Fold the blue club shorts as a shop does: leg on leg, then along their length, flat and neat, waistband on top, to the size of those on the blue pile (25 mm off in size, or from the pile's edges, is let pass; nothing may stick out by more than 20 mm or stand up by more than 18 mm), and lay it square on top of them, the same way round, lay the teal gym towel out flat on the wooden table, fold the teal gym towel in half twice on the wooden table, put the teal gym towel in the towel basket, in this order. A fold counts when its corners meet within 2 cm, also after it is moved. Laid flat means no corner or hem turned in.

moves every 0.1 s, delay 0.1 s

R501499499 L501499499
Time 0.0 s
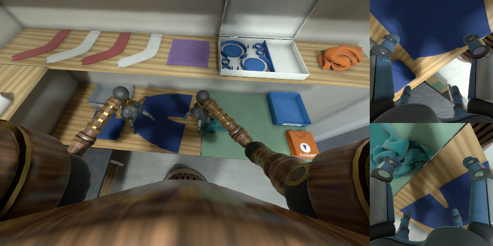C564 R524727364500600500400500505195t500390679i609500679m500609679r391500679e587663281 L411711357500600500600500495195t500610679i610500679m500390679r390500679e366648263

B501503500
B503512500
B506523500
B508534500
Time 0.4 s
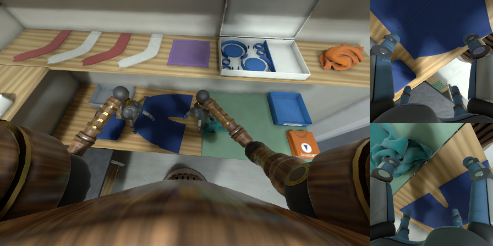C564 R523727364500600500400500505195t500390679i609500679m500609679r391500679e586663281 L410711357500600500600500495195t500610679i610500679m500390679r390500679e365648263

B510542500
B512549500
B513552500
B513552500
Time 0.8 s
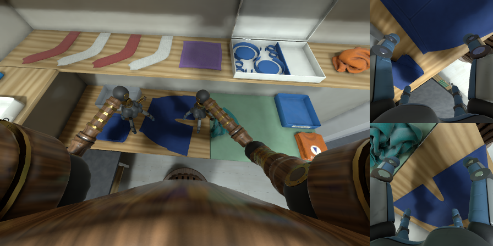C564 R524727364500600500400500505195t500390679i609500679m500609679r391500679e590662280 L411711357500600500600500495195t500610679i610500679m500390679r390500679e369648262

B513550500
B512545500
B510538500
B507529500
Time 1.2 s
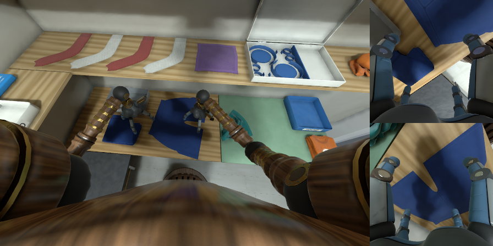C564 R525727364500600500400500505195t500390679i609500679m500609679r391500679e591663280 L412711357500600500600500495195t500610679i610500679m500390679r390500679e370648262

B504518500
B502507500
hold
hold
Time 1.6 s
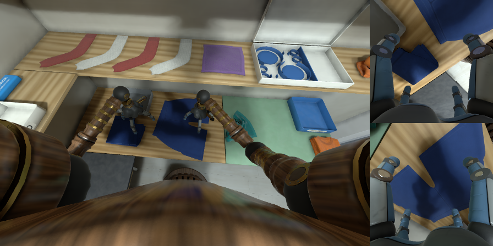C564 R526727364501600500400501505195t500390679i609500679m500609679r391500679e589663280 L413711356500600500600500495195t500610679i610500679m500390679r390500679e368648263

hold
hold
hold
hold
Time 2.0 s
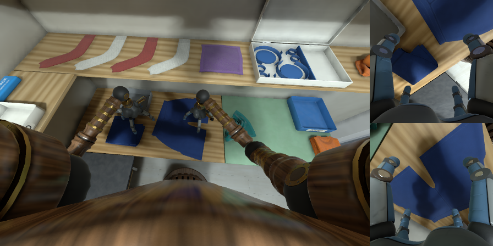C564 R524727364500600500400500505195t500390679i609500679m500609679r391500679e587663281 L411711357500600500600500495195t500610679i610500679m500390679r390500679e366648263

hold
hold
hold
hold
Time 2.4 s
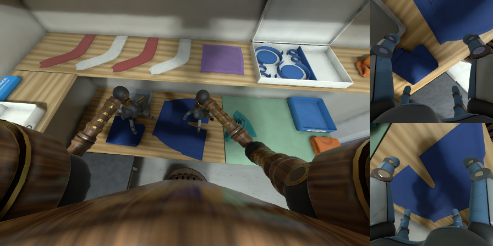C564 R525727364500600500400500505195t500390679i609500679m500609679r391500679e588663281 L412711357500600500600500495195t500610679i610500679m500390679r390500679e366648263

R500499499
L500499499
Re501503504 Le499504503
hold
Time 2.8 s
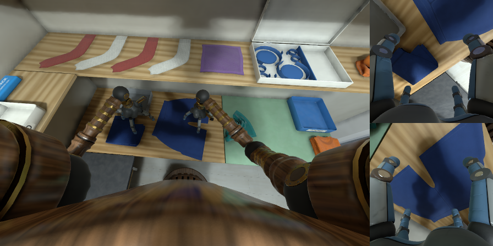C564 R524727364500600500400500505195t500390679i609500679m500609679r391500679e587662281 L411711357500600500600500495195t500610679i610500679m500390679r390500679e366648263

Re501506504 Le499506504
Re501507504 Le499506505
Re501508504 Le498508505
Re501508505 Le498508505
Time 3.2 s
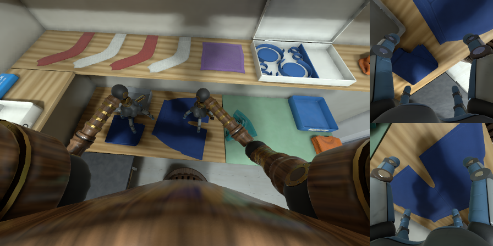C564 R524723364500600500400500505195t500390679i609500679m500609679r391500679e588662282 L412707357500600500600500495195t500610679i610500679m500390679r390500679e365647264

Re501509505 Le498509505
R501498499e502510506 Le498510506
Re502510507 L501498499e498511506
Re502511507 Le498512506
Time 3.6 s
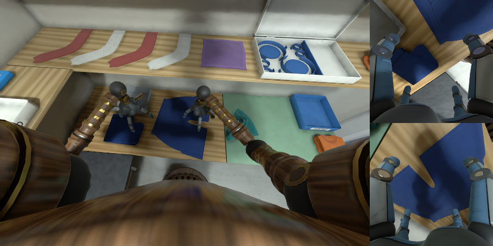C564 R524718364500600500400500505195t500390679i609500679m500609679r391500679e589661283 L411702357500600500600500495195t500610679i610500679m500390679r390500679e364645265

Re502512507 Le498512507
Re501513507 Le497513508
Re501514508 Le497513508
Re502514509 Le497514508
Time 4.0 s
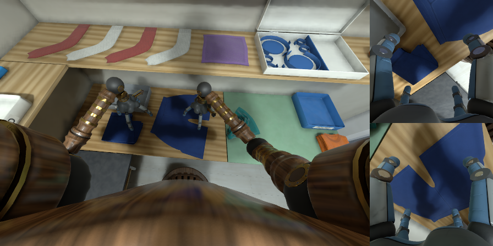C564 R524710364500600500400500505195t500390679i609500679m500609679r391500679e589659285 L412694357500600500600500495195t500610679i610500679m500390679r390500679e363643266

Re502514509 Le497514509
Re502514509 Le497514509
Re501514509 Le497514509
Re501514510 Le497514509
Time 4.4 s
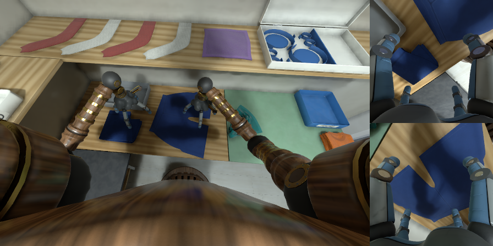C564 R524702364500600500400500505195t500390679i609500679m500609679r391500679e590657287 L411686357500600500600500495195t500610679i610500679m500390679r390500679e362641269

Re501514510 Le497514510
Re502513511 Le497514510
Re504512512 Le498514510
Re507509514 Le497513511
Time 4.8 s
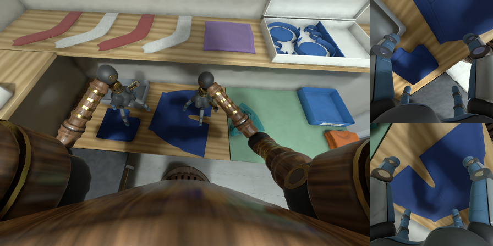C564 R524693364500600500400500505195t500390679i609500679m500609679r391500679e591655291 L411677357500600500600500495195t500610679i610500679m500390679r390500679e360639272

Re513504518 Le495511511
Re515501520 Le493508511
Re515500519 Le490504512
Re512501518 Le489502512
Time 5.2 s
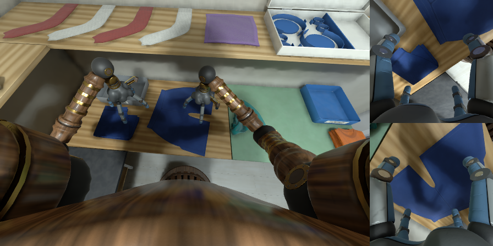C564 R524683364500600500400500505195t500390679i609500679m500609679r391500679e598648299 L412667357500600500600500495195t500610679i610500679m500390679r390500679e357634276

Re511502517 Le489502511
Re510502517 Le490502511
Re510501516 Le490501511
Re509501515 Le491502511
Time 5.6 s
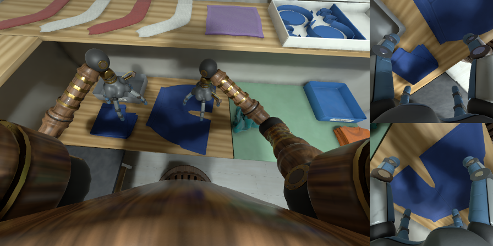C564 R524674364500600500400500505195t500390679i609500679m500609679r391500679e603640306 L411657357500600500600500495195t500610679i610500679m500390679r390500679e352626281

Re508501515 Le492502510
Re507502514 Le493502510
Re506502513 Le493502510
Re506502513 Le494502510
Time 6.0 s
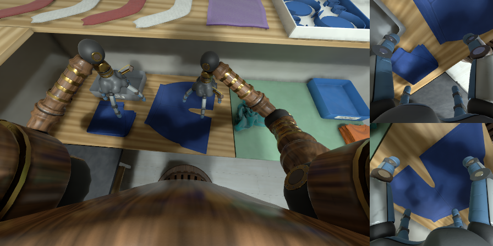C564 R524666364500600500400500505195t500390679i609500679m500609679r391500679e605633310 L411650357500600500600500495195t500610679i610500679m500390679r390500679e349619283

R501500499e505502512 Le494502509
Re505502512 Le494502509
Re504502512 Le495503509
Re503503511 Le496503509
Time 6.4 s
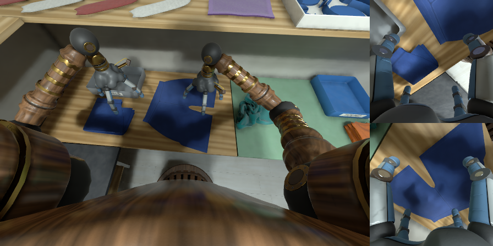C564 R524657364500600500400500505195t500390679i609500679m500609679r391500679e608625315 L411641357500600500600500495195t500610679i610500679m500390679r390500679e346611286

Re503503510 Le496503508
Re503503509 Le497503508
Re502503508 Le497502507
Re502502507 L501500499e498502506
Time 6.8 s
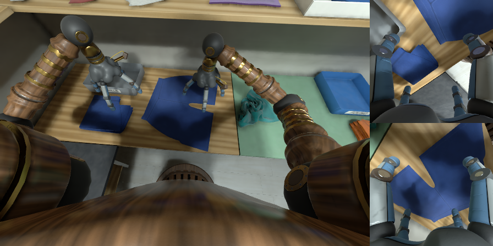C564 R524649364500600500400500505195t500390679i609500679m500609679r391500679e610618320 L411632357500600500600500495195t500610679i610500679m500390679r390500679e344604289

R501500499e502501506 Le498502505
Re501501505 Le499501505
Re501501504 Le499501504
Re501501504 Le499501504
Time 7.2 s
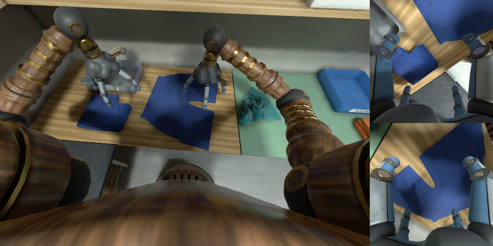C564 R524643364500600500400500505195t500390679i609500679m500609679r391500679e611613322 L411627357500600500600500495195t500610679i610500679m500390679r390500679e343599291

hold
Re500501503 Le500502504
R501500499
R501501499
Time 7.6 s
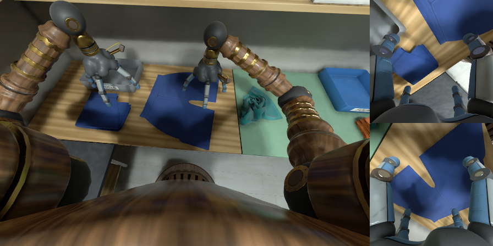C564 R524640364500600500400500505195t500390679i609500679m500609679r391500679e611611324 L411624357500600500600500495195t500610679i610500679m500390679r390500679e342596292

hold
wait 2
Li501500500r499500500
Li509500496r491500496
Li521500490r479500490
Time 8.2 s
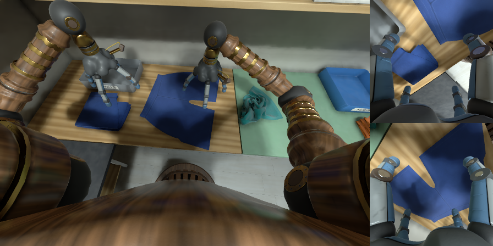C564 R524641364500600500400500505195t500390679i609500679m500609679r391500679e611611324 L411624357500600500600500495195t500610679i611500679m500390679r389500679e342597292

Li529500483r471500483
Li522500487r478500487
Li515500490r485500490
Li509500493r491500493
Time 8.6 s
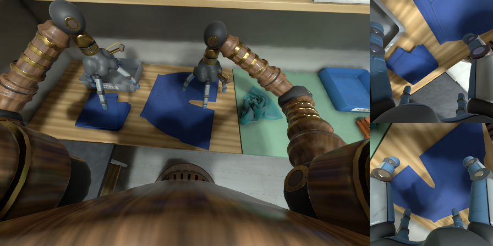C564 R524641364500600500400500505195t500390679i609500679m500609679r391500679e611611324 L411624357500600500600500495195t500610679i639500663m500390679r361500663e342597292

hold
Li503500497r497500497
Ri502500499r498500499
Ri510500496r490500496
Ri521500490r479500490
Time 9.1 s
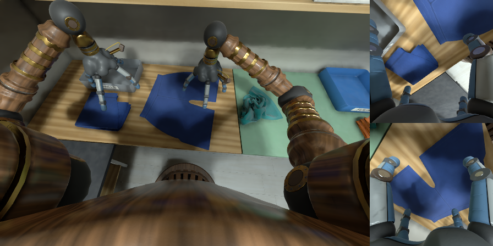C564 R524641364500600500400500505195t500390679i610500679m500609679r390500679e611611324 L411624357500600500600500495195t500610679i645500658m500390679r355500658e342597292

Ri525500487r475500487
Ri521500487r479500487
Ri516500489r484500489
Ri511500491r489500491
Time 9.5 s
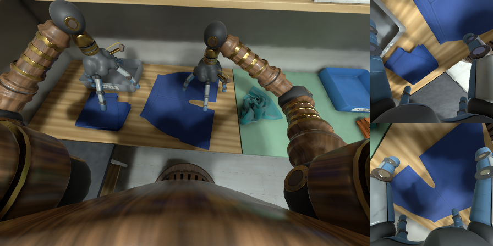C564 R524641364500600500400500505195t500390679i635500667m500609679r365500667e611611324 L411624357500600500600500495195t500610679i646500657m500390679r354500657e342597292

Ri507500494r493500494
hold
Rt500504500m500496500 L501500499t500495500m500505500
R502500501500502500500t500510500m500490500e503494503 L503502501500502500500t500490500m500510500e499494503
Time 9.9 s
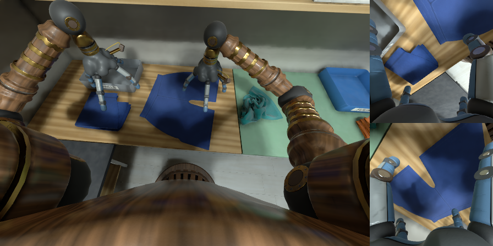C564 R524641364500600500400500505195t500390679i642500661m500609679r358500661e611611324 L411624357500600500600500495195t500610679i646500657m500390679r354500657e342597292

R504501503500503500500t500512500m500489500e506490503 L505504503500503500500t500488500m500512500e498489504
R506502505500504500500t500510500m500489500e507490502 L507506504500504500500t500490500m500511500e499489505
R506503507500506500500t500507500m500489500e508489501 L509508506500506500500t500493500m500511500e500489507
R507504509500508500500t500505500m500489500e509484501 L511510508500508500500t500495500m500511500e499484509
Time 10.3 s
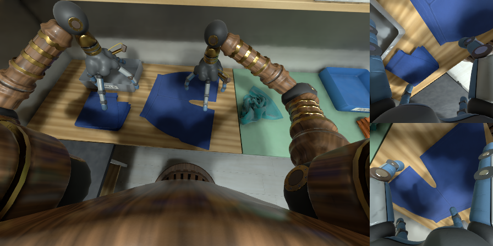C564 R526641366500600500400501510172t500404679i642500661m500596679r358500661e614605324 L413626359500600499599500490171t500596679i646500657m500405679r354500657e341591294

R508505510500509501500t500505500m500489500e511481501 L512511510501509500500t500495500m500511500e500480509
R508505511501509501500t500506500m500489500e511480501 L512512510501509500500t500494500m500511500e501479510
R508505510501509500500t500507500m500489500e510479502 L512512510501509500500t500493500m500511500e502479511
R508505510500509500500t500508500m500489500e508479502 L512511510501509499500t500492500m500511500e503479512
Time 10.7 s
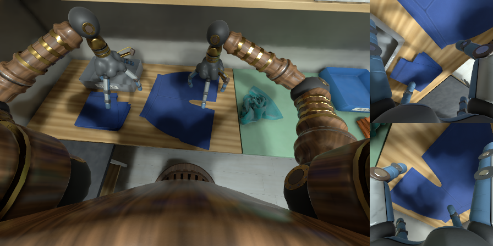C564 R528643371500600500403500523151t500411679i642500661m500582679r358500661e619596325 L418632364499600500597500476151t500589679i646500657m500418679r354500657e341581298

R508505511500509501500t500508500m500489500e508479502 L512511510500509499500t500492500m500512500e505484512
R508504511500509501500t500508500m500489500e507479502 L511511511500509500500t500492500m500512500e508494514
R509504511500509500500t500508500m500488500e505483502 L511511511501509500500t500492500m500512500e509503513
R508505511501509500500t500508500m500488500e502493501 L511510511501509499500t500492500m500512500e509505512
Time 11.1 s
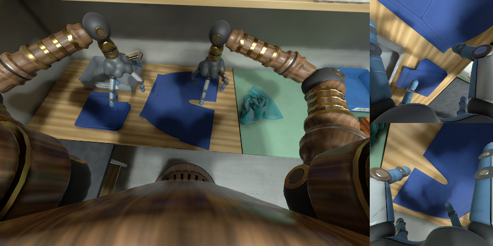C564 R532646376500600499407500537128t500421679i642500661m500569679r358500661e622587326 L423637369500600499593500463127t500578679i646500657m500432679r354500657e344577303

R508505510501509500500t500508500m500488500 L512510510501509500500t500492500m500512500
R508504510500509500500t500509500m500487500 L511509510501509500500t500491500m500512500
R508504511500509501500t500511500m500487500 L511509511500509500500t500489500m500513500
R507505511501509501500t500512500m500487500 L510509511500509500500t500488500m500513500
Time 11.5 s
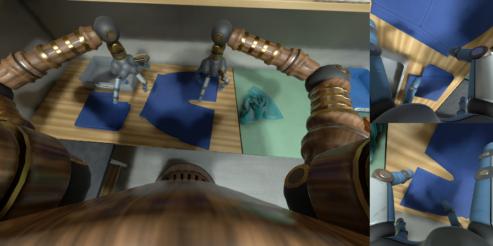C564 R535648381501600500412501548107t500430679i642500661m500557679r358500661e622588325 L427641373500600500588500452106t500569679i646500657m500444679r354500657e347579307

R508505511501509500500t500512500m500487500 L511509511501509500500t500488500m500513500
R508504511500509500500t500513500m500487500 L510508510501509500500t500487500m500513500
R507504510500509500500t500513499m500487499 L510507510500509500500t500487500m500513500
R507504510501509500500t500513499m500493499 L510507511500509500500t500487500m500506500
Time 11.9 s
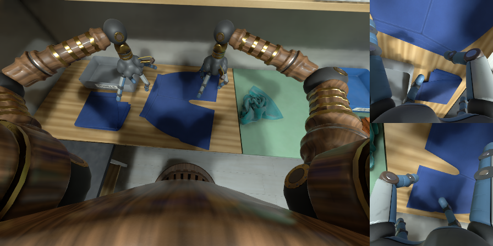C564 R538650386500600500420500560076t500446679i642500661m500541679r358500661e622590325 L431646378500600500580500440075t500554679i646500657m500459679r354500657e351580312

R507504511501509500500t500513500m500495500 L510507512501509500500t500487499m500505499
R508504511500509500500t500512500e497499502 L509506511501509500500t500487499
R507504510500509500500m500499500 L509505510501509500500t500495498i499500501m500510496r501500501
R507504509501509500500t500505498i502500498m500489496r497500498 L510504510500509500500t500500501i501500500m500501500r499500500
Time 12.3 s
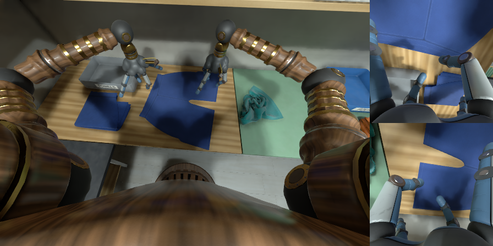C564 R541653391500600500429500571052t500462679i642500661m500533679r358500661e621590325 L435649384500600500571500429050t500537679i646500657m500467679r354500657e355582317

R507504509501509500500t500501500i504500496m500499500r496500496 L510504510500509500500t500497501
R507503510500509500500t500502499i504500497m500496498r497500497 L510504511501509500500t500490497i497500503m500510496r503500503e511498512
R507503510500509500500t500510496i501500499m500488494r502500502 L509504511501509500500t500499500i499500501m500498501r501500501
R507503509500509500500t500502501i504500496m500503501r499500499 L510503511500509500500t500500501
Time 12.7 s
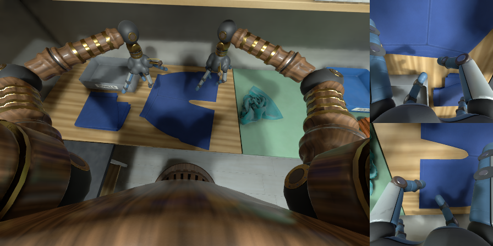C564 R544655397500600500441500581041t500467678i643500660m500528677r355500658e620592325 L440652390500600500558500419036t500530677i645500659m500474676r355500659e361581323

R507502509501509500500t500502499i501500499m500497499r501500501 L510503510500509500500t500502502
R507502509501509500500t500496503i503500497m500510504r499500499 L509503510501509500500
R507503509500509499500m500506502r496500496 L509502510501509500500
R507503509500509499500i501500499r496500496 L509502510500509500500
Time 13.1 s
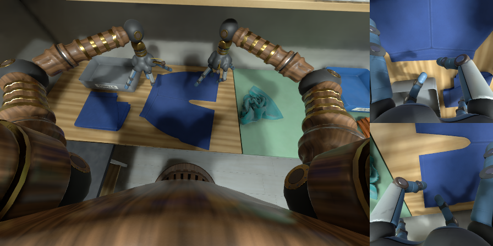C564 R547656400500600500452500588036t500470677i645500658m500526677r358500661e620592325 L443653394500600500548500412043t500532679i646500658m500469679r354500658e364581326

R507503510501509500500 L509503511500509499500
R507503510501509500500r496500496e496499503 L508503512501509499500
R507503510500509500500r497500497 L508503511501509500500e514508509
R507502510500509500500 L507503511501509500500
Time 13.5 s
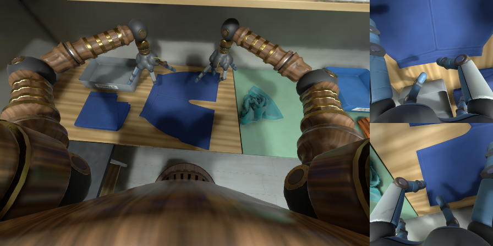C564 R549658405500600500464500593044t500468679i646500657m500531678r357500661e618592326 L447655399501600500535499406044t500532679i646500658m500469679r354500658e369582330

R506503510501509500500 L507504512501509500500
R506504511501509500500r497500497 L507504513500509500500
R506504512500508500500 L507504513500509500500
R507505512500509500500r497500497 L505505513501509500500
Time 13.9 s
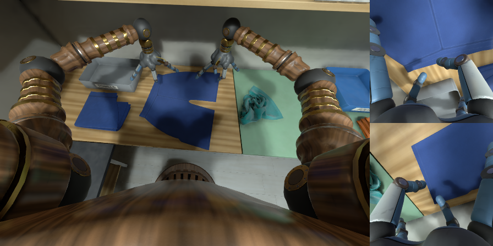C564 R553660411500600500480500598044t500468679i646500657m500531678r359500662e615593328 L451657406500600499520499402044t500532679i646500658m500469679r354500658e376584334

R507505512501509500500r497500497 L504506514501509500500
R506505513501509500500r497500497 L504506514500509500500
R506506514501509500500r497500497 L503506515500509500500
R506507515501509500500r494500494 L503508516501509500500e517501510
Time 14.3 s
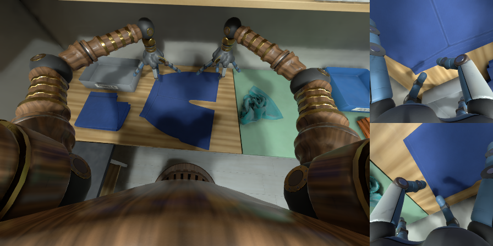C564 R555662416500600500492500600044t500468679i646500657m500532678r360500663e613594329 L452660412500600499507499400044t500532679i646500658m500469679r354500658e380584336

R506508517500509500500 L502510517501508500500e517499510
R506509519500509499500 L502512519501508500500
R506511520501509499500 L501514520501509500500
R506512521501509500500 L502515521501509500500
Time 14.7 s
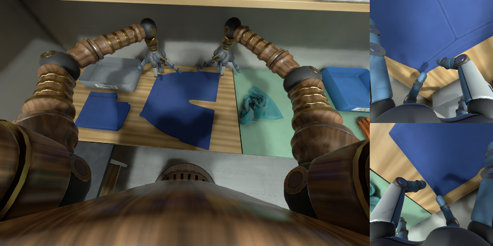C564 R558666424500600499506501600044t500468679i646500657m500532678r360500663e607594332 L453665420500600499494499400044t500532679i646500658m500468679r354500658e386584340

R506512520501508500500 L502514520501508500500
R505511518501507500500 L501513517501506501500
R503508514501506499500 L501510513501505501500
R502505510501504499500 L501507509501504500500
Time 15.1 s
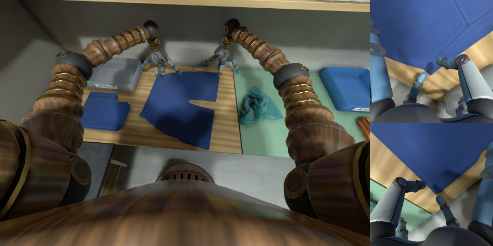C564 R561673434500600499519501598044t500468679i646500657m500532678r360500663e596594337 L454672429500600499481499402044t500532679i646500658m500468679r354500658e397587344

R502503506501502500500 L500504506501502500500
R501501501501501500500 L501501502501501500500
hold
hold
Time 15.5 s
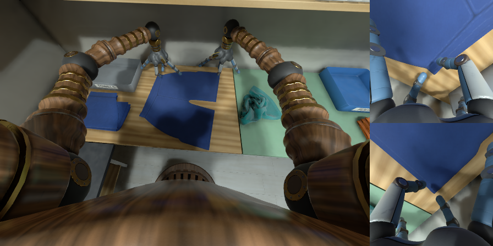C564 R561674437500600499522501597044t500468679i646500657m500532678r360500663e594594337 L454674432500600500478500403044t500532679i646500658m500468679r354500658e399588344

hold
hold
hold
R499498498 L499498498
hold
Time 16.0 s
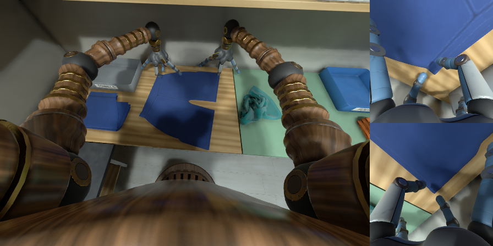C564 R561674437500600500522500597044t500468679i646500657m500532678r360500663e595594337 L454674432500600500478500403044t500532679i646500658m500468679r354500658e398588344

hold
hold
R500500499 L500501499
R500502499 L500503499
R499505499 L500505499
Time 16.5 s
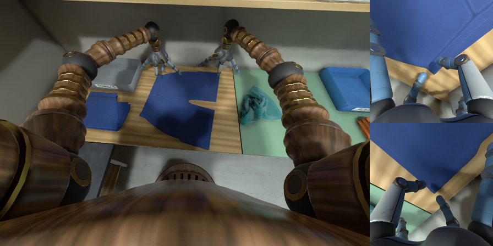C564 R561674437500600500522500597044t500468679i646500657m500532678r360500663e594594337 L454674432500600500478500403044t500532679i646500658m500468679r354500658e398588344

R498507498 L500507499
R498508498 L500508499
R499508499 L499507499e508501503
R498508499 L499507499e508502502
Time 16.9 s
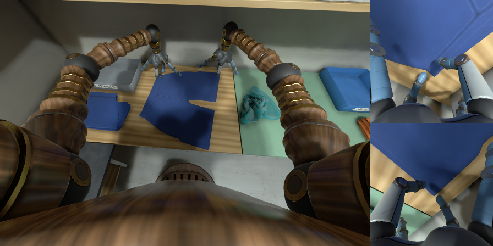C564 R561677437500600500522500597044t500468679i646500657m500532678r360500663e593596337 L454677432500600500478500403044t500532679i646500658m500468679r354500658e399590344

R498508499 L499507499
R498507499 L500508499
R499507499 L500507499
R499505498 L500506499
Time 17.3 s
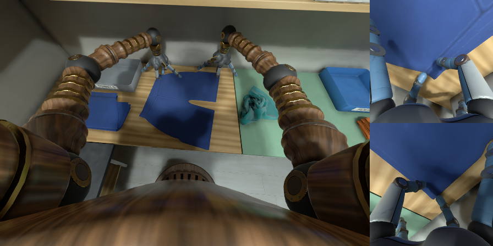C564 R560681437500600499522500597044t500468679i646500657m500532678r360500663e591597338 L454681432500600500478500403044t500532679i646500658m500468679r354500658e400591344

R499503498 L500504499
hold
hold
R500499498
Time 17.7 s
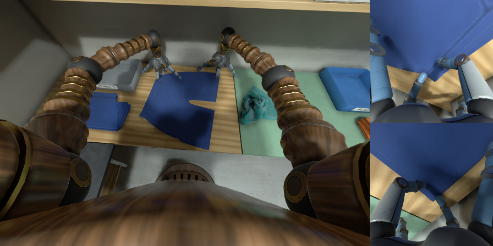C564 R559683437500600500522500597044t500468679i646500657m500532678r360500663e590598338 L454684432500600500478500403044t500532679i646500658m500468679r354500658e400593344

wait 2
R500500499 L500500499
R500501499 L500501498
R500501498 L500501498
R500501498 L500501499
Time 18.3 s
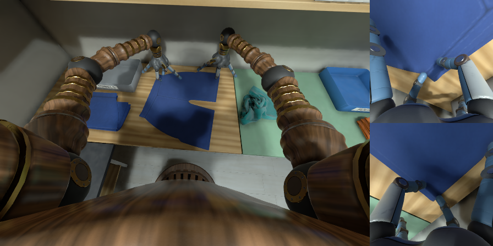C564 R559684437500600500522500597044t500468679i646500657m500532678r360500663e590599338 L454684432500600500478500403043t500531679i646500658m500468679r354500658e400593344

hold
hold
R500501498 L500501499
R500502498 L500502499t500501500
Rt500499500
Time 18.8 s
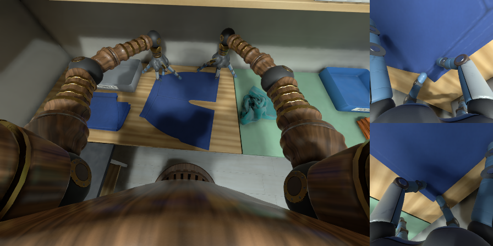C564 R559685437500600500522500597043t500469679i646500657m500532678r360500663e589599338 L454685433500600500478500403043t500531679i646500658m500468679r354500658e401593344

L500502499
hold
R500501499m500500501
Lt500501501
Rt500501501m500499501 Lt500499501m500503500
R500501497t500504500m500495500 L500502498t500496501m500505500
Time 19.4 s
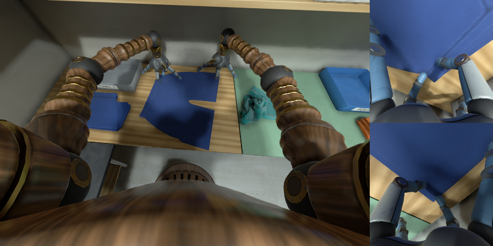C564 R559685438500600500522500597043t500468678i646500657m500531679r360500663e589599338 L454685433500600500478500403043t500531678i646500658m500469679r354500658e401593344

R499501496 L500502497m500505500
R499502496t500505500m500495500 L500502496t500495500m500505500
R499502496t500504500m500495500 L499502496t500501500m500506500
R500501495t500504500m500495500 L499502496m500506500
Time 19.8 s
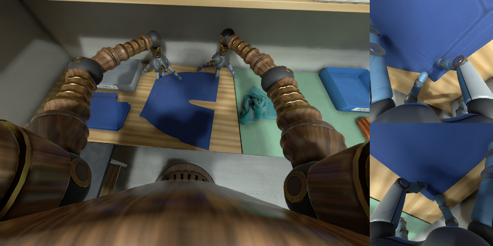C564 R559685437500600500522500597034t500473678i646500657m500526679r360500663e590599338 L454684432500600500478500403035t500527679i646500658m500473679r354500658e400593344

R500501495t500504500m500495500 L499502496m500506499
R500501496t500504500m500495500 L499502496m500506500
R500501496t500504500m500495500 L499502495m500506500
R500501496t500504500m500495500 L499501495
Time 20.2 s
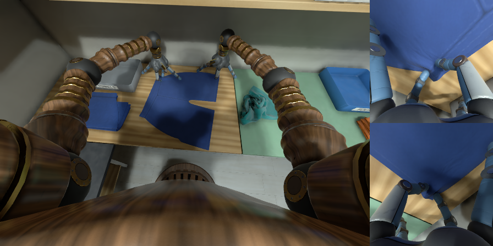C564 R559685436500600500522500597024t500478678i646500657m500521679r360500663e592600337 L453685431500600500477500403028t500527678i646500658m501479679r354500658e399594343

R500501495t500504500m500495500 L499502495m499506500
R500501495t500504500m500495500 L499502495m499506500
R500501496t500504500m500495500 L499502495m499506500
R500502496t500504501m500495500 L499502495m499506499
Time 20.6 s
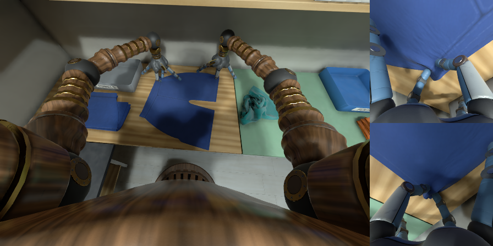C564 R558685434500600500522500597013t500483678i646500657m500515679r360500663e593601336 L453685430500600500478500403022t500527678i646500658m501485680r354500658e397594343

R500502495t500505500m500494499 L499502495m499507499
R500502495t500503500m500499499 L499502496m499507500
R501503495t500513492i497500503m500479488r496500496 L499502496m499507502
R501503496t500525483i493500506m501462473r499500499 Lm499507501
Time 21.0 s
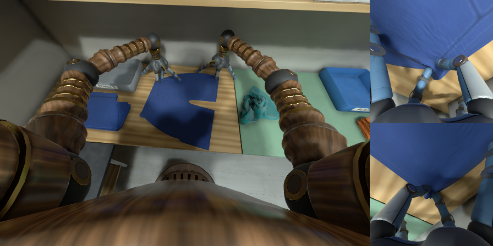C564 R558684434500600500522500597010t500485680i646500657m499515681r360500663e594601336 L453685429500600500477500403016t500527678i646500658m501492680r354500658e396594342

Rt500531476i492500506m500454461r503500503 Lt500494498i499500500m499510493r501500500
Ri492500506m501458463r505500504 Lt500480490i496500503m499529477r504500503
Ri492500506r506500504 L499502498t500470482i493500506m499540463r507500506
Rt500529478i492500505r506500504 Lt500470481i492500506m499539463r508500506
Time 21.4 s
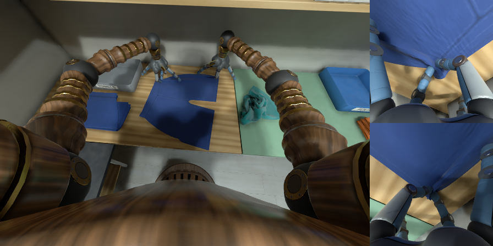C564 R558685433500600500522500597000t500489677i638500664m499509677r364500666e595602335 L453685428500600500477500403003t500525677i644500659m501502676r356500659e396594342

Ri492500505r505500503 Lt500471481i492500506r508500506
Ri492500505r506500504 Li492500506r508500506
Ri492500505r507500504 Li492500505r508500505
Ri492500505 Li492500505r508500505
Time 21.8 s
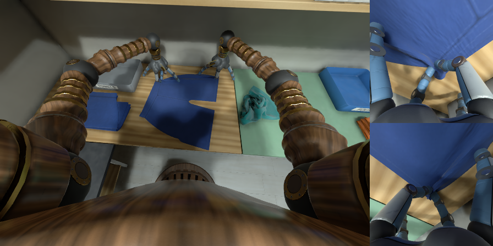C564 R558685433500600500522500597000t500489677i627500671m499509677r372500671e595602335 L453685428500600500478500403002t500523677i634500667m501502676r366500667e396594342

Ri491500504 Li492500505r508500505
Ri493500504r504500502 Li492500505r508500505
Ri494500503r504500502 Li491500505r509500505
Rr504500502 Li493500504r507500504
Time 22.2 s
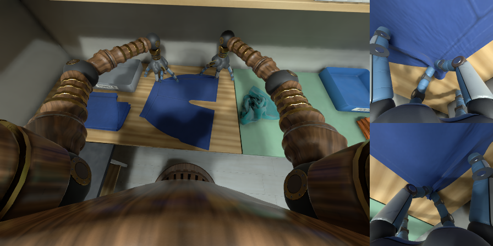C564 R558685433500600500522500597000t500489677i619500676m499509677r377500674e595602335 L453685428500600500478500403002t500523677i625500672m501502676r375500672e396594342

Rr503500501 Li495500502r505500502
Ri499500500r503500501 Li496500502r504500501
Rr503500501 Lr503500501
Rr503500501 Li497500501
R500498498501500500500 L499499499
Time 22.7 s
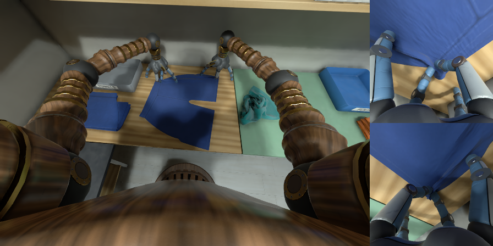C564 R558685433500600500522500597000t500489677i616500677m499509677r383500676e595602335 L453685428500600500478500403002t500523677i617500677m501502676r384500677e396594342

R500494498503500499500 L500497498501500500500
R500488497504500499500 L500494498502500500500e498496500
R501482495506500499500e516496495 L500490497503500499500
R500477493508500498500e521494493 L499486496504500499500
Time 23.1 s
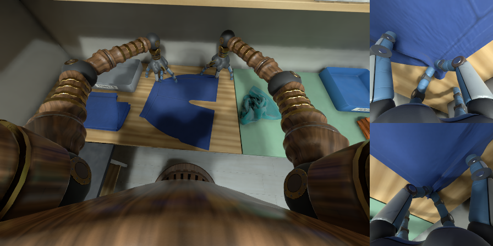C564 R558682432501600503522497597000t500489677i616500677m499509677r385500677e598602333 L453684427500600501478501403002t500523677i615500677m501502676r384500677e394593341

R499472491510500498500 L499484496504500499500
R498470489510500498500 L500483496504500499500
R498470488510500498500 L500483495504500499500
R497471487510500498500 L499483494504500499500
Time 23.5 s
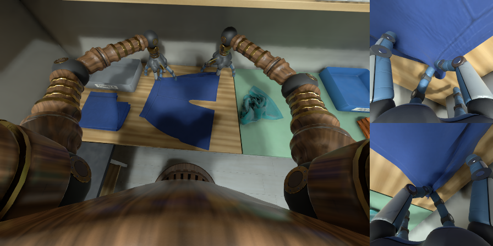C564 R558669429505598519522480595000t500489677i616500677m499509677r385500677e613600327 L453676427502600508478508403002t500523677i615500677m502502676r384500677e387590339

R497472485510500498500e518496490 L498483494504500499500
R497472483509500498500e517494491 L498483493504500499500
R497473482508500498500e514495492 L498484492504500499500
R496473482508500498500e512495493 L498485491503501499500
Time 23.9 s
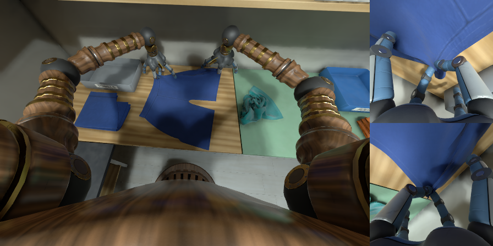C564 R556658424507594532521467592000t500490677i616500677m499509677r385500677e620598322 L452670425503599513478514403002t500523677i615500677m502502676r384500677e382589336

R496474481507500498500 L498486490502500499500
R496475479506500499500 L498486489502500499500e491494496
R495476477506500499500 L497485488503500500500
R495476476505500498500 L497485487502500500500
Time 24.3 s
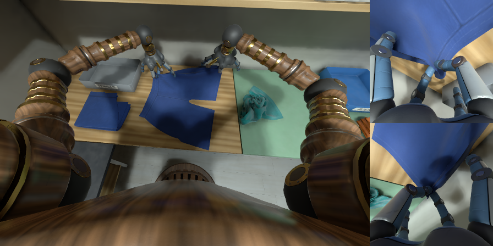C564 R555647416510590543520456587000t500490677i616500677m499509677r385500677e627596318 L451664421504598518478518404002t500523677i615500677m502502676r384500677e376586333

R494476474504500499500 L497487485502500499500
R495478474503500499500e506493497 L497488485
R495480474502500499500e505492498 L497489485
R494482474e502494500 L497489485
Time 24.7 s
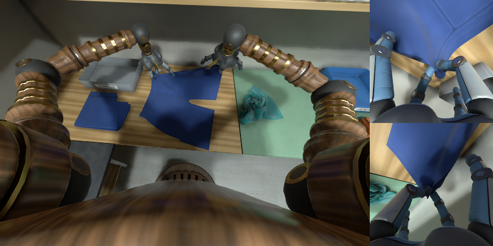C564 R552636404512586550519449584000t500490677i616500677m499509677r385500677e632594315 L450658415505598521478522405002t500523677i615500677m502502676r384500677e369584329

R494483473e502496500 L496490485
R494484472e502496500 L496491485
R494485472499500500500e500496501 L497491484
R494487472e503489501 L497492484
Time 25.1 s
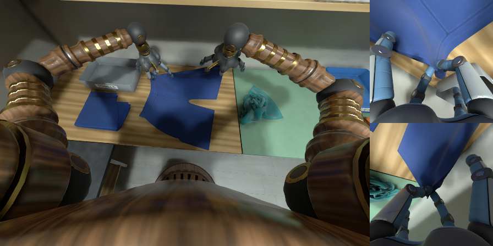C564 R549629394512586550519448583000t500490677i616500677m499509677r385500677e633592314 L449654409505598521478522405002t500523677i615500677m502502676r384500677e365583326

R494490471498500500500e507474502 L497495484
R494494471497500500500e508463503 L496497484499500500500
R494496471497500501500e506472501 L496498484498500501500
R494497473496500501500e503483501 L497498485
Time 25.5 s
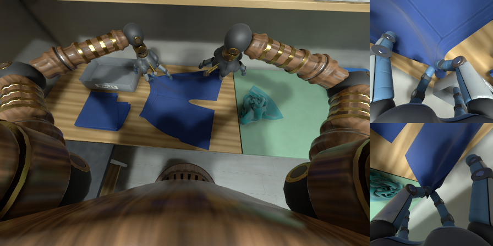C564 R547625382511586549519450584000t500490677i616500677m499509677r385500677e636582315 L447652403505598521478521405002t500523677i615500677m502502676r384500677e361582323

R495499477495500501500e501483502 L498499486498500500500
R497500482496500501500e502481501 L498499489
R498499486497500500500e499488502 L499499492499500500500
R499499491498500500500e500497501 L499499495
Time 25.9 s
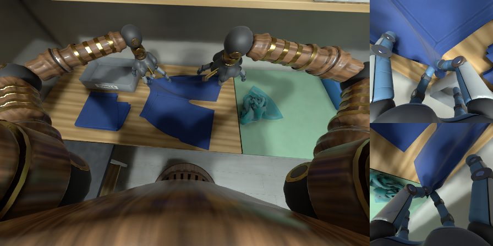C564 R544625371510589544520454587000t500490677i616500677m499509677r385500677e637573315 L446652397505598518478519404002t500523677i615500677m502502676r384500677e359581321

R499499496
hold
hold
hold
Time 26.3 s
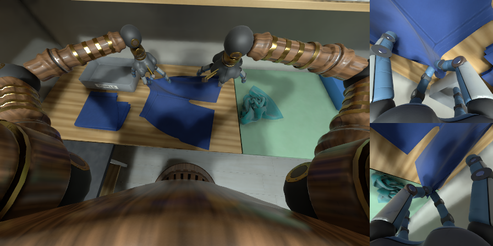C564 R544624370510590543520456587000t500490677i616500677m499509677r385500677e637573315 L446652396505598518478518404002t500523677i615500677m502502676r384500677e359581321

hold
hold
hold
hold
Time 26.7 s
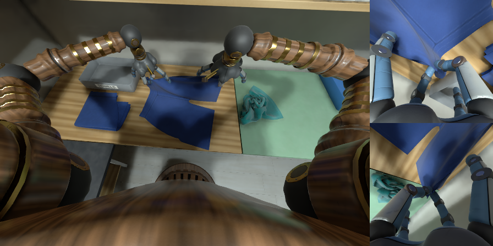C564 R544624370510590543520456587000t500490677i616500677m499509677r385500677e637573315 L446652396505598518478518404002t500523677i615500677m502502676r384500677e359581321

hold
hold
hold
hold
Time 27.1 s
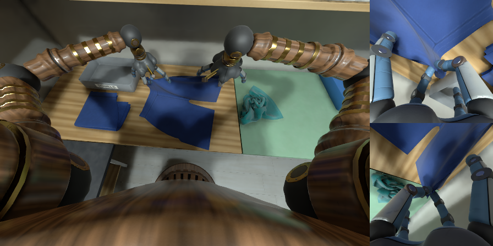C564 R544624370510590543520456587000t500490677i616500677m499509677r385500677e637573315 L446652396505598518478518404002t500523677i615500677m502502676r384500677e359581321

hold
hold
hold
hold
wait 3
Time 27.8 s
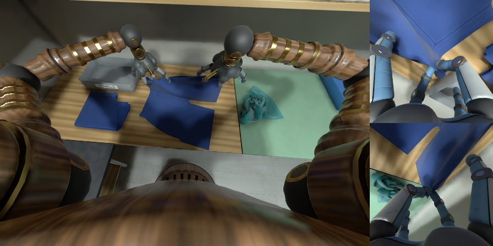C564 R544625370510590543520456587000t500490677i616500677m499509677r385500677e637573315 L446652396505598518478518404002t500523677i615500677m502502676r384500677e359581321

hold
hold
hold
hold
hold
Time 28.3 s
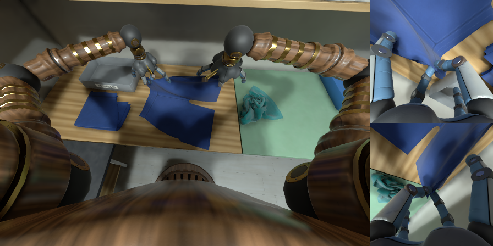C564 R544624370510590543520456587000t500490677i616500677m499509677r385500677e637573315 L446652396505598518478518404002t500523677i615500677m502502676r384500677e359581321

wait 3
R500501496499500500500 L500500498
R500504494498500501500 L500501497499500501500
R499507491497500501500 L499502496498500501500
R498510489497500501500 L499502495
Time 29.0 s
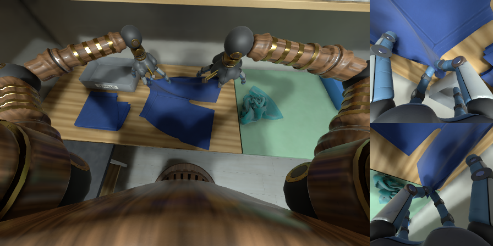C564 R544626368509591541520458588000t500490677i616500677m499509677r385500677e637574315 L446652395504599517478517404002t500523677i615500677m502502676r384500677e359581321

R497512487496500501500 L499504493498500500500
R497514484495500501500 L499505491497500501500
R497515482494500501500 L498506490
R496516481493500501500 L498506489498500500500e499502498
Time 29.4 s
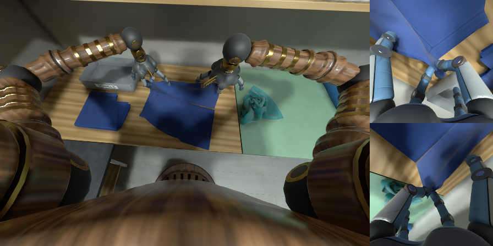C564 R542632362508593535521464591000t500490677i616500677m499509677r385500677e637578314 L445655392503599513478514404002t500523677i615500677m502502676r384500677e359582321

R496515481493500501500 L498506488498500500500e499502498
R496514481493500502500 L498507488498500501500e499504498
R496515480494500502500 L497507488e499504498
R496514480494500501500 L498506489498500500500e499504498
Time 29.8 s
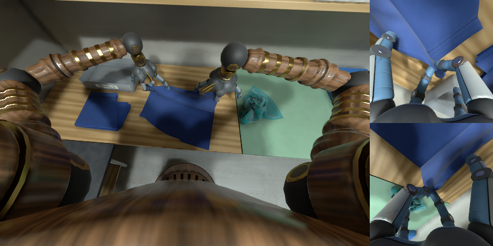C564 R540640353505597524522475594000t500490677i616500677m499509677r385500677e637585313 L443659387502599511477511403002t500523677i615500677m502502676r384500677e357584319

R496514480494500501500 L498506488498500500500e499503498
R496514480495500501500 L498507488498500501500
R496514480495500501500e499510498 L497507488498500501500
R496514480495500501500e499510498 L497507488497500500500
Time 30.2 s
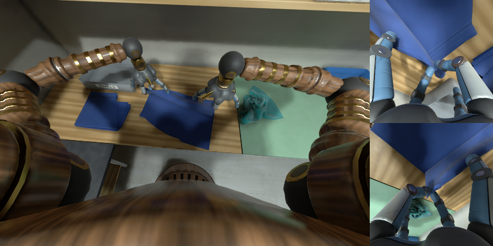C564 R538646345504598518522482596000t500489677i616500677m499509677r385500677e636589312 L443662383502600508477508403002t500523677i615500677m502502676r384500677e356585317

R496514479495500501500e499511497 L498507488
R496514480496500501500 L498507488498500500500
R496515480496500501500 L498507488498500501500
R496515480496500501500 L498508489
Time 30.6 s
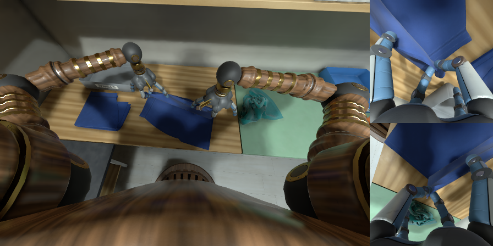C564 R536654336502599510522490597000t500489677i616500677m499509677r385500677e636595311 L441666377501600504477504403002t500523677i615500677m502502676r384500677e355587315

R497515480496500501500 L498508490499499500500
R497515480497500501500 L497508489498499500500
R496515481497500500500 L497508489
R496515481497500500500e497510498 L498508490499500501500
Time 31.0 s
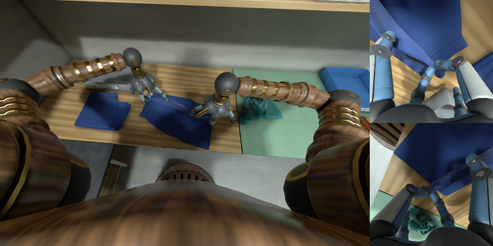C564 R534660328501600506522494597000t500489677i616500677m499509677r385500677e636600309 L440669373501600502478503403002t500523677i615501677m502502676r384500677e354589313

R497516481497500501500e499510495 L498509490
R497517482497500501500e500511494 L498510490499500500500
R497518482 L498510490499500500500
R497518482498500500500 L498509491499500501500
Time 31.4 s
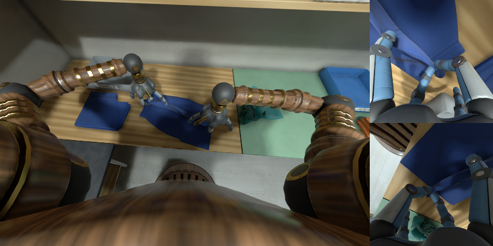C564 R532668321500600502522498597000t500489677i616500677m499509677r385500677e635605307 L439674369501600501477501403002t500523677i616501677m502502676r384500677e353592311

R497518484498500500500 L498510491
R498519485 L498510492
R499517488 L498508494
R499514491 L499506495
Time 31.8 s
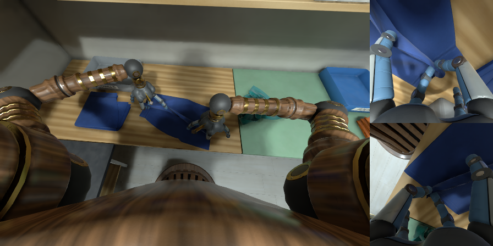C564 R531677314500600500522500597000t500489677i616500677m499509677r385500677e634611304 L439679365500600500477500403002t500523677i616502677m502502676r384500677e352595309

R500511493 L499505496500499500500
R501508495 L499504498e501500501
R501504498
R501501499
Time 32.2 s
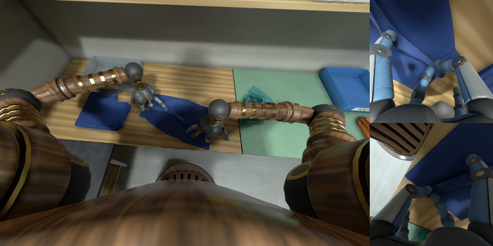C564 R530681312500600500522500597000t500489677i616500677m499509677r385500677e634613303 L438681364500600500477500403002t500523677i616502677m502502676r384500677e352595308

hold
hold
R501500498t500524481i503500499m501463468r497500499 L499499498t500476484i502498499m498532470r497500499
R501500496t500505493i514500493m501487487r486500493 L499499497t500491493i514498493m498505490r486500493
R500499495t500482500i522500487m501517499r474500484 L499499497t500509500i526498484m498469504r476500486
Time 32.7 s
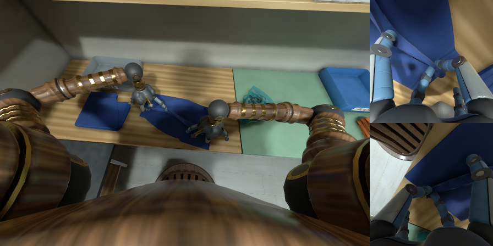C564 R530681311500600500522500597000t500489676i620500675m500508677r380500675e634614302 L438681364501600500477500403002t500523676i618502676m502501675r381500676e351595308

R500499496t500476502i521500487m500529502r478500486 L499499497t500517503i522498486m498461504r477500485
R500500496t500471504i517500488m500534505r484500489 L498499496t500520505i519498486m498457504r481500486
R500500496t500485502i511500491m500521504r491500493 L499499496t500511503i511499491m500476502r489500490
R499500496t500495501m500507502 L500499496t500502500i506499495m500491500r494500494
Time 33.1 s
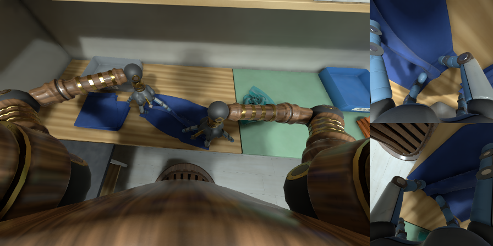C564 R530681310500600500522500597058t500461679i644500660m500538678r356500659e633614302 L438681363500600500478500403061t500541679i644500659m500460678r357500660e351595307

R499500496t500501500 L500499495m500500501r497500498
R500499496t500502500i504500496 L500500495
R500499496 L500500495m500501500
R500500495 L500499496
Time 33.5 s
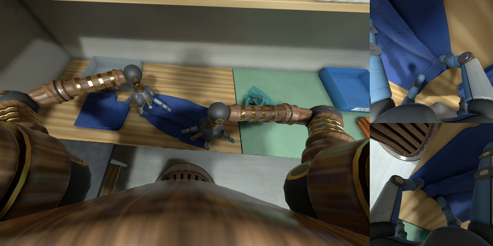C564 R530681308500600500522500597057t500462679i643500661m500538679r354500658e633615302 L437681361500600500478500403060t500540679i646500657m500460679r354500657e350596306

R499500495 L499499496
R499500496 L499500496
R500500496 L499500496
R500500496e501498502 L500499495
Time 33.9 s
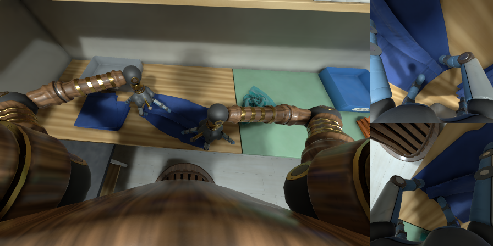C564 R529681307500600500522500597056t500462679i643500660m500538679r354500658e633616302 L437681359500600500478500403060t500540679i646500657m500460679r354500657e349596305

R500500496 L500499495
R499500496 L500499496
R499500496 L500499496
R500499497
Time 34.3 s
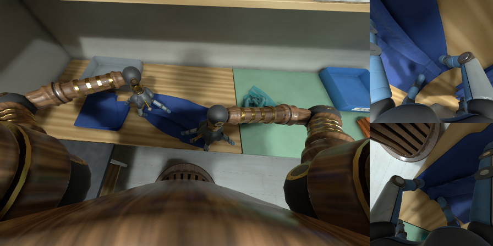C564 R529681306500600500522500597056t500462679i643500660m500538679r354500658e632615303 L437681358500600500478500403060t500540679i646500657m500460679r354500657e349596304

R501499498
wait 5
R501500499
L500500499
hold
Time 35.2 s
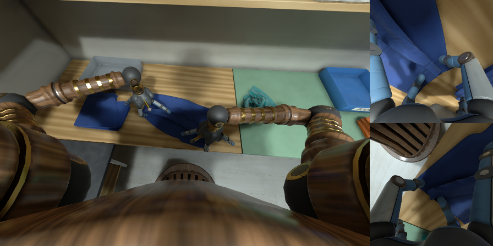C564 R529681305500600500522500597056t500462679i643500660m500538679r354500658e632615303 L437681358500600500478500403060t500540679i646500657m500460679r354500657e349596304

hold
hold
Rt500479501i506500494m500492501r495500494
Rt500470505i495500505r510500508
Rt500469504i487500510m500492501r517500513
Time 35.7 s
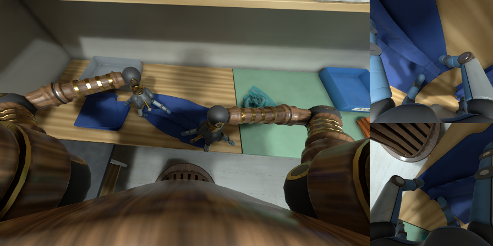C564 R529681305500600500522500597060t500458679i643500660m500537680r354500657e633615303 L437681358500600500478500403060t500540679i646500657m500460679r354500657e349596304

Rt500469500i485500511m500489499r514500511
Rt500469497i485500510m500491498
Rt500469494i488500507
Rt500472493i491500505r498500499
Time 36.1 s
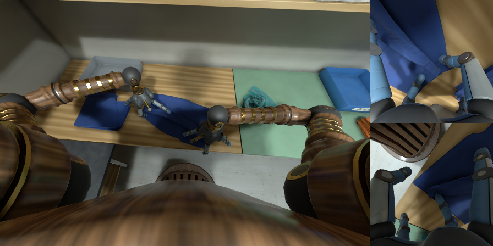C564 R529681305500600500522500597090t500416682i629500671m500525680r373500672e632615303 L437681358500600500478500403060t500540679i646500657m500460679r354500657e349596304

Rt500479494i493500503
Rt500486496i494500503r499500499
Rt500489497i494500502r502500501
Rt500490497i494500502r504500502
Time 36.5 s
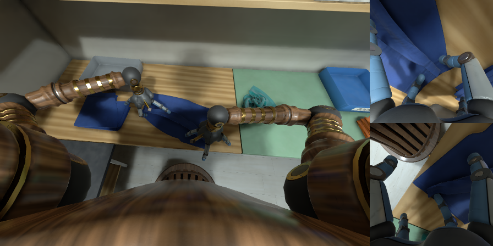C564 R529681305500600500522500597119t500384674i618500677m500523679r372500672e632615303 L437681358500600500478500403060t500540679i646500657m500460679r354500657e349596304

Rt500491497i495500501r506500503
Rt500491496i496500501r506500503 L500498499
R499497500t500490495r506500503 L499492500500502500500
R497494502500501500500r506500503 L498485501500505500500
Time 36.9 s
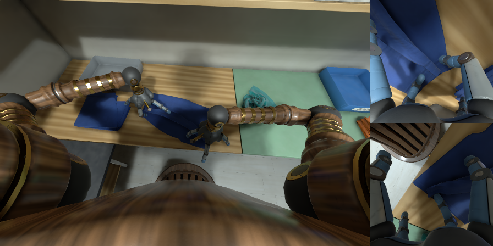C564 R529681305500600500522500597132t500372670i611500678m500523679r379500675e632615303 L437681358500600500477500403060t500540679i646500657m500460679r354500657e348595304

R495490503i499500500r506500502 L496477501500508500500e496482503
R493487504500502500500t500501500 L494472502500510500500e495477503
R491485506t500503501r504500501 L493472504500512500500
R490485509500502500500t500503501r505500501e490487519 L492476504500514500500
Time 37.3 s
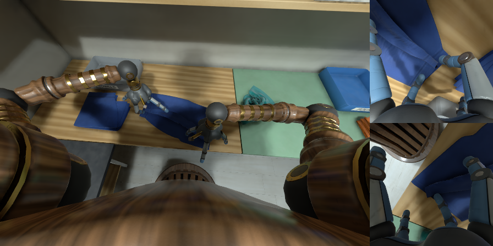C564 R526676307500600500525500597136t500367667i610500679m500523679r385500678e629615307 L434671359500600500465500406060t500540679i646500657m500460679r354500657e346586304

R488489510500502500500t500503501e489479525 L492480506500515500500
R487493511500502500500e488485521 L492484506500516500500
R486496511501502501500t500501500e487495514 L492486506500516500500
R486498512501503501500t500499500 L492487506500515500500
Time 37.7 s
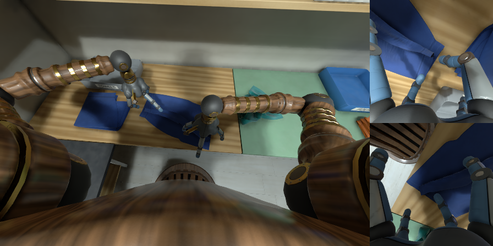C564 R522672311501600499527500596133t500371668i610500679m500523679r390500679e625610314 L431663361500600500446500416060t500540679i646500657m500460679r354500657e345581304

R486498513 L493488505500515500500
R486498514500502500500 L494489506500516500500
R485499514500502500500t500499499 L494491506500516500500
R484500515500502500500 L495493506500515501500
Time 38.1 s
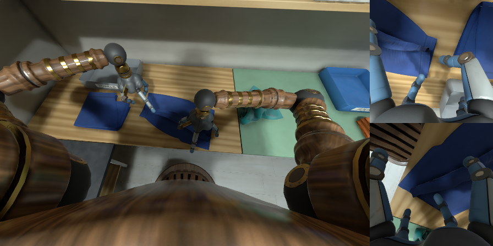C564 R515672318500600500531500595134t500370668i610500679m500523679r390500679e618610319 L428658364501600500427500431060t500540679i646500657m500460679r354500657e344576303

R484499515501502500500t500499500 L495494505500515501500e502492504
R485499515501502501500 L496495505500515500500e501492503
R485499515501502501500 L496496505500515500500e501493503
R485499515500502500500 L497497505500516500500
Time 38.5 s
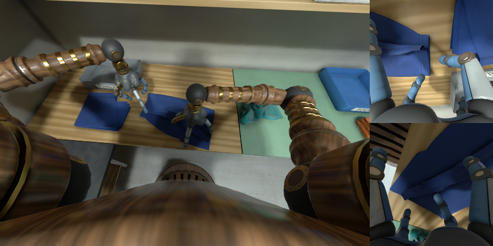C564 R508672325500600500534500594135t500368668i610500679m500523679r390500679e611611324 L425656367500600500413500451060t500540679i646500657m500460679r354500657e344573304

R484498516 L498497504500516500500
R484499515501501501500 L497498504501515500500
R486500515501502501500e486497508 L497498504501515500500
R486501514501502500500e487497508 L497498504500515500500
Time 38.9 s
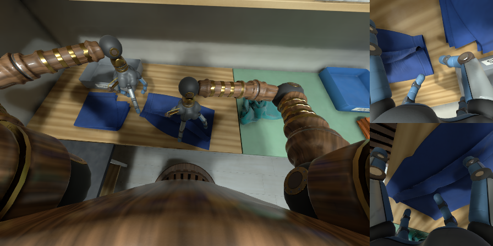C564 R501671332500600499536500593135t500368668i610500679m500523679r390500679e604610328 L424655370500600500404500473060t500540679i646500657m500460679r354500657e344571304

R486502514501502500500e485499507 L498498504500516500500
R486504514e486500506 L499498504500516500500
R486506514500501501500e487501505 L499498504501515501500
R487507513500502501500e487502504 L499498504501514501500
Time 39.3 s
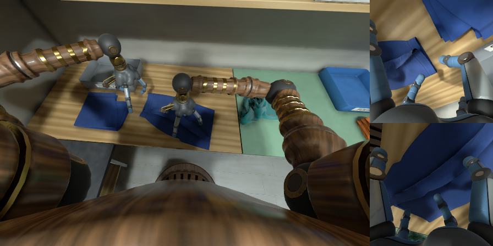C564 R494673339501600500538500592135t500368668i610500679m500523679r390500679e597610331 L422655372501600499400501498060t500540679i646500657m500460679r354500657e344570305

R490507511 L499498502500513500500
R492506509 L500499501500511500500
R493504507 L501499501500508500500
R496503504501501500500 L501499501500505500500
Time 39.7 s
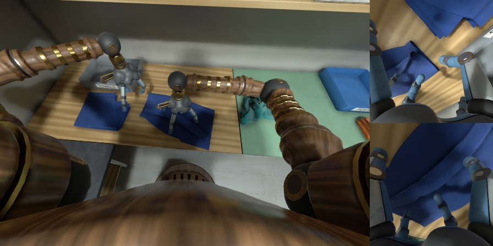C564 R489676344500600499540501592135t500368668i610500679m500523679r390500679e592610333 L422655374500600500402500518060t500540679i646500657m500460679r354500657e344569305

R499501502
hold
hold
hold
hold
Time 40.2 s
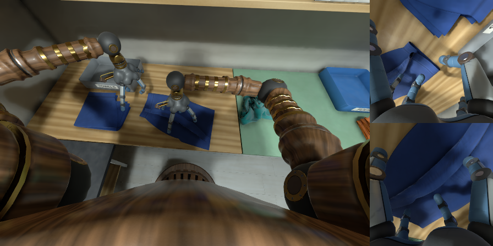C564 R488677346501600500541500591135t500368668i610500679m500523679r390500679e591611333 L422655374500600500402500522060t500540679i646500657m500460679r354500657e345569305

hold
hold
L502499499
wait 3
R500502498
R500505497
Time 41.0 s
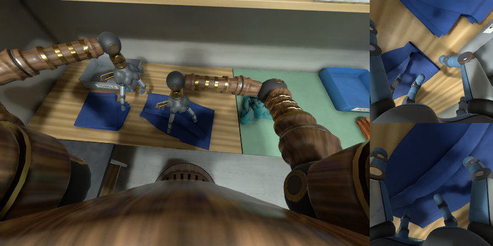C564 R488677346501600500541500591135t500368668i610500679m500523679r390500679e591611333 L422655374500600500402500522060t500540679i646500657m500460679r354500657e345569306

R500506497
R499507497
R499508496
R499508496
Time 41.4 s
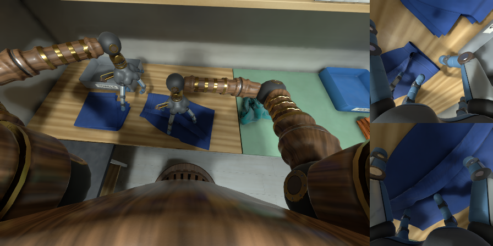C564 R487680345501600500541500591135t500368668i610500679m500523679r390500679e590612332 L422655374500600500402500522060t500540679i646500657m500460679r354500657e345569306

R500507497
R500505497
R498502494e498500501
R496500490e496500502
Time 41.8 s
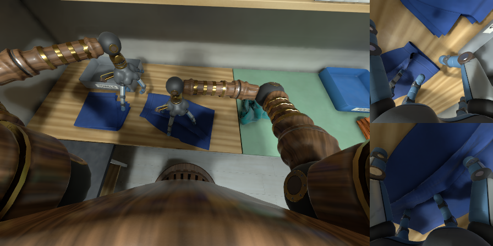C564 R487683344501600500541500591135t500368668i610500679m500523679r390500679e590614332 L422655374500600500402500522060t500540679i646500657m500460679r354500657e345569306

R495500488e495502501
R495500488e495503500
R495499489e495502500
R495499489e494503500
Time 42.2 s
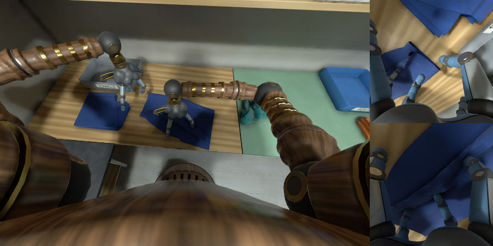C564 R484683339500600500541500591135t500369668i610501679m500523679r390500679e588615332 L422654374500600500402500522060t500540679i646500657m500460679r354500657e345569306

R495500489e494503500
R495500489e494503501
R495500488e494502501
R495499488
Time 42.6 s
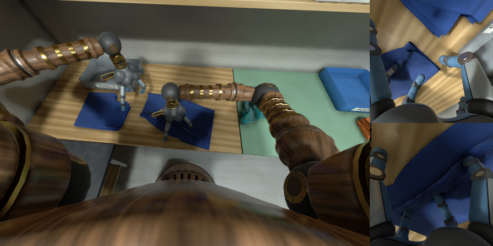C564 R482683335500600500541500591135t500369668i610500679m500523679r390500679e586616332 L422655374500600500402500522060t500540679i646500657m500460679r354500657e345569306

R495499489
R495500489 L501499498
R495500489
R495499489
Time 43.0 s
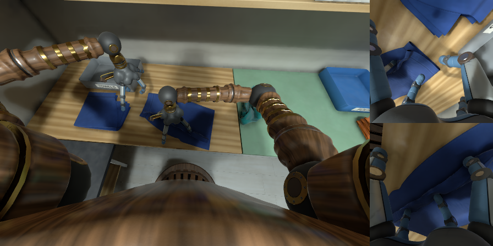C564 R479683330501600500541500591135t500369668i610500679m500523679r390500679e582617332 L422654374500600500402500522060t500540679i646500657m500460679r354500657e345569306

R495499489
R495500489 L501499499500501500500
R495500488
R495499488
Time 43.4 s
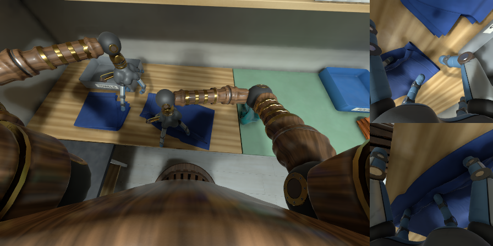C564 R476683326501600500541500591135t500369668i610500679m500523679r390500679e579619332 L422655374500600499403500523060t500540679i646500657m500460679r354500657e345569306

R495499489e494500501
R495500490e495500501
R497500493
Rt500501500
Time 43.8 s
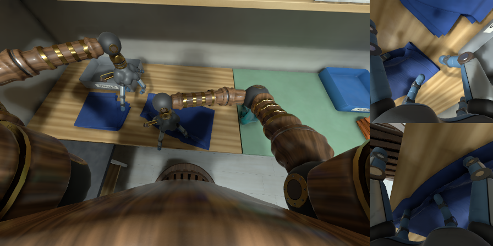C564 R474683321501600500541500591135t500368668i610500679m500523679r390500679e577619332 L422655374500600499403500523060t500540679i646500657m500460679r354500657e345569306

hold
hold
hold
R499500496
R497500492
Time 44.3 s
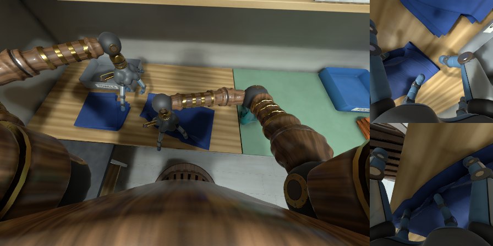C564 R474683321501600500541500591135t500370668i610500679m500524679r390500679e576620332 L422655374500600499403500523060t500540679i646500657m500460679r354500657e345569306

R496500490
R496500490
R496499490
R496499490
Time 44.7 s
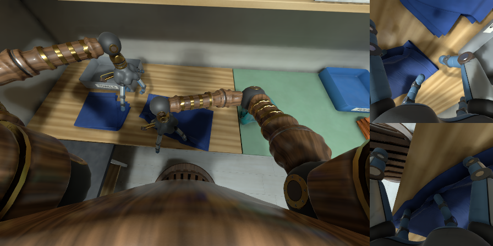C564 R472683318501600500541500591135t500370668i610500679m500524679r390500679e574621332 L422655374500600499403500523060t500540679i646500657m500460679r354500657e345569306

R496500491
R496500491
R496500491
R497500491e495500501
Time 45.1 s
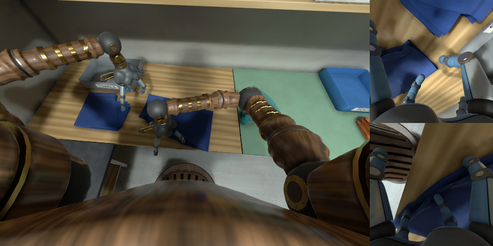C564 R470683314501600500541500591135t500370668i610500679m500524679r390500679e572622332 L422655374500600499403500523060t500540679i646500657m500460679r354500657e345569306

R498500494
hold
hold
hold
R500497497
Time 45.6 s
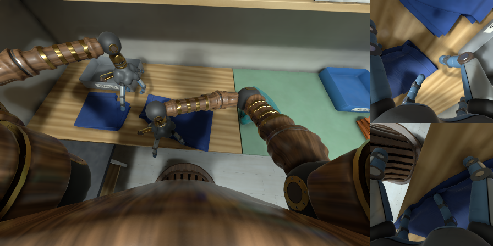C564 R469683312501600500541500591134t500370668i610500679m499523679r390500679e570622332 L422655374500600499403500523060t500540679i646500657m500460679r354500657e345569306

R499493495
R499486495
R500481497e497491506
R500479499e497480512
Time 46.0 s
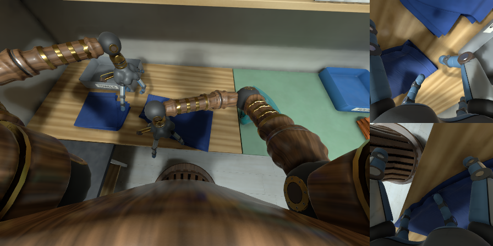C564 R468680311500600500541500591134t500370668i610500679m500523679r390500679e569621333 L422655374500600499403500523060t500540679i646500657m500460679r354500657e345569306

R501479500e497472515
R501479501e498477512
R500479503e499486507
R501480505e500488506
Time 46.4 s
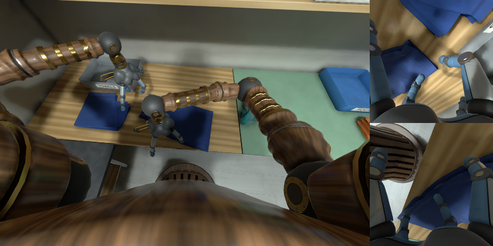C564 R468671311500600500541500591134t500370668i610500679m500523679r390500679e568612338 L422655374500600499403500523060t500540679i646500657m500460679r354500657e345569306

R501481508e501480509
R501481510e501470512
R500482511e502474510
R501486509e502486505
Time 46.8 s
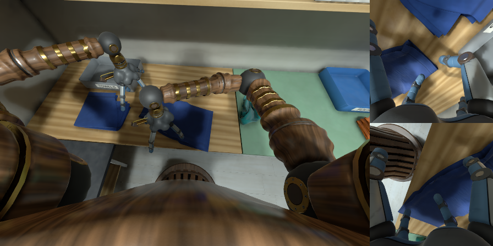C564 R468662316500600500541500591134t500370668i610500679m500523679r390500679e568600342 L422655374500600499403500523060t500540679i646500657m500460679r354500657e345569306

R501490506
R501495503
hold
R501500499
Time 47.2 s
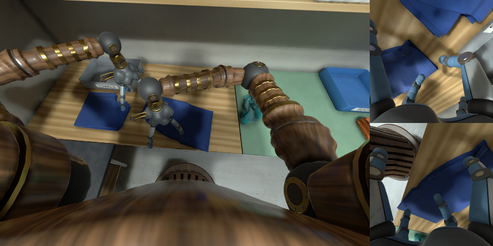C564 R468658318500600500541500591134t500370668i610500679m500523679r390500679e568598343 L422655374500600499403500523060t500540679i646500657m500460679r354500657e345569306

hold
hold
R501499499 Le501512500
Le501525498
Le501529497
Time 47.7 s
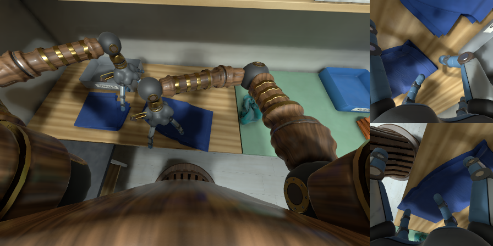C564 R468658318500600500541500591134t500370668i610500679m500523679r390500679e568599343 L422655374500600499403500523060t500540679i646500657m500460679r354500657e345574305

Le502529497
Le504530498
Le505532497
Le506529498
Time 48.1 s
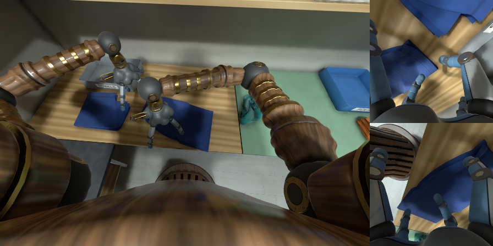C564 R468658318501600500541500591134t500370668i610500679m500523679r390500679e568598343 L422654374501600499403501523060t500540679i646500657m500460679r354500657e346587303

Le507528498
hold
Le503508501
hold
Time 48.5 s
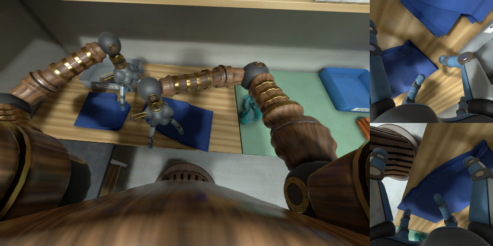C564 R468658318501600500541500591134t500370668i610500679m500523679r390500679e568599343 L422655374500600499403500523060t500540679i646500657m500460679r354500657e347594302

hold
Rt500504502i508500497m500503500r492500497
R500499501500498500500t500531511i536500479m500508500r464500479 L499500499
R499500503500496500500t500536510 L496502499
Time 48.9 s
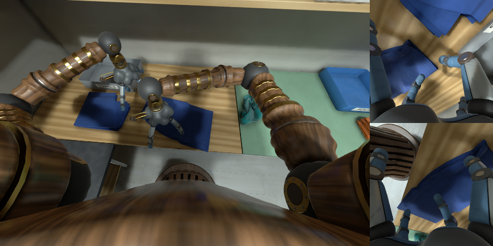C564 R468658318501600500540500591132t500372670i614500677m500524679r386500677e568598343 L422654374500600500403500523060t500540679i646500657m500460679r354500657e348595302

R498500505500494501500t500531506 L493504499
R497499506500492501500t500519501 L491505499
R496499509500490500500t500515500 L488506500
R495499511500488500500t500516500 L485508500
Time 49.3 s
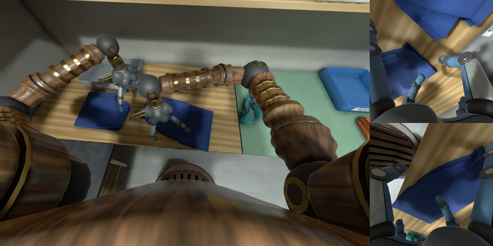C564 R467658321500600500530500595100t500411679i645500658m500531679r355500658e568598343 L418657374500600499403500523060t500540679i646500657m500460679r354500657e347595300

R495499512500488500500t500516500 L484508499
R495499511501488500500t500514500e496491503 L484506499
R494499511501487500500t500513500e496491503 L484505499
R494499511500487501500t500512500e496493502 L484504499
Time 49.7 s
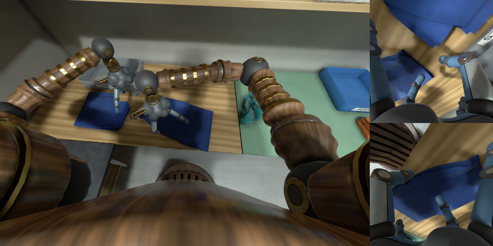C564 R464658327501600500512500599081t500431679i646500658m500531679r354500658e566594344 L411660374500600499403500523060t500540679i646500657m500460679r354500657e344597295

R494499512500488501500t500512500 L484502499
R494500512500488500500t500512500 L484501500
R493500511500487500500t500512500 L484501500
R493499511501487500500t500512500 L483501499
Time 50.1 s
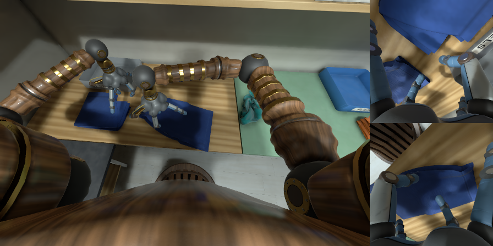C564 R461658332501600499492501600065t500446679i646500658m500531679r354500658e564592345 L403662375500600499403500523060t500540679i646500657m500460679r354500657e342597291

R493499511501487501500t500512500 L482500499
R493500511500488501500t500512500 L483500499
R492500511500488500500t500512500 L483500499e496496494
R492500511501487500500t500502500m500499500 L482500498
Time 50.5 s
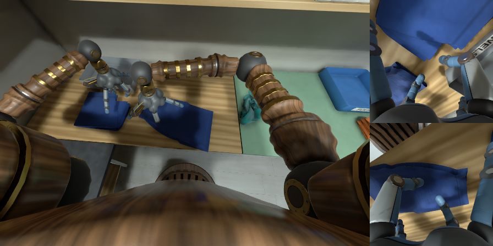C564 R457658338500600499473501596050t500461679i646500658m500531679r354500658e562590346 L395663375500600499403501523060t500540679i646500657m500460679r354500657e340597287

R491501510501487500500t500506497i497500502m500487495r503500502e491492502 L482500498
R491502510500488500500t500502500i501500500m501500500r500500499 L483500499
R491502511500488500500t500503501m500503501r499500499 L485499499
R491502511500487501500t500501501 L488499499
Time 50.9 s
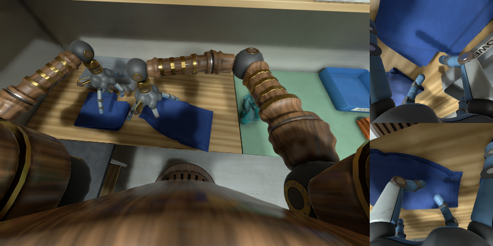C564 R453659343501600500454501589039t500467678i644500659m500526677r356500659e558587347 L387663375500600499403500523060t500540679i646500657m500460679r354500657e338595283

R491502511501487501500t500503499i501500500m500497499r499500500 L492499499
R491503511501488501500t500502500m500501500 L495499499
R491503511500488500500 L497499499
R491503510500487500500
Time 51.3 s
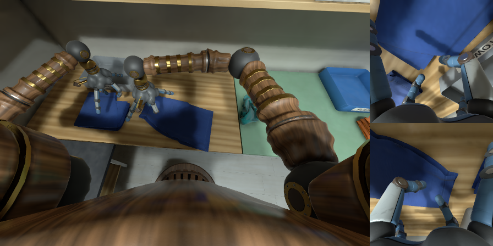C564 R448661349500600499436501577041t500469679i646500658m500529678r354500658e552586347 L383663375500600499403500523060t500540679i646500657m500460679r354500657e337595281

R491503510501487500500e488495500
R491504511501488500500
R490504511500488501500
R491505511500488501500
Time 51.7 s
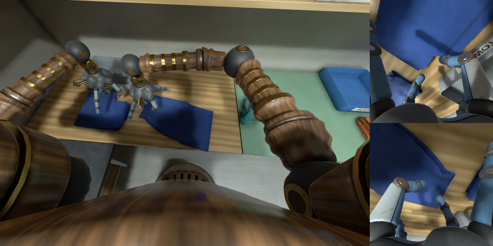C564 R444663354501600500423501564042t500469679i646500658m500531679r354500658e549585347 L383663375500600499403500523060t500540679i646500657m500460679r354500657e337595281

R492505511501488500500
R492506510501487500500
R491508511500487500500
R491511511499488499500
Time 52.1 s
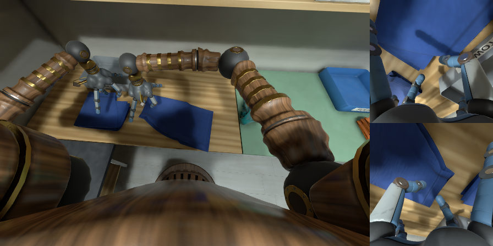C564 R440666360501600499411501546042t500469679i646500658m500531679r354500658e542586346 L383663375500600499403500523060t500540679i646500657m500460679r354500657e337595281

R492513511500488498500
R492514511500488497500e477500495
R493513510500490497500
R495510508500492498500
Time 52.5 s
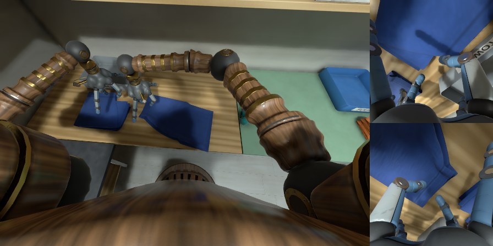C564 R436672364505600498405505531042t500469679i646500658m500531679r354500658e536586344 L383663375500600499403500523060t500540679i646500657m500460679r354500657e337595281

R497508505500494499500
R498505503500496500500
R499502501501498500500
hold
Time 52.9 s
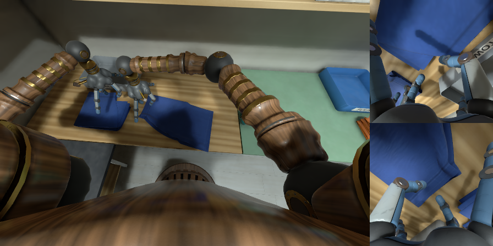C564 R435676367507600498403507523042t500469679i646500658m500531679r354500658e530588343 L384663375500600499403500523060t500540679i646500657m500460679r354500657e338595281

hold
hold
hold
R501501499
R501504499
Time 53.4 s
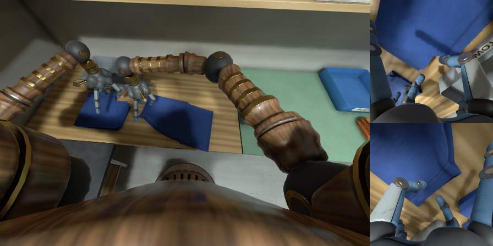C564 R435676367507600499403507523042t500469679i646500658m500531679r354500658e530587343 L384663375500600499403500523060t500540679i646500657m500460679r354500657e338595281

R501507499
R501508499
R501509499
R501509498
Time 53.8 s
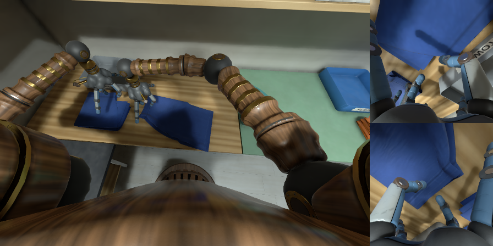C564 R435679367507600499403507523042t500469679i646500658m500531679r354500658e530589342 L384663375500600499403500523060t500540679i646500657m500460679r354500657e338595281

R501508498
R501508499
R502507500
R502505500
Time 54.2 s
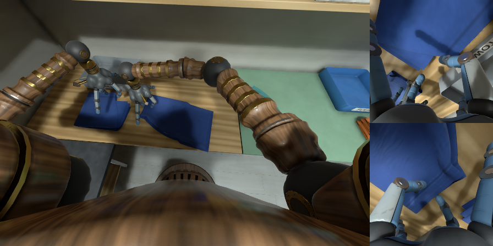C564 R434683367507600499403507523042t500469679i646500658m500531679r354500658e529592341 L384663375500600499403500523060t500540679i646500657m500460679r354500657e338595281

R501502499
hold
hold
R502500499t500502500m500498500e496497500
R503500498t500505500m500496500e498498500
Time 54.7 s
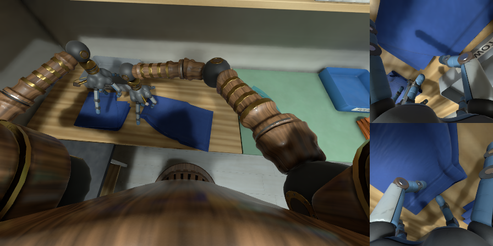C564 R434684367507600499403507523041t500469679i646500658m500530678r354500658e529592341 L384663375500600499403500523060t500540679i646500657m500460679r354500657e338595281

R504500498
R504500498t500505500m500496500
R504501498t500505500m500496500
R504501499t500504500m500496500
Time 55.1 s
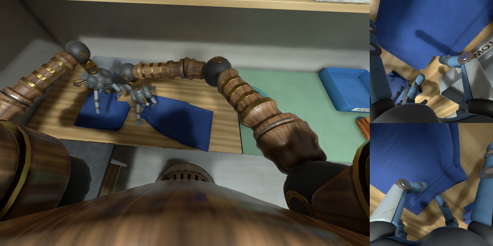C564 R436684367507600499403507523033t500474679i646500658m500527679r354500658e530592342 L384663375500600499403500523060t500540679i646500657m500460679r354500657e338595281

R503501498t500505500m500495500
R503501498t500505500m500495500
R504501498t500505500m500495500
R504501498t500500499m500494500
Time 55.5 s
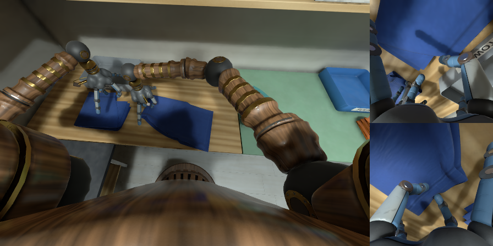C564 R437684367507600499403507523024t500480679i646500658m500523679r354500658e531592342 L384663375500600499403500523060t500540679i646500657m500460679r354500657e338595281

R504502498t500499500m500493500
R504502498m500493499
R505502498m500493499
R505502498m500492499
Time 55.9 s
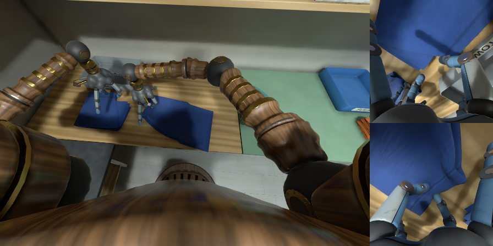C564 R438684366507600499403507523020t500479679i646500658m500519680r354500658e533592342 L384663375500600499403500523060t500540679i646500657m500460679r354500657e338595281

R505502498
Rm500492499
R503502498m500492499
Rm500492499
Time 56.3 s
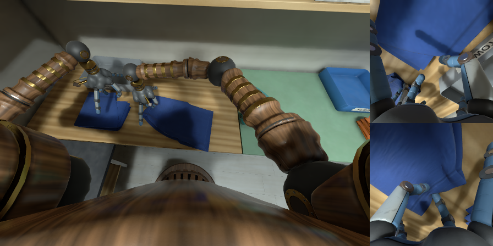C564 R439684366507600499403507523014t500480679i646500658m500514680r354500658e534592343 L384663375500600499403500523060t500540679i646500657m500460679r354500657e338595281

Rt500506497m500489494
Rt500520490i496500504m500472480r503500503
R502502499t500530481i493500506m500458464r507500506
Rt500531478i492500506m500455458r509500508
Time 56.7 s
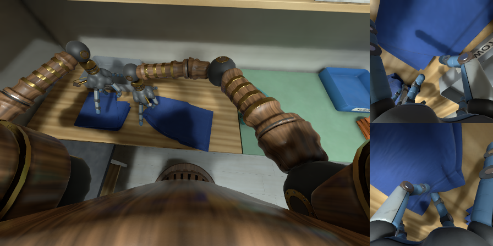C564 R439684366507600499403507523007t500482678i645500658m500509679r355500658e534592343 L384663375500600499403500523060t500540679i646500657m500460679r354500657e338595281

Ri492500506r508500507
Ri492500506r509500506
Ri492500505r507500505
R502497499i492500505r507500504
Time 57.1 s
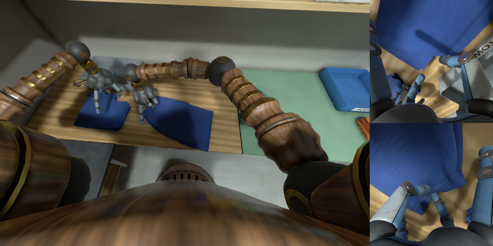C564 R439684366507600499403507523005t500484677i634500667m500509679r367500668e534592343 L384663375500600499403500523060t500540679i646500657m500460679r354500657e338595281

R502492498i492500505r508500505
R504486498500500501500i492500505
R505481498i491500505m500455459r507500504
R507479498500500501500e508489504
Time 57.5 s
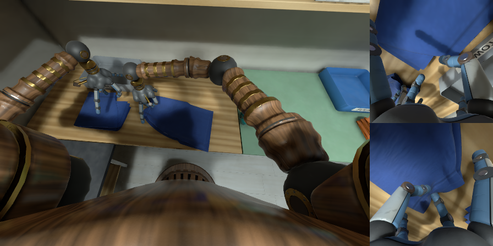C564 R440681365506600499403507523005t500485677i625500672m500509679r375500673e536591343 L384663375500600499403500523060t500540679i646500657m500460679r354500657e338595281

R507479497500500502500i495500502e509487505
R508480497i496500502r503500501e509490504
R509480497500500501500i496500501
R510480497500500501500r502500501
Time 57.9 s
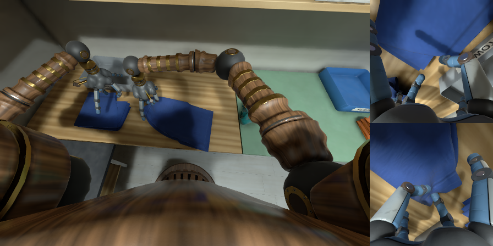C564 R443672365504600499403504523005t500485677i617500676m500509679r380500676e543585346 L384663375500600499403500523060t500540679i646500657m500460679r354500657e337595281

R511481497500500502500r503500501
R512482496r503500501
R514483497500500502500
R511486497r501500500
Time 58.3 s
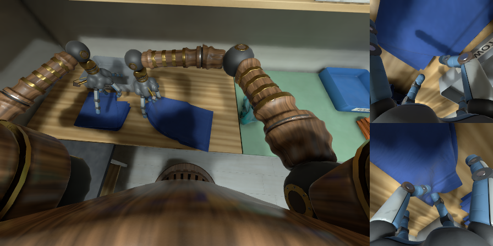C564 R447665364502600500403502523005t500485677i615500677m500509679r383500677e548583347 L383663375500600499403500523060t500540679i646500657m500460679r354500657e337595281

R508490498
R504495498500500500500
hold
hold
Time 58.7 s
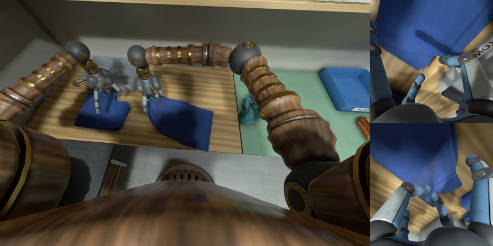C564 R450661363500600500403500523005t500485677i615500677m500509679r384500677e553582347 L383663375500600499403500523060t500540679i646500657m500460679r354500657e337595281

hold
hold
hold
R505495498
R509490497
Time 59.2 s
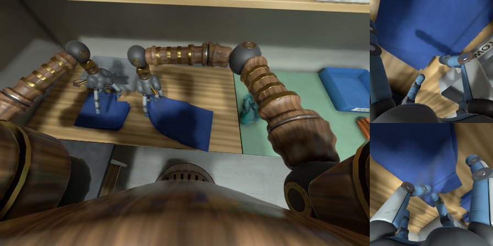C564 R450661363500600500403500523005t500485677i615500677m500509679r384500677e553582347 L383663375500600499403500523060t500540679i646500657m500460679r354500657e337595281

R514485496e511490502
R518482495
R524478494
R529477493
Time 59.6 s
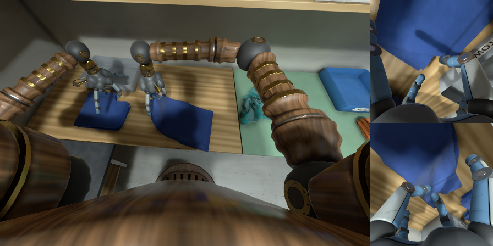C564 R456654361500600500403500523005t500485677i615500677m500509679r384500677e559578348 L383663375500600499403500523060t500540679i646500657m500460679r354500657e337595281

R531479493
R532483492e529492498
R534486491e531492497
R536488491e531493496
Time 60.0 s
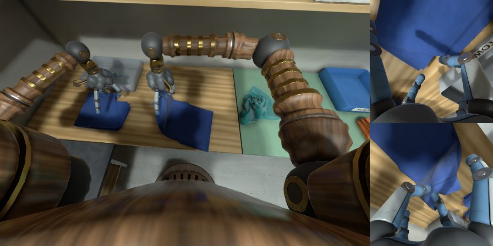C564 R470646358500600500403499523005t500485677i615500677m500509679r384500677e572575347 L383664375500600499403500523060t500540679i646500657m500460679r354500657e337595281

R537490491e533497494
R538491491e534498492 L501498499
R538494491e534498491
R538497491e533498490
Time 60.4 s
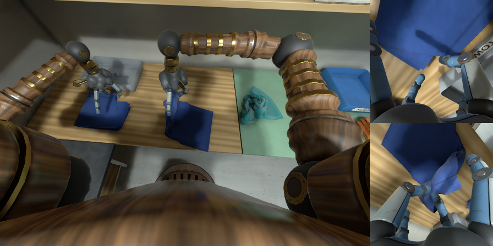C564 R486642355499600501403499523005t500485677i615500677m500509679r384500677e588573344 L383664375500600499403500523060t500540679i646500657m500460679r354500657e337595281

R538500491
R538502491
R537506491
R537509491e531505484
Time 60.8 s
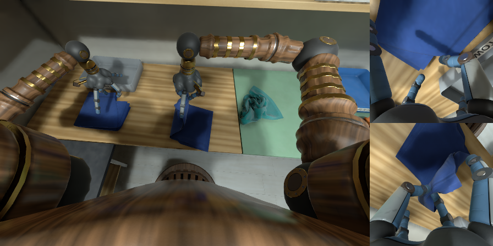C564 R504643351500600500403500523005t500485677i615500677m500509679r384500677e608574337 L383663375500600499403500523060t500540679i646500657m500460679r354500657e337595281

R536511491e530505483
R535513491e529505482
R533516492
R530518492
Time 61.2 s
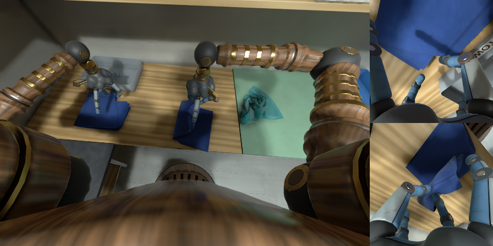C564 R519649347500600500403500523005t500485677i615500677m500509679r384500677e622576328 L383663375500600499403500523060t500540679i646500657m500460679r354500657e337595281

R526518493
R521516494
R515513496
R510509497
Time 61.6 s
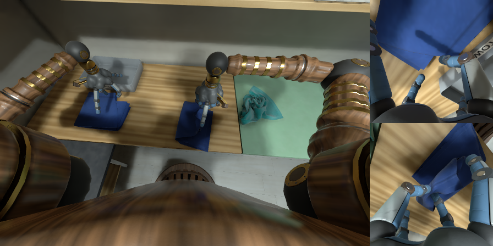C564 R527656345500600500403500523005t500485677i615500677m500509679r384500677e628580323 L383663375500600499403500523060t500540679i646500657m500460679r354500657e337595281

R506504498
hold
hold
hold
hold
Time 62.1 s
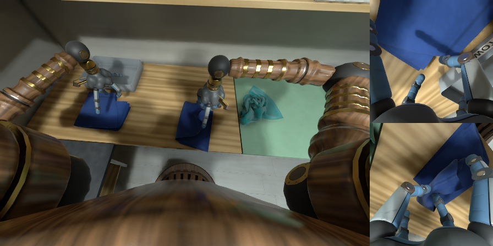C564 R529658345500600500403500523005t500485677i615500677m500509679r384500677e631581320 L383663375500600499403500523060t500540679i646500657m500460679r354500657e337595281

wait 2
R504502499
R507505498
R511509496
R514512496e509503491
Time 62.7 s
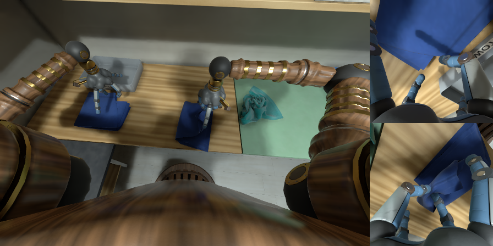C564 R532661344500600500403500523005t500485677i615500677m500509679r384500677e633582318 L383663375500600499403500523060t500540679i646500657m500460679r354500657e337595281

R515513496e510503490
R515514496e510505489
R514515496
R513516496
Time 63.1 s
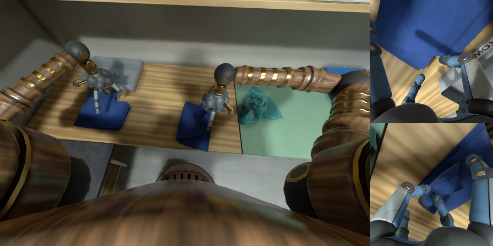C564 R538667343500600500403500523005t500485677i615500677m500509679r384500677e637585313 L383663375500600499403500523060t500540679i646500657m500460679r354500657e337595281

R512516497
R512516497
R511517497
R510517497
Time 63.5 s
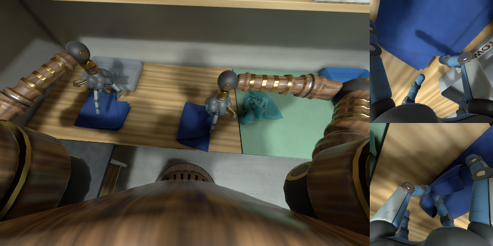C564 R542674342500600500403500523005t500485677i615500677m500509679r384500677e640587310 L383664375500600499403500523060t500540679i646500657m500460679r354500657e337595281

R508513497
R506508498
R503504498
hold
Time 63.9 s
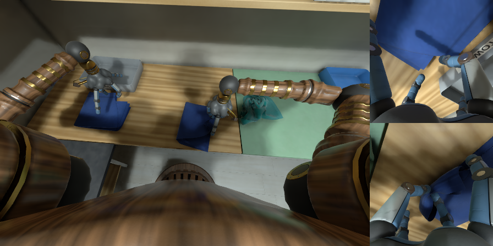C564 R545679341500600500403500523005t500485677i615500677m500509679r384500677e641590307 L383664375500600499403500523060t500540679i646500657m500460679r354500657e337595281

hold
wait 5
R502501499t500525482i503500499m500460464r497500499
R504502499t500508493i512500494m500484484r487500493
R505502498t500487500i522500488m500515497r479500488
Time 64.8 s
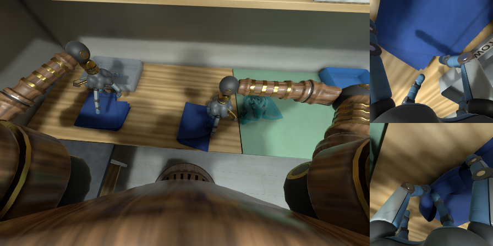C564 R545680341500600500403500523005t500485677i616500677m500509679r384500677e642591307 L383664375500600499403500523060t500540679i646500657m500460679r354500657e337595281

R505501498t500480502i521500487m500526500r474500483
R504501498t500478504i516500489m500529502
R504502499t500488503i512500491m500521503r489500492
R504502499t500497501m500507501
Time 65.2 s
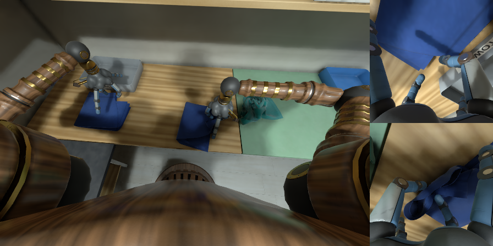C564 R547681341500600500403500523050t500464679i640500663m500534678r356500660e643591305 L383664375500600499403500523060t500540679i646500657m500460679r354500657e337595281

R504501498t500502500m500500501
R505500498t500506498i499500500m500494498r501500500
R506500498t500511495i496500504m500486494r504500503
R507500497t500513495i492500506m500483493r507500506
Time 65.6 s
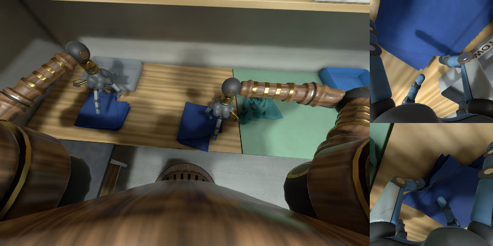C564 R548681341500600500403500523052t500465679i645500658m500536679r355500659e644591304 L383664375500600499403500523060t500540679i646500657m500460679r354500657e337595281

R507500497t500507498i492500506m500491497r507500506e504496497
R508500497t500491504i504500497m500510505r496500497
R509499498t500489504
R509499497r494500495
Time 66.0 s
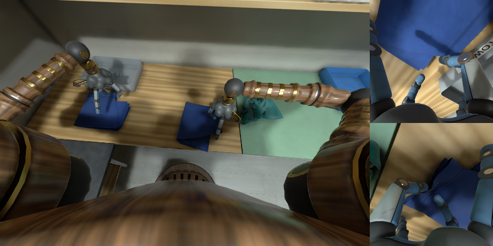C564 R551681340500600500403500523032t500473676i639500663m500525674r364500666e646589302 L383663375500600499403500523060t500540679i646500657m500460679r354500657e337595281

R509500497r494500494
R510500497
R509499497r496500496
R509499497
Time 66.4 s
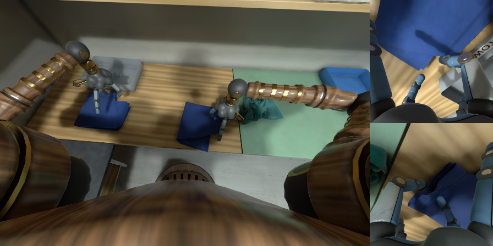C564 R555681339500600500403500523051t500465679i645500659m500536679r356500659e648588298 L383663375500600499403500523060t500540679i646500657m500460679r354500657e337595281

R509500498
hold
R502500499
hold
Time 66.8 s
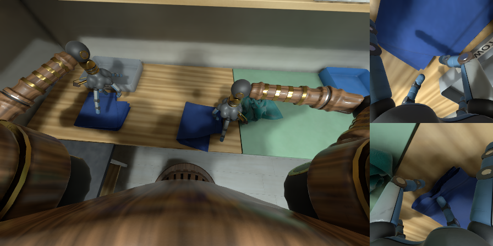C564 R558681338500600500403500523052t500465679i645500659m500536679r354500657e650588296 L383663375500600499403500523060t500540679i646500657m500460679r354500657e337595281

hold
R504500498
R508501497
R510501497
R511501497
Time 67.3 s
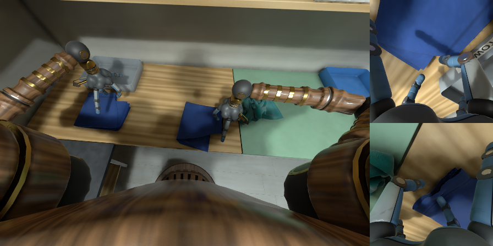C564 R560682338500600500403500523052t500465679i645500659m500536679r354500657e652587293 L383663375500600499403500523060t500540679i646500657m500460679r354500657e337595281

R511500497
R511500496
R511500496m500499500
R510499497
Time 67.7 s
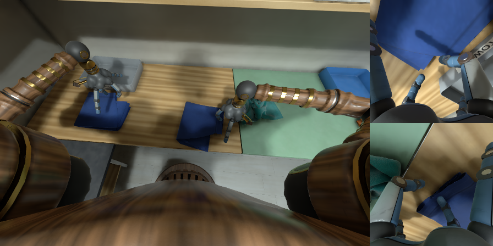C564 R564682337500600500403500523052t500465679i645500659m500537679r354500657e654586290 L383663375500600499403500523060t500540679i646500657m500460679r354500657e337595281

R508494498
R506488498
R504479498e503484500
R502475499
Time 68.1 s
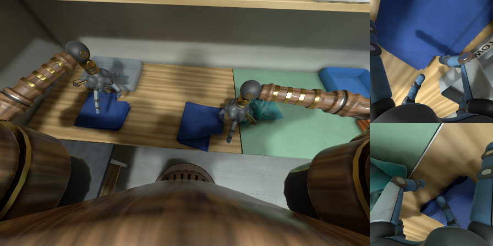C564 R568680336500600500403500523051t500465679i645500659m500536679r354500657e656584287 L383663375500600499403500523060t500540679i646500657m500460679r354500657e337595281

R500482499
R500494499
hold
hold
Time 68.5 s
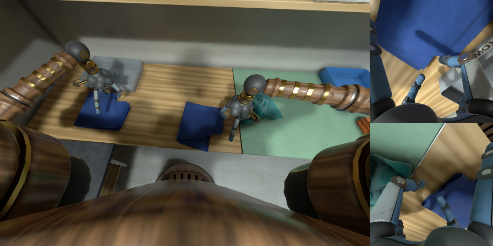C564 R568672336500600500403500523051t500465679i645500659m500535679r354500657e657579287 L383663375500600499403500523060t500540679i646500657m500460679r354500657e337595282

R497498498t500502500m500497500 L506498499t500498500m500502500
R493496497t500503499m500495498r500500501 L513496499t500496500m500505500
R489494495t500513494i499500501m500480491r504500503 L520495500t500496500
R486492494500501500500t500503500i501500499m500497500r500500501 L525495501500501500500t500496500m500505500
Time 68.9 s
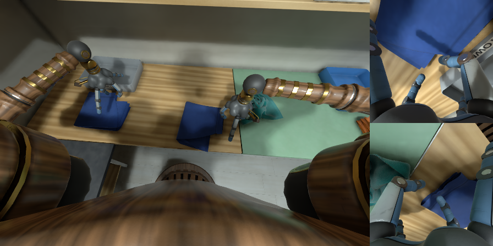C564 R566671336500600500403500523045t500467678i645500659m500532678r354500657e656579289 L386662375500600500403500523055t500537679i646500657m500463679r354500657e338596284

R482490492500502500500t500508497i499500500m500488495r503500503 L532494501t500496500m500505500e507498518
R479488491500502500500t500494504i502500498m500508505r497500498 L538493500500502500500t500496500e509498521
R476488491500502500500t500501500i502500498m500497500r501500500 L540494500t500497499i499500501m500505498r501500501e511500523
R476490491500502500500t500496503i505500496m500508504r499500498 L541495499500502500500t500488495i495500505m500518492r504500503
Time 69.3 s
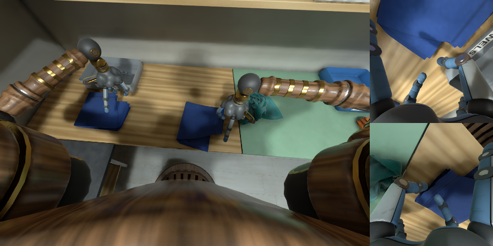C564 R557667332500600500403500526033t500472677i641500662m500525676r355500659e652580296 L401660376500600500403500525045t500532679i646500657m500468679r354500657e341595292

R476492491500502501500i505500496r499500499 L541495499500502500500t500498499i500501500m500503499r501500500
R476493490500502501500 L541496499500502499500t500493497i496500503m500510496r502500502
R476495490500502500500i501500499 L540497499500503499500t500505503i502500498m500491504r497500497
R475497491500503500500i501500499e481505523 L540497498500503500500i503500497e517500526
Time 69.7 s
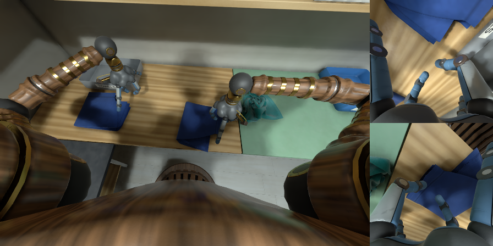C564 R548664329500600500404500528040t500470679i645500658m500529679r354500657e647581302 L417659375500600500404500527030t500527676i642500661m500477675r356500659e346596299

R475498491500503500500 L541498498500502500500i503500497e518500526
R475499491500503499500i502500498 L541499498500503499500t500502501i505500496m500496502r495500496e520502525
R474500490499504499500 L541500497500503499500i503500497r495500496
R473500490499505498500 L541500496500503499500i503500497
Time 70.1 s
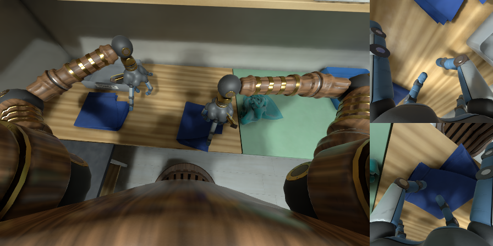C564 R537663326501600500406501533041t500469679i644500659m500530679r354500658e638583312 L434658375500600499405500531041t500530678i640500663m500470678r358500661e353597310

R473500490499505498500 L541501496500504498500i505500496
R474500491499504497500i503500497 L541502496499505497500i503500497
R474501491499504497500 L541503495499505497500i503500497e523505520
R473501491499505498500 L541503495499505497500i505500496e522504519
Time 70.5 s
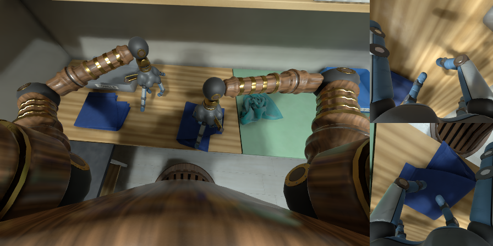C564 R523663321506600498409506540041t500469679i644500660m500530679r354500658e621589326 L455659373503600498407503538042t500530679i640500663m500469679r354500657e366600321

R474501491499504498500 L540503495499505496500i505500496
R475501491499503498500 L540504495499505496500i505500496
R475501492499502499500e470504515 L540505495499504497500i505500496
R475501492499502499500 L540506495499503498500
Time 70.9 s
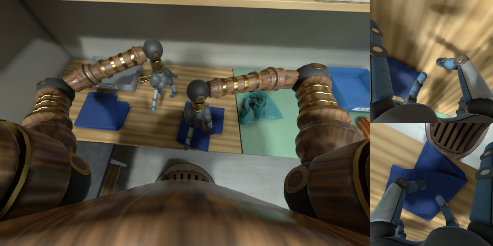C564 R512664318509600496412510546041t500469679i644500660m500530679r354500658e607591334 L473661371507600496411508544042t500530679i643500660m500469679r354500657e377603329

R476503493 L539506494500502498500
R477506493 L538508494e528505514
R477510494 L537511494500501499500e527505513
R478513494 L535514494e527507511
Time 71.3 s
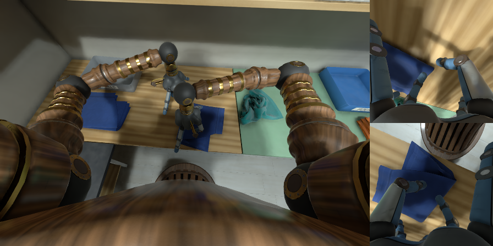C564 R502666315510599495412511547041t500469679i644500660m500530679r354500658e597594337 L488664369508600495412510546042t500530679i644500659m500469679r354500657e386604334

R481513495 L530515495
R485511496 L524514496
R489509497 L517511496
R493506498 L512507497
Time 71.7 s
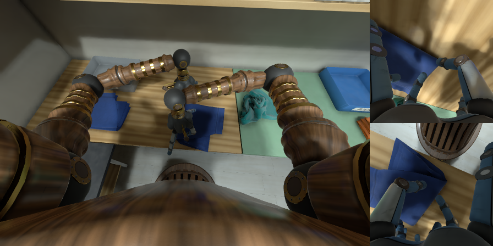C564 R494671313510599495412511547041t500469679i644500660m500530679r354500658e588598339 L501671367509599494412510547042t500530679i644500659m500469679r354500657e397608337

R497503498 L507503498
hold
R500499499
hold
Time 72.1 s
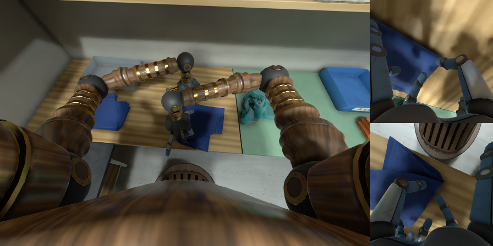C564 R492673313510599495412511547041t500469679i644500660m500530679r354500658e586599339 L504673367509599494412511547042t500530679i644500659m500469679r354500657e399609338

hold
hold
hold
L500500499
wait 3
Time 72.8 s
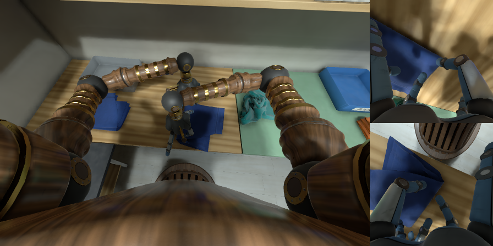C564 R492673313509599495412511547041t500469679i644500660m500530679r354500658e586599339 L504673367509599494412511547042t500530679i644500659m500469679r354500657e399609338

R500501501 L499501501
R499503504 L498503502
R498505507 L497506503
R498507508 L496507504
R498509506 L497508503
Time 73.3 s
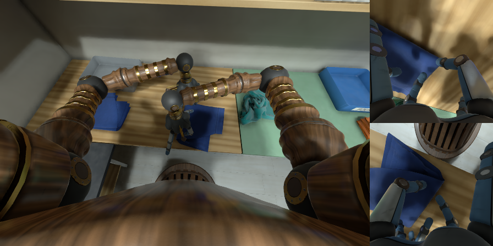C564 R491674315510599495412511547041t500469679i644500660m500530679r354500658e586600339 L503675368509599494412511547042t500530679i644500659m500469679r354500657e399610337

R498509505 L499509502
R499509502 L500509500
R500510500 L500509499
R500511499 L500510499
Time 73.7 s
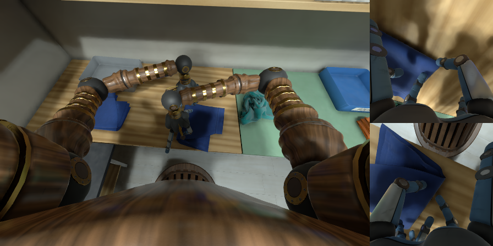C564 R490679318510599495412511547041t500469679i644500660m500530679r354500658e586601338 L502679369509599494412511547042t500530679i644500659m500469679r354500657e399611336

R500510499e501502499 L500510499
R500508500 L500508499
R501506500 L500505499
R501503499 L501502499
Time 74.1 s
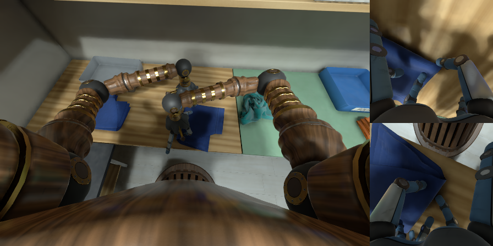C564 R490683318510599495412511547041t500470679i644500660m500530679r354500658e585603338 L502683369509599494412511547042t500530679i644500659m500469679r354500657e399614335

Rt500499500
hold
hold
R501501499t500504500i502500498m500495500 L501501499t500495500m500504500
R502501498 L502501498
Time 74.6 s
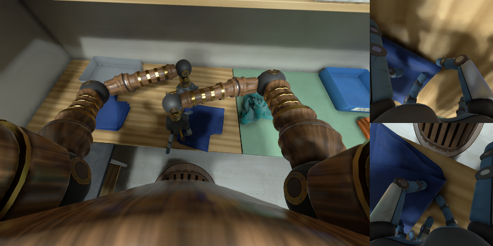C564 R490684318510599495412511547041t500470678i644500660m500530679r354500658e585603338 L502684369509599494412511547041t500530679i644500659m500470678r354500657e399614335

R503501498t500504500m500495500 L503501498
R503501498t500504500m500495500 L503501498t500495500m500504500
R503501498t500504501m500495500 L502501498t500495500m500504501
R503502498t500504501m500494500 L502501498t500495500
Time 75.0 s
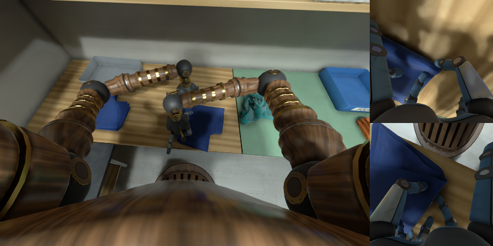C564 R491684318510599495412511547030t500475678i643500661m500525679r354500658e586604338 L503684369509599494412511547030t500524679i644500659m500475678r354500657e400614336

R503502498t500504500m500494499 L503501498t500495500m500504501
R503502498t500499500m500493499 L503502498t500494500m500505500
Rm500493499 L503502498t500494499m500505500
R503503498m501493499 L502502498t500493496m500508496r501500501
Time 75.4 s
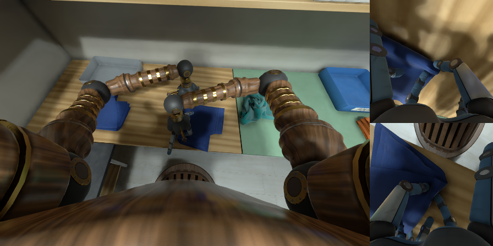C564 R492684317510599495412511547023t500478678i643500661m499521680r354500658e587604338 L504684369509599494412511547022t500520680i644500659m500479679r354500657e400614336

Rm501492499 L503502498t500480488i499500501m500526485r504500503
R504502497t500499501m501497499 L503503497t500469479i495500504m500540470r507500506
R504502497t500511495i501500499m501480488r503500503 L503502497t500470478i491500507m500541467r508500506
R504503497t500523486i498500502m501464473r507500506 L503501498t500475482i491500507m500536471r508500506
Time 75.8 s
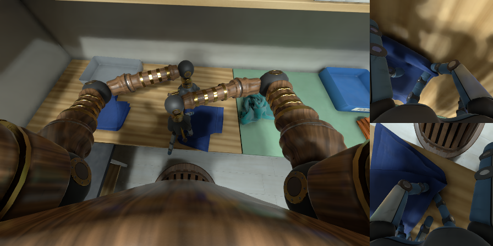C564 R493684317509599495412511547019t500478678i643500661m499517680r354500658e588604337 L505684368509599494412511547004t500511675i642500661m500487675r358500661e401615336

Rt500529480i494500505m501455461r507500506 Li492500506r508500506
Ri492500506m501463468r508500506 Li492500505r508500505
Rt500524483i492500506r508500506 Li492500505r508500505
Ri493500505r508500506 Li493500504r508500505
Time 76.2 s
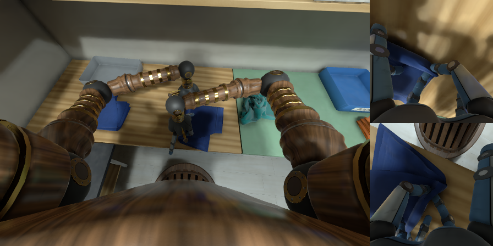C564 R494684317510599495412511547004t500484675i636500666m499508675r363500665e589604337 L506684368509599494412511547003t500510675i630500670m500487675r369500669e401615336

Ri493500504r508500505 Li492500504r508500505
R501501498i494500504r508500505 Li493500504r509500505
Ri495500503r508500505 Li494500503r508500504
Ri494500503r508500505 Li494500503r506500503
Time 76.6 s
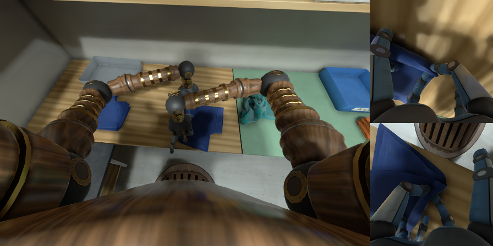C564 R494684317510599495412511547004t500484675i628500671m499508675r372500671e589604337 L506684367509599494412511547003t500510675i622500675m500487675r378500674e401615336

Ri496500502 Li496500502r505500502
Ri496500502r504500502 Li497500501
Ri496500502 Li498500501
Ri496500502
R500501498r504500502 L501500500
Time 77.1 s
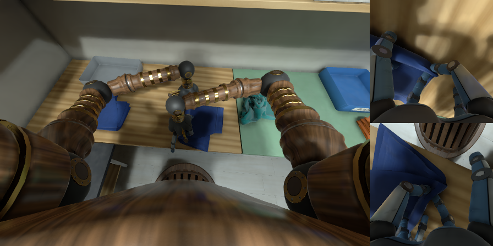C564 R494684317510599495412511547004t500484675i621500675m499508675r377500674e589604337 L506684367509599494412511547003t500510675i616500677m500487675r385500677e401615336

R500497498i497500501 L501497500e500495503
R500493498r504500502 L501493499e500494503
R500489497i497500501r504500502 L501488499
R500485498 L500484499
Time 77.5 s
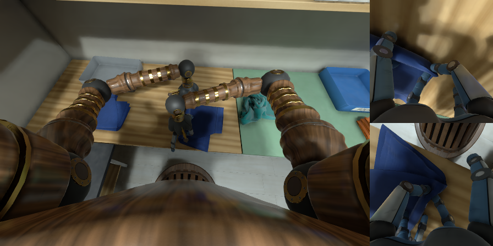C564 R494682316510599495412511547004t500484675i617500676m499508675r380500675e589603337 L506682367509599494412511547003t500510675i616500677m500487675r385500677e401613336

R500482498r502500501 L500481499
R501479498t500524483 L501479499
R502477498500499499500r502500500e501487505 L502478499500499499500
R503478498e500485505 L502477499
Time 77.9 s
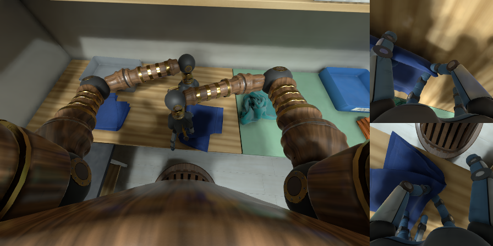C564 R494674316509599495412511547004t500484675i616500677m499508675r382500676e589600338 L506674367509599495412511547003t500510675i616500677m500487675r385500677e401610338

R504478498500499498500r502500500 L502477499500499498500
R506478498499498497500 L503477499500499497500
R506478498499498497500 L502478499499498497500
R505478497499498497500e498485505 L501478499499498498500
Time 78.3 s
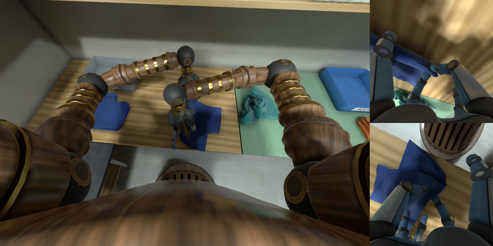C564 R496664316513599495411514544004t500484675i616500677m499508675r385500677e589594340 L507664367513599495412514545003t500510675i616500677m500487675r385500677e400607339

R504479497499498497500e496474508 L500479499499498498500e497492503
R504480498500497497500e494465509 L499480500499497497500e495493501
R502481499500497497500e494471507 L496480501500496497500
R501481499499496497500e493482504 L494481500500496497500
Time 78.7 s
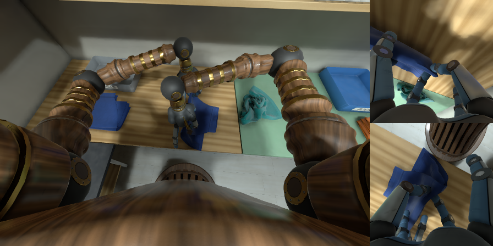C564 R498654315517598495410518540004t500484675i616500677m498508675r385500677e586580344 L507654367517598495410518540003t500510675i616500677m500487675r385500677e397604339

R502482500499495497500e494485503 L492482501499495497500
R502483501500494497500e492475504 L490482502499493497500
R502483501500492496500e489466505 L487483503500492497500
R501484501499492496500e490471504 L486484503500492497500t500476482
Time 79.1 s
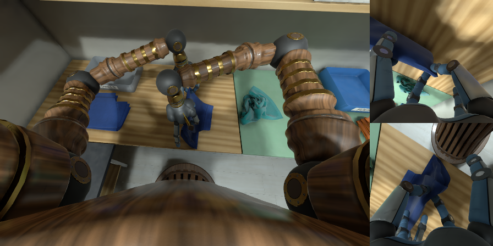C564 R499648316523597496408523531004t500484675i616500677m498508675r385500677e582570346 L502648368522597496408523531003t500510675i616500677m500487675r385500677e391603337

R500487501500493497500 L487487502500493497500
R500489502500494498500 L489489502500494497500
R500491501500495498500 L492491502500495498500
R501494500500497498500 L495494500500497499500
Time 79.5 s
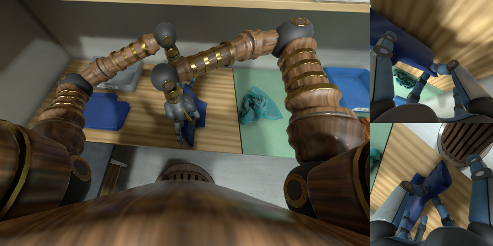C564 R499642317526597498406526523004t500484675i616500677m498508674r385500677e581564347 L498642370527596498406526523003t500510675i616500677m501487675r385500677e387603334

Lm499536470
hold
L501499500500500500500
hold
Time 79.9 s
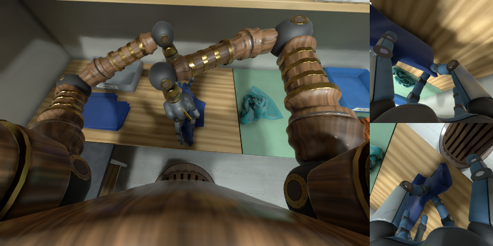C564 R500641317527596499406527521004t500484675i616500677m498508674r385500677e579563347 L497641370527596498406527521003t500510675i616500677m501487675r385500677e385604333

hold
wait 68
R499497499500498499500e497490501 L496497499500498499500
R497495500500496498500e489482501 L491495499500496498500
R495493501501494497500e484477501 L484493500501494497500
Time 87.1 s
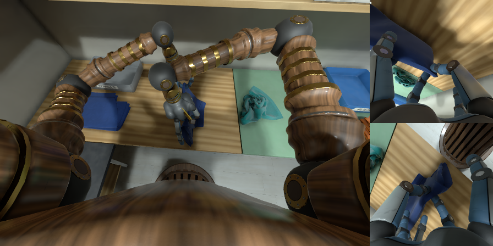C564 R499642317528596499406528519004t500484675i616500677m498508674r385500677e576560347 L495642370528596499406528519003t500510675i616500677m501487675r385500677e383605332

R494492501501492496500e482480501 L479493500501492496500
R492489503501490494500e478482502 L474489501501490494500
R490489504501489493500e470477500 L470489500501489493500
R489488505502488493500e469469498 L467487500501488493500
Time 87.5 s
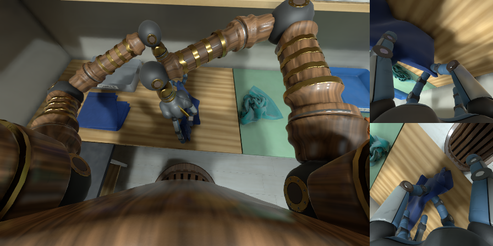C564 R497638319534594503406533509004t500484675i616500677m497508674r385500677e570552348 L487638371534594504406534509003t500510675i616500677m501487675r385500677e376607325

R489488505502488494500e472476497 L467488499501488494500
R488488506503488494500e472483497 L468488499502488494500
R488489507503488494500e471480495 L469489500503489494500
R487489508503488494500e469474492 L468490500503489494500
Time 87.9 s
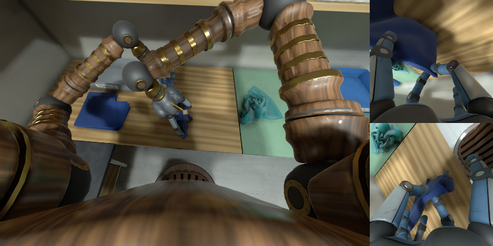C564 R491632323542589514410544491004t500484675i616500677m497507674r385500677e553538346 L471632372543589514411544491003t500510675i616500677m502487675r385500677e362614308

R487489508503489494500e473480493 L468490499503489495500
R486490508504489495500e475489494 L468491498503489495500
R486492509504489495500e477494495 L468491499503489495500
R486492509504489495500 L468491499503489495500
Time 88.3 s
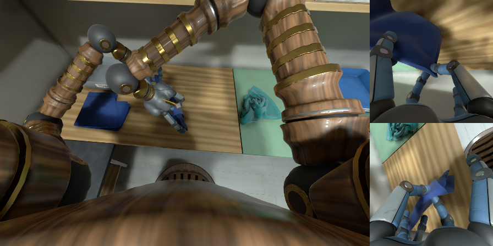C564 R486628327546585524416551480004t500484675i616500677m496507674r385500677e545532344 L459628372546585525416551480003t500510675i616500677m502487675r385500677e356619297

R485492509504489495500 L468491498504489495500
R484491510505489495500 L469492498504489495500e493514465
R483492511506489495500 L468492498504489495500e495513465
R483492511506489495500 L468492497505489495500e498515466
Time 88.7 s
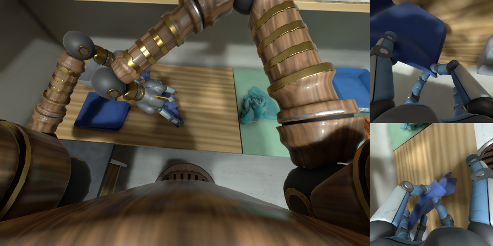C564 R478625333548579538426560468004t500484675i616500677m496507674r385500677e533530341 L443625373548579539427560469003t500509675i616500677m502487675r385500677e352627278

R482493511505489496500 L469493497505489496500e500516467
R482493513506489496500 L469492498505489496500e502515469
R482493513506489496500m505465470 L469492499505489496500e504514470
R480493513506490497500 L469493498505490497500e505514472
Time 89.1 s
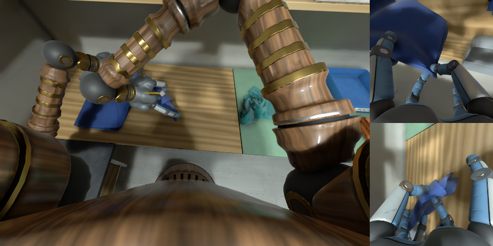C564 R469622340546572552437568462004t500484675i616500677m495507674r385500677e524528338 L428621373546572552437568462003t500509674i616500677m503487675r385500677e353633263

R480493513506490497500 L469494498505490497500e506514474
R479494513505490498500 L469494499505490497500
R478495513505490498500 L470494499505491498500
R478495513505491498500 L470495499504492498500
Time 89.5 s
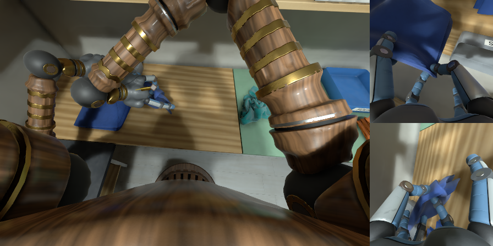C564 R461619346541567562445573458004t500484675i616500677m495507674r385500677e520527336 L416619373541566563445573459003t500509674i616500677m503487675r385500677e355638255

R477496513505492499500e484500493 L470496500504492498500
R476497513504492499500e485500493 L470496501504492499500
R475497512504492499500e485502494 L470496501503492499500e511511492
R475497513504493500500e486504494 L470496501503493499500e521520501
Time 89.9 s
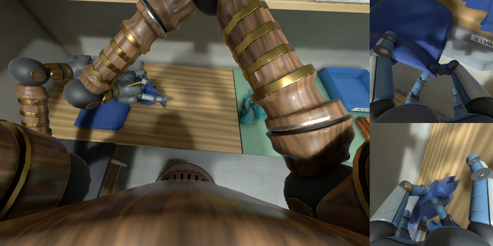C564 R449617353534561571454577456003t500484675i616500677m495507674r385500677e511527333 L400617374534561572453577457003t500509674i616500677m503487675r385500677e359643247

R475497513503494500500e486504494 L470497502503494500500e527524508
R474498513503494500500 L470498503503494500500e526522512
R473498513503493500500e488512498 L470497503503493499500e524519513
R473498513503493500500 L469497503503493499500e518513510
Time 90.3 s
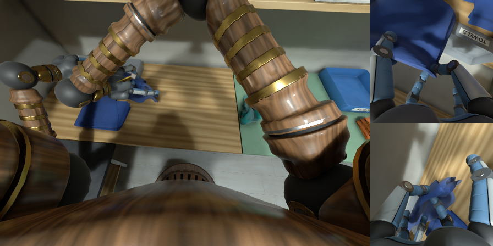C564 R438617359529558576458579456003t500484675i616500677m494507674r385500677e507528330 L388617375529558576458579456003t500509674i616500677m504487675r385500677e368651250

R472497513503494500500 L470497503503494500500e508505504
R472498513503494500500 L469497503503494500500
R471498513503494501500 L468498503503494500500
R471498513503494501500 L468498504502494500500
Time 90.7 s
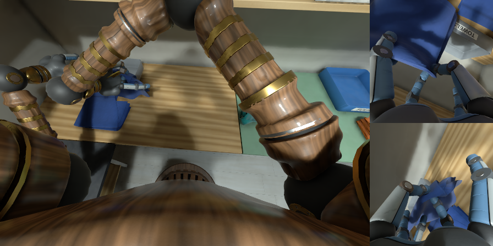C564 R425616365523555580464582455003t500484675i616500677m494507674r385500677e501532328 L373616377523554581463582456003t500509674i616500677m504487675r385500677e372654252

R470498513503495501500 L469497505502494500500m496537470
R470498514503495501500e482512491 L469497505502495500500
R470498513502495501500e481512490 L468497505502496500500
R469498512502496501500e480513488 L468497506502496500500
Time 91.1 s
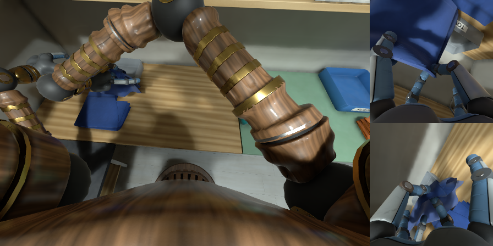C564 R409615373517552584467583455003t500484675i616500677m494507674r385500677e492538324 L357615381516552584467583455003t500509674i616500677m504487675r385500677e369651251

R470499512502496501500e480515488 L469498506502496500500
R474499511501496501500e482515490 L472498505501497501500
R479499509501497501500e485512490 L478498504501497501500
R485499506 L484498503
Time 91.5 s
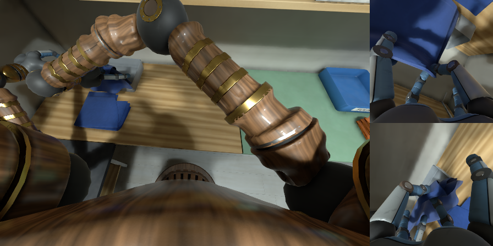C564 R398615377513551585469584455003t500484675i616500677m494507674r385500677e487542320 L345615384513551585469584455003t500509674i616500677m504487675r385500677e366649252

R490499504 L489498502
R496499502 L494497500
hold
R502499499500499500500
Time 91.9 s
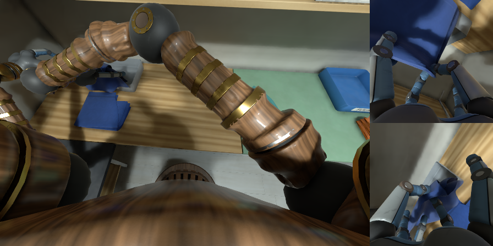C564 R392615380512550586470584455003t500484675i616500677m494507674r385500677e483544317 L339615385511550586470584455003t500509674i616500677m504487675r385500677e364647252

hold
hold
L501499499
hold
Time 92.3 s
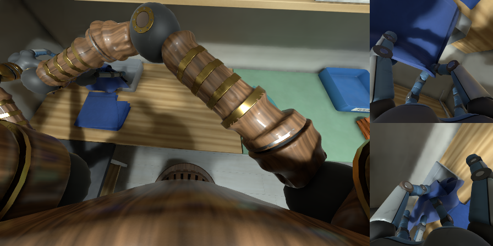C564 R392615380511551586470584454003t500484675i616500677m494507674r385500677e483544318 L339615385511550586470584455003t500509674i616500677m504487675r385500677e364647252

hold
hold
hold
hold
hold
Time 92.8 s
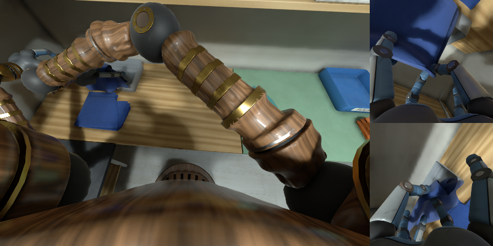C564 R392615380511551586470584454003t500484675i616500677m494507674r385500677e483544318 L339615385511550586470584455003t500509674i616500677m504487675r385500677e364647252

hold
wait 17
R502499502 L501499502
R502499506 L502499506
R502501511 L502500511
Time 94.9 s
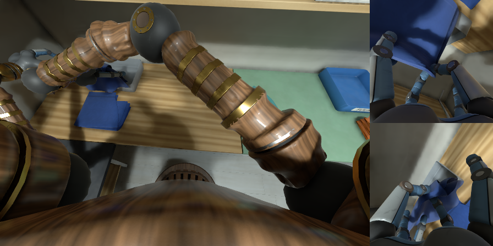C564 R392615381511551586470584454003t500484675i616500677m494507674r385500677e483544318 L339615386511550586470584455003t500509674i616500677m504487675r385500677e364647253

R503503513 L502502513e496495506
R503506511 L502506511
R502508507 L501509507
R502514504500500501500 L502514504499500500500
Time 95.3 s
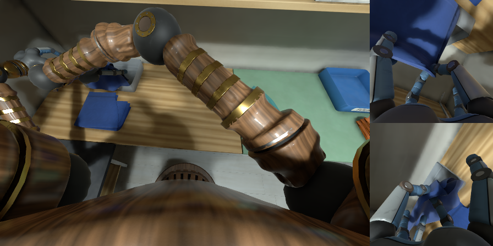C564 R392618386511551585470584454003t500484675i616500677m494507674r385500677e483548319 L340618391511550586470584455003t500509674i616500677m504487675r385500677e364646255

R502519501499500501500 L502519501
R502519498 L501519499499499500500
R501516496498500500500e495511496 L500517496498499501500
R501515491497500500500 L500514490497500501500
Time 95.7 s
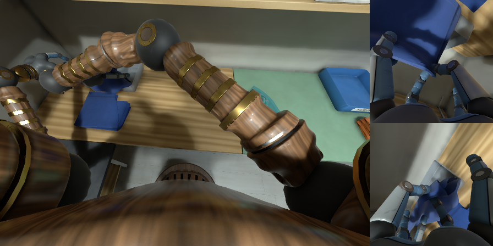C564 R393625387511552585470583453003t500484675i616500677m494507674r385500677e483552319 L340625392511552585470583453003t500509674i616500677m504487675r385500677e367649255

R500513486497500501500 L500513486497500500500
R500512483497500501500 L500512484496500500500
R500511483496500501500 L500512483496500501500
R500512483496500501500 L499512483496500501500e506505497
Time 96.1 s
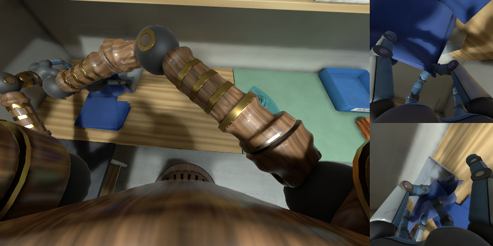C564 R392632382511556582469581449003t500484675i616500677m494507674r385500677e482555319 L340632388511556582469581449003t500509674i616500677m504487675r385500677e370652252

R500513484496500500500 L499512484496500500500e508507502
R500513485496500500500 L500512485495500500500e507505502
R501512485496500501500 L500512486495500500500e505503500
R501511485496500501500 L500511486496500501500e507504501
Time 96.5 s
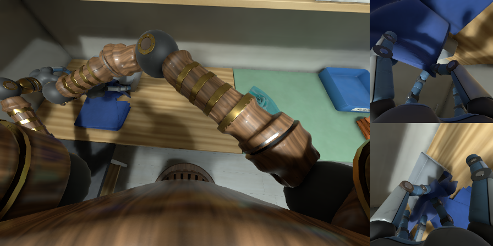C564 R391638376511561579469577444003t500484675i616500677m494507674r385500677e482557318 L339638381510561579469577444003t500509674i616500677m504487675r385500677e374655251

R500512486495500500500 L500512486496500501500e510506504
R500512485495500500500 L500512486495500500500e507504503
R500512485495500501500 L499512486495500500500e503502500
R500511486495500501500 L499511485495500501500
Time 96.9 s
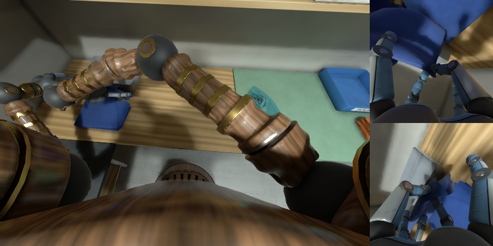C564 R391644370510566574468573439003t500484675i616500677m494507674r385500677e481559318 L338644375510566575469573440003t500509674i616500677m504487675r385500677e378658251

R500511486495500501500 L500511485495500501500
R500511485495500501500 L500511486495500501500
R501511485495500500500e496506496 L499510486494500501500
R501511486495500500500e496506497 L499510486494500500500
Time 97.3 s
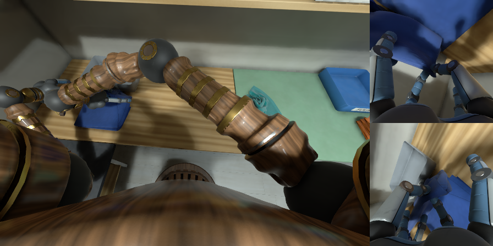C564 R390650363509572569468568434003t500485675i616500677m494507674r385500677e481562319 L338650369509571570468568435003t500509675i616500677m504487675r385500677e380659249

R500510486495500501500m506465469e498507498 L500511486494500500500
R500511486494500501500e497507498 L500511486494500501500
R500510487494500501500e497508498 L499510486494500501500
R500510486494500501500 L499510486494500500500
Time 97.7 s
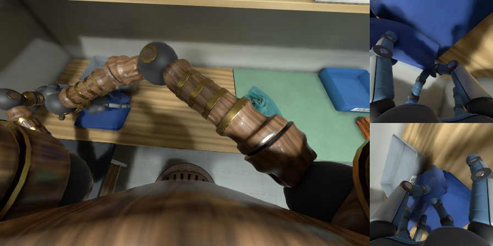C564 R389656357509577563467562429003t500485675i616500677m494507674r385500677e481563318 L337655363509577563467562429003t500509675i616500677m504487675r385500677e381660248

R500510486494500501500 L500510486494500500500
R501510486494500501500 L500510486494500501500
R501510487494500501500 L500509487493500501500
R500509487493500501500 L499509487493500501500
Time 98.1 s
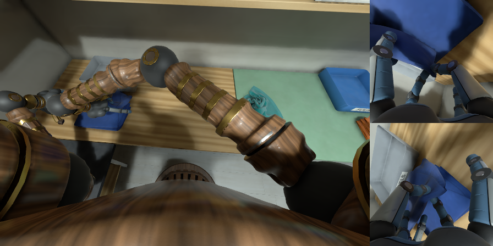C564 R389661351508583556467555423003t500485675i616500677m494507674r385500677e482566319 L336661357508582556467556424003t500510675i616500677m504487675r385500677e382660247

R500510487493500500500 L499510487493500501500
R500510487493500500500 L500510487493500501500
R500509486493500501500 L500509487493500501500
R500508487493500501500 L500508488493500500500
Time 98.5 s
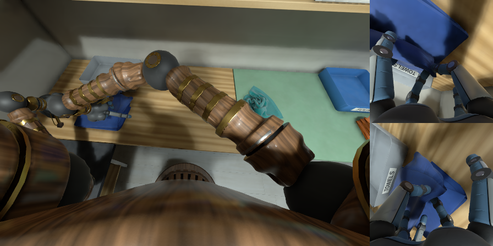C564 R388666345508588546466546418003t500485674i616500677m494507674r385500677e482571319 L336666350507588547466546418003t500510675i616500677m504487675r385500677e382660246

R500509488493500501500 L500508488492500500500
R501508490493500501500e499506499 L500507489493500501500
R501505491494500501500 L500505491494501501500
R501502494496500501500 L500503493495501500500
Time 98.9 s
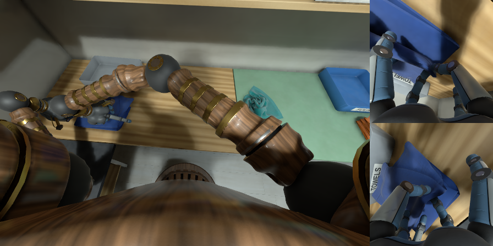C564 R388670341507592538466538414003t500485674i616500677m494508675r385500677e483573319 L335670346506592538466538414003t500510675i616500677m504488675r385500677e381660245

R501502495497500501500 L500502495497500500500
hold
L501499498499500501500
Le495496499
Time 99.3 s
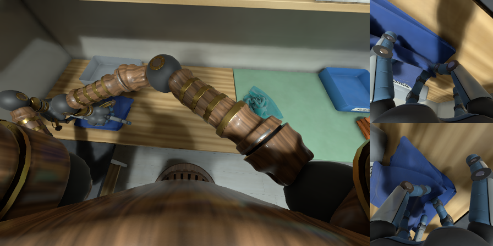C564 R388672339506594533466533412003t500485674i616500677m494508675r385500677e484573320 L335672344506594534466534412003t500510675i616500677m504488675r385500677e380659245

hold
hold
hold
R501500498 L500499498
R500501497499501500500 L499500497499500500500
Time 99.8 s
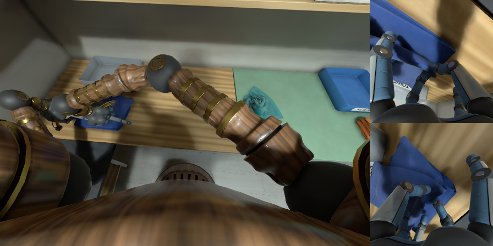C564 R388672339506594533466533412003t500485674i616500677m494508675r385500677e483574320 L335672344506594533466533412003t500510675i616500677m504488675r385500677e379659245

R499502495498501500500 L498501496498500500500
R498502494497500500500 L498502495497500500500
R498503493497500501500 L498503494497500500500
R498504493496500501500 L498504493496500501500
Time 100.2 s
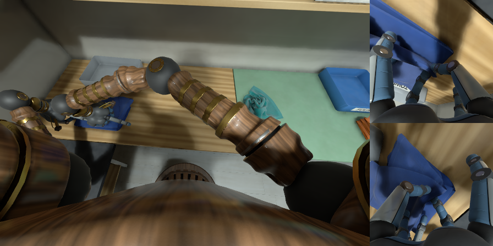C564 R387673337506595531466531411003t500485674i616500677m494508675r385500677e483575319 L334673343506595531466531411003t500510675i616500677m504488675r385500677e378658245

R499504492496500501500 L498504492496500501500
R499504492496500501500t500523484 L499504492496501500500
R500504493496500500500 L499504493496501500500t500475481
R500504494497500500500 L499503494496500501500
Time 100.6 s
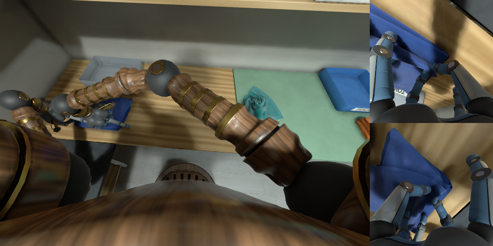C564 R385675334505597525465525410003t500485674i616500677m494508675r385500677e482578318 L333675340506597525465526410003t500510675i616500677m504488675r385500677e377658245

R500503494 L500502495
R501502495498500501500 L500502496498500500500
L500502497
Rm506463467
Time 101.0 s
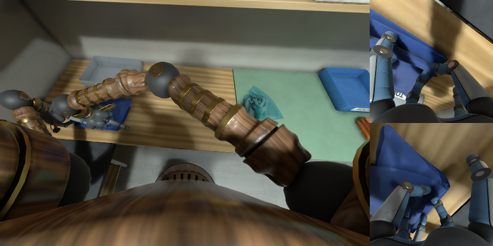C564 R385676333505597522465523409003t500486674i616500677m494508675r384500676e482578319 L333676338505597523465523409003t500510676i616500677m504488675r385500677e377658245

hold
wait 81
R501499498t500519487i502500499m506468472r498500499 L500500498t500479484i503500498m496532475r497500499
R500498497t500505496i514500493m506488489r486500493 L500499497t500495494i514500492m496513490r486500493
R500498497t500488503i524500486m506514501r481500490 L500498497t500515501i520500489m496489501r481500489
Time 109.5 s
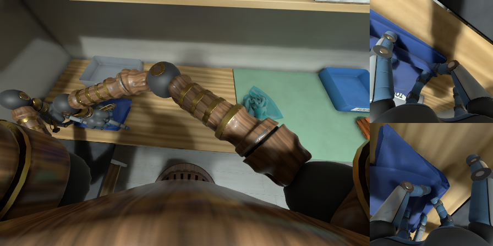C564 R385676333504597522465522409003t500486674i616500677m494509675r384500676e483578319 L333676338506597522465523409003t500510675i616500677m504487675r384500677e377657245

R500497497t500482505i522500486m506524503r477500486 L500498496t500522503i522500486m496480504r479500487
R500497497t500480506i517500487m505526505r482500487 L500498496t500522505i516500489m497477506r482500487
R500498496t500485504i506500494m502518504 L500498497t500513503i507500494m499482505r488500491
R501499496t500495501i505500496m500506501 L500499497t500506502m500494502r493500494
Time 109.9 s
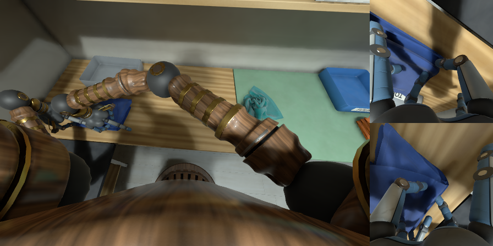C564 R385675332504598522465522409039t500470678i640500663m500528678r359500662e483578319 L332675337505597522465522409037t500529677i638500664m500472678r361500664e377657244

R500499496i505500496m499499500r496500497 L500500496t500504501i505500496m501500500
R500499496t500502500i503500497 L500500495t500501501m500502500
R500499495t500502500i504500496r498500498 L499499495t500498500
R500499494t500502500 L499498495i505500496
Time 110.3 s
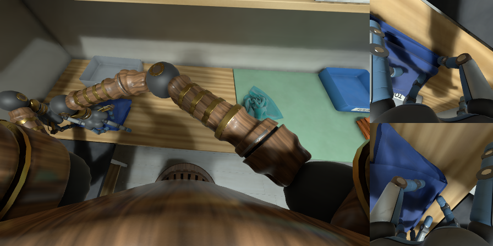C564 R384675330504598522465522409049t500465679i644500660m500533679r355500658e482578318 L332676335505598522465522409050t500535679i642500661m500466679r355500658e377658243

R499499494 L500498495m500501499
R499500495 L500499495
R499500495 L499499495
R500499495 L499499495
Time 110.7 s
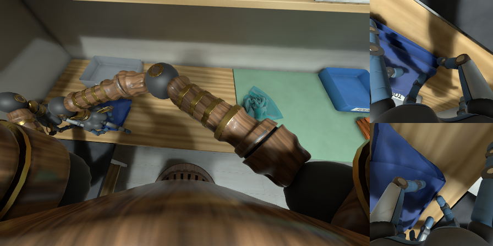C564 R384676328504598522465522409047t500466679i646500657m500533679r354500658e481578317 L331675333505597522465522409046t500533679i646500658m500467679r354500658e378658242

R500499496t500501499 L500499496
R500499497 L500499497m500501500
R501499497 L500499497
Re495498496
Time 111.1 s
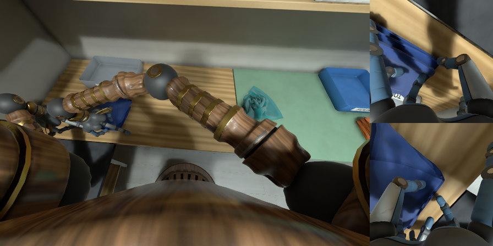C564 R383676327504598522465522409046t500467679i646500657m500533679r354500658e481578317 L330675332505597522465522409047t500533679i646500657m500466679r354500658e378658242

hold
Lm500502500
hold
hold
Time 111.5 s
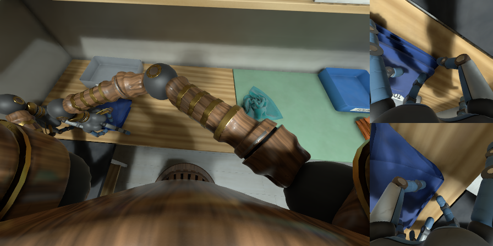C564 R383676327505598522465522409046t500467678i646500657m500533679r354500658e481578317 L330676332505597522465522409046t500533679i646500657m500467679r354500658e378658242

hold
R501498498 L501499498
Lm500501499
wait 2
R502499498 L501499498
R501499496 L501499496
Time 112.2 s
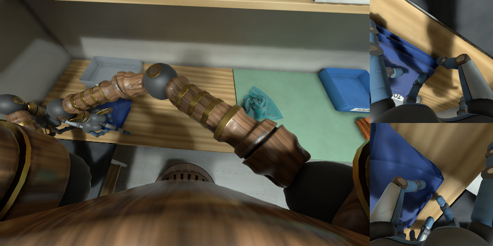C564 R383676326504598522465522409046t500467678i646500657m500533679r354500658e481578317 L330676332505597522465522409046t500533679i646500657m500467679r354500658e378658242

R501499494 L501498494e497500495
R501499493 L501498493e496499493
R500499492 L500498492e497499493
R500498491 L500498491e498499494
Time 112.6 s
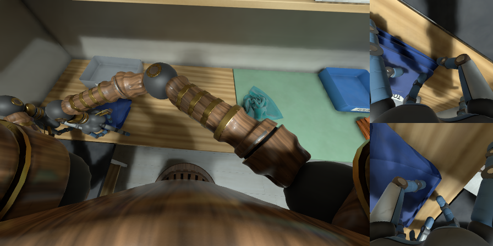C564 R383675324504598522465522409046t500467678i646500657m500533679r354500658e481577317 L330675330505597522465522409046t500533679i646500657m500467679r354500658e378658240

R501497491 L500498492e498498494
R501496492 L500497494e497497495
R500497494 L500497496
hold
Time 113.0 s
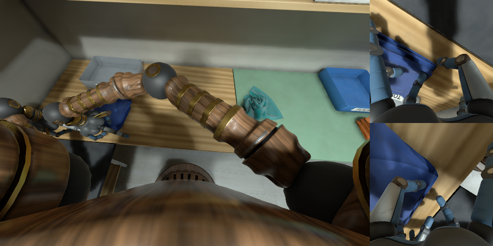C564 R383675321504598522465522409046t500467678i646500657m500533679r354500658e480577316 L330675327505597522465522409047t500533679i646500657m500467679r354500658e378658237

hold
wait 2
R502498499 Lm501503500
R501494499e496496496 L501494499m501503499e499495500
R501487499e496489495 L501487499e499487500
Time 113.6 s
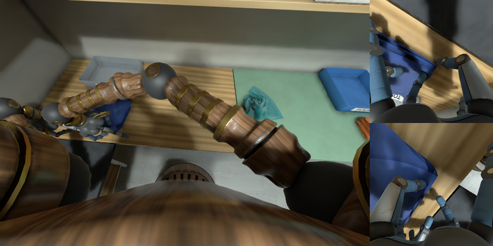C564 R383674321504598522465522409046t500467678i646500657m500533679r354500658e480577316 L330675327505597522465522409047t500533679i646500657m500466679r354500658e378658237

R501479499e496483496 L501479499e498480500
R502474499e497480497 L501474499m500501500e497477501
R501472499e497478497 L501472499m500499501e496476501
R501475499e497479496 L501475499e497477501
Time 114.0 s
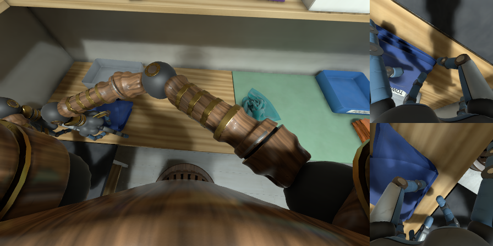C564 R383673321505598522465522409046t500467678i646500657m500533679r354500658e480574316 L330673327505597522465522409044t500533679i646500657m501469678r354500658e377656237

R501478499e496481496 L501478499m499499500e499479500
R501480499e496483496 L501480499e500480500
R501484499e496485495 L501484499e502481500
R502492499e496491495 L501491499m500499500e502487500
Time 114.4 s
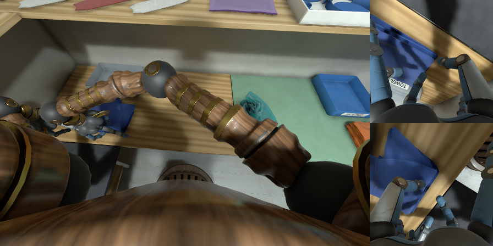C564 R383673321505598522465522409046t500467678i646500657m500533679r354500658e480576316 L330673327505597522465522409045t500533679i646500657m500468679r354500658e377657237

Re496499495
hold
hold
hold
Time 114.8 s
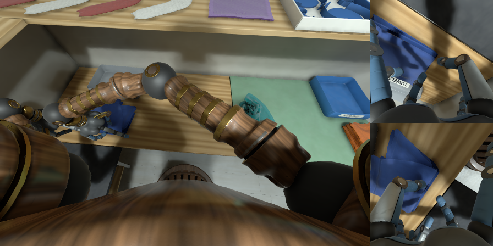C564 R383675321505598522465522409046t500467678i646500657m500533679r354500658e480577316 L330675327506598521465522409046t500533679i646500657m500467679r354500658e378658237

R506497499
R512497500
R519497501
R524497502
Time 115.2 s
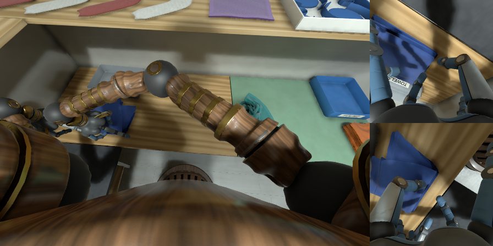C564 R386674321504598522465522409046t500467678i646500657m500533679r354500658e484576320 L330675327505597522465522409046t500533679i646500657m500467679r354500658e378658237

R530496504
R534496504e523494520
R535497505e524492519
R534497506
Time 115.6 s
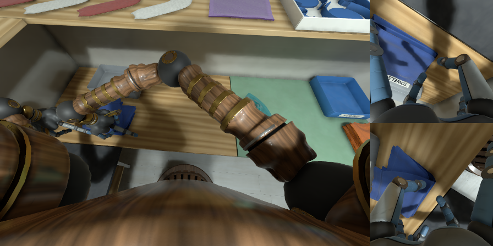C564 R397673323504597522465522409046t500467678i646500657m500533679r354500658e493573327 L330675327505598522465522409046t500533679i646500657m500467679r354500658e378658237

R532497507
R530498508
R528498509500502499500e521496512
R528498509499503499500e520497511
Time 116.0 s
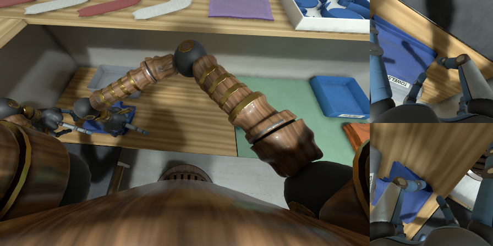C564 R411673326504598522465522409046t500467678i646500657m500533679r354500658e505572335 L330675327505597522465522409046t500533679i646500657m500467679r354500658e378658237

R527499509499504500500e522497511
R527499510499505500500
R527499511498506500500
R526498512498508501500
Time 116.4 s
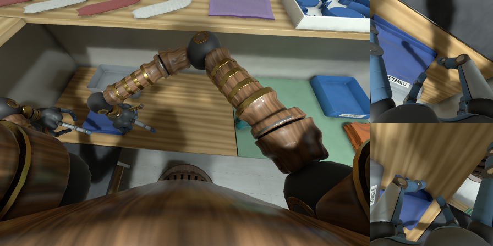C564 R423672330505598521460521411046t500467678i646500657m500533679r354500658e515569341 L330674327505598522465522409046t500533679i646500657m500467679r354500658e377657237

R525499513498509501500
R524499514498510501500e522501507
R524499514497511501500e524499507
R523499515497512502500
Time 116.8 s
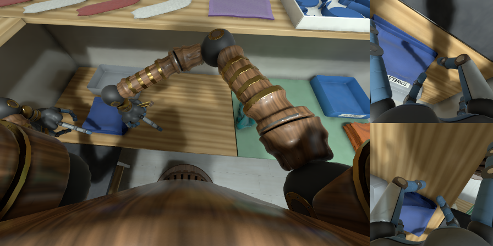C564 R433672336505598517448517417046t500467678i646500657m500533679r354500658e527570345 L330675327505598522465522409046t500533679i646500657m500467679r354500658e377658237

R522499516497514502500
R521498517497515502500
R520499517496515502500
R520499518496516503500
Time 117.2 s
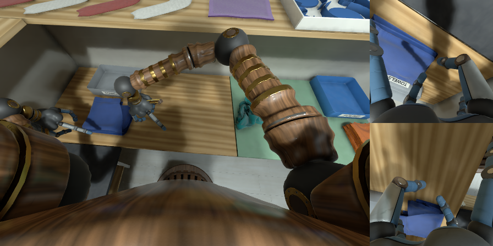C564 R443672343505599511431512429046t500467678i646500657m500533679r354500658e539571347 L330675327505598522465522409046t500533679i646500657m500467679r354500658e377658237

R519499519496516503500e523504503
R517499519496516503500e519503502
R514499517497515502500
R511499513497513502500
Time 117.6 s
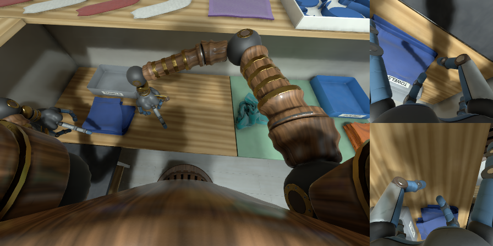C564 R450671352502600504415504447046t500467678i646500657m500533679r354500658e549572349 L330674327505598522465522409046t500533679i646500657m500467679r354500658e377657237

R508500509498510502500
R506499507499507501500
R503499503
R501499500500501500500
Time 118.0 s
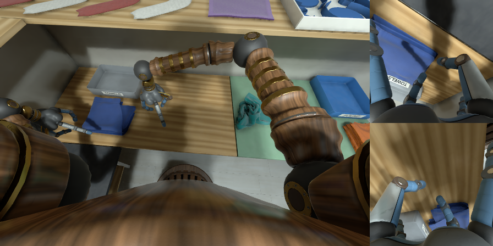C564 R454672356500600500408500461046t500467678i646500657m500533679r354500658e555575349 L329674327505598522465522409046t500533679i646500657m500467679r354500658e377657237

R501499499
hold
R501499499
R499500499500501500500
R496500500500502500500
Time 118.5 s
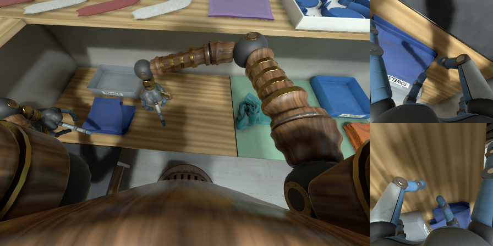C564 R454672357500600500407500462046t500467678i646500657m500533679r354500658e555575349 L329674327505598522465522409046t500533679i646500657m500467679r354500658e377658237

R493501501500504500500
R491501501500505500500
R489502501501506500500
R487503502501508500500e484503498
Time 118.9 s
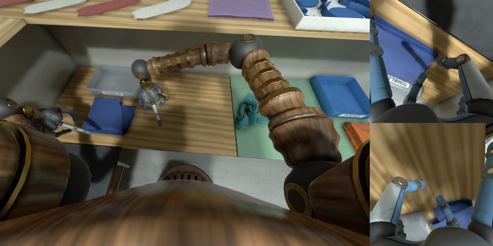C564 R450672358501600500405500469046t500467678i646500657m500533679r354500658e552576348 L329674327505598522465522409046t500533679i646500657m500467679r354500658e377658237

R485505502500509501500e480502498
R485505502500508501500e482506497
R484505502500508500500e482508496
R484505502501508500500e480506496 L501499499
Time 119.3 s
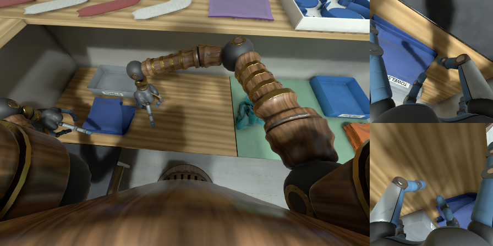C564 R442676359501600499402500483046t500467678i646500657m500533679r354500658e543579347 L330675327505598522465522409046t500533679i646500657m500467679r354500658e377658237

R484505502501508500500e479505496
R484505502501508501500
R484506502500508501500
R484506502500508500500
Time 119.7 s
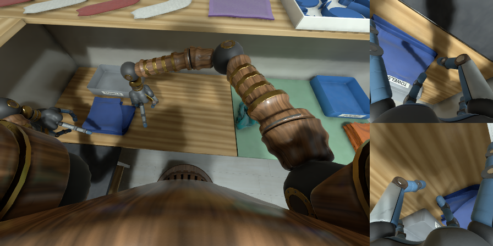C564 R436677361500600500400500493046t500467678i646500657m500533679r354500658e537580346 L330674327505598522465522409046t500533679i646500657m500467679r354500658e377658237

R484506502501509500500
R483506501501509501500
R482506501501509501500
R480506501500510500500e473504490
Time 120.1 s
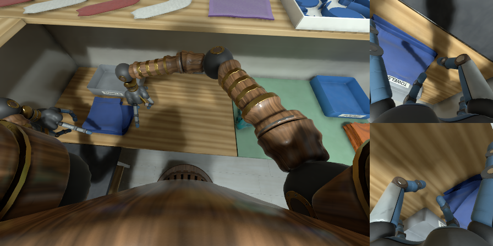C564 R427681362500600500400501509046t500467678i646500657m500533679r354500658e526584343 L330674327505598522465522409046t500533679i646500657m500467679r354500658e377657237

R478507502500510500500
R478507502501510501500
R480508501501510501500
R483509501501508500500
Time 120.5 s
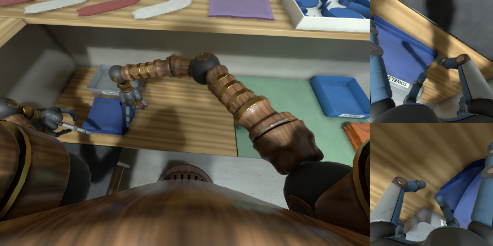C564 R418684363500600499403501523046t500467678i646500657m500533679r354500658e517586339 L330675327505598521465522409046t500533679i646500657m500467679r354500658e377658237

R488511500501506500500
R493512500
R498513500501501501500
R501514499
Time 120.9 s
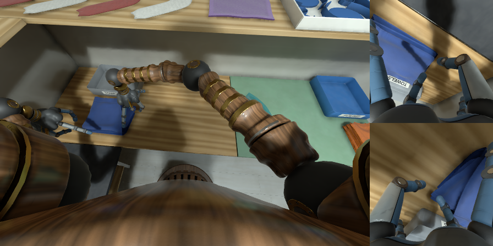C564 R413690364501600500405501530046t500467678i646500657m500533679r354500658e509589335 L330674327505598522465522409046t500533679i646500657m500467679r354500658e378658237

R501512499
R501508499e493504495
R501503498e494500497
hold
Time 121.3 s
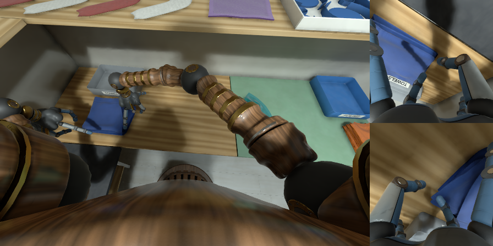C564 R413695364500600500405500530046t500467678i646500657m500533679r354500658e508592333 L330675327505598522465522409046t500533679i646500657m500467679r354500658e378658237

hold
hold
R501500499
R501502499
R500502500
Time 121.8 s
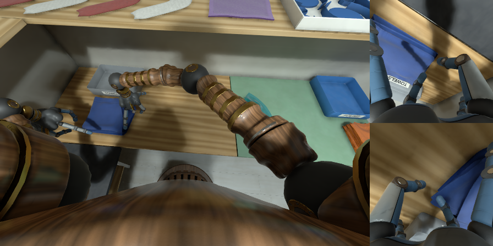C564 R413696364500600500405500530046t500467678i646500657m500533679r354500658e508592333 L330675327505598522465522409046t500533679i646500657m500467679r354500658e377658237

R500500501
R501499502
R501499503
R500499504
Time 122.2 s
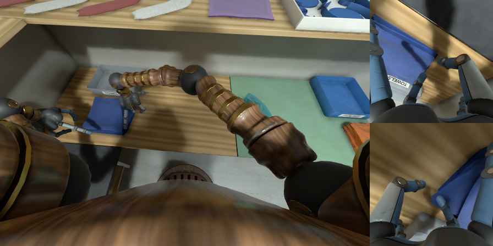C564 R413696365500600500405500530046t500467678i646500657m500532679r354500658e507593333 L330675327505598522465522409046t500533679i646500657m500467679r354500658e377658237

R500499504
hold
Rm500501500
R501499499
hold
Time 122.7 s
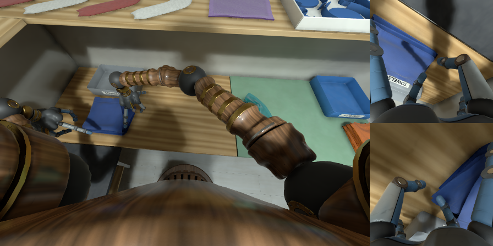C564 R413696367500600500405500530045t500467678i646500657m501532678r354500658e506593332 L330675327505598522465522409046t500533679i646500657m500467679r354500658e377658237

hold
R501500499m499502501
R501500500
R500500501
R500500502
R499500502
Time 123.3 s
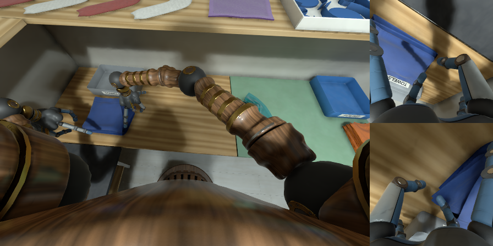C564 R412696367500600500405500530045t500467678i646500657m501532678r354500658e505593332 L330675327505598522465522409046t500533679i646500657m500467679r354500658e377658237

R499499502m498503502
R500499501m497504502
Rm497505502
Rm497506502
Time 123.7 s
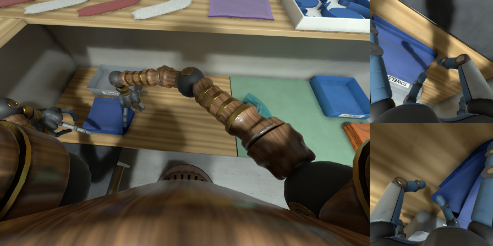C564 R412696368500600500405500530044t500467678i646500657m501530678r354500658e504593331 L330675327505598522465522409046t500533679i646500657m500467679r354500658e377658237

hold
R502500500m497506502
hold
R501499499m498506503
R501494499
R501488499m498506503
R502482499m499504501
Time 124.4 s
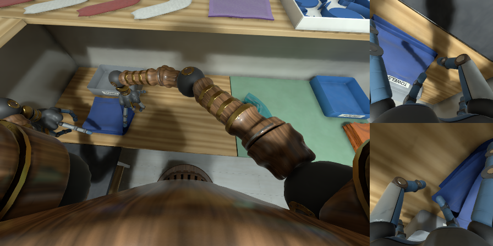C564 R412695368500600500405500530047t500467678i646500657m499534680r354500658e505593331 L330675327505598522465522409046t500533679i646500657m500467679r354500658e377658237

R504477498m501498499
R510476497m502496498e510485510
R518478495
R525480494
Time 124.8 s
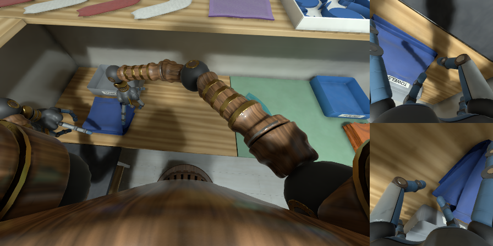C564 R415685368500600501405500530048t500467678i646500657m499535680r354500658e513586337 L330674327505597522465522409046t500533679i646500657m500467679r354500658e377658237

R531483492
R533485492
R532488492e531493511
R530491491e527492509
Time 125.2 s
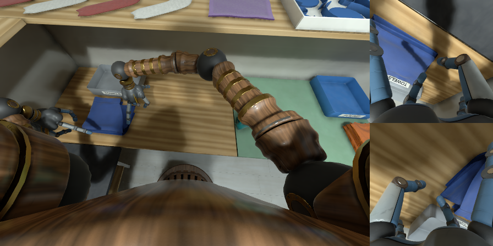C564 R425679365500600501405500530047t500467678i646500657m500534679r354500658e525583342 L330674327505598522465522409046t500533679i646500657m500467679r354500658e377658237

R529493491e525493508
R528494491
R527495491
R521496493
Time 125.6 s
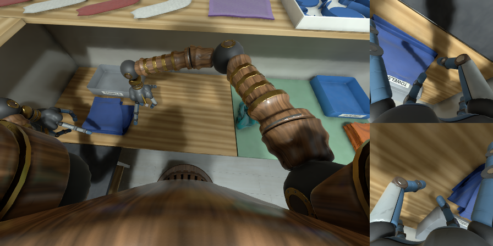C564 R438676362500600501405500530047t500467678i646500657m500534679r354500658e538579347 L330674327505598522465522409046t500533679i646500657m500467679r354500658e377657237

R515498495
R508499496
hold
hold
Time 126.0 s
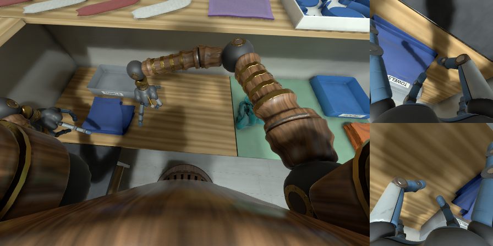C564 R444675360500600500405500530047t500467678i646500657m500534679r354500658e545579348 L329674327505598522465522409046t500533679i646500657m500467679r354500658e377657237

hold
hold
B500496500
B500489500
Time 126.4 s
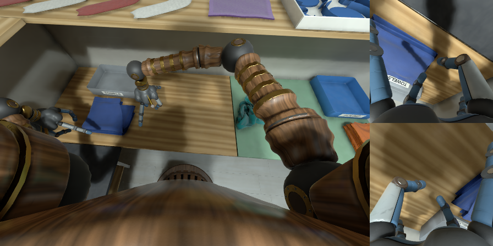C564 R444675360500600500405500530047t500467678i646500657m500534679r354500658e546579347 L330674327505598522465522409046t500533679i646500657m500467679r354500658e377657237

B500480500
B500472500
B500465500
B500458500
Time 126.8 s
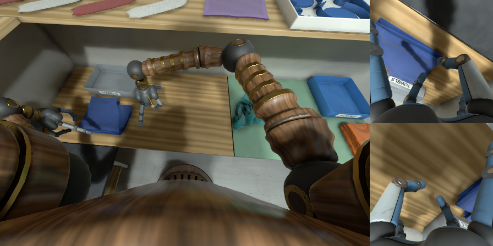C564 R445675360500600500405500530047t500467678i646500657m500534679r354500658e549579347 L331674327506597522465522409046t500533679i646500657m500467679r354500658e380658237

B500452500
B500446501
B500442501
B500437500
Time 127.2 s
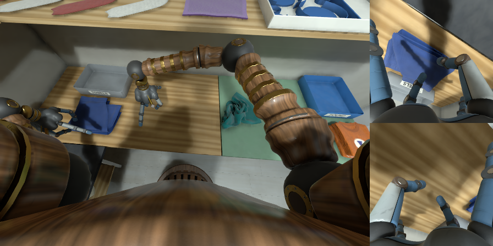C564 R445675360500600500405500530047t500467678i646500657m500534679r354500658e549579347 L330674327506598521465522409046t500533679i646500657m500467679r354500658e381657236

B500434499
B500432500
B500431500
B500430500
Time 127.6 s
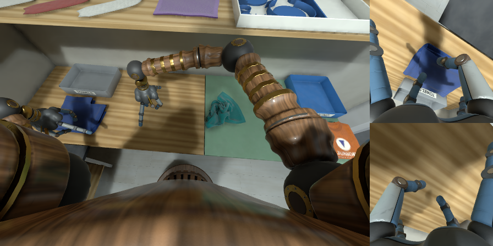C564 R444675360500600500405500530047t500467678i646500657m500534679r354500658e545579348 L330674327505598522465522409046t500533679i646500657m500467679r354500658e377657237

B500431500
B500432500
B500434500
B500438501
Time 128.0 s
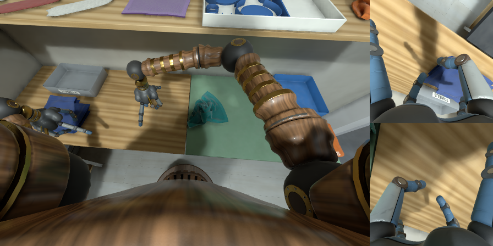C564 R444675360500600500405500530047t500467678i646500657m500534679r354500658e545579348 L329674327505598522465522409046t500533679i646500657m500467679r354500658e377657237

B500443500
B500447500
B500453500
B500459500
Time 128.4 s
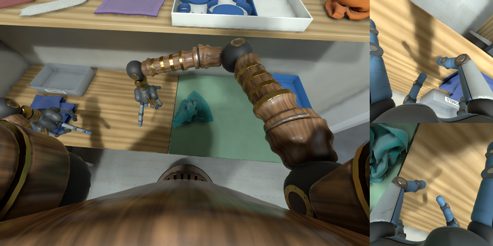C564 R444675360500600500405500530047t500467678i646500657m500534679r354500658e546579347 L329674327505598521465522409046t500533679i646500657m500467679r354500658e379657237

B500466500
B500474500
B500482500
B500490500
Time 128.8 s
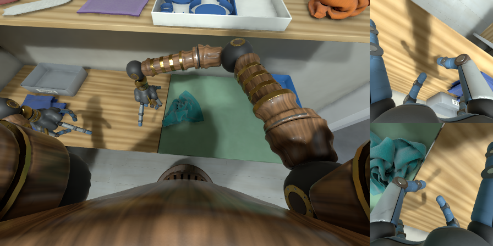C564 R443675360500600500405500530047t500467678i646500657m500534679r354500658e543579348 L329674327505598522465522409046t500533679i646500657m500467679r354500658e376657237

hold
hold
hold
hold
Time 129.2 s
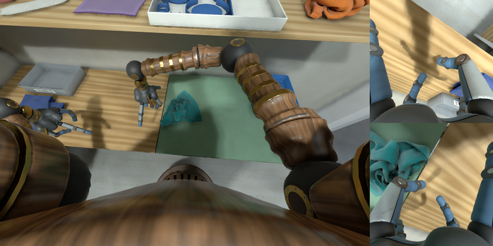C564 R444675360500600500405500530047t500467678i646500657m500534679r354500658e544579347 L329674327505598522465522409046t500533679i646500657m500467679r354500658e377657237

hold
R506499499 L507498503e495497500
R510499498500499500500 L511498507499501501500e493495500
R515499498 L517498512497502501500e491494503
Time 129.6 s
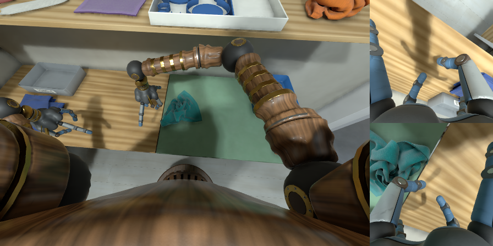C564 R445675360500600500405500530047t500467678i646500657m500534679r354500658e546579348 L330674327505598522465522409046t500533679i646500657m500467679r354500658e376657236

R519499498500499500500 L523498516497502501500e489493506
R525499498500498500500 L529497521497503501500e486491509
R529499498500498500500 L533496524496503501500e484488513
R530499498500498500500 L536497526495503501500e483487517
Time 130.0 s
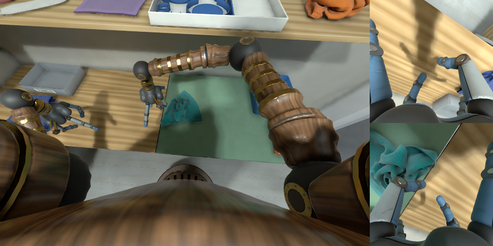C564 R455675359500600500404500528047t500467678i646500657m500534679r354500658e557578348 L342673336504599516461516409046t500533679i646500657m500467679r354500658e370653240

R530500498500497500500 L537498525496504501500e483487519
R530500498499497500500 L537497525496504501500e484487521
R530500498499498500500 L537497525497504501500e486487525
R529500498500498500500 L538498525497504501500e483483525
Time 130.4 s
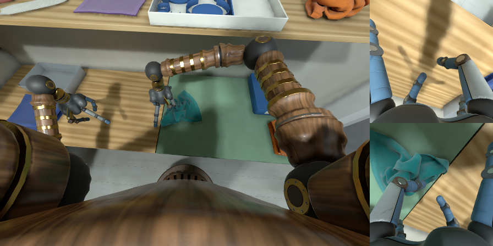C564 R467675358500600500403500524047t500467678i646500657m500534679r354500658e569577348 L357673347502600508456508411046t500533679i646500657m500467679r354500658e363647249

R529500497500498500500 L538498524497504501500e475474525
R529499497500498500500 L538498523497504500500e471465526
R529500498500497500500 L538498522498504500500e471461529
R528500498500497500500 L538498522499504500500e474459532
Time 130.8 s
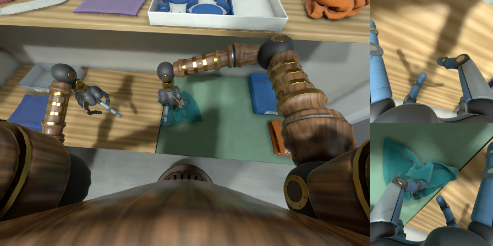C564 R480675358499600500402499521047t500467678i646500657m500534679r354500658e581576346 L374673358500600503451503413046t500533679i646500657m500467679r354500658e352634261

R528500498500498499500 L538498522499504500500e478457537
R528500499500498499500 L539498522499505500500e482455540
R528501499499497500500 L539498521499505499500e492465541
R528501498499497500500 L539498521500504499500e505484538
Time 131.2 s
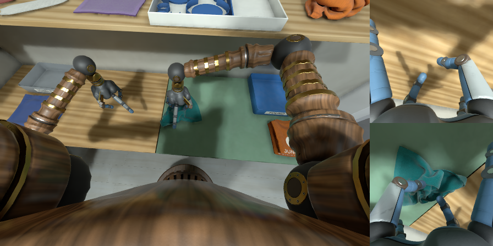C564 R490676357500600501401500517047t500467678i646500657m500534679r354500658e589574344 L389673366499600500446500416046t500533679i646500657m500467679r354500658e345619273

R528500498500498500500 L539498520501504499500e513497535
R527500497500498500500 L539499520501504499500e517500535
R527501498500497500500 L540499519500505500500
R526503498500497500500 L541500519500505500500
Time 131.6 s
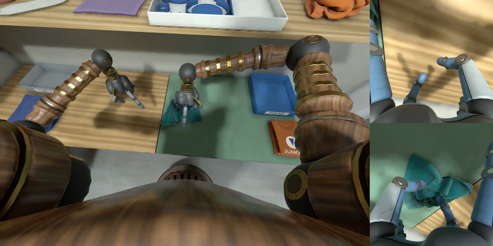C564 R502676357499600500401499513047t500467678i646500657m500534679r354500658e600573340 L405672376499600500441499419046t500533679i646500657m500467679r354500658e349614289

R526506499500498500500 L541501519501505500500
R526510499500498500500 L541501519501505500500
R526512498500497500500e516502492 L541500518501505500500e523497533
R525514498500497499500 L542500518501505499500e524495532
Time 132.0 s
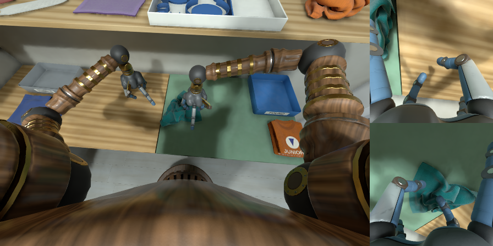C564 R513679356499600500400499509047t500467678i646500657m500534679r354500658e610574336 L423673384499600499435499424046t500533679i646500657m500467679r354500658e359615304

R524515499500497500500 L541501517501505499500
R521515499500498500500 L541502517501505500500
R517512499500498500500 L542502516501505500500
R513509499 L542502516501505500500
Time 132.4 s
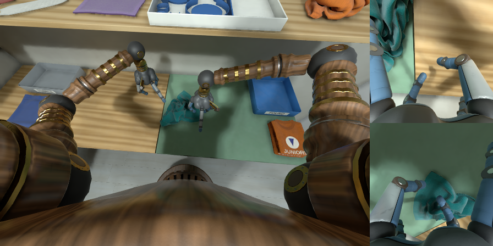C564 R523686356499600500400499505047t500467678i646500657m500534679r354500658e616575331 L441674392499600500429499429046t500533679i646500657m500467679r354500658e370613317

R509506499 L541503516501505500500e532495527
L541503515501505499500e532494526
R501500499 L541503515501505499500e533495524
L540503514501504500500e535496522
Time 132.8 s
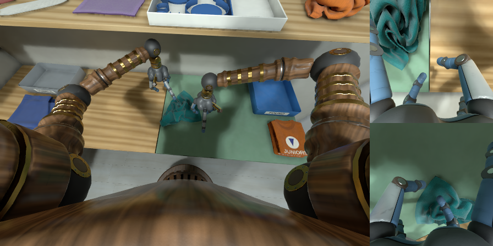C564 R527689356499600500400499503047t500467678i646500657m500534679r354500658e619576329 L459676400499600500424499435046t500533679i646500657m500467679r354500658e383611328

L540504513501504500500e536496520
L540506513501505499500e537497518
L539509512501504499500e538499516
L538513511501504500500e539499514
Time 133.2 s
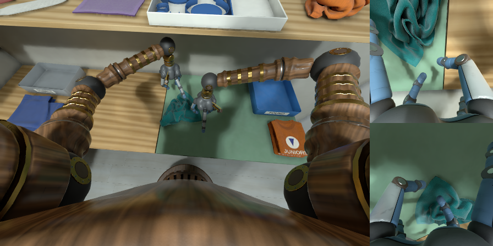C564 R527689356500600500400500504047t500467678i646500657m500534679r354500658e619576330 L477678406499600500420499440046t500533679i646500657m500467679r354500658e398609337

R500499499 L537516510501504500500e540501512
L532516509501503499500e537507507
L526514507501503499500
L518511504
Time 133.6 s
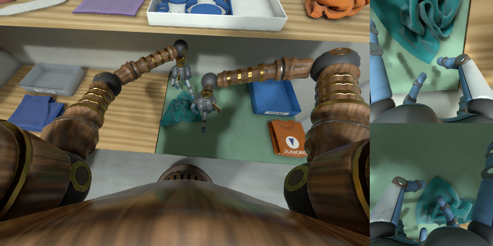C564 R527689356500600500400500504047t500467678i646500657m500534679r354500658e618576329 L493685411500600499416499445046t500533679i646500657m500467679r354500658e415610342

L512507502501501500500
L505503501
L501500500
L499499499
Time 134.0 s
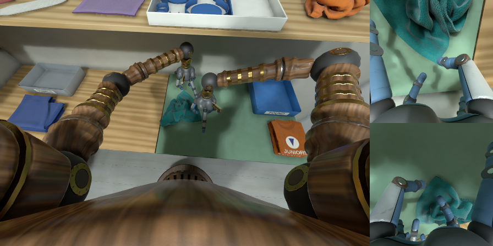C564 R527689356500600500400500504047t500467678i646500657m500534679r354500658e618576329 L499688413499600500415499447046t500533679i646500657m500467679r354500658e422610343

hold
hold
hold
R499499499 L498499499
R498500499
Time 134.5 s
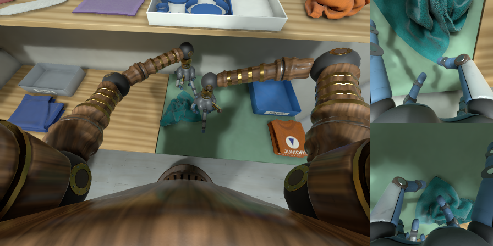C564 R527689356500600500400500504047t500467678i646500657m500534679r354500658e618576329 L499688413500600500415500447046t500533679i646500657m500467679r354500658e422611343

hold
hold
hold
R498501498500501500500m500497499 L498502497t500497499i499500500m500503499
R495504497500503500500t500506498i496500503m500489496r503500503 L497505496t500494498i496500503m500508497r503500503
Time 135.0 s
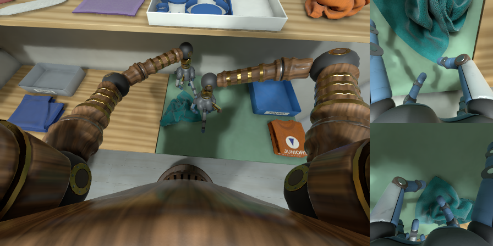C564 R526689356500600500400500504047t500467678i646500657m500534679r354500658e618577330 L499689413500600500415500447046t500533679i646500657m500467679r354500658e421611343

R493507497500505500500t500501500i500500501m500497499r500501500 L496509494500499500500t500497499i500501500m500503499r500501500
R492509496500507500500t500506498i497500503m500490496r503500503 L495511493t500501501i502500499m500499501r499500500
R492511496500506500500t500498502i502500498m500504502r499500499 L496512493
R493513496501505500500t500498501e492510503 L497512494t500502501
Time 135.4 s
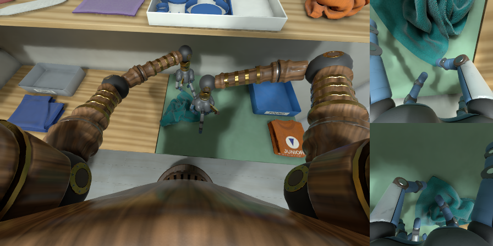C564 R524692355499600499401499511037t500470678i645500659m500527677r356500660e616580330 L497692411499600500416500446039t500529678i646500658m500471678r355500658e420613341

R495513496501504500500i502500498 L497513496500499500500
R497513497500503500500 L497513496
R497514498500502500500 L498513496
R497514498 L498513497
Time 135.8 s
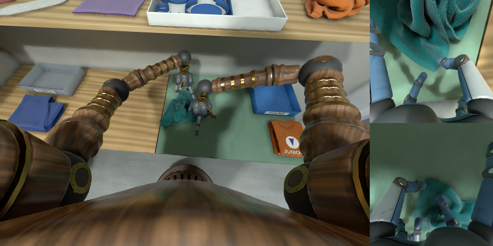C564 R522698354499600500401500517042t500469679i646500657m500530679r356500659e614584331 L496698409499600500416499445043t500531679i646500657m500469679r355500658e419617339

R498512498500501500500 L499510498
R499509499 L499507498
R500504499
L499501499
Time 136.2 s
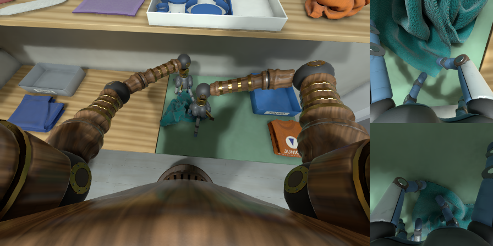C564 R521704354499600500402500519042t500469679i646500657m500530678r356500659e613589331 L496703409500600500416500445042t500531679i646500657m500469679r355500659e420619338

hold
Rm500502500
Rt500502500m500498500 Lt500497500m500502500
R499501499t500504500m500496500 L499501498t500495500m500504500
R498501499 L498502498t500495500m500504500
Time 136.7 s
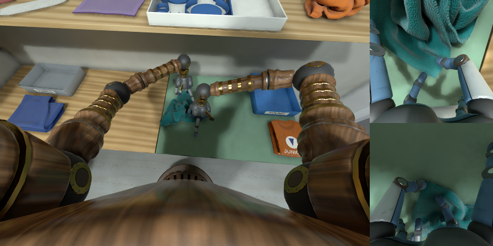C564 R521704354499600500402499519042t500469679i646500657m500530678r356500659e613589331 L496704409500600500416500445041t500531679i646500657m500469679r355500659e420619338

R498501499t500504501m500497501 L498502498t500495500m500504500
R498501499t500504500m500497501 L498501497t500495500m500504501
R498501500t500505500m500497501 L498501497t500495500m500504501
R498501499t500505500m500496501 L497501498t500495500m500504500
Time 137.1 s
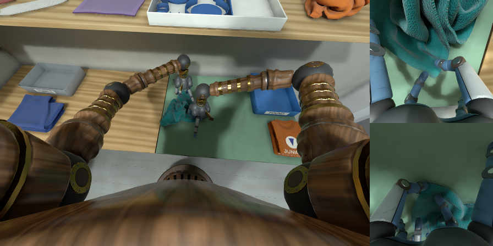C564 R520704354499600500402499519032t500474679i646500657m500525678r356500659e612589331 L495704409500600500416500445029t500524679i646500657m500475678r355500659e419619338

R498501499t500505500m500496501 L497501498t500495500m500505500
R498501499t500505500m500496501 L497501498t500495500m500505500
R498501499t500505500m500496500 L498501497t500495500
Rt500505500m500496500 L498501497t500495500m500504500e500498501
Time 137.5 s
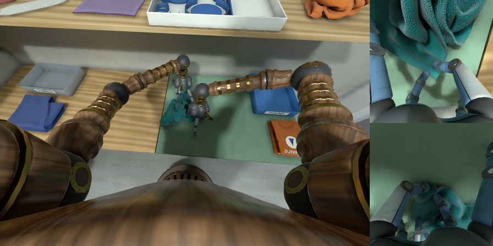C564 R519704354499600500402499519018t500481679i646500657m500519678r356500659e611589332 L494704408500600500416500445016t500517679i646500657m500481679r355500659e418620338

R499501499t500505500m500496501 L498501498t500495500m500504500
R498501499t500505500m500497501 L498501498t500495500m500504500
R498501499t500505500m500496501 L498501497t500495500m500504500
R498501499t500506499m500496500 L498502497t500495500m499504501
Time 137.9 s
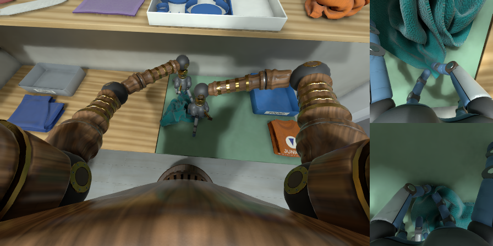C564 R518704354499600500402499519009t500486679i646500657m500514679r356500659e611589332 L494703408500600500416500445008t500512679i646500657m501485679r355500659e417619338

R498502499t500505499m499500500 L498502498t500494499m499504500
R498502499t500515491i497500503m499482489r500500499 L498502498t500496500m499502500
Rt500527482i494500505m499466475r503500503 L498502498t500486492i498500502m499519489r501500501
Rt500535473i492500506m499455461r507500506 Lt500474482i494500505m499535474r504500504
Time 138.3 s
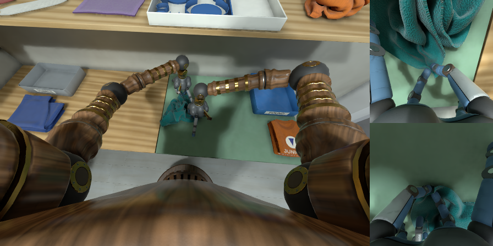C564 R518704355499600500402500519003t500489679i645500658m501512678r358500661e610590332 L493703407500600500416500445002t500508680i646500657m501486680r355500659e416619338

Rt500533474i492500506m499456462r508500506 Lt500465472i491500508m499547459r508500507
Ri492500506r508500506 Li492500507r509500507
Ri492500505m499457463r507500505 Li492500506m499546460r508500506
Ri492500505r507500505 Li492500506r508500506
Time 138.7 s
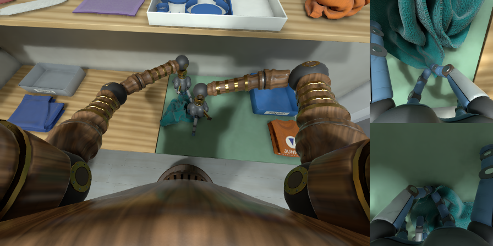C564 R518704355499600500402499519002t500490679i635500666m501511678r366500668e610590332 L493703407500600500416500445000t500507679i638500665m501487679r363500665e416619338

Ri492500505r506500504 Li494500504r508500505
Ri493500504r504500502 Li498500501r507500505
Ri493500504r501500500 Lt500467474i501500499m499545461r503500502
Ri493500504r502500501 L500499499t500480483i505500496m499532474r496500497
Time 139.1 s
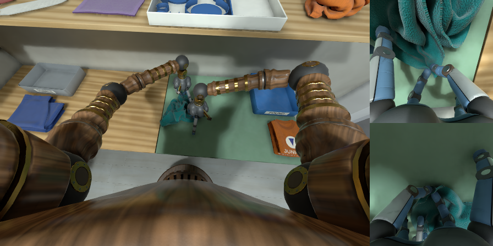C564 R518704355499600500402499519002t500490679i627500671m501511678r373500672e610590332 L493703407500600500416500445000t500507679i627500672m501487679r371500671e416619338

Ri494500503r505500503 L501496500t500509497i514500490m499502492r488500491
Ri494500503r506500503 L501493500t500520499i521500484m499479500
Ri495500503r504500502 L502491500t500526501m499474502r488500491
Rr502500501 L502491500t500524502i510500491m499474505r491500492
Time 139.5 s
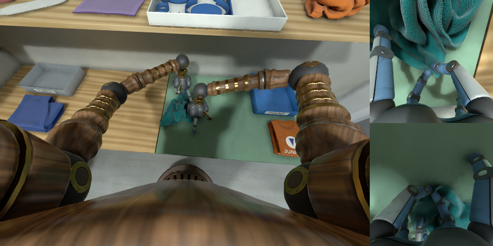C564 R518704354499600500402499519002t500490679i618500675m501511678r378500675e610590332 L493702407499600500416499445019t500520677i639500664m501481675r361500664e416618338

Rr503500501 L502492500t500512501i504500496m500489502
L501494500t500503500r497500497
L500497499m500501500
Rr503500501
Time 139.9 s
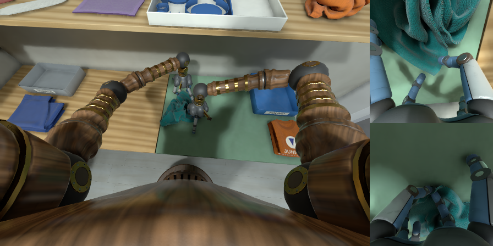C564 R518704354499600500402499519002t500490679i616500677m501511678r381500676e610590332 L494699408500600500416500445054t500537679i645500658m500463679r355500658e417618338

hold
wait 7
L499501497
L499502494500499500500
L499503493
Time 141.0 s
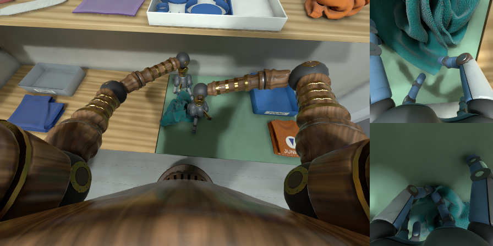C564 R518704354499600500402499519002t500490679i616500677m501511678r384500677e610590332 L494699407499600500416500445052t500536679i646500657m500464679r354500658e416618338

L499504494
L499506495
L500507496
L500506498
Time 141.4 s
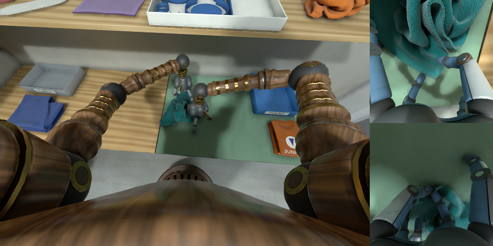C564 R518704354499600500402499519002t500490679i616500677m501511678r384500677e610590332 L494701405499600500417499444052t500536679i646500657m500464679r354500658e415620337

L500505499
L499502499501499500500
hold
hold
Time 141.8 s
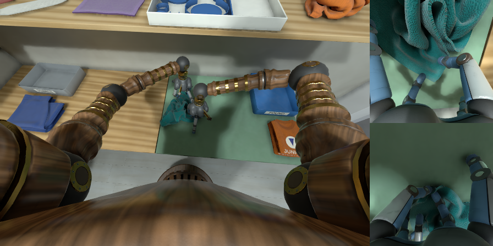C564 R518704354499600500402499519002t500490679i616500677m501511678r384500677e610590332 L494703405499600500417500444051t500536678i646500657m500465678r354500658e416621336

L500501499
Lt500498501m500502501
Lt500496500m500504500
Lt500496500m500504500
Lt500495500m500505500
Lt500496500m500504500
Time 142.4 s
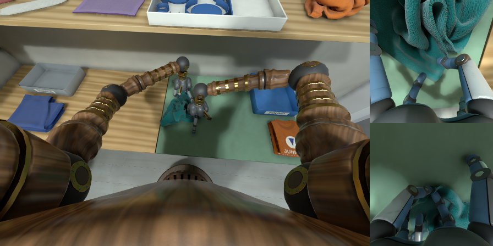C564 R518704355499600500402499519002t500490679i616500677m501511678r384500677e610590332 L494704405499600501417500444045t500532678i646500657m500468679r354500658e416621336

Lt500496500m500504500
Lt500496500m500504500
Lt500496500m500504500
Lt500496501m500504501
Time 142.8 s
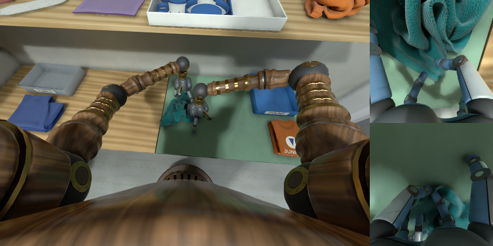C564 R518704355499600500402499519002t500490679i616500677m501511678r384500677e610590332 L494704405499600501417500444035t500527678i646500657m500472678r354500658e416621336

Lt500496501m500504501
Lt500496500m500504500
Lt500495500m500505500
Lt500495500m500505500
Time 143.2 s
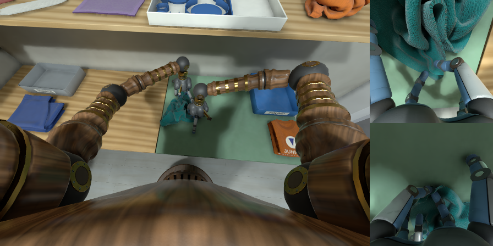C564 R518704355499600500402499519002t500490679i616500677m501511678r384500677e610590332 L494704405499600501417500444023t500521679i646500657m500478679r354500658e416621337

Lt500496500m500505500
Lt500496500m500505500
Lt500496500m500505500
Lt500496500m500505500
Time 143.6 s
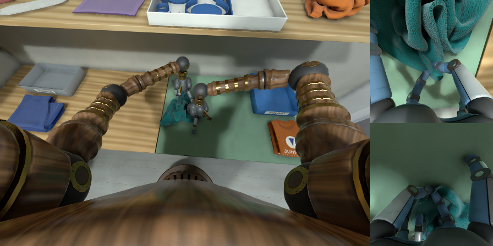C564 R518704355499600500402499519002t500490679i616500677m501511678r384500677e610590332 L494704405499600501417500444012t500515679i646500657m500483679r354500658e416621336

Lt500495500m500505500
Lt500496500m500501500
Lt500487492i497500503m500520488r503500503
Lt500474482i493500506m500537473r507500506
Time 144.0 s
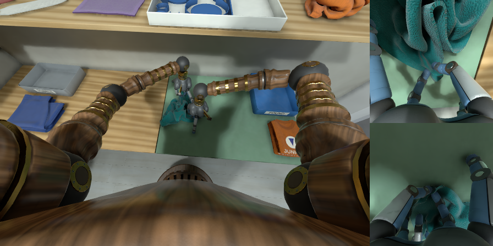C564 R518704355499600500402499519002t500490679i616500677m501511678r384500677e610590332 L494703405499600501417500444009t500513680i646500657m500485680r354500658e415621337

Lt500467474i492500506m500547460r508500506
Lt500469476i492500506m499544462r508500506
Li492500506r508500506
Li492500505r508500505
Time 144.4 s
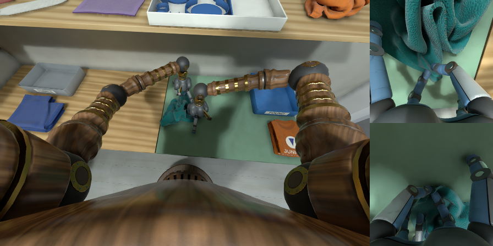C564 R518704355499600500402499519002t500490679i616500677m501511678r384500677e610590332 L494704405499600501417500444002t500510678i638500664m500488678r363500664e416621336

Li492500505r508500505
Li492500505r508500505
Li492500505r508500505
Li492500505r508500505
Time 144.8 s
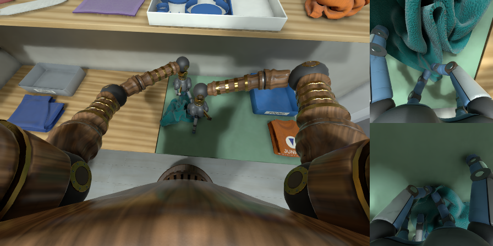C564 R518704355499600500402499519002t500490679i616500677m501511678r384500677e610590332 L494704405499600501417500444002t500510678i627500671m500488678r373500671e416621336

Li491500504r509500504
Li492500504r507500503
Lr505500502
hold
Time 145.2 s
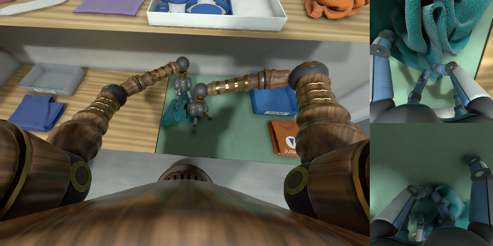C564 R518704355499600500402499519002t500490679i616500677m501511678r384500677e610590332 L494704405499600501417500444002t500510678i618500676m500488678r382500676e416621336

hold
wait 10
R500497499 L500497499
R500493499500499500500e499493502 L499493499e500494503
R501488498500498500500 L498487498
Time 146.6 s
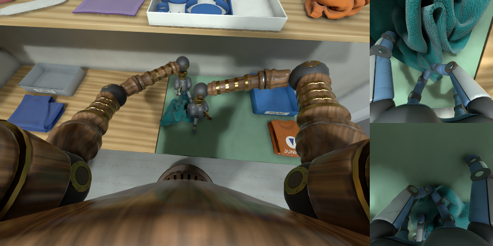C564 R518703354499600500402499519002t500490679i616500677m501511678r384500677e610589332 L494703405499600501417500444002t500510678i616500677m500488678r384500677e415621336

R501483498500497500500 L497482497500499500500
R502478498500496500500 L496479495500498500500
R503476498500495499500 L495476494500498500500
R504477497500494499500 L494476493499498500500
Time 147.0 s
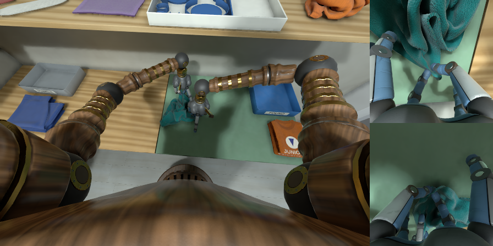C564 R518695354499600500401499514002t500490679i616500677m501511678r384500677e612584332 L492695403500600501418500442002t500510678i616500677m501488678r384500677e412619337

R504478496500493500500e505484500 L494478492499497500500
R505478494500492500500e507482499 L493479489500496500500e489494500
R507479494500491500500e507483498 L492479486500496500500
R508480492500489500500e508483497 L491480484499496500500
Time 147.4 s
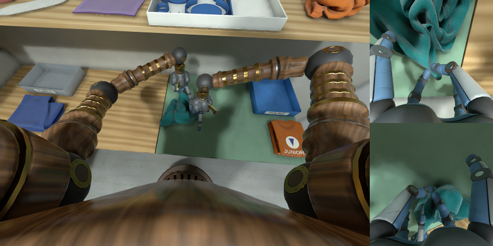C564 R521686352500600500400500502002t500490679i616500677m501511678r384500677e615576332 L490685399500600501421500438002t500510678i616500677m501488678r384500677e407617336

R508482490500488500500 L490482483499495500500
R509482491500488500500 L490482481500495500500
R508482491499488500500 L491482480499495500500
R507483492499487500500 L491483480499494500500
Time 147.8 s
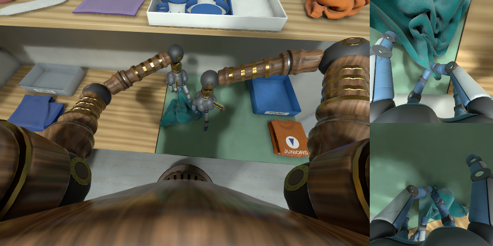C564 R525678349499600500401499484002t500490679i616500677m500511678r384500677e619569330 L485677392500600501426501432002t500510678i616500677m501488678r384500677e400617334

R506484492500487499500 L491484481499494501500e490499496
R506485492500487499500 L491484481500494501500e487491499
R505486493501487500500 L492485480500494500500e483484501
R505486494501486500500 L492486478501494500500e481482500
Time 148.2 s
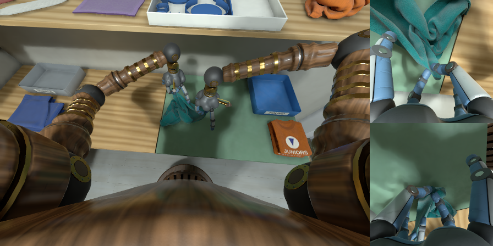C564 R528670345500600501407500462002t500490679i616500677m500511678r384500677e623561327 L481670383500600501434501425002t500510678i616500677m501488678r384500677e391614331

R504487493502485499500 L492487477501493500500e481483499
R503487493503485499500 L492488477501492499500e483489496
R503488493503485499500 L492488477502492499500e483489496
R503488494503485499500 L493487476503493500500e483486497
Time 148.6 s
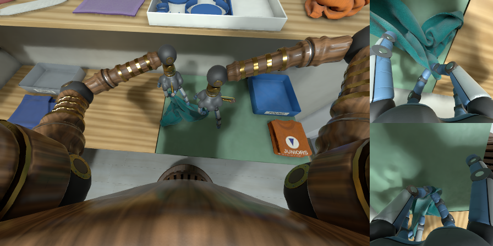C564 R529665343500600505419503442002t500490679i616500677m499511678r384500677e624554326 L478664373500600505443505418002t500510678i616500677m501488678r384500677e382608330

R503487494503485499500 L493487476503493500500e486489496
R504487495503485499500 L494487478502492499500e489495495
R503486496503486498500 L495486478502493499500e489490497
R502485498502487498500 L495485479502493500500e489481501
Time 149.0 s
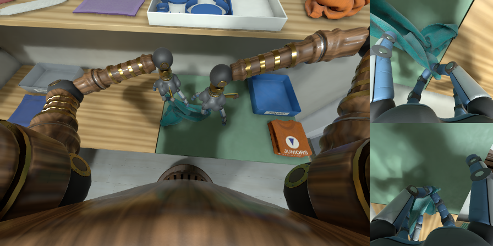C564 R531659342500600509434507425002t500490679i616500677m499511678r384500677e625547324 L475659364501599510453509412002t500510678i616500677m502488678r384500677e376604328

R502484499502487499500 L496484480502494500500e490483501
R503483499503488499500 L496483481502494499500e491481501
R503482498503488498500 L496482481502494499500e490476502
R502481498503488498500 L497481481502494499500e493480502
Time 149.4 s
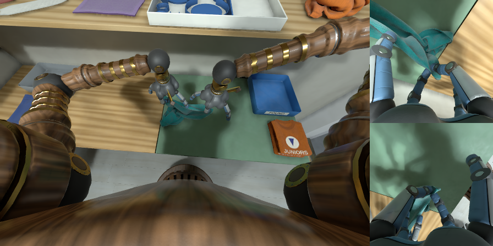C564 R532652341501599513450512414002t500490679i616500677m498511678r384500677e626540322 L473651356500599514462514409002t500510678i616500677m502488678r384500677e371595328

R501481499503489498500 L497480482502494499500e496487501
R501480498503489498500 L497480483502495499500e496481502
R502480499503489498500 L497480483502495499500e495473503
R502482499502491498500 L498482485502496499500e496480502
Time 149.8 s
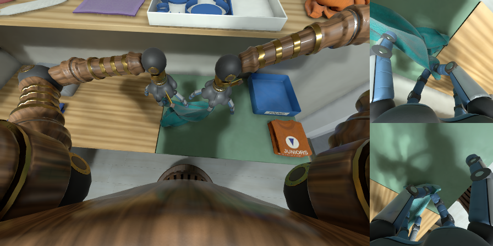C564 R532644342501598518464517408002t500490679i616500677m498511677r384500677e627534320 L472644349501598518469517407002t500510678i616500677m502488678r384500677e369589328

R501485498502493498500e504497496 L499485488502497499500e499490502
R500489499501495499500e507507497 L499489492501497500500
R500492499501497499500e507509499 L500491494500498500500
R501496499e502507501 L500495497500499500500
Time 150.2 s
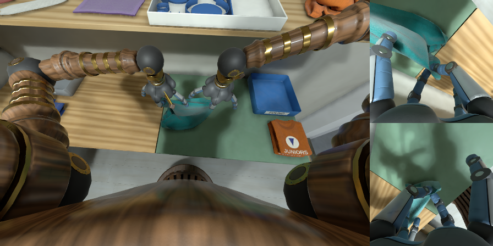C564 R533638342501598520474520405002t500490679i616500677m498511677r384500677e629532317 L471637345501598521474520405002t500510678i616500677m502488678r384500677e368582329

hold
hold
hold
R500499499
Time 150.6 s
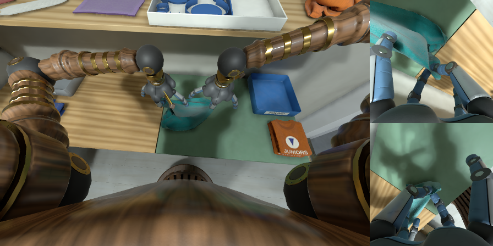C564 R533638342501598520474520405002t500489679i616500677m498511677r384500677e629532317 L471637345501598521475520405002t500510678i616500677m502488678r384500677e368582329

R500499499
hold
hold
hold
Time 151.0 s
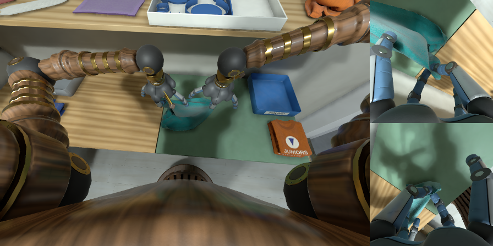C564 R533638342501598520474520405002t500489679i616500677m498511677r384500677e629532317 L471637345501598521475520405002t500510678i616500677m502488678r384500677e368582329

hold
hold
hold
hold
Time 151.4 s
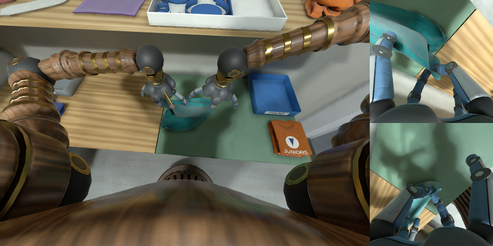C564 R533638342501598520474520405002t500489679i616500677m498511677r384500677e629532317 L471637345501598521475520405002t500510678i616500677m502488678r384500677e368582329

hold
hold
R500499499500499500500
hold
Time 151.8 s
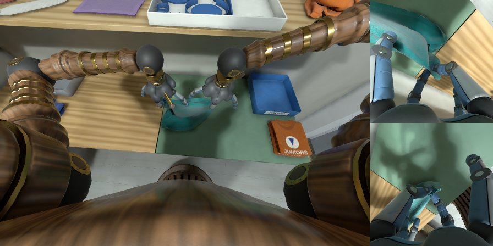C564 R533638342501598520474520405002t500490679i616500677m498511677r384500677e629532317 L471637345501598521475520405002t500510678i616500677m502488678r384500677e368582329

hold
hold
hold
B499502500
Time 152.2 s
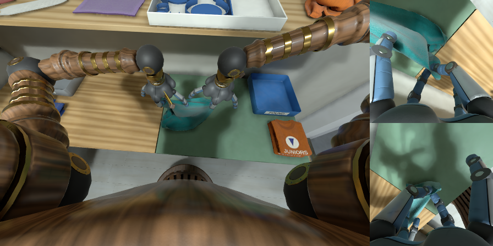C564 R533638342501598520475520405002t500490679i616500677m498511677r384500677e629532317 L471637345501598521475520405002t500510678i616500677m502488678r384500677e368582329

B497507500
B494513500
B491520500
L497499497 B488527500
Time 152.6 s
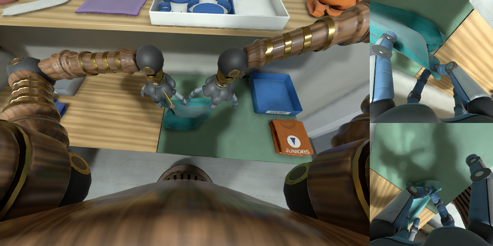C564 R532638341501598520475520405002t500490679i616500677m498511677r384500677e629532317 L471637344500598520474520405002t500510678i616500677m502488678r384500677e368582329

B485533499
B482539499
B479544500
B477549500
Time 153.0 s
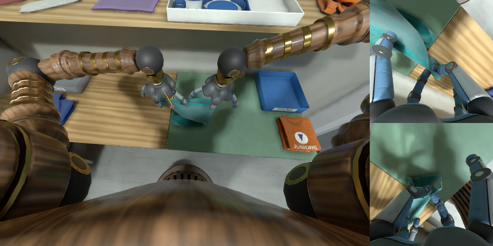C564 R533638341501598520475520405002t500490679i616500677m498511677r384500677e631532318 L471637344500598521475520405002t500510678i616500677m502488678r384500677e370582330

B475553499
B474557499
B473560500
B472562500
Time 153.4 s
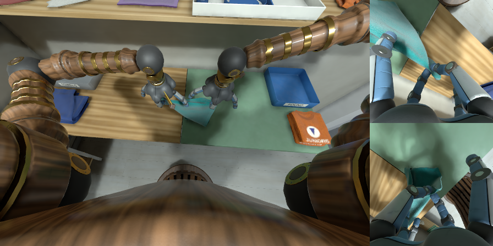C564 R533638342501598520475520405002t500490679i616500677m498511677r384500677e629532317 L471637344500598521475520405002t500510678i616500677m502488678r384500677e368582330

B471563499
B470564499
B470564500
B471563500
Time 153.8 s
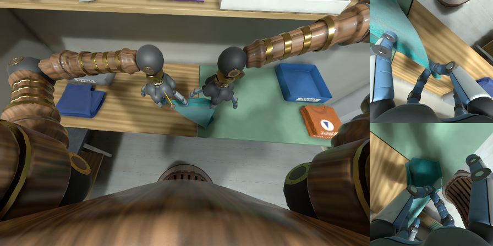C564 R533638342501598520475520405002t500490679i616500677m498511677r384500677e629532317 L471637344501598521475520405002t500510678i616500677m502488678r384500677e368582329

B472562499
B472560499
B473556499
B476552500
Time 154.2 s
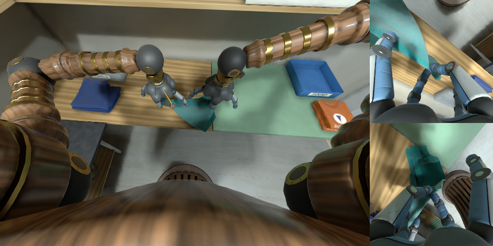C564 R533638342501598520475520405002t500490679i616500677m498511677r384500677e633532319 L472637345501598521475520405002t500510678i616500677m502488678r384500677e372582331

B478549500
B480544500
B482538499
B485532500
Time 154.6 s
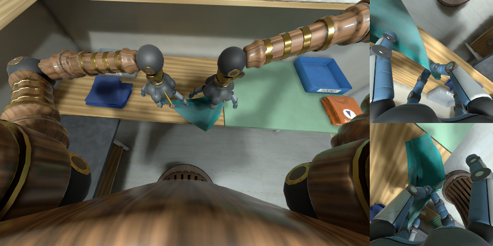C564 R533638342501598520475520405002t500489679i616500677m498511677r384500677e630532318 L472637345501598521475520405002t500510678i616500677m502488678r384500677e369582330

B488527500
B491520500
B494513499
B497506500
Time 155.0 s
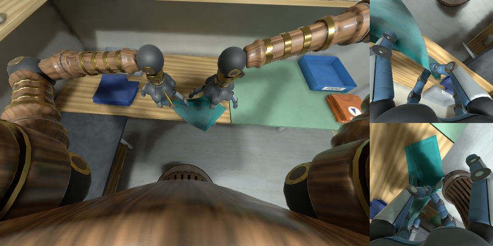C564 R533638342501598520475520405002t500489679i616500677m498511677r384500677e630532318 L472637345501598521475520405002t500510678i616500677m502488678r384500677e369582330

hold
hold
hold
hold
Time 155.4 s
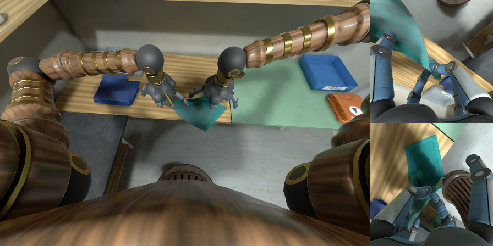C564 R533638342501598520475520405002t500490679i616500677m498511677r384500677e629532317 L471637345500598521475520405002t500510678i616500677m502488678r384500677e368582329

hold
hold
hold
hold
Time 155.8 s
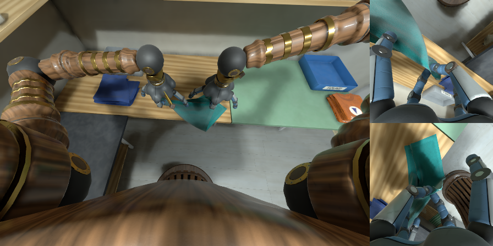C564 R533638342501598520475520405002t500489679i616500677m498511677r384500677e629532317 L471637345501598521475520405002t500510678i616500677m502488678r384500677e368582330

hold
hold
hold
hold
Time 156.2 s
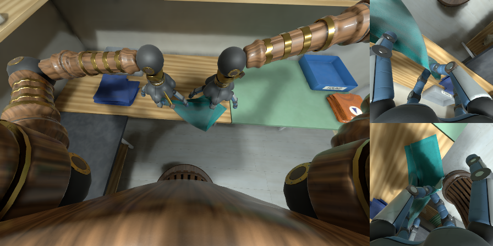C564 R533638342501598520475520405002t500490679i616500677m498511677r384500677e629532317 L471637345501598521475520405002t500510678i616500677m502488678r384500677e368582329

hold
hold
hold
hold
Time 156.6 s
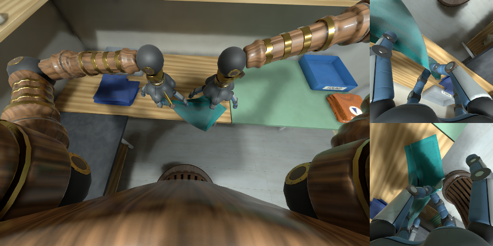C564 R533638342501598520475520405002t500490679i616500677m498511677r384500677e629532317 L471637345501598521475520405002t500510678i616500677m502488678r384500677e368582329

hold
hold
hold
hold
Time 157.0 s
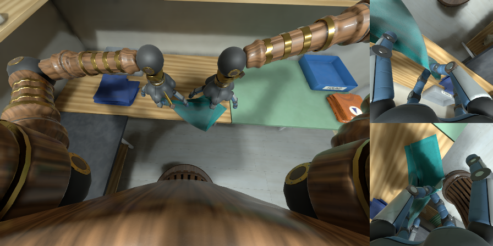C564 R533638342501598520475520405002t500490679i616500677m498511677r384500677e629532317 L471637345501598521475520405002t500510678i616500677m502488678r384500677e368582329

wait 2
R500494499 L500494499e498492501
R500489498 L500489498e500480503
R500482497501500500500 L500482498501500500500e498471503
R500477497e506500494 L500476497e499473502
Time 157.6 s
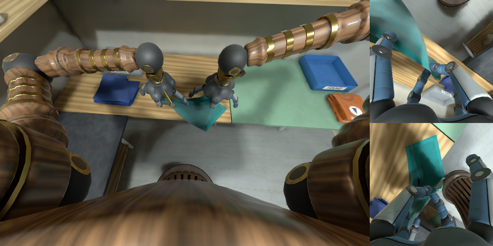C564 R533635342501598520475520405002t500489679i616500677m498511677r384500677e629531316 L472635344501598521475520405002t500510678i616500677m502488678r384500677e368578330

R500471497502500500500e510507494 L500470497501500500500e500477503
R501467497 L500467497502500500500e500481502
R501465498501500500500e504494492 L500465498e500472500
R499465497502500499500e505504497 L499465497501500500500e499457499
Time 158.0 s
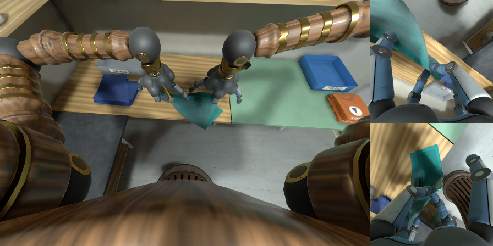C564 R533621341501597523475522406002t500489679i616500677m498511677r384500677e633528312 L471621344501597523475523406002t500510677i616500677m502488678r384500677e368562331

R500464497e505501496 L500465498501500500500e499458497
R500465497501500500500e503491493 L500465497502500500500e500471497
R500465498502500500500e502492494 L500464497e500479497
R500465497e503505500 L499465497501499500500e501481497
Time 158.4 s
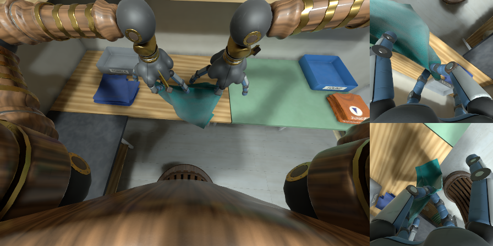C564 R533607340501597525475524406002t500489679i616500677m498511677r384500677e634527310 L471607343501597525475525407002t500510677i616500677m502488678r384500677e368550330

R500465497501500500500e502503500 L499466498501499500500e501481497
R500465498502500500500 L500465498501500500500e500469492
R500465498 L500465497502500500500e498459486
R500465496501500499500 L499465496e499466487
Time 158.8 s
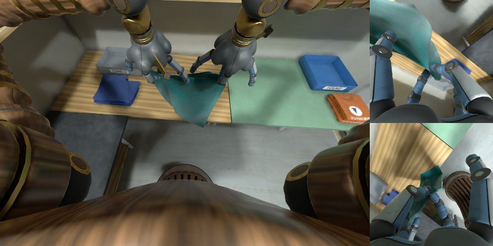C564 R533592340501596527475527407002t500489679i616500677m498511677r384500677e636525307 L471592343501596527475526407002t500510677i616500677m502488678r384500677e368539327

R500465496502500499500 L499464497501500500500
R499466498 L499465498502500500500
R500470499501500500500 L500470498
R500474498501500500500e499489494 L500475498
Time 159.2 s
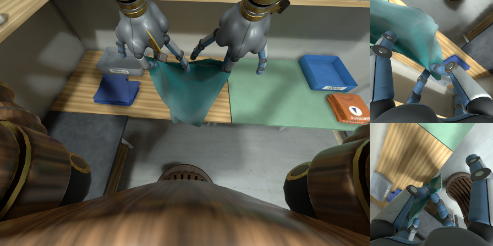C564 R533575339501595530475529408002t500489679i616500677m498511677r384500677e635517304 L471575342501595530475529408002t500510677i616500677m502488678r384500677e368525323

R501481498 L500481498501500500500
R500486498 L500487498
R500493498501500500500 L500493498
hold
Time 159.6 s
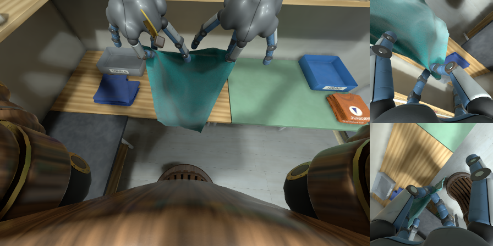C564 R533568339501595531475530408002t500489679i616500677m498511677r384500677e634514302 L471568342501595531475530408002t500510677i616500677m502488678r384500677e369522322

R500500499
hold
hold
hold
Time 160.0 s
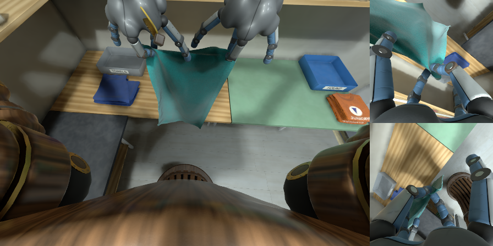C564 R533568339501595531475530408002t500489679i616500677m498511677r384500677e634514302 L471568342501595531475530408002t500510677i616500677m502488678r384500677e369522322

hold
R501499498
hold
hold
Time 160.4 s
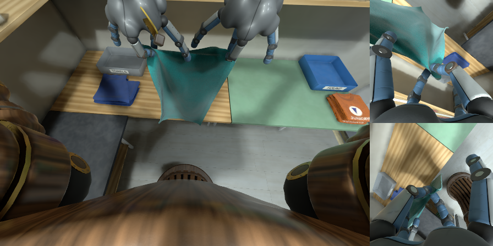C564 R533568339501595531475531408002t500489679i616500677m498511677r384500677e634514302 L471568342501595531475530408002t500510677i616500677m502488678r384500677e369522322

R500500498
hold
hold
hold
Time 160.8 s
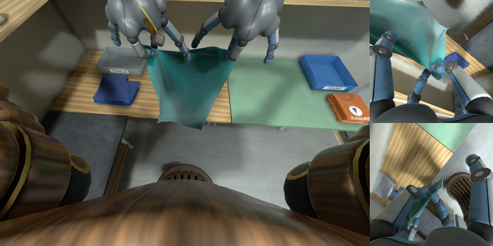C564 R533568339501595531475530408002t500489679i616500677m498511677r384500677e634515302 L471568342501595531475530408002t500510677i616500677m502488678r384500677e369522322

hold
hold
hold
hold
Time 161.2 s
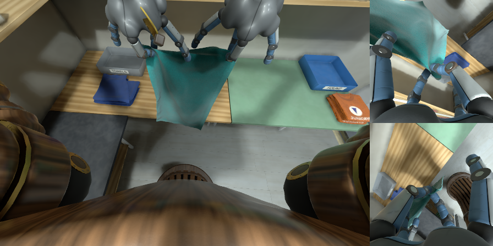C564 R533568339501595531475530408002t500489679i616500677m498511677r384500677e634515302 L471568342501595531475530408002t500510677i616500677m502488678r384500677e369522322

hold
hold
hold
hold
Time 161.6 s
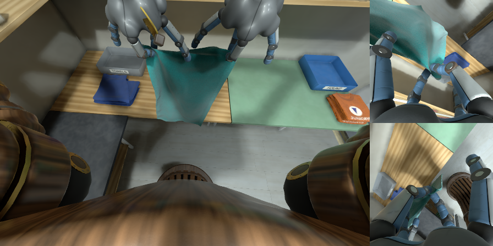C564 R533568339501595531475530408002t500489679i616500677m498511677r384500677e634515302 L471568342501595531475530408002t500510677i616500677m502488678r384500677e369522322

hold
hold
hold
hold
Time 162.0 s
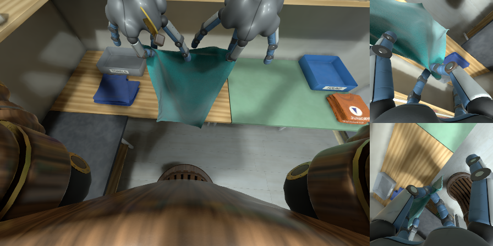C564 R533568339501595531475530408002t500489679i616500677m498511677r384500677e634515302 L471568342501595531475530408002t500510677i616500677m502488678r384500677e369522322

hold
hold
hold
hold
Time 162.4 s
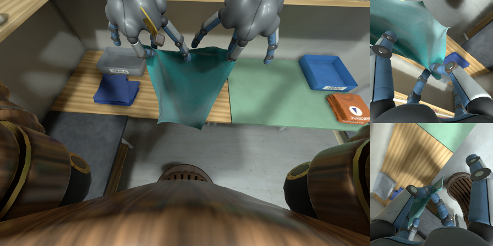C564 R533568339501595531475530408002t500489679i616500677m498511677r384500677e634515302 L471568342501595531475530408002t500510677i616500677m502488678r384500677e369522322

hold
hold
hold
hold
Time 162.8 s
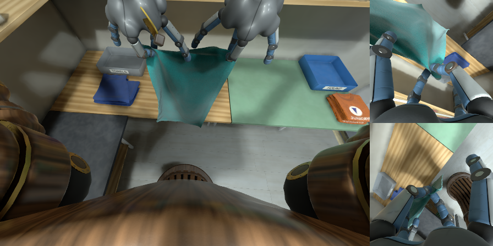C564 R533568339501595531475530408002t500489679i616500677m498511677r384500677e634515302 L471568342501595531475530408002t500510677i616500677m502488678r384500677e369522322

hold
hold
hold
hold
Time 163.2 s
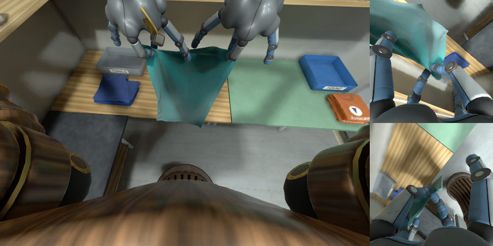C564 R533568339501595531475530408002t500489679i616500677m498511677r384500677e634515302 L471568342501595531475530408002t500510677i616500677m502488678r384500677e369522322

hold
hold
hold
hold
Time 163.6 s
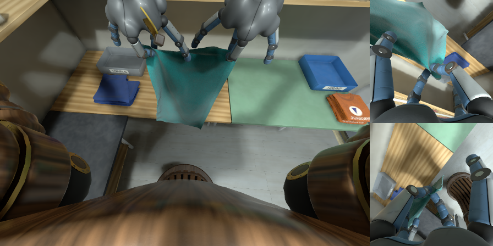C564 R533568339501595531475530408002t500489679i616500677m498511677r384500677e634515302 L471568342501595531475530408002t500510677i616500677m502488678r384500677e369522322

hold
hold
hold
hold
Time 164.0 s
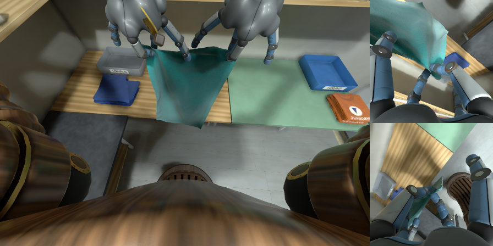C564 R533568339501595531475530408002t500489679i616500677m498511677r384500677e634515302 L471568342501595531475530408002t500510677i616500677m502488678r384500677e369522322

hold
hold
hold
hold
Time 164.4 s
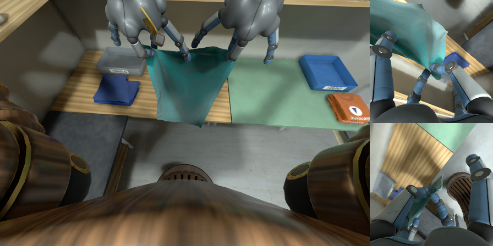C564 R533568339501595531475530408002t500489679i616500677m498511677r384500677e634515302 L471568342501595531475530408002t500510677i616500677m502488678r384500677e369522322

hold
hold
hold
hold
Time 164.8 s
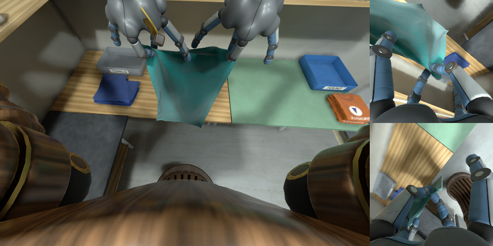C564 R533568339501595531475530408002t500489679i616500677m498511677r384500677e634515302 L471568342501595531475530408002t500510677i616500677m502488678r384500677e369522322

hold
hold
hold
hold
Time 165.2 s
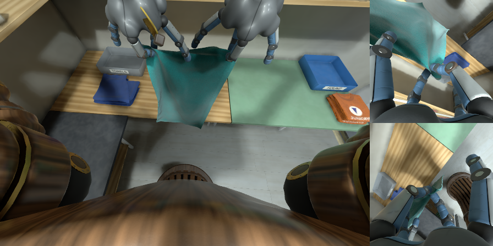C564 R533568339501595531475530408002t500489679i616500677m498511677r384500677e634515302 L471568342501595531475530408002t500510677i616500677m502488678r384500677e369522322

hold
hold
R500503498 L500505498
R500508498 L500511498
R500514499499500500500 L500518499
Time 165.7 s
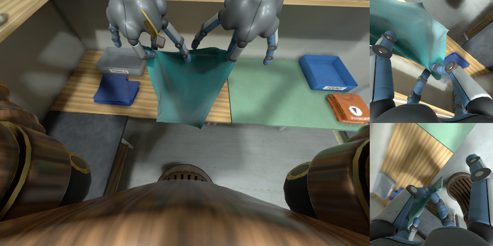C564 R533570339501595531475530408002t500489679i616500677m498511677r384500677e635515303 L471570342501595531475530408002t500510677i616500677m502488678r384500677e369523322

R501519499e501508504 L500524499499500500500e497512504
R501525499e502510504 L500531499e497515504
R500529498499500500500e502513506 L500536499499500500500e497519506
R500531498e502516508 L500539498e497523507
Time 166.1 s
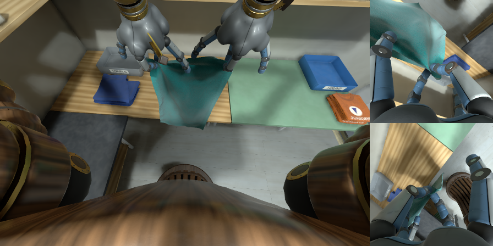C564 R534579339501595530475529408002t500489679i616500677m498511677r384500677e635518304 L471581342501595530475529408002t500510677i616500677m502488678r384500677e368527324

R501532498499500500500e502516508 L500539498498500500500e497523507
R500533498498499500500e501517508 L500539498e498523507
R500534498 L499539499499500500500e498524506
R500534499499500500500 L500539499498500499500e498525505
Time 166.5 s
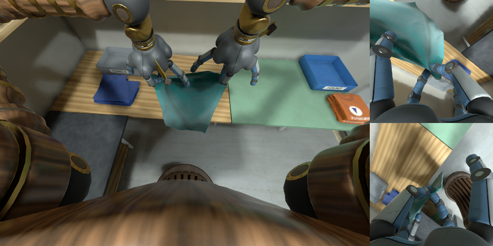C564 R534596338501596527476527407002t500489679i616500677m498511677r384500677e636526308 L471602342501596527475526407002t500510677i616500677m502488678r384500677e367539327

R500534499498500500500 L500539499
R500536500498500500500 L500540500498500500500
R501537501498500500500 L500540501498500500500
R501538503498500500500e499523509 L500540503498500500500
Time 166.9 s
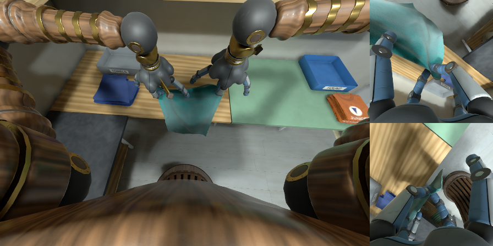C564 R534610339501597524476524406002t500489679i616500677m498511677r384500677e636533311 L472618342501597524476524406002t500510677i616500677m502488678r384500677e367547329

R500539505498500500500e499523509 L500540504498500500500
R500539506498500500500e498526509 L499540505498500500500
R501539507e498527508 L499540507498500500500
R501538508498500500500e498526507 L500538508498500500500
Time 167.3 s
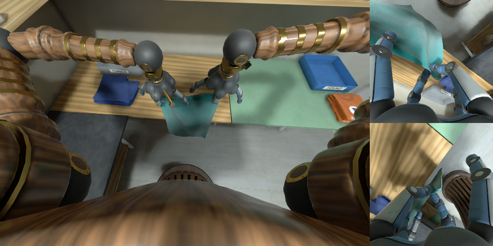C564 R534628341501598521475520405002t500490679i616500677m498511678r384500677e635544315 L471636344501598521476520405002t500510677i616500677m502488678r384500677e367559331

R500537509498500500500e497525507 L500536508498500500500
R501535511498500500500e499524505 L500534509498500500500
R501533512498500500500e498522505 L500532510498500500500
R501531515498500500500 L500530512498500500500
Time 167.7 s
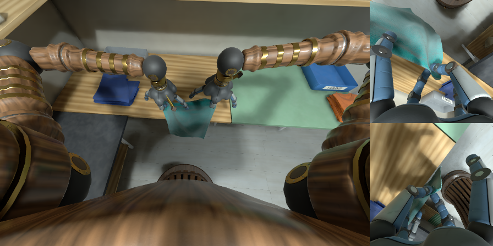C564 R534646347501599516476516404002t500490679i616500677m498511678r384500677e634557318 L472654349500599516475516404002t500510677i616500677m502488678r384500677e369572331

R501530518498500500500 L500530515498500499500
R501530522 L500529519498500500500e504516502
R501529526498500500500 L500527522498500500500e507512504
R501528530498500500500 L501525524498500500500
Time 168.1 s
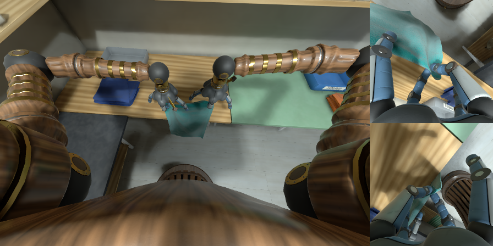C564 R534659355501599513476513404002t500490679i616500677m498511678r384500677e632564320 L472666356500599513475513404002t500510678i616500677m502488678r384500677e370577332

R501526531498500501500 L501523525498500500500
R501521528e490512507 L500520522498500500500
R501516524499501500500 L500515518
R501511518 L500509514500500499500
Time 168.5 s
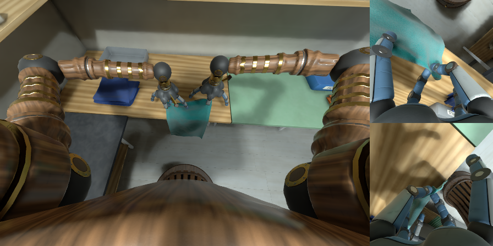C564 R535671369501600509475509404002t500490679i616500677m498511678r384500677e627572324 L472677367500600509475509404002t500510678i616500677m502489678r384500677e374583333

R501507512 L500506509
R501503506 L500503504500500500500
hold
hold
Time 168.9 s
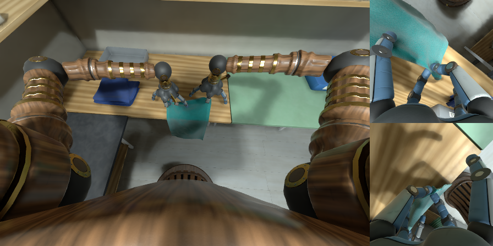C564 R535673372501600509475509404002t500490679i616500677m498511678r384500677e626574325 L473679370501600509475509404002t500510678i616500677m502489678r384500677e375585333

hold
hold
hold
hold
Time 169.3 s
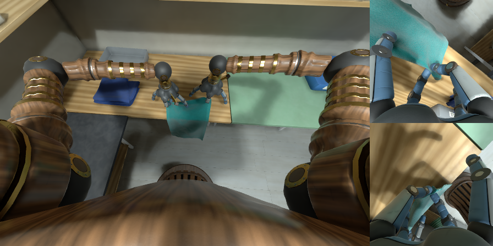C564 R535673372501600509475509404002t500490679i616500677m498511678r384500677e626574325 L472679370501600509475509404002t500510678i616500677m502489678r384500677e375585334

hold
hold
hold
hold
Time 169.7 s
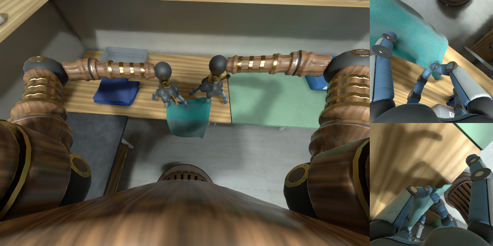C564 R535673372501600509475509404002t500490679i616500677m498511678r384500677e626574325 L472679370501600509475509404002t500510678i616500677m502489678r384500677e375585334

hold
hold
hold
hold
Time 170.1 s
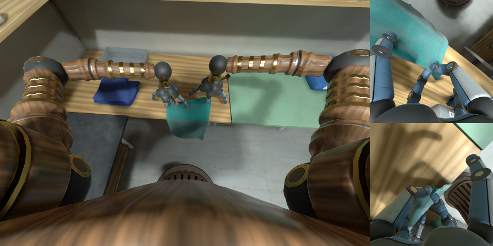C564 R535673372501600509475509404002t500490679i616500677m498511678r384500677e626574325 L472679370501600509475509404002t500510678i616500677m502489678r384500677e375585334

hold
hold
hold
hold
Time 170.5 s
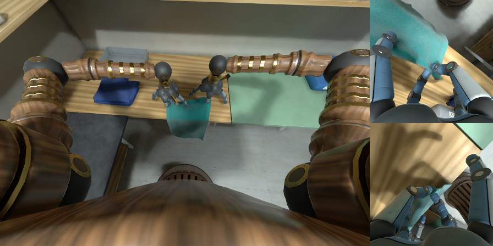C564 R535673372501600509475509404002t500490679i616500677m498511678r384500677e626574325 L472679370501600509475509404002t500510678i616500677m502489678r384500677e375585334

hold
hold
hold
hold
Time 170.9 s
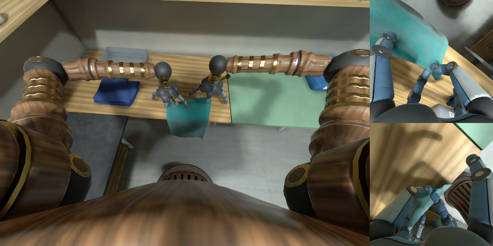C564 R535673372501600509475509404002t500490679i616500677m498511678r384500677e626574325 L472679370501600509475509404002t500510678i616500677m502489678r384500677e375585334

hold
hold
hold
hold
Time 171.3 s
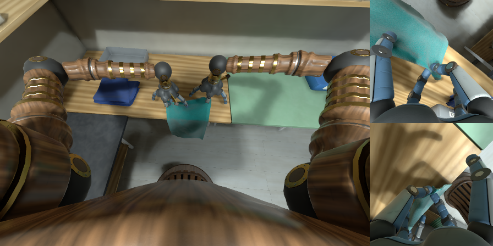C564 R535673372501600509475509404002t500490679i616500677m498511678r384500677e626574325 L472679370501600509475509404002t500510678i616500677m502489678r384500677e375585334

hold
hold
hold
B501500500
B506500500
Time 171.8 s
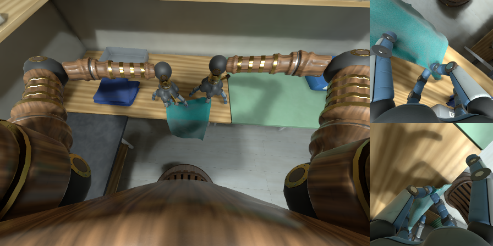C564 R535673372501600509475509404002t500490679i616500677m498511678r384500677e626574325 L472679370501600509475509404002t500510678i616500677m502489678r384500677e375585334

B512500500
L500500501 B519500500
B525500500
R500500500 B530500500
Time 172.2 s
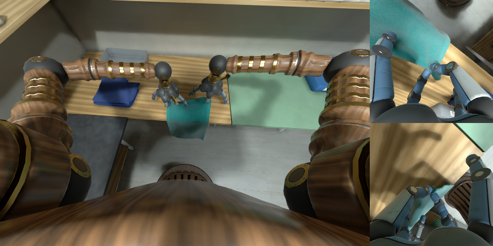C564 R535673373501600509475509404002t500490679i616500677m498511678r384500677e626574327 L473679371501600509475509404002t500510678i616500677m502489678r384500677e375585336

B535500500
B538500500
B541500500
R500499499 B542500500
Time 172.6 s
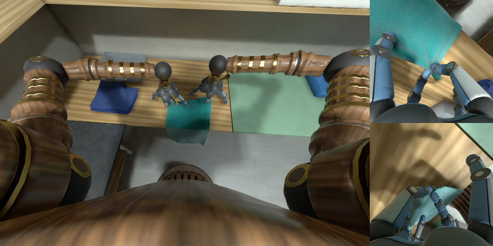C564 R535673373501600509475509404002t500490679i616500677m498511678r384500677e626574325 L473679370501600509475509404002t500510678i616500677m502489678r384500677e375585334

B543500500
B542500500
B541500500
B539500500
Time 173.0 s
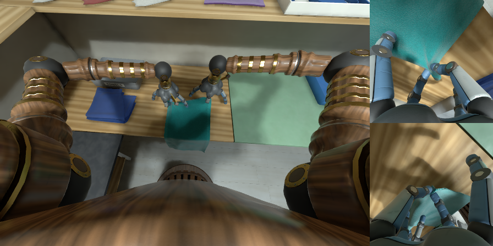C564 R535673372501600509475509404002t500490679i616500677m498511678r384500677e626574327 L473679370501600509475509404002t500510678i616500677m502489678r384500677e375585335

B535500500
B530500500
B525500500
B520500500
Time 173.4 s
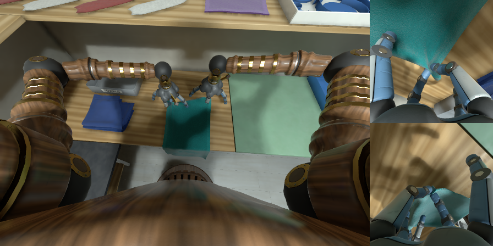C565 R535673372501600509475509404002t500490679i616500677m498511678r384500677e626574324 L472679369501600509475509404002t500510678i616500677m502489678r384500677e375585333

B513500500
B507500500
hold
hold
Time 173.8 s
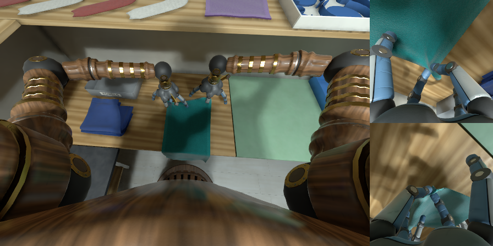C565 R535673372501600509475509404002t500490679i616500677m498511678r384500677e626574324 L472679369501600509475509404002t500510678i616500677m502489678r384500677e375585333

hold
hold
hold
hold
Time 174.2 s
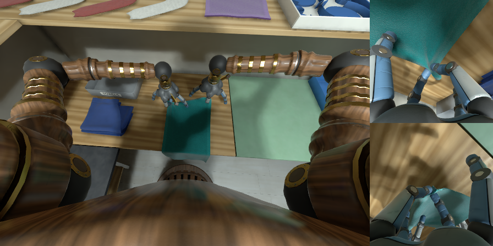C564 R535673372501600509475509404002t500490679i616500677m498511678r384500677e626574325 L473679370501600509475509404002t500510678i616500677m502489678r384500677e375585334

hold
hold
hold
hold
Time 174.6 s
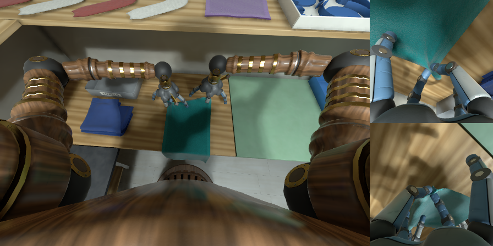C564 R535673372501600509475509404002t500490679i616500677m498511678r384500677e626574325 L473679370501600509475509404002t500510678i616500677m502489678r384500677e375585334

hold
hold
hold
hold
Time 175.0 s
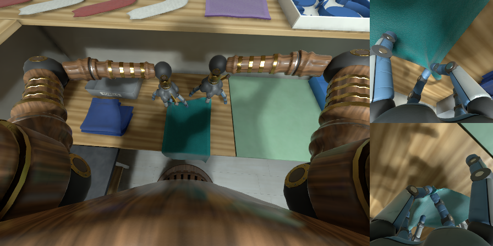C564 R535673372501600509475509404002t500490679i616500677m498511678r384500677e626574325 L473679370501600509475509404002t500510678i616500677m502489678r384500677e375585334

R500502503 L500501502
R500506508 L500504507
R501511515 L500508513
R501514520 L500511518
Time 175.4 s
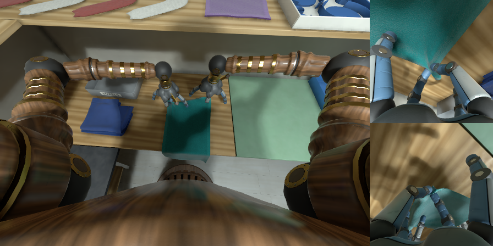C564 R535675374501600509475509404002t500490679i616500677m498511678r384500677e625575325 L473680372501600509475509404002t500510678i616500677m502489678r384500677e376585334

R501517524 L500513522
R501518527 L500513525e512506506
R501518529 L501513527e515505508
R502517530 L501512528e516506508
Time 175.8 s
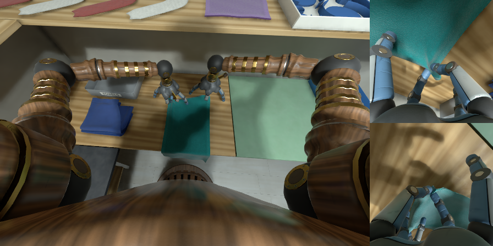C564 R535683386501600509475508404002t500490679i616500677m498511678r384500677e619581329 L473687383500600508475508404002t500510678i616500677m502489678r384500677e381589336

R502516530 L501512528e516507507
R502514531 L501511528
R501513531501500500500 L500510529
R501512531e478509510 L501510529
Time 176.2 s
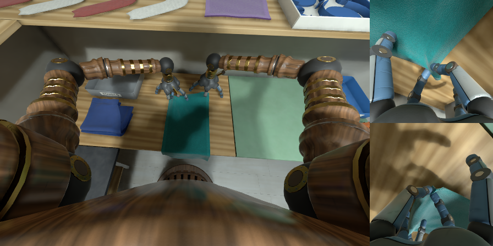C564 R536690399501600508475508404002t500490679i616500677m498511678r384500677e613585331 L473692394500600508475508404002t500510678i616500677m502489678r384500677e386591338

R501511532e475509511 L501509530
R501510532e474510510 L501508531
R502510532e473511509 L501507532
R502508532501500500500e471511509 L502507531
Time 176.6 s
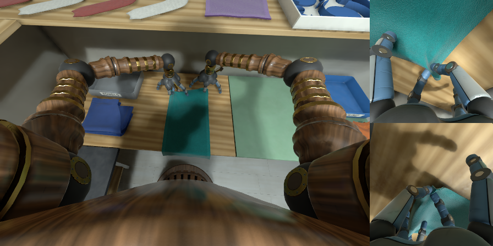C564 R537695413501600508475508403002t500490679i616500677m498511678r384500677e604589335 L474696408500600508475508404002t500510678i616500677m502489678r384500677e394593341

R502506530e470510509 L502506529
R501505526e471510507 L501505525
R501504519e476509505 L501503519
R501502512e482505504 L501501512
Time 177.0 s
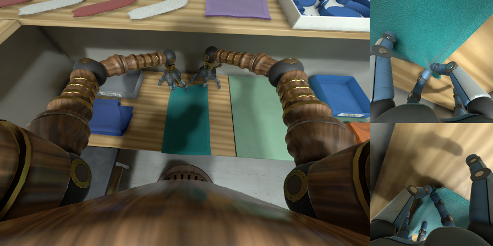C564 R537700427500600508475508403002t500490679i616500677m498511678r384500677e590593339 L475700422500600508475508403002t500510678i616500677m502489678r384500677e406596345

R501500505 L500500505
L500499501
hold
hold
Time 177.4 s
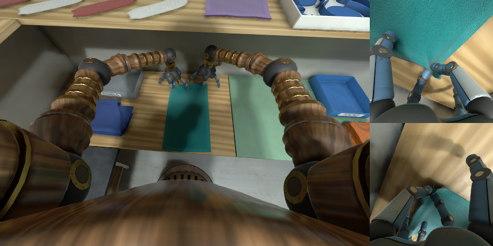C564 R538700430500600508475508404002t500490679i616500677m498511678r384500677e589593340 L475700425501600509475509404002t500510678i616500677m502489678r384500677e407596345

hold
R500499502500499500500 L500500502500499500500
R501500505 L500500505499499500500
R501501507499499500500 L500500508499498500500
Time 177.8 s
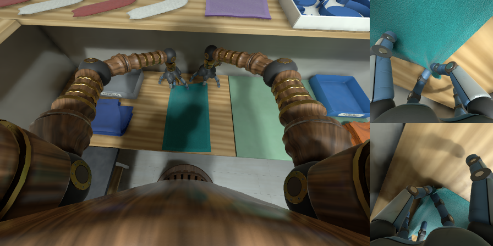C564 R538700431500600509476508403002t500490679i616500677m498511678r384500677e588593340 L475700425500600509476509403002t500510678i616500677m502489678r384500677e408596345

R501501508499498500500 L499500509499498500500
R501501507 L499500508
R502501505500499499500 L500500506500499500500
R501500502 L499499503
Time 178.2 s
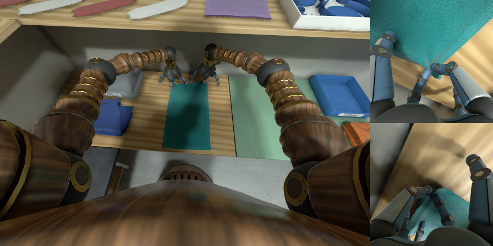C564 R538701434500600507478507403002t500490679i616500677m498511678r384500677e582595341 L475701429501600507478507403002t500510678i616500677m502489678r384500677e413597346

R500498500500499500500
hold
hold
Lt500487490i509500494m498524483r491500494
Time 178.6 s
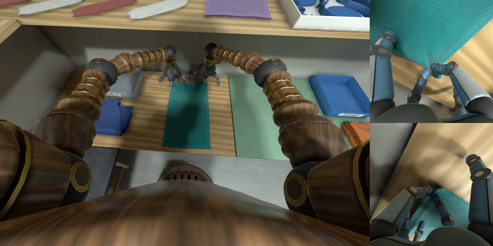C564 R538701435500600507479506402002t500490679i616500677m498511678r384500677e581595341 L475701430501600507478507403002t500510678i616500677m502489678r384500677e414597346

Lt500511499m498492501
hold
Lt500512499m498492501
Lt500515501m499492500
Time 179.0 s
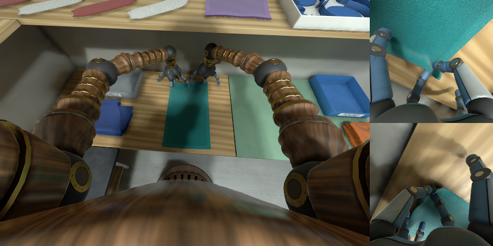C564 R538701435500600507479507402002t500490679i616500677m498511678r384500677e581595341 L475701430500600507478507403016t500519676i624500672m501484678r376500671e414597346

R500499498 Lt500518502m500492500
Lt500518503m500492500
Lm500492500
Lm500491500
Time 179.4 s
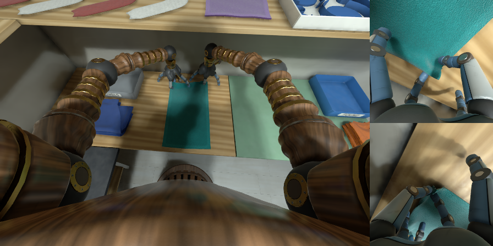C564 R538701435500600507479507402002t500490679i616500677m498511678r384500677e581595341 L475701430500600507478507403045t500539679i625500671m500475678r375500671e413597346

Lm500490500
Lm500489501
Lm500489502
hold
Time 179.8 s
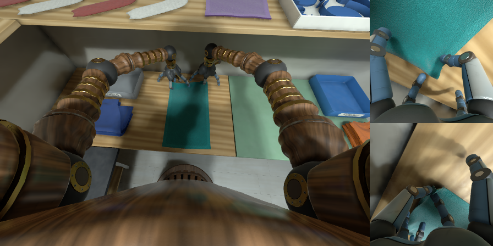C564 R538701435500600507479507402002t500490679i616500677m498511678r384500677e581595341 L475701430500600507478507403061t500542679i625500671m500462678r375500671e413597346

Rt500515489i508500494m502477484r491500494 Lm500496501
Rt500489500m502508501
Ri508500495
Rt500489499m502508501
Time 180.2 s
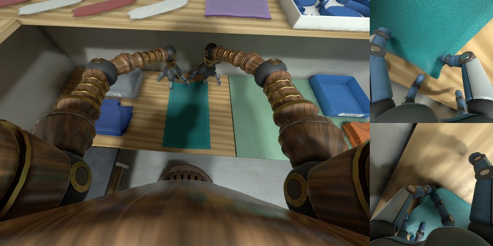C564 R538701435500600507479507402007t500485678i622500673m498512677r377500672e581595341 L475701430500600507478507403065t500543679i625500671m500458679r375500671e413597346

Rt500488499m501508501
Rt500487499m500508500
Rt500483501m500508500
Rt500486502m500508500
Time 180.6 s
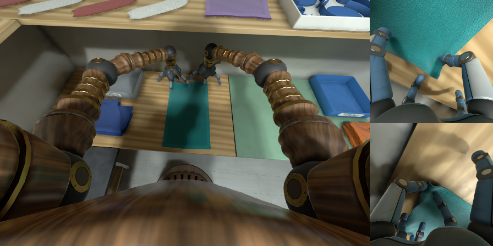C564 R538701435500600507479507402037t500466678i625500671m500523678r375500671e581595341 L475701430500600507478507403065t500543679i625500671m500458679r375500671e413597346

Rm500508499
Rm500509500
Rt500499500m500511501
Rm500512502
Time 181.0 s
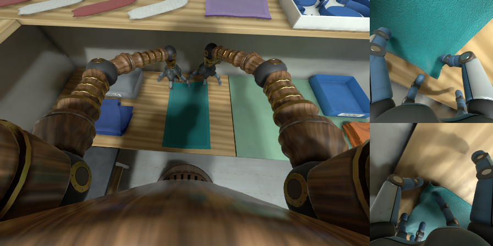C564 R538701435500600507479507402056t500458679i625500671m500533678r375500671e581595341 L475701430500600507478507403065t500543679i625500671m500458679r375500671e413597346

hold
hold
hold
R500498499
hold
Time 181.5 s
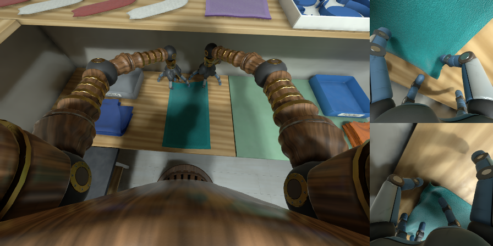C564 R538701435500600507479507402065t500458679i625500671m500542679r375500671e581595341 L475701430500600507478507403065t500543679i625500671m500458679r375500671e413597346

hold
hold
R500492497 L500495498500499500500
R500486496 L500491496499499500500
R501483493499499500500 L500489493498499500500e503494502
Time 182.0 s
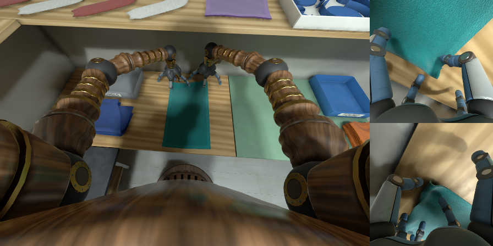C565 R538699435500600507479507402065t500458679i625500671m500542679r375500671e582594341 L475700430500600507479507402065t500543679i625500671m500458679r375500671e413597346

R500484489498498500500 L500490491498498500500
R501490483497498500500 L499493488498498500500
R501497476497498500500e510498498 L500498485497498500500
R500501471497498500500e514499496 L500501483497498500500
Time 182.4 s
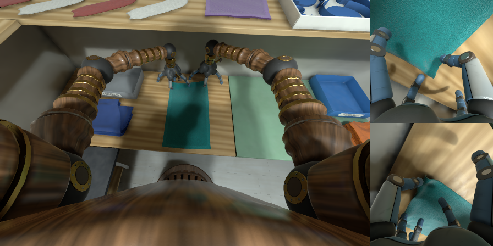C564 R539695428500600503482503402065t500458679i625500671m500542679r375500671e590590340 L475697425500600503482503402065t500543679i625500671m500458679r375500671e410594346

R500501470497498500500e514501495 L500501482497498500500
R500503472497499501500e512504495 L499502483
R500505477 L499504484
R500513481 L500509486
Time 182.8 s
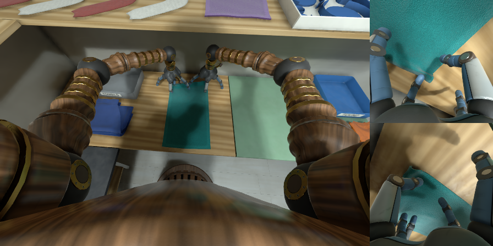C564 R539696417500600501483501401065t500458679i625500671m500542679r375500671e597590338 L475698419500600501484501401065t500543679i625500671m500458679r375500671e407595345

R500519485 L499513489
R499518489 L499513491
R500513493 L500510493
R500507493 L500505494
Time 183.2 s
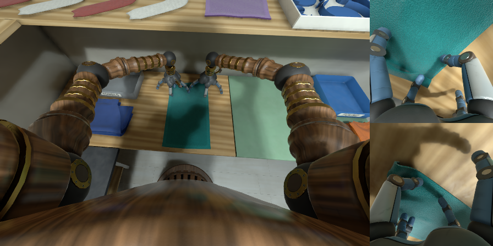C564 R538703412500600500484500401065t500458679i625500671m500542679r375500671e600594335 L474703415500600501484501401065t500543679i625500671m500458679r375500671e404598344

R500502492 L500504492
R499502489e500500500 L499504489e502502501
R499501487 L499504486
R499501485 L499504483
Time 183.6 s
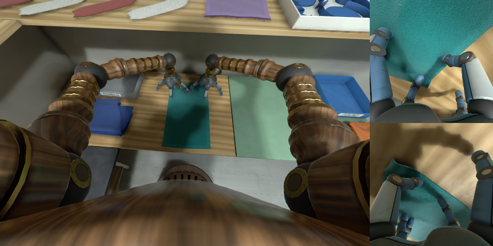C564 R538704409500600501484501401063t500457679i625500671m500540678r375500671e601594335 L474703412500600502484502401066t500542679i625500671m500457679r375500671e402598343

R499501484 L499504481
R499501483 L498504481
R500501482 L498503482
R499501482 L499503482
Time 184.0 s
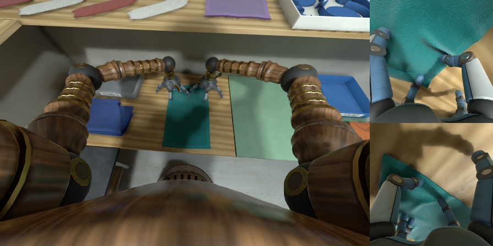C564 R538704403500600501483501401063t500457679i625500671m500540678r375500671e605594333 L474703406500600502484502401066t500542679i625500671m500456679r375500671e398598342

R499501483 L499504482e498501499
R499501483 L499504481
R499501483e503499499 L498504481
R499501483 L498503482
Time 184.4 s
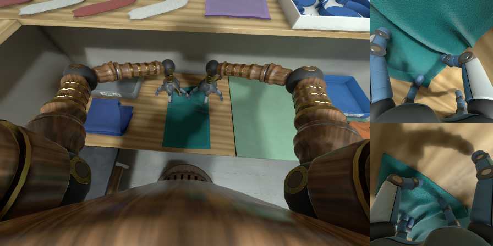C564 R537704396500600501484501401063t500457679i625500671m500540678r375500671e610594331 L474703399500600502484502401066t500542679i625500671m500456679r375500671e394598340

R499501483 L498504482
R499501484 L499504482
R500501486 L499503484
R500501488 L499504488
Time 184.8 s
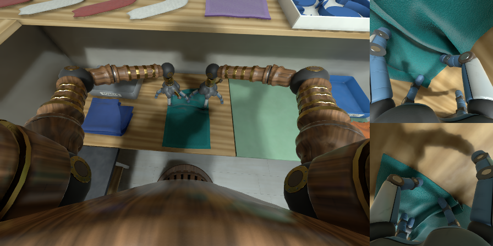C564 R537704389500600501484501401063t500457679i625500671m500540678r375500671e613593329 L473703392500600502484502401066t500542679i625500671m500456679r375500671e389598338

R500501492 L500504491
R500501495 L500504493
hold
hold
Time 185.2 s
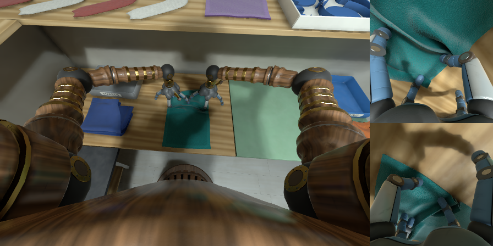C564 R537704387500600501483500401063t500457679i625500671m500540678r375500671e614593329 L473703390500600502484502401066t500542679i625500671m500456679r375500671e388599337

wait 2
R500496500 L499498498
R499491501 L499492498e504494504
R499487504 L500486499
R498485506 L500483500
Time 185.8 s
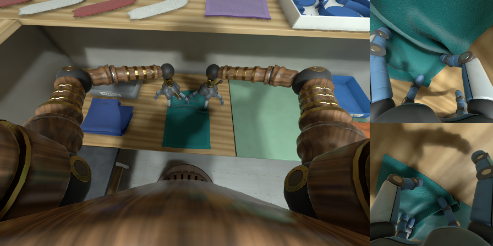C564 R537702387500600500484500401065t500458679i625500671m500542679r375500671e614592329 L473701390500600501484501401065t500542679i625500671m500457679r375500671e388596337

R498488509 L500485500
R499493513 L500489501
R499496518 L500492502
R499497521e483499510 L500494502
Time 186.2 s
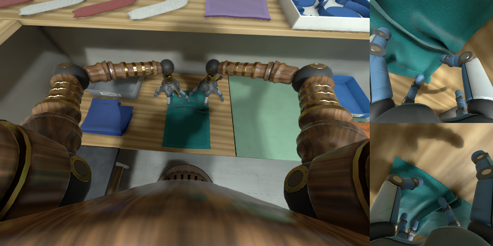C564 R536698393500600500483500401065t500458679i625500671m500542679r375500671e612590331 L473696390500600500484500401065t500542679i625500671m500458679r375500671e387594338

R498497524 L500495501
R499498526 L500496500
R499499522
R500499516 L500499499
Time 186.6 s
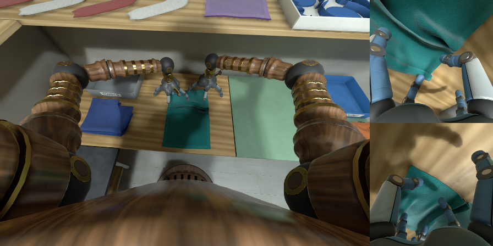C564 R536697402500600499484499401065t500458679i625500671m500542679r375500671e606590334 L473694391500600500484500401065t500542679i625500671m500458679r375500671e388594338

R500499508 L500499499
hold
hold
hold
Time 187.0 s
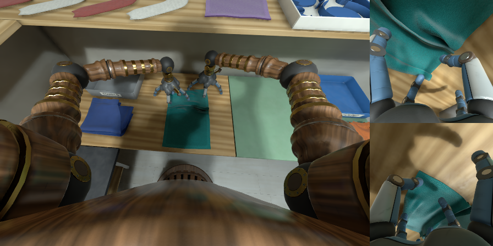C564 R536697407500600500484500401065t500458679i625500671m500542679r375500671e603591335 L473694391500600500484500401065t500542679i625500671m500458679r375500671e388594338

L504499502
L508500505
R500501500 L513500508
R500502500 L516499510
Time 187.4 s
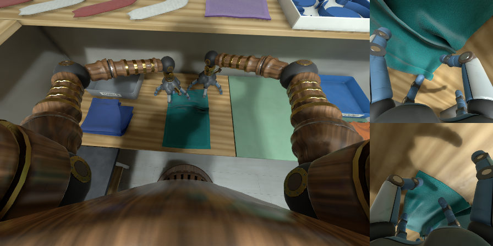C564 R536697407500600500484500401065t500458679i625500671m500542679r375500671e603591335 L475694392500600500484500401065t500542679i625500671m500458679r375500671e390594339

R500503499 L515499511500500500500e520500509
R500503499 L513500509e520500509
R500503499 L510501507e516501506
R500504499 L508503504
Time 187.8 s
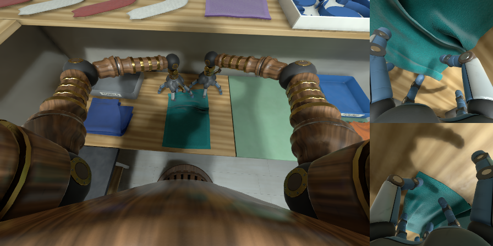C564 R536698407500600500483500401065t500458679i625500671m500542679r375500671e603592335 L481694397500600500484500401065t500542679i625500671m500458679r375500671e397593342

R500505499 L506509503
R500506499 L504515502
R500507499 L502517501
R500508499e492504503 L501516499
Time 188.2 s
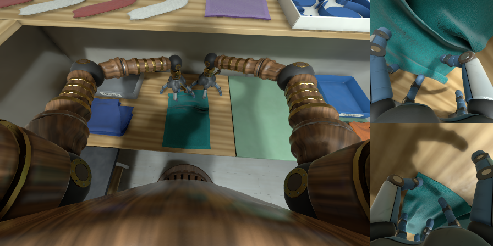C564 R536702407500600500483500401065t500458679i625500671m500542679r375500671e602594335 L484699399500600500484500401065t500542679i625500671m500458679r375500671e402597343

R500507499 L500512498
R500504499 L499508497
L499505497
hold
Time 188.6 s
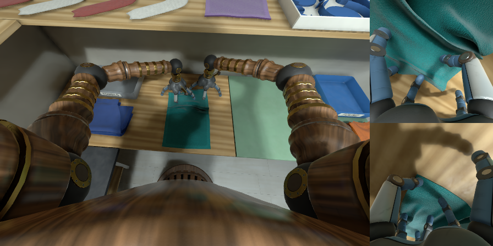C564 R536704408500600500484500401064t500458679i625500671m500542679r375500671e601594335 L484703399500600501484501401064t500542679i625500671m501458679r375500671e402599343

hold
Lm499486502
Lm499481504
Lm499481504
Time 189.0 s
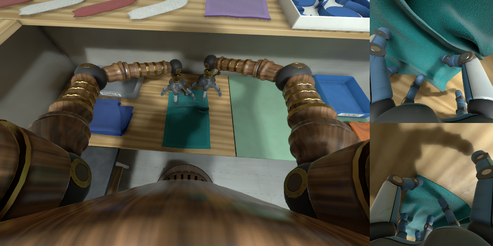C564 R536704408500600500484500401064t500458679i625500671m500542679r375500671e601594336 L484704399500600501484501401067t500542679i625500671m501456678r375500671e402599343

Lm499481504
Lm499481503
Lm499481503
Lm500481503
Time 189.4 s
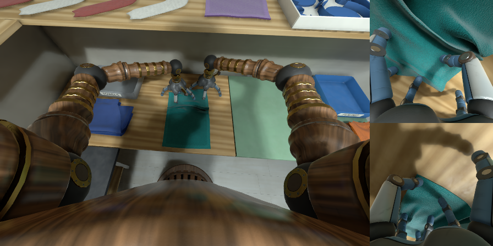C564 R536704408500600500484500401064t500458679i625500671m500542679r375500671e601594336 L484703399500600502484502401076t500542679i625500671m500447679r375500671e402599343

Lm500481502
Lm500481502
Lm500481501
Lm500481501
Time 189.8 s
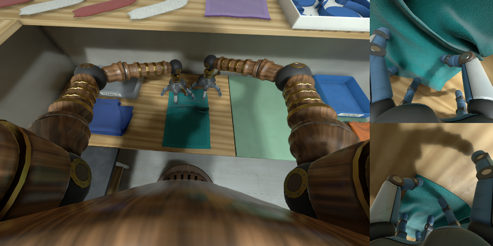C564 R536704408500600500483500401064t500458679i625500671m500542679r375500671e601594336 L484703399500600502484502401084t500542679i625500671m500439679r375500671e402599343

Lm500481500
Lm500481500
Lm500481500
Lm500484500
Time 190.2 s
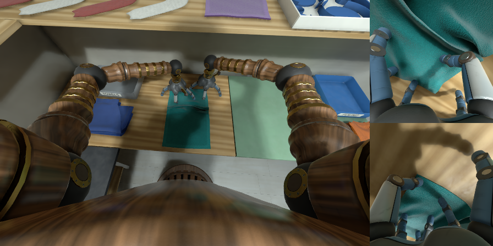C564 R536704408500600500483500401064t500458679i625500671m500542679r375500671e601594336 L484703399500600502484502401097t500541679i625500671m500424679r375500671e402599343

hold
Lm500488500
Lm500489500
hold
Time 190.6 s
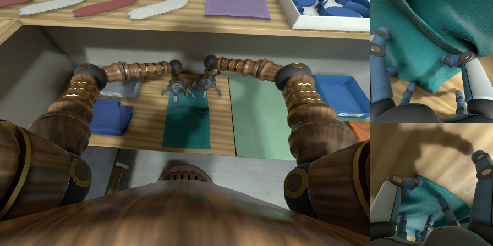C564 R536704408500600500483500401064t500458679i625500671m500542679r375500671e601594336 L484704399501600502484502401104t500541679i625500671m501417679r375500671e402599343

Lm499490500
hold
Lm499490500
L499501499502500501500m500490500
L499500498506500500500e497498500
L499498497508500500500
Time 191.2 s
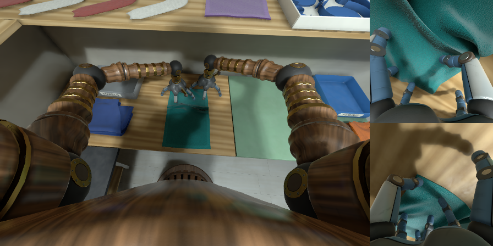C564 R536704408500600500483500401064t500458679i625500671m500542679r375500671e601594335 L484703399500600507483507402112t500540678i625500671m500409679r375500671e400599342

L499497497509500500500
L499497497510500500500m500498500
L500498496509500500500
L501499493506500499500
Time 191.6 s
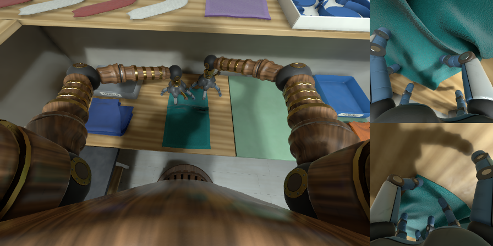C564 R536704408500600500483500401064t500458679i625500671m500542679r375500671e601594335 L484702399500598519484519403115t500541679i625500671m500406679r375500671e396598341

L501499491e498501499
L502500489e501499501
L502500488
L502500488
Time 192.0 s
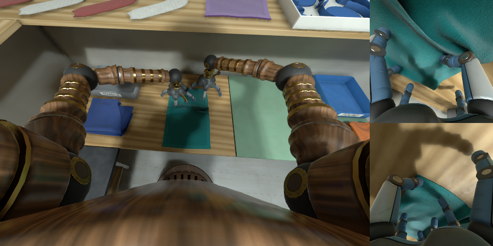C564 R536704408500600500483500401064t500458679i625500671m500542679r375500671e601594335 L485702395501597522484522404115t500540678i625500671m500405679r375500671e394597340

L502500488
L502500489
L502500490
L501500492
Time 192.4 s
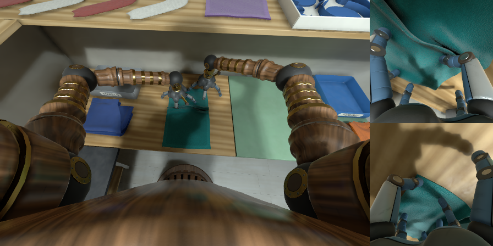C564 R536704408500600500483500401064t500458679i625500671m500542679r375500671e601594335 L486702390501597522484522404115t500540678i625500671m500405679r375500671e393598339

L501500494
hold
hold
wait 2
L498497502
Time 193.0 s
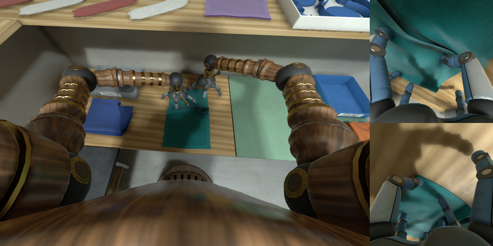C564 R536704408500600500483500401064t500458679i625500671m500542679r375500671e601594335 L486702389501597522484522404115t500540678i625500671m500405679r375500671e392599339

L496494505
L494491510
L492490514e500492503
L489493517e500492503
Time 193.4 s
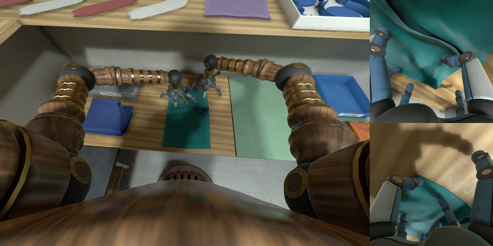C564 R536704408500600500483500401064t500458679i625500671m500542679r375500671e601594335 L484699393501597522484522404117t500542679i625500671m500405679r375500671e391596339

L487497518
L487499518
L487499518
L487499518
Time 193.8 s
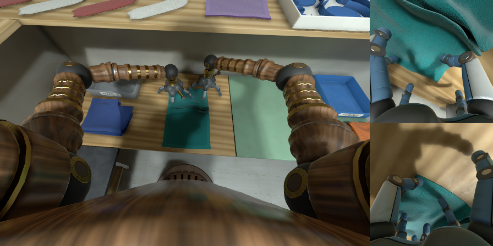C564 R536704408500600500483500401064t500458679i625500671m500542679r375500671e601594335 L479698400501598522484522404117t500542679i625500671m500405679r375500671e390595339

L488500517
L491503513
L494507510e506502502
L496509507
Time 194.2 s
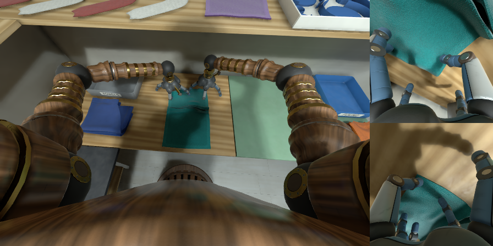C564 R536704408500600500483500401064t500458679i625500671m500542679r375500671e601594335 L474699408501598522484522404117t500542679i625500671m500405679r375500671e390595339

L498509503
L500506498
L500502495
L501502491
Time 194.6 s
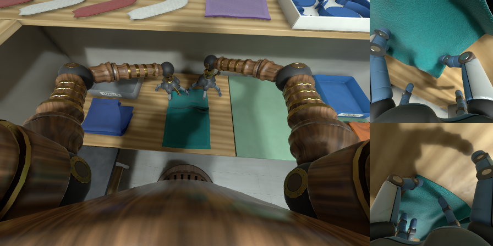C564 R536704408500600500483500401064t500458679i625500671m500542679r375500671e601594335 L473702408501598522484522404114t500539678i625500671m500405679r375500671e391596339

L501502487t500503501
L501501484
L501501484
L501501485e499502499
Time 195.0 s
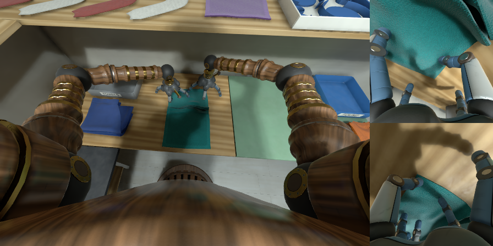C564 R536704408500600500483500401064t500458679i625500671m500542679r375500671e601594335 L474702404501597522484522404113t500538678i625500671m500405679r375500671e389597338

L502501484e499500500
L501501485
L501501485
L501501485
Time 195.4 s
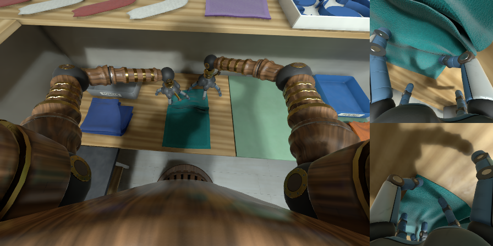C564 R536703408500600500483500401064t500458679i625500671m500542679r375500671e601594335 L474702398501597522484522404113t500538677i625500671m500405679r375500671e387596337

L501501485
L501501487
L501501491
hold
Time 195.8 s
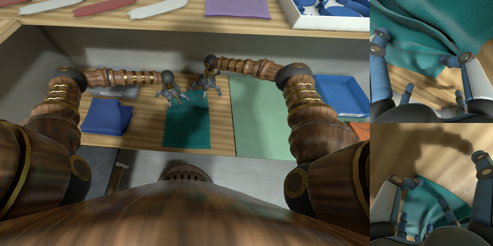C564 R536703408500600500483500401064t500458679i625500671m500542679r375500671e601594335 L474702393501597522484522404113t500538677i625500671m500405679r375500671e385597336

hold
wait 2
Lm500520502
hold
Lm500520502
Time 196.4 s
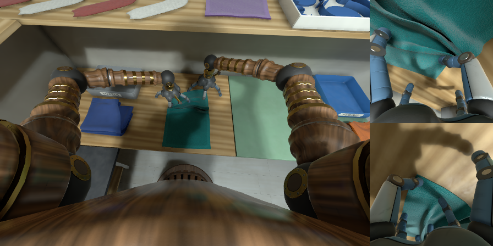C564 R536704408500600500483500401064t500458679i625500671m500542679r375500671e601594335 L474702393501597522484522404110t500538677i625500671m500409680r375500671e385597336

Lm500520500
Lm500518499
Lm500517499
Lm500515499
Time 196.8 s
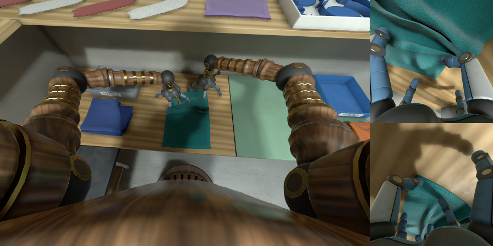C564 R536704408500600500483500401064t500458679i625500671m500542679r375500671e601594335 L474702393501597522484522404083t500538677i625500671m500435681r375500671e385597336

Lm500513500
Lm500513499
Lm500513499
Lm500511499
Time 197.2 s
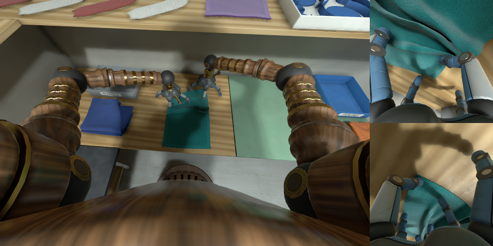C564 R536704408500600500483500401064t500458679i625500671m500542679r375500671e601594335 L474702393501597522484522404066t500538677i625500671m500452680r375500671e385597336

hold
hold
L500502499496499501500
L500504501493499501500e512498507
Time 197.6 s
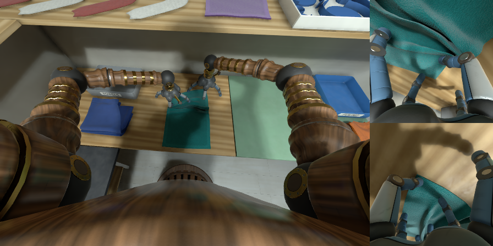C564 R536704408500600500483500401064t500458679i625500671m500542679r375500671e601594335 L474702393501597522484522404056t500538677i625500671m500462679r375500671e385597336

L500504502491500500500
L500504502491500500500
L500504501492500500500
L500503500493500500500
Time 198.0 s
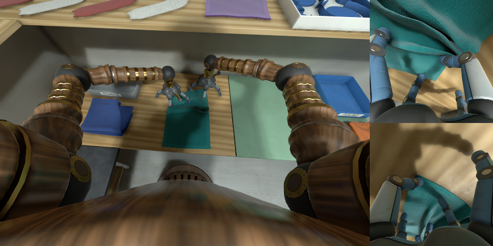C564 R536704408500600500484500401064t500458679i625500671m500542679r375500671e601594335 L474703393500600508484508402056t500539677i625500671m500463679r375500671e390597339

L500503499495500500500
L500502499496500500500
L500502500497501500500
L500503502
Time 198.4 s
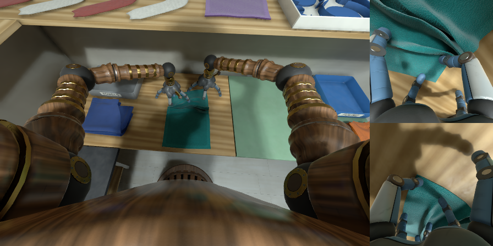C564 R536704408500600500484500401064t500458679i625500671m500542679r375500671e601594335 L474704394500600501484501401057t500540678i625500671m500463679r375500671e392597339

R500501500 L499502505500502501500
R500502501 L499502508
R501502503 L499502511500503500500e510499505
R501501504500501500500 L499502513500504500500
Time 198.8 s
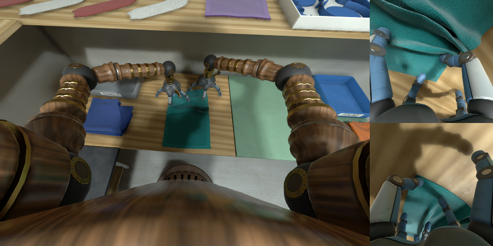C564 R536704409500600500484500401064t500459679i625500671m500542679r375500671e600594336 L474704397500600500481500402056t500542679i625500671m501466678r375500671e394597341

R501501504 L499502515500503500500
R501501504 L499502516501503500500
R501501505 L499502516501503500500
R501501506500501500500 L499501516501503500500
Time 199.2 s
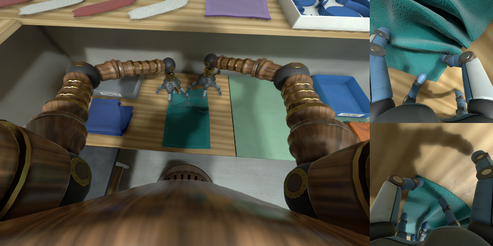C564 R536704410500600500483500401064t500459679i625500671m500542679r375500671e599594336 L474704403500600499477500403056t500542679i625500671m501467678r375500671e397597342

R501501506 L500502516501503500500
R501501506501501499500 L500502515501503500500
R502501507 L500501515500503500500e516500505
R502501507500501500500 L500502516500503500500e518500506
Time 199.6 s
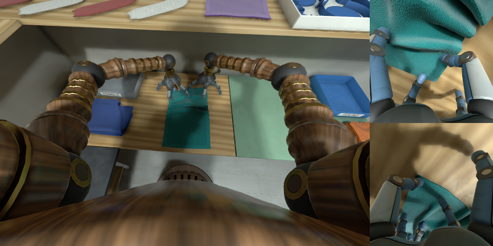C564 R536704413500600500482500402064t500459679i625500671m500542679r375500671e597595337 L474704410500600500472500404056t500542679i625500671m501466678r375500671e402597343

R502502507 L500502517501503500500
R501501507501501500500 L501501516
R502501509 L501501516501502500500
R502501509500501500500 L501502517501503500500
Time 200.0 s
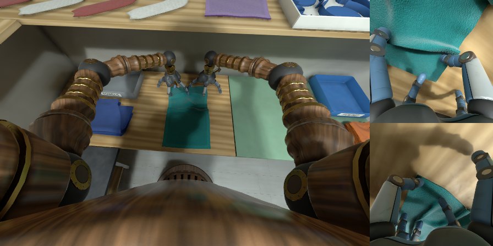C564 R537704417500600500480500402064t500459678i625500671m499542679r375500671e594595338 L474704418500600499468499405056t500542679i625500671m501467678r375500671e409597346

R502501510 L501502517501503500500
R502501511501501500500 L500501517501502500500
R503501512501501499500 L500502517501502501500
R503501512500501499500 L501502517501502501500
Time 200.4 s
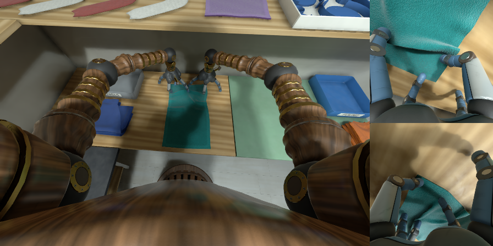C564 R538704422499600500479500402064t500459678i625500671m499542679r375500671e589596339 L474704426500600499464500407056t500542679i625500671m501467678r375500671e417597347

R502501513500501500500 L501501517501502500500
R503501514501501500500e478502505 L501501518501502500500
R503501514501502500500e476500506 L501502518501502500500
R503501514e474503505 L501502517
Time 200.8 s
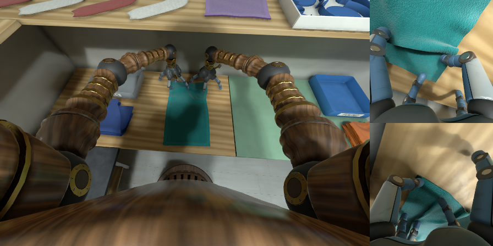C564 R539704427500600499477499403064t500459678i625500671m499542679r375500671e584596340 L475704433500600499461499408056t500542679i626500671m501467678r375500671e425598348

R502501512 L501501515501501501500
R503502510501501499500 L501502512
R502501507 L500502508501501500500
R502501504 L500501504
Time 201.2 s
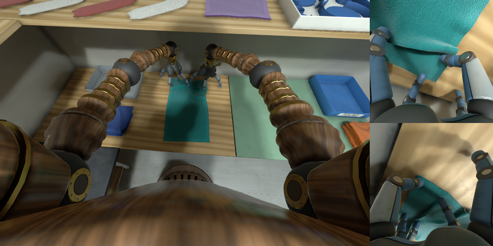C564 R539704433500600500476500403064t500459678i625500671m499543679r375500671e576597342 L476704440500600499460499409055t500542679i626500671m501467678r375500671e439599349

hold
L499502498
hold
hold
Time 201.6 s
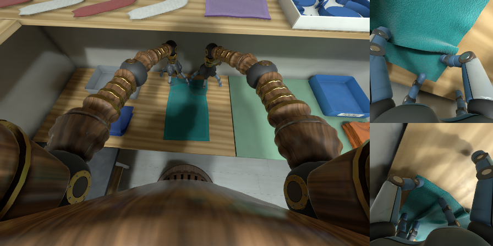C564 R540704435500600500475500403064t500459678i625500671m498542679r375500671e574597342 L476704443501600499459500409055t500542679i626500671m501467678r375500671e445599348

R501499498500500500500 L499499496
R501496498 L499496496
R500491498 L499491496
R500487497 L499486495
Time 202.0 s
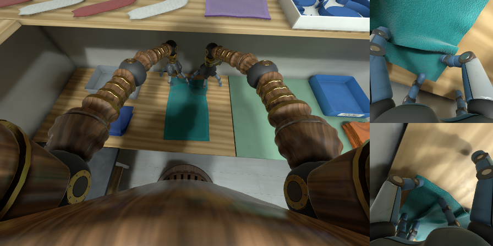C564 R540703434500600500475500403065t500458679i625500671m499542679r375500671e576596342 L476703442500600500459500409057t500542679i626500671m501465679r375500671e441598348

R500482495 L499482493
R499480492 L499480491e486489503
R499479487 L499479484500498500500
R498481481 L498479478500497500500
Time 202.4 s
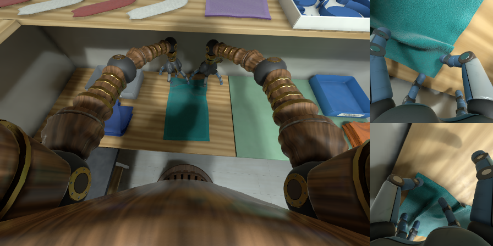C565 R540697433500600500475500403065t500458679i625500671m500542679r375500671e581593341 L476697440500600500459500409059t500542679i625500671m501463679r375500671e432594349

R498483476 L497483472499496500500
R497487472e522492495 L498487467499496499500
R497492469e520493495 L498492464499496499500e469496494
R497496468e518497494 L497497463499496500500e474497494
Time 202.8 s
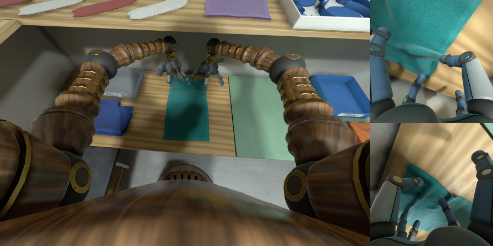C564 R539690423500600501475501403065t500458679i625500671m500542679r375500671e594588339 L475690429500600501464501407059t500542679i625500671m500463679r375500671e413590348

R497500465e518501492 L499499462499496500500e477500493
R498501462499499500500e519501491 L499500460499496500500e477502492
R498500460e519501491 L498500458499497500500e477502491
R497499458499499500500e519501490 L498500456499497499500e478503490
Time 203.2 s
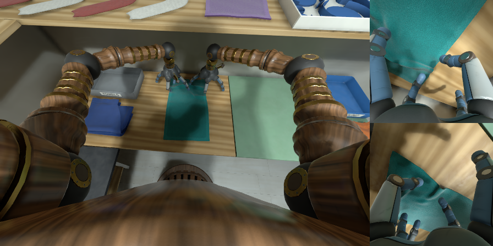C564 R537689406500600501476501403065t500458679i625500671m500542679r375500671e608585334 L474689410499600501471501404059t500542679i625500671m500463679r375500671e396587344

R497500456499498500500e518501490 L498500454499497499500e479503490
R496501454e517501490 L498500453499497500500e481504490
R497501454499498500500e516501490 L498501453499497500500e482504490
R498500454e515501490 L498501453499497500500e483504490
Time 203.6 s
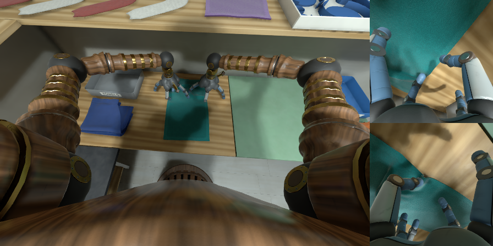C564 R536689390500600501478501403065t500458679i625500671m500542679r375500671e615585330 L473689393500600501475501403059t500542679i625500671m500463679r375500671e388588340

R497501453499499501500e514502490 L498501452499497500500e484505490
R497501454499498500500 L498501453499497500500e486505490
R497501455 L499501455499498500500e488505491
R497501456499499500500 L498501456499498500500e489506491
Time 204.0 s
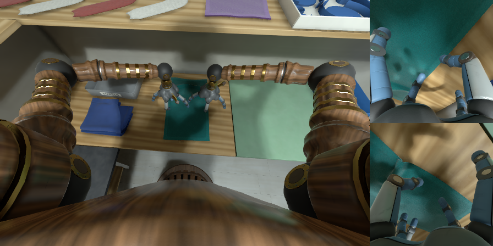C564 R535690370500600501480501402065t500458679i625500671m500542679r375500671e623584325 L472690373500600501479501402059t500542679i625500671m500463679r375500671e379589335

R497502458 L498502458e491506492
R498502460499499500500 L498502460499499500500e492504493
R498502463 L499502462499499500500
R498502465 L499502464
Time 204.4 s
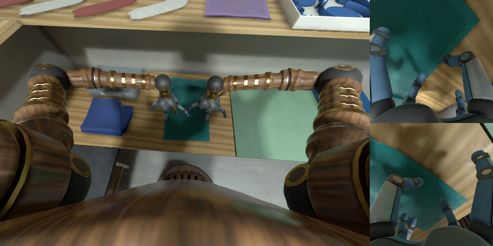C564 R534691352500600501482501402065t500458679i625500671m500542679r375500671e627586322 L471691355500600501482501402059t500542679i625500671m500463679r375500671e374591331

R498505466 L499505466
R499508466 L499509466
R499512469 L499512469e498510495
R498514473 L499513473e499509496
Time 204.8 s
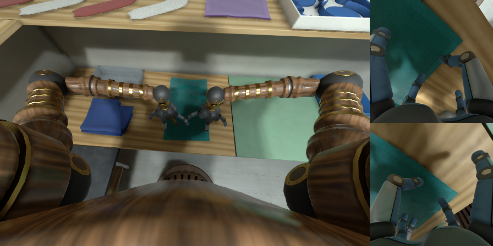C564 R533693337500600500482500402065t500458679i625500671m500542679r375500671e630589319 L470693340500600500482500402059t500542679i625500671m500463679r375500671e371595328

R499514480 L500514480
R500514488 L500514487
R499513493 L499513493
R500512496 L499512496
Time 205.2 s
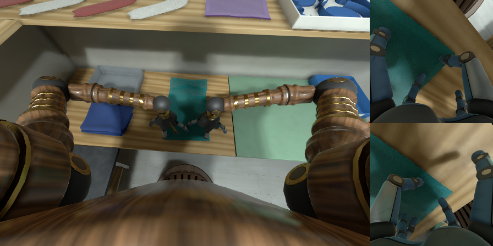C564 R532700328500600500482500402065t500458679i625500671m500542679r375500671e629596317 L470700330500600500482500402059t500542679i625500671m500463679r375500671e371600325

R500509498 L500509498
R500506499 L500506499
R500503497 L500503497
R500502494 L500502494
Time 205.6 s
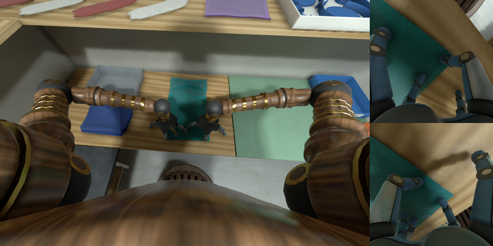C564 R532704328500600500482500402065t500458679i625500671m500542679r375500671e629597317 L470704330500600500482500402059t500542679i625500671m500463679r375500671e371602325

R500502490 L499502491
R500501486 L499502488
R500501485 L499502485e500502499
R499501485 L499502484e500501500
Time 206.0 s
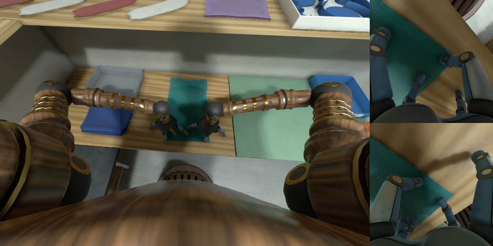C564 R532704324500600500482500402063t500457679i625500671m500540678r375500671e629598316 L470704327500600500482500402058t500540678i625500671m500463679r375500671e370603324

R499501485 L499502485
R500501485 L499501486
R500501485 L499502485
R500501485 L499502485
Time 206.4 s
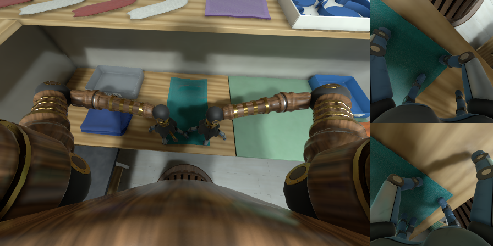C564 R532704319500600501482501402063t500457679i625500671m500540678r375500671e630599315 L469704322500600500482501402058t500540678i625500671m500463679r375500671e370603323

R500501486 L499501486
R500501489 L499502489
R500501493 L500502494
L500502497
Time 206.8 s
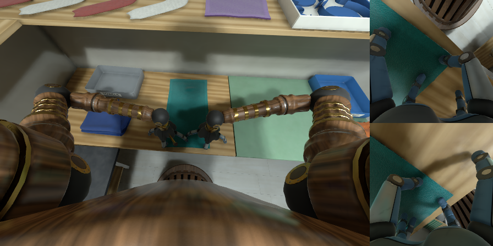C564 R532704314500600501482501402063t500457679i625500671m500540678r375500671e630601314 L469704317500600500482501402058t500540678i625500671m500462679r375500671e369605322

hold
hold
R500499499 L500499498
R500496499 L499497498
R500493499 L499493500
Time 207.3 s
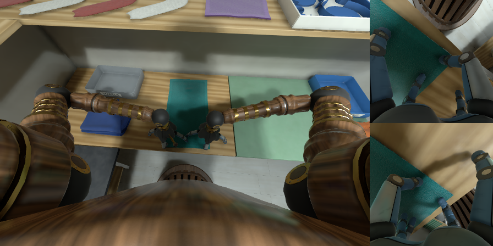C564 R532703313500600500482500402063t500457679i625500671m500540678r375500671e630601314 L469703316500600500482500402059t500541678i625500671m500462679r375500671e369605322

R500489500 L500489501
R501485502 L500486502
R501483505 L499483504
R502481513500499500500 L498481513500499500500e498484505
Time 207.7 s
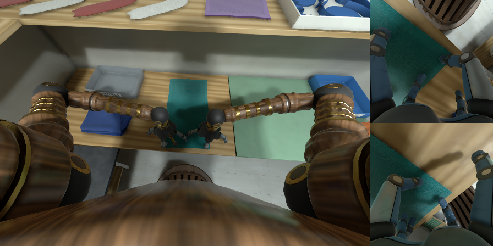C564 R532699314500600500482500402065t500458679i625500671m500542679r375500671e631598314 L469699317500600500482500402059t500542679i625500671m500463679r375500671e368603322

R504480522500498500500 L498479522500498500500e498480507
R505480531500498500500 L498480530500498500500
R504482536500498500500 L497482535500498500500
R504486537500497500500 L498486536500497500500
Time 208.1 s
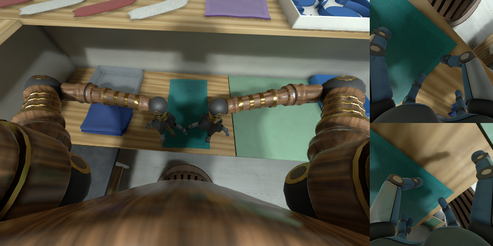C564 R533691323500600500484500401065t500458679i625500671m500542679r375500671e632589316 L468691326500600500484500401059t500542679i625500671m500463679r375500671e367595325

R504491536500497500500 L498491535500497500500
R503496533500498500500 L499496533500497500500e504492506
R503499532501498500500 L500499532501498500500e506493507
R503500532501498500500 L500500532501498500500e508497507
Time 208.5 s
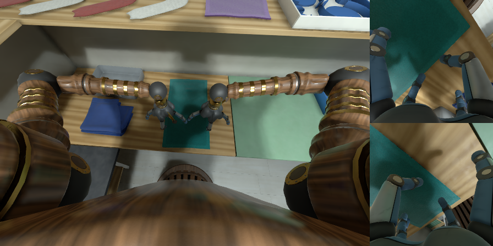C564 R535687341500600499488499401065t500458679i625500671m500542679r375500671e631582319 L467687344500600499489499401059t500542679i625500671m500463679r375500671e368590327

R502500531501498500500 L500500531501498500500e508498507
R502500531501498500500 L500500532501498500500
R502500531500498500500 L500500532501498500500
R502500531500498500500 L500501532501498500500
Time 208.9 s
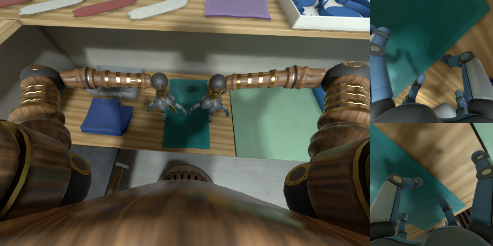C564 R536687353500600500491500400065t500458679i625500671m500542679r375500671e629581321 L467687356500600500491500400059t500542679i625500671m500463679r375500671e371589329

R501501530501498500500 L500501531501498500500e511499508
R501501527501498501500 L500501527500498500500e511499508
R501500522 L501500522501498500500e510500507
R501500515501499500500 L501500516
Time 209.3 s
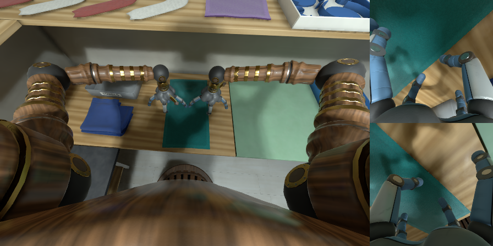C564 R537688368500600499495499400065t500458679i625500671m500542679r375500671e625581324 L468688371500600499495499400059t500542679i625500671m500463679r375500671e376589333

R501500510 L500500511501499500500
R501500505 L500500505
hold
hold
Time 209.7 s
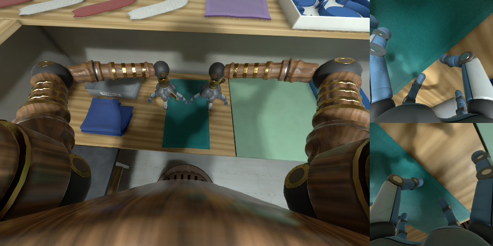C564 R537688372500600500496500400065t500458679i625500671m500542679r375500671e624581325 L468688375500600500496500400059t500542679i625500671m500463679r375500671e377589333

hold
hold
hold
R500500499
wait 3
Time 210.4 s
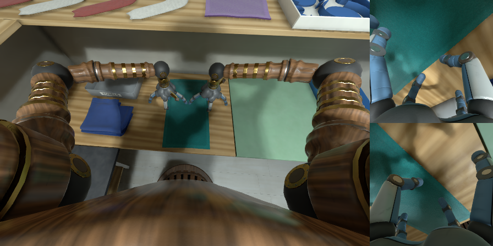C564 R537688372500600500495500400065t500458679i625500671m500542679r375500671e624581325 L468688375500600500496500400059t500542679i625500671m500463679r375500671e377589333

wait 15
R499503499 L500502499
R499506499 L500506499500501500500
R499510498 L501510499
R499513498 L501513498500501500500
R499514499 L501514498
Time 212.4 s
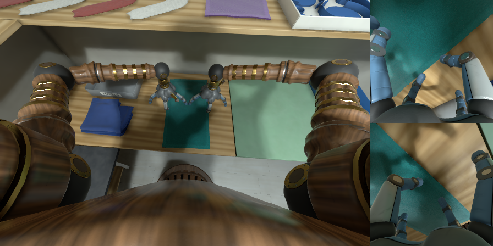C564 R537691372500600500496500400065t500458679i625500671m500542679r375500671e623583325 L468691376500600500495500400059t500542679i625500671m500463679r375500671e377591333

R500514499 L501514499
R500514499 L500514499e505507501
R500514499 L500514499e505506501
R500514499 L500514499e505508500
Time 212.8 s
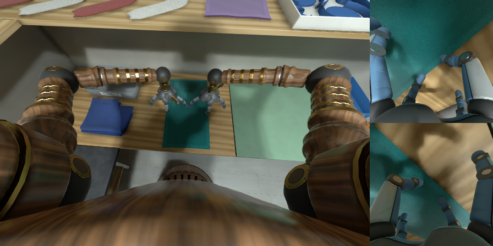C564 R537698372500600500495500400065t500458679i625500671m500542679r375500671e622588325 L468697375500600500495500400059t500542679i625500671m500463679r375500671e379595333

R499513499 L500514499e505509500
R499511499 L500511499
R500507499 L500507499
R501503499
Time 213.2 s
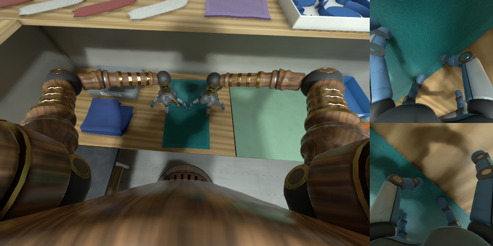C564 R537704372500600500496500400065t500458679i625500671m500542679r375500671e620591325 L468704375500600500495500400059t500542679i625500671m500463679r375500671e380598333

L500502498
hold
hold
Lt500488500m500508501
Lt500487502
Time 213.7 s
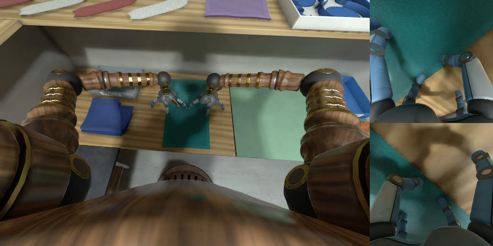C564 R537704372500600500496500400065t500458679i625500671m500542679r375500671e620592325 L468704376500600500495500400059t500542679i625500671m500463679r375500671e380598333

Lt500487502m500508501
Lt500487501m500508501
Lt500486499m500508500
Lt500484497m500509500
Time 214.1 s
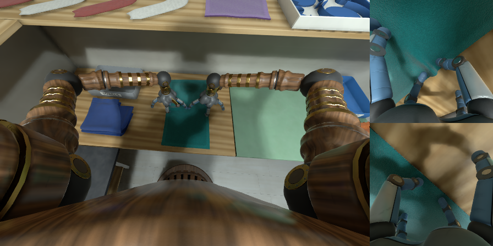C564 R537704373500600500496500400065t500458679i625500671m500542679r375500671e620592326 L468704376500600500495500400036t500527681i625500671m500471680r375500671e380598333

Lt500481494m500510498
R500502498 Lt500484494m500511497
Lm500512496
Lm500512496
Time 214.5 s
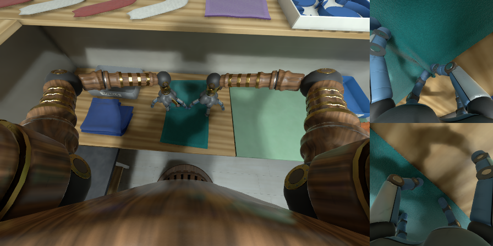C564 R537704372500600500496500400065t500458679i625500671m500542679r375500671e620592325 L468704376500600500495500400006t500506676i625500671m500481679r375500671e380598333

Lm500513495
Lt500495497m500514494
Rt500513500m500492501 Lm500514494
Rt500513502 Lm500515493
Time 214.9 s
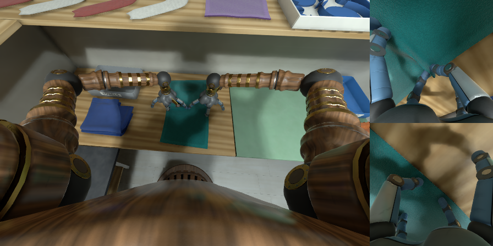C564 R537704372500600500495500400064t500458679i625500671m500542679r375500671e620592325 L468704376500600501495501400004t500507677i625500671m500483680r375500671e380598333

Rt500513502m500492501 Lm500515493
Rt500513501m500492501 Lm500516492
Rt500514500m500492501
Rt500517497m500492501
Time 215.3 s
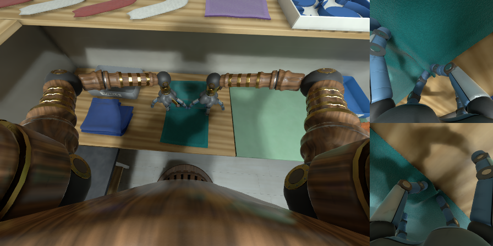C564 R537703373500600501495501400034t500478681i625500671m500532680r375500671e620591325 L468704376500600501495501400004t500507677i625500671m500484680r375500671e380598333

Rt500520493m500492500
Rm500491500
Rm500490499
Rm500490498
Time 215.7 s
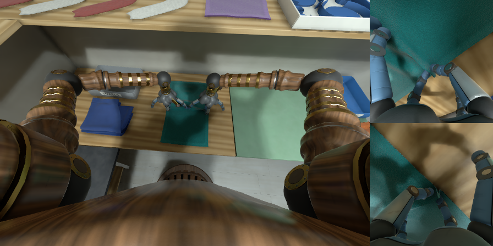C564 R537704372500600500496500400007t500496675i625500671m500523680r375500671e620592326 L468704376500600501495501400004t500507677i625500671m500484680r375500671e380598333

Rm500488496
Rt500503498m500487495
Rm500487495
R501502500m500487495 L500502498
R501499500m500486494e498498502 L500499498499501500500
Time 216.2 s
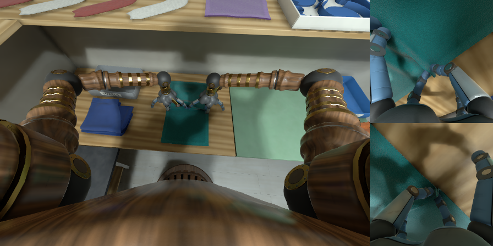C564 R537704372500600499496499400005t500495676i625500671m500519680r375500671e620592326 L468704376500600501495501400004t500507677i625500671m500484680r375500671e380598333

R500495500m500485493e499495502 L500494497499502500500
R500488499501502500500m500485493e501494501 L500488496500502500500
R500481497500503500500m500484492e502492501 L500482495500502500500
R500476496500503500500e503489501 L500476494500503500500
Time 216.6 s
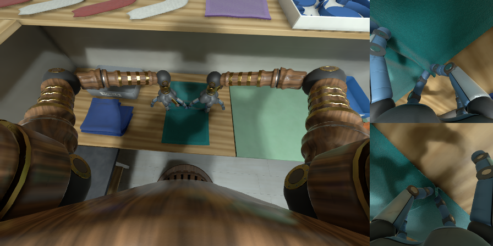C564 R537700372500600500494500400004t500493676i625500671m500517680r375500671e621589325 L468700374500600500492500400003t500507677i625500671m500484680r375500671e379596332

R499474496500502500500m500484492e503487501 L500473493500503500500
R500474495500502500500 L500474491
R500475493500502500500 L499475490500501500500
R500475491500502500500 L499476487499502500500
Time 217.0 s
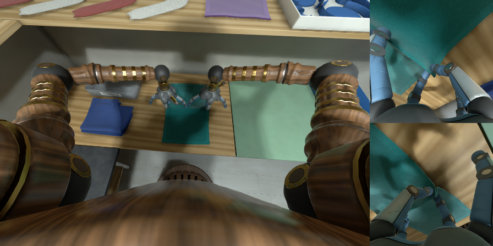C564 R536688370500600500490500401004t500493677i625500671m500516681r375500671e624582325 L468688371500600501489501401003t500507677i625500671m500484680r375500671e375589332

R500476488 L500476485e496486501
R499477485500501500500 L500477483
R499477483500502500500 L500477482500501500500
R499478481e505486498 L500477481
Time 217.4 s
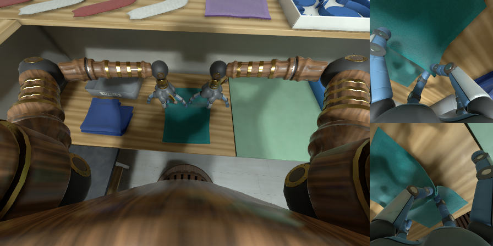C564 R536679365500600501488501401004t500493677i625500671m500516681r375500671e627578323 L468679365500600500487500401003t500507677i625500671m500484680r375500671e373584332

R499478481499501500500 L500478480
R499478480 L499478480
R499478479499501500500 L499478480500501500500
R500478480 L500478480e496487499
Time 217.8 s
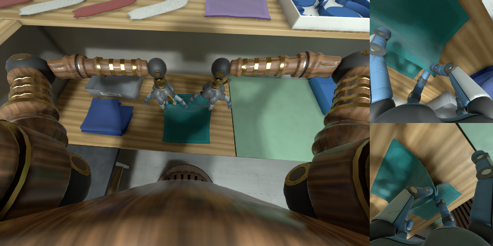C564 R536668355500600500486500401004t500493677i625500671m500516681r375500671e631571321 L468668356500600501486501401003t500507677i625500671m500484680r375500671e368579330

R500478480 L500479480
R500479480 L499479480499500501500
R499478482 L499478481
R499478482 L500478481
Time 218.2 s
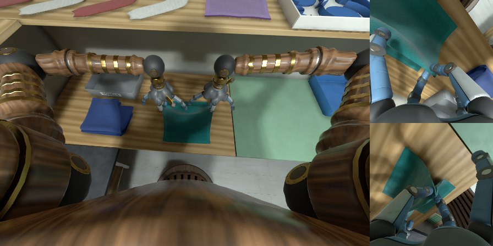C564 R536660348500600501485500401004t500493677i625500671m500516681r375500671e633567319 L467660349500600501486500401003t500507677i625500671m500484680r375500671e366574329

R499479481e502485498 L500478481e500496499
R499479482 L499478480e496489498
R499478481 L499479481e497483499
R500478480 L499479481
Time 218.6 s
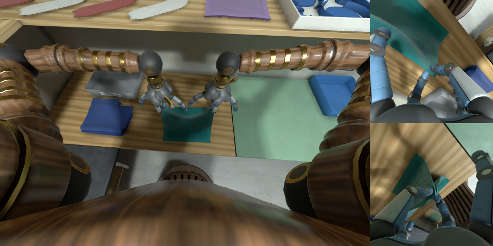C564 R535651341500600500486500401004t500493677i625500671m500516681r375500671e635561318 L467650341500600501486500401003t500507677i625500671m500484680r375500671e365570328

R500479480 L500479480
R499479481 L500479480
R499480481 L499480481
R499483483 L499483483
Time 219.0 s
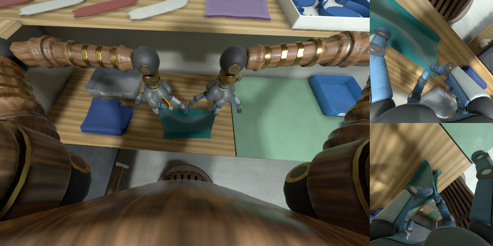C564 R535641333500600500486500401004t500493677i625500671m500516681r375500671e636555316 L467641332500600500486500401003t500507677i625500671m500484680r375500671e364564328

R499486486 L500486486
R500489489 L500489489
R500492492 L500492492
hold
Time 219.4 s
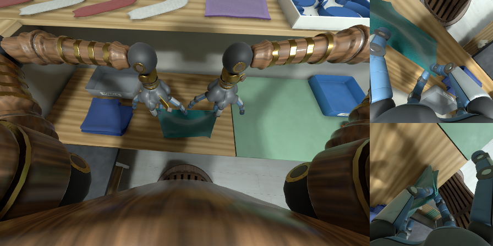C564 R535635327500600500486500401004t500493677i625500671m500516681r375500671e637551315 L467635327500600500486500401003t500507677i625500671m500484680r375500671e363561327

R500499498
L500499499
hold
hold
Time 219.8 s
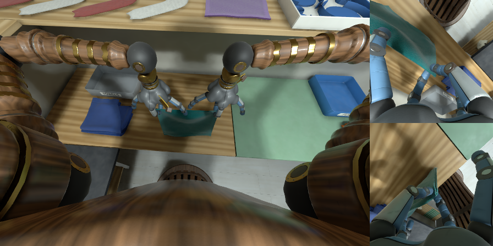C564 R535635327500600500486500401004t500493677i625500671m500516681r375500671e637551315 L467635327500600500486500401003t500507677i625500671m500484680r375500671e363560327

hold
hold
hold
hold
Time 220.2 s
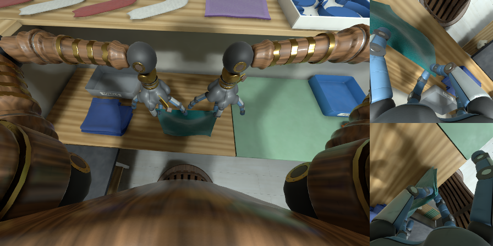C564 R535635327500600500486500401004t500493677i625500671m500516681r375500671e637551315 L467635327500600500486500401003t500507677i625500671m500484680r375500671e363560327

hold
hold
hold
hold
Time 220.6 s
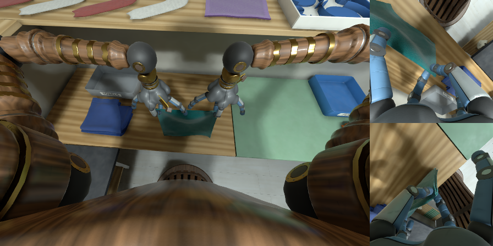C564 R535635327500600500486500401004t500493677i625500671m500516681r375500671e637551315 L467635327500600500486500401003t500507677i625500671m500484680r375500671e363560327

hold
hold
hold
hold
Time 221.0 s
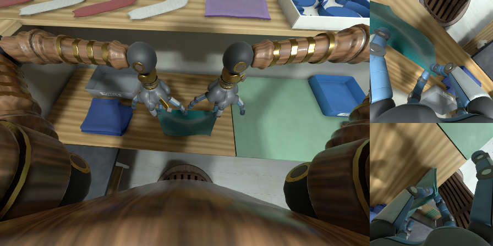C564 R535635327500600500486500401004t500493677i625500671m500516681r375500671e637551315 L467635327500600500486500401003t500507677i625500671m500484680r375500671e363560327

hold
hold
hold
hold
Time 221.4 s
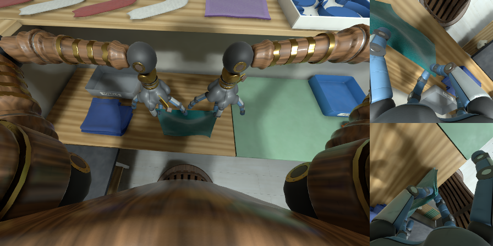C564 R535635327500600500486500401004t500493677i625500671m500516681r375500671e637551315 L467635327500600500486500401003t500507677i625500671m500484680r375500671e363560327

hold
hold
hold
hold
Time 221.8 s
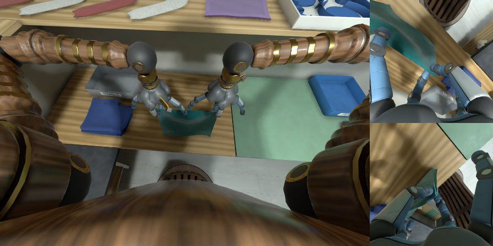C564 R535635327500600500486500401004t500493677i625500671m500516681r375500671e637551315 L467635327500600500486500401003t500507677i625500671m500484680r375500671e363560327

hold
hold
R500500503 L500500503
R500500508 L501500508e501499501
R501501514e498499502 L501502513e502499500
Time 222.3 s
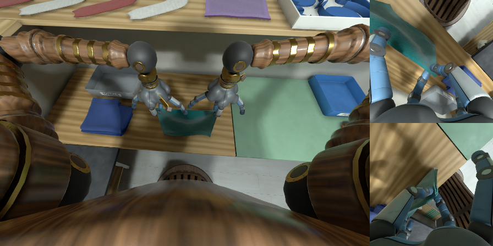C564 R535635328500600500486500401004t500493677i625500671m500516681r375500671e637551315 L467635328500600500486500401003t500507677i625500671m500484680r375500671e363560327

R501503518 L501503518
R501505522 L500505522
R501508524 L500508525
R501511525 L501511525
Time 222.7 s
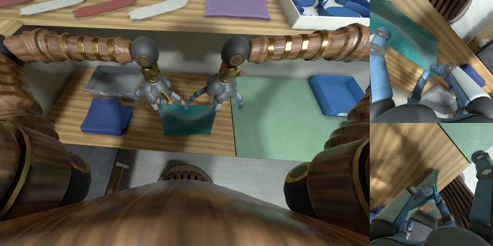C564 R535637337500600499486499401004t500493677i625500671m500516681r375500671e636552316 L467637337500600499486499401003t500507677i625500671m500484680r375500671e364561328

R501514525 L501514524
R501517523e493510507 L501517523e503509504
R500519522e493510507 L501519523e505510504
R500520522e493513507 L501520522e504510504
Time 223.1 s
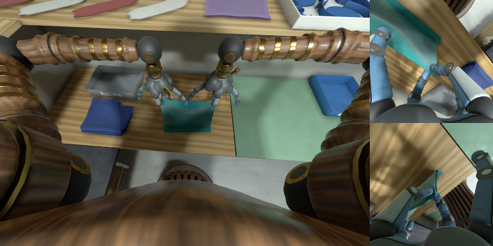C564 R536644348500600499486499401004t500493677i625500671m500516681r375500671e634556318 L467644348500600499486499401003t500507677i625500671m500484680r375500671e365565329

R501520522e492515507 L500520521
R501520521e493514507 L500519521
R501519521e493513507 L501520521
R501520520 L501520521
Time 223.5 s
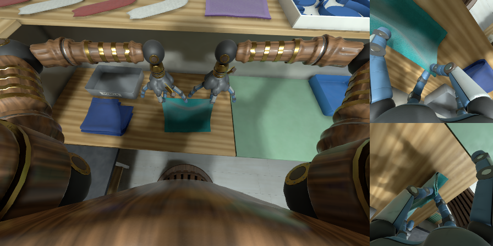C564 R536654358500600499486499401004t500493677i625500671m500516681r375500671e632563321 L468654358500600499486499401003t500507677i625500671m500484680r375500671e368570331

R501522519 L501522519
R501520520 L501520520
R501521520 L501521519
R500521520 L501521520
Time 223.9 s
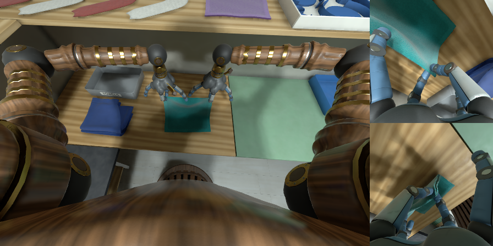C564 R537664369500600499486499401004t500493677i625500671m500516681r375500671e628569324 L468664368500600499486499401003t500507677i625500671m500484680r375500671e372576333

R500521519e488512508 L501521520
R501521520 L500521520
R501520520 L500521520e511512505
R500521520 L501521520e512510506
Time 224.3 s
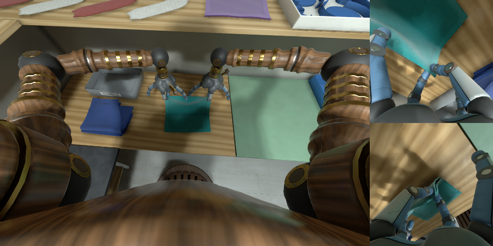C564 R537673377500600499486499401004t500493677i625500671m500516681r375500671e624573326 L469673377500600499486499401003t500507677i625500671m500484680r375500671e375581334

R501521520 L501520520e513511506
R501521520 L501521520e513513505
R501520520 L501520520e514514505
R501519521 L500519521e515511506
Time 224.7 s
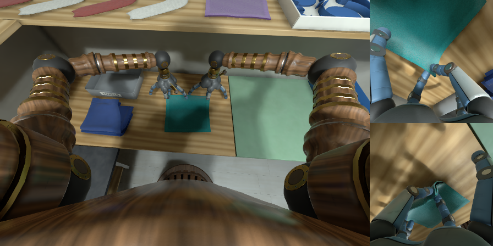C564 R537683386500600499486499401004t500493677i625500671m500516681r375500671e619580329 L469683386499600499486499401003t500507677i625500671m500484680r375500671e380586337

R501518522 L501518522e516511506
R501517523 L501517523e517511506
R500517523 L501517523e517510506
R501517524 L501517524e520511507
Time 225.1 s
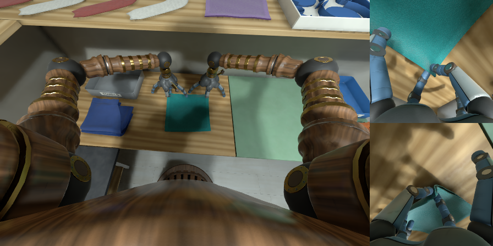C564 R538691396500600499486499401004t500493677i625500671m500516681r375500671e613585331 L470691396500600499486499401003t500507677i625500671m500484680r375500671e387590339

R501515524 L501515525e521510507
R501513525 L501513525e522509507
R501512525 L501512524e522509506
R500509522 L501509522e521509505
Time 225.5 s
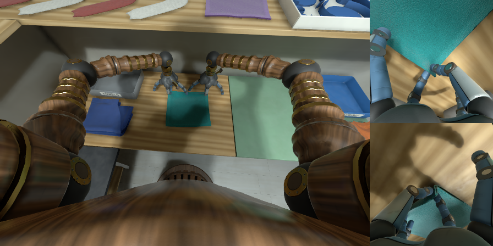C564 R538699409500600499486499401004t500493677i625500671m500516681r375500671e602591335 L470699409500600499486499401003t500507677i625500671m500484680r375500671e397595342

R500506518 L500506518e519506505
R501504513 L500504513
R501502509 L500502509
L501501504
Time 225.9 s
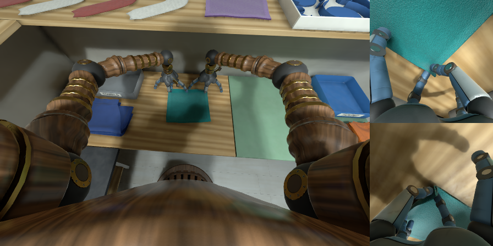C564 R538702415500600499486499401004t500493677i625500671m500516681r375500671e597593337 L470702415500600499486499401003t500507677i625500671m500484680r375500671e402596343

R500499500
L500499499
hold
Lt500508500i492500504m500492500
Lt500511500i491500505
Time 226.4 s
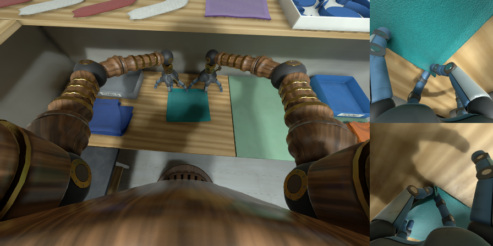C564 R538702416500600500486500401004t500493677i625500671m500516681r375500671e596593337 L470702416500600500486500401003t500507677i625500671m500484680r375500671e403596344

Lt500512500m500492501
Lt500512499m500492500
Lt500513500m500492500
Lt500516501m500492500
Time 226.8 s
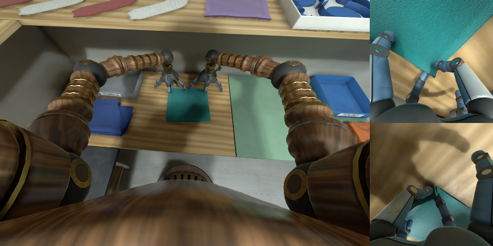C564 R538702416500600500486500401004t500493677i625500671m500516681r375500671e596593337 L470702416500600500486500401024t500520677i617500675m500476680r375500671e403596344

Lt500519502m500492499
Lt500515502m500492499
Lm500492499
Lm500490500
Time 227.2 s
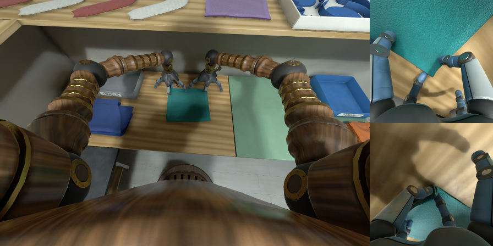C564 R538702416500600500486500401004t500493677i625500671m500516681r375500671e596593337 L470702416500600500486500401054t500541678i616500676m500467679r375500671e403596344

Lm500490500
Lm500493500
hold
Rt500492500m500508500r509500505
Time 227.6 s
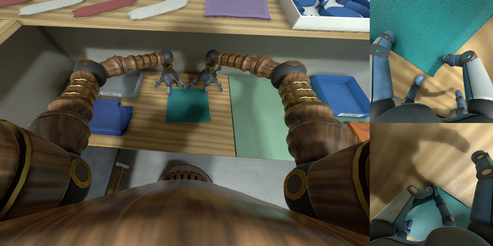C564 R538702416500600500486500401004t500493677i625500671m500516681r375500671e596593337 L470702416500600500486500401068t500545679i616500676m500456679r375500671e403596344

Rt500489500
Rt500488500
Rt500488499m500508500
Rt500486500m500508500
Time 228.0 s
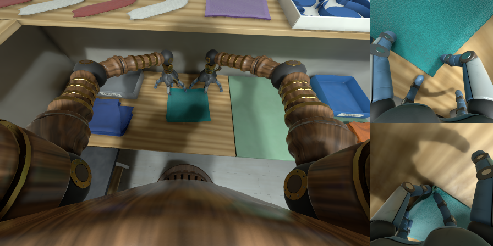C564 R538702416500600500486500401020t500483677i625500671m500522680r383500675e596593337 L470702416500600500486500401070t500545679i616500676m500455679r375500671e403596344

Rt500483502m500508500
Rt500480503m500508499
Rm500508499
Rm500508499
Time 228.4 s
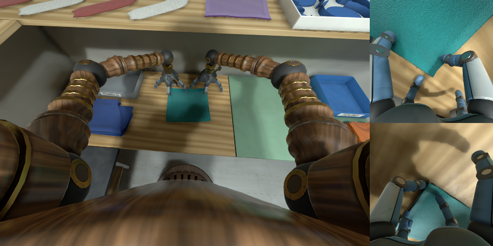C564 R538702416500600500486500401052t500460678i625500671m500531679r383500676e596593337 L470702416500600500486500401070t500545679i616500676m500455679r375500671e403596344

Rm500510500
Rm500510500
hold
Rm500504500
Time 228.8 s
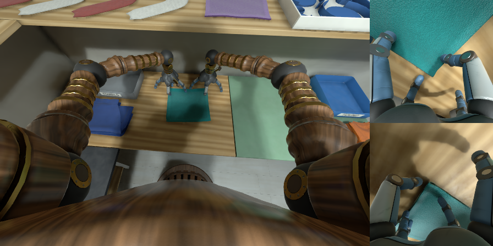C564 R538702416500600500486500401066t500456679i625500671m500541679r383500676e596593337 L470702416500600500486500401070t500545679i616500676m500455679r375500671e403596344

hold
R500497499 L500497499
R500494499 L500494499
R500491499 L499491499
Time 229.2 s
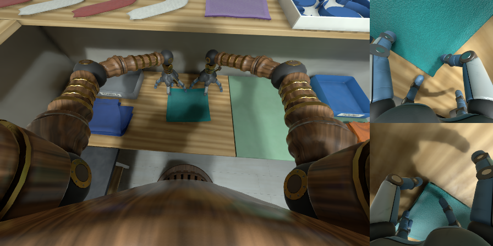C564 R538701416500600500486500401070t500456679i625500671m500545679r383500676e597593337 L470701416500600500486500401070t500545679i616500676m500455679r375500671e403596344

R500489499 L499489499
R501487498 L499487499
R502486497 L499485499
R503485493500502500500 L499485499
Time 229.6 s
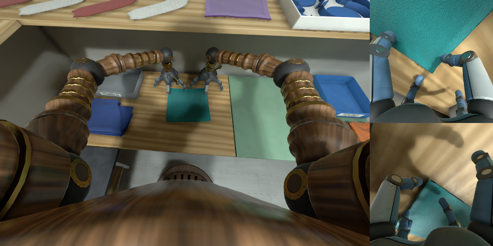C564 R539697416500600500486500401070t500456679i625500671m500545679r384500676e598591337 L470697416500600500486500401070t500545679i616500676m500455679r375500671e401594344

R503485486500504500500e510491498 L500486500500501500500e502493503
R504485476500508500500e517490495 L500487500500502500500e503493503
R505486468500511500500e522492491 L499487501500502500500e503494503
R504489465499512500500e521496490 L499489502500502500500
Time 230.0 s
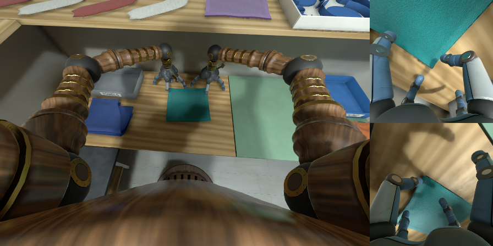C564 R540690408500600501477501403070t500456679i625500671m500545679r384500676e609585333 L470691417500600500484500401070t500545679i616500676m500455679r375500671e399590344

R503491465499513500500e519498490 L499492502500503500500
R500495467499514500500e515501491 L500496501500505500500
R497498469499514500500e511502493 L502498500500506500500
R495499470499514500500e508504494 L503498500500509500500
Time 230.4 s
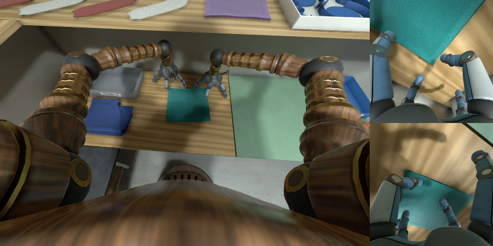C564 R541687394500600501457501410070t500456679i625500671m500545679r384500676e617584329 L469688418500600500478500403070t500545679i616500676m500455679r375500671e400589345

R494499470499515500500e508503494 L505498500500512500500
R492499469499516500500 L507498500500514500500
R491499469499517500500 L508498499500516500500
R490499470500517500500 L508498499500517500500
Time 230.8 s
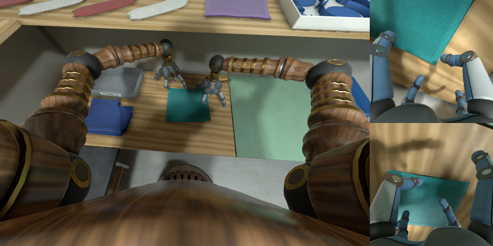C564 R538687381500600500437500422070t500456679i625500671m500545679r384500676e621585326 L472688418500600500460500409070t500545679i616500676m500455679r375500671e402588346

R489499472500517500500 L509499499500518500500
R488499474499516500500e499506499 L511499500500518500500e514500504
R488499475499516500500 L511499500501518500500e513498504
R487500477500515500500 L511498499501518500500e512499504
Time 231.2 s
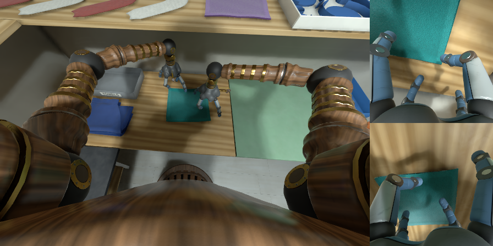C564 R533687370500600500419500441070t500456679i625500671m500545679r384500676e622588324 L477688419500600500436500423070t500545679i616500676m500455679r375500671e406588347

R487500480500514500500 L511499498500517500500e514502504
R487499483499513500500 L512499498500516500500e515502504
R487499486499512500500 L513499498500516500500e513502502
R485500486500511500500 L513500498500515500500e515502503
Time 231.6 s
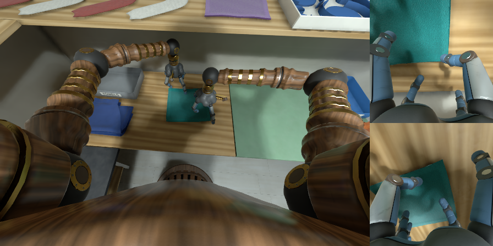C564 R528687362500600500409500458070t500456679i625500671m500545679r384500676e621590324 L481687419500600500420500440070t500545679i616500676m500455679r375500671e409587348

R484501486500511500500 L515500498500514500500e516502503
R484501487500511500500 L516500498500515500500e517502503
R483501488500510500500 L517500497500515500500e518503503
R481501489500509500500 L519500497500515500500e520502503
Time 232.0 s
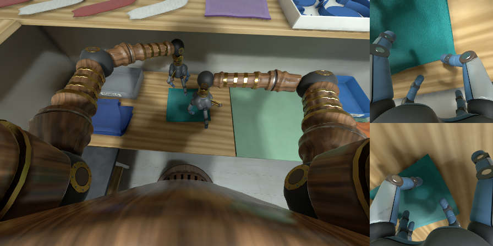C564 R520687356500600500403500477070t500456679i625500671m500545679r384500676e617595326 L489688418500600500407500463070t500545679i616500676m500455679r375500671e416587350

R480502490500509500500 L519501498500514500500
R479502492500509500500 L521502497501514499500
R479502493500508500500 L521502497501514499500
R482501495500507500500 L518501497500513500500
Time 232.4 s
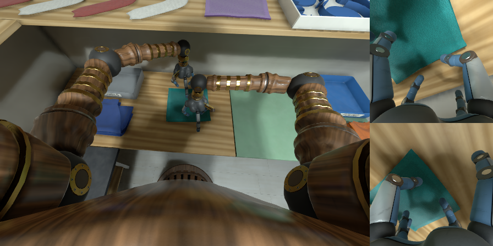C564 R513688353500600500401500489070t500456679i625500671m500545679r384500676e611599328 L496689417500600500402500482070t500545679i616500676m500455679r375500671e421588350

R485501496500505501500 L515500498500510500500
R488501497500504501500 L512500498500507500500
R491501498 L508499498501505500500
R495500499500501500500
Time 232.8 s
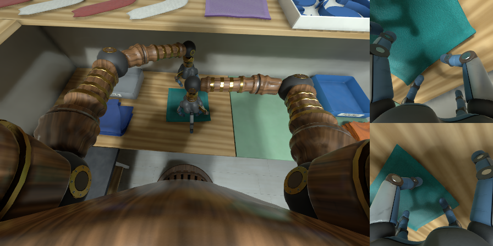C564 R505689351500600500400500498070t500456679i625500671m500545679r384500676e605602330 L504689417500600500400500499070t500545679i616500676m500455679r375500671e428589351

hold
hold
L500500499
L499500499
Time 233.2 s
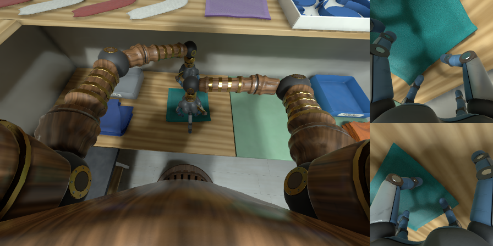C564 R505689351500600500400500499070t500456679i625500671m500545679r384500676e605603330 L504689417500600500400500500070t500545679i616500676m500455679r375500671e428589351

L495499498
L489499497500501500500e495498500
L481500496
L476501496
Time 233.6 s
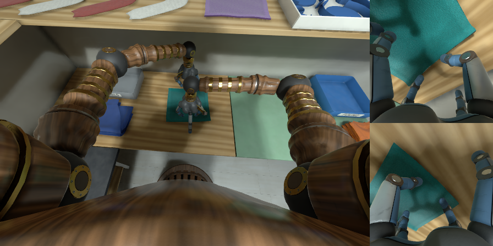C564 R505689351500600500400500499070t500456679i625500671m500545679r384500676e605603330 L501690416500600500400500501070t500545679i616500676m500455679r375500671e423588351

L475503496500501500500
L476504495
L478505495
L480506496e489503497
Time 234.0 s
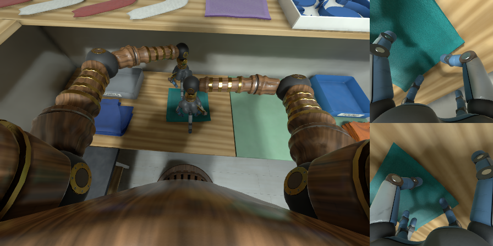C564 R505689351500600500400500499070t500456679i625500671m500545679r384500676e605603330 L492691415500600501400500502070t500545679i616500676m500455679r375500671e416589349

L481510496e491504497
L482514496e492507496
L487519496
L494520497
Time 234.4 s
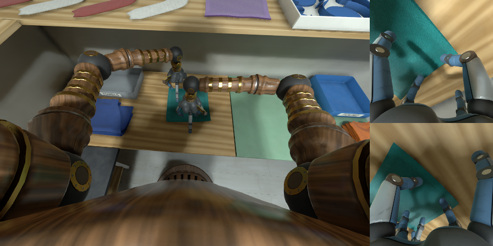C564 R505689352500600500400500499070t500456679i625500671m500545679r384500676e605603330 L483697414500600500400500502070t500545679i616500676m500455679r375500671e409592347

L498517498
L500511499500500500500
L501505501
L500502502500501500500
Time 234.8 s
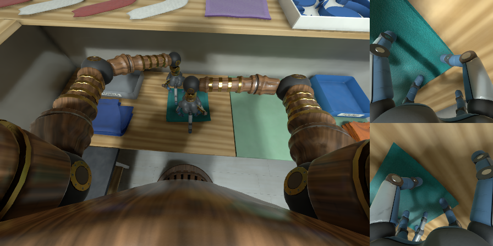C564 R505689351500600500400500499070t500456679i625500671m500545679r384500676e605603330 L482703413500600500400500502069t500545679i616500676m500456678r375500671e410595346

L500502503
L500501505500501500500
L500502506500502500500
L501501505
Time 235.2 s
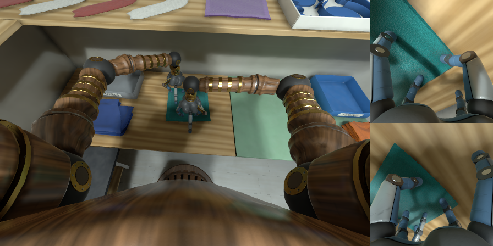C564 R505689352500600500400500499070t500456679i625500671m500545679r384500676e605603330 L482703415500600499400500503068t500544678i616500676m501456678r375500671e412595347

L500501504501501499500
L500502504501501499500
hold
L500501500
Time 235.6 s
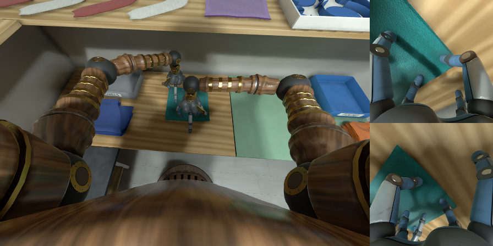C564 R505689352500600500400500499070t500456679i625500671m500545679r384500676e605603330 L482703418500600500400500505068t500543678i616500676m501456678r375500671e414596347

hold
hold
Rt500512500i509500494m500491501r490500494
Rt500511503i513500491m500492501r485500491
Rt500511503i513500491m500492501r484500491
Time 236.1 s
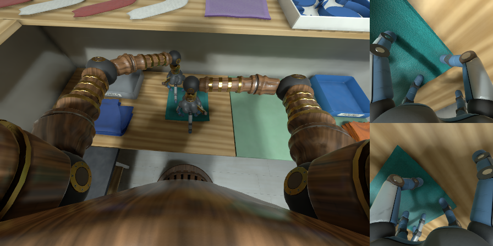C564 R505689352500600500400500499061t500461679i629500669m500542679r379500673e605603330 L482703417500600500400500505068t500543678i616500676m501456678r375500671e414596347

Rt500511502i509500493m500492501r484500490
Rt500515499m500492501r489500492
Rt500516497i502500498m500492501
Rm500492500
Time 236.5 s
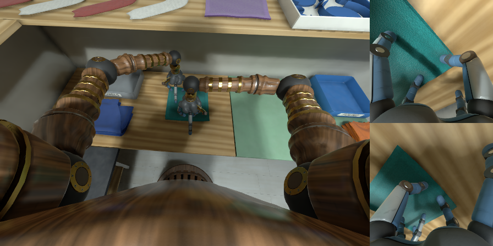C564 R505689352500600500400500499035t500477681i640500661m500532681r362500662e605603330 L482703417500600500400500505068t500543678i616500676m501456678r375500671e414596347

Rm500492500
Rm500491499
Rm500490498
Rm500491498
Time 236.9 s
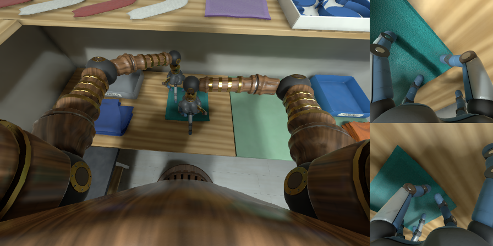C564 R505689352500600500400500499018t500485679i639500661m500523681r360500660e605603330 L482703417500600500400500505068t500543678i616500676m501456678r375500671e414596347

hold
hold
R499499499501502500500
R497498498501505500500
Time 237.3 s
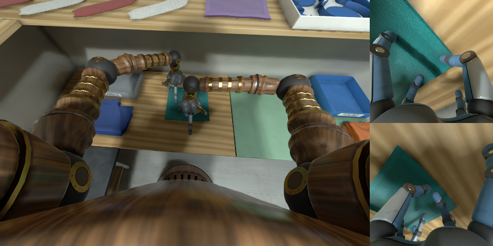C564 R505689352500600500400500500011t500485679i639500661m500515679r360500660e605603330 L482703417500600500400500505068t500543678i616500676m501456678r375500671e413596347

R495497497502508500500
R494497497502510500500e494502502
R492497496502512500500
R490497495503514500500
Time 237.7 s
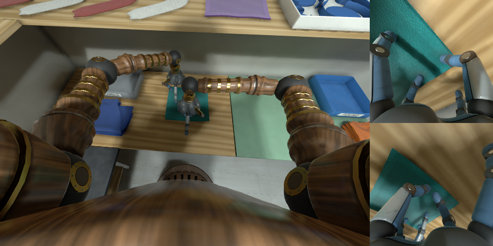C564 R503688351500600502401500512011t500485679i639500661m500515679r360500660e604604330 L482703417500600500400500505068t500543678i616500676m501456678r375500671e413596347

R489498495503515501500
R490498496503516501500
R490498496504516501500
R490498496504515501500
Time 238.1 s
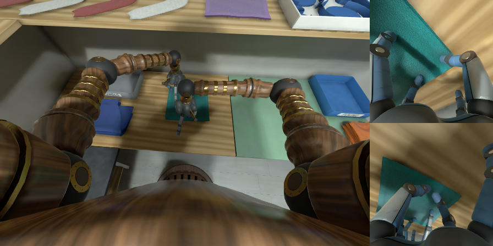C564 R498687350500600507407498536011t500485679i639500661m500515679r360500660e601608330 L482703417500600500400500505068t500543678i616500676m501456678r375500671e414596347

R490498496503515502500
R490499496503515502500e491508499
R490499497503514501500
R490499498503514501500
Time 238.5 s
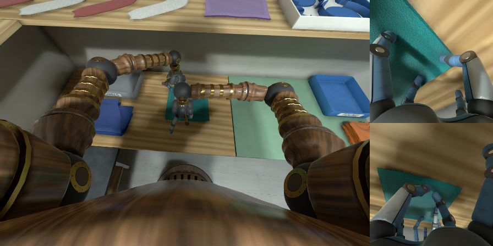C564 R494687349500599512417493556011t500485679i639500661m500515679r360500660e597612329 L482703418500600500400500505068t500543678i616500676m501456678r375500671e414596347

R490500498504514502500
R489500498504514502500
R489500499504514502500
R490500499504515502500
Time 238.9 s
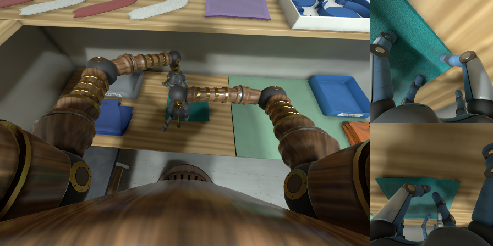C564 R489687348501599517432488572011t500485679i639500661m500515679r360500660e593617329 L482704418500600500400500505068t500543678i616500676m501456678r375500671e414596347

R489500499505515503500
R488501499505516504500e489512497
R487502499505516505500
R487503499506516505500
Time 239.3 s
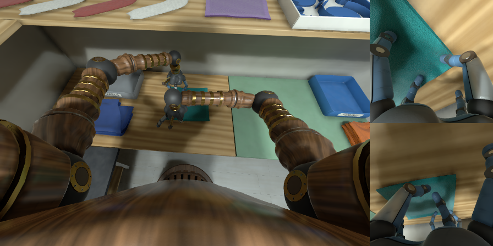C564 R484687349501597523452480586011t500485679i639500661m500515679r360500660e588622327 L482703418500600500400500505068t500543678i616500676m501456678r375500671e414596347

R488503499506516505500
R488504498506515505500
R488504499506514504500
R489505499506514504500e487511495
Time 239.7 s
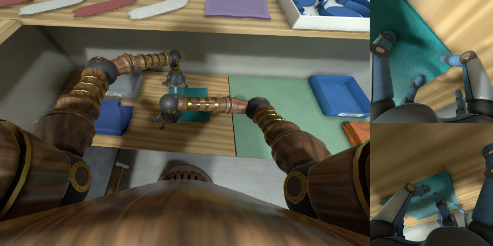C564 R478689349501595531476470592011t500485679i639500661m500515679r360500660e582630324 L482703418500600500400500505068t500543678i616500676m501456678r375500671e414596347

R490505499506513504500
R492505499505511504500
R494506499504508504500
R496506499503506503500
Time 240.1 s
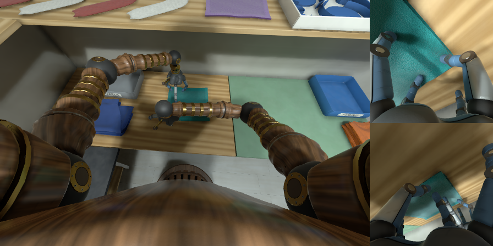C564 R474691349502592538495462592011t500485679i639500661m500515679r360500660e577635321 L482703418500600500400500505068t500543678i616500676m501456678r375500671e414596347

R497507499503504502500
R498508499502503501500
R499511499501502501500
R500513499501502501500e501503497
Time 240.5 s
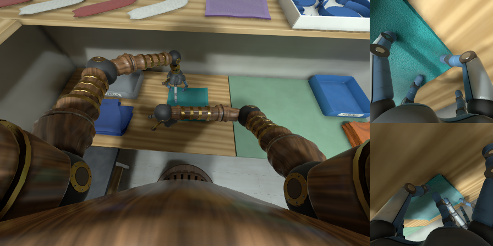C564 R473696349502591541502459591011t500485679i639500661m500515679r360500660e575639318 L482703418500600500400500505068t500543678i616500676m501456678r375500671e414596348

R501513499
R500510499
R500508499
R501505499501500500500
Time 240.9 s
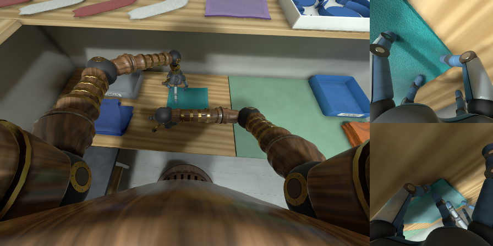C564 R473701349502591542504458591011t500485679i639500661m500515679r360500660e575640317 L482703418500600500400500505068t500543678i616500676m501456678r375500671e414596348

R501502499
hold
hold
R500502500
R500504501
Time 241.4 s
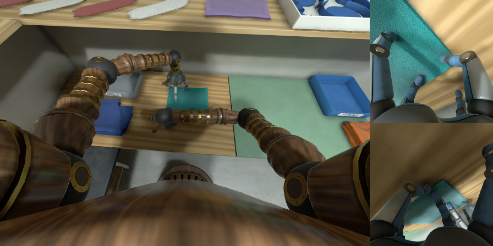C564 R473701349502591542504458591011t500485679i639500661m500515679r360500660e575640317 L482703418500600500400500505068t500543678i616500676m501456678r375500671e414596348

R501503502
R501501502
R501500504
R500500506
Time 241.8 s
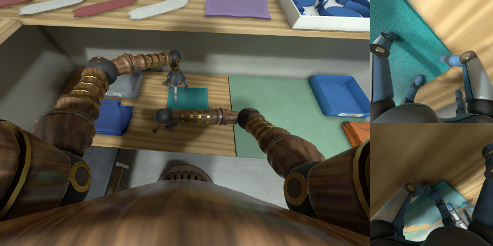C564 R473703350502591542504458591011t500485679i639500661m500515679r360500660e575640317 L482703418500600500400500505068t500543678i616500676m501456678r375500671e414596348

R500499506
R501499506
R501500506
R501500506
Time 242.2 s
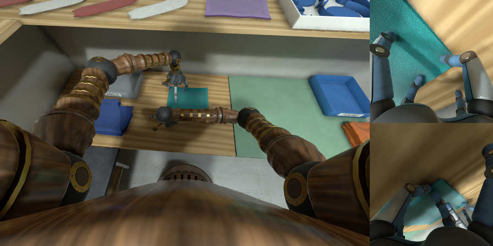C564 R473703353502591542503458591011t500485679i639500661m500515679r360500660e575640317 L482703418500600500400500505068t500543678i616500676m501456678r375500671e414596348

R500499505
R500499504e501496503
R501499502e501496503
hold
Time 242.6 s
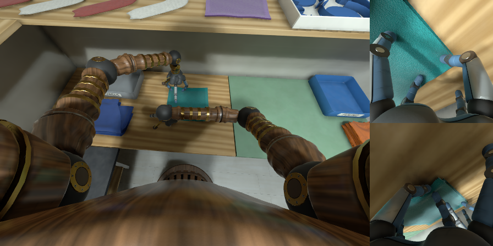C564 R473703356502591542504458591010t500485679i639500661m500515679r360500660e575639318 L482703418500600500400500505068t500543678i616500676m501456678r375500671e414596347

hold
R500500499
hold
R500498500
R501496501
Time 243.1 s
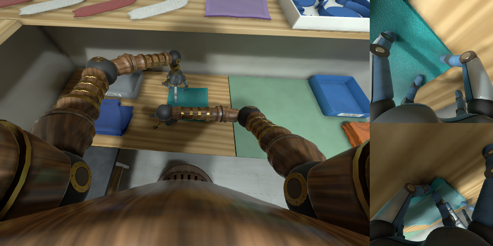C564 R473703356502591542504458591010t500485679i639500661m500515679r360500660e575639318 L482703418500600500400500505068t500543678i616500676m501456678r375500671e414596347

R501495502
R500496504
R500498505
R501499506
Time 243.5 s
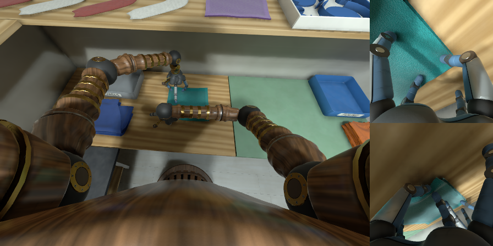C564 R473701358502591542504458591010t500485679i639500661m500515679r360500660e575638319 L482703418500600500400500505068t500543678i616500676m501456678r375500671e414596347

R501499505
R501500505
R500502503
R500504502
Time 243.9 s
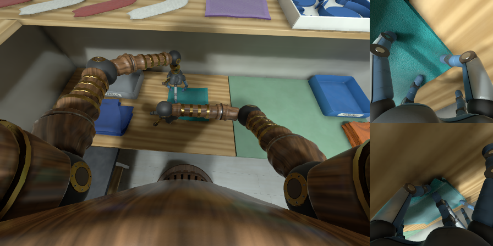C564 R473702360502591542504458591010t500485679i639500661m500515679r360500660e575638319 L482703418500600500400500505068t500543678i616500676m501456678r375500671e414596347

hold
hold
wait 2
R501497498499500500500 L500499499
R501494496 L500496500
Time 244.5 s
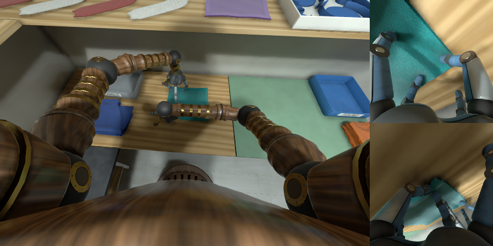C564 R473703360502591542504458591011t500485679i639500661m500515679r360500660e575638319 L482703418500600500400500505068t500543678i616500676m501456678r375500671e414596347

R500491494498500500500 L501492500
R501489493498500500500e501496503 L501488500e502493503
R502487494497500500500e502494504 L500485500
R505486496496500500500e504495504 L499485500
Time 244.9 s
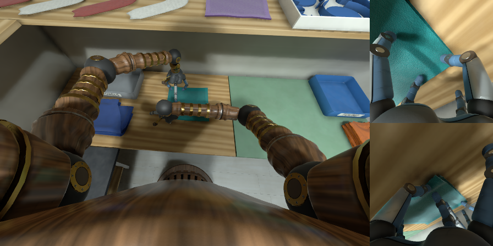C564 R473699358502592540504460592011t500485679i639500661m500515679r360500660e576637319 L482701418500600500400500506069t500544679i616500676m500455679r375500671e413594347

R512486501495500501500e510495502 L498486500500498500500
R521486505495501501500e518495500 L495487500500496500500
R532486508495501500500e526494498 L491488500500493500500
R539486510495501500500e532493496 L487490500500489500500
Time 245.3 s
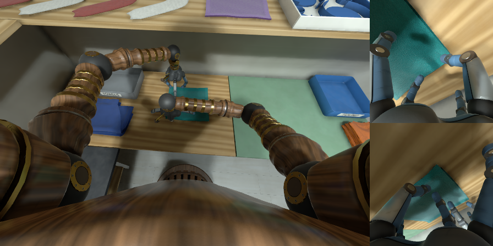C564 R479693358501594534504466594010t500485679i639500661m500515679r360500660e580635320 L481695418500600500400500503069t500544679i616500676m500455679r375500671e411590348

R544487514495502500500e535492494 L484490501500486500500
R546489515494502500500e535492492 L483490501500485500500
R545492516494501500500e532492492 L485492501500485500500
R542494518494501500500e528492493 L487494501499485500500
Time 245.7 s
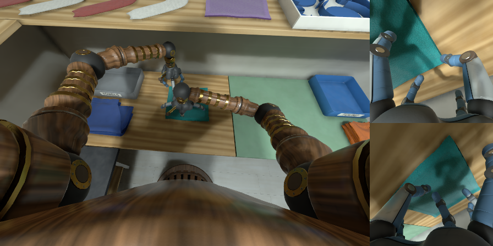C564 R497688364501597526506474596010t500485679i639500661m500515679r360500660e595632317 L474691419500600500401501483069t500544679i616500676m500455679r375500671e404588347

R539497520494502500500e523491495 L491496500499485500500
R538499522494502500500e519491496 L494497500500485501500
R538499526495502500500e516491498 L496498500500486501500
R539499530495503500500e513489501 L498499500500486500500
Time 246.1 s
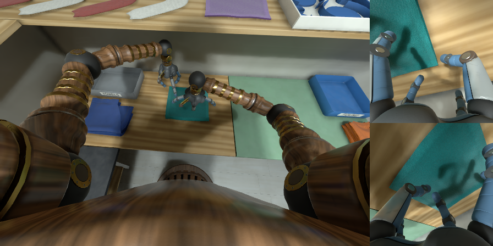C564 R514687372501598517508483598010t500485679i639500661m500515679r360500660e607629313 L470689420500600500408500460069t500544679i616500676m500455679r375500671e402587346

R537500533495503500500e508488504 L499499499500485500500
R533500535495503501500e503487508 L500500499500485500500
R528499535495503500500e497486513 L500500500500486500500
R521500535495502500500e490485517 L499500500500486500500
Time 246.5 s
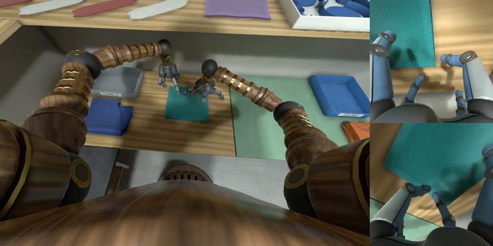C564 R531687387500600509512491599010t500485679i639500661m500515679r360500660e611624314 L469689420500600500420500441069t500544679i616500676m500455679r375500671e401588346

R512501534495501500500 L499499499500485500500
R507502533496502500500 L499499499500485500500
R503505531496502500500 L499500499500486500500
R503507530496501500500 L500500499500486500500
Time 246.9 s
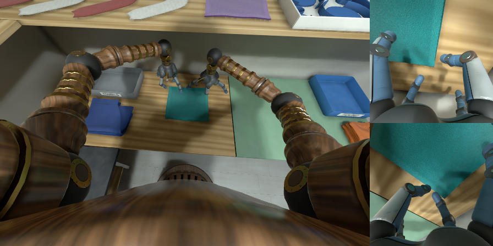C564 R537688402500600500515500599010t500485679i639500661m500515679r360500660e606618322 L469689420500600500435500424069t500544679i616500676m500455679r375500671e401589345

R502508526497500500500 L500501499500486500500
R501507521498500500500 L501501499500486500500
R501505515499500499500e480490514 L502502499499486501500e511502503
R500503510 L502502499498487501500
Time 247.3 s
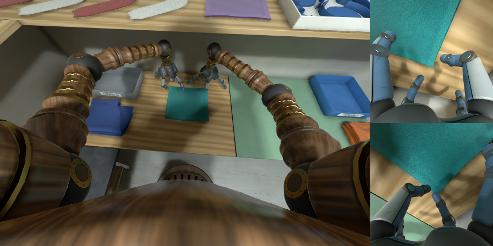C564 R539692414499600493516507598010t500485679i639500661m500515679r360500660e593612331 L469690420500600499456499410069t500544679i616500676m500455679r375500671e403590345

R501501505500500500500 L502502500498487500500
L503503499497487500500
L503503499497489501500
L503503499498491501500
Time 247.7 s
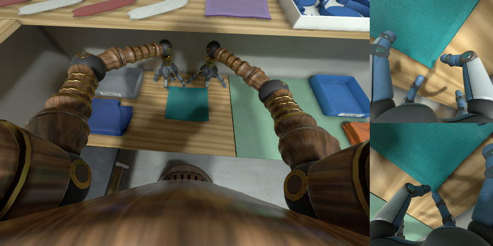C564 R539693417500600492516508598010t500485679i639500661m500515679r360500660e592611332 L470692420500600495475495403069t500544679i616500676m500455679r375500671e407591346

L502502499499493500500
L501501499500496500500
L500500498500498500500
hold
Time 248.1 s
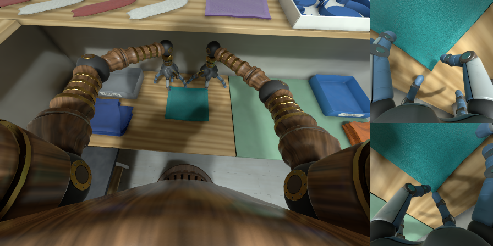C564 R539693417500600493516507598010t500485679i639500661m500515679r360500660e592611331 L471693420500600493483493402069t500544679i616500676m500455679r375500671e408592346

hold
hold
Lt500489503i514500492m500507500r486500490
Li516500491r485500490
Lt500489503i515500491
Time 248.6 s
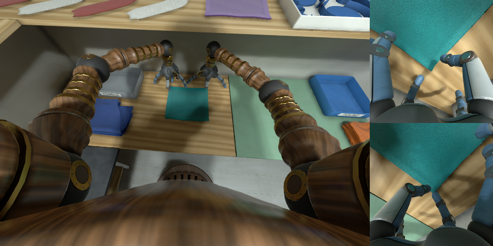C564 R539693417500600493516507598010t500485679i639500661m500515679r360500660e592611331 L471693420500600493484493402067t500543680i619500675m500456679r373500669e408592346

Lt500489502i513500491m500503500
Lt500486499i510500492
Lt500482496
Lt500486496i503500497
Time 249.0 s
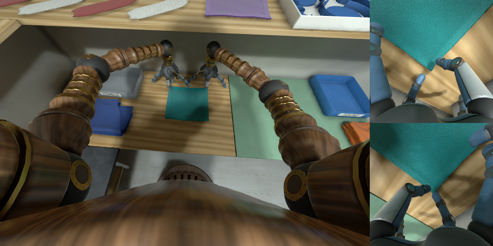C564 R539693417500600493516507598010t500485679i639500661m500515679r360500660e592611331 L471693420500600493484493402041t500524682i638500662m500462679r360500661e408592346

hold
hold
hold
Rt500503500m500508500
hold
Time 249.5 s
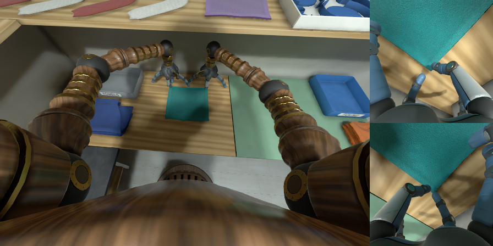C564 R539693417500600493516507598010t500485679i639500661m500515679r360500660e592611331 L471693420500600493484493402030t500512679i639500661m500463679r360500661e408592346

Rt500502500m500508500
Rm500508500
Rm500508500
Rm500508499
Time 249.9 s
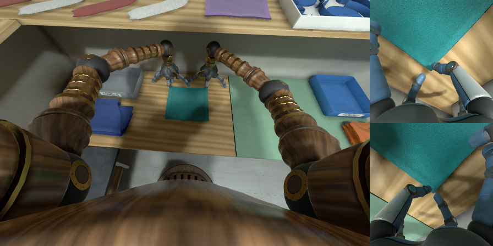C564 R539693417500600493516507598016t500488679i639500661m500524679r360500660e592611331 L471693420500600493484493402030t500512679i639500661m500463679r360500661e408592346

Rm500509500
Rm500509500
hold
hold
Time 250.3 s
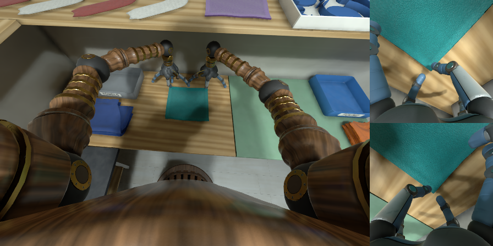C564 R539693417500600493516507598027t500488679i639500661m500534678r360500660e592611331 L471693420500600493484493402030t500512679i639500661m500463679r360500661e408592346

hold
hold
R500504499 L501503500
R500508500 L502507501
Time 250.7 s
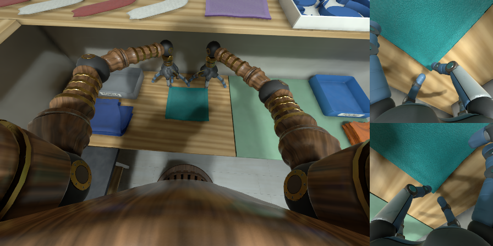C564 R539693417500600493516507598030t500488679i639500661m500538678r360500660e592611332 L471693420500600493484493402030t500512679i639500661m500463679r360500661e408592346

R500511500 L502511500
R500513500 L501513500e514506502
R500514499 L501514500
R500514498 L501513500
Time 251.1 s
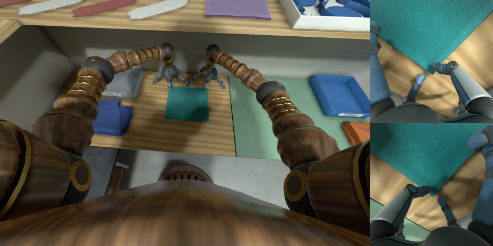C564 R539699417500600492516508598030t500488679i639500661m500538678r360500660e590613331 L471699421500600493484493402030t500512679i639500661m500463679r360500661e411595346

R500512498 L501511498
R500509498 L500509498
R500504499
hold
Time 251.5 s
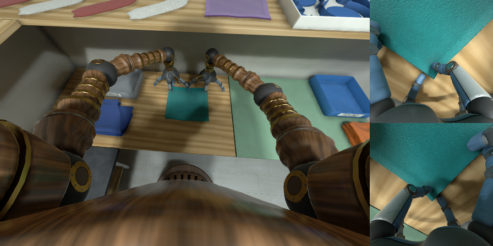C564 R539704417500600492516507598030t500488679i639500661m500538678r360500660e588615331 L472704421500600493484493402029t500512679i639500661m500463679r360500661e413598346

hold
R500501499
Lt500496499m500508501
hold
Lm500508501
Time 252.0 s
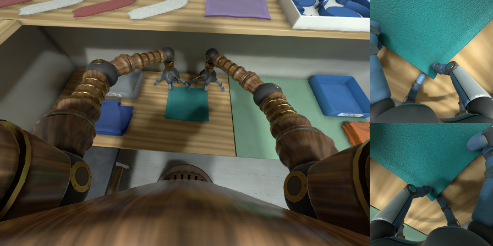C564 R539704417500600492516507598030t500488679i639500661m500538678r360500660e588615331 L472704421500600493484493402028t500511678i639500661m500464679r360500661e413598346

Lm500508501
L500500499m500508500
Lm500508500
Lm501508500
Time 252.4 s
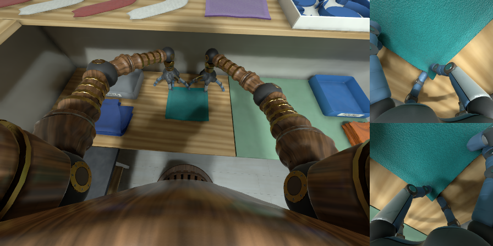C564 R539704417500600492516507598030t500488679i639500661m500538678r360500660e588615331 L472703421500600493484493402015t500508678i639500661m500473681r360500661e413598346

Lm501508500
Lm501510498
Lm500509497
hold
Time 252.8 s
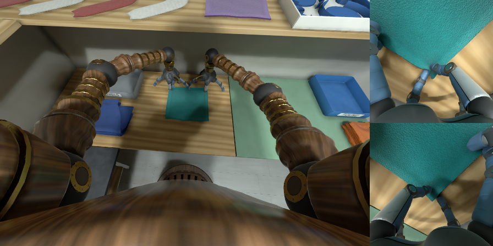C564 R539704417500600492516507598030t500488679i639500661m500538678r360500660e588615331 L472704421500600493484493402007t500508678i639500661m501481681r360500661e413598346

Lm500506498
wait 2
Rt500504499m500492501
hold
Rm500492501
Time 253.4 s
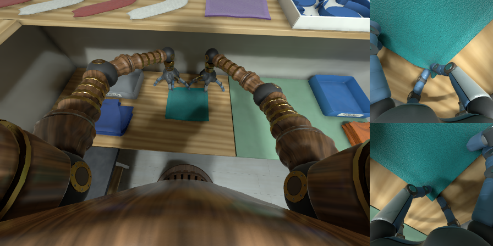C564 R539704417500600492516507598025t500490678i639500661m500535679r360500660e588615331 L472704421500600493484493402005t500508678i639500661m501484681r360500661e413598346

Rm500492501
Rm500492500
Rm500492500
Rm500492500
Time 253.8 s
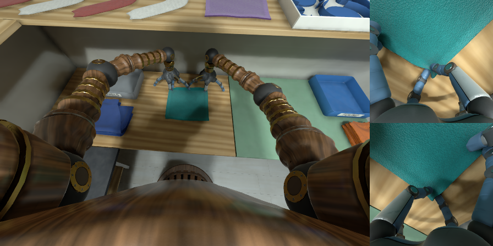C564 R539703417500600493516507598015t500492678i639500661m500526680r360500660e588615331 L472704421500600493484493402005t500508678i639500661m501484681r360500661e413598346

Rm500492500
Rm499491499
Rm499490497
hold
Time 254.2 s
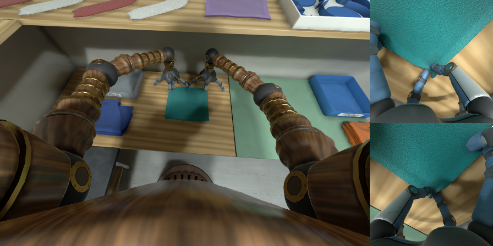C564 R539703417500600493516507598008t500491678i639500661m500519681r360500660e588615331 L472704421500600493484493402005t500508678i639500661m501484681r360500661e413598346

Rm499492497
R500500498
R500497498501501500500 L500497499501500500500
R500494498502501500500 L500493499502500500500
R501489498504500500500 L499488498504500500500
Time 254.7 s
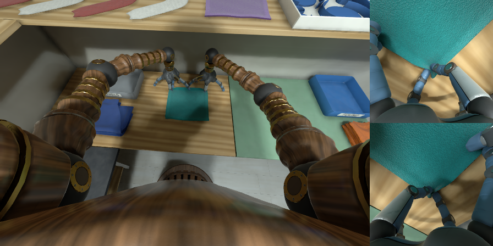C564 R538703417500600493516507598006t500491678i639500661m500516681r360500660e588615331 L472703421500600493484493402005t500509678i639500661m501484681r360500661e413598346

R500484499505500500500 L499484498505500500500
R500480499506500500500e512494499 L500479499506500500500
R500477500507500499500 L500477500507500499500e486485500
R501475503508500499500 L500476502508500499500e487486500
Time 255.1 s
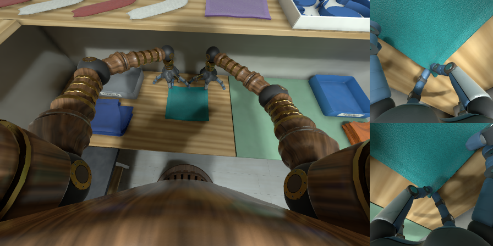C564 R538697417500600500516500599004t500491678i639500661m500514680r360500660e595615329 L472697421500600501484501401004t500509678i639500661m501486680r360500661e406594345

R500476504508500500500 L500476503508500500500e489489499
R500476504508500500500 L500476504508500500500e490489499
R500476504508500500500 L501476505508500499500e491490499
R501476505509500500500 L500476505509500499500e489489498
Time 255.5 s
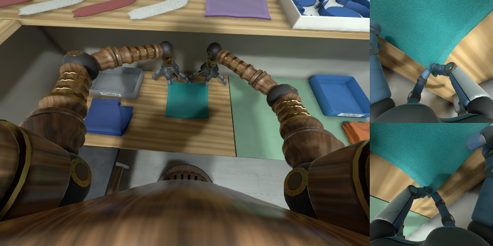C564 R539687420501599513516487598004t500491678i639500661m500514680r360500660e601613327 L472687423500599513484513402004t500509678i639500661m501486680r360500661e399587345

R500478504509500500500 L500478504509500500500
R500486502506500500500 L500486502
hold
hold
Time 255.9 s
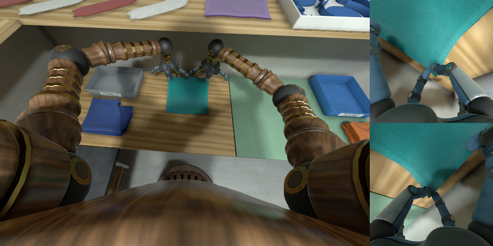C564 R539678422501597524516476596004t500491678i639500661m500514680r360500660e606611325 L472678426501597524484524404003t500509678i639500661m501486680r360500661e394582344

hold
hold
L500498498501500500500
hold
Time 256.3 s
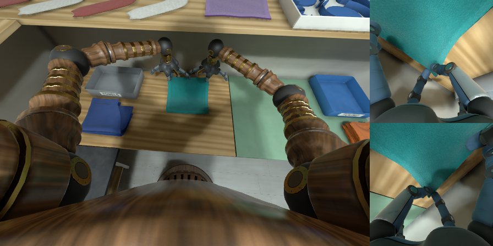C564 R539678422501597524516476596004t500491678i639500661m500514680r360500660e606611325 L472678426501597524484524404003t500509678i639500661m501486680r360500661e394582344

hold
hold
R500495500502500500500 L500495500502500500500
R500490501505500500500 L500490501505500500500
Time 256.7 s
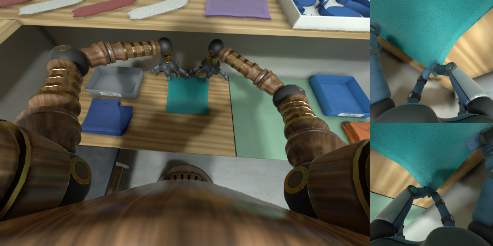C564 R539678422501597525517475596004t500491678i639500661m500514680r360500660e606611325 L472678426501597525484525404003t500509678i639500661m501486680r360500661e393582344

R501483502509500500500 L500483501509500499500
R500478502512500499500 L500478502512500499500
R500475502513500499500 L499475503513500500500e490489497
R500474503514500500500 L500474504514500500500e491490497
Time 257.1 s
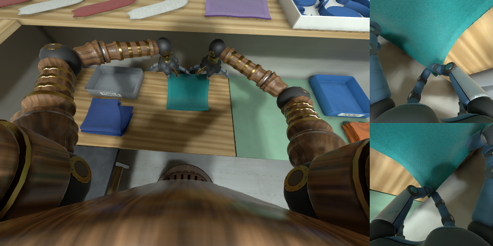C564 R539669425502591541516460590004t500491678i639500661m500514680r360500660e611612322 L472669428501591541484540410003t500509678i639500661m501486680r360500661e388578342

R501473504515500500500 L500473504515500499500e490492496
R500473504515499499500 L501473503515500499500
R500473504514500499500e509498495 L500472503514500500500
R500472503514500499500e508498495 L500472504514500500500
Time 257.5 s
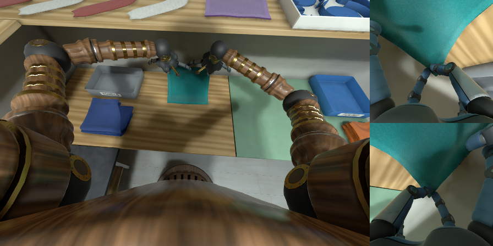C564 R539658427502582557515443581004t500491678i639500661m499514680r360500660e615612319 L472658431502582558485557419003t500509678i639500661m501486680r360500661e383575340

R500472503514500500500e507501494 L500473504514501499500
R500473503514500500500e506503494 L500473503514501499500
R500473503514500499500e505503495 L500473503515500500500
R500473503514500499500e504503495 L500473503514500500500
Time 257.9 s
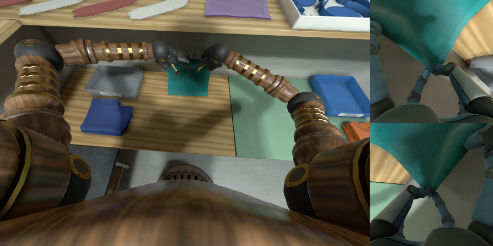C564 R539646430503568573515427567004t500491678i639500661m499514680r360500660e619612316 L472646433503568573485573433003t500509678i639500661m501486680r360500661e379573338

R500475503513500500500e503503495 L500475502513500499500
R500477502512500500500e502503496 L500477502512500499500
R500483501509500500500 L500483501509500500500
R500488501507500500500 L500488501506500500500
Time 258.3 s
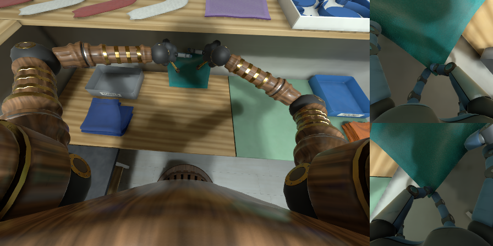C564 R539635432503554584515416553004t500491678i639500661m499514680r360500660e622613314 L472635435504554584486584447003t500509678i639500661m501486680r360500661e376574336

L500493500504500500500
R500498499
hold
hold
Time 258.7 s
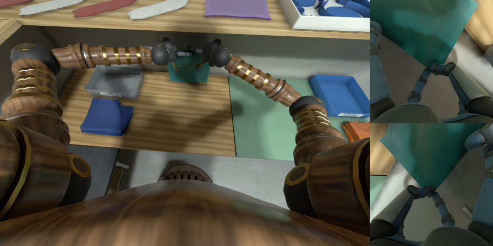C564 R539633432503550586515414549004t500491678i639500661m499514680r360500660e622614313 L472633436504550587486586451003t500509678i639500661m501486680r360500661e375575335

hold
hold
hold
hold
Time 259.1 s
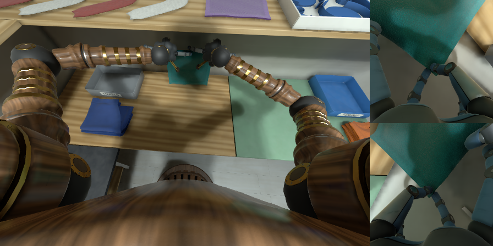C564 R539633432503550586515414549004t500491678i639500661m499514680r360500660e622614313 L472633436504550587486586451003t500509678i639500661m501486680r360500661e375575335

hold
hold
hold
hold
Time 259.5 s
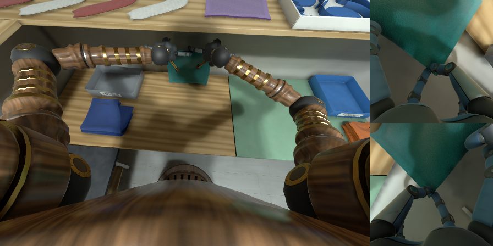C564 R539633432503550586515414549004t500491678i639500661m499514680r360500660e622614313 L472633436504550587486586451003t500509678i639500661m501486680r360500661e375575335

hold
hold
hold
hold
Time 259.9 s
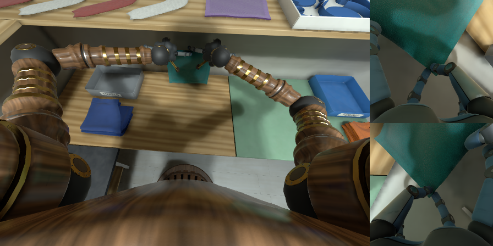C564 R539633432503550586515414549004t500491678i639500661m499514680r360500660e622614313 L472633436504550587486586451003t500509678i639500661m501486680r360500661e375575335

hold
hold
hold
hold
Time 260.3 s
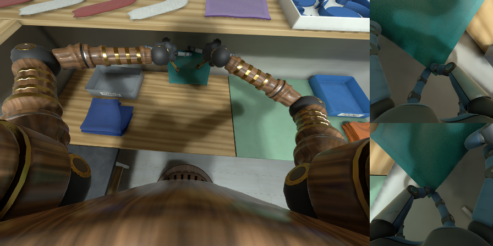C564 R539633432503550586515414549004t500491678i639500661m499514680r360500660e622614313 L472633436504550587486586451003t500509678i639500661m501486680r360500661e375575335

hold
hold
hold
hold
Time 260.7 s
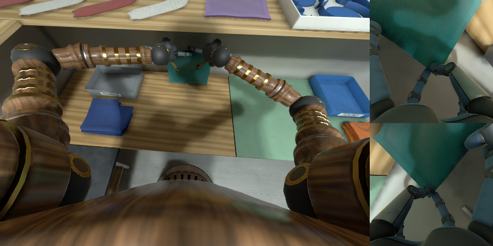C564 R539633432503550586515414549004t500491678i639500661m499514680r360500660e622614313 L472633436504550587486586451003t500509678i639500661m501486680r360500661e375575335

hold
hold
hold
hold
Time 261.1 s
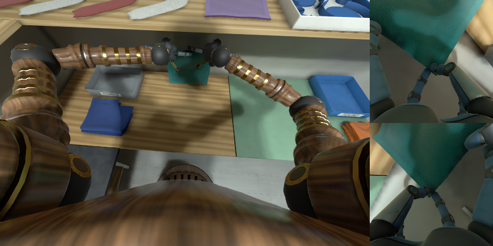C564 R539633432503550586515414549004t500491678i639500661m499514680r360500660e622614313 L472633436504550587486586451003t500509678i639500661m501486680r360500661e375575335

hold
hold
hold
hold
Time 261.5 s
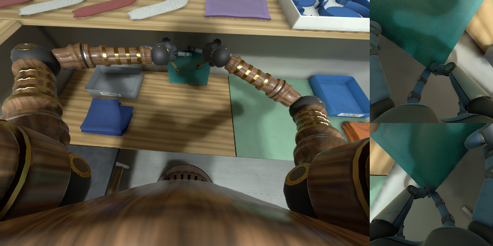C564 R539633432503550586515414549004t500491678i639500661m499514680r360500660e622614313 L472633436504550587486586451003t500509678i639500661m501486680r360500661e375575335

hold
hold
hold
hold
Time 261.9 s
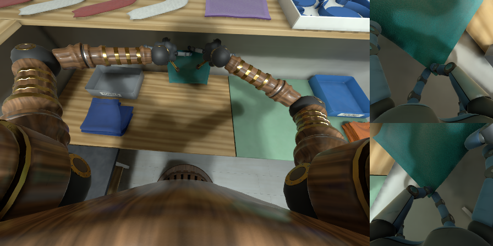C564 R539633432503550586515414549004t500491678i639500661m499514680r360500660e622614313 L472633436504550587486586451003t500509678i639500661m501486680r360500661e375575335

hold
hold
hold
hold
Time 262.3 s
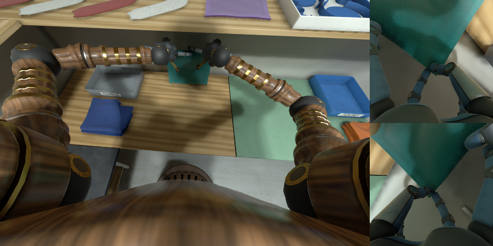C564 R539633432503550586515414549004t500491678i639500661m499514680r360500660e622614313 L472633436504550587486586451003t500509678i639500661m501486680r360500661e375575335

hold
R500498495 L500498495
R500497490 L500497490
R500496485 L500496485
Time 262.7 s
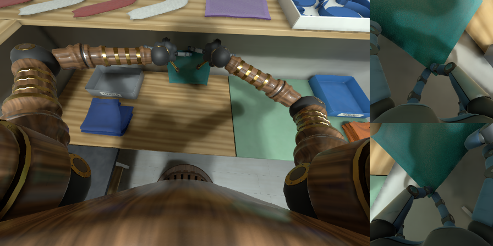C564 R539633431503550586515414549004t500491678i639500661m499514680r360500660e622614313 L472633435504550587486586451003t500509678i639500661m501486680r360500661e375575335

R499496481e504501496 L500496481e497498498
R499499476e505502494 L499499476e496499497
R500502472e505506491 L499502473e495503496
R499505471499500499500e504509490 L499505471499500500500e495506496
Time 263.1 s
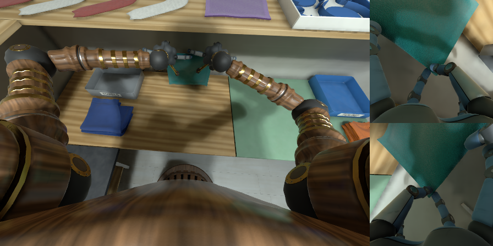C564 R539632422503550587515414549004t500491678i639500661m499514680r360500660e624615310 L472632426504550587486586451003t500509678i639500661m501486680r360500661e373575333

R499507472e504510490 L499508471e496508495
R499510472499500500500e503510489 L499510472499499500500e497509496
R500512473e503511487 L499512473e498510496
R499513474499500500500e502511488 L500513474499500500500
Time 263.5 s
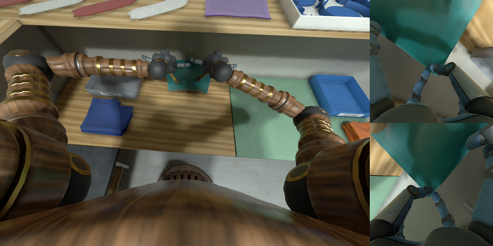C564 R538636410503551586514415550004t500491678i639500661m499514680r360500660e627620304 L471636414504551586486586450003t500509678i639500661m501486680r360500661e370578331

R499515474e502512487 L500515474
R499516475499500500500e502511487 L499516475499500501500
R499517477e502511487 L499517476
R499518477499500500500e501511487 L499518478499500500500
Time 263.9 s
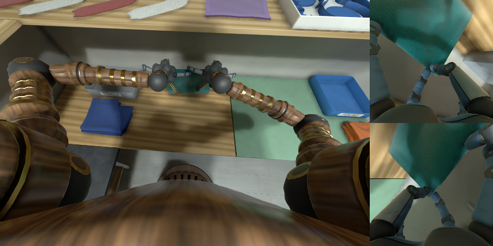C564 R538643399503552585514415551004t500491678i639500661m499514680r360500660e629625298 L471643403504552585485585449003t500509678i639500661m501486680r360500661e368582329

R500519478499501500500e501511487 L499519478499500500500
R499520479 L499520478
R499521479499500500500 L500520479499499500500
R500521479498500500500 L500521480
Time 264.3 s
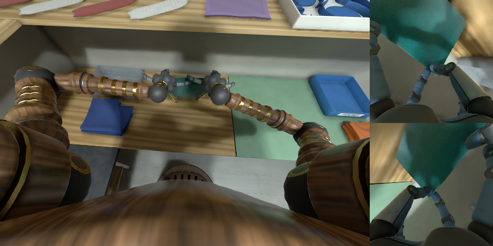C564 R537652390503553585514416552004t500491678i639500661m499514680r360500660e629630291 L471652394504553585486584448003t500509678i639500661m501486680r360500661e367589327

R500521480e502507487 L499521480499500500500e501513496
R499521480e502506487 L499522479e501512496
R499521480e502507487 L499521479499500500500e501514495
R499521479499500500500 L500521479e502516495
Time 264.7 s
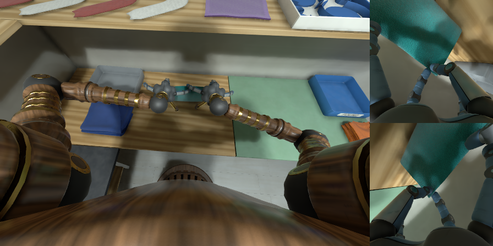C564 R537663381503554584515416553004t500491678i639500661m499514680r360500660e631635283 L470663384503554584486583447003t500509678i639500661m501486680r360500661e367597324

R499521479 L500520479499500500500e502515495
R500521479499500500500 L499521479e502514495
R499521479498500500500 L499522479499500501500
R499521479 L499521480499500501500
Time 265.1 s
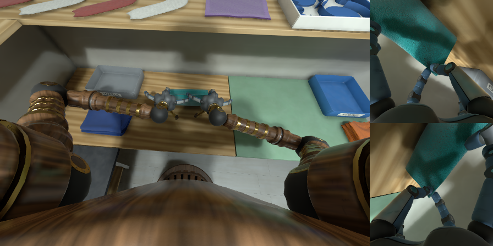C564 R537672372503555583515417554004t500491678i639500661m499514680r360500660e632638277 L470672375503555583485583446003t500509678i639500661m501486680r360500661e368604322

R499522479 L499521480499500500500
R500521479499500500500 L499521479e502513494
R500520479 L499521478499500500500e503513495
R500520479499500500500 L500520478e503513495
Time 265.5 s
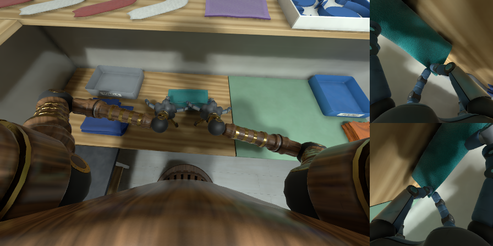C564 R536681364503556583515418555004t500491678i639500661m499514680r360500660e632639272 L470681368504556583485582445003t500509678i639500661m501486680r360500661e369609319

R499519478 L499519478499500500500e503514493
R499517477499500500500 L499517477e503513493
R499516476 L499515476499500500500e503512494
R499514475499500500500 L500514475e503513494
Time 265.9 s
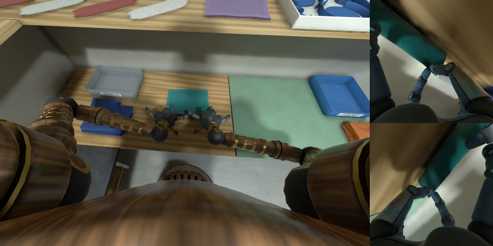C564 R536689355503557582515418556004t500491678i639500661m499514680r360500660e633641268 L469689358504557582485582444003t500509678i639500661m501486680r360500661e370615317

R499513475 L499513475e503513493
R499511478 L499511477e503511494
R499508481e500499499 L499508481e503508495
R499506485e502493513 L500506486e502506497
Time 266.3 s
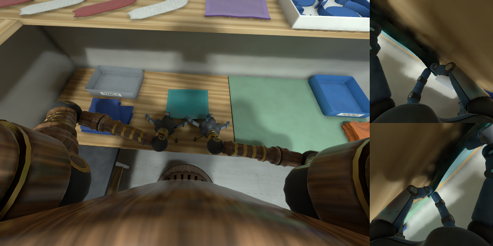C564 R536695345503557582515419556004t500491678i639500661m499514680r360500660e634641264 L469695348504557582485581444003t500509678i639500661m501486680r360500661e371620314

R500504490e502488524 L500503490e502505498
R500502495e501492518 L499502494
Re499497507
L500499499
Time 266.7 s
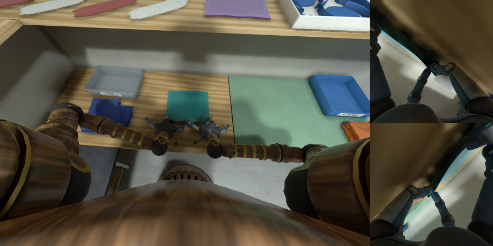C564 R535696341503557582515419556004t500491678i639500661m499514680r360500660e635638270 L469696345504557582485581444003t500509678i639500661m501486680r360500661e371622312

hold
R501499499
hold
hold
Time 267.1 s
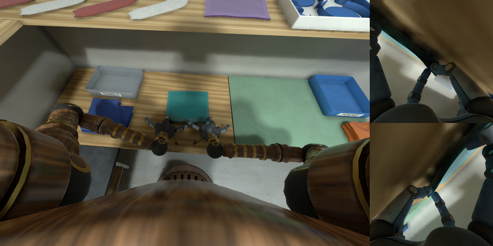C564 R536696341503557582515419556004t500491678i639500661m499514680r360500660e635638270 L469696345503557582485581444003t500509678i639500661m501486680r360500661e371623313

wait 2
R500496502498500500500 L500496502498500500500
R500493506495500500500 L500493505495500500500
R500489509492500500500 L500489509492500500500
R500485512490500500500 L500485512490500500500
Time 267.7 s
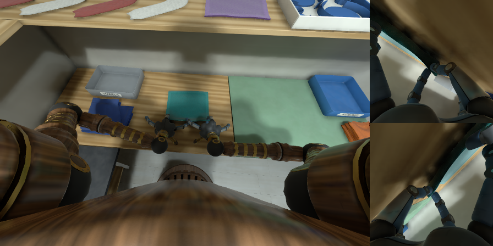C564 R536695343503562579515422561004t500491678i639500661m499514680r360500660e635637272 L469695347503561579485578440003t500509678i639500661m501486680r360500661e370619314

R501480514487500500500 L500480515487500501500
R500476514486500501500 L501477515485500501500e492474511
R500475511486500501500 L500474511485500500500e493473511
R500474508486500501500 L500474507486500500500e494475510
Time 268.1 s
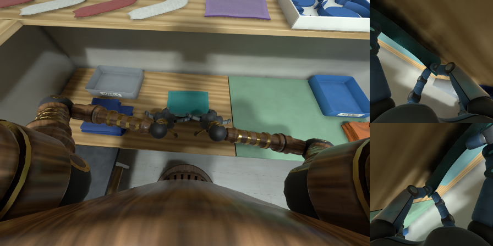C564 R536688348503574567515433573004t500490679i639500661m499513680r360500660e635635276 L469688352502574567485567427003t500509678i639500661m501486680r360500661e367612316

R500473505486501500500 L500473504487500500500e496476509
R500472502487501500500 L501472503487500501500
R499471502487500500500 L500471502487500501500
R500471502487500500500e491492525 L500471502487500500500
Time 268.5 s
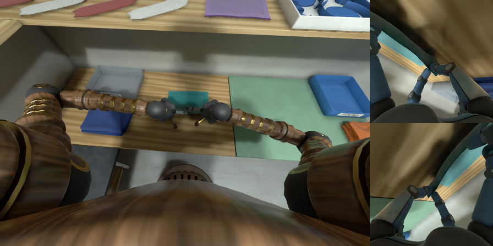C564 R536675350502588548516452586003t500490679i639500661m499513679r360500660e631633286 L469675354502588548484548414003t500509678i639500661m501486680r360500661e365599321

R500472501489500501500e496481529 L500471502488500500500
R500472501490500500500e501471533 L500472501489500500500
R500471501491500500500e502466533 L500472500491500501500
R500472500492500500500e504463530 L500472500492500501500
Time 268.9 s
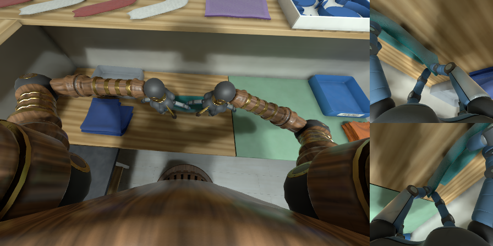C564 R536662350501595532516468593003t500490679i639500661m499513679r360500660e630622299 L469662354502595532484532407003t500509678i639500661m502487680r360500661e365590324

R500473498493500500500e505462526 L500472498493500500500
R500472497493500500500e505462523 L500472496493500500500
R500472495493500501500e504460520 L500473495494500500500
R500473493494500501500e505460517 L500474493494500500500
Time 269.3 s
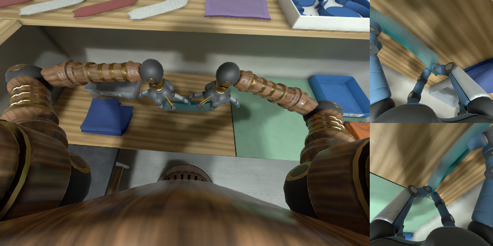C564 R536650349501598522516478596003t500490679i639500661m499513679r360500660e633605309 L469650353501598522484522404003t500509678i639500661m502487680r360500661e365583326

R500474492495500500500e505460515 L499474492494500501500
R500474490495500500500e503459513 L500474491495500501500
R500474489495500500500e505458510 L500474489496499500500
R500475489496500500500e504458508 L499474488497499500500
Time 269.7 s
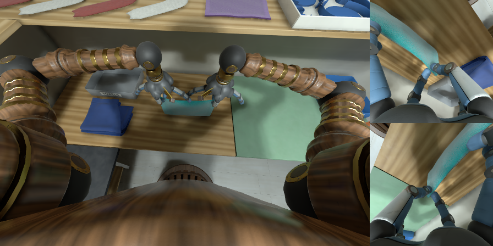C564 R536639345501599515516485598003t500490679i639500661m499513679r360500660e635587314 L469639349501599514484514402003t500509678i639500661m502487680r360500661e365577328

R500478489497500501500e504460504 L499478489497500500500
R500481490e505464501 L500482490
R500486493499500500500e501477502 L500487492
R500491495e501491501 L500491494
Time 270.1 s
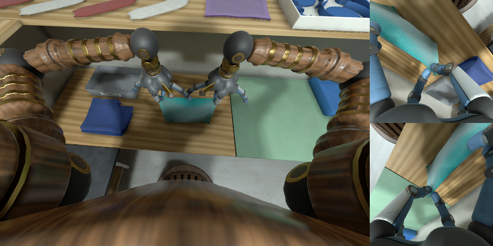C564 R536630341501599512516489598003t500490679i639500661m499513679r360500660e637572316 L469630345501599511484511402003t500509678i639500661m502487680r360500661e365573329

R500496497499500500500e501499500 L500495497
R500498498 L500498499499500501500
hold
L500499498500500500500
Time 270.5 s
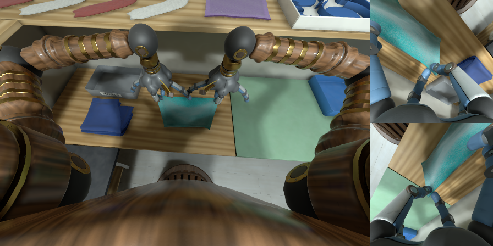C564 R535629340501599510516490598003t500490679i639500661m499513679r360500660e637571316 L469629344500599510484510402003t500509678i639500661m502487680r360500661e366572329

L500499498
hold
hold
hold
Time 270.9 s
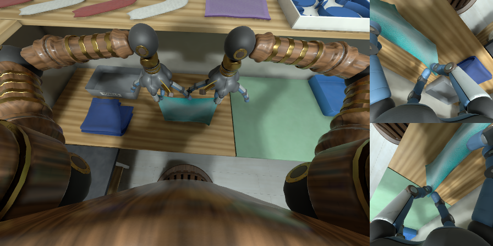C564 R535628340501599510516490598003t500490679i639500661m499513679r360500660e637571316 L469628344500599510484510402003t500509678i639500661m502487680r360500661e366572329

hold
hold
hold
hold
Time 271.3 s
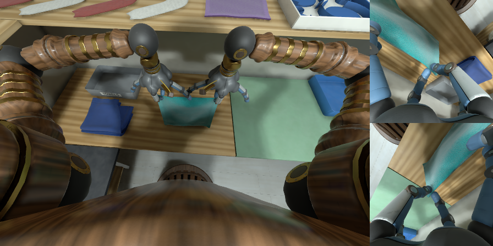C564 R535629340501599510516490598003t500490679i639500661m499513679r360500660e637571316 L469629344500599510484510402003t500509678i639500661m502487680r360500661e366572329

hold
hold
hold
hold
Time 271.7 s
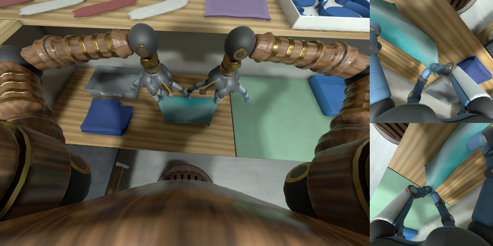C564 R535628340501599510516490598003t500490679i639500661m499513679r360500660e637571316 L469629344500599510484510402003t500509678i639500661m502487680r360500661e366572329

hold
hold
hold
hold
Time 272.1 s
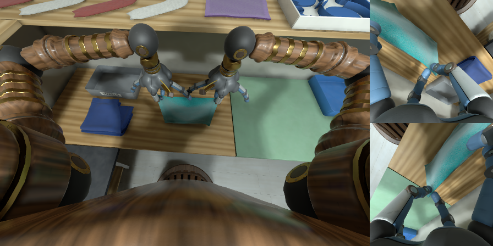C564 R535628340501599510516490598003t500490679i639500661m499513679r360500660e637571316 L469629344500599510484510402003t500509678i639500661m502487680r360500661e366572329

hold
hold
hold
hold
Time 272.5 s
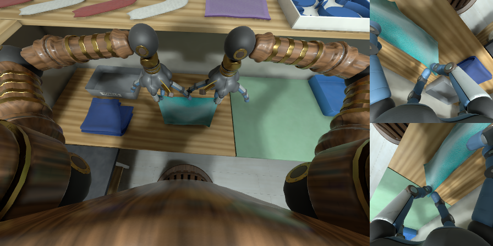C564 R535628340501599510516490598003t500490679i639500661m499513679r360500660e637571316 L469629344500599510484510402003t500509678i639500661m502487680r360500661e366572329

hold
hold
hold
hold
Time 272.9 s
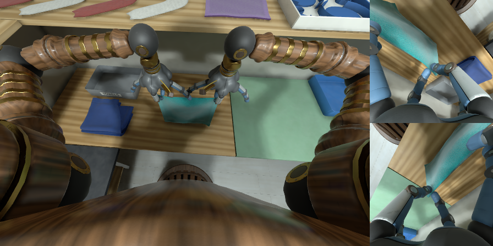C564 R535628340501599510516490598003t500490679i639500661m499513679r360500660e637571316 L469629344500599510484510402003t500509678i639500661m502487680r360500661e366572329

hold
hold
hold
hold
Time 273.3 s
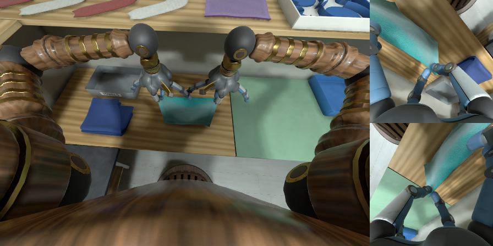C564 R535628340501599510516490598003t500490679i639500661m499513679r360500660e637571316 L469629344500599510484510402003t500509678i639500661m502487680r360500661e366572329

hold
hold
hold
hold
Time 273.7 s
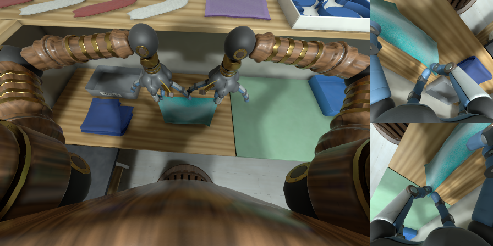C564 R535628340501599510516490598003t500490679i639500661m499513679r360500660e637571316 L469629344500599510484510402003t500509678i639500661m502487680r360500661e366572329

hold
hold
hold
hold
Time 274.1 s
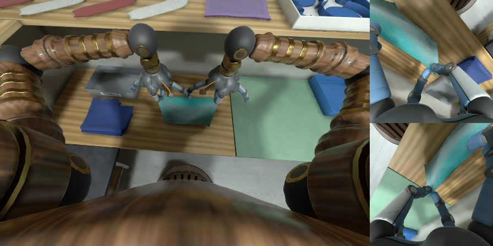C564 R535628340501599510516490598003t500490679i639500661m499513679r360500660e637571316 L469629344500599510484510402003t500509678i639500661m502487680r360500661e366572329

hold
hold
hold
R500500503 L500500503
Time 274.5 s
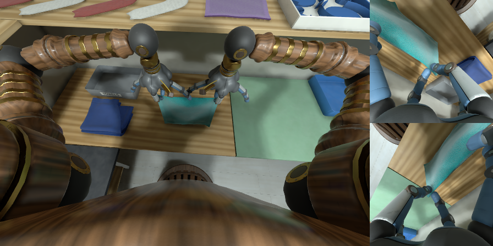C564 R535628340501599510516490598003t500490679i639500661m499513679r360500660e637571316 L469629344500599510484510402003t500509678i639500661m502487680r360500661e366572329

R500501507 L500501507
R501503512501500500500 L501503512501500500500
R501505516 L501505516
R501507520501500500500 L501507520502500500500
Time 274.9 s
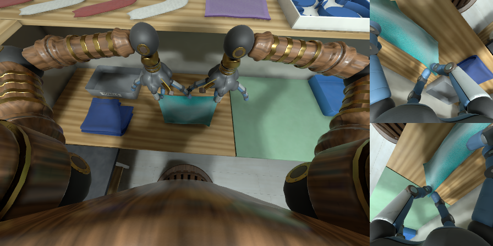C564 R536629344501599511516489598003t500490679i639500661m499513679r360500660e636572316 L469629348500599511484511402003t500509678i639500661m502487680r360500661e366573329

R501510523502500500500e497504502 L501509523e501502502
R500513523e496505503 L501512523
R500514522502500500500e496508503 L500515523502500500500
R501516521e495510503 L500517522
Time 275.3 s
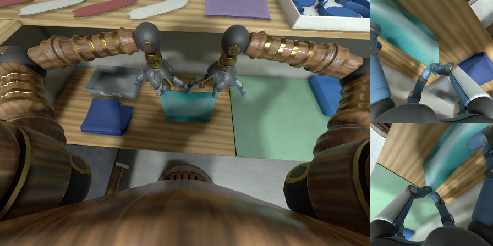C564 R536634354501599512516488598003t500490679i639500661m499513679r360500660e635574317 L469634357500599512484512402003t500509678i639500661m502487680r360500661e367574330

R501518521502500500500e497510502 L500517520502500499500
R501519519e496510502 L501518519
R501520517502501500500e496510502 L501520518502500500500
R501520518 L500521517
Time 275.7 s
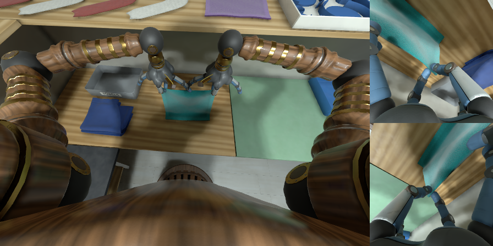C564 R536642364501599513516487598003t500490679i639500661m499513679r360500660e633577318 L470642367501599513484513402003t500509678i639500661m502487680r360500661e369578330

R500521517502500501500 L501521517502500500500
R500521517 L501521517
R500521518 L501521517
R501520518500500500500 L500520519
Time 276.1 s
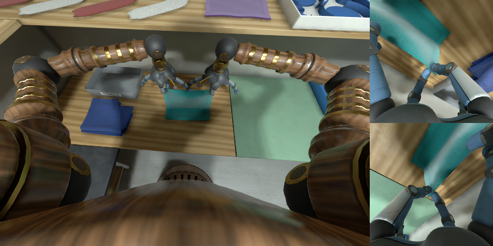C564 R537653373500599515516485598003t500490679i639500661m499513679r360500660e631584319 L470653377500599515484515402003t500509678i639500661m502487680r360500661e372585331

R501520518e491508505 L500520518500500500500e508508504
R500520518500500500500e491507506 L501520518e509508504
R500520518500500500500 L501520518499500500500e510508505
R501520518499500500500 L500521518
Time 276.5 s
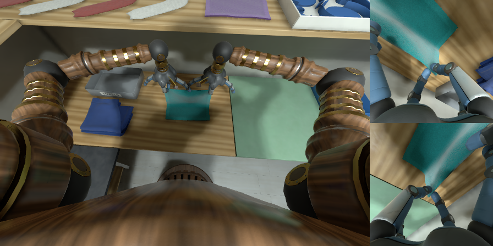C564 R537661380501599514516486598003t500490679i639500661m499513679r360500660e628587320 L470661384500599515484514402003t500509678i639500661m502487680r360500661e374587332

R502520518 L500520518
R500520518500500500500 L501519518499500500500
R500520518499500500500 L501519519
R501520519 L501520519
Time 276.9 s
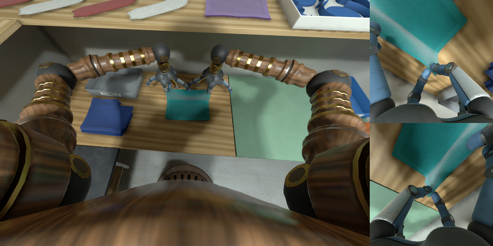C564 R537672390501599512516488598003t500490679i639500661m499513679r360500660e622592323 L471672394500599512484511402003t500509678i639500661m502487680r360500661e380592335

R501520519499500500500e486507508 L500520518499500500500e515508506
R501520518499500500500e485506508 L500520519e515507507
R500519519499500500500e483508508 L501519519499500500500e517508507
R501519519499500500500e482509508 L501519519498500499500e518509506
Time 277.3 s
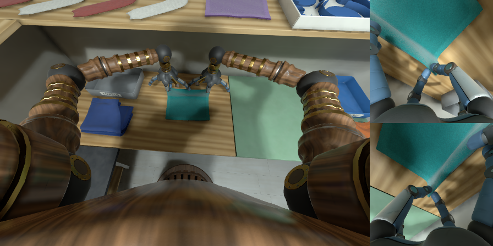C564 R538680398501600509516491598003t500490679i639500661m499513679r360500660e618594326 L471680401500600510484510402003t500509678i639500661m502487680r360500661e385595337

R501518519499500500500e481509508 L501519519e520509507
R501519519498500500500e479509509 L500520519499500500500
R500519520498500500500e477509509 L501518519498500500500
R500518521498500500500e475508509 L501517520498500500500
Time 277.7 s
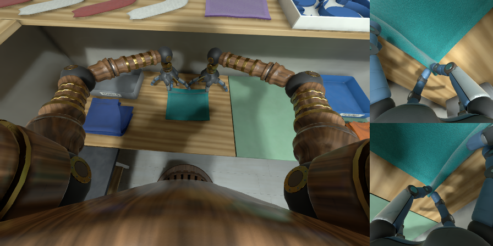C564 R538689406501600506516494599003t500490679i639500661m499512679r360500660e610598329 L471689410501600506484506402003t500509678i639500661m502487679r360500661e392598339

R501517520498500500500e473507510 L501517520498500501500
R500514517498500500500e474506509 L501515518498500500500
R500511514499500500500e476505509 L501511515498500500500
R500507511499500500500 L500507510
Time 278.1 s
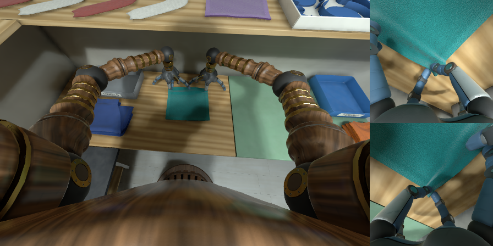C564 R538697415500600501516499599003t500490679i639500661m499512679r360500660e600601333 L472697419500600501484501401003t500509678i639500661m502487679r360500661e403601342

R501504507 L500504506500500500500
R500501502500500500500
L500500500
R500499499 L500499499
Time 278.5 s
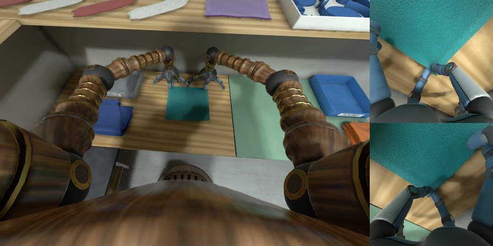C564 R539700419500600500516500599003t500490679i639500661m499512679r360500660e595601335 L472700423500600500483500401003t500509678i639500661m502487679r360500661e408602343

hold
Lt500510500i492500506m499492501
Lt500511500i487500509
Lt500512500i487500509m499492501
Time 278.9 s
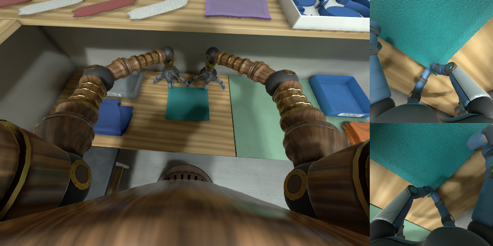C564 R539700419500600500516500599003t500490679i639500661m499512679r360500660e595602335 L472700423500600500483500401005t500511678i638500662m501486679r360500661e408602343

Lt500512499i487500508m499492500
Lt500512499i488500507m499492500
Lt500515500m500492500
Lt500518502m500492500
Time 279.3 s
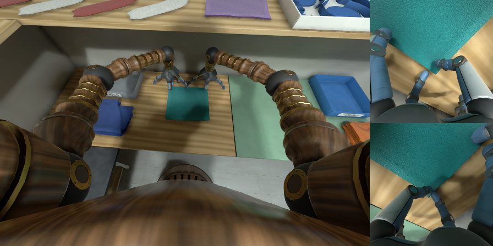C564 R539700419500600500516500599003t500490679i639500661m499512679r360500660e595602335 L472700423500600500484500401032t500527677i622500673m500476680r360500661e408602343

Lm500492499
Lm500492499
Lt500502500m500492499
Lm500490500
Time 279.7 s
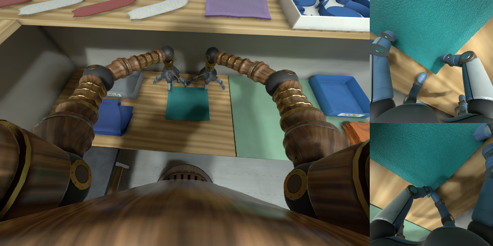C564 R539700419500600500516500599003t500490679i639500661m499512679r360500660e595602335 L472700423500600500484500401058t500545679i617500675m500467679r360500661e408602343

Lm500491500
hold
Rt500491500i497500502m500508501
Rt500489500i486500510
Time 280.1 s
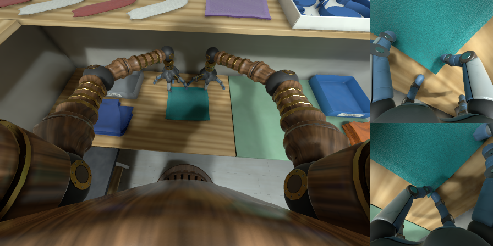C564 R539700419500600500516500599004t500489679i639500661m499513679r360500660e595602335 L472700423500600500484500401069t500545679i617500675m500456679r360500661e408602343

Rt500489500m501508501
Rt500488499i487500509m501508500
Rt500488498i486500508m500508500
Rt500486499m500508500
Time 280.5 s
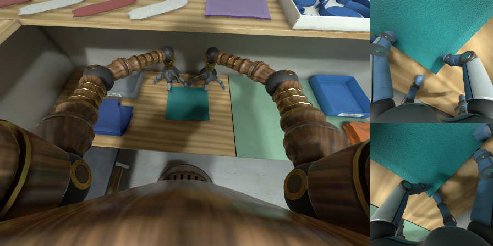C564 R539700419500600500516500599028t500475678i625500671m500522680r360500660e595602335 L472700423500600500484500401070t500545679i617500675m500456679r360500661e408602343

Rt500483501m500508500
Rm500508499
Rm500508499
Rm500508499
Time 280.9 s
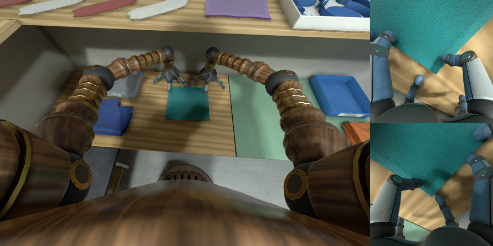C564 R539700419500600500516500599053t500458679i616500676m500530679r360500660e595602335 L472700423500600500484500401070t500545679i617500675m500456679r360500661e408602343

Rm500510500
Rm500510500
hold
hold
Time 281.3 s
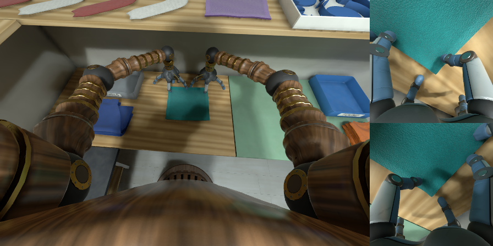C564 R539700419500600500516500599067t500455679i616500676m500542678r360500660e595602335 L472700423500600500484500401070t500545679i617500675m500456679r360500661e408602343

R500496499500499500500 L500497497500498500500
R500493500500497500500 L500494494500497500500
R500490500500496501500 L499490491500496500500
R500488500500495501500 L499487488500494499500
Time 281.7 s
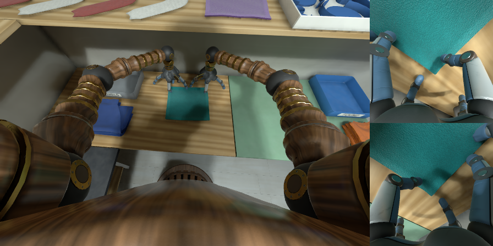C564 R539698419500600500513500599070t500455679i616500676m500545678r360500660e596601335 L472698421500600500487500401070t500545679i617500675m500456679r360500661e405601343

R501486500500492501500 L499485485500492499500
R500485500500491501500 L499486482500491499500
R499488500500490501500 L500488480500491499500e487500495
R499491499500490501500 L500491479499490499500e488500495
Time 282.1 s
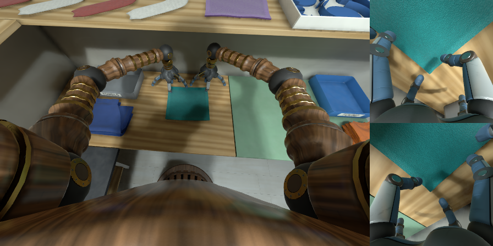C564 R539693420499600500503500600070t500455679i616500676m500545678r360500660e597599335 L471693416501600501497501400070t500545679i617500676m500456679r360500661e399601341

R499492499500490501500 L500492478499490499500e489501495
R498493500500490501500 L501493476499490499500e489503494
R497493499500489500500 L502494475500489499500
R496494498500489500500e493495504 L504494475500489499500
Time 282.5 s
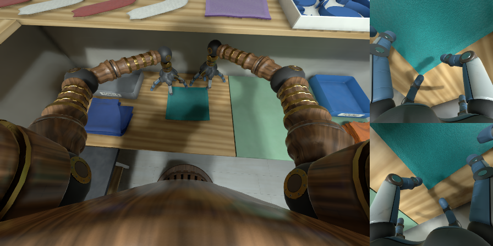C564 R538690420497600499487500599070t500455679i616500676m500545678r360500660e598597335 L472690406503600501513501401070t500545679i617500676m500456679r360500661e392601338

R495494499500489501500 L504494475499489500500
R495495500500489501500 L504495474499489500500
R495496499500489500500 L505496474500489499500
R493496499500489500500 L506496475500489499500e494506494
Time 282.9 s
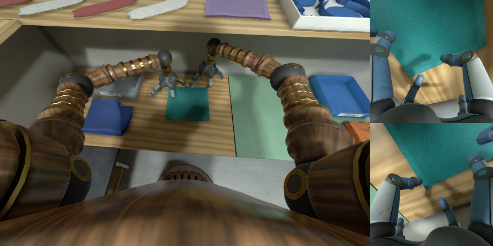C564 R536688420497600499470500595070t500455679i616500676m500545678r360500660e597595336 L473688396503600501530500405070t500545679i617500676m500456679r360500661e387604334

R492496499500488501500 L506497475500488500500e496505495
R493496499499488501500 L506498475500488500500e498508495
R493497499499487501500 L507498476500488499500e498510494
R492498499500487501500 L507498477500487499500e499510494
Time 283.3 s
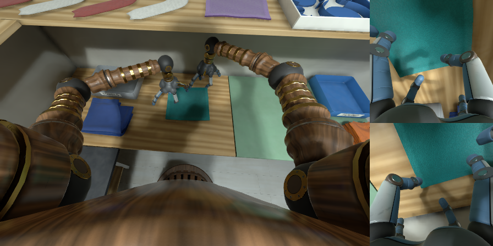C564 R532687420496600497451501587070t500455679i616500676m500545678r360500660e593594338 L476687384504600503549501413070t500545679i617500676m500455679r360500661e382608330

R491499500500487500500 L508499477500486499500e501511495
R490499500500486500500 L509500477500486499500
R488500500500484501500 L511501477500485499500
R487500500500484501500 L513501477500484500500
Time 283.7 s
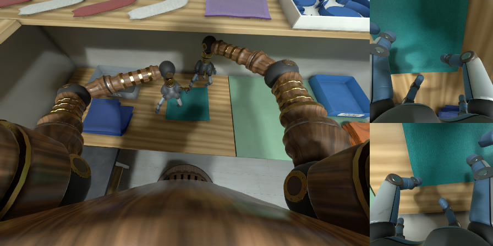C564 R529686421496600496436501577070t500455679i616500676m500545678r360500660e590594339 L479686375505600504564500424070t500545679i617500676m500455679r360500661e382612327

R485501500499484501500e478498506 L515501477500484500500
R484501500499483501500 L516501479501483500500
R482501500500483500500 L517501481501483499500e512513498
R482502500500483500500 L517502481501483499500e514513499
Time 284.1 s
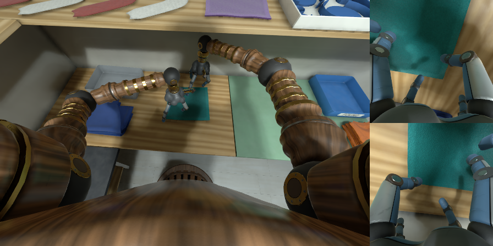C564 R522687421496600493418500557070t500455679i616500676m500545678r360500660e583593341 L485687366504600506582501443070t500545679i617500676m500455679r360500661e385619325

R482502500499483501500 L517503484501483500500e516515499
R482503499499483501500 L518504486500483500500e518517499
R481505498500482500500 L518506489501482500500e519516498
R481508496500482500500 L518509489501483500500e520517497
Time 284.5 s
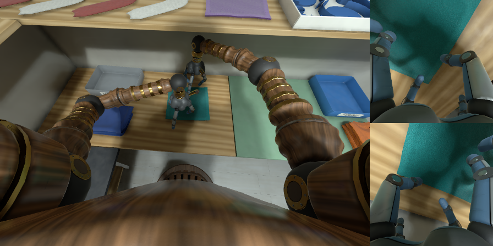C564 R514688422497600491406500534070t500455679i616500676m500545678r360500660e574593343 L493688359503600508594500466070t500545679i617500676m500455679r360500661e391625324

R482508496500485500500 L516509492501485500500e518515497
R485508496500488500500 L514508494501487500500e516512498
R489506497500490500500 L511506496501490499500
R493504497500493500500 L508504497501494500500
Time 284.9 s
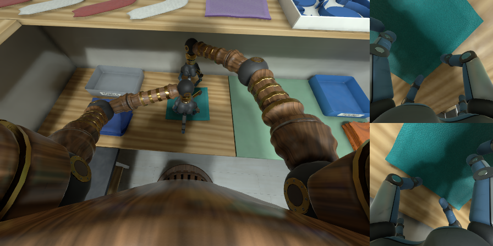C564 R506693421499599490401500510070t500455679i616500676m500545678r360500660e564595344 L500693356501600510599500490070t500545679i617500676m500455679r360500661e399632322

R496501497 L504502498500497500500
R500500498
hold
hold
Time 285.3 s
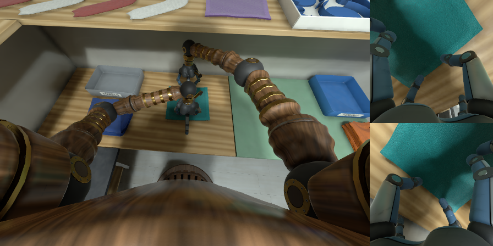C564 R504694420500599490400500504070t500455679i616500676m500545678r360500660e561596344 L502694355500600510600500496070t500545679i617500676m500455679r360500661e401634322

hold
hold
hold
R501498498
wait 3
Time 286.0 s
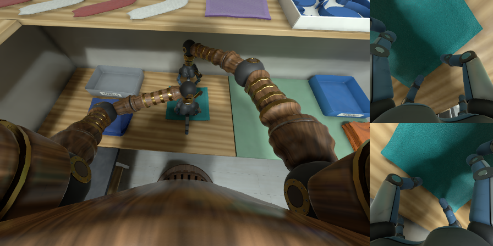C564 R504694420500599490400500504070t500455679i616500676m500545678r360500660e562595344 L502694355501600510600500496070t500545679i617500676m500455679r360500661e401634322

R500502498 L500502499
R500505498 L500505499
R500507498 L500508499
R501508499 L501509499
R501509498 L501510498
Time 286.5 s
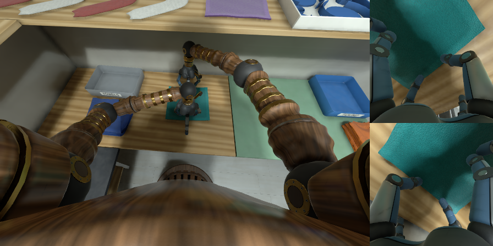C564 R504696420500599490400500504070t500455679i616500676m500545678r360500660e561597344 L502696356500600510600500496070t500545679i617500676m500455679r360500661e401635321

R500510498 L501510498e500501499
R500510498 L500510499
R500510498 L500510500
R501508498 L500508499
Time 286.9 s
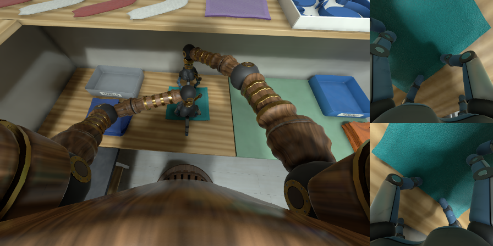C564 R504701420500599489400500504070t500455679i616500676m500545678r360500660e558599343 L502701355500600510600500496070t500545679i617500676m500455679r360500661e401636320

R501505498 L500506499
R501502498
Rm500500501 L501502499
hold
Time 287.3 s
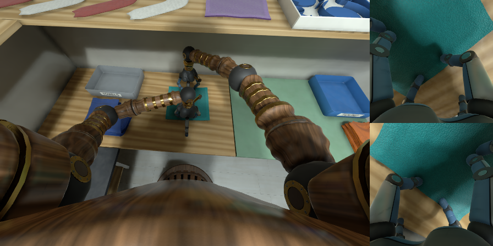C564 R504703421500599490400500504069t500456679i616500676m500544678r360500660e557601343 L502703356501599510600500496069t500545679i617500676m500456678r360500661e402637319

hold
Lt500488500m500508502
Lt500487503
Lt500487502m500508501
Lt500487501m500508501
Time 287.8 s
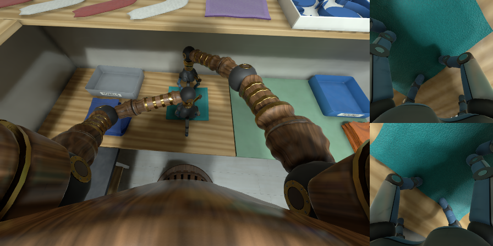C564 R504703421500599490400500504069t500456679i616500676m500544679r360500660e557601343 L502703356501599510600500496055t500535681i617500676m501460680r360500661e402637320

Lt500486500m499508501
Lt500484498m499508501
Lt500481494m499508500
Lt500481492m499508500
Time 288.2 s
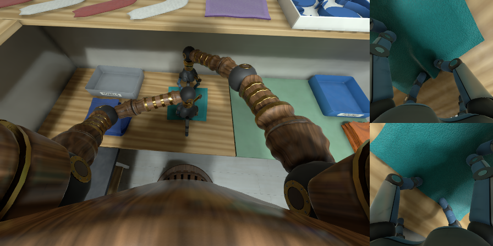C564 R504703421500599490400500504069t500456679i616500676m500544679r360500660e557601343 L502703356501599510600500496030t500518680i617500676m501468681r360500661e402637320

Lm499509500
Lm499510499
Lm499511498
Lm499513496
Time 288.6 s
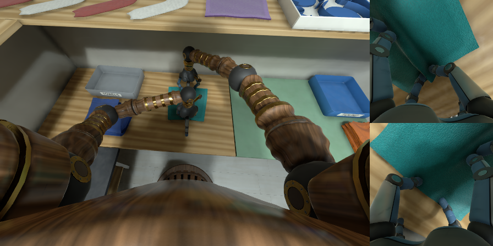C564 R504703421500599490400500504069t500455679i616500676m500544679r360500660e557601343 L502703356500599510600501496010t500504675i617500676m501475681r360500661e402637320

Lm499513495
Lm499514495
Lm499514495
Rt500513500m500492501
Rt500513502 Lm499515494
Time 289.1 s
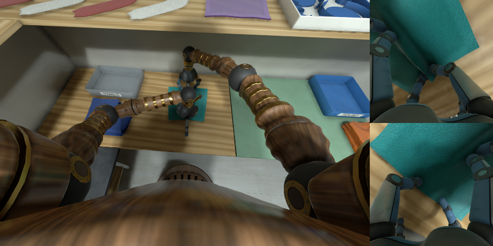C564 R504703421500599490400500504069t500455679i616500676m500544679r360500660e557601343 L502703356500599510600501496007t500505676i617500676m501478681r360500661e402637320

Rt500513502m500492501 Lm499515493
Rt500513501m500492501 Lm499516493
Rt500513500m500492501
Rt500515499m500492501
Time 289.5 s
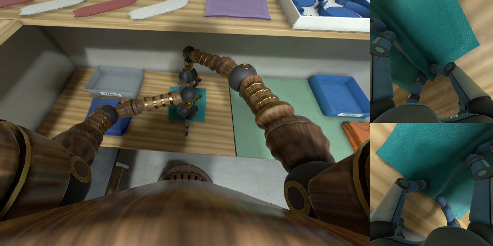C564 R504703421500599490400500504047t500470681i616500676m500537680r360500660e557601343 L502703356500599510600501496007t500506676i617500676m501479681r360500661e402637320

Rt500518495m500492500
Rt500519493m499492500 Lm499516492
Rt500514494m499491500
Rm499490499
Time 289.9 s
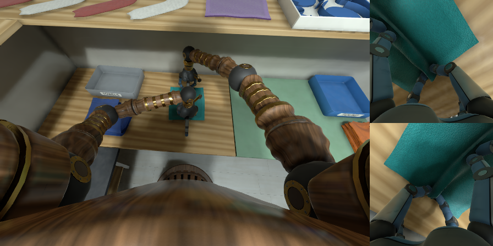C564 R504703421499599490400500504018t500491677i616500676m501528681r360500660e557601343 L502703356500599510600501496007t500506676i617500676m501480681r360500661e402637320

Rm499489498
Rm499487496
Rm499486495
Rm499486495
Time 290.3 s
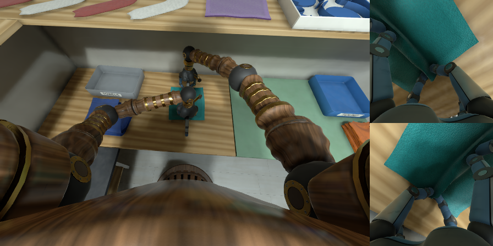C564 R504703421499599490400499504009t500495676i616500676m501524682r360500660e557601343 L502703356500599510600501496007t500506676i617500676m501480681r360500661e402637320

Rm499485494
Rm499485494
R503500498m499484493 L501500498
R503497499499500499500 L501496498501500499500
R502491499m499484493 L501491499
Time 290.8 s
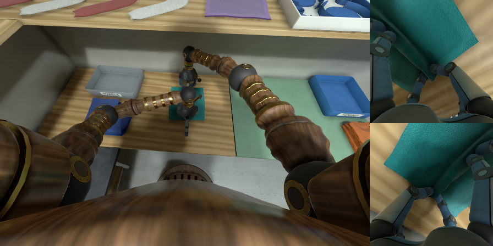C564 R504702421499599489400500504007t500494677i616500676m501521682r360500660e557600343 L501703356500599510600500496007t500506676i617500676m501480681r360500661e402637319

R500485498499500500500m499484492 L500486499501500500500e498494505
R500480498499500500500m499483492 L500481498502500500500e498491507
R500478498498500500500 L500479498e499493506
R500478499m499483491 L500479498501500500500e500494505
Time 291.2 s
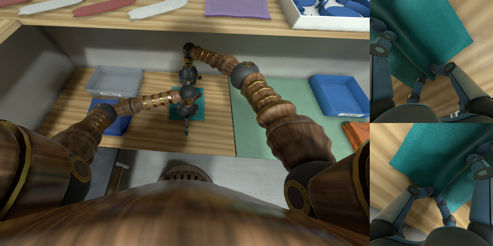C564 R504696420499599488400500504007t500493677i616500676m501519682r360500660e559597343 L501696355501599513600500496007t500506676i617500676m501480681r360500661e400634321

R499478499498500500500m499482491 L500479498502500500500e500493506
R500478499 L500479499
R500479498498500500500 L500479499502500500500
R501479498498500500500 L500479498
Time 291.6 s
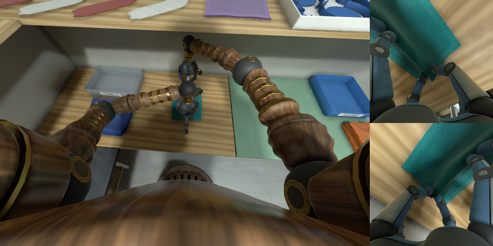C564 R504687420499599485400500504007t500493677i616500676m501519682r360500660e560592345 L501687355501599515600499496007t500507676i617500676m501480681r360500661e400632323

R500478498498500500500e492488503 L500479498501500500500e501492507
R500478498498500500500e492487503 L499480498502500501500e501490508
R500478499 L499480498e501491507
R500479498498500500500 L500479498502500500500e502492507
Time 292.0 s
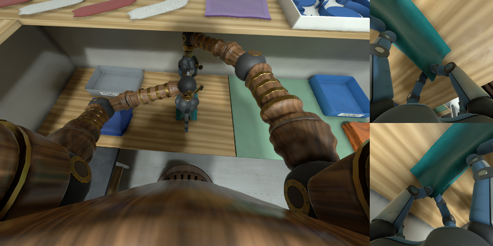C564 R503679420499598483400500504007t500493677i616500676m501519682r360500660e560588346 L501679355501598517600500496007t500507676i617500676m501480681r360500661e400629325

R500479498 L501479498
R500481498498500500500 L501481498501500500500
R501483498 L500484498501500500500
R500487498 L500488498
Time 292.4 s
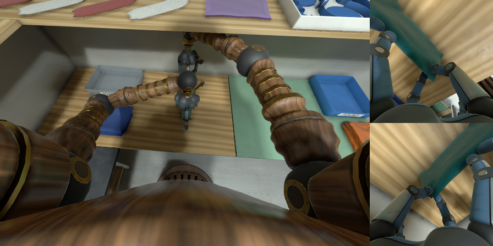C564 R503670420500598480400500504007t500492677i616500676m501519682r360500660e560584347 L501670355501598520600500496007t500507676i617500676m501480681r360500661e400627327

R501491498 L500491499501500501500
R501495498 L501495499
hold
hold
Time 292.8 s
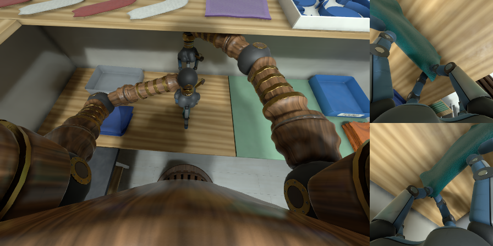C564 R503666420500598480400501504007t500492677i616500676m501519682r360500660e561582347 L501666355501598521600500496007t500507676i617500676m501480681r360500661e401625328

hold
hold
hold
hold
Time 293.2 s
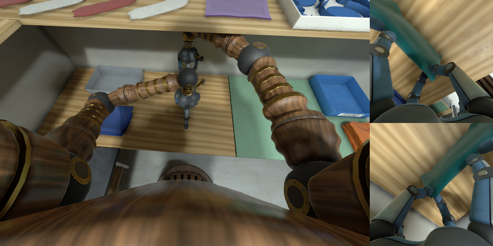C564 R503666420500598480400501504007t500492677i616500676m501519682r360500660e561582347 L501666355501598521600500496007t500507676i617500676m501480681r360500661e401625328

hold
hold
hold
hold
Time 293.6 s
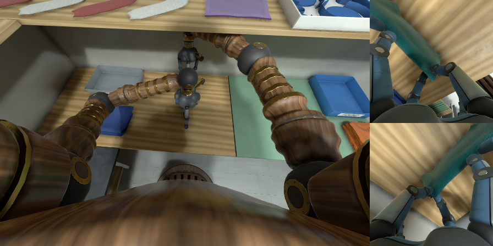C564 R503666420500598480400501504007t500492677i616500676m501519682r360500660e561582347 L501666355501598521600500496007t500507676i617500676m501480681r360500661e401625328

hold
hold
hold
hold
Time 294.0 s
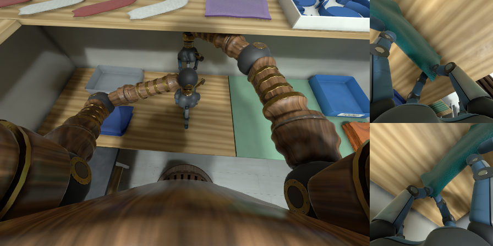C564 R503666420500598480400501504007t500492677i616500676m501519682r360500660e561582347 L501666355501598521600500496007t500507676i617500676m501480681r360500661e401625328

hold
hold
hold
hold
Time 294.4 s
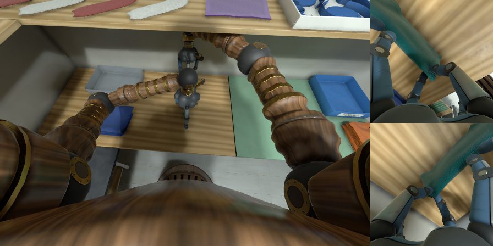C564 R503666420500598480400501504007t500492677i616500676m501519682r360500660e561582347 L501666355501598521600500496007t500507676i617500676m501480681r360500661e401625328

hold
hold
hold
hold
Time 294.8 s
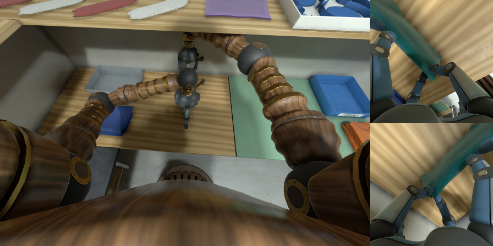C564 R503666420500598480400501504007t500492677i616500676m501519682r360500660e561582347 L501666355501598521600500496007t500507676i617500676m501480681r360500661e401625328

hold
hold
R502499497500501501500 L499499497500501500500
R503499496500502501500 L498499496500502500500
R505499495500503501500 L496499495500503500500
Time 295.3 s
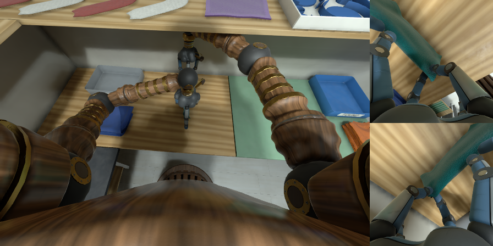C564 R504666419499598480400500505007t500492677i616500676m501519682r360500660e562583347 L500666354501598521600500495007t500507676i617500676m501480681r360500661e400626328

R507498493500505501500 L495499494500505501500
R509498492500507501500 L494499492500506502500
R510499491500507502500 L492499492501507502500
R511499490500508503500e522502497 L491500493501508502500
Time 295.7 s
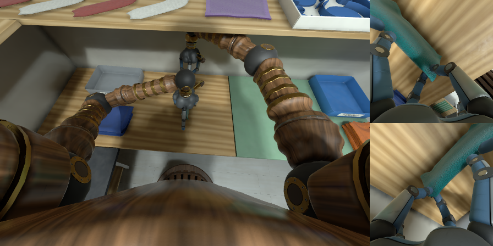C564 R506666418497598480401499512006t500493677i616500676m501519682r360500660e569584346 L498666352501598521599501488007t500507676i617500676m500480681r360500661e398625327

R511499490500509503500 L491499494500509503500
R512499490500509503500 L491499496500509503500e490489503
R512499490500509504500 L491499497500509503500
R512499490501510504500 L490499499501510504500
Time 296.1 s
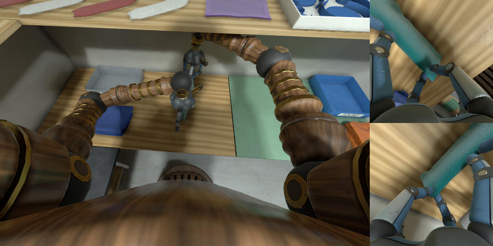C564 R511666413489598482404495526006t500493677i616500676m502518682r360500660e584585343 L493666350500598522596506474007t500507676i617500676m500480681r360500661e392621328

R513498489501511504500 L490499500501511505500
R514497488502511505500 L489498501502511505500
R514497488503512506500 L488496502503511505500
R514498488503513507500 L488497503503512506500e491481505
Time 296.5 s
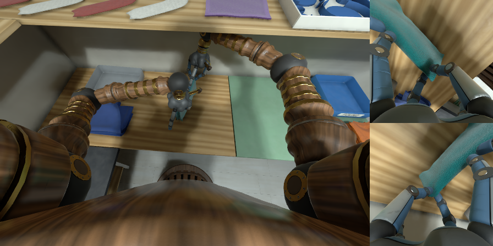C564 R516665409480597487410487542006t500493677i616500676m503518682r360500660e600589337 L488666351497597524590513458007t500507676i617500676m499480681r360500661e388616328

R514497488503513507500 L488497504504513507500
R514497488504512507500 L488497504505513507500
R514497488504512508500e533513477 L489497504505512507500
R513497489505513508500 L489497505505512507500
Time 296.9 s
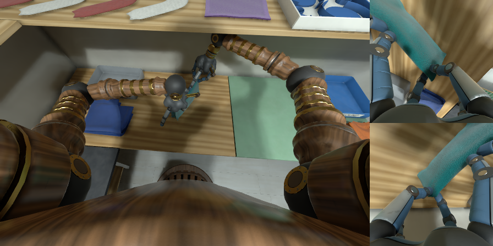C564 R522665405469595498422476557005t500493677i616500676m504518682r360500660e616595327 L483665353493595532578525443007t500506676i617500676m499480681r360500661e384608331

R512498489505513507500 L489497506505512507500
R511498490505512507500m496483491 L490498506505512507500m501516492e493480505
R510499491506511507500 L491499507506512506500e494479505
R509500491507511506500 L491500508507512506500
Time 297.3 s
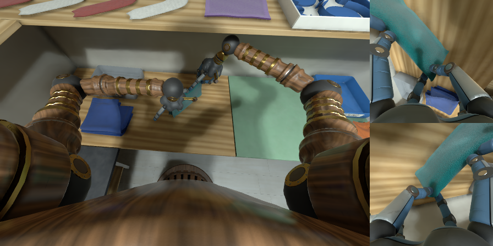C564 R526664402461591511435464567005t500493677i616500676m504518681r360500660e625600318 L479664356491591539565536433006t500506676i617500676m498480681r360500661e382602332

R508500491507511506500 L492500510508511506500
R508500491508512506500 L492500513508511506500
R508501491509512506500 L492500515509512506500
R507501491510512506500e511524468 L492501516510512506500e492480501
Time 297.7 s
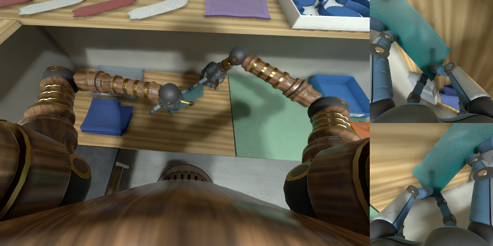C564 R530664399456585528452451573005t500494677i616500676m505518681r360500660e634608305 L475664362491585551549549427006t500506676i617500676m498480681r360500661e379594334

R506501492510512505500e508526468 L493501517510512505500e492481500
R506502492511512505500e503530468 L493501519510512505500e491484499
R505502493511512505500e498534467 L493502519511512504500e491486498
R504501494511511504500 L494502519511511504500e491487498
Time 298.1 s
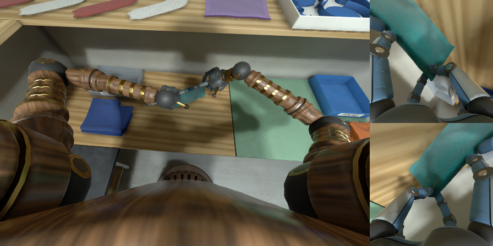C564 R533665396457575551472435571005t500494676i616500676m505518681r360500660e638624286 L472665372496575566528565429006t500506676i617500676m498480681r360500661e375584334

R503502495510510503500 L495502518511510503500e493489498
R502502496510510503500 L496501517510510503500
R501502497510509503500 L497502516510509502500
R501502497510509502500 L498502516510508502500
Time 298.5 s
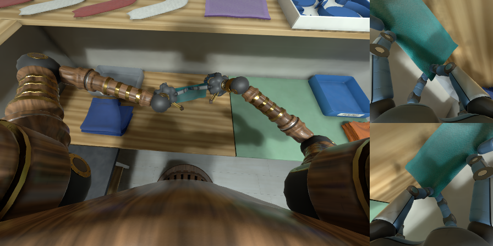C564 R535665395462565566484425564004t500494676i616500676m505518681r360500660e634635276 L471665380502565576515575436006t500506676i617500676m497480681r360500661e373581333

R501503498510509502500 L498502516509508502500
R500503497510509502500 L498502516509509501500e494497496
R500503497510508501500 L497503516510508500500e494499496
R500503498510508500500 L498503515510508500500e495502496
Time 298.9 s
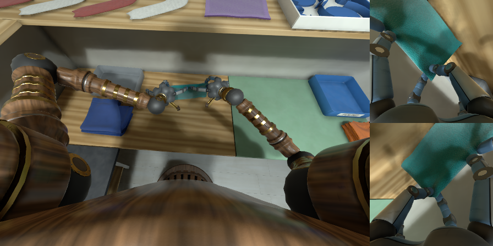C564 R535666395470553579495416554004t500494676i616500676m505518681r360500660e624650263 L471666388511553584505584446006t500506676i617500676m497480681r360500661e371580332

R500503499509508500500 L499503515509507500500e496504496
R500503498508507500500 L499503513508506500500e496505496
R500502498507505500500 L499503510507505500500e497505497
R500502498505504500500 L499502507505504500500
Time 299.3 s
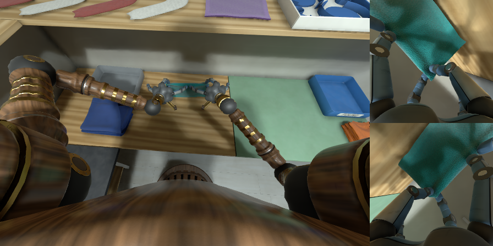C564 R536668395480541589500409541004t500495676i616500676m505518681r360500660e612661250 L471668396521541589499591458006t500506676i617500676m497480681r360500661e369582330

R500500499503503500500 L500500505503503500500
R500500499502502500500
L500499500501500500500
hold
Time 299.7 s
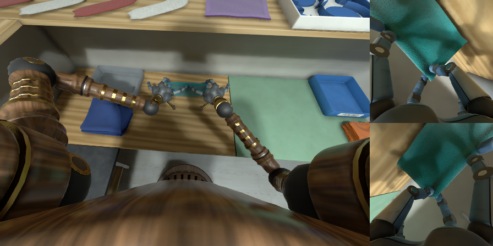C564 R536668395483537591502407538004t500495676i616500676m505518681r360500660e608663248 L471668398524537590498592462006t500506676i617500676m497480681r360500661e368582330

hold
hold
hold
hold
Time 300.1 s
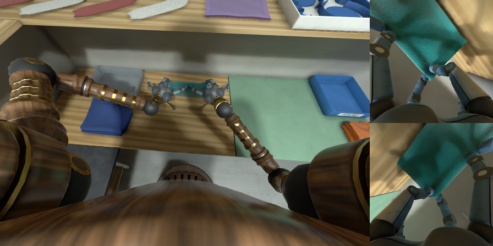C564 R536668395483537592502407537004t500495676i616500676m505518681r360500660e608663248 L471668398524537590498593462006t500506676i617500676m497480681r360500661e368583329

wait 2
R501502497 L500502497e498509496
R501505495 L500505495501500500500e493516491
R500507492501500500500 L500507492e492523487
R500509490 L500509489502500499500e495522489
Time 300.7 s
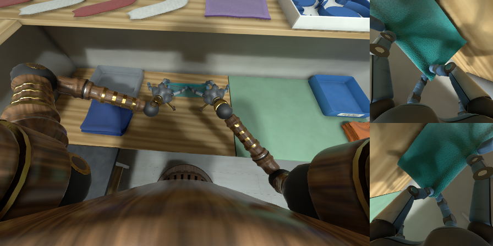C564 R536670394483537592501407537004t500495676i616500676m505518681r360500660e608663247 L471670397524537590498593463006t500506676i617500676m497480681r360500661e367586327

R500511486501500500500 L500511486
R500511483e510495490 L500512484m503517492
R500509481e518491495 L499510481
R500508480e520489497 L499507479
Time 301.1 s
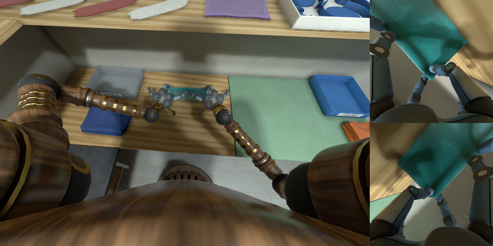C564 R536675388483535592501407536004t500495676i616500676m505518681r360500660e611662242 L470675391524535590499593464006t500506676i617500676m497480682r360500661e365594324

R500507479e520488498 L500506478m503518491
R499506478e520487498 L499505478
R499505478e520487499 L499506478
R499506478e519487500 L500506478
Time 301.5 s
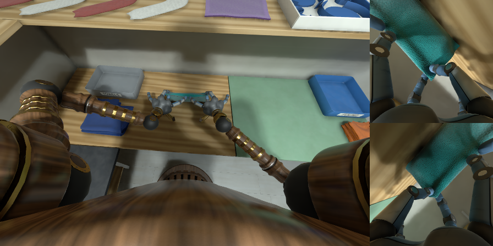C564 R535678378483535592501407536004t500495676i616500676m505518681r360500660e621656240 L470678381525535590499593464006t500506676i617500676m497481682r360500661e364599320

R499508479e518487502 L500507479
R499508480e518487505 L499508480499500501500
R500509480498500500500e517487506 L499510480498500500500
R500510480497500500500e512490503 L499510480498500500500
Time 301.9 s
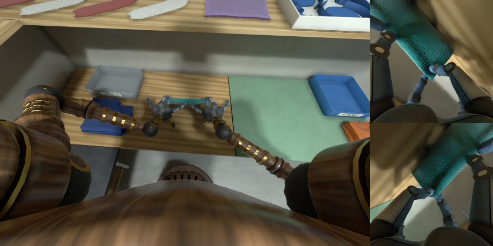C564 R535681370483536592501407536004t500495676i616500676m505518681r360500660e627651241 L470681373524536590498593463006t500506676i617500676m497481682r360500661e364602319

R499510481497500500500e512490505 L499510481497500500500
R499511481496500500500e513488509 L500510481496500500500
R500511481496500500500e510490505 L500510481496500500500
R500510481495500500500e506494499 L499511480496500501500e494514486
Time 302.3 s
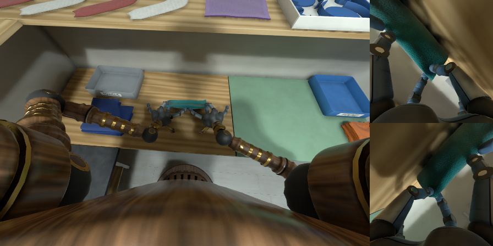C564 R535687361483541589502409542004t500494676i616500676m505518681r360500660e634645243 L469687364525541588499591458006t500507676i617500676m497481682r360500661e363606316

R500510481495500501500 L499511480495500501500e487521472
R499510480495500501500 L499510481494500500500e484524464
R499510481494500500500 L499510481494500500500e485524462
R499510482493500500500 L499510482494500500500e487524460
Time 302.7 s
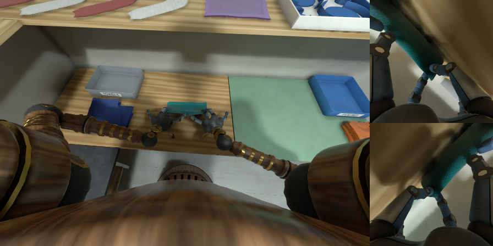C564 R534691354483547586502412548004t500494676i616500676m505518681r360500660e635644241 L469692356524548584498587451006t500507676i617500676m497481682r360500661e358614306

R499509485494500500500 L500509485494500500500e490521462
R500508487495500500500e505494506 L500507487495500500500e492519463
R500505490496500500500e507493512 L499505490496500500500e494516467
R500503493497500500500e506493513 L499503493m503517491e496513474
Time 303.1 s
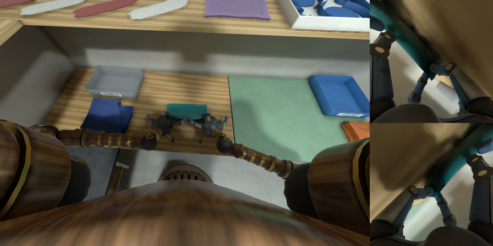C564 R534696347483554582502417556004t500494676i616500676m505517681r360500660e637642242 L469696350524555580498583444006t500507677i617500676m497482681r360500661e354624289

R500501497 L500501496499500500500e498507486
Le499502496
hold
hold
hold
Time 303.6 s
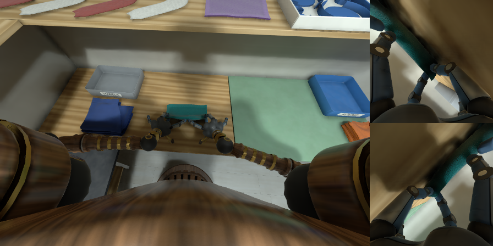C564 R534696346483556581502418557004t500494677i616500676m505517681r360500660e639641245 L469697349524556579498582443006t500508677i617500676m497482681r360500661e353627282

hold
R500500499
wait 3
B496500500
B485500500
B470500500
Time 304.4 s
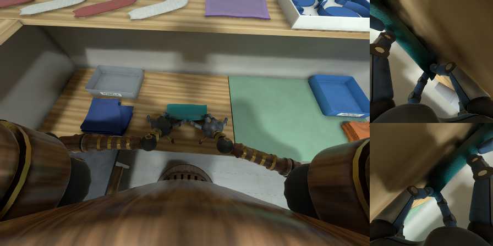C564 R534697346483556581502418557004t500494677i616500676m505517681r360500660e639641244 L469697349524556579498582443006t500508677i617500676m497482681r360500661e353627281

B457500500
B448500500
B444500500
B445500500
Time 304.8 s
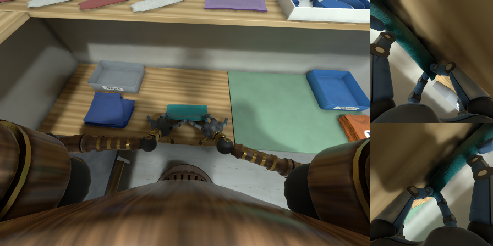C564 R534696345483556581502418557004t500494677i616500676m505517681r360500660e639640243 L469696348524556579498582443006t500508677i617500676m497482681r360500661e353627281

B452500500
R500501502 B463500500
B477500500
hold
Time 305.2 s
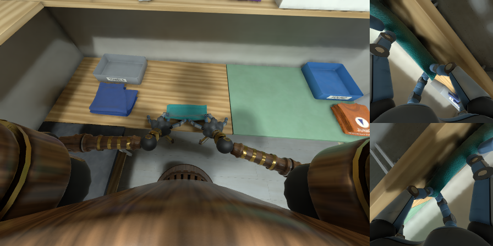C564 R534696348483556581502418557004t500494677i616500676m505517681r360500660e639641247 L469696350523556580498582443006t500508677i617500676m497482681r360500661e353628284

hold
hold
hold
hold
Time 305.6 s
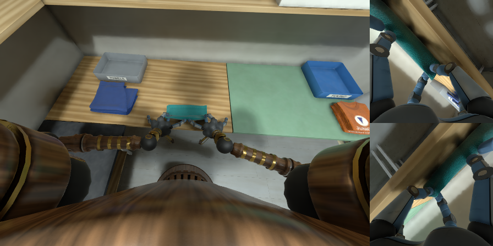C564 R534697346483556581502418557004t500494677i616500676m505517681r360500660e639641244 L469697349523556579498582442006t500507677i617500676m497482681r360500661e353627281

R500498496500500500500
hold
hold
hold
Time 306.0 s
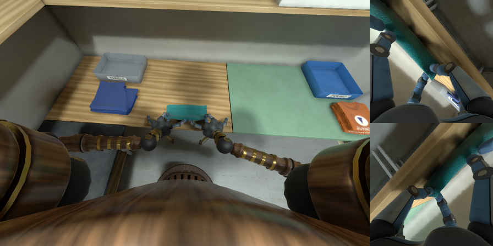C564 R534696347483556581502418557004t500494677i616500676m505517681r360500660e639641245 L469696349524556579498582443006t500508677i617500676m497482681r360500661e353628282

hold
hold
Lt500511501m503492500
Lt500514502
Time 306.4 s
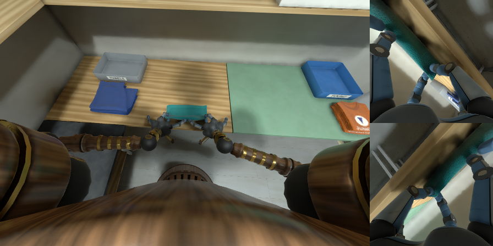C564 R534697346483556581502418557004t500494677i616500676m505517681r360500660e639641245 L469697349524556579498582443008t500509677i617500676m497481681r360500661e353627282

Lt500513502m503492500
Lm501492500
Lm500492500
Lm500492499
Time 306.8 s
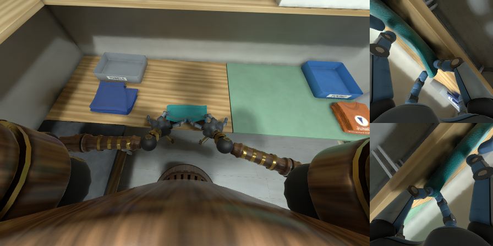C564 R534697346483556581502418557004t500494677i616500676m505517681r360500660e639641245 L469697349524556579498582443030t500522679i617500676m500472681r360500661e353627282

Lm500492499
Lm500492499
Lm500492499
Lm500493499
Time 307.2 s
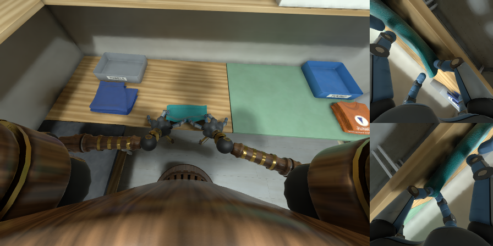C564 R534697346483556581502418557004t500494677i616500676m505517681r360500660e639641245 L469697349524556579498582443040t500522679i617500676m500462680r360500661e353627282

hold
hold
Rt500490502m495508501
Rt500487501
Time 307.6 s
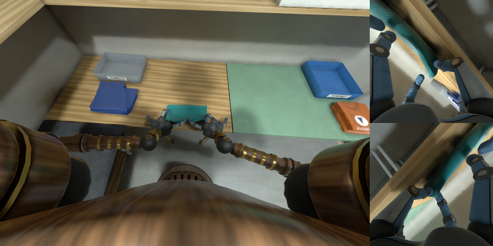C564 R534697346483556581502418557004t500493677i616500676m505517681r360500660e639641245 L469697349524556579498582443045t500522679i617500676m500458679r360500661e353627282

Rt500486502m495508501
Rm498508500
Rm499508500
Rm500508499
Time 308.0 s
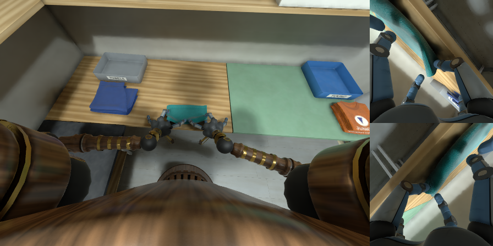C564 R534697346483556581502418557029t500479679i616500676m500527682r360500660e639641245 L469697349524556579498582443045t500522679i617500676m500458679r360500661e353627282

Rm500508499
Rm500508499
Rm500508499
Rm500508499
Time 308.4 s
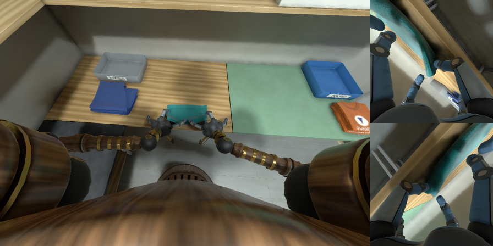C564 R534697346483556581502418557038t500478679i616500676m500536680r360500660e639641245 L469697349524556579498582443045t500522679i617500676m500458679r360500661e353627282

Rm500505499
Rm500503499
B499500500
B490500500
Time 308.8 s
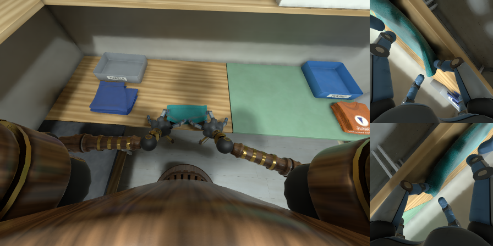C564 R534697346483556581502418557044t500478679i616500676m500542679r360500660e639641245 L469697349524556579498582443045t500522679i617500676m500458679r360500661e353627282

B477500500
B467500500
B469500500
B482500500
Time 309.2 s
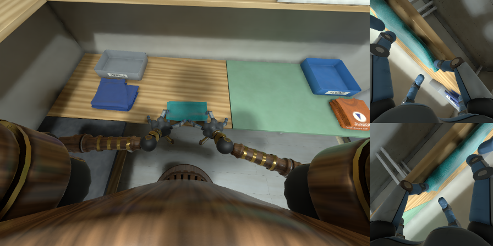C564 R534696346483556581502418557045t500478679i616500676m500542679r360500660e639640245 L469696349524556580498582443045t500522679i617500676m500458679r360500661e353628282

hold
hold
hold
hold
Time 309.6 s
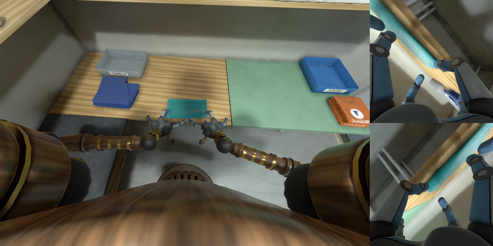C564 R534697347483556581502418558045t500478679i616500676m500542679r360500660e639641244 L468697349523556579498582443045t500522679i617500676m500458679r360500661e353628281

hold
hold
hold
hold
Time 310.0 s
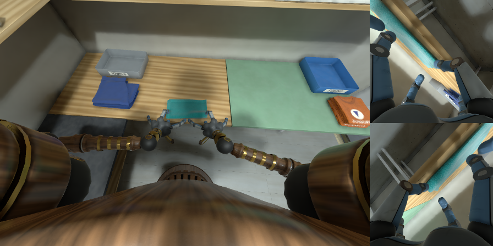C564 R534696346483556581502418557045t500478679i616500676m500542679r360500660e639641245 L469696349524556579498582443045t500522679i617500676m500458679r360500661e353628282

hold
hold
hold
hold
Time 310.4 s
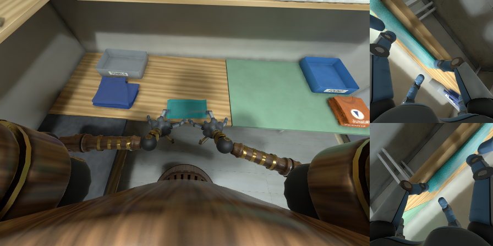C564 R534697346483556581502418558045t500478679i616500676m500542679r360500660e639641245 L469697349524556579498582443045t500522679i617500676m500458679r360500661e353627282

hold
hold
hold
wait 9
L499497503500502500500
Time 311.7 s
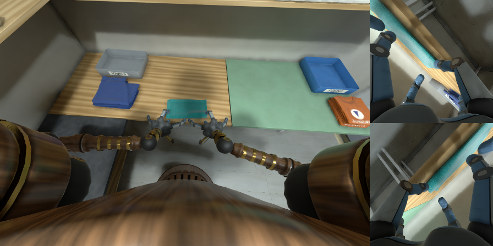C564 R534697346483556581502418557045t500478679i616500676m500542679r360500660e639641245 L469697349524556579498582443045t500522679i617500676m500458679r360500661e353627282

L498495507500505500500
L498493511500508500500
L497491516500511500500
L496488521500514500500
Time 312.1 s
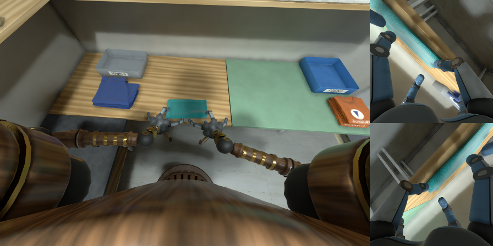C564 R534697346483556581502418557045t500478679i616500676m500542679r360500660e639641245 L468694354532556576491582443045t500522679i617500676m500458679r360500661e349618287

L495487523500516500500e486451524
L495489524500517500500e488450524
L495492525500518500500e492454521
L495494524500518500500e495461517
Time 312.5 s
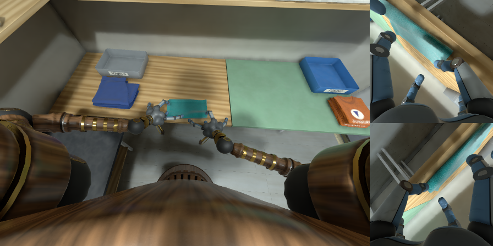C564 R534697346483556581502418557045t500478679i616500676m500542679r360500660e639641245 L467690365550556566477582447045t500522679i617500676m500458679r360500661e344598296

L496495523500518499500e498469514
L496497523500518499500
L495497523500517500500
L495497522500517500500
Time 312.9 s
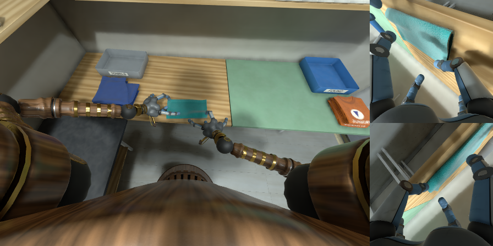C564 R534697346483556581502418557045t500478679i616500676m500542679r360500660e639641245 L466688373564556552466582454045t500522679i617500676m500458679r360500661e344589300

L496498522500518500500
L496498522500517500500
L497498521500517500500
L497498520501517500500
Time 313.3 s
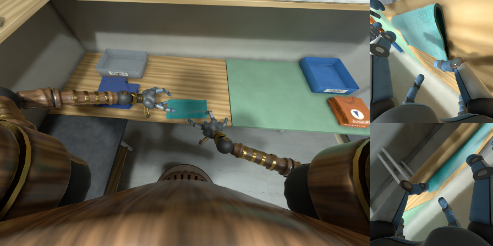C564 R534697346483556581502418557045t500478679i616500676m500542679r360500660e639641245 L464688384577556531454582466045t500522679i617500676m500458679r360500661e347587306

L497498520500517500500
L498498519500517500500
L498499518500516500500
L498499515500514500500e520510520
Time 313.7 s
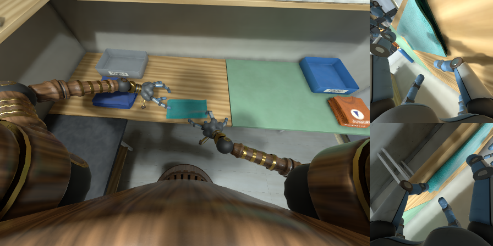C564 R534697346483556581502418557045t500478679i616500676m500542679r360500660e639641244 L463687391582556513448582477045t500522679i617500676m500458679r360500661e352590311

L499498512500512500500e519509518
L500498508500509500500
L500499505500506500500
hold
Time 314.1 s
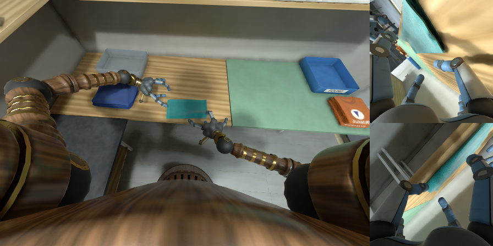C564 R534697346483556581502418557045t500478679i616500676m500542679r360500660e639640244 L462687396583556498445582487045t500522679i617500676m500458679r360500661e360593319

hold
hold
L501499497501498501500
L501500494500495501500
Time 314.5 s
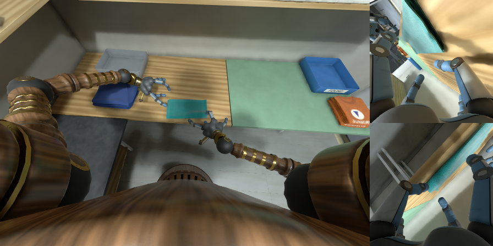C564 R534697346483556581502418557045t500478679i616500676m500542679r360500660e639640244 L462687396583556498445582487045t500522679i617500676m500458679r360500661e361593319

L501499491500492500500
R500499499 L502499488500490500500
R500499499500501499500 L503500484500487500500
L503500482500485500500
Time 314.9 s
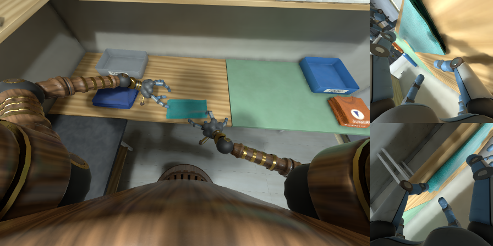C564 R534697346483556581502418558045t500478679i616500676m500542679r360500660e638641244 L463687391582556511447582478045t500522679i617500676m500458679r360500661e354591313

R500499500499501500500 L503499480501484500500
R500499500 L504499480501484500500
L504500479500484500500
R500499499500501499500 L504500479500484500500
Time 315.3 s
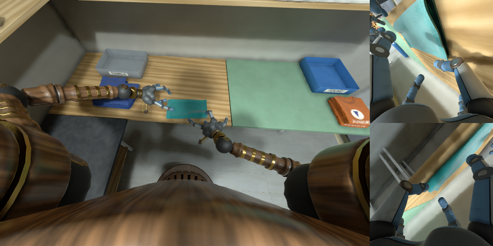C564 R534696346484557580503419558045t500478679i616500676m500542679r360500660e638641245 L465688384576556531454582466045t500522679i617500676m500458679r360500661e347587306

L505500479500484500500
L504501479500484500500
R500499500 L504501479500484500500
R500499500499501499500 L505501479500484500500e499507496
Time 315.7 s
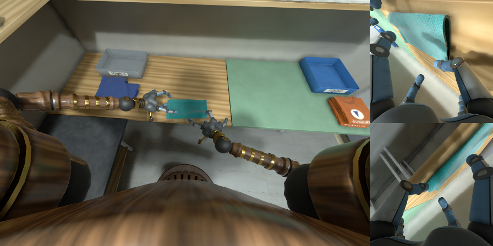C564 R534696346485557581503419558045t500478679i616500676m500542679r360500660e637642245 L466688377568556547462582457045t500522679i617500676m500458679r360500661e345586303

L505501478500484500500e501511497
L505501478500484500500e502518495
L505502478500484500500e503523494
R500499499500501499500 L505503478500484501500
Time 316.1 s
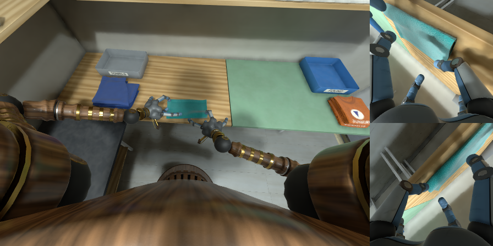C564 R534696347487558580502419559045t500478679i616500676m500542679r360500660e637643246 L467689367553556564476582448045t500522679i617500676m500458679r360500661e345594300

L506505478500484501500
R500499500499501500500 L506507478500483501500
L505509477499483502500e515543491
L505509477499484502500e518542492
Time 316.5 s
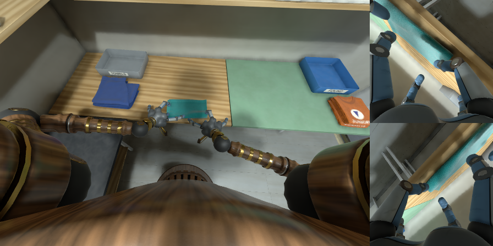C564 R534696347488559580503420560045t500478679i616500676m500542679r360500660e636643247 L468692359537557573487581443045t500522679i617500676m500458679r360500661e348606296

R500499500500501499500 L505508480499487502500
L505507484500489502500
L503506489500491502500
L502504491499494501500
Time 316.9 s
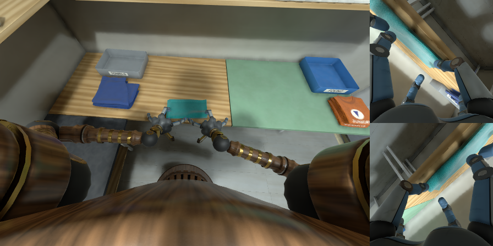C564 R534696347489560580502420560045t500478679i616500676m500542679r360500660e635644247 L469695351520559578496580440045t500522679i617500676m500458679r360500661e356625291

L501502495500497500500
hold
hold
L500499499
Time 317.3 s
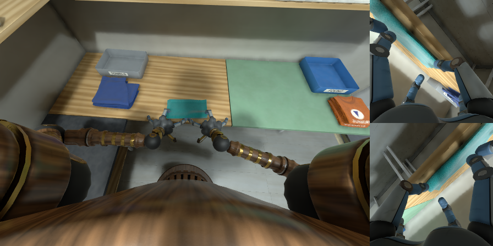C564 R534696347489560580503420560045t500478679i616500676m500542679r360500660e635644247 L470696350517559579498580440045t500522679i617500676m500458679r360500661e357627290

Lt500513500i493500503m500509501
Lt500512498m500508501
Lt500528506m500508501
Lt500530506m500508501
Lt500531505m500508501
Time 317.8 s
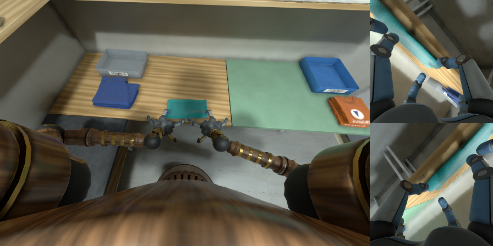C564 R534696347489560580503420560045t500478679i616500676m500542679r360500660e635644247 L470696350517559579498580440058t500544682i610500678m500465680r360500661e357627290

Lt500532501m500508501
Lt500532498m500508500
Lt500532496m500508500
Lt500531492m500508499
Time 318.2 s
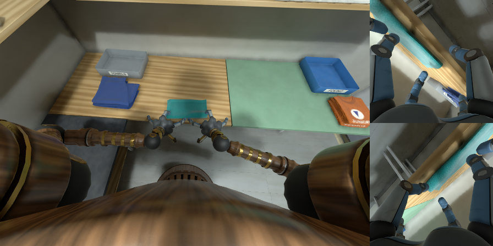C564 R534696347489560580503420560045t500478679i616500676m500542679r360500660e635644247 L470696350517559579498580440091t500585684i610500678m500474681r360500661e357627290

Lt500531489m500508499
Lt500527489m500509499
Lt500519491m500509498
Lt500513494m500508498
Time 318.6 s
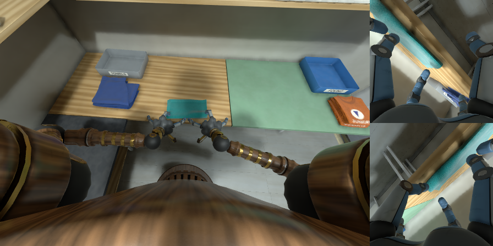C564 R534696347489560580503420560045t500478679i616500676m500542679r360500660e635644247 L470696350517559579498580440119t500622672i610500678m500484681r360500661e357627290

Rt500487500i494500503m500492501 Lt500510495
Rt500488498 Lt500508496
Rt500473506m500492501 Lt500507496
Rt500470506m500492501
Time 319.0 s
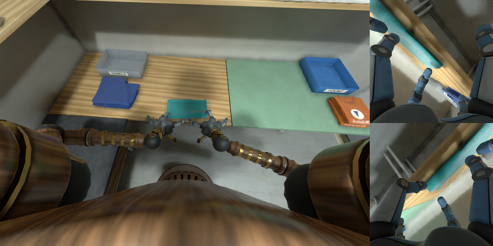C564 R534696347489560580503420560050t500467678i611500678m500536680r360500660e635644247 L470696350517559579498580440126t500635665i610500678m500490679r360500661e357627290

Rt500469505m500492501
Rt500468501m500492500
Rt500468498m500492500
Rt500468496m500492500
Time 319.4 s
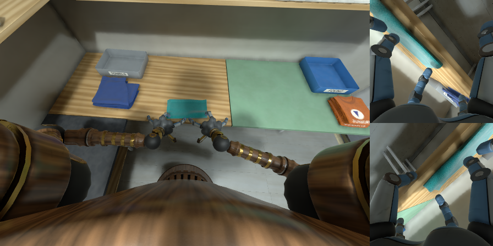C564 R534696347489560580503420560082t500426685i610500679m500528681r360500660e635644247 L470696350517559579498580440129t500639663i610500678m500490679r360500661e357627290

Rt500469493m500492500
Rt500469490m500492500
Rt500472488m500491499
Rt500478490m500490498
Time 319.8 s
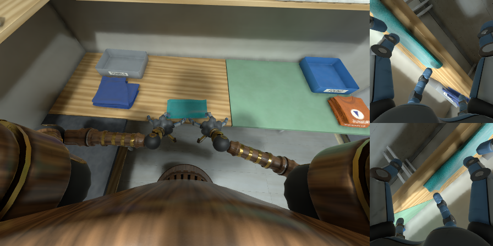C564 R534696347489560580503420560113t500386676i610500679m500519681r360500660e635644247 L470696350517559579498580440129t500639663i610500678m500490679r360500661e357627290

Rt500485492
Rt500490494
R500499502t500491495m500498499 L501499502499499501500
R499499506499500499500 L501499505
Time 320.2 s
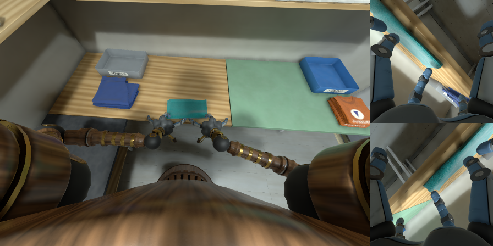C564 R534696347489560580503420560124t500367666i610500679m500510680r360500660e635644247 L470696350517559579498580440129t500639663i610500678m500490679r360500661e357627290

R499500510498500499500 L502500508498498501500
R500500513497500499500 L502500511498498501500
R500499514 L503500511498498501500
R500499514498500500500 L502499512498498500500
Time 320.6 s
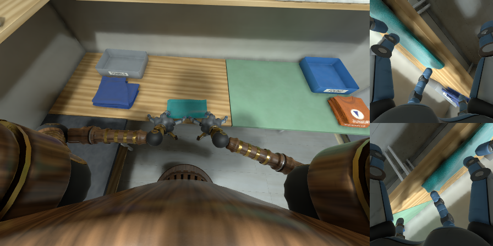C564 R534696352490562578501422563129t500361663i610500679m500510679r360500660e633645252 L470696354514562577498578438129t500639663i610500678m500490679r360500661e360629293

R500500513498500500500 L501499511498498500500
R500500512498499499500 L501500510498498501500e505499509
R500501511498499499500 L501502510498499501500
R500504511498500500500 L501504509498499500500
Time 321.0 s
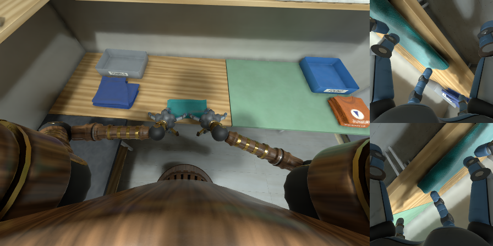C564 R534697358490565576500424565129t500361663i610500679m500510679r360500660e632645256 L471697359511565575499576435129t500639663i610500678m500490679r360500661e362629296

R501508510 L500507508
R501510507499499500500 L500511506499499500500
R500512504 L501512503499500500500
R500512501 L501512501
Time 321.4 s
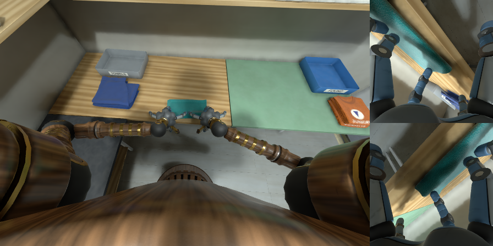C564 R534700362490566574500426567129t500361663i610500679m500510679r360500660e631646258 L471700362510566574500575433129t500639663i610500678m500490679r360500661e364630296

R500510499 L500509499
R501506499 L499506499
R500503499 L499504499
R500502500
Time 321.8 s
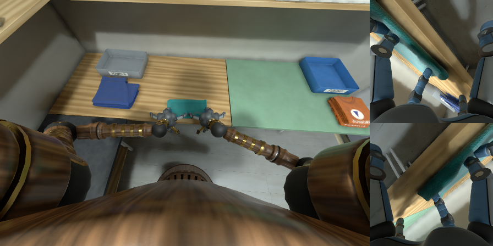C564 R534704363489566574500426567130t500361663i611501679m500510679r360500660e630647258 L471704363511566574500574433129t500639663i610499678m500490679r360500661e364631295

hold
hold
R500501497 L500501498
R500501493500501500500 L500501495
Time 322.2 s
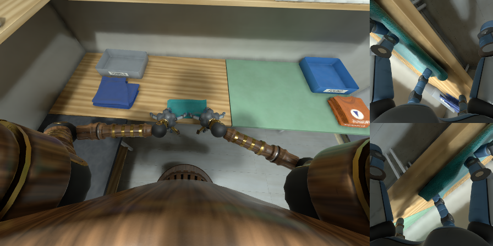C564 R534704363489566574500426567130t500361663i611501679m500510679r360500660e630647258 L471705363511566574500574433130t500639663i610499678m500489679r360500661e364631295

R499501488500502499500 L499501491500501501500e498497502
R499500484500502499500 L499500488500502500500
R499500483 L499500487500503500500
R499501483499501500500 L499500487
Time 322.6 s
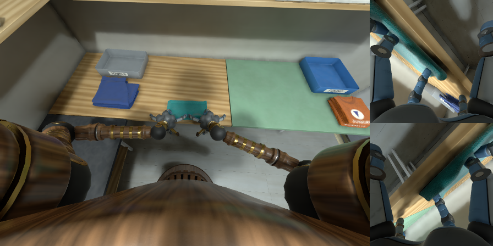C564 R533704358491566575502425566133t500361663i611502679m500513681r360500660e630647255 L471704359512566574499575433133t500639663i610498678m500487681r360500661e363631295

R499501483499502500500 L499500487499502501500
R499500483500502499500 L499501486499502501500
R499500482500501499500 L499501486
R499500483500501499500 L500500486500501500500
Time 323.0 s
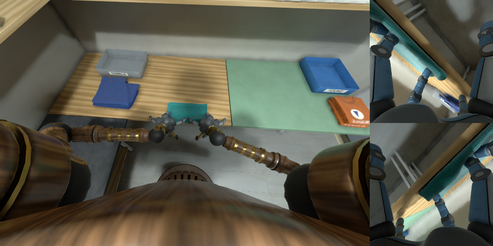C564 R533704351493566575503425566133t500361663i611502679m500513681r360500660e630648251 L470705354514566573497574433133t500639663i610498678m500487681r360500661e361630293

R500500483 L500500485500502500500
R499500483499501500500 L499500486
R499500487 L499500489500501501500
R500500491500501499500 L500499492500501501500
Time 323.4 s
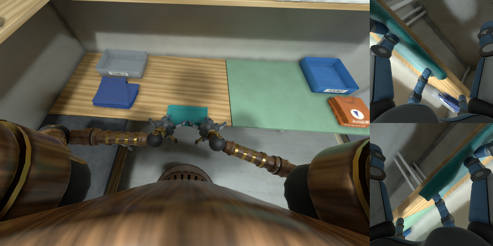C564 R533704344494567574505426567133t500361663i611501679m500513680r360500660e631648248 L470704348516566573496575434132t500639663i610499678m500487681r360500661e360630291

R501500495
R500500497 L500500498
hold
hold
Lt500488508
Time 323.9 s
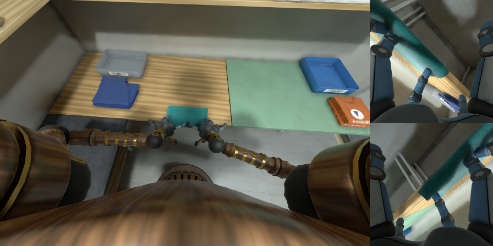C564 R533704343495566575505426567133t500361663i611501679m500513680r360500660e631648247 L470704347516566573495575434132t500639663i610500678m500488680r360500661e359630291

Lt500473514
Lt500466517
Lt500465513
Lt500464509
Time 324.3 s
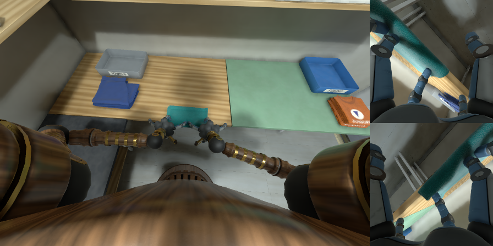C564 R533704343495566575505426567133t500361663i611501679m500513680r360500660e631648247 L470704347516566573495575433102t500609679i610500678m500488680r360500661e359630291

Lt500471504
Lt500478501
Lt500484498
Lt500486497
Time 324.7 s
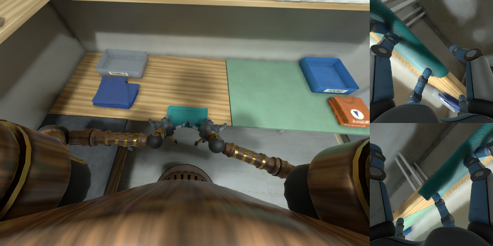C564 R533704343495566575505426567133t500361663i611501679m500513680r360500660e631648247 L470704347516566573495575433063t500571685i610500678m500488680r360500661e359630291

Lt500487496
Lt500489496
Lt500493497
Rt500516510
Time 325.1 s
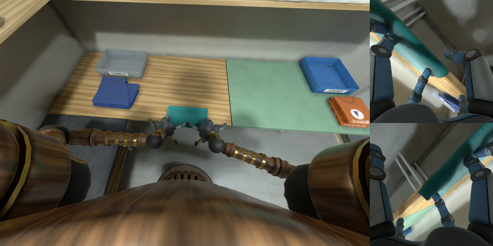C564 R533704343495566575505426567133t500361663i611501679m500513680r360500660e631648247 L470704347516566573495575433049t500556680i610500678m500488680r360500661e359630291

Rt500524513
Rt500534517
Rt500535513
Rt500536509
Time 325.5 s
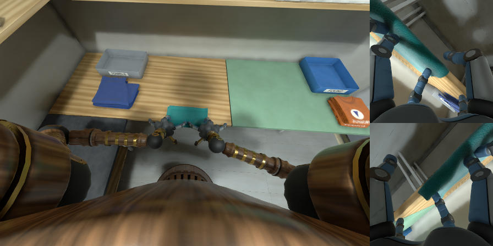C564 R533704343495566575505426567103t500390679i611501679m500513680r360500660e631648247 L470704347516566573495575433048t500555679i610500678m500488680r360500661e359630291

Rt500526504
Rt500520500
Rt500516498
Rt500514497
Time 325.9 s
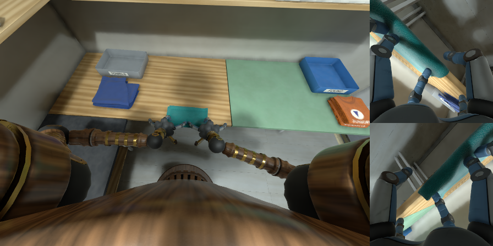C564 R533704343495566575505426567068t500425685i611501679m500513680r360500660e631648247 L470704347516566573495575433048t500555679i610500678m500488680r360500661e359630291

Rt500514496
Rt500513495
hold
hold
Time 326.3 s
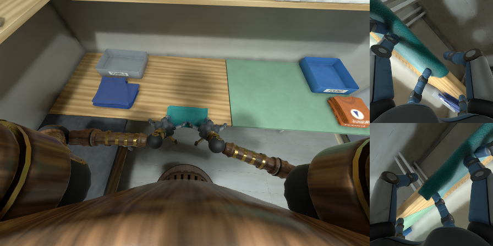C564 R533704343495566575505426567050t500443680i611501679m500513680r360500660e631648247 L470704347516566573495575433048t500555679i610500678m500488680r360500661e359630291

R500500498501500500500t500501500 L500500498e501499503
R500500497e503497507 L500500497501500500500e501500502
R500501496502500500500e509489524 L500501497503500500500
R500501496503500500500e512481540 L500501496503500500500
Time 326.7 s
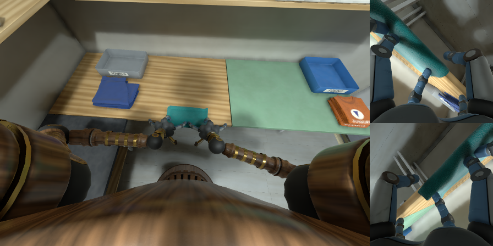C564 R533704342495565575505425566048t500445679i611501679m500513680r360500660e631647248 L470704347516565574495575434048t500555679i610500678m500488680r360500661e359629291

R500501496e511476550 L500500497503500500500
R500500498502500500500e506475553 L500500497
Re502484535
hold
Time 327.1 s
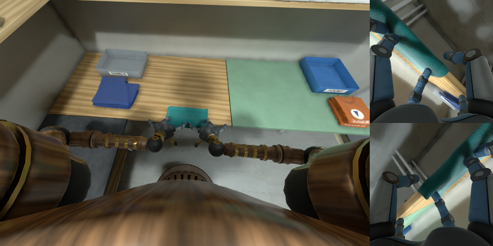C564 R533704341495562578505422563048t500445679i610500679m500512680r360500660e636638268 L470704346516563576495578437048t500555679i610500678m500488680r360500661e360630290

hold
R500499499
hold
hold
Lt500487500m500509494
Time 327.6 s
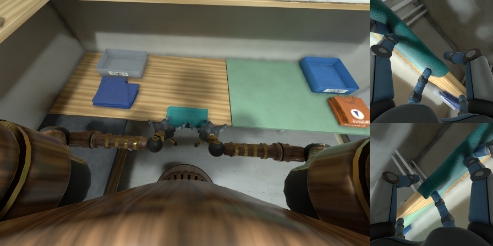C564 R533704341495563578505422563047t500445679i610500679m500512680r360500660e636636271 L470704346516563576495578437047t500555679i610500678m500488680r360500661e360630290

Lt500490505
Lt500488504m500509494
Lt500487503m500507495
Lt500486501
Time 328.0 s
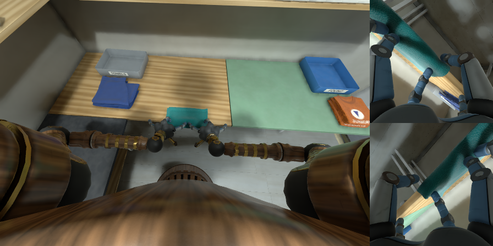C564 R533704341495563578505422563047t500445679i610500679m500512680r360500660e636636271 L470704346516563576495578437032t500545683i610500678m501493676r360500661e360630290

Lt500483499
Lt500480496
Lt500477493
Lt500476491
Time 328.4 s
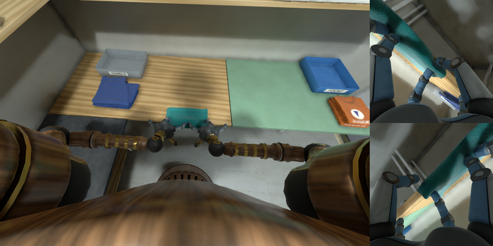C564 R533704341495563578505422563047t500445679i611500679m500512680r360500660e636636271 L470704346516563576495577437013t500526684i610500678m501494675r360500661e360630290

Lt500477490
hold
hold
hold
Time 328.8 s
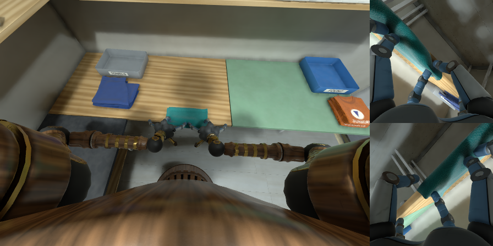C564 R533704341495563578505422563047t500445679i611500679m500512680r360500660e636636271 L470704346516563576495577437010t500518682i610500678m501489677r360500661e360630290

hold
Rt500513503m500491494
Rt500512504
Rt500512503m500491494
Rt500513502m499493495
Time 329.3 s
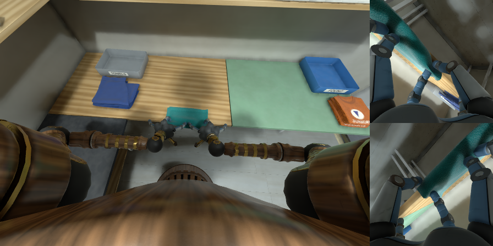C564 R533704341495563578505422563032t500456683i611500679m501507676r360500660e636636271 L470704346516563576495578437010t500518682i610500678m501489677r360500661e360630290

Rt500514501
Rt500517499
Rt500521495
Rt500523493
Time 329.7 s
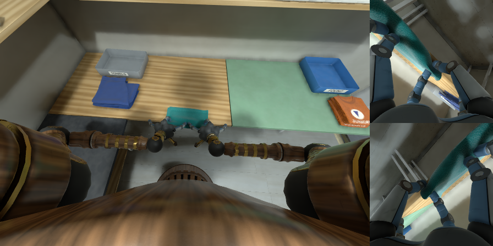C564 R533704341495563578505422563014t500471684i610500679m500505675r360500660e636636271 L470704346516563576495578437010t500518682i610500678m501489678r360500661e360630290

Rt500524491
Rt500523490
hold
Rm500492496
R500499500 L500499500
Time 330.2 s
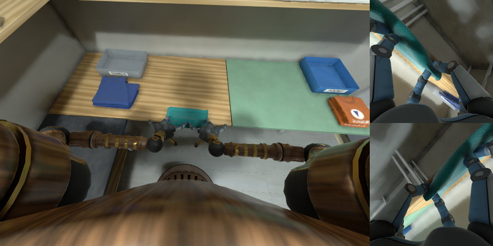C564 R533704341495563578505422563009t500481683i610500679m500509676r360500660e636636271 L470704346516563576495578437010t500518682i610500678m501489678r360500661e360630290

R500495500 L500495500
R500490501501499500500 L500490500501501499500
R500484502 L500485501
R501479503501498501500 L499480502501501499500
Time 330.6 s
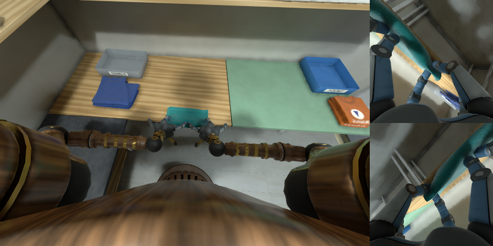C564 R533700342494562578504422562008t500482682i610500679m500510677r360500660e637635271 L470700346517562576495578438009t500517682i610500678m501488678r360500661e358629290

R501474504501498502500 L499474503501502498500
R501470506502498502500 L500470505502502498500e491483506
R501467509503497502500 L500467509503502498500e492483508
R501467513503497501500e510482510 L500468512503502498500e492483507
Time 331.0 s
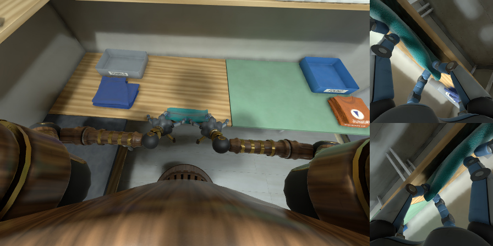C564 R533690344490560579504421561009t500482682i610500679m500510677r360500660e640631272 L470690348521560577496579439010t500517682i610500678m501487678r360500661e355624291

R501470516503497501500e508483511 L500470515503501498500e494485507
R500474518504497501500e507485509 L500473517503501498500
R501478521504498501500e505488508 L501478519504501499500
R502480524504498501500e503488509 L501481521504500499500
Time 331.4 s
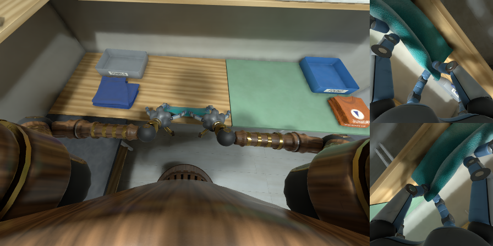C564 R533676353485556582503418557009t500483682i610500679m500511678r360500660e644623276 L471676357524556580497582443010t500516681i610500678m501487679r360500661e352616295

R502483527505498500500e502489510 L501483525505500499500
R501485529505498500500e500491511 L501485528505500500500
R501489531505499501500e499493511 L501488530505500500500
R502492532505499501500 L500492531505500499500
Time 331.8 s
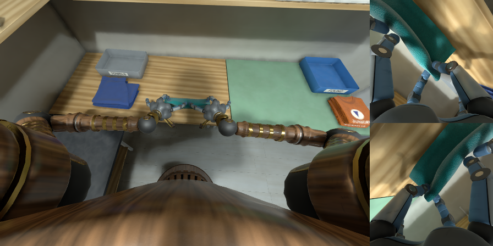C564 R533670365483551584502415552009t500483682i610500679m500511678r360500660e645619280 L471670367524551583497585448010t500516681i610500678m501487679r360500661e353614298

R501495532505499500500 L501496530505500499500
R501498531504500500500e495498512 L501498530504500500500
R501500530503500500500 L501499530503500500500
R502500531503500500500 L501500530503500500500e507497512
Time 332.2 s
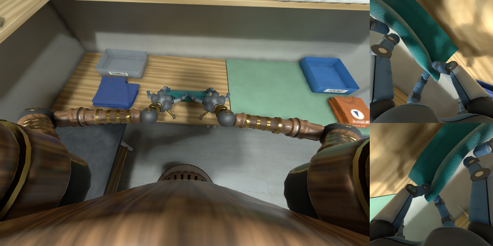C564 R534669379483546587502412547009t500483682i610500679m500512678r360500660e643618284 L472669382524546586498588453010t500516681i610500678m501486679r360500661e355613301

R502500531503500500500 L501500531503500500500e507497513
R502499531503500500500 L501499532503500500500e507498512
R501499532503500500500 L501499531503500499500e508498512
R501499531 L500499531
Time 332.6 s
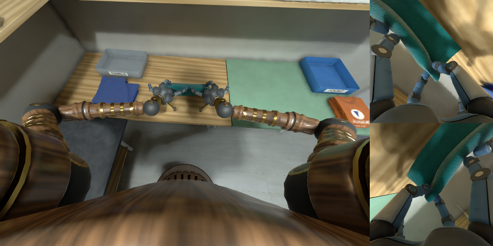C564 R535669395483542589502409542009t500484682i610500679m500512678r360500660e640617291 L472669398524542588498590457010t500515681i610500678m501486679r360500661e359612307

R501500526502500500500e493497514 L500499527502500500500
R502499522e494496512 L500499522
R501499516 L501499516
R501499510 L501498511
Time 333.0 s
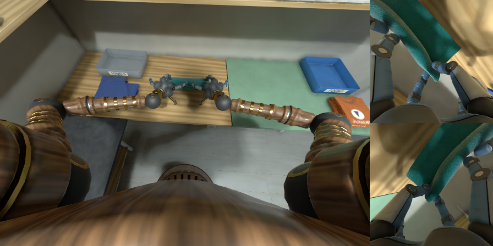C564 R535669406483540590502409541009t500484682i610500679m500512678r360500660e637616295 L473669408524540588499591459010t500515681i610500678m501486679r360500661e362611311

R500499504 L500499505
hold
L499499498501500500500
hold
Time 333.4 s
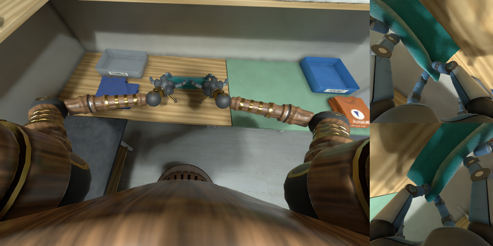C564 R535669407483540590502409541009t500484682i610500679m500512678r360500660e637616296 L473669410524540588498591459010t500515681i610500678m501486679r360500661e362611312

hold
hold
hold
hold
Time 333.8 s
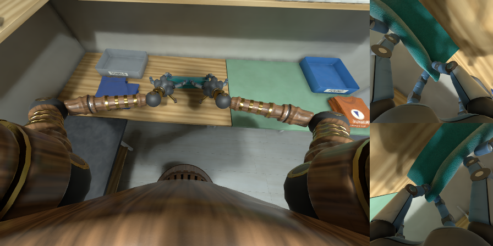C564 R535669407483540590502409541009t500484682i610500679m500512678r360500660e637616296 L473669410524540589499591459010t500515681i610500678m501486679r360500661e362612311

L500499499
hold
hold
hold
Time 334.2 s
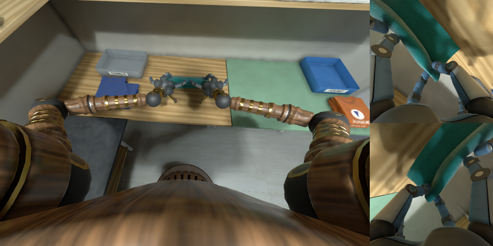C564 R535669407483540590502409541009t500484682i610500679m500512678r360500660e637616296 L473669410524540589499591459010t500515681i610500678m501486679r360500661e362612311

hold
hold
hold
hold
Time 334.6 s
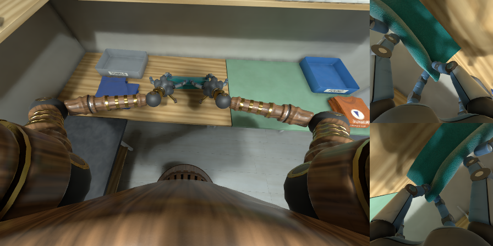C564 R535669407483540590502409541009t500484682i610500679m500512678r360500660e637616296 L473669410524540589499591459010t500515681i610500678m501486679r360500661e362612311

hold
hold
hold
hold
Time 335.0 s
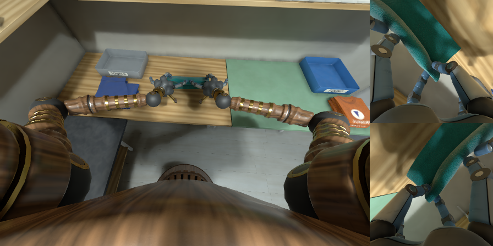C564 R535669407483540590502409541009t500484682i610500679m500512678r360500660e637616296 L473669410524540589499591459010t500515681i610500678m501486679r360500661e362612311

R500502497502500499500 L500502497501500500500
R499505495503500499500 L500505495503500500500
R499509493504500500500 L500509493505500500500e502514492
R500511491506500500500 L499511491506500500500
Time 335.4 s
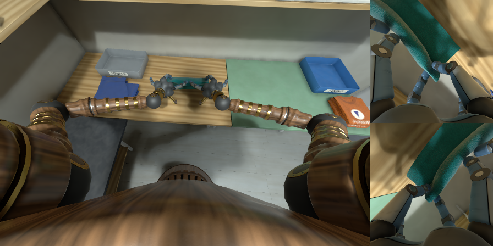C564 R535671406483537591501407537009t500484682i610500679m500512678r360500660e636620293 L473671408524536590498593463010t500515681i610500678m500486679r360500661e363615309

R501513488507500500500 L499513488506500500500
R500514485506500500500 L500514486506500500500
R499513483504500500500e497516485 L500512483505500499500
R499510482503500500500e499510488 L500510482503500499500
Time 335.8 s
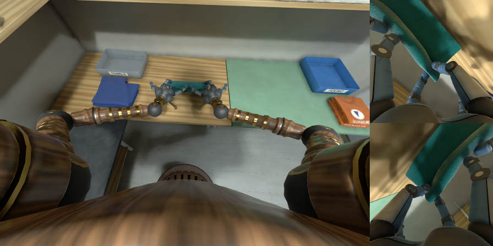C564 R535676401483530594501405530009t500484681i610500679m500513679r360500660e635628286 L473676404524529592499595470010t500515681i610500678m500485680r360500661e363622303

R499508481 L499508481502500500500
R499507480501500500500 L500507479
R500507479 L499506478e497505491
R499507478 L499506478e497504492
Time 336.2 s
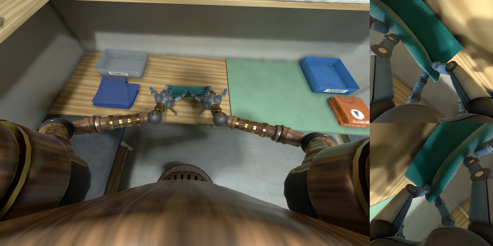C564 R535680393483527595501404528009t500484681i610500679m500513679r360500660e635632280 L472680395525527593499596472010t500515681i610500678m500485680r360500661e362628297

R500507479 L499508480e498505491
R499507479 L499508480
R499509480499500500500 L500509480499500500500
R499509481498500500500 L500509480498500500500
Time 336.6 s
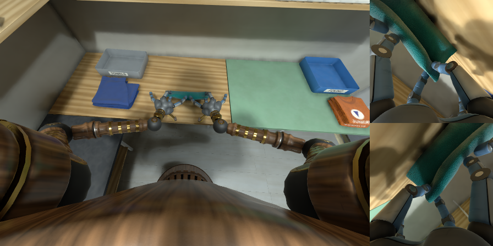C564 R534683384483527595501404528009t500484681i610500679m500513679r360500660e636634275 L472683387525527593499596472010t500515681i610500678m500485680r360500661e361629292

R500509481497500500500 L499509481497500500500
R500510480496500500500e503498498 L499510481496500500500
R499510481495500500500 L499510481496500500500
R499510482495500500500 L499510481495500501500e498498499
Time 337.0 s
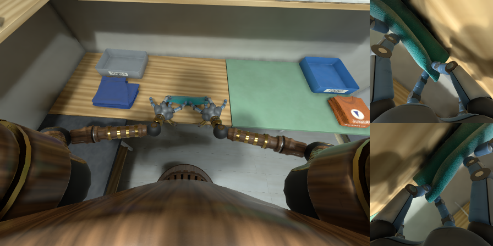C564 R534688376483532593501406533009t500484681i610500679m500513679r360500660e637635271 L471688379525532591499594467010t500515681i610500678m500485680r360500661e360631289

R500509481494500500500 L500509481494500501500e498496501
R500509481493500500500 L500509481493500500500e497496501
R500509482492500500500 L499509481492500500500
R499509482491500500500 L499509482491500500500
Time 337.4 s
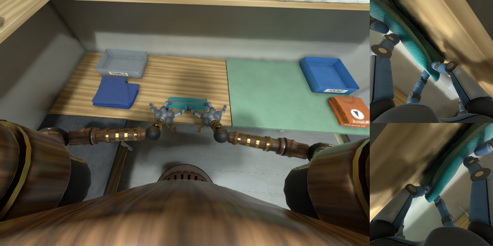C564 R534693368483541590502409542009t500484681i610500679m500512678r360500660e639633270 L471693370524541588498591458010t500515681i610500678m501485680r360500661e358630288

R499508484492500500500 L500508485492500500500
R499507487493500500500 L500506487493500501500
R500504490494500500500 L500504490494500501500
R500502493495500500500 L499503493496500500500
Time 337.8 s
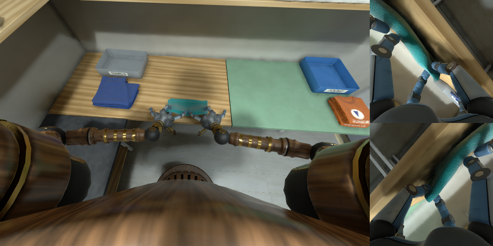C564 R533697362483551585502414552009t500484681i610500679m500512678r360500660e640632270 L471697364524551583498586448009t500515681i610500678m501486679r360500661e357628288

R500501497 L499502496498500500500
L500500498499500500500
R500499499
hold
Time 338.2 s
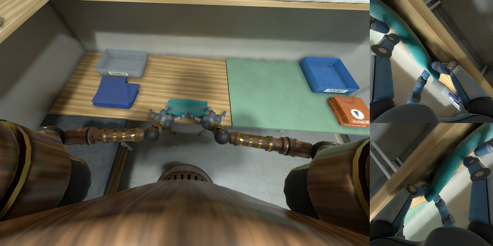C564 R533698360483553583502416554008t500484681i610500679m500512678r360500660e640631271 L471698363524553581498584446009t500515681i610500678m501486679r360500661e357628288

L500498499
R500494499 L500494499
R500488500 L500489500
R500482501 L500482501e497491507
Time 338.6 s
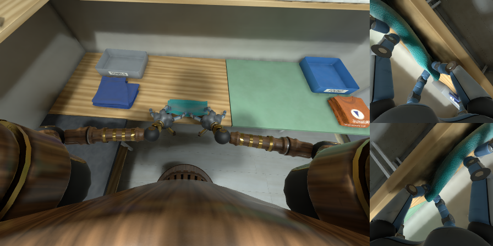C564 R533696360483553583502416554008t500484681i610500679m500512678r360500660e641631271 L471696363524553581498584446009t500515681i610500678m501486679r360500661e356627288

R500478502501500500500e505490507 L500477503501500500500e497489508
R500474505e505489509 L500474505e497489508
R501473508501500500500e504489509 L500473507501500500500e497490508
R500473511502500500500e503490510 L501473512502500500500e498489510
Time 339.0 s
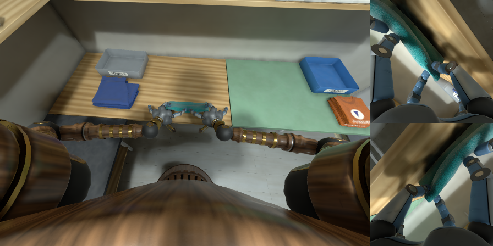C564 R534686362483552583502416553009t500484681i610500679m500512678r360500660e642627273 L471686365524552582498584446009t500515681i610500678m501486679r360500661e355623291

R500473516e502490512 L501473516503500500500e499489511
R501475522502500500500e501490515 L500475521e500489513
R501479525503500500500e499490516 L500479525502500500500e502489514
R501486527 L501486527502500500500e503490514
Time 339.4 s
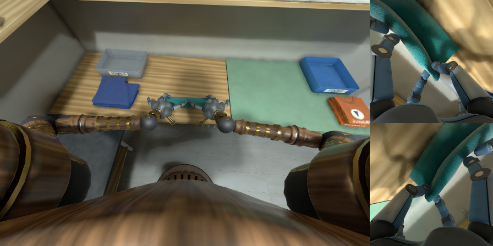C564 R534675371483550585502414551009t500484681i610500679m500512678r360500660e644622278 L471675373524550583498586449009t500515681i610500678m501486679r360500661e354618296

R501492527 L501492527e505493514
R501496527 L501496527e506494514
R501498527 L500498528e506494514
R501499528 L501498529e507494514
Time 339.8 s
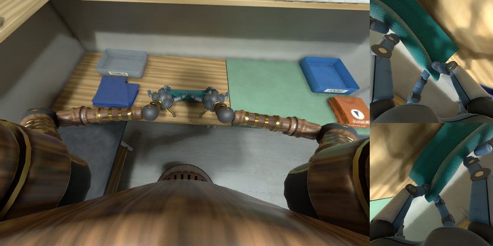C564 R534672385483549585502414550009t500484681i610500679m500512678r360500660e642619287 L472672387524549584498586450009t500515681i610500678m501485679r360500661e357614303

R502499529 L501499529e507494514
R501498527 L501499527e507494514
R501499523 L501499523e507495512
R501498518 L500498518e506496510
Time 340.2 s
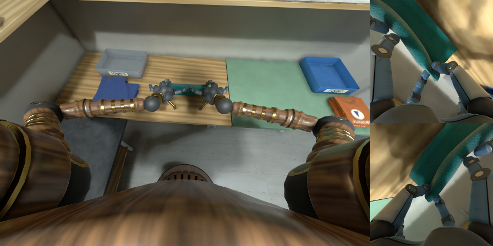C564 R535672397483549585502413550009t500484681i610500679m500512678r360500660e639616293 L472672399524549584498586450009t500515681i610500678m501485679r360500661e360612308

R501499512 L500498512e504497507
R500501503 L500501503e503500503
R500504497 L500504497e501503499
R500507493 L500507493e501506497
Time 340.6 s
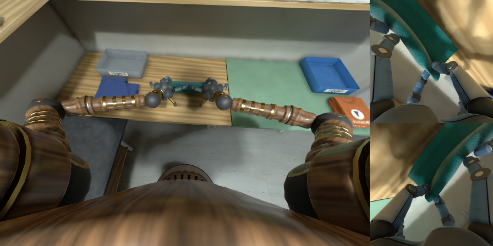C564 R535673400483549585502413550009t500484681i610500679m500512678r360500660e638616294 L473673403524549584498586450009t500515681i610500678m501485679r360500661e361611310

R499509490 L500509490e501509495
R499510488 L499510488e500509493
R500510485 L499510485e499509492
R500509482 L499509483e499509491
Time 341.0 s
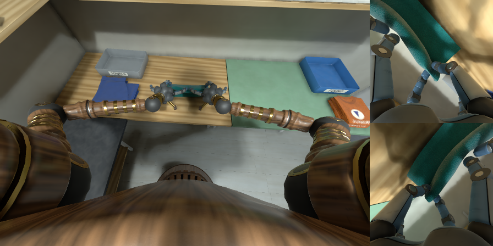C564 R535678395483549585502413550009t500484681i610500679m500512678r360500660e638620290 L472678398524549584498587450009t500515681i610500678m501485679r360500661e360615306

R500508481 L499508481e498508491
R499507481 L499507480e498507491
R499506480 L500506480e498507491
R499507480 L500507480e498507491
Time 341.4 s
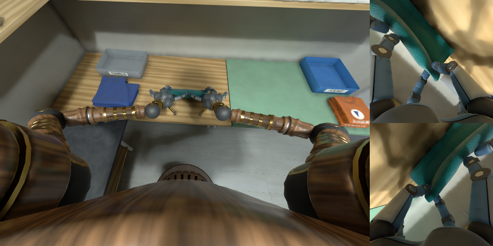C564 R535681388483549586502413550009t500484681i610500679m500512678r360500660e639622287 L472681391524549584498587450009t500515681i610500678m501485679r360500661e359618303

R499508481 L499508481e498508490
R500508482 L499509482e499508490
R500509482 L500509482e499507491
R499510482 L499509482e499507492
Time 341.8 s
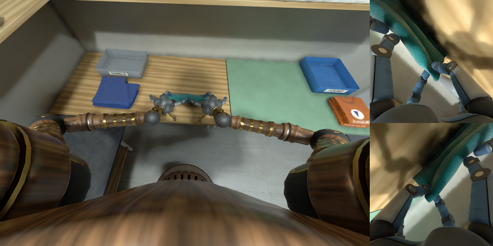C564 R534685380483549586502413550009t500484681i610500679m500512678r360500660e640626281 L472685383524549584498587450009t500515681i610500678m501486679r360500661e358622298

R499510482499500500500 L499510482e499507492
R499510482 L500510482499500500500
R500510483 L500511482
R500511482499500500500 L499511483
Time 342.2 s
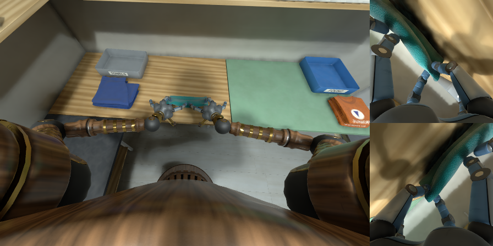C564 R534690372483549585502414551009t500484681i610500679m500512678r360500660e640629275 L471690374524550583498586449009t500515681i610500678m501486679r360500661e357625293

R499510482498500500500 L499510483499500500500
R499510483498500500500 L499510482498500500500
R500510483498500500500 L499510483498500500500e500502496
R500508485498500500500 L500508485498500500500
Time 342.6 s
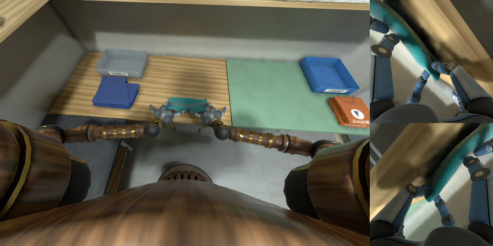C564 R533694366483551584502415552009t500484681i610500679m500512678r360500660e640631272 L471694368524551582498585448009t500515681i610500678m501486679r360500661e357627289

R500507488498500500500 L500506488498500500500
R500505491 L500505491
R500503493499500500500 L500503493499500500500
R500501496
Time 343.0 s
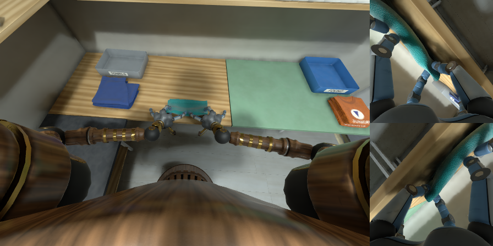C564 R534697361483553583502416554008t500484681i610500679m500512678r360500660e640632269 L471697363524553581498584446009t500515681i610500678m501486679r360500661e357628288

hold
hold
R500498500497500500500 L499499500497500500500
R500497500494500500500 L499497500494500501500
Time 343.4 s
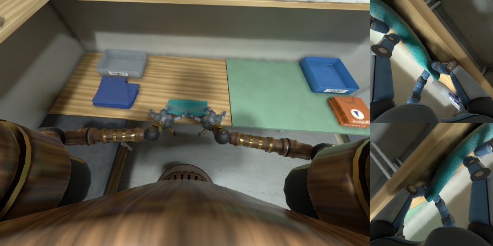C564 R534698360483554583502416555008t500484681i610500679m500512678r360500660e640632269 L471698363524554581498584445009t500515681i610500678m501486679r360500661e357628287

R500496501490500500500e503485520 L500495501491500501500
R500495501488500500500e504481525 L501495501488500500500
R500496501487500500500e503480525 L500496501487500500500m499513493
R500497500487500500500e502481523 L500497500488500501500
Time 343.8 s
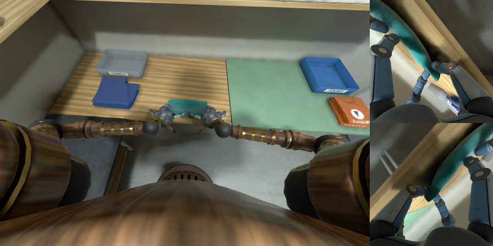C564 R534697361482567572503427569008t500484682i610500679m500512678r360500660e642625278 L471697363524567570498573431009t500515681i610500678m501486679r360500661e356621295

R500498499488500500500 L500498500488500501500
R499499499489500501500 L500499499488500500500
R500500499489500501500 L500500499489500500500
R500501498490499500500e500484519 L500501498490501501500e503483518
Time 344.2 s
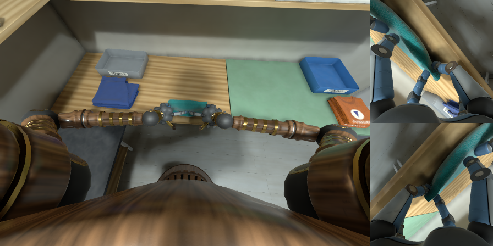C564 R533697360482578560504440580008t500484682i610500679m500511678r360500660e642618286 L471697363523578558497560420009t500515681i610500678m501486679r360500661e356614302

R500501498492499500500 L500501498492500501500
R500501498494500500500 L500501498495500500500
hold
L500499499499500500500
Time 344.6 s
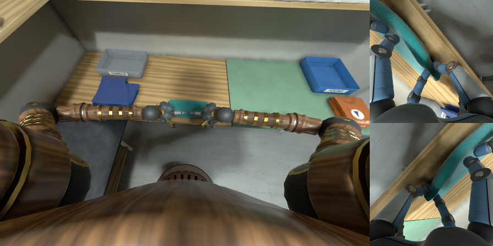C564 R533698359481583552503447585008t500484682i610500679m500511678r360500660e642615289 L471698362523583551496553416009t500515681i610500678m501486679r360500661e357611306

hold
hold
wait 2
Lt500503498m499492500
hold
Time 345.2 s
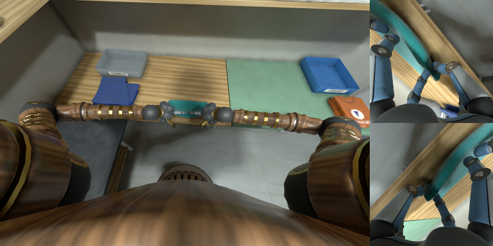C564 R533698359481583552503447585008t500484682i610500679m500511678r360500660e642615290 L471698362523583551497553415009t500515681i610500678m501486679r360500661e357610306

Lm499492500
Lm499492500
Lm499492500
Lm499492500
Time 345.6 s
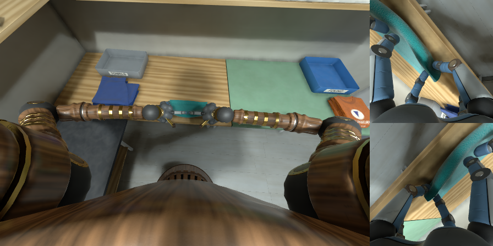C564 R533698359481583552503447585008t500484682i610500679m500511678r360500660e642615290 L471698362523583551497553415022t500518679i610500678m500476679r360500661e357610306

Lm500492499
Lm500492499
Lm500490500
Lm500488501
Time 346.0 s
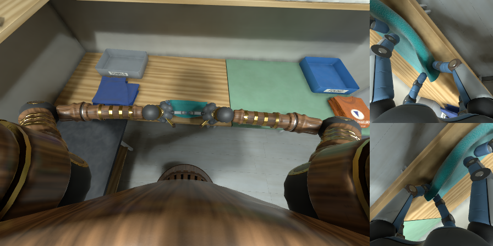C564 R533698359481583552503447585008t500484682i610500679m500511678r360500660e642615290 L471698362523583551497553415032t500518679i610500678m500467678r360500661e357610306

Lm500490501
hold
Rt500499497m500508501
hold
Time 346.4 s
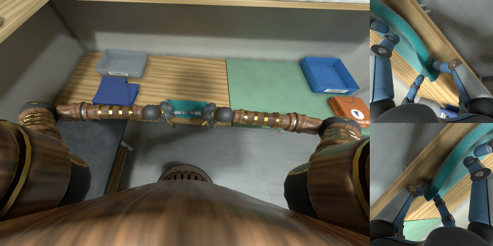C564 R533698359481583552503447585008t500484682i610500679m500511678r360500660e642615290 L471698362523583551497553415042t500518679i610500678m500456679r360500661e357610306

Rm500508501
Rm500508500
Rm500508500
Rm500508500
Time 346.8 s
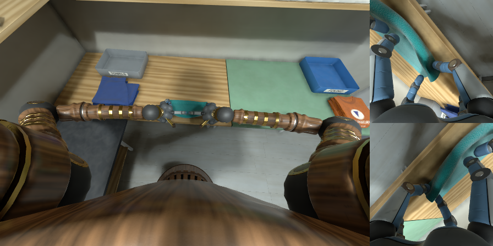C564 R533698359481583552503447585021t500482679i610500679m500523678r360500660e642615290 L471698362523583551497553415043t500518679i610500678m500455679r360500661e357610306

Rm500508499
Rm500508499
Rm500509500
Rm500511501
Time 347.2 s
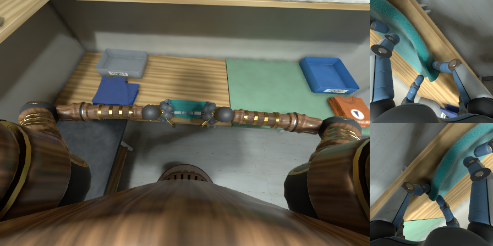C564 R533698359481583552503447585030t500482679i610500679m500532677r360500660e642615290 L471698362523583551497553415043t500518679i610500678m500455679r360500661e357610306

Rm500512501
Rm500509501
hold
R500499499501500500500 L500499498501500500500
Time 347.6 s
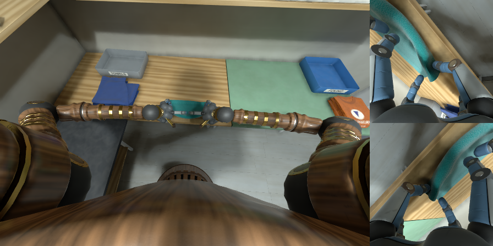C564 R533698359481583552503447585041t500482679i610500679m500543679r360500660e642615290 L471698362523583551497553415043t500518679i610500678m500455679r360500661e357610306

R500500496502500500500 L499500496502500500500e501502499
R500500493504500499500 L499500493504500500500e499505495
R500499489507501499500 L499499489507499501500e499512489
R499499485509501499500 L499499485509499501500
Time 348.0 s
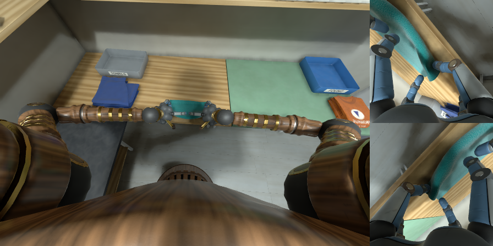C564 R534698358482581556503444582042t500482679i610500679m500544679r360500660e642616288 L471698360522581554497556418043t500518679i610500678m500455679r360500661e356611305

R499499484510501498500e499516484 L500499484510499501500
R500499484510501498500e498515485 L500499484510499501500
R500500485509502499500 L499500485510499501500
R500499485509502498500 L499499486510498501500
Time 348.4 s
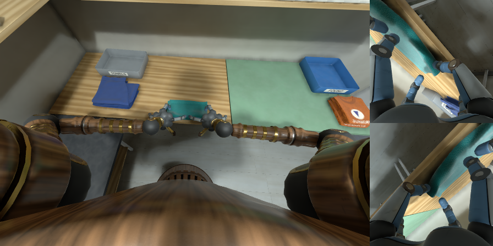C564 R534697351485571569503431572042t500483679i610500679m500544679r360500660e642624278 L470697354520571567497569428043t500518679i610500678m500455679r360500661e356621295

R499499485510502498500 L499499485510498501500
R500499485510501498500 L499499485510498501500
R500499488508501499500 L500498488508499501500
R500499492506501499500 L499498492505499501500e503505496
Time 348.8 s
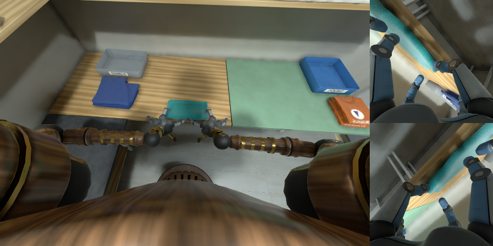C564 R534696346488563577502422563042t500483679i610500679m500544679r360500660e641629273 L470696349518562576498578437043t500518679i610500678m500455679r360500661e357627290

R500499496 L500500495e502502500
R500500498 L500500498501500500500
hold
hold
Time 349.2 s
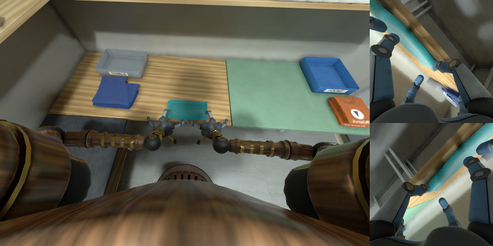C564 R533696345489560580502420560042t500483679i610500679m500544679r360500660e641631270 L469696348517560578497580440043t500518679i610500678m500455679r360500661e357628288

L500496504500502500500
L500492511500504500500
L499488517500507500500
L498487521500510500500
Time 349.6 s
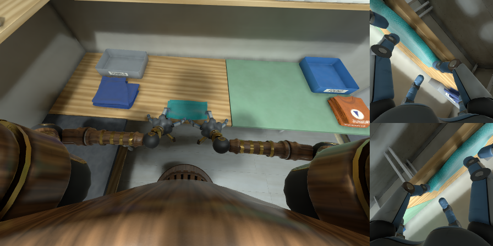C564 R533696345489560580502420560042t500483679i610500679m500544679r360500660e641631270 L470694351521560578495580440043t500518679i610500678m500455679r360500661e356625290

L498489526500512500500e487460521
L498493529500514500500e489457523
L497496530500515500500e490457521
L497498529500516499500e493459519
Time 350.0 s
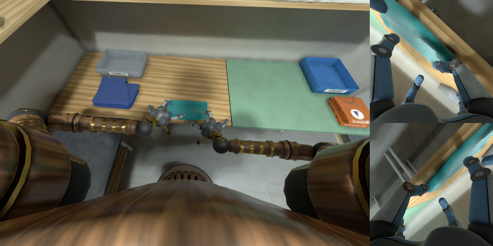C564 R533696345489560579502420560042t500483679i610500679m500544679r360500660e641631270 L470690363534560572483580442043t500518679i610500678m500455679r360500661e351610298

L497498528500516499500
L497498526500516500500
L497498522500516500500
L496498519500516500500
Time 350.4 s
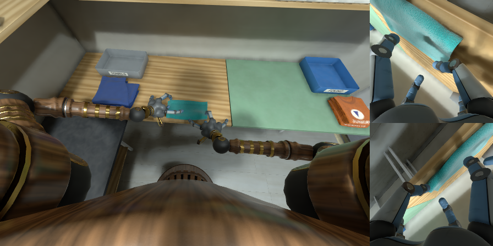C564 R534696345489560579502420560042t500483679i610500679m500544679r360500660e641631270 L469690374551560562470580448043t500518679i610500678m500455679r360500661e349594306

L495499514500515500500
L495499511500515500500
L495498510500516500500
L494498509500516500500
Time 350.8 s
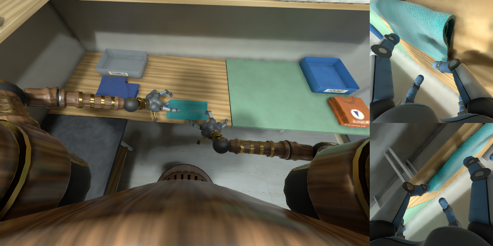C564 R534696345489560579502420560042t500483679i610500679m500544679r360500660e641631270 L467689381565560546458580457043t500518679i610500678m500455679r360500661e349584309

L493499508500515500500
L493499508500515500500
L492498508500515500500
L492498507500515500500
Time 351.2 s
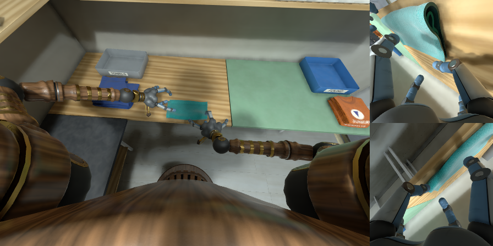C564 R534696345489560579502420560042t500483679i610500679m500544679r360500660e641631270 L465689384574560532450580467043t500518679i610500678m500455679r360500661e349582310

L491498507500515500500e506507506
L491499507500516500500
L491499506500515500500
L491499504500515500500
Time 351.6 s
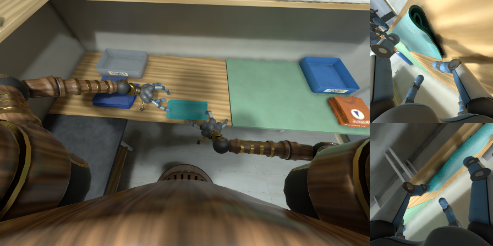C564 R534696345489560579502420560042t500483679i610500679m500544679r360500660e641631270 L461689387579560514443580480043t500518679i610500678m500455679r360500661e351583312

L490499504500515500500
L490499503500515500500
L491499502500513500500
L492498501500510500500
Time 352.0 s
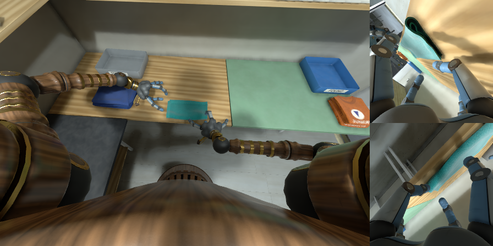C564 R534696345489560579502420560042t500483679i610500679m500544679r360500660e641631270 L456689388580559496440580493043t500518679i610500678m500455679r360500661e356585317

L495498500500508500500
L497499500500505500500
L499500500500503500500
hold
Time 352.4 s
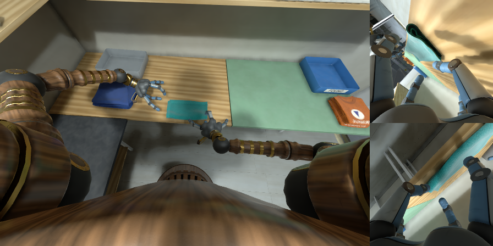C564 R534696345489560579502420560042t500483679i610500679m500544679r360500660e641631270 L454688388580559487440580499043t500518679i610500678m500455679r360500661e359586320

hold
hold
L502499498500497500500
L504499498500495500500
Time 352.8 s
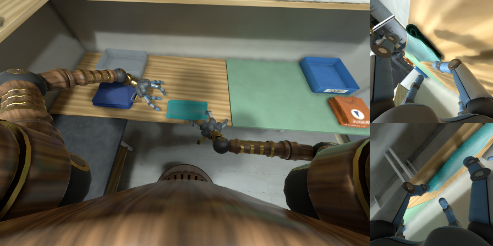C564 R534696344489560579502420560042t500483679i610500679m500544679r360500660e641631270 L454689388580559488440580498043t500518679i610500678m500455679r360500661e359586320

R500499499 L506499498500493501500
L507499497500491501500
L509500496500488500500
L511500495501486500500
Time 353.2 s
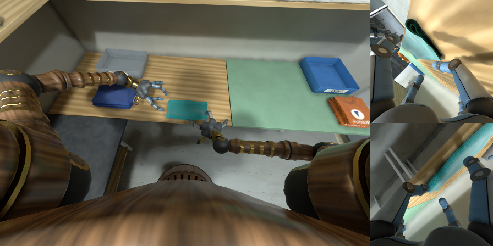C564 R533696345489560579502420560042t500483679i610500679m500544679r360500660e641631270 L457689387580560499441580490043t500518679i610500678m500455679r360500661e356585317

R500498499 L511499494501485500500
R501498500 L510499494500484500500
L510500493500484500500
L510500492500485500500
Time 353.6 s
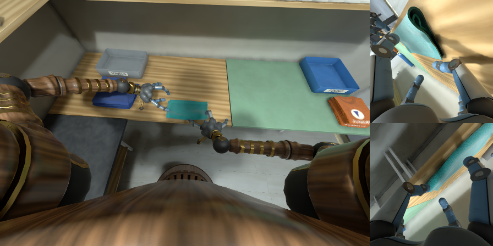C564 R534696345489560579502420560042t500483679i610500679m500544679r360500660e641631270 L462689386578560518444580476043t500518679i610500678m500455679r360500661e351583312

R500499499 L510500491500485500500
L509499491501485500500
L508499490501485500500
R500499500 L508499490500485500500
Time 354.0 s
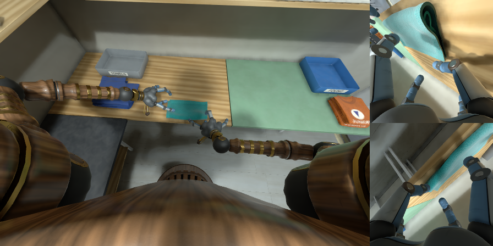C564 R534695345489560579502420560042t500483679i610500679m500544679r360500660e641631270 L466689383572560536451580465043t500518679i610500678m500455679r360500661e349582310

L507500490500485500500
R501499500 L507500490500485500500
L506500488500485500500
R500498499 L506500487500484500500e502512499
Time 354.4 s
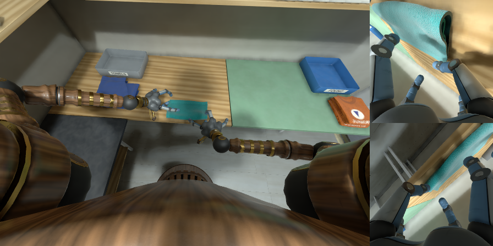C564 R534695345489560579502420560042t500483679i610500679m500544679r360500660e641631270 L468689380563560549460580455043t500518679i610500678m500455679r360500661e349583309

L505500485501484500500e502515498
L504500481501485500500e501520494
L504500477500485500500
R500499500 L503499474500485500500
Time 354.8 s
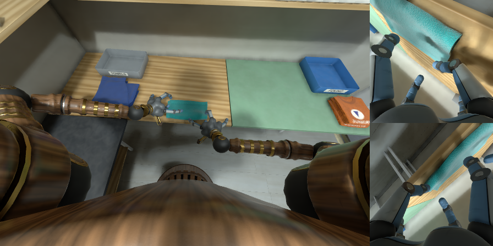C564 R533695345489560579502420560042t500483679i610500679m500544679r360500660e641631270 L469690372548560564473580446043t500518679i610500678m500455679r360500661e349593306

L503499471500484500500
L503500469500484500500e506538485
R501499499 L503500469500485500500e509539485
L503502470501485501500e512542484
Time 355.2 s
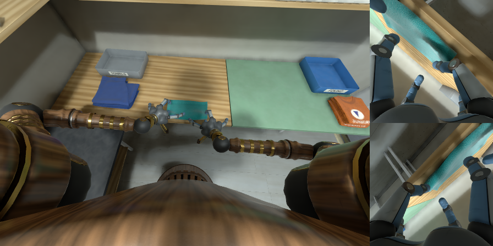C564 R533695346489560579502420560042t500483679i610500679m500544679r360500660e641631271 L469690361534560573485580441043t500518679i610500678m500455679r360500661e350605301

R500499500 L503507474501487501500
R500499500 L503510478500489500500
R500499499 L502510483500492500500
L501508487500495500500
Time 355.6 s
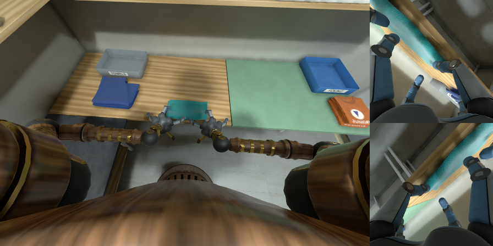C564 R533695346489560579502420560042t500483679i610500679m500544679r360500660e641631271 L470694350519560578496580440043t500518679i610500678m500455679r360500661e356624292

L500504493500497500500
hold
hold
hold
hold
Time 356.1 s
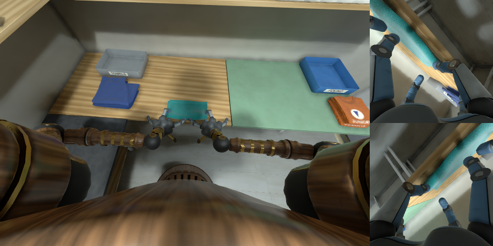C564 R534695346489560579502420560042t500483679i610500679m500544679r360500660e641631271 L470695349517560578498580440043t500518679i610500678m500455679r360500661e357626291

Lt500511500m500509501
Lt500511498m500508501
Lt500521504m500508501
Lt500530507m500508501
Lt500530506m500508501
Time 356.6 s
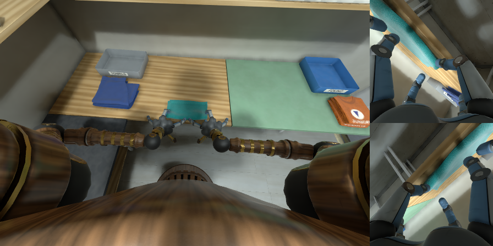C564 R533695346489560579502420560042t500483679i610500679m500544679r360500660e641631271 L470695349517560578498580440048t500530679i610500678m500462680r360500661e357626291

Lt500531503m500508501
Lt500532500m500508500
Lt500532498m500508500
Lt500532495m500508500
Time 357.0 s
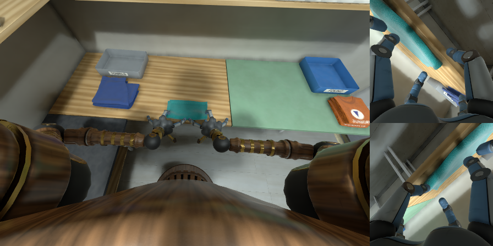C564 R533695346489560579502420560042t500483679i610500679m500544679r360500660e641631271 L470695349517560578498580440080t500571685i610500678m500471681r360500661e357626291

Lt500531492m500508500
Lt500531489m500508499
Lt500528487m500509499
Rt500488500m500492501 Lt500521489m500510497
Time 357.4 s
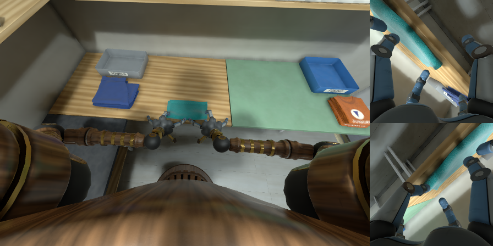C564 R533695346489560579502420560042t500483679i610500679m500544679r360500660e641631271 L470695349517560578498580440112t500612677i610500678m500480681r360500661e357626291

Rt500489498 Lt500515492
Rt500480504m500492501 Lt500509495
Rt500470507m500492501 Lt500507496
Rt500470506m500492501 Lm500501500
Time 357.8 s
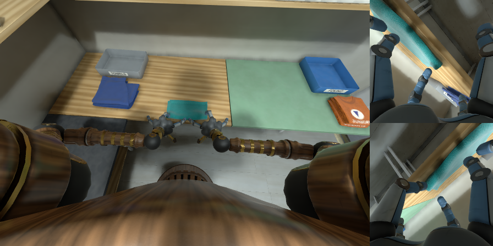C564 R533695346489560579502420560048t500470679i610500679m500537680r360500660e641631271 L470695349517560578498580440126t500635665i610500678m500489679r360500661e357626291

Rt500469503m500492500
Rt500468500m500492500
Rt500468498m500492500
Rt500468495m500492500
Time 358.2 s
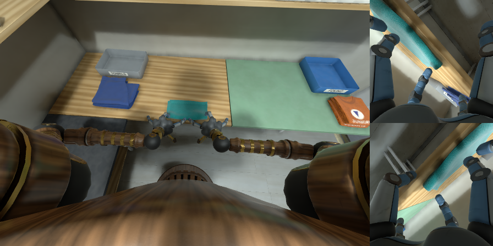C564 R533695346489560579502420560079t500430685i610500679m500528681r360500660e641631271 L470695349517560578498580440129t500639663i610500678m500490679r360500661e357626291

Rt500469492m500492500
Rt500469489m500492499
Rt500472487m500492499
Rt500479489m500490498
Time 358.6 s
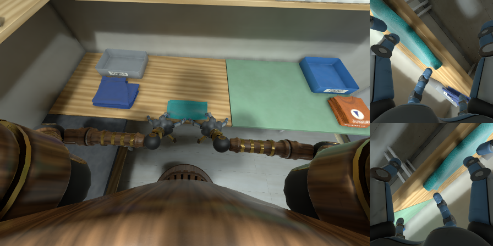C564 R533695346489560579502420560115t500384675i610500679m500518681r360500660e641631271 L470695349517560578498580440129t500639663i610500678m500490679r360500661e357626291

R500499500t500486492
R500499502t500491496 L501500502
R500499506499501500500t500493496 L501500506
R499500510498502500500t500495497 L502499510498499501500
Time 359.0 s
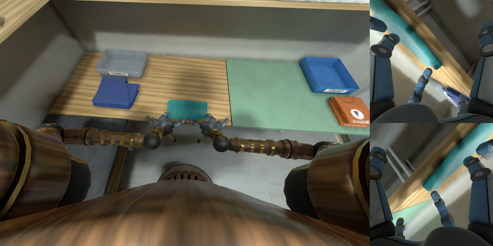C564 R534695346489560579502420560125t500366665i610500679m500510679r360500660e641631271 L470695349517560578498580440129t500639663i610500678m500490679r360500661e357626291

R499500513498501499500 L502499513497499501500
R499500514498501499500 L502500515498499501500
R500500513497502499500e495499513 L502501515498499501500e506497512
R500500513 L502501513498500501500
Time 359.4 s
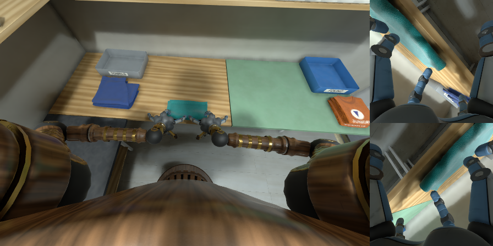C564 R533695352492562578503422563129t500361663i610500679m500510679r360500660e639632274 L470695355515562577497578437129t500639663i610500678m500490679r360500661e359627294

R500501513498500500500 L501501512498500501500
R500503511498500500500 L500502512498499500500
R500505510498500500500 L501505511498500500500
R500509509 L501509509
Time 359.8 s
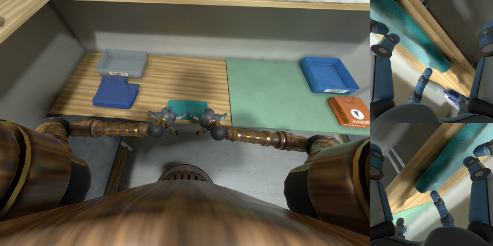C564 R533696358493565575503425566129t500361663i610500679m500510679r360500660e637631278 L471696361514565575497576435129t500639663i610500678m500490679r360500661e361626297

R501512507499500500500 L500512507499500500500
R500513503 L500513503
R500513500 L500512500
R500510499 L500509499e502502502
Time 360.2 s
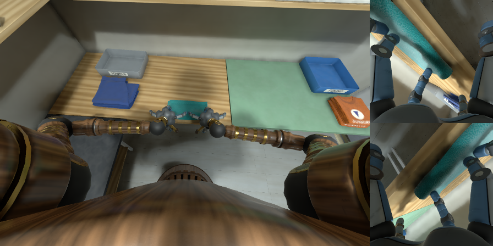C564 R533702361493567574503426567129t500361663i610500679m500510679r360500660e635633278 L471702364514567573497574433129t500639663i610500678m500490679r360500661e363627298

R501507499 L499507499
hold
R500501500
R500501500 L500501500
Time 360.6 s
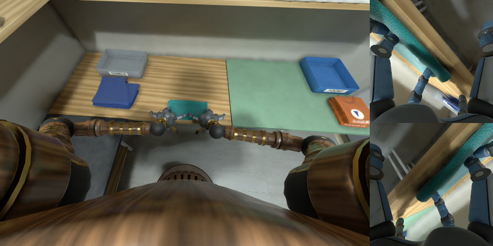C564 R533704361493566574503426567130t500361663i611501679m501510679r360500660e635633278 L471704364514566574497575433130t500639663i610499678m500490679r360500661e363627298

hold
B499500500
B491500500
B480500500
B474500500
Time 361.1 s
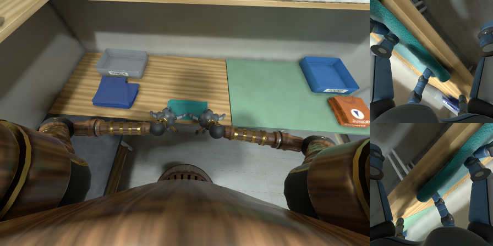C564 R533704361492567574504426567131t500361663i611502679m501512680r360500660e635633277 L471704364514566573497574433131t500639663i610498678m500488680r360500661e363627297

B480500500
hold
hold
hold
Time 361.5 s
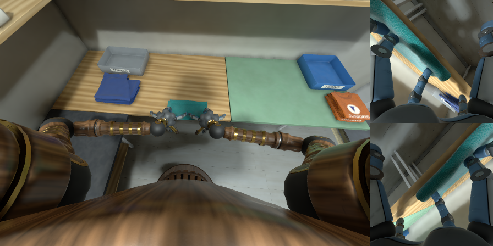C564 R534704363493566575504425566131t500361663i611501679m500511680r360500660e635634281 L471704366514566574497575434131t500639663i610499678m500489680r360500661e363628301

hold
hold
hold
hold
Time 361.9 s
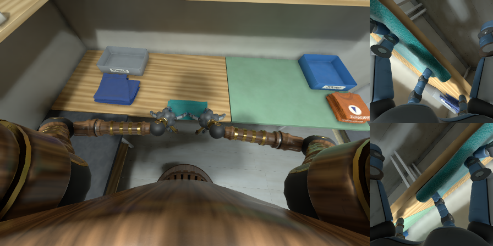C564 R533704361492566574503426567130t500361663i611501678m501511679r360500660e635633278 L471704364514566573497574433130t500639663i610499678m501489679r360500661e363627298

L500501499
hold
hold
R500499497500500500500 L500499498500500500500
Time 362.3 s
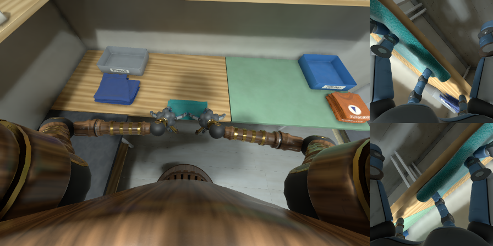C564 R533704361492566574504426567131t500361663i611501678m501511680r360500660e635633278 L471704364514566573497574433131t500639663i610499678m500489680r360500661e363627298

R500499495500501500500 L500499496
R500500493 L500500493
R499500490501501499500 L500500491501500500500
R499499488 L499499490502501500500
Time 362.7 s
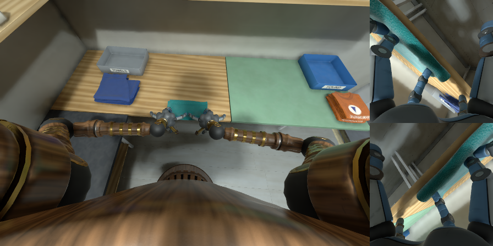C564 R533704359493566575505425566132t500361663i611501679m501512680r360500660e635635276 L471704362515566574498575434132t500639663i610499678m500488680r360500661e362628297

R499499488502501500500 L499499490
R500500489502500500500 L500500490502501501500
R500501489502500500500 L500500490503501500500
R499500489504500500500 L499500490503501500500
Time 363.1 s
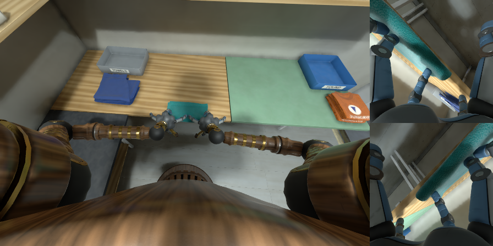C564 R533704355494564577505423564132t500361663i611501679m501512680r360500660e635636273 L471704359516563576497577436132t500639663i610499678m500488680r360500661e361629294

R499500488505500499500 L499501490504501500500
R500501489507499500500 L499501490508502499500
R500502490510498500500 L499501490510502498500
R500501492508498500500e501500499 L500501492508502499500e498509484
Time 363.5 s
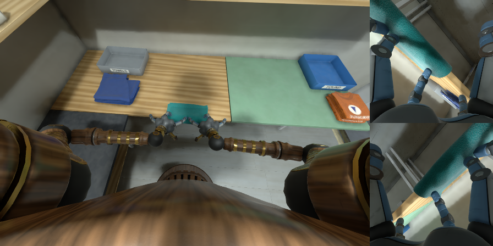C564 R533704351493557582504418557132t500361663i611501679m500512680r360500660e635637270 L471704356518556581496582443132t500639663i610500678m500488680r360500661e360630291

R500500495504499500500e501496507 L500501495505501499500e498510481
Re500497506 Le499507486
L500500499
hold
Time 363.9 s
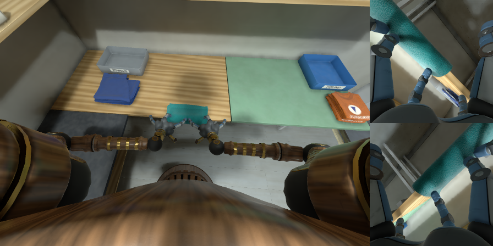C564 R533704350492552585504415552131t500361663i611500679m500511680r360500660e636637271 L471704354520551584497586448131t500639663i610500678m500489680r360500661e360634284

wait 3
Lt500487508
Lt500473514
Lt500466517
Lt500465513
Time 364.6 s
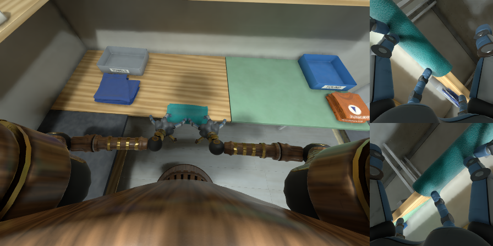C564 R533704350492552585504415552131t500361663i611500679m500511680r360500660e636637271 L471704354520551584497586448112t500620674i610500678m500489680r360500661e360634284

Lt500464508
Lt500470504
Lt500476500
Lt500481498
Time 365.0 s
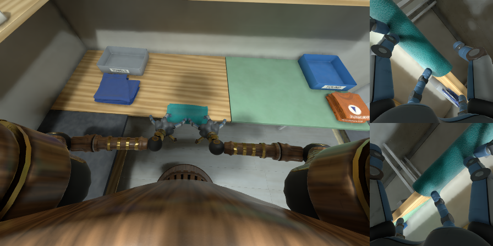C564 R533704350492552585504415552131t500361663i611500679m500511680r360500660e636637271 L471704354520551584497586448073t500581684i610500678m500489680r360500661e360634284

Lt500484496
Lt500486495
hold
hold
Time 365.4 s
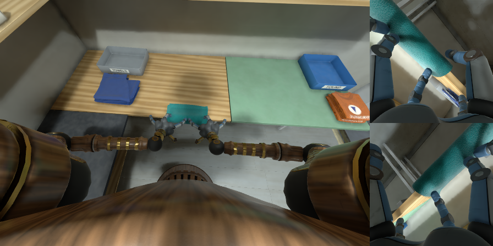C564 R533704350492552585504415552131t500361663i611500679m500511680r360500660e636637271 L471704354520551584497586448048t500557680i610500678m500489680r360500661e360634284

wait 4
L500500500
hold
hold
hold
Rt500521514
Rt500528515
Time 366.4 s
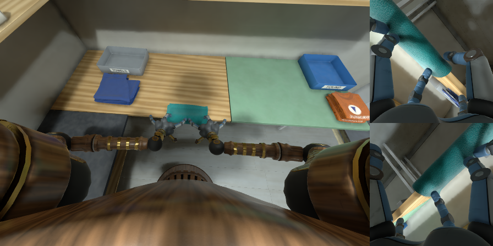C564 R533704350492552585504415552130t500361663i611500679m500511680r360500660e636637271 L471704354520551584497586448046t500555679i610500678m500489679r360500661e360634284

Rt500534517
Rt500536512
Rt500534508
Rt500525503
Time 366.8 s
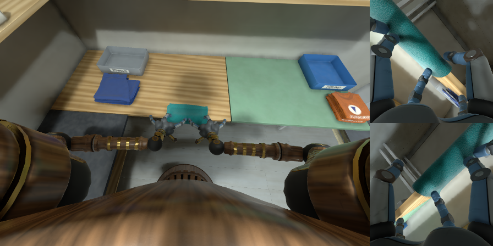C564 R533704350492552585504415552087t500405684i611500679m500511680r360500660e636637271 L471704354520551584497586448046t500555679i610500678m500489679r360500661e360634284

Rt500517500
Rt500514498
Rt500513497
Rt500512496
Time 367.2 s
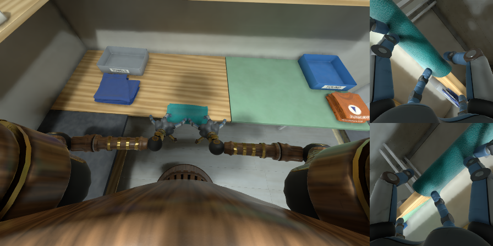C564 R533704350492552585504415552061t500430684i611500679m500511680r360500660e636637271 L471704354520551584497586448046t500555679i610500678m500489679r360500661e360634284

Rt500512495
Rt500509496
hold
R500500501 L500499501 B499500500
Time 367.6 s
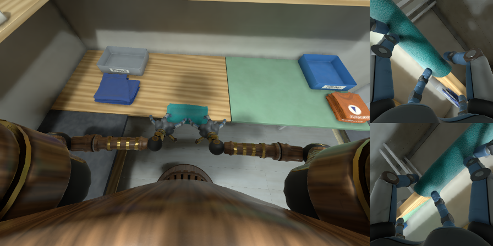C564 R533704350492552585504415552047t500445679i611500679m500511680r360500660e636637271 L471704354520551584497586448046t500555679i610500678m500489679r360500661e360634284

R500500503 L500499503 B496500500
R500499505 L501499506 B494500500
R500499507 L501499507 B491500500
R501499510 L500500509 B489500500
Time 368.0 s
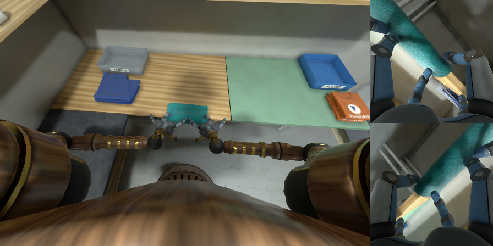C564 R533704352492552585504415552046t500445679i611500679m500511680r360500660e636637271 L471704357520551584497586449045t500555679i610500678m500490679r360500661e360634285

R501499512 L500500512 B487500500
R501499512 L500499513 B487500500
R500500513 L501500513 B486500500
R500500515e497498508 L501500514 B485500500
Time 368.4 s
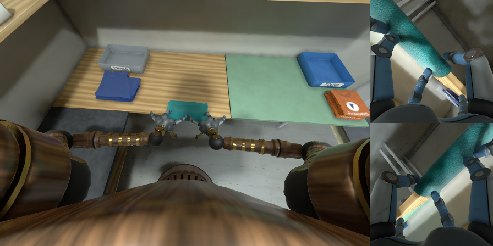C564 R533704358492552585504415552046t500445679i611500679m501511680r360500660e635636274 L471704362519551584497586448045t500555679i610500678m500490679r360500661e361634287

R501500514e498498509 L501500514 B485500500
R501499513e498498508 L500499513 B486500500
R501499512e498499506 L500499512 B487500500
R500499511e498499505 L500499512 B488500500
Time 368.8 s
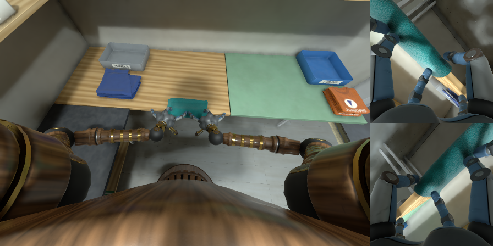C564 R534704364492552585504415552046t500445679i611500679m500511680r360500660e634636277 L472704368519551584497586448045t500555679i610500678m500489679r360500661e362633290

R500500509e498499505 L500500510 B489500500
R500500507e498499504 L500500507 B491500500
R501499505e499499503 L501499504 B494500500
Re500500502 L501499502
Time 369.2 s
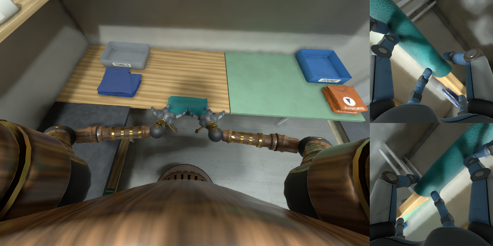C564 R534704368492552585504415552046t500445679i611500679m500511680r360500660e633636278 L472704373520551584497586448046t500555679i610500678m500489679r360500661e363633292

R500500501 L500500501
hold
hold
hold
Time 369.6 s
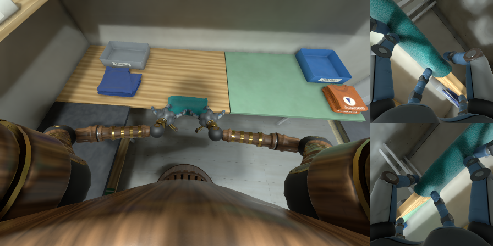C564 R534704368492552585504415552045t500445679i611500679m500510679r360500660e633635278 L472704373520551584497586448045t500555679i610500678m500490679r360500661e363633291

R500499498502500500500 L500499498502500500500
R500500499503501501500 L500500498503499499500
R500501499505502501500 L500501499505498498500
R500501498507502501500 L500501499507498498500
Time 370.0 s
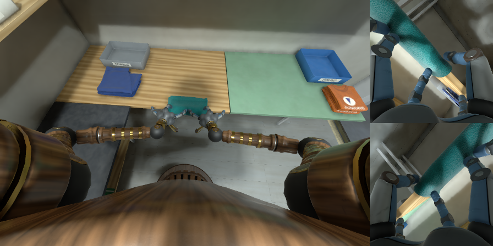C564 R534704368493549587505413550045t500446679i611500679m501510679r360500660e633636277 L472704373519548585498587451045t500555679i610500678m500490679r360500661e363634290

R500501497508502501500 L500501497507498498500
R499502497508502501500 L501501497507498498500
R499502498508502502500 L500502498507498498500
R500502498508502502500 L501502498507499498500
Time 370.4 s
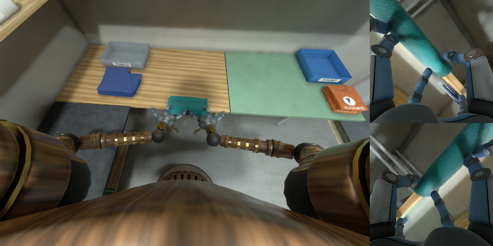C564 R534705368495537593508408538045t500445679i611500679m500510679r360500660e630642271 L472705372518537591503592462045t500555679i610500678m500490679r360500661e366640284

R500501498508502501500 L500501498507498498500
R500501498507502501500 L500501498507498498500
R499501497506502501500 L500501498506499498500
R500500498504501501500 L501500498504499498500
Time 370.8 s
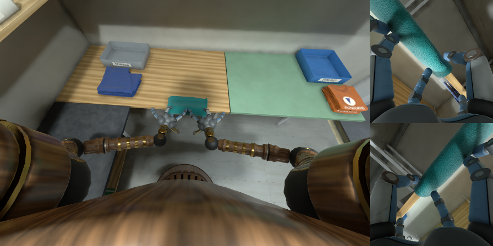C564 R534705367497527596511404528045t500445679i611500679m501510679r360500660e627646268 L472705372517527595507595471045t500555679i610500678m500490679r360500661e368644280

R499500499502501501500
R500500499 L500500499501500500500
hold
hold
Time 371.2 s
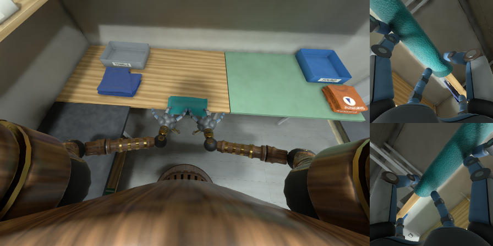C564 R533705367498526597512404526045t500445679i611500679m500510679r360500660e626647268 L472705372517525595508596473045t500555679i610500678m500490679r360500661e369645280

hold
hold
R500499500
R501499500
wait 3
Lt500488504m500508494
hold
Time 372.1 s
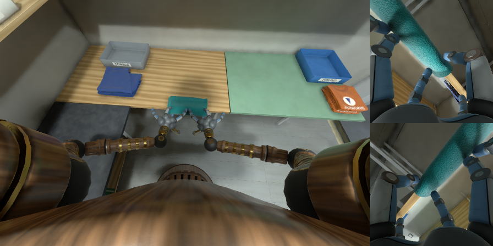C564 R534705367498526597512404526045t500445679i611500679m501510679r360500660e626647268 L472705372517525595508596473045t500554679i610500678m500490679r360500661e369645280

Lt500488503m500508494
Lt500487502
Lt500487501
Lt500484499
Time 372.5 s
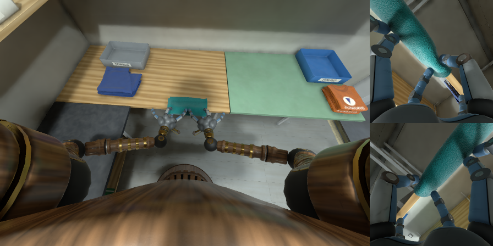C564 R534705367498526597512404526045t500445679i611500679m501510679r360500660e626647268 L472705372517525595508596473025t500541683i610500678m500496674r360500661e369645280

Lt500480496
Lt500478494
Lt500477492
R500500500 Lt500475490
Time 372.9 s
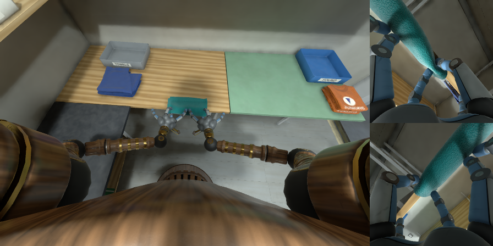C564 R534705368498526597512404526045t500445679i611500679m501510679r360500660e626647268 L472705372517526595508596473014t500526684i610500678m500492676r360500661e369645280

hold
hold
R500499499
hold
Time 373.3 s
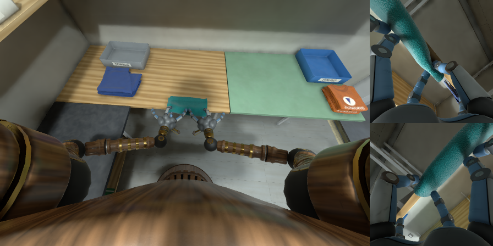C564 R534705368498526597512404526045t500445679i611500679m501510679r360500660e626647268 L472705372517525595508596473011t500517682i610500678m500486679r360500661e369645280

hold
Rt500513501m499493495
Rt500510505
Rt500512504m499493495
Rt500512503m500494496
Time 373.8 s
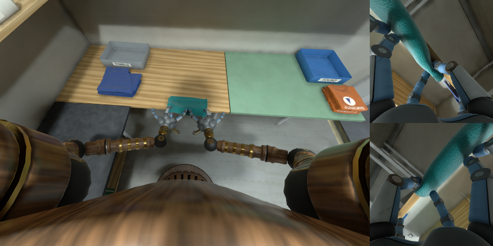C564 R534705368498526597512404526032t500455682i611500679m500506676r360500660e626647268 L472705372517525595508596473011t500517682i610500678m500486679r360500661e369645280

Rt500514501m500495496
Rt500516499
Rt500520496
Rt500522494
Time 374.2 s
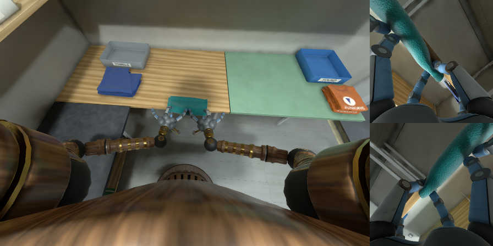C564 R534705367498526597512404526016t500471684i611500679m500506675r360500660e626647268 L472705372517525595508596473011t500517682i610500678m500486679r360500661e369645280

Rt500523492
Rt500524490
Rt500523490
hold
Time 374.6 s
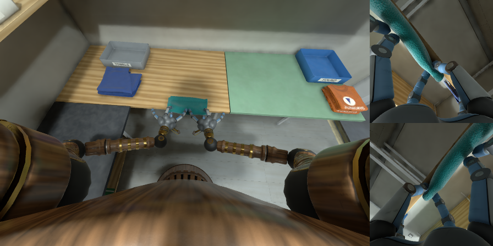C564 R534705368498526597512404526011t500482682i610500679m501513678r360500660e626647268 L472705372517525595508596473011t500517682i610500678m500486679r360500661e369645280

Rt500517492
L500499499
R500496500500499499500 L500496499
R500492500499499499500 L500492499499500501500
R501487500 L499488499498501501500
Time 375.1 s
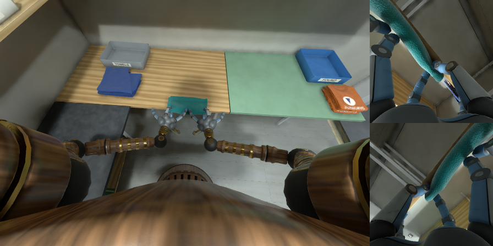C564 R534704367497526596511404526011t500483682i610500679m500514679r360500660e627646268 L472704372517525595508596473011t500517682i610500678m500486679r360500661e368644280

R501483499498498500500 L499484498498501501500
R500480499497497499500 L500479498497502501500
R500477500497498499500 L500476499497502501500
R500475501497498499500 L500475501497502501500
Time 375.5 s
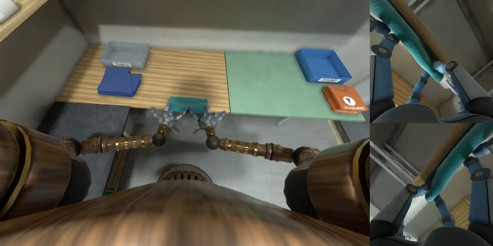C564 R534698367495529596510405530011t500484682i610500679m501514679r360500660e630643269 L472698371518529594506595470011t500517682i610500678m500486679r360500661e365641281

R501475503496497500500 L500476504496502501500
R501476507496497500500e512482513 L500476507496502501500e491483514
R501476510496497500500 L500476509496502501500e492482516
R501477513497497500500 L500476511496502501500e493482516
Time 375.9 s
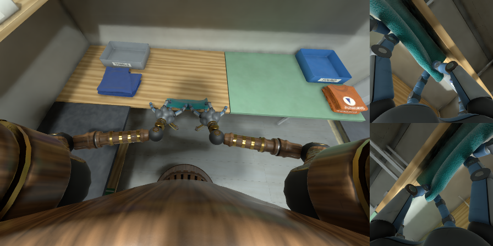C564 R534688369492535593508407535011t500484682i610500679m501514679r360500660e635636273 L472688373520535592503593464011t500517682i610500678m500486679r360500661e361635285

R501477513497497499500 L500477512497502501500e494483516
R501479513496498499500 L500479512497502500500e495483516
R501480514496498500500 L500480513497502500500
R500482516497497500500 L500482515497501501500
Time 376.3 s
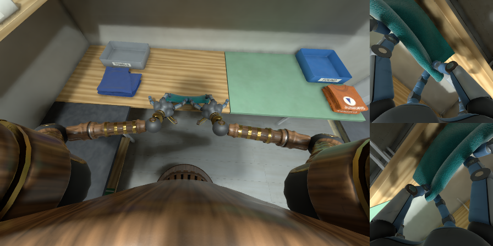C564 R534677376488541590506409542011t500483682i610500679m500514679r360500660e640626280 L472677379523540589501591458011t500517682i610500678m500486679r360500661e357625293

R500483517497497500500 L500483516497501501500
R501483518497497500500 L500484517497501501500
R500484519497497499500e503477520 L500484518497501501500e500480519
R501485520497498499500e501477522 L500485518497501500500e500478520
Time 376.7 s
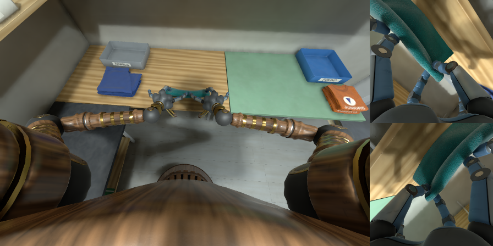C564 R534670384484545588503411546011t500483682i610500679m500513679r360500660e641618288 L472670387524545586499589454011t500517682i610500678m500486679r360500661e357618300

R501485520497499500500e500479520 L499486519497501500500
R501485520497499500500e498481519 L500486519497501501500
R501485520498499500500e498481518 L500485519497500501500
R501487520498500500500 L501486519497500500500
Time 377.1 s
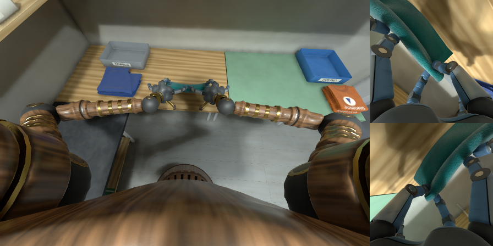C564 R534665392483549586502413550011t500483682i610500679m500513679r360500660e642611294 L472665394524548584498587451011t500517682i610500678m500486679r360500661e357611306

R501488519497500500500 L501487520497500500500
R501489517 L500489517498500500500
R500491514498500500500 L500491514498500500500
R500494510e497488511 L500494510
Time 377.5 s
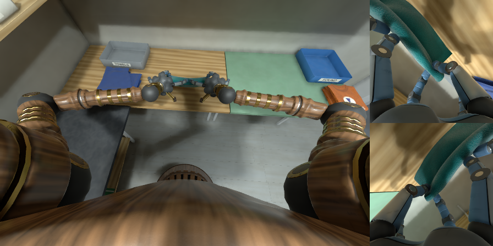C564 R535660401483552584502415553010t500483682i610500679m500513679r360500660e640604301 L473660404524552582498585447011t500517682i610500678m500486679r360500661e359603313

R501495507e498490508 L500496507
Re499495505 L500497503
hold
hold
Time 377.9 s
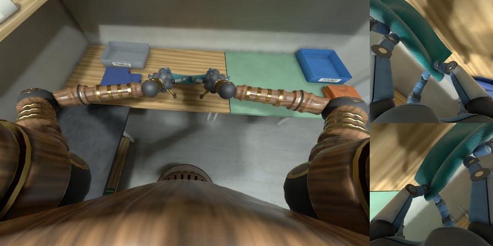C564 R535659404483553583503416554010t500483682i610500679m500513679r360500660e640601303 L473659407524553581498584446011t500517682i610500678m500486679r360500661e360602314

R500498499
hold
hold
R500500499499500500500
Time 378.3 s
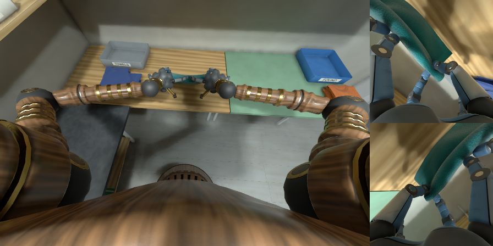C564 R535658404483553583503416554010t500483682i610500679m500513679r360500660e640601303 L473658407524553582498584446011t500517682i610500678m500486679r360500661e360602314

hold
hold
hold
hold
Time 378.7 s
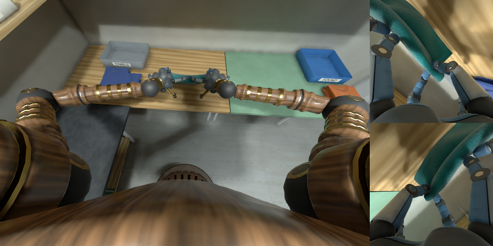C564 R535658404483553583503416554010t500483682i610500679m500513679r360500660e640601303 L473658407524553582498584446011t500517682i610500678m500486679r360500661e360602314

hold
hold
L500499499499500500500
hold
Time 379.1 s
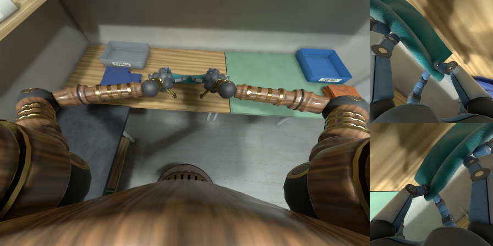C564 R535658404483553583503416554010t500483682i610500679m500513679r360500660e640601303 L473658407524553582498584446011t500517682i610500678m500486679r360500661e360602314

hold
hold
hold
hold
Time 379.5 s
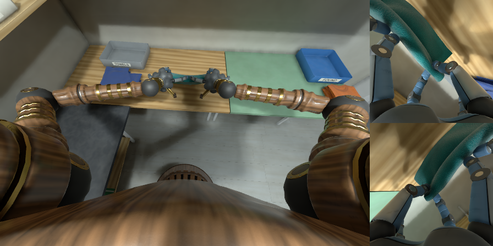C564 R535659404483553583503416554010t500483682i610500679m500513679r360500660e640601303 L473658407524553581498584446011t500517682i610500678m500486679r360500661e360602315

hold
hold
hold
hold
R500498499
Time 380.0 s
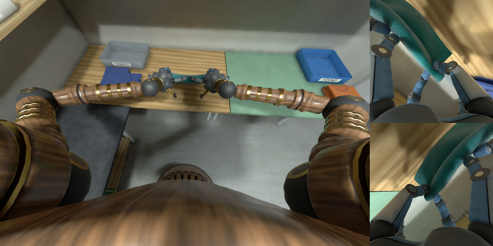C564 R535658404483553583503416554010t500483682i610500679m500513679r360500660e640601303 L473658407524553581498584446011t500517682i610500678m500486679r360500661e360602315

Re500502501 L499498499e500498503
Re500504501 Le500500503
Re501504502 Le500502504
Re501503504 Le499503504
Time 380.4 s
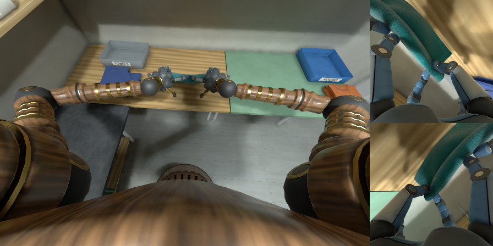C564 R535656404483553583503416554010t500483682i610500679m500513679r360500660e640600303 L473656407524553581498584445011t500517682i610500678m500486679r360500661e359600315

R500498499e501503504 Le499504504
Re501504504 L500498499e499504505
Re502505504 Le499504505
Re502505504 Le499505505
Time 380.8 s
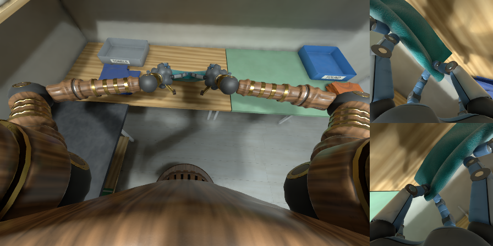C564 R535650404483553583503416555010t500483682i610500679m500513679r360500660e641595304 L473650407524553581498584446011t500517682i610500678m500486679r360500661e359595316

Re501505504 Le499505505
Re501505504 Le499506504
Re501505504 Le499506504
Re501506504 Le499506504
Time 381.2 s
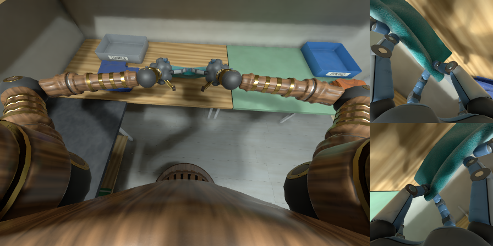C564 R535642404483553583503416554010t500483682i610500679m500513679r360500660e642590305 L473642407524553581498584445011t500517682i610500678m500486679r360500661e358590317

Re501506504 Le499506504
Re501505504 Le500505504
Re501505503 Le500505504
Re501505503 Le500505503
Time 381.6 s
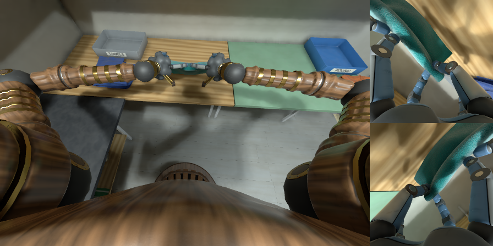C564 R535632404483553583503416554010t500483682i610500679m500513679r360500660e643583307 L473632407524553581498584446011t500517682i610500678m500486679r360500661e357583319

Re501505503 Le500505503
Re500505503 Le500505503
Re500505503 L500499499e500504503
R500500499e500505502 Le500504503
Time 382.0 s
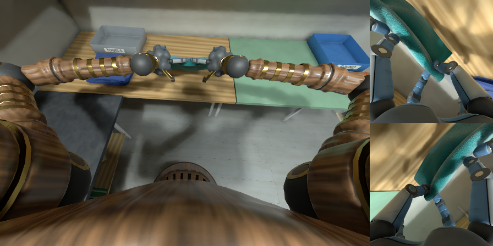C564 R535624404483553583503416555010t500483682i610500679m500513679r360500660e643577307 L473624407524553581498584445011t500517682i610500678m500486679r360500661e357577320

Re500504502 L500500499e500504502
Re500502502 Le500503502
hold
hold
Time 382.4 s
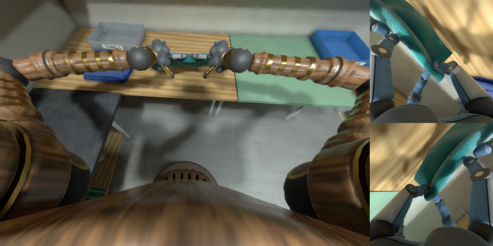C564 R535619404483553583503416554010t500483682i610500679m500513679r360500660e644573308 L473619407524553581498584445011t500517682i610500678m500486679r360500661e356573320

hold
hold
hold
hold
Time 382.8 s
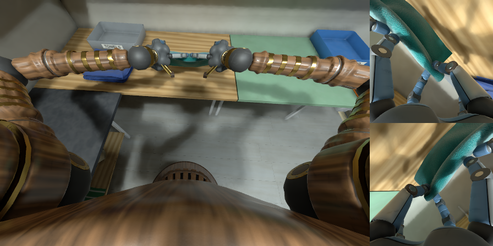C564 R535619404483553583503416554010t500483682i610500679m500513679r360500660e644573308 L473619407524553581498584446011t500517682i610500678m500486679r360500661e356573320

hold
hold
hold
hold
hold
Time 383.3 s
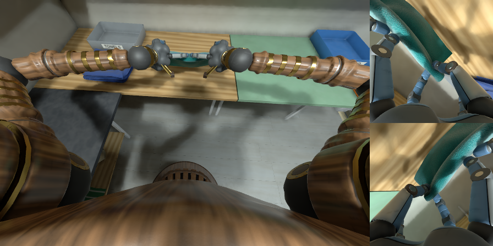C564 R535619404483553583503416554010t500483682i610500679m500513679r360500660e644573308 L473619407524553581498584446011t500517682i610500678m500486679r360500661e356573320

Le501510500
Le501522498
Le501529496
Le502532495
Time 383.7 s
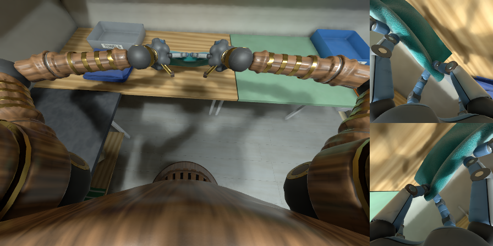C564 R535618404483553583503416554010t500483682i610500679m500513679r360500660e644572308 L473618407524553581498584445011t500517682i610500678m500486679r360500661e356580319

Le504533495
Le505532495
Le506532495
L500499499501500500500e508531495
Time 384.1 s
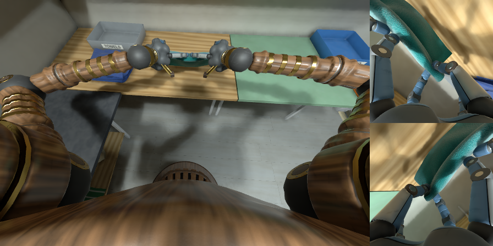C564 R535619404483553583503416554010t500483682i610500679m500513679r360500660e644573308 L473619407524554581498584445011t500517682i610500678m500486679r360500661e358594316

Le508531494
Le510531494
Le510525496
hold
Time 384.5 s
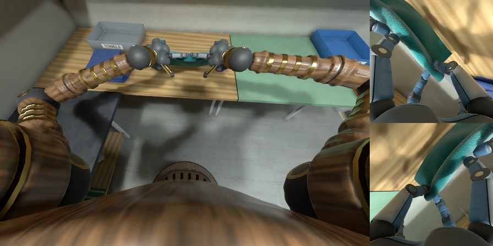C564 R535619404483553583503416554010t500483682i610500679m500513679r360500660e644573308 L473619407524553581498584446011t500517682i610500678m500486679r360500661e361604314

hold
hold
hold
hold
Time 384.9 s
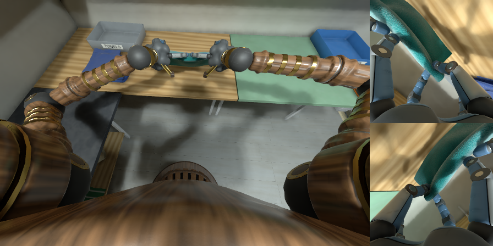C564 R535618404483553583503416554010t500483682i610500679m500513679r360500660e644573308 L473618407524553581498584446011t500517682i610500678m500486679r360500661e362607314

hold
hold
B504501501
B510502503
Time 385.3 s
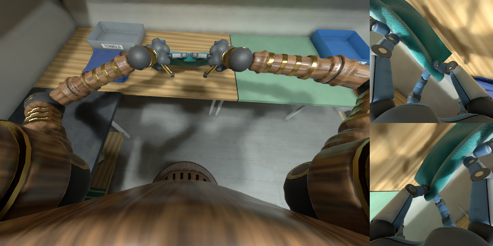C564 R535618405483553583503416554010t500483682i610500679m500513679r360500660e644573308 L473618407524553581498584446011t500517682i610500678m500486679r360500661e362607314

B516502505
B522503507
B527505509
B532506511
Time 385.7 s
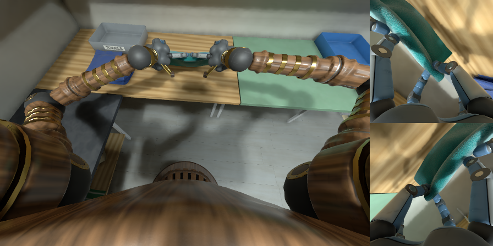C564 R535619405483553583503416554010t500483682i610500679m500513679r360500660e644573307 L473619407524553581498584446011t500517682i610500678m500486679r360500661e362607313

B536506512
B540507514
B543508515
B545508515
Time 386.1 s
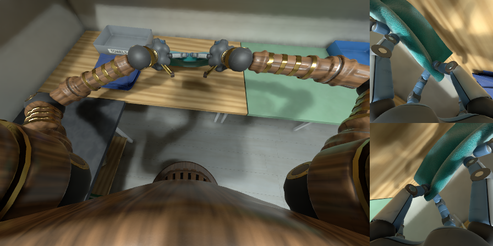C564 R535618405483553583503416554010t500483682i610500679m500513679r360500660e644573305 L473618407524553581498584446011t500517682i610500678m500486679r360500661e362607313

B547508515
R500499498 B548508516
B549508517
B548508517
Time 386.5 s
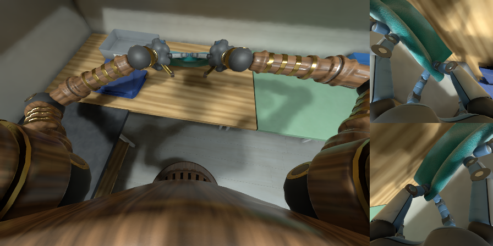C564 R535619404483553583503416554010t500483682i610500679m500513679r360500660e644573304 L473619407524553581498584446011t500517682i610500678m501486679r360500661e363607312

B547509516
B545508515
B543507514
B539507513
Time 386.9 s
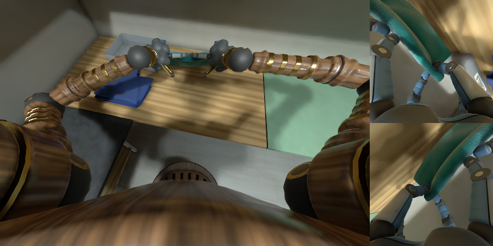C564 R535619404483553583503416555010t500483682i610500679m500513679r360500660e645573304 L473619407524553581498584446011t500517682i610500678m501486679r360500661e363607312

B535507512
B531505511
B526504509
B521503507
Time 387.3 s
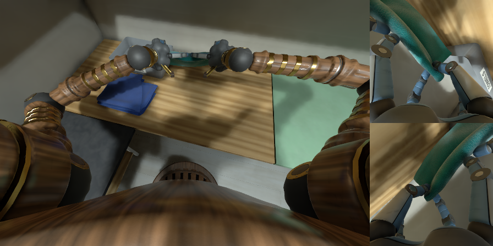C564 R535619404483553583503416555010t500483682i610500679m500513679r360500660e644573305 L473619406524553581498584446011t500517682i610500678m501486679r360500661e362607312

B515503505
B509502503
hold
hold
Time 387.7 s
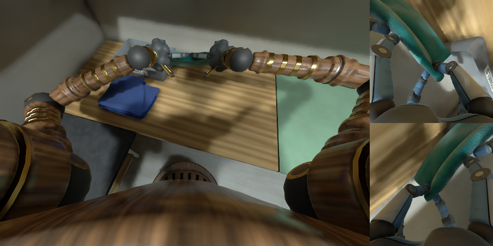C564 R535619404483553583503416555010t500483682i610500679m500513679r360500660e644573307 L473619406524553581498584446011t500517682i610500678m501486679r360500661e362607313

hold
hold
hold
hold
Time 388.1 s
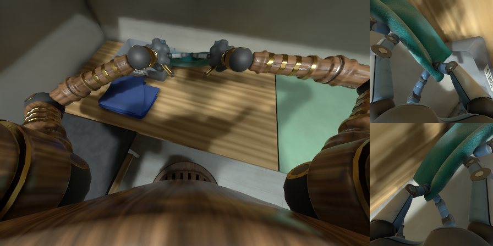C564 R535619404483553583503416554010t500483682i610500679m500513679r360500660e644573308 L473619407524553581498584446011t500517682i610500678m501486679r360500661e362607314

hold
hold
hold
hold
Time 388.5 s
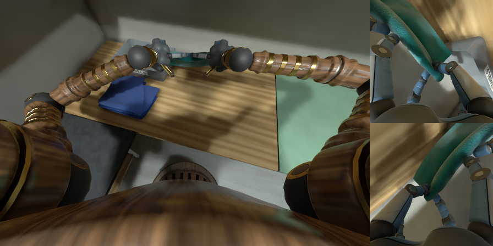C564 R535619404483553583503416554010t500483682i610500679m500513679r360500660e644573308 L473618407524553581498584446011t500517682i610500678m501486679r360500661e362607314

R497499501 L497499502
R494498503 L494498504
R490497505500501500500 L490497507500501500500
R486497506500502500500 L487496509500502500500
R483496508e482498519 L483496512500502500500
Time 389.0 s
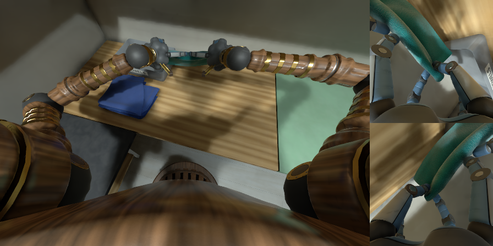C564 R532618406483553583503416554010t500483682i610500679m500513679r360500660e640574312 L470618410525553581497584446011t500517682i610500678m501486679r360500661e359606312

R480495510500502499500 L480496515500502500500
R479495511 L479496516500502500500e487488492
R478496511500502500500 L479496516500502500500
R479496510500502500500 L479496515500503500500
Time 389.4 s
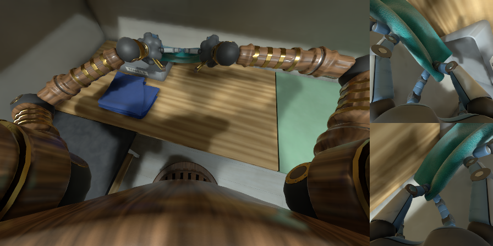C564 R524617411486554583504416555010t500483682i610500679m500513679r360500660e633572319 L463617416527553580496584446011t500517682i610500678m501486679r360500661e355603309

R479497510500502500500e476501519 L479496515
R479497511501502500500e476501518 L479496516500502500500
R479498511501503500500e475501518 L480497516500503500500
R480498511e476501516 L479498516
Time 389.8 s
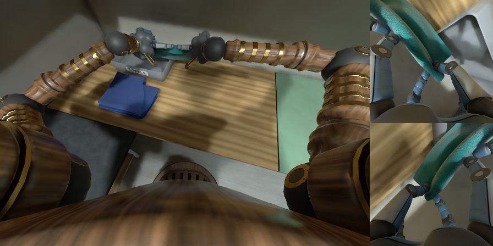C564 R515616416488553584506416554010t500483682i610500679m500513679r360500660e623573328 L454616423530553579494584446011t500517682i610500678m501486679r360500661e351599305

R480498511500502500500e476500515 L479499516500502500500
R480499510500503500500e474502515 L480499516500502500500
R479499510e473504514 L480498516500502500500
R479499510501502500500e474502513 L480498516500503500500
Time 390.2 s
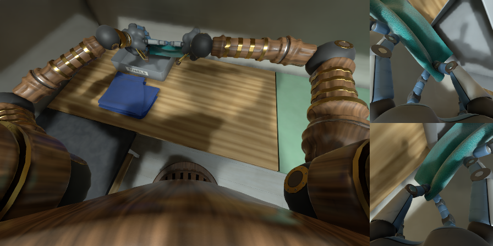C564 R506616421492553584508416554010t500483682i610500679m500513679r360500660e612573334 L445616431533553578492584446011t500517682i610500678m501486679r360500661e348594303

R479499511501503500500e473500513 L480499516500503500500
R479499511 L480499516501502500500
R479498510500502500500 L480499516501502500500
R480499510501503500500 L481499515500503501500
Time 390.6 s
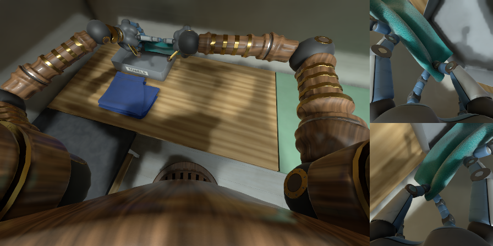C564 R495616428495553585510416553010t500483682i610500679m500513679r360500660e598573341 L435616439536553577490584447011t500517682i610500678m500486679r360500661e346589302

R480499510501503500500e471501510 L480498515500503501500e500486505
R479499511501502500500e471499509 L480498516501502500500e501487506
R479498511501502500500e471499508 L480499516501502500500
R480498510500502500500 L481498516501502500500
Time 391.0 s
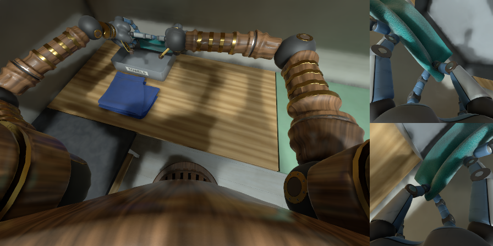C564 R487616432499552585512415552010t500483682i610500679m500513679r360500660e589573344 L427616446539552576488584448011t500517682i610500678m500486679r360500661e345584303

R480498510500502500500 L480498516500502500500
R478500511501503500500 L479499516500502500500
R476501511501503500500e465502505 L478499517501503500500
R474502511501502500500e464502504 L476502518501503500500
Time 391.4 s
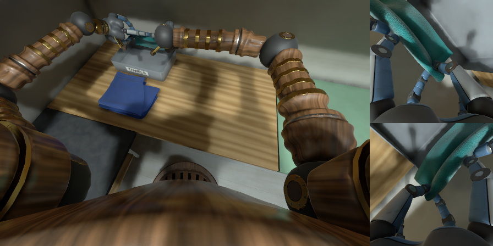C564 R476616438503552586514415551010t500483682i610500679m501513679r360500660e572574347 L416616455542552574486585449011t500517682i610500678m500486679r360500661e347583306

R474503512501502500500e462502503 L476503518501502500500
R478505511501502500500e467504501 L479505516501502500500
R483507509501502500500e471505500 L485507513
R492511506 L493510510501500500500
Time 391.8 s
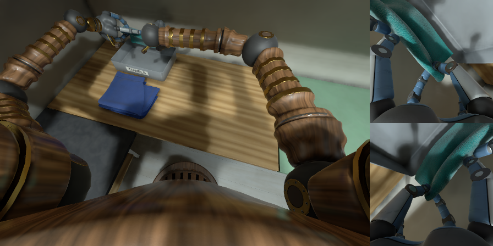C564 R466618444506551586515415550010t500483682i610500679m501513679r360500660e561574348 L407618462546551573485585450011t500517682i610500678m500486679r360500661e350586308

R499514504501500500500 L499513507502500500500
R502516503502500500500 L502515504
R502517502 L502517502
R502515501 L501514500e507509504
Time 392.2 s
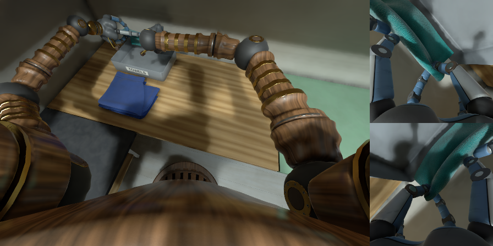C564 R464625447507549587516414548010t500484682i610500679m501514679r360500660e556579347 L405625466546549574484586452011t500516682i610500678m500486679r360500661e354593311

R502511500 L502511499501499500500e505507503
L501504499e504504504
hold
R502498499
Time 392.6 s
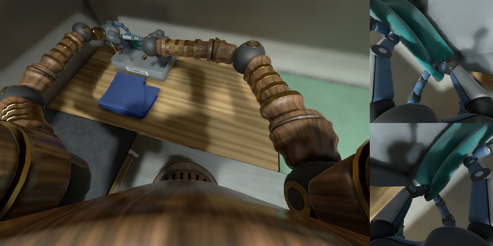C564 R464629447507549587515414548010t500484682i610500679m501514679r360500660e556581347 L406630466546549574485587453011t500516682i610500678m500486679r360500661e355595311

hold
R501499499
L501498499500501500500
hold
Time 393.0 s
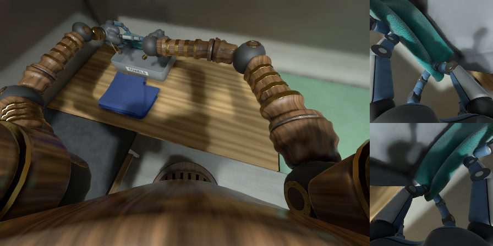C564 R464629447507549587515414548010t500484682i610500679m501514679r360500660e556581347 L406629467546549575485587453011t500516682i610500678m500486679r360500661e354595311

hold
hold
hold
hold
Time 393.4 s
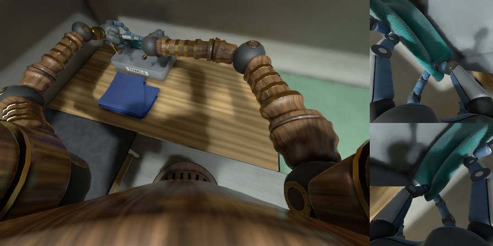C564 R464629447507549587515414548010t500484682i610500679m501514679r360500660e556581347 L406629467546548574485587453011t500516682i610500678m500486679r360500661e355595311

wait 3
R501499498 L501500499
R501501499 L501501499
R502503499 L501503499
R502505499 L501504499
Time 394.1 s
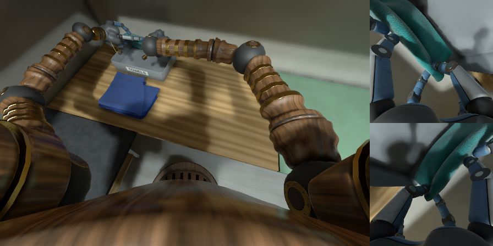C564 R464629447507549587515414548010t500484682i610500679m501514679r360500660e556581347 L406630467546549574485587453011t500516682i610500678m500486679r360500661e355595311

R502507500e497503499 L502506499
R501508500e496503499 L502507500
R501507500e495504499 L502508501
R502508501 L502507501
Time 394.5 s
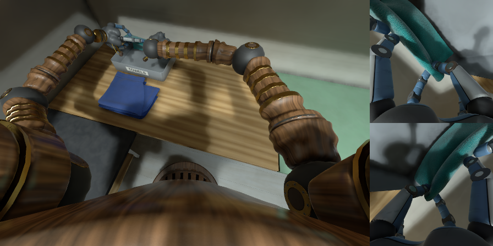C564 R465633448507549587515414548010t500484682i610500679m501514679r360500660e556583347 L406633467546549574485587453011t500516682i610500678m500486679r360500661e356598311

R503507502 L502507502
R503507502 L502507502
R502507502 L502507501
R501508500 L501507500
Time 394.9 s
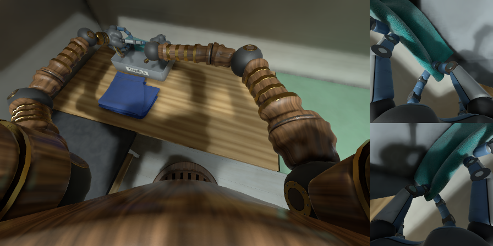C564 R465637449507549587515414548010t500484682i610500679m501514679r360500660e555585347 L406637468547549574485587453011t500516682i610500678m500486679r360500661e358600312

R500507497 L500507497
R500507495 L500506494
R500506493 L499505493
R499505492 L499504492e499502498
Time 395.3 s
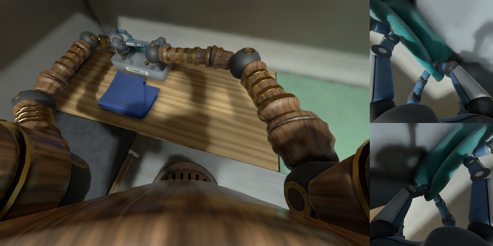C564 R465640448507549587515414548010t500484682i610500679m501514679r360500660e555587346 L406641468546548574485587453011t500516682i610500678m500486679r360500661e359602311

R499503491e497503499 L499504491
R498503491e497501499 L498503491
R498503491e497502499 L498503491499500501500
R499504491499500501500e498504499 L499503491498500501500
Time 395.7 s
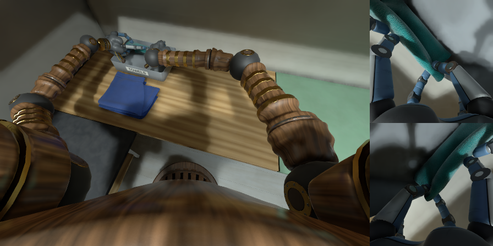C564 R464643445507549587515413548010t500484682i610500679m501514679r360500660e555588346 L405643465546548574485587453011t500516682i610500678m500486679r360500661e357603309

R499503493498500501500e498502499 L500502492497500501500
R500502494497500501500 L499501494497500501500
R500501495497500501500 L499500495498500501500
R500500496 L500500496498500501500
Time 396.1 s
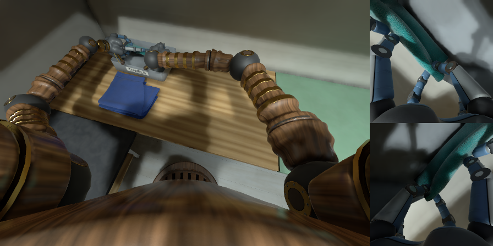C564 R463645442506551586516415550010t500484682i610500679m501513679r360500660e555589346 L404645462546552573484585450011t500516682i610500678m500486679r360500661e355602307

R500499498499500500500
hold
R501499499
hold
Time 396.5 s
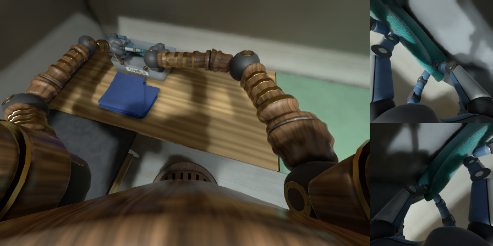C564 R463645442506553585517416551010t500484682i610500679m501513679r360500660e555589346 L404646461545553572483584448011t500516682i610500678m500486679r360500661e354601307

hold
hold
hold
L502497498
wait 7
R501499498499500501500 L501499498499500500500
R501500497498500501500 L500500497498500501500
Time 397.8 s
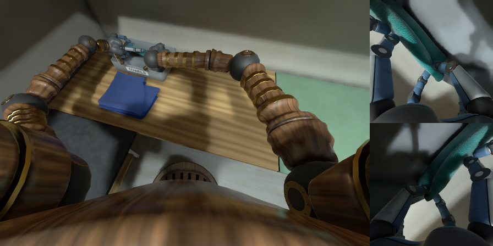C564 R463645442506553585517416551010t500484682i610500679m501513679r360500660e555589346 L404645461545553572483584448011t500516682i610500678m500486679r360500661e354601307

R501502496496500501500 L500501496496500501500
R500503495495500501500 L500502495495500502500
R500504496495500502500 L500503496495500502500
R500504496495500502500 L500503496495500502500
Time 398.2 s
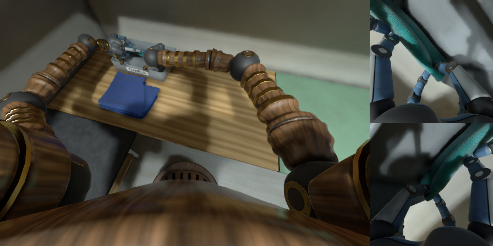C564 R462647440505558581518420556010t500483682i610500679m501513679r360500660e555590346 L403647460544558569482581444011t500517682i610500678m500486679r360500661e354598308

R500504496494500502500 L500504496494501502500
R500504496494500502500 L500504496494500502500
R500504496494500502500 L501504496494500502500
R500504497495500502500 L501504496494500502500
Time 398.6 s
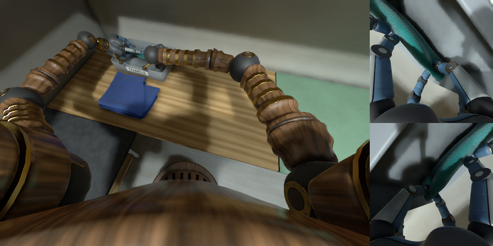C564 R462649439503564577520424562010t500483682i610500679m501513678r360500660e556590345 L403649458543564564480576438011t500517682i610500678m500486679r360500661e354596310

R500504497494500502500 L500504497494500502500
R500505496493500502500e496499500 L500505497493500503500
R501504497494500502500e497498500 L501504497493500503500
R501504498494499502500 L501503497494500502500
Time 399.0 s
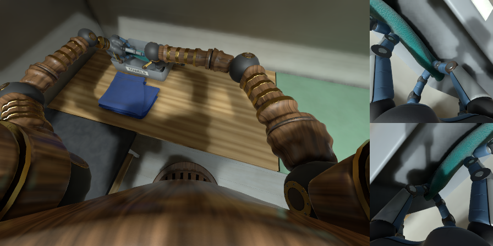C564 R461652438502571571523431569010t500483682i610500679m501513678r360500660e555590345 L403652457541571558478569431011t500517682i610500678m500487679r360500661e356592313

R501503498495500502500 L500503497495500502500
R501502498496500501500 L501502498496500502500
hold
hold
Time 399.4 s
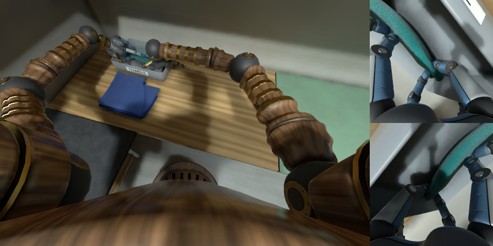C564 R461654437500576565524437574010t500483682i610500679m501513678r360500660e555591345 L403654456539576552476563426010t500517682i610500678m500487678r360500661e358590316

hold
Lt500498497m500492501
hold
Lm500492501
Lm500492500
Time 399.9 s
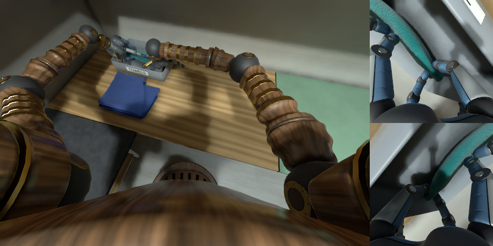C564 R461654437500576565524437574010t500483682i610500679m501513678r360500660e555591345 L403654456539576552476563426017t500517681i610500678m500481679r360500661e358590316

Lm500492500
Lm500492500
Lm500492499
Lm500492499
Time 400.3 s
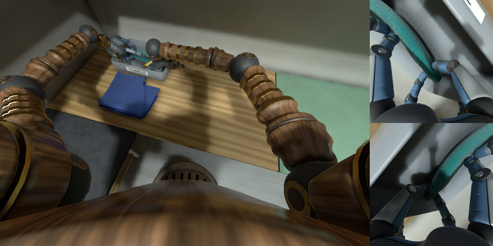C564 R461654437500576565524437574010t500483682i610500679m501513678r360500660e555591345 L403654456539576552476563426025t500516679i610500678m500471679r360500661e358589317

Lm500492499
Lm500490500
Lm500489501
Lm500490501
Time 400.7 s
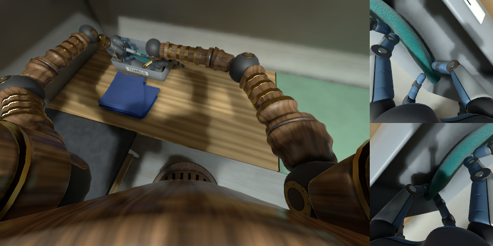C564 R461654437500576565524437574010t500483682i610500679m501513678r360500660e555591345 L403654456539576552476563426033t500515679i610500678m500463678r360500661e358589317

hold
Rt500502497m499508501
hold
Rm499508501
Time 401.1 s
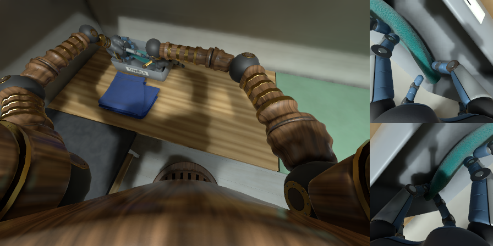C564 R461654437500576565524437574012t500483682i610500679m501514678r360500660e555591345 L403654456539576552476563426042t500515679i610500678m500453679r360500661e358589317

Rm499508500
Rm499508500
Rm499508500
Rm500508499
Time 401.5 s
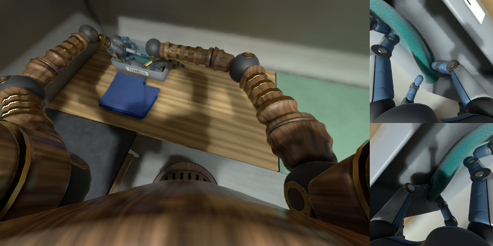C564 R461654437500576565524437574022t500484679i610500679m500526679r360500660e555591345 L403654456539576552476563426043t500515679i610500678m500453679r360500661e358589317

Rm500508499
Rm500508499
Rm500510500
Rm500512501
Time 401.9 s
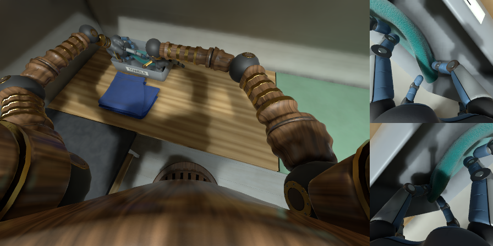C564 R461654437500576565524437574030t500485679i610500679m500534678r360500660e555591345 L403654456539576552476563426043t500515679i610500678m500453679r360500661e358589317

Rm500511501
hold
hold
R500499498498500501500 L500499498498500500500
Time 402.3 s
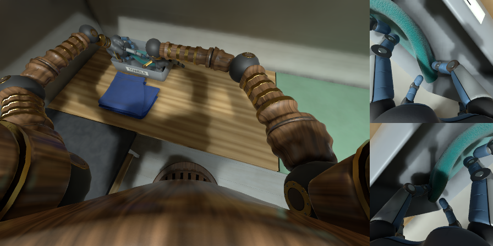C564 R461654437500576565524437574042t500485679i610500679m500546679r360500660e555591345 L403654456539576552476563426043t500515679i610500678m500453679r360500661e358589317

R500499497496500502500 L500499497496500501500
R500499496494500503500 L501498496494500502500
R501499495491500503500 L501498495491500503500e512485516
R500498494488500503500 L500498494488500504500
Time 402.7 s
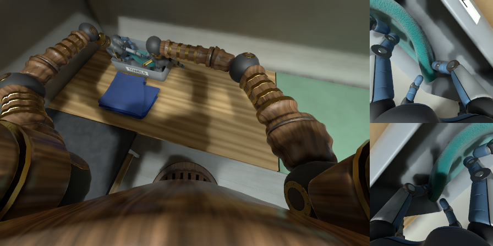C564 R461655436497581559526443578043t500485679i610500679m500547679r360500660e555591345 L402655455537580546475557422043t500515679i610500678m500453679r360500661e360585320

R499497494486500504500 L499497494486501505500
R499497494485500505500 L500496493485501505500
R499496493486500505500e489494501 L500495493485500505500
R499496492486500505500 L499496493486500505500
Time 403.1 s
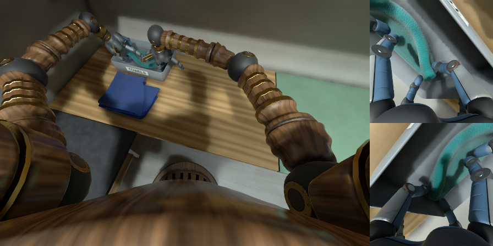C564 R460654433493590543528460587043t500485679i610500679m500547679r360500660e553590345 L401654453533589531471540413043t500515679i610500678m500453679r360500661e366579327

R499495493486500505500 L499496492486500505500
R499496493487500504500 L499496492487500505500
R499496493489500504500 L500495493488500505500
R499495493491500503500 L500495493490500504500
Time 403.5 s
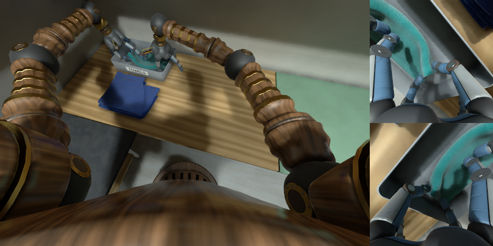C564 R459653429485596522530483594043t500485679i610500679m500547679r360500660e549587345 L400653449526596510470518406043t500515679i610500678m500453679r360500661e381573338

R500494495493500502500 L500494494493500503500
R500492495495500501500 L500492494494500503500
R499491495496500501500 L501491494495500502500
R500491496497500501500 L501490495497500501500
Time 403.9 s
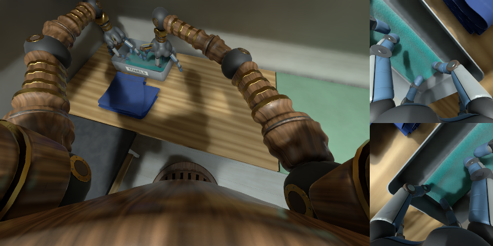C564 R458651427482598513531493595043t500485679i610500679m500547679r360500660e546586345 L399651447522598500469507405043t500515679i610500678m500453679r360500661e387572342

R501492498 L501491496
R501492498 L501491497
R501491498 L501492497
R502491498 L501491497
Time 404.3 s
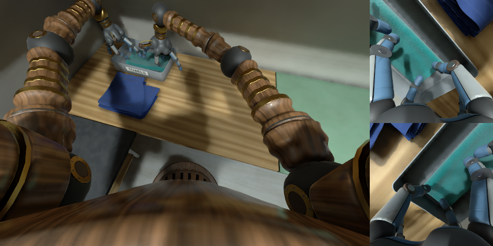C564 R457647427482598510531496595043t500485679i610500679m500547679r360500660e546584346 L399647446521598497469504405043t500515679i610500678m500453679r360500661e389570343

R502492498 L501491497
R501492499 L501491497
R501491499 L501491496
R501490498501500500500 L501490496501500500500
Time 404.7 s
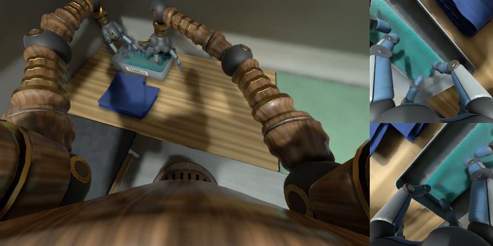C564 R458644427482598510531496595043t500485679i610500679m500547679r360500660e546583346 L399644446521598497469504405043t500515679i610500678m500453679r360500661e388568343

R501490498502500500500 L502490497502500500500e501495502
R501492498 L502491497
R501494498501500500500 L501493498501500500500
R501495499501500499500 L501495498501500499500
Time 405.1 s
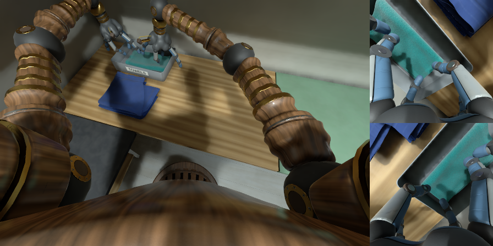C564 R458641427482598512531494595043t500485679i610500679m500547679r360500660e547582346 L399641446521598499469506405043t500515679i610500678m500453679r360500661e385566341

R500496499 L501496498
L501497498501500500500
hold
hold
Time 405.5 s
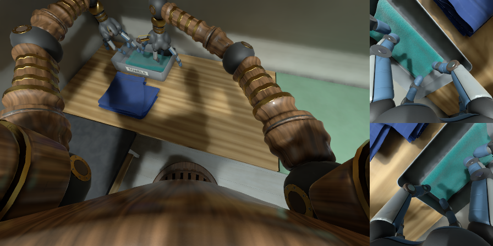C564 R458640427483598513531493595043t500485679i610500679m500547679r360500660e547581346 L399640446522598500469507405043t500515679i610500678m500453679r360500661e384565340

hold
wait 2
L501499497
hold
L502498497
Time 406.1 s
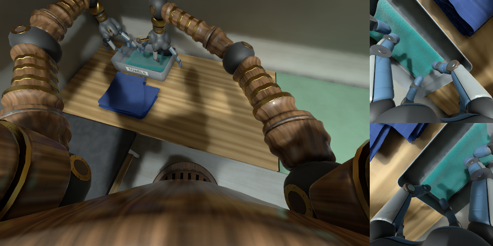C564 R458640427483598513531493595043t500485679i610500679m500547679r360500660e547581346 L399640446522598500469507405043t500515679i610500678m500453679r360500661e384565340

hold
L501498498
Lt500511499m500484502r506500504
Lm500481503r515500510
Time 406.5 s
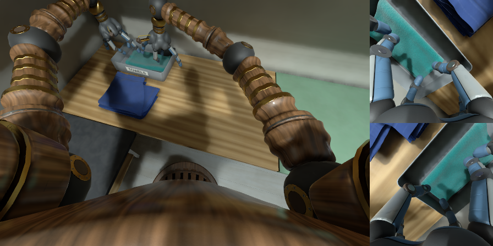C564 R458640427483598513531493595043t500485679i610500679m500547679r360500660e547581346 L399640446522598500469507405043t500515679i610500678m500452679r360500661e383565340

Lt500511498m500481502r516500510
Lt500514500m500480501r514500509
Lt500517501m500480500r513500508
Lt500520502m500480499r512500507
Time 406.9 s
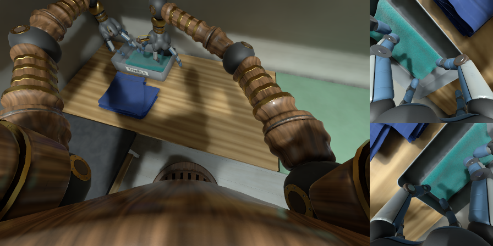C564 R458640427483598513531493595043t500485679i610500679m500547679r360500660e547581346 L399640446522598500469507405085t500532678i610500678m500428682r377500672e383565340

Lt500521502m500482498r512500506
Lt500522501m500486499
Lt500522500m500489499r504500502
Lt500517499m500491499
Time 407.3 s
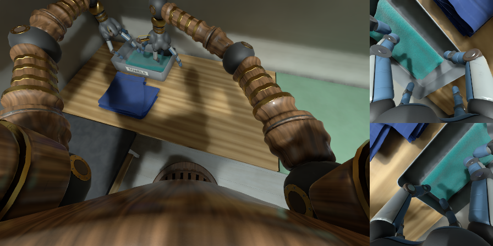C564 R458640427483598513531493595043t500485679i610500679m500547679r360500660e547581346 L399640446522598500469507405133t500559680i610500678m500406681r390500678e383565340

Lm500492499
Lm500493499
Lt500500499m500493499
Lt500482499i491500502m500513502r506500501
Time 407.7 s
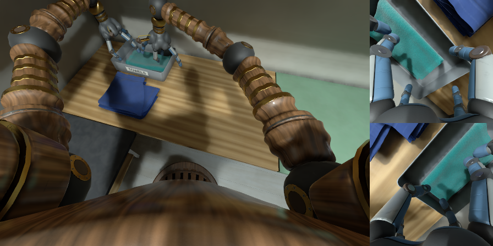C564 R458640427483598513531493595043t500485679i610500679m500547679r360500660e547581346 L399640446522598500469507405155t500572679i610500678m500397680r390500679e383565340

Lt500482503i480500506m500520504r520500506
Lt500493507i480500505m500520504r520500505
Lt500492506i480500504m500516503r520500504
Lt500486503i479500503m500515503r521500503
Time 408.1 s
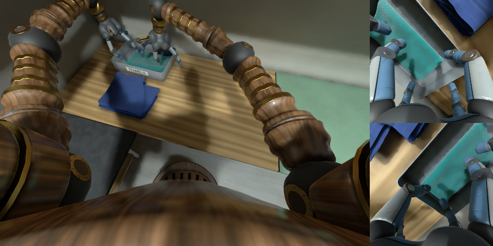C564 R458640427483598513531493595043t500485679i610500679m500547679r360500660e547581346 L399640446522598500469507405124t500558684i592500683m500414684r406500684e383565340

Lt500481500i481500502m500515502r521500502
Lt500480498i483500502m500515501r521500501
Lt500479497i484500501m500515501r520501500
Lt500478495i485500501m500514501r520501499
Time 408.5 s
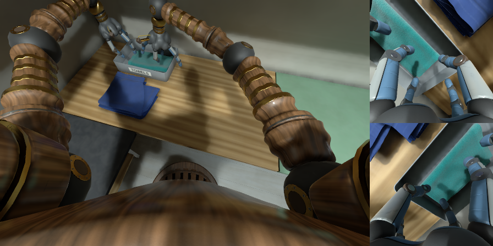C564 R458640427483598513531493595043t500485679i610500679m500547679r360500660e547581346 L399640446522598500469507405084t500536684i570500686m500432686r428500686e383565340

Lt500483495i485500500m500514500r518501499
Li485500500m500514500
Li485500499m500515499r509500499
Li485500499m500514499r508500499
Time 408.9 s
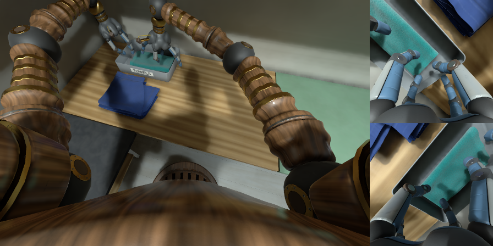C564 R458640427483598513531493595043t500485679i610500679m500547679r360500660e547581346 L399640446522598500469507405045t500516679i549500686m500451686r447501685e383565340

Lt500499500i485500498m500515498r509500499
Li485500497m500515497r506500499
Li508500499m500492499r492499498
Lt500499499i508500499m500492499r492499498
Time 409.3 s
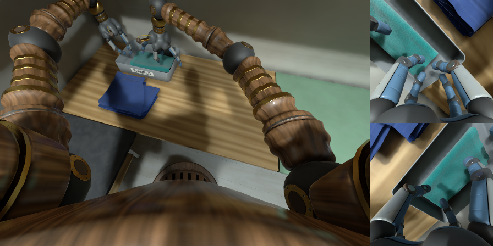C564 R458640427483598513531493595043t500485679i610500679m500547679r360500660e547581346 L399640446522598500469507405029t500515679i534500684m500466684r455501684e383565340

Lt500500499i508500499m500492499r492499498
Lt500501500i508500498m500492498r492500497
Lt500501500i508500498m500492498r491500498
Lt500500501i508500498m500492498r489500498
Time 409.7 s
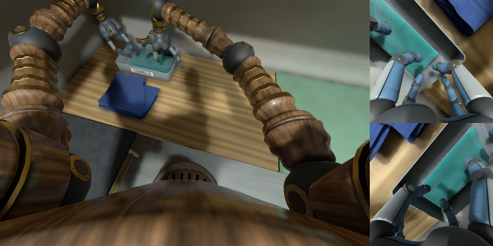C564 R458640427483598513531493595043t500485679i610500679m500547679r360500660e547581346 L399640446522598500469507405042t500515678i547500682m500453682r443500680e383565340

Li508500498m500492498r487500499
Li508500498m500492497r488500499
Li506500498r492500499
hold
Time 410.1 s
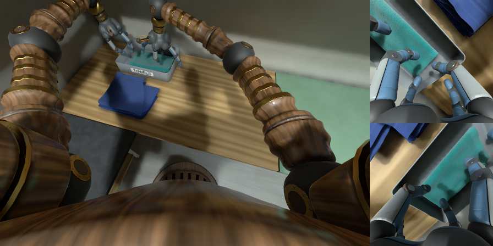C564 R458640427483598513531493595043t500485679i610500679m500547679r360500660e547581346 L399640446522598500469507405050t500515679i555500680m500446680r430500679e383565340

hold
hold
hold
R503495498501500500500e499495501 L501495498
R505491498502500498500 L501491498
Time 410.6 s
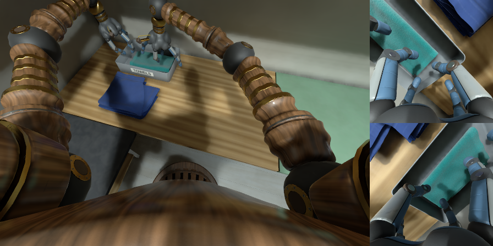C564 R458640426483598513531493595043t500485679i610500679m500547679r360500660e547581346 L399640446522598500469507405052t500515679i557500679m500443679r428500679e383565340

R508486499503500497500 L502487498
R509483498503501496500 L502485497
R513487497503501496500 L501487497
R516492497503500496500 L500490498
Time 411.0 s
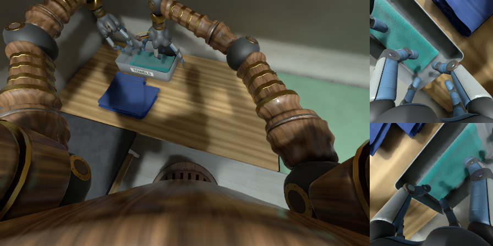C564 R461634426488598517531487594043t500485679i610500679m500547679r360500660e549578347 L399634446522598500469507405052t500515679i557500679m500443679r428500679e383563340

R520496497503500495500 L501494498
R522498497503501496500
R523499495502501496500
R526500495502500496500e517500500
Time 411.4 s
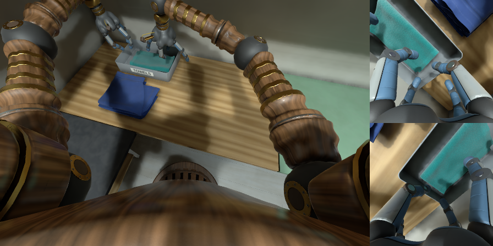C564 R470633426494597522531481593043t500485679i610500679m500547679r360500660e556577348 L399633446522598500469507405052t500515679i557500679m500443679r428500679e383562340

R526500494502500497500e519499500
R528500495502501497500e520501499
R528500494501501497500e519503498
R528501494501500497500e519503498
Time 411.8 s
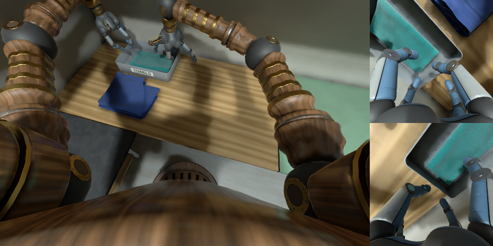C564 R483634423500597525530476592043t500485679i610500679m500547679r360500660e569578347 L399633446522598500469507405052t500515679i557500679m500443679r428500679e383562340

R528500495501500497500e519503497
R527501495501501498500e519502497
R526501495502501498500
R526502495502501497500
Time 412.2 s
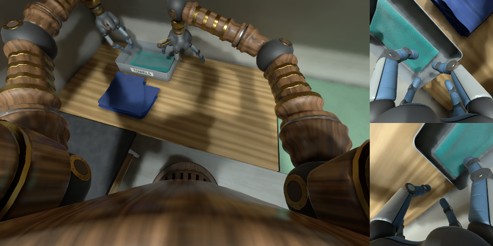C564 R493634422503596527530473591043t500485679i610500679m500547679r360500660e577578346 L399633446522598500469507405052t500515679i557500679m500443679r428500679e383562340

R526503496502501497500
R526505496502500497500
R526509496502501497500
R524513496502501497500e514506495
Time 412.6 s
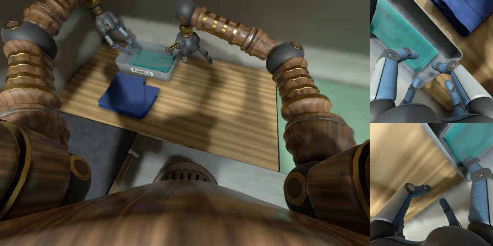C564 R504636420507595531529468590043t500485679i610500679m500547679r360500660e586580344 L399633446522598500469507405052t500515679i557500679m500443679r428500679e383562340

R518516497501500497500e509506496
R513516498501500498500e505507497
R506519498e501510498
R503521498e499512498
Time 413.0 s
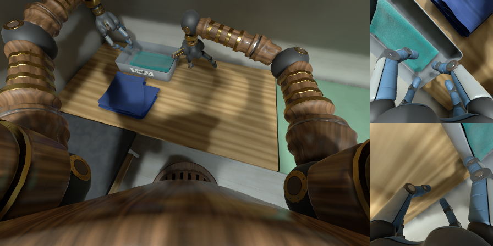C564 R511644420511594533529466589043t500485679i610500679m500547679r360500660e592583341 L399633446522598500469507405052t500515679i557500679m500443679r428500679e383562340

R502521499
R502517499
R501513498
R501510499 L501498498
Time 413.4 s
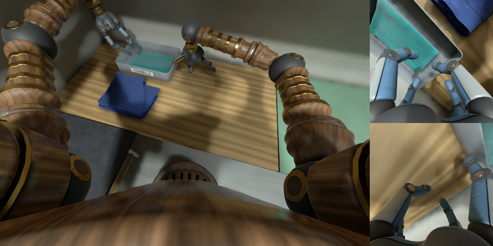C564 R512653420511594532529466589043t500485679i610500679m500547679r360500660e592589340 L399633446522598500469507405052t500515679i557500679m500443679r428500679e383562340

R500505499
R498500499
R496499500
R495499501
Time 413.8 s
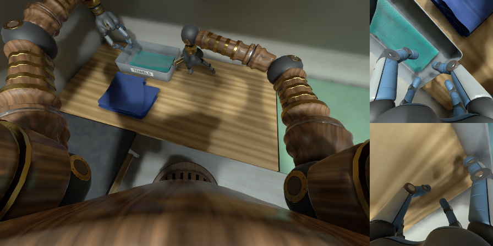C564 R511655420511594533529466589043t500485679i610500679m500547679r360500660e591590340 L399633446522598500469507405052t500515679i557500679m500443679r428500679e383562340

R494499501
R493499501
R493499501
R493499502e490498503
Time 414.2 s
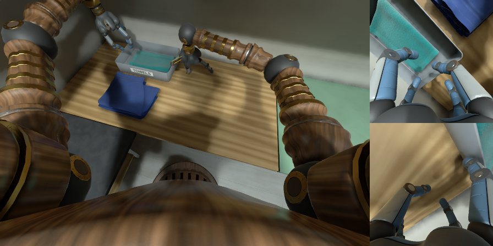C564 R507655421511594532529466589043t500485679i608500680m500547679r360500660e588590341 L399633446522598500469507405052t500515679i557500679m500443679r428500679e383562340

R493499502i503499499e489496504
R493499501i505499498
R493499501i506499497
R494499501i506500497
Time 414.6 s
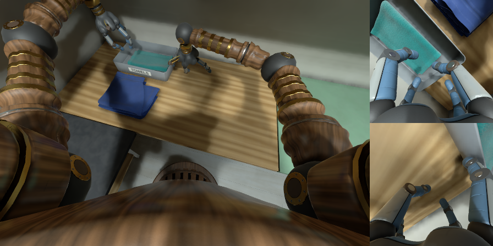C564 R505655422511594532529466589043t500485679i610499679m500547679r360500660e586588342 L399633446522598500469507405052t500515679i557500679m500443679r428500679e383562340

R494498501
R494498501i502501499
R496499501i499502501
R498499500i496502502
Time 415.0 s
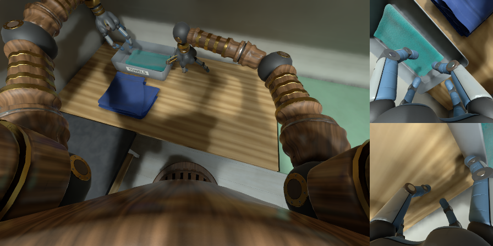C564 R502654423511594532529466589043t500485679i613500677m500547679r360500660e582588343 L399633446522598500469507405052t500515679i557500679m500443679r428500679e383562340

Ri494502504
R500499499i496500502
Ri499499500
Ri501499499
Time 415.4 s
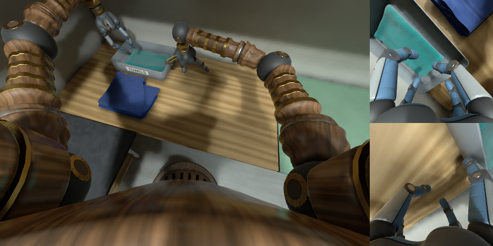C564 R501654423511594533529466589043t500485679i608501680m500547679r360500660e582588343 L399633446522598500469507405052t500515679i557500679m500443679r428500679e383562340

Ri502499499 Li488500500m500511501r515500500
Li492500502m500508503r508500503
Li492500502m500508503r508500503
Li492500502m500508502r508500503
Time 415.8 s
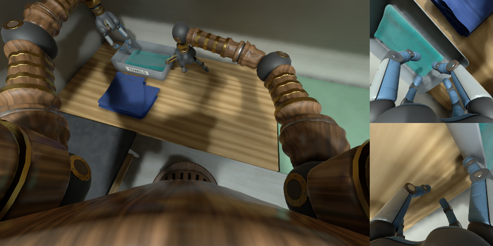C564 R501654423511594533529466589043t500485679i609500679m500547679r360500660e582588343 L399633446522598500469507405045t500515679i550500680m500450681r436500680e383562340

Li492500502m500508502r508500503
Li492500502m500508502r508500503
Li492500501m500508501r508500502
Li492500501m500508501r508500502
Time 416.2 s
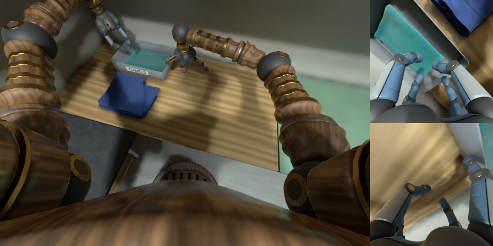C564 R501654423511594533529466589043t500485679i609500679m500547679r360500660e582588343 L399633446522598500469507405036t500515679i541500683m500459684r445500684e383562340

Li492500501m500510500r508500502
Li490500500m500511499r510500501
Li488500498m500513498r512500499
Li486500496m500514497r514500498
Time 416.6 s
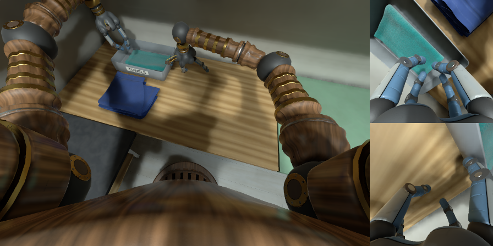C564 R501654423511594533529466589043t500485679i609500679m500547679r360500660e582588343 L399633446522598500469507405025t500515679i532500684m500470684r454500686e383562340

Li486500496m500514496r514500497
R502499499 Li489500497r514500497
R504498498 L501499499501502500500r513500497
R506498497 L502499500502504500500i497500499r513500497
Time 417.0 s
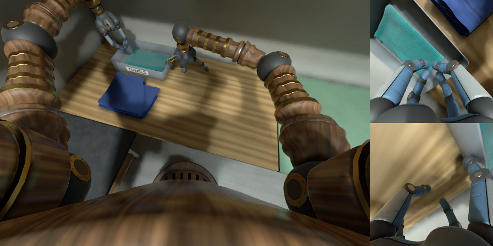C564 R502654423511594533529466589043t500485679i609500679m500547679r360500660e582588343 L399633446522598500468507406011t500515679i516500680m500485680r473500683e383562340

R509497496 L503499500503506500500r513500496
R512495494 L503499500504509500500r509500497
R513493493 L502499501505511499500
R514492492e504501500 L502499502506512499500e507501504
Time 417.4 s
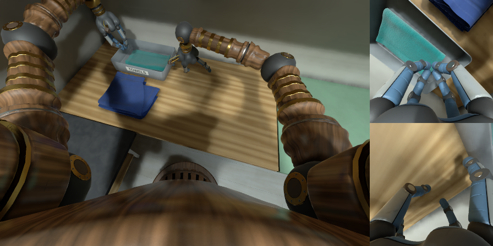C564 R505653421511594533529466589043t500485679i609500679m500547679r360500660e586588342 L399633447522597502458512410010t500515679i515500679m500485679r484500679e382563340

R512490490501500500500e511496498 L503500503506513500500
R511488489503500500500e513493498 L503499503506514501500
R510485489504501499500 L504500503506514501500
R508484488504500498500 L504500503506513500500
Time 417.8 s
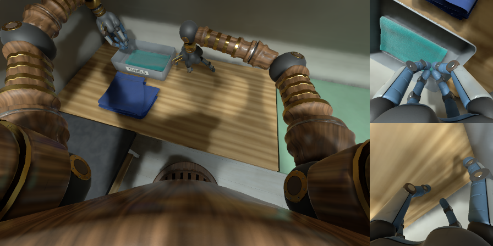C564 R510649418511593536529463588043t500485679i609500679m500547679r360500660e592587340 L400633449523597506441519422010t500515679i515500679m500485679r485500679e382563339

R507484487505500498500 L503501503506513500500
R506484487505500498500 L502501503507513501500
R507485487505500498500 L503501503507513502500
R507485487506500498500 L503501503506513502500
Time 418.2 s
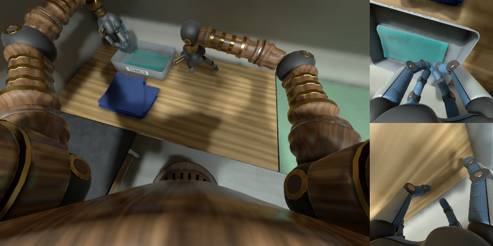C564 R513642413514589543527455585043t500485679i609500679m500547679r360500660e598585339 L401634452524596510426525437010t500515679i515500679m500485679r485500679e381564339

R507486487505500498500e509492498 L504501503506514501500
R508486487505499498500 L504501503506514501500
R507486487505499498500 L503501503506513502500
R507487487506498499500 L503502503506513502500
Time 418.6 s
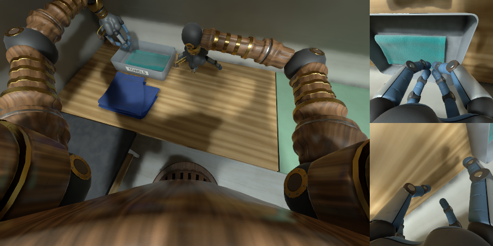C564 R516635407516585550525447581043t500485679i609500679m500547679r360500660e603581338 L402635454525596513414528457010t500515679i515500679m500485679r485500679e381566339

R507487486506497498500 L503502503506513502500
R507487486506498498500 L504502503506513502500e507501504
R506489488505498498500 L504501504506513502500e509502505
R505491491504498499500 L503501504506512502500e509505506
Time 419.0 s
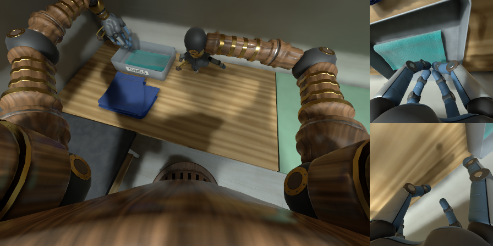C564 R518630402516579559521439577043t500485679i609500679m500547679r360500660e608579336 L403637456525595517407528478010t500515679i515500679m500485679r485500679e381567339

R504493493503498499500 L503503503506512503500e507506505
R503495495502499499500 L503503503506513503500
L503502503505513503500
R501499498501500500500 L503501504505513503500
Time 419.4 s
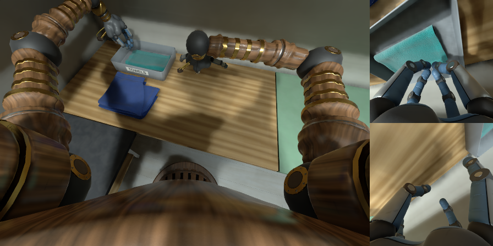C564 R520627400516577562518436575043t500485679i609500679m500547679r360500660e610578335 L404639459525595520403526499010t500515679i515500679m500485679r485500679e381568339

L504502504506513503500
L503503503506512503500
L502503503506512503500
L503504503506513503500
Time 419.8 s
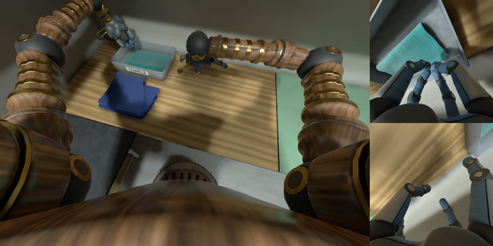C564 R520627400516576563518435574043t500485679i609500679m500547679r360500660e611578334 L405641461525594523405520523010t500515679i515500679m500485679r485500679e382571340

L503504503507513504500
L503504504507512504500e505503503
R501499499 L503504504507512504500
L504504503507512504500
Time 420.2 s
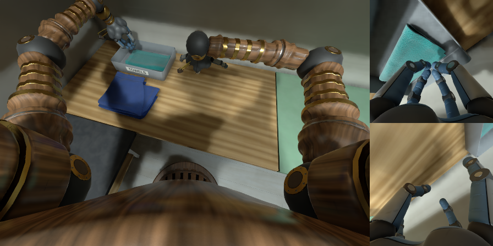C564 R520627400516576563518435574043t500485679i609500679m500547679r360500660e611578334 L406643464525593527410511543010t500515679i515500679m500485679r485500679e382572340

L503505503507512504500
L503505504507512504500
L504506504507512504500
L504506503507512504500
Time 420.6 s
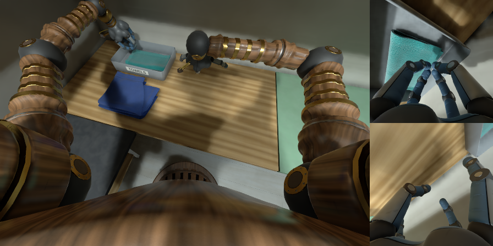C564 R520627400516576563518435574043t500485679i609500679m500547679r360500660e611578334 L407646466525591532419501559010t500515679i515500679m500485679r485500679e381575339

L504506503507512504500
L503506504507512504500
L503507504507512505500
L503507503507512505500e506506503
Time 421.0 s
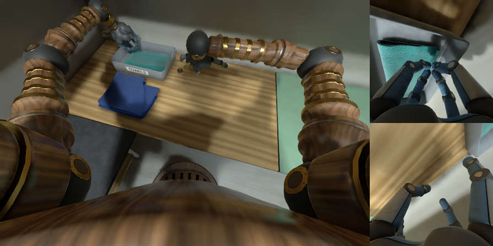C564 R520627400516576563518435574043t500485679i609500679m500547679r360500660e611578334 L408649469525590536431491571010t500515679i515500679m500485679r485500679e381577338

L503506504508512505500e505506503
L503506504508512504500e505507502
L503506503506510503500e508509503
L502504502505508503500
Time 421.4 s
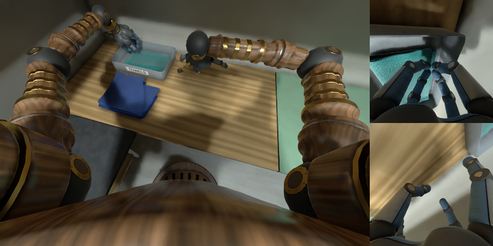C564 R520627400516576563518435574043t500485679i609500679m500547679r360500660e611578334 L409652471527587541446478581010t500515679i515500679m500485679r485500679e381580338

L502503501504506503500
L502501500503504502500
L502499499502502501500
hold
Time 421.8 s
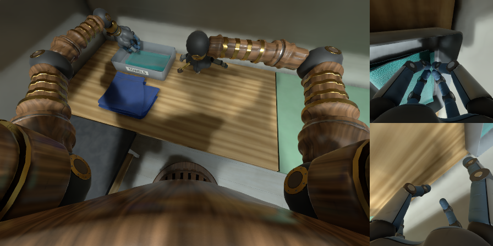C564 R520627400516576563518435574043t500485679i609500679m500547679r360500660e611578334 L409654472527586543454472584010t500515679i515500679m500485679r485500679e381582337

hold
L499500498
L498501497
L496501496
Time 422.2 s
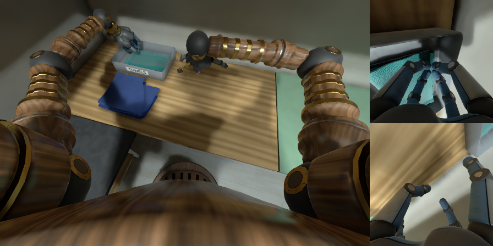C564 R520627400516576563518435574043t500485679i609500679m500547679r360500660e610578334 L409654472527586543454472584010t500515679i515500679m500485679r485500679e381582337

L496501496
L496501496
L498501497
L499500498
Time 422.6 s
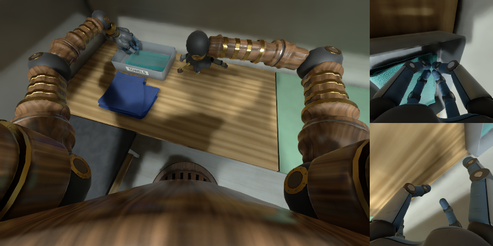C564 R520627400516576563518435574043t500485679i609500679m500547679r360500660e611578334 L407656471527586543454472584010t500515679i515500679m500485679r485500679e379583336

hold
hold
hold
L500501495
L499503493
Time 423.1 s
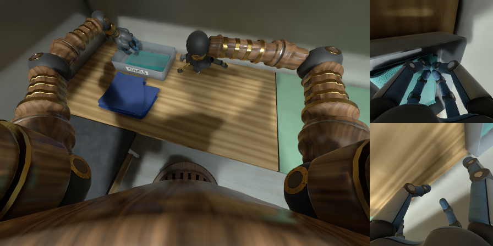C564 R520627400516576563518435574043t500485679i609500679m500547679r360500660e611578334 L407656471527586543454472584010t500515679i515500679m500485679r485500679e379583336

L499503494
L500501497
L501500498
L501500499
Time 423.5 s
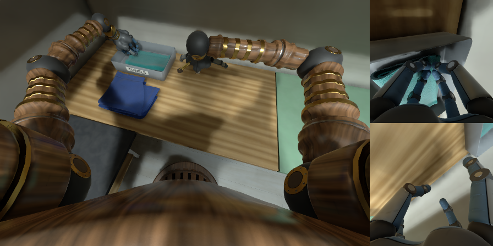C564 R520627400516576563518435574043t500485679i609500679m500547679r360500660e611578334 L406658469527586543454472584010t500515679i514500679m500485679r485500679e377585335

hold
L502499499
L502498500
hold
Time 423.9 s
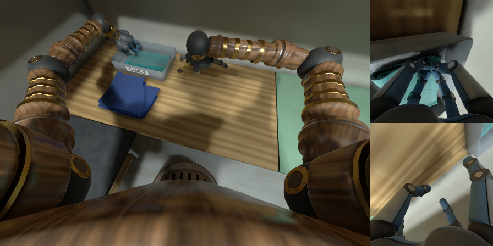C564 R520627400516576563518435574043t500485679i609500679m500547679r360500660e611578334 L406658470527586543454472584010t500515679i514500679m500485679r485500679e378585335

L502499501
L503499501
hold
hold
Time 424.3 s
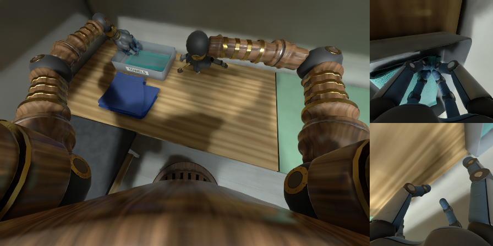C564 R520627400516576563518435574043t500485679i609500679m500547679r360500660e611578334 L407658471527586543454472584010t500515679i514500679m500485679r485500679e379585336

hold
L501496499
L501494499
L501491498
L501490497
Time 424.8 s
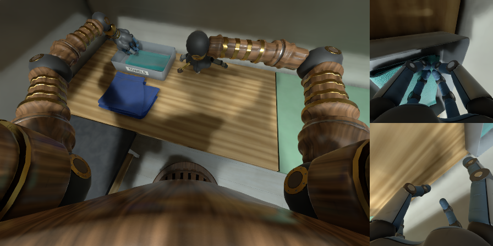C564 R520627400516576563518435574043t500485679i609500679m500547679r360500660e611578334 L407657471527586543454472584010t500515679i514500679m500485679r485500679e379584336

L500490495499500500500
L500492493498500501500
L499493492497500502500
L498494491496500502500e505491504
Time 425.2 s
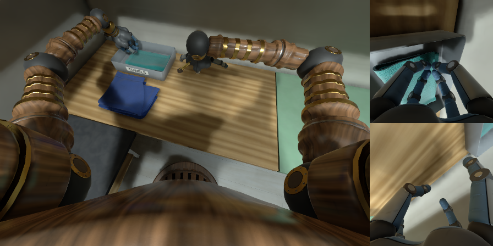C564 R520627400516576563518435574043t500485679i609500679m500547679r360500660e611578334 L406653468526588541454474585010t500515679i514500679m500485679r485500679e377582335

L498494489495499503500
L498494488494499503500
L498496487494500503500
L498497487494500503500
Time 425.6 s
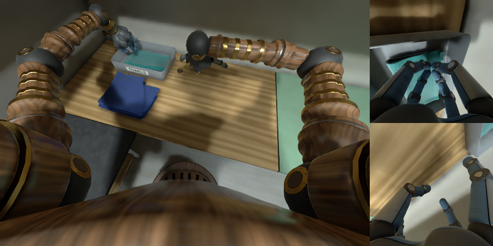C564 R520627400516576563518435574043t500485679i609500679m500547679r360500660e611578334 L405652464522591535454478586010t500515679i514500679m500485679r485500679e376578335

L497498487495500503500
L497498486495500503500
L497498484495499503500
L498498483495500502500
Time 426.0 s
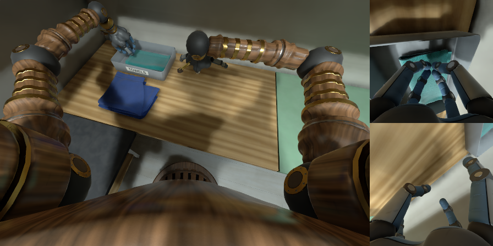C564 R520627400516576563518435574043t500485679i609500679m500547679r360500660e611578334 L403652458518594528455483587010t500515679i514500679m500485679r485500679e375576335

L496498482495500502500
L496499483495500502500e501496502
L496500483495500502500e501494502
L497500484496500502500e500497501
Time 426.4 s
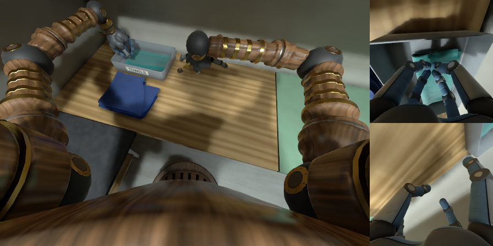C564 R520627400516576563518435574043t500485679i609500679m500547679r360500660e611578334 L401652451515597521455488588010t500515679i514500679m500485679r485500679e372574333

L497500487497500501500
L498501490498500501500
L499504494
L500506496
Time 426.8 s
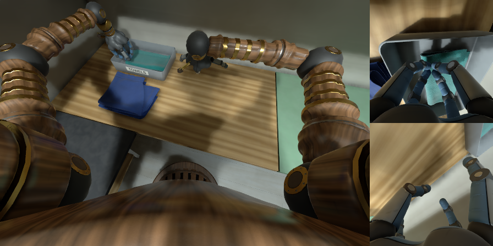C564 R520627400516576563518435574043t500485679i609500679m500547679r360500660e611578334 L399653446513598518455490589010t500515679i514500679m500485679r485500679e370573331

L501506497
L501505498
hold
hold
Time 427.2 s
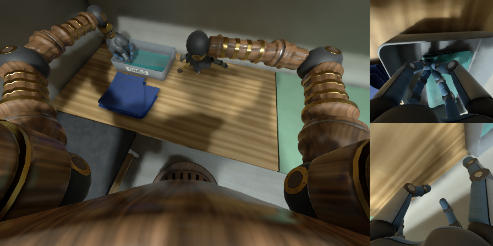C564 R520627400516576563518435574043t500485679i609500679m500547679r360500660e611578334 L399656446513598517455490589010t500515679i514500679m500485679r485500679e369574331

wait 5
L501499500
hold
L502499501
hold
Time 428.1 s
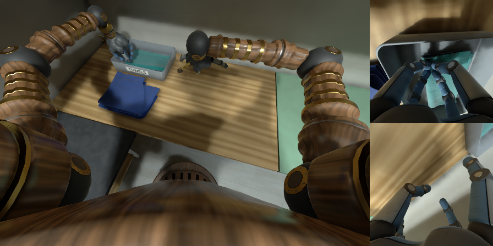C564 R520627400516576563518435574043t500485679i609500679m500547679r360500660e611578334 L399656446513598517455490589010t500515679i514500679m500485679r485500679e370575331

L502499501
L501499501
L502499501
L502499501
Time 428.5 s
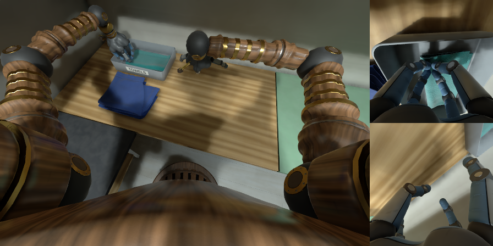C564 R520627400516576563518435574043t500485679i609500679m500547679r360500660e611578334 L400656447513598517455490589010t500515679i514500679m500485679r485500679e371575332

hold
L501498500
L501498500
hold
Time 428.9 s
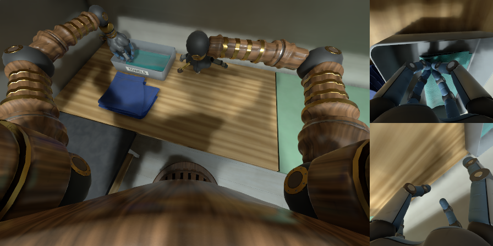C564 R520627400516576563518435574043t500485679i609500679m500547679r360500660e611578334 L400656448513598517455490589010t500515679i514500679m500485679r485500679e372575333

hold
L501495499
L501490498
L501484498
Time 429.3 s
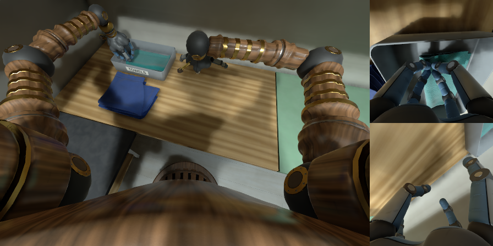C564 R520627400516576563518435574043t500485679i609500679m500547679r360500660e611578334 L400655448513598517455490589010t500515679i514500679m500485679r485500679e372575333

L501481499
L502479500499499500500e508489507
L502480501499497500500e509487508
L502480503498496501500e513490508
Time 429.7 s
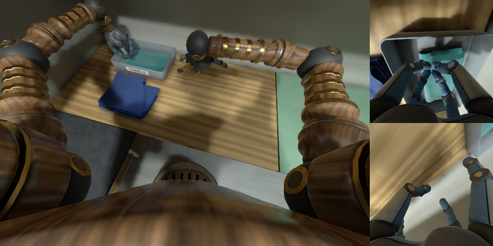C564 R520627400516576563518435574043t500485679i609500679m500547679r360500660e611578334 L400646448513598517453491588010t500515679i514500679m500485679r485500679e372569333

L503481503497494501500e517492512
Re498498501 L504482504497493501500
L503483506497492502500
L503486505497493501500
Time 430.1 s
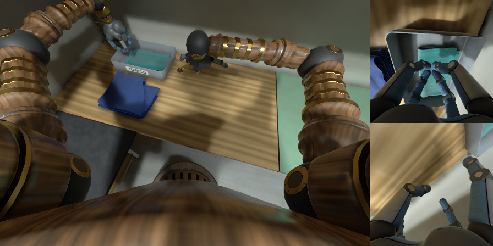C564 R520627400516576563518435574043t500485679i609500679m500547679r360500660e611578334 L401640450510598514446494584010t500515679i514500679m500485679r485500679e376565336

L503492502498494501500
L502495501499497501500
hold
hold
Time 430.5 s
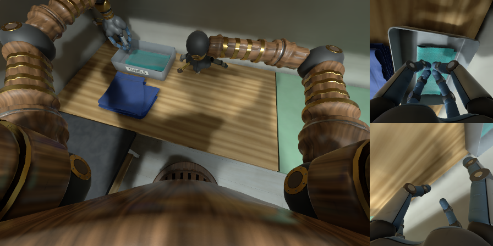C564 R520627400516576563518435574043t500485679i609500679m500547679r360500660e610577334 L401637452508599512440495580010t500515679i514500679m500485679r485500679e381563339

L501498498
Lt500511499i508500501m500492500r492500500
hold
Lt500515501i508500500m500492500r492500500
Lt500531508i508500500m500481507r492500500
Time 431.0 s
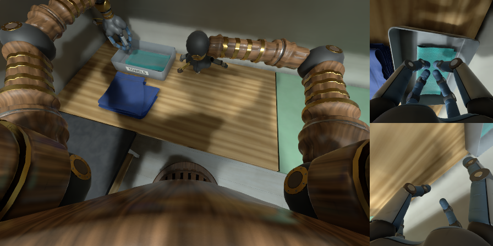C564 R520627400516576563518435574043t500485679i609500679m500547679r360500660e611577334 L401637452508599512440495580025t500524678i520500680m500479679r479500679e381563339

Lt500531507m500481506r492500500
Lt500531505i504500500m500480506r491500500
Lt500532501m500480504r491500500
Lt500532498m500480503
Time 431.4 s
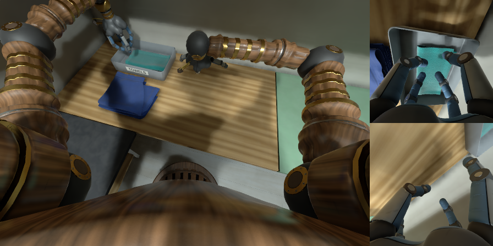C564 R520627400516576563518435574043t500485679i609500679m500547679r360500660e611577334 L401637452508599512440495580075t500556686i526500679m500461685r471500678e381563339

Lt500532496m500479502
Lt500532493m500479501
Lt500531490m500479500
Lt500530487m500479499
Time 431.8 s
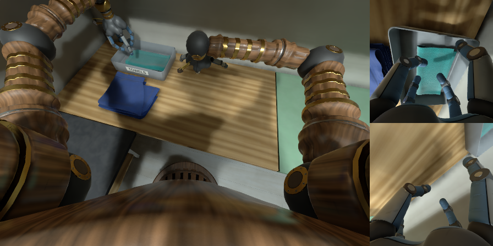C564 R520627400516576563518435574043t500485679i609500679m500547679r360500660e611577334 L401637452508599512440495580141t500597683i527500679m500437689r465500678e381563339

Lt500529484m500479497
Lt500527483m500480497
L498499497t500519486m500482496 B500500499
L495499496500499500500t500514489m500484495 B500500497
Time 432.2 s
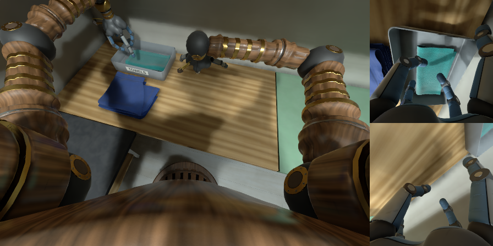C564 R520627400516576563518435574043t500485679i609500679m500547679r360500660e611577334 L401637452508599512440495580195t500639662i527500679m500408686r465500678e381563339

L492499494500498500500t500508493m500487495 B500500494
L488498492m500487495 B501500492
L484498490500498500500m500486494 B501500490
L481499489500497500500m500487493 B501501488
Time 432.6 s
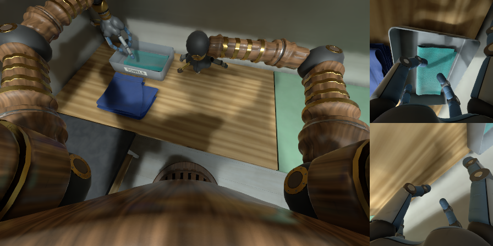C564 R520627400516576563518435574043t500485679i609500679m500547679r360500660e611577334 L396637450508599512438495579195t500649654i527500679m500392680r465500678e376563337

L479499487500497500500m500488493 B501501485
L476498484500497500500t500501499m500488493 B502501484
L473499483500497500500m500486491e484500488 B502500482
L472499482500496500500m500486491e484499487 B502500481
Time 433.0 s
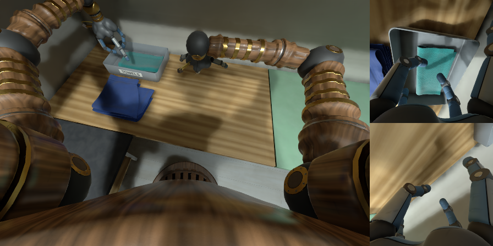C564 R520627400516576563518435574043t500485679i609500679m500547679r360500660e612577334 L386637444507599513435495576195t500649654i527500679m500377672r465500678e368563331

L471498480500496500500m500487491e483500486 B502500480
L469498478500496500500m500490492e482501485 B502501479
L467498477500495500500e482500484 B502501477
L467498476500495500500 B502501477
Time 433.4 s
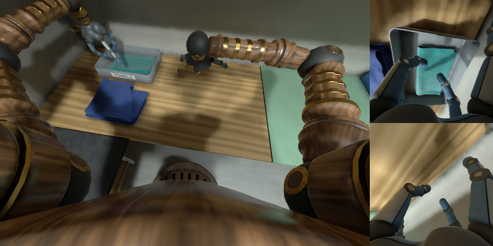C564 R520627400516576563518435574043t500485679i609500679m500547679r360500660e612577334 L372637436506599513430495571195t500650653i527500679m500362662r465500678e358562322

L468499475500496500500 B502500477
L468499475500496500500m500498499 B502500477
L469498475499495500500e486500482 B502501476
L469498474499495500500e486499480 B502501477
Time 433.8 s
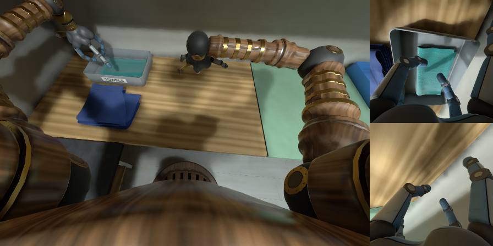C564 R520627400516576563518435574043t500485679i609500679m500547679r360500660e612577334 L357637426505599514425495566195t500650653i527500679m500361661r465500678e348562311

L470499474500496500500e486500481 B502501478
L472499474500496500500e487500481 B502501479
L475498476500496500500 B502501479
L476499477500496500500 B502500480
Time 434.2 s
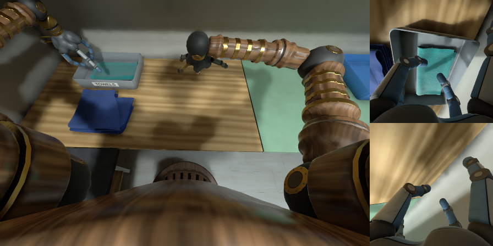C564 R520627400516576563518435574043t500485679i609500679m500547679r360500660e611577335 L346637416504599514421495562195t500650653i527500679m500360660r465500678e342561301

L479499478499496500500 B502500482
L481498480499497500500 B501500484
L483498482500498500500 B501500486
L486499483500498500500e495500489 B501500488
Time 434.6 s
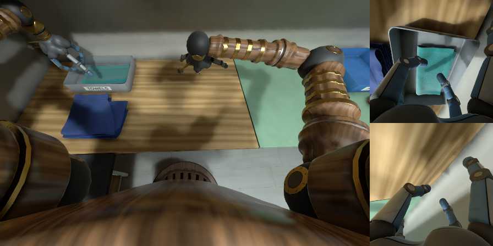C564 R520627400515576563518435574043t500485679i609500679m500547679r360500660e611577334 L336637407504599514418495557195t500650653i527500679m500360660r465500678e337562292

L488498486500498500500e497497493 B501501490
L491498490500498500500 B501501492
L495499493 B500500495
L498498496 B500500497
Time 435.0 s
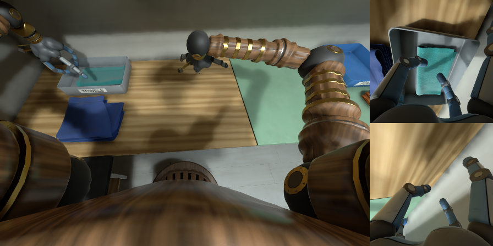C564 R520626400515576563518435574043t500485679i609500679m500547679r360500660e611577335 L330636401503599514416495554195t500650653i527500679m500360660r465500678e335559287

L500499496
hold
L500499499
hold
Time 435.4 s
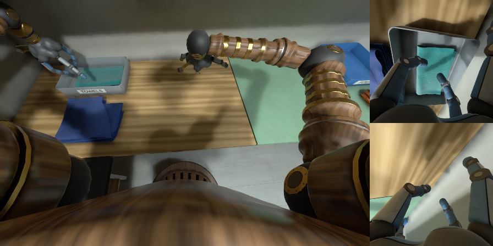C564 R520626400516576563518435574043t500485679i609500679m500547679r360500660e611577335 L329636400503599514416495554195t500650653i527500679m500360660r465500678e334560286

hold
L501499501
L501499503499499500500
L501500506497498500500
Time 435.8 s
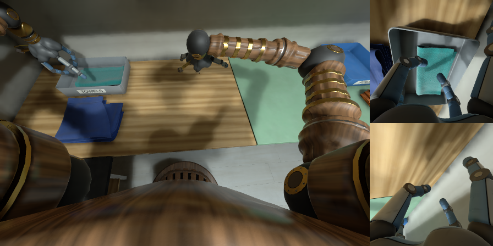C564 R520626400516576563518435574043t500485679i609500679m500547679r360500660e611577335 L329636401503599514416495554195t500650653i527500679m500360660r465500678e334560287

L501501509497498501500
L501502511497498501500
L501503512496497501500
L501504512496497501500
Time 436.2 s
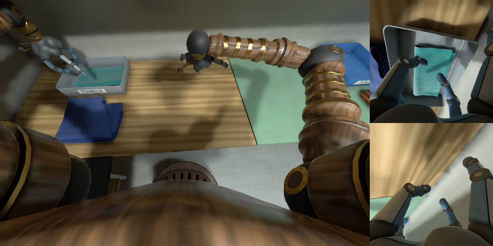C564 R520626400516576563518435574043t500485679i609500679m500547679r360500660e611577335 L329637405503600509415498552195t500650653i527500679m500360660r465500678e338560294

L501505512496498500500
L500505511497498500500
L501505509497498501500
L501505507498498501500
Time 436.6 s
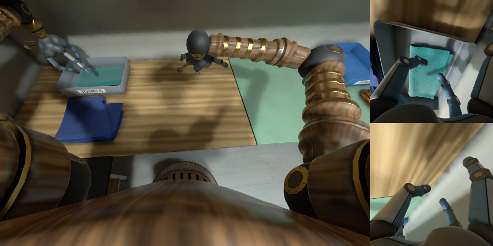C564 R520626400516576563518435574043t500485679i609500679m500547679r360500660e611577335 L329640410503600503413501549195t500650653i527500679m500360660r465500678e344562304

L501506506499499501500
L501507505499499501500
L501507504
L501508503e509504513
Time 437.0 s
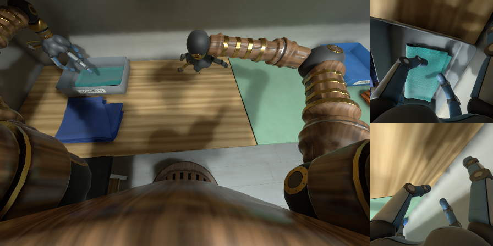C564 R520626400516576563518435574043t500485679i609500679m500547679r360500660e611577335 L329643413502600500412502547195t500650653i527500679m500360660r465500678e348564310

L501509502
L501510502
L501511501
L501511501
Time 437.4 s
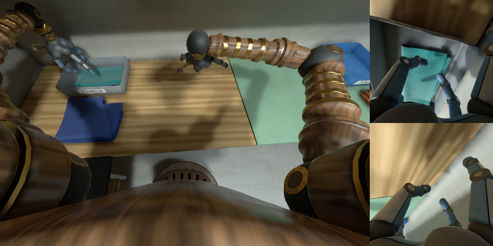C564 R520626400516576563518435574043t500485679i609500679m500547679r360500660e611577335 L328648415502600500412502547195t500650653i527500679m500360660r465500678e350566313

L501512501
L501512500
L501511499
L501508499
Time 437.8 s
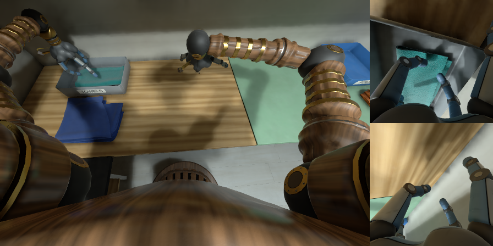C564 R520626400516576563518435574043t500485679i609500679m500547679r360500660e611577335 L328654416502600500412502547195t500650653i527500679m500360660r465500678e352570314

L501507499
L502505499
L502503499
hold
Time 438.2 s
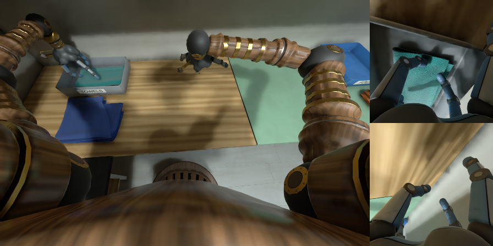C564 R520626400516576563518435574043t500485679i609500679m500547679r360500660e611577335 L328658416502600500412502547195t500650653i527500679m500360660r465500678e352572315

hold
hold
Li493500500
hold
hold
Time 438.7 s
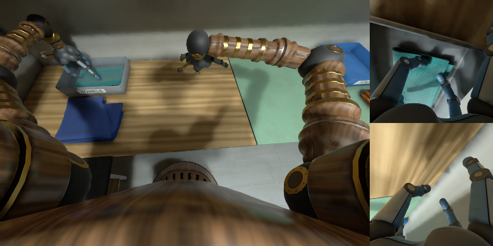C564 R520626400516576563518435574043t500485679i609500679m500547679r360500660e611577335 L328658416502600500412502547195t500650653i523500680m500360660r465500678e352572315

hold
hold
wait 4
L501494498
L501489498
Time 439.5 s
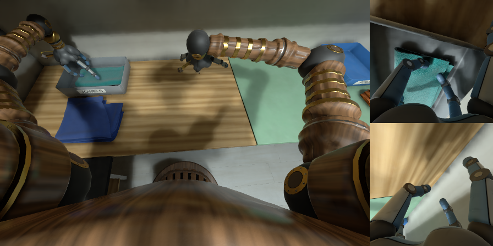C564 R520626400516576563518435574043t500485679i609500679m500547679r360500660e611577335 L328658416502600500412502547195t500650653i521500679m500360660r465500678e352572315

L501488498
L501489498
L501491497500498500500
L501493495500497500500e501494502
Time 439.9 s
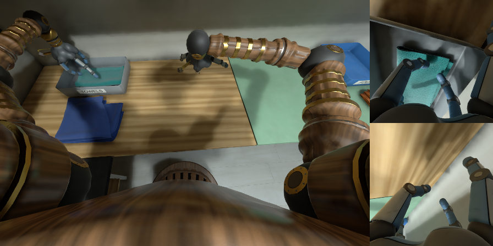C564 R520626400516576563518435574043t500485679i609500679m500547679r360500660e611577335 L328654416502600500411501546195t500650653i520500679m500360660r465500678e351570314

L500494493500496500500e499496498
L500494490500494500500e496500494
L500496488500493500500e495500493
L499497487501492500500e492499491
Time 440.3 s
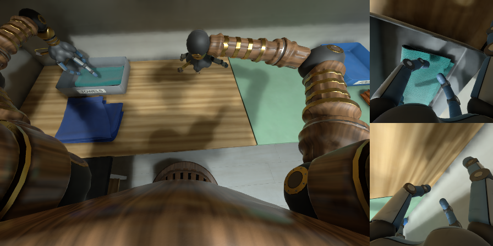C564 R520626400516576563518435574043t500485679i609500679m500547679r360500660e611576335 L328652413502600500408501539195t500650653i520500679m500360660r465500678e348568309

L499497485501490500500
L500498483500489499500
L500495483501489499500
L499498482501489500500
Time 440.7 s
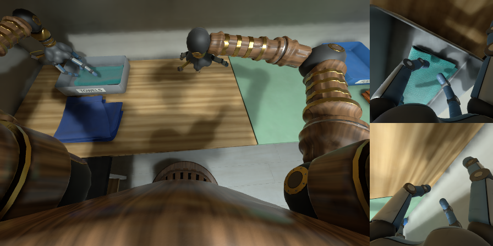C564 R520625400516576563518435574043t500485679i609500679m500547679r360500660e611576335 L327650407501600501404501527195t500650653i520500679m500360660r465500678e343565303

L499498485500491500500
L500499490500493499500
L501499495
hold
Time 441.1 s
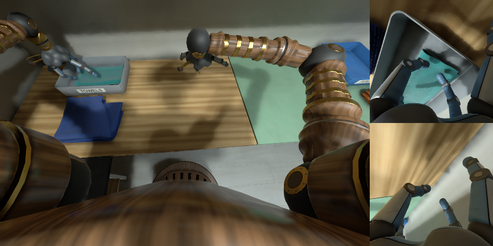C564 R520625400516576563518435574043t500485679i609500679m500547679r360500660e611576335 L327650402501600503401501513195t500650653i520500679m500360660r465500678e339565297

hold
hold
Li508500500r489500500
hold
Li508500500r489500500
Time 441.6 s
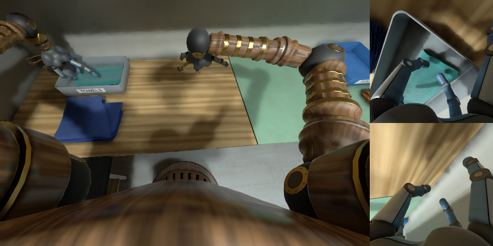C564 R520625400516576563518435574043t500485679i609500679m500547679r360500660e611576335 L327650401502600503401502512195t500650653i521500679m500360660r463500678e339565296

Li508500499r492500501
Li508500499
Li508500499
Li510500500
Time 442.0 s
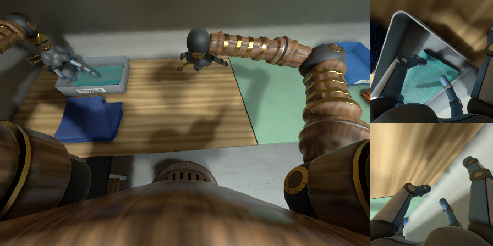C564 R520625400516576563518435574043t500485679i609500679m500547679r360500660e611576335 L327650401502600503401502512195t500650653i532500678m500360660r451500679e339565296

Li511500500
Li512500501
Li513500501
Li513500501
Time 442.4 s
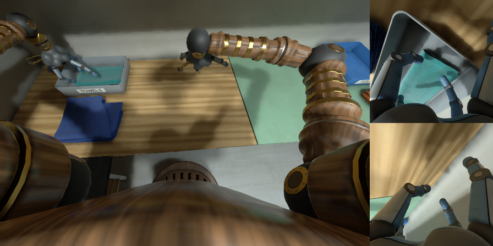C564 R520625400516576563518435574043t500485679i609500679m500547679r360500660e611576335 L327650401502600503401502512195t500650653i543500678m500360660r451500679e339565296

Li511500500
L501499498
Li503500500
L501500499
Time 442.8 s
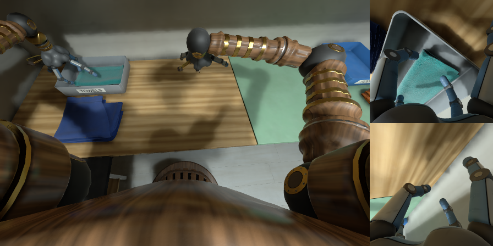C564 R520625400516576563518435574043t500485679i609500679m500547679r360500660e611576335 L327650401502600503401502512195t500650653i556500679m500360660r451500679e339565296

L501501500
L501502500
L502503500
L502503500
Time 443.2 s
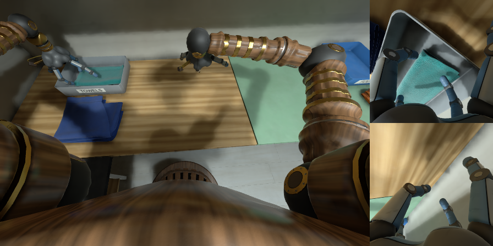C564 R520625400516576563518435574043t500485679i609500679m500547679r360500660e611576335 L327651401502600503401502512195t500650653i557500679m500360660r451500679e339566296

L502503500
L501503500
L501503501
L501503502
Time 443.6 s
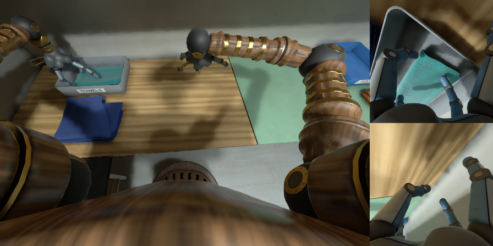C564 R520625400516576563518435574043t500485679i609500679m500547679r360500660e611576335 L327653402502600503401502512195t500650653i557500679m500360660r451500679e340567297

L501503503
L501502503
L502500503
L502499504
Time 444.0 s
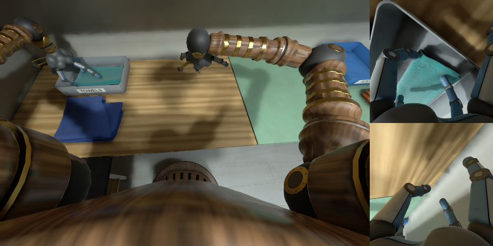C564 R520625400516576563518435574043t500485679i609500679m500547679r360500660e611576335 L327655404502600502401502512195t500650653i557500679m500360660r451500679e341568299

L501499504
L501499505
L502499505
L501499504
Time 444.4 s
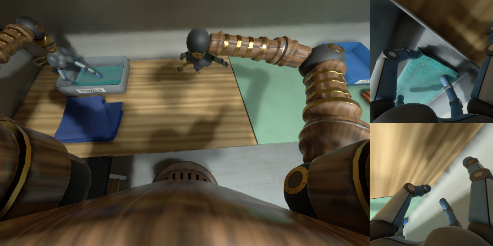C564 R520625400516576563518435574043t500485679i609500679m500547679r360500660e611576335 L327655406502600502401502512195t500650653i557500679m500360660r451500679e343569302

L501499503
L501500503
L501501503
L501501502
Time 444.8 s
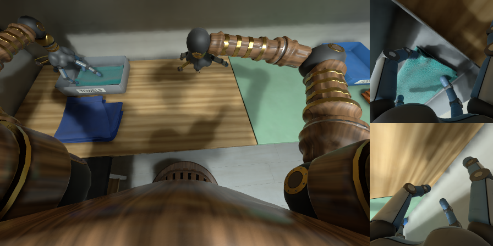C564 R520625400516576563518435574043t500485679i609500679m500547679r360500660e611576335 L327656408502600502401502512195t500650653i557500679m500360660r451500679e344570304

L501501500
hold
hold
hold
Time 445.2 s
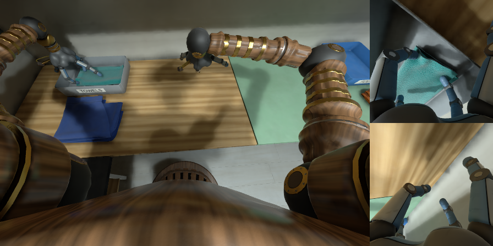C564 R520625400516576563518435574043t500485679i609500679m500547679r360500660e611576335 L327657409502600503401502512195t500650653i557500679m500360660r451500679e344570304

L501500499501500500500
L501500499502500500500
hold
hold
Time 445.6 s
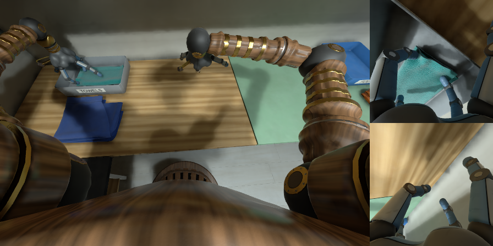C564 R520625400516576563518435574043t500485679i609500679m500547679r360500660e611576335 L327657409502600504401501512195t500650653i557500679m500360660r451500679e344571303

L501499499
hold
hold
hold
Lr492500500
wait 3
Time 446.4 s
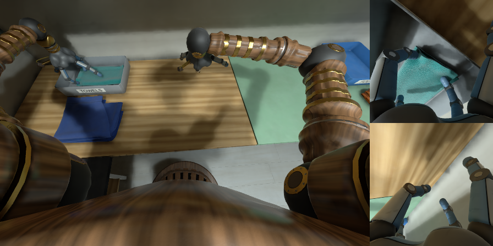C564 R520625400516576563518435574043t500485679i609500679m500547679r360500660e611576335 L327657409502600504401501512195t500650653i557500679m500360660r446500679e343571303

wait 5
Li505500500
hold
hold
hold
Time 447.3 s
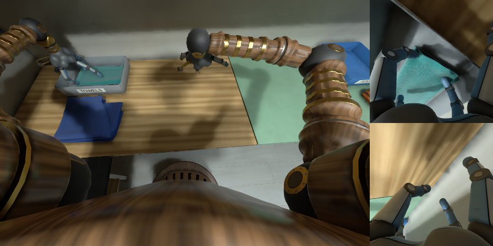C564 R520625400516576563518435574043t500485679i609500679m500547679r360500660e611576335 L327657409502600504401501512195t500650653i561500679m500360660r444500679e343571303

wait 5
L501499499501500501500
hold
L501498498
hold
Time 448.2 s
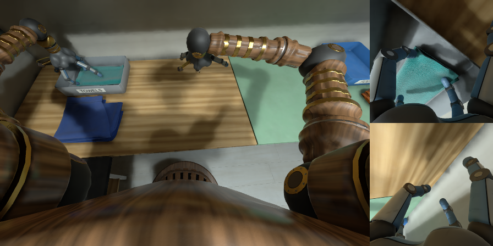C564 R520625400516576563518435574043t500485679i609500679m500547679r360500660e611576335 L327657409501600505401501512195t500650653i562500679m500360660r444500679e343571302

hold
hold
L501498499501500500500
hold
hold
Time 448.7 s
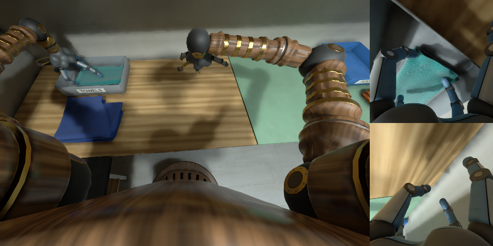C564 R520625400516576563518435574043t500485679i609500679m500547679r360500660e611576335 L327657409501600506401501512195t500650653i562500679m500360660r444500679e343571302

hold
L501498499501500500500
Le502499503
hold
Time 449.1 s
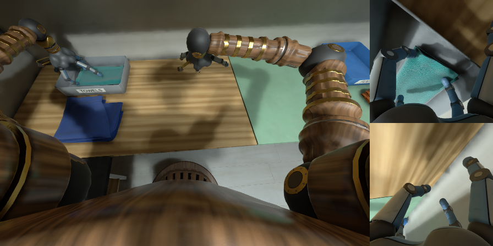C564 R520625400516576563518435574043t500485679i609500679m500547679r360500660e611576335 L327657409501600507401501512195t500650653i562500679m500360660r444500679e342571301

hold
hold
hold
L501495498
L501491498
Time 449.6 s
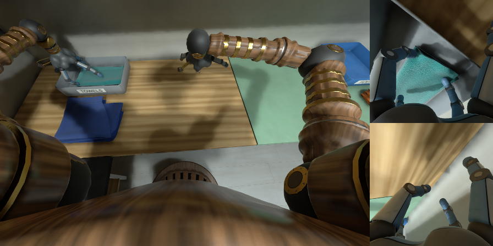C564 R520626400516576563518435574043t500485679i609500679m500547679r360500660e611576335 L327657409501600507401501512195t500650653i562500679m500360660r444500679e342571301

L501488499
L501488499500500499500
L500490499500501498500
L499492500500501497500
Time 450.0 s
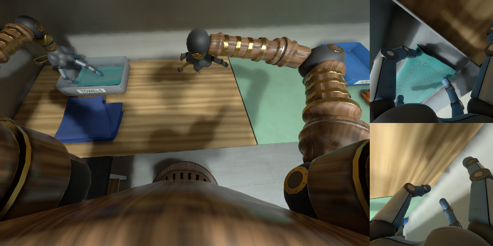C564 R520626400516576563518435574043t500485679i609500679m500547679r360500660e611576335 L327653409502600507401501513195t500650653i562500679m500360660r443500679e342569301

L498493500499502496500
L498494500499502495500
L496495500499503495500
L496496501499503494500
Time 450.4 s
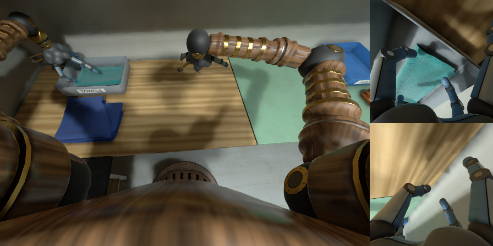C564 R520626400516576563518435574043t500485679i609500679m500547679r360500660e611576335 L326651409508600506401507515195t500650653i562500679m500360660r443500679e343569303

L498496501499503494500
L499498500499502496500
L500499499500501498500
hold
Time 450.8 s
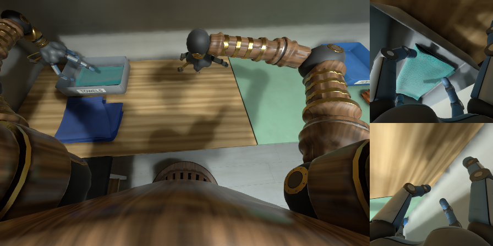C564 R520626400516576563518435574043t500485679i609500679m500547679r360500660e611576335 L325650410517599503403516519195t500650653i562500679m500360660r443500679e347571308

hold
hold
Li488500500r512500500
Li488500501
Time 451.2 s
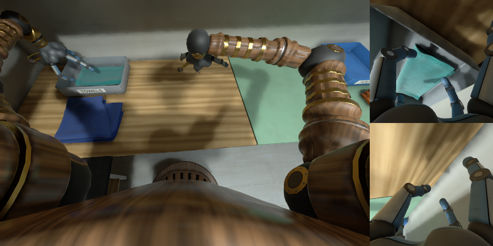C564 R520626400516576563518435574043t500485679i609500679m500547679r360500660e611576335 L325650410517598504403516519195t500650653i562500679m500360660r443500679e347571308

Li488500500
Li490500500
hold
Li496500500
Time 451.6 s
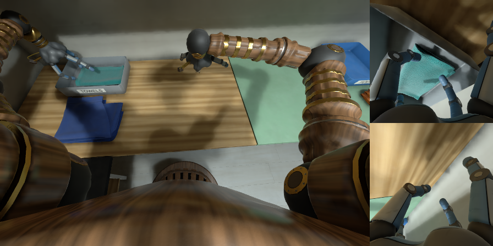C564 R520626400516576563518435574043t500485679i609500679m500547679r360500660e611576335 L325650410517598504403516519195t500650653i547500679m500360660r455500679e347571308

hold
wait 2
L502498498500500501500
L502498497500499501500
L502498495500498502500
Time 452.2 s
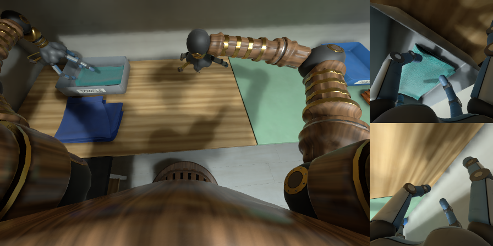C564 R520626400516576563518435574043t500485679i609500679m500547679r360500660e611576335 L325650410517599504403516519195t500650653i545500679m500360660r455500679e347571308

L503499494500498503500
L504499495500498503500
L504499495500497503500e498496499
L503499495500497503500
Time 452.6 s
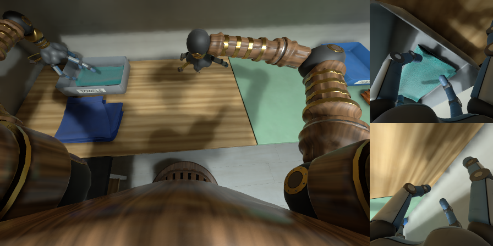C564 R520625400516576563518435574043t500485679i609500679m500547679r360500660e611576335 L326650408512599504402512516195t500650653i545500679m500360660r455500679e344570304

L503498495500498503500
L504499495500498503500
L503499496500497503500
L503499497500498503500
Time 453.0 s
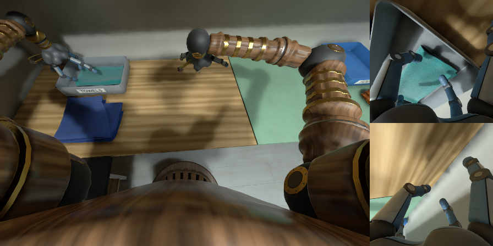C564 R520625400516576563518435574043t500485679i609500679m500547679r360500660e611576335 L327650406507600504401507512195t500650653i545500679m500360660r455500679e342568301

L503500498500498502500
L503500498500498502500
L502500498500499502500
L502500498500499502500
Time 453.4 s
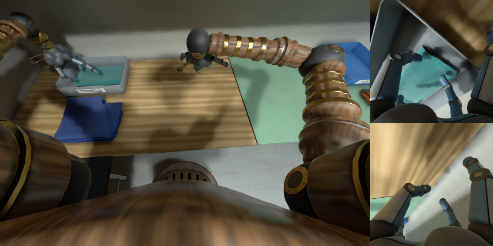C564 R520625400516576563518435574043t500485679i609500679m500547679r360500660e611576335 L327651406504600504400503508195t500650653i545500679m500360660r455500679e341567300

L502500498
L502500498500499501500
L501501499
L501502499
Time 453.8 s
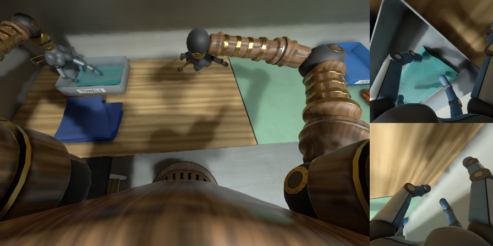C564 R520625400516576563518435574043t500485679i609500679m500547679r360500660e611576335 L328652405502600504400501507195t500650653i545500679m500360660r455500679e341567299

L502502500
L501504501
L501506503
L501505505
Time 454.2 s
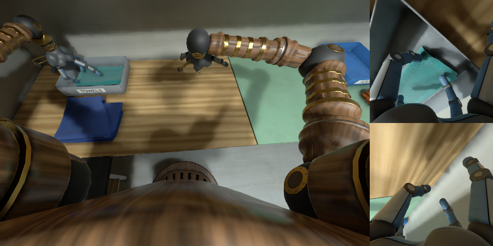C564 R520625400516576563518435574043t500485679i609500679m500547679r360500660e611576335 L327654406502600504400502507195t500650653i545500679m500360660r455500679e341568300

L502501507
L501499507
L501499507
L501500508
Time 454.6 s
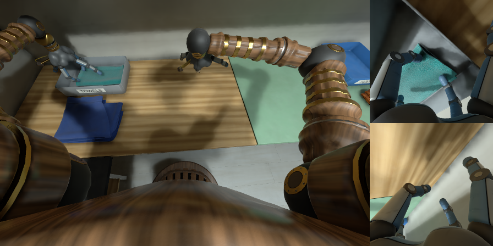C564 R520625400516576563518435574043t500485679i609500679m500547679r360500660e611576335 L328655409502600504400502507195t500650653i545500679m500360660r455500679e343570303

L501501507
L501502505
L501502503
L501502501
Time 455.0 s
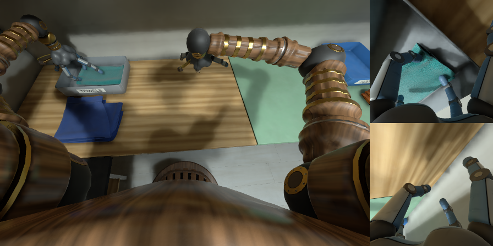C564 R520625400516576563518435574043t500485679i609500679m500547679r360500660e611576335 L328656413502600504400502507195t500650653i545500679m500360660r455500679e347571308

L501501499
L501500499
L501500499
hold
hold
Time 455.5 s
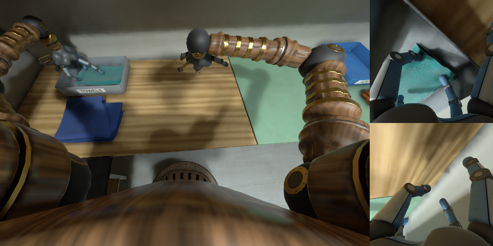C564 R520625400516576563518435574043t500485679i609500679m500547679r360500660e611576335 L328657413502600504400502507195t500650653i545500679m500360660r455500679e347571308

hold
Li507500500
hold
hold
hold
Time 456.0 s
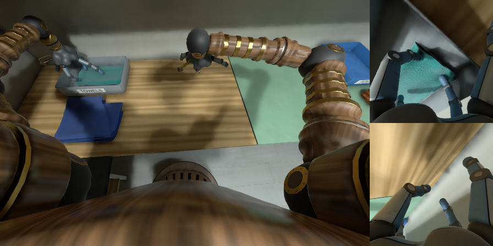C564 R520625400516576563518435574043t500485679i609500679m500547679r360500660e611576335 L328657413502600504400502507195t500650653i549500679m500360660r455500679e347571308

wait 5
Li509500500
hold
hold
hold
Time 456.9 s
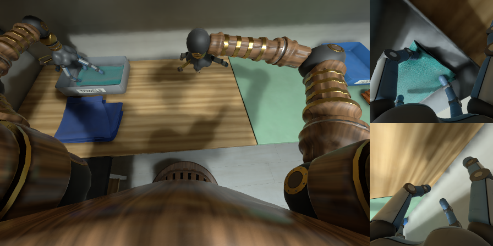C564 R520625400516576563518435574043t500485679i609500679m500547679r360500660e611576335 L328657413502600504400502507195t500650653i556500678m500360660r456500679e347571308

hold
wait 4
L501498499501500500500e502498501
L501498498502500500500
hold
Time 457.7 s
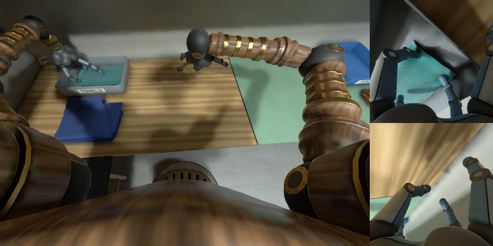C564 R520625400516576563518435574043t500485679i609500679m500547679r360500660e611576335 L328657413502600505400501507195t500650653i557500678m500360660r456500679e346570307

hold
hold
hold
hold
L501498499501500501500
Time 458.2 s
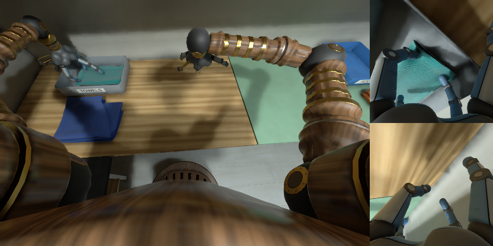C564 R520625400516576563518435574043t500485679i609500679m500547679r360500660e611576335 L328656413502600506400502507195t500650653i557500678m500360660r456500679e346570307

L501498499502500501500
hold
hold
hold
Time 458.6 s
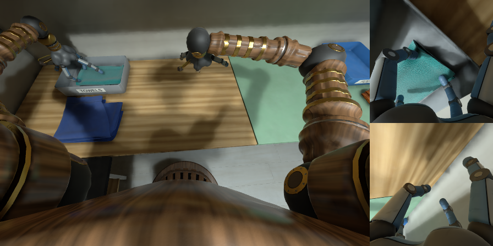C564 R520625400516576563518435574043t500485679i609500679m500547679r360500660e611576335 L328656413501600507400501507195t500650653i558500678m500360660r456500679e345570306

hold
hold
L501499499
hold
hold
L501499499501500500500
L501498499502500500500
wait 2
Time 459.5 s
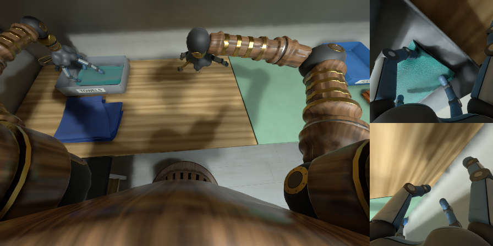C564 R520625400516576563518435574043t500485679i609500679m500547679r360500660e611576335 L328656413501600508400501507195t500650653i558500678m500360660r456500679e344570305

hold
L501497498
L501494498
L500493498
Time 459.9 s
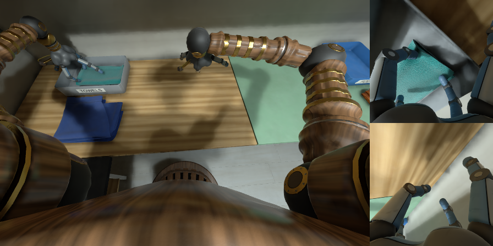C564 R520625400516576563518435574043t500485679i609500679m500547679r360500660e611576335 L328655413501600509400501507195t500650653i559500679m500360660r456500679e344569304

L500493498
L500494497
L500496495499500500500i501500500
L499497492497500500500
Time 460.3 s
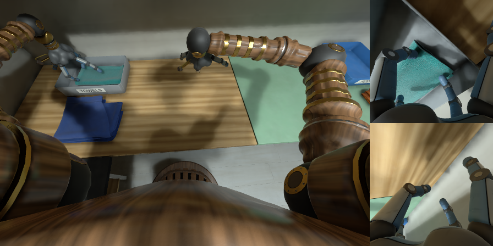C564 R520625400516576563518435574043t500485679i609500679m500547679r360500660e611576335 L327653412501600508400501507195t500650653i559500679m500360660r456500679e343568303

L498497490497500500500
L498497490498500500500
L498498492498500500500
L500499495
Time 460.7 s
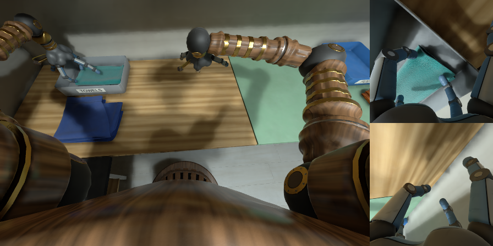C564 R520625400516576563518435574043t500485679i609500679m500547679r360500660e611576335 L326653408501600504400501507195t500650653i560500679m500360660r456500679e343568303

L501499498
hold
hold
Li515500500r488500500
Li519500501r487500501
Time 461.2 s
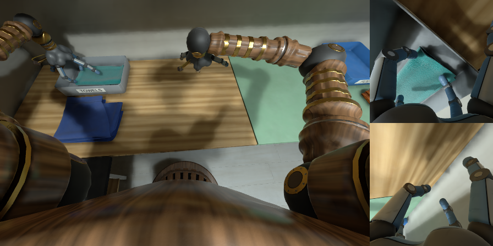C564 R520625400516576563518435574043t500485679i609500679m500547679r360500660e611576335 L326653408501600504400501507195t500650653i560500679m500360660r455500679e343568303

Li519500500r487500500
Li519500499r486500500
Li515500499r487500499
Li512500500r490500499
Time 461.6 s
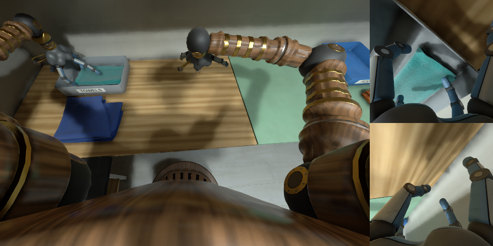C564 R520625400516576563518435574043t500485679i609500679m500547679r360500660e611576335 L326653408501600504400501507195t500650653i581500679m500360660r441500679e343568303

Li508500500r494500500
hold
Lt500499501r499500500
Lt500494504
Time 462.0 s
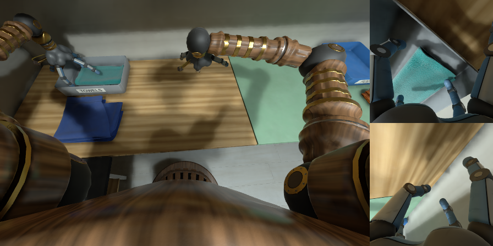C564 R520625400516576563518435574043t500485679i609500679m500547679r360500660e611576335 L326653408501600504400501507195t500651653i593500679m500360660r431500679e343568303

Lt500493505
Lt500494503
Lt500496501
L501500499
L501502499
L501503499
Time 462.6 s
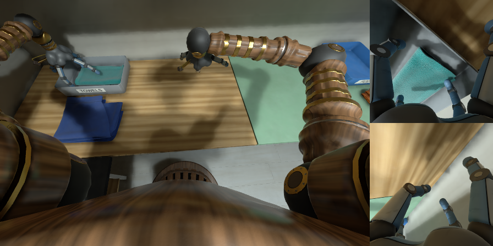C564 R520625400516576563518435574043t500485679i609500679m500547679r360500660e611576335 L326654408501600504400501507195t500641658i594500679m500360660r431500679e343568303

L501503499
L501504499
L501504499500500500500
L501503499
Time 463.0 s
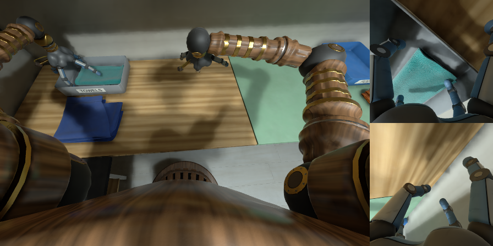C564 R520625400516576563518435574043t500485679i609500679m500547679r360500660e611576335 L326656408502600504400501507195t500641658i594500679m500360660r430500679e343570303

L501501499
L501500499
hold
L501499500
L501499501
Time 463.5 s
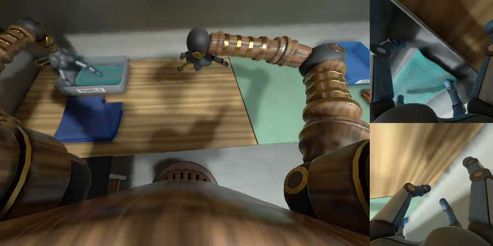C564 R520625400516576563518435574043t500485679i609500679m500547679r360500660e611576335 L326657408502600504400501507195t500641658i594500679m500360660r431500679e344570303

L501499502
L501498502
L501498502
Le505499508
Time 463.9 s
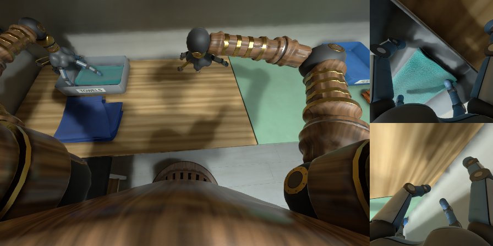C564 R520625400516576563518435574043t500485679i609500679m500547679r360500660e611576335 L326657409502600504400501507195t500641658i594500679m500360660r431500679e344571305

L501499501
L501498502
L501499502
hold
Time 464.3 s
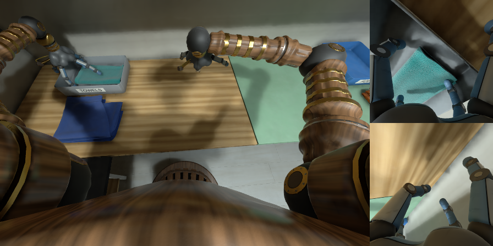C564 R520624400516576563518435574043t500485679i609500679m500547679r360500660e611576335 L326656411502600504400501507195t500641658i594500679m500360660r431500679e346570306

hold
L501498499
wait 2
L501498499
L501497499
L501495499
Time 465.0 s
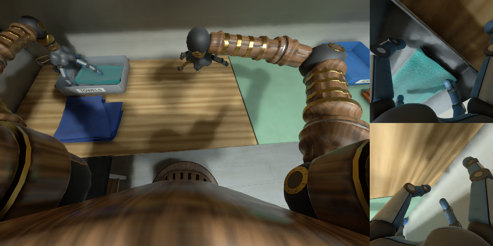C564 R520624400516576563518435574043t500485679i609500679m500547679r360500660e611576335 L326656411501600504400501507195t500641658i594500679m500360660r431500679e346569307

L501495499
L501495498
L501494497
L501493497
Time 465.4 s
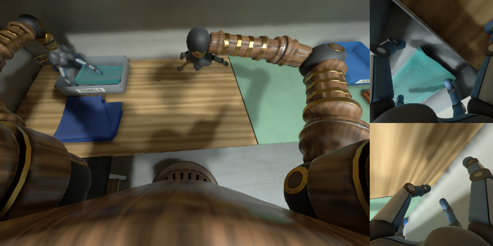C564 R520624400516576563518435574043t500485679i609500679m500547679r360500660e611576335 L326655411501600504400501507195t500641658i594500679m500360660r431500679e345569306

L501493496
L501494496
L501495496
hold
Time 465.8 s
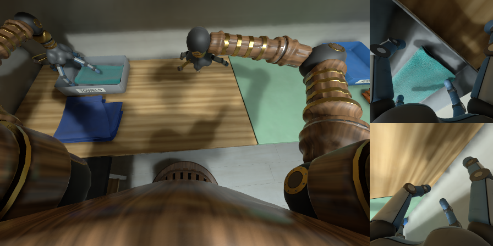C564 R520624400516576563518435574043t500485679i609500679m500547679r360500660e611576335 L326653410501600504400501507195t500641658i594500679m500360660r431500679e344568305

hold
L501498499
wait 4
L501498498
hold
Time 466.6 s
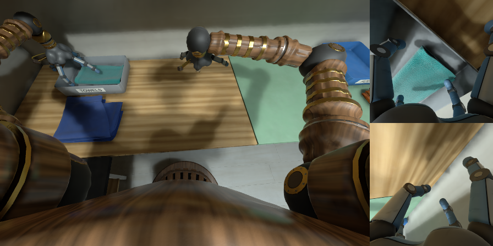C564 R520624400516576563518435574043t500485679i609500679m500547679r360500660e611576335 L326652409501600504400501507195t500641658i594500679m500360660r431500679e344567304

hold
hold
L501500499
L501502499
L501503499
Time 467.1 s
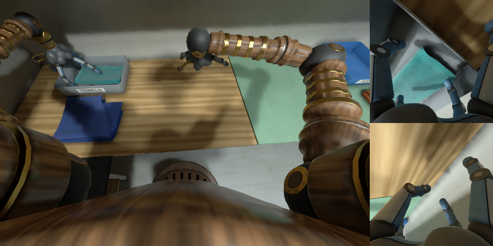C564 R520624400516576563518435574043t500485679i609500679m500547679r360500660e611576335 L326653409501600504400501507195t500641658i594500679m500360660r431500679e344567304

L500504499
L500504499
L501504499
L502503499
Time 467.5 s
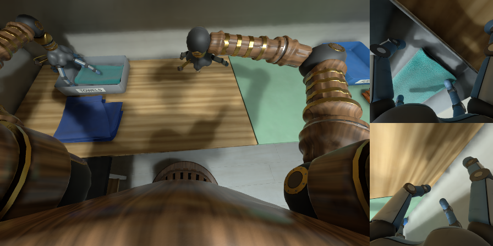C564 R520624400516576563518435574043t500485679i609500679m500547679r360500660e611576335 L325655409502600503400501507195t500641658i594500679m500360660r431500679e344569305

L501502499
hold
L501499500
hold
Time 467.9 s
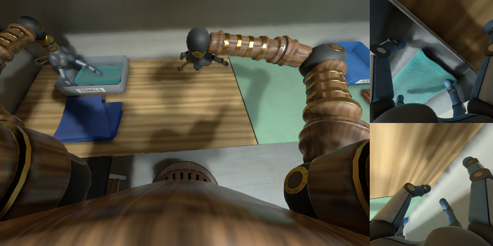C564 R520624400516576563518435574043t500485679i609500679m500547679r360500660e611576335 L326656410502600504400501507195t500641658i594500679m500360660r431500679e345570305

L501499501
L501499502
L501499502
L501498501
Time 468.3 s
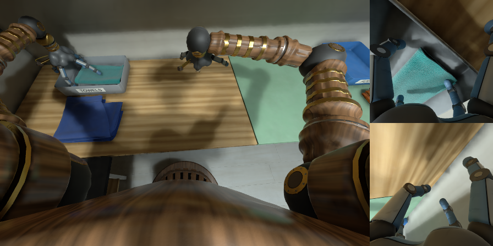C564 R520624400516576563518435574043t500485679i609500679m500547679r360500660e611576335 L325656411502600504400501507195t500641658i594500679m500360660r431500679e345570306

L501498501
hold
L501499500
hold
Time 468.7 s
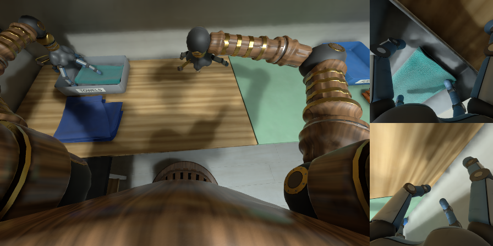C564 R520624400516576563518435574043t500485679i609500679m500547679r360500660e611576335 L325656411502600504400501507195t500641658i594500679m500360660r431500679e346570307

hold
hold
L501497499
L501496499
L501496499
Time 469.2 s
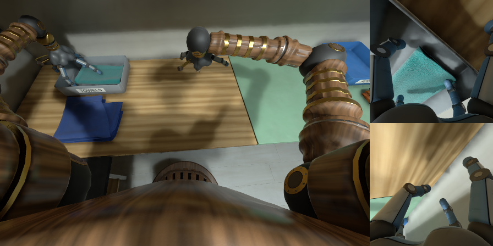C564 R520624400516576563518435574043t500485679i609500679m500547679r360500660e611576335 L325656412501600504400501507195t500641658i594500679m500360660r431500679e346570307

L501495498e503497504
L501494498
L501493498
L502494496
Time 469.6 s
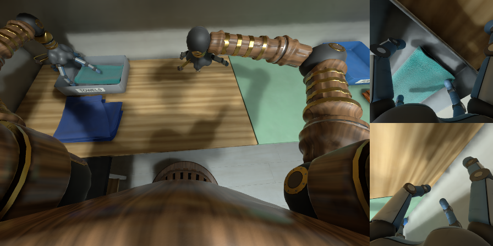C564 R520624400516576563518435574043t500485679i609500679m500547679r360500660e611575335 L325654411501600504400501507195t500641658i594500679m500360660r431500679e346568307

L502494494
L502494494
L502495496
L501496497
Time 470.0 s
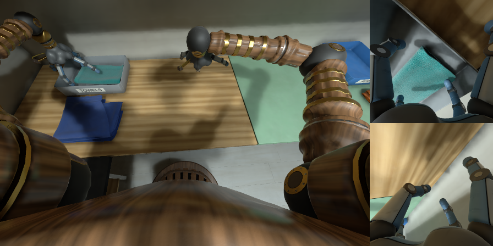C564 R520624400516576563518435574043t500485679i609500679m500547679r360500660e611575335 L326652410501600504400501507195t500641658i594500679m500360660r431500679e344567305

hold
hold
hold
L501498499500501499500
L501497499500501498500
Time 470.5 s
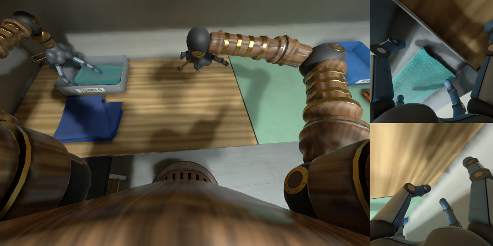C564 R520624400516576563518435574043t500485679i609500679m500547679r360500660e611575335 L326652409501600504400501507195t500641658i594500679m500360660r431500679e344567304

L500496499500502497500
L500495499501503497500
L500494499501503496500
L499494499500503496500
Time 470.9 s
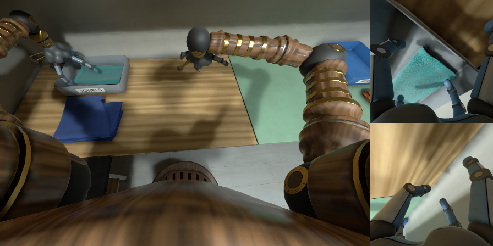C564 R520624400516576563518435574043t500485679i609500679m500547679r360500660e611575335 L326650409506600504401506511195t500641658i594500679m500360660r431500679e344568305

L500495499500503496500
L501495499501504496500
L500495499501504496500
L500495499500503496500
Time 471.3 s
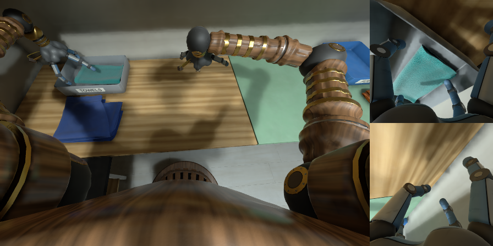C564 R520624400516576563518435574043t500485679i609500679m500547679r360500660e611575335 L325649410512599504402512515195t500641658i594500679m500360660r431500679e345568306

L500495499500502497500
L500496499
L501497498500501500500
hold
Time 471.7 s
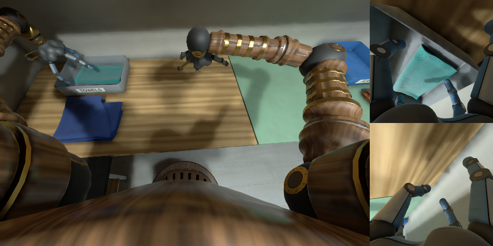C564 R520624400516576563518435574043t500485679i609500679m500547679r360500660e611575335 L325648410517598503403516519195t500641658i594500679m500360660r431500679e347569308

L501498499500500500500
hold
hold
L500499499500499501500
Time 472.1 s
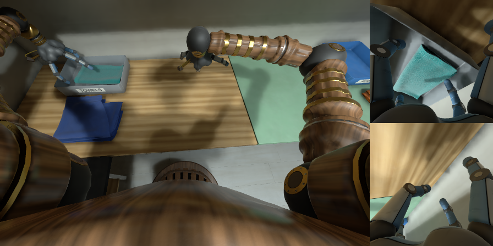C564 R520624400516576563518435574043t500485679i609500679m500547679r360500660e611575335 L325647410517598503403516519195t500641658i594500679m500360660r431500679e347569308

L498498499500497502500
L496498499499496502500
L494499498499495503500
L494500499499494504500
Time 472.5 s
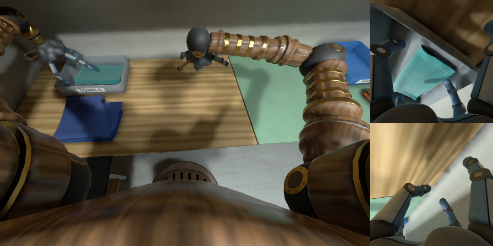C564 R520624400516576563518435574043t500485679i609500679m500547679r360500660e611575335 L323647410515599503402514515195t500641658i594500679m500360660r431500679e347568309

L494501499499494504500e506497509
L495502500499495503500
L495502499499495503500
L496504499499496503500
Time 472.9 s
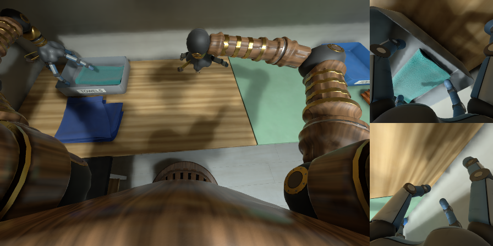C564 R520626400516576563518435574043t500485679i609500679m500547679r360500660e611577335 L320651410509600502401509506195t500641658i594500679m500360660r431500679e348569310

L496502499499496503500
L498503499500497502500
L499504499500498502500
L499505499
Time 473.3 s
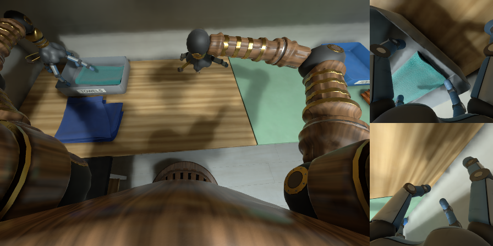C564 R520626400516576563518435574043t500485679i609500679m500547679r360500660e611576335 L318653410506600502400506501195t500641658i594500679m500360660r431500679e349570311

L500506500
L501509500
L501511499
L501509499
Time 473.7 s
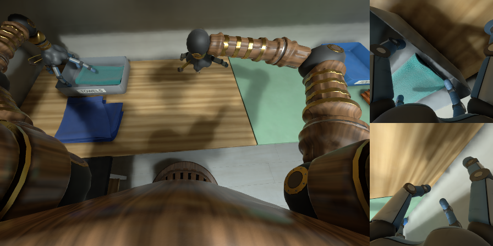C564 R520626400516576563518435574043t500485679i609500679m500547679r360500660e611576335 L317657411505600501400505500195t500641658i594500679m500360660r431500679e350573312

L502506499
hold
L503499498
L503498498
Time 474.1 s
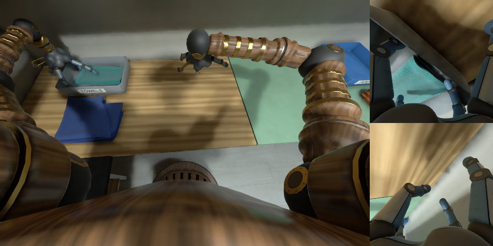C564 R520626400516576563518435574043t500485679i609500679m500547679r360500660e611576335 L318660411505600501400505500195t500641658i594500679m500360660r431500679e350574312

L504498499
L505498499
L505498499
L504498499
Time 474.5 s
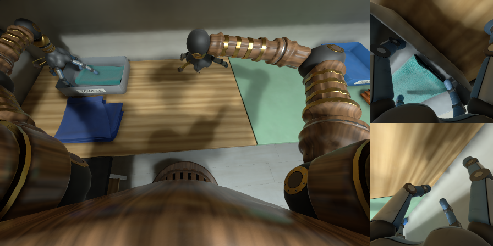C564 R520626400516576563518435574043t500485679i609500679m500547679r360500660e611576335 L319659411505600501400505500195t500641658i594500679m500360660r431500679e350574311

L504498499
L504498498
hold
hold
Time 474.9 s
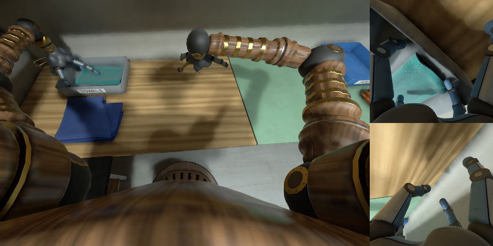C564 R520626400516576563518435574043t500485679i609500679m500547679r360500660e611576335 L320659411505600501400505500195t500641658i594500679m500360660r431500679e349574311

L502499499
L502499499
hold
hold
L500498499
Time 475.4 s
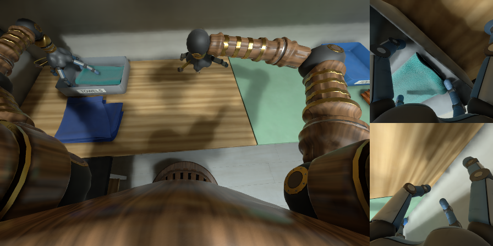C564 R520626400516576563518435574043t500485679i609500679m500547679r360500660e611576335 L320660411505600501400505500195t500641658i594500679m500360660r431500679e349574311

L499498498
L498498498
L497497498
L498495499
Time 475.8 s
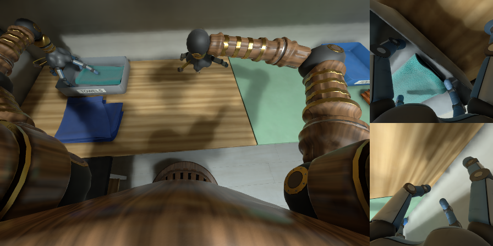C564 R520626400516576563518435574043t500485679i609500679m500547679r360500660e611576335 L319659411505600501400505500195t500641658i594500679m500360660r431500679e349574311

L499492499
L501487498
L502483497e501491503
L504484497e500492501
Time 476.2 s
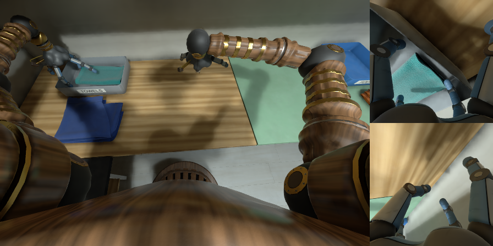C564 R520626400516576563518435574043t500485679i609500679m500547679r360500660e611576335 L319655410505600501400505500195t500641658i594500679m500360660r431500679e349571310

L506487497e500495501
L506491497500501499500e502497503
L506492498501502498500e502499505
L507495498501504498500
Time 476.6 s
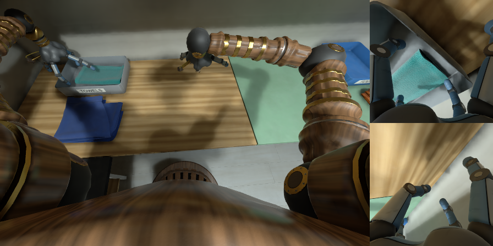C564 R520625400516576563518435574043t500485679i609500679m500547679r360500660e611576335 L320651410506600502400506501195t500641658i594500679m500360660r431500679e347568309

L507496498501505497500
L506495499501505496500
L505496498501506496500
L506497498502507496500
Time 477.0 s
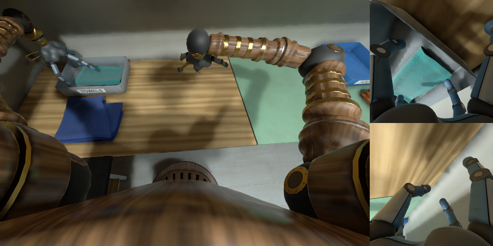C564 R520626400516576563518435574043t500485679i609500679m500547679r360500660e611576335 L323649410511599502401511509195t500641658i594500679m500360660r431500679e347569308

L506498498502507496500
L504498498501506497500
L503498499501504497500
hold
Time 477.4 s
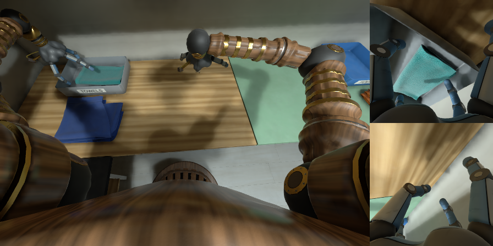C564 R520626400516576563518435574043t500485679i609500679m500547679r360500660e611576335 L325649410516599503403515519195t500641658i594500679m500360660r431500679e347570308

hold
L502498498
hold
hold
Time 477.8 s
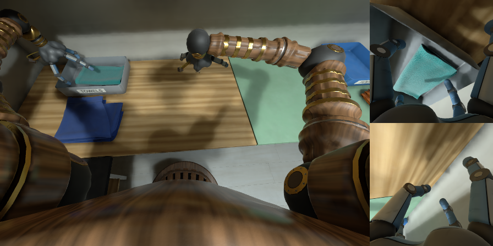C564 R520626400516576563518435574043t500485679i609500679m500547679r360500660e611576335 L325649410518598503403517519195t500641658i594500679m500360660r431500679e347570308

L501495498501500501500
L502491497502499502500
L503486496502499502500
L504483496503499502500
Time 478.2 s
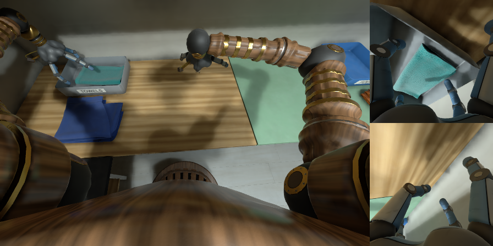C564 R520626400516576563518435574043t500485679i609500679m500547679r360500660e611576335 L325647409516599505403514519195t500641658i594500679m500360660r431500679e345569306

Re499501501 L504481496504498503500e492489488
L504481496504498503500e492488488
L504481496504498502500e493492489
L504482495504499502500e494491491
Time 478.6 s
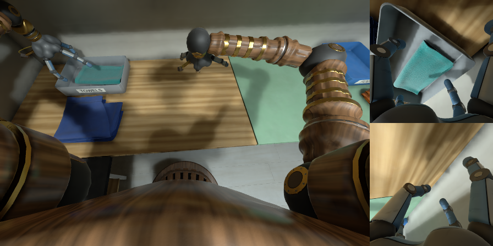C564 R520625400516576563518435574043t500485679i609500679m500547679r360500660e611576335 L327638408511599512402509516195t500641658i594500679m500360660r431500679e339563297

L503482495504499502500e494491490
Re497501501 L503482495503498502500
L503485497503499502500
L503491497502499501500
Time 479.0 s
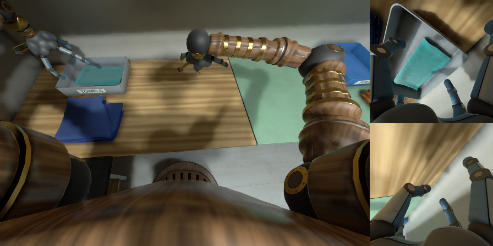C564 R520625400516576563518435574043t500485679i609500679m500547679r360500660e611575335 L327632407507598516401505515195t500641658i594500679m500360660r431500679e337559292

L502493499
hold
hold
hold
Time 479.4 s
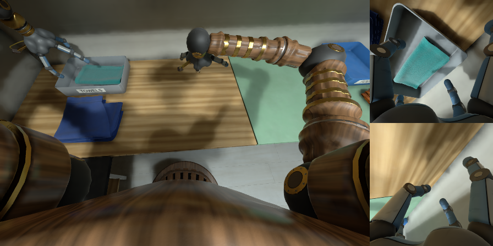C564 R520625400516576563518435574043t500485679i609500679m500547679r360500660e611576335 L328630407507598518401504514195t500641658i594500679m500360660r431500679e336559290

R502499497t500488500i530500484m500486500r497500500 L506498499t500479516i530500493m500525516r467500500e502499502
R502498496t500479499i535500479m500492500 L512497498501500501500t500468521i551500480m500531518r425500481e500498499
R503498494t500473500i529500482m500499500r499500500 L518496498502500501500t500472518i542500482r431500479e499498497
R504498493t500475500i514500489m500511500r498500498 L523496498503501500500i524500485r463500484e498500496
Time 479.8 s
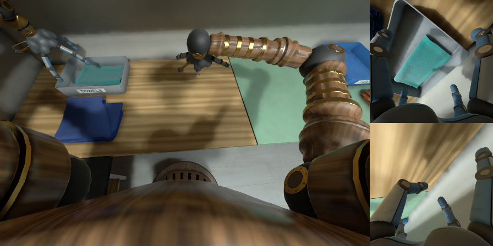C564 R520625399516576563518435574049t500470679i637500665m500539679r356500659e612576335 L331630407506598519401503514195t500617675i631500668m500383675r379500675e336558289

R505498491t500478500m500517500 L529496499503501500500i509500493r490500492e499501497
R505497490t500481500m500519500 L534495499504500500500r495500496e498499495
R506497490t500482500m500519500 L537496499504500499500r494500495e498502495
R505496490t500482500m500519500r495500496 L537495499504501499500e499501497
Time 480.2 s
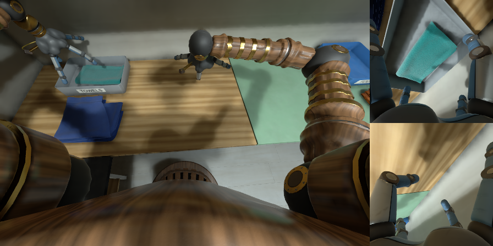C564 R522625396515576563518435574096t500442679i645500658m500557679r358500661e613577333 L344629407506597524401502515195t500609679i646500657m500390678r356500660e334558286

R505499489t500482500m500518500 L537498498503501499500e500502499
R506497489t500482500m500518500 L537496499503501499500e501501502
R506496489t500483500m500518500r499500499 L537496500504501499500e501500502
R505497489t500483500m500519500 L538497499504501499500e502499505
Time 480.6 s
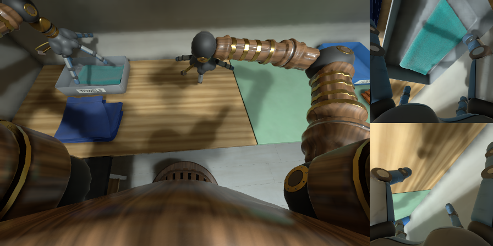C564 R524623392515576563518435574141t500419679i646500658m500580679r354500657e616575332 L360627407507595529401502516195t500609679i646500657m500390678r354500658e333556284

R505497490t500483500m500519499 L537497499503502499500
R505497489t500481499m500518499 L537498499503502500500
R506497489t500485499m500515499e504494498 L537498499503502499500
R506497489t500491500m500510500e506487498 L537497499503502499500
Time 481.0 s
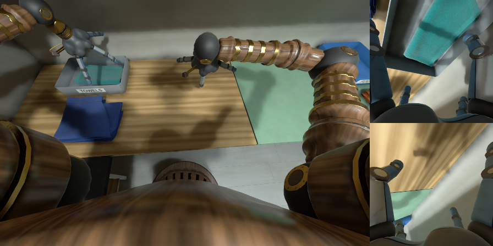C564 R526622387515576563518435574187t500396679i646500658m500603679r354500657e618576331 L376626407508594534402502518195t500609679i646500657m500390678r354500658e334555285

R506497489e505485498 L537497499503502499500
R505497489e505488498 L537498499503502499500
R505498489e504492498 L537499499503503499500
R505498490 L536499500503503500500
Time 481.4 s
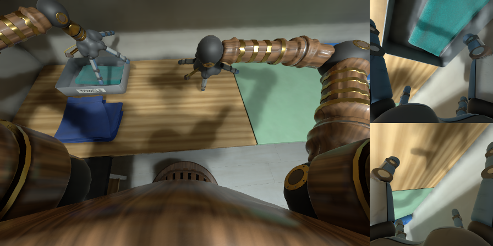C564 R528621383515576563518435574195t500390679i646500658m500610679r354500657e620570330 L392626407510592537402502521195t500609679i646500657m500390678r354500658e335556288

R505497491 L531498500503502500500e505501511
R504497493 L526498499502502499500e506500512
R503498494e502494499 L519499498501502499500e505502510
R502499495e501489500 L513499499e503503507
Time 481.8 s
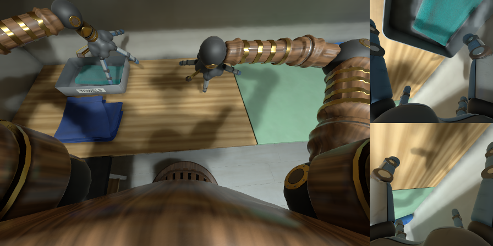C564 R529620379515576563518435574195t500390679i646500658m500610679r354500657e622568329 L405626407512591540403502525195t500609679i646500657m500390678r354500658e337555293

R502499497e501492500 L507499499501501500500e503502506
L503499499
hold
hold
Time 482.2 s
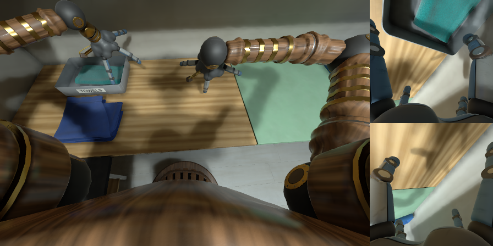C564 R530620379516576563518435574195t500390679i646500658m500610679r354500657e623565328 L407626408512590541403501526195t500609679i646500657m500390678r354500658e338555294

hold
hold
hold
hold
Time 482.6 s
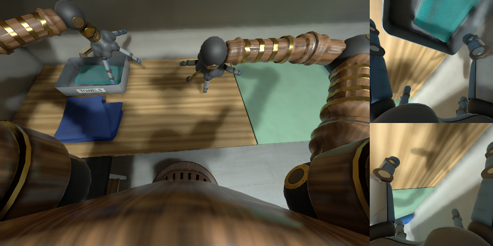C564 R530620379516576563518435574195t500390679i646500658m500610679r354500657e623565329 L407626408512590541403501526195t500609679i646500657m500390678r354500658e338555294

hold
hold
hold
hold
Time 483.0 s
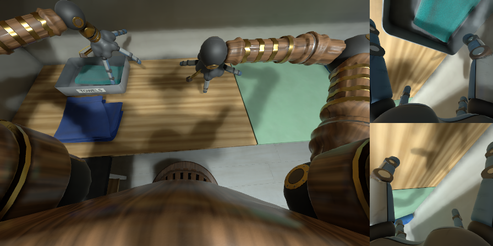C564 R530620379516576563518435574195t500390679i646500658m500610679r354500657e623565329 L407626408512590541403501526195t500609679i646500657m500390678r354500658e338555294

done
